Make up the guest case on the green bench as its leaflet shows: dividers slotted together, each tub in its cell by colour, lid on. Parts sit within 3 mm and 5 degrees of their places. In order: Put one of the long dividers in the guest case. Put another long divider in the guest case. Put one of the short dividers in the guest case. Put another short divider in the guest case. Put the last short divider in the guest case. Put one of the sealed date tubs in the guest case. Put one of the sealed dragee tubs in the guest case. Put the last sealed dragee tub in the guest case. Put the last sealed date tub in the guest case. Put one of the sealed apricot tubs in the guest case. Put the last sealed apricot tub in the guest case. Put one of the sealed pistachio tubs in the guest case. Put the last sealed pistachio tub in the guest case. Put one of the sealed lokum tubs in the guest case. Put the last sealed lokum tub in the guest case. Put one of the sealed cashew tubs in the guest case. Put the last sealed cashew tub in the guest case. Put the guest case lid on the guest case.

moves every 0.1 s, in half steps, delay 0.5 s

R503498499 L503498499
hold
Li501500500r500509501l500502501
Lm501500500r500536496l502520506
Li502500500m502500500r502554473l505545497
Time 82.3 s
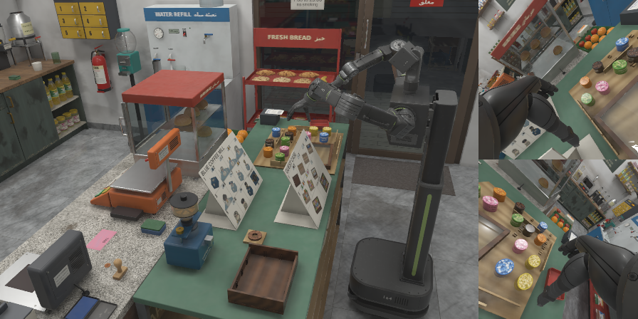C528 R621706814500600500407500537081t513490603i518589604m503590605r489590602l476588586e713643825 L564696720500600500593500463081t513510603i518411604m503410605r489410602l476412586e603649637

Lr502544457l506552473
Lr502521462l504533460
hold
Ll500500488
Lr500499496l500500496
L502500496r500499496l500500498
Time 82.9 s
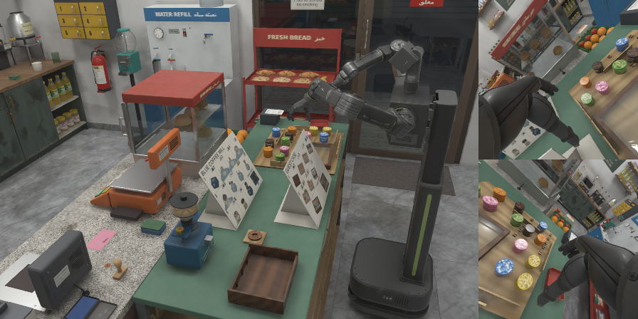C528 R621706814500600500407500537081t513490603i518589604m503590605r489590602l476588586e714643825 L564696720500600500593500463081t513510603i519411604m504410605r489446597l478434591e603649637

Ri501500500r500491501l500498501
Rm501500500r500464495l502480506 Lr500500499
Ri502500500m502500500r502446473l505455497
Rr502456456l506448473
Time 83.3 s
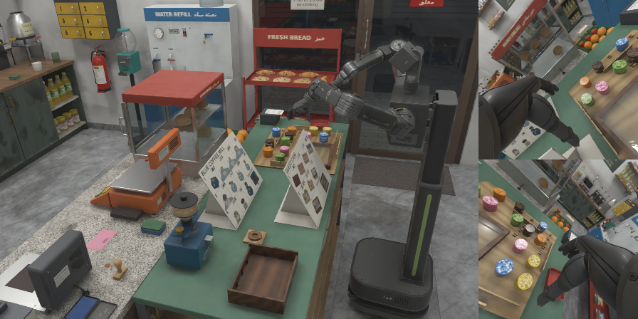C528 R621706814500600500407500537081t513490603i518589604m503590605r489590602l476588586e714643825 L564696720500600500593500463081t513511603i520411604m505410605r491467559l482467552e603649637

Rl503467461
Rl502489470
Rl500500486
Rr500501496l501500495
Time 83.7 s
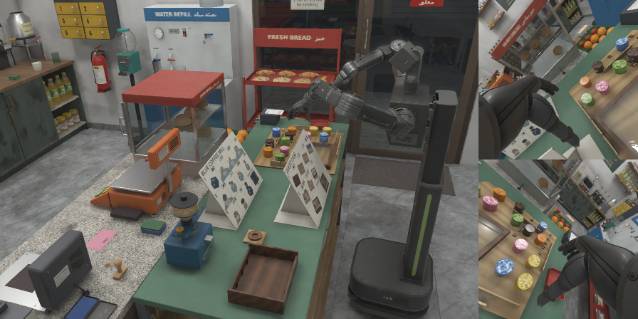C528 R621706814500600500407500537081t513490603i518589604m503590605r489577603l477582588e714643825 L564696720500600500593500463081t513511603i520411604m505410605r491466556l482467550e603649637

Rl500501497
R506498507500502500500r500501497
R510496518499504502500e513504501
R517492534498508504500e525508503
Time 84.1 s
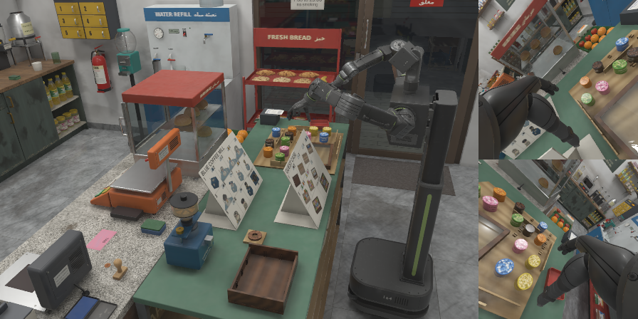C528 R621706814500600500407500537081t513489603i520589604m505590605r491533560l482532555e714643825 L564696720500600500593500463081t513511603i520411604m505410605r491466556l482467550e603649637

R524492548497510505500e536514503 L503498499
R532492561497514505500e547520504
R539496569495516506500e553530505
R544502573492516507500e557538506
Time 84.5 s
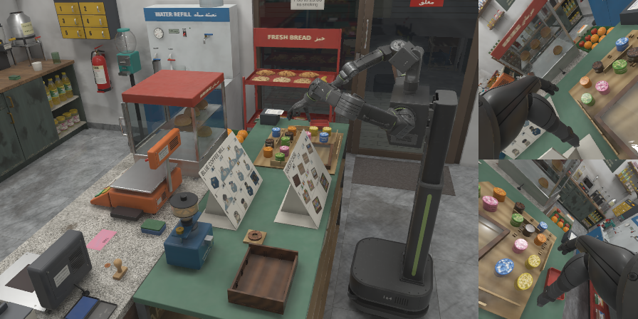C528 R621706814500600500407500537081t513489603i520589604m505590605r491534556l482533550e714643825 L564696720500600500593500463081t513511603i520411604m505410605r491466556l482467550e603649637

R546510572490514508500
R544520567487512509500
R538532557485510509500e550572512
R528542544482504510500e535582514
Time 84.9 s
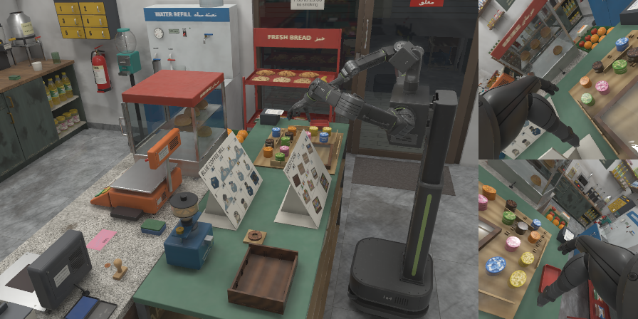C528 R624705822497600498409498542081t513489603i520589604m505590605r491534556l482533550e720646826 L564696720500600500593500463081t513511603i520411604m505410605r491466556l482467550e603649637

R514552526482498510500e523592517
R498558508481492509500e504594520
R479562488483484508500e487596523
R461560471486478507500e466588526
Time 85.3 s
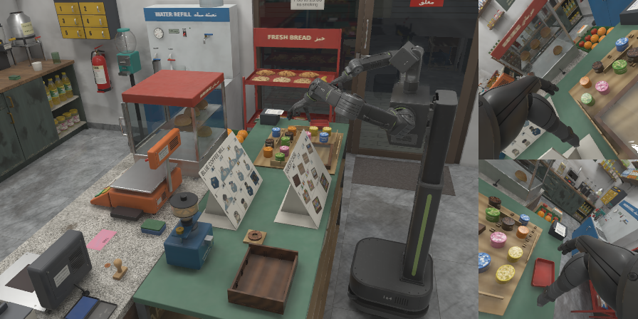C528 R632706834491599492414497550081t513489603i520589604m505590605r491534556l482533550e731654827 L564696720500600500593500463081t513511603i520411604m505410605r491466556l482467550e603649637

R444554454489472506500e448578522
R434546443494466504500e436564524
R430538437501462503500e425546520 Le499496502
R429526434505460503500e419524518 Le501496503
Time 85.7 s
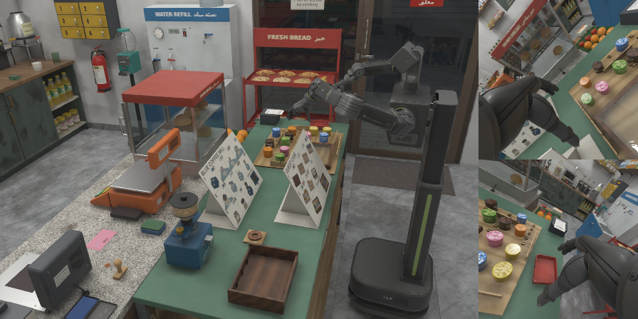C528 R635715840485597481414497551081t513489603i520589604m505590605r491534556l482533550e736669829 L564696720500600500593500463081t513511603i520411604m505410605r491466556l482467550e603649637

R432514438513460501500e416504514 Le501500503
R437506445518462499500e418488511 Le501500503
R445500453522464499500e423478509
R453496463525468498500e430466503 Le497504501
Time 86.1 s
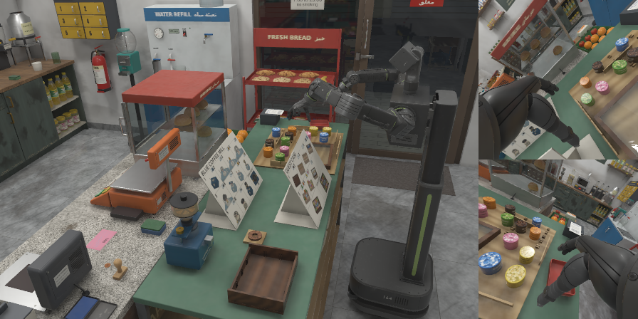C528 R626725834486595471407497537081t513489603i520589604m505590605r491534556l482533550e729683834 L564696720500600500593500463081t513511603i520411604m505410605r491466556l482467550e603649637

R463492474525472498500e439460498
R471488487526476496500e451458497
R477484494523480497500e456460495
R483484499521484497500e463460494
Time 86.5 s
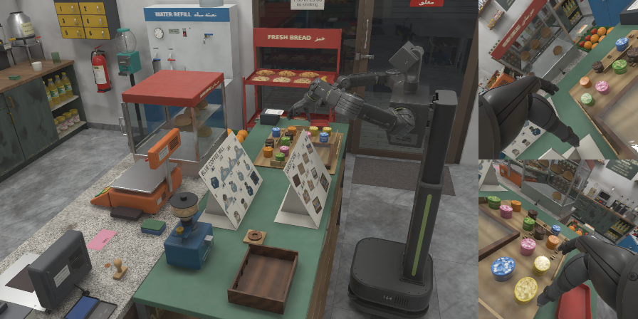C528 R614729823492596474401496513081t513489603i520589604m505590605r491534556l482533550e715685836 L564696720500600500593500463081t513511603i520411604m505410605r491466556l482467550e604648637

R488486503519490498500e474466495
R494490504513492500500e480476495
R497492501509496500500e488484497
R500496500
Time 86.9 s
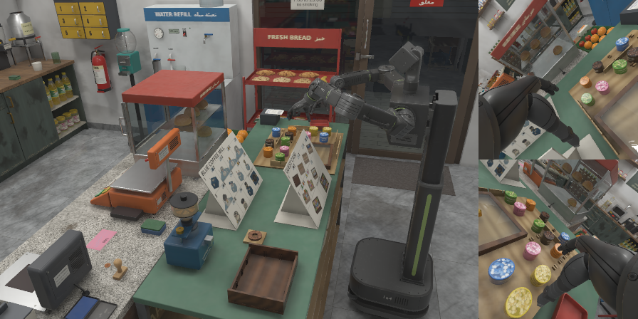C528 R606728819498599487400497495081t513489603i520589604m505590605r491534556l482533550e705679837 L564696720500600500593500463081t513511603i520411604m505410605r491466556l482467550e603649637

hold
hold
hold
hold
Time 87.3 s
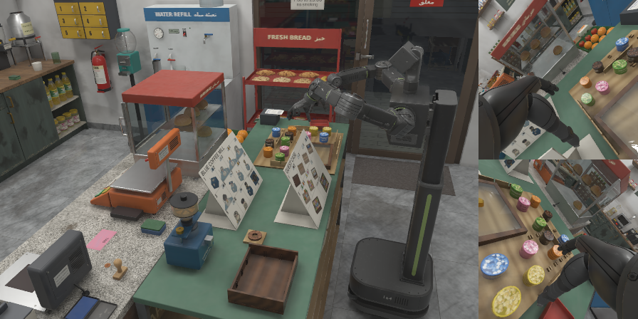C528 R604726820500600498401500487081t513489603i520589604m505590605r491534556l482533550e700673836 L564696720500600500593500463081t513511603i520411604m505410605r491466556l482467550e603649637

R503498497
R504496495
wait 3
B499499500
B495494502
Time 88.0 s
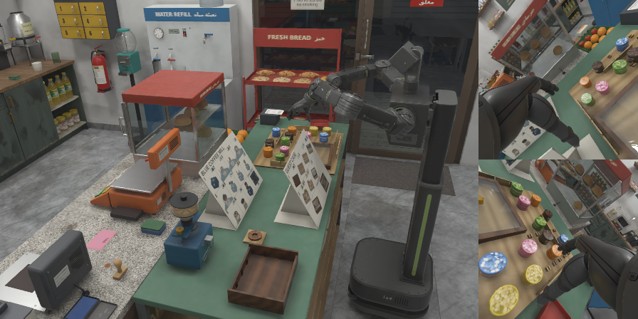C528 R603726820500600500401500486081t513489603i520589604m505590605r491534556l482533550e700672836 L564696720500600500593500463081t513511603i520411604m505410605r491466556l482467550e603649637

B486484504
B477473507
B470464509
B465457511
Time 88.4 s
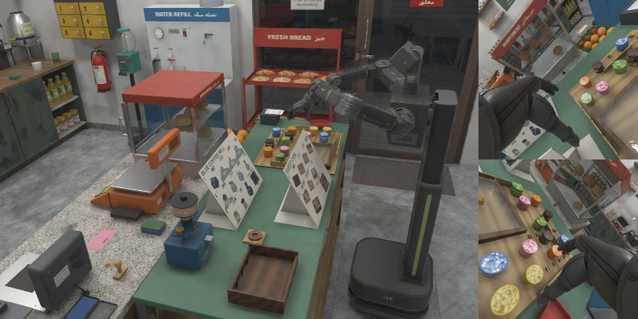C528 R604725820500600500401500486081t513489603i520589604m505590605r491534556l482533550e700672836 L564696720500600500593500463081t513511603i520411604m505410605r491466556l482467550e603649637

R505500504 B462454511
B461453512
B463456511
B467461510
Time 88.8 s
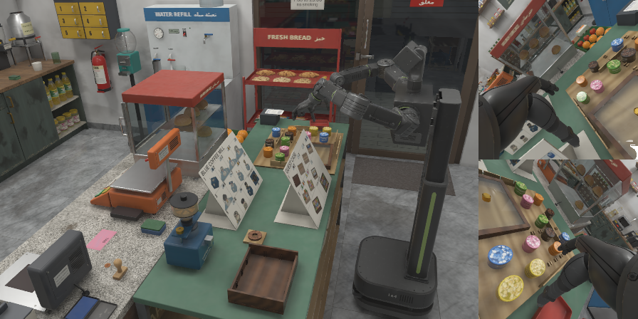C528 R611725823500600500401501484081t513489603i520589604m505590605r491534556l482533550e706672840 L572696722501600500593500464081t513511603i520411604m505410605r491466556l482467550e612649639

B474468508
B481477506
B490488503
hold
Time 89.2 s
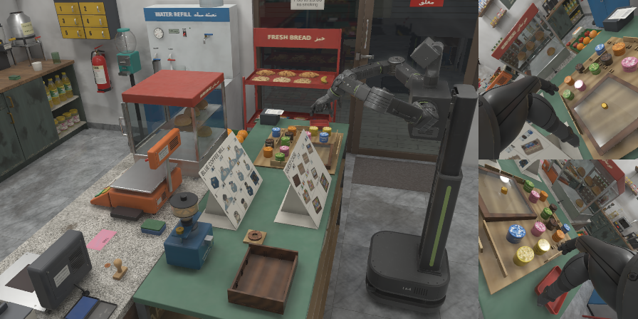C528 R630726833500600500402500481081t513489603i520589604m505590605r491534556l482533550e723672852 L596695731500600500595500468081t513511603i520411604m505410605r491466556l482467550e636649649

hold
hold
hold
hold
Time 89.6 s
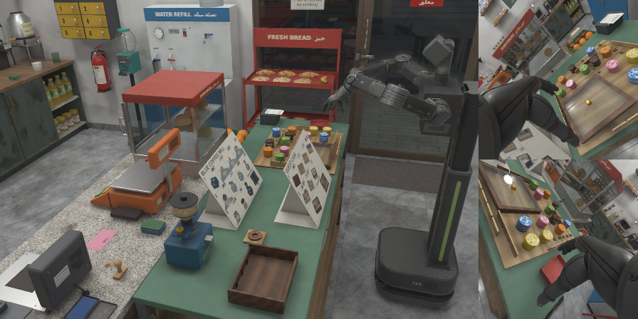C528 R642726840500600500402500479081t513489603i520589604m505590605r491534556l482533550e735672861 L610695737500600500595500470081t513511603i520411604m505410605r491466556l482467550e654649656

hold
hold
hold
hold
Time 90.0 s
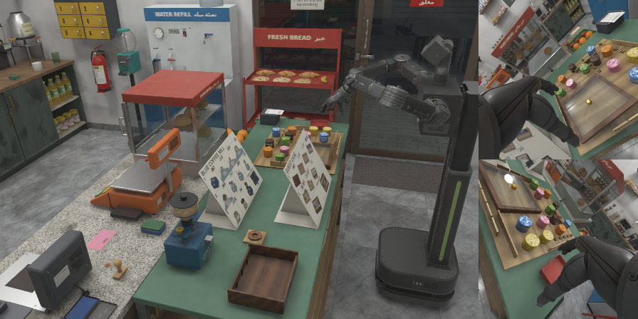C528 R641726839500600500402500479081t513489603i520589604m505590605r491534556l482533550e736672862 L608696736500600500595500470081t513511603i520411604m505410605r491466556l482467550e655649656

hold
hold
Rt500503501i500494501m500497500 L510514511t500497501i500506501m500503500
Rt500509501i500488501m500491500 L516530527t500491501i500512501m500509500
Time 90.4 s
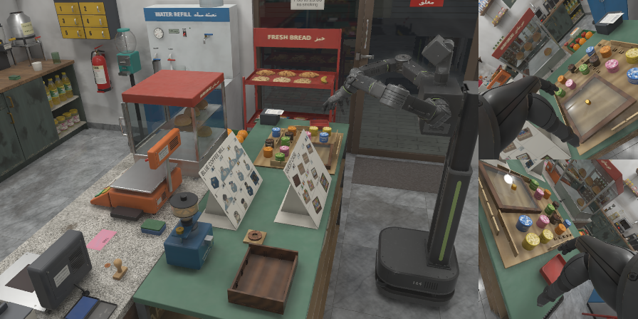C528 R642726839500600500402500479081t513489603i520589604m505590605r491534556l482533550e736672862 L609696737500600500595500470081t513511603i520411604m505410605r491466556l482467550e655649656

Rt500512501i500486501m500488500 L526554549t500488501i500514501m500512500
Rt500512500i500488500m500488500 L534570564t500488500i500512500m500512500
Rt500511500i500489500m500488500 L542582576t500489500i500511500m500512500
Rt500512500i500489500m500488500 L545586580t500488500i500511500m500512500e468516584
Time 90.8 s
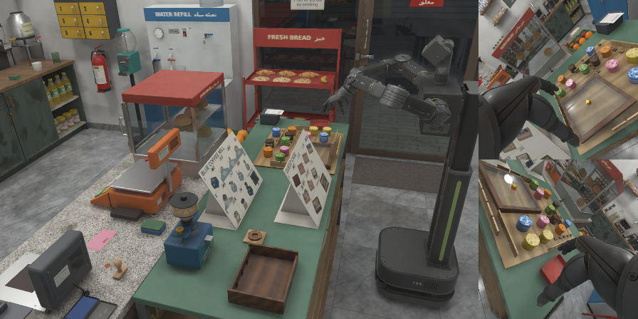C528 R642726839500600500402500479081t513489603i520589604m505590605r491534556l482533550e736672862 L609696737500600500595500470081t513511603i520411604m505411605r491466556l482467550e655649656

Rt500514500i500489500m500488500 L546588583t500486500i500511500m500512500e470520594
Rt500512500i500488500m500488500 L546588583502498501500t500488500i500512500m500512500e473526598
Rt500510500i500494500m500488500 L545590580t500490500i500513500m500512500e475538598
Rt500509500i500494500m500495500 L542592576t500490500i500507500m500512500e478546596
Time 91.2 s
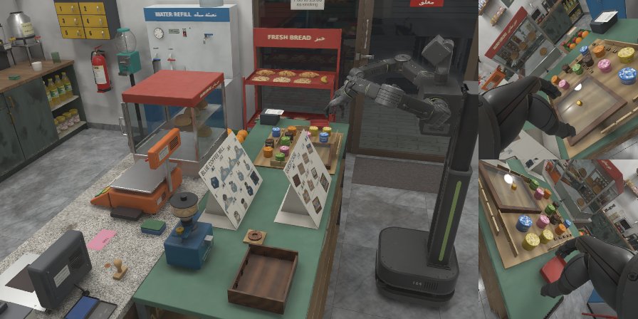C528 R641726839500600500402500479059t513503604i520572606m505576605r491534556l482533550e736672862 L614705745500600500595500470059t513497604i520428606m505424605r491466556l482467550e651650662

Rt500503500i500496500m500495500 L536600565t500490500i500507500m500505500e481556588
Rt500504500m500497500 L529604551t500496500m500506500e485562575
Rt501509497i499494498m500494498r500500499l501500499 L519598531t500496500e488560554
Rt500502500i500499500m500498500r501500500l501500500 L509582513t500495499i500503499m500504499l500500499
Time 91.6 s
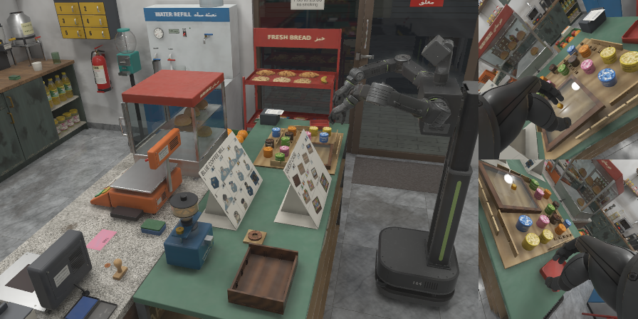C528 R642726839500600500402500479030t513517605i520558606m505561605r491534556l482533550e736672862 L621721760500600499596500470030t513483605i520442606m505439605r491466556l482467550e646653678

Ri500501500 L504558502t501486495i499507497m500507497r500500498l501500498
L502536496t500499500i500499500m500501500r501500500l501500500
Rr499500500 L502518496m500499501r500500501
Rr499500500 L502510496r500500501l500500501
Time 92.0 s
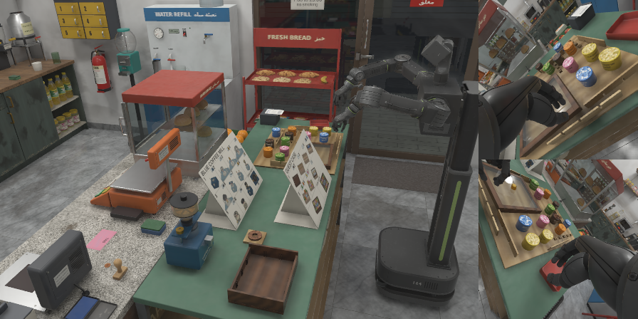C528 R642726839500600500402500479018t513523605i520554606m505555605r491534556l482533550e736672862 L627739771500600499596500471012t513474605i520450606m505448606r491466556l482467550e643662694

Li500499500
Lm500499500
hold
hold
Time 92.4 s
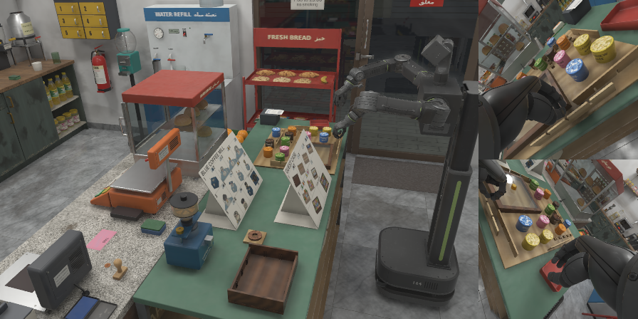C528 R642726839500600500402500479016t513525605i520553605m505553605r492534556l483533550e736672862 L628748773500600500596500471001t513467603i520453605m505453604r492466555l483467549e642669698

hold
hold
L503496497
hold
hold
L502498496
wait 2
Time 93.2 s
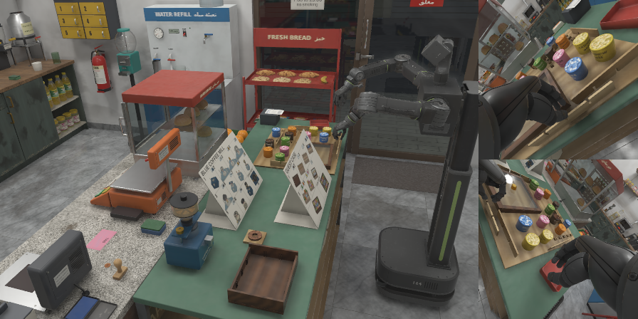C528 R642726839500600500402500479016t513525605i520554605m505553605r491534556l482533550e736672862 L628749772500600500596500471008t513471605i520451605m505450605r492466556l482467550e642670698

L502516496
L503530497
L503538497
L503534499
L503528499e496534498
L503524499e496536494
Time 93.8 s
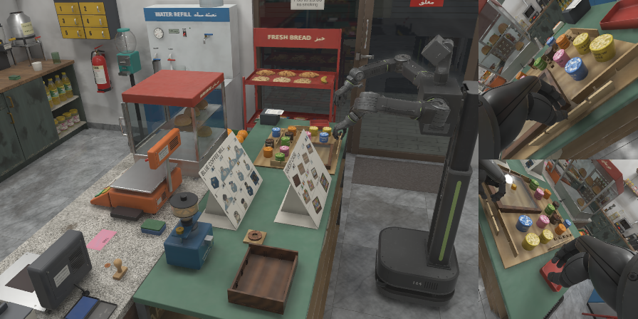C528 R642726839500600500402500479016t513525605i520554605m505553605r491534556l482533550e736672862 L628749772500600500596500471008t513471605i520451605m505450605r492466556l482467550e642670698

L502520496500500500500
L502516496
hold
L501504498
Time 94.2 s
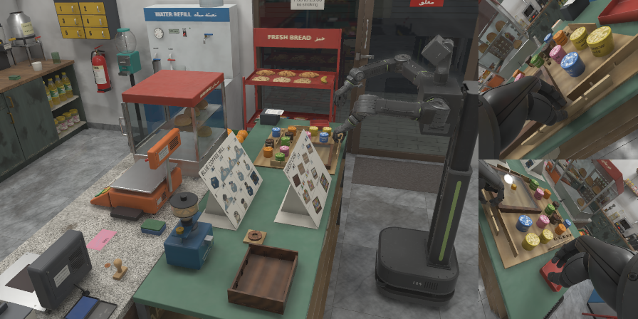C528 R642726839500600500402500479016t513525605i520554605m505553605r491534556l482533550e736672862 L628755772500600500596500471008t513471605i520451605m505450605r492466556l482467550e641674699

hold
hold
hold
Lt500497500i500502500m500503500
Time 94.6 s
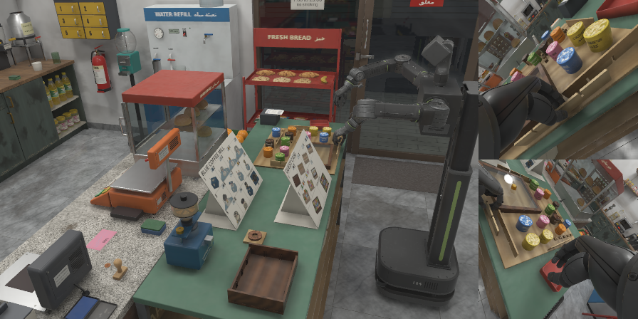C528 R642726839500600500402500479016t513525605i520554605m505553605r491534556l482533550e736672862 L628759772500600500596500471008t513471605i520451605m505450605r492466556l482467550e641679699

Lt500495500i500504500m500505500
Lt500495500i500504500m500505500
Lt500495500i500505500m500505500
Lt500498499i500503500m500501499
Lt501492497i499503499m500503498r500500499l500500499
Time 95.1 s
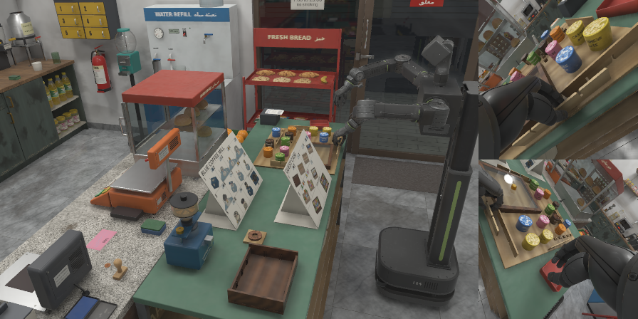C528 R642726839500600500402500479016t513525605i520554605m505553605r491534556l482533550e736672862 L628759772500600500596500471008t513471605i520451605m505450605r492466556l482467550e641679699

Lt501485494i498505497m499506496r500500497l500500498
Lt502481493i498507497m499508496l501500498
L503496497t502483493i499507497l501500498
L503482497i499508497m500508496r500500498l501500498
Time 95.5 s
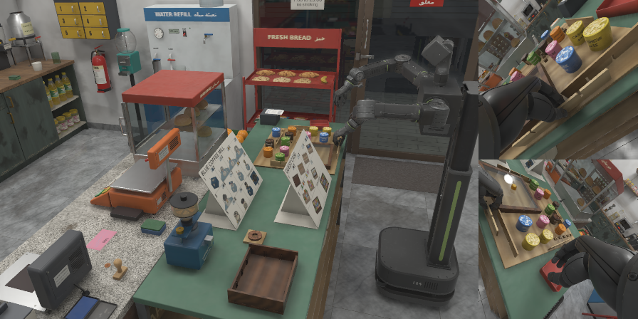C528 R642726839500600500402500479016t513525605i520554605m505553605r491534556l482533550e736672862 L628759772500600500596500471001t513468605i520454606m505454606r492466556l482467550e641679699

L502464496r500500498
L501450498r500500498l500500498
L501440498
L502424496r500500498l500500498e504450486
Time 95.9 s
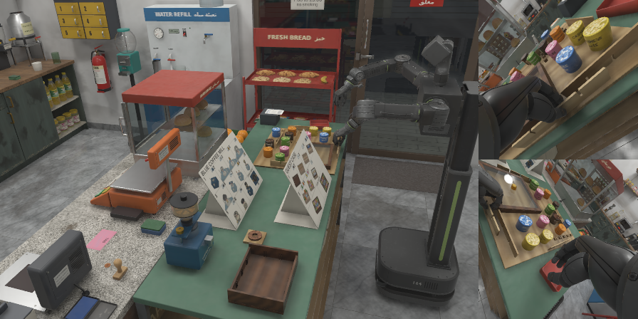C528 R642726839500600500402500479016t513525605i520554605m505553605r491534556l482533550e736672862 L628759772500600500596500471000t513466604i519454605m505454605r492466553l482467548e641679699

L500408491
L495402469500504500500
L486408443500506500500r500499498l500499499
L479424416500510500500
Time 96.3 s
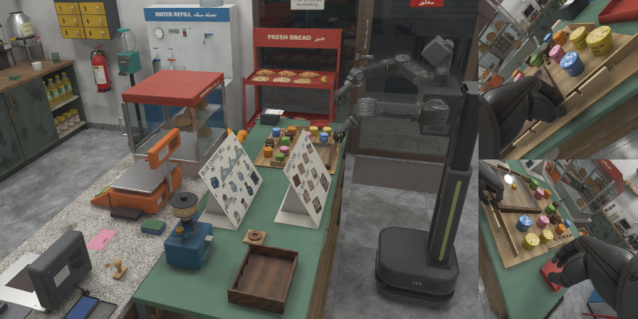C528 R642726839500600500402500479016t513525605i520554605m505553605r491534556l482533550e736672862 L628753772500600500596500471000t513466604i520454605m506454605r492467551l483467546e641677698

L475438396500510500500e518464385
L475448387498512499500e526472377
L474452385498512499500e533480375
L473454386498512499500r499499499l500499499e540490375
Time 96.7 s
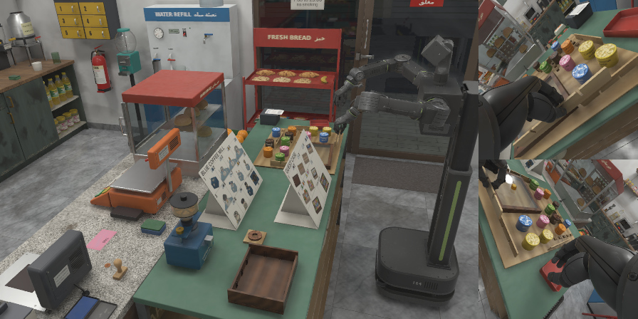C528 R642726839500600500402500479016t513525605i520554605m505553605r491534556l482533550e736672862 L628738770500600500595500470000t513466604i520454605m506454605r492467549l482467545e642668693

L473456386500512500500e548498377
L473458391500512500500e552504387
L476460399498512499500e551508403
L482468419498508499500e542510427
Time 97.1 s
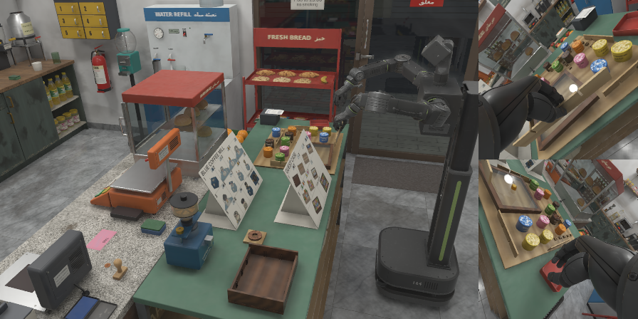C528 R642726839500600500402500479016t513525605i520554605m505553605r491534556l482533550e736672862 L623727753500600500593500464000t513466604i520454605m506454605r492466548l482466544e644661674

L487476441498506499500e531508451
L494486466e519504473
hold
L500498496500500500500
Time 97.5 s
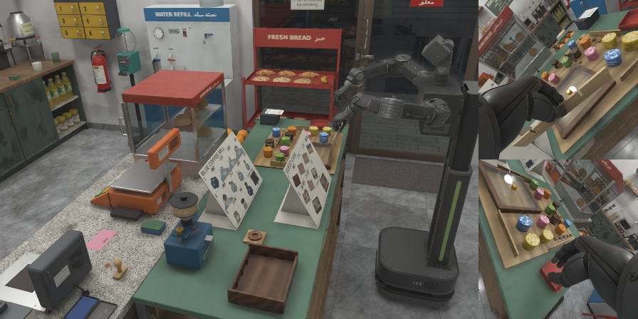C528 R642726839500600500402500479016t513525605i520554605m505553605r491534556l482533550e736672862 L618720734499600501590501457000t513466604i520454605m506454605r491465547l482465543e652660652

hold
hold
Lt502485494i498509496r500499499l501501503
hold
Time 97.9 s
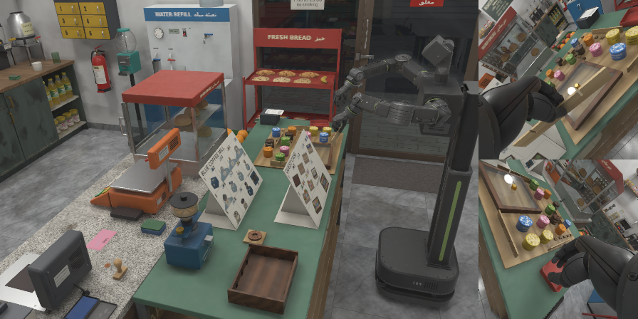C528 R642726839500600500402500479016t513525605i520554605m505553605r491534556l482533550e736672862 L615716724500600500589500453000t513466604i520454605m506454605r491465547l482465543e658661641

hold
L503498499i497508497l501501502
hold
hold
Ll501501502
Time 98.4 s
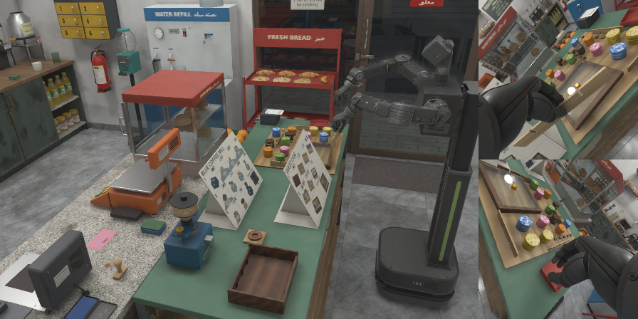C528 R642726839500600500402500479016t513525605i520554605m505553605r491534556l482533550e736672862 L615716724500600500589500454000t513466604i520454605m506454605r491465547l482466543e658661641

hold
hold
B502502502
B506509510
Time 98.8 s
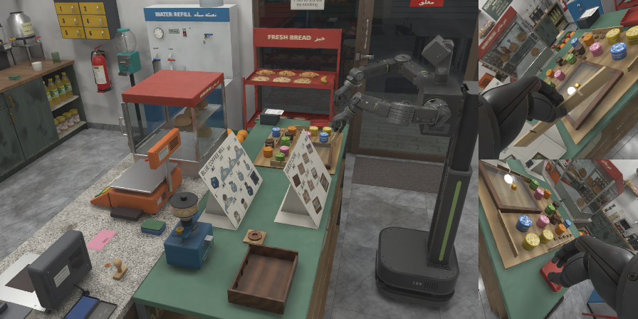C528 R642726839500600500402500479016t513525605i520554605m505553605r491534556l482533550e736672862 L615716724500600500589500454000t513466604i520454605m506454605r491464547l483467546e658661641

B512519520
B519529530
B525537538
B529544546
B532550552
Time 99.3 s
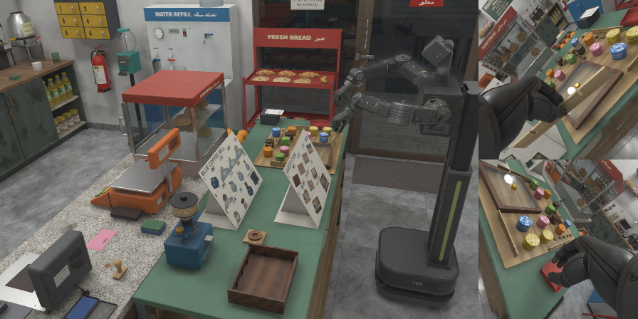C528 R641726839500600500402500479016t513525605i520554605m505553605r491534556l482533550e736672861 L615716724500600500589500454000t513466604i519454605m506454605r491464547l483468548e658661641

B534553555
B535555556
B535555556
B533552554
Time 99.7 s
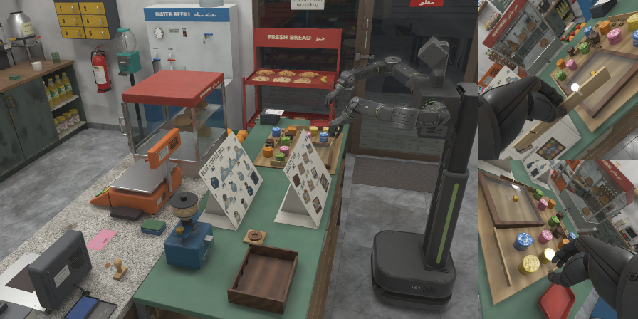C528 R622726821500600500404500471016t513525605i520554605m505553605r491534556l482533550e714672851 L606716704500600500592500461000t513466604i519454605m506454605r491464547l483468548e656661624

B530547550
B527541543
B522533535
B516524525
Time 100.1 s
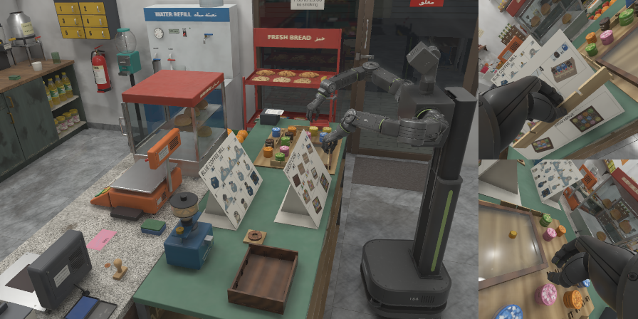C528 R589726781500600500410500455016t513525605i520554605m505553605r491534556l482533550e675672826 L591716663500600500597500477000t513466604i519454605m506454605r491464547l483468548e654661593

B510514515
hold
hold
hold
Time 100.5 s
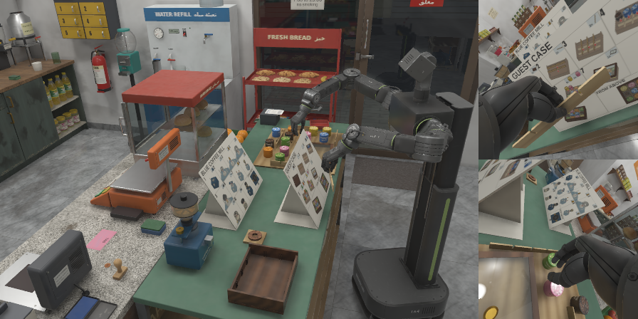C528 R564726739500600500418500443016t513525605i520554605m505553605r491534556l482533550e643672798 L585716623500600500600500492000t513466604i519454605m506454605r491464547l483468548e657661564

hold
hold
R496502494500494500500
R491506496500486500500
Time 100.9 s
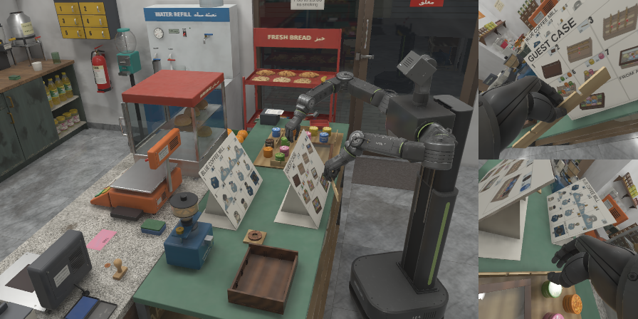C528 R557725724500600500421500438016t513525605i520554605m505553605r491534556l482533550e633672787 L584716609500600500600500497000t513466604i519454605m506454605r491464547l483468548e659661554

R486512498500474500500
R481516498500466500500
R478522496500460500500
R475526493500458500500
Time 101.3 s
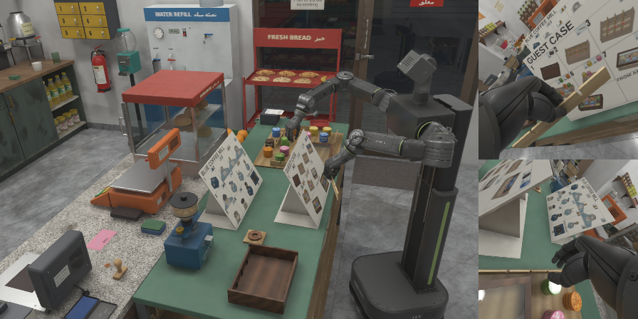C528 R558726725500600500421500438016t513525605i520554605m505553605r491534556l482533550e633672787 L584716611500600500600500497000t513466604i519454605m506454605r491464547l483468548e659661554

R472530494499456502500
R474538495499456502500
R475550493499456502500
R477564494499460502500
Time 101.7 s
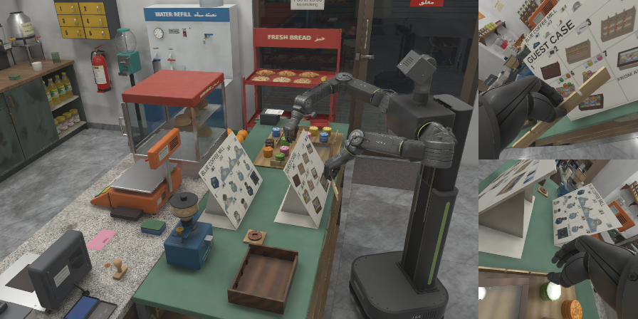C528 R555728725501600500430500429016t513525605i520554605m505553605r491534556l482533550e631673785 L584716610500600500600500497000t513466604i519454605m506454605r491464547l483468548e659661554

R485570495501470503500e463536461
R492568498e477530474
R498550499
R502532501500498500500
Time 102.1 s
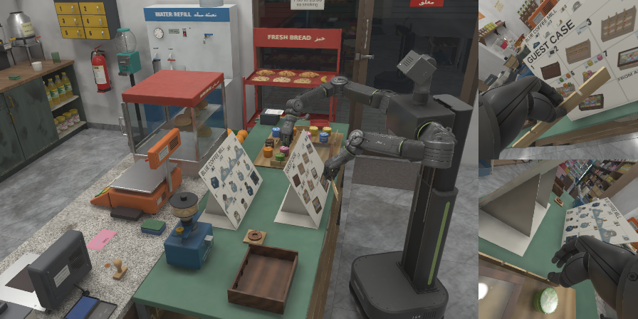C528 R550733724501600500451500413016t513525605i520554605m505553605r491534556l482533550e624678780 L584716610500600500600500497000t513466604i519454605m506454605r491464547l483468548e659661554

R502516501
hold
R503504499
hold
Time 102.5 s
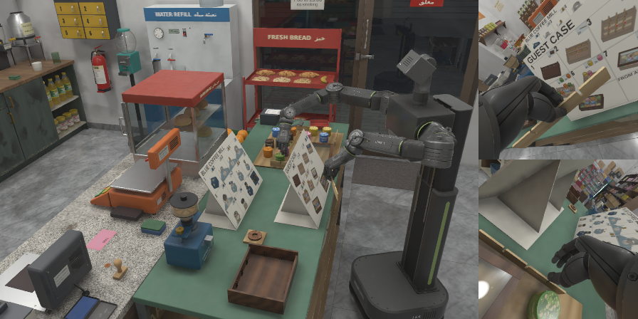C528 R547744723500600500468500405016t513525605i520554605m505553605r491534556l482533550e618684774 L584716610500600500600500497000t513466604i519454605m506454605r491464547l483468548e659661554

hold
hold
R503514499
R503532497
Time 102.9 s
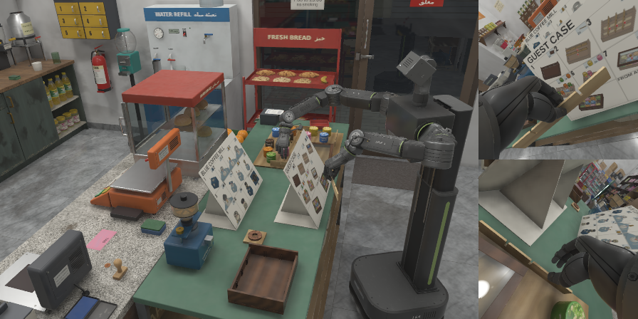C528 R546749723500600500469500405016t513525605i520554605m505553605r491534556l482533550e617686773 L584716610500600500600500497000t513466604i519454605m506454605r491464547l483468548e659662554

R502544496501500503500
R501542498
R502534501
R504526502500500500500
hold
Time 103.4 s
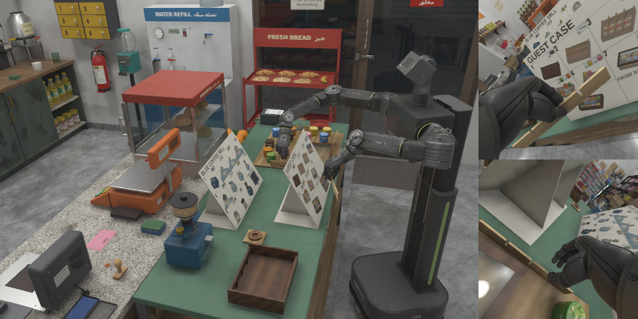C528 R546750723500600500469500405016t513525605i520554605m505553605r491534556l482533550e617686773 L584716610500600500600500497000t513466604i519454605m506454605r491464547l483468548e659662554

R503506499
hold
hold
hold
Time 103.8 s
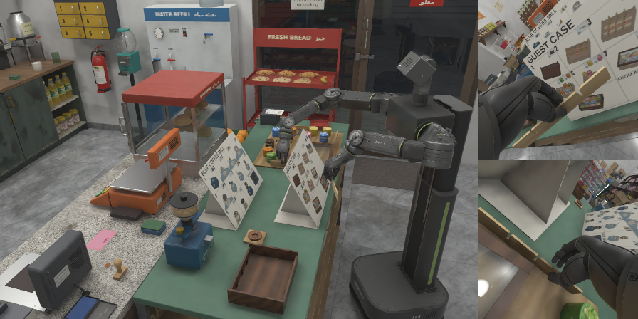C528 R546757723500600500469500405016t513525605i520554605m505553605r491534556l482533550e617690772 L584716610500600500600500497000t513466604i519454605m506454605r491464547l483468548e659662554

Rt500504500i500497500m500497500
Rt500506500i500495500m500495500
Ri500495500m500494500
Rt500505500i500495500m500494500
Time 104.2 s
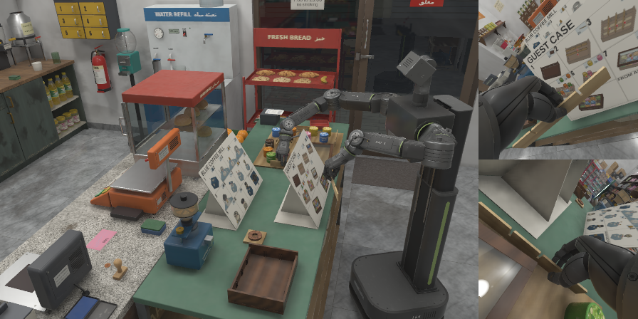C528 R546759723500600500469500405016t513525605i520554605m505553605r491534556l482533550e617691771 L584716610500600500600500497000t513466604i519454605m506454605r491464547l483468548e659662554

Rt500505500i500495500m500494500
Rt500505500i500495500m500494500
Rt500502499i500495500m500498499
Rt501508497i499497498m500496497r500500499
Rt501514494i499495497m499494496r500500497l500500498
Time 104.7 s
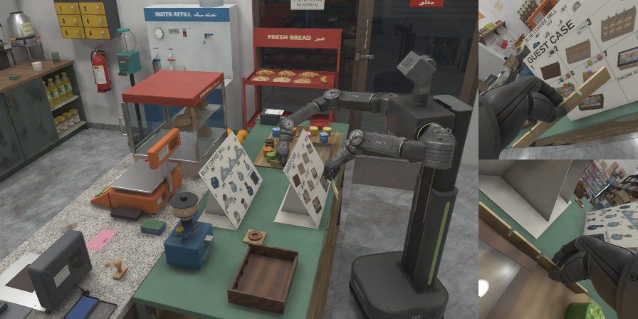C528 R546759723500600500469500405007t513529605i520550605m505549606r491534556l482533550e616691771 L584716610500600500600500497000t513466604i519454605m506454605r491464547l483468548e659662554

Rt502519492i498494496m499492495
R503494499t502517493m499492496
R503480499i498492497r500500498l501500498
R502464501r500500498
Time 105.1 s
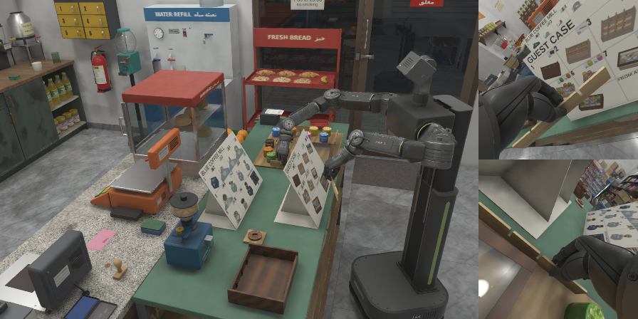C528 R546759723500600500469500405001t513531605i520545606m505545607r491534556l482533550e616691771 L584716610500600500600500497000t513466604i519454605m506454605r491464547l483468548e659662554

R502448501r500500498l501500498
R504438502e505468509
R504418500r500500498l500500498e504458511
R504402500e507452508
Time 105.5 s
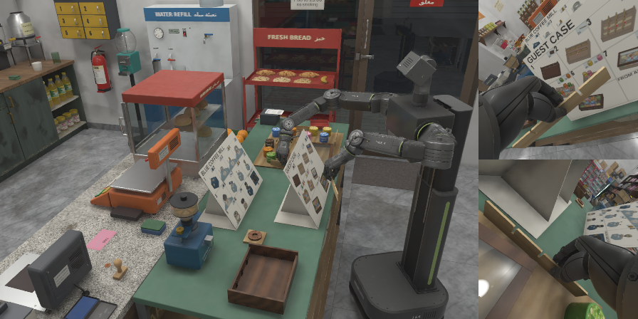C528 R546759723500600500469500405000t513534604i520546605m505545605r492534553l482533548e617691771 L584716610500600500600500497000t513466604i519454605m506454605r491464547l483468548e659662554

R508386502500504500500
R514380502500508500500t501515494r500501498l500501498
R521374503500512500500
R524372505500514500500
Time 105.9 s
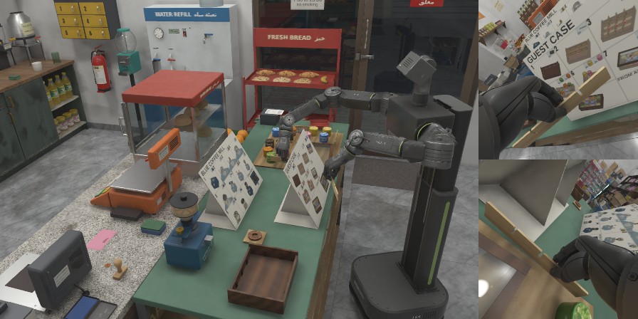C528 R546752723500600500469500405000t513534604i520546605m505545605r492533551l483533546e617688773 L584716610500600500600500497000t513466604i519454605m506454605r491464547l483468548e659662554

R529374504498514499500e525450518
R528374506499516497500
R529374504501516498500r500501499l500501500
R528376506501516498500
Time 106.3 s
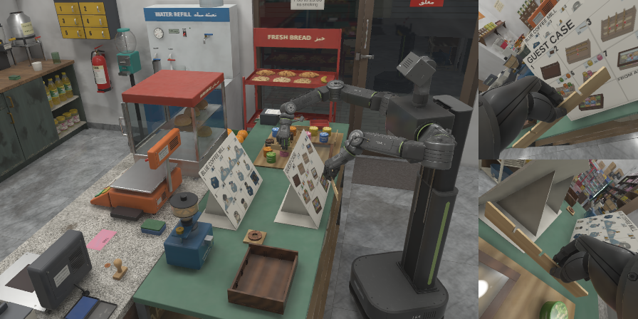C528 R547734723499600500467500405000t513534604i520546605m505545605r492534549l482533544e620679776 L584716610500600500600500497000t513466604i519454605m506454605r491464547l483468548e660662554

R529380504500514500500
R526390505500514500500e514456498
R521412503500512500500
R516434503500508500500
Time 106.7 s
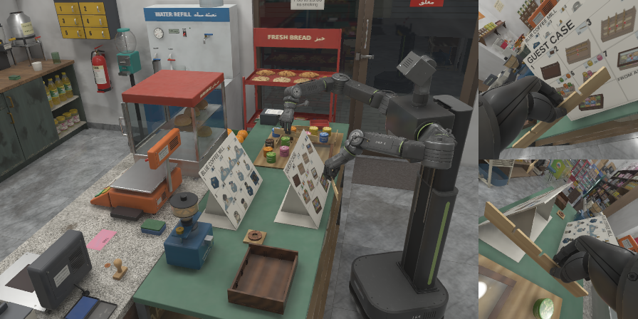C528 R551712724499600500459500409000t513534604i520546605m505545605r492534548l482534543e625671780 L584716610500600500600500497000t513466604i519454605m506454605r491464547l483468548e659662554

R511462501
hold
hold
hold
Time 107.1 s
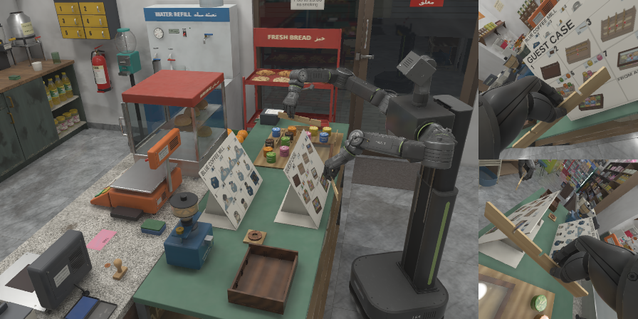C528 R556691725499600500451500413000t513534604i520546605m505545605r492535547l482535543e629664781 L584716610500600500600500497000t513466604i519454605m506454605r491464547l483468548e659662554

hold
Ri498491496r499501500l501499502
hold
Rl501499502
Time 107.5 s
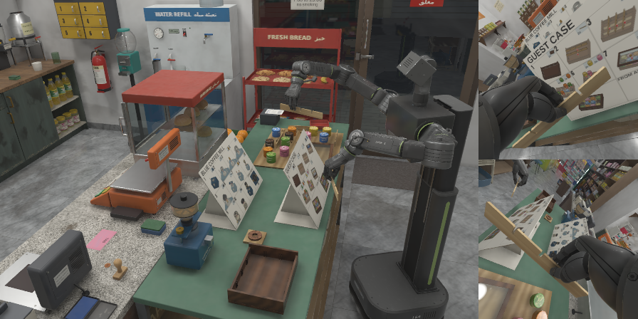C528 R558683725499600500448500415000t513534604i520546605m505545605r492535547l482535543e630660781 L584716610500600500600500497000t513466604i519454605m506454605r491464547l483468548e659662554

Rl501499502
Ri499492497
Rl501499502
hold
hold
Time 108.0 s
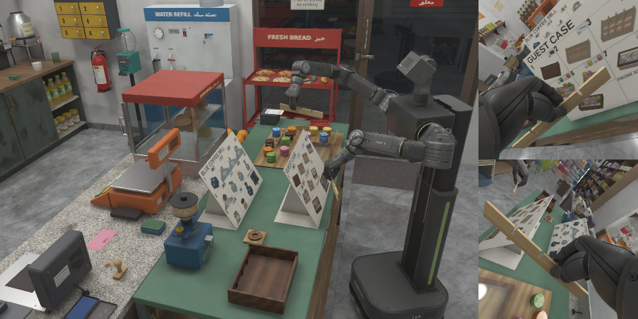C528 R558683725499600500448500415000t513533604i519545605m505545605r491536548l482534544e630660781 L584716610500600500600500497000t513466604i519454605m506454605r491464547l483468548e659662554

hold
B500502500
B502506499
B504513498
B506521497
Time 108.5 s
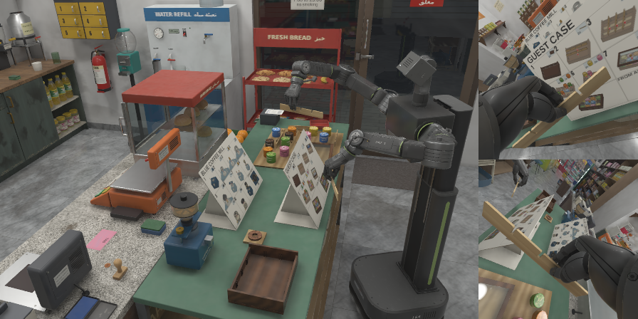C528 R558683725499600500448500415000t513533604i520545605m505545605r491536548l483533547e630660781 L584716610500600500600500497000t513466604i519454605m506454605r491464547l483468548e659662554

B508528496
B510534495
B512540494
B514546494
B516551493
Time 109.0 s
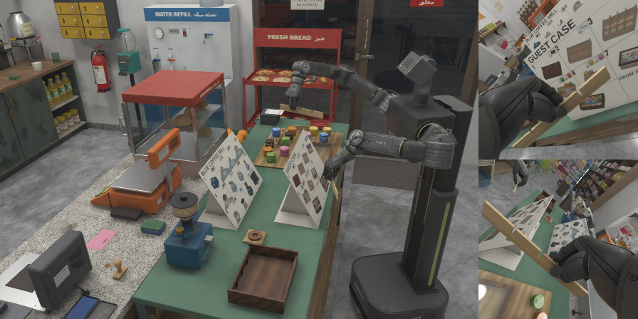C528 R558683724499600500448500415000t513533604i520545605m505545605r491536548l483533547e630660778 L584716609500600499600500496000t513466604i519454605m506454605r491464547l483468548e659662552

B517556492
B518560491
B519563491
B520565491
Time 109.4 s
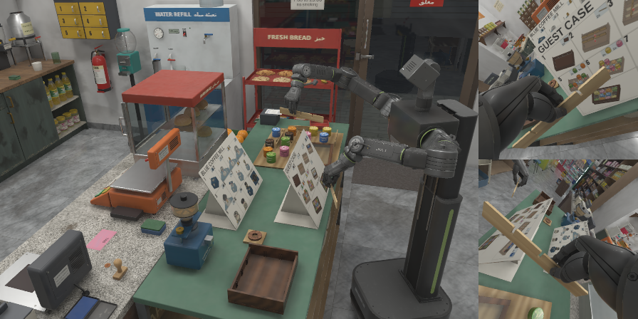C528 R556683710499600500446500416000t513533604i520545605m505545605r491536548l483533547e629660764 L580716595500600500600500495000t513466604i519454605m506454605r491464547l483468548e655662537

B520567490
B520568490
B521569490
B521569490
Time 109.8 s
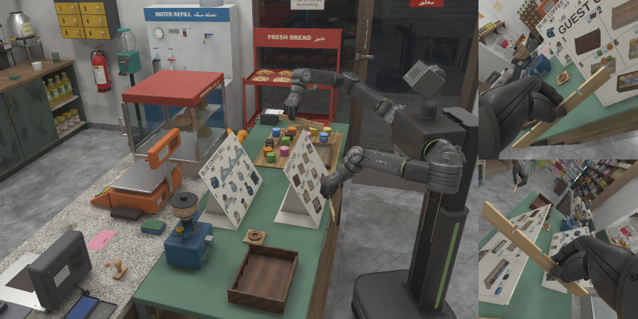C528 R553683689499600500444500417000t513533604i520545605m505545605r491536548l483533547e627660741 L574716573500600500600500493000t513466604i519454605m506454605r491464547l483468548e647662514

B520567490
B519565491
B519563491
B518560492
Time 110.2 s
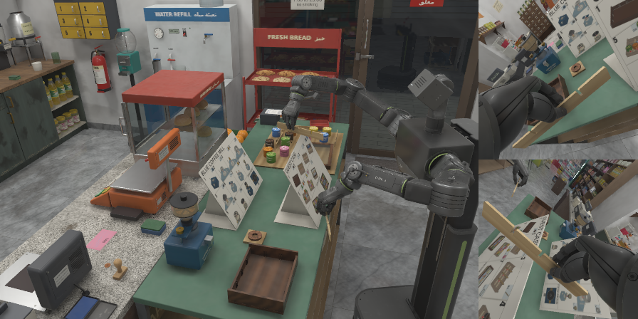C528 R549683663499600500442500419000t513533604i520545605m505545605r491536548l483533547e625660714 L567716547500600500599500490000t513466604i519454605m506454605r491464547l483468548e638662486

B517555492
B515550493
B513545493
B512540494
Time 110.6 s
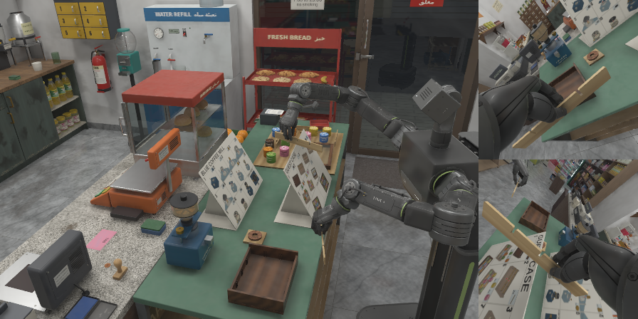C528 R543683637499600501440500420000t513533604i520545605m505545605r491536548l483533547e621660685 L558716520500600500599500487000t513466604i519454605m506454605r491464547l483468548e628662457

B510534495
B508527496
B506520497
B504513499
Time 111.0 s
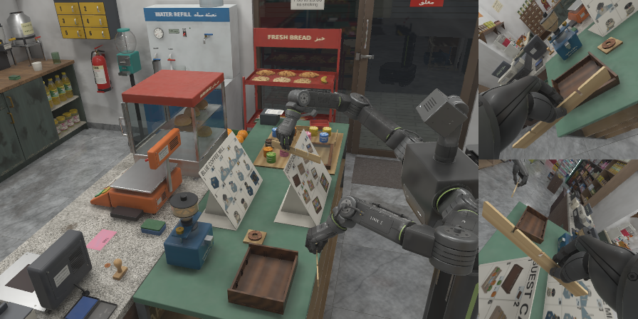C528 R538683615499600501438500422000t513533604i520545605m505545605r491536548l483533547e617660662 L551716498500600500599500484000t513466604i519454605m506454605r491464547l483468548e619662434

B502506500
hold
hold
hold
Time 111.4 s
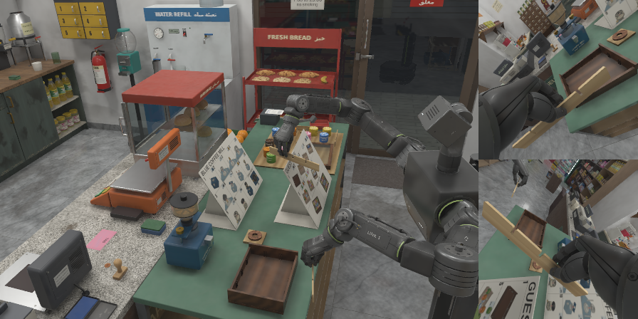C528 R535683602499600501436500423000t513533604i520545605m505545605r491536548l483533547e615660648 L546716485500600500599500483000t513466604i519454605m506454605r491464547l483468548e613662420

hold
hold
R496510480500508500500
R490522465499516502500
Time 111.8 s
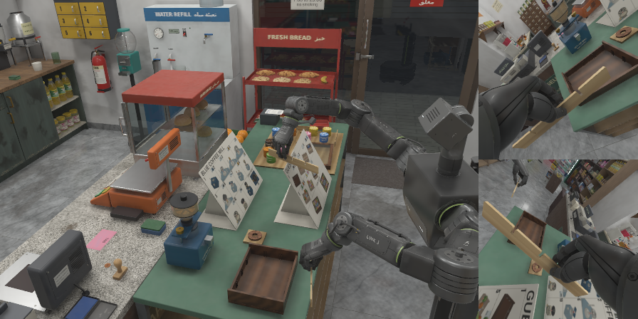C528 R535683599499600501436500423000t513533604i520545605m505545605r491536548l483533547e614660645 L544716482500600500598500483000t513466604i519454605m506454605r491464547l483468548e611662416

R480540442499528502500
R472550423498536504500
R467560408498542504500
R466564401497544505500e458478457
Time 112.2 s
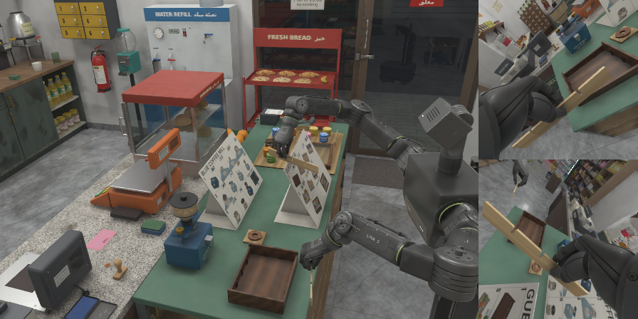C528 R535683600499600500436500423000t513533604i520545605m505545605r491536548l483533547e614660645 L544716483500600500598500483000t513466604i519454605m506454605r491464547l483468548e611662416

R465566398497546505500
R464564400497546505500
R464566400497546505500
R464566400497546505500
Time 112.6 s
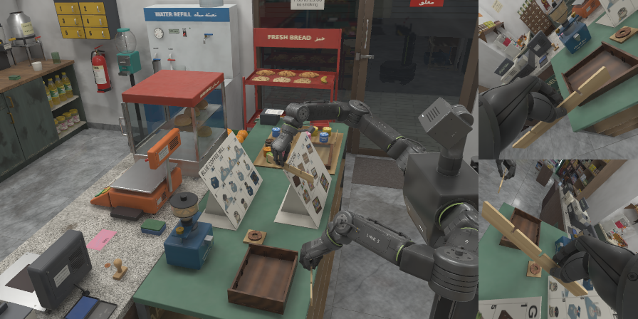C528 R531689592499600500426499433000t513533604i520545605m505545605r491536548l483533547e611660643 L545716483500600500598500483000t513466604i519454605m506454605r491464547l483468548e611662416

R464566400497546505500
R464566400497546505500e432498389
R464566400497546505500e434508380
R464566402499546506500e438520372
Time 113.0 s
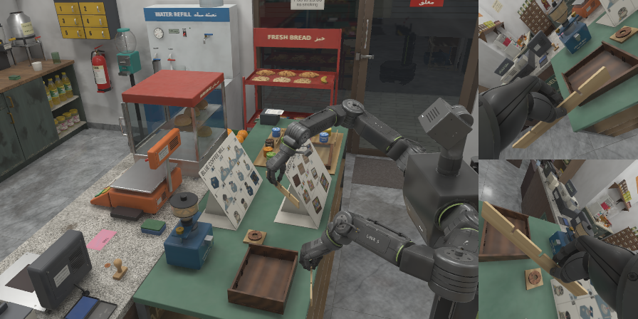C528 R524700575497600500411498455000t513533604i520545605m505545605r491536548l483533547e603656634 L544716482500600500598500483000t513466604i519454605m506454605r491464547l483468548e611662416

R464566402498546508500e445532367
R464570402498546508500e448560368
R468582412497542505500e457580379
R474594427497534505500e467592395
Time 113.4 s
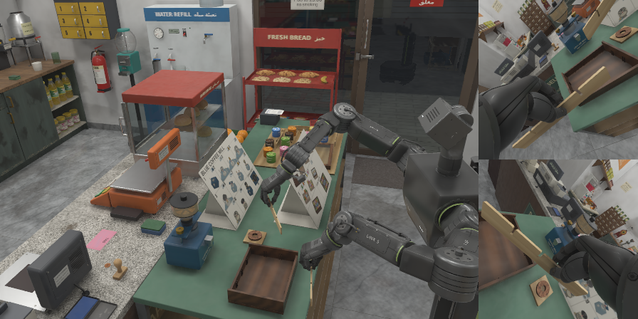C528 R517712558496600500402496481000t513533604i520545605m505545605r491536548l483533547e592654618 L544716482500600500598500483000t513466604i519454605m506454605r491464547l483468548e611662416

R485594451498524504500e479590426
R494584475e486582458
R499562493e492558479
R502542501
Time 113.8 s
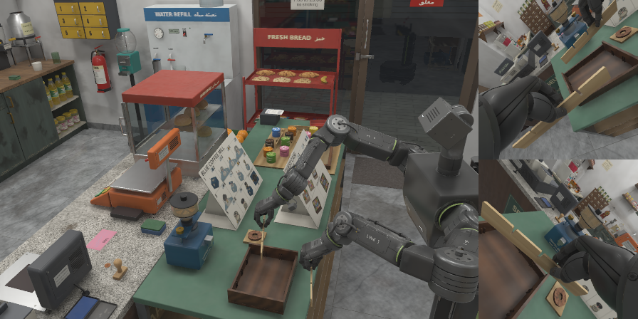C528 R510724541493600501401493508000t513533604i520545605m505545605r491536548l483533547e581659596 L545716482500600500598500483000t513466604i519454605m506454605r491464547l483468548e611662416

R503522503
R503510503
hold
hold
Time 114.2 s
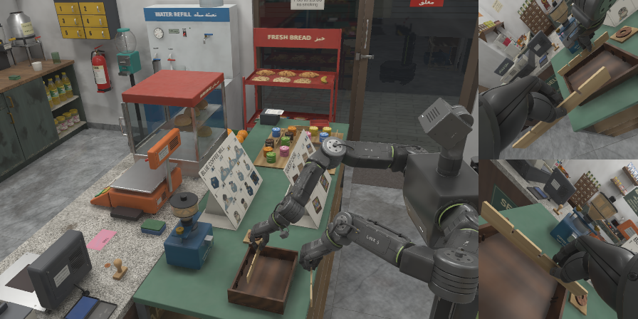C528 R506739530492600502403492524000t513533604i520545605m505545605r491536548l483533547e577674582 L544716482500600500598500483000t513466604i519454605m506454605r491464547l483468548e611662416

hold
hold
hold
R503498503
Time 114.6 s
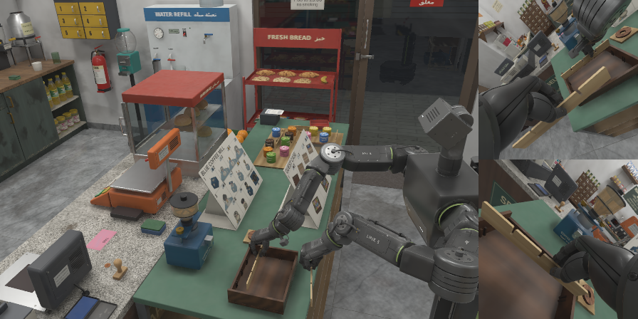C528 R506745530492600502403491525000t513533604i520545605m505545605r491536548l483533547e576678582 L545716482500600500598500483000t513466604i519454605m506454605r491464547l483468548e611662416

R502498505
hold
hold
hold
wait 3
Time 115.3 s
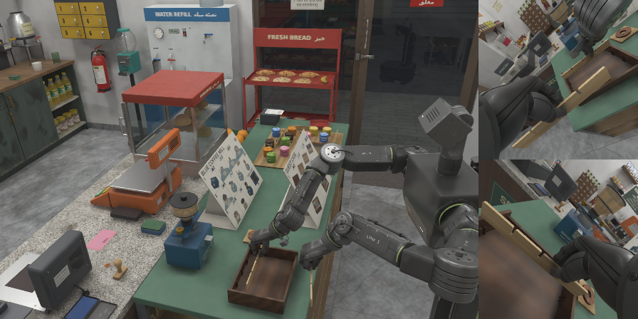C528 R506745531492600502403491525000t513533604i520545605m505545605r491536548l483533547e576678582 L544716482500600500598500483000t513466604i519454605m506454605r491464547l483468548e611662416

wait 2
R505502503497502503500
R505506503493504506500
R505512503
R503512503
R503508503
R502504505
R503504503503500499500
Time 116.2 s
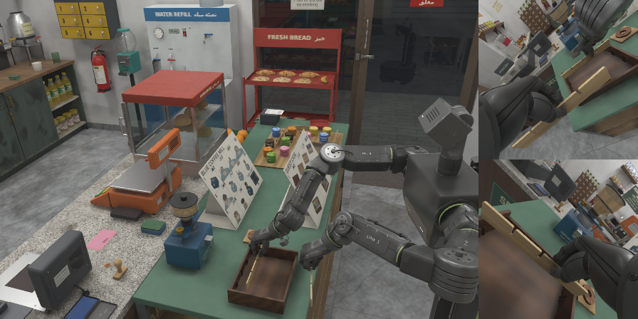C528 R506746531491600501404491525000t513533604i520545605m505545605r491536548l483533547e576678582 L544716482500600500598500483000t513466604i519454605m506454605r491464547l483468548e611662416

R504504502505500498500
R503504499505500498500
R502506501
R502514501
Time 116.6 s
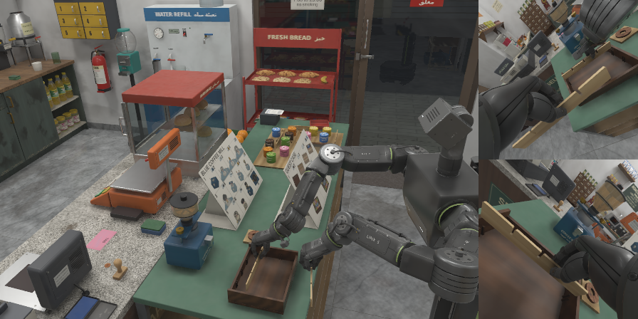C528 R506748531489599499404490527000t513533604i520545605m505545605r491536548l483533547e576679583 L544716482500600500598500483000t513466604i519454605m506454605r491464547l483468548e611662416

R504520502502500501500
R504522502
R504520502
R504516502e501524498 Le497500501
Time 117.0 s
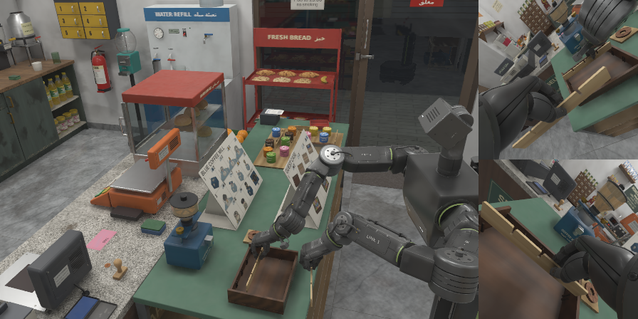C528 R506749531490600502404490526000t513533604i520545605m505545605r491536548l483533547e576680582 L545716482500600500598500483000t513466604i519454605m506454605r491464547l483468548e611662416

R503512503e499526502
hold
hold
hold
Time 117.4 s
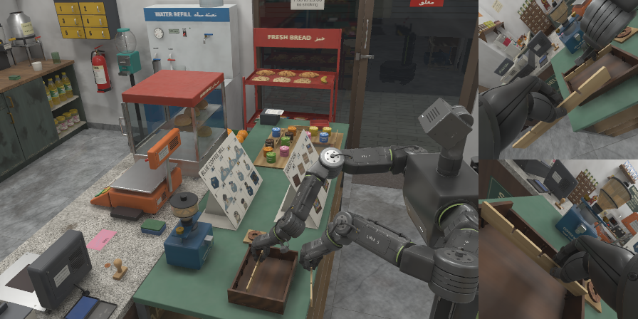C528 R506752531490599503404490526000t513533604i520545605m505545605r491536548l483533547e576682581 L544716482500600500598500483000t513466604i519454605m506454605r491464547l483468548e611662416

R501498503
R498498504
hold
hold
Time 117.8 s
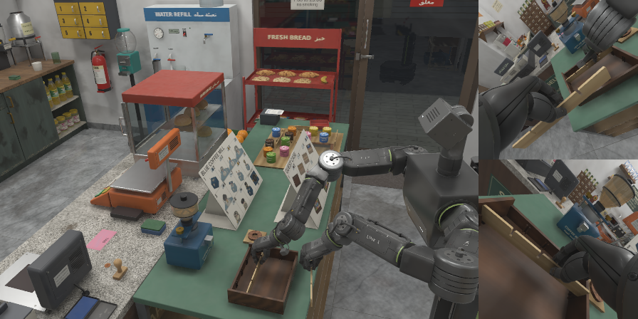C528 R506754531490599503404490526000t513533604i520545605m505545605r491536548l483533547e576685581 L545716482500600500598500483000t513466604i519454605m506454605r491464547l483468548e611662416

R503500503
R504500502
hold
hold
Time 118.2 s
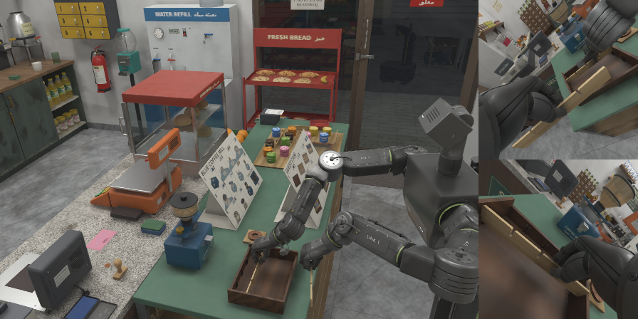C528 R506754531490599503404490526000t513533604i520545605m505545605r491536548l483533547e576685581 L545716482500600500598500483000t513466604i519454605m506454605r491464547l483468548e611662416

hold
R504506502
R504512502
R504520502
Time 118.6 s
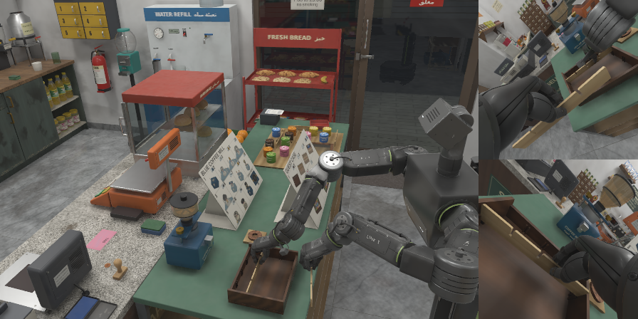C528 R506754531490599503404490526000t513533604i520545605m505545605r491536548l483533547e576686581 L545716482500600500598500483000t513466604i519454605m506454605r491464547l483468548e611662416

R504522502
R504522502
R504516502
R501508503
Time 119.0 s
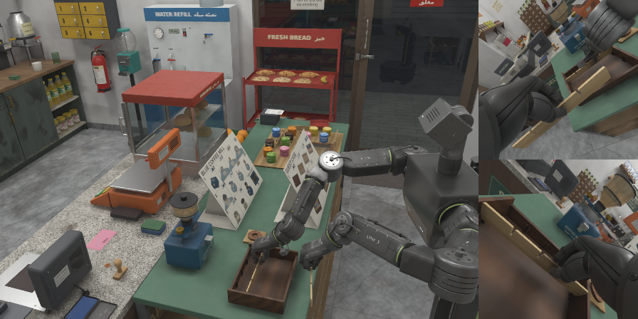C528 R506755531490599503404490526000t513533604i520545605m505545605r491536548l483533547e576686581 L545716482500600500598500483000t513466604i519454605m506454605r491464547l483468548e611662416

hold
hold
hold
hold
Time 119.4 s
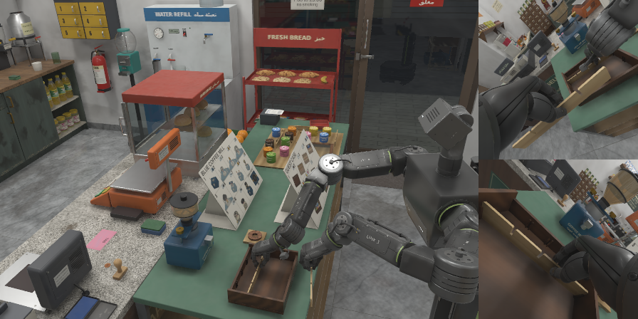C528 R506759531490599503404490526000t513533604i520545605m505545605r491536548l483533547e576688580 L544716482500600500598500483000t513466604i519454605m506454605r491464547l483468548e611662416

hold
Rt500508497i499496498m500496498l500499501
Rt501500500i500499500m500499500l500500501
Rt500499500i500501500m500501500l500501500
Rt500499500i500502500m500502500l500501499
Rt500499500i500503500m500503500
Rt500498500i500503500m500503500
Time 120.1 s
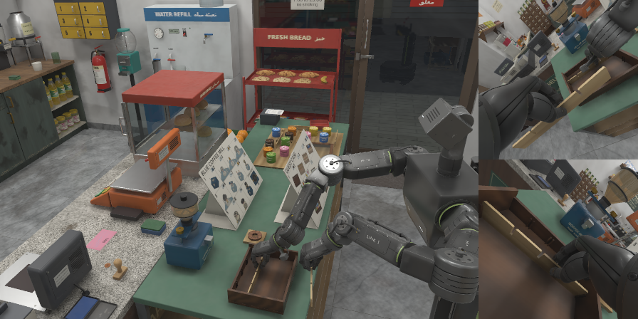C528 R506760531490599503404490526000t513533604i520545605m505545605r491536548l483533547e576689580 L545716482500600500598500483000t513466604i519454605m506454605r491464547l483468548e611662416

R504498502t500493500i500506500m500507500r500498502l501500501
Rr500499502l500500501
Rt500496500r500498506l500500502
hold
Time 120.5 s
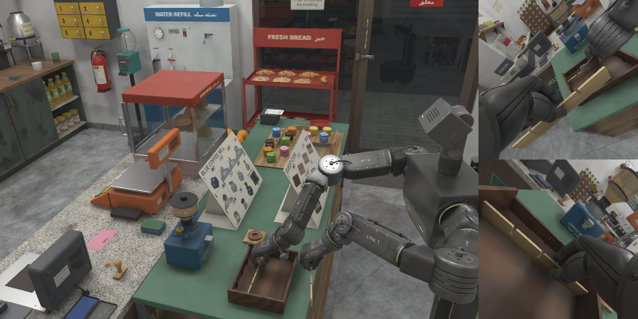C528 R506760531490599503404490526003t513531605i520547605m505546606r491536547l482533547e576689580 L544716482500600500598500483000t513466604i519454605m506454605r491464547l483468548e611662416

R503488503r500500503
R503468503r500500502l501500501
R501444503
R502424501r500500502e498454508 Le497500501
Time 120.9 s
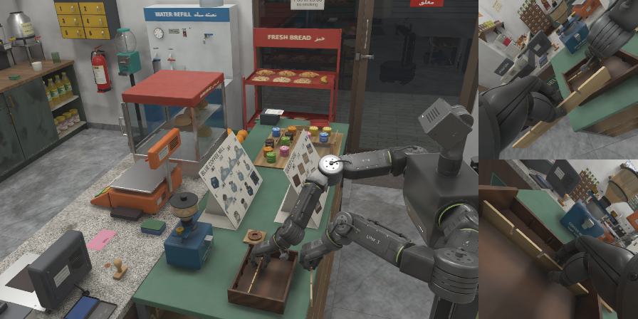C528 R506760531490599503404490526015t513525605i520553605m505553606r491535549l482533547e576689580 L544716482500600500598500483000t513466604i519454605m506454605r491464547l483468548e611662416

R503408508l500500501 L497502512
R502392519499496497500 L485508528499504502500
R500394544500488496500 L468518551500506504500
R498410576500480496500e512448585 L452526577500510504500
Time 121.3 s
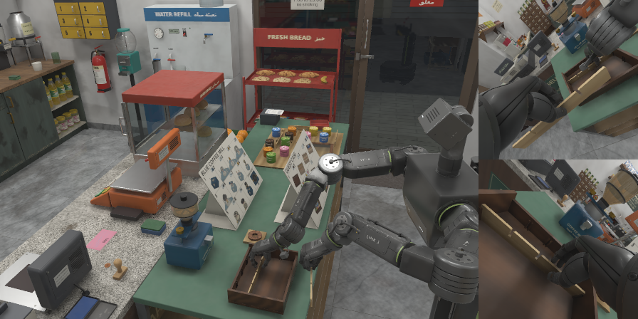C528 R506757531490599503404490526016t513525605i520553605m505554606r491534554l482533549e576688581 L544716482500600500598500483000t513466604i519454605m506454605r491464547l483468548e611662416

R497430602499474493500e521456607 L441534594502510505500
R497442617499470493500e529466614 L435536604501512507500
R497448622500468491500e533478610 L433538608501512507500
R497448622500466491500e538484603 L431540607500512509500
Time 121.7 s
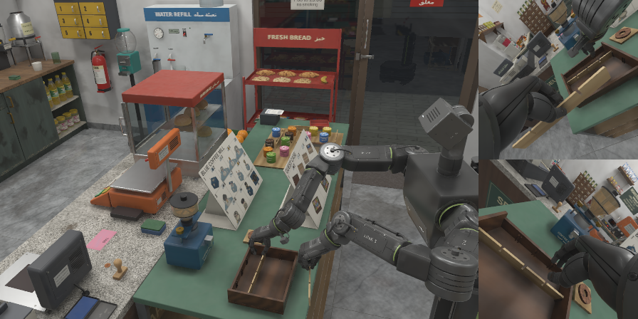C528 R506741532490600502404490525016t513525605i520553605m505554606r491534555l482533550e576679584 L543717485500600500598500482000t513466604i519454605m506455605r491464547l483468548e610662418

R497450617499468493500e540488591 L436550601503512508500
R497452611499470493500 L444568589503510508500
R498458596501474494500 L458580567502508505500e455552569
R499466574500480496500 L475582539502506505500e469550548
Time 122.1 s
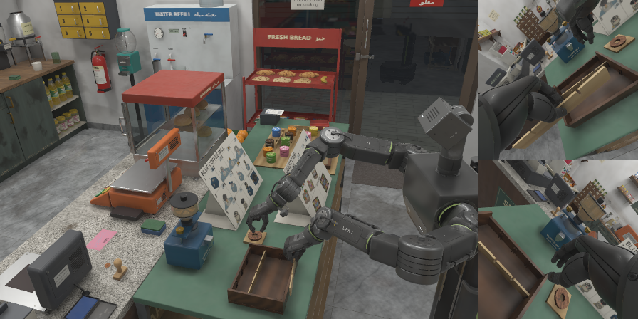C528 R505729549493600501401493510016t513525605i520553605m505554606r491534555l482533550e579671601 L532723500497600500597503475000t513466604i519454605m506455605r491464547l483468548e597662429

R501478547501486498500 L490570517
L498550504
R504494506 L501530498
R504498500 L502516496
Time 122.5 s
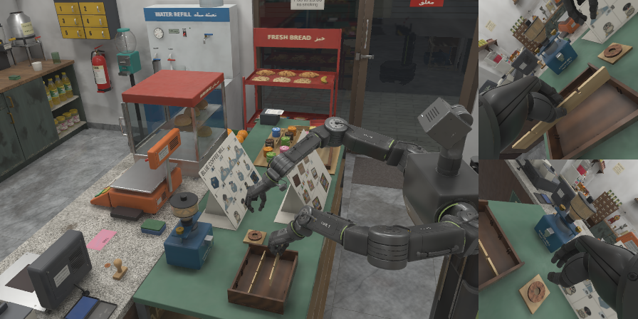C528 R505720569498600500400498491016t513525605i520553605m505554606r491534555l482533550e587668618 L521732517494600501595506469000t513466604i519454605m506455605r491464547l483468548e585667445

L503508499
hold
hold
hold
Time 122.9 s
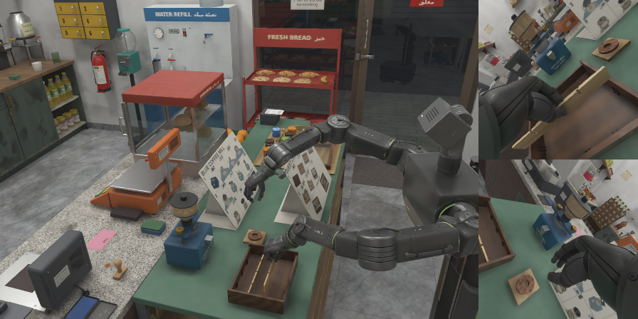C528 R504717577499600500401499483016t513525605i520553605m505554606r491534555l482533550e590668624 L519744521493600502594508467000t513466604i519454605m506455605r491464547l483468548e581674451

hold
hold
R502498496
R503498495
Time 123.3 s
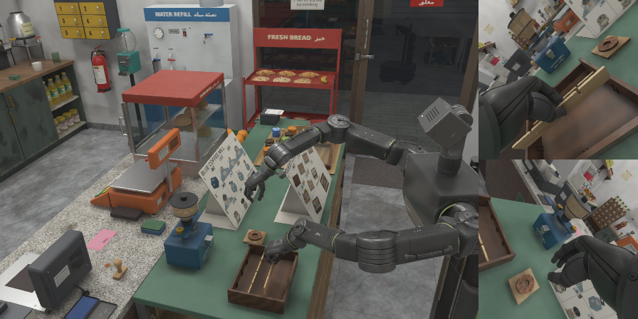C528 R505717578499600500401499483016t513525605i520553605m505554606r491534555l482533550e591668625 L519746521492600502594508467000t513466604i519454605m506455605r491464547l483468548e581676452

hold
hold
hold
hold
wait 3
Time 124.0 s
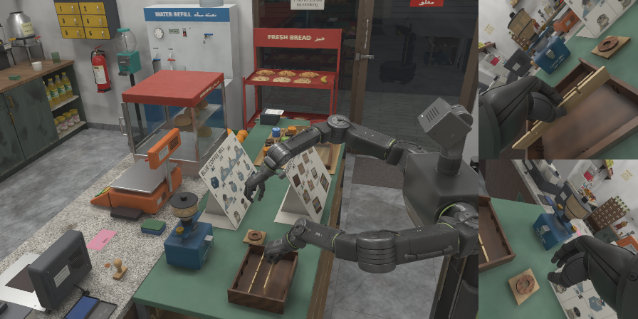C528 R505717577499600500401499483016t513525605i520553605m505554606r491534555l482533550e590668624 L519746521492600502594508467000t513466604i519454605m506455605r491464547l483468548e581676452

hold
L503498499503500499500
L503500499506500501500
L503506499
L503510499504502500500
L502508496
L502504496500500500500
L503504497497500501500
L504508500495500502500
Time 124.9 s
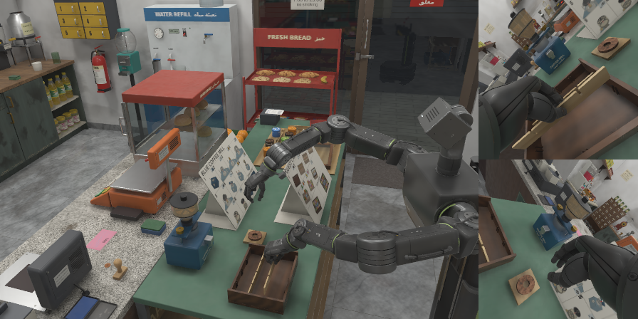C528 R505717577499600500401499483016t513525605i520553605m505554606r491534555l482533550e590668624 L519746521492600504594509467000t513466604i519454605m506455605r491464547l483468548e581676451

L504510502495500502500
L502510501495500502500
L502514501
L503520499
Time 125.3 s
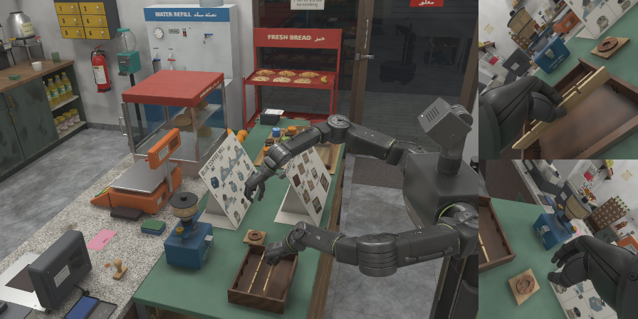C528 R505717577499600500401499483016t513525605i520553605m505554606r491534555l482533550e590668624 L518747521493600505594509467000t513466604i519454605m506455605r491464547l483468548e581677450

L503522499
L503520499
L503516499
L503510499
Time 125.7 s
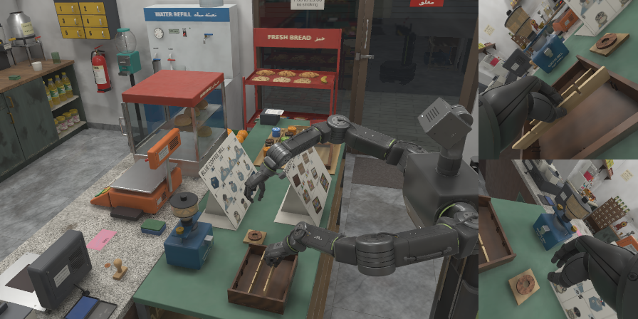C528 R505717577499600500401499483016t513525605i520553605m505554606r491534555l482533550e590668624 L519749521492600502594509467000t513466604i519454605m506455605r491464547l483468548e580678452

L503504499
hold
hold
hold
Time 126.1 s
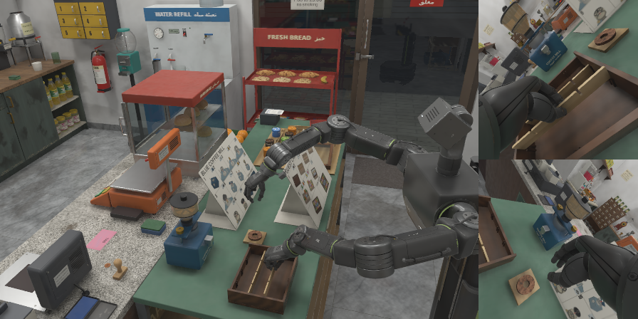C528 R505717577499600500401499483016t513525605i520553605m505554606r491534555l482533550e590668624 L519753521492600502594509467000t513466604i519454605m506455605r491464547l483468548e580681452

hold
L503506499
L503514499
L503522499e496514509
L503526499e495512511
L503522499
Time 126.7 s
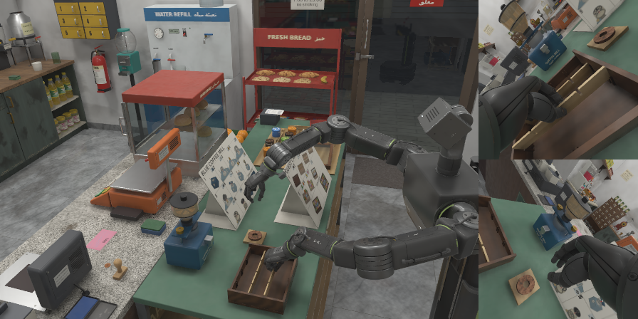C528 R505717577499600500401499483016t513525605i520553605m505554606r491534555l482533550e590668624 L519754521491600502594509466000t513466604i519454605m506455605r491464547l483468548e580682452

L503516499
L503508499
hold
hold
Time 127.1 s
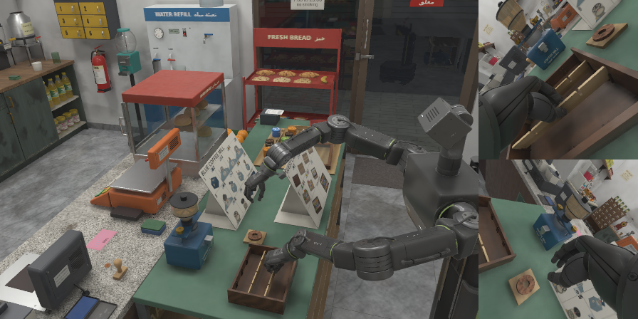C528 R505717577499600500401499483016t513525605i520553605m505554606r491534555l482533550e590668624 L519757521492600502594509467000t513466604i519454605m506455605r491464547l483468548e580683453

Lt501488496i499507498m499506497l500501501
Lt500496499i500502499m500502499
Lt500501500i500499500m500499500l500499500
Lt500501500l500499499
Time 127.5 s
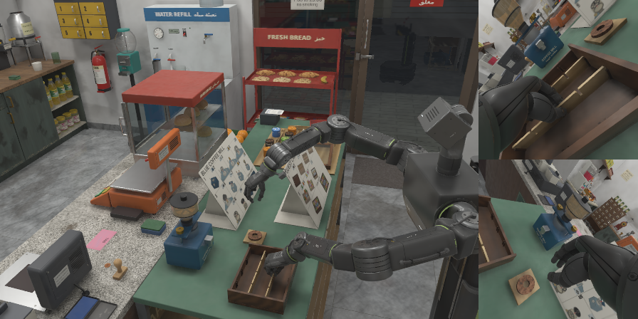C528 R505717577499600500401499483016t513525605i520553605m505554606r491534555l482533550e590668624 L519759521491600502594509466000t513466604i519454605m506455605r491464547l483468548e580684454

Lt500502500i499498500m500498500
Lt500502500i500498500m500498500
Lt500506500i500494500m500494500r500500501l501500501
Lt500506500m500494500r500501503l500500501
Lm499495500r500502506
Lm499498500r500501504l500499501
hold
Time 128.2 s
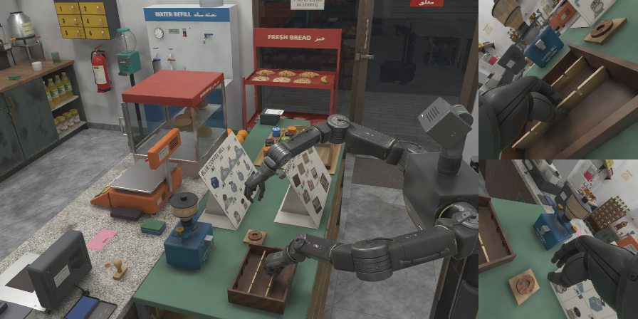C528 R505717577499600500401499483016t513525605i520553605m505554606r491534555l482533550e590668624 L519760521491600502594509467004t513469605i519452606m506452605r491464546l482468548e580685454

Lr500500502
L503494499l500500501
L503476499
L503454499r500500502
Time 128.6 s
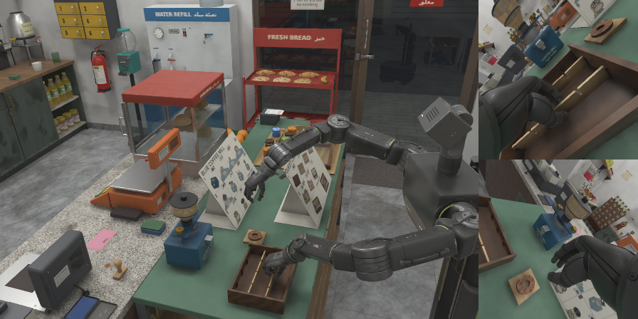C528 R505717577499600500401499483016t513525605i520553605m505554606r491534555l482533550e590668624 L519760521491600502594509466015t513474605i520447606m506446605r491466551l482468549e580685454

L503428499
L502408496
L501392483501496498500r500500501e515430483
L499386464500490496500
L495396434500482496500
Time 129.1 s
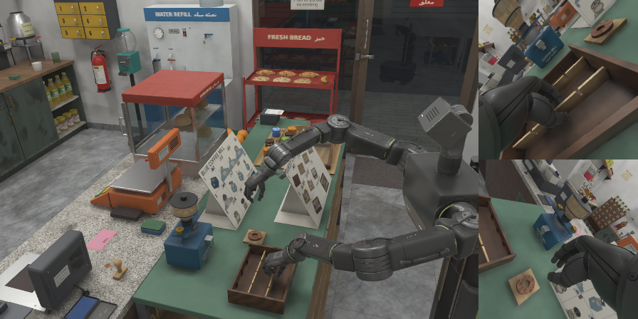C528 R505717577499600500401499483016t513525605i520553605m505554606r491534555l482533550e590668624 L519759521491600502594509467016t513475605i520447606m505446605r492466553l482467550e580684453

L492414406499476493500
L491428386500472491500
L490436379500470491500e538470447
L491440381500470491500e537472453
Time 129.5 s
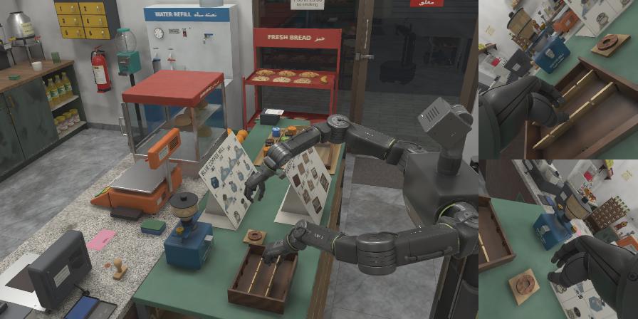C528 R505717577499600500401499483016t513525605i520553605m505554606r491534555l482533550e590668624 L518744520491600502594509467016t513475605i520447606m505446605r492466555l482468550e581675451

L491444390499472493500e533476462
L493454411498476495500
L495466434498482495500
L498480462
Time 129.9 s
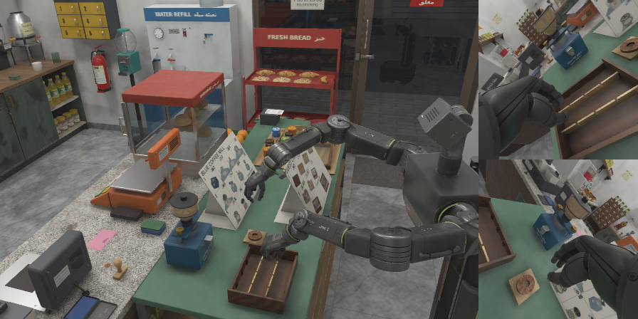C528 R505717577499600500401499483016t513525605i520553605m505554606r491534555l482533550e590668624 L517728506495600501598505479016t513475605i520447606m505446605r492466555l482468550e587666442

hold
hold
hold
hold
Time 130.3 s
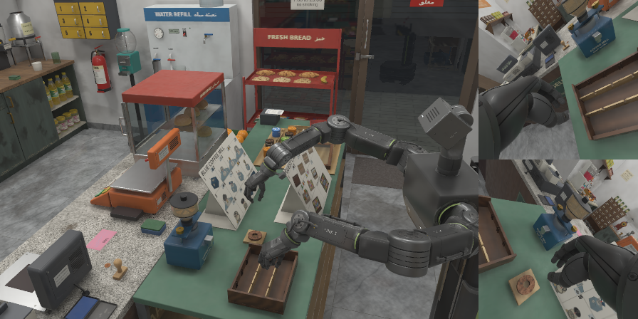C528 R505717577499600500401499483016t513525605i520553605m505554606r491534555l482533550e590668624 L515719487499600501600501496016t513475605i520447606m505446605r492466555l482468550e593662434

hold
hold
hold
L504498502
hold
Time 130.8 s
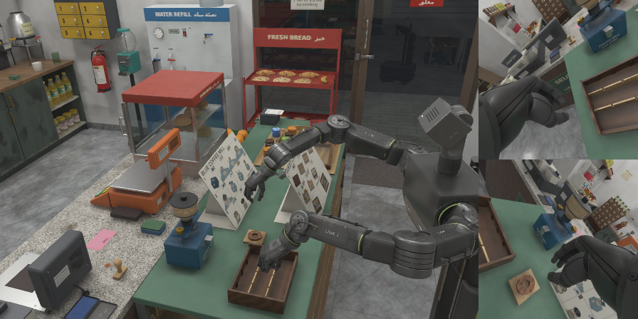C528 R505717577499600500401499483016t513525605i520553605m505554606r491534555l482533550e590668624 L514716483500600500600500500016t513475605i520447606m505446605r492466555l482468550e594661433

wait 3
B501497498
B502492495
B503485491
R501502507498500499500 B504479487
B505474483
B506468480
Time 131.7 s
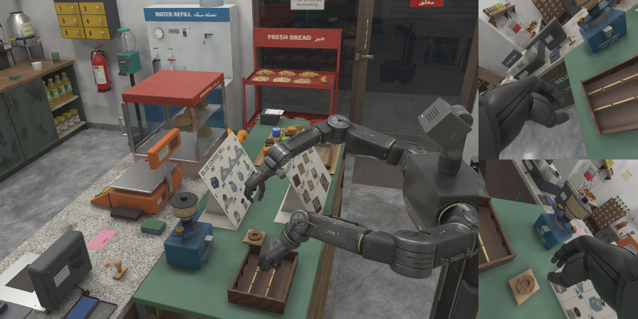C528 R505717577499600500401499483016t513525605i520553605m505554606r491534555l482533550e590668624 L514716483500600500600500500016t513475605i520447606m505446605r492466555l482468550e594661433

R504498502 B507462477
B508457474
B509453470
B510449467
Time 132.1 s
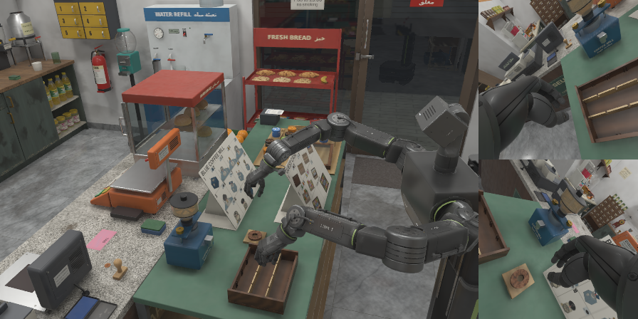C528 R505717586499600500401499485016t513525605i520553605m505554606r491534555l482533550e591668632 L512717492500600500600500497016t513475605i520447606m505446605r492466555l482468550e591661441

B511444465
B511440463
L503498503 B511437461
R505498503500500500500 B512435459
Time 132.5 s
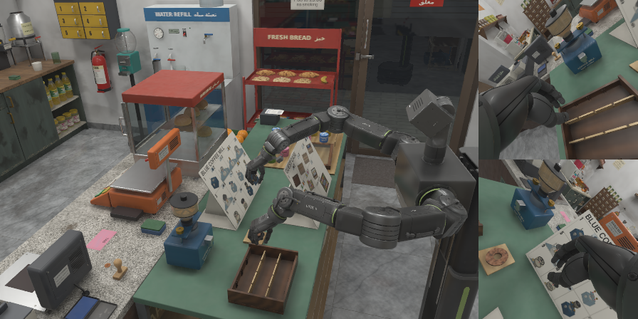C528 R506717614500600500400500492016t513525605i520553605m505554606r491534555l482533550e596668653 L507717519500600500600500491016t513475605i520447606m505446605r492466555l482468550e582661462

B512432458
B512430457
B512429456
B513429455
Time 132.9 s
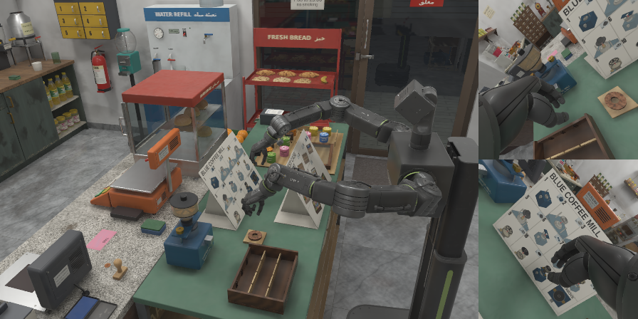C528 R512717655500600500400500503016t513525605i520553605m505554606r491534555l482533550e605668685 L503717560501600500598499480016t513475605i520447606m505446605r492466555l482468550e571661496

B513429455
B512429456
B512429456
B512431457
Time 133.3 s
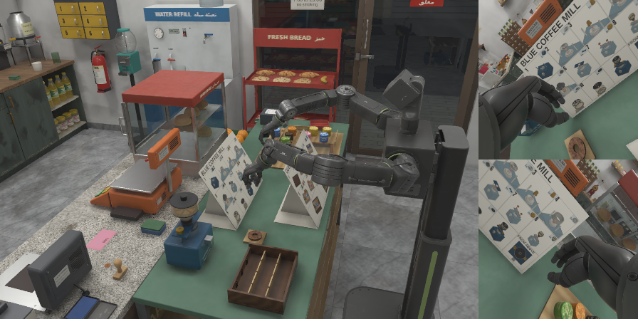C528 R524717703500600500401500515016t513525605i520553605m505554606r491534555l482533550e621668721 L503717611501600500595499468016t513475605i520447606m505446605r492466555l482468550e564661538

B512433458
B512435460
B511438461
B510442463
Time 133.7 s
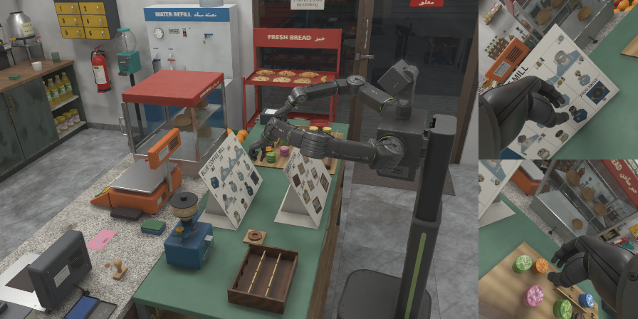C528 R545717753500600500404500529016t513525605i520553605m505554606r491534555l482533550e643668757 L511717665500600500589499455016t513475605i520447606m505446605r492466555l482468550e561661584

B510445466
B510449469
B509454471
B508459474
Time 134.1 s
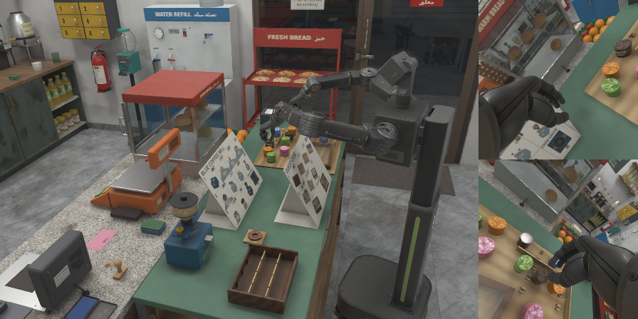C528 R570717797500600500409500541016t513525605i520553605m505554606r491534555l482533550e668668788 L526716713500600499583499444016t513475605i520447606m505446605r492466555l482468550e564661627

B507464478
B506470481
B505476484
B504481488
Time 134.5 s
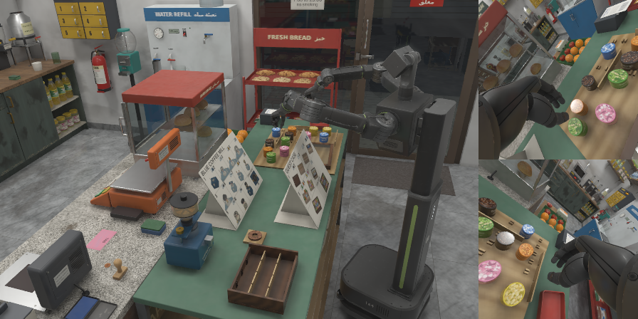C528 R595717830500600500413500550016t513525605i520553605m505554606r491534555l482533550e691668812 L542716752500600499577500436016t513475605i520446606m505446605r492466555l482468550e571661662

B503487492
B501493496
hold
hold
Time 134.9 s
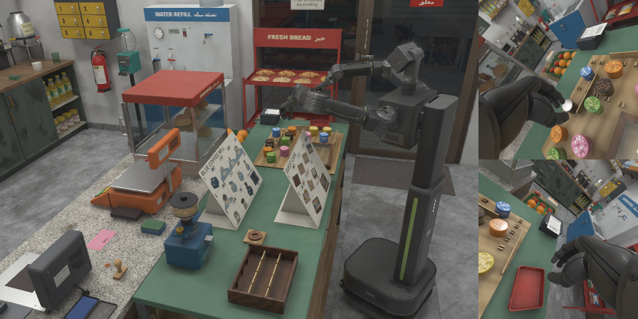C528 R613717851500600500417500556016t513525605i520553605m505554606r491534555l482533550e707668825 L555716777500600499572499431016t513475605i520447606m505446605r492466555l482468550e578661684

hold
hold
hold
hold
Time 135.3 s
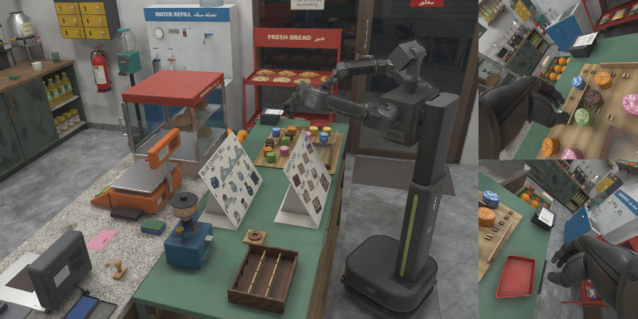C528 R621717859500600500419500558016t513525605i520553605m505554606r491534555l482533550e714668830 L560716786500600499570499429016t513475605i520447606m505446605r492466555l482468550e581661693

hold
hold
L493508506500492500500
L484520515500484500500
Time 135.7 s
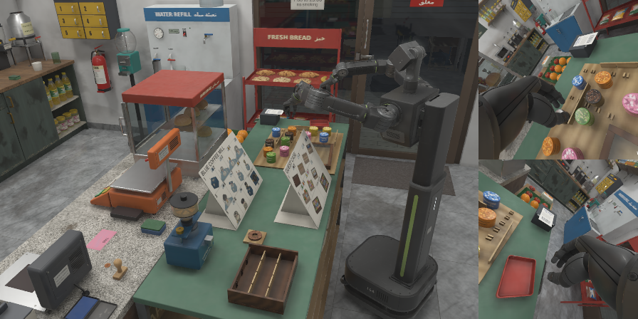C528 R620717858500600500419500558016t513525605i520553605m505554606r491534555l482533550e714668830 L560716785500600500570500429016t513475605i520447606m505446605r492466555l482468550e581661693

L473536530500472500500
L465548539500462500500
L459556545501456503500
L457564546501454503500
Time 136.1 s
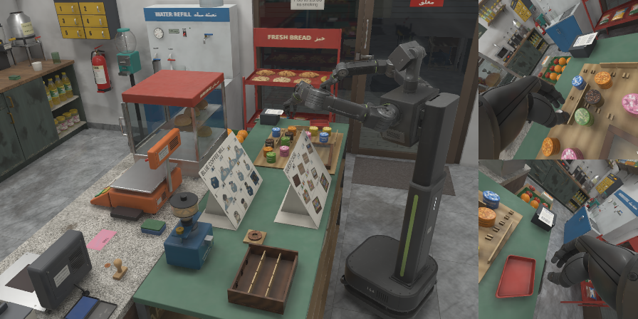C528 R620717858500600500419500558016t513525605i520553605m505554606r491534555l482533550e714668830 L560716785500600500570500429016t513475605i520447606m505446605r492466555l482468550e581661693

L458580543501456503500
L462594540501460503500e530564593
L474596528501470503500e527566572
L486586516e520556551
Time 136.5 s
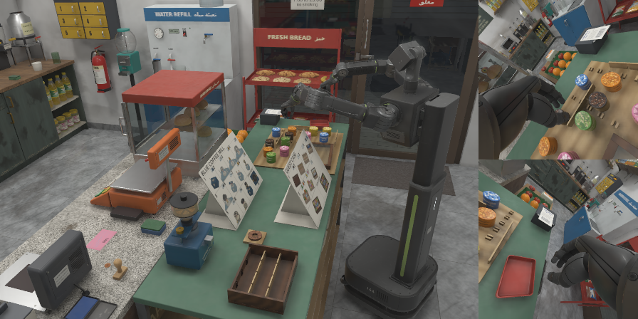C528 R620717858500600500419500558016t513525605i520553605m505554606r491534555l482533550e714668830 L556722790501600499580499439016t513475605i520447606m505446605r492466555l482468550e581664701

L496564505
L498544499
L501524498502498501500
L502512496
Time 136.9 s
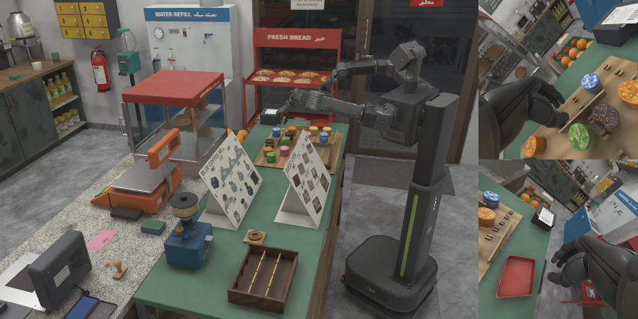C528 R620717858500600500419500558016t513525605i520553605m505554606r491534555l482533550e714668830 L548735798501600499593499462016t513475605i520446606m505446605r492466555l482468550e585672716

L502504496
hold
hold
L502516496
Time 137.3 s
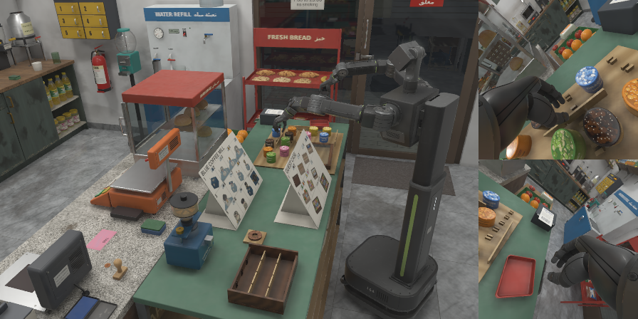C528 R620717858500600500419500558016t513525605i520553605m505554606r491534555l482533550e714668830 L546748800500600499595499469016t513475605i520447606m505446605r492466555l482468550e587680722

L502532496
L501544498
L501542498
L501534498
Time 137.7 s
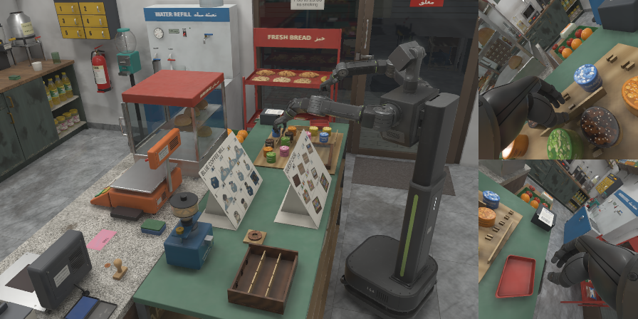C528 R620717858500600500419500558016t513525605i520553605m505554606r491534555l482533550e714668830 L546749800500600500595500470016t513475605i520447606m505446605r492466555l482468550e588681722

L503524497501500503500
L503514497
hold
hold
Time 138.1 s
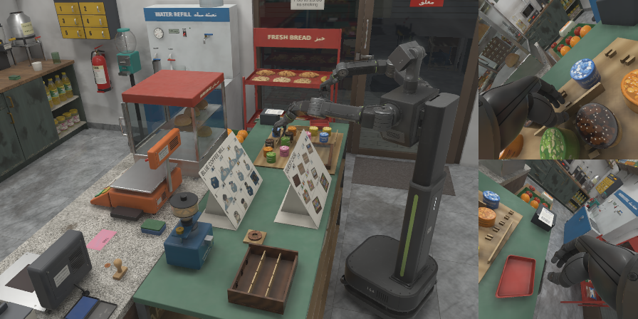C528 R620717858500600500419500558016t513525605i520553605m505554606r491534555l482533550e714668830 L546755800500600500595500470016t513475605i520447606m505446605r492466555l482468550e588684723

hold
Lt500496500i500504500m500503500
Lt500494500i500506500m500505500
Li500507500m500505500
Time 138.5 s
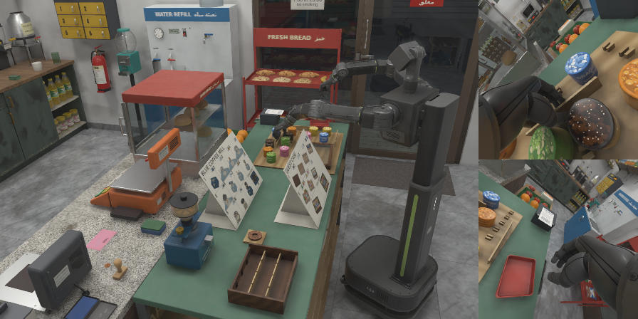C528 R620717858500600500419500558016t513525605i520553605m505554606r491534555l482533550e714668830 L546759800499600500595501470016t513475605i520447606m505446605r492466555l482468550e589687724

Lt500495500i500507500m500505500
Lt500495500i500507500m500505500
Lt499495500m500506500
Lt500498499m500502499
Lt501491496i499505498m500502498l501500499
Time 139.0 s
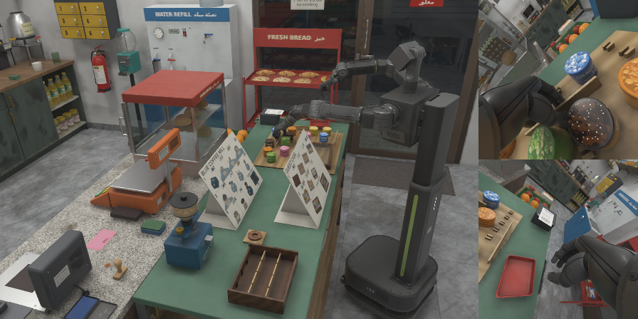C528 R620717858500600500419500558016t513525605i520553605m505554606r491534555l482533550e714668830 L546759800499600500595501470010t513472605i520449606m505449605r492466555l482468550e589687724

Lt502483493i498507497m499504497r500500498l501500498
Lt502480492i498507497m499506497
R503500495 L502496496r500500498l501500498
R505504476500496500500 L502480496t503481492r500500498l501500498
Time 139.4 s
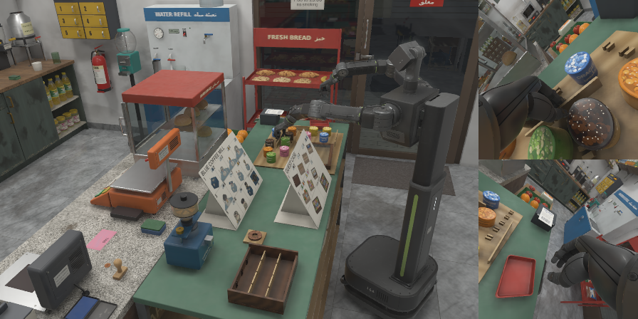C528 R620717858500600500419500558016t513525605i520553605m505554606r491534555l482533550e714668830 L546759800499600500595501470001t513469606i520456606m505454606r492466555l482468550e589687724

R509512451500494500500 L502462496t504482493m500506497r500500498
R514520421500490500500 L502446496r500500498l500500498e497470497
R519528396500486500500 L502434496e497464492
R520532379500484500500 L503418495500502500500r500500498l500500498e496454489
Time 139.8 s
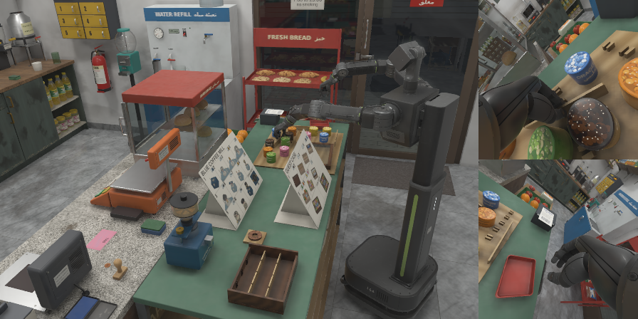C528 R620717858500600500419500558016t513525605i520553605m505554606r491534555l482533550e714668830 L546759800499600500595501470000t512468605i520458605m505455605r492466554l482467549e589687724

R522536371500482500500 L501404487501504498500e492446474
R521536369498482499500 L502402461500516500500
R522536367498480499500 L504414434498528499500r500499498l500499499
R522536367498482499500e483504499 L503432411498538499500
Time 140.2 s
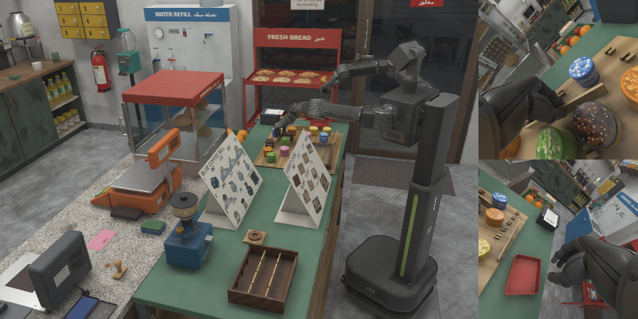C528 R621719851500600500417500556016t513525605i520553605m505554606r491534555l482533550e716668831 L546755800499600500595501470000t512468605i520458605m505455605r492466551l483467547e588684723

R521540369498482499500 L502450400501542498500
R520556379498484499500 L505460394501544498500
R516574397498484499500 L505466394499544497500t504481493r500499499l500499499
R513582429 L506466395498544499500
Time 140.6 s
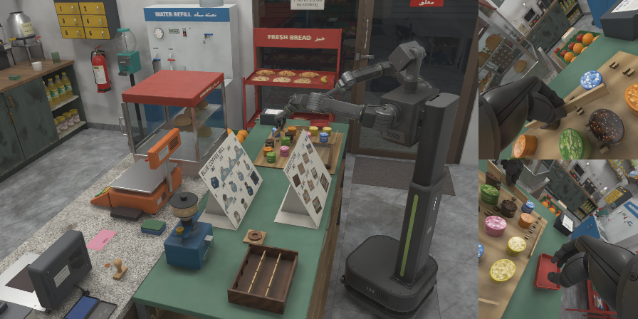C528 R624725830499600501412499547016t513525605i520553605m505554606r491534555l482533550e719668831 L546740798499600501594501467000t512468605i520458605m505455605r492466550l482467545e586674718

R509580460500494500500 L506464397498546499500
R506562483e479534497 L506464397500546500500
R504542495 L506464397501546498500e516510389
R503522499 L505466399501542498500e521514397
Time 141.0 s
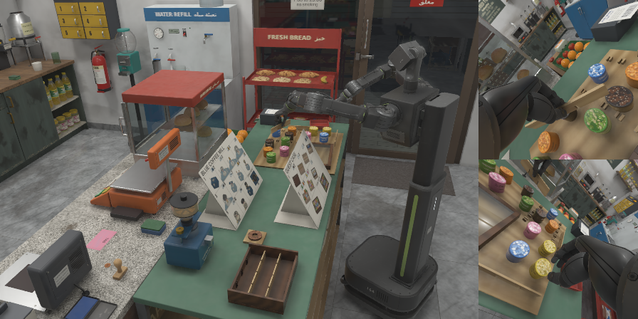C528 R627733808500600500407500538016t513525605i520553605m505554606r491534555l482533550e716670831 L546729782499600501584501446000t512468605i520458605m505455605r492465548l482466544e579667696

L506468406499540497500
R503504499 L506476426498532499500
L503480446498524499500
R502500501 L503488469498514499500
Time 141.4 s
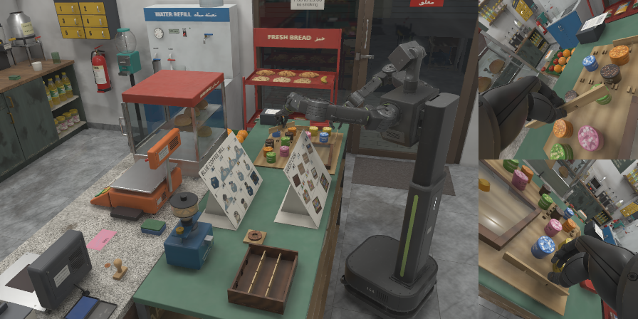C528 R629746799500600500406500533016t513525605i520553605m505554606r491534555l482533550e711678831 L547724764499600500566501425000t512468605i520458605m505455605r492464547l482466543e579668673

hold
Lt505481492
L503498499
hold
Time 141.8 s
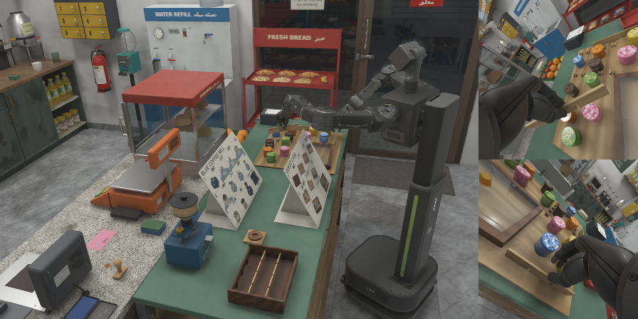C528 R629749799500600500406500533016t513525605i520553605m505554606r491534555l482533550e710679831 L547718748499600501547501412000t512468605i520458605m505455605r492464547l482466543e582671656

hold
hold
R504500502
R505500503 L504498502
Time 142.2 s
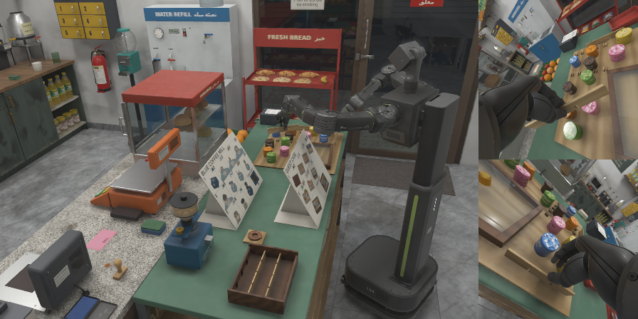C528 R629749799500600500406500533016t513525605i520553605m505554606r491534555l482533550e710679831 L547717744500600500542500409000t512468605i520458605m505455605r492464547l482466543e583672653

hold
hold
hold
R502498501 Lt505481492m499507496l501500503
Li499504498
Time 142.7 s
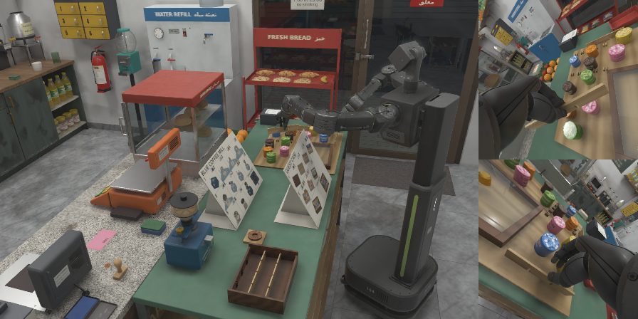C528 R629749799500600500406500533016t513525605i520553605m505554606r491534555l482533550e710679831 L547717744500600500542500409000t512468605i520458605m505455605r492464547l482466543e583672653

hold
Ll501501502
hold
hold
Li499504499l501501501
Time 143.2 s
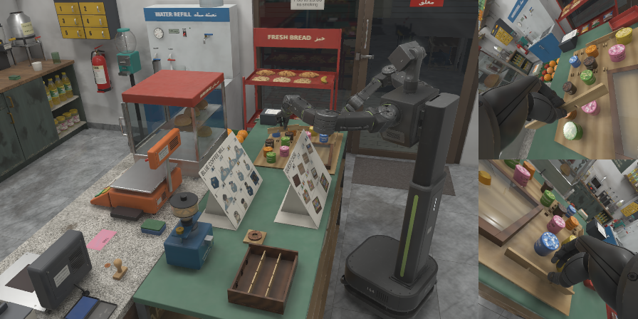C528 R629749799500600500406500533016t513525605i520553605m505554606r491534555l482533550e711679831 L547717744500600500542500409000t512468605i520458605m505455605r492464547l482466544e583672653

hold
hold
R505516498500494500500
R508534497500490500500
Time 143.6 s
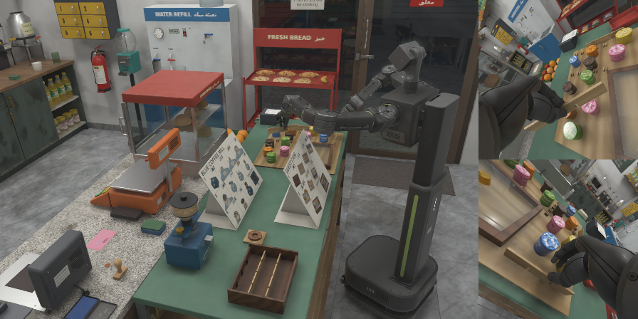C528 R629749799500600500406500533016t513525605i520553605m505554606r491534555l482533550e711679831 L547717744500600500542500409000t513468605i520458606m505455605r492464548l483467547e583672653

R508544497498490499500
R506542496
R505536498500496500500
R503526499
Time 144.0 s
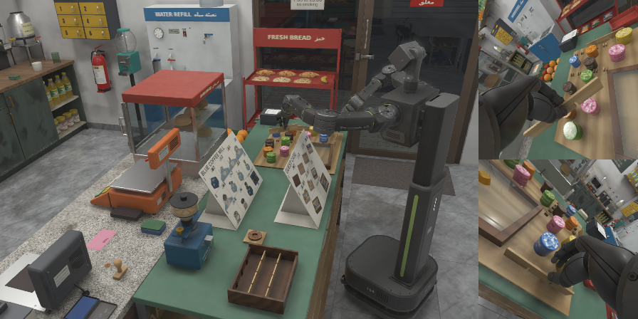C528 R629749799500600500406500533016t513525605i520553605m505554606r491534555l482533550e711679831 L547717744500600500542500409000t514467604i521455606m505455605r492464548l483467547e583672653

R503514499
R503506499
hold
hold
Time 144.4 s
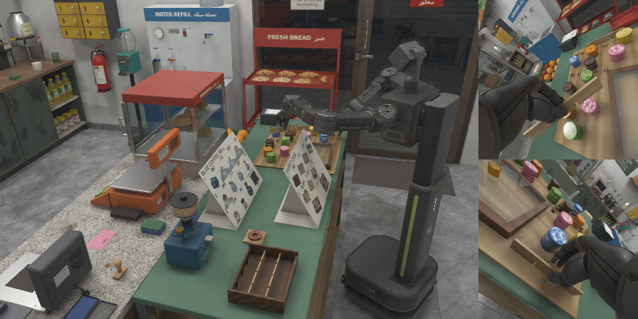C528 R630756799500600500404501528016t513525605i520553605m505554606r491534555l482533550e711683831 L547717744500600500542500409000t514467604i521455606m505455605r492464548l483467547e583672653

hold
Rt500505500i499495500m500494500
hold
Rt500505500i500495500m500494500
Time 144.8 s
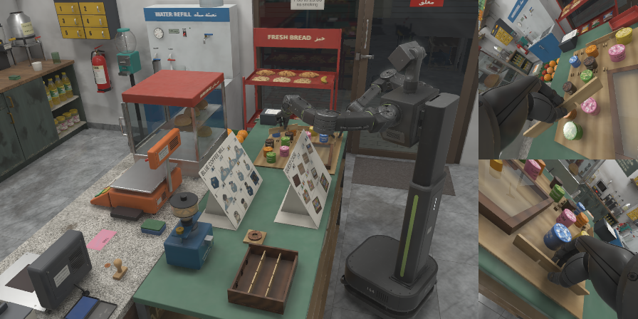C528 R630759799500600500404500527016t513525605i520553605m505554606r491534555l482533550e710686831 L547717744500600500542500409000t514467604i521455606m505455605r492464548l483467547e583672653

Rt500505500i500494500m500494500
Rt500505500i500495500m500494500
Rt500505500i500494500
R503488499t500504498i500498499m500498498
R503472499t501511496i499496498m500495497r500500499l501500499
R503452499t501516493i498493496m499493495r500500497l501500498
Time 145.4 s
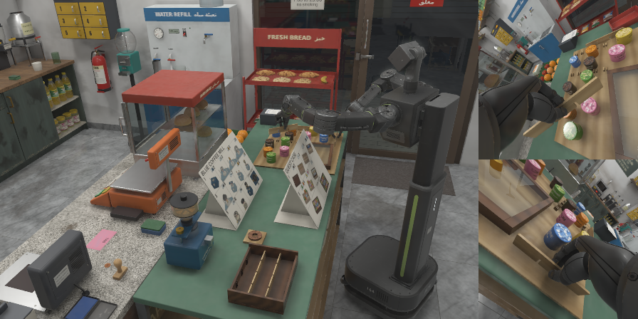C528 R630759799500600500404500527007t513529605i520549605m505548606r491534555l482533550e710686831 L547717744500600500542500409000t514467604i521455606m505455605r492464548l483467547e583672653

R504438500t502518493m499492496
R503422503t502519493i498492496m499490496l501500498e512448499
R500402509t502518493r500500498l501500498e518436499
R497398531m500490495r500500498e526432496
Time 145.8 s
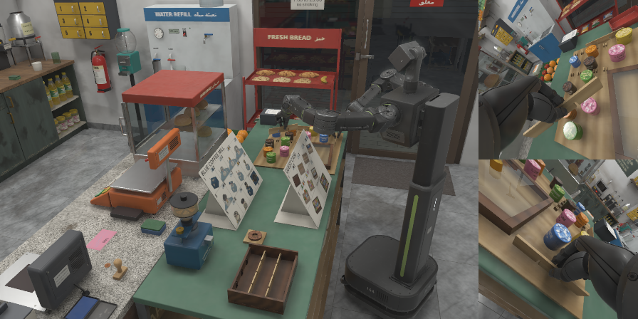C528 R630759799500600500404500527001t513531605i521545606m505545606r491534555l482533550e710685831 L547717744500600500542500409000t514467604i521455606m505455605r492464548l483467547e583672653

R491408567
R486428597t502517493r500500498l500500498
R483442618
R482452626
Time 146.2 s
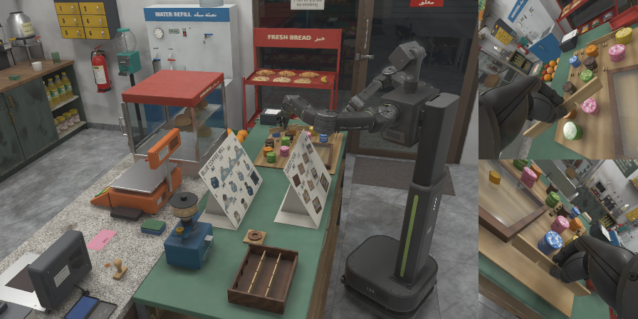C528 R630749799500600500404500527000t513533604i520545605m505545606r491534553l482533548e712680832 L547717744500600500542500409000t514467604i521455606m505455605r492464548l483467547e583672653

R481456628r500501498l500501498
R481458628e500496500
R481460628e489500499
R482460626502498501500e478504499
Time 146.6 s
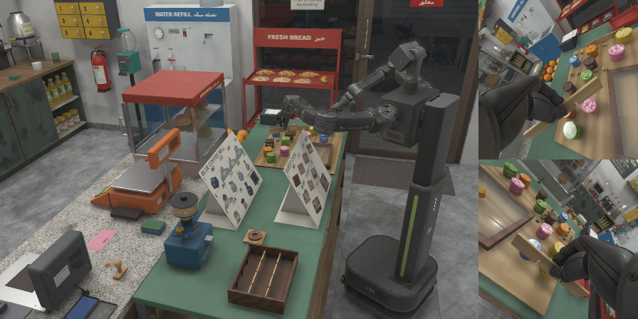C528 R628734808501600500404500527000t514533604i521545606m507544606r492534551l483533546e718670831 L547717744500600500542500409000t514467604i521455606m505455605r492464548l483467547e583672653

R484462620r500501499l500501499e472510498
R487466604
R489474581
R494484552502500501500
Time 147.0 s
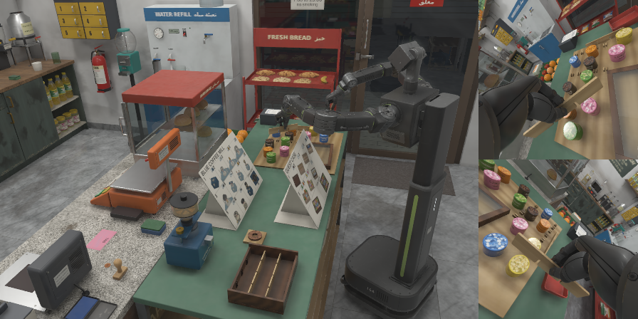C528 R625726830501600499404501527000t514533604i521545606m507544606r492534548l482534544e721668831 L547717744500600500542500409000t514467604i521455606m505455605r492464548l483467547e583672653

R497490525
R501496507
hold
hold
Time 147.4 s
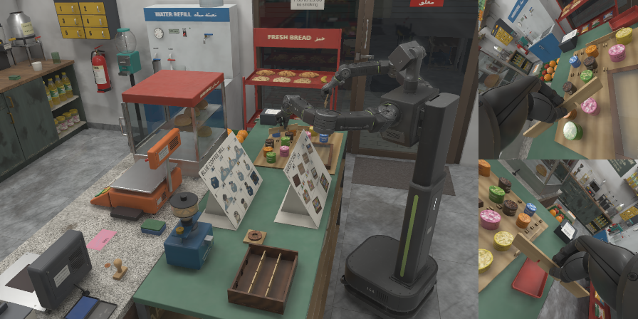C528 R622719851501600499404501526000t514533604i521545606m507544606r492535547l482535543e717669831 L547717744500600500542500409000t514467604i521455606m505455605r492464548l483467547e583672653

Rm497490494r500501500l501499502
Rm498492496
Rl501499503
hold
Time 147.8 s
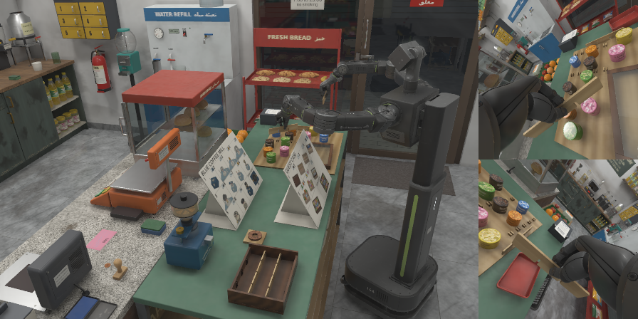C528 R620717858500600500403501526000t514533604i521545606m507544606r492535547l482535543e715670831 L547717744500600500542500409000t514467604i521455606m505455605r492464548l483467547e583672653

Rl501499502
Rl501499502
Rm498493496
hold
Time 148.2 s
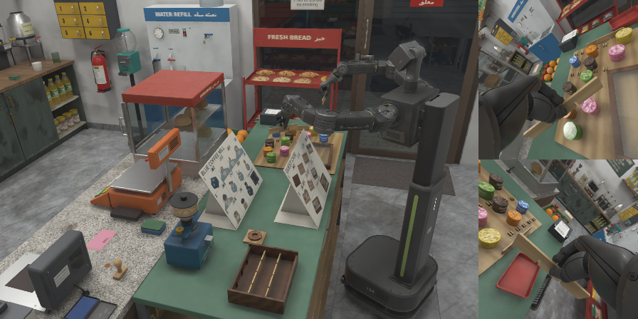C528 R620717858500600500403500526000t514533604i521545606m505544606r492536547l482534544e715670831 L547717744500600500542500409000t514467604i521455606m505455605r492464548l483467547e583672653

hold
B500501500
B499505502
B497510504
B495515505
B493521507
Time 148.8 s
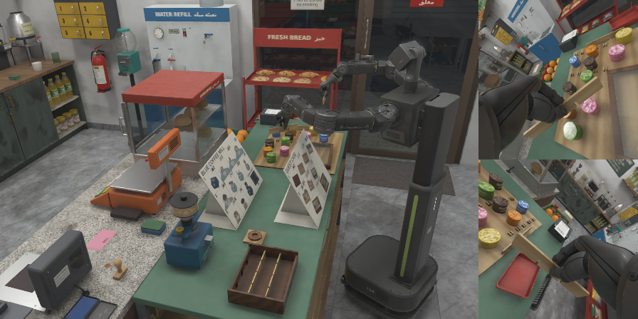C528 R620717858500600500404500526000t514533604i521545606m506545606r492536547l483533547e715670831 L547717744500600500542500409000t514467604i521455606m505455605r492464548l483467547e583672653

L501498494 B492526509
B491531511
B489536513
B487540515
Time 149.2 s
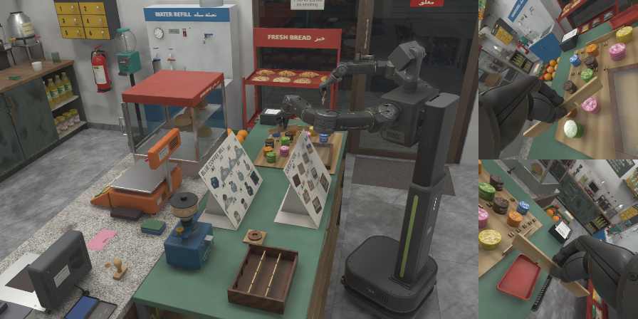C528 R619717857500600500403500526000t514533604i521545606m506545606r492536547l483533547e713670829 L546717742500600500542500409000t514467604i521455606m505455605r492464548l483467547e583672650

B486544516
B485548517
B484552518
B483555520
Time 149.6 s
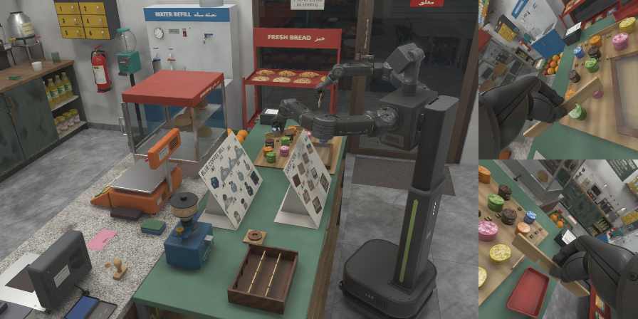C528 R610717844500600500403500523000t514533604i521545606m506545606r492536547l483533547e704670819 L540717728500600500545500410000t514467604i521455606m505455605r492464548l483467547e579672637

B482558521
B481561522
B480564523
B479566524
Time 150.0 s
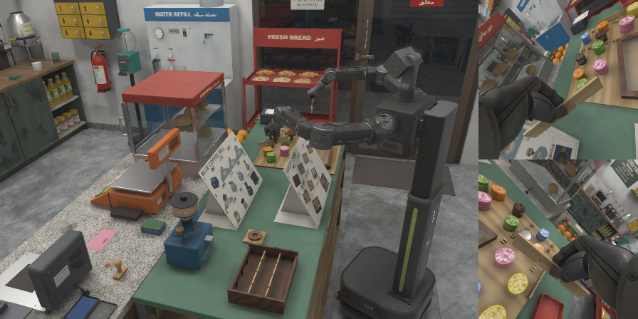C528 R594717822500600500402500518000t514533604i521545606m506545606r492536547l483533547e690670802 L530717702500600500549500413000t514467604i521455606m505455605r492464548l483467547e573672614

B478567524
B478568524
B478568525
B478568525
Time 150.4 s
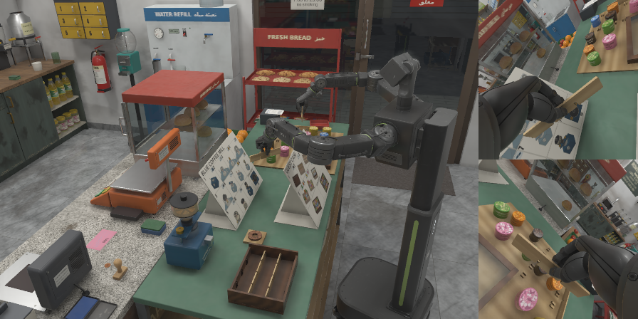C528 R575717791500600500401500512000t514533604i521545606m506545606r492536547l483533547e672670777 L518717668500600500554500416000t514467604i521455606m505455605r492464548l483467547e567672582

B478569525
B479569524
B479567524
B479566524
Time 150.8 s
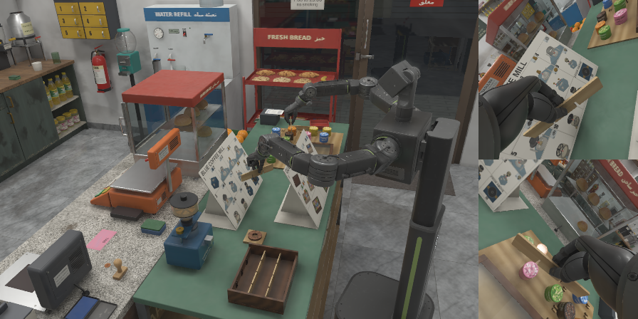C528 R555717754500600500400500505000t514533604i521545606m506545606r492536547l483533547e653670747 L508717627500600500560500420000t514467604i521455606m505455605r492464548l483467547e563672545

B479564523
B480562522
B481559521
B483557520
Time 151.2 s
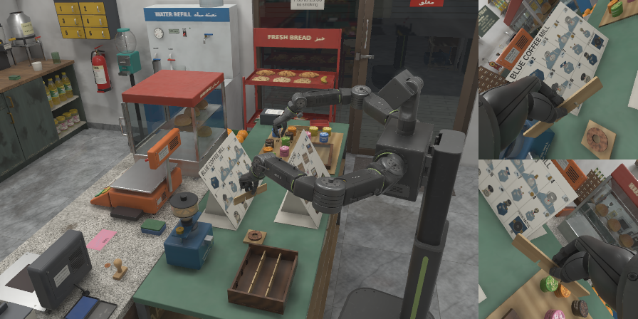C528 R538717715500600500400500497000t514533604i521545606m506545606r492536547l483533547e636670716 L500717585500600500566500425000t514467604i521455606m505455605r492464548l483467547e561672507

B484553519
B484550518
B485546517
B487542515
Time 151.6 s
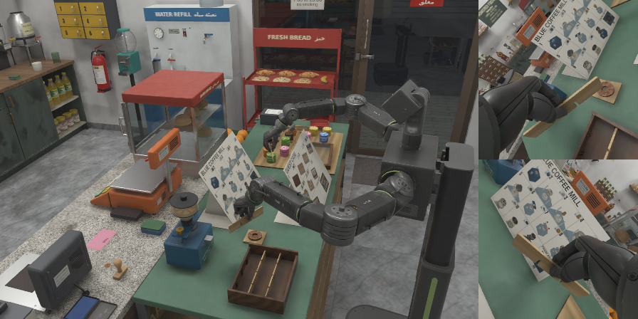C528 R524717676500600500400500490000t514533604i521545606m506545606r492536547l483533547e622670685 L496717544500600500571500430000t514467604i521455606m505455605r492464548l483467547e562672472

B489537513
B490533512
B491528510
B493523508
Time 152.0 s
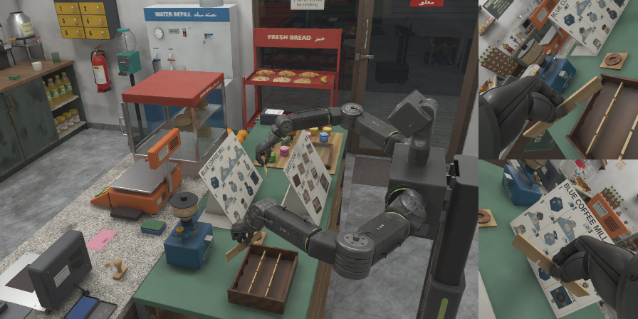C528 R515717644500600500401501485000t514533604i521545606m506545606r492536547l483533547e612670658 L494717510500600500575500434000t514467604i521455606m505455605r492464548l483467547e565672442

B495517506
B496512505
B498507503
hold
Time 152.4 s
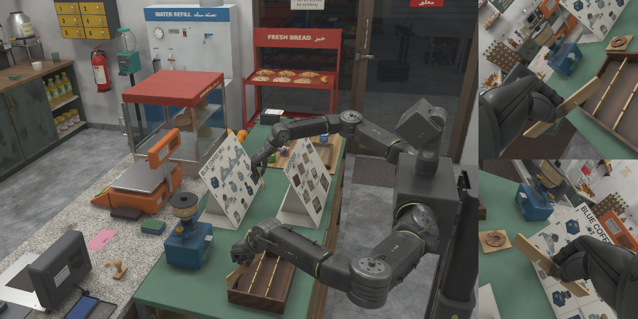C528 R510717621500600500402500481000t514533604i521545606m506545606r492536547l483533547e606671639 L495717486500600500578500437000t514467604i521455606m505455605r492464548l483467547e568672421

hold
L508502517500508500500
L513506528500516500500
L520512547503528499500
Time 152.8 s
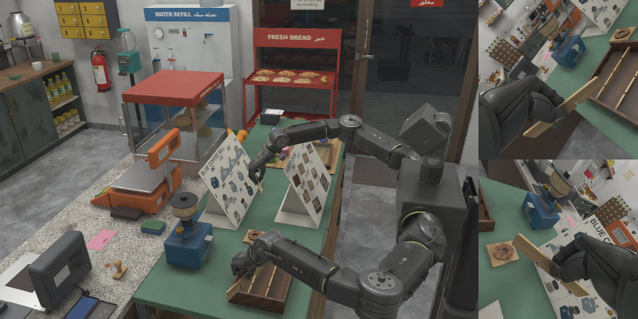C528 R507717609500600500402500479000t514533604i521545606m506545606r492536547l483533547e604671629 L495717475500600500579500439000t514467604i521455606m505455605r492464548l483467547e570672411

L524518562503538499500
L526520573504544500500
L528522579504546500500
L529520580504548500500
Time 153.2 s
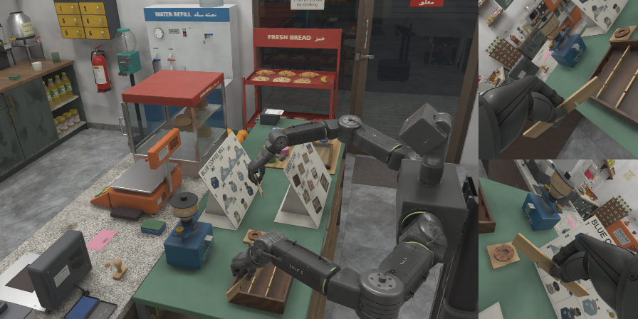C528 R507717609500600500402500478000t514533604i521545606m506545606r492536547l483533547e603670629 L495717475500600500579500438000t514467604i521455606m505455605r492464548l483467547e570672410

L529522580503548499500e461498542
L529522580503548499500
L528522579504546500500
L528522579505546498500
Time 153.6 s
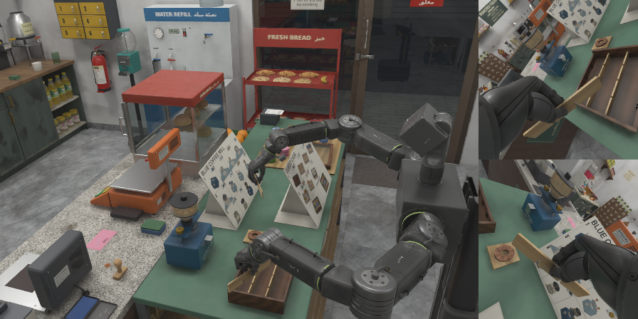C528 R507717609500600500402500478000t514533604i521545606m506545606r492536547l483533547e603670629 L499720484500600501565501424000t514467604i521455606m505455605r492464548l483467547e566672413

L528522579505548498500
L530522578504548500500
L530522578504548500500
L529522580504546500500e458520571
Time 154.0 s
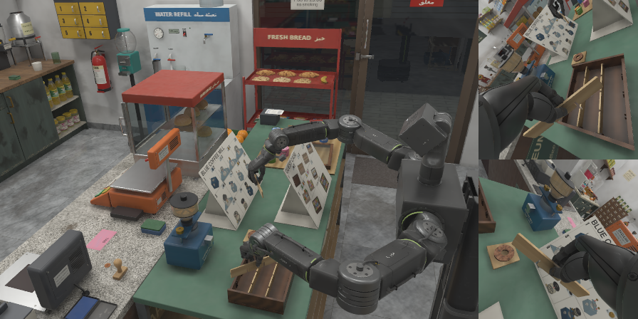C528 R507717609500600500402500478000t514533604i521545606m506545606r492536547l483533547e603670629 L503724498501600502540501408000t514467604i521455606m505455605r492464548l483467547e560672420

L528526579503546499500e460522576
L528542577503546499500e464532578
L527560572503544499500e468544580
L521574554503532499500e476546566
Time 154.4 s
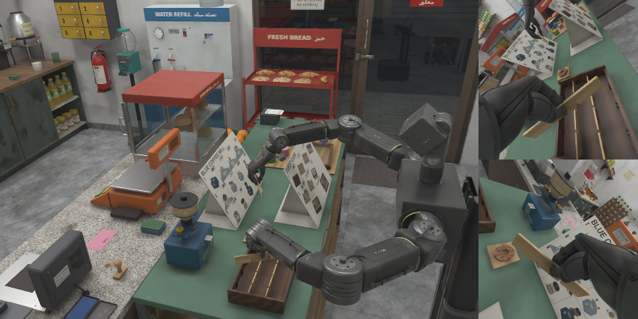C528 R507717609500600500402500478000t514533604i521545606m506545606r492536547l483533547e603670629 L508728512503600504512503401000t514467604i521455606m505455605r492464548l483467547e553675429

L514576533502518501500
L508562512502508501500
L505542503
L503524499
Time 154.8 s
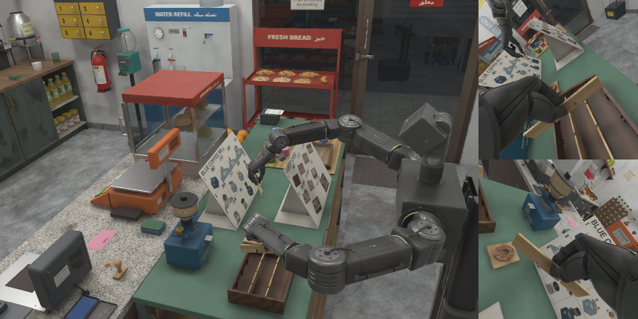C528 R507717609500600500402500478000t514533604i521545606m506545606r492536547l483533547e603670629 L513733526505600504484505401000t514467604i521455606m505455605r492464548l483467547e546679441

L503512499
L501504498
hold
hold
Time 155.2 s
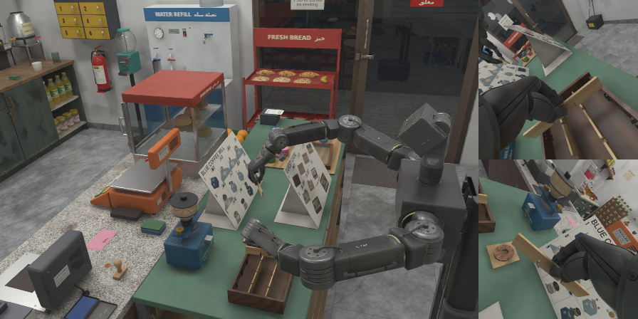C528 R507717609500600500402500478000t514533604i521545606m506545606r492536547l483533547e603671629 L515746533507600504469506405000t514467604i521455606m505455605r492464548l483467547e543687450

hold
hold
hold
L502498496
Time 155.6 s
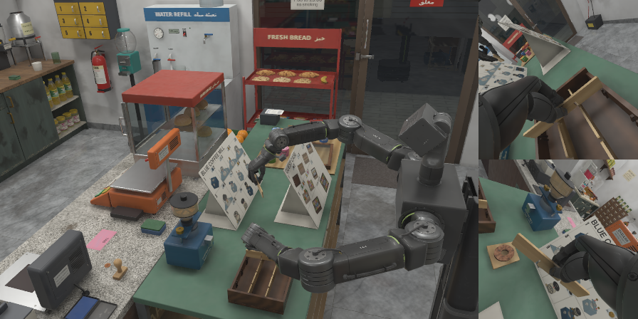C528 R507717609500600500402500478000t514533604i521545606m506545606r492536547l483533547e603671629 L516749533506600505469507405000t514467604i521455606m505455605r492464548l483467547e543689450

hold
hold
L503500497
hold
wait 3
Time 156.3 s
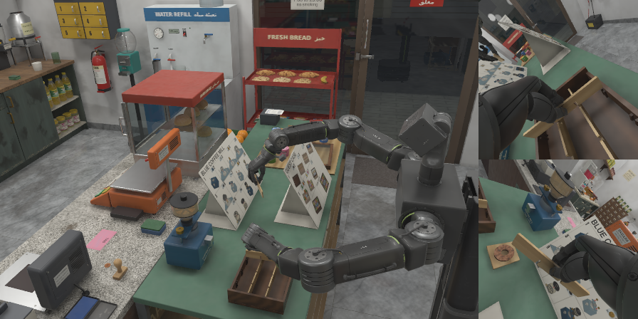C528 R507717609500600500402500478000t514533604i521545606m506545606r492536547l483533547e603671629 L515749533506600505469507405000t514467604i521455606m505455605r492464548l483467547e543689450

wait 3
L502498501
L502498505499502497500
L501498507498502495500
L501500507498502495500
L503506503
L504510502
L503508499
L500504500
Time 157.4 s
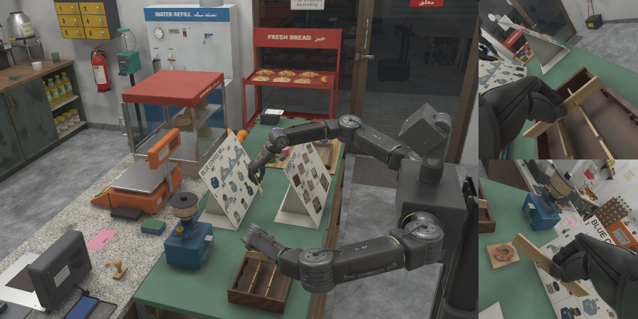C528 R507717609500600500402500478000t514533604i521545606m506545606r492536547l483533547e603671629 L516749533507600505469507405000t514467604i521455606m505455605r492464548l483467547e543689450

L500502500501500503500
L503504499501500507500
L503508497
L503510497
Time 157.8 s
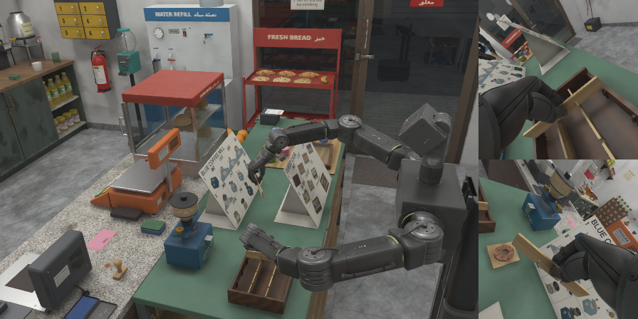C528 R507717609500600500402500478000t514533604i521545606m506545606r492536547l483533547e603671629 L516750534509600504468506405000t514467604i521455606m505455605r492464548l483467547e543690452

L503512497
L503510499502500501500
hold
L503502499
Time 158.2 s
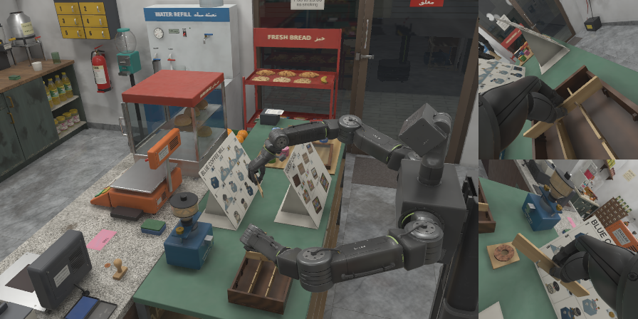C528 R507717609500600500402500478000t514533604i521545606m506545606r492536547l483533547e603671629 L515751534508600504468506405000t514467604i521455606m505455605r492464548l483467547e543690452

hold
hold
L504498502
hold
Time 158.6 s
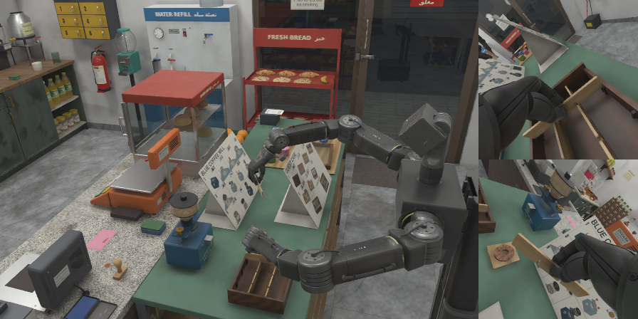C528 R507717609500600500402500478000t514533604i521545606m506545606r492536547l483533547e603671629 L516753534506600504468506405000t514467604i521455606m505455604r492464548l483467547e543691452

L504498502
L502500501
hold
L501500498
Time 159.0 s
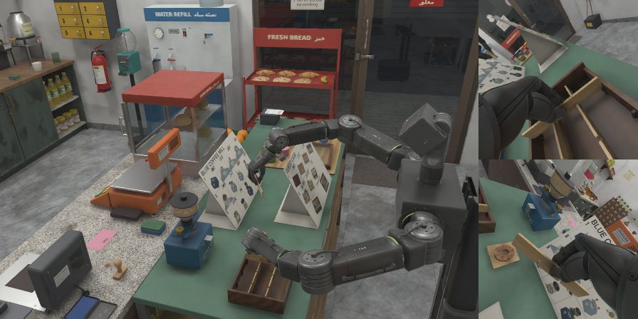C528 R507717609500600500402500478000t514533604i521545606m506545606r492536547l483533547e603671629 L516754534506600505468507405000t514467604i521455606m505455604r492464548l483467547e543692452

hold
hold
L503500499
L503502499
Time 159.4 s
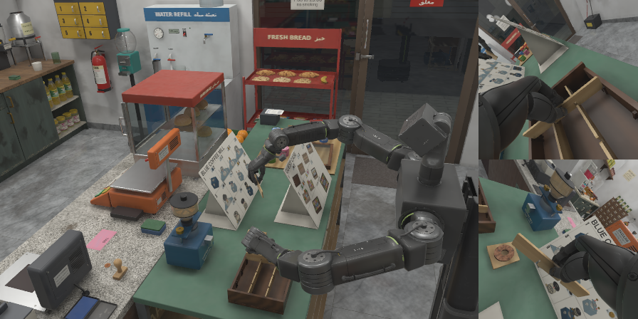C528 R507717609500600500402500478000t514533604i521545606m506545606r492536547l483533547e603671629 L516754534506600505468507405000t514467604i521455606m505455604r492464548l483467547e543692452

L503510499
L503516499
L503522499
L503522499e500508509
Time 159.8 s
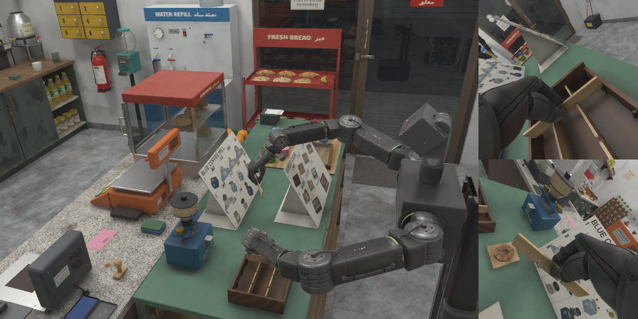C528 R507717609500600500402500478000t514533604i521545606m506545606r492536547l483533547e603671629 L515754534506600505468507405000t514467604i521455606m505455604r492464548l483467547e543692452

L503518499
L503512499
hold
hold
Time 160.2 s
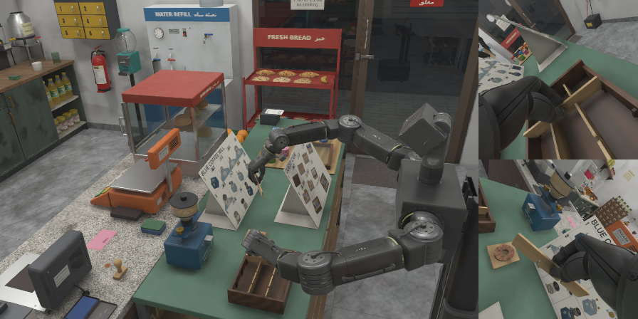C528 R507717609500600500402500478000t514533604i521545606m506545606r492536547l483533547e603671629 L516756534506600505468507405000t514467604i521455606m505455604r492464548l483467547e543693452

hold
Lt502486495i499505499m500505498l500501501
Lt501495498i500502499m500502499
Lt500501500i500499500m500499500l500499500
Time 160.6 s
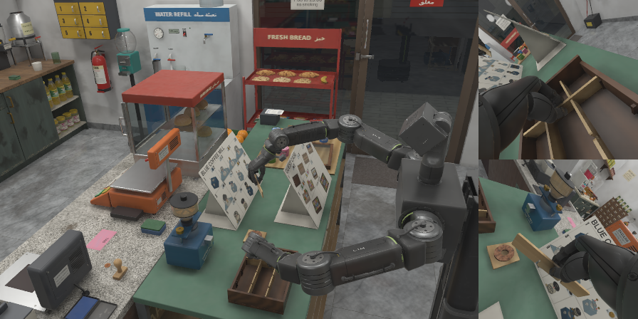C528 R507717609500600500402500478000t514533604i521545606m506545606r492536547l483533547e603670629 L516759534506600505468507405000t514467604i521455606m505455604r492464548l483467547e543694453

Lt500501500l500499499
Lt500501500i500497501m500498500
Lt500501500i500496501m500497500
Lt500505499i500492500m500494500r500501501l500500501
Lt499507500i499489499m500493501r500501504
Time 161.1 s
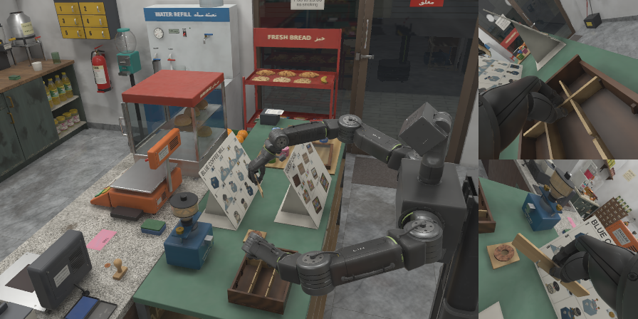C528 R507717609500600500402500478000t514533604i521545606m506545606r492536547l483533547e603670629 L516759534506600505468507405000t514468605i521455606m505455605r492464547l483468548e543694453

Lt499504500i499492499m500495501r500501503
Li499496499r500501506l500500501
L503496499t499500500i500501499l500500501
L503478499m501500500l500500501
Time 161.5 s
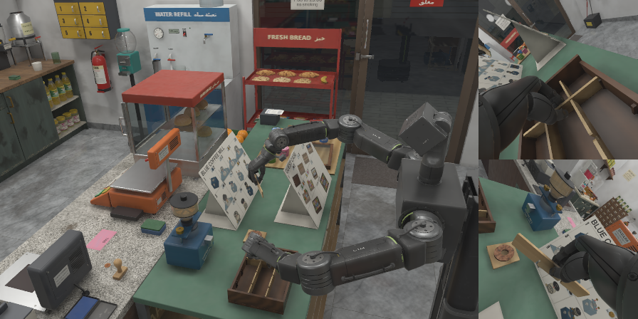C528 R507717609500600500402500478000t514533604i521545606m506545606r492536547l483533547e603670629 L516759534506600505468507405005t514470605i521453607m505452605r492464547l483467547e543694453

L503458499r500500502l500500501
L501434498
R504498495 L501416498
R504502478500494500500 L492398494500494500500e498444490
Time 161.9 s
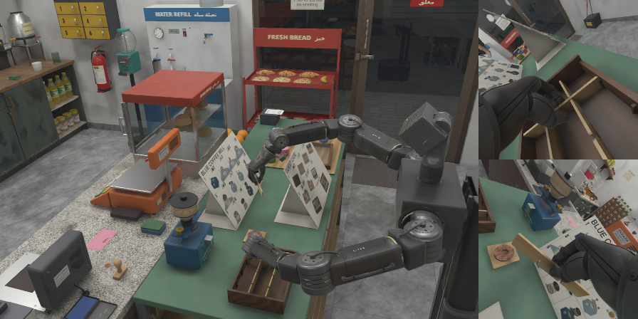C528 R507717609500600500402500478000t514533604i521545606m506545606r492536547l483533547e603670629 L516759534506600505468507405017t513475605i520445606m505447605r492466553l482467549e543694453

R505506456499486502500 L482392487497486501500
R506512426499474502500 L463406476497474501500
R508518400498466504500 L449428468497466501500
R508522383497460503500 L439448461497460501500
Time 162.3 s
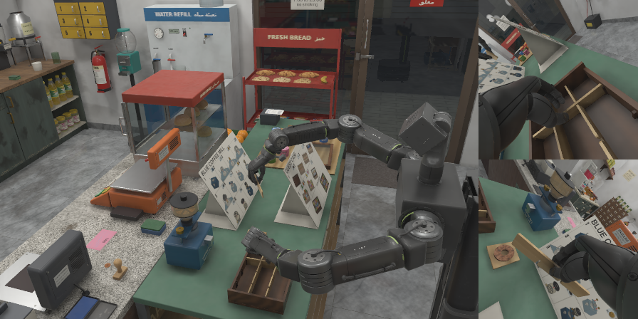C528 R507717609500600500402500478000t514533604i521545606m506545606r492536547l483533547e603670629 L515752534506600505468507405016t513475605i520447605m506447605r492466555l482467550e543691452

R507524374497458503500e465518471 L435460459495456502500
R507522374497456503500e459516464 L434464461495456502500
R509522374497456503500 L436464462497456503500
R509522374496456505500 L436464462497456503500
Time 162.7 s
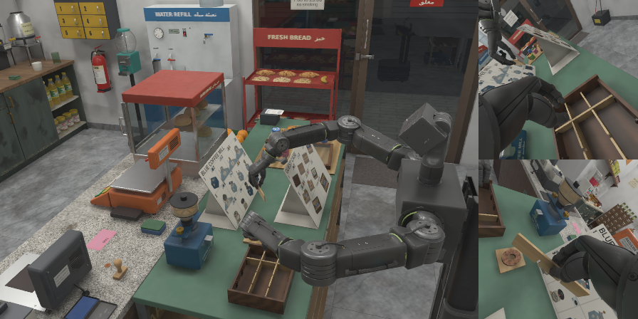C528 R508719601500600500405500469000t513533604i521545606m506545606r492536547l483533547e602671628 L511735532505600504478505403016t513475605i520447605m506447605r492466555l482467550e544682448

R510524373496458505500 L436466462497456503500
R509524374496458505500 L434464461497456503500e501472507
R509524374497458503500 L436466462497456503500
R509522374495456502500e451530429 L439466465497458503500
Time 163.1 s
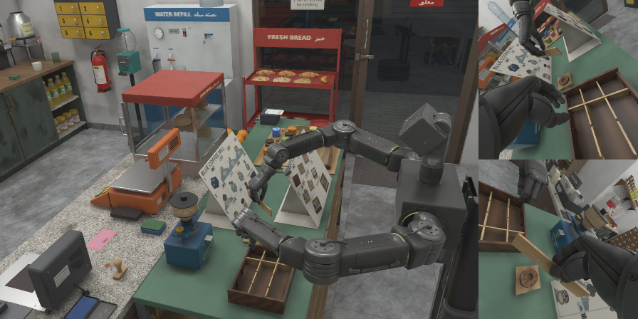C528 R508723579498600498416498446000t513533604i521545606m506545606r492536547l483533547e597674624 L499728525503600503503503400016t513475605i520447605m506447605r492466555l482467550e545677445

R509522374497456503500 L444468468495462502500
R509524374496456505500 L455474473497468503500
R510530377496458505500 L469480481497476503500
R508546391496464505500 L484488491
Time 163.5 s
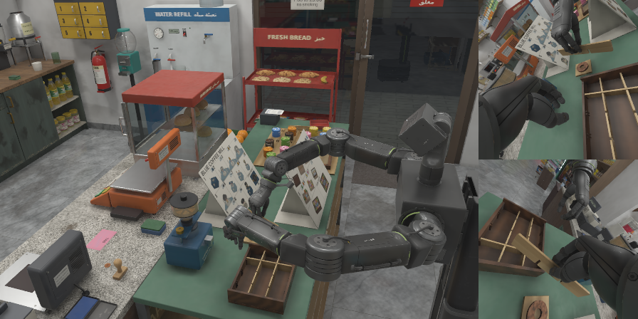C528 R509727557497600496433495426000t513533604i521545606m506545606r492536547l483533547e590678616 L487722518502600502530501404016t513475605i520447605m506447605r492466555l482467550e546673444

R508566411497470503500
R506574443499480502500 L500496500499498502500
R505570469499490502500e494542460
R504552491
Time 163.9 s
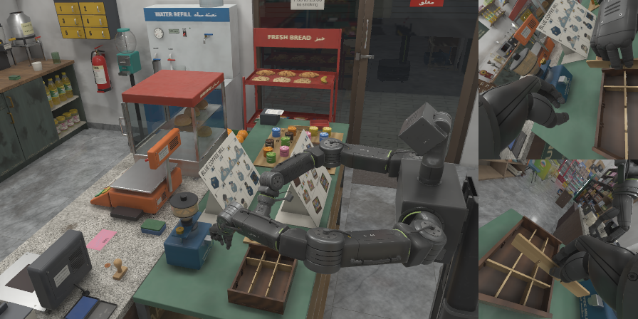C528 R509731535497600493455492411000t513533604i521545606m506545606r492536547l483533547e581684604 L477717513501600500550500413016t513475605i520447605m506447605r492466555l482467550e546669446

R504534500
R504518502
R504510502
hold
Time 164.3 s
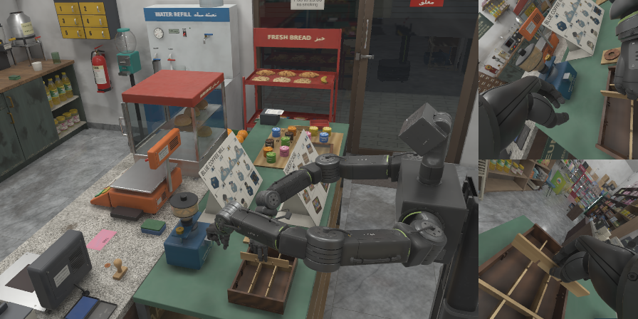C528 R510743521498600491470491405000t513533604i521545606m506545606r492536547l483533547e577693590 L476716512500600499553499415016t513475605i520447605m506447605r492466555l482467550e546668447

hold
hold
hold
hold
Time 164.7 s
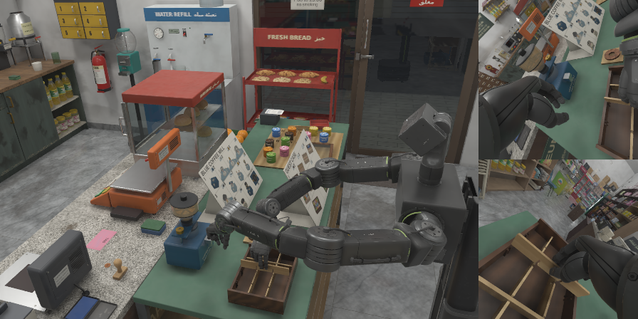C528 R510749520497600491471490405000t513533604i521545606m506545606r492536547l483533547e576697588 L476716512500600499553499416016t513475605i520447605m506447605r492466555l482467550e546668447

L505498503
L506498505
hold
hold
L504498502
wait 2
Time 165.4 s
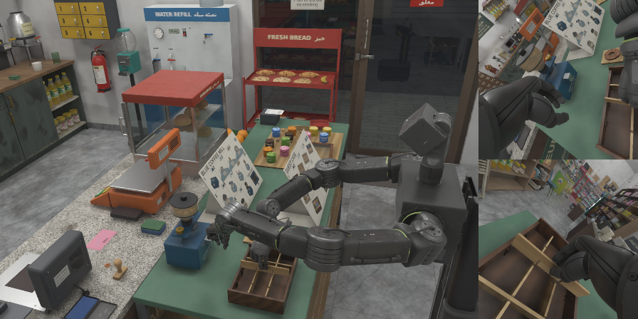C528 R510749520497600491471490405000t513533604i521545606m506545606r492536547l483533547e577697588 L476716512500600499553499415016t513475605i520447605m506447605r492466555l482467550e546668447

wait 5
R504498502500500504500
R506500501500500509500
R506504501
R506508501
hold
R506504501
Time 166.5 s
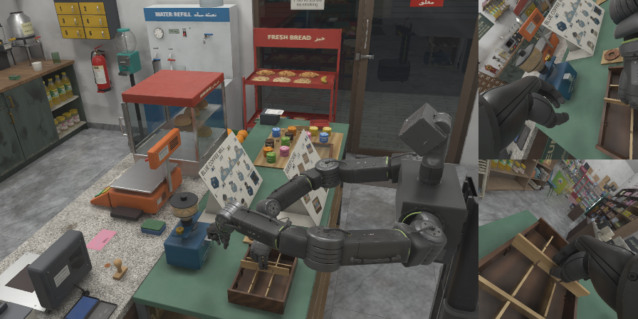C528 R510749520497600491471490405000t513533604i521545606m506545606r492536547l483533547e577697588 L476716512500600499553499415016t513475605i520447605m506447605r492466555l482467550e546668447

R504504500499500497500
R504506502498500495500
R501506503496500494500
R501508503
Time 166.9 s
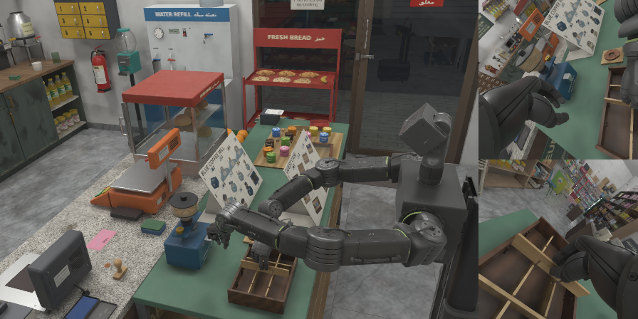C528 R510750520493599491471489405000t513533604i521545606m506545606r492536547l483533547e577697590 L476716512500600499553499415016t513475605i520447605m506447605r492466555l482467550e546668447

R502510501
R504510502
R504506502
hold
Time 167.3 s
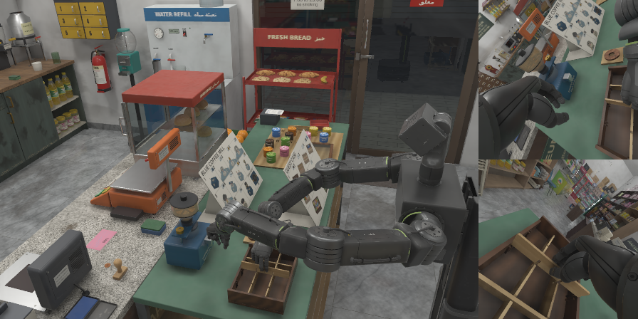C528 R510751520495599491471489405000t513533604i521545606m506545606r492536547l483533547e577698589 L476716512500600499553499415016t513475605i520447605m506447605r492466555l482467550e546668447

hold
R504502502
R504498502
R503498503
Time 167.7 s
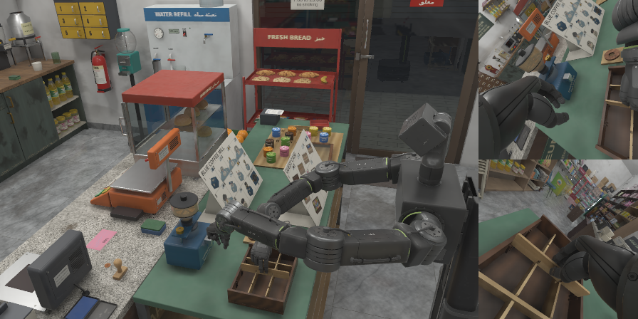C528 R510753520496599489471489405000t513533604i521545606m506545606r492536547l483533547e577700588 L476716512500600499553499415016t513475605i520447605m506447605r492466555l482467550e546668447

R504500506
hold
R505502504
R504502502
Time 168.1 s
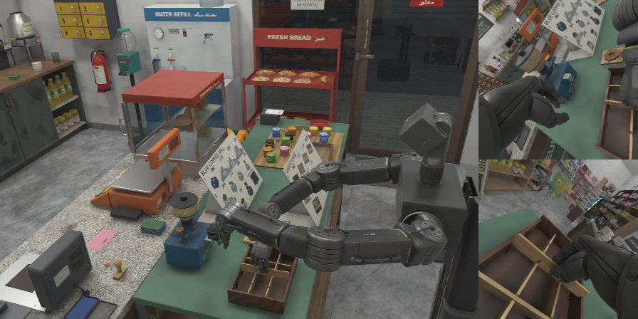C528 R510753520496599489471489405000t513533604i521545606m506545606r492536547l483533547e577700588 L476716512500600499553499415016t513475605i520447605m506447605r492466555l482467550e546668447

R503502499
hold
hold
hold
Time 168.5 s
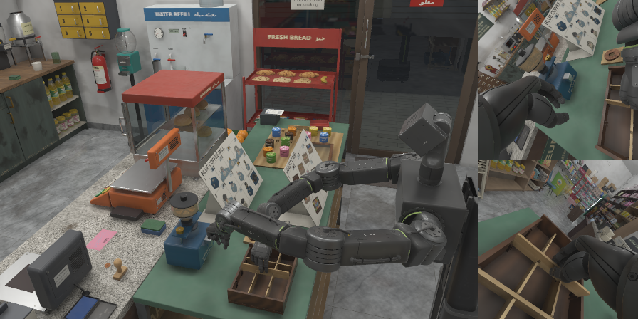C528 R510753520496599489471489405000t513533604i521545606m506545606r492536547l483533547e577700588 L476716512500600499553499415016t513475605i520447605m506447605r492466555l482467550e546668447

hold
hold
R504498500
hold
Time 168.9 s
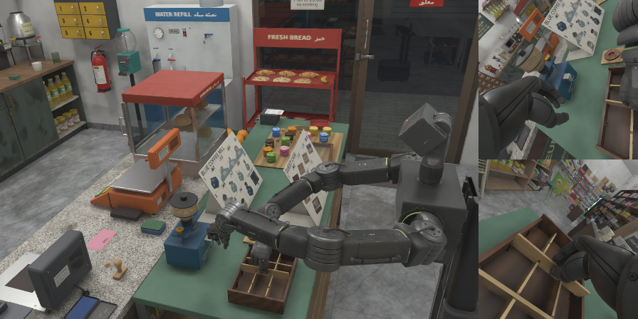C528 R510754520496599489471489405000t513533604i521545606m506545606r492536547l483533547e577700588 L476716512500600499553499415016t513475605i520447605m506447605r492466555l482467550e546668447

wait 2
R504506502
R504512502
R504520502
R504522500
R504520500
R504516502
hold
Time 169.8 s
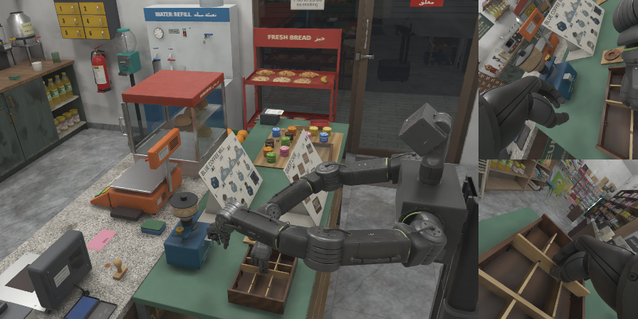C528 R510754520496599489471489405000t513533604i521545606m506545606r492536547l483533547e577701588 L476716512500600499553499415016t513475605i520447605m506447605r492466555l482467550e546668447

hold
hold
hold
Rt501509497i499495498m500496498l500499501
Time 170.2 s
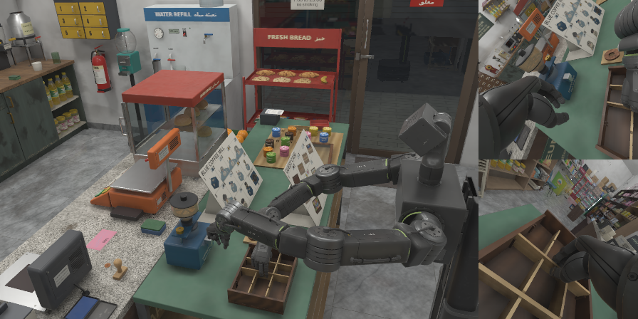C528 R510758520496599489471489405000t513533604i521545606m506545606r492536547l483533547e578703587 L476716512500600499553499415016t513475605i520447605m506447605r492466555l482467550e546668447

Rt501500500i500499500m500499500l500500501
Rt500499500i500501500m500501500l500501500
Rt500499500i499502500m500502500l500501499
Rt500498500i500502500m500502500
Rt500498500i500503500m500503500
Rt499493499i500507499m499508499r500498502l500500501
Rt499495500m499507499r500499503
Ri499505500r500498506l500499502
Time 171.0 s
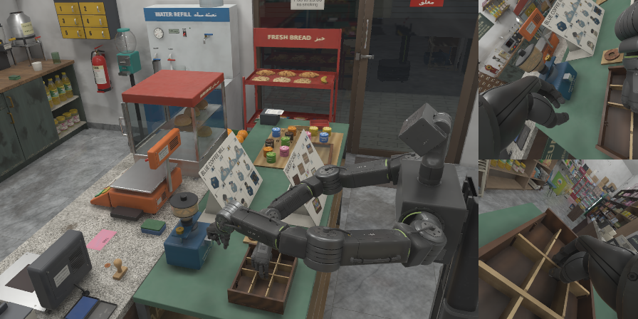C528 R510759520496599489471489405002t514531605i521546606m506546606r492536547l482533547e578704587 L476716512500600499553499415016t513475605i520447605m506447605r492466555l482467550e546668447

Ri499502500m500501500l500500501
R504488500r500500503l500500501
R504466500r500500502l500500501e493478501
R502442501e494462508
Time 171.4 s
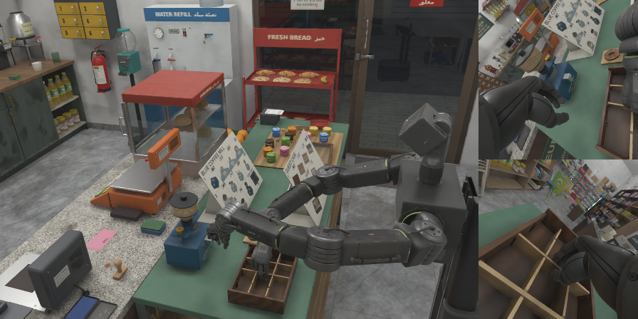C528 R510759520496599489471489405011t513527604i521551605m506551606r492535548l482533547e578704587 L476716512500600499553499415016t513475605i520447605m506447605r492466555l482467550e546668447

R504418502
R504400502501502498500r500500501
R504382502501508498500
R503376512503516497500
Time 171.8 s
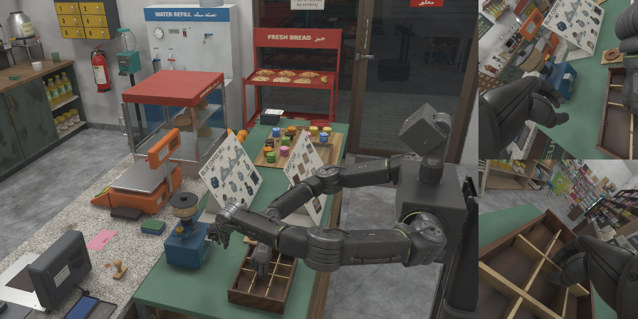C528 R510758520496599489471489405016t513525605i520554605m505554605r492534553l482533549e578704587 L476716512500600499553499415016t513475605i520447605m506447605r492466555l482467550e546668447

R503380532503524497500e506418534 Le497504505
R501404564503528497500e518426552
R498438596503528497500
R496466619503526497500
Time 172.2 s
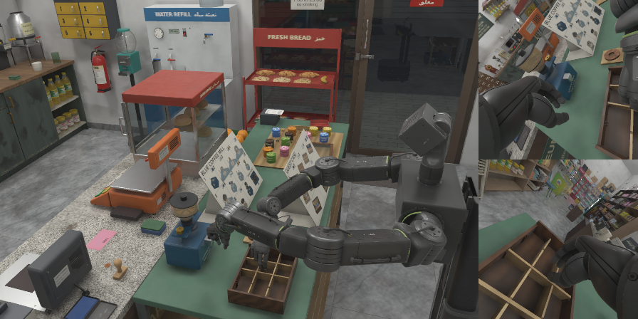C528 R510744520497599490470489405016t513525605i520554605m505554605r492534555l482533549e577696590 L476716512500600499553499415016t513475605i520447605m506447605r492466555l482467550e546668447

R495482630502526496500
R496486633502524496500
R496486633503524497500e538490561
R498486633503524497500e541490559
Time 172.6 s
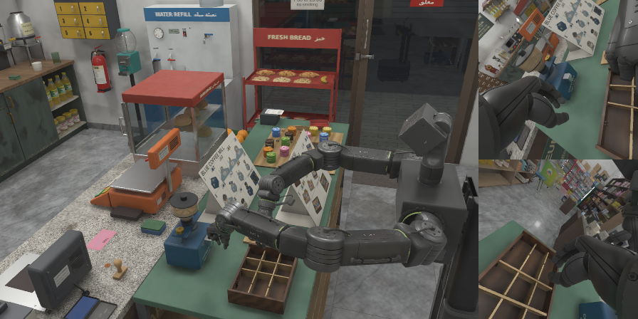C528 R510725526496600492457492410016t513525605i520554605m505554605r492534555l482533549e578682596 L476716512500600499553499415016t513475605i520447605m506447605r492466555l482467550e546668447

R498486633503526497500e537488550
R497488631503526497500
R496488633505526498500
R496488633505526498500
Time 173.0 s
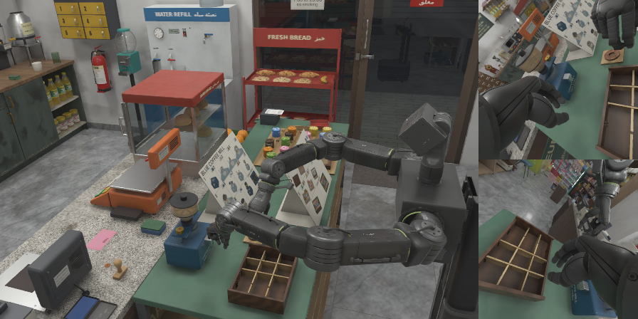C528 R509722549497600494443493418016t513525605i520554605m505554605r492534555l482533549e584679609 L476716512500600499553499415016t513475605i520447605m506447605r492466555l482467550e546668447

R496488633503524497500e529494529
R496488628503524497500e523494522
R497488622503524497500
R498490605503520497500
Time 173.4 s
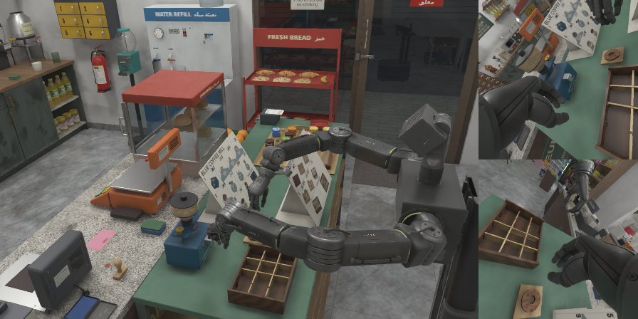C528 R508720572498600496431496427016t513525605i520554605m505554605r492534555l482533549e592677619 L476716512500600499553499415016t513475605i520447605m506447605r492466555l482467550e546668447

R497490582503516499500
R500494553503510499500
R501496527
hold
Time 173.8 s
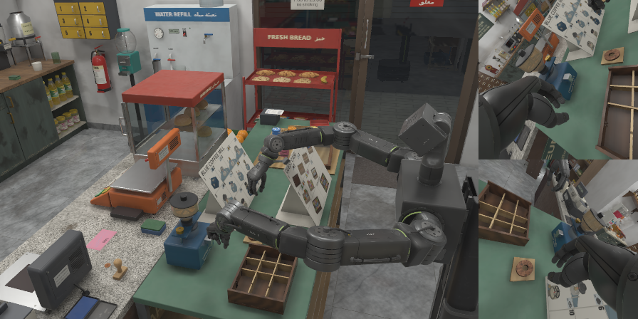C528 R508718595499600498421498438016t513525605i520554605m505554605r492534555l482533549e598676625 L476716513500600499553499415016t513475605i520447605m506447605r492466555l482467550e546668447

hold
hold
hold
hold
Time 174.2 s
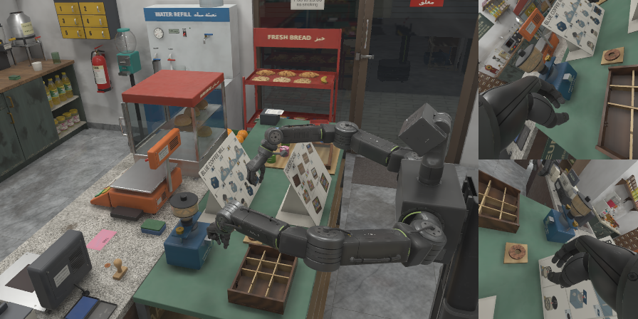C528 R507717608500600499416500446016t513525605i520554605m505554605r492534555l482533549e600676627 L476716513500600499553499416016t513475605i520447605m506447605r492466555l482467550e546668447

hold
R502498496
hold
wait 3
B500498500
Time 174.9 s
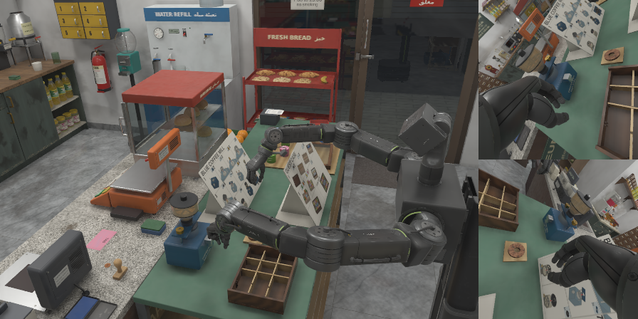C528 R507717609500600500416500446016t513525605i520554605m505554605r492534555l482533549e600676627 L476716513500600499553499415016t513475605i520447605m506447605r492466555l482467550e546668447

B500495501
B500490501
B500485501
R505500504 B499481502
B499477502
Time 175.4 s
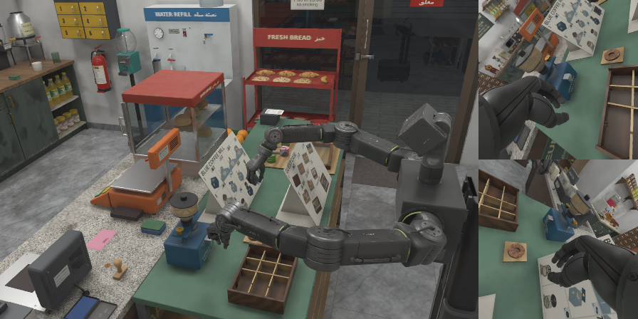C528 R507717609500600500416500446016t513525605i520554605m505554605r492534555l482533549e599676627 L476716513500600499553499415016t513475605i520447605m506447605r492466555l482467550e546668447

B500473502
B500470503
B499466503
B499462503
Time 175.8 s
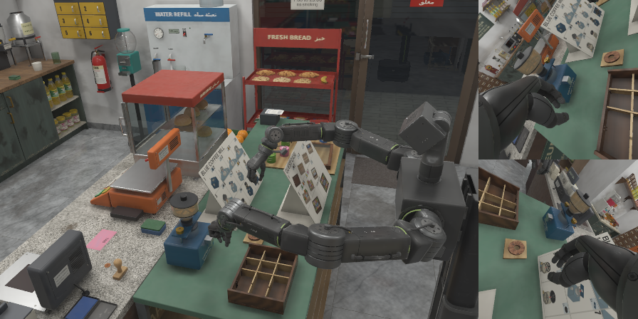C528 R508716613500600500416500446016t513525605i520554605m505554605r492534555l482533549e600676630 L477716516500600499554499416016t513475605i520447605m506447605r492466555l482467550e547668450

B500458504
B500455504
B499451504
B499448505
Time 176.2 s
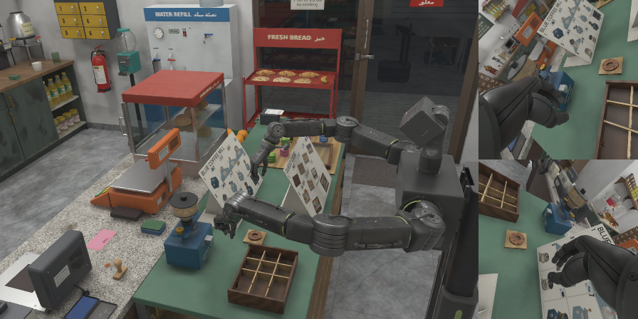C528 R511717623500600500417500445016t513525605i520554605m505554605r492534555l482533549e603676641 L481716527500600499554499416016t513475605i520447605m506447605r492466555l482467550e552668460

B499445505
B499443505
B499440506
B500437506
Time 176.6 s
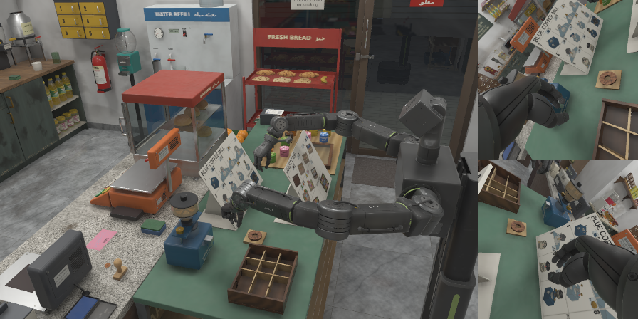C528 R516717639500600500417500444016t513525605i520554605m505554605r492534555l482533549e607676657 L487716542500600499555499417016t513475605i520447605m506447605r492466555l482467550e558668476

B500435506
B499434506
B499432506
B499430506
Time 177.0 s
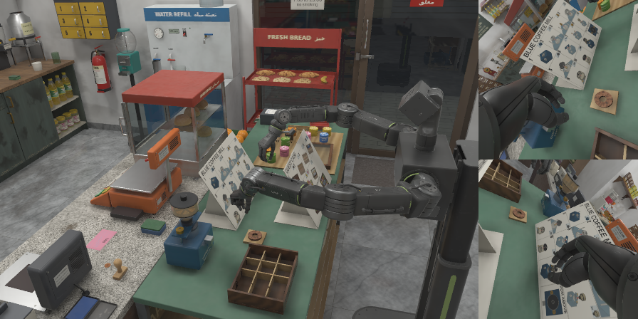C528 R522717660500600500418500443016t513525605i520554605m505554605r492534555l482533549e613676679 L494716563500600499557499418016t513475605i520447605m506447605r492466555l482467550e566668497

B499429506
B499428506
B499427507
B499427507
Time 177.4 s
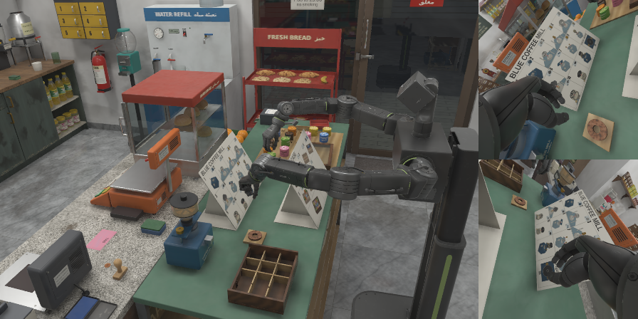C528 R528717685500600500419500441016t513525605i520554605m505554605r492534555l482533549e618676705 L502716587500600499558499419016t513475605i520447605m506447605r492466555l482467550e575668522

B499427506
B500426506
B500426507
B499427507
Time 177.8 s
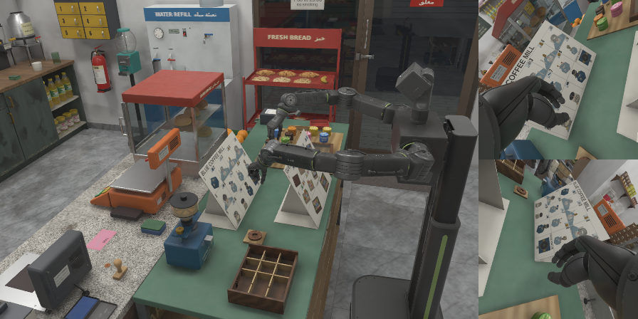C528 R534717712500600500420500440016t513525605i520554605m505554605r492534555l482533549e624676733 L511716614500600499560499420016t513475605i520447605m506447605r492466555l482467550e584668550

B499428506
B499429506
B499430507
B499431507
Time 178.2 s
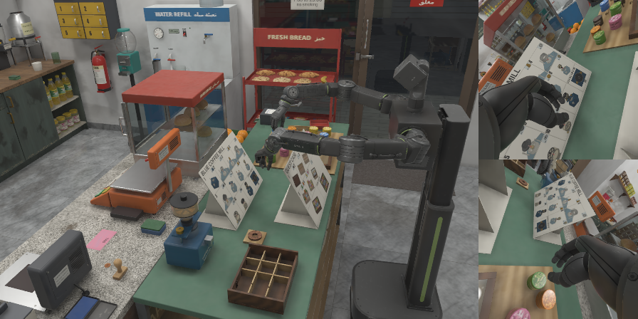C528 R540716741500600500421500438016t513525605i520554605m505554605r492534555l482533549e630676763 L519716642500600499561499421016t513475605i520447605m506447605r492466555l482467550e593668580

B499433506
B499435505
B500437505
B500439506
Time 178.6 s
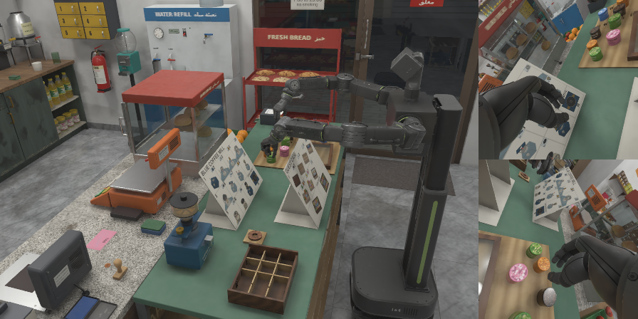C528 R545717768500600500423500437016t513525605i520554605m505554605r492534555l482533549e635676793 L526716669500600499563499422016t513475605i520447605m506447605r492466555l482467550e602668608

B499441506
B499444505
B499448504
R503498497 B499451504
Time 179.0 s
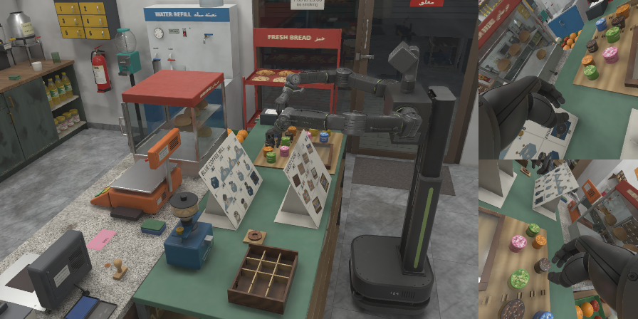C528 R550717794500600500424500435016t513525605i520554605m505554605r492534555l482533549e639676820 L532716695500600499564499423016t513475605i520447605m506447605r492466555l482467550e610668635

B499454504
B500457504
B500460504
B500464504
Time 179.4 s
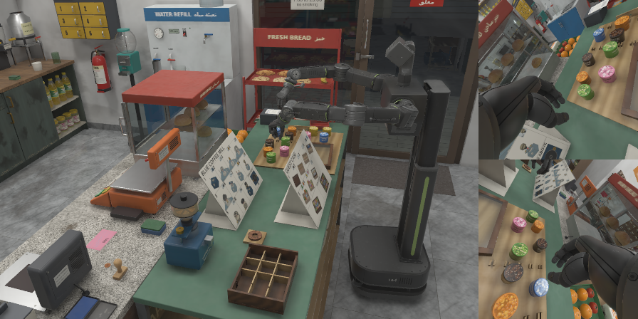C528 R553717816500600500425500434016t513525605i520554605m505554605r492534555l482533549e642676845 L537716717500600499565499424016t513475605i520447605m506447605r492466555l482467550e616668659

B499468503
B499472502
B500476502
B500480502
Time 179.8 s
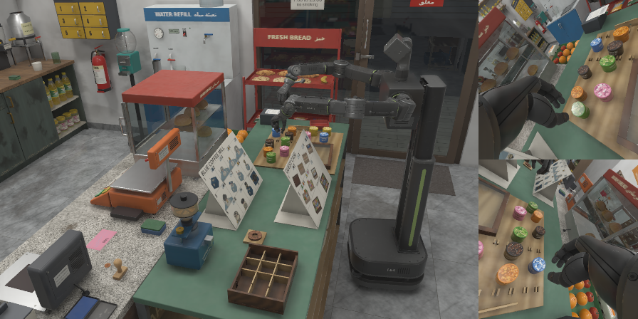C528 R556717834500600500426500433016t513525605i520554605m505554605r492534555l482533549e644676864 L541716734500600499566499425016t513475605i520447605m506447605r492466555l482467550e620668678

B500484502
B500489501
B500493500
hold
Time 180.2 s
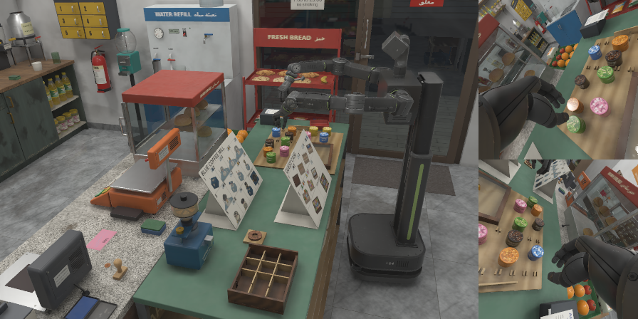C528 R557717846500600500426500432016t513525605i520554605m505554605r492534555l482533549e646676878 L543716746500600499567499426016t513475605i520447605m506447605r492466555l482467550e623668691

hold
hold
hold
hold
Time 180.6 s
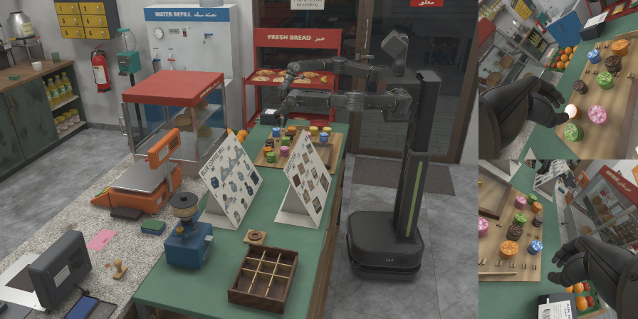C528 R558717851500600500427500432016t513525605i520554605m505554605r492534555l482533549e646676884 L544716751500600499567499426016t513475605i520447605m506447605r492466555l482467550e625668698

hold
R516506494500492500500 Lt500505500i500495500m500495500
R528514487500484500500 Lt500510500i500489500m500489500
R548526478500472500500 Lt500515500i500485500m500484500
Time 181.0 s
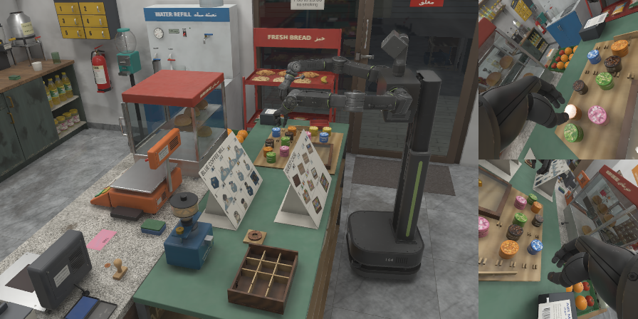C528 R558717851500600500427500432016t513525605i520554605m505554605r492534555l482533549e646676885 L544716751500600499567499426016t513475605i520447605m506447605r492466555l482467550e625668699

R559536472500464500500 Lt500518500i500483500m500482500
R570542468500458500500 Lt500514500i500487500m500487500
R573546465500456500500 Li500492500
R575546466498454499500e518528519
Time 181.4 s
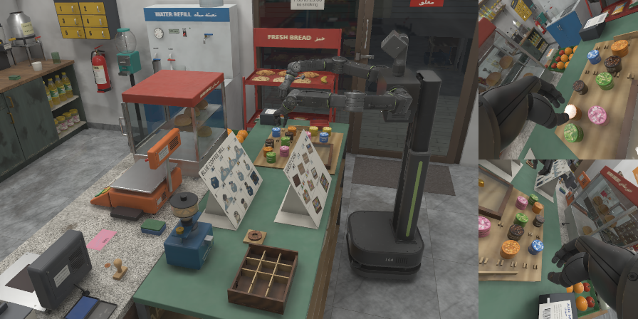C528 R559717851500600500428500430016t513525605i520554605m505554605r492534555l482533549e646676885 L544716751500600499567499426021t513477605i520444605m506444605r492466555l482467550e625668699

R573552465498454499500e513526515
R570568466498458499500
R563586469500462500500
R545590479500474500500
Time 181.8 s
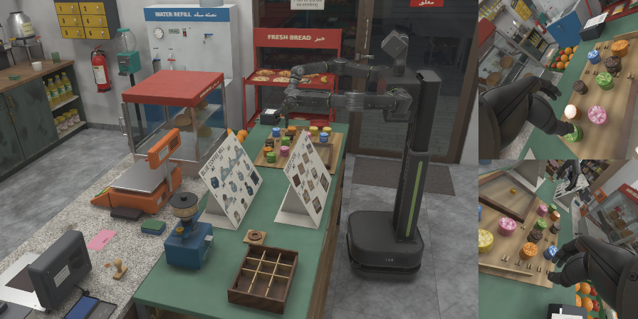C528 R569724846500600500444500417016t513525605i520554605m505554605r492534555l482533549e650680890 L544716751500600499567499426058t513496605i520425605m506425606r492466555l482467550e625668699

R526582488500484500500
R513560495
R507540499
R504520500
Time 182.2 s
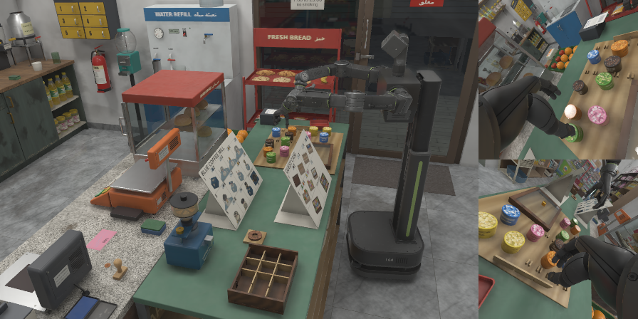C528 R581734840499600500468500405016t513525605i520554605m505554605r492534555l482533549e653685893 L544716751500600499567499426062t513498605i520424605m506424605r492466555l482467550e625668699

R503510499
hold
hold
hold
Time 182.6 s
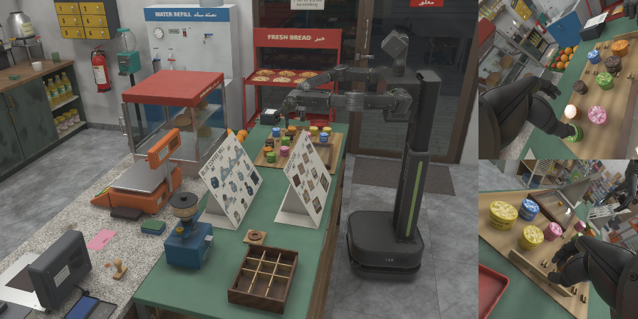C528 R585747838499600500477500403016t513525605i520554605m505554605r492534555l482533549e654692893 L544716751500600499567499426062t513498605i520424605m506424605r492466555l482467550e625668699

hold
hold
R502498501
R503498503
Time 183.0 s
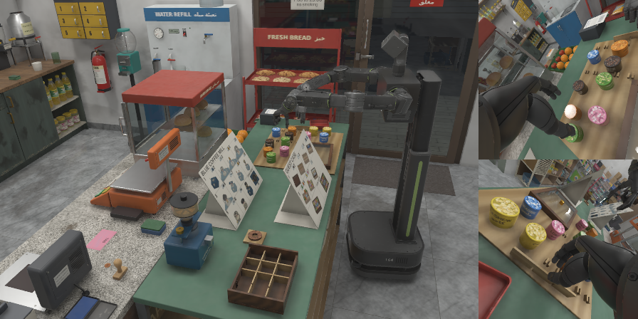C528 R585749838499600500477500403016t513525605i520554605m505554605r492534555l482533549e654693893 L544716751500600499567499426062t513498605i520424605m506424605r492466555l482467550e625668699

hold
hold
R503498499
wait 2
R501516498501500498500e494500493
R501532498
R501542498
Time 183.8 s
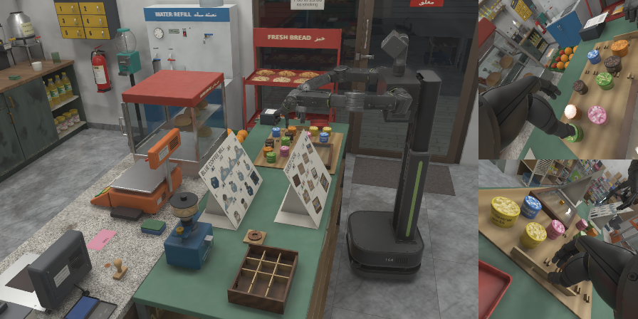C528 R585749838499600500477500403016t513525605i520554605m505554605r492534555l482533549e654693893 L544716751500600499567499426062t513498605i520424605m506424605r492466555l482467550e625668699

R501542498
R503534499
R503524499
R503514499
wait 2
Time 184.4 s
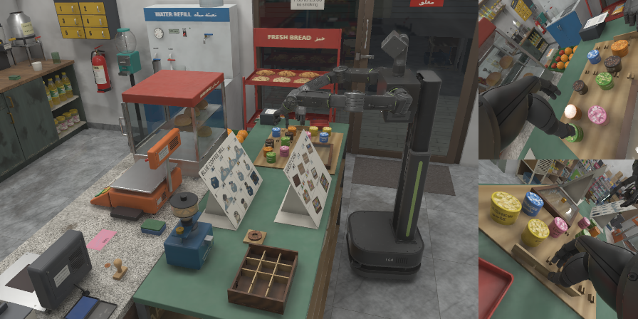C528 R585754838500600500477500403016t513525605i520554605m505554605r492534555l482533549e653694892 L544716751500600499567499426062t513498605i520424605m506424605r492466555l482467550e625668699

hold
Rt500504500i500498500m500497500
Rt500506500i500496500m500495500
Ri500496500m500495500
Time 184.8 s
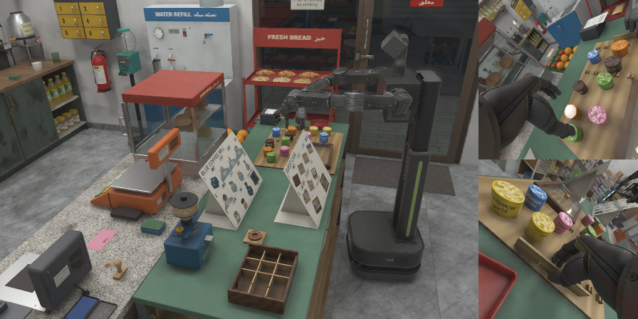C528 R585759838501600500477500403016t513525605i520554605m505554605r492534555l482533549e653697891 L544716751500600499567499426062t513498605i520424605m506424605r492466555l482467550e625668699

Rt500506500i500496500m500494500
Rt500505500i500495500m500494500
Rt500505500m500494500
R502496501t500501499i500495500m500499499
R502480501i500495500
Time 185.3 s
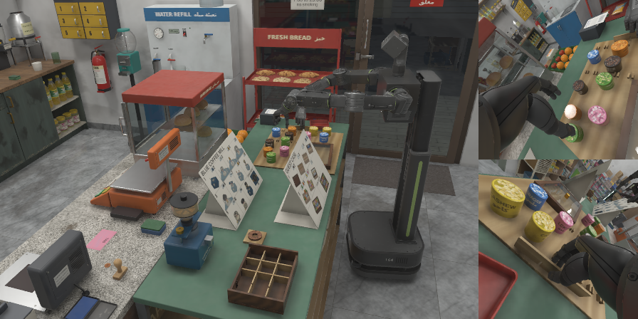C528 R585759837500600500477500403012t513528605i520552605m505552605r492534555l482533549e652697891 L544716751500600499567499426062t513498605i520424605m506424605r492466555l482467550e625668699

R502462501t500508498i500499499m499496498 L503500503500498500500
R504444500t501515496i499497498m499492498r500500499l501501499 L509504519500492500500
R504432500t502520493i498495497m499490496r500500497l501500498 L515508540500484500500
R500412500t502520492i498492497m499490495e498460504 L524514568500472500500
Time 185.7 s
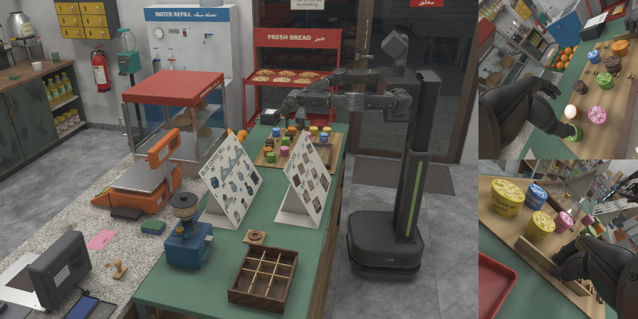C528 R585759837500600500477500403002t513532605i520547605m506546606r492534555l482533549e652697891 L544716751500600499567499426062t513498605i520424605m506424605r492466555l482467550e625668699

R494394504498504499500t502518492i498491496l500500498e498448504 L529520590500462500500
R478382514498510499500t502518493r500500498l500500498 L533524605500456500500
R461382522498518499500m500490495r500500498 L535526611501454503500e482466573
R445384530500526500500r500500498l501501498 L536524613501452503500e477480580
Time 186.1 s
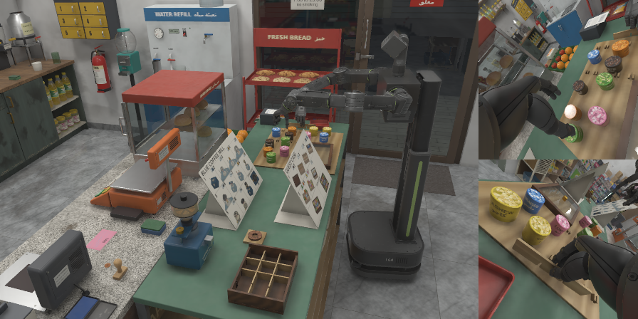C528 R585754838500600500477500403000t512533605i520546605m505546606r492534555l482533549e653695892 L544717752500600499569499427062t513498605i520424605m506424605r492466555l482467550e625668699

R434390533500532500500 L535526615502452501500
R430392536500534500500r500500498l500500498 L533528614502452501500
R430394536500534500500 L534530613502452501500
R433396535502532501500 L532544607502454501500e480530610
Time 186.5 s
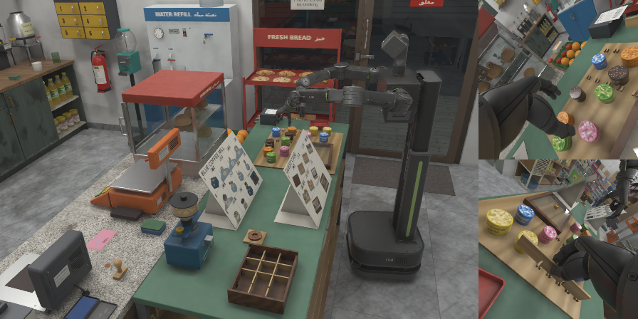C528 R583737838500600500475500403000t513534605i520546605m504545606r492534552l482533547e653687893 L549720766501600499582499442062t513498605i520424605m506424605r492466555l482467550e624662705

R437402533502530501500t501518493r499501498l500501499 L530560597502458501500e478564596
R449422525502526501500 L524576568501470503500e477588564
R462442516502520501500 L516580538501482503500e482584538
R479468508 L509566513e488562521
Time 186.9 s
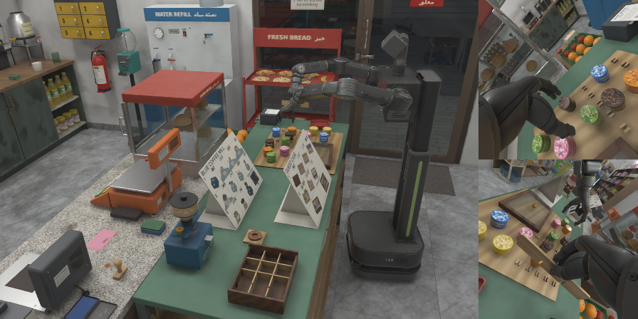C528 R572718844501600499459500409000t513534605i520546605m505545606r492534550l483534545e650678890 L554725786501600499595499468062t513498605i520424605m506424605r492466555l482467550e620658720

L505544503e494536513
L503524499500500500500
R504498500
hold
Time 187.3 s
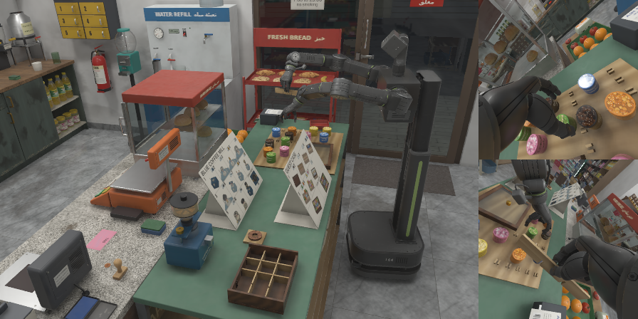C528 R561701851501600499443500418000t513534605i520546605m505545606r492535548l482534543e644671881 L559734803500600500600499492062t513498605i520424605m506424605r492466555l482467550e617666737

hold
L503500497
hold
hold
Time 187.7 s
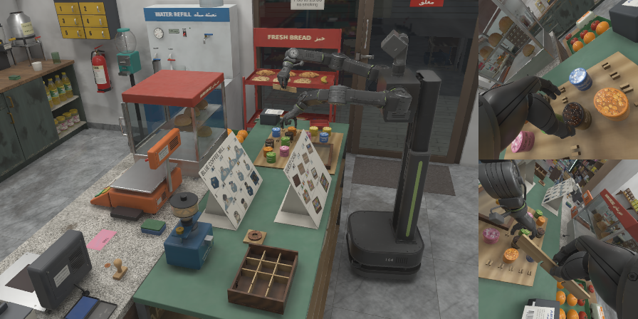C528 R558697852501600499439500421000t512534605i520546605m505545606r491535547l482534543e642668878 L560744805500600500600500495062t513498605i520424605m506424605r492466555l482467550e616674739

hold
hold
L502498496
R504498495 L500498496
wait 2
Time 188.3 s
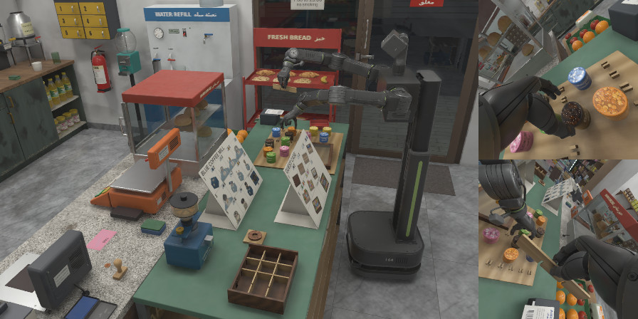C528 R558697852501600500439500421000t512534605i520546605m505545606r491535547l482534543e642668878 L560745805500600500600500495062t513498605i520424605m506424605r492466555l482467550e616674739

hold
Rr500501499l501500503
hold
hold
Rl501499502
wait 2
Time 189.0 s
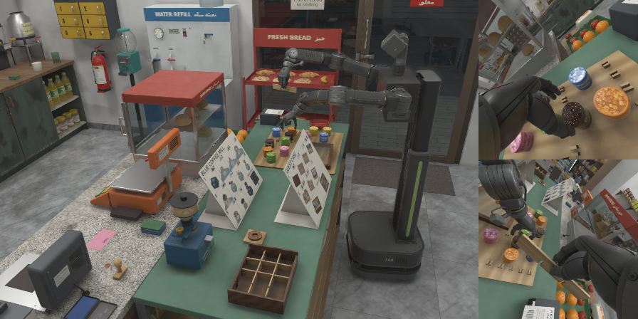C528 R558697852501600500439500421000t512534605i520546605m505545606r491535547l482534543e642668878 L560745805500600500600500495062t513498605i520424605m506424605r492466555l482467550e616674739

Rl501499501
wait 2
L503516497
L506532496502500501500
L506544496
L505542498e496548500
L503536499e498544499
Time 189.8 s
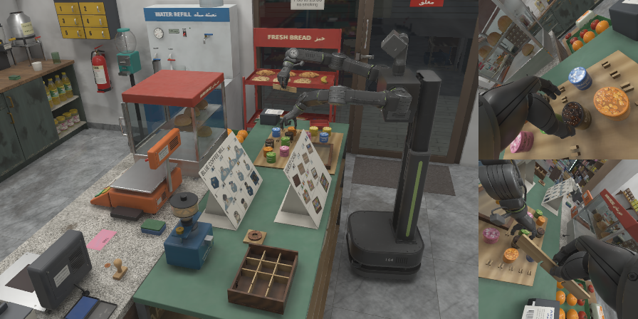C528 R558697852501600500439500421000t512534605i520546605m505545606r491536547l483532547e642668878 L560745805500600500600500495062t513498605i520424605m506424605r492466555l482467550e616674739

L503526497e498530504
L502514496e499514506
R503498497 Le499506506
hold
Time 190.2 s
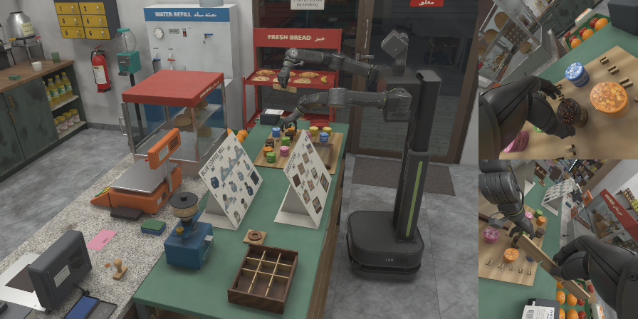C528 R558697852501600500439500421000t512534605i520546605m505545606r491536547l483532547e642668878 L560750805500600500600500495062t513498605i520424605m506424605r492466555l482467550e615677739

hold
hold
Lt500498500i500503500m500503500
Lt500496500i500506500m500505500
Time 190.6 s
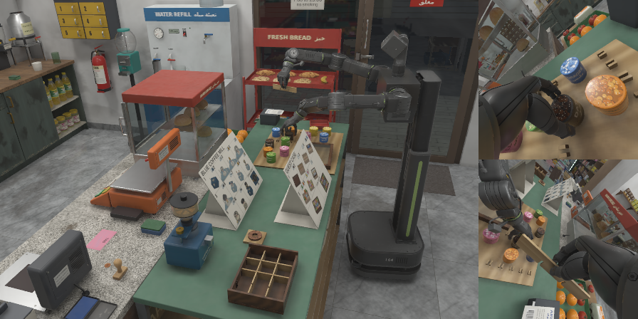C528 R558697852501600500439500421000t512534605i520546605m505545606r491536547l483532547e642669878 L560754805500600500600500495062t513498605i520424605m506424605r492466555l482467550e615682739

hold
Lt500496500i500505500m500505500
Lt500496500i500505500m500505500
Li500505500m500505500
Lt500496500i500505500m500505500
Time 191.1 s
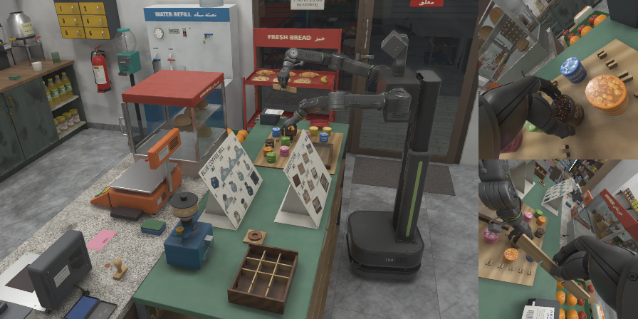C528 R558697852501600500439500421000t512534605i520546605m505545606r491536547l483532547e642669878 L560755805500600500600500495059t513497605i520425605m506425606r492466555l482467550e615682739

Lt500499500i500501500m500501500
Lt500494500i499502500m500502499r500500499
Lt500490500i499503500m499503499r500500497l501500498
L503496499
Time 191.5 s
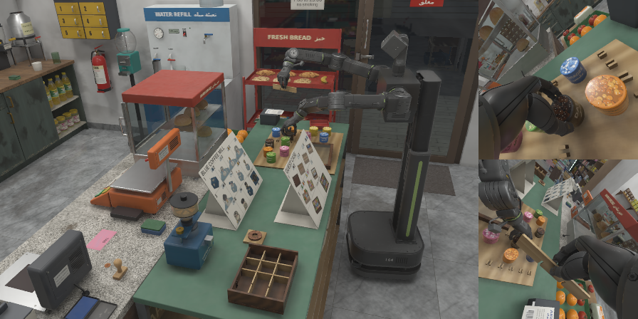C528 R558697852501600500439500421000t512534605i520546605m505545606r491536547l483532547e642669878 L560754805500600500600500495049t513493605i520431605m506431606r492466555l482467550e615682739

L503480499t501491499i500505499m500504499
L503462499m500505499r499500498l500500498
L503444497r499500498
L503430497t500491499r500500498l500500498
L502412492
L499396484500504500500m500504499r500500498l500499498
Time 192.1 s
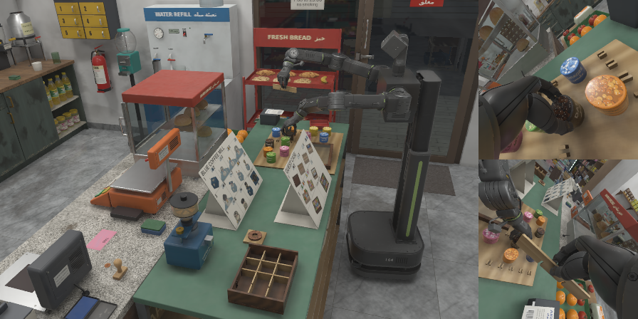C528 R558697852501600500439500421000t512534605i520546605m505545606r491536547l483532547e642669878 L560754805500600500600500495047t513492605i520432605m505433605r492466553l483467548e615682739

L490398456500514500500e507448451
L483408426500524500500e511454424
L473426400501532498500r500499498l500499498e516466402
L471436386501536498500
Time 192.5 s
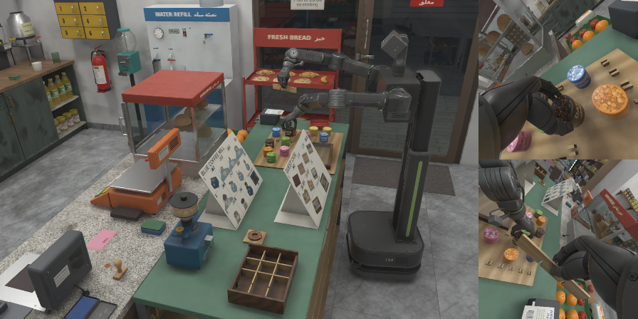C528 R558697852501600500439500421000t512534605i520546605m505545606r491536547l483532547e642669878 L560745805500600500600500495047t513492604i520433605m505433605r492466551l482467546e615678737

L469444380500538500500
L470446378500538500500
L470448378500538500500r500499499l500499500
L469446380500538500500
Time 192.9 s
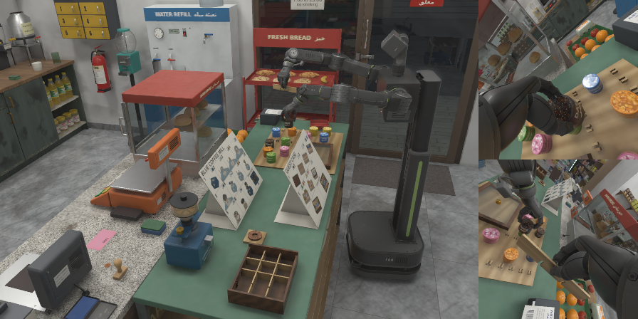C528 R558697852501600500439500421000t512534605i520546605m505545606r491536547l483532547e642669878 L558728797499600500599501486046t513492604i520433605m505433605r492466549l482466544e616669729

L469448385500538500500
L472452393500536500500e515510463
L478462413500528500500
L485470436499520502500
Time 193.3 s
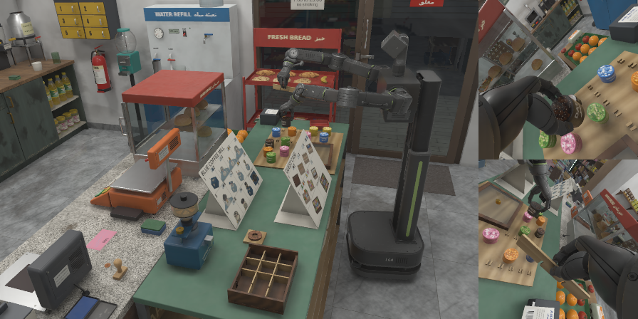C528 R558697852501600500439500421000t512534605i520546605m505545606r491536547l483532547e642669878 L552718776500600500593500464046t513492604i520433605m505433605r492465547l482465543e620667710

L493482464499512502500
hold
hold
hold
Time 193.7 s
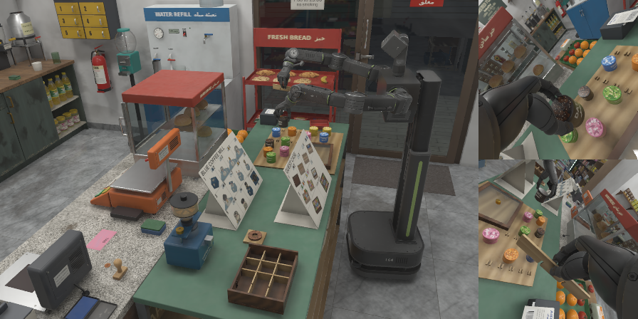C528 R558697852501600500439500421000t512534605i520546605m505545606r491536547l483532547e642669878 L546710757501600501583500445046t513492604i520433605m505433605r492465547l482465543e625669698

hold
hold
hold
L505498503
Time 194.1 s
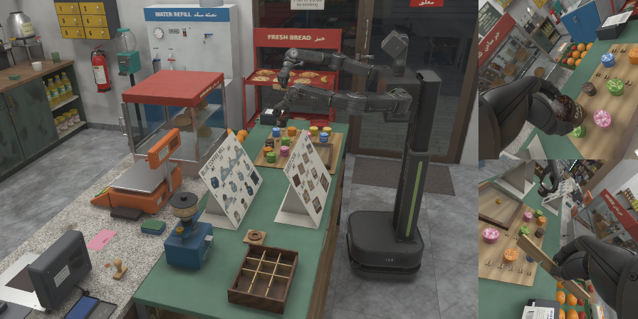C528 R558697852501600500439500421000t512534605i520546605m505545606r491536547l483532547e642669878 L544707750500600501579501439046t513492604i520433605m505433605r492465547l482465543e626670696

hold
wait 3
B500502500
B501506500
B502510501
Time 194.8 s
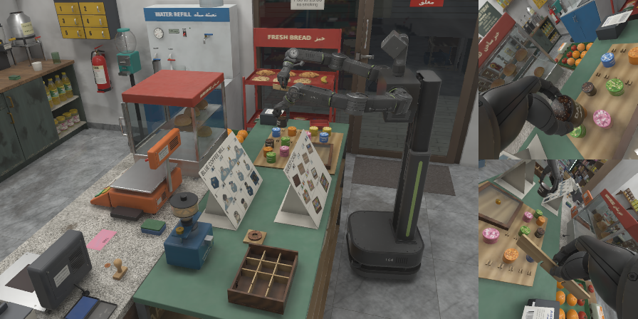C528 R558697852501600500439500421000t512534605i520546605m505545606r491536547l483532547e642669878 L544707751500600500579500439046t513492604i520433605m505433605r492465547l482465543e626669696

B502514501
B503519502
B504523502
B504527502
B505531502
B506535503
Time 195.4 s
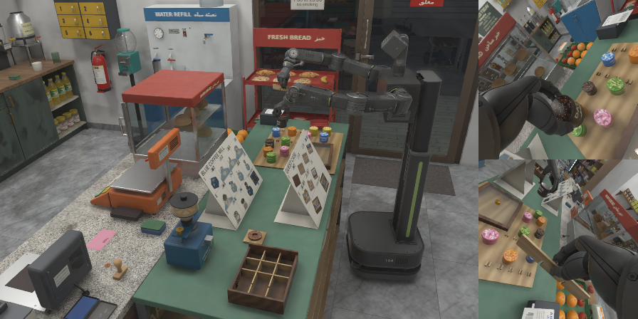C528 R557697850501600499439500420000t512534605i520546605m505545606r491536547l483532547e641669875 L544707749500600500579500439046t513492604i520433605m505433605r492465547l482465543e625669694

B506538503
L502500496 B506542503
B507545503
B508549504
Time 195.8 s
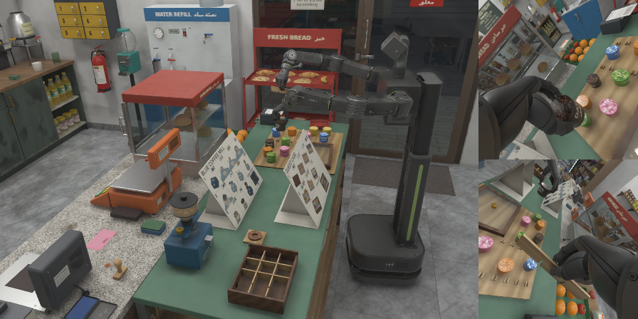C528 R554697839501600500440500420000t512534605i520546605m505545606r491536547l483532547e638669865 L541707738500600500580500439046t513492604i520433605m505433605r492465547l482465543e623669684

B508552504
B508555504
B509557505
B510560505
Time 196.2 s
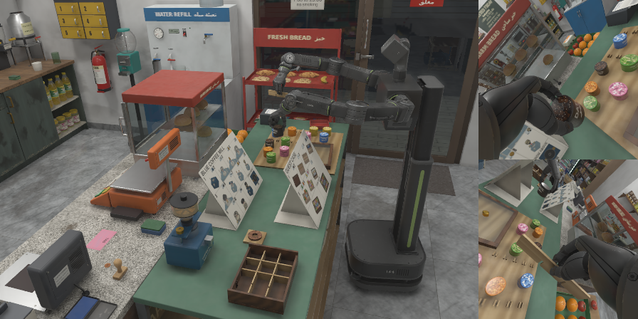C528 R549697822501600500440500420000t512534605i520546605m505545606r491536547l483532547e633669849 L537707721500600500580500440046t513492604i520433605m505433605r492465547l482465543e619669667

B510562505
Lt499491500m501504500r499499500 B510564505
B510566505
B510568505
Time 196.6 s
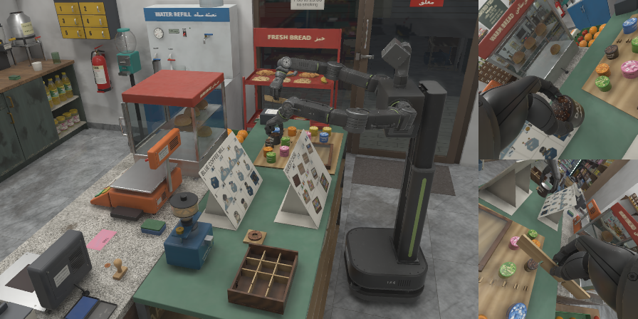C528 R542697798501600500441500419000t512534605i520546605m505545606r491536547l483532547e626669826 L531707697500600500581500441046t513492604i520433605m505433605r492465547l482465543e614670644

B511569505
B511570506
B511571506
B511572506
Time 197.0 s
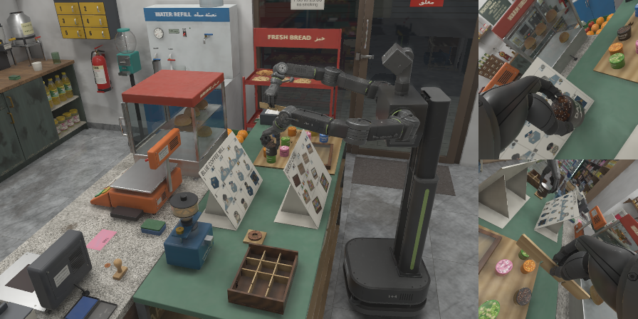C528 R534697770501600500443500418000t512534605i520546605m505545606r491536547l483532547e617669799 L525707668500600500582500442047t512492604i520433605m505433605r492464547l481465543e608670617

Lt502491499i499504500 B511573505
B511573505
B511572506
B511571506
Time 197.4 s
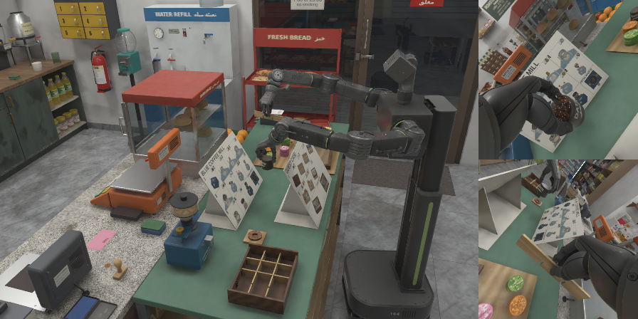C528 R526697737501600500444500417000t512534605i520546605m505545606r491536547l483532547e608669768 L518707636500600500583500444047t511492605i520433605m506433606r491464547l481465543e602670586

B511571505
B511571505
B511570506
B511568506
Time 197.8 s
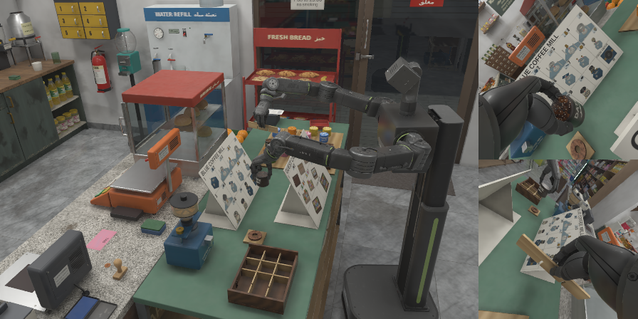C528 R517697703501600500445500416000t512534605i520546605m505545606r491536547l483532547e600669736 L512707602500600500583500445047t512492604i520432605m506433606r491464547l481465543e597670553

B510566505
B510564505
B510562505
B510560504
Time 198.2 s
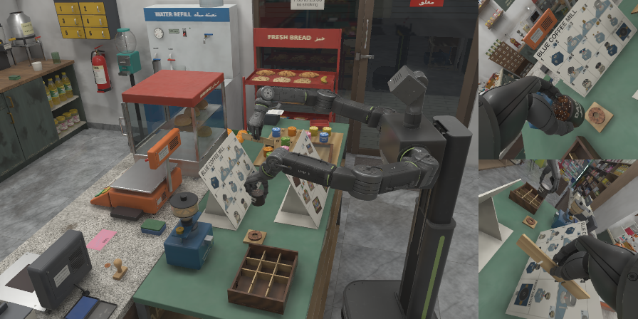C528 R510697670501600500447500415000t512534605i520546605m505545606r491536547l483532547e592669703 L506707568500600500584500446047t513492604i520432605m506433606r491464547l481465543e592670521

B509558504
B508555504
B508552504
B508549504
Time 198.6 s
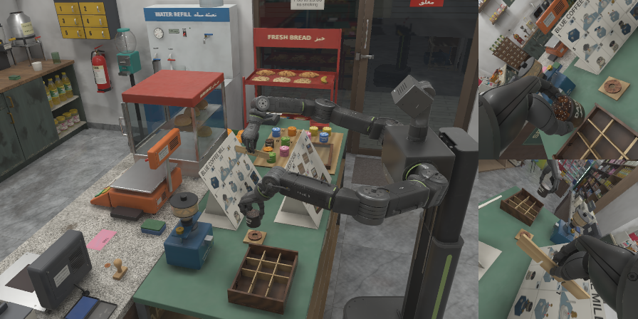C528 R503697638501600500448500414000t512534605i520546605m505545606r491536547l483532547e585669673 L501707536500600501585500448047t513492604i520432605m506433606r491464547l481465543e588670491

B507546504
B507542503
B506539503
B505535503
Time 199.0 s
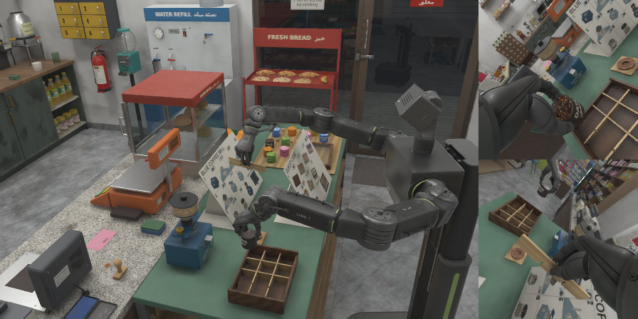C528 R498697611501600500449500414000t512534605i520546605m505545606r491536547l483532547e579669647 L497707509500600501586500449047t513492604i520432605m506433606r491464547l481465543e584670465

B505531502
B505527502
B504523502
B503519502
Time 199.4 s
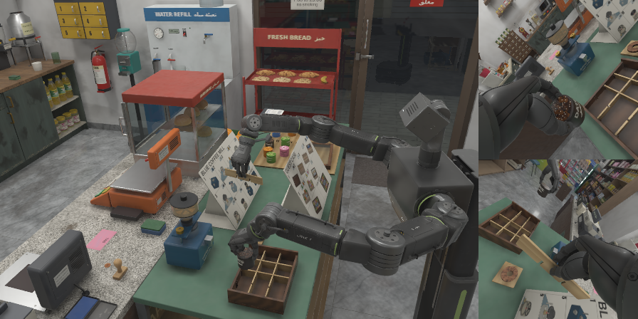C528 R494697588501600500450500413000t512534605i520546605m505545606r491536547l483532547e574669626 L494707487500600501587500450047t513492604i520432605m506433606r491464547l481465543e582670444

B502515501
B501511501
B501507500
Lm499505499
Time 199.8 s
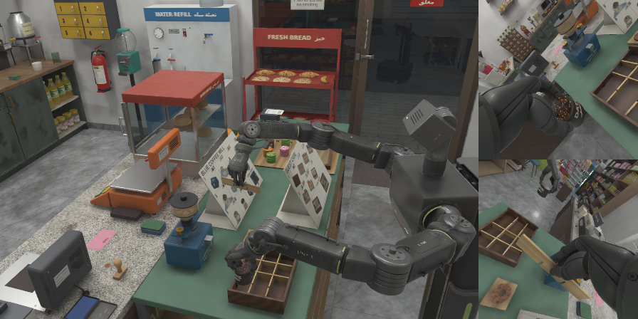C528 R492697573501600500451500413000t512534605i520546605m505545606r491536547l483532547e572669611 L492707471500600501587501450047t513492604i520432605m506433606r491464547l481465543e580669429

hold
hold
hold
hold
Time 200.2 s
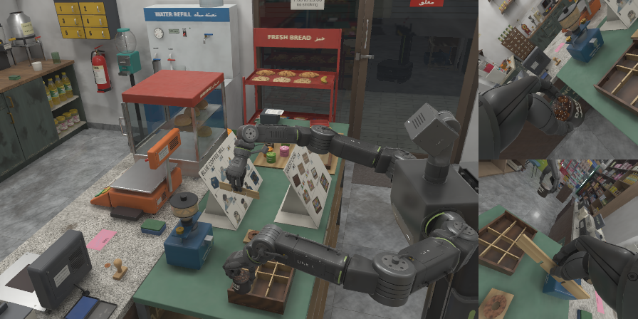C528 R490697566501600500451500413000t512534605i520546605m505545606r491536547l483532547e570669604 L491707464500600501587500451047t513492604i520432605m506433606r491464547l481465543e580669422

hold
hold
hold
R505500498
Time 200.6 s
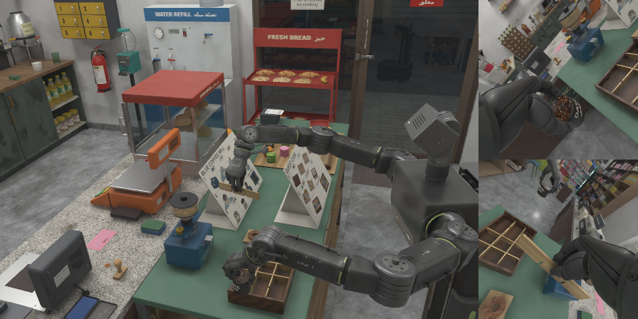C528 R490697566501600500451500413000t512534605i520546605m505545606r491536547l483532547e570669603 L491707464500600500587500451047t513492604i520432605m505433606r491464547l481465543e580670421

R510510483500498500500
R516522461499496502500
R524540434499492502500
R529552412497488503500 Lt499491500i500505500
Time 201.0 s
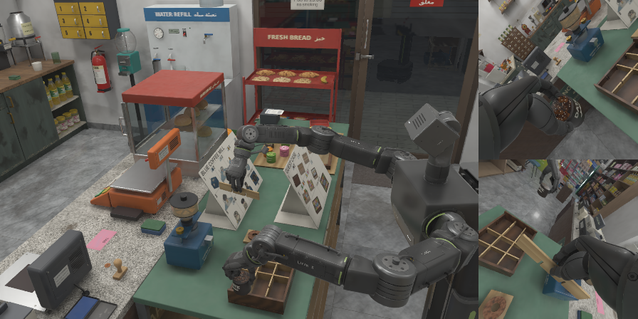C528 R490697566501600500451500413000t512534605i520546605m505545606r491536547l483532547e570669603 L491707464500600500587500451047t513492604i520432605m505433606r491464547l481465543e580670421

R534560397497486503500
R538564390497486503500e489528482
R538566388497486503500e483524470
R538566390497486503500
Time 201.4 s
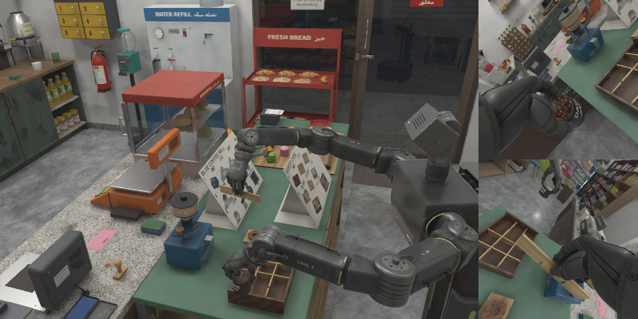C528 R491700562500600500452500412000t512534605i520546605m505545606r491536547l483532547e570669604 L491707464500600500587500451047t513492604i520432605m505433606r491464547l481465543e580670421

R536566389497486503500
R536568389497486503500
R536568389496486505500
R537570391496488505500e483532441
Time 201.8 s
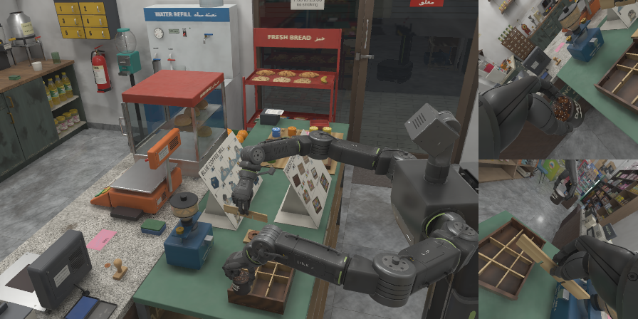C528 R496710544499600499460498409000t512534605i520546605m505545606r491536547l483532547e569674603 L491707464500600500587500451047t512492605i520433605m505433606r491464547l481465543e580670421

R534580403497488503500
R528590420497490503500 Lt502491500
R520592447
R512586475
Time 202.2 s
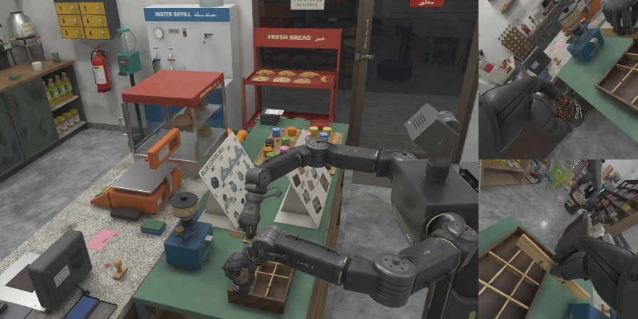C528 R502722524498600497468497405000t512534605i520546605m505545606r491536547l483532547e566679597 L491707464500600500587500451047t512492605i520433605m505433606r491464547l481465543e580670421

R506564492499498502500
R504542500
R504520502
R504510502
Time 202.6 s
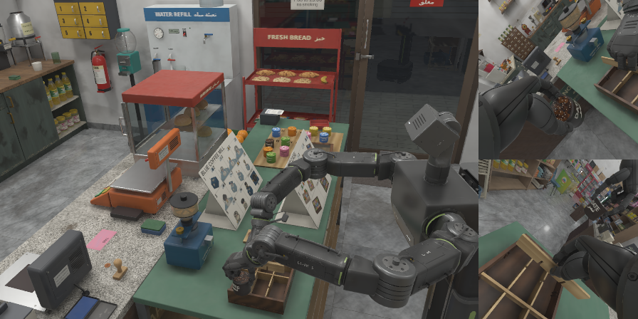C528 R506737507497600495474494404000t512534605i520546605m505545606r491536547l483532547e563685587 L491707463500600501587500451047t512492605i520433605m505433606r491464547l481465543e580670421

Lt499491499
hold
hold
hold
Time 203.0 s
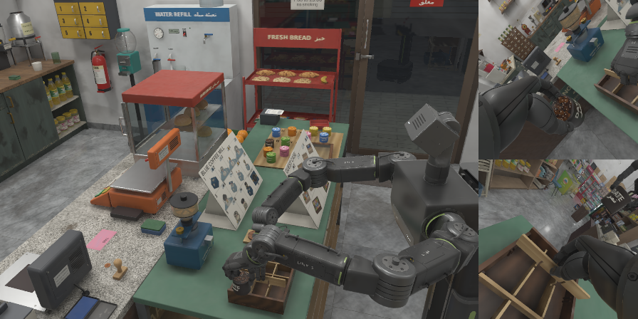C528 R507748505496600495475494403000t512534605i520546605m505545606r491536547l483532547e563693584 L491707464500600500587500451047t513492605i520433605m505433606r491464547l481465543e580670421

hold
hold
R504498506
hold
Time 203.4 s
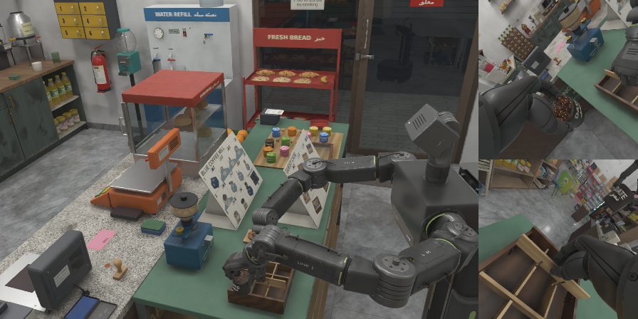C528 R507749505496600495475494403000t512534605i520546605m505545606r491536547l483532547e563694584 L491707463500600501587500451047t512492605i520433605m505433606r491464547l481465543e580670421

hold
hold
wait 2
Lt501491500
hold
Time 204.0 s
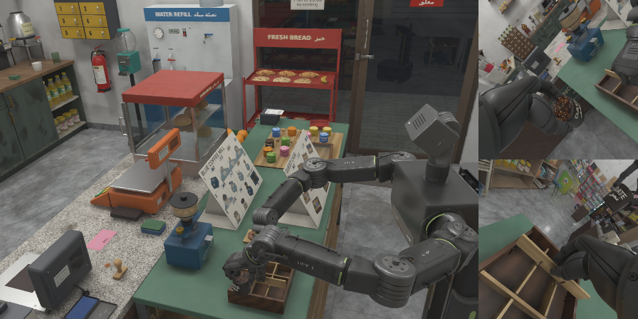C528 R507749506496600495475494403000t512534605i520546605m505545606r491536547l483532547e563694584 L491707463500600501587500451047t512492604i520433605m505433606r491464547l481465543e580670421

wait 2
R500500500500500496500
R499502497502502492500
R501506498502502492500
R503508499
R501508503
hold
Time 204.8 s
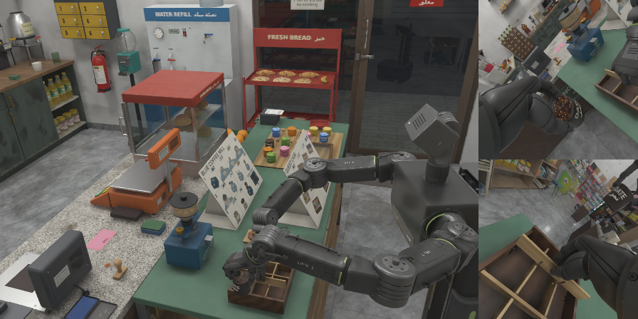C528 R507749506496600495475494403000t512534605i520546605m505545606r491536547l483532547e563694584 L491707464500600501587500451047t512492605i520433605m505433606r491464547l481465543e580670421

R501502503500500504500
R504504502501500507500e497494497
R506508501
R505510503502500505500
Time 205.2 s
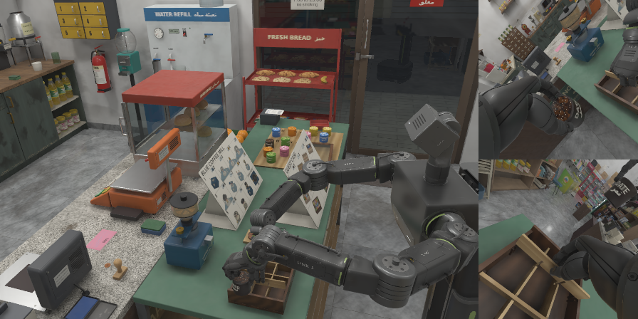C528 R507750505500600496474496403000t512534605i520546605m505545606r491536547l483532547e563695582 L491707463500600501587500451047t512492605i520433605m505433606r491464547l481465543e580670421

R504510502
R504510502
R504506502
hold
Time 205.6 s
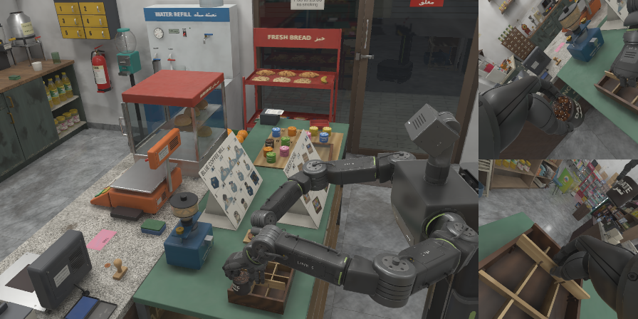C528 R507751505498600496474496403000t512534605i520546605m505545606r491536547l483532547e563695582 L491707464500600501587500451047t512492605i520433605m505433606r491464547l481465543e580670421

hold
hold
R503498503
R505498504
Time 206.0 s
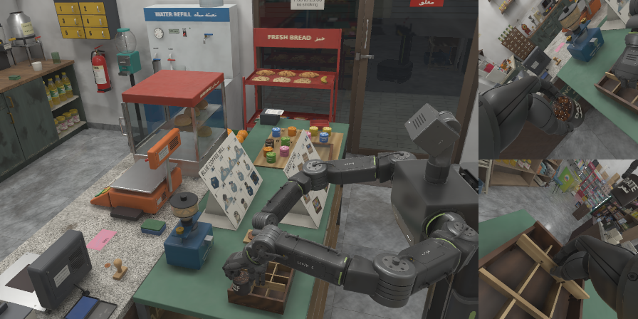C528 R507753505496600497474496403000t512534605i520546605m505545606r491536547l483532547e563695582 L491707463500600501587500451047t512492605i520433605m505433606r491464547l481465543e580670421

hold
R503500503
hold
R502500501
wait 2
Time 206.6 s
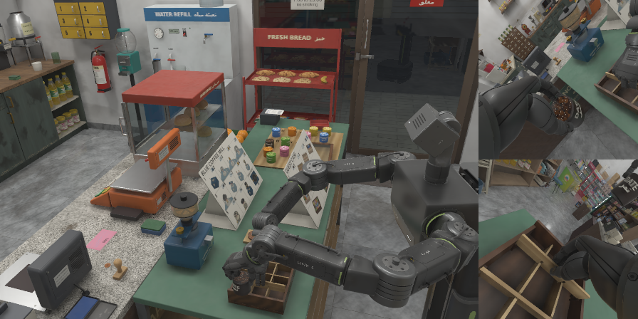C528 R507753505496600497474496403000t512534605i520546605m505545606r491536547l483532547e563695582 L491707463500600501587500451047t512492605i520433605m505433606r491464547l481465543e580670421

hold
R504504502
R504512502
R504520502
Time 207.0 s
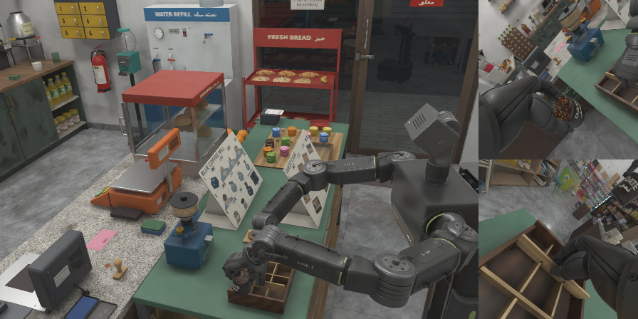C528 R507754505496600497474496403000t512534605i520546605m505545606r491536547l483532547e563695582 L491707463500600501587500451047t512492605i520433605m505433606r491464547l481465543e580670421

R504522502
R504520502
R504516502
hold
R502502501
hold
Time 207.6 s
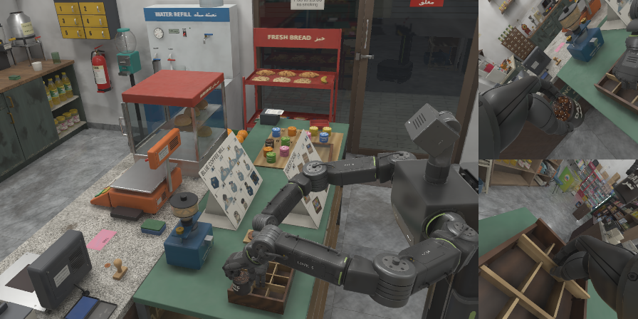C528 R507756505496600497474496403000t512534605i520546605m505545606r491536547l483532547e563696582 L491707463500600501587500451047t512492605i520433605m505433606r491464547l481465543e580670421

hold
hold
Rt500509497i499496498m500495498l500499501
Rt500501500i500499500m500499500l500500501
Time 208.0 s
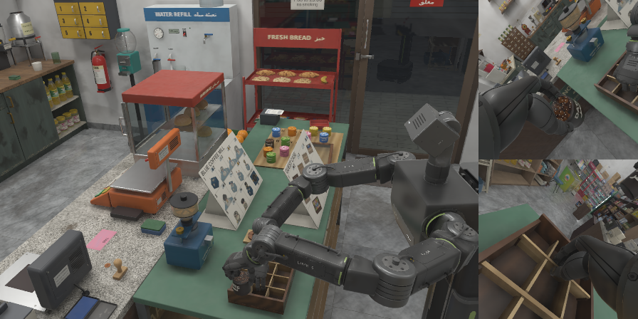C528 R507759505496600497474496403000t512534605i520546605m505545606r491536547l483532547e564698581 L491707463500600501587500451047t512492605i520433605m505433606r491464547l481465543e580670421

Rt500499500i500501500m500501500l500501500
Rt500499500i500502500m500502500l500501499
Rt500498500i500502500m500502500
Rt500498500i500503500m500503500
Rt500492499i500508500m500507499r500498502l500500501
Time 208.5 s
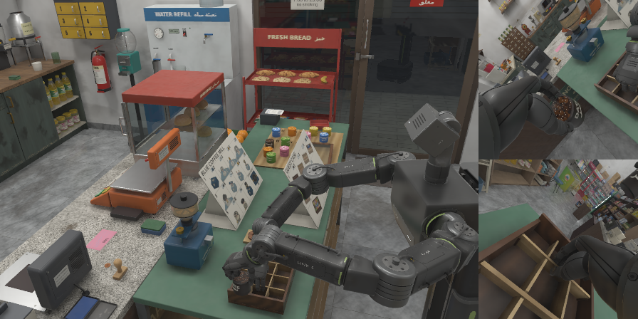C528 R507759505496600497474496403000t512534605i520546605m505545606r491536547l483532548e564699581 L491707463500600501587500451047t512492605i520433605m505433606r491464547l481465543e580670421

Rt500493499i500506500r500498505
Rt500495499i500503500m500504499r500499504
Rr500500506l500500501
R504486502r500500504l500500501
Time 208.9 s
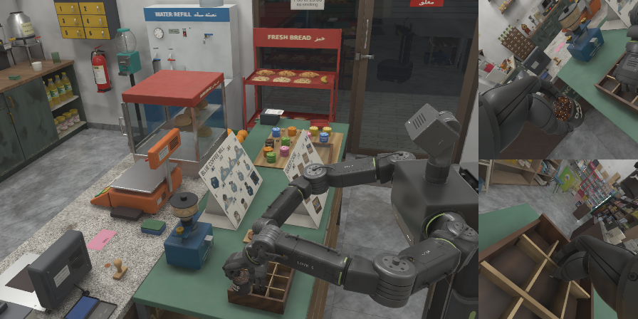C528 R507759505496600497474496403004t512531606i520548605m505548607r491536547l482533547e564698581 L491707463500600501587500451047t512492605i520433605m505433606r491464547l481465543e580670421

R504466502r500500504l500500502
R504440502
R504416502
R501400512501504498500e497442516 L506502511500498500500
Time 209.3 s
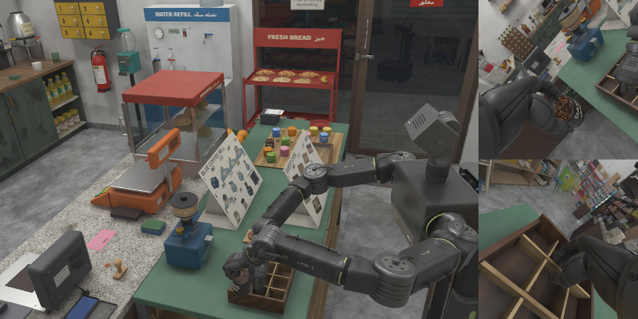C528 R507759505496600497474496403017t512525605i520554605m505554605r492534551l482533548e564699581 L491707463500600501587500451047t512492605i520433605m505433606r491464547l481465543e580670421

R496390529501512498500e500434529 L512510527500496500500
R489400552501522498500e503436541 L519522550499492502500
R482424578499534497500e511448558 L526532573499488502500
R476448595499540497500e515454562 L533542592499486502500
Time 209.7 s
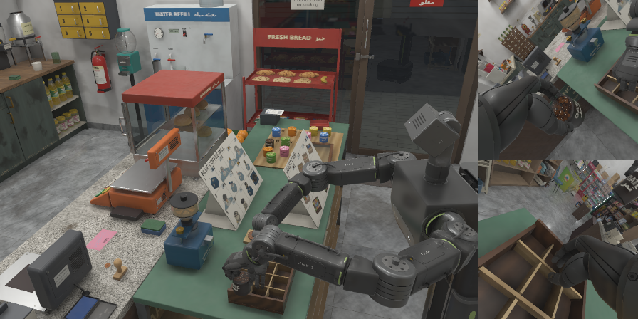C528 R507753505496600497474496403017t512525604i520554605m505554605r492534555l482533550e563696582 L491707463500600501587500451047t512492605i520433605m505433606r491464547l481465543e580670421

R473462602499544497500e518464561 L534548604500484500500
R472466604501546498500e522466558 L535552606500482500500
R473466602502546496500e522468552 L536556604500482500500
R473466602502546496500 L533566592499484502500
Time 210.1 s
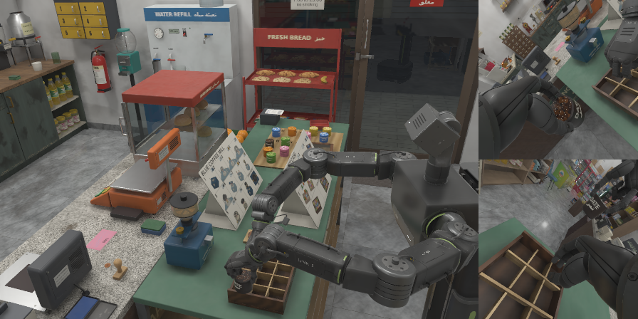C528 R505735510496600498466497406017t512525604i520554605m505554605r492534555l482533550e563685587 L493710468499600500589501454047t512492605i520433605m505433606r491464547l481465543e580669421

R475468603502546496500 L527580574499488502500
R476468601501546498500 L519584550502492501500
R474468600501546498500 L512578527
R473468598501546498500e521474527 L507558510
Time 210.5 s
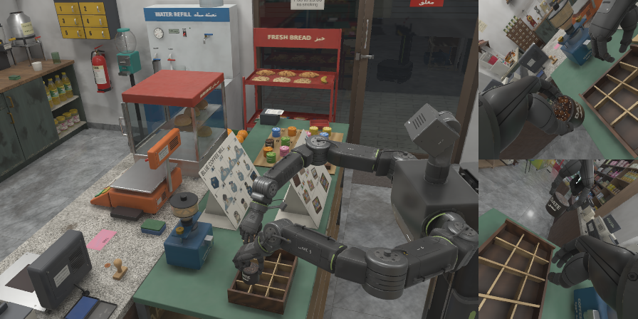C528 R501728528497600498442497418017t512524604i520554605m505554605r492534555l482533550e567677599 L499719486499600500593500463047t512492605i520433605m505433606r491464547l481465543e577668425

R474468594503544499500 L505538503500500500500
R479472583503538499500 L504522500
R486478564503530499500
R492486542501520498500 L503506499
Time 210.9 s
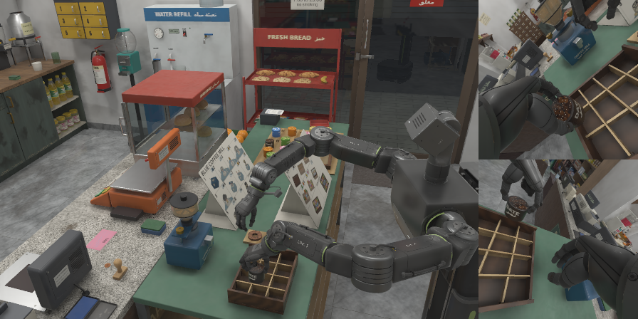C528 R496723546499600499422498437017t512524604i520554605m505554605r492534555l482533550e571672608 L502732498499600499595501470047t512492605i520433605m505433606r491464547l481465543e572671432

hold
R499496506
hold
hold
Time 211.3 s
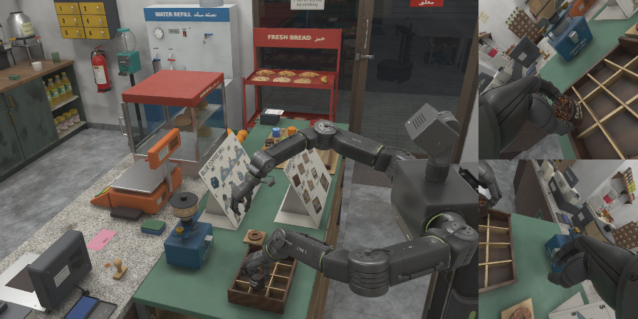C528 R491718562500600499409499459017t512524604i520554605m505554605r492534555l482533550e575668613 L503739499499600500595501470047t512492605i520433605m505433606r491464547l481465543e571676434

hold
hold
hold
R503498497 L501496498
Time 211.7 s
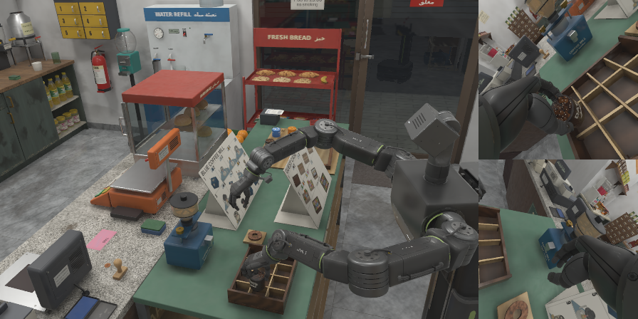C528 R490717566501600500406500465017t512524604i520554605m505554605r492534555l482533550e576667614 L503740499499600500595501470047t512492605i520433605m505433606r491464547l481465543e571676434

hold
R503498497
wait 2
L503498497503500499500
L504500495
L504508495503500497500
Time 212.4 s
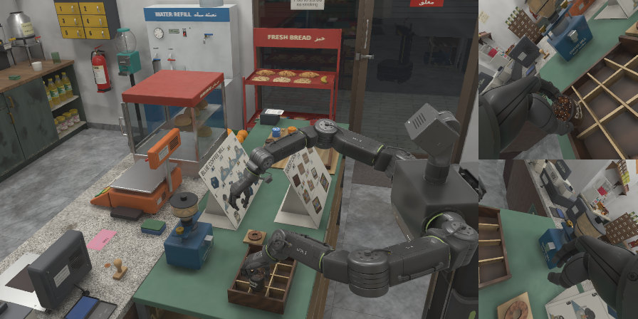C528 R490717566500600500406500465017t512524604i520554605m505554605r492534555l482533550e576667614 L503740499499600500595501470047t512492605i520433605m505433606r491464547l481465543e571676434

L503518497
L503528499e494514508
L503534499e493514510
L503538499
L503540499
L503538499
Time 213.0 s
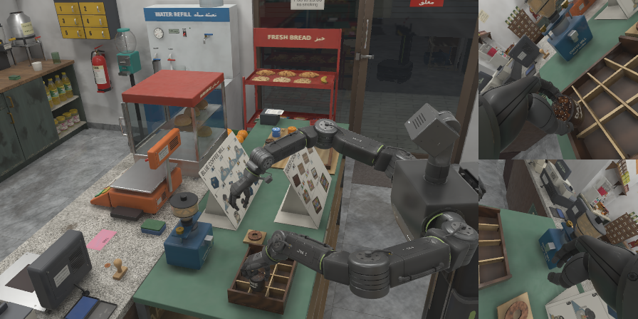C528 R490717566500600500406500465017t512524604i520554605m505554605r492534555l482533550e576667614 L503740498500600501595500470047t512492605i520433605m505433606r491464547l481465543e571676433

L503536499
L503530499
L503522499
hold
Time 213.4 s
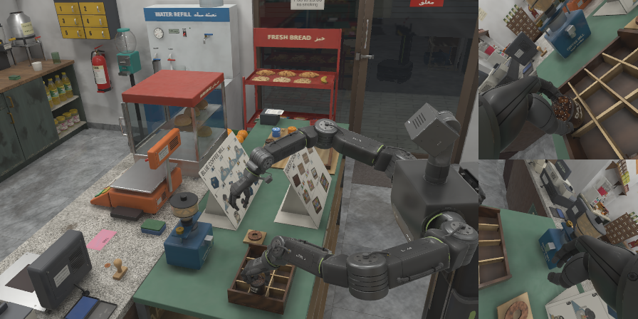C528 R490717566500600500406500465017t512524604i520554605m505554605r492534555l482533550e576667614 L503746498501600501595500470047t512492605i520433605m505433606r491464547l481465543e571679434

hold
hold
hold
L503500499t501495500i499502500m500502500
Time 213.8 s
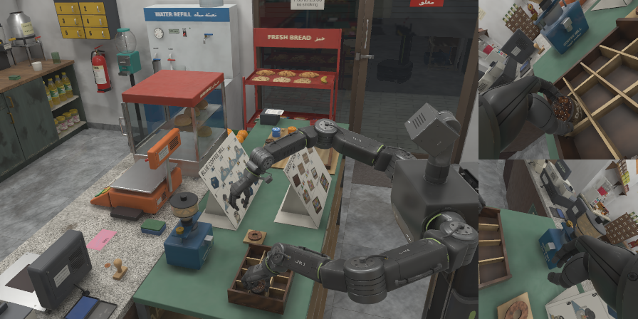C528 R490717566500600500406500465017t512524604i520554605m505554605r492534555l482533550e576667614 L503753498501600501595500470047t512492605i520433605m505433606r491464547l481465543e570683435

Lt499500500i500501500m500501500
Lt500501500i500499500m500499500
Lt500502500i500498500m500498500
Lt500502500i500497500m500497500
Lt500502500i500497500m500497500
Li500496500m500496500r500501501l500501501
Lt500499500l500500502
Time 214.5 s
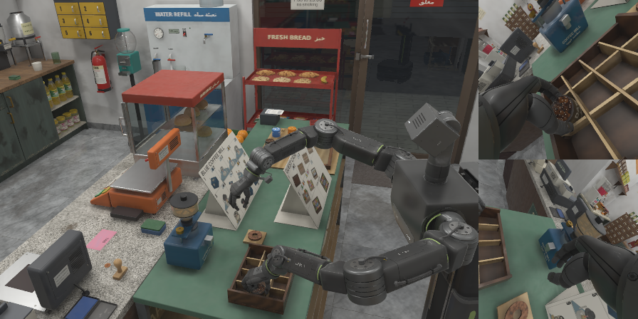C528 R490717566500600500406500465017t512524604i520554605m505554605r492534555l482533550e576667614 L503754498500600501595500470048t513493605i520432606m505433606r491464547l481465543e570684435

L504486502r500502505l500501503
L504466502r500501503l501502505
L503438499r500501506e504464495
R503498499 L503416499l500500502
L502398490500502500500r500500504l500500501
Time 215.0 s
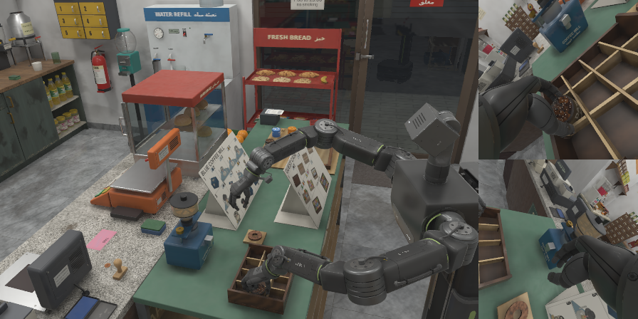C528 R490717566500600500406500465017t512524604i520554605m505554605r492534555l482533550e576667614 L503754498500600501595500470054t512496605i520429606m505429606r491464547l481465543e570684435

L502386477500510500500l500500501
L499390449498520499500
L499408420497532501500l501500501
L498426400497540501500e543488440
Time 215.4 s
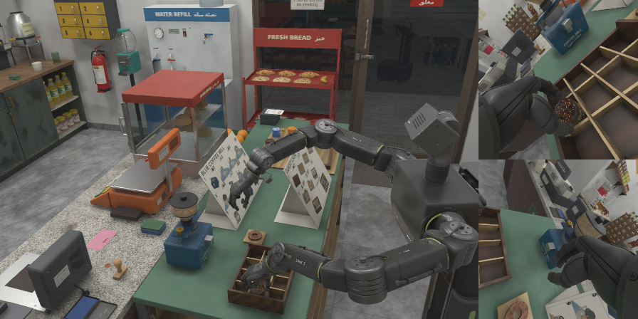C528 R490717566501600500406500465017t512524604i520554605m505554605r492534555l482533550e576667614 L503750498500600501595500470055t512495605i520427606m505427606r491466552l482467548e570681434

L496438393500544500500e541500444
L495448405500540500500
L498462427500530500500
L499476453500520500500
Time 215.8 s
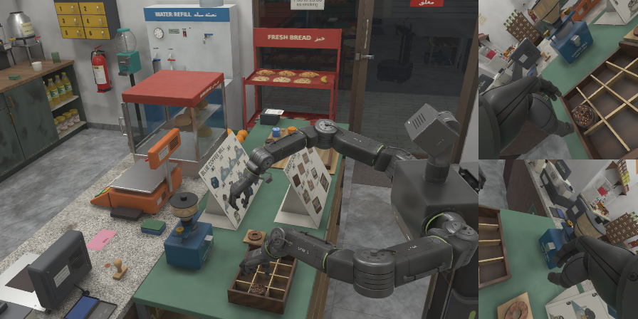C528 R490717566500600500406500465017t512524604i520554605m505554605r492534555l482533550e576668613 L503731494500600501594500465055t512494605i520427606m505427606r491466556l481467549e574673429

L502486477
hold
hold
hold
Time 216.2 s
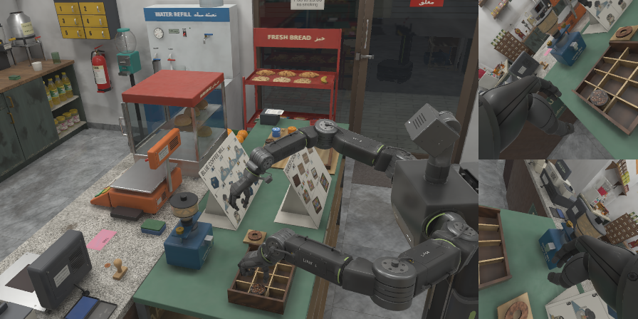C528 R490717565500600500406500465017t512524604i520554605m505554605r492534555l482533550e576667613 L502720477500600500583500444055t512494605i520427606m505427606r491466556l482467550e581671419

hold
B500497499
B500492498
B499487497
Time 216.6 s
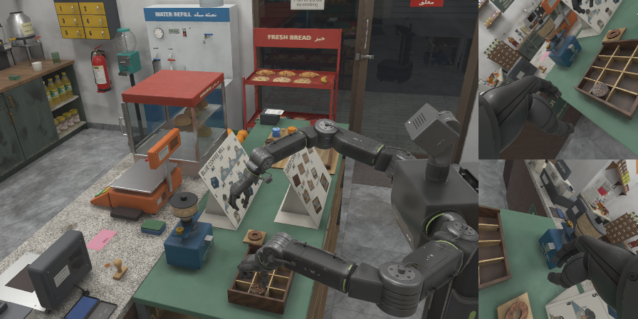C528 R490717565500600500406500465017t512524604i520554605m505554605r492534555l482533550e576667613 L501717471500600500577500437055t512494605i520427606m505427606r491466556l482467550e582672417

B499481496
B499476495
B498471494
B498465493
B498460492
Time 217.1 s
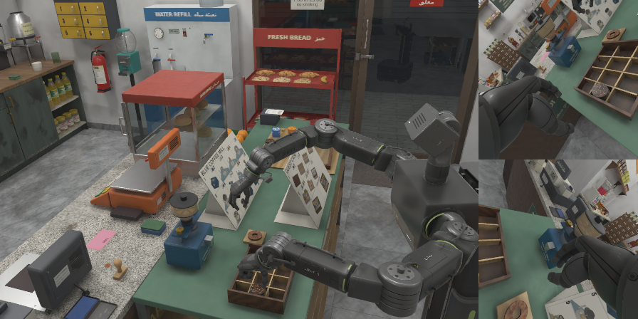C528 R490717567500600500406500465017t512524604i520554605m505554605r492534555l482533550e576667615 L501717472500600501577500436055t512494605i520427606m505427606r491466556l482467550e582672419

L503498503 B497456491
B496452489
B497448488
B497444488
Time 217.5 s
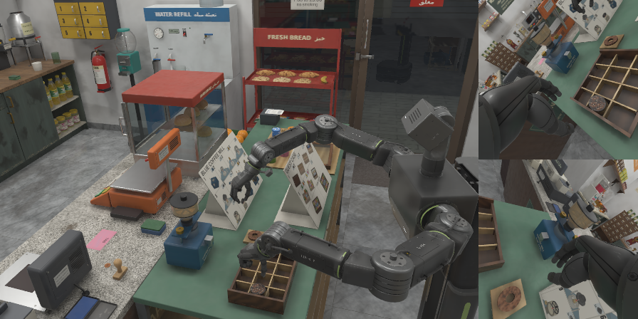C528 R492717580500600500406500466017t512524604i520554605m505554605r492534555l482533550e578667626 L501717485500600500576500435055t512494605i520427606m505427606r491466556l482467550e581672430

B496441488
B495438487
B496435486
B496432485
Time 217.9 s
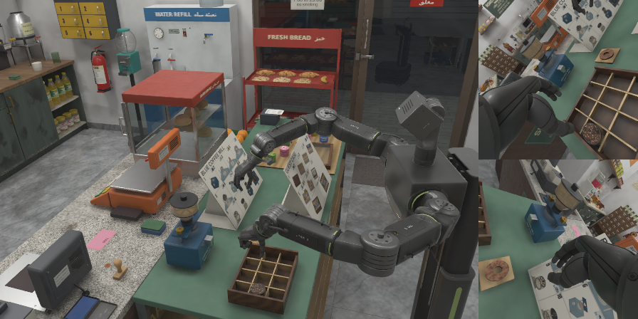C528 R494717603501600500405500469017t512524604i520554605m505554605r492534555l482533550e582667647 L501717508500600500574500433055t512494605i520427606m505427606r491466556l482467550e580672451

B495430485
B495429485
B495429485
B495428484
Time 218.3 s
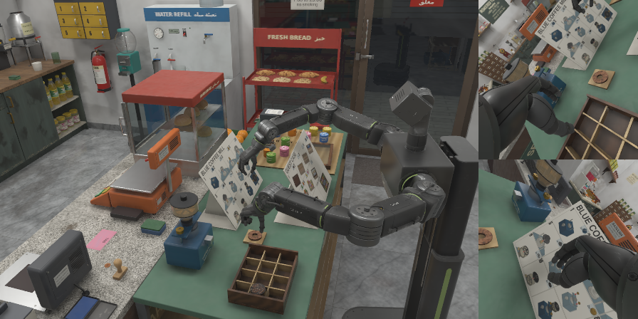C528 R499717634501600500404500473017t512524604i520554605m505554605r492534555l482533550e589667675 L502717540500600500572500430055t512494605i520427606m505427606r491466556l482467550e579672479

B495428484
B495428485
B495428485
B496429485
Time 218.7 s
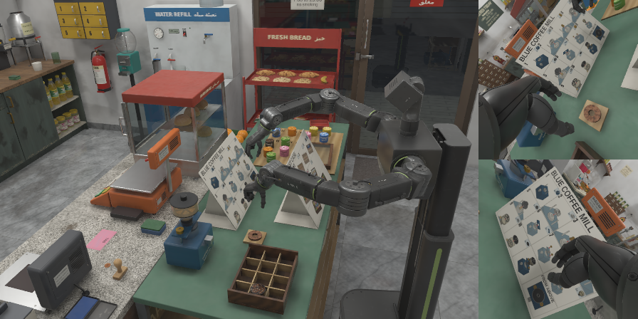C528 R507717672500600500403500477017t512524604i520554605m505554605r492534555l482533550e598667709 L506717577500600500569500427055t512494605i520427606m505427606r491466556l482467550e579672513

B496432485
B495434486
B495436486
B496438487
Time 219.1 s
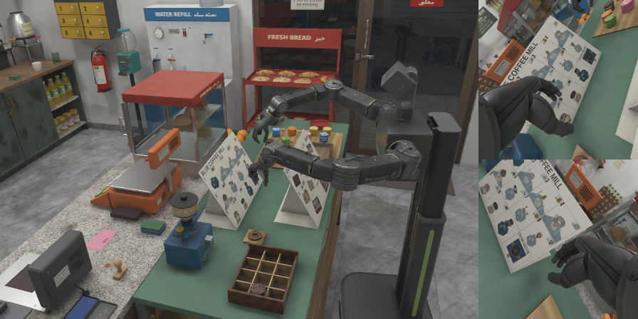C528 R516717710500600500402500482017t512524604i520554605m505554605r492534555l482533550e609667743 L511717615500600500565500424055t512494605i520427606m505427606r491466556l482467550e581672548

B497441488
B497445488
B497449489
B497453490
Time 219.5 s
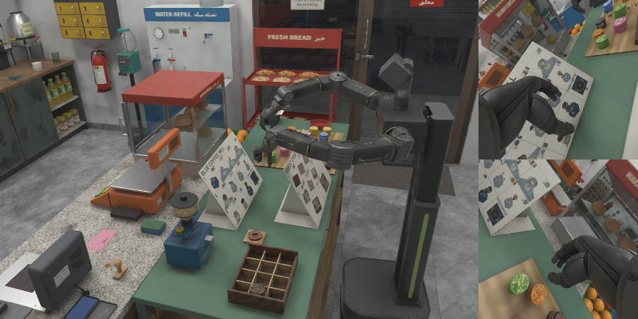C528 R527717747500600499401500486017t512524604i520554605m505554605r492534555l482533550e621667775 L517717652500600500562500421055t512494605i520427606m505427606r491466556l482467550e585672581

B497458491
B497462492
B498467493
B499472494
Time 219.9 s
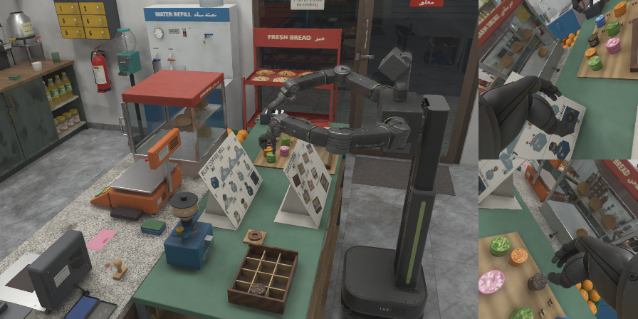C528 R538717778500600499401500490017t512524604i520554605m505554605r492534555l482533550e633667802 L524717683500600500559500419055t512494605i520427606m505427606r491466556l482467550e589672610

B499477495
B499483496
R503498495 B499489497
B499494499
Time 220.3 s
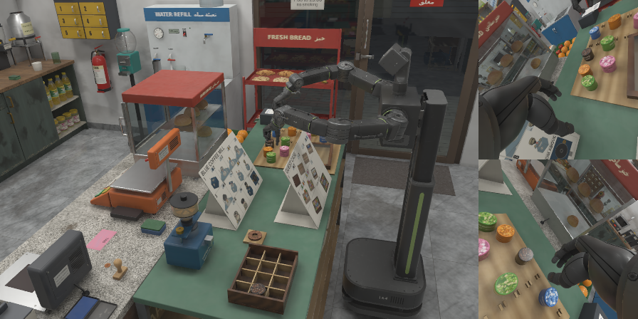C528 R546717799500600499400500493017t512524604i520554605m505554605r492534555l482533550e642667821 L530717706500600500556500417055t512494605i520427606m505427606r491466556l482467550e593672631

hold
hold
hold
hold
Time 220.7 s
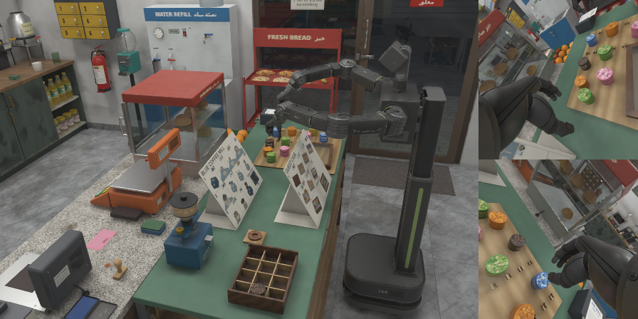C528 R551717812500600499400500494017t512524604i520554605m505554605r492534555l482533550e647667831 L533717719500600500555500417055t512494605i520427606m505427606r491466556l482467550e595672642

hold
hold
hold
hold
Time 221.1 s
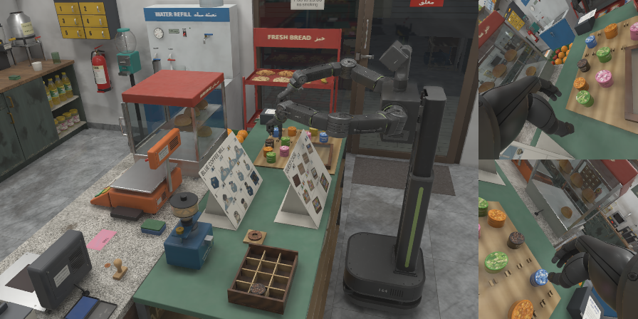C528 R552717813500600500400500494017t512524604i520554605m505554605r492534555l482533550e648667833 L534717720500600500555500416055t512494605i520427606m505427606r491466556l482467550e595672644

R499504502500508500500t500494500i500506500m500506500 Lt500504500i500497500m500496500
R494510508500516500500t500489500i500512500m500512500
R488518512500526500500t500484500i500516500m500516500 Li500497500
R484522517502536501500t500482500i500517500m500518500
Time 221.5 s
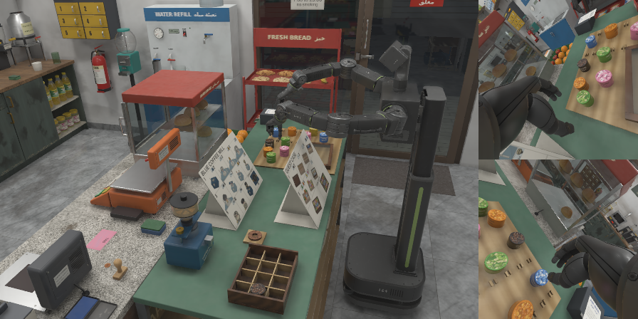C528 R552717813500600500400500494017t512524604i520554605m505554605r492534555l482533550e648667833 L534717720500600500555500416055t512494605i520427606m505427606r491466556l482467550e595672643

R480528519502542501500i500512500m500512500
R479532521502544501500
R479536521501544503500
R479544521501546503500
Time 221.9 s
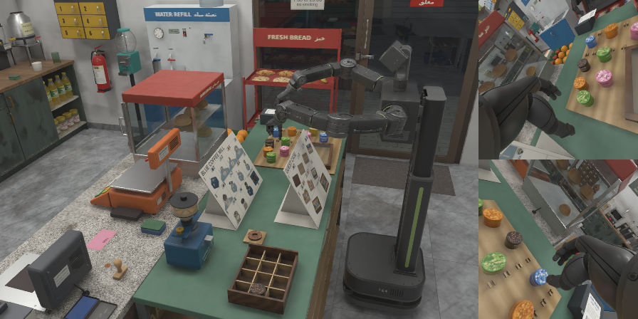C528 R551718814501600500400501500032t512517605i520562605m505562605r492534555l482533550e647667833 L534717719500600500555500416061t512497605i520424606m505424606r491466556l482467550e595672643

R479558521502546501500e461520460
R480570519500542500500
R485576513500532500500
R492574507502520501500
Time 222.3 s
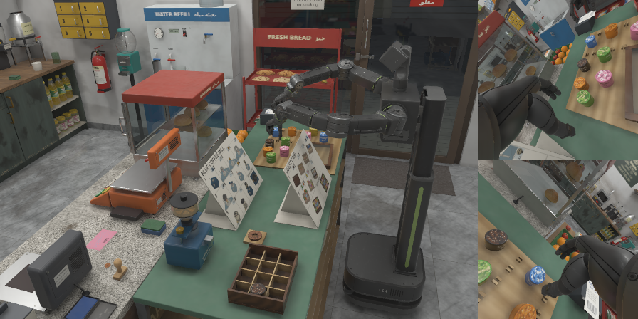C528 R547723817501600500403501524061t512502605i520576605m505576605r492534555l482533550e644668829 L534717719500600500555500416062t512498605i520423606m505424606r491466556l482467550e595672643

R500558504
R504540502
R504520500
R503510499
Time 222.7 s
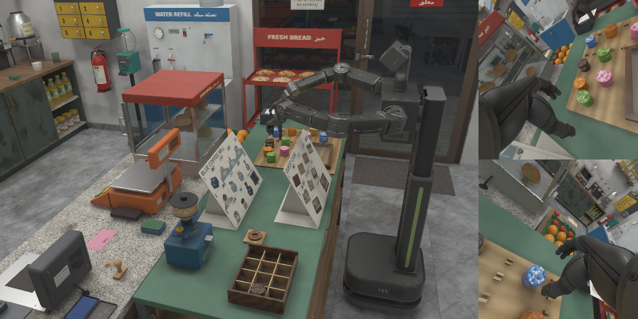C528 R543734821500600499413501549062t512502604i520576605m505576605r492534555l482533550e637671824 L534717719500600500555500416062t512498605i520423606m505424606r491466556l482467550e595672643

hold
hold
hold
hold
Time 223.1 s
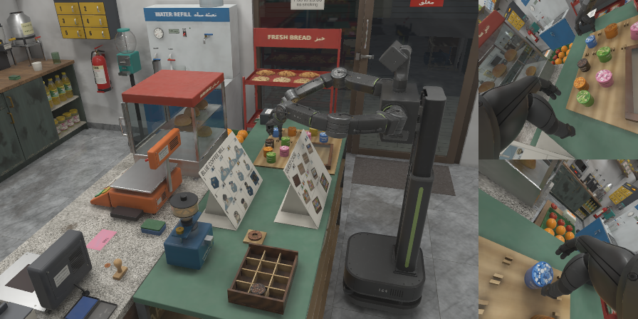C528 R542744822500600500416500554062t512502604i520576605m505576605r492534555l482533550e634677821 L534717719500600500555500416062t512498605i520423606m505424606r491466556l482467550e595672643

hold
R504498502 L504498502
R505498503
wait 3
R503516499
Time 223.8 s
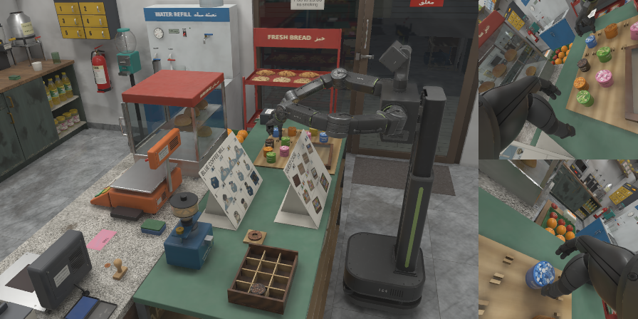C528 R542744822500600500416500554062t512502604i520576605m505576605r492534555l482533550e634678821 L534717719500600500555500416062t512498605i520423606m505424606r491466556l482467550e595672643

R503532499497500501500
R503544499
R504544500
R504536500
R504526500
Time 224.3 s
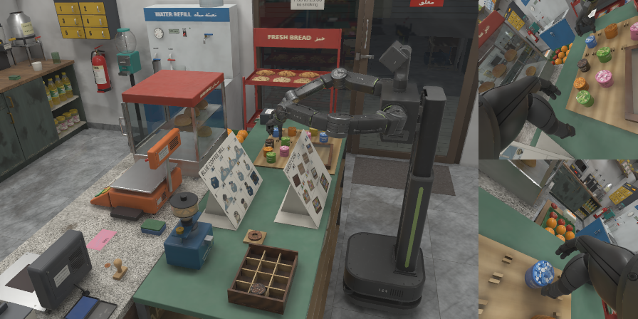C528 R542744822500600500416500554062t512502604i520576605m505576605r492534555l482533550e634678821 L534717720500600500555500416062t512498605i520423606m505424606r491466556l482467550e595672644

Re492506490 Le498502504
hold
hold
hold
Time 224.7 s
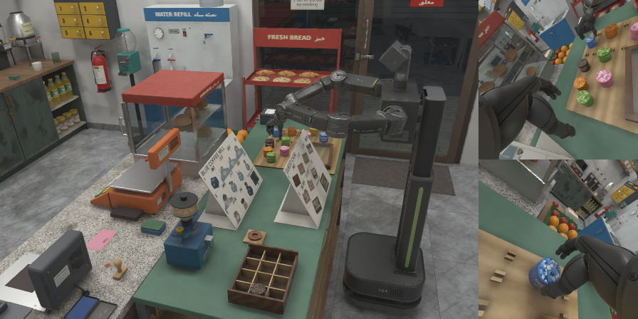C528 R542751822500600499416500554062t512502604i520576605m505576605r492534555l482533550e634682821 L534717720500600500555500416062t512498605i520423606m505424606r491466556l482467550e595672644

hold
Rt500505500i500495500m500495500
hold
Rt500505500i500495500m500495500
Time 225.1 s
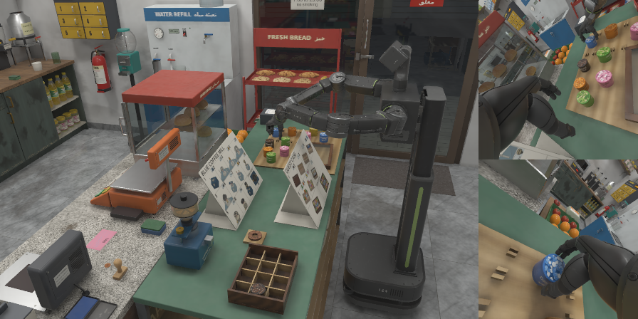C528 R542754822500600499416500554062t512502604i520576605m505576605r492534555l482533550e633683820 L534717720500600500555500416062t512498605i520423606m505424606r491466556l482467550e595672643

Rt500505500i500495500m500495500
Rt500505500i500495500m500495500
Ri500495500m500495500
Rt500501500i500499500m500499500
Rt501506500i500498500m500498499r500500499l501500499
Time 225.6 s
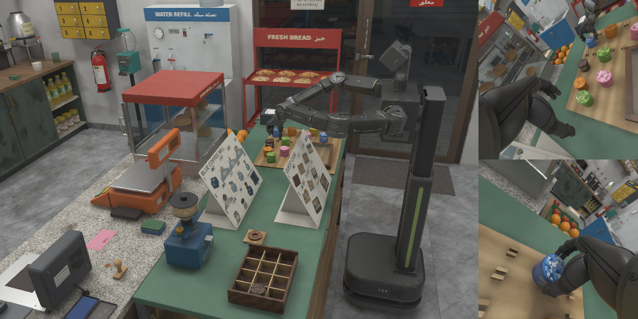C528 R542754822500600499416500554055t512505604i520573605m505573605r492534555l482533550e633683820 L534717720500600500555500416062t512498605i520423606m505424606r491466556l482467550e595672643

Rt501511499i500496500m500497499r500500497l501500498
Rt501510499
R503490499t500510499i499495499m500495499l501500498 L511500509500502500500
R503472499i499494499r500500498l501500498 L527502523500506500500
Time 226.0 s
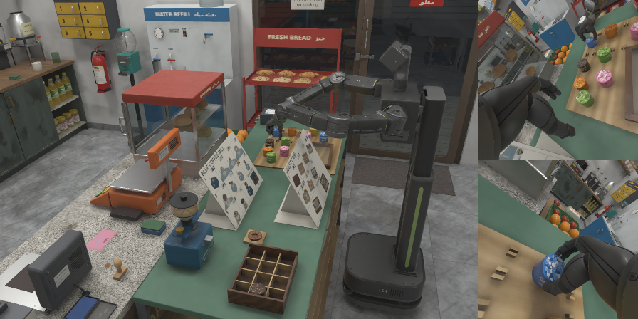C528 R542754822500600499416500554048t512508605i520568605m505568606r492534555l482533550e633683820 L534717720500600500555500416062t512498605i520423606m505424606r491466556l482467550e595672643

R503454499r500500498 L549506547500510500500
R504440500r500500498l500500498 L570510567500516500500
R507424499500498500500 L584512585500520500500e488494530
R507404499r500500498l500500498 L592514593500522500500e487490538
R519396491500490500500 L594514596500522500500
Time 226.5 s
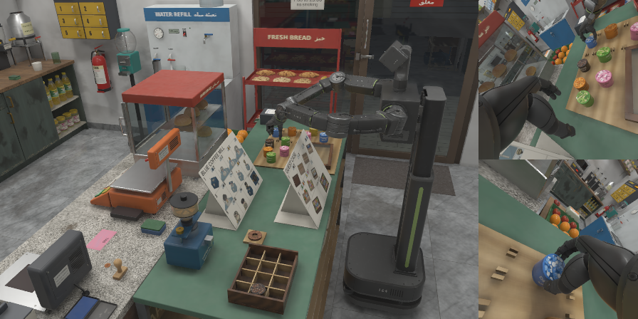C528 R542754822500600499416500554046t513510604i520569605m505568605r492534553l482533548e633683820 L534717720500600500555500416062t512498605i520423606m505424606r491466556l482467550e595672644

R538400480500476500500 L597514595500522500500
R554412470500464500500r500501498l500501499e552448544 L599512596500522500500
R565430464500458500500e556456546 L599512596500522500500
R569442461500456500500e555468543 L599514596503522499500
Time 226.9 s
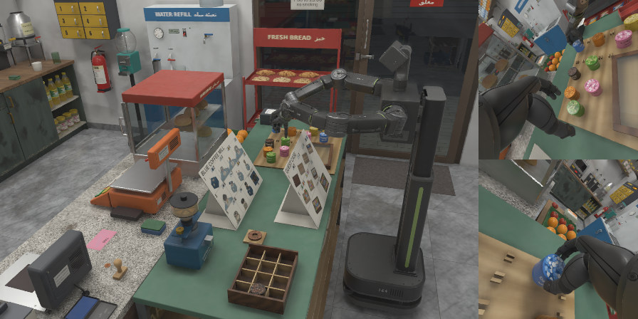C528 R542745822500600499416500554046t512509604i520568605m505568605r492534551l482533546e635678822 L544719730500600500548500412062t512498605i520423606m505424606r491466556l482467550e594672646

R566452462499458497500e553478538 L597514595503522499500
R557460467499462497500e545488532 L595516594501522498500
R546468473499470497500e534490522 L595514594500524500500
R531478481500480500500 L595514594500524500500
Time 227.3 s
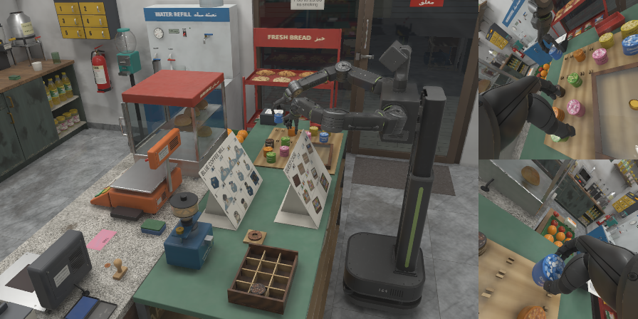C528 R547728819499600500410499544046t512509604i520568605m505568605r492534549l482533544e641668827 L560721747500600499536500407062t512498605i520423606m505424606r491466556l482467550e592670654

L595514594502522501500
L595516594502522501500e507506600
L595516594503522499500e512508603
R503498497498500499500 L592526591502522501500
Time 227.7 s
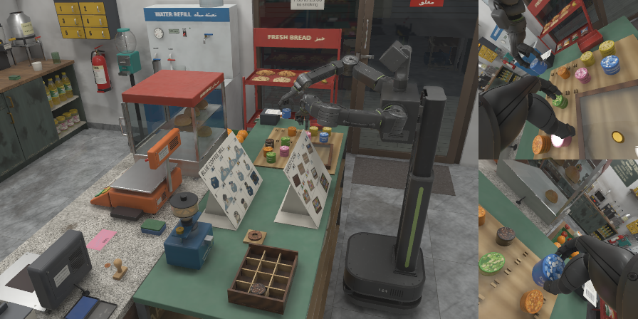C528 R558719813499600500402500521046t512509604i520568605m505568605r492535548l482534544e651663834 L577724763500600500523500403062t512498605i520423606m505424606r491466556l482467550e590669667

L585544583502520501500
L567562564502516501500
L542572537
R500498496 L519568515
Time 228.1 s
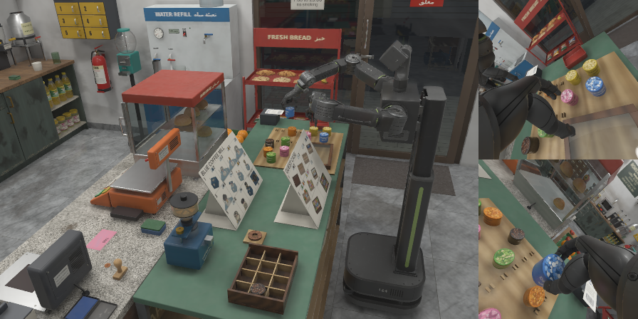C528 R561717811499600500401499512046t512509604i520568605m505568605r492535548l482534544e655662836 L594727780500600499509499400062t512498605i520423606m505424606r491466556l482467550e590670683

R500498496 L508550502
L503532497e502516510
L502516496
L501506498500500500500
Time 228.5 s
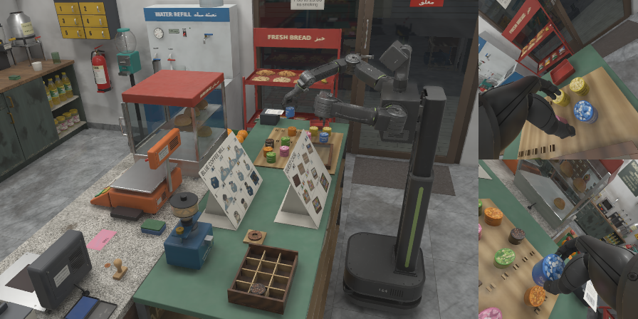C528 R562717811500600499401500512046t512509604i520568605m505568605r492535548l482534544e655662836 L609734795500600499497499400062t512498605i520423606m505423606r491466556l482467550e593674700

hold
hold
hold
hold
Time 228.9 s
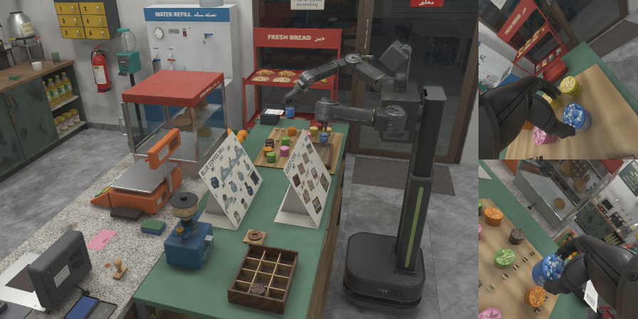C528 R561717810500600499401500512046t512509604i520568605m505568605r492535548l482534544e654662836 L611744797500600500495500400062t512498605i520423606m505423606r491466556l482467550e594680704

hold
R500498496 L501500494
hold
hold
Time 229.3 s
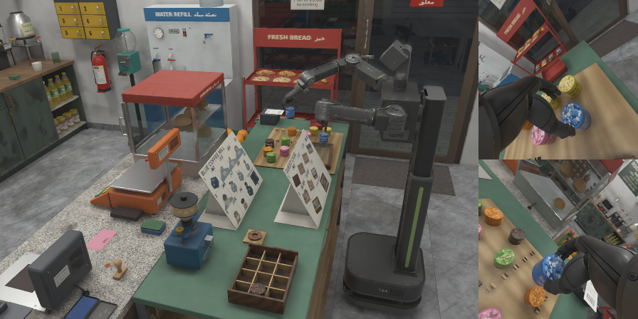C528 R561717811500600499401500512046t512509604i520568605m505568605r492535548l482534544e655662836 L611745798500600500495500400062t512498605i520423606m505423606r491466556l482467550e594680704

L502498496
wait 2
L502516496
L501532494
L501542494
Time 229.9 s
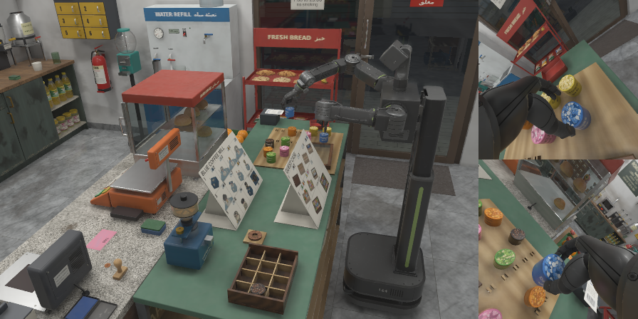C528 R561717810500600499401500512046t512509604i520568605m505568605r492535548l482534544e654662836 L611745797500600500495500400062t512498605i520423606m505423606r491466556l482467550e594680704

R502498496 L500542496
L502534496
L503526497
hold
L502506496
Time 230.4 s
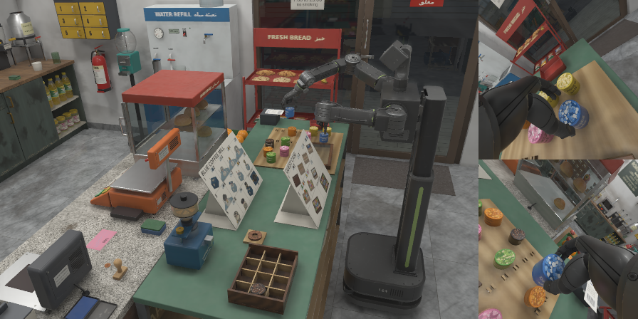C528 R561717810500600499401500512046t512509604i520568605m505568605r492535548l482534544e654662836 L611748797500600500495500400062t512498605i520423606m505423606r491466556l482467550e594681704

hold
hold
hold
Lt500499500i500502500m500502500
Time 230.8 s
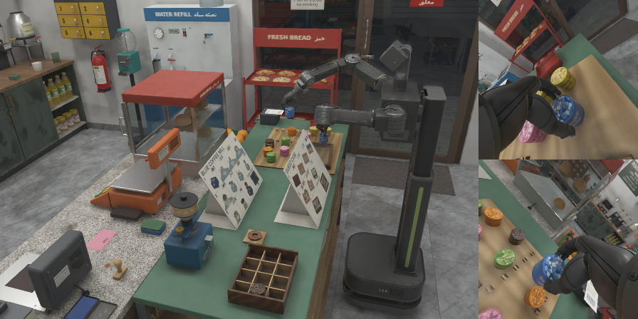C528 R561717810500600499401500512046t512509604i520568605m505568605r492535548l482534544e654662836 L611754797500600500495500400062t512498605i520423606m505423606r491466556l482467550e594686704

Lt500497500i500504500m500505500
hold
Lt500497500i500504500m500505500
Lt500497500i500504500m500505500
Lt500497500i500504500m500505500
Lt500497500i500504500m500506500
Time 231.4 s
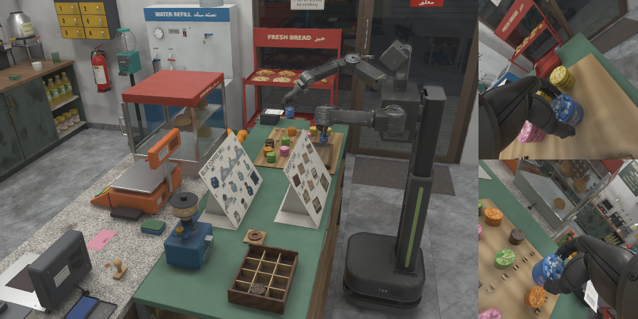C528 R561717810500600499401500512046t512509604i520568605m505568605r492535548l482534544e654662836 L611755797500600500495500400061t512498605i520424606m505424606r491466556l482467550e594686704

Lt500497500i500504500m500506500
Lt500501500i500505500m500501500
Li500505500m500500499
Lt500497500i500501500m500503499
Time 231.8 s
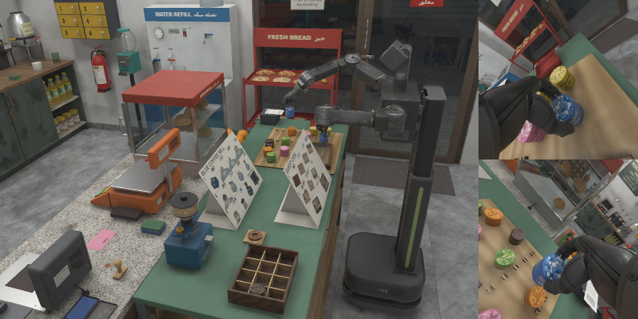C528 R561717810500600499401500512046t512509604i520568605m505568605r492535548l482534544e654662836 L611754797500600500495500400052t513494605i520430606m505431606r491466556l482467550e594686704

Lt501491500i500501500m500505499r500500498l500500499
L503494499t501488500i499502500m500506499l500500498
L503480499i499503499r500500497
L503462497t500490499i499505499m500506499l501500498
L502444496i500505499r500500498l501499498e498466495
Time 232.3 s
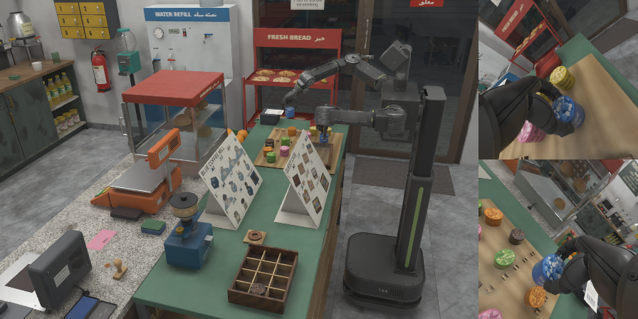C528 R561717810500600499401500512046t512509604i520568605m505568605r492535548l482534544e654662836 L611754797500600500495500400049t512495605i520434606m505434606r491466556l482467550e594686704

L502432496r500500498e499456493
L497412492e498450486
L489398486501498498500i500504500r500500498l500500498e496450476
L465408462501494498500e488454448
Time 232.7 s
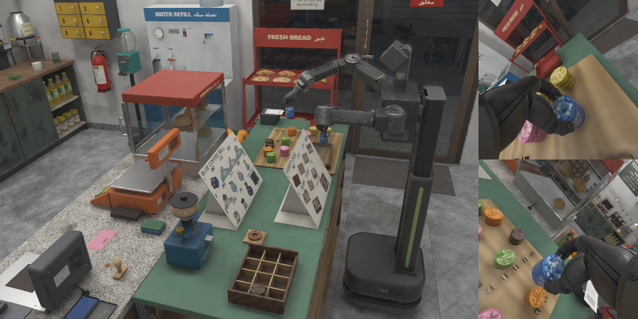C528 R561717810500600499401500512046t512509604i520568605m505568605r492535548l482534544e654662836 L611754797500600500495500400046t513493605i520434606m505435605r491466554l482467548e594686704

L439430437500492500500e483466426
L419456417500488500500r500499498l500500498e481482412
L408472409500486500500e483494404
L405480406500486500500e486502406
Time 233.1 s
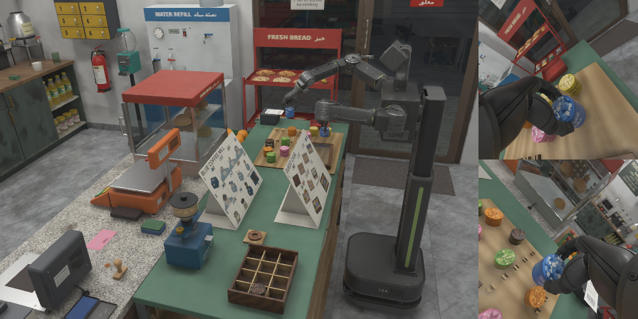C528 R561717810500600499401500512046t512509604i520568605m505568605r492535548l482534544e654662836 L610743796500600500496500400046t513493604i520434605m505435606r491466552l482466546e593679703

L405484406498486499500r500499498l500499499e492504408
L405484406498486499500e496508412
L404484407500486500500e500510419
L405482406500486500500e504506425
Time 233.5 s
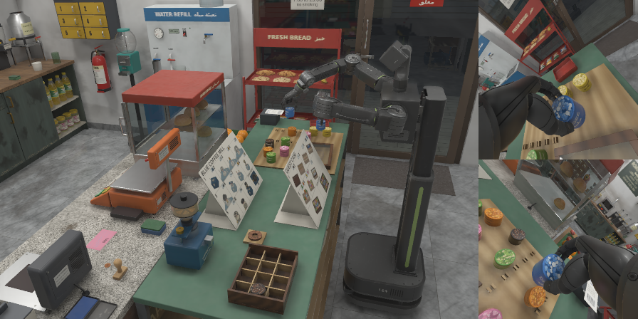C528 R561717810500600499401500512046t512509604i520568605m505568605r492535548l482534544e654662836 L601729788500600500500500400046t513493604i520434606m505435606r492466550l482466544e591672692

L405484406499486502500e507510428
L405482406499484502500e508508440
L407484406497484501500
L406482408498486499500
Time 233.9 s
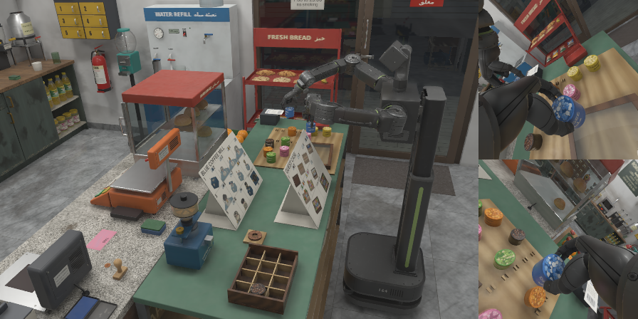C528 R561717810500600499401500512046t512509604i520568605m505568605r492535548l482534544e654662836 L584726772500600501508500400046t513493604i520434606m505435606r492465547l482465543e589672675

L406482408500486500500
L406482408500486500500
L407484406499486502500e508504473
L407484406499486502500
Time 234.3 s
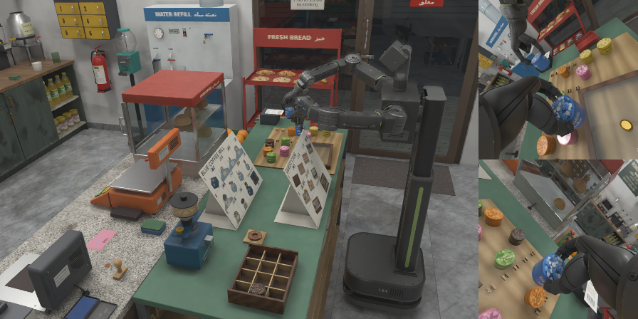C528 R561717810500600499401500512046t512509604i520568605m505568605r492535548l482534544e654662836 L567724757500600501517501401046t513493604i520434606m505435606r492465547l482465542e590673662

L406482408499486502500
L410482413500486500500
L417484418500486500500
L432488433499488502500
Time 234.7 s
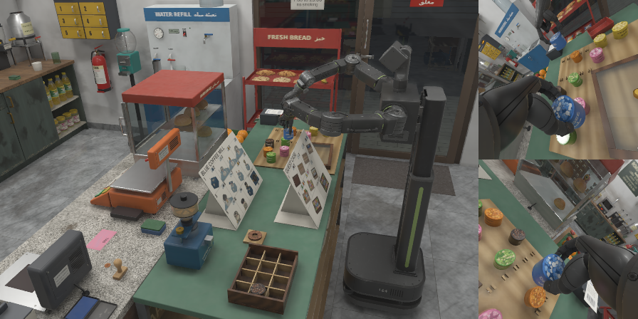C528 R561717810500600499401500512046t512509604i520568605m505568605r492535548l482534544e654663836 L550721741500600501526501403046t513493604i520434606m505435606r492465547l482465542e591676653

L452490451499492502500
L475494473
hold
hold
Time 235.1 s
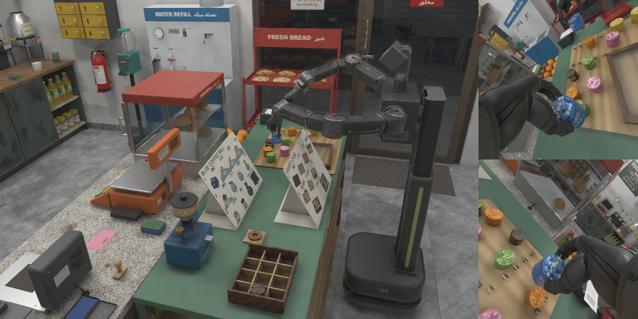C528 R561717810500600499401500512046t512509604i520568605m505568605r492535548l482534544e654663836 L533718725500600501533501406046t513493604i520434606m505435606r492465547l482465542e592676651

hold
hold
hold
hold
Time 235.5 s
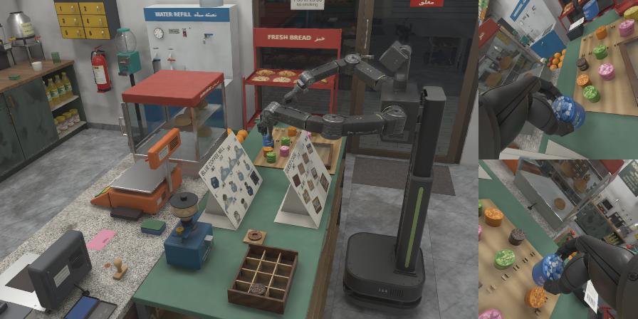C528 R561717810500600499401500512046t512509604i520568605m505568605r492535548l482534544e654663836 L523716716500600501538501408046t513493604i520434606m505435606r492465547l482465542e591678652

L504496502
hold
L504498502
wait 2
B500502501
B501506503
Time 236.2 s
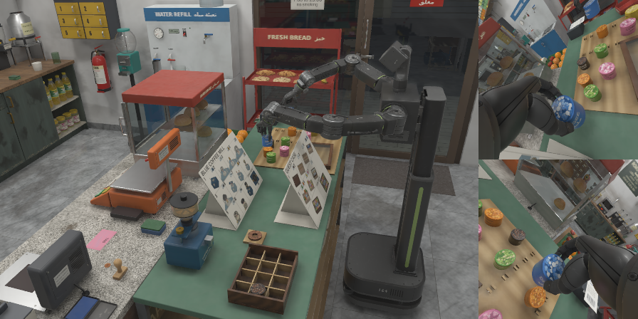C528 R561717810500600499401500512046t512509604i520568605m505568605r492535548l482534544e654663836 L522716716500600501539501408046t513493604i520434606m505435606r492465547l482465542e591678652

B502513506
B502521509
B503528512
B504535515
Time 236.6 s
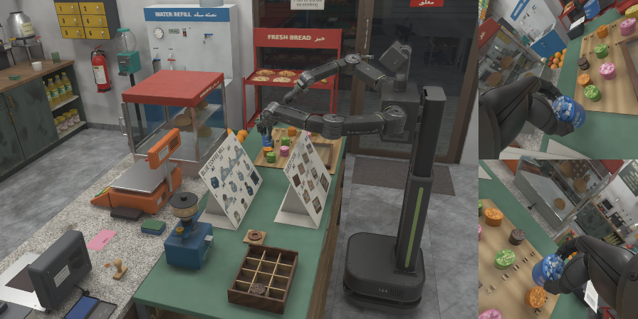C528 R561717810500600499401500512046t512509604i520568605m505568605r492535548l482534544e654663836 L522716716500600501539500408046t513493604i520434606m505435606r492465547l482465542e591678652

B504541517
B504546520
B505551522
B505556524
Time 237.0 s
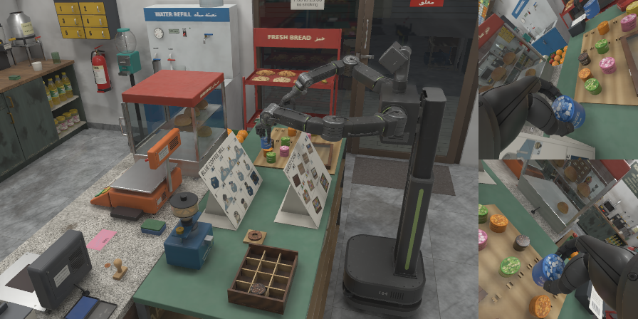C528 R557717802500600499400500510046t512509604i520568605m505568605r492535548l482534544e650663830 L520716707500600500541500409046t513493604i520434606m505435606r492465547l482465542e590678646

B505560526
B506564528
B506567529
B506568529
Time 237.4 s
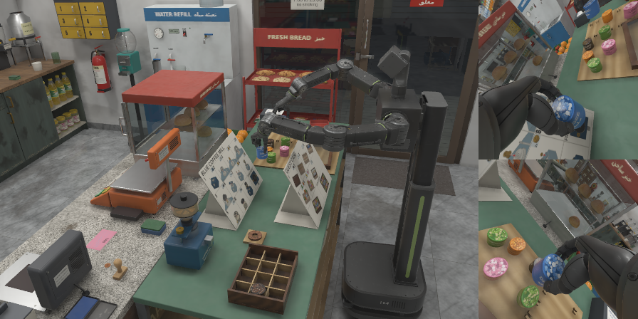C528 R545717776500600499400500504046t512509604i520568605m505568605r492535548l482534544e638663812 L514716679500600500546500411046t513493604i520434606m505435606r492465547l482465542e588678624

B506569530
B507570530
B506570530
B506568530
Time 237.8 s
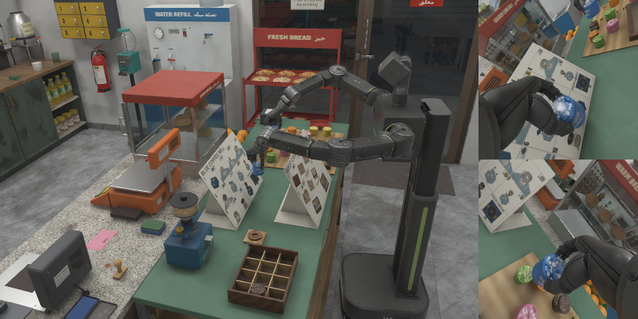C528 R531717739500600499400500496046t512509604i520568605m505568605r492535548l482534544e622663783 L508716640500600500553500415046t513493604i520434606m505435606r492465547l482465542e586678592

B506566529
B506563528
B505560526
B505556524
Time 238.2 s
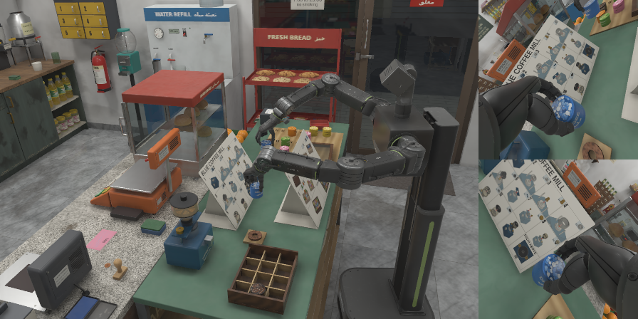C528 R520717695500600499401500487046t512509604i520568605m505568605r492535548l482534544e605663748 L505716594500600501560501420046t513493604i520434606m505435606r492465547l482465542e587678554

Rt499510499i500495500m500496500r499501499l500501499 B505552522
B505547520
B504541518
Lt500490500i499504499m500507498r500499500 B504534515
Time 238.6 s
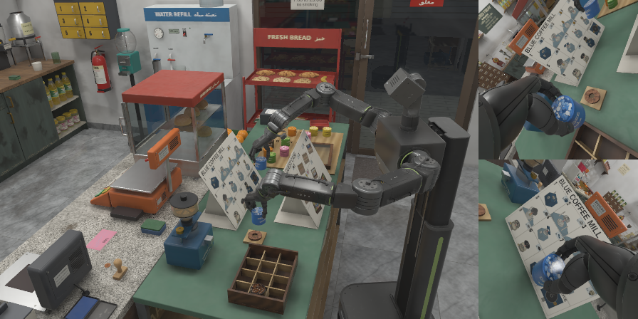C528 R512717653500600499402500479046t512509604i520568605m505568605r492535548l482534544e593663712 L506717551500600501567501426046t513493604i520434606m505435606r492465547l482465542e592678518

B503528512
B502521509
Rt501509499m500495499r500501500 B501514506
B501506503
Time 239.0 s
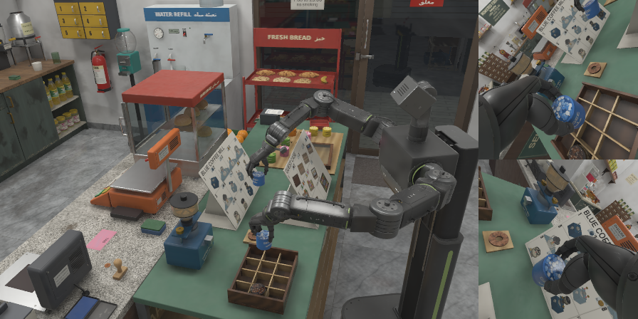C528 R509717620500600499404500472046t511510604i520569605m505568606r491535547l482535543e585663684 L510717518500600501571501430046t513493604i520434606m505435606r492465547l482465542e597678490

hold
hold
hold
Rt502509500
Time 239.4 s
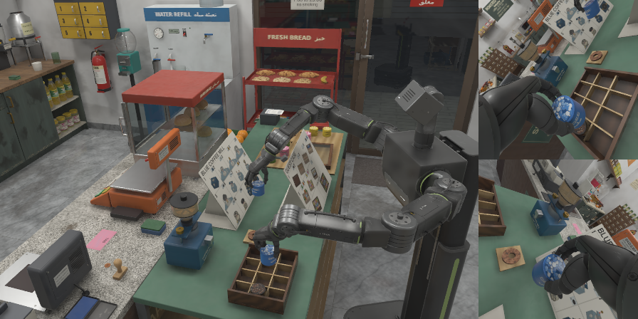C528 R508717604500600499405500469046t511510604i520569605m505568606r491535547l482535543e582663668 L512717502500600501574501433046t513494605i520435605m505436605r492464547l482465542e601678475

hold
hold
hold
hold
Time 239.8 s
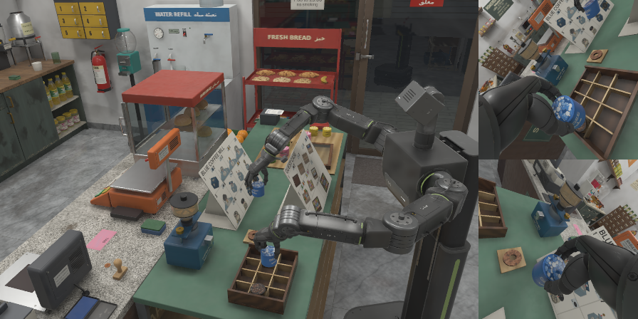C528 R508717603500600499405500469046t511509604i520568605m505568605r491536547l482535543e581663666 L512716501500600500574500433046t513494605i520435605m505436605r492464547l482465542e602678473

R506500478500496500500
R507504451500492500500
R509508414500486500500
R511510390500482500500e464502424
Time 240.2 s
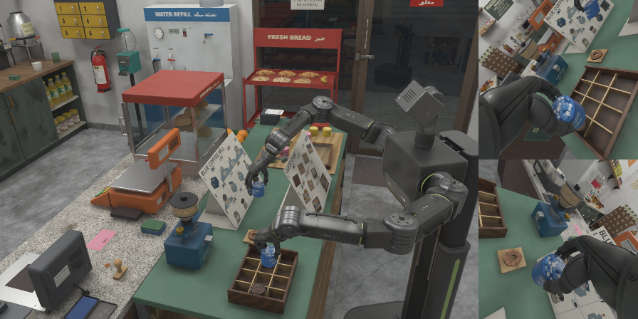C528 R508717603500600499405500469046t513509605i520568605m505568605r491536547l482535543e581663666 L512716501500600501574501433046t513494605i520435605m505436605r492464547l482465542e602678473

R512510373500480500500e464502411
R513512367500480500500e465506403
R514512364499478502500e468514397
R514512364499478502500e472518393
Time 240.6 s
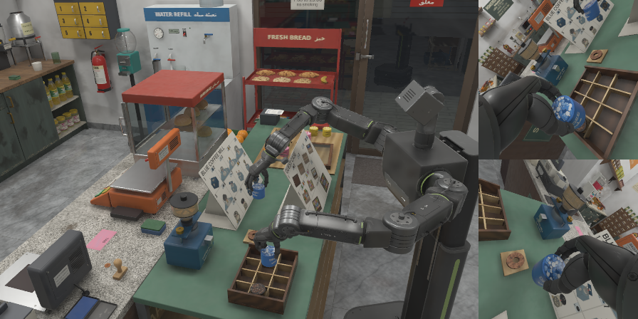C528 R508717598500600499406500466046t513509605i520568605m505568605r491536547l482535543e580663664 L512716501500600500574500433046t513494605i520435605m505436605r492464547l482465542e602678473

R514512364499478502500e478524389
R514512364499478502500e485528385
R514514364499478502500e492534379
R513516365499478502500e500542377
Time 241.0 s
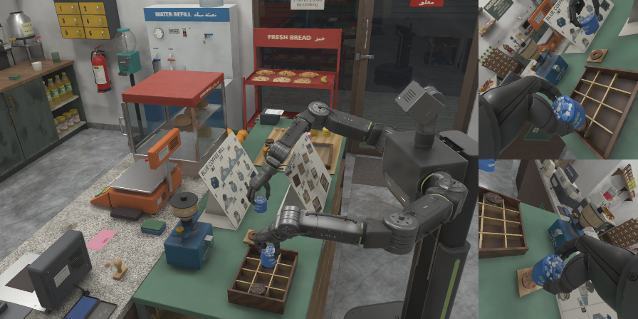C528 R509720576501600500411501455046t513509605i520568605m505568605r491536547l482535543e574663650 L512716501500600500574500433046t513494605i520435605m505436605r492464547l482465542e602678473

R512530373499480502500e507552375
R512548389499482502500e511570384
R509568423499486502500e512582417
R507574457e508582449
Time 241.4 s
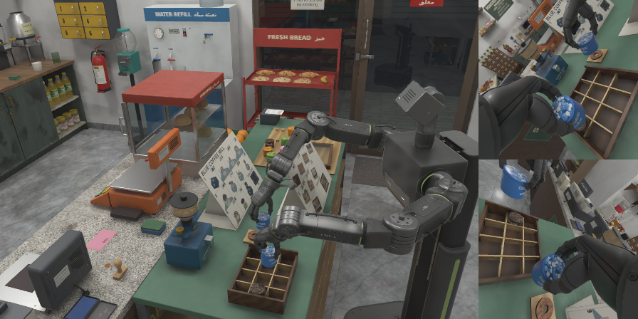C528 R511722552501600500417501444046t513509605i520568605m505568605r491536547l482535543e570666631 L512716501500600500574501433046t513494605i520435605m505436605r492464547l482465542e602678473

R504564486e505564476
R503544499e502546490 Le496506505
R503524503e503530495
R503510503e503520497
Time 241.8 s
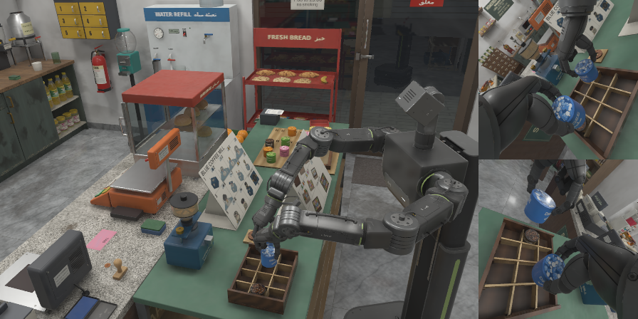C528 R512728530501600501425501434046t513509605i520568605m505568605r491536547l482535543e570674611 L512716501500600501574501433046t513494605i520435605m505436605r492464547l482465542e602678473

hold
hold
hold
hold
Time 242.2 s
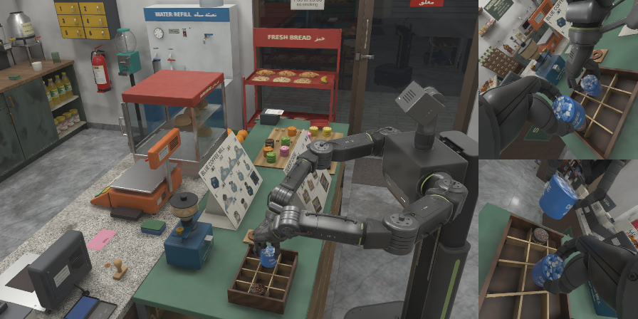C528 R512739526501600500426501433046t513509605i520568605m505568605r491536547l482535543e571685605 L512716501500600501574501433046t513494605i520435605m505436605r492464547l482465542e602678473

hold
hold
R505498504
R504498506 Lt499490499i500503500m500506498
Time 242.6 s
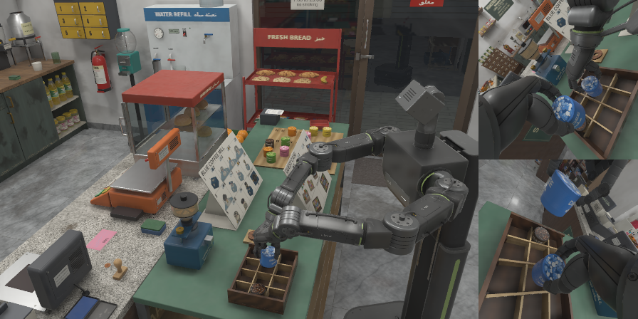C528 R512740526501600500426501433046t513509605i520568605m505568605r491536547l482535543e571687605 L512716501500600501574501433046t513494605i520435605m505436605r492464547l482465542e602677473

R503498508
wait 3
R504496506498500499500
R503498508499500497500
R503506508e503520499
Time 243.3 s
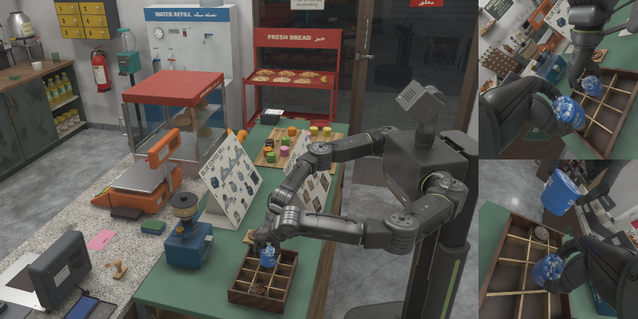C528 R512740527500600500426501433046t513509605i520568605m505568605r491536547l482535543e571687605 L512716501500600501574501433046t512494604i520434605m505435605r492464547l482465542e602677473

R502516505e503526493
R503526503
R503534503
R503538503 Lt501489500
R503540503
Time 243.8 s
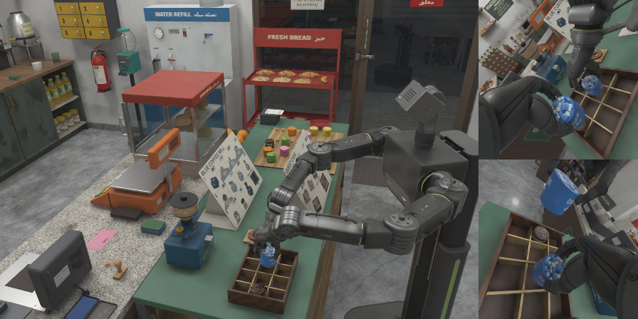C528 R512740527501600500426501433046t513509605i520568605m505568605r491536547l482535543e571687606 L512716501500600501574501433046t512494604i520434605m505435605r492464547l482465542e602677473

R505538503
R505534503
R505528504t499510499i499495500m501496500
R503520503
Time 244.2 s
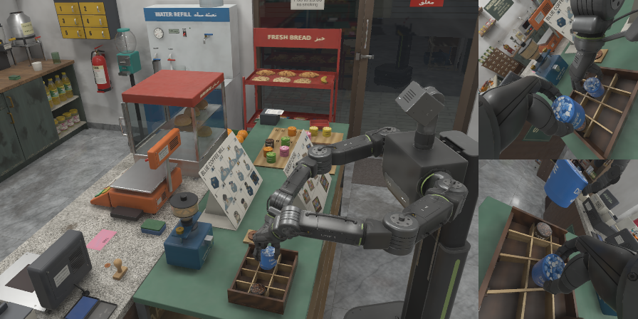C528 R512745528502600500426501433046t513509605i520568605m505568605r491536547l482535543e571691606 L512717501500600501574501433046t512494604i520434605m505435605r492464547l482465542e602678473

R503512503
hold
hold
Rt502509499m500495499
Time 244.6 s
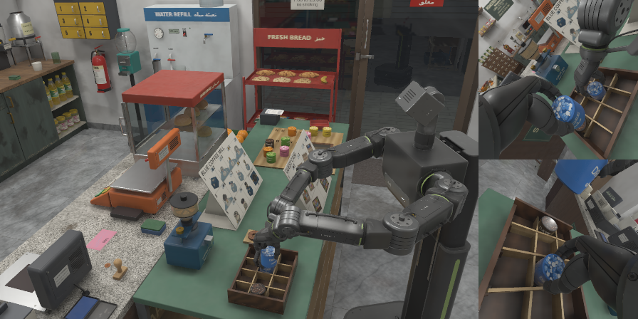C528 R512752527502600500426501433046t513509605i520568605m505568605r491536547l482535543e572695604 L512716501500600501574501433046t513494605i520434605m505435605r492464547l482465542e602678473

hold
Rt501507499i499496499m500496499
Rt500502500i500499500m500499500
Rt499500500i500501500m500501500
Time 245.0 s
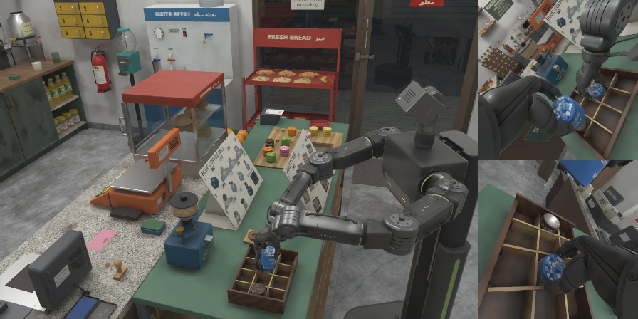C528 R512754527502600500426501433046t512510604i520569606m506568606r491536547l482535543e572697604 L512716501500600501574501433046t513494605i520434605m505435605r492464547l482465542e602678473

Rt499499500i500502500m500502500
Rt499499500i500502500m500503500
Rt499498500i500503500m500503500
Rt500497500m500503500
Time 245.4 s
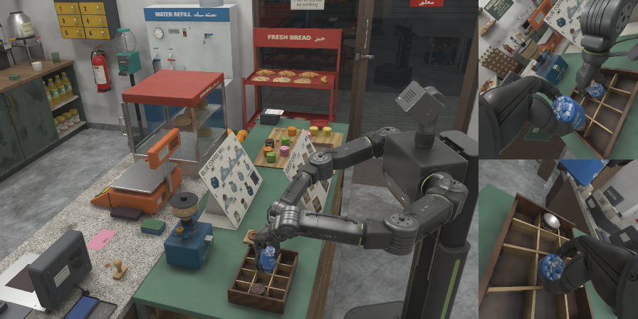C528 R512754527502600500426501433047t513509604i520568605m506568606r491536547l482535543e572697604 L512716501500600501574501433046t513494605i520434605m505435605r492464547l482465542e602678473

Rt500498500m500503500r500500501l500500501
R503494503t501499500r500500503l501498502
R503476503m499500500r500498505l500498504
R503454503r500499503l500499503
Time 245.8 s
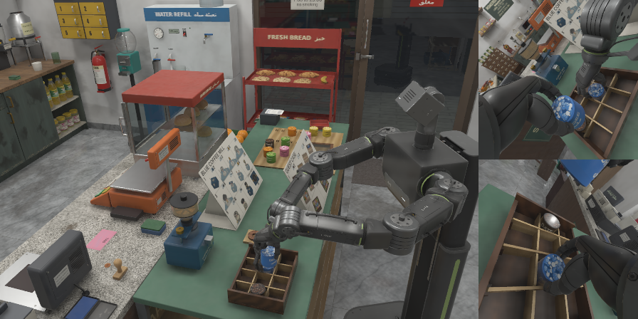C528 R512754527502600500426501433051t512507604i520571605m506571606r491536547l482535543e572697604 L512716501500600501574501433046t513494605i520434605m505435605r492464547l482465542e602678473

R505430504r500498505l500500502
R504410506l500501503
R502398521
R495394540r500500502l501500501e486442540 L503498503
R488414574500502500500l501500501 L499502511500492500500
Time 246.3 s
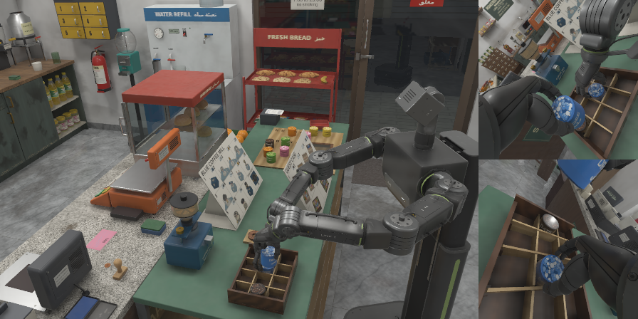C528 R512752527502600500426501433055t512505604i520573605m505573606r491535551l482533546e572697604 L512717501500600501574501433046t513494605i520434605m505435605r492464547l482465542e602678473

R484440603 L496508518498486499500
R479464622500504500500l500500501 L491514529498476499500
R477472631500504500500 L488522536497468501500
R477476632500504500500l500499501e501488604 L485530542497462501500
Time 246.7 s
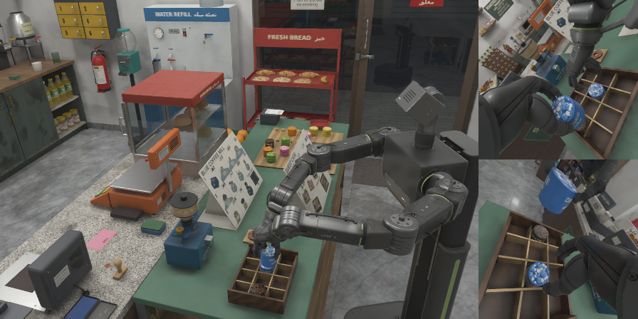C528 R512737529501600500426501433055t512505604i520573605m505573606r491534555l481534549e570690607 L512716501500600501574501433046t513494605i520434605m505435605r492464547l482465542e602678473

R477476632 L484540543497458501500e485494519
R477478632500504500500 L485558542497460501500e480500524
R477476632 L487572538499464502500e477506527
R475476631501504498500 L491576529499476502500
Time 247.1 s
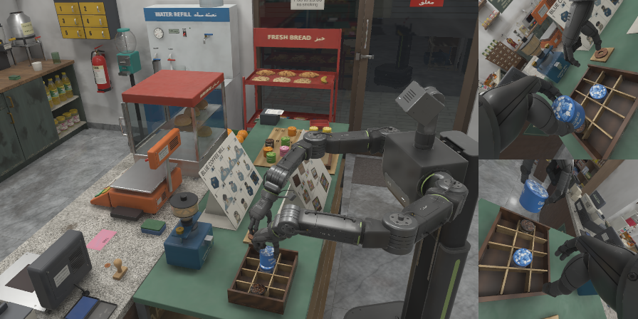C528 R509727546501600500425500434055t512505604i520573605m505573606r491534556l482533550e568683622 L511719504500600500580500440046t513494605i520434605m505435605r492464547l482465542e601678473

R476478630501504498500 L497568516500486500500
R479478622 L501550507
R480478614500504500500 L504532502
R486482593 L504516500
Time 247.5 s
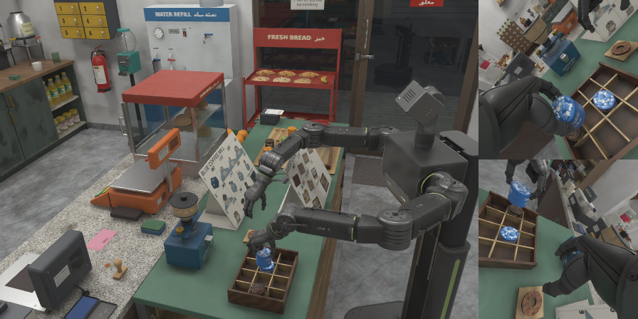C528 R504723568500600499424500436055t512505604i520573605m505573606r491534556l482533550e569681641 L508727510500600498592499461046t513494605i520434605m505435605r492464547l482465542e600677475

R489486567 L504508500
R496492538 L503502499
R499496517
hold
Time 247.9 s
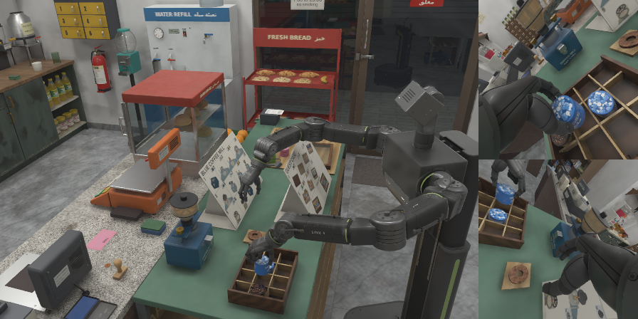C528 R500719590501600499422500437055t512505604i520573605m505573606r491534556l482532550e572681655 L507738513501600498595499470046t513494605i520434605m505435605r492464547l482465542e597680478

hold
hold
hold
hold
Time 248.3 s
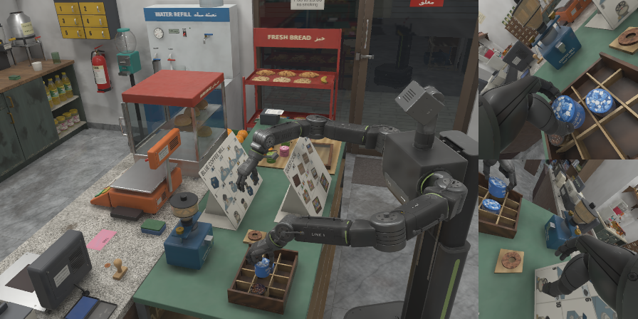C528 R498717602501600499422500438055t512505604i520573605m505573606r491534556l482532550e575681662 L507740513501600498595499470046t513494605i520434605m505435605r492464547l482465542e597681478

R502498496
hold
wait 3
L503498497503500499500
L505498494505500498500
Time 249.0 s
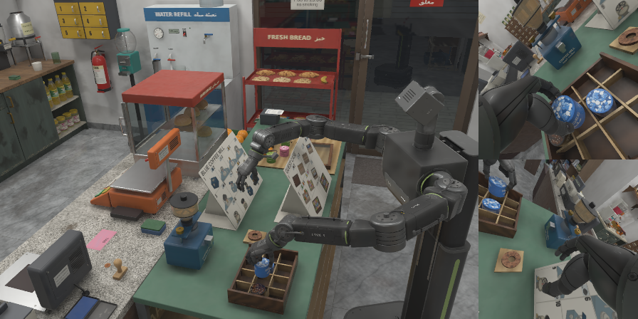C528 R498717602501600499422500438055t512505604i520573605m505573606r491534556l482532550e575681662 L507740513501600498595499469046t513494605i520434605m505435605r492464547l482465542e597681478

L505508494
L504518495
L504528500
L504534502
L504538502
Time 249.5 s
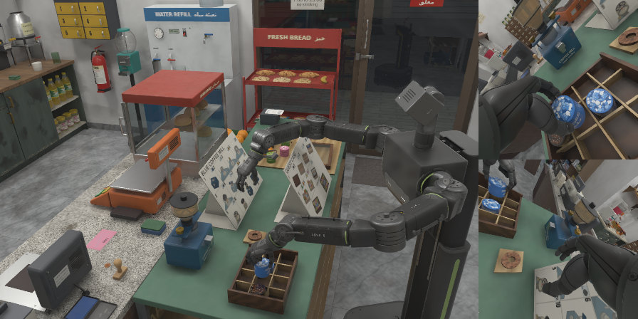C528 R498717601501600499422500438055t512505604i520573605m505573606r491534556l482532550e575681661 L507740513501600499595499469046t513494605i520434605m505435605r492464547l482465542e597681478

L503540499
L503538499
L504536502
L504528502
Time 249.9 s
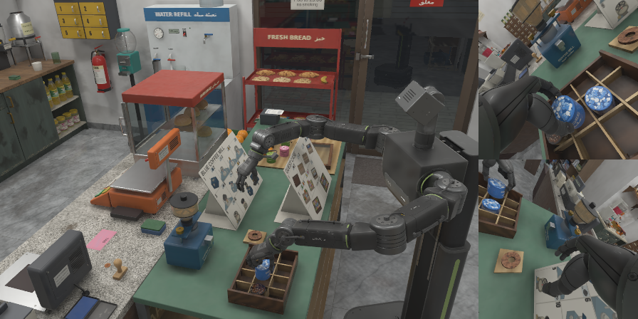C528 R498717601501600499422500438055t512505604i520573605m505573606r491534556l482532550e575681661 L507743512502600501595499469046t513494605i520434605m505435605r492464547l482465542e597683478

L504520502
L502512501
hold
hold
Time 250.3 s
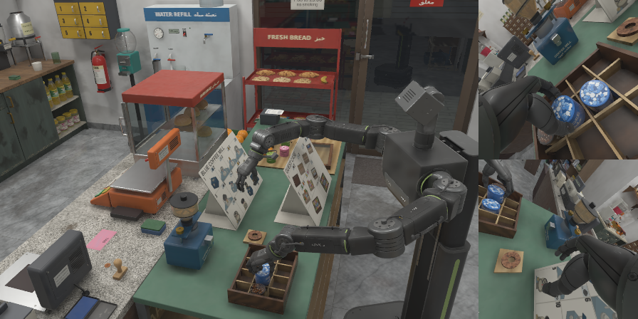C528 R498717601501600499422500438055t512505604i520573605m505573606r491534556l482532550e575681661 L507750512502600501595499469046t513494605i520434605m505435605r492464547l482465542e597687479

L504498500
hold
Lt501493500m500504499
Lt500498500i500501500m500501500
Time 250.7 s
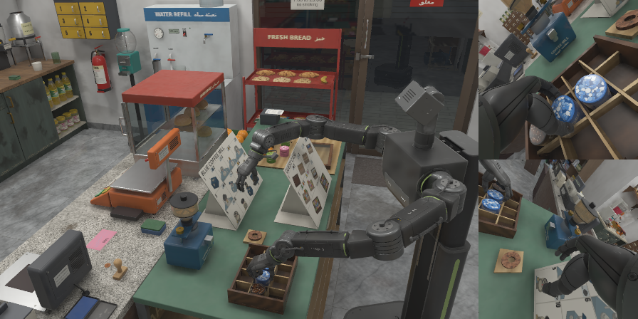C528 R498717601501600499422500438055t512505604i520573605m505573606r491534556l482532550e575681661 L507754512502600501595499469046t513494605i520434605m505435605r492464547l482465542e596690479

Lt500501500i500499500m500499500
Li500498500m500499500
Lt500502500i500498500m500498500
Lt500502500i500497500m500497500
Lt500503500i500497500
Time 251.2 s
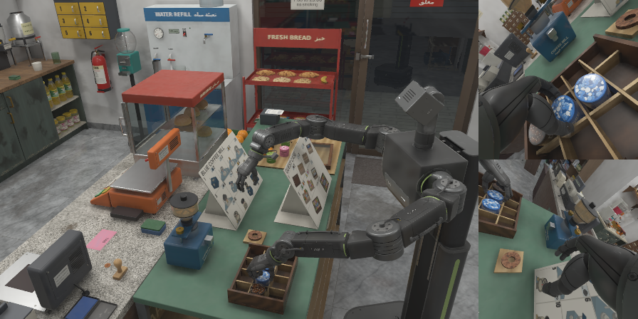C528 R498717601501600499422500438055t512505604i520573605m505573606r491534556l482532550e575681661 L507755512502600501595499469047t513494605i520434605m505435605r492464547l482465542e596690479

Lt500501500i500495500m500495500r500501502l500501502
L502494501t500498500r500502503e495496506
L504480502t500497500r500502506l501502505e499486502
L504460502m500498500l500500503e501480498
Re498496495 L504438500r500500503l500500502e504474495
L503422499500498500500r500500502l500500501e507464494
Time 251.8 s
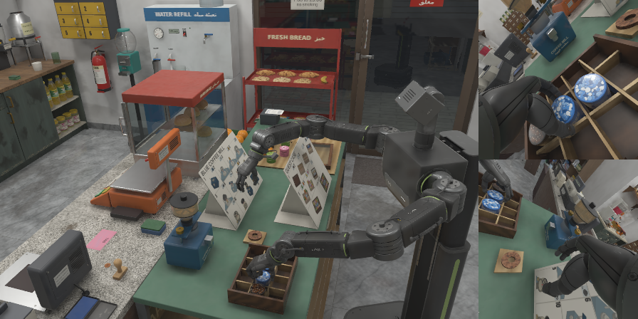C528 R498717601501600499422500438055t512505604i520573605m505573606r491534556l482532550e575681661 L507754512502600501595499469054t513497605i520430605m505431605r492464547l482465543e596690479

L505404498500494500500r500500502l500500501e504450495
L506394496500488500500l500500501
L510398493500478500500l500500501
L513414491500468500500l501501502
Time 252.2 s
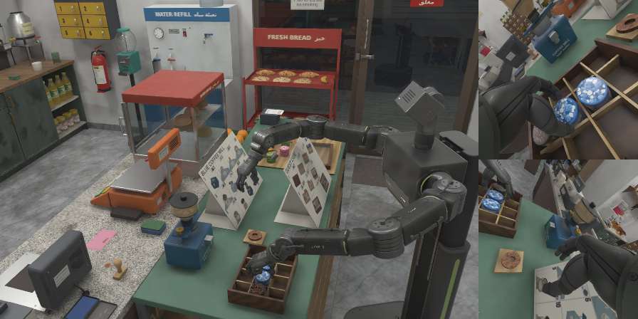C528 R498717601501600499422500438055t512505604i520573605m505573606r491534556l482532550e575681661 L507751513501600501595499470055t513495605i520427605m506428605r492466553l482466547e596688479

L515432487499462502500
L516444485497460501500
L516454485497460501500
L514460489498464499500
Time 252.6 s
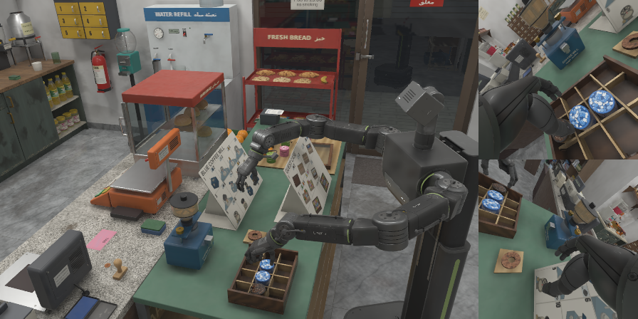C528 R498717601501600499422500438055t512505604i520573605m505573606r491534556l482532550e575681661 L508734512501600501597499474055t513495605i520427605m506427605r492466555l482466548e598679477

L513470491498472499500
L510478493500480500500
L506486496500488500500
hold
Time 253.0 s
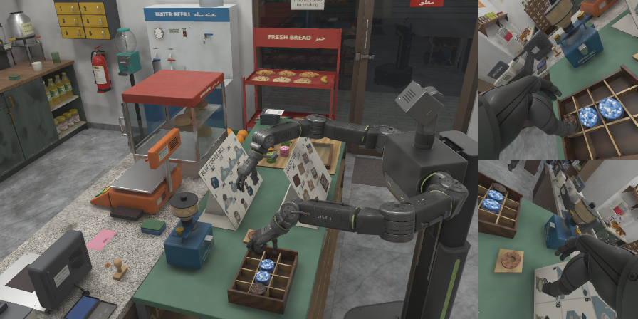C528 R498717601501600499422500438055t512505604i520573605m505573606r491534556l482532550e575681661 L510723510500600500600500496055t513495605i520427605m506427605r492466555l482467550e601671475

hold
hold
hold
B500496497
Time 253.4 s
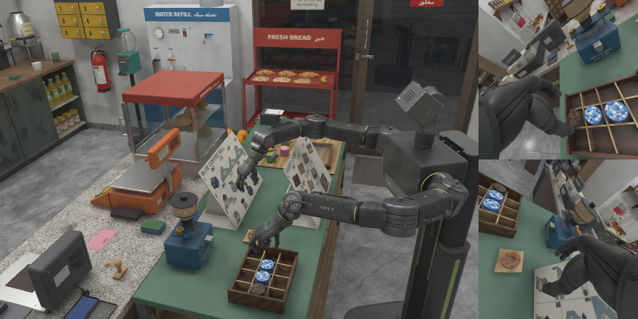C528 R498717601501600499422500438055t512505604i520573605m505573606r491534556l482532550e575681661 L511718508500600500599500513055t513495605i520427605m506427605r492466555l482467550e602667475

B500490493
B500483487
B499476482
B499468477
R504500506 B498462472
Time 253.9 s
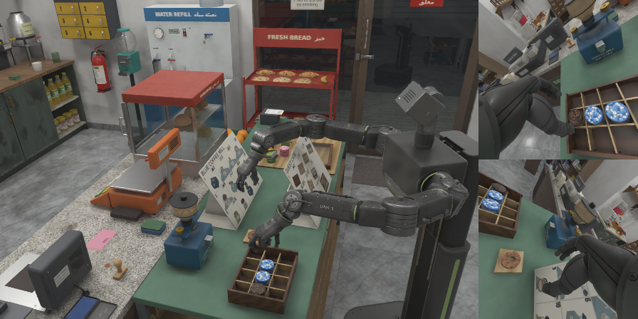C528 R498717601501600499422500438055t512505604i520573605m505573606r491534556l482532550e575681661 L511717508500600500599500514055t513495605i520427605m506427605r492466555l482467550e602666476

B498456467
B498451464
B497446460
B496442457
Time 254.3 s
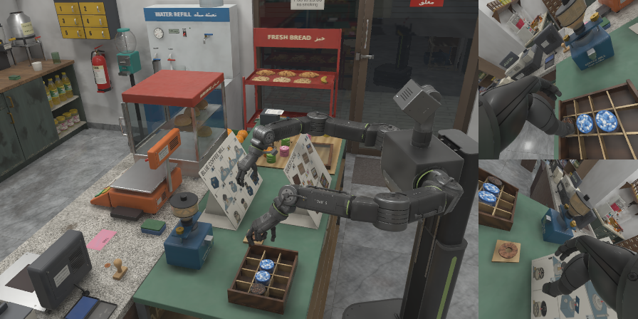C528 R498717614501600500419500441055t512505604i520573605m505573606r491534556l482532550e578681672 L508717520500600500599500510055t513495605i520427605m506427605r492466555l482467550e597666485

B496438454
B497435452
B496433450
B496432449
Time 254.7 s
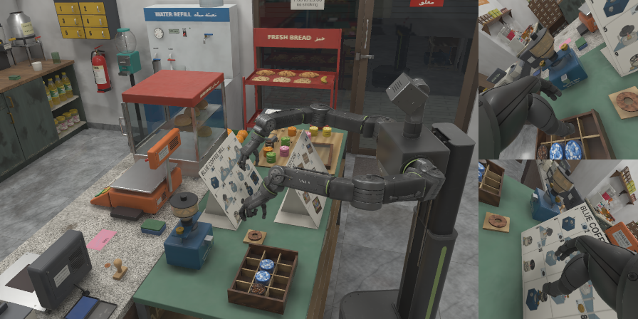C528 R501717649500600499414500449055t512505604i520573605m505573606r491534556l482532550e585681699 L502717554500600500600500501055t513495605i520427605m506427605r492466555l482467550e587666511

B496431448
B496431448
B495432449
B495434451
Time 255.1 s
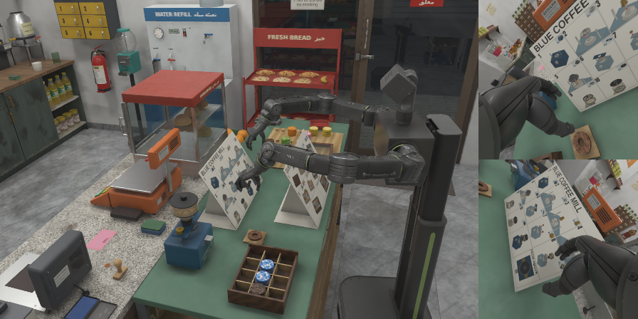C528 R511717698500600499408500461055t512505604i520573605m505573606r491534556l482532550e601681736 L499717604500600500599500487055t513495605i520427605m506427605r492466555l482467550e577666549

B496436453
B497439455
B497443457
B497448461
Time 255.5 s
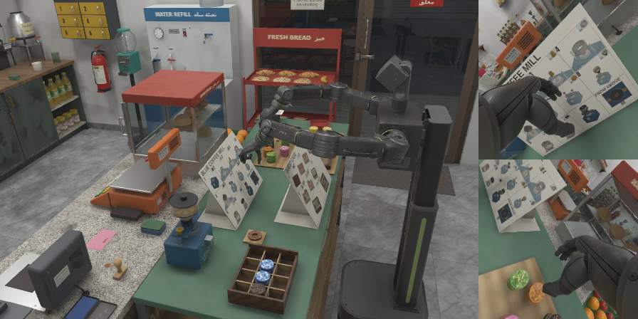C528 R530717751500600499403500476055t512505604i520573605m505573606r491534556l482532550e625681774 L503717661501600500596499472055t513495605i520427605m506427605r492466555l482467550e572666594

B498453465
B498458469
B498464473
B499471478
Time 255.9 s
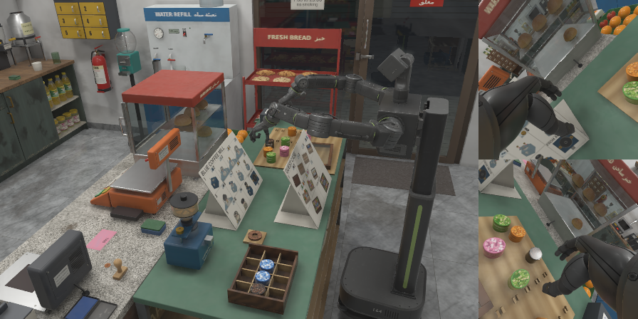C528 R555717798500600499400500490055t512505604i520573605m505573606r491534556l482532550e653681806 L516717712500600500591500458055t513495605i520427605m506427605r492466555l482467550e574666635

B500477483
B500484489
B500492494
hold
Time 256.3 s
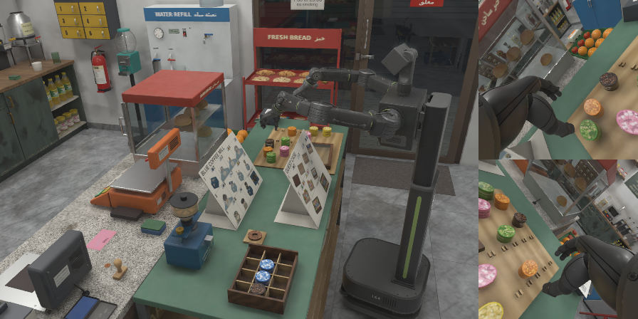C528 R578717830500600499400500501055t512505604i520573605m505573606r491534556l482532550e676681828 L530717749500600500586500449055t513495605i520427605m506427605r492466555l482467550e580666666

hold
hold
hold
hold
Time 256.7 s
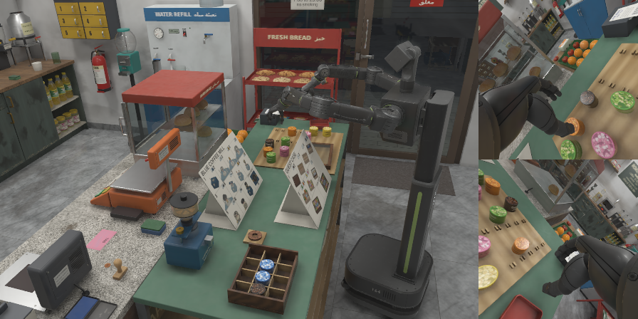C528 R591717845500600499400500506055t512505604i520573605m505573606r491534556l482532550e688681837 L538717767500600499583500444055t513495605i520427605m506427605r492466555l482467550e584666682

Rt500498500i500503500m500503499 L496510514500492500500t500503500i500497500m500497500
Rt500497500i500504500m500504499 L486522526500484500500i500496500m500496500
L472542547500474500500
L464556560499466502500
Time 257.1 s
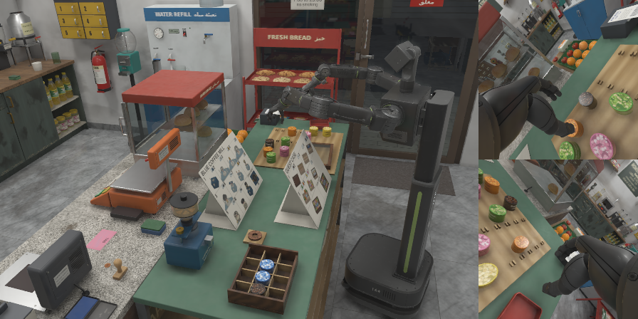C528 R591717845500600499400500507055t512505604i520573605m505573606r491534556l482532550e689681838 L538717767500600500583500444055t513495605i520427605m506427605r492466555l482467550e584666682

L462578564501464503500
L468592556501468503500
L481592537501478503500
L492582518e514552555
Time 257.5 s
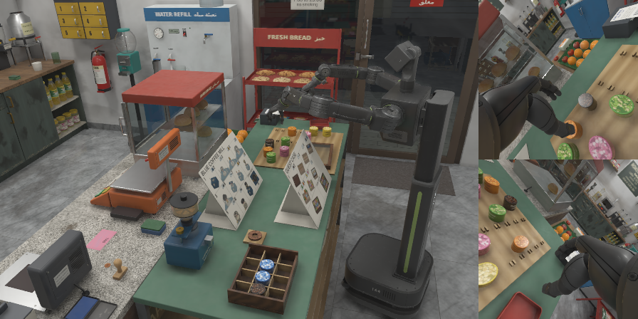C528 R592717845500600499400500507058t512504604i520575605m505575605r491534556l482532550e689681838 L537719769501600500585499447059t513497605i520425605m506425605r492466555l482467550e584667686

L497560505
L501538498501498503500
L501520498
L502510496
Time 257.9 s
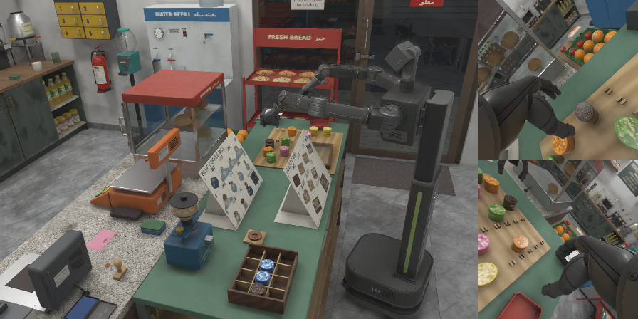C528 R591717845500600499400500507061t512503604i520576605m505577605r491534556l482532550e689681838 L531731780501600499594499465062t513498605i520423605m506423605r492466555l482467550e586675703

L502504496
hold
hold
hold
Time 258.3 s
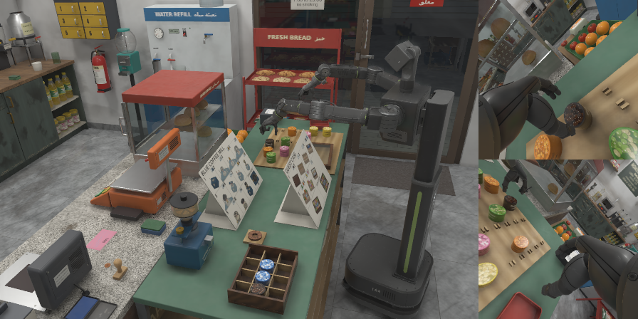C528 R591717845500600499400500507061t512503604i520576605m505577605r491534556l482532550e689680838 L529743782500600500595499470062t513498605i520423605m506423605r492466555l482467550e588682710

hold
hold
hold
hold
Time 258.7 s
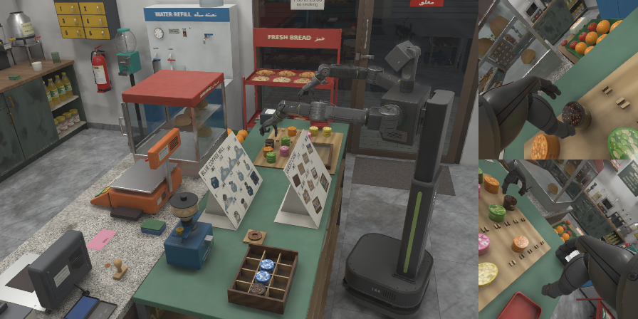C528 R592717845500600499400500507061t512503604i520576605m505577605r491534556l482532550e689680838 L529744782500600500595500470062t513498605i520423605m506423605r492466555l482467550e588683710

L504516495
L504534495
L503544497
L503542497
L503534497
L503526497
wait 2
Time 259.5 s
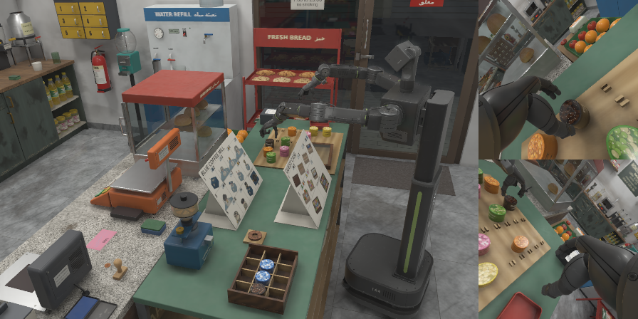C528 R592717845500600499400500507061t512503604i520576605m505577605r491534556l482532550e689680838 L530748782500600500595500470062t513498605i520423605m506423605r492466555l482467550e588684710

L502500496
hold
hold
Lt500497500i500503500m500503500
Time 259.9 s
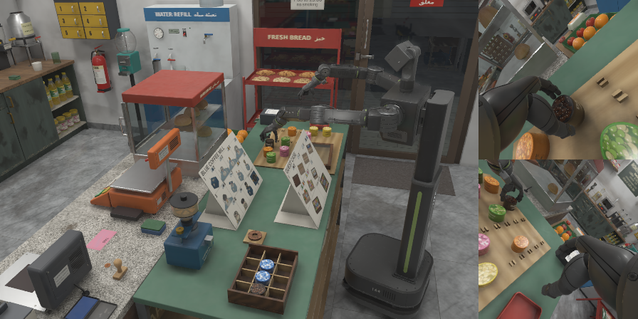C528 R591717845500600499400500507061t512503604i520576605m505577605r491534556l482532550e689680838 L530754782500600500595500470062t513498605i520423605m506423605r492466555l482467550e588688711

Lt500495500i500505500m500505500
Lm500505500
Lt500495500i500505500m500505500
Lt500496500i500505500m500505500
Lt500496500i500505500m500505500
Lt500501500i499500500m500505500
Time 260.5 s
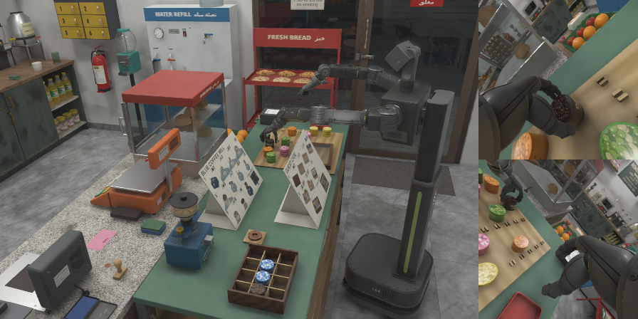C528 R591717845500600499400500507061t512503604i520576605m505577605r491534556l482532550e689680838 L529755782500600500595500470059t513496605i520425605m506425605r492466555l482467550e588689711

Lt500499500i500501500m500501500
Lt500493500i500503500m500501500r500500499l500500499
Lt500488499i500505499m500502499r500500497l500500498
R500500496 L503496497t500490499
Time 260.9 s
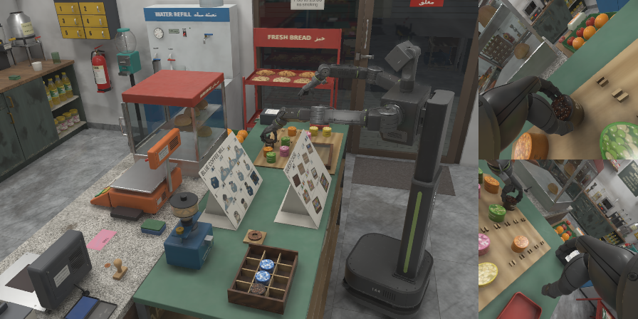C528 R592717845500600499400500507061t512503604i520576605m505577605r491534556l482532550e689680838 L529755782500600500595500470049t513492605i520430605m506431605r492466555l482467550e588689711

R491504487500506500500 L503480497t500490499i499505500m500505499l501500498
R479510475500514500500 L503460497t501491499i499506500r500500498l501499498
R460518457500524500500 L502440496r500500498
R445524446502532501500 L503428495r500500498l500500498e498460495
R436530438502538501500 L502408490500504500500e495448487
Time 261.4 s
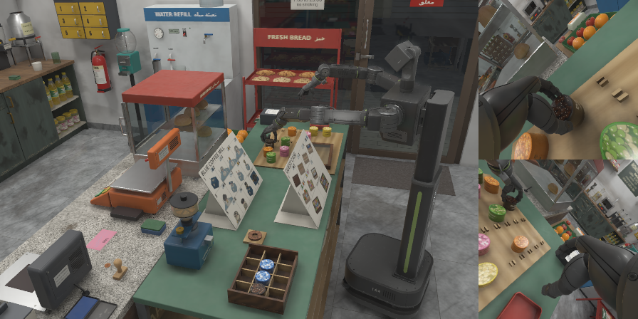C528 R592717845500600499400500507061t512503604i520576605m505577605r491534556l482532550e689680838 L530755782500600500595500470047t513490605i520431605m506432605r492466553l482467548e588689711

R432532432502540501500 L506392483500508500500r500500498l500500498e494438471
R431538431502542501500 L513388462500520500500
R431546431502542501500 L519400439501534498500
R440562439502536501500 L523416420501542498500r500499498l500499499
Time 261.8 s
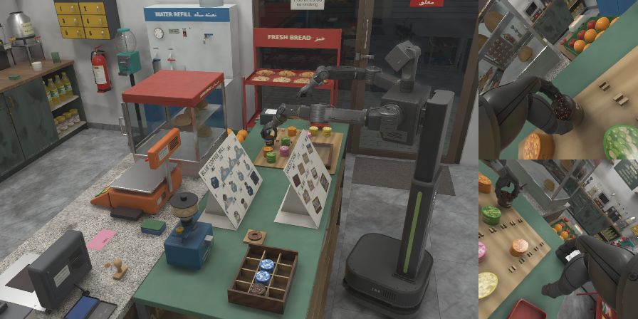C528 R587720841500600499401500516061t512503604i520577605m505577605r491534556l482532550e686680837 L530748782500600500595500470046t513491604i520431605m506432605r492466551l483466546e588686710

R455576450502528501500 L525428412501546498500
R474578470502518501500e456538458 L528434411500548500500
R489568486e473530472 L528436414498548499500
R500548496 L527438418498548499500
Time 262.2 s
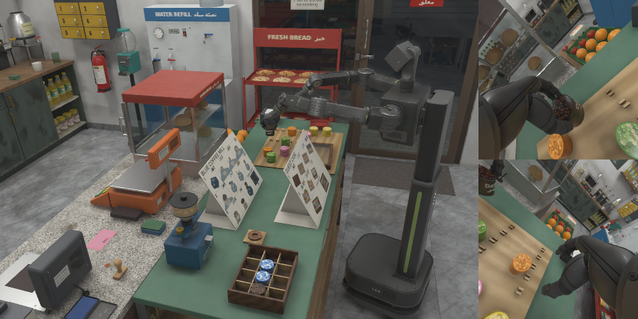C528 R574726830500600499408501539062t512503604i520577605m505577605r491534556l482532550e674681830 L531730779499600500593501463046t513491604i520431605m506432605r492466549l482467544e586675704

R503530499 L525440421499544497500r499499499l500499499
R503516499 L521454435501536498500
R503510499 L515464452501526498500
L510480474501516498500
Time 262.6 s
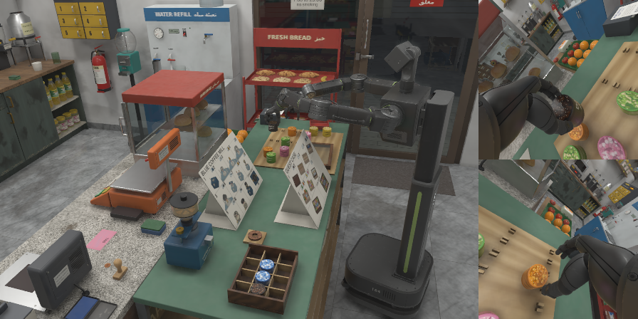C528 R566739823501600500415501553062t512503604i520577605m505577605r491534556l482532550e662686820 L534718764499600500579501439046t513491604i520431605m506432605r492465548l482466543e583669682

hold
L505496498
hold
hold
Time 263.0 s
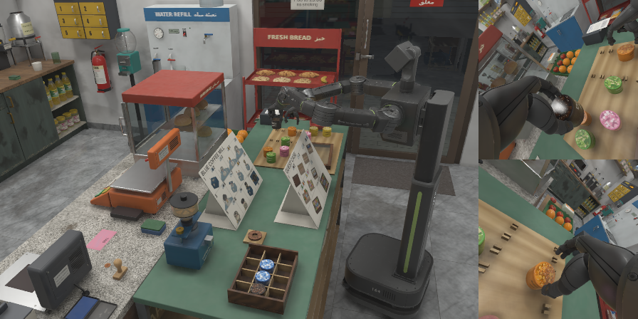C528 R566744822500600500416500554062t512503604i520577605m505577605r491534556l482532550e661689819 L538709751499600500562501422046t513491604i520431605m506432605r491464547l482465542e585668666

hold
hold
R505498503
L504498502
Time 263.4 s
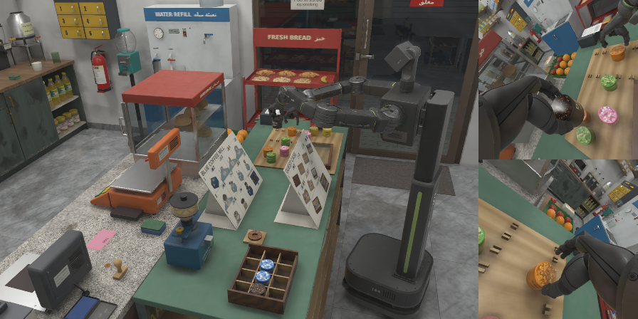C528 R566745822500600500416500554062t512503604i520577605m505577605r491534556l482532550e661689819 L538707749500600501558500419046t513491604i520431605m506432605r491464547l482465542e585668662

hold
L504498502
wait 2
R504514500
R506532501499500502500
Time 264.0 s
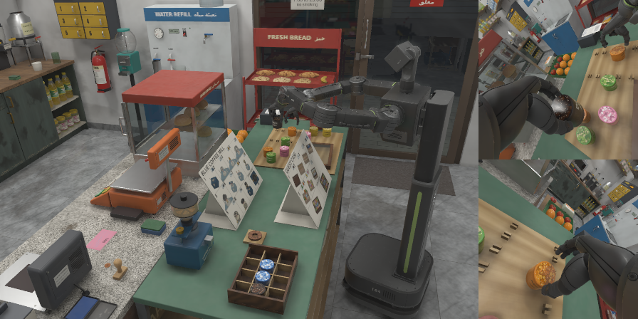C528 R566745823500600500416500554062t512503604i520577605m505577605r491534556l482532550e661689819 L538707749500600501558500419046t513491604i520431605m506432605r491464547l482465542e585668662

R506542501
R506542501
R504534500
R504524500
R504514500 L504498500
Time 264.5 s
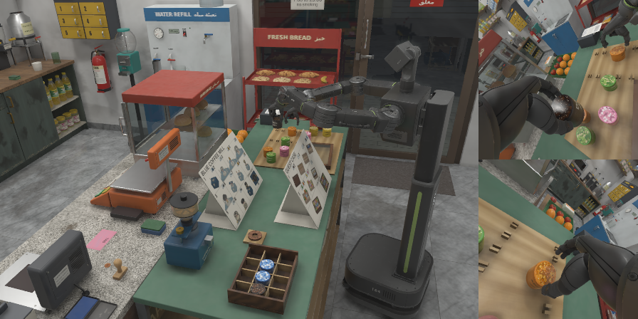C528 R566746823500600500416500554062t512503604i520577605m505577605r491534556l482532550e661689819 L538707749500600501558500419046t513491604i520431605m506432605r491464547l482465542e585668663

hold
hold
hold
Rt500504500i500498500m500497500
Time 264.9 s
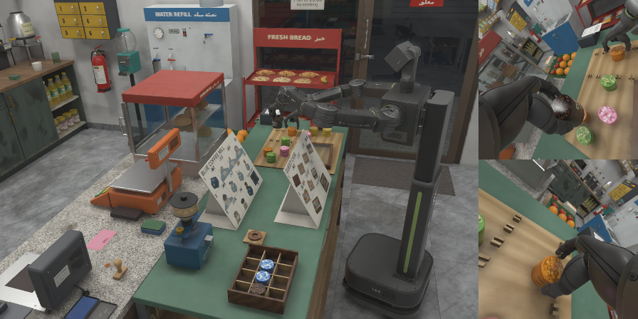C528 R567753823500600500416500554062t512503604i520577605m505577605r491534556l482532550e661693818 L538707749500600501558500419046t513491604i520431605m506432605r491464547l482465542e585668663

Rt500506500i500495500m500495500
Rm500495500
Rt500505500i500495500m500495500
Rt500505500i500495500m500495500
Rt500505500i500495500m500495500
Rt500499500i499500500m500498500
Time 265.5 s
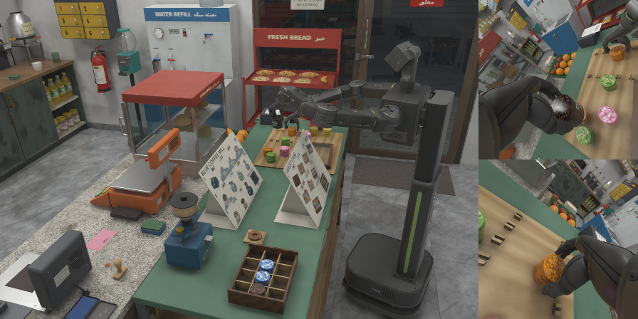C528 R567754823500600500416500554061t512503604i520576605m505576605r491534556l482532550e661695818 L538707749500600501558500419046t513491604i520431605m506432605r491464547l482465542e585668662

Rt501505500i499499500r500500499l500500499
Rt501510500i499497500m500497500r500500497l501500498
Ri500496500
R504496502t500510499i500495499m500496499l501501498
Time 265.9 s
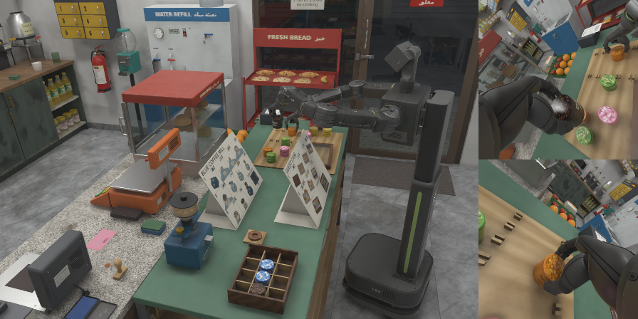C528 R567754823500600500416500554049t512509604i520570605m505570605r491534556l482532550e661695818 L538707749500600501558500419046t513491604i520431605m506432605r491464547l482465542e585668662

R504480502i500494500m500495499r500500498l501500498
R504460502r500500498l501500498
R503442499r500500498l500500498
R504430500
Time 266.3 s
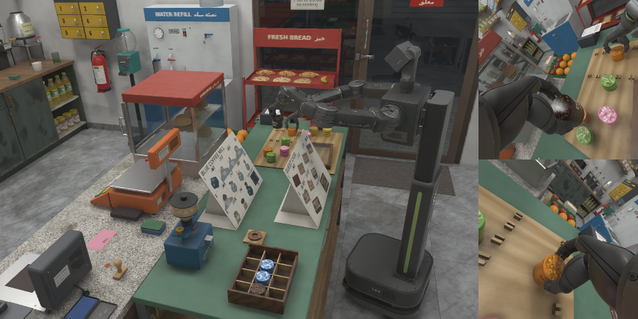C528 R567754823500600500416500554047t513510605i520570605m505569605r491534554l482533549e661695818 L538707749500600501558500419046t513491604i520431605m506432605r491464547l482465542e585668662

R510410502r500500498l500500498e505452509 Le497502505
R519394507500502500500e514442517 Le499494506
R547396522500508500500e534444536
R577412538500514500500r500501498l500501499e564450553 L504498500499500502500
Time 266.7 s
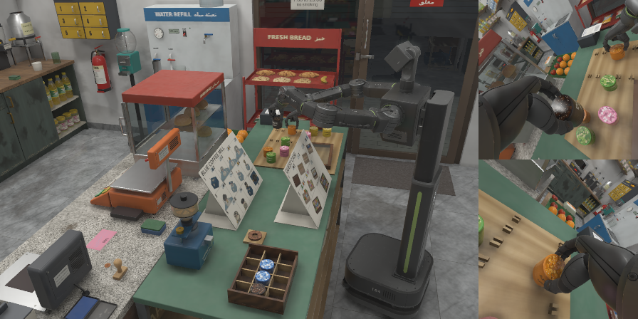C528 R567750823500600500416500554046t512510605i520570606m505569605r492533552l483533547e661693819 L538708749500600501558500419046t513491604i520431605m506432605r491464547l482465542e585668662

R603432554500518500500
R614444559498518499500
R614452559499518497500 L504496502
R607458554499518497500r500501499l500501499e586478544
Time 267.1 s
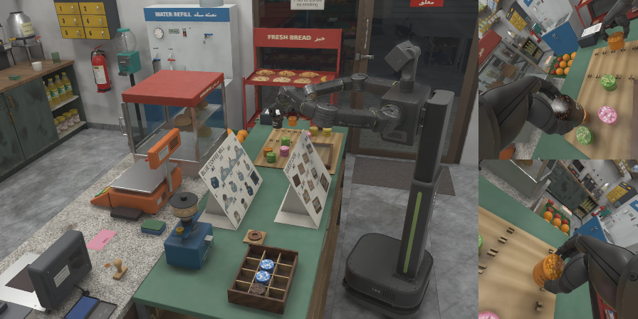C528 R568735824499600500416499555046t512510605i520569606m505569605r492533550l482533545e663686821 L538707749500600501558500419046t513491604i520431605m506432605r491464547l482465542e585668662

R587466545499516497500e570474530
R565474532499512497500e553470518
R538484518e530474507
hold
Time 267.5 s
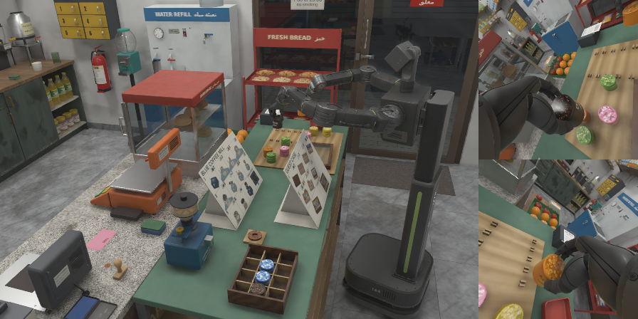C528 R585723832499600500422499563046t512510605i520569606m505569605r492534548l482534544e677678831 L538708749500600500558500419046t513491604i520431605m506432605r491464547l482465542e585668662

hold
Rr499501499
hold
hold
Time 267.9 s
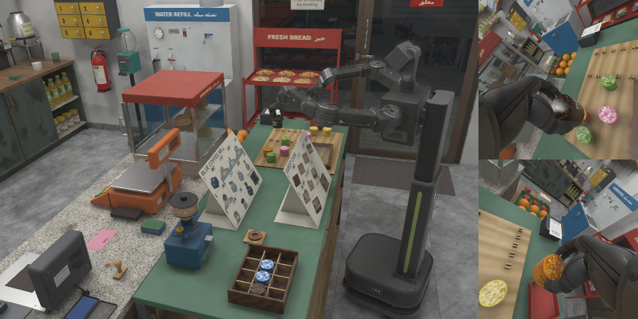C528 R599718839499600500428499569046t512510605i520569606m505569605r492535547l482535543e691673838 L538707749500600500558500419046t513491604i520431605m506432605r491464547l482465542e585668663

R504498500 B500503502
B500509506
B500516511
B500522515
B500529519
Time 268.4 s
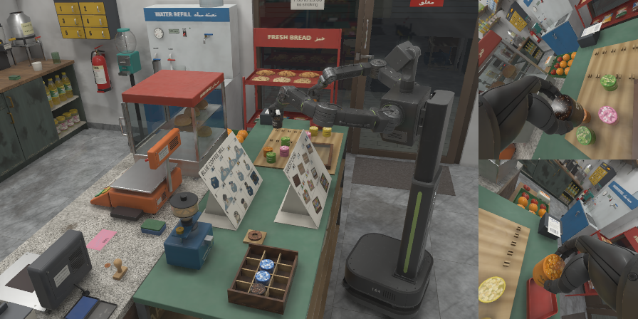C528 R600717840500600500428500569046t512510605i520569606m505569605r491536547l482535543e692671838 L538707749500600500558500419046t513491604i520431605m506432605r491464547l482465542e585668663

B500535523
B500540527
B499545530
B499550533
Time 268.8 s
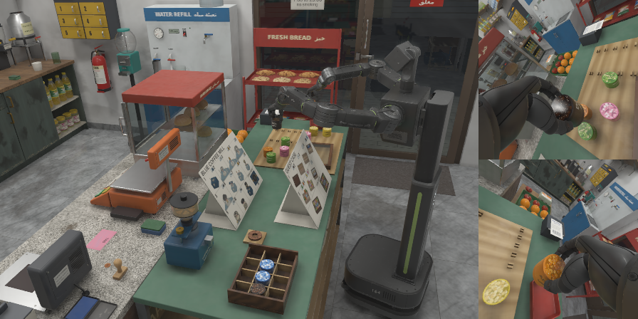C528 R597718836500600499427500568046t512510605i520569606m505569605r491536547l482535543e688671835 L536707744499600500560500420046t513491604i520431605m506432605r491464547l482465542e584668658

B499554536
B499558539
B499562542
B499564543
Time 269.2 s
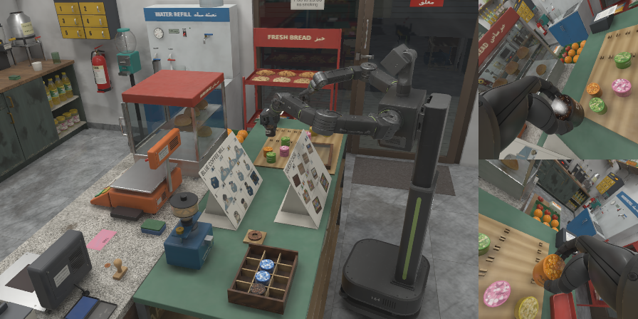C528 R580718816500600500422500563046t512510605i520569606m505569605r491536547l482535543e672671821 L526707720500600500565500424046t513491604i520431605m506432605r491464547l482465542e580668638

B498566545
B498568546
B498569546
B498570546
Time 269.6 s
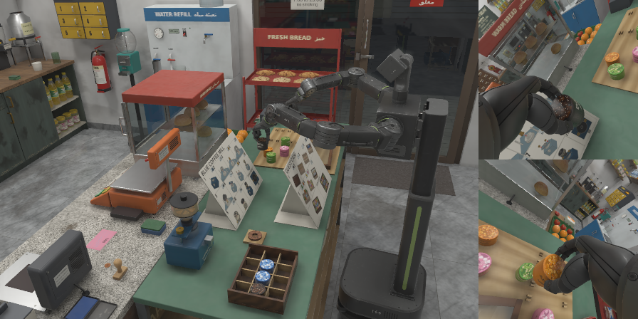C528 R557718782500600500416500554046t512510605i520569606m505569605r491536547l482535543e649671798 L514707682500600500573500432046t513491604i520431605m506432605r491464547l482465542e577668605

B498569546
R503498499 B498568546
R504498502499500502500 B498567545
R504498502 B499565543
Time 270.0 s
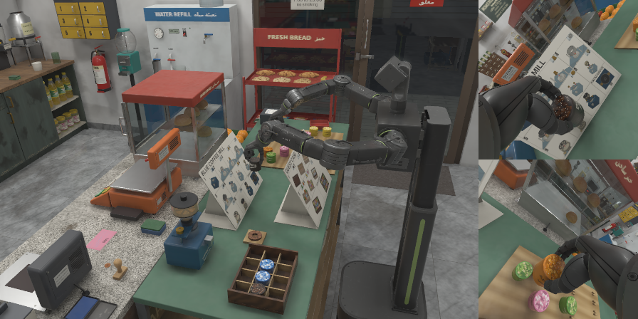C528 R534718737500600500409500543046t512510605i520569606m505569605r491536547l482535543e623671765 L505707632500600500582500442046t513491604i520431605m506432605r491464547l482465542e578668564

B499561541
B499558539
B499554537
B499550534
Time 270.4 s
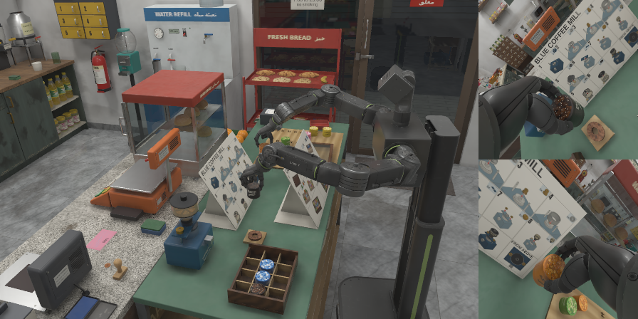C528 R517717687500600500404500529046t512510605i520569606m505569605r491536547l482535543e601671728 L503708579500600500589500454046t513491604i520431605m506432605r491464547l482465542e584668523

B499545530
B500540527
B500534523
B500529519
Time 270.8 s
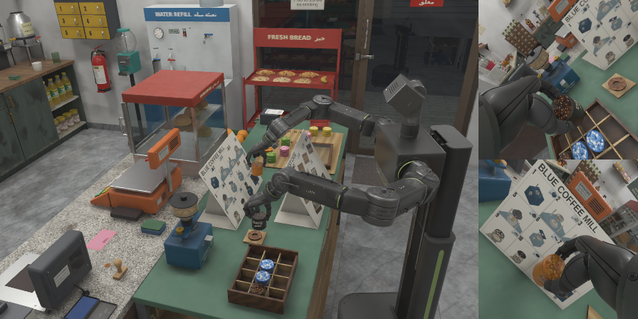C528 R507717641500600500401500517046t512510605i520569606m505569605r491536547l482535543e585672692 L507708531500600500594500466046t513491604i520431605m506432605r491464547l482465542e595668486

B500523515
B500516511
B500509506
hold
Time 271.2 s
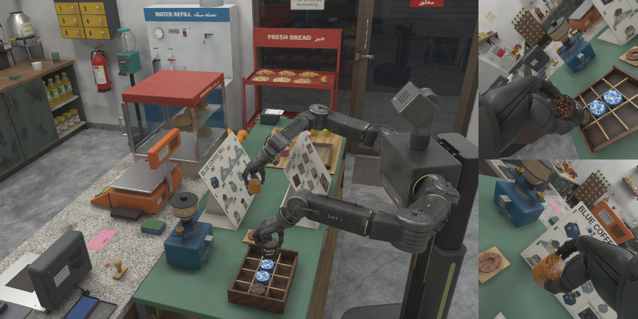C528 R505717606500600500400500508046t512510605i520569606m505569605r491536547l482535543e577672664 L515707497500600500597500475046t513491604i520431605m506432605r491464547l482465542e606668460

hold
hold
hold
hold
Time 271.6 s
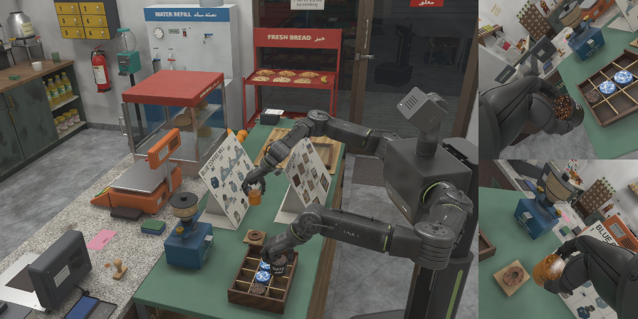C528 R504717588500600500400500503046t512510605i520569606m505569605r491536547l482535543e574672650 L520708479500600500598500479046t513491604i520431605m506432605r491464547l482465542e612668447

L502504519
L500510542500502500500
L499518574500504500500
L496524595500506500500
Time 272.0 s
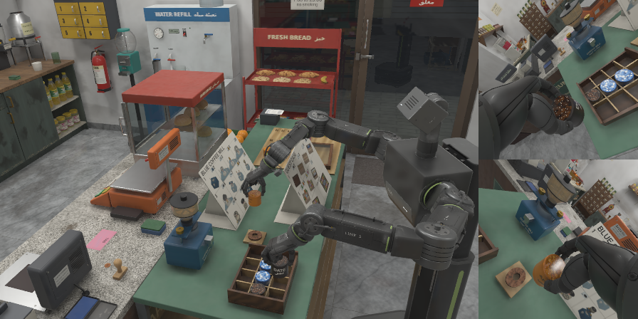C528 R504718588500600499400500503046t512510605i520569606m505569605r491536547l482535543e574672648 L520707479500600500598500480046t513491604i520431605m506432605r491464547l482465542e613668446

L496528610502506501500e455496536
L496532619502506501500e451494544
L497532622
L497532622503506499500
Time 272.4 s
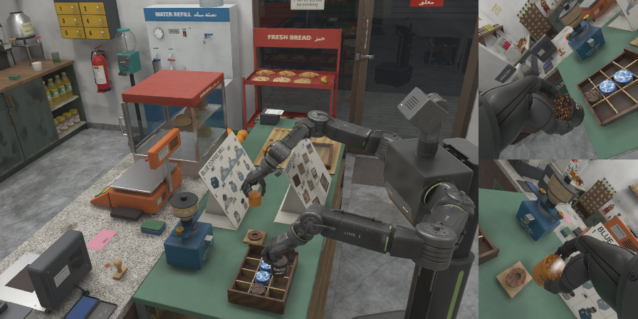C528 R504717587500600500400500503046t512510605i520569606m505569605r491536547l482535543e574672648 L520708481500600500598500479046t513491604i520431605m506432605r491464547l482465542e612668447

L495532621
L495532621502506501500e443504566
L496536619502506501500e446506570
L498540616502506501500e446512574
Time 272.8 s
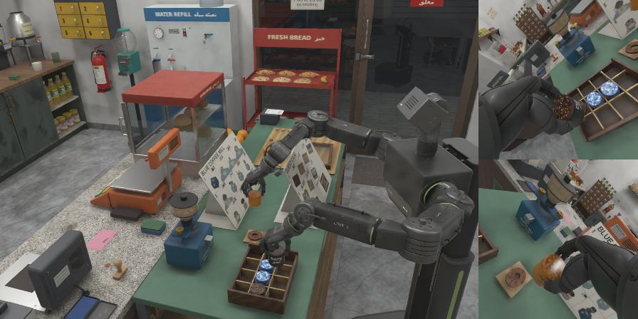C528 R504717587500600500400500503046t512510605i520569606m505569605r491536547l482535543e574671648 L519713499500600500597500476046t513491604i520431605m506432605r491464547l482465542e605667453

L499558598502506501500e451526568
L499572579
L501578547
L503570523
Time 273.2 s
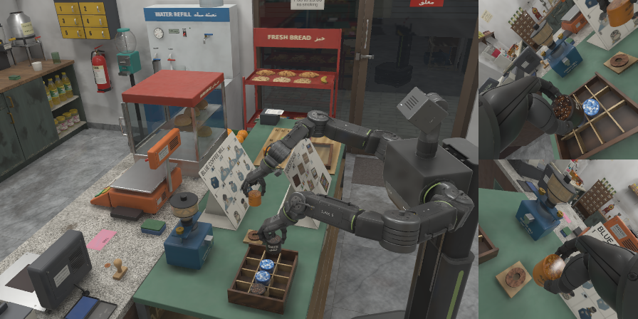C528 R504717587500600500400500503046t512510605i520569606m505569605r491536547l482535543e574672648 L518719520500600501596500473046t513491604i520431605m506432605r491464547l482465542e596667463

L502550505
L503532499
L503516497
L503508499
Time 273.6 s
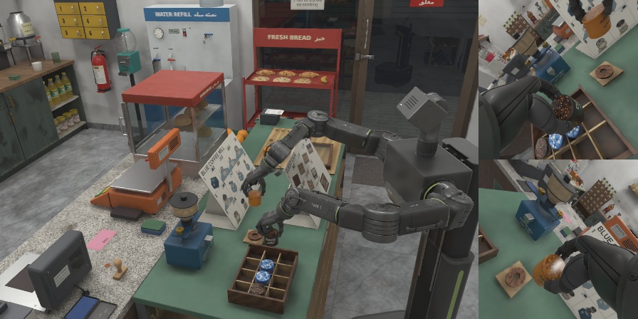C528 R504718587500600499400500503046t512510605i520569606m505569605r491536547l482535543e574672648 L517729538500600502595500470046t513491604i520431605m506432605r491464547l482465542e588670474

L503502499
Rt502509499i500495499
hold
hold
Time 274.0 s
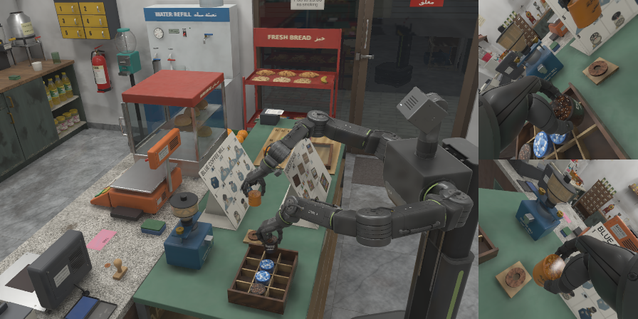C528 R504718587500600499400500503046t512510605i520569606m505569605r491536547l482535543e574672648 L517739541500600502595500470046t513491604i520431605m506432605r491464547l482465542e586676477

hold
hold
L503498497
hold
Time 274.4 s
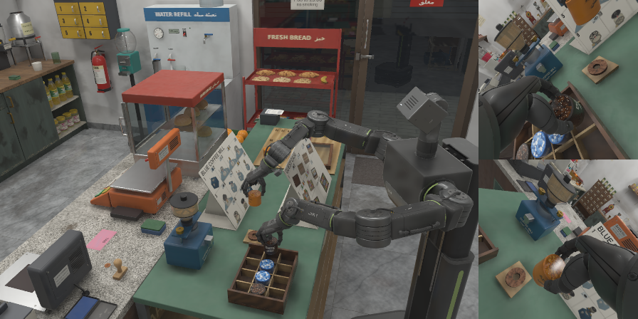C528 R504718587500600499400500503046t512510605i520569606m505569605r491536547l482535543e574672648 L517740541500600502595501470046t513491604i520431605m506432605r491464547l482465542e586677477

Rt499509499 L503498497
L503498497
hold
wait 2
L503498499498500499500
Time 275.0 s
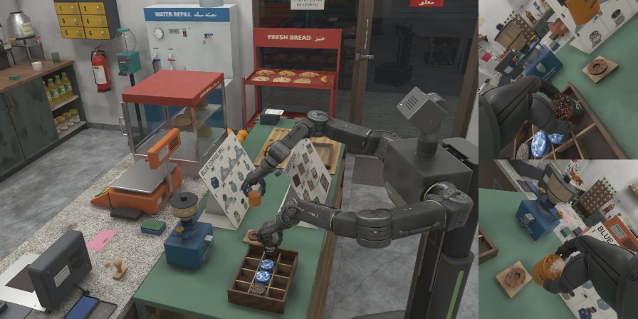C528 R504718587500600499400500503046t513510604i520569605m505569605r491536547l482535543e574672648 L517740541500600502595501470046t513491604i520431605m506432605r491464547l482465542e586677476

L503500497499500497500
L503508497
L503518499
L503528499
L503534499
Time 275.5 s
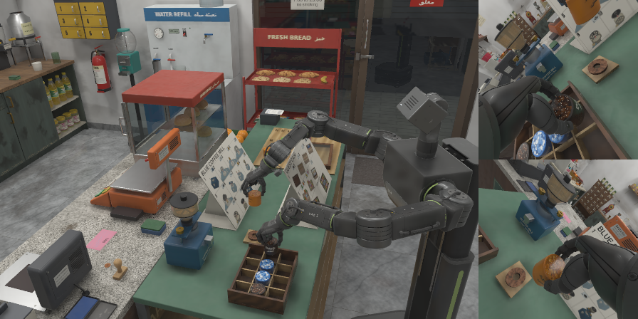C528 R504718587500600499400500503046t512510604i520569605m505569605r491536547l482535543e574672648 L517740541500600502595501470046t513491604i520431605m506432605r491464547l482465542e586677476

L504538500e493520510
L504538500e493520510
L503538499e497518507
Rt501510499 L503536499
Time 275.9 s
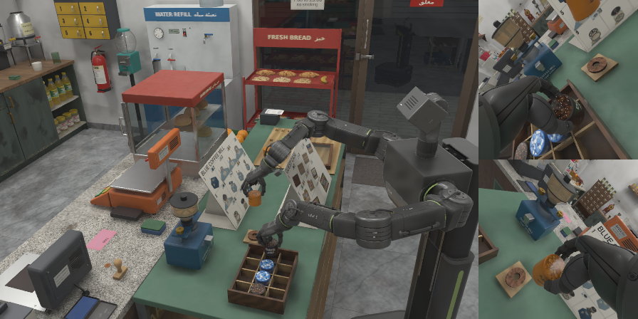C528 R504718587500600499400500503046t512510604i520569605m505569605r491536547l482535543e574672648 L517742541501600502595499470046t513491604i520431605m506432605r491464547l482465542e586677476

L503530499
L504520500
L504512500
hold
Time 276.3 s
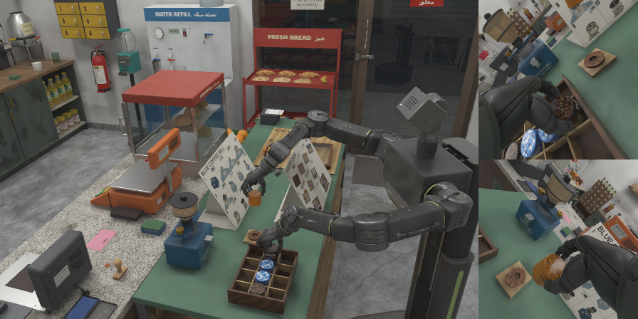C528 R504717587500600499400500503046t512510604i520569605m505569605r491536547l482535543e574672648 L517749541501600501595499470046t513491604i520431605m506432605r491464547l482465542e585680477

L503500499
hold
hold
Lt501495500i500503500m500502500
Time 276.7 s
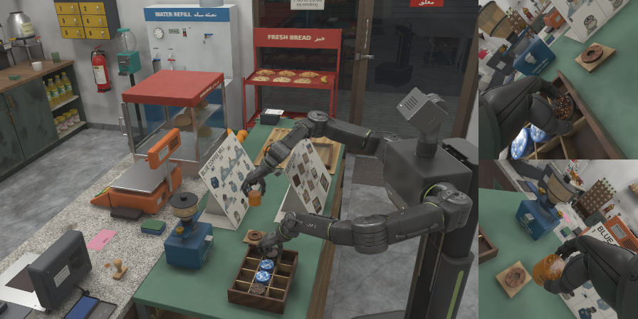C528 R504718587500600499400500503046t512510604i520569605m505569605r491536547l482535543e574672648 L517754541501600502595499470046t513491604i520431605m506432605r491464547l482465542e585683478

Lt499500500i500501500m500501500
Lt500501500i500499500m500499500
Lt500501500i500498500m500498500
Lt500502500i500497500m500497500
Lt500503500i500497500m500497500
hold
Lt500501500m500498500r500500503l500501503
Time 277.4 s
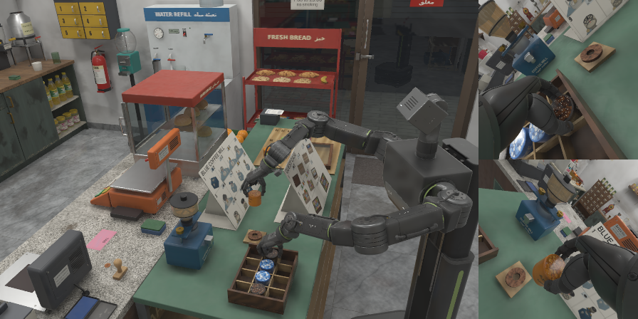C528 R504718587500600499400500503046t512510604i520569605m505569605r491536547l482535543e574672648 L517755541501600502595499470048t513492604i520431605m506432605r491464547l482465542e585684478

L503488499r500501503
L503470499r500502506l501502505
L503444499r500500504l500501502
L504424500r500500503l501502503
L503406495r500500502e509450491
L501394483r500500502l501501502e513444486
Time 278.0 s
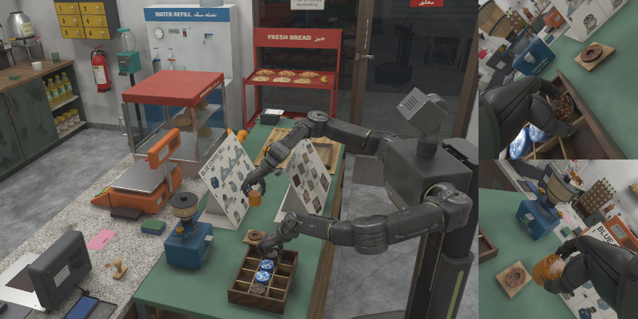C528 R504718587500600499400500503046t512510604i520569605m505569605r491536547l482535543e574672648 L517754541501600502595499470055t513495604i520427605m506428605r491464547l482465543e585684478

R505500489500498500500 L497396459500502500500l500500501e521448474
R511502467500492500500 L493412429498504499500r500500501
R517504439500484500500 L490432401l500499501
R524504410500476500500 L489444385500504500500
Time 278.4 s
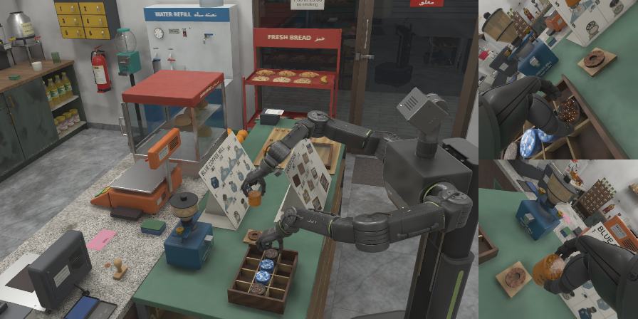C528 R504718587500600499400500503046t512510604i520569605m505569605r491536547l482535543e574672648 L517747541501600502595500470055t513495604i520427605m506427605r491465553l482467547e585680477

R529506388500470500500e476502443 L487450380500504500500
R534508379498466499500e474502433 L487450380499504502500
R535510375498464499500t502510499e474504427 L488452382497504501500
R535510375498464499500e477504421 L487452384497504501500
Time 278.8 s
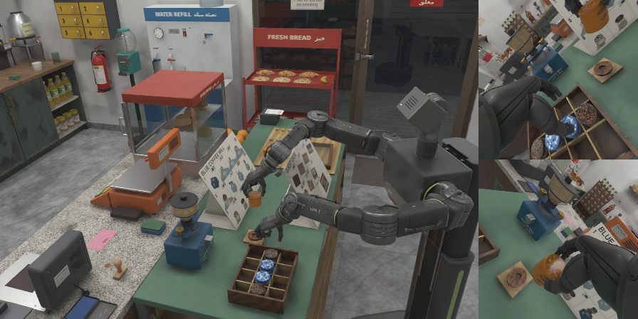C528 R505718586500600499400500501046t512510604i520569605m505569605r491536547l482535543e573672647 L516730535501600501595499469055t513495604i520427605m506427605r491466555l482468549e589671472

R533510375497464501500 L488454387498504499500
R533510375497466501500 L488456391498504499500
R534510373497466501500 L490460407
R533510375498464499500 L493468429499504502500e504498495
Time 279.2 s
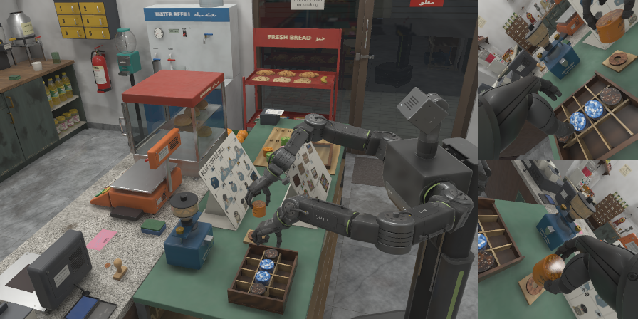C528 R508719568500600500401500485046t512510604i520569605m505569605r491536547l482535543e569672639 L513720515501600501594500467055t513495604i520427605m506427605r491466555l482467550e596670462

R533510375498464499500 L497480454
R533510376498464499500e501514397 L501488478
R532522383497466501500
R531544395497470501500t500509499i499495500
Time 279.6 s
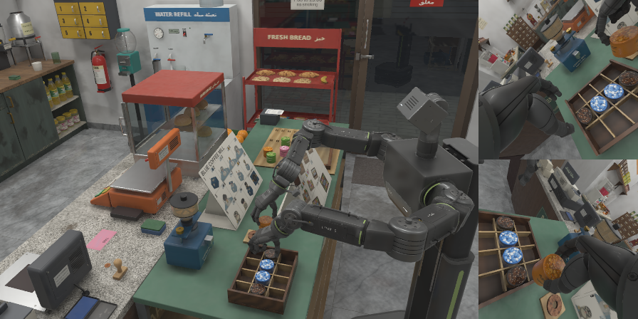C528 R514721546501600499407500464046t513510604i520569605m505569605r491536547l482535543e566673625 L510712495501600500593499464055t513495604i520427605m506427605r491466555l482467550e601670456

R523562420497478501500
R515570454
R507562481499494502500
R503546497
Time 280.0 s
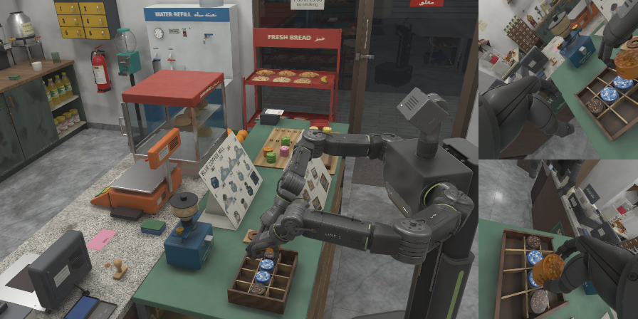C528 R519723524502600499416501445046t513510604i520569605m505569605r491536547l482535543e564676608 L509709485500600500593500462055t513495604i520427605m506427605r491466555l482467550e602670455

R503528503 L503498503
R503514503
R501506503
R501502503t499509499
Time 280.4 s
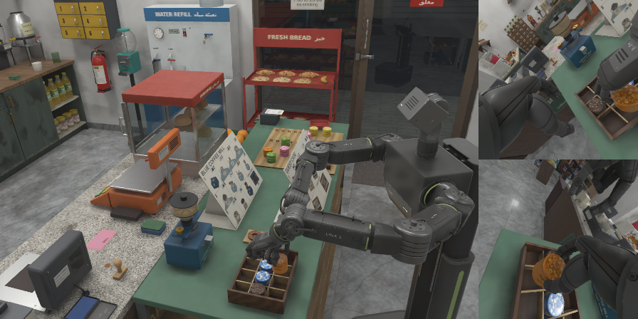C528 R523733508502600499425501433046t513510604i520570605m505569605r491536547l482535543e565682595 L509708484500600500593500463055t513495604i520427605m506427605r491466555l482467550e602670455

hold
hold
hold
hold
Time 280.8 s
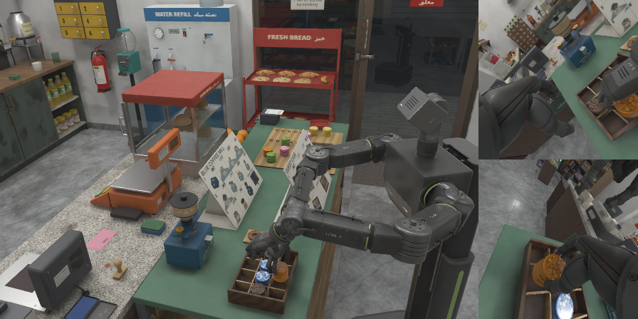C528 R523739507502600499426501433046t513510604i520570605m505569605r491536547l482535543e566686594 L509708484500600500593500463055t513495604i520427605m506427605r491466555l482467550e602670455

hold
L502498505
hold
hold
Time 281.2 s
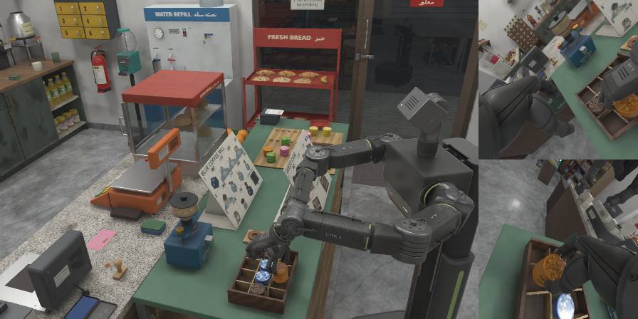C528 R523740507502600499426501433046t512510604i520569605m505569605r491536547l482535543e566686594 L509708484500600500593500463055t513495604i520427605m506427605r491466555l482467550e602670455

hold
R502498505 L503498503
R501498507499500502500
R501498507501500503500
R501500507
R501508507
R502518505
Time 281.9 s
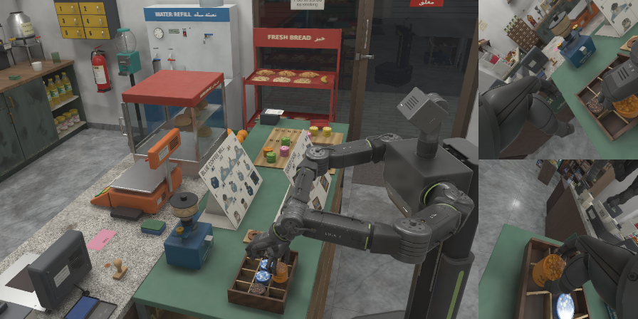C528 R523740507502600499426501433046t512510604i520569605m505569605r491536547l482535543e566686594 L509708485500600500593500463055t513495604i520427605m506427605r491466555l482467550e602670455

R503528503
R503534503
R503538503e502518490
R503538503
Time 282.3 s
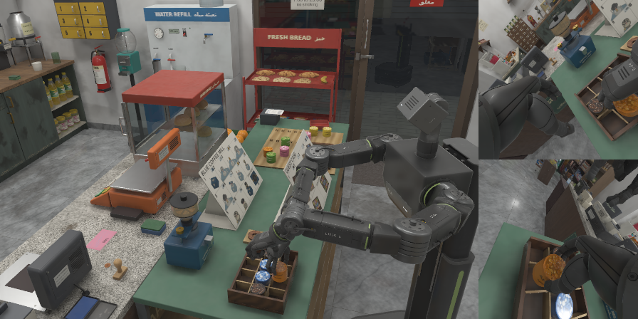C528 R522740508501600499426500433046t512510604i520569605m505569605r491536547l482535543e565686595 L509708485500600500593500463055t513495604i520427605m506427605r491466555l482467550e602670455

R503538503
R504534502499500502500
R504530502
R503520503
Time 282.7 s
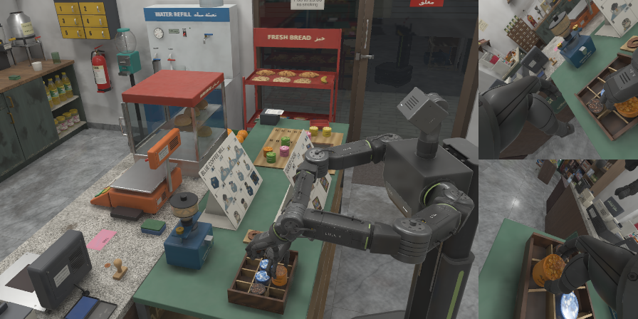C528 R522745508501600500426500433046t512510604i520569605m505569605r491536547l482535543e566689595 L509708485500600500593500463055t513495604i520427605m506427605r491466555l482467550e602670455

R503512503
hold
hold
hold
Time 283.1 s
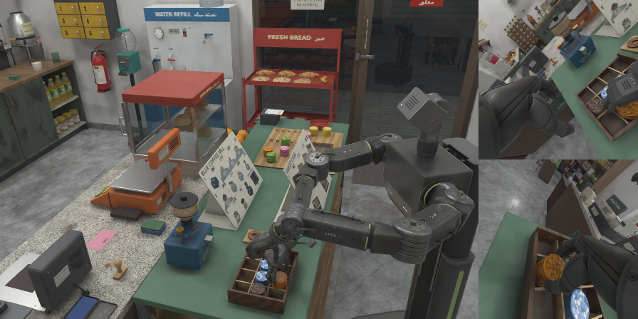C528 R522752508500600500426500433046t512510604i520569605m505569605r491536547l482535543e566692594 L509708485500600500593500463055t513495604i520427605m506427605r491466555l482467550e602670455

Rt501507499i500497500m500497499
Rt500502500i500499500m500499500
Rt500499500i500501500m500501500
Rt500499500i500501500m500501500
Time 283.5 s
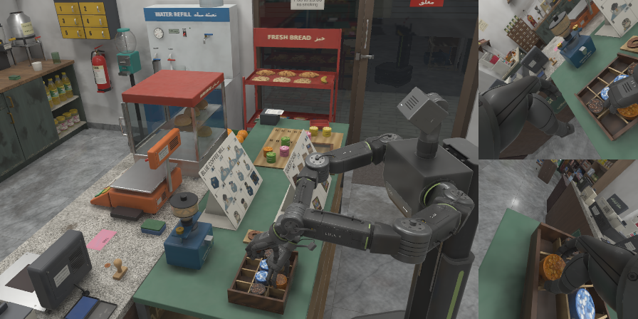C528 R522754508500600499426500433046t512510604i520569605m505569605r491536547l482535543e566694594 L509708485500600500593500463055t513495604i520427605m506427605r491466555l482467550e602670455

Rt500498500i500502500m500502500
Rt500498500i500503500m500503500
Rt500498500
Rt500498500i500501500r500500501l500499502
R501494503r500498505l500499503
R501476503r500499504l501498504
R501452503l501499504
R504424502t501500500r501498503l501499503
R502406505r501498503l500500503e495448506
R498394523500506500500
R490396550500512500500
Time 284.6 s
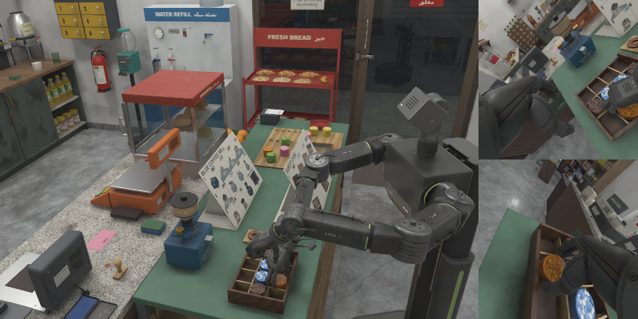C528 R522754508500600499426500433054t512506604i520573605m505573605r491535548l481534544e566694594 L509708485500600500593500463055t513495604i520427605m506427605r491466555l482467550e602670455

R482418586500522500500r500501501
R476446614501530498500r499501502
R471468630501536498500e496470595
R469474635501538498500
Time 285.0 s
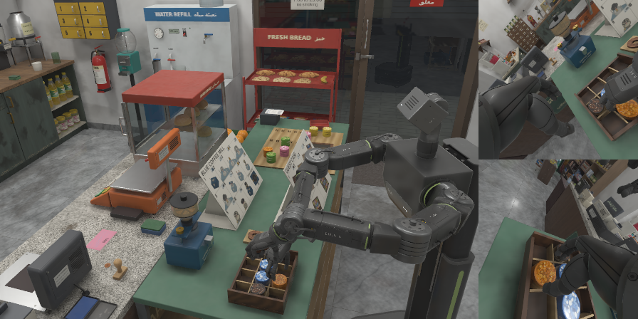C528 R522743508500600499426500433054t512506604i520573605m505573605r492533553l482533549e565688595 L509708485500600500593500463055t513495604i520427605m506427605r491466555l482467550e602670455

R470478636501538498500
R470478636500538500500
R470478636502538501500e515484586
R470478638503538499500e520484582
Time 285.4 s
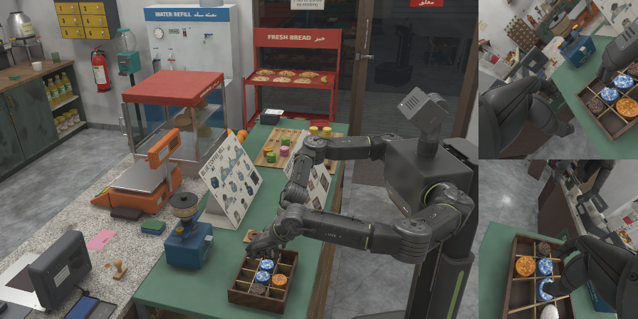C528 R520729520500600499419499441054t513506604i520573605m505573605r492533555l482533550e564679606 L509708485500600500593500463055t513495604i520427605m506427605r491466555l482467550e602670455

R468478637501538498500e522486576
R469478635501538498500e524492573
R470478632500538500500e525494566
R474480623502536501500e524494557
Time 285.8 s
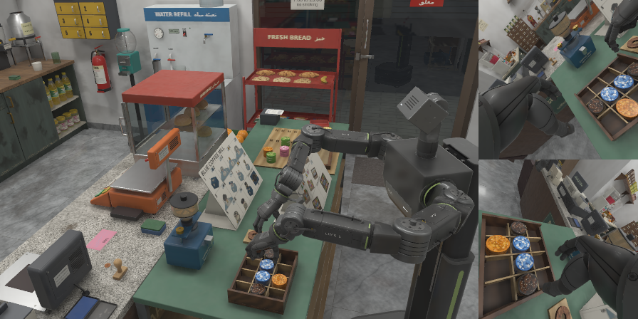C528 R514725543500600499408499461054t513506604i520573605m505573605r491533556l482533550e565675624 L509708485500600500593500463055t513495604i520427605m506427605r491466555l482467550e602670455

R478484600502528501500
R485488575503520499500
R491492544503512499500
hold
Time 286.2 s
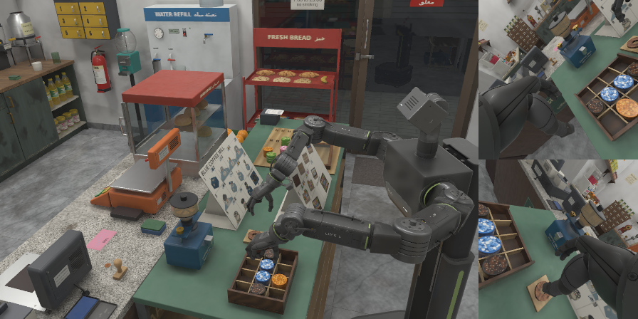C528 R509721566500600499402500482054t513506604i520573605m505573605r491533556l482533550e569672638 L509708485500600500593500463055t513495604i520427605m506427605r491466555l482467550e602670455

R500498504500502500500
hold
hold
hold
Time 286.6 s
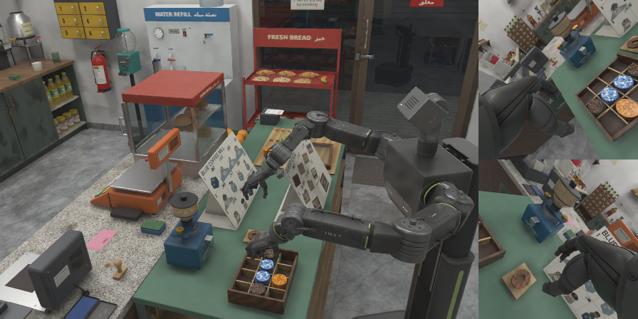C528 R505718585499600499400499500054t513506604i520573605m505573605r491533556l482533550e573672647 L509708485500600500593500463055t513495604i520427605m506427605r491466555l482467550e602670455

R504498502
B500498499
B499494497
B498487494
B497479491
B496471487
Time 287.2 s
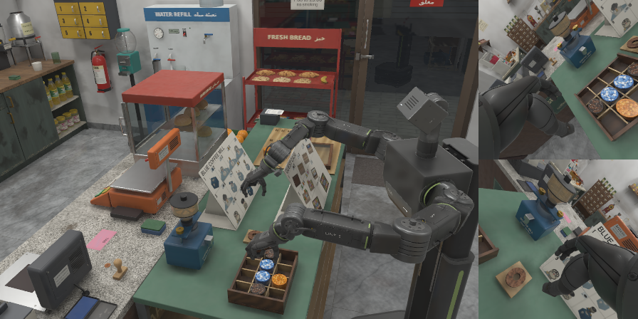C528 R504718587500600500400500503054t513506604i520573605m505573605r491533556l482533550e574672648 L509708485500600500593500463055t513495604i520427605m506427605r491466555l482467550e602670455

B495464484
B495458481
B494453478
B492448476
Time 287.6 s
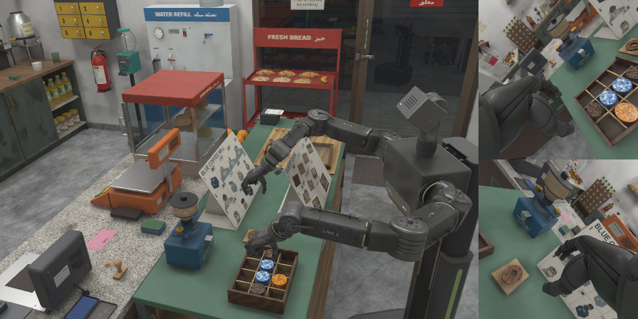C528 R505717592500600500400500504054t513506604i520573605m505573605r491533556l482533550e575672652 L508709490500600500592500461055t513495604i520427605m506427605r491466555l482467550e601670459

B491443474
B491439472
B491436471
B490433470
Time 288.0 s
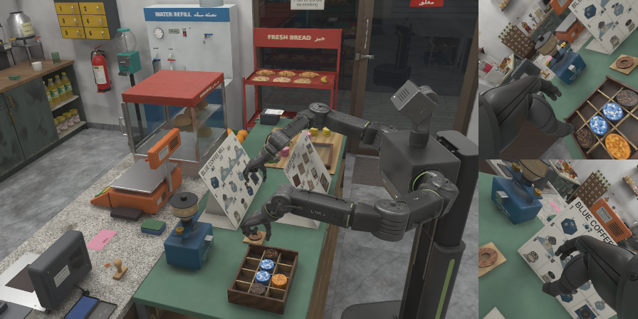C528 R506717618500600500400500509054t513506604i520573605m505573605r491533556l482533550e579672671 L504708516500600500590500457055t513495604i520427605m506427605r491466555l482467550e596670477

B490431468
B489430468
B489430468
B489431468
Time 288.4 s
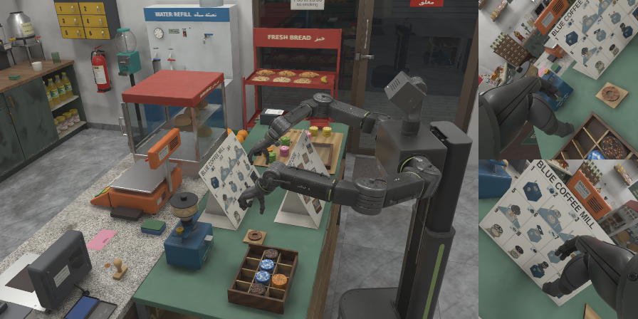C528 R512717656500600500401500517054t513506604i520573605m505573605r491533556l482533550e588672702 L502708554500600500586500450055t513495604i520427605m506427605r491466555l482467550e590670507

B490432469
B490434470
B491437471
B491441473
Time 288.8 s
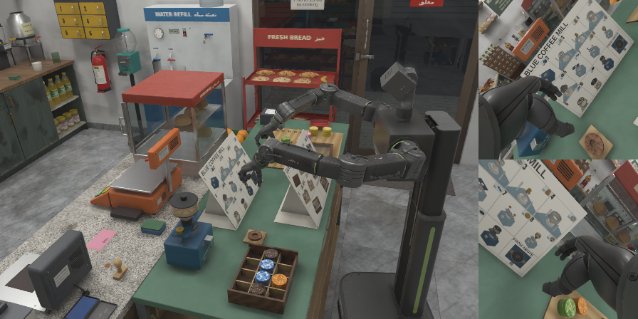C528 R522718701500600500404500526054t513506604i520573605m505573605r491533556l482533550e602672739 L502709600500600500581500442055t513495604i520427605m506427605r491466555l482467550e586670544

B492445475
B493449477
B494455479
B494461482
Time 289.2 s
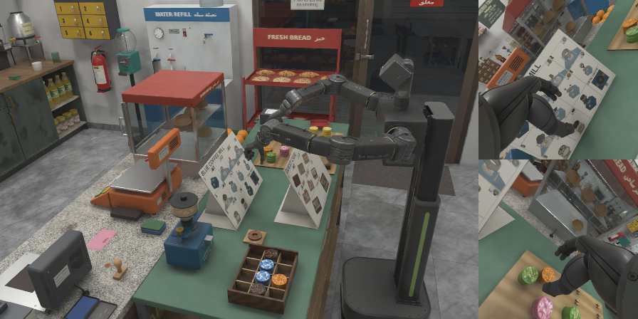C528 R536718744500600500406500535054t513506604i520573605m505573605r491533556l482533550e620672774 L507708645500600500575500434055t513495604i520427605m506427605r491466555l482467550e585670582

B495468485
B497474489
B498481492
B499489495
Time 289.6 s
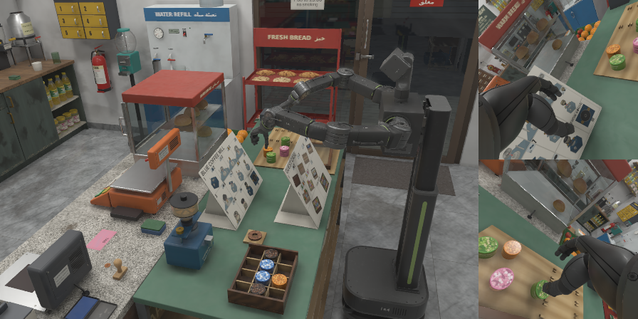C528 R551717776500600500409500542054t513506604i520573605m505573605r491533556l482533550e637672802 L514708681500600499570500429055t513495604i520427605m506427605r491466555l482467550e587670613

hold
hold
R501498494
hold
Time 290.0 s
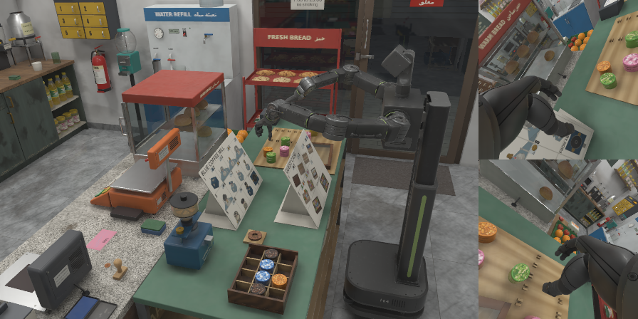C528 R560717794500600500411500546054t513506604i520573605m505573605r491533556l482533550e648672817 L519708700500600499567500426055t513495604i520427605m506427605r491466555l482467550e590670631

hold
L504498506i500499500m500499500
Rt500496500i500504500m500504500 L505504518500494500500t500503500i500496500m500496500
L506512534500486500500
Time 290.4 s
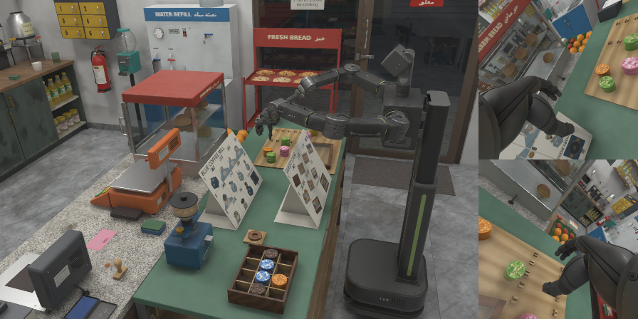C528 R561717796500600500411500546054t513506604i520573605m505573605r491533556l482533550e650672820 L520708702500600500567500426055t513495604i520427605m506427605r491466555l482467550e590670635

Ri500503500 L509522557500474500500
L511530578500466500500
L513534592499460502500
L514536599501458503500e485492586
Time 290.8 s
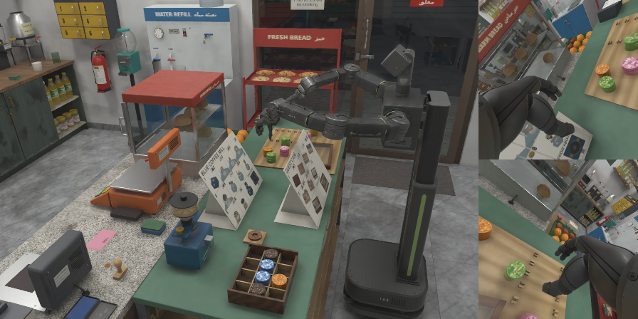C528 R561718796500600500411500547055t513506604i520573605m505573605r491533556l482533550e650672820 L520708703500600500567500426055t513495604i520427605m506427605r491466555l482467550e590670635

L513538601501458503500e488492598
L513538601501458503500e492498609
L513538601500456500500e499506618
L513538601500456500500
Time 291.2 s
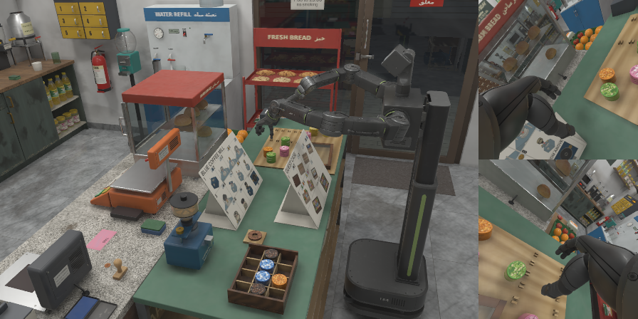C528 R561717796500600500411500547062t513502604i520577605m505577605r491533556l482533550e650672820 L521713713501600499578499437061t513497604i520424605m506424605r491466555l482467550e589669640

L513540601501456503500
L514548599501458503500
L514564585501462503500
L512580569499470502500
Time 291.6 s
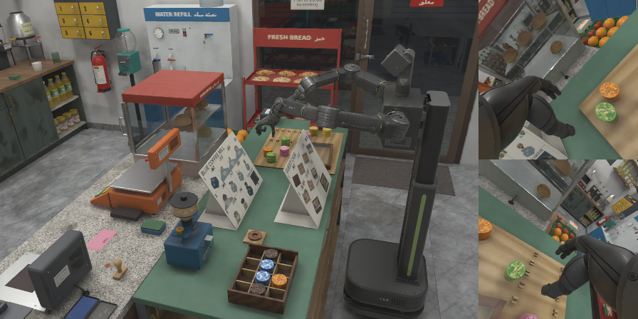C528 R561718796500600500411500547062t513502604i520577605m505577605r491533556l482533550e650672820 L523720730500600500591499459061t513498604i520423605m506424605r491466555l482467550e587667656

L509582542499480502500
L506574520e516568547
Re496504498 L503552503e508554521
L502534496
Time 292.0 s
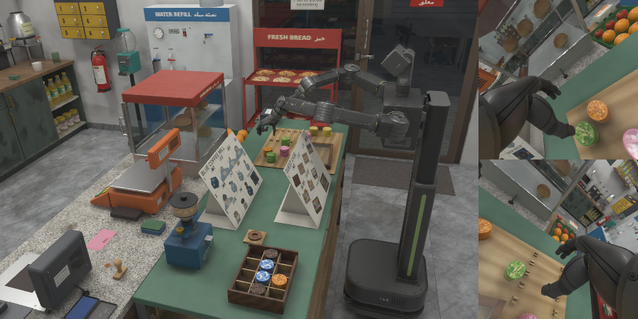C528 R561718796500600500411500547062t513502604i520577605m505577605r491533556l482533550e650672820 L525727748501600500599499484061t513498604i520423605m506424605r491466555l482467550e588671677

L503518495
L503510497
L503504497
hold
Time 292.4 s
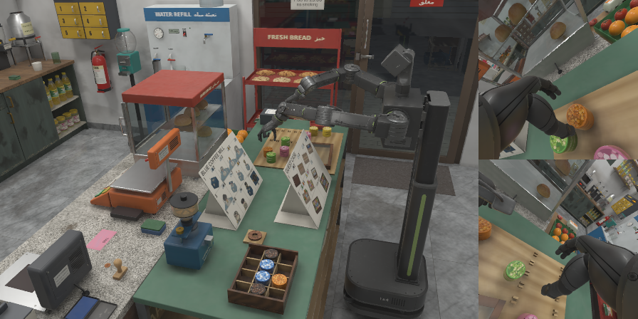C528 R561718797500600500411500547062t513502604i520577605m505577605r491533556l482533550e650672820 L526741756500600499600500495061t513498604i520423605m506424605r491466555l482467550e593682692

hold
hold
hold
hold
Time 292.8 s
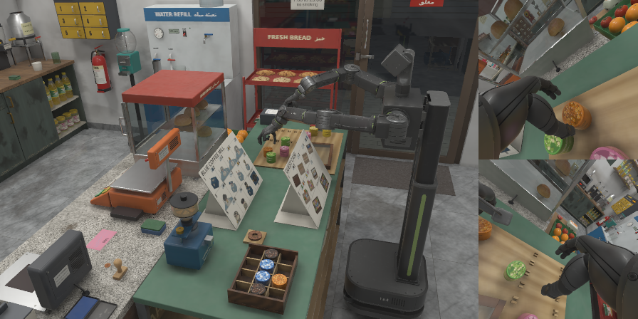C528 R561718796500600500411500546062t513502604i520577605m505577605r491533556l482533550e650672820 L526744756500600500600500495061t513498604i520423605m506424605r491466555l482467550e593687693

R501498494 L503498493
hold
L502498492
hold
L503498495
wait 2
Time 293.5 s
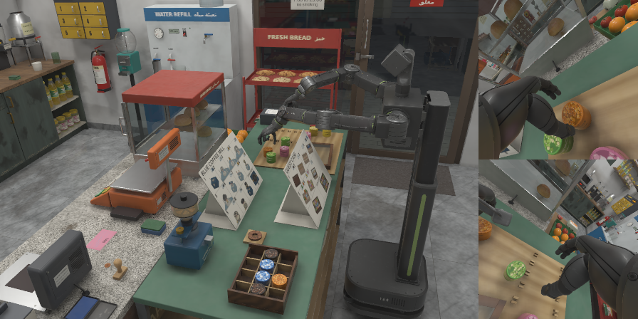C528 R561718796500600500411500547062t513502604i520577605m505577605r491533556l482533550e650672820 L526745756500600500600500495061t513498604i520423605m506424605r491466555l482467550e593687693

L503510497e504522506
L505526498e505534509
L505540498503498499500e507548510
L503544497e510546511
L503538497e510538511
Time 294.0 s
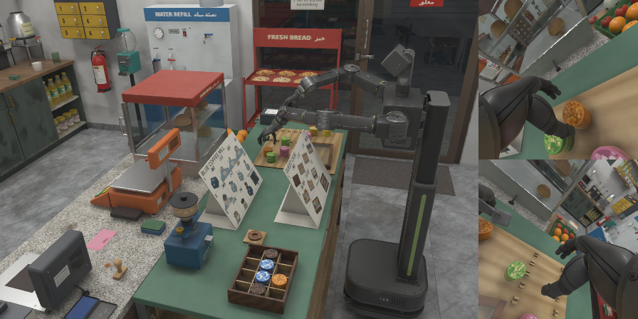C528 R560718796500600500411500547062t513502604i520577605m505577605r491533556l482533550e650672820 L526745755500600500600500495061t513498604i520423605m506424605r491466555l482467550e592687692

L503528497e509528513
L503516497e508520510
hold
hold
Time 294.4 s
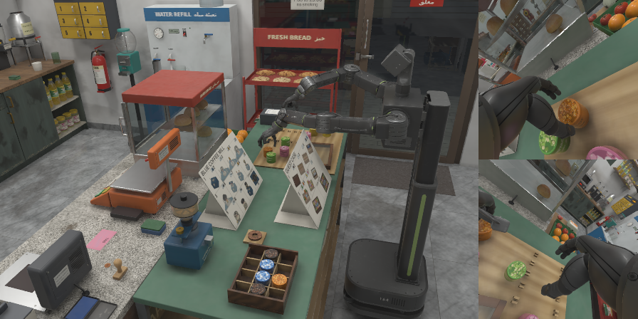C528 R561718796500600500411500547062t513502604i520577605m505577605r491533556l482533550e650672820 L526749756500600500600500495061t513498604i520423605m506424605r491466555l482467550e593691692

hold
Lt500498500i500501500m500501500
Lt500495500i500505500m500505500
Lt500495500
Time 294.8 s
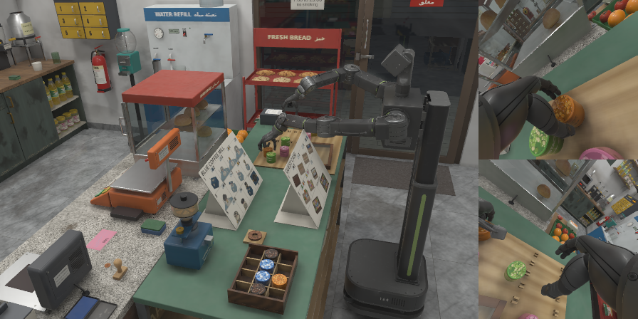C528 R560718796500600500411500547062t513502604i520577605m505577605r491533556l482533550e650672820 L526754756500600500600500496061t513498604i520423605m506424605r491466555l482467550e594696693

Lt500495500i500505500m500505500
Lt500495500i500505500m500505500
Lt500495500i500505500m500505500
Lt499500500i500505500m500505500
Lt500498500i500501500m500501500
Lt501493500i499502500m500502500r500500499l500500499
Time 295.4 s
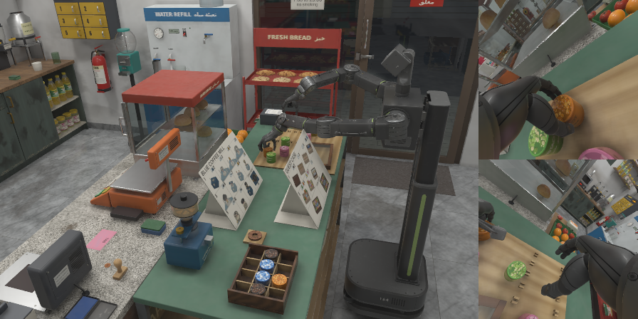C528 R560718796500600500411500547062t513502604i520577605m505577605r491533556l482533550e650672820 L526754756500600500600500496054t513494604i520427605m506427605r491466555l482467550e594696693

Lt501488499i499502499m500502499r500500497l501500498
hold
L504486495i500505500m500505499l501500498
L504468495i500506500r500500498l500500498
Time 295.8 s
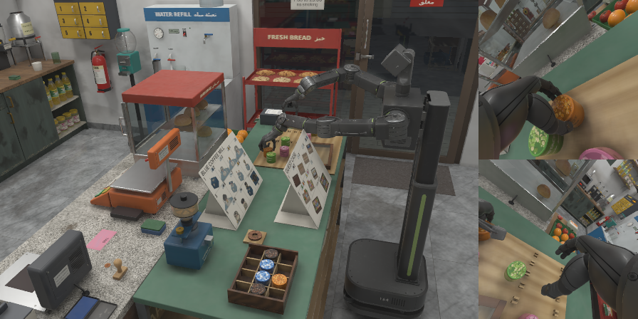C528 R560718796500600500411500547062t513502604i520577605m505577605r491533556l482533550e650672820 L526754756500600500600500496048t513492604i520431605m506432605r491466555l482467550e594696693

R502498496 L504450495r500500498
L504438495r500500498l500500498
L503422495
L502402490500502500500r500500498l501499498
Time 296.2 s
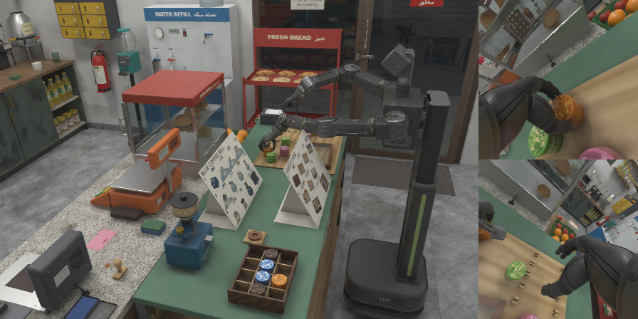C528 R560718796500600500411500547062t513502604i520577605m505577605r491533556l482533550e650672820 L526754756500600500600500496047t513490604i520430605m506431605r492466553l482467548e594696693

L500396467500510500500
L496402437500520500500
R495500482500498500500 L492418406500530500500r500499498l500499499
R485504465500494500500 L492432388501536498500
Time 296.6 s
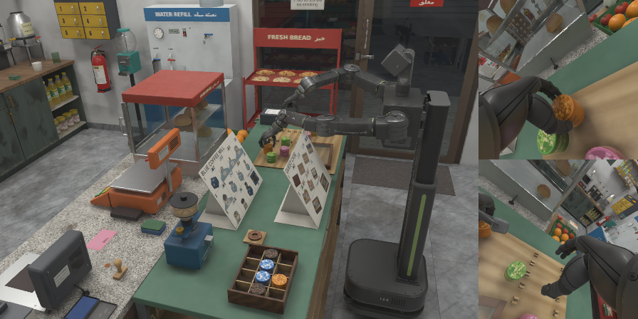C528 R560718796500600500411500546062t513502604i520577605m505577605r491533556l482533550e650672820 L526748756500600501600500496046t513490604i520431605m506432605r492466551l482467546e593693691

R472510441500488500500 L490440379501538498500e484476367
R460516420500482500500 L491444375499540497500
R452518403500478500500e438508443 L491446375498540499500
R447520394502478501500e432510432 L491446377500540500500
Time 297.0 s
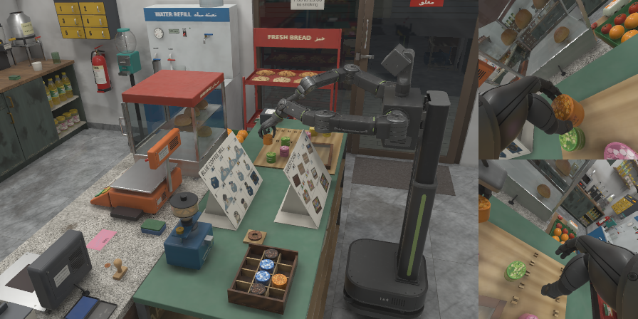C528 R560718796500600500411500546062t513502604i520577605m505577605r491533556l482533550e650672820 L525731752500600500600500491046t513490604i520431605m506432605r492466549l483466544e589685683

R445522389501476503500e433512425 L491450381501538498500
R445522389499476502500e434516419 L491452386501536498500
R444522388499476502500 L493458404501532498500
R445522391499476502500 L496466428500524500500
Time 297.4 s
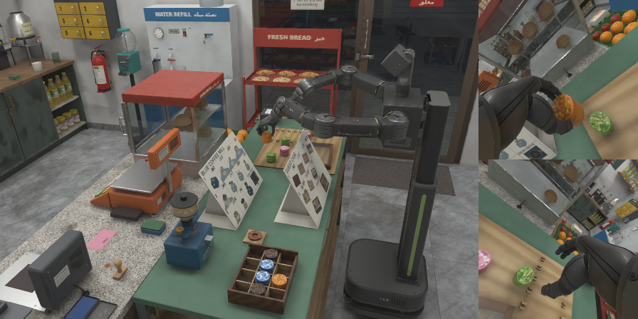C528 R556719788500600499409500541062t513502604i520577605m505577605r491533556l482533550e644673816 L523720732500600500595500469046t513490604i520431605m506432605r492465548l482465543e585680659

R445524391499476502500 L499478455500514500500
R445526394499476502500
R452542403499478502500
R460564420501482503500
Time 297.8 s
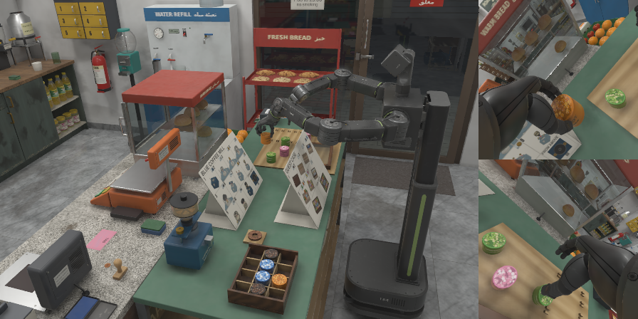C528 R546723769500600500404500528062t513502604i520577605m505577605r491533556l482533550e633674804 L521712712500600500586500448046t513490604i520431605m506432605r492465548l482465543e587679640

R474574446501488503500e481548427
R488572473e489542453
R498554490e497532477
R503538499e498522486
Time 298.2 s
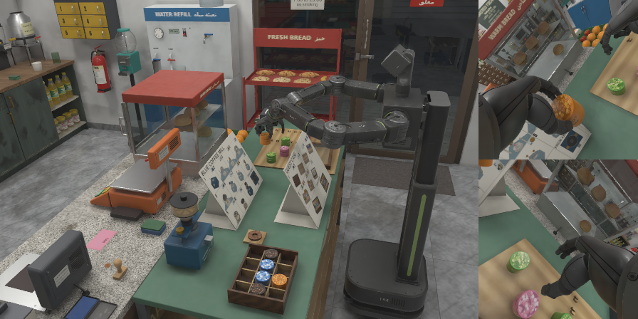C528 R535727750501600500401501514062t513502604i520577605m505577605r491533556l482533550e623679788 L520707702500600501579500439046t513490604i520431605m506432605r492465548l482465543e589678634

R504520502499500502500
R504512502
hold
hold
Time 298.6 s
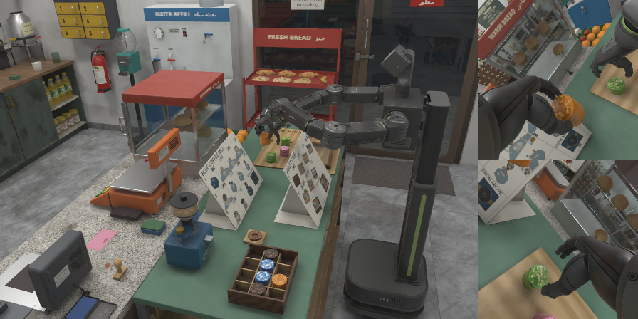C528 R529739739501600500400501505062t513502604i520577605m505577605r491534556l482533550e619686775 L520707701500600501579500439046t513490604i520431605m506432605r492465548l482465543e589678634

hold
hold
hold
R505498503
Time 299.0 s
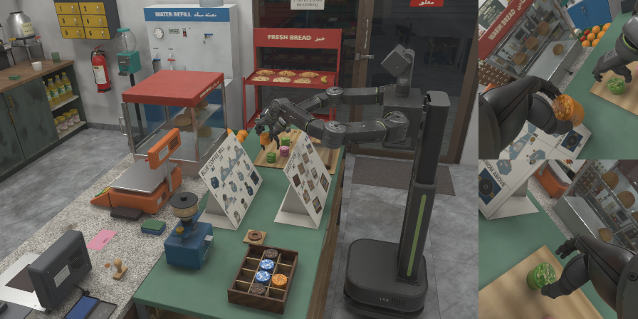C528 R529744739500600500400500505062t513502604i520577605m505577605r491533556l482533550e619689774 L520707702500600501579500439046t513490604i520431605m506432605r492465548l482465543e589678634

R506498505 L504498506
R506498507
hold
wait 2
R507514503
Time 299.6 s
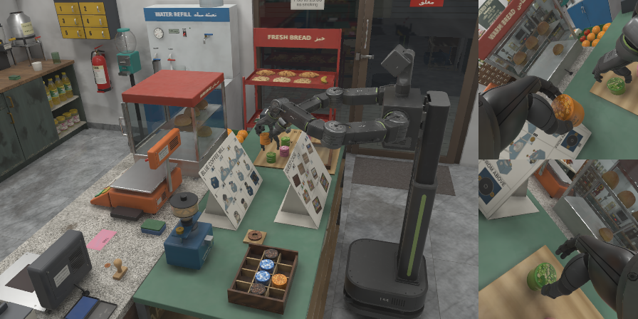C528 R529745739500600500400500505062t513502604i520577605m505577605r491534556l482533550e619689774 L520707702500600501579500439046t513490604i520431605m506432605r492465548l482465543e589678634

R508530506500498500500
R507542508
R506542505
R505534503
R504524502
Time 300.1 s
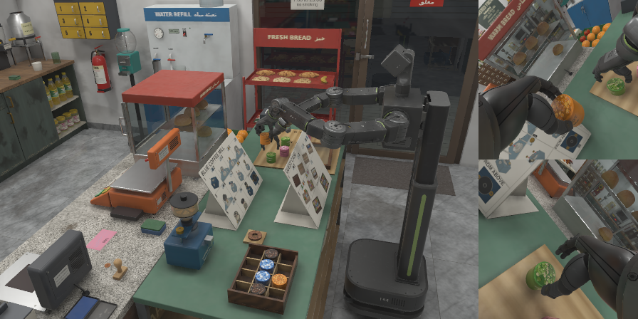C528 R529745740500600500400500505062t513502604i520577605m505577605r491533556l482533550e619689774 L520707702500600501579500439046t513490604i520431605m506432605r492465548l482465543e589678634

R504514502
hold
hold
hold
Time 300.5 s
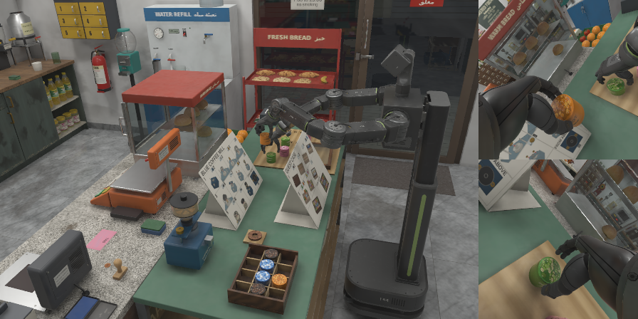C528 R529751740500600500400500504062t513502604i520577605m505577605r491533556l482533550e619693775 L520707702500600501579500439046t513490604i520431605m506432605r492465548l482465543e589678634

Rt500504500i500497500m500497500
Rt500506500i500495500m500495500
Rt500506500i500495500m500495500
Rt500505500i500495500m500495500
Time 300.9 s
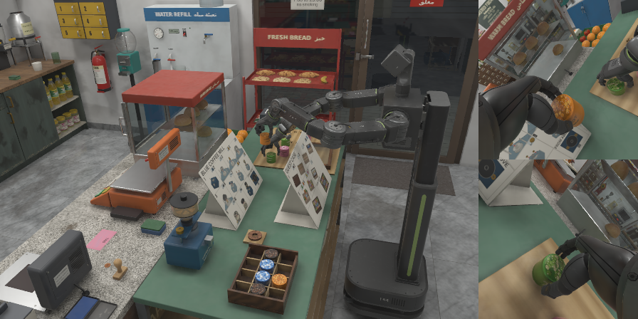C528 R529754740500600500400500504062t513502604i520577605m505577605r491533556l482533550e619695774 L520707702500600501579500439046t513490604i520431605m506432605r492465548l482465543e589678634

Rt500505500i500495500m500495500
Rt500505500i500495500m500495500
Rt500499500i499500500m500495500
Rt500504500i500499500m500499500r500500499
Rt500509500i500497500m500498500r500500498l501500498
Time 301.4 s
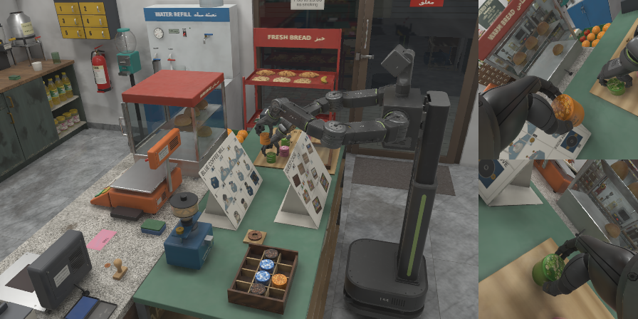C528 R529754740500600500400500504052t513508604i520572605m505572605r491533556l482533550e619695774 L520707702500600501579500439046t513490604i520431605m506432605r492465548l482465543e589678634

Rt501512499i500495499r500500497
R504496502m500496499
R504480502m500495499r500500498l501500498
R504464500t500509499i499494500r500500498
R506446501r500500498l500500498
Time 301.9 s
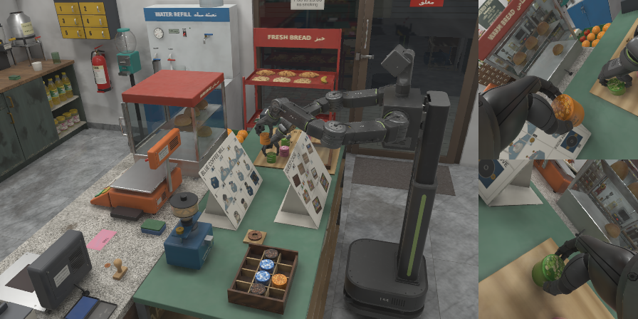C528 R529754740500600500400500504048t513508604i520570605m505568605r491533555l482533550e619695774 L520707702500600501579500439046t513490604i520431605m506432605r492465548l482465543e589678634

R506436501
R505418503r500500498l500500498e500458509
R507406510e500450513
R515402533500502500500r500501498l500501498e511448538
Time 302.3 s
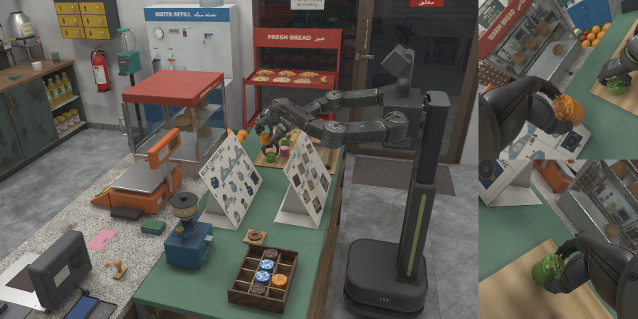C528 R529753740500600500400500504046t513510604i520569605m505569605r491533553l482533547e619694774 L520707702500600501579500439046t513490604i520431605m506432605r492465548l482465543e589678634

R524408562e517448559
R534426588500504500500
R540440604500504500500r500501498l500501499
R543450612498506499500
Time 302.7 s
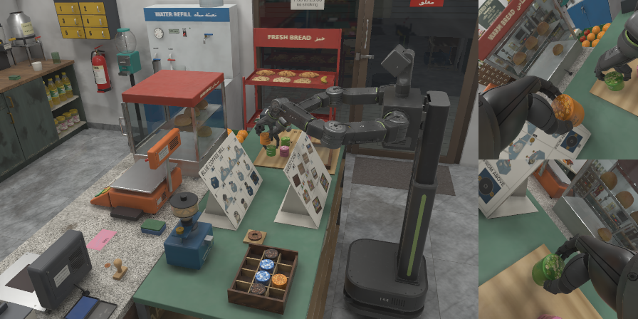C528 R530741740500600500400500504046t513510604i520569605m505569605r492533550l482533545e619689776 L520707702500600501579500439046t513490604i520431605m506432605r492465548l482465543e589678634

R544454615
R544454615501506498500e552482579
R542454614e552480570
R544456615501506498500r500501500e552480564
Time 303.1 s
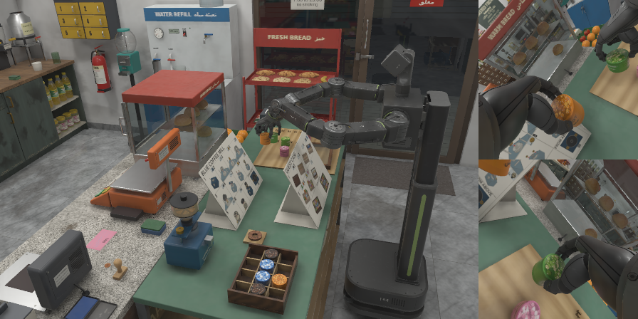C528 R533727751500600500400500506046t513510604i520569605m505569605r492534549l482534544e622680786 L520707702500600501579500439046t513490604i520431605m506432605r492465548l482465543e589678634

R542456614
R540458609500504500500
R538460599500504500500
R532468579
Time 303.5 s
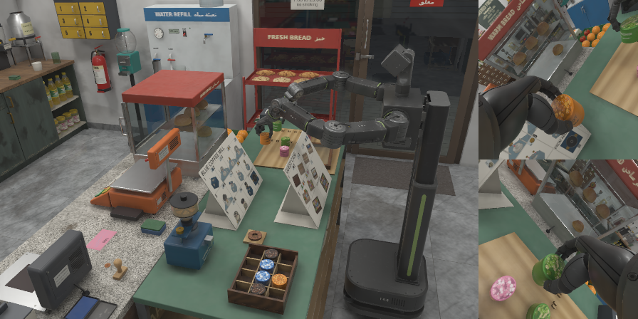C528 R540719770499600500400499509046t513510604i520569605m505569605r492535547l482535543e631676802 L520707702500600501579500439046t513490604i520431605m506432605r492465548l482465543e589678634

R524476557500504500500
R514486533
hold
hold
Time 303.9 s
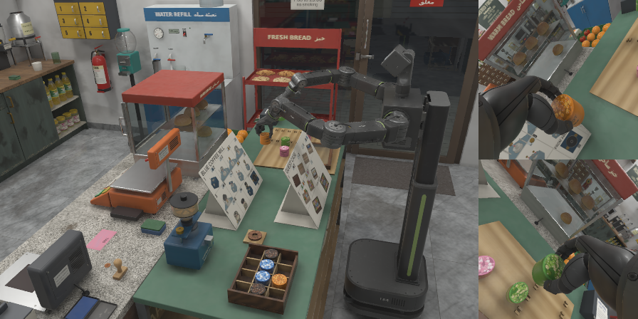C528 R547711790499600500401499511046t513510604i520569605m505569605r492536547l482535543e641673813 L520707702500600501579500439046t513490604i520431605m506432605r492465548l482465543e589678634

hold
hold
hold
R503498497
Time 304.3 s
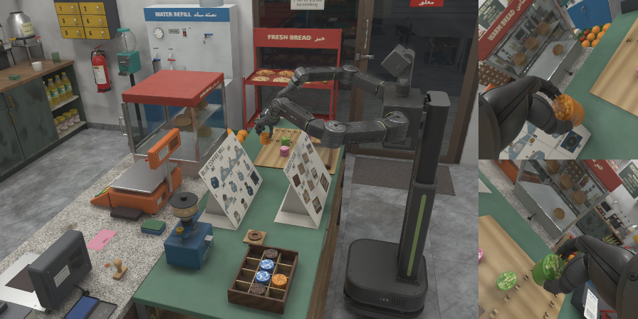C528 R551708799499600500401499513046t513510604i520569605m505569605r492536547l482535543e647672818 L520707703500600500579500439046t513490604i520431605m506432605r492465548l482465543e589678634

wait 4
B500504502
B501511506
B502518510
B503526514
B503533517
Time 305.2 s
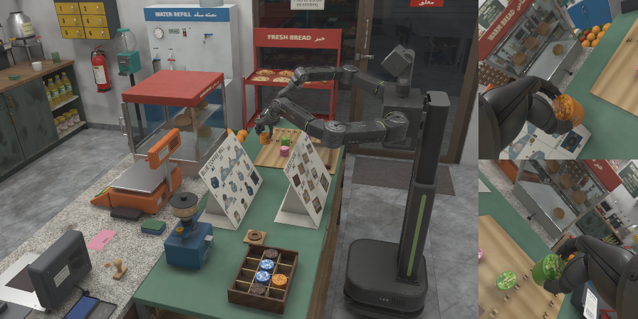C528 R551708799500600500401500513046t513510604i520569605m505569605r492536547l482535543e647672818 L520707702500600500579500439046t513490604i520431605m506432605r492465548l482465543e589678634

B503540521
B504546524
L503496497500502500500 B505552527
B505556530
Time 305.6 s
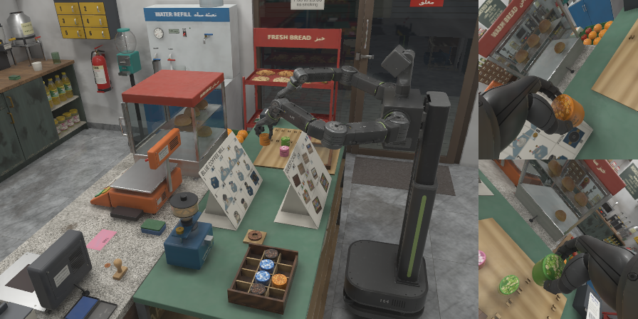C528 R548708794499600499401499512046t513510604i520569605m505569605r492536547l482535543e643672813 L519707697500600500580500441046t513490604i520431605m506432605r492465548l482465543e588678629

L502500496 B504560532
B505564534
B505567535
B505568536
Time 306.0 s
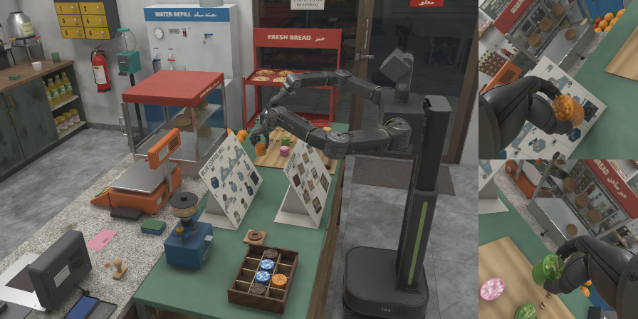C528 R536708768499600500400500506046t513510604i520569605m505569605r492536547l482535543e630672794 L513707670500600500584500446046t513490604i520431605m506432605r492465548l482465543e587678607

B505569536
B505569536
B505567536
R504498500 B505565535
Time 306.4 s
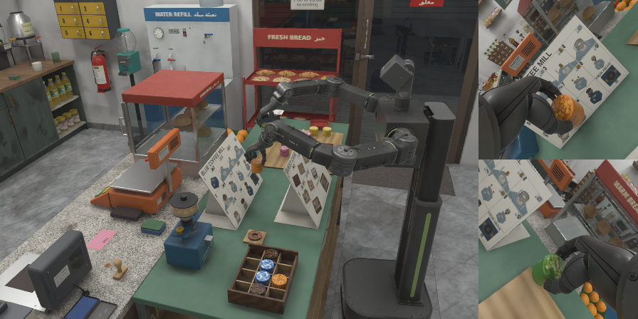C528 R521708729500600500400500496046t513510604i520569605m505569605r492536547l482535543e612672764 L507707628500600500588500453046t513490604i520431605m506432605r492465548l482465543e587678573

B505563533
B505560531
B504555529
B504550527
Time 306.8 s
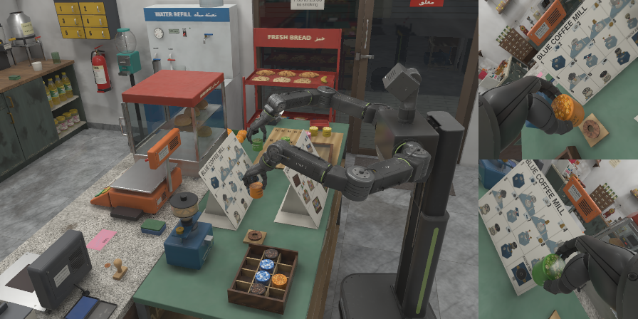C528 R509708681500600500401500485046t513510604i520569605m505569605r492536547l482535543e596672726 L506707580500600500593500463046t513490604i520431605m506432605r492465548l482465543e591678534

B504544524
B503538520
B502531516
B502524512
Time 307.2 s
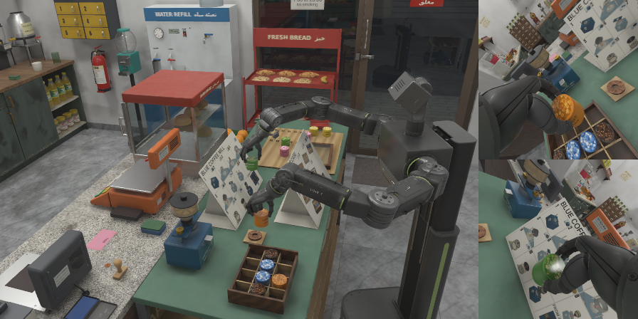C528 R502708636500600500403500475046t513510604i520569605m505569605r492536547l482535543e584672690 L509707535500600501596500473046t513490604i520431605m506432605r492465548l482465543e599678498

B502516509
B501508505
hold
Rt501510499r500501499
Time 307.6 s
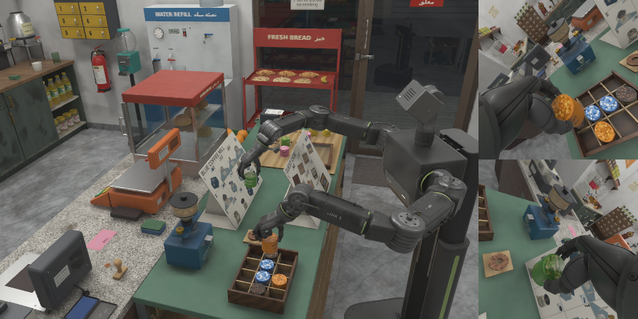C528 R500708604500600500405500468046t513510604i520569605m505569605r492536547l482535543e578672664 L515708504500600501598500480046t513490604i520431605m506432605r492465548l482465543e607678474

hold
hold
hold
L494506517500492500500
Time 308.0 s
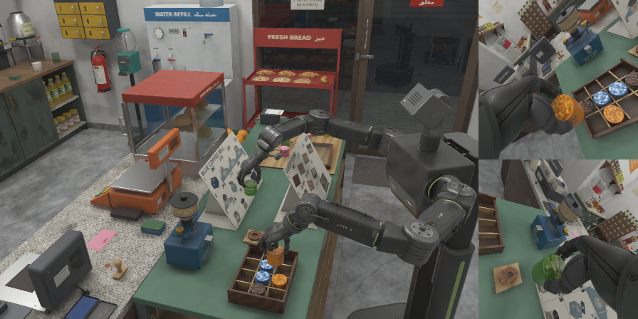C528 R500708591500600500406500466046t513510604i520569605m505569605r492536547l482535543e576672654 L518708492500600501598500483046t513490604i520431605m506432605r492465548l482465543e610678464

L484516539500484500500
L469528567500474500500
L458536586500466500500
L451542601500458500500
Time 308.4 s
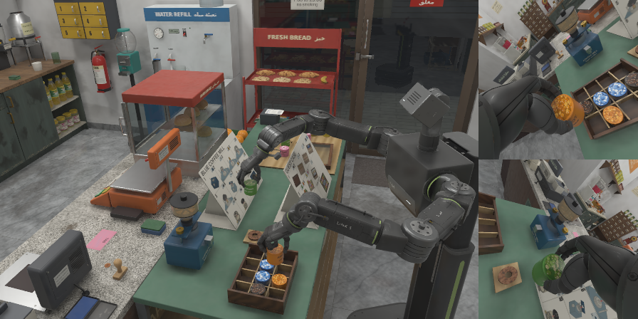C528 R500708592500600500406499466046t513510604i520569605m505569605r492536547l482535543e576672654 L518707493500600500598500483046t513490604i520431605m506432605r492465548l482465543e610678464

L451546607501456503500
L450548609501454503500e432506610
L451552607499456502500
L457566594499460502500
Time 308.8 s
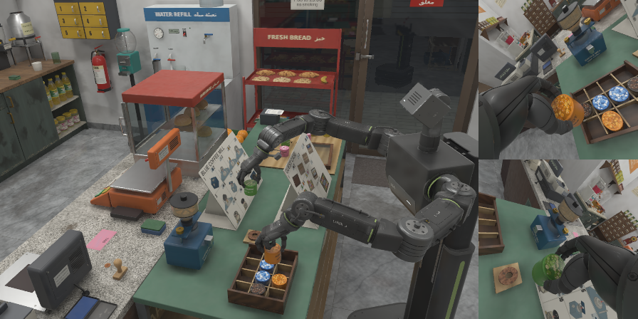C528 R500708592500600500406500466046t513510604i520569605m505569605r492536547l482535543e576672654 L515710498500600501600500491046t513490604i520431605m506432605r492465548l482465543e607679468

L464580578499468502500
L478584552499478502500
L490578526
L498558508
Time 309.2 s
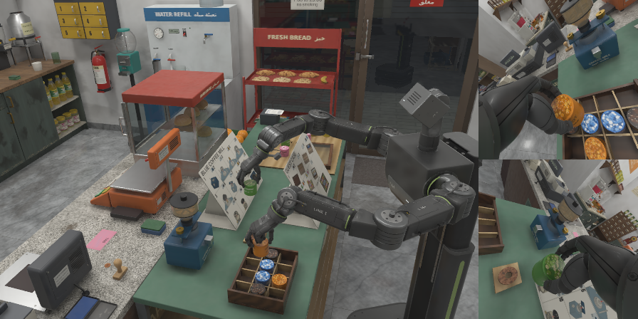C528 R500708592500600500406500466046t513510604i520569605m505569605r492536547l482535543e576672654 L506718515501600501599499516046t513490604i520431605m506432605r492465548l482465543e596680482

L503538499501498503500
L504520500
L504510500
hold
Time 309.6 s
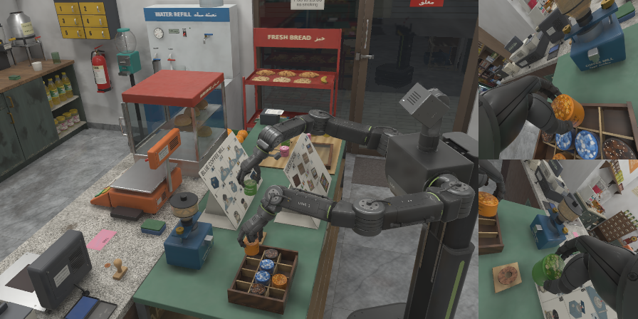C528 R500708593500600500406499466046t513510604i520569605m505569605r492536547l482535543e576672654 L499731530501600501593499536046t513490604i520431605m506432605r492465548l482465543e589685501

hold
hold
hold
hold
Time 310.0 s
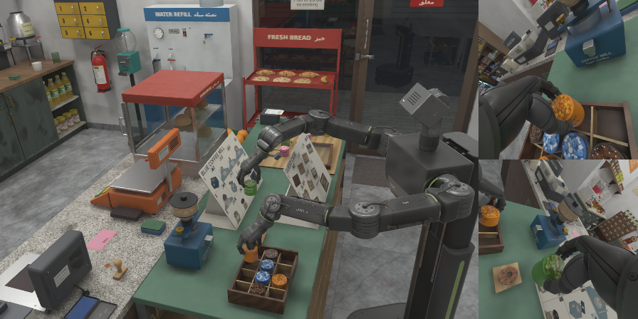C528 R500708592500600500406500466046t513510604i520569605m505569605r492536547l482535543e576672654 L498739531500600501593500538046t513490604i520431605m506432605r492465548l482465543e588690504

hold
L505498494
hold
hold
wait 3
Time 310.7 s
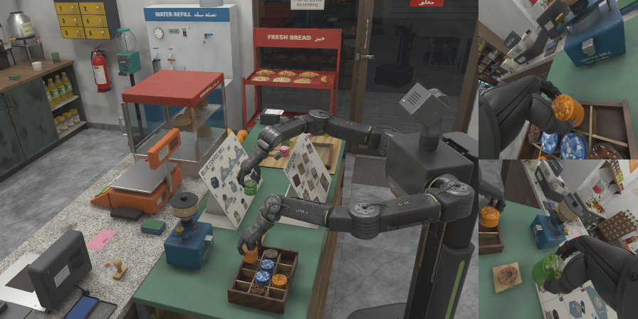C528 R500708592500600500406500466046t513510604i520569605m505569605r492536547l482535543e576672654 L498740531499600502593500538046t513490604i520431605m506432605r492465548l482465543e588690504

L504498500
L504506500501500498500
L504516500
L504528500
L504534500
L504538500
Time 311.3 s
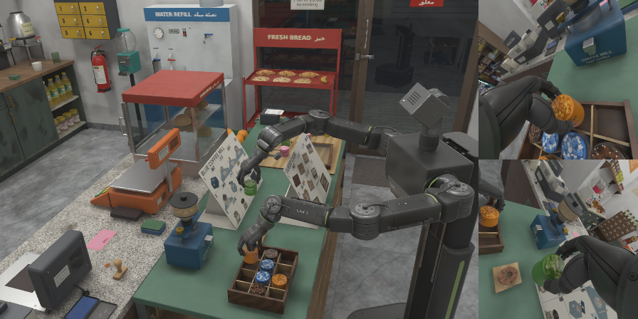C528 R500708592500600500406500466046t513510604i520569605m505569605r492536547l482535543e576672654 L498740531499600502593500538046t513490604i520431605m506432605r492465548l482465543e589690503

L504540500
L505538498
L503534497
L505528498e499510513
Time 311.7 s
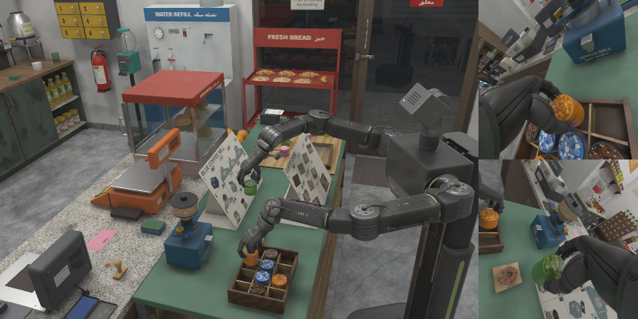C528 R500708592500600500406500466046t513510604i520569605m505569605r492536547l482535543e576672654 L499743531501600502593499538046t513490604i520431605m506432605r492465548l482465543e588692504

L504520500
L504510500499500502500
hold
hold
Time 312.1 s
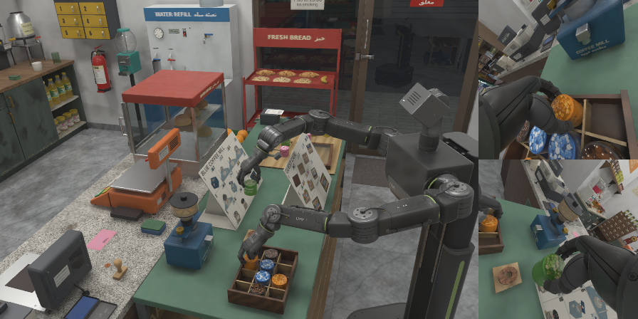C528 R500708592500600500406500466046t513510604i520569605m505569605r492536547l482535543e576672654 L499751531501600502593499538046t513490604i520431605m506432605r492465548l482465543e589695505

hold
Lt500495500i500503500m500503500
Lt500499500i499500500m500501500
Lt500501500i500499500m500499500
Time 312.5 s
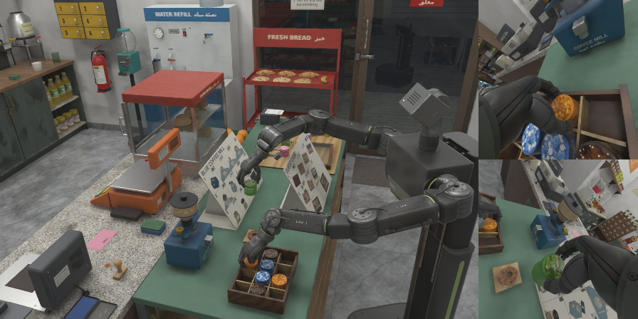C528 R500708592500600500406500466046t513510604i520569605m505569605r492536547l482535543e576672654 L499754531500600502593499538046t513490604i520431605m506432605r492465548l482465543e589697506

Lt500501500i500498500m500498500
Lt500502500i500497500m500497500
Lt500503500i500497500m500497500
Li500497500
hold
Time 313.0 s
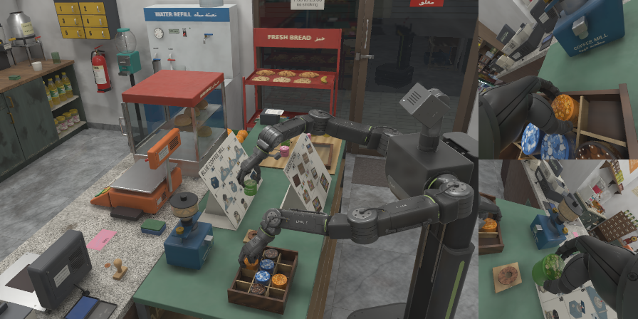C528 R500708592500600500406500466046t513510604i520569605m505569605r492536547l482535543e576672654 L499754531500600501593500538047t513491604i520431605m506431605r492465548l482465543e589697506

L503488499
L503468499r500500501l500500501
L503444497i500501500r500501503l500502502
L505424498l500501504
L507408494500502500500r500501505l500501504
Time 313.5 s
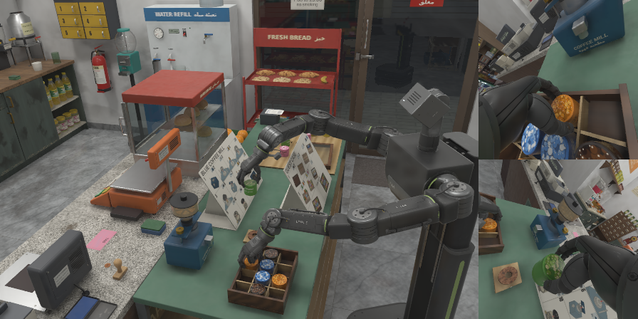C528 R500708592500600500406500466046t513510604i520569605m505569605r492536547l482535543e576672654 L499754531500600501593500538054t513494604i520427605m506428605r492465548l482465543e589697506

L511392485500506500500r500500504l500500502
R504502486 L520394467500516500500l500500501
R506510468500502500500 L531410446501528498500r500500502l500500501e527456422
R509520438500504500500 L540428428501538498500r500500502
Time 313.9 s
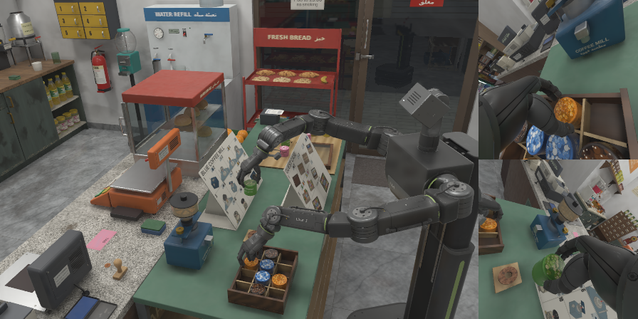C528 R500708592500600500406500466046t513510604i520569605m505569605r492536547l482535543e576672654 L498750531500600501593500538055t513495604i520426605m506428605r492465549l482466544e588695505

R509530408500506500500 L542442418500542500500t500499500l500500501
R511538386500508500500 L544448414500544500500l500500501
R513542376500508500500e472510397 L543454416498544499500
R514544374500508500500e477512388 L545454417498546499500l501500501
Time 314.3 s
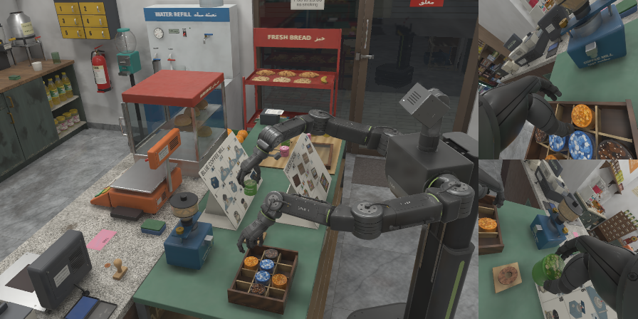C528 R500708592500600500406500466046t513510604i520569605m505569605r492536547l482535543e576672654 L500733529500600501594500534055t513495604i520427605m506427605r492466554l482467548e589687499

R514544374500508500500e484518382 L544452419500546500500
R513554381500508500500e492528384 L543452421500544500500
R512570393e497536391 L541454424501540498500
R509582418499504502500 L536462437501536498500
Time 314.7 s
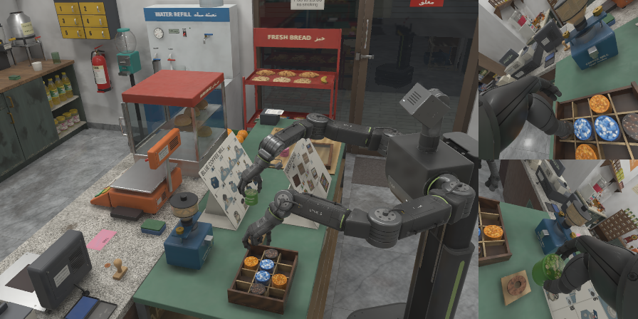C528 R501713579500600500405500469046t513510604i520569605m505569605r492536547l482535543e572674644 L506722516500600501599500512054t513494604i520427605m506427605r492466555l482467549e596682482

R507584451 L527470451500528500500
R505574480499502502500 L518480471500518500500
R503552497t499510499m501495499
R501530503
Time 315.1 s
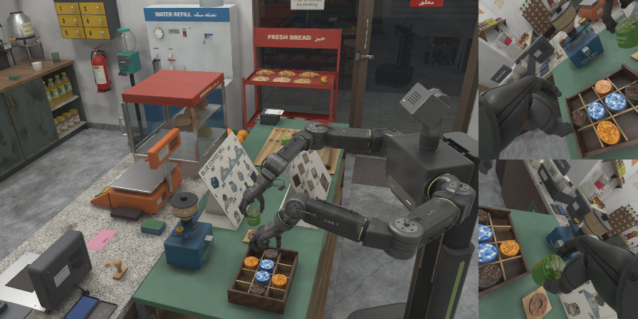C528 R502721557501600500404501473046t513510604i520569605m505569605r492536547l482535543e569676625 L513714502500600500599500485054t513494604i520427605m506427605r492466556l482467550e605681470

R503516503 L504498502
hold
hold
Rt501509500
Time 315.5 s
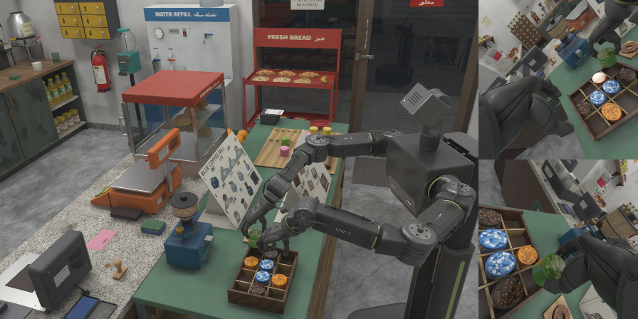C528 R503735545501600500403501475046t513510604i520569605m505569605r492536547l482535543e569683614 L517708492500600500594500467054t513494604i520427605m506427605r492466556l482467550e610680465

hold
hold
Rt502510499i499495500
hold
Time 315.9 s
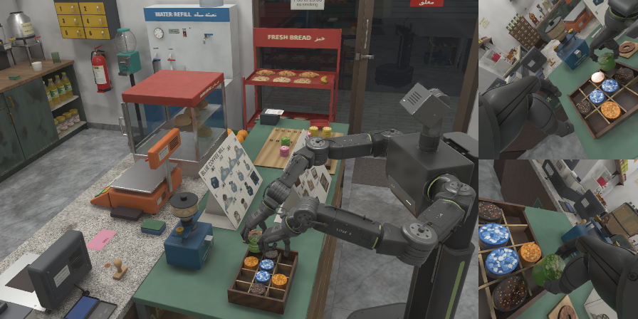C528 R503740545501600500403501475046t512510604i520569605m506569605r492536547l482535543e569686613 L518708491500600500594500466054t513494604i520427605m506427605r492466556l482467550e610680465

R502498505 L502498505
hold
hold
L502498505
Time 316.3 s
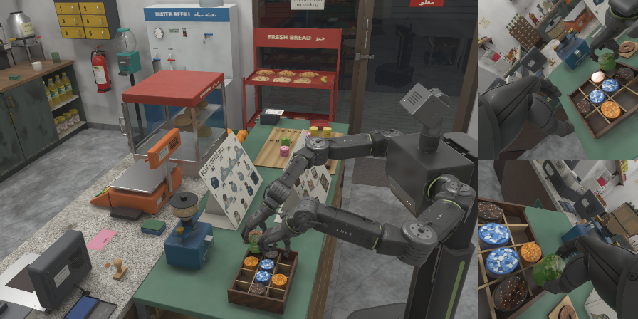C528 R503740545501600500403501475046t512510605i520569605m506568605r492536547l482535543e569686614 L518708491500600500594500466054t513494604i520427605m506427605r492466556l482467550e610680465

hold
hold
R502498505498500499500
R502500510496500498500
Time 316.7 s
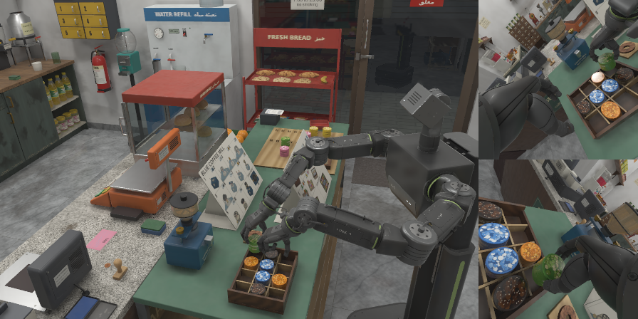C528 R503740545501600500403501475046t513510605i520569605m506568605r492536547l482535543e569686614 L518708492500600500594500466054t513494604i520427605m506427605r492466556l482467550e610680465

R502508510
R504518506
R503528503
R504534502
R504538502
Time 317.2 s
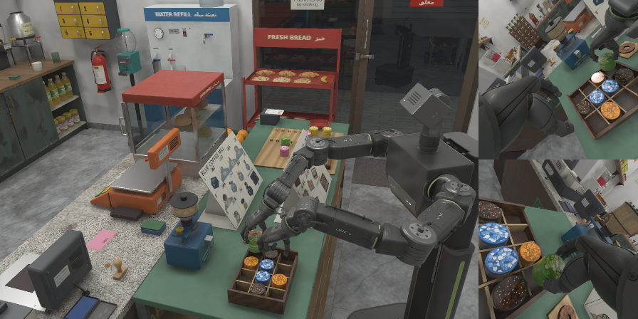C528 R503740546501600499403501475046t513510605i520569605m506568605r492536547l482535543e569686614 L518708492500600500594500466054t513494604i520427605m506427605r492466556l482467550e610680465

R504540502
R503538503
R503536503t499510499i500495500m499495499
R503528503
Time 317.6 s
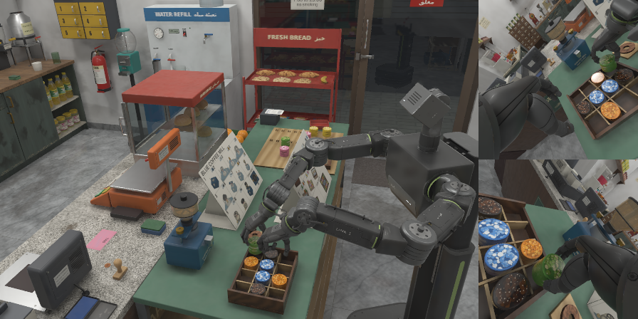C528 R503743546501600498403501475046t513510605i520569605m506568605r492536547l482535543e569688615 L518708492500600500594500466054t513494604i520427605m506427605r492466556l482467550e610680465

R501520503
hold
R503504503
hold
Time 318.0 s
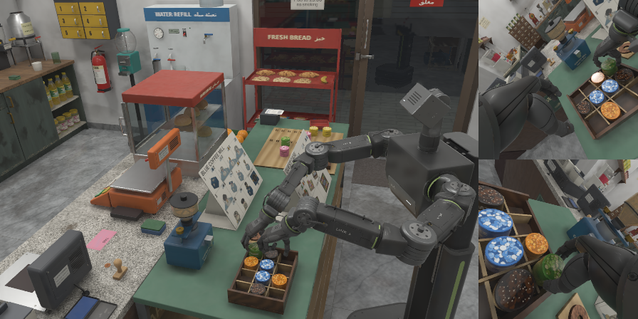C528 R503750546502600499403501475046t513510605i520569606m506568605r492536547l482535543e569692614 L518708492500600500594500466054t513494604i520427605m506427605r492466556l482467550e610680465

hold
Rt500505500i500497500m500498500
Rt501500500i500499500m500499500
Rt500499500i500501500m500501500
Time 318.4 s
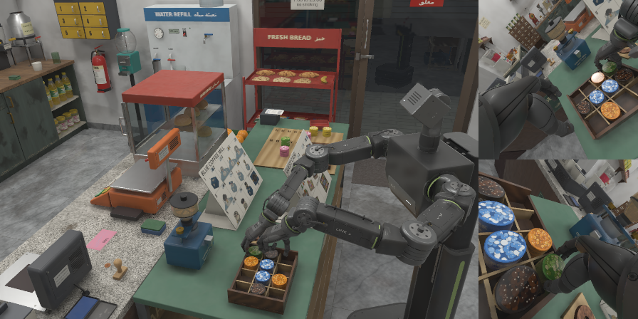C528 R503754546501600498403501475046t512510605i520569606m505568605r492536547l482535543e569694613 L518708492500600500594500466054t513494604i520427605m506427605r492466556l482467550e610680465

Rt500499500i500502500m500502500
Rt500499500i500503500m500503500
Rt500498500i500503500m500503500
Ri500502500m500503500
Rm500503500
R504488502e500490496
R504470502m500502500e497482497
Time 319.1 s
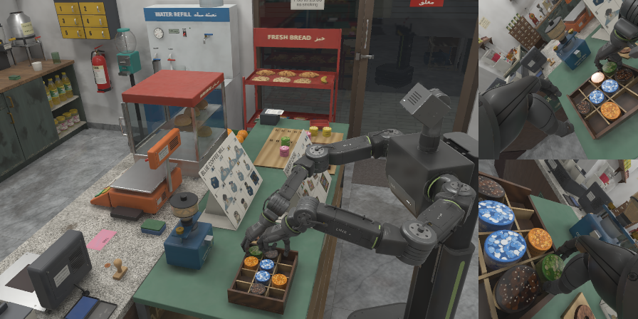C528 R503754546501600498403501475049t513508605i520570606m505569605r492536547l482535543e570694613 L518708492500600500594500466054t513494604i520427605m506427605r492466556l482467550e610680465

R504446502t500499500m500500501r500500501l500500501e498470504
R503428503m500499500r500499503e497464505
R503412508r500497504l501498504e496456509
R501398516r500499504l500499503e497452516
R499400541500498500500l501499505e497454540
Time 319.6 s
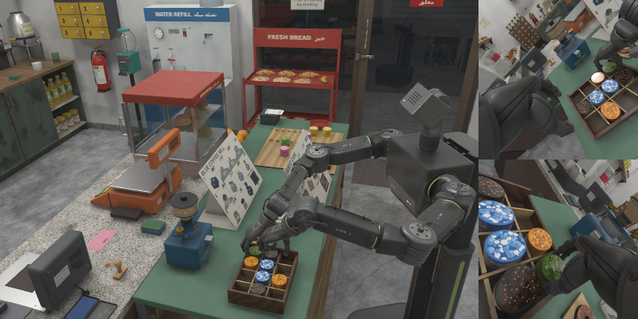C528 R503754546501600498403501475054t513506605i520573606m505573605r492536547l482535543e569694613 L518708492500600500594500466054t513494604i520427605m506427605r492466556l482467550e610680465

R497416573500494500500r500500502e496460566
R495438601500492500500r500500502l501499502e500470590
R493456616500492500500l500500501e507480600
R492464622502492501500r500500502l500500501e513486601
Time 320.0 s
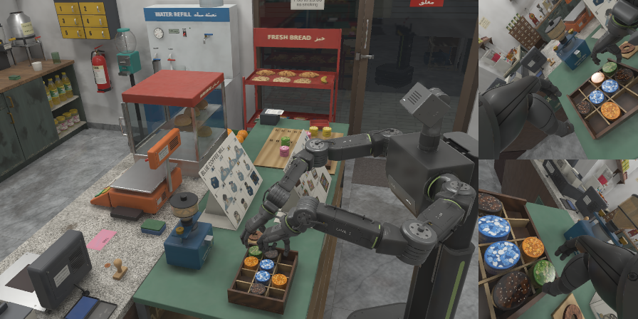C528 R503743547501600498403501475055t513506605i520573606m505573605r492535549l482534544e569687615 L518708492500600500594500466054t513494604i520427605m506427605r492466556l482467550e610680465

R494466623503492499500e516490593
R494468618503494499500e520494586
R495470612502494501500r500499501e523492579
R495474597502494501500
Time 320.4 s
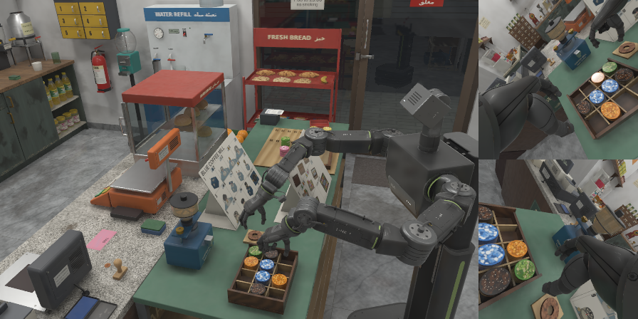C528 R502728556501600498404500473055t513506605i520573606m505573605r492534553l482533549e569680626 L518708492500600500594500466054t513494604i520427605m506427605r492466556l482467550e610680465

R496480575
R497486549
R499492526
R502496510
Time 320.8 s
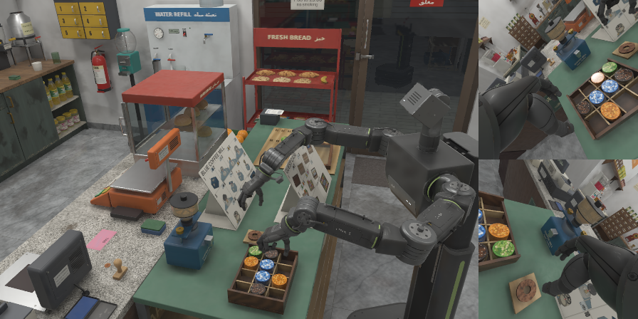C528 R501722577500600499405500469055t513506605i520573606m505573605r492534554l482533550e572677644 L518708492500600500594500466054t513494604i520427605m506427605r492466556l482467550e610680465

hold
hold
hold
hold
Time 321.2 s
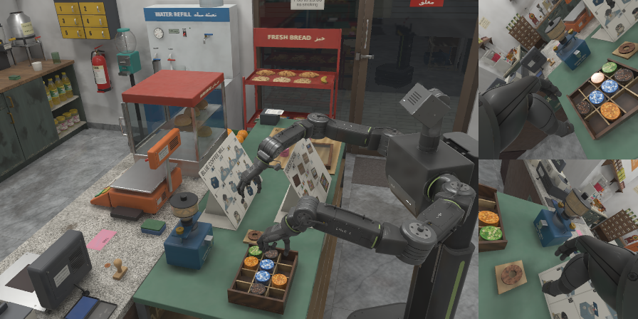C528 R500718591500600500406500466055t513506605i520573606m505573605r492534555l482533550e575676654 L518708492500600500594500466054t513494604i520427605m506427605r492466556l482467550e610680465

hold
R503500499
hold
R503500499
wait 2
B500498498
B500492493
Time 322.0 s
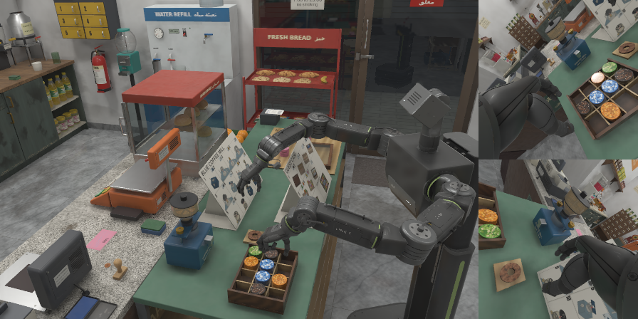C528 R500718592500600500406500466055t513506605i520573606m505573605r492534555l482533550e575676654 L518708492500600500594500466054t513494604i520427605m506427605r492466556l482467550e610680465

B500484485
B500475477
B500467469
B499460462
B499453456
B498447450
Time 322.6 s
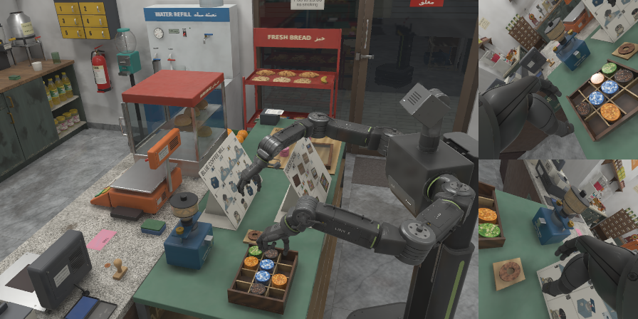C528 R500718594500600501406500467055t513506605i520573606m505573605r492534555l482533550e576676656 L517708494500600501594500465054t513494604i520427605m506427605r492466556l482467550e608680467

B498442445
B497438441
B497434438
B497432436
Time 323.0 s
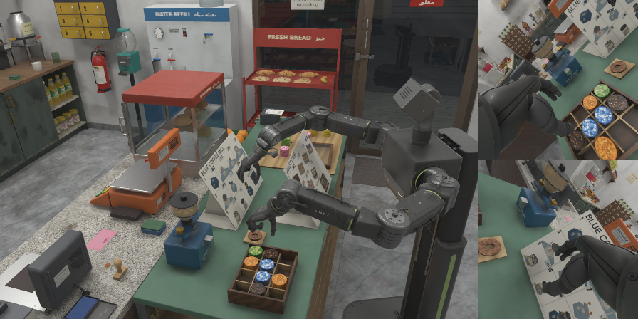C528 R500718624500600500403500476055t513506605i520573606m505573605r492534555l482533550e582676678 L508708522500600500590500457054t513494604i520427605m506427605r492466556l482467550e597680486

B497431435
B497432435
B497433437
B497435439
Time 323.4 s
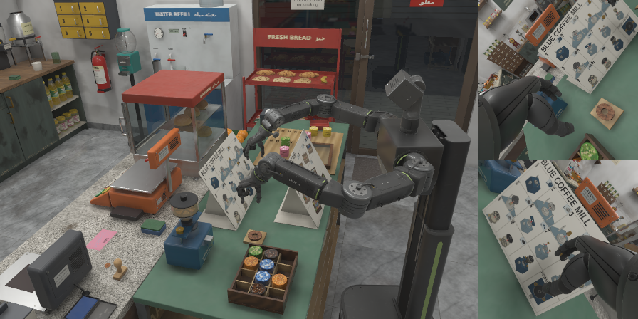C528 R508718675500600500400500492055t513506605i520573606m505573605r492534555l482533550e597676716 L499708574501600500582500443054t513494604i520427605m506427605r492466556l482467550e581680524

R502498496500498500500 B497438442
R502498496 B498443446
B499448451
L499500493500500500500 B499454457
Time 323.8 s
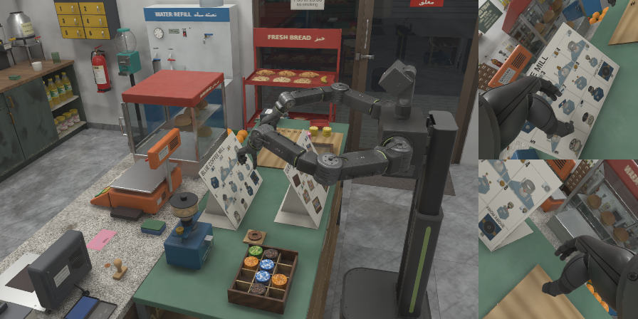C528 R528718735500600500401500511055t513506605i520573606m505573605r492534555l482533550e623676758 L500708638501600500569500428054t513494604i520427605m506427605r492466556l482467550e570680572

L499500493 B499461463
B499469470
B500477478
B500485486
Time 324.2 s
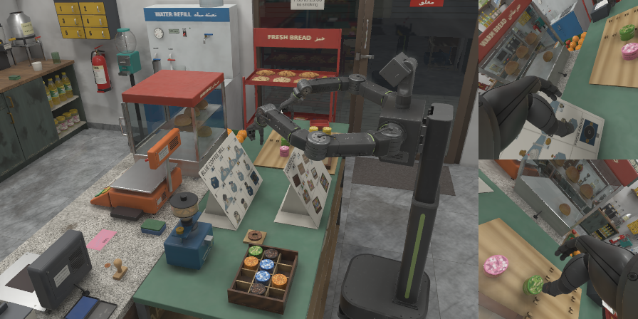C528 R556718785500600500404500528055t513506605i520573606m505573605r492534555l482533550e654676790 L511708694500600500556499417054t513494604i520427605m506427605r492466556l482467550e569680617

hold
hold
hold
hold
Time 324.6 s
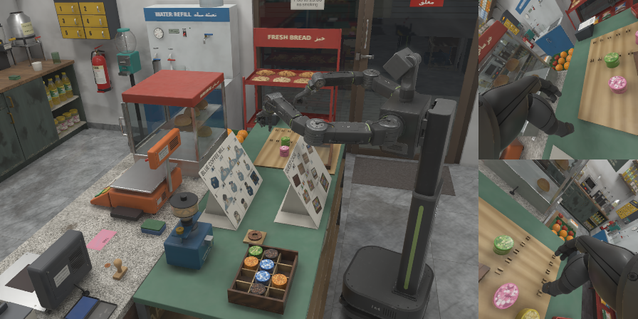C528 R579718815500600500408500539055t513506605i520573606m505573605r492534555l482533550e676676808 L524708729500600499546499411054t513494604i520427605m506427605r492466556l482467550e572680646

hold
hold
Rt500496500i500504500m500504501 L513506519500494500500t500504500i500496500m500496500
L522516539500488500500
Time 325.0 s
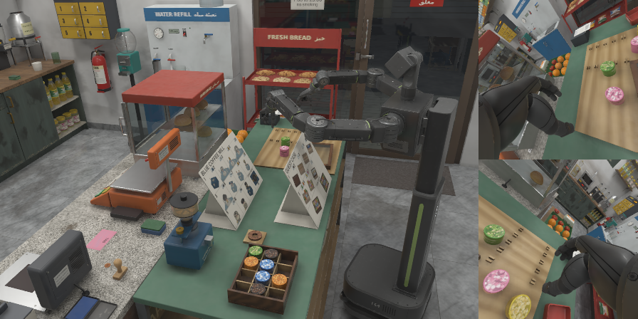C528 R584718820500600500409500541055t513506605i520573606m505573605r492534555l482533550e681676811 L527708736500600499543499410054t513494604i520427605m506427605r492466556l482467550e574680652

Rt500497500m500503500 L535528567500478500500
L549536591500472500500
L557540606501468503500
L561544612501466503500e512504589
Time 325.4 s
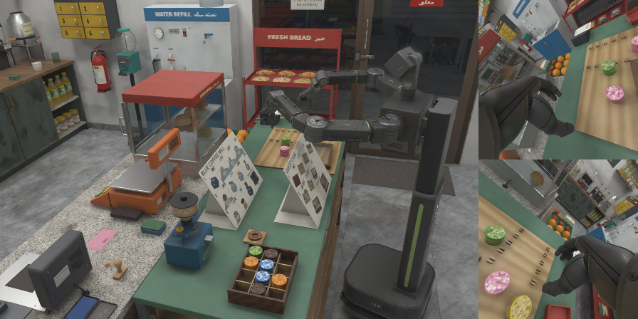C528 R584718820500600500409500541055t513506605i520573606m505573605r492534555l482533550e681676811 L527708736500600499543499410054t513494604i520427605m506427605r492466556l482467550e573680652

L561544612501466503500e518502605
L559546611502466501500
L559546611502466501500
L557548610502466501500
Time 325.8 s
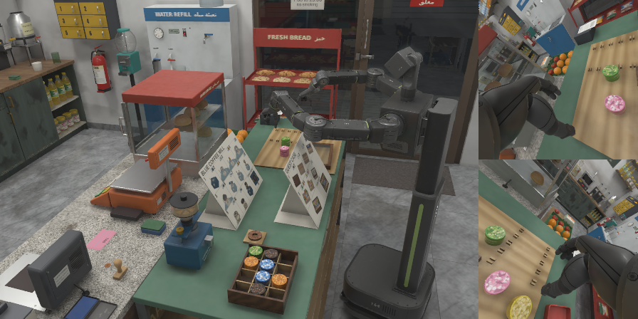C528 R584718820500600500409500541062t513502605i520577606m505576605r492534555l482533550e681676811 L531712746501600499553499415062t513498604i520423605m506424605r492466556l482467550e574681659

L555562600501468503500
L547578585499474502500
L531584556501482503500
L518582528
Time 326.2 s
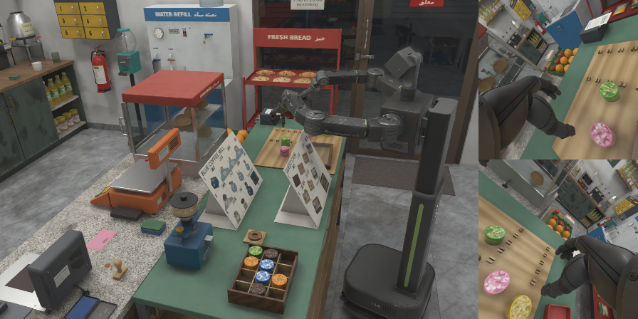C528 R584718820500600500409500541062t513502605i520577606m505576605r492534555l482533550e681676811 L542720765500600499569499428062t513498604i520423605m506424605r492466556l482467550e576681675

L507564508502496501500e519532522
L503542499e511518509
L502522496
L502510496
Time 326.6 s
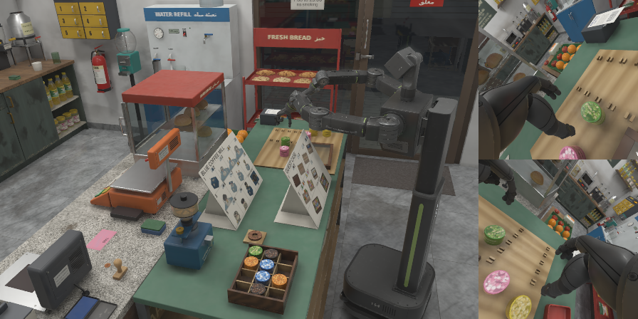C528 R584718820500600500409500541062t513502605i520577606m505576605r492534555l482533550e681676811 L551731784500600499582499442062t513498604i520423605m506424605r492466556l482467550e585686695

L502504496
hold
hold
hold
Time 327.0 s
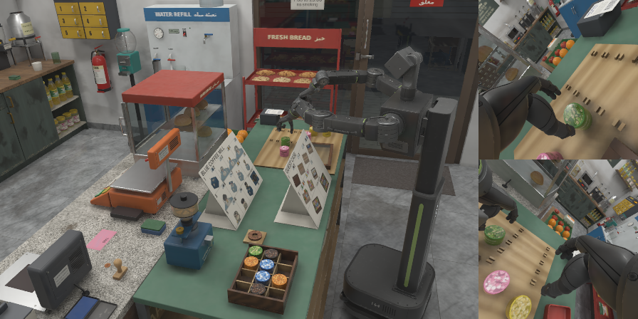C528 R584718820500600500409500541062t513502605i520577606m505576605r492534555l482533550e681676811 L553743788500600500584500446062t513498604i520423605m506424605r492466556l482467550e589692700

hold
hold
L501498494
R500498496 L500498491
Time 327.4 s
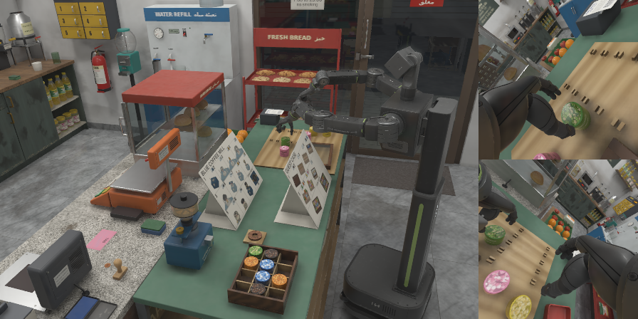C528 R584718820500600500409500541062t513502605i520577606m505576605r492534555l482533550e681676811 L553744788500600500584500446062t513498604i520423605m506424605r492466556l482467550e590692700

hold
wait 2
R502498496
hold
L502504496
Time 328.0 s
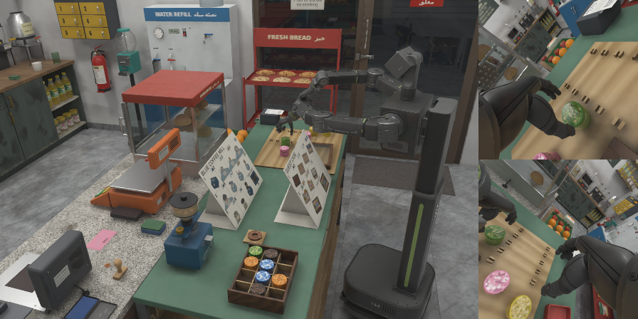C528 R584718820500600500409500541062t513502605i520577606m505576605r492534555l482533550e681676811 L553744787500600500584500446062t513498604i520423605m506424605r492466556l482467550e589692700

L502520496
L503536497500498500500
L503544497
L501540498
L502532496
L502522496
hold
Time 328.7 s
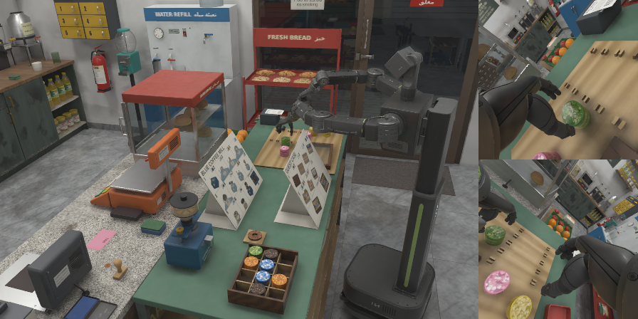C528 R584718820500600500409500541062t513502605i520577606m505576605r492534555l482533550e681676811 L553746787500600500584500446062t513498604i520423605m506424605r492466556l482467550e589693700

hold
hold
hold
Lt500495500i500505500m500505500
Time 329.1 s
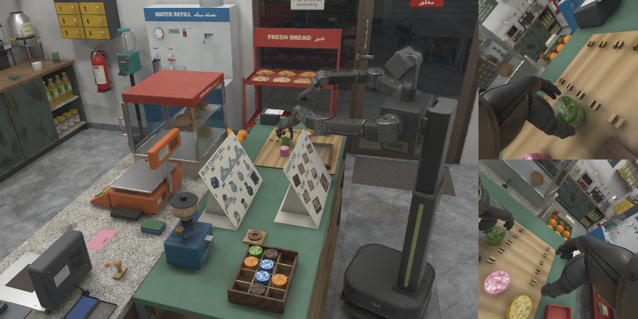C528 R584718820500600500409500541062t513502605i520577606m505576605r492534555l482533550e681676811 L553753787500600500585500447062t513498604i520423605m506424605r492466556l482467550e591697701

hold
Lt500495500i500505500m500505500
Lt500495500i500505500m500505500
Lt500495500i500505500m500505500
Li500505500m500505500
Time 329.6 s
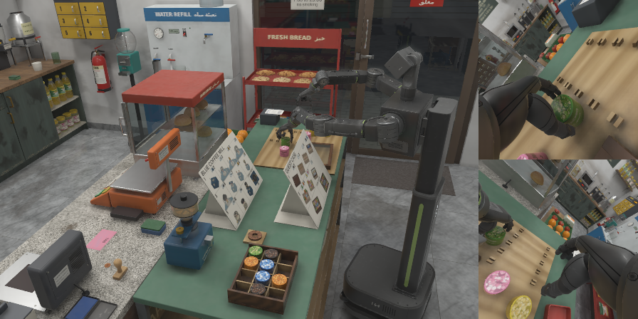C528 R584718820500600500409500541062t513502605i520577606m505576605r492534555l482533550e681676811 L553754787500600500584500446062t513498604i520423605m506424605r492466556l482467550e591698701

Lt500499500i500501500m500501500
Lt500494500i499502500m500502500r500500499l500500499
Lt501489499i499503500m500503499r500500497l500500498
hold
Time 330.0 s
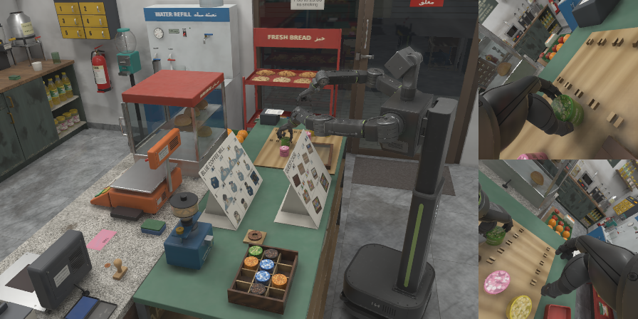C528 R584718820500600500409500541062t513502605i520577606m505576605r492534555l482533550e681676811 L553754787500600500584500446049t513492604i520430605m506430605r492466556l482467550e591698701

L502492496i500505500m500505499l500500498
L502474496t500491499i500506499r500500498l500500498
L502454496r500500498
L502438496r500500498l501500498
L501424494500502500500
L499406488500504500500r500500498l500499498e486450487
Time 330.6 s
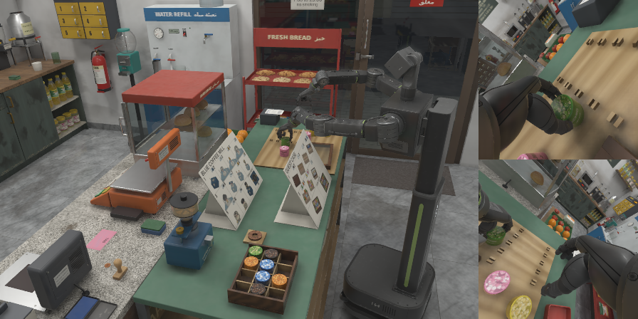C528 R584718820500600500409500541062t513502605i520577606m505576605r492534555l482533550e681676811 L553754787500600500584500446047t513490604i520430606m506431605r492466553l482467548e591698701

L494398471500510500500e473444463
L482410439500522500500
R497498488 L471432410500534500500r500499498l500499499
R487502470500496500500 L463456388500544500500
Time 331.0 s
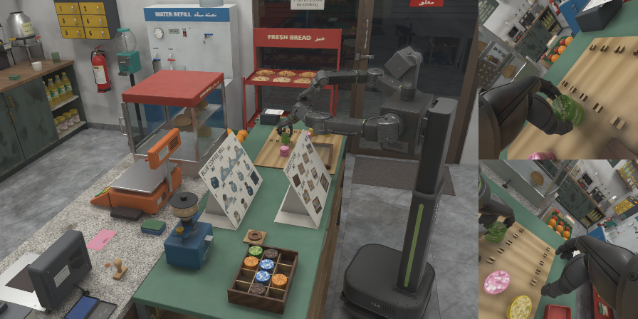C528 R584718820500600500409500541062t513502605i520577606m505576605r492534555l482533550e681676811 L553747787500600500584500447046t512491604i520431605m506432605r492466551l483467546e590695700

R472506445500492500500 L462468381501546498500
R460512420500486500500 L460474380499548497500
R449516400500484500500 L462476381499548497500t501490499r499499499l500500499e476500385
R442518387500482500500 L462476381500548500500e483500393
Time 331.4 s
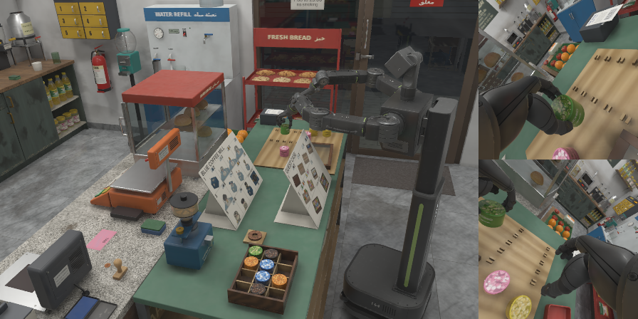C528 R584718820500600500409500541062t513502605i520577606m505576605r492534555l482533550e681676811 L551731782499600500580500440046t512491604i520432605m506432605r492466549l482466544e585686694

R440520382500480500500 L462476381500548500500e491504399
R439520379499480502500 L462476381500546500500e496506412
R441518380501480503500 L463476384499546497500
R440518382501480503500e429508439 L465476389501544498500
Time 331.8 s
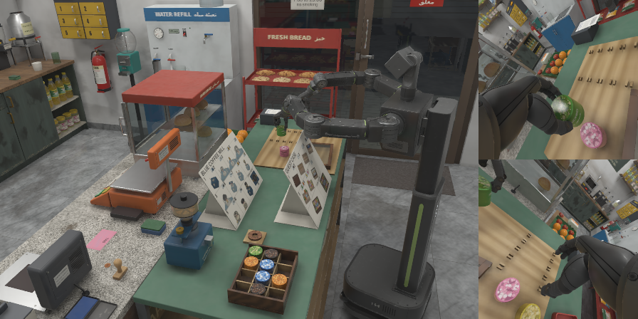C528 R578720810500600500407501536062t513502605i520577606m505576605r492534555l482533550e677677810 L544726762499600500560500420046t512491604i520432605m506432605r492465548l482465543e576685672

R440520382499480502500e428508432 L468478402501542498500
R440520382499480502500 L475484420500532500500
R444526386499480502500 L484488444500522500500
R448546397499482502500 L494494471498512499500
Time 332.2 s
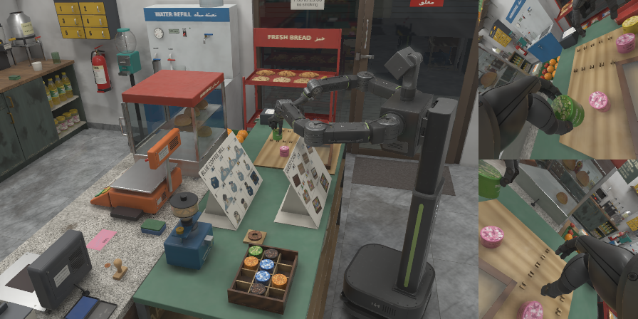C528 R567723790501600500403501525062t513502605i520577606m505576605r492534555l482533550e665678803 L537722742499600500536500407046t513491604i520431605m506432605r491465547l482465543e573685653

R459564417499486502500
R476576447
R490572473501496503500
R500554491
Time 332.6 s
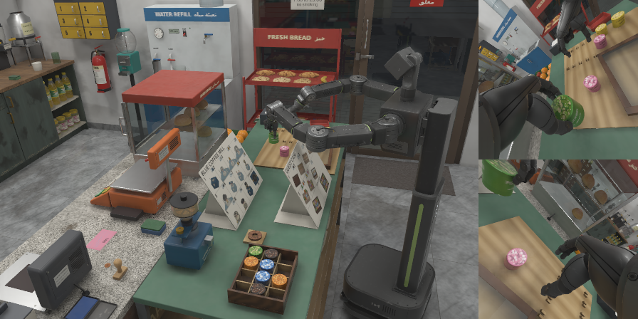C528 R556727770500600500401500513062t513502605i520577606m505576605r492534555l482533550e653679792 L531718726500600501514501401046t513491604i520431605m506432605r491465547l482465543e574686643

R503534499
R504518502
R504508502500500500500
hold
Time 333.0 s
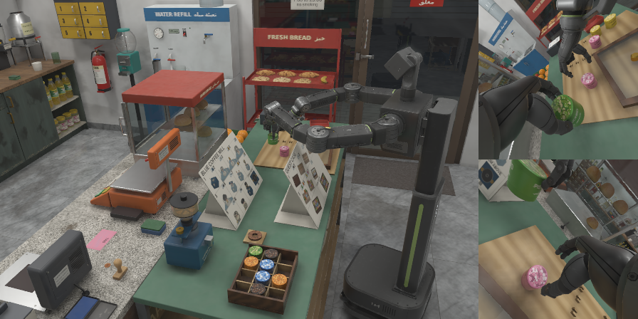C528 R548738757500600500400500505062t513502605i520577606m505576605r492534555l482533550e644686780 L530718724500600500510500401046t513491604i520431605m506432605r491465547l482465543e574686641

hold
hold
hold
hold
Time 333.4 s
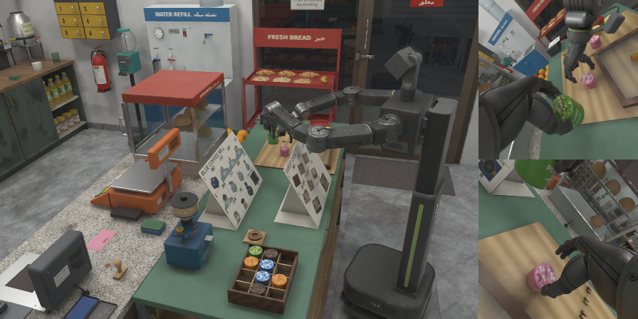C528 R548744756500600500400500505062t513502605i520577606m505576605r492534555l482533550e643690779 L530718724500600500510500401046t513491604i520431605m506432605r491465547l482465543e574686641

R505498503 L505498503
R507498503 L505498504
R507498503
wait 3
R505514503
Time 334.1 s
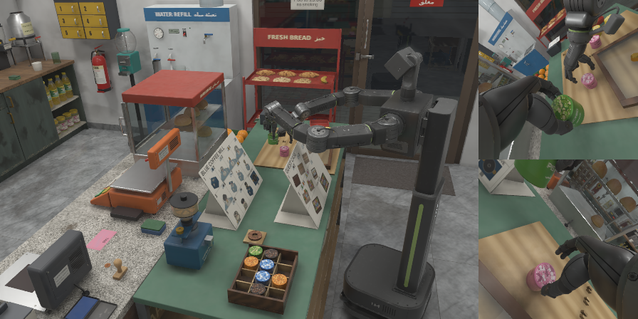C528 R548745756500600500400500505062t513502605i520577606m505576605r492534555l482533550e643691779 L530718724500600500510500401046t513491604i520431605m506432605r491465547l482465543e574686641

R506532505
R506542505e497520492
R505542503
R504534500
R504526500
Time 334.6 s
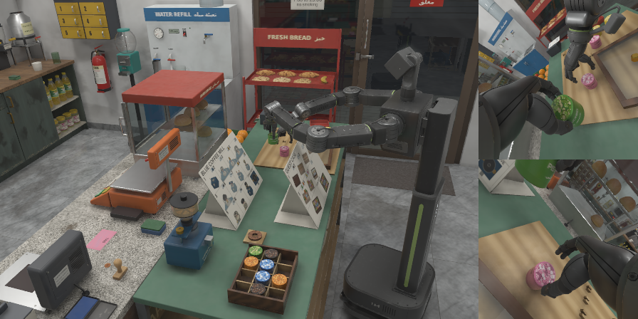C528 R548745757500600500400500505062t513502605i520577606m505576605r492534555l482533550e643691779 L531718724500600500510500401046t513491604i520431605m506432605r491465547l482465543e574686642

hold
hold
hold
hold
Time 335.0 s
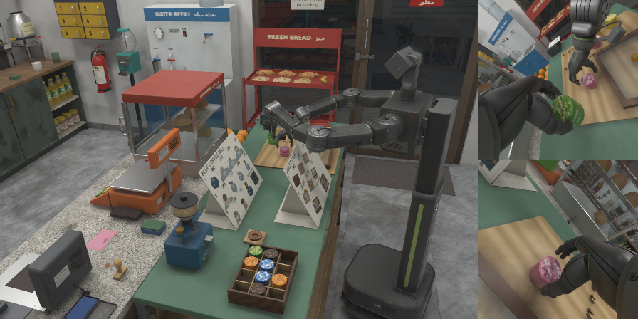C528 R549752757500600500400500505062t513502605i520577606m505576605r492534555l482533550e643693779 L530718724500600500510500401046t513491604i520431605m506432605r491465547l482465543e574686642

Rt500504500i500497500m500495500
hold
Ri500497500m500495500
Rt500504500i500497500m500495500
Ri500497500m500495500 Lt502490499i499505500m499505499r500499500
Rt500504500i500497500m500495500
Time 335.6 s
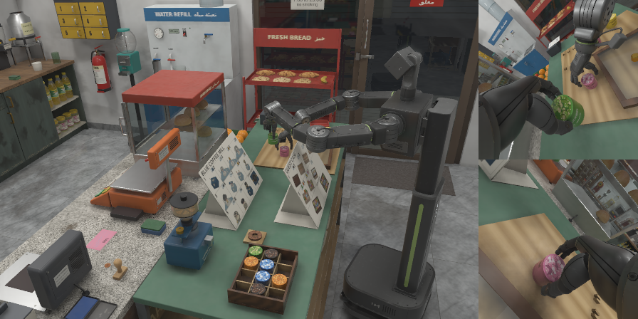C528 R549754757500600500400500505062t513502605i520577606m505576605r492534555l482533550e643695778 L531718724500600500510500401046t513491604i520431605m506432605r491465547l482465543e574686642

Rt500504500i500496500m501500500
Rt500499500i500496500
Ri500496500
Rt500501500i499500500m500498500
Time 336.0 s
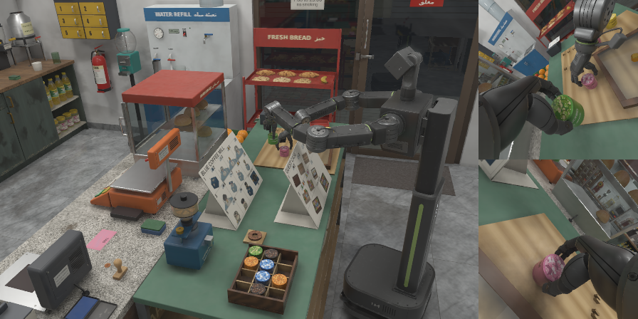C528 R549754757500600500400500505053t513506605i520573606m505570605r492534555l482533550e643695778 L530718724500600500510500401046t513491604i520431605m506432605r491465547l482465543e574686642

Rt500508499i499499499m500496499r500500499l500500499 Lt499490500
Rt501511499i499498499m499495499r500500497l500500498
R504488500l501500498
R504472500t500509499i500495500m500494499l501500498
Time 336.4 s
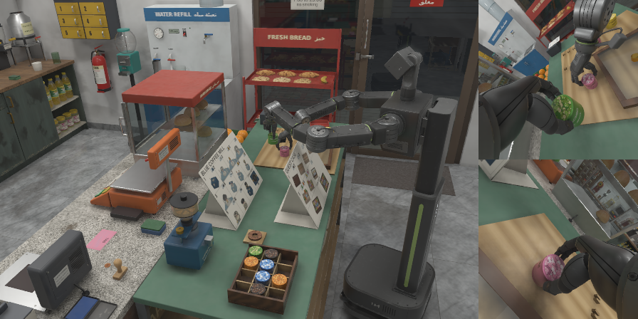C528 R549754757500600500400500505049t513508605i520569606m505569605r492534555l482533550e643695778 L531718724500600500510500401046t514490604i520431605m505432605r491464547l482465543e574686642

R504452500i500494500r500500498l501500498
R504438502r500500498l500500498
R505422503i500495500r500500498l500500498
R508404506e504450511 Le497500505
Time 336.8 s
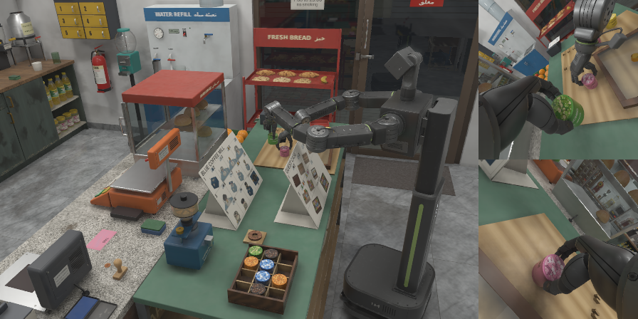C528 R549754757500600500400500505047t513509604i520569605m505568605r492534554l482533549e643695778 L530718724500600500510500401046t513491605i520431605m505432605r491464547l482465543e574686642

R519400526t500510500i500496500r500500498l500500498e514448526
R535412558e535452549 L504496500
R552436588
R561456607t500510499r500501499l500501499
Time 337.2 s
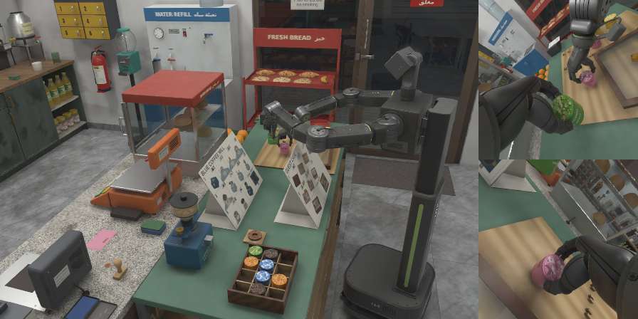C528 R549748757500600500400500505046t513509604i520568605m505567605r492533551l483533547e644692779 L530718724500600500510500401046t513491605i520431605m505432605r491464547l482465543e574686642

R566468616498502499500
R567474617
R567476617e566494561
R567476617501502498500r499501499l500501499e568490553
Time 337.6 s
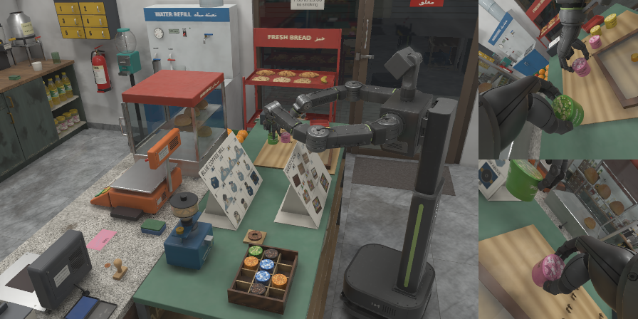C528 R551732761500600500400500505046t513509605i520568605m506567605r492533549l482533545e647683785 L530718724500600500510500401046t513491605i520431605m505432605r491464547l482465543e574686642

R567476617
R568478615
R565474613500502500500
R563476608 Lt499490499i500505500m501505499
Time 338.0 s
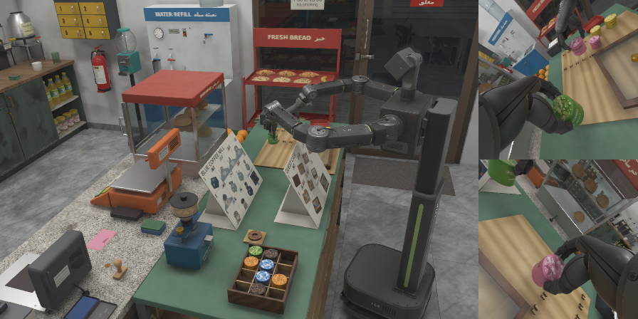C528 R562726780499600500400499505046t513509604i520568606m506567605r492534548l482534544e659681798 L531718724500600500510500401046t513491605i520431605m505432605r491464547l482465543e574686642

R554480593
R544484573
R529490546
R516494523
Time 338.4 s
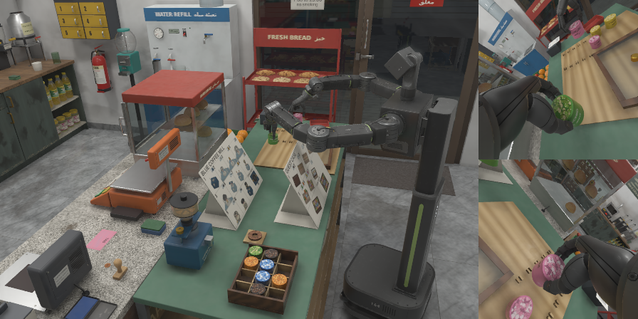C528 R573722800500600500400500506046t513509604i520568606m506567605r491535547l482535543e671680807 L531718724500600500510500401046t513491605i520431605m505432605r491464547l482465543e574686642

hold
hold
Lt502490499m499505499
hold
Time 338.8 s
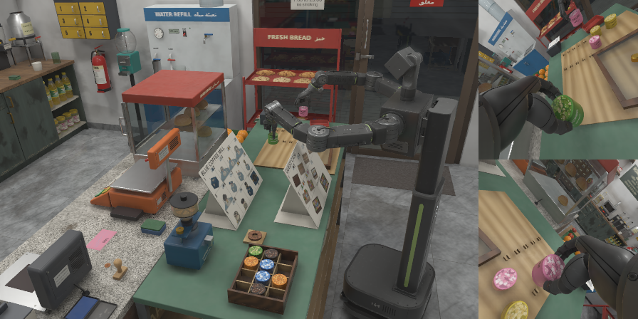C528 R582718817499600500400500507046t513509604i520568606m506567605r491535547l482535543e681681811 L531718724500600500510500401046t511491605i520432605m506432605r491464547l482465543e574686642

hold
R501498498
R500498496
hold
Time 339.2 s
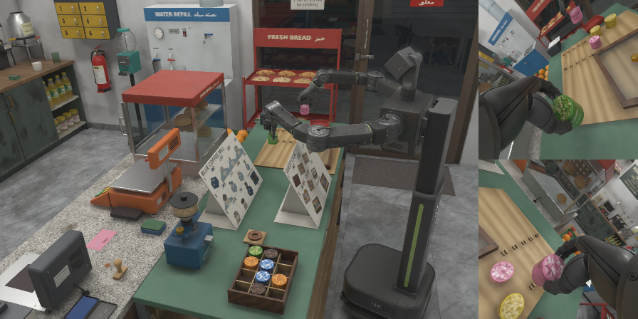C528 R584718820500600500400500507046t513509604i520568606m506567605r491535547l482535543e682681812 L531718724500600500510500401046t511491605i520432605m506432605r491464547l482465543e574686642

hold
hold
hold
B500502501
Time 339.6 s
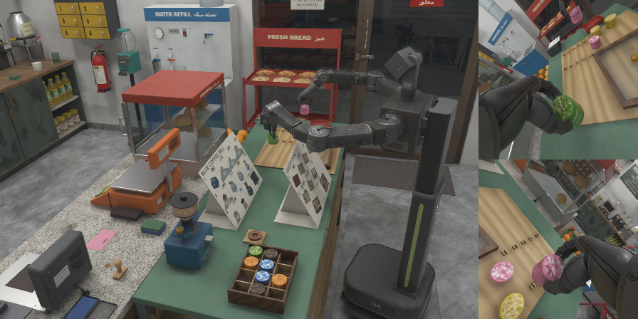C528 R584718820500600500400500507046t513509604i520568606m506567605r491535547l482535543e682681812 L531718724500600500510500401046t512491605i520431605m505432605r491464547l482465543e574686642

B499507504
B499514509
B498521514
B497529519
B497536524
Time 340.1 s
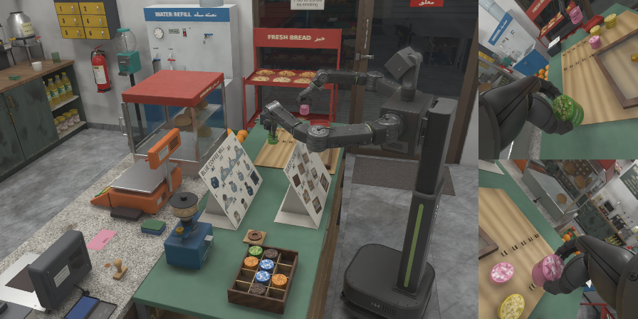C528 R584718820500600500400500507046t513509604i520568606m506567605r491535547l482535543e682681812 L531718724500600500510500401046t512491605i520431605m505432605r491464547l482465543e574686642

B496542528
B495547531
B494552534
B494557538
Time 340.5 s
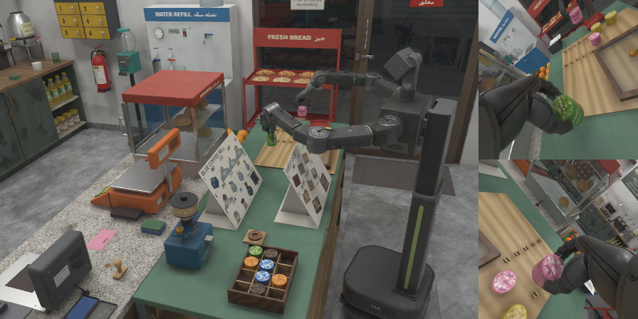C528 R578718813500600499400500505046t513509604i520568606m506567605r491535547l482535543e676681807 L528718716500600499513499401046t512491605i520431605m505432605r491464547l482465543e573686634

B493561541
B493564542
B492566544
B492568545
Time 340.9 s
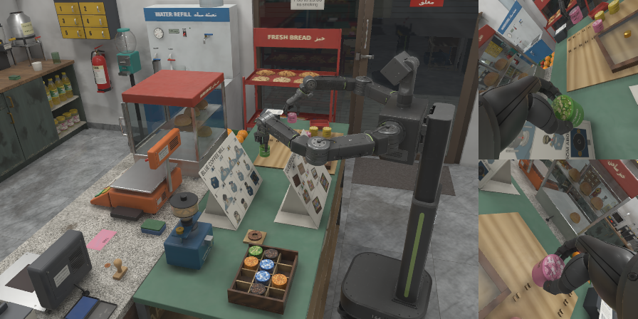C528 R560718787500600500400500496046t513509604i520568606m506567605r491535547l482535543e658681789 L517718686500600500521500402046t512491605i520431605m505432605r491464547l482465543e569686608

B492568545
B492568545
B492567545
B493565543
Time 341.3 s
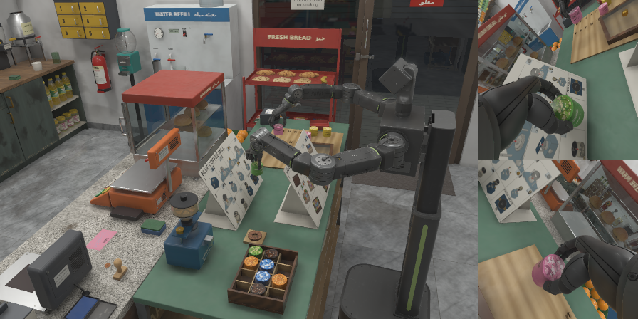C528 R537718746500600500401500484046t513509604i520568606m506567605r491535547l482535543e634681761 L507718641500600500532500405046t512491605i520431605m505432605r491464547l482465543e568686570

B493563541
B493559539
B494555537
B495550533
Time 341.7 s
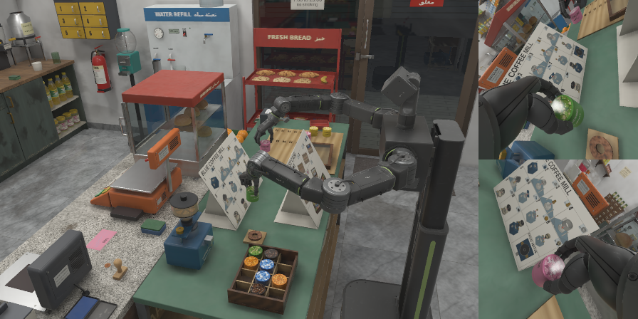C528 R517718697500600500404500471046t513509604i520568606m506567605r491535547l482535543e612681725 L502718589500600500545500411046t512491605i520431605m505432605r491464547l482465543e572686527

B495545529
B496539525
B497532522
B498525517
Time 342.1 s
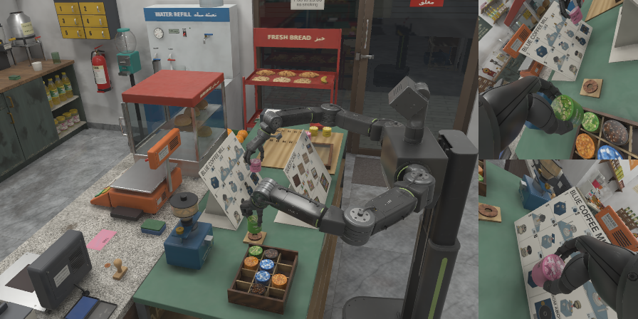C528 R505718649500600500409500459046t513509604i520568606m506567605r491535547l482535543e595681689 L503718540500600500556500417046t512491605i520431605m505432605r491464547l482465543e581686488

B498518512
B499511507
hold
hold
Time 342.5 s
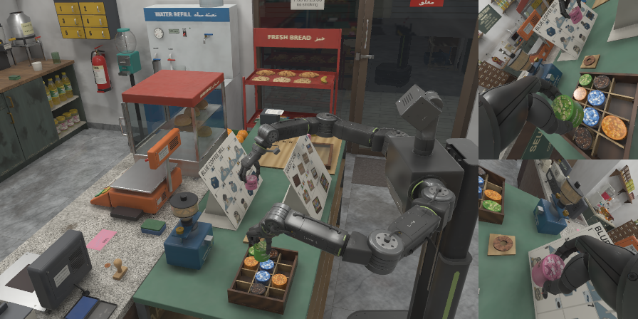C528 R500718614500600500413500451046t513509604i520568606m506567605r491535547l482535543e586681662 L508718506500600500563500423046t512491605i520431605m505432605r491464547l482465543e590686461

L513510506500508500500
L524526505501516498500
L534556502502522496500
L539580502500524496500
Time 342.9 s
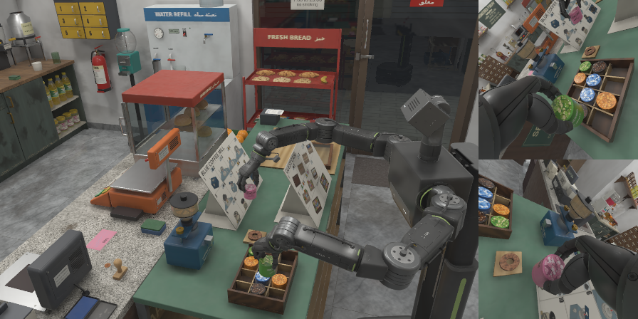C528 R499718599500600500415500448046t513509604i520568606m506567605r491535547l482535543e583681651 L511718491500600500566500425046t512491605i520431605m505432605r491464547l482465543e595686450

L530588503499520497500
L518580504501512498500t499490499m501504500
L507560503
L504540502
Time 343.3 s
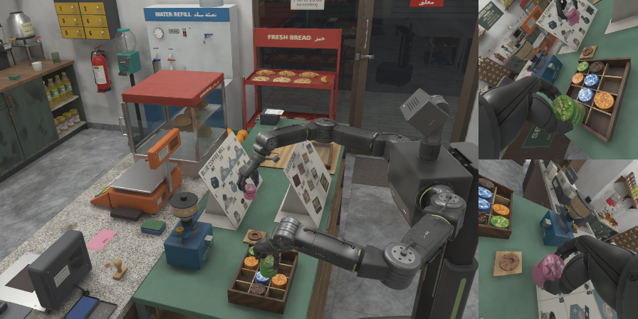C528 R499718600500600500415500448046t513509604i520568606m506567605r491535547l482535543e583681651 L513720492500600500563500423046t512491605i520431605m505432605r491464547l482465543e596687449

L504520502
L504510502t502491499m500505499
hold
hold
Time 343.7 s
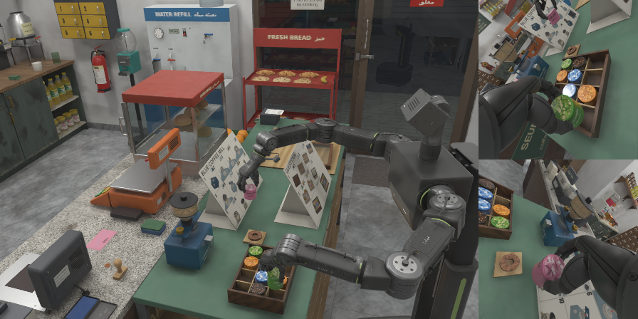C528 R499718600500600500415500448046t513509604i520568606m506567605r491535547l482535543e583681651 L518734492502600500554499416046t512491605i520431605m505432605r491464547l482465543e598693448

hold
hold
hold
L503498499
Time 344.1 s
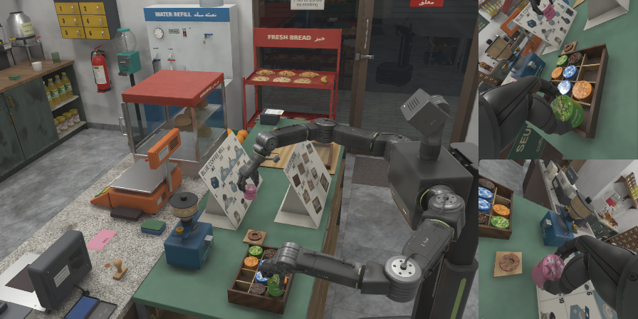C528 R499718600500600500415500448046t513509604i520568606m506567605r491535547l482535543e583681651 L518740492503600500553499415046t511490605i520431605m506431606r491464547l482465543e598696448

L503498497
hold
hold
L503498499
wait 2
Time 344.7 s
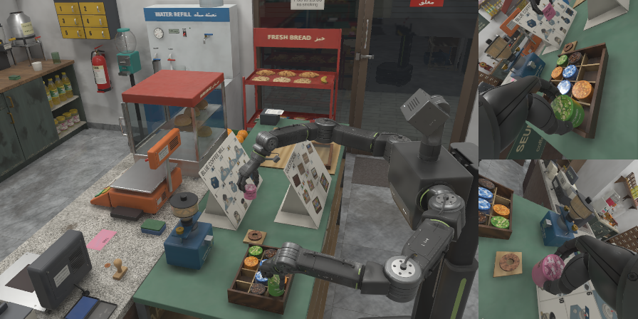C528 R499718600500600500415500448046t513509604i520568606m506567605r491535547l482535543e583681651 L518740492503600500553499415046t512491604i520431605m506432606r491464547l482465543e598696448

L502498505499500502500
L501498507
L500498509498500504500
L500500509500500504500
L501508507t502490499m499505499
L502518505e496504505
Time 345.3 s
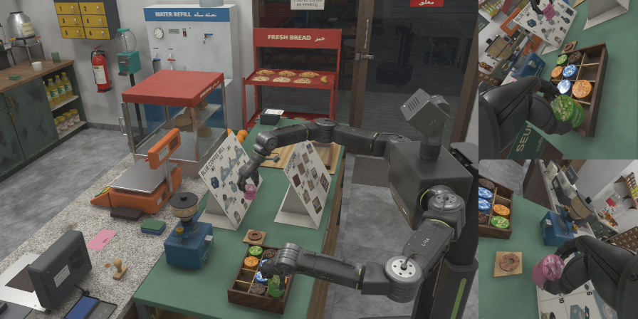C528 R499718600500600500415500448046t513509604i520568606m506567605r491535547l482535543e583681651 L518740492503600500553499415046t512491604i520431605m506432606r491464547l482465543e598696448

L502528501e496504505
L502534501e497510505
L502538501
L504538502
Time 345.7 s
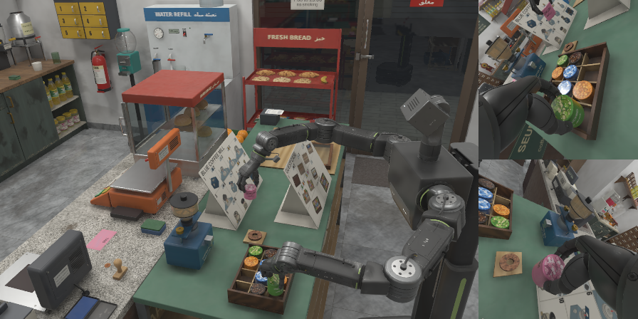C528 R499718600500600500415500448046t513509604i520568606m506567605r491535547l482535543e583681651 L517740493501600500553500415046t512491604i520431605m506432606r491464547l482465543e598696448

L504538502
L503534499
L503530499
L503520499t500490499
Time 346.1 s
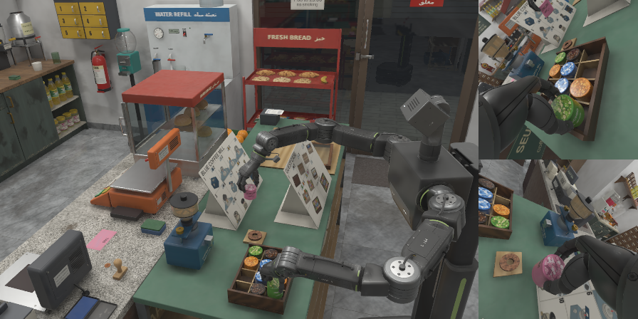C528 R499718600500600500415500448046t513509604i520568606m506567605r491535547l482535543e583681651 L517745493500600500553500415046t513490604i520431606m505432605r491464547l482465543e598697448

L504512502
hold
hold
hold
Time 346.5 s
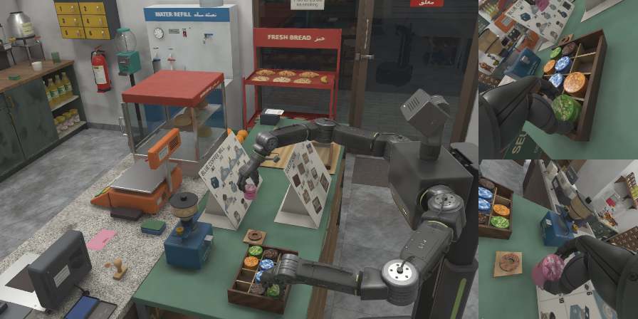C528 R499718600500600500415500448046t513509604i520568606m506567605r491535547l482535543e583681651 L517752494500600500553500415046t513490604i520431606m505432605r491464547l482465543e598700449

Lt500495500i499503500m500502500
Rt501510499i499496499r500501499 Lt501500500i500501500m500501500
Lt500501500i500499500m500499500
Lt500502500i500498500m500498500
Lt500502500i500497500m500497500
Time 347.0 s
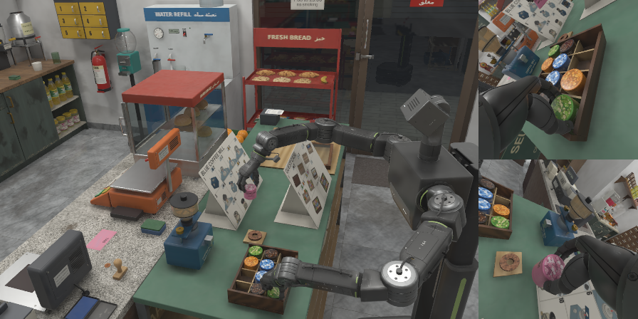C528 R499718600500600500415500448046t513509604i520568606m506567605r491535547l482535543e583681651 L517754494500600500553500415046t513490604i520431606m505432605r491464547l482465543e598702449

Lt500503500i500497500m500497500
Lt500504500
Lt500505500i500499500
R507500490 L503490499
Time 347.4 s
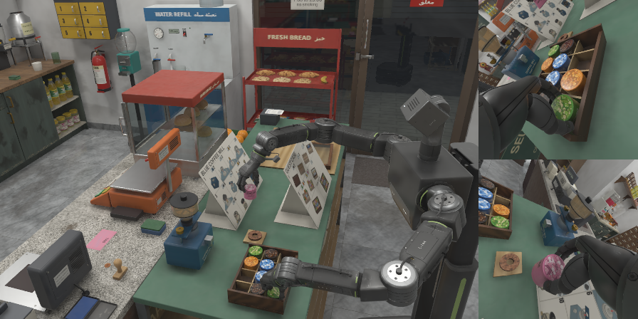C528 R499718600500600500415500448046t513509604i520568605m506567605r491536547l482535543e583681651 L517754494500600500553500415049t514491604i520430606m505431606r491464547l482465543e598702449

R514500469 L503472499t499505500
R525502441 L503448499
R535504415500502500500 L503430499t498504499
R541508396 L499412502500498500500t499500500m500499500r500500501l500500501
R545510384500504500500e476492456 L495398506t499498500r500502503l500501503e488456503
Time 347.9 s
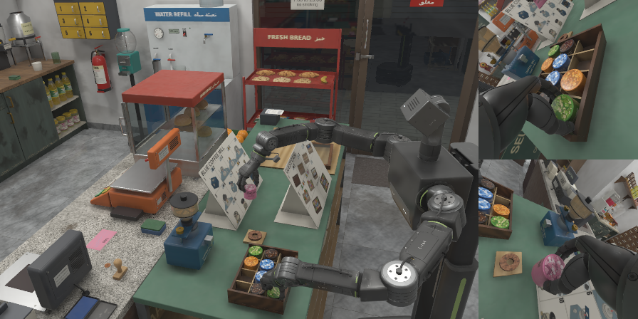C528 R499718600500600500415500448046t513509604i520568605m506567605r491536547l482535543e583681651 L517754494500600500553500415053t514493605i520427606m505428606r491464547l482465543e598702449

R546510380e477488450 L479394517500494500500r500501503l501502503
R547508379498502499500 L458402534500488500500t500498500r500501505l500501503
R549508379498502499500 L443416547498484499500
R549510379 L434430553498482499500t500499500r500500503l500500501
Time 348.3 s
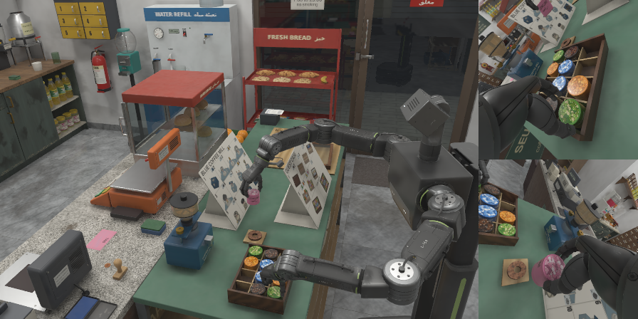C528 R503719589500600500414500448046t513509604i520568605m506567605r491536547l482535543e582681649 L517745493500600500554500416058t513497604i520427606m505428606r491464547l482465543e598699448

R549510379498502499500t499510499i500496500 L440444549499482502500l500500501
R549510379e478494415 L454460538499486502500r500500502l500500501
R549510379500502500500 L473474525499490502500l500500501
R549510379499504502500 L488486512l501500501
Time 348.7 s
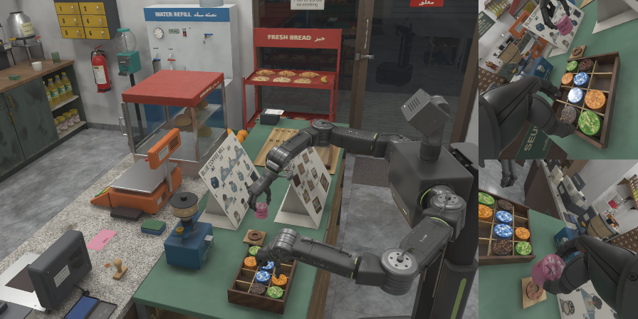C528 R510721568500600500414500450046t513509604i520568605m506567605r491536547l482535543e578679641 L513728497500600500557500418056t513495604i520427606m505427606r492465552l482467546e595692450

R546522385 Lr500501501l501500501
R540544398 Ll500500501
R531562424498502499500 Ll500500501
R520570456 Ll500500501
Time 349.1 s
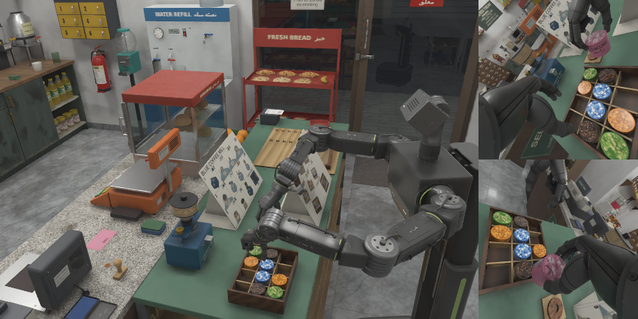C528 R518723547501600499413500451046t512509604i520568605m506567605r491536547l482535543e573678628 L502719505501600500565499424055t513495604i520427606m505427606r492465554l481467547e586686461

R510562483
R506546496e500520491
R504528502e499510493
R504512502e501504494
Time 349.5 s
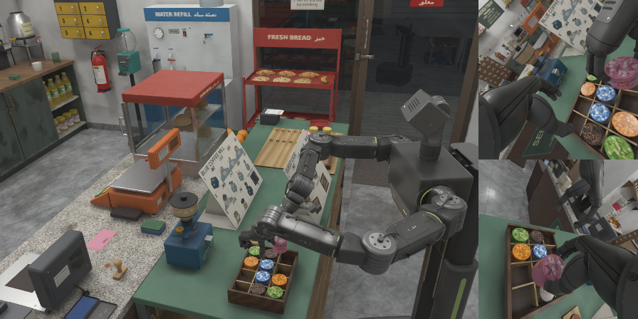C528 R525728527500600500412500452046t512509604i520568605m506567605r491536547l482535543e571679612 L501718505500600500566499425055t513495604i520427606m505427606r492466555l482467548e584685463

R502506501
hold
hold
R503498503 L503498503
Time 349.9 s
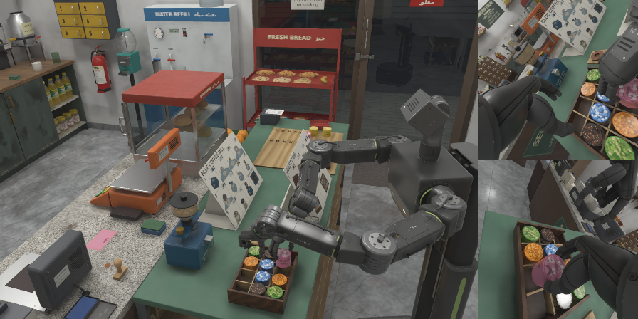C528 R526738523501600499412500453046t512509604i520568605m506567605r491536547l482535543e571685607 L501718506500600500566499425055t513495604i520427606m505427606r492466556l482467549e584685463

hold
hold
Rt501510500m500494499
hold
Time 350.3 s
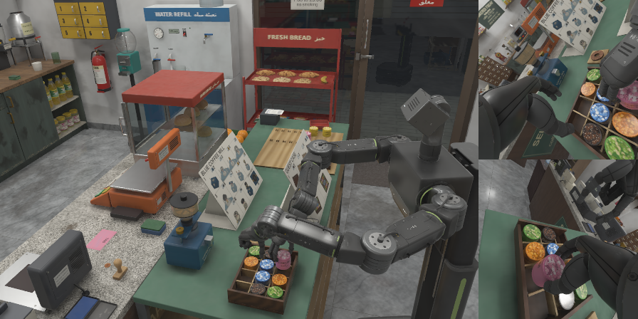C528 R526740522501600499412500453046t512509604i520568605m506567605r491536547l482535543e571686606 L501718505500600500566500425055t513495604i520427606m505427606r492466556l482467549e585685463

R503498503501500503500
R505498504503498503500
R505506504
R505516503
R504528502
R504534502
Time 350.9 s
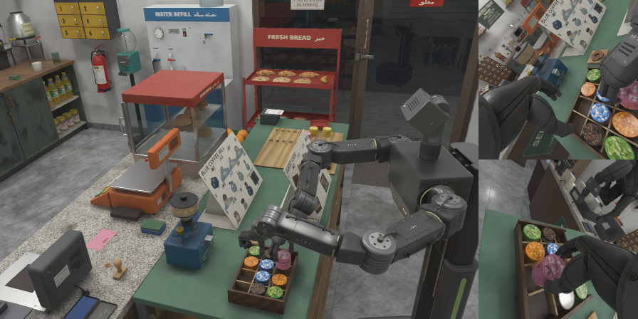C528 R526740523501600499412500453046t513509605i520568605m506567605r491536547l482535543e571686606 L501718505500600500566500425055t513495604i520427606m505427606r492466556l482467549e584685463

R503538503
R503540503
R504540502
R502536501
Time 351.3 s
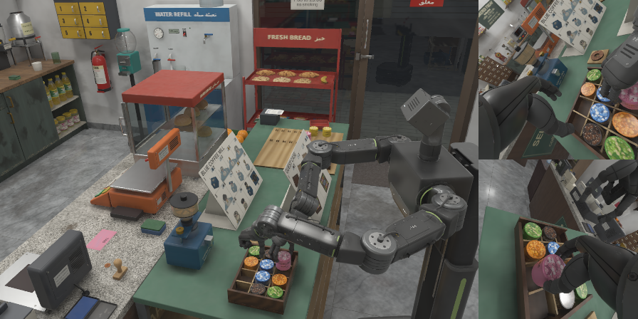C528 R527742523499600500412499452046t513509605i520568605m506567605r491536547l482535543e571686606 L501718505500600500566500425055t513495604i520427606m505427606r492466556l482467549e584685463

R504530502
R501520503
R503510503
R504504502
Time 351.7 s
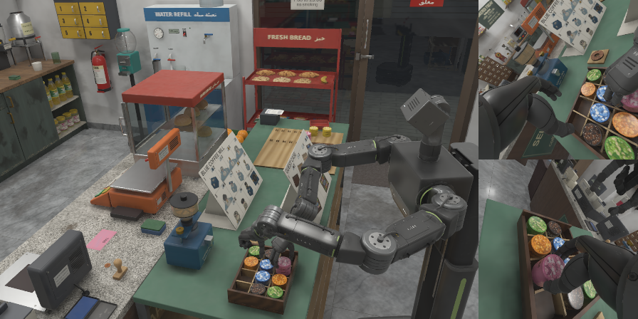C528 R527749523499600500412500452046t513509605i520568605m506567605r491536547l482535543e571690606 L501718505500600500566500425055t513495604i520427606m505427606r492466556l482467549e584685463

R504500502
hold
hold
Rt500505500i500498500m500497500
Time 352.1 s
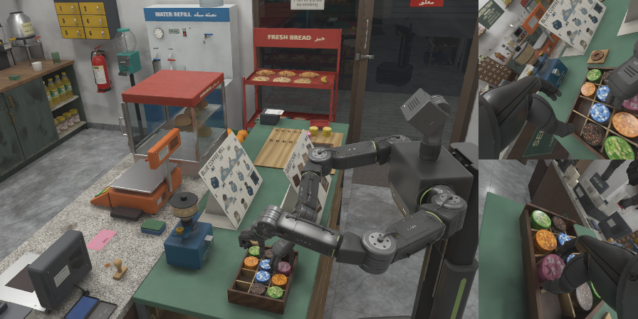C528 R526754523499600500412500452046t513509605i520568605m506567605r491536547l482535543e571694605 L501718505500600500566500425055t513495604i520427606m505427606r492466556l482467549e584685463

Rt500501500i500500501m500499500
Rt500499500i500501500m500501500
Rt500498500i500502500m500502500
Rt500498500m500502500
Rt500498500i500503500m500502500
Rm500503500r500499501l500500501
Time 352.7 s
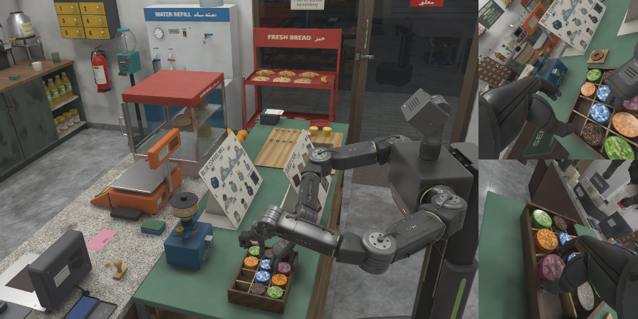C528 R527754523499600500412500452047t513509605i520568605m506568605r491536547l482535543e571694605 L501718505500600500566500425055t513495604i520427606m505427606r492466556l482467549e584685463

Rr500497503
R501488503r500499505l500498504
R501468503r500499504l501497504
R503444503l501499504e497466503
R504426502r500501503l501500503e497454503
R500408509r500501503
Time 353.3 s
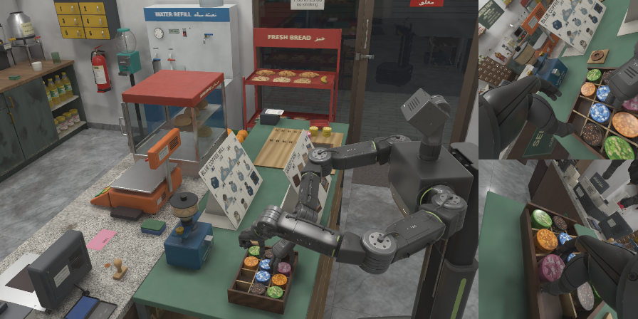C528 R527754523499600500412500452054t513506605i520572605m506571605r492535547l482535543e571694605 L501718505500600500566500425055t513495604i520427606m505427606r492466556l482467549e584685463

R495396520
R485404546500496500500l500500501
R476428577500494500500r500500501
R466454603501492498500
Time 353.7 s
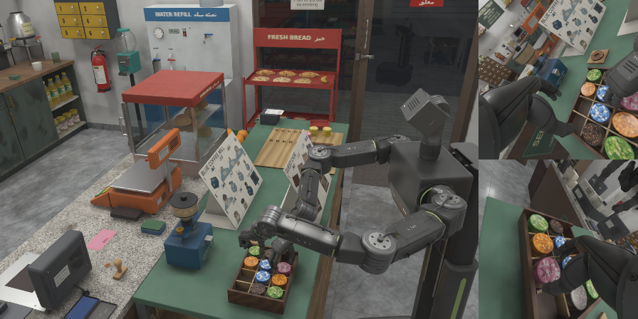C528 R527748523499600500412499452055t513505605i520572605m506572605r492534552l482533547e571692606 L501718505500600500566500425055t513495604i520427606m505427606r492466556l482467549e584685463

R460470616501490498500r500499501e510490588
R458476619501490498500e516490589
R458478619500490500500
R458480619500490500500
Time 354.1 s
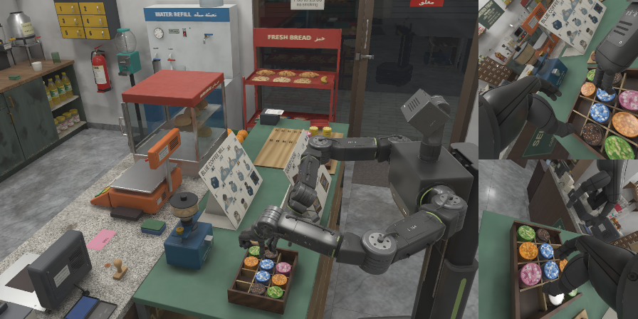C528 R525732527499600500413499451055t513505605i520572605m506572605r492534554l482533549e571683609 L501718505500600500566500425055t513495604i520427606m505427606r492466556l482467549e584685463

R459478618500490500500
R460480620500490500500
R458480619500492500500
R458480619500492500500e523504550
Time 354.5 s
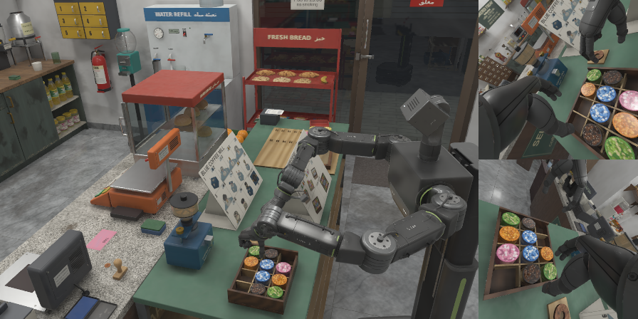C528 R518727547500600500416500446055t513505605i520572605m506572605r492534556l482533550e572680625 L501718506500600500566499425055t513495604i520427606m505427606r492466556l482467549e584685463

R458480619500490500500e517504539
R460482616500490500500e516502532
R462482610500490500500
R470484594
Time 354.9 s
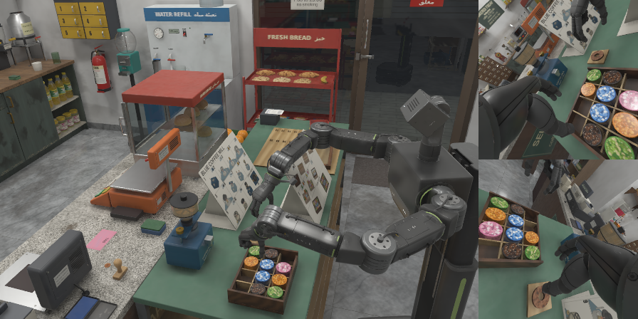C528 R511723568500600500419500441055t513505605i520572605m506572605r492534556l482533550e577681639 L501718506500600500566500425055t513495604i520427606m505427606r492466556l482467549e584686463

R477486573502494501500
R485490546
R494494523
hold
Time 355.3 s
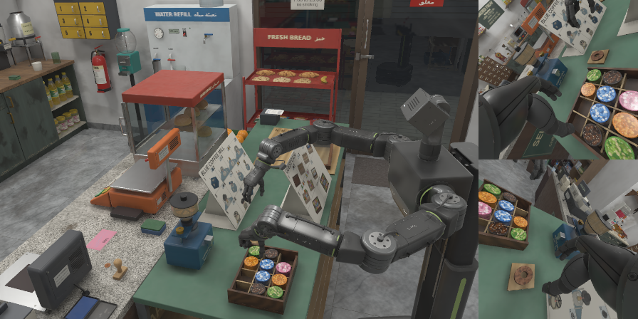C528 R503720588500600499423500436055t513505605i520572605m506572605r492534556l482533550e581681647 L501718506500600500566500425055t513495604i520427606m505427606r492466556l482467549e585685463

R502500501500500500500
hold
hold
R504498500 B500499499
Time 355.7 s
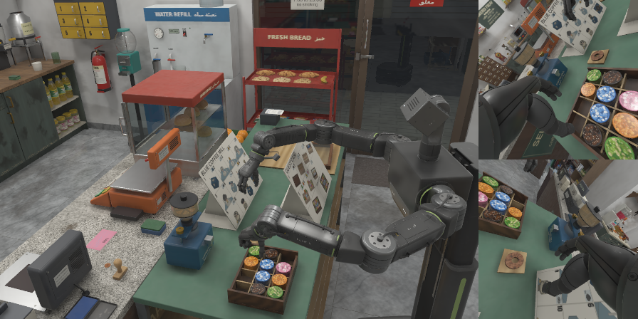C528 R499718600500600500425500434055t513505605i520572605m506572605r492534556l482533550e582682650 L501718506500600499566499425055t513495604i520427606m505427606r492466556l482467549e585685463

B500494496
R504498502 B501487491
B501480485
B502473479
B502467474
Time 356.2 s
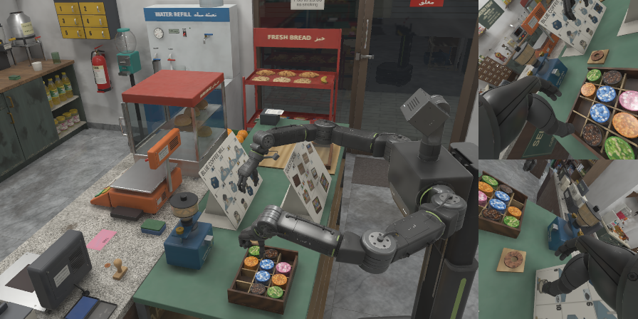C528 R499718601500600500425500434055t513505605i520572605m506572605r492534556l482533550e582682650 L501718506500600500566499425055t513495604i520427606m505427606r492466556l482467549e585685463

B502461470
B502455466
B502449462
B502445458
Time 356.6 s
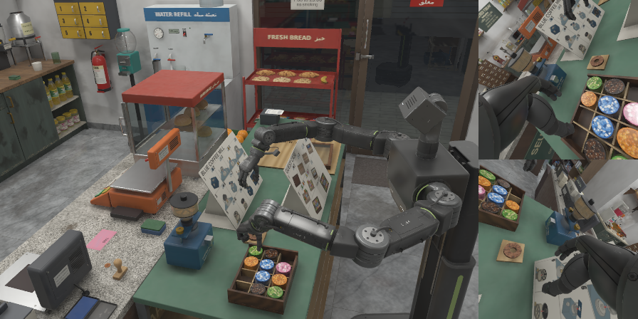C528 R500718612500600500423500436055t513505605i520572605m506572605r492534556l482533550e584682657 L499718517500600500563500423055t513495604i520427606m505427606r492466556l482467549e582685470

B502441455
B502437453
B502434451
B502432448
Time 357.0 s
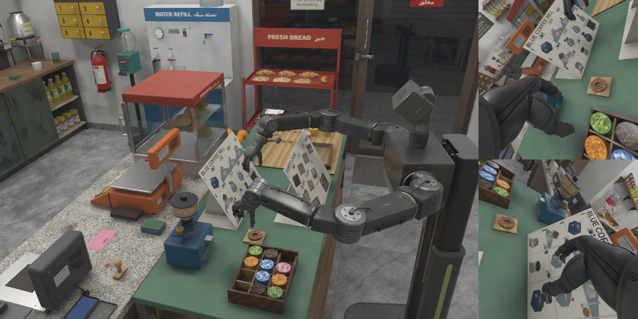C528 R505718646500600500417500444055t513505605i520572605m506572605r492534556l482533550e593682680 L495718551500600500556500417055t513495604i520427606m505427606r492466556l482467549e573685495

B502430447
B502430447
B501430447
B501430447
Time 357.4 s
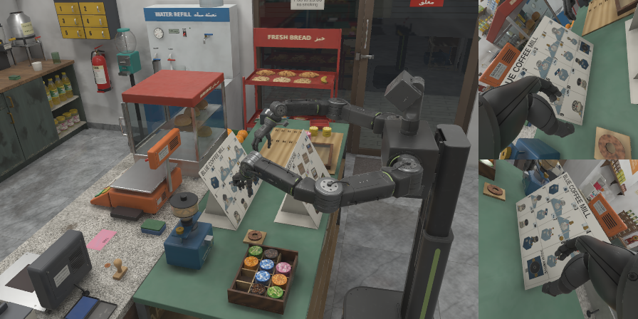C528 R518718694500600500410500456055t513505605i520572605m506572605r492534556l482533550e609682715 L495718602500600500544499410055t513495604i520427606m505427606r492466556l482467549e565685533

B502431448
B502434449
B502436452
B502439455
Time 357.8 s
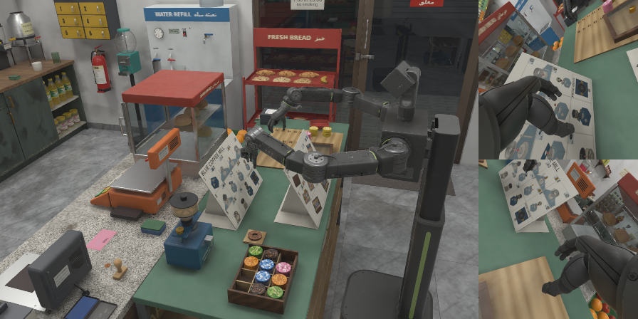C528 R542718746500600500404500471055t513505605i520572605m506572605r492534556l482533550e634682752 L504718659500600499529499404055t513495604i520427606m505427606r492466556l482467549e562685579

B502444457
B502449460
B502453464
B502458469
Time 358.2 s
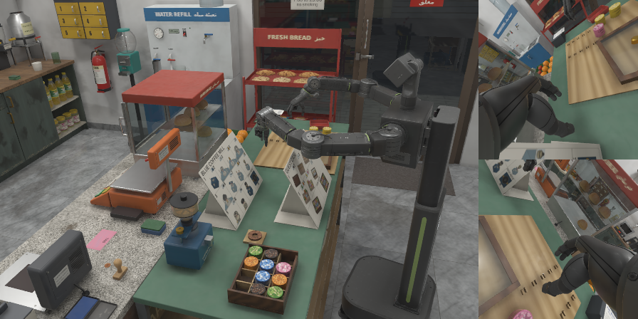C528 R573718793500600500401500486055t513505605i520572605m506572605r492534556l482533550e665682784 L522718713500600499513499401055t513495604i520427606m505427606r492466556l482467549e567685625

B502465474
B502471478
B501477483
B501484488
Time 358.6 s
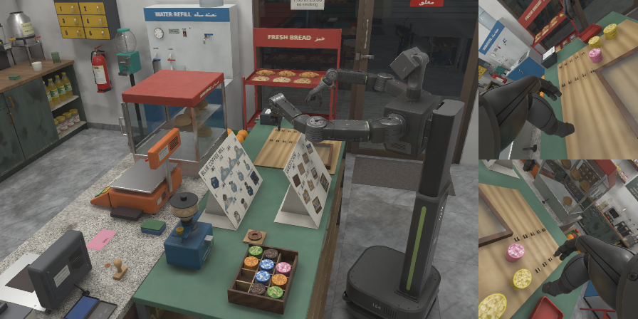C528 R602718827500600500400500499055t513505605i520572605m506572605r492534556l482533550e694682807 L542718754500600499501499400055t513495604i520427606m505427606r492466556l482467549e576685663

B500492493
hold
hold
hold
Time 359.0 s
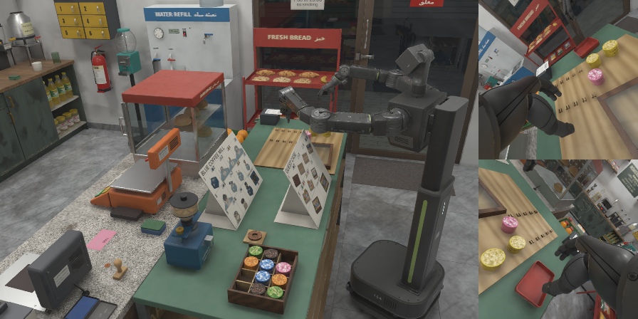C528 R623718846500600500400500506055t513505605i520572605m506572605r492534556l482533550e714682820 L557718777500600499493499400055t513495604i520427606m505427606r492466556l482467549e584685686

hold
hold
hold
hold
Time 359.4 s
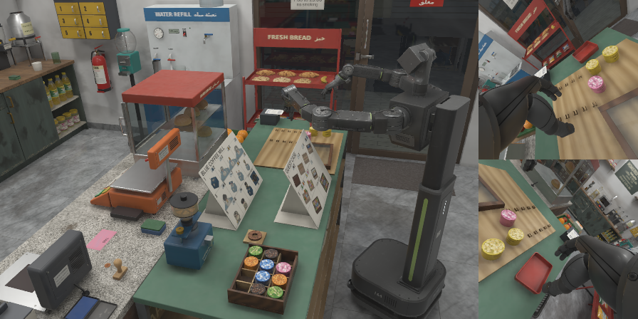C528 R627718849500600500400500508055t513505605i520572605m506572605r492534556l482533550e720682823 L560718782500600499491499400055t513495604i520427606m505427606r492466556l482467549e587685692

hold
R488502479500506500500t500497500i500503500m500504500 Lt500502500i500498500m500498500
R470508460500510500500i500504500 Lt500503500i500497500m500497500
R449514435500518500500
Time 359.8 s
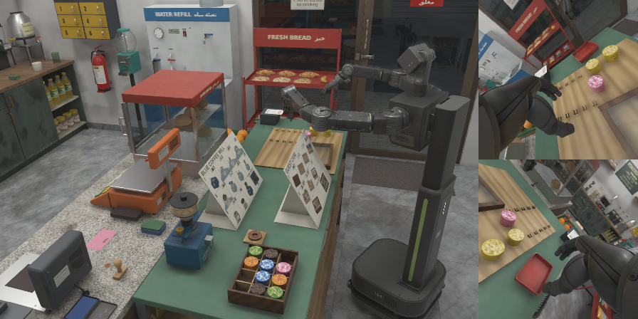C528 R627718849500600500400500508055t513505605i520572605m506572605r492534556l482533550e720682823 L560718782500600499492499400055t513495604i520427606m505427606r492466556l482467549e587685692

R431518415500524500500
R422520402500528500500 Lt500501500
R416520395502530501500e423486471
R414522395502530501500
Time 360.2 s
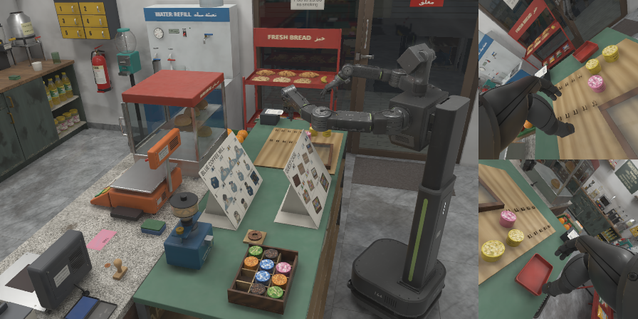C528 R626718848500600500401500510058t513504605i520574605m506574606r492534556l482533550e720682823 L560718782500600499492499400057t513495604i520426606m505426606r492466556l482467549e587685692

R414522395499530502500
R416524395499530502500
R417526398499530502500
R423542403502528501500e406510431
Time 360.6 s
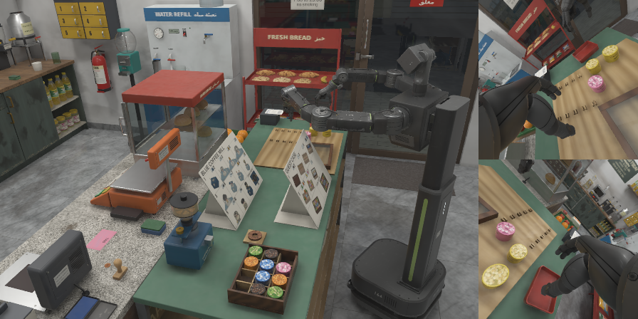C528 R614722834500600500403501524061t513502605i520576605m506576605r492534556l482533550e712682821 L560718782500600499492499400061t513498604i520424606m505424606r492466556l482467549e587685692

R434558414502524501500
R455572440502518501500
R476576465
R492562488
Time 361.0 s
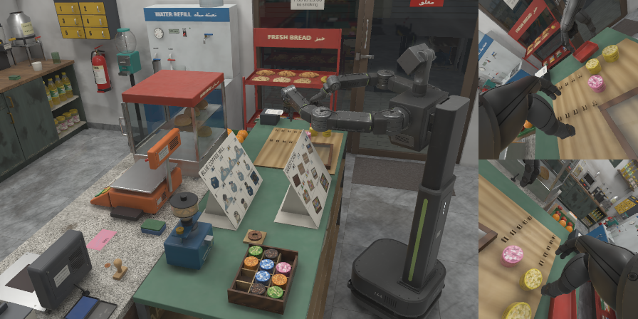C528 R598726816500600500409501541061t513502605i520576605m506576605r492534556l482533550e697680814 L560718782500600499492499400061t513498604i520424606m505424606r492466556l482467549e587685692

R500544496
R504524500
R504512500
hold
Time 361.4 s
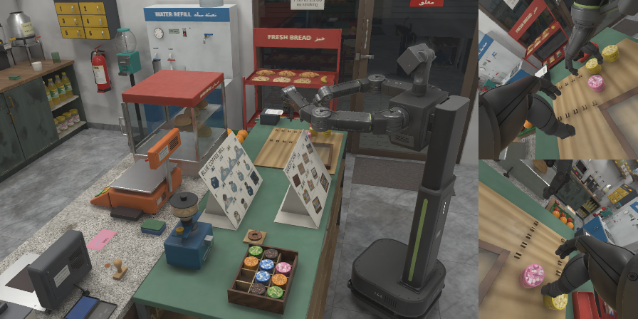C528 R586736803501600500415500553061t513502605i520576605m506576605r492534556l482533550e682683803 L560718781500600500492500400061t513498604i520424606m505424606r492466556l482467549e587685692

hold
hold
hold
hold
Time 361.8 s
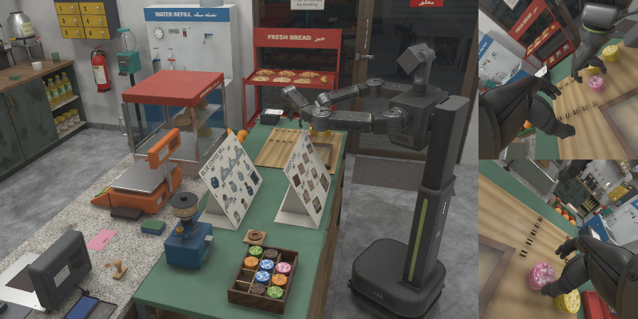C528 R586744802500600500416500554061t513502605i520576605m506576605r492534556l482533550e680688801 L560718782500600499491499400061t513498604i520424606m505424606r492466556l482467549e587685692

L504498500
R504498500 L506498501
L507498503
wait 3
R504498500
R504500500
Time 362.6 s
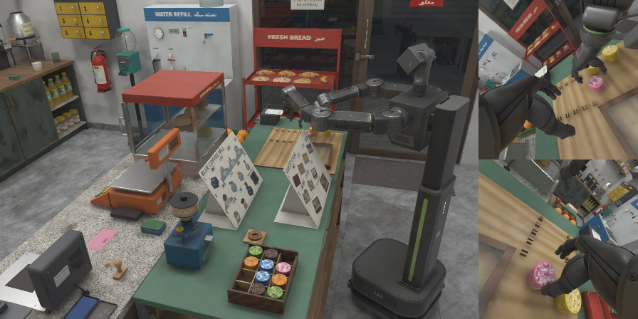C528 R586744802500600500416500554061t513502605i520576605m506576605r492534556l482533550e680689801 L560718782500600500492500400061t513498604i520424606m505424606r492466556l482467549e587685692

R505514503
R505530503
R505542503499500502500
R504542502
R504536500
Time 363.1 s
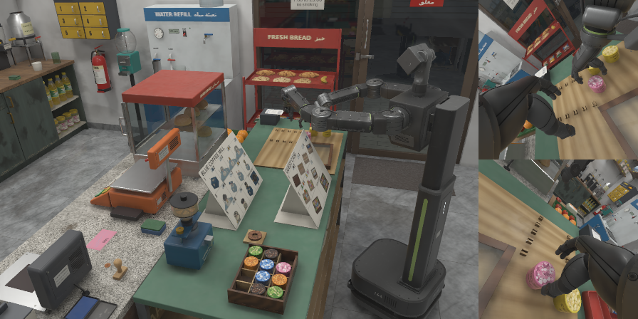C528 R586744802500600500416500554061t513502605i520576605m506576605r492534556l482533550e680689801 L560718782500600500491500400061t513498604i520424606m505424606r492466556l482467549e587685692

R504526500
R504514500500500500500
hold
hold
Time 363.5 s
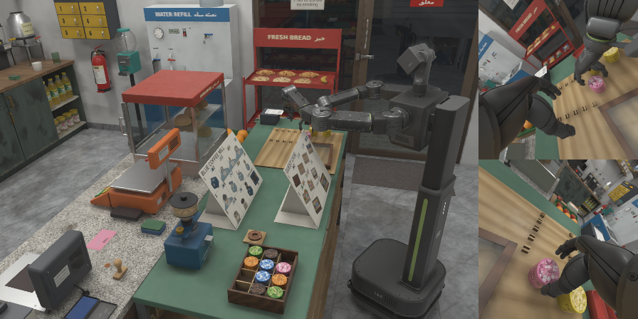C528 R586750802500600500416500554061t513502605i520576605m506576605r492534556l482533550e680691801 L560718782500600500492500400061t513498604i520424606m505424606r492466556l482467549e587685692

hold
Rt500503500i500495500m500495500
hold
Rm500495500
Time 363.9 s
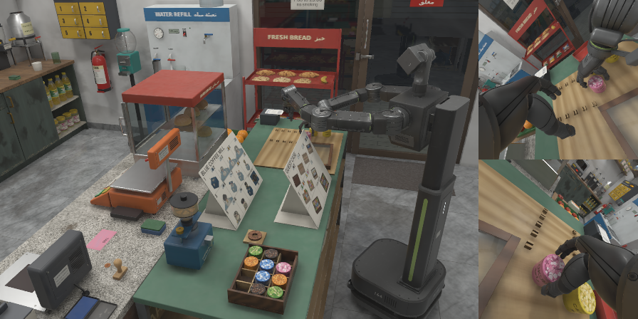C528 R586754803500600500416500554061t513502605i520576605m506576605r492534556l482533550e680694801 L560718782500600500492500400061t513498604i520424606m505424606r492466556l482467549e587685692

Rt500503500i500495500m500495500
Ri500495500m500495500
Rt500503500i500495500m500495500
Rt500503500i500495500m500495500
Rt500500499i500499500m500499500
Rt500506500i499498500m500498499r500500499l500500499
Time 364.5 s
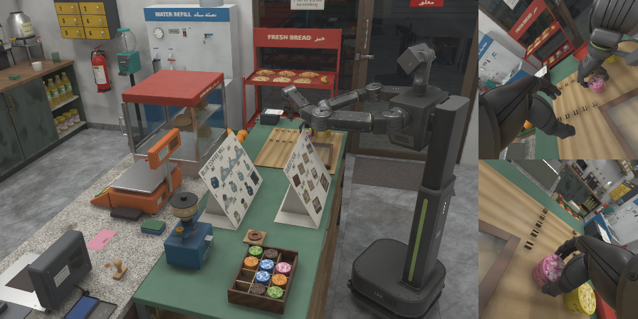C528 R586754803500600500416500554054t513505605i520572605m506572605r492534556l482533550e680694800 L560718782500600500492500400061t513498604i520424606m505424606r492466556l482467549e587685692

Rt500510500i499497500m500497499r500500497l500500498
R504490500e496492498
R504474500t500510499i500494499m500494499l501500498e496482500
R503456499r500500498l501501498
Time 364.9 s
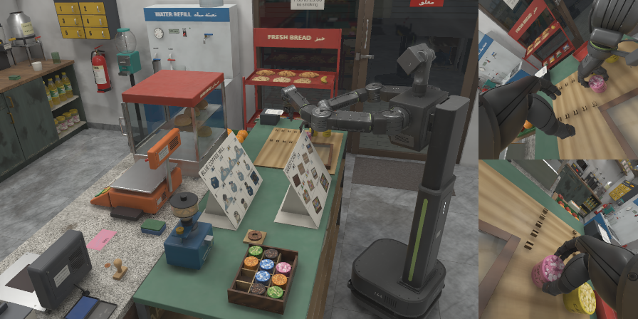C528 R586754803500600500416500554048t513506605i520567606m506567606r492534556l482533550e680694800 L560718782500600500492500400061t513498604i520424606m505424606r492466556l482467549e587685692

R503442499r500500498
R504426500i499496500r500500498l500500498
R507408503
R517396515t501510500r500500498l500500498
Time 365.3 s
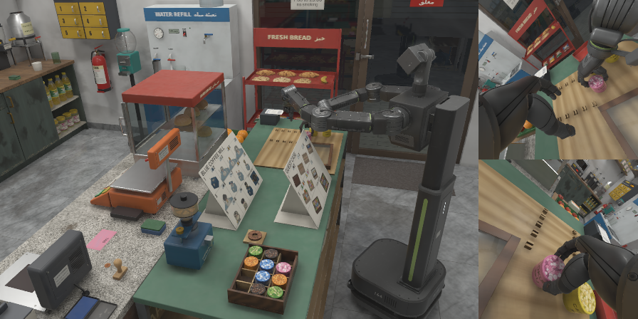C528 R586754803500600500416500554047t513508605i520567606m506567605r492533553l482533548e680694800 L560718782500600500492500400061t513498604i520424606m505424606r492466556l482467549e587685692

R534396536e533444528
R553406557500502500500 L511500505500498500500
R569420576i500495499m499495499r500501498l500501499 L524504520500492500500
R575430585498502499500 L543508540500484500500
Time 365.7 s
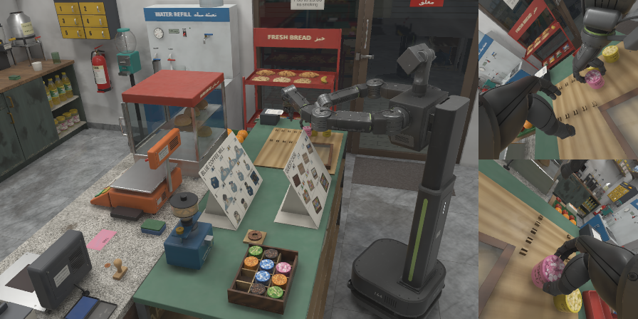C528 R586743803500600500416500554047t512507604i520566605m506566605r492533551l482534546e681689802 L560718782500600500491500400061t513498604i520424606m505424606r492466556l482467549e587685692

R578434589498502499500 L562516557500476500500
R580438590 L577520573502470501500
R578436589500502500500e570476534 L586522581502466501500e519492555
R578438589e566474528 L591522586502464501500
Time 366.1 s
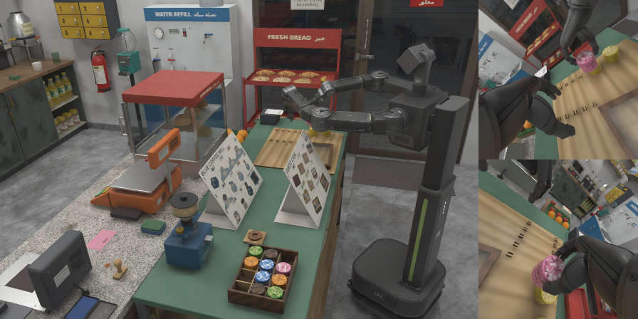C528 R592726809499600500416499554047t513507605i520566606m506566605r492533549l482534544e686680806 L561719782500600500492500400061t513498604i520424606m505424606r492466556l482467549e587686692

R579436587500504500500r500501499l500500499 L592522586502462501500
R578438584 L592524586502462501500
R572440582 L592526586502464501500
R564448571501502498500 L584536580502466501500
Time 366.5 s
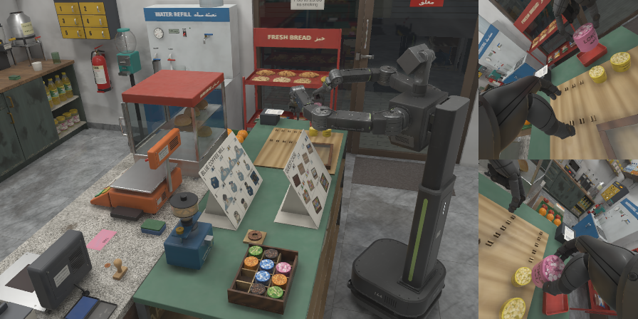C528 R605715824499600500417500555047t513507605i520566605m505566605r492534548l482535543e700675815 L571722793500600499507499400061t513498604i520424606m505424606r492466556l482467549e588686696

R549460556 L573558567500470500500
R532472535 L553572548500478500500e548530564
R517484516 L532576526502486501500e532532537
L514564508502494501500
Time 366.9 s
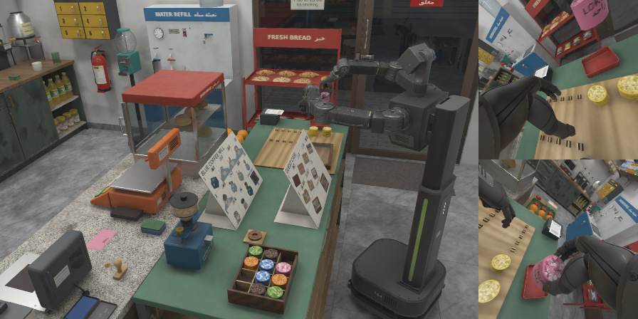C528 R618704839499600500418499557047t513507605i520566605m505566605r492535547l482535543e712671819 L587726808500600500529500404061t513498604i520424606m505424606r492466556l482467549e593684708

L503546499
L502526496
L502514496
hold
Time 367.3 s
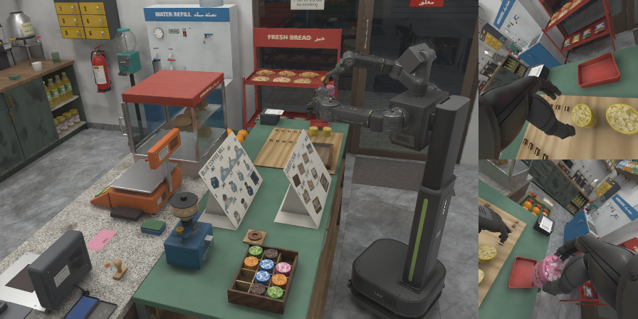C528 R627698849500600500418500557047t513507605i520566605m505566605r492535547l482535542e719669821 L599736820500600499544499410061t513498604i520424606m505424606r492466556l482467549e602687722

hold
hold
hold
hold
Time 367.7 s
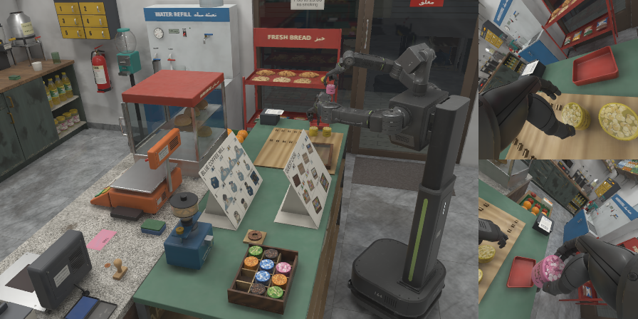C528 R627698849500600500418500557047t513507605i520566605m505566605r492535547l482535542e719669821 L600744820500600500546500411061t513498604i520424606m505424606r492466556l482467549e604691724

R500498496 L500498496
R499498493 L496498494
R497498492
hold
Rt499510500m501495499r499501500
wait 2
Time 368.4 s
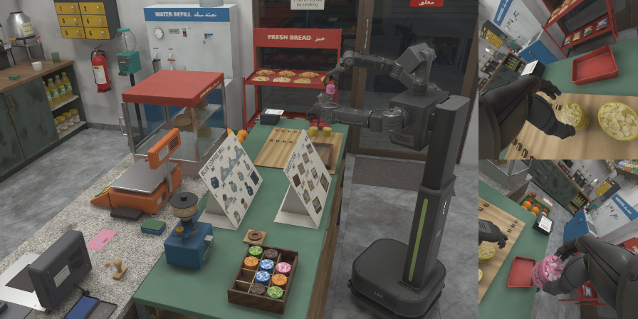C528 R627698849500600500418500557047t513507605i520566605m505566605r492535547l482535542e719669821 L600745820500600500546500411061t513498604i520424606m505424606r492466556l482467549e604692724

L502516496
L500532496
Rt501510499i499496500 L501544494
L500542496
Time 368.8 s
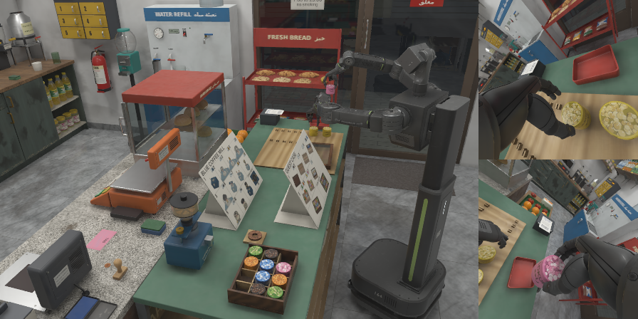C528 R626698849500600500418500557047t512507605i520566605m506566605r492536547l482535542e719669821 L599744820500600500546500411061t513498604i520424606m505424606r492466556l482467549e604692724

L502534496
L502526496
hold
hold
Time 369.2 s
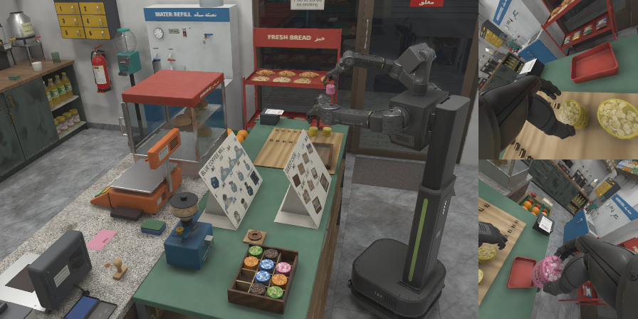C528 R627698849500600500418500557047t511507605i520566605m506566605r491536547l482535542e719669821 L599748820500600500546500411061t513498604i520424606m505424606r492466556l482467549e604693724

Rt502510500m499495499
hold
hold
Lt500495500i500504500m500505500l500501501
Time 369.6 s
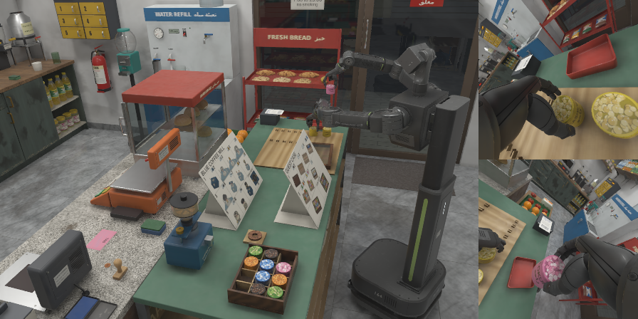C528 R627698849500600500418500557047t512507604i520566606m506566605r491536547l482535542e719669821 L599754820500600500546500411061t513498604i520424606m505424606r492466556l482467549e605697724

hold
Lt500495500m500505500
Lt500495500i500504500m500505500
Lt500495500i500504500m500505500
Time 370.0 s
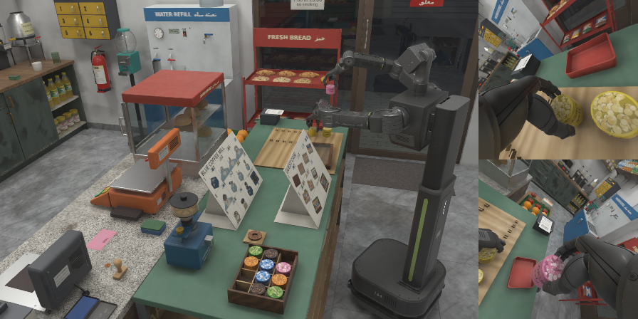C528 R627698849500600500418500557047t513507605i520566606m505566605r491536547l482535542e719669821 L599754820500600500546500411061t513498604i520424606m505424606r492466556l482467549e605697724

Lt500495500i500504500m500505500
Lt500501500i500504500m500500499
Rt499510499 Lt500499500i500500499m500501499
Lt500493500i500501500m500503499r500500499l501499499
Lt500488499i500502499m500505499r500500497l501500498
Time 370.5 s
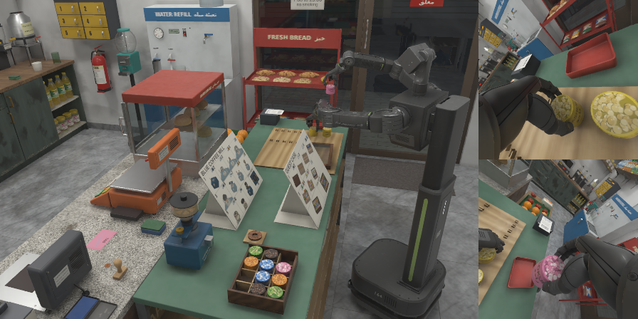C528 R627698849500600500418500557047t513507605i520566606m505566605r491536547l482535542e719669821 L599754820500600500546500411050t513492604i520429606m505430606r492466556l482468550e605697724

L500490496t500490499i499504500
L500472496t500491499i499505500m500506499l501500498
L502452496r500500498l501500498
L502440496r500500498e495464502
L500424496r500500498l500500498e494458499
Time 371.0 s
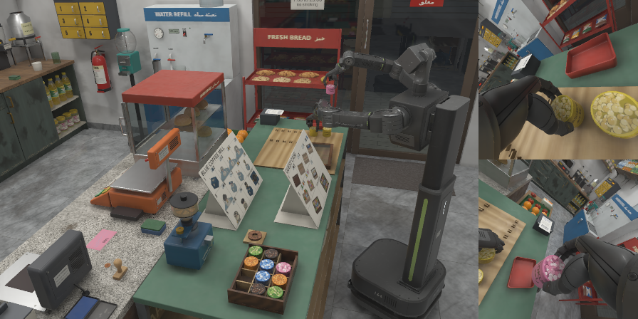C528 R627698849500600500418500557047t512507604i520566606m505566605r491536547l482535542e719669821 L599754820500600500546500411048t513492605i520431605m505431605r492466555l482467550e605697724

L496406494e493452497
L485396480500504500500r500500498l500500498e482452481
L462400458500510500500e469454457
L442416436500518500500
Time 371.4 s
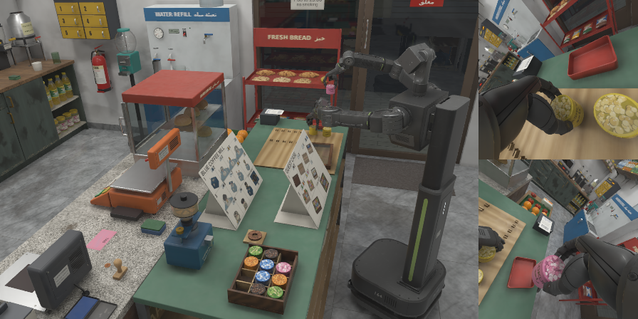C528 R626698849500600500418500557047t512507604i520566606m505566605r491536547l482535542e719669821 L599751820500600500546500411047t513491604i520431605m505431605r492466553l483467547e604696724

L424430421501522498500r500499498l500499499
L417440413501524498500
L416446411500526500500
L416448411500526500500
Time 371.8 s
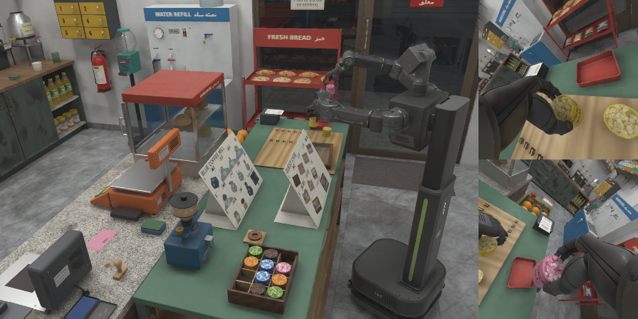C528 R627698849500600500418500557047t512507604i520566606m505566605r491536547l482535542e719669821 L598736819500600500545500411047t513491604i520432605m505432605r492467550l482467545e602687722

L416448411498526499500
L417448413498524499500e481488445
L419452417498524499500e488488450
L430458426500520500500
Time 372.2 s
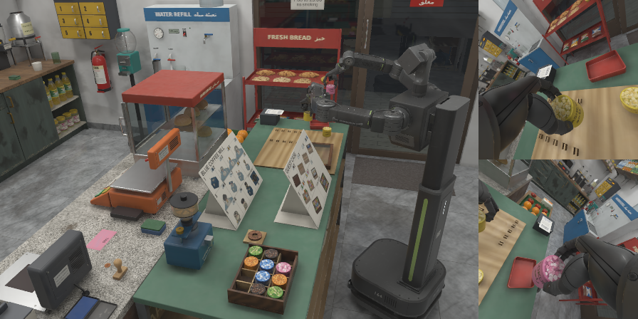C528 R626698849500600500418500557047t512507604i520566606m505566605r491536547l482535542e719669821 L586723808500600501535501406047t513491604i520432605m505432605r492466548l482466544e594682709

L447466443500516500500
L467476463500510500500
L484488482
hold
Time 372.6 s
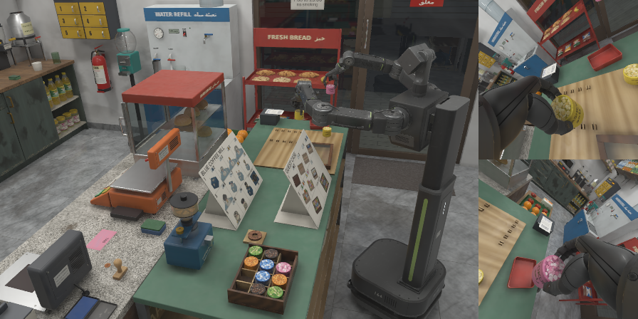C528 R626698849500600500418500557047t512507604i520566606m505566605r491536547l482535542e719669821 L571714793500600500520500402047t513491604i520432605m505432605r492466548l482466544e588681697

L502498496
hold
hold
B499502502
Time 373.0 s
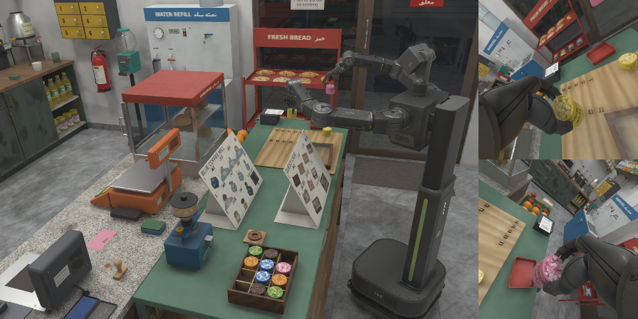C528 R626698849500600500418500557047t512507604i520566606m505566605r491536547l482535542e719669821 L561708783500600501510501400047t513491604i520432605m505432605r492466548l482466544e587680691

B497510508
B494521517
B491531527
B488540535
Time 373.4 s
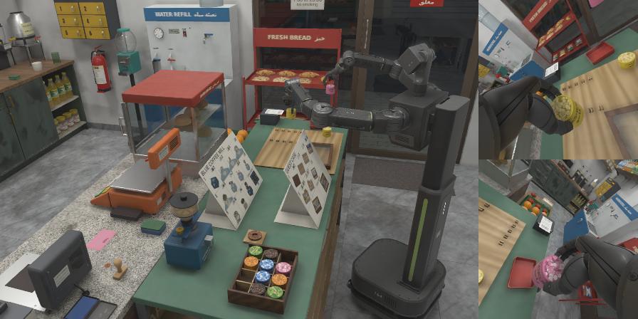C528 R626698849500600500418500557047t512507604i520566606m505566605r491536547l482535542e719669821 L560708782500600500509500400047t513491604i520432605m505432605r492466548l482466544e587680690

B485549542
B483555548
B481559552
B480562554
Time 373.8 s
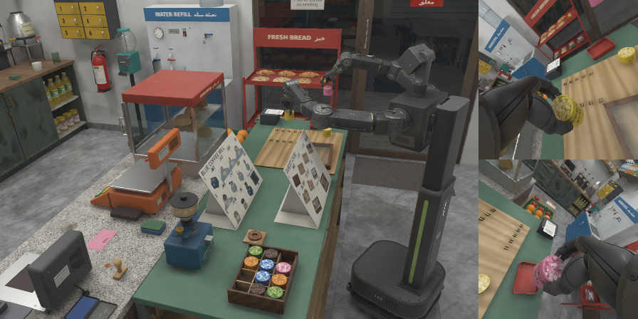C528 R619698842499600499416500554047t512507604i520566606m505566605r491536547l482535542e714669817 L555708772500600500512500401047t513491604i520432605m505432605r492466548l482466544e585680683

Rt501510500 B480563554
B481562554
B481559552
B483554547
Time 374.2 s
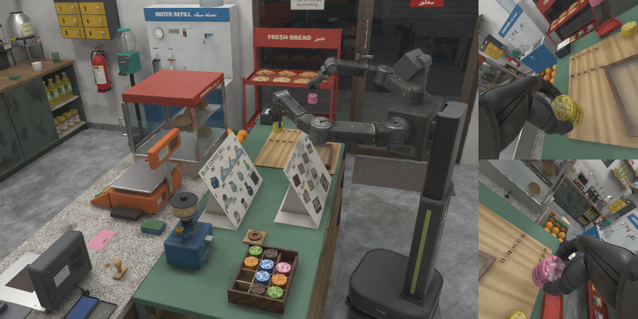C528 R590698806500600500409500542047t512507604i520566606m505566605r491536547l482535542e689669798 L536708729500600500526500403047t513491604i520432605m505432605r492466548l482466544e578680648

B485548541
B488540534
B491530526
B494520518
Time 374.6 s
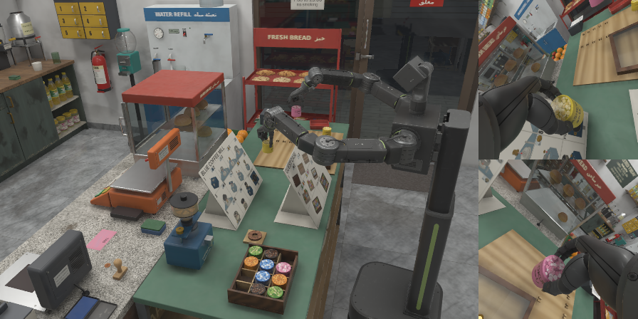C528 R561698759500600500404500527047t512507605i520566606m505566605r491536547l482535542e661669767 L521708674500600501541500409047t513491604i520432605m505432605r492466548l482466544e576680602

B498510509
B501506505
B505511509
B509522518
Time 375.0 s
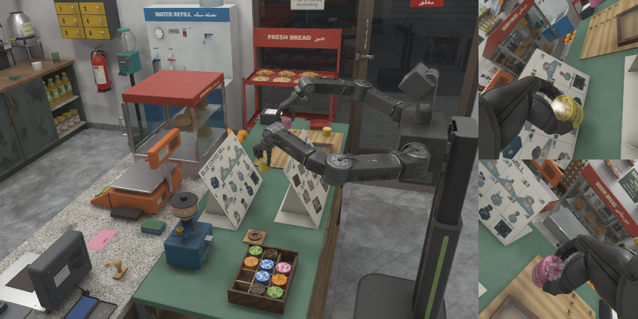C528 R547698722500600500401500516047t512507605i520566606m505566605r491536547l482535542e643669740 L516708633500600501551501414047t513491604i520432605m505432605r492466548l482466544e579680566

B512532526
B515541534
B517549540
B519556544
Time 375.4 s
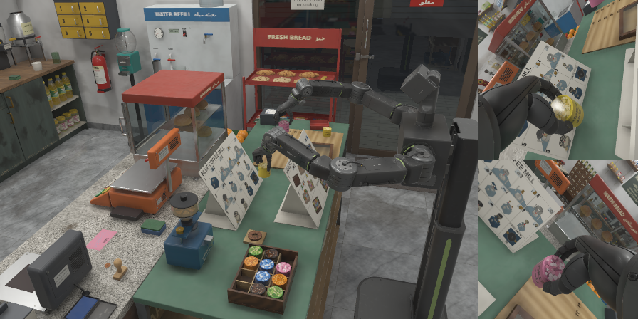C528 R543698715500600500401500513047t512507605i520566606m505566605r491536547l482535542e638669733 L515708625500600500554500416047t513491604i520432605m505432605r492466548l482466544e581680556

B520560548
B521562551
B522563552
B521562551
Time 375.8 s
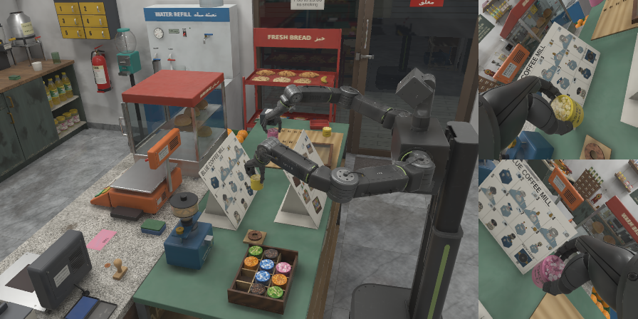C528 R525698688500600500400500504047t512507605i520566606m505566605r491536547l482535542e621669717 L505708596500600500561500421047t513491604i520432605m505432605r492466548l482466544e577680537

B520560548
B519555545
R506496505 B517549540
B515541534
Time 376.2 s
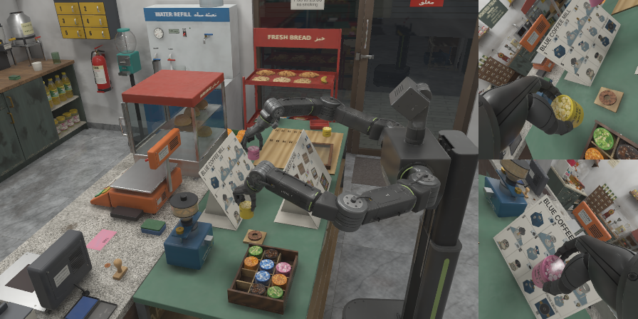C528 R501698641500600500401500489047t512507605i520566606m505566605r491536547l482535542e593669685 L495708547500600500572500431047t513491604i520432605m505432605r492466548l482466544e575680500

B512533527
B509523519
B505513510
hold
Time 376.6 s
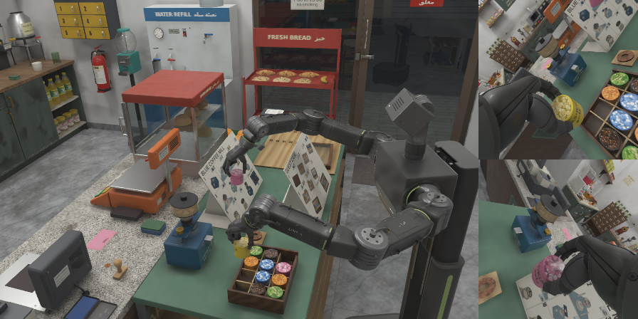C528 R485698591500600500403500475047t512507605i520566606m505566605r491536547l482535542e569669648 L492708497500600501581500442047t513491604i520432605m505432605r492466548l482466544e578680462

hold
hold
hold
hold
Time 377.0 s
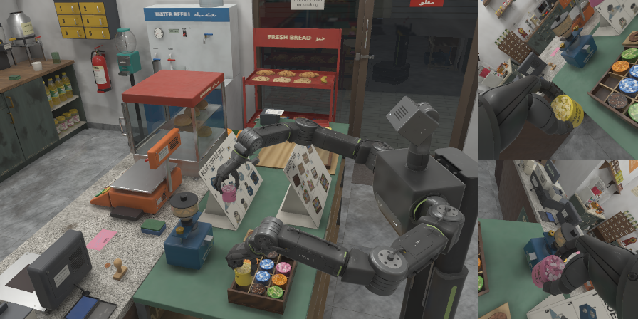C528 R479698565500600500405500468047t512507605i520566606m505566605r491536547l482535542e557669625 L493708472500600501585501448047t513491604i520432605m505432605r492466548l482466544e582680441

hold
hold
hold
R509508484500498500500
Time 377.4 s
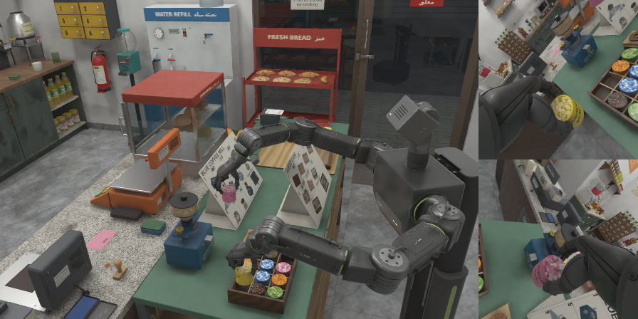C528 R479698567500600500405500468047t512507605i520566606m505566605r491536547l482535542e557669624 L494707473500600500585500448047t513491604i520432605m505432605r492466548l482466544e583680439

R516520461500496500500
R523536431500494500500
R528546411500494500500
R533554399498492499500
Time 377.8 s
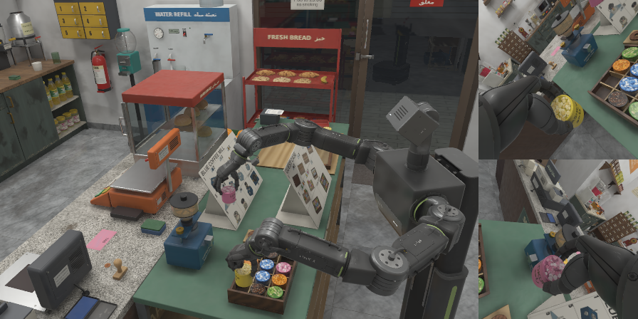C528 R479698566500600500405500468047t512507605i520566606m505566605r491536547l482535542e556669623 L493708472500600500585500448047t513491604i520432605m505432605r492466548l482466544e583680439

R537556391498490499500e480516442
R538558390498490499500
R538558390498490499500
R537560391498492499500
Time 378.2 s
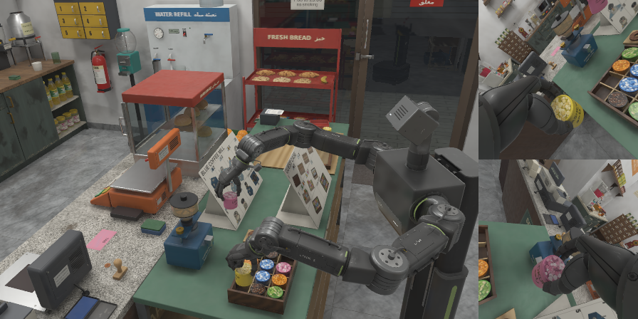C528 R481702558500600500406500466047t512507605i520566606m505566605r491536547l482535542e555670621 L493708473500600500585500448047t513491604i520432605m505432605r492466548l482466544e583680439

R535564395498492499500
R532576407498492499500
R526588424497492501500e492544441
R519588454e497542459 Lt501490499i500503499r500499499l500499499
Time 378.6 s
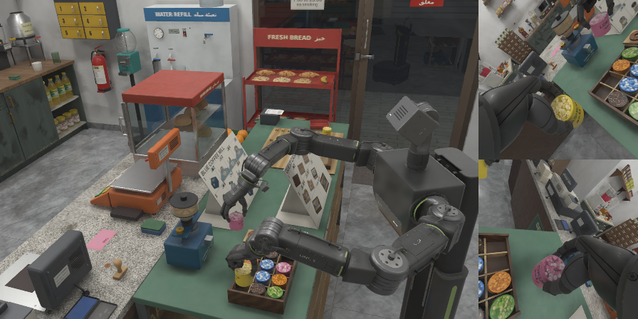C528 R487712539501600500408501461047t512507605i520566606m505566605r491536547l482535542e552673612 L493708473500600500585500448047t513491604i520432605m505432605r492466548l482466544e583680439

R511578476
R505558494
R502536501
R503520503500500500500 Li500504500r499499500
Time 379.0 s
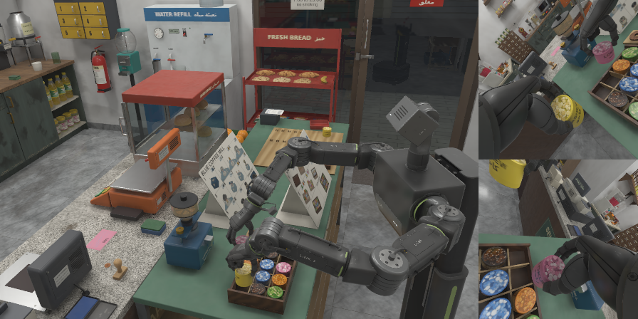C528 R492724521502600499410501457047t512507605i520566606m505566605r491536547l482535542e549679600 L493708472500600500585500448047t513491604i520432605m505432605r492466548l482466544e583680439

R503508503
R503502503
hold
Rt499510499
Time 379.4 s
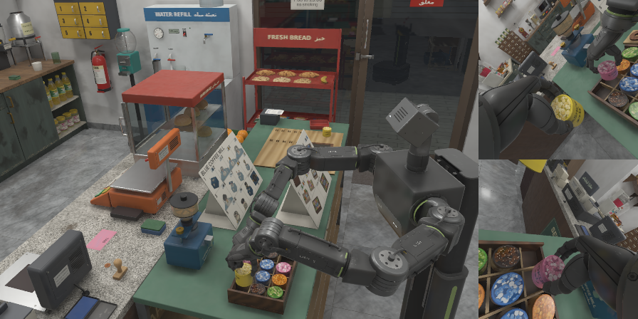C528 R493737516501600498411500455047t512507605i520566606m505566605r491536547l482535542e549685595 L493708472500600500585500448046t513490604i520431605m505432605r492465547l482465543e583680440

hold
hold
hold
hold
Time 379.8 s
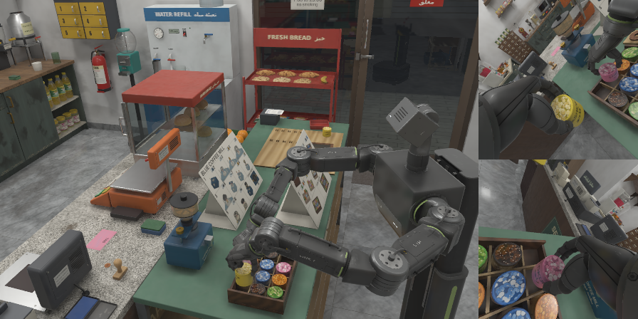C528 R493740516501600499411500455047t512507605i520566606m505566605r491536547l482535542e549687595 L493708472500600500585500448046t513490604i520431605m505432605r491464547l482465543e583680440

R502498505
hold
Rt501510500
hold
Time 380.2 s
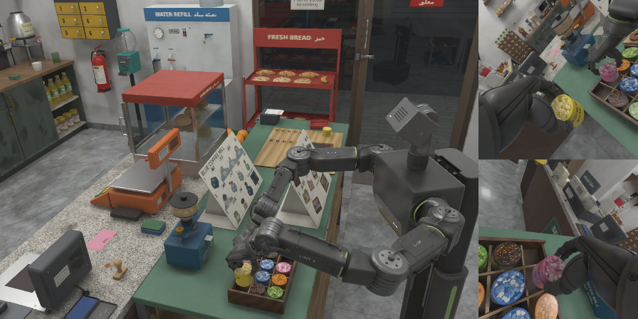C528 R493740516501600499411500455047t511507604i520566606m505566605r491536547l482535542e549687595 L493708472500600500585500448046t513490604i520431605m505432605r491464547l482465543e583680440

hold
R503498503
R502500505
R502508505
R503518503
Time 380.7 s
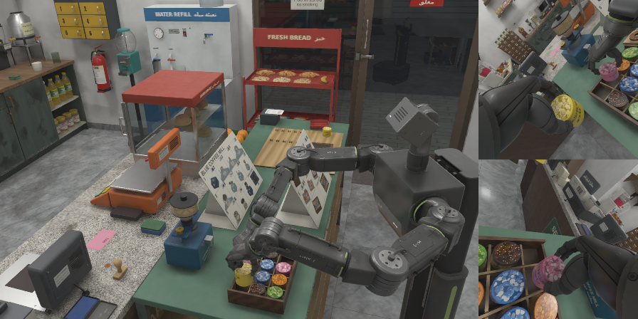C528 R493740517501600499411500455047t511507604i520566606m505566605r491536547l482535542e549687595 L493708472500600500585500448046t513490604i520431605m505432605r491464547l482465543e583680440

R503528503
R504536502
R504538502499500502500
R504540502
R504538502
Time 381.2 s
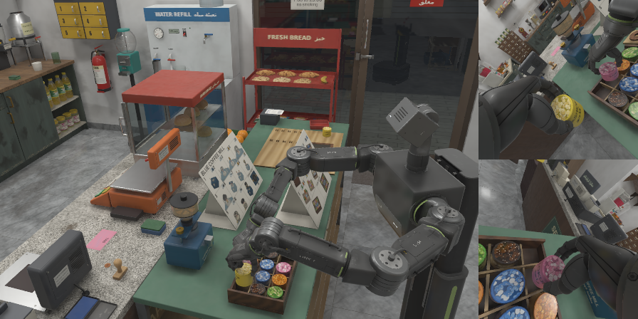C528 R493740517501600499411500455047t512507605i520566606m505566605r491536547l482535542e549687596 L493708472500600500585500448046t513490604i520431605m505432605r491464547l482465543e583680440

R501536503
R501530503t502510500
R501520503
R504510502
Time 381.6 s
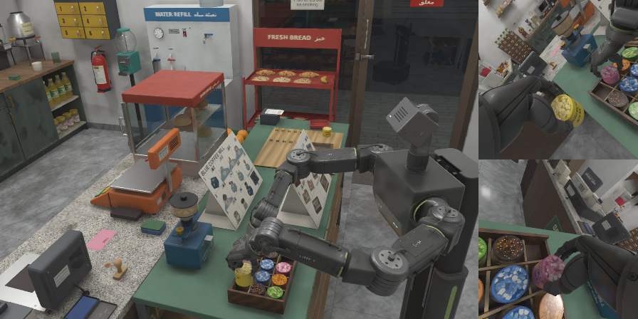C528 R493746517501600499411500455047t512507605i520566606m505566605r491536547l482535542e549690595 L493708472500600500585500448046t513490604i520431605m505432605r491464547l482465543e583680440

R504504502
hold
hold
Rt500508499i500496499m500497499
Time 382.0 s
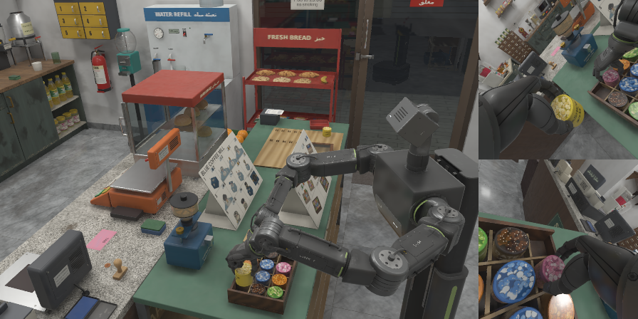C528 R493753517501600498411500455047t512507605i520566606m505566605r491536547l482535542e549694595 L493708472500600500585500448046t513490604i520431605m505432605r491464547l482465543e583680440

Rt500503500i500499500m500499500
Rt500499500i500501500m500501500
Rt500499500i500502500m500502500
Rt500498500i500502500m500503500
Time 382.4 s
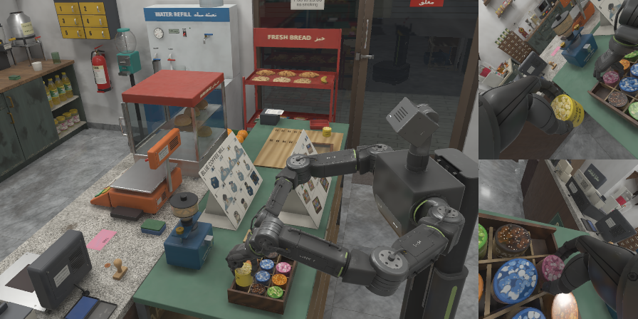C528 R493754517500600498411500455047t513507605i520566606m505566605r491536547l482535542e549695595 L493708472500600500585500448046t513490604i520431605m505432605r491464547l482465543e583680440

Rt500498500i500503500m500503500
hold
Rt500499500
R504496502t500502500
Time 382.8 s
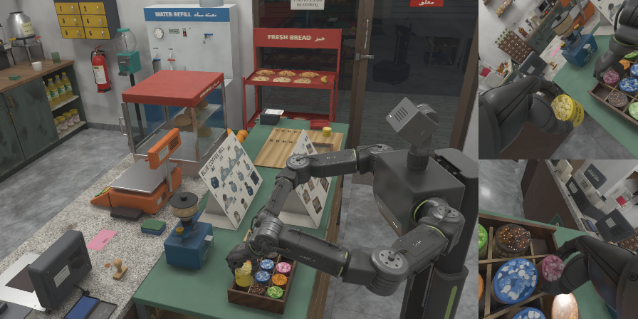C528 R493754517500600498411500455049t513505605i520567605m505566605r491536547l482535542e549695595 L493708472500600500585500448046t513490604i520431605m505432605r491464547l482465543e583680440

R504478502t500503500
R503454503i500503500m500503500r500500501l500500501e498474504
R503426503t500501500l500499502e497458505
R500406504m500503500r500498505l500499502e497450505 L502500505
R499394517r500499503l501499505e500448515 L501508522500506500500t499491499m500506499
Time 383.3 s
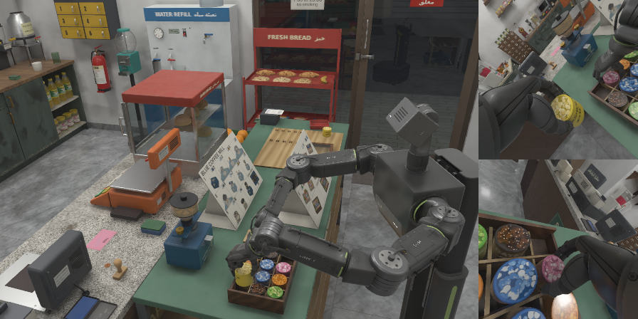C528 R493754517501600498411500455054t513503605i520570605m505569605r491536547l482535542e549695595 L493708472500600500585500448046t513490604i520431605m505432605r491464547l482465543e583680440

R492388536500502500500l501499503e503446528 L498520543500512500500
R483402569501506498500r501498503 L492536571500520500500
R474422596501508498500l500500501 L488548593501526498500
R469436616501510498500r500499503 L485554610501530498500
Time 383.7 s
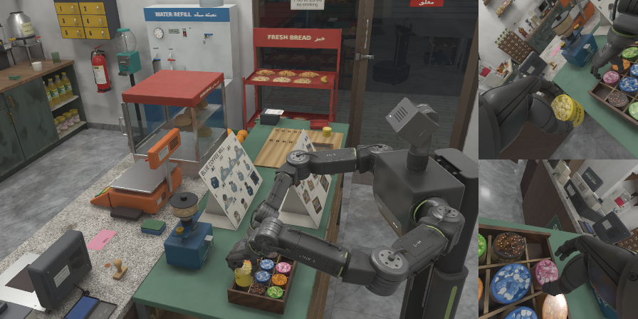C528 R493746517500600498411500455054t513506605i520573605m505572605r491536548l481534544e549691596 L493708472500600500585500448046t513490604i520431605m505432605r491464547l482465543e583680440

R466444621502510501500l500500501 L486562612503530499500e457528564
R466446623502510501500l500500501 L488576602502528501500
R469448620502510501500r500501501l500500501 L493588583502524501500
R469450616502510501500l500500501 L498592552
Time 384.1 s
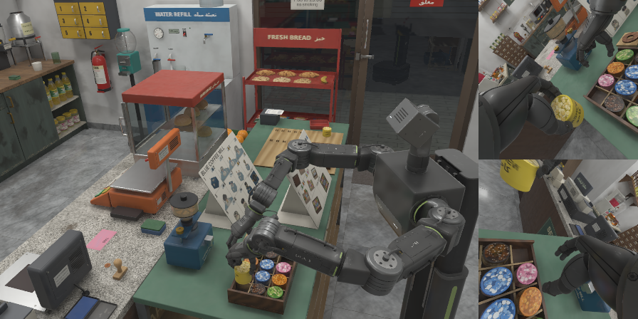C528 R491728525500600498410500457055t513506605i520573605m505573605r492533552l482533547e549682601 L492712480500600501581500441047t512491604i520432605m505432605r491464547l482465543e580682442

R470450607502510501500e519484546 L501582527500508500500t501490500
R476460586503508499500l501500501e516484532 L502560510
R484470563503506499500 L503538503
R492482536 L503520499
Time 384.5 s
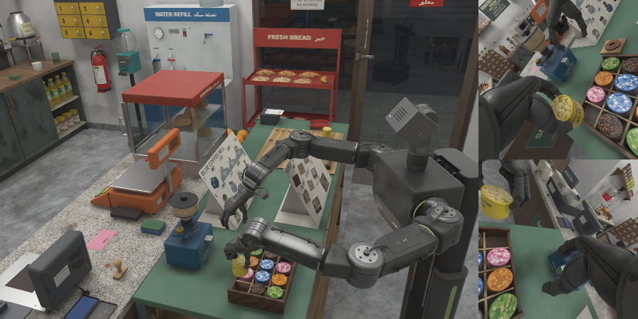C528 R485718545500600499407500462055t513506605i520573605m505573605r492533554l482533548e552678614 L490724499501600501569500428047t512491604i520432605m505432605r491464547l482465543e574687452

L503508499
hold
L504500500
hold
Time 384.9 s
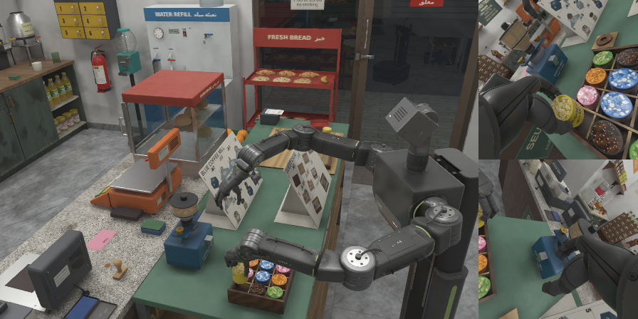C528 R480711563500600499406500467055t513506605i520573605m505573605r492534555l482533549e556675624 L489738504502600501565500424046t513491605i520432605m505432605r491464547l482465543e571695457

hold
R504498500
hold
L503498497
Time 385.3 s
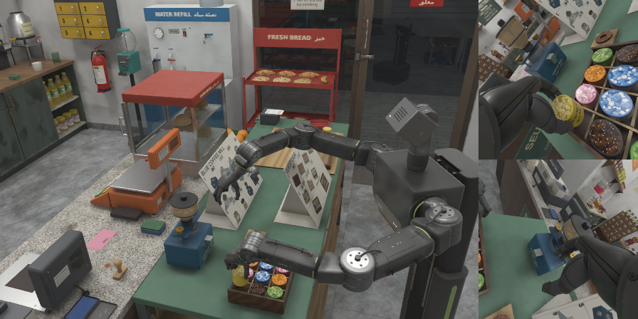C528 R479709566500600500405500468055t513506605i520573605m505573605r492534555l482533550e557674625 L489740504502600501565500424046t513491605i520432605m505432605r491464547l482465543e571696458

L504498495497500501500
L503500493495500502500
hold
L503508497
L503518499
L504528500t502490499
L503534499
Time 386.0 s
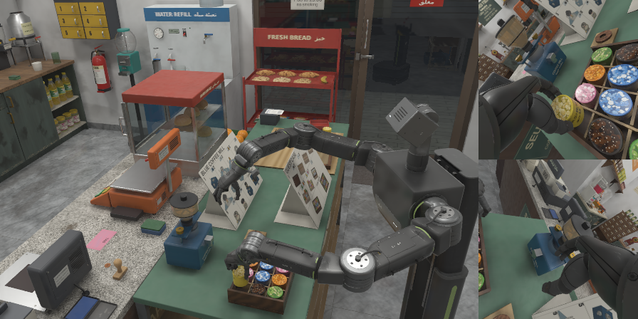C528 R479709566500600500405500468055t513506605i520573605m505573605r492534555l482533550e557674625 L489740503501600500565499424046t513491605i520432605m505432605r491464547l482465543e572696457

L503538499
L504540500
L504538500
L504534500
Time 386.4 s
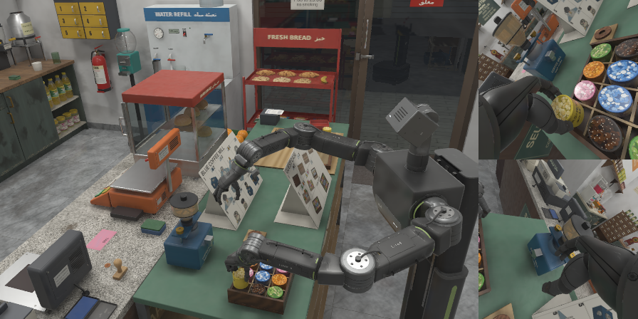C528 R479709566500600500405500468055t513506605i520573605m505573605r492534555l482533550e557674625 L489742503501600499565498424046t513491605i520432605m505432605r491464547l482465543e572697457

L503528499t499491499i499504500
L503522499
hold
hold
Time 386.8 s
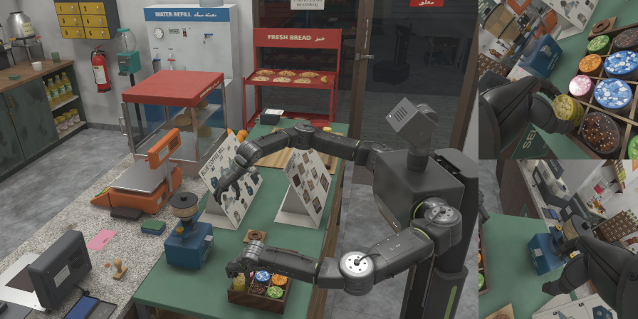C528 R479709566500600500405500468055t513506605i520573605m505573605r492534555l482533550e557674625 L489749503501600499565498424046t514490605i520431605m505432605r491464547l482465543e572700458

L504500500
hold
hold
Lt500495500i500502500m500503500
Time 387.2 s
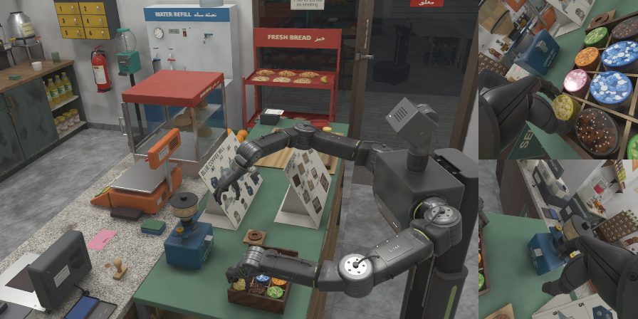C528 R479709566500600500405500468055t513506605i520573605m505573605r492534555l482533550e557674625 L489754503501600499565498424047t513491605i520431605m505432605r491464547l482465543e572703459

Lt501500500i500501500m500500501
Lt500501500i500499500m500499500
Lt500501500i500498500m500498500
Lt500502500i500497500m500497500
Lt500502500i500497500m500496500
Lt500502500
Lm500496500
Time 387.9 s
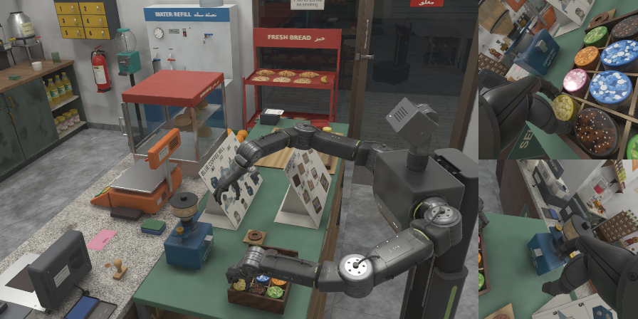C528 R479709566500600500405500468055t513506605i520573605m505573605r492534555l482533550e557674625 L489754503501600499565499424048t513492605i520431605m505432605r491464547l482465543e572704459

L504488502m500496501
L504468502e496476498
L503442499m500499500r500500501l500500501e495466496
L503420499t499499500m500501500l500501503e493460497
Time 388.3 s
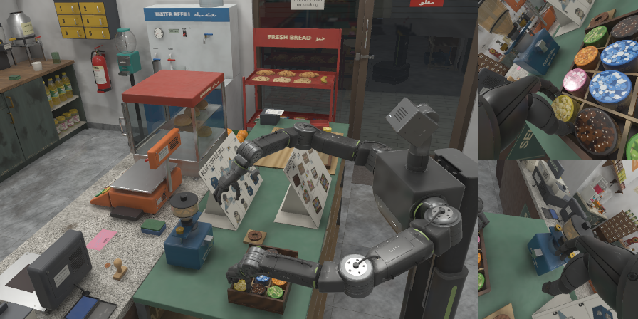C528 R479709566500600500405500468055t513506605i520573605m505573605r492534555l482533550e557674625 L489754503501600499565499424053t514494605i520428605m505430605r491464547l482465543e572704459

L506404492500498500500r500502505e499452488
L512388483500492500500r500501503l501501504e504446478
L520388465500484500500l500500503
L534398441500472500500r500501503
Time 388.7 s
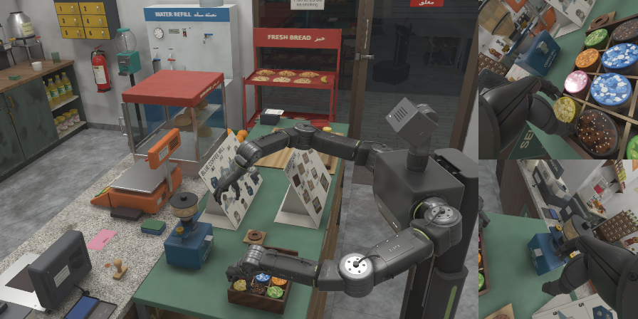C528 R479709566500600500405500468055t513506605i520573605m505573605r492534555l482533550e557674625 L489751503501600499565499424056t514495605i520428605m505426605r491464547l482465543e572702459

L543414421500462500500
L548424410502456501500l500500501
L549430408502456501500r500500502
L547434412502458501500
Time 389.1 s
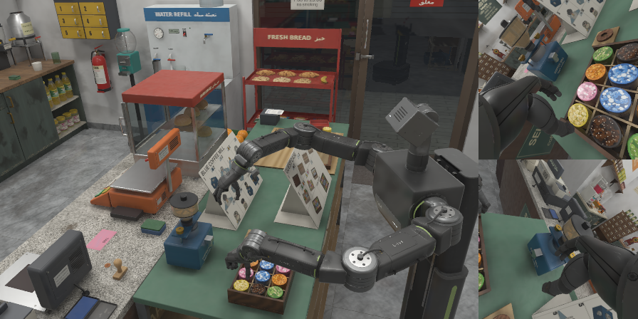C528 R479709566500600500405500468055t513506605i520573605m505573605r492534555l482533550e557674625 L490735501501600499567499426055t513494605i520428605m505427605r491466551l482466547e572694455

L541444424501464498500l501500501e545468455
L533456443501472498500
L521472464501482498500
L513484482500490500500l500501501
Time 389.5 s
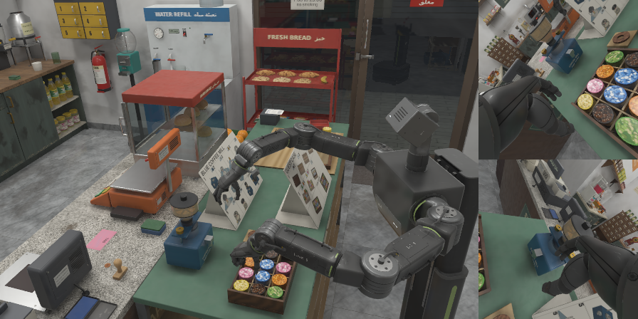C528 R479709566500600500405500468055t513506605i520573605m505573605r492534555l482533550e557674625 L496720488500600499582499443054t513494605i520428605m505427605r491467554l481466548e580686443

hold
hold
hold
hold
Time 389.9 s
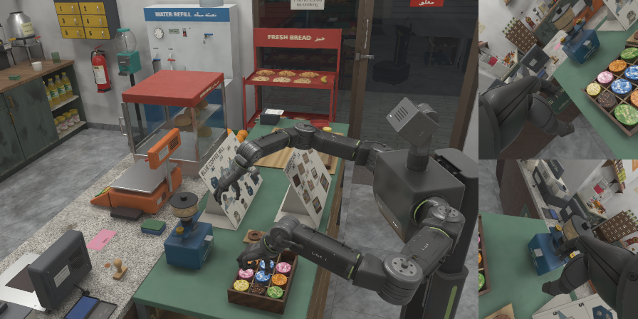C528 R479709566500600500405500468055t513506605i520573605m505573605r492534555l482533550e557674625 L503711476500600500592500461054t513494605i520428605m505427605r491467555l482466549e589681433

hold
L501500503
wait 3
L504498502
hold
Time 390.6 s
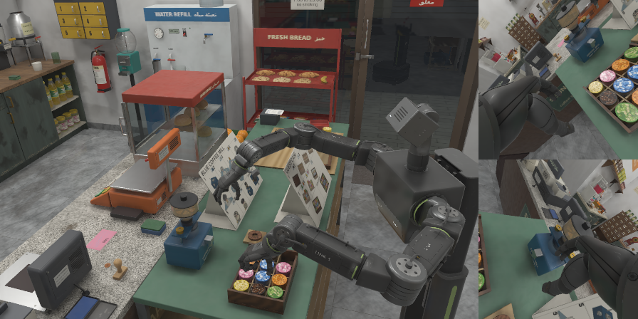C528 R479709566500600500405500468055t513506605i520573605m505573605r492534555l482533550e556674625 L503709474500600500593500463054t513494605i520428605m505427605r491467555l482467550e590680432

hold
B500498498
B499492491
B498484481
B497475470
B496466460
B495458452
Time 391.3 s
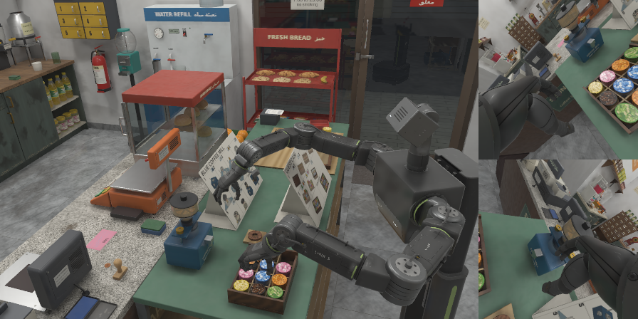C528 R479709566500600500405500468055t513506605i520573605m505573605r492534555l482533550e557674625 L503710474500600500593500463054t513494605i520428605m505427605r491467555l482467550e590680432

B494452444
B493446437
B492441431
B491437426
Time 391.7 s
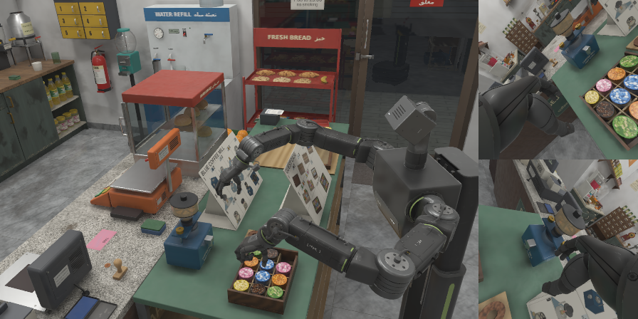C528 R481709581500600501404501473055t513506605i520573605m505573605r492534555l482533550e561674637 L500710487500600500591500459054t513494605i520428605m505427605r491467555l482467550e584680442

B490435422
B489433421
B489432420
B490432421
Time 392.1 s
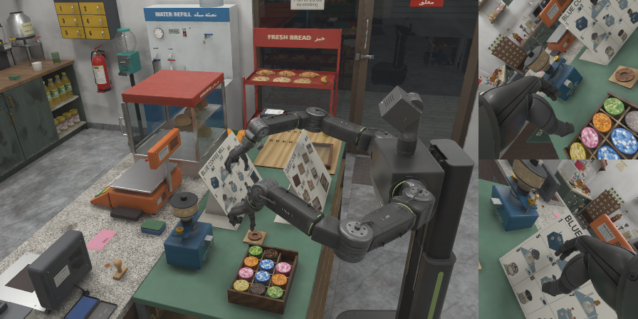C528 R489709630501600500401501490055t513506605i520573605m505573605r492534555l482533550e578674671 L493710535500600500583500444054t513494605i520428605m505427605r491467555l482467550e568680475

B490435423
B490438426
B491442431
B493446437
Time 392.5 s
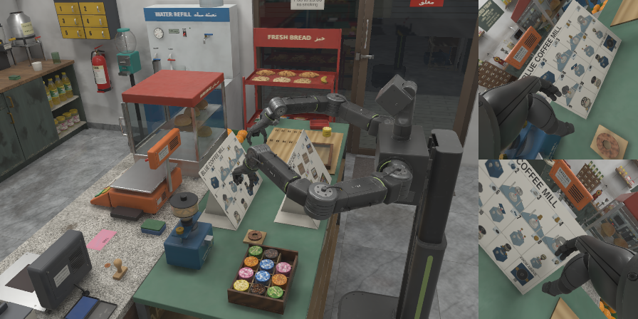C528 R514710693501600500401501513055t513506605i520573605m505573605r492534555l482533550e610674713 L496710600500600500568500426054t513494605i520428605m505427605r491467555l482467550e556680523

B494452444
B495460453
B496468462
B497475471
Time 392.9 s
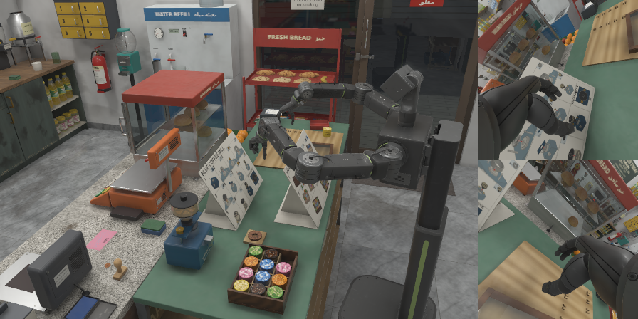C528 R555710750500600500406500535055t513506605i520573605m505573605r492534555l482533550e652674746 L515710664500600499549499413054t513494605i520428605m505427605r491467555l482467550e555680575

B498483481
B500493491
hold
hold
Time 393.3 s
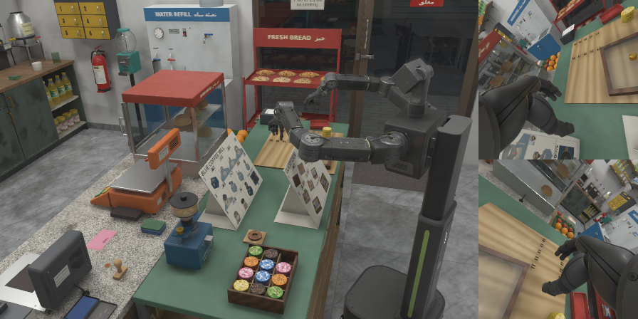C528 R592710785500600500414500551055t513506605i520573605m505573605r492534555l482533550e687674764 L538709707500600499533499406054t513494605i520428605m505427605r491467555l482467550e562680612

hold
hold
hold
hold
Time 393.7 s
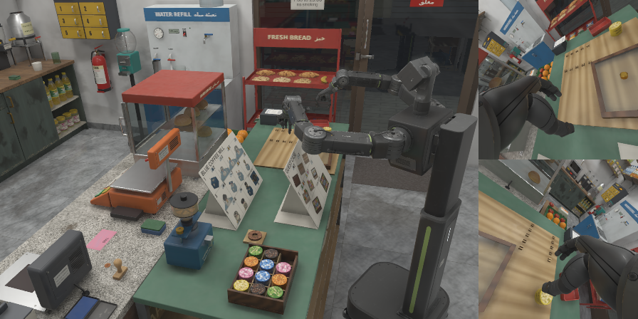C528 R608709795500600500417500556055t513506605i520573605m505573605r492534555l482533550e700674769 L549709721500600499527500404054t513494605i520428605m505427605r491467555l482467550e567680625

hold
hold
hold
hold
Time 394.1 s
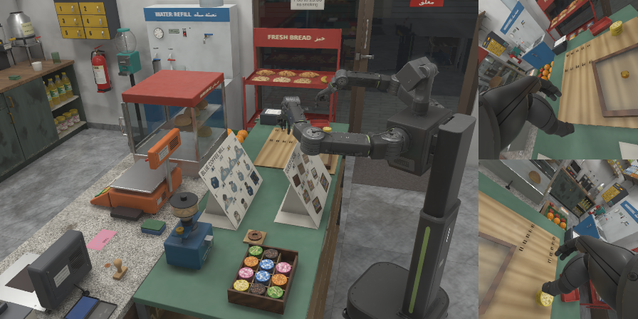C528 R606709795501600500417500556055t513506605i520573605m505573605r492534555l482533550e700674769 L547710720500600500527500404054t513494605i520428605m505427605r491467555l482467550e566680625

hold
R509508509500506500500t500496500i500504500m500504500 Lt500496500i500505500m500504500
R515518520500514500500 Lm500505500
R524534535500524500500i500503500 Lt500496500i500505500m500505500
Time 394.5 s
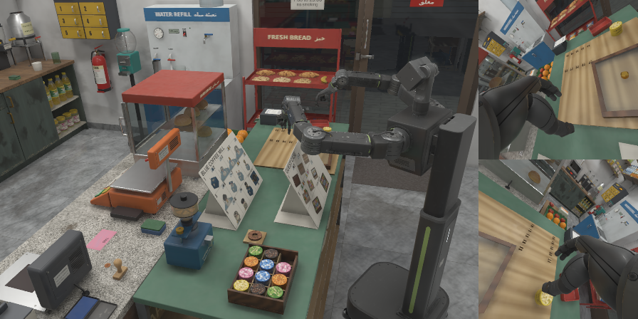C528 R606709795500600500417500556055t513506605i520573605m505573605r492534555l482533550e700674769 L548710720500600500527500404054t513494605i520428605m505427605r491467555l482467550e566680625

R529544546500532500500 Lt500496500i500505500m500505500
R534552555502538501500 Lt500496500m500505500
R535556558502540501500 Lt500496500
R537564559502542501500 Lt500499500m500501500
R535570558500540500500 Lt500494499i500504499m500503499r500499499l501500499
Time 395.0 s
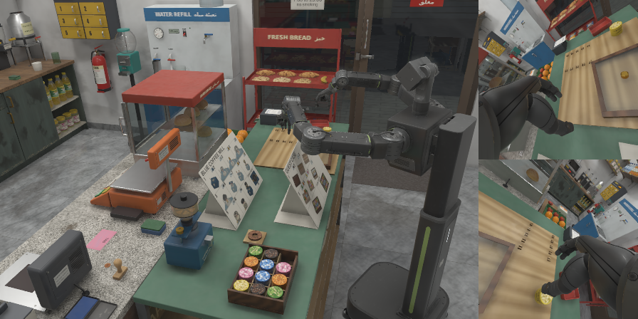C528 R607711796501600500419501559060t513503605i520576606m505576605r492534555l482533550e700675769 L548710720500600500527500404049t513492605i520431605m505430605r491467555l482467550e566680625

R531584552500536500500e489528499 Lt500499500i500501500m500501500r500499500l501500500
R524590539502528501500e489536499 Lt500495499i500503500m500503499r500500499l501500499
R516584523502516501500e487536499 Lt500501500i500498500m500499500r500500501l500500501
R509568509502508501500e492530498
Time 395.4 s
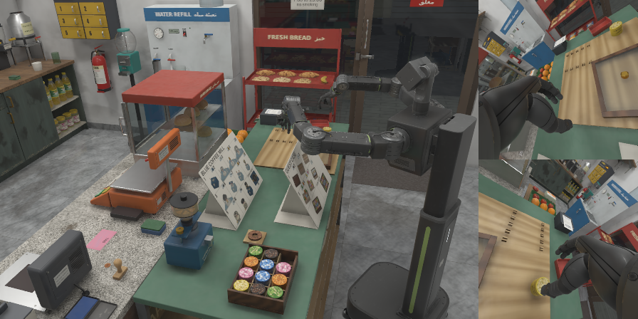C528 R612719805500600500433500574062t513502605i520577606m505577605r492534555l482533550e702678770 L548710720500600500527500404039t513487605i520436605m505436605r491467555l482467550e566680625

R506548501 Li500498500
R503530499
R501514498
R501506498 Ll500500499
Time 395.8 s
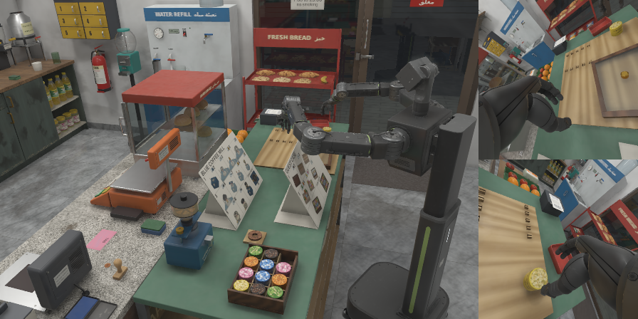C528 R618733815500600499451501587062t513502605i520577606m505577605r492534555l482533550e702683770 L548710720500600500527500404034t513484604i520438605m505438605r491466555l482467550e566680625

hold
hold
hold
R503516497
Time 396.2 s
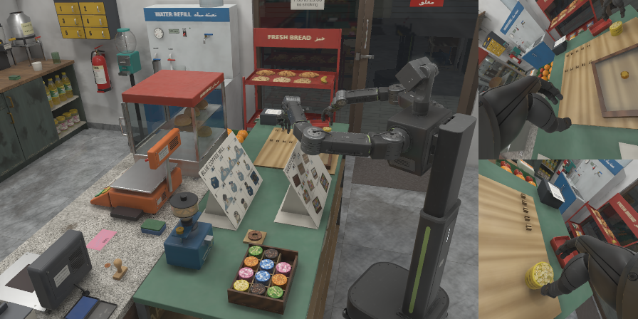C528 R619743816500600500454500589062t513502605i520577606m505577605r492534555l482533550e701687770 L548710720500600500527500404036t513485604i520436605m505437605r491466556l482467551e566680625

R503534497
R503544497
R503542499
R501536498
R502526496
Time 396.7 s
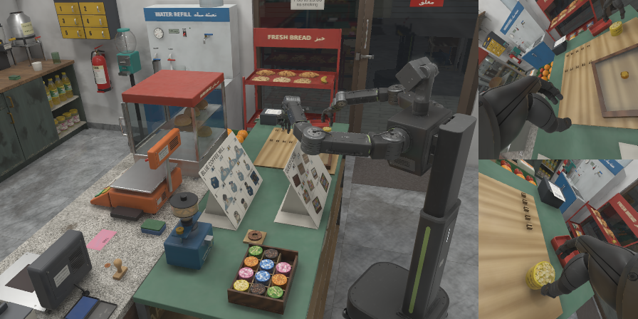C528 R619744816500600500454500589062t513502605i520577606m505577605r492534555l482533550e701688770 L548710720500600500527500404036t513485604i520436605m505437605r491466556l482467550e566680625

hold
R503504499
hold
hold
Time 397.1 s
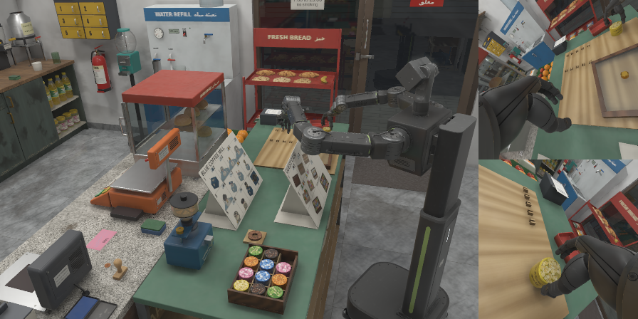C528 R619751816500600500454500589062t513502605i520577606m505577605r492534555l482533550e700691770 L548710720500600500527500404036t513485604i520436605m505437605r491466556l482467550e566680625

hold
Rt500502500i500498500m500497500
Rt500504500i500496500m500495500
Ri500496500m500495500
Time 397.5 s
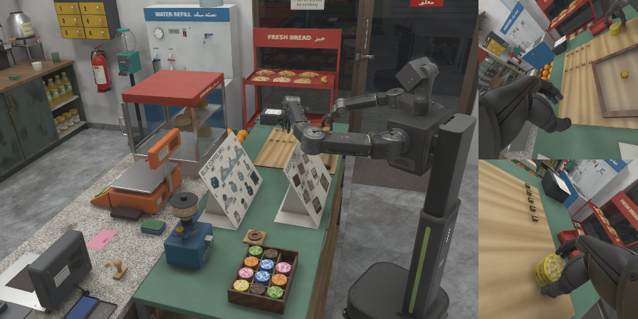C528 R619754816500600500454500589062t513502605i520577606m505577605r492534555l482533550e700693770 L548710720500600500527500404036t513485604i520436605m505437605r491466556l482467550e566680625

Rt500504500i500496500m500495500
Rt499504500i500496500m500495500
Ri500496500m500495500
Rt500504500i500496500m500495500
Rt500499500i500495500m500501500
Ri500495500m500501500
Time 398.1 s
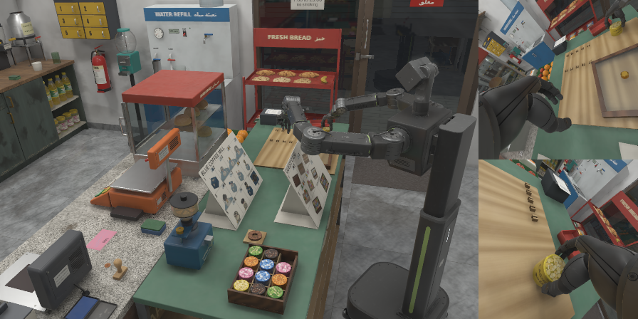C528 R619754816500600500454500589055t513505605i520573606m505573605r492534555l482533550e700693770 L548710720500600500527500404036t513485604i520436605m505437605r491466556l482467550e566680625

Rt500503500i500499500m500498500
Rt501510499i499499499m500495499r500500498l500500499
Rt501512499i499498499m500494499l500500498
R502496496i499496499r500500497 L504500500
R502480496i500494500m500494499l500500498 L517506510500496500500
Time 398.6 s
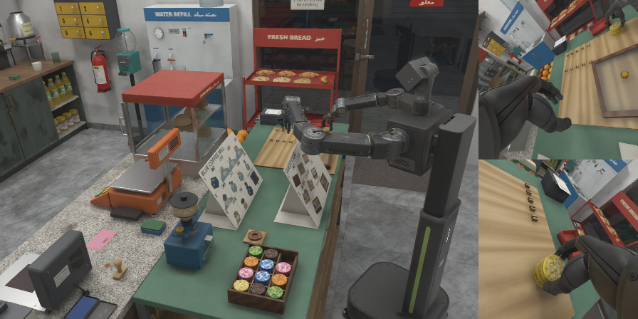C528 R619754816500600500454500589048t513507605i520568606m505568605r492534555l482533550e700693770 L548710720500600500527500404036t513485604i520436605m505437605r491466556l482467550e566680625

R503460499r500500498l501500498 L534516522500490500500
R503444499r500500498 L558528537500482500500
R503432497t500509500r500500498l500500498 L574536549500476500500
R501414494500498500500e504460502 L587542560500472500500
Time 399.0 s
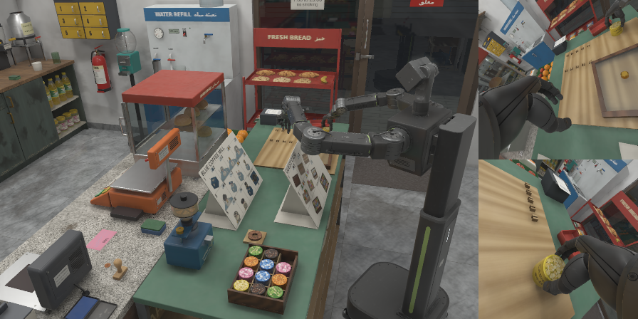C528 R619754816500600500454500589047t513509604i520568605m505568605r492534554l482533549e700693770 L548710720500600500527500404036t513485604i520436605m505437605r491466556l482467550e566680625

R497398488501494498500i499496500r500500498l500500498e500450500 L592546564502470501500
R488394468500482500500 L595548566502468501500
R479402446500470500500 L595550566502468501500e524508590
R474418433498462499500t500510499r500501498l500501499 L595550566500470500500e532496594
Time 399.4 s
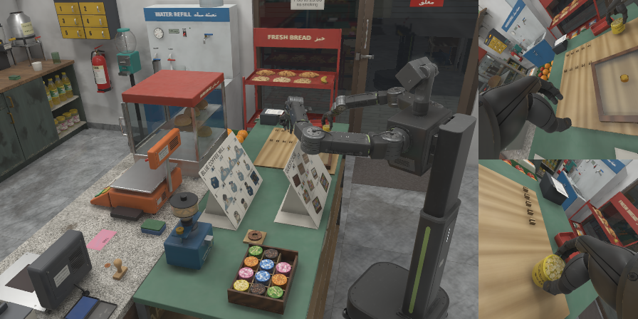C528 R619749816500600500454500589046t513508604i520567605m505567605r492534551l483533546e701691770 L552712723500600500532500405036t513485604i520436605m505437605r491466556l482467550e567681628

R471434429498460499500 L592556562500472500500e539484597
R477454439498466499500 L578570551500476500500e540490586
R481468454500474500500 L559580540502480501500e535510571
R489482471t499510499r499501499l500501499 L536582523502488501500e525526547
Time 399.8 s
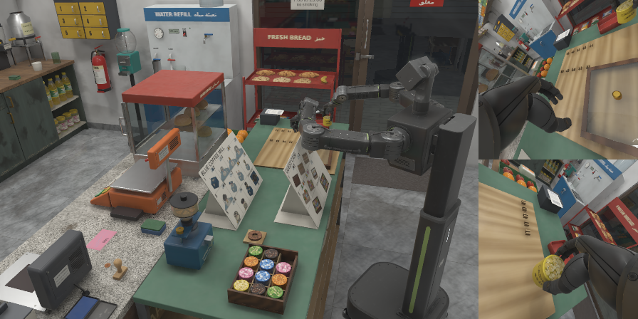C528 R618734814500600501451500587047t513508605i520567606m505567605r492534549l482533544e703683771 L568720734500600500548500412036t513485604i520436605m505437605r491466556l482467550e569682639

R494490484 L517570510
L506550501
R500496496 L503532497
L502518496
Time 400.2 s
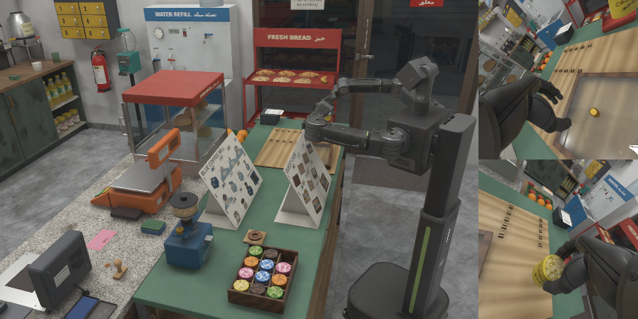C528 R613722804500600500433500574046t513508605i520567606m505567605r492534548l482534543e704678770 L583730745500600499563499422036t513485604i520436605m505437605r491466556l482467550e575680655

hold
hold
hold
L500500496
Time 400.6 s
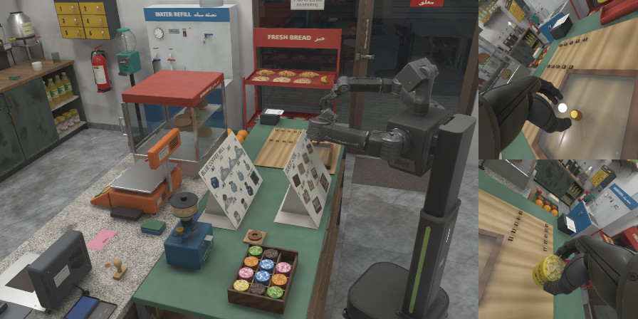C528 R612720800500600500428500570046t512508604i520567606m505567605r491535547l482535542e704678770 L588743749500600500567500426036t513485604i520436605m505437605r491466556l482467550e578685661

hold
hold
hold
hold
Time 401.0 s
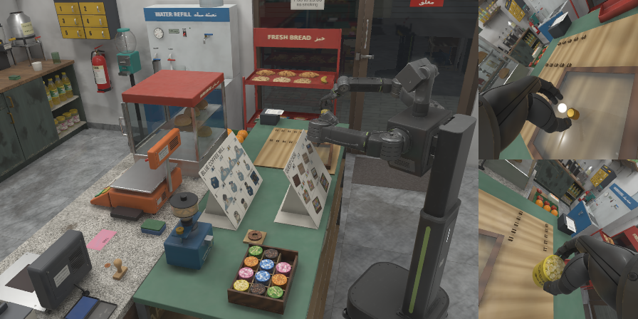C528 R612719800500600500428500570046t512508604i520567606m505567605r491535547l482535542e704678770 L588746749500600500567500426036t513485604i520436605m505437605r491466556l482467550e578686661

R500498496t501510499r500501500
L499498497
R498498495
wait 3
L501516498500498500500
L501534498
L501546498501498498500
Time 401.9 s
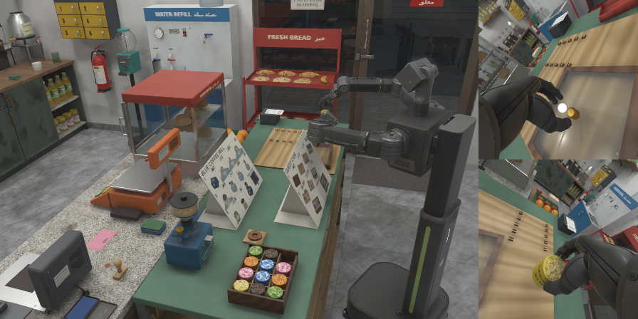C528 R612719800500600500428500570046t512508604i520567606m505567605r491536547l482535542e703678770 L588746749500600500567500426036t513485604i520436605m505437605r491466556l482467550e578686661

L502544496
L502536496
L502524496
L501514498
hold
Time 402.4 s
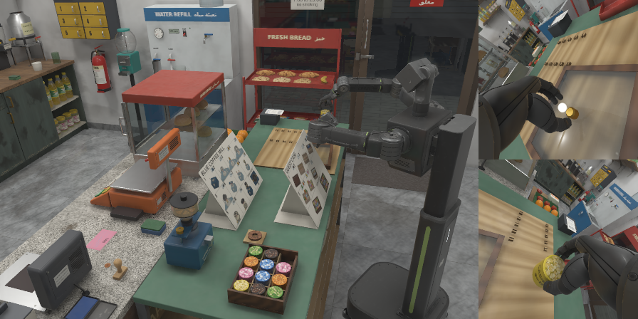C528 R611719800500600500428500570046t512508604i520567606m505567605r491536547l482535542e703678770 L588748749500600500567500426036t513485604i520436605m505437605r491466556l482467550e578688661

hold
hold
Lt500497500i500502500m500502500
Lt500495500i500504500m500504500
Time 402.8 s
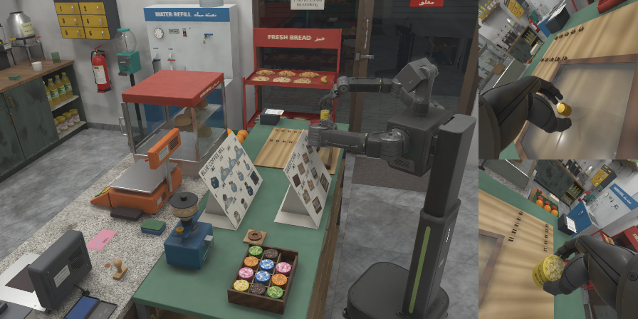C528 R611719800500600500428500570046t512508604i520567606m505567605r491536547l482535542e703678770 L588755749501600500568499426036t513485604i520436605m505437605r491466556l482467550e579692661

Li500504500
Lt500496500i500504500m500504500
Lt500497500i500504500m500504500
Lt500497500i500504500m500504500
Lt500496500i500504500m501504500
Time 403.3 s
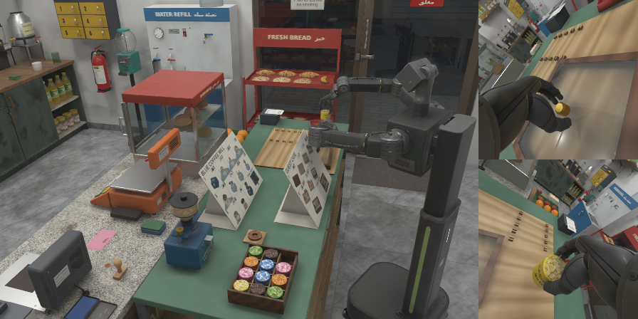C528 R611719800500600500429500570046t512508604i520567606m505567605r491536547l482535542e703678770 L588756749501600500568500426034t513484604i520437605m505437605r491466556l482467550e579693662

Li500504500m501504500
Lt500496500i500504500m500504500
Lt499501500i500504500m500504500
Lt500496499i500501500m500502500
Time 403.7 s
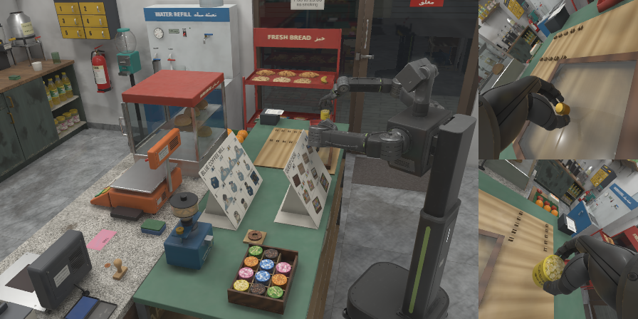C528 R611719800500600500428500570046t512508604i520567606m505567605r491536547l482535542e703678770 L588756749501600500568500426024t513479604i520443605m505443605r491466556l482467550e579693662

Lt501485495i499506498m500506497r500500498l501500499
Lt502475491i498510496m499509495l501500498
Lt503474490i498511496m499511495r500500497
L502494496i498512496m499512495l501500498
L500478496r500500498l501500498
L499460497r500500498
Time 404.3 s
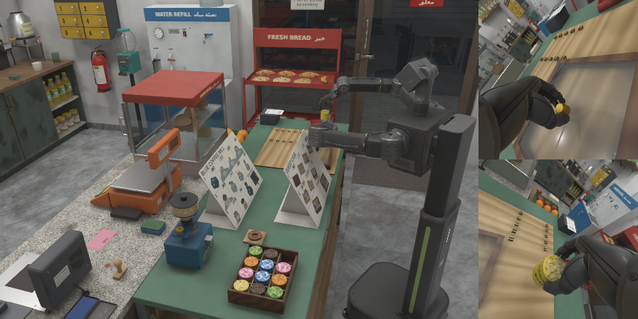C528 R611720800500600500428500570046t512508604i520567606m505567605r491536547l482535542e703678770 L588756749501600500568500426017t513477604i520447605m506447605r491466556l482467550e579693662

L499440497i498513495r500500498l500500498e496464498
L502424496
L502404496t502476490r500500498l500500498
L501384498e502438496
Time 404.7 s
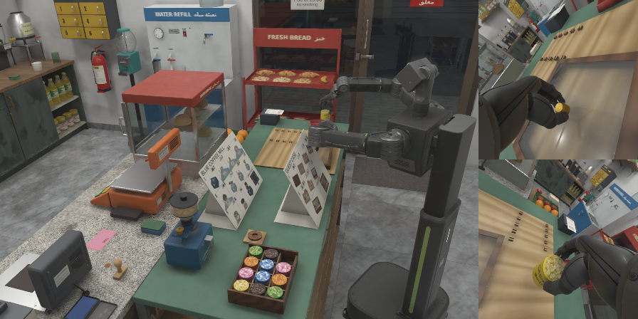C528 R611719800500600500428500570046t512508604i520567606m505567605r491536547l482535542e703678770 L588756749501600500568500426014t513474604i520447605m505448605r492466553l483467547e579693662

L501370498500498500500e508412497
L502362496r500499498l500499499e517392497
L502360496e527384495
L502358496500498500500e532392493
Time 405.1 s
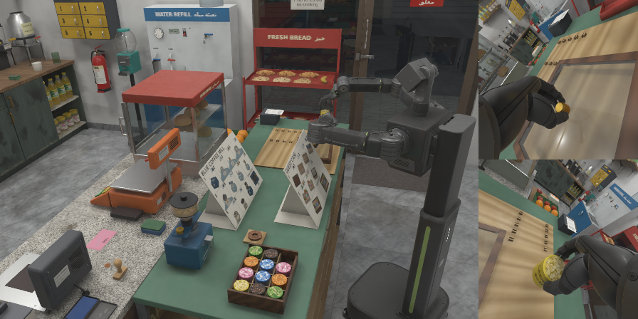C528 R611719800500600500428500570046t512508604i520567606m505567605r491536547l482535542e703678770 L588746749501600500568500426014t513474604i520447605m505448605r492466551l482467545e578688661

L501358498e538398493
L501358498500496500500e545404494
L500360496e547412493
L493364490e547420489
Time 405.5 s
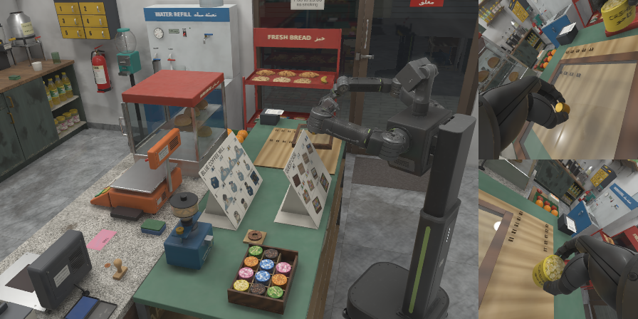C528 R611719800500600500428500570046t512508604i520567606m505567605r491536547l482535542e703678770 L588724749501600500568500427014t513474604i520447605m505448605r492466549l482467544e579674659

L467386472500498500500e524442471
L437414449e504460453
L409450430502496501500e484478435
L396476419e469494429
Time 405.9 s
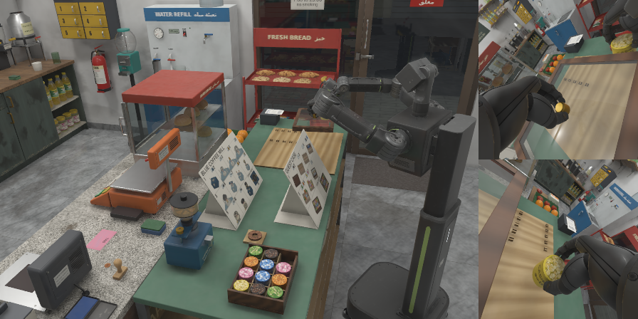C528 R611720800500600500428500570046t512508604i520567606m505567605r491536547l482535542e703678770 L588700749501600500569500428014t513474604i520447605m505448605r492466548l482466544e585655658

L391490417e460510429
L391496417499498502500e461518431
L394498418e465524438
L403498423e470524445
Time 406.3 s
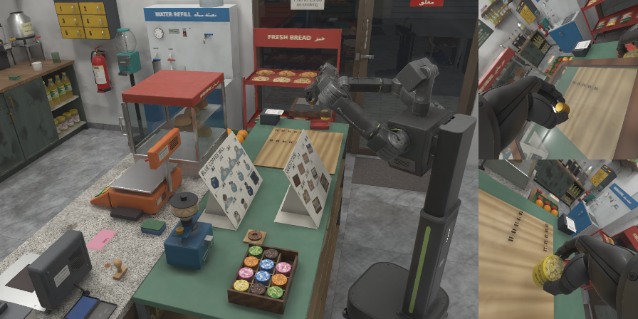C528 R612720800500600500429500570046t512508604i520567606m505567605r491536547l482535542e703678770 L581682744501600500570499429014t513474604i520447605m505448605r492466548l482466544e590643652

L421498437500498500500e477522459
L442496454
L469496472
hold
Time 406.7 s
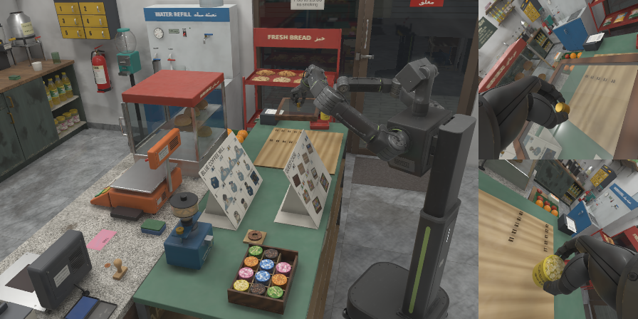C528 R611719800500600500428500570046t512508604i520567606m505567605r491536547l482535542e703678770 L562681731500600501571500430014t513474604i520447605m505448605r492466548l482466544e583643639

hold
hold
hold
hold
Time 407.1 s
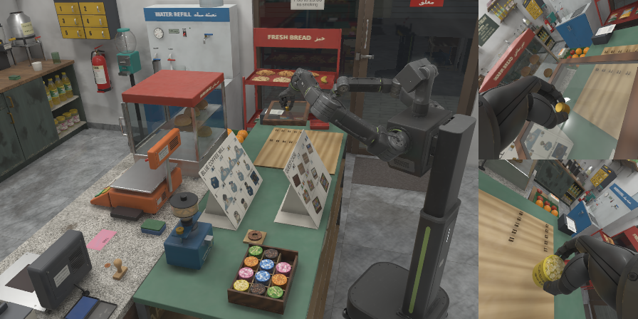C528 R611719800500600500428500570046t512508604i520567606m505567605r491536547l482535542e703678770 L548681721501600501572500430014t513474604i520447605m505448605r492466548l482466544e579647630

hold
hold
hold
hold
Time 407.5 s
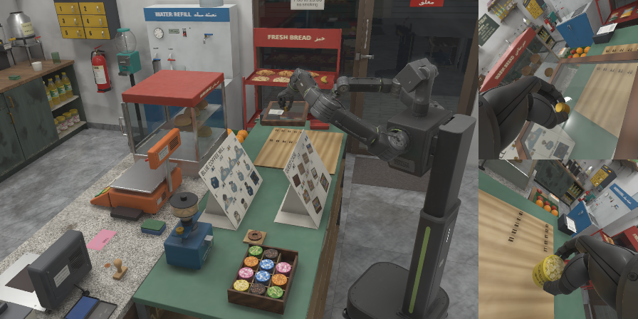C528 R611719800500600500428500570046t512508604i520567606m505567605r491536547l482535542e703678770 L547681720500600500572500431014t513474604i520447605m505448605r492466548l482466544e578647629

Li497514495m500512494r500499499l501501503
hold
Ll501501503
Ll501501503
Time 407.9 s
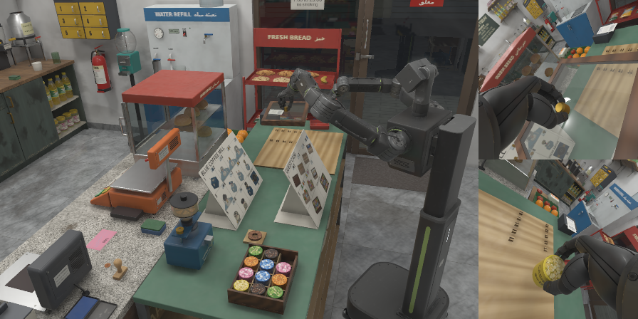C528 R611719800500600500428500570046t512508604i520567606m505567605r491536547l482535542e703678770 L547681720500600500572500431014t513474604i520447605m505448605r492466548l482466544e578647629

hold
Ll501501502
hold
hold
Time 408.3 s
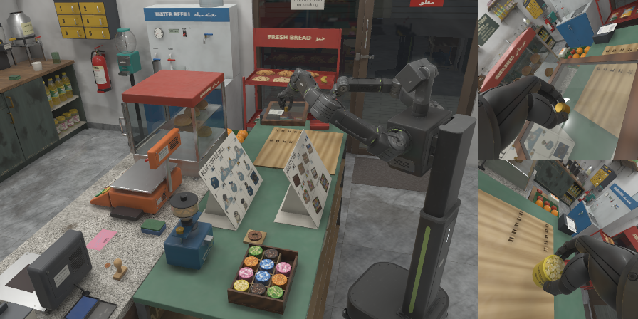C528 R611719800500600500428500570046t512508604i520567606m505567605r491536547l482535542e703678770 L547681720500600500572500431014t513474604i519447605m505448605r492465548l483467546e578647629

hold
B500502502
B499508509
B498517518
L498498490 B497526527
B496535536
B495543545
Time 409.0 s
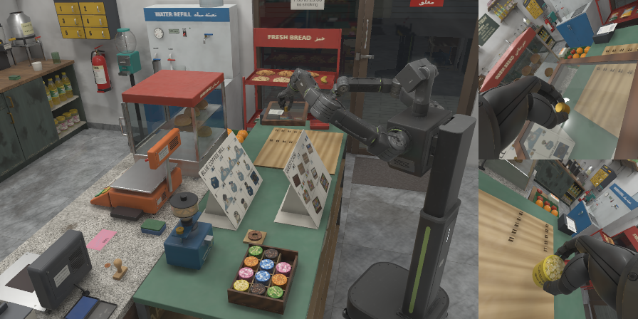C528 R611719800500600500428500570046t512508604i520567606m505567605r491536547l482535542e703678770 L547681720500600500572500431014t513474604i519447605m505448605r492465547l483469549e578647629

R501496494 B494550552
B493555558
B492559564
B491563568
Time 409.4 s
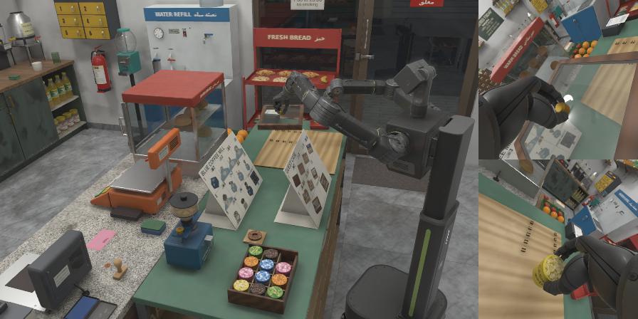C528 R597720788500600500424500565046t512508604i520567606m505567605r491536547l482535542e693678765 L538680705500600500576500435014t513474604i519447605m505448605r492465547l483469549e575647618

B490566570
B490568571
B490567571
B490566570
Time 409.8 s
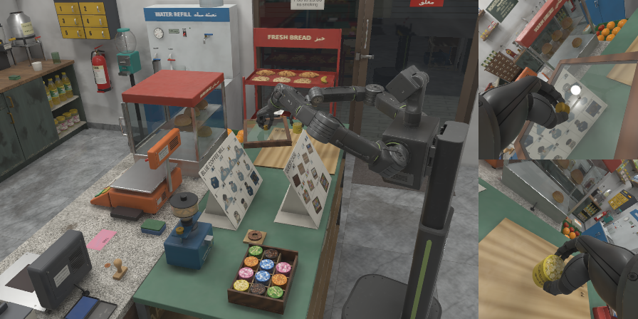C528 R561720752500600500415500552046t512508604i520567606m505567605r491536547l482535542e662678747 L517681660500600500586500449014t513474604i519447605m505448605r492465547l483469549e568647583

B490563568
B491559563
B493554558
B494549551
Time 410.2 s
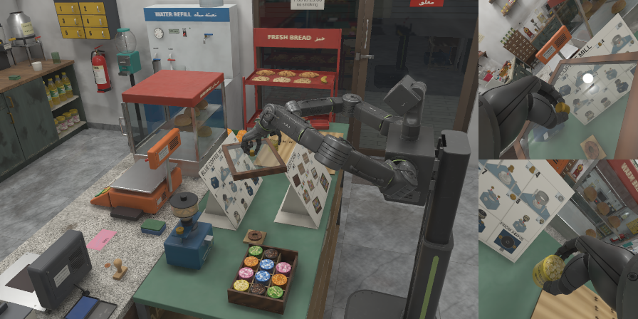C528 R526720697500600500406500533046t512508604i520567606m505567605r491536547l482535542e626678715 L502681598500600500595500468014t513474604i519447605m505448605r492465547l483469549e568647535

B495542544
B496534536
B497525527
B498517518
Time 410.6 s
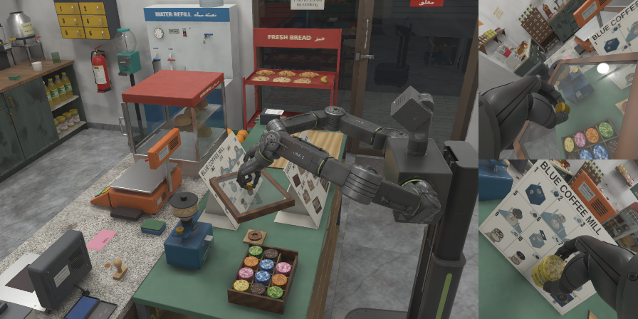C528 R504719640500600501401500513046t512508604i520567606m505567605r491536547l482535542e598678677 L500681538500600501599500487014t513474604i519447605m505448605r492465547l483469549e578647489

hold
hold
hold
hold
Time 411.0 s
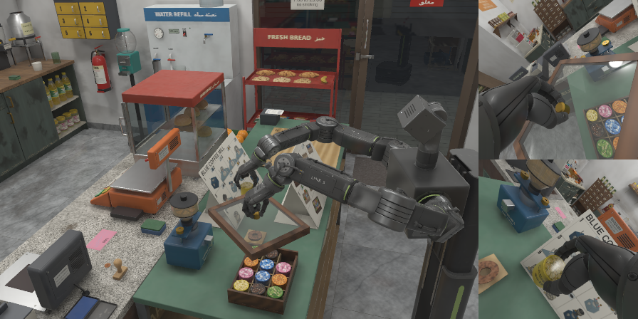C528 R496719602500600501400500501046t512508604i520567606m505567605r491536547l482535542e584678648 L505681501500600501600500500014t513474604i519447605m505448605r492465547l483469549e589647460

hold
hold
hold
hold
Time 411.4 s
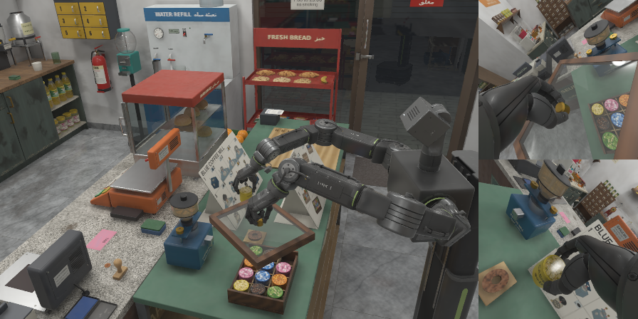C528 R495719597500600500400500499046t512508604i520567606m505567605r491536547l482535542e581678641 L506681495500600500600500502014t513474604i519447605m505448605r492465547l483469549e593647453

hold
R515500483500496500500
R527502460500492500500
R544504432500488500500
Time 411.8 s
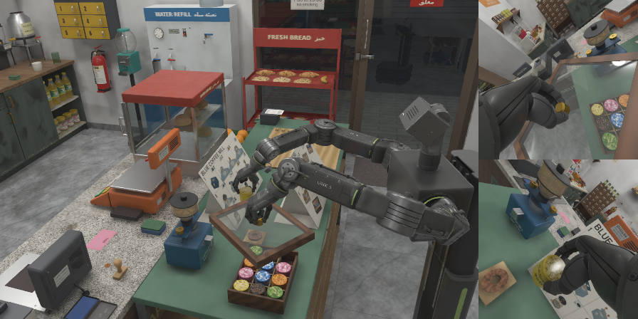C528 R495719597500600500400500499046t512508604i520567606m505567605r491536547l482535542e581678641 L506681495500600501600500502014t513474604i519447605m505448605r492465547l483469549e593647453

R558504412500484500500
R566506398497482501500
R572508392497480501500e486496478
R572508390498480499500e483492470
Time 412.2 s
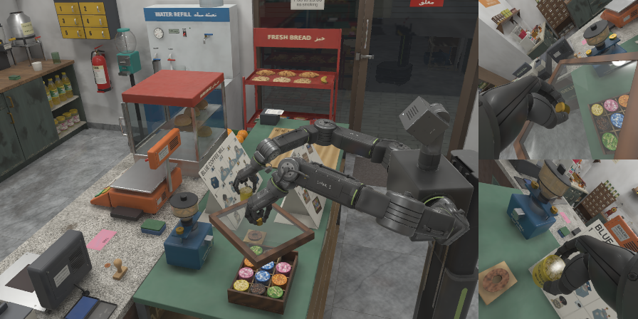C528 R496720596500600500400500498046t512508604i520567606m505567605r491536547l482535542e581678641 L506681496500600500600500502014t513474604i519447605m505448605r492465547l483469549e593647453

R573508388498480499500
R573508388498480499500
R573508388498480499500
R573508388498480499500
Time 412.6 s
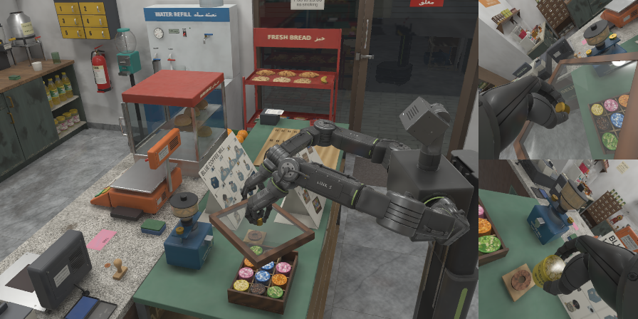C528 R505721580499600500401499488046t512508604i520567606m505567605r491536547l482535542e580679640 L506681495500600500600500502014t513474604i519447605m505448605r492465547l483469549e593647453

R572514392498480499500e474500442
R566532400498480499500e476510443
R556554416498484499500e479522446
R539568443498488499500
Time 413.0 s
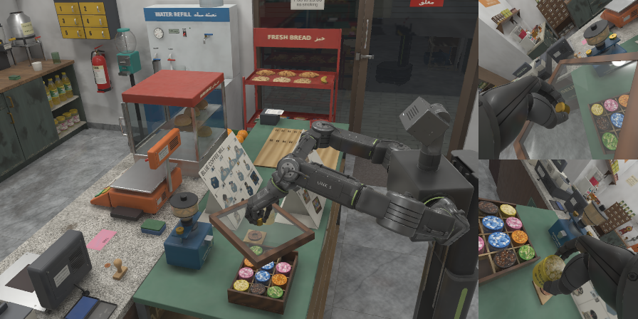C528 R517723561499600499403499477046t512508604i520567606m505567605r491536547l482535542e577678635 L506681495500600500600500502014t513474604i519447605m505448605r492465547l483469549e593647453

R522568471
R510554492
R504536500
R504520502
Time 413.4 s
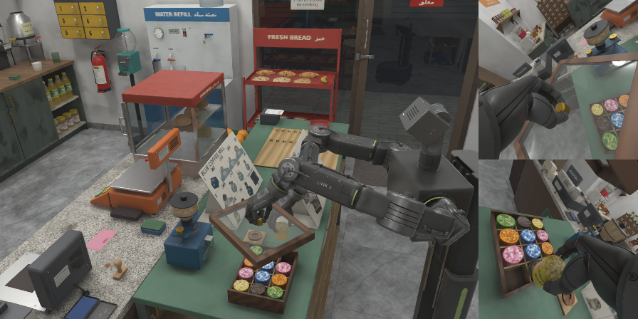C528 R528727542500600499406499465046t512508604i520567606m505567605r491536547l482535542e572678625 L506681495500600500600500502014t513474604i519447605m505448605r492465547l483469549e593647453

hold
hold
R502500501
hold
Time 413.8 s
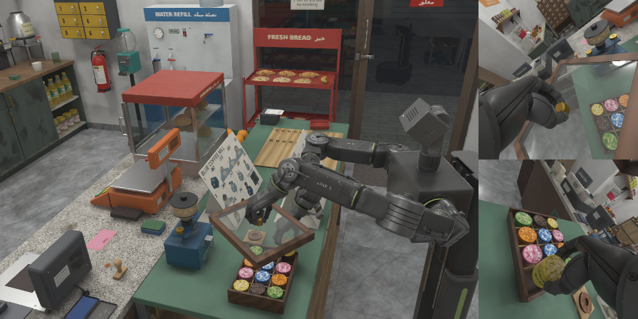C528 R531738536500600498408500462046t512508604i520567606m505567605r491536547l482535542e570684620 L506681495500600501600500502014t513474604i519447605m505448605r492465547l483469549e593648453

hold
hold
hold
hold
R503498503
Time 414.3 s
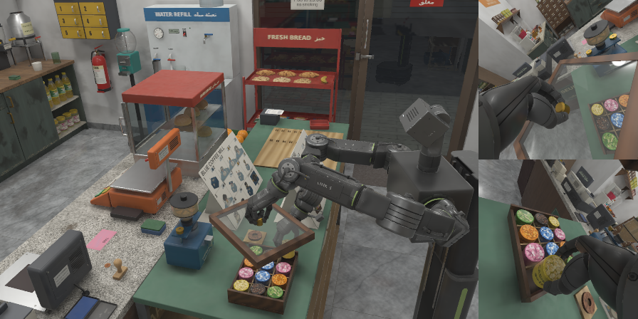C528 R531740536500600498408499462046t512508604i520567606m505567605r491536547l482535542e570686620 L506681495500600501600500502014t513474604i519447605m505448605r492465547l483469549e593648453

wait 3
R502498505
R501500507497500501500
R501508507
R501518503
R501528503
R502534501
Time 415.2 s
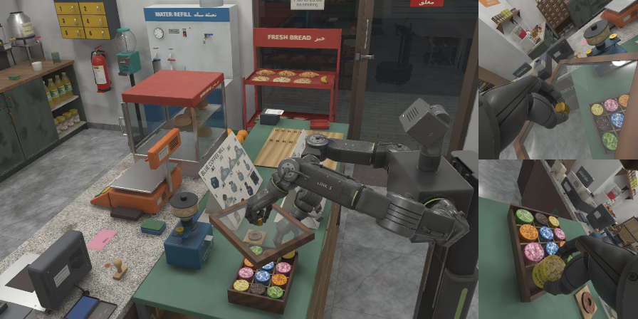C528 R531740536500600498408499462046t512508604i520567606m505567605r491536547l482535542e570686620 L506681495500600501600500502014t513474604i519447605m505448605r492465547l483469549e593648453

R504538502
R504540502
R504538502
R504536502
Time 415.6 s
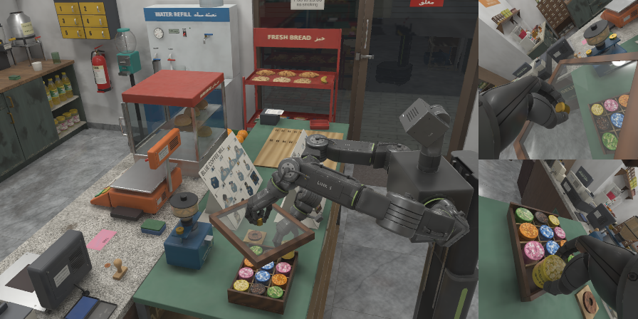C528 R531742537500600497408499462046t512508604i520567606m505567605r491536547l482535542e570687621 L506681495500600500600500502014t513474604i519447605m505448605r492465547l483469549e593648453

R502528501
R502522501
Rt499509500i501495499m499494499
hold
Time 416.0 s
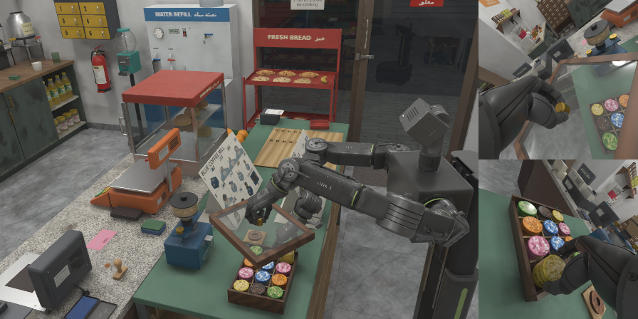C528 R531749537500600497408499462046t512508604i520567606m505567605r491536547l482535542e570691621 L506681495500600501600500502014t513474604i519447605m505448605r492465547l483469549e593648453

hold
R503500503
hold
Rt498507500i500497500m500496499
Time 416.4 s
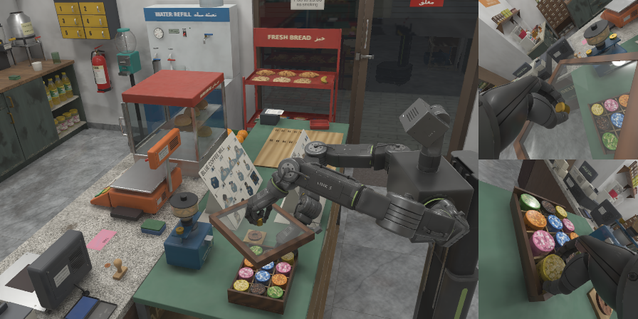C528 R531754537500600497408499462046t513509604i520568606m505567605r491536547l482535542e570694620 L506681495500600501600500502014t513474604i519447605m505448605r492465547l483469549e593648453

Rt499502500i500499500m500499500
Rt500499500i500501500m500501500
Rt500498500i500501500m500501500
Rt500497500i500502500m500502500
Rt499496500i500502500m500502500
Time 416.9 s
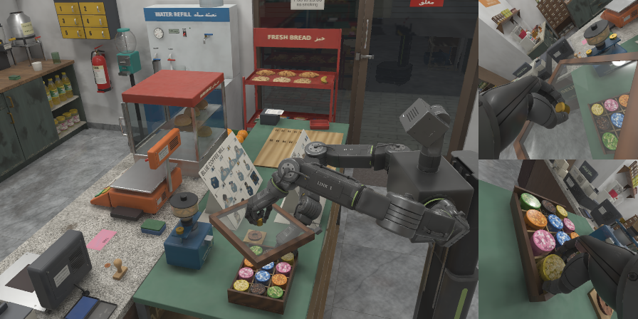C528 R531754537500600497408499462046t513508605i521567605m504567605r491536547l482535542e570695620 L506681495500600501600500502014t513474604i519447605m505448605r492465547l483469549e593648453

Rt499495500i500503500m500503500
Rt499494500i500502500
R504498502i500501500m500501500
R505482503t499493499e498484499
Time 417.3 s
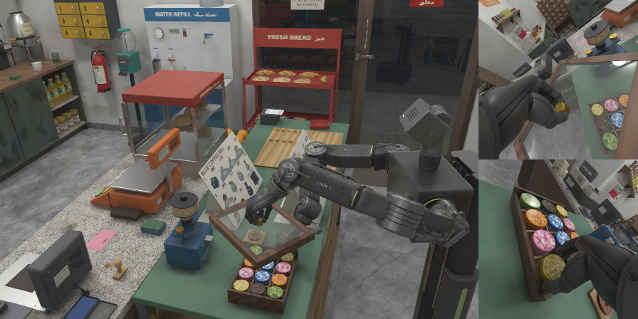C528 R531754537500600497408499462049t514508605i521569605m505569606r491536547l482535542e570695620 L506681495500600501600500502014t513474604i519447605m505448605r492465547l483469549e593648453

R505460503t498493499 Le497502503
R503434503t498493499
R503416503t496494499
R499404511t499501500i500501500m500501500r500500501l500500501
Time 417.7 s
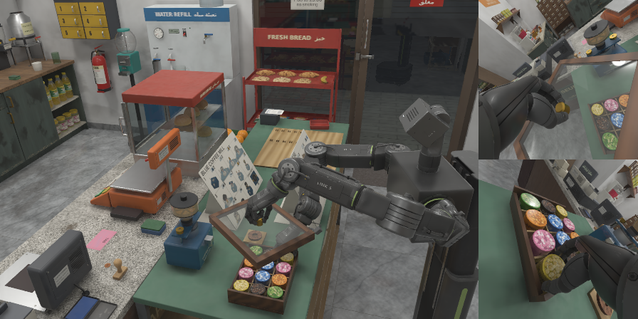C528 R531754537500600497408499462052t514507605i521572605m505572605r491536547l482535542e570695620 L506681495500600501600500502014t513474604i519447605m505448605r492465547l483469549e593648453

R495396524500502500500t500505500i499501500r500497503l500498504
R485404552500506500500r500498505l500499503
R478422580503510499500t500504500i499500500m501501500r500499503l501498505 L503498503
R471442601503512499500r500500502 L504510511500508500500
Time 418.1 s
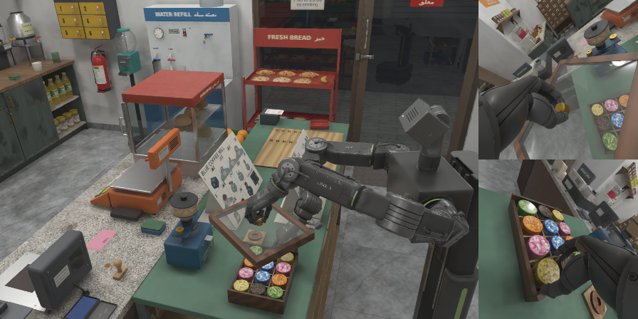C528 R531747537500600497408499462059t513501604i521572605m505572605r491536547l482535542e570690621 L506680495500600501600500502014t513474604i519447605m505448605r492465547l483469549e593648453

R469454611503512499500r500501503l501499503 L507524519500516500500
R468458613502512501500e539484569 L507546528499528502500
R466460612502512501500r500500503l500500501e541484563 L507560536501536503500
R466458612502512501500l500500501 L509570542501544503500
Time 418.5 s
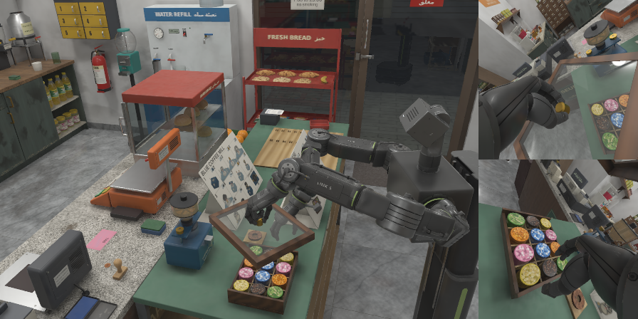C528 R529731542500600497407498464056t513504604i520573605m505572605r491534551l481534546e572682625 L506681495500600501600500502014t513474604i519447605m505448605r492465547l483469549e593648453

R467460610503512499500 L510576544502546501500
R469460607503512499500 L510578544502546501500e479544493
R472464599502510501500 L510578544502546501500e478544496
R478472580500510500500 L510578544501548503500e476546500
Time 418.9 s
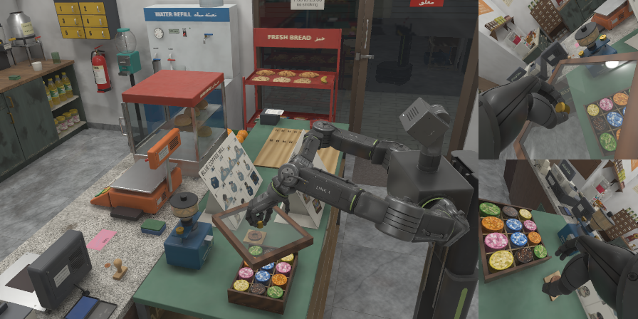C528 R524722561500600498404499471055t513506604i520573605m506573605r492535554l482533549e578679637 L507686499500600500600500491014t513474604i519447605m505448605r492465547l483469549e592650452

R484478559 L510578546501548503500e474552504
R492486532 L510580546501548503500e472554507
R498492514502502501500 L509584544501546503500e471558511
L509596542502544501500e470564513
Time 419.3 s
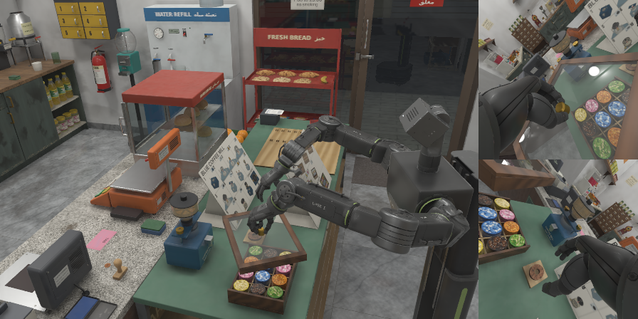C528 R518715580500600499403500477055t513506604i520573605m506573605r492534555l482533550e586677647 L508700506499600501594501465014t513474604i519447605m505448605r492465547l483469549e589657450

L510608535502538501500e471568515
L508604526502526501500
L507590514500514500500
L504564506500506500500
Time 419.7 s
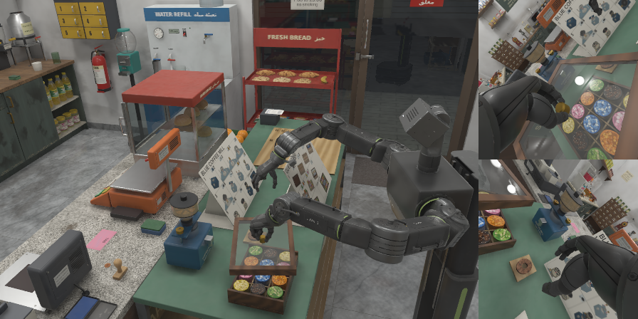C528 R515712590500600499402500481055t513506604i520573605m506573605r492534555l482533550e590677651 L509714514498600501580502440014t513474604i519447605m505448605r492465547l483469549e585665450

L504540502
L504520500
L503508499
hold
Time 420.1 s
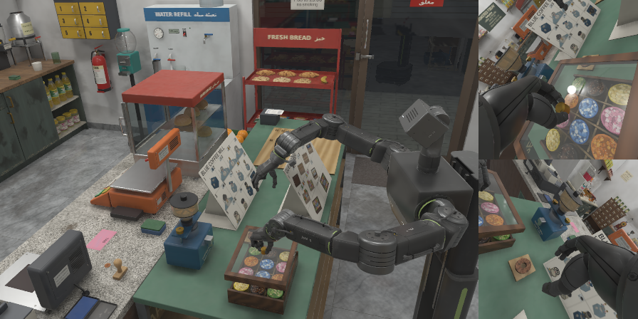C528 R515712591500600499402499481055t513506604i520573605m506573605r492534555l482533550e590677651 L510732520499600502566502425014t513474604i519447605m505448605r492465547l483469549e581676452

hold
hold
hold
hold
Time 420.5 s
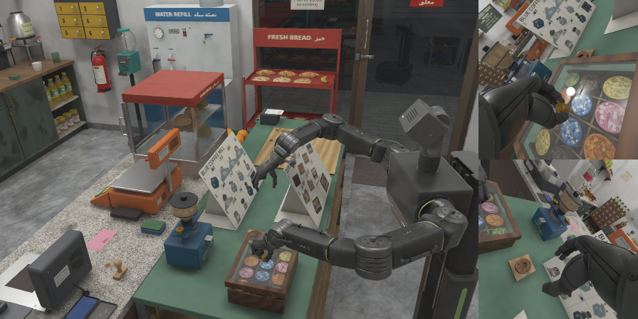C528 R515712590500600499402499481055t513506604i520573605m506573605r492534555l482533550e590677651 L510740520499600502564502423014t513474604i519447605m505448605r492465547l483469549e580681452

R503498497
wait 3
L506496501498500504500
L511496501498500508500
L515496500497500512500
L513496500497502512500
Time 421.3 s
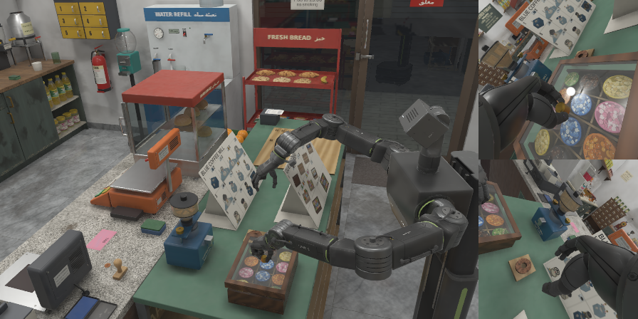C528 R515712590500600499402500481055t513506604i520573605m506573605r492534555l482533550e590677651 L510740520499600502564502423014t513474604i519447605m505448605r492465547l483469549e579681452

L513500501496502509500
L510504502497500507500
L508508502497500507500
L504506502497500505500
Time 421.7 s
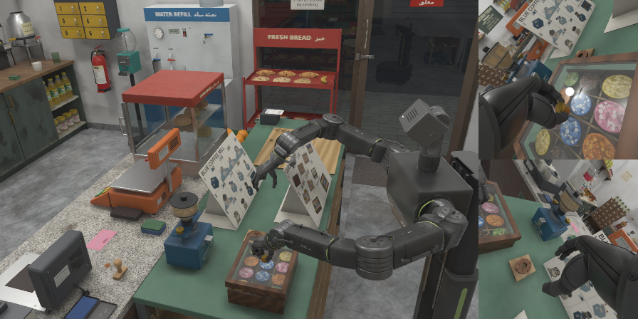C528 R515712590500600499402500481055t513506604i520573605m506573605r492534555l482533550e590677651 L511740520496600501564504424014t513474604i519447605m505448605r492465547l483469549e580681452

L501504498
L497504497498500499500
L495504497498500495500
L494506499498500490500e488504517
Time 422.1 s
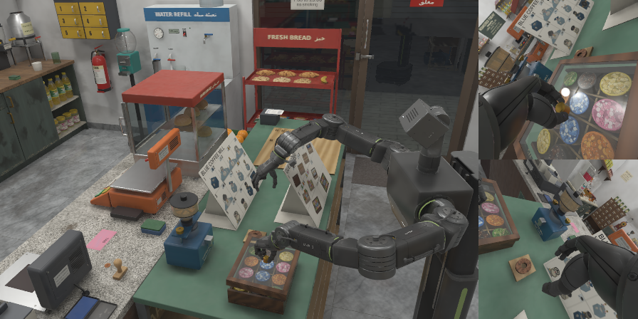C528 R515712590500600499402500481055t513506604i520573605m506573605r492534555l482533550e590677651 L512741520490600499564506423014t513474604i519447605m505448605r492465547l483469549e581679451

L496510500501500489500
L496512498505500489500
L500510496506500492500
L502508496507500494500
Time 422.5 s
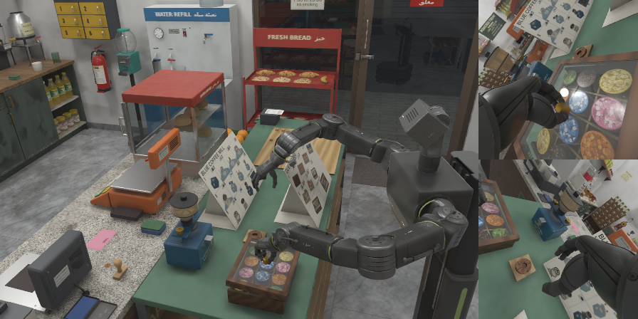C528 R515712590500600499402500481055t513506604i520573605m506573605r492534555l482533550e590677651 L512742520489599498564505423014t513474604i519447605m505448605r492465547l483469549e581680451

L502502496505498498500
R503498499
hold
hold
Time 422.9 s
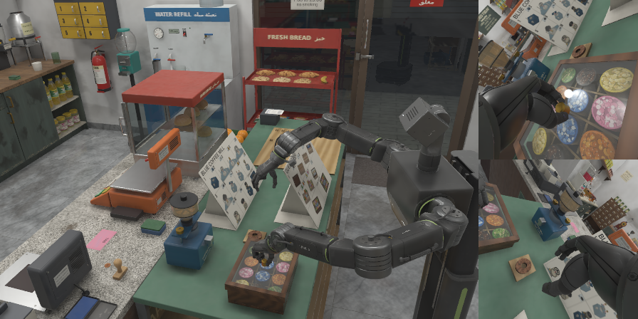C528 R515712590500600499402500481055t513506604i520573605m506573605r492534555l482533550e590676651 L510745520496600499564502423014t513474604i519447605m505448605r492465547l483469549e579681453

L504504500
L504512500
L504516500
L503514499
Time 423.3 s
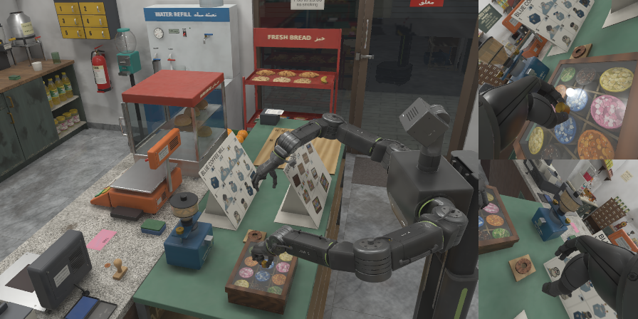C528 R515712590500600499402500481055t513506604i520573605m506573605r492534555l482533550e590676651 L510746520498600501564503423014t513474604i519447605m505448605r492465547l483469549e579683452

hold
hold
hold
L504502500t501487496i499507498m500506497l500501501
Lt500501500i500501500m500501500l500500501
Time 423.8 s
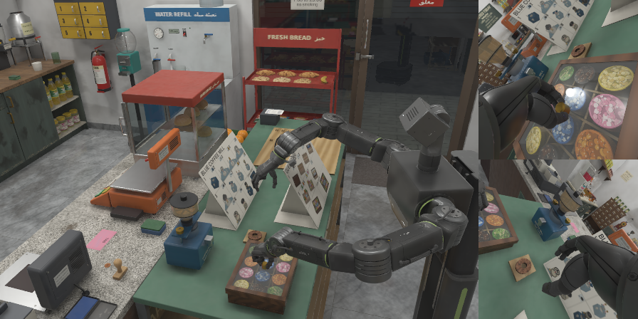C528 R515712590500600499402500481055t513506604i520573605m506573605r492534555l482533550e590676651 L510748520498600501564503424014t513474604i519447605m505448605r492465547l483469549e579684452

Li500499500m500499500l500499500
Lt500502500i500498500m500499500l500499499
L503500499t500502500i500498500m500498500
Lt500502500i500497500m500498500
Lt500508500i500492500m500491500r500500502l500500501
Lr500501503
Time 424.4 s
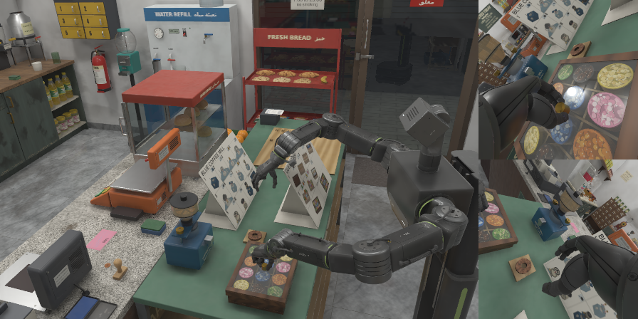C528 R515712590500600499402499481055t513506604i520573605m506573605r492534555l482533550e590676651 L510749520497600502564503424016t512475604i519446606m505447605r492465547l483469549e579685453

Lr500503504
Lr500501505l500499501
Li501499500
Lm501500500
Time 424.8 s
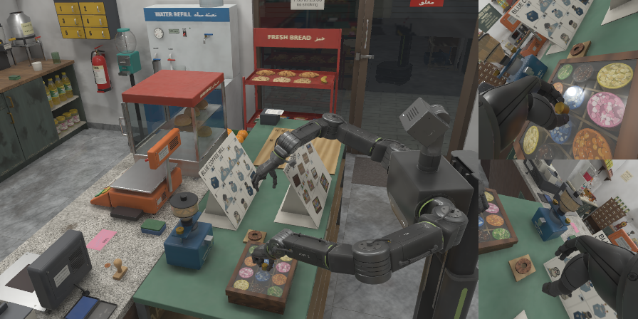C528 R515712590500600499402500481055t513506604i520573605m506573605r492534555l482533550e590676651 L510749520497600501564503423021t512478604i519443606m505444605r492465547l483468548e579685453

L502488501r500500502
L502466501
L503440499r500500502
L504418500e506462496
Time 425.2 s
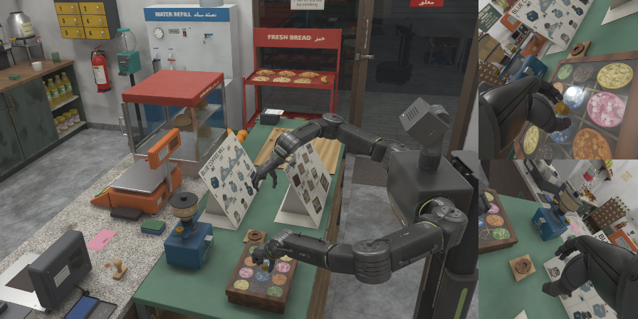C528 R515712590500600499402499481055t513506604i520573605m506573605r492534555l482533550e590676651 L510749520497600501564503424035t512484604i519437606m505437605r492467552l482468550e579685453

L510408492500496500500e513452491
L518404480500488500500e524444482
L529426461498476499500
L539460443499464497500
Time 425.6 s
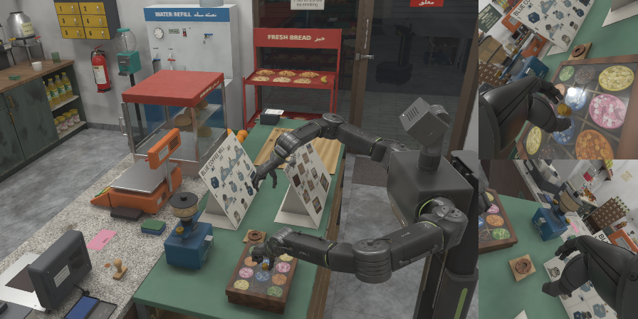C528 R515712590500600499402500481055t513506604i520573605m506573605r492534555l482533550e590676651 L510746520497600502564503424036t512485604i520436606m506437605r492466555l482467550e579684452

L548492434499458497500
L550510430499454497500
L550516430499456497500
L548518434499456497500
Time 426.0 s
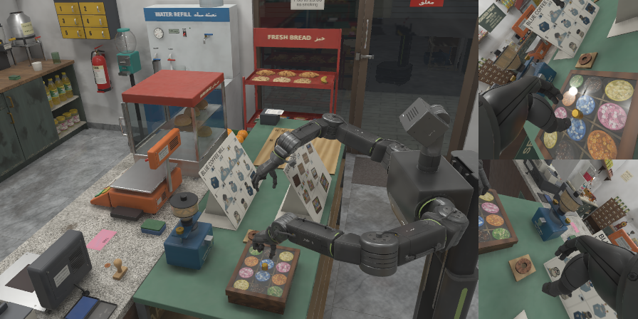C528 R515712590500600499402500481055t513506604i520573605m506573605r492534555l482533550e590676651 L512731518497600501568503426036t512485604i520436606m506437605r492466556l482467550e582676450

L543516445499462497500
L533512456499470497500
L522508471499482497500
hold
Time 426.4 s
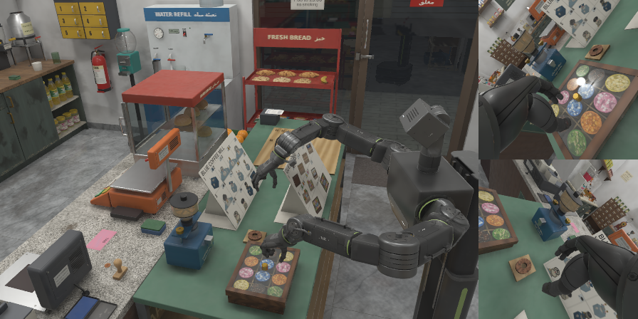C528 R515712590500600499402499481055t513506604i520573605m506573605r492534555l482533550e590676651 L519729506498600500584502445036t512485604i520436606m506437605r492466556l482467550e590670442

L506500496498496499500
hold
hold
L502498501
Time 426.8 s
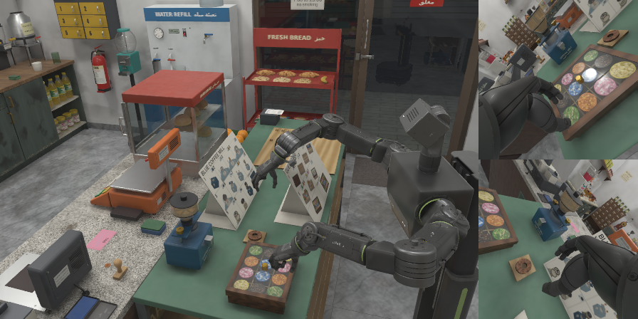C528 R515712590500600499402499481055t513506604i520573605m506573605r492534555l482533550e589676651 L526731497499600500594501465036t512485604i520436606m506437605r492466556l482467550e597670435

hold
hold
hold
hold
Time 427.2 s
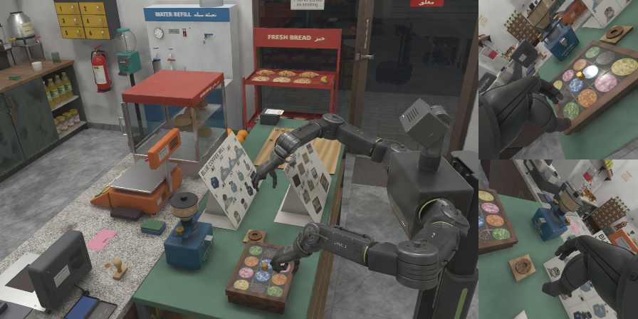C528 R515712590500600499402500481055t513506604i520573605m506573605r492534555l482533550e589676651 L527732496500600499595500467036t512485604i520436606m506437605r492466556l482467550e599670434

hold
hold
hold
hold
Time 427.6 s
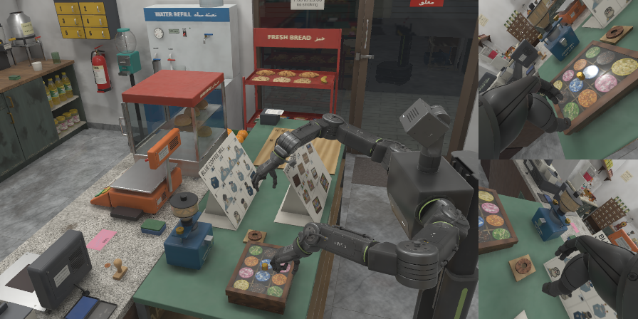C528 R515712590500600499402499481055t513506604i520573605m506573605r492534555l482533550e589676651 L527732496500600499595500467036t512485604i520436606m506437605r492466556l482467550e599670434

hold
hold
hold
hold
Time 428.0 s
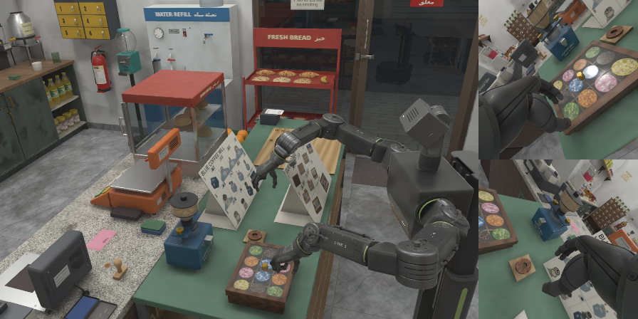C528 R515712590500600499402499481055t513506604i520573605m506573605r492534555l482533550e589676651 L527732496500600499595500467036t512485604i520436606m506437605r492466556l482467550e599670434

done
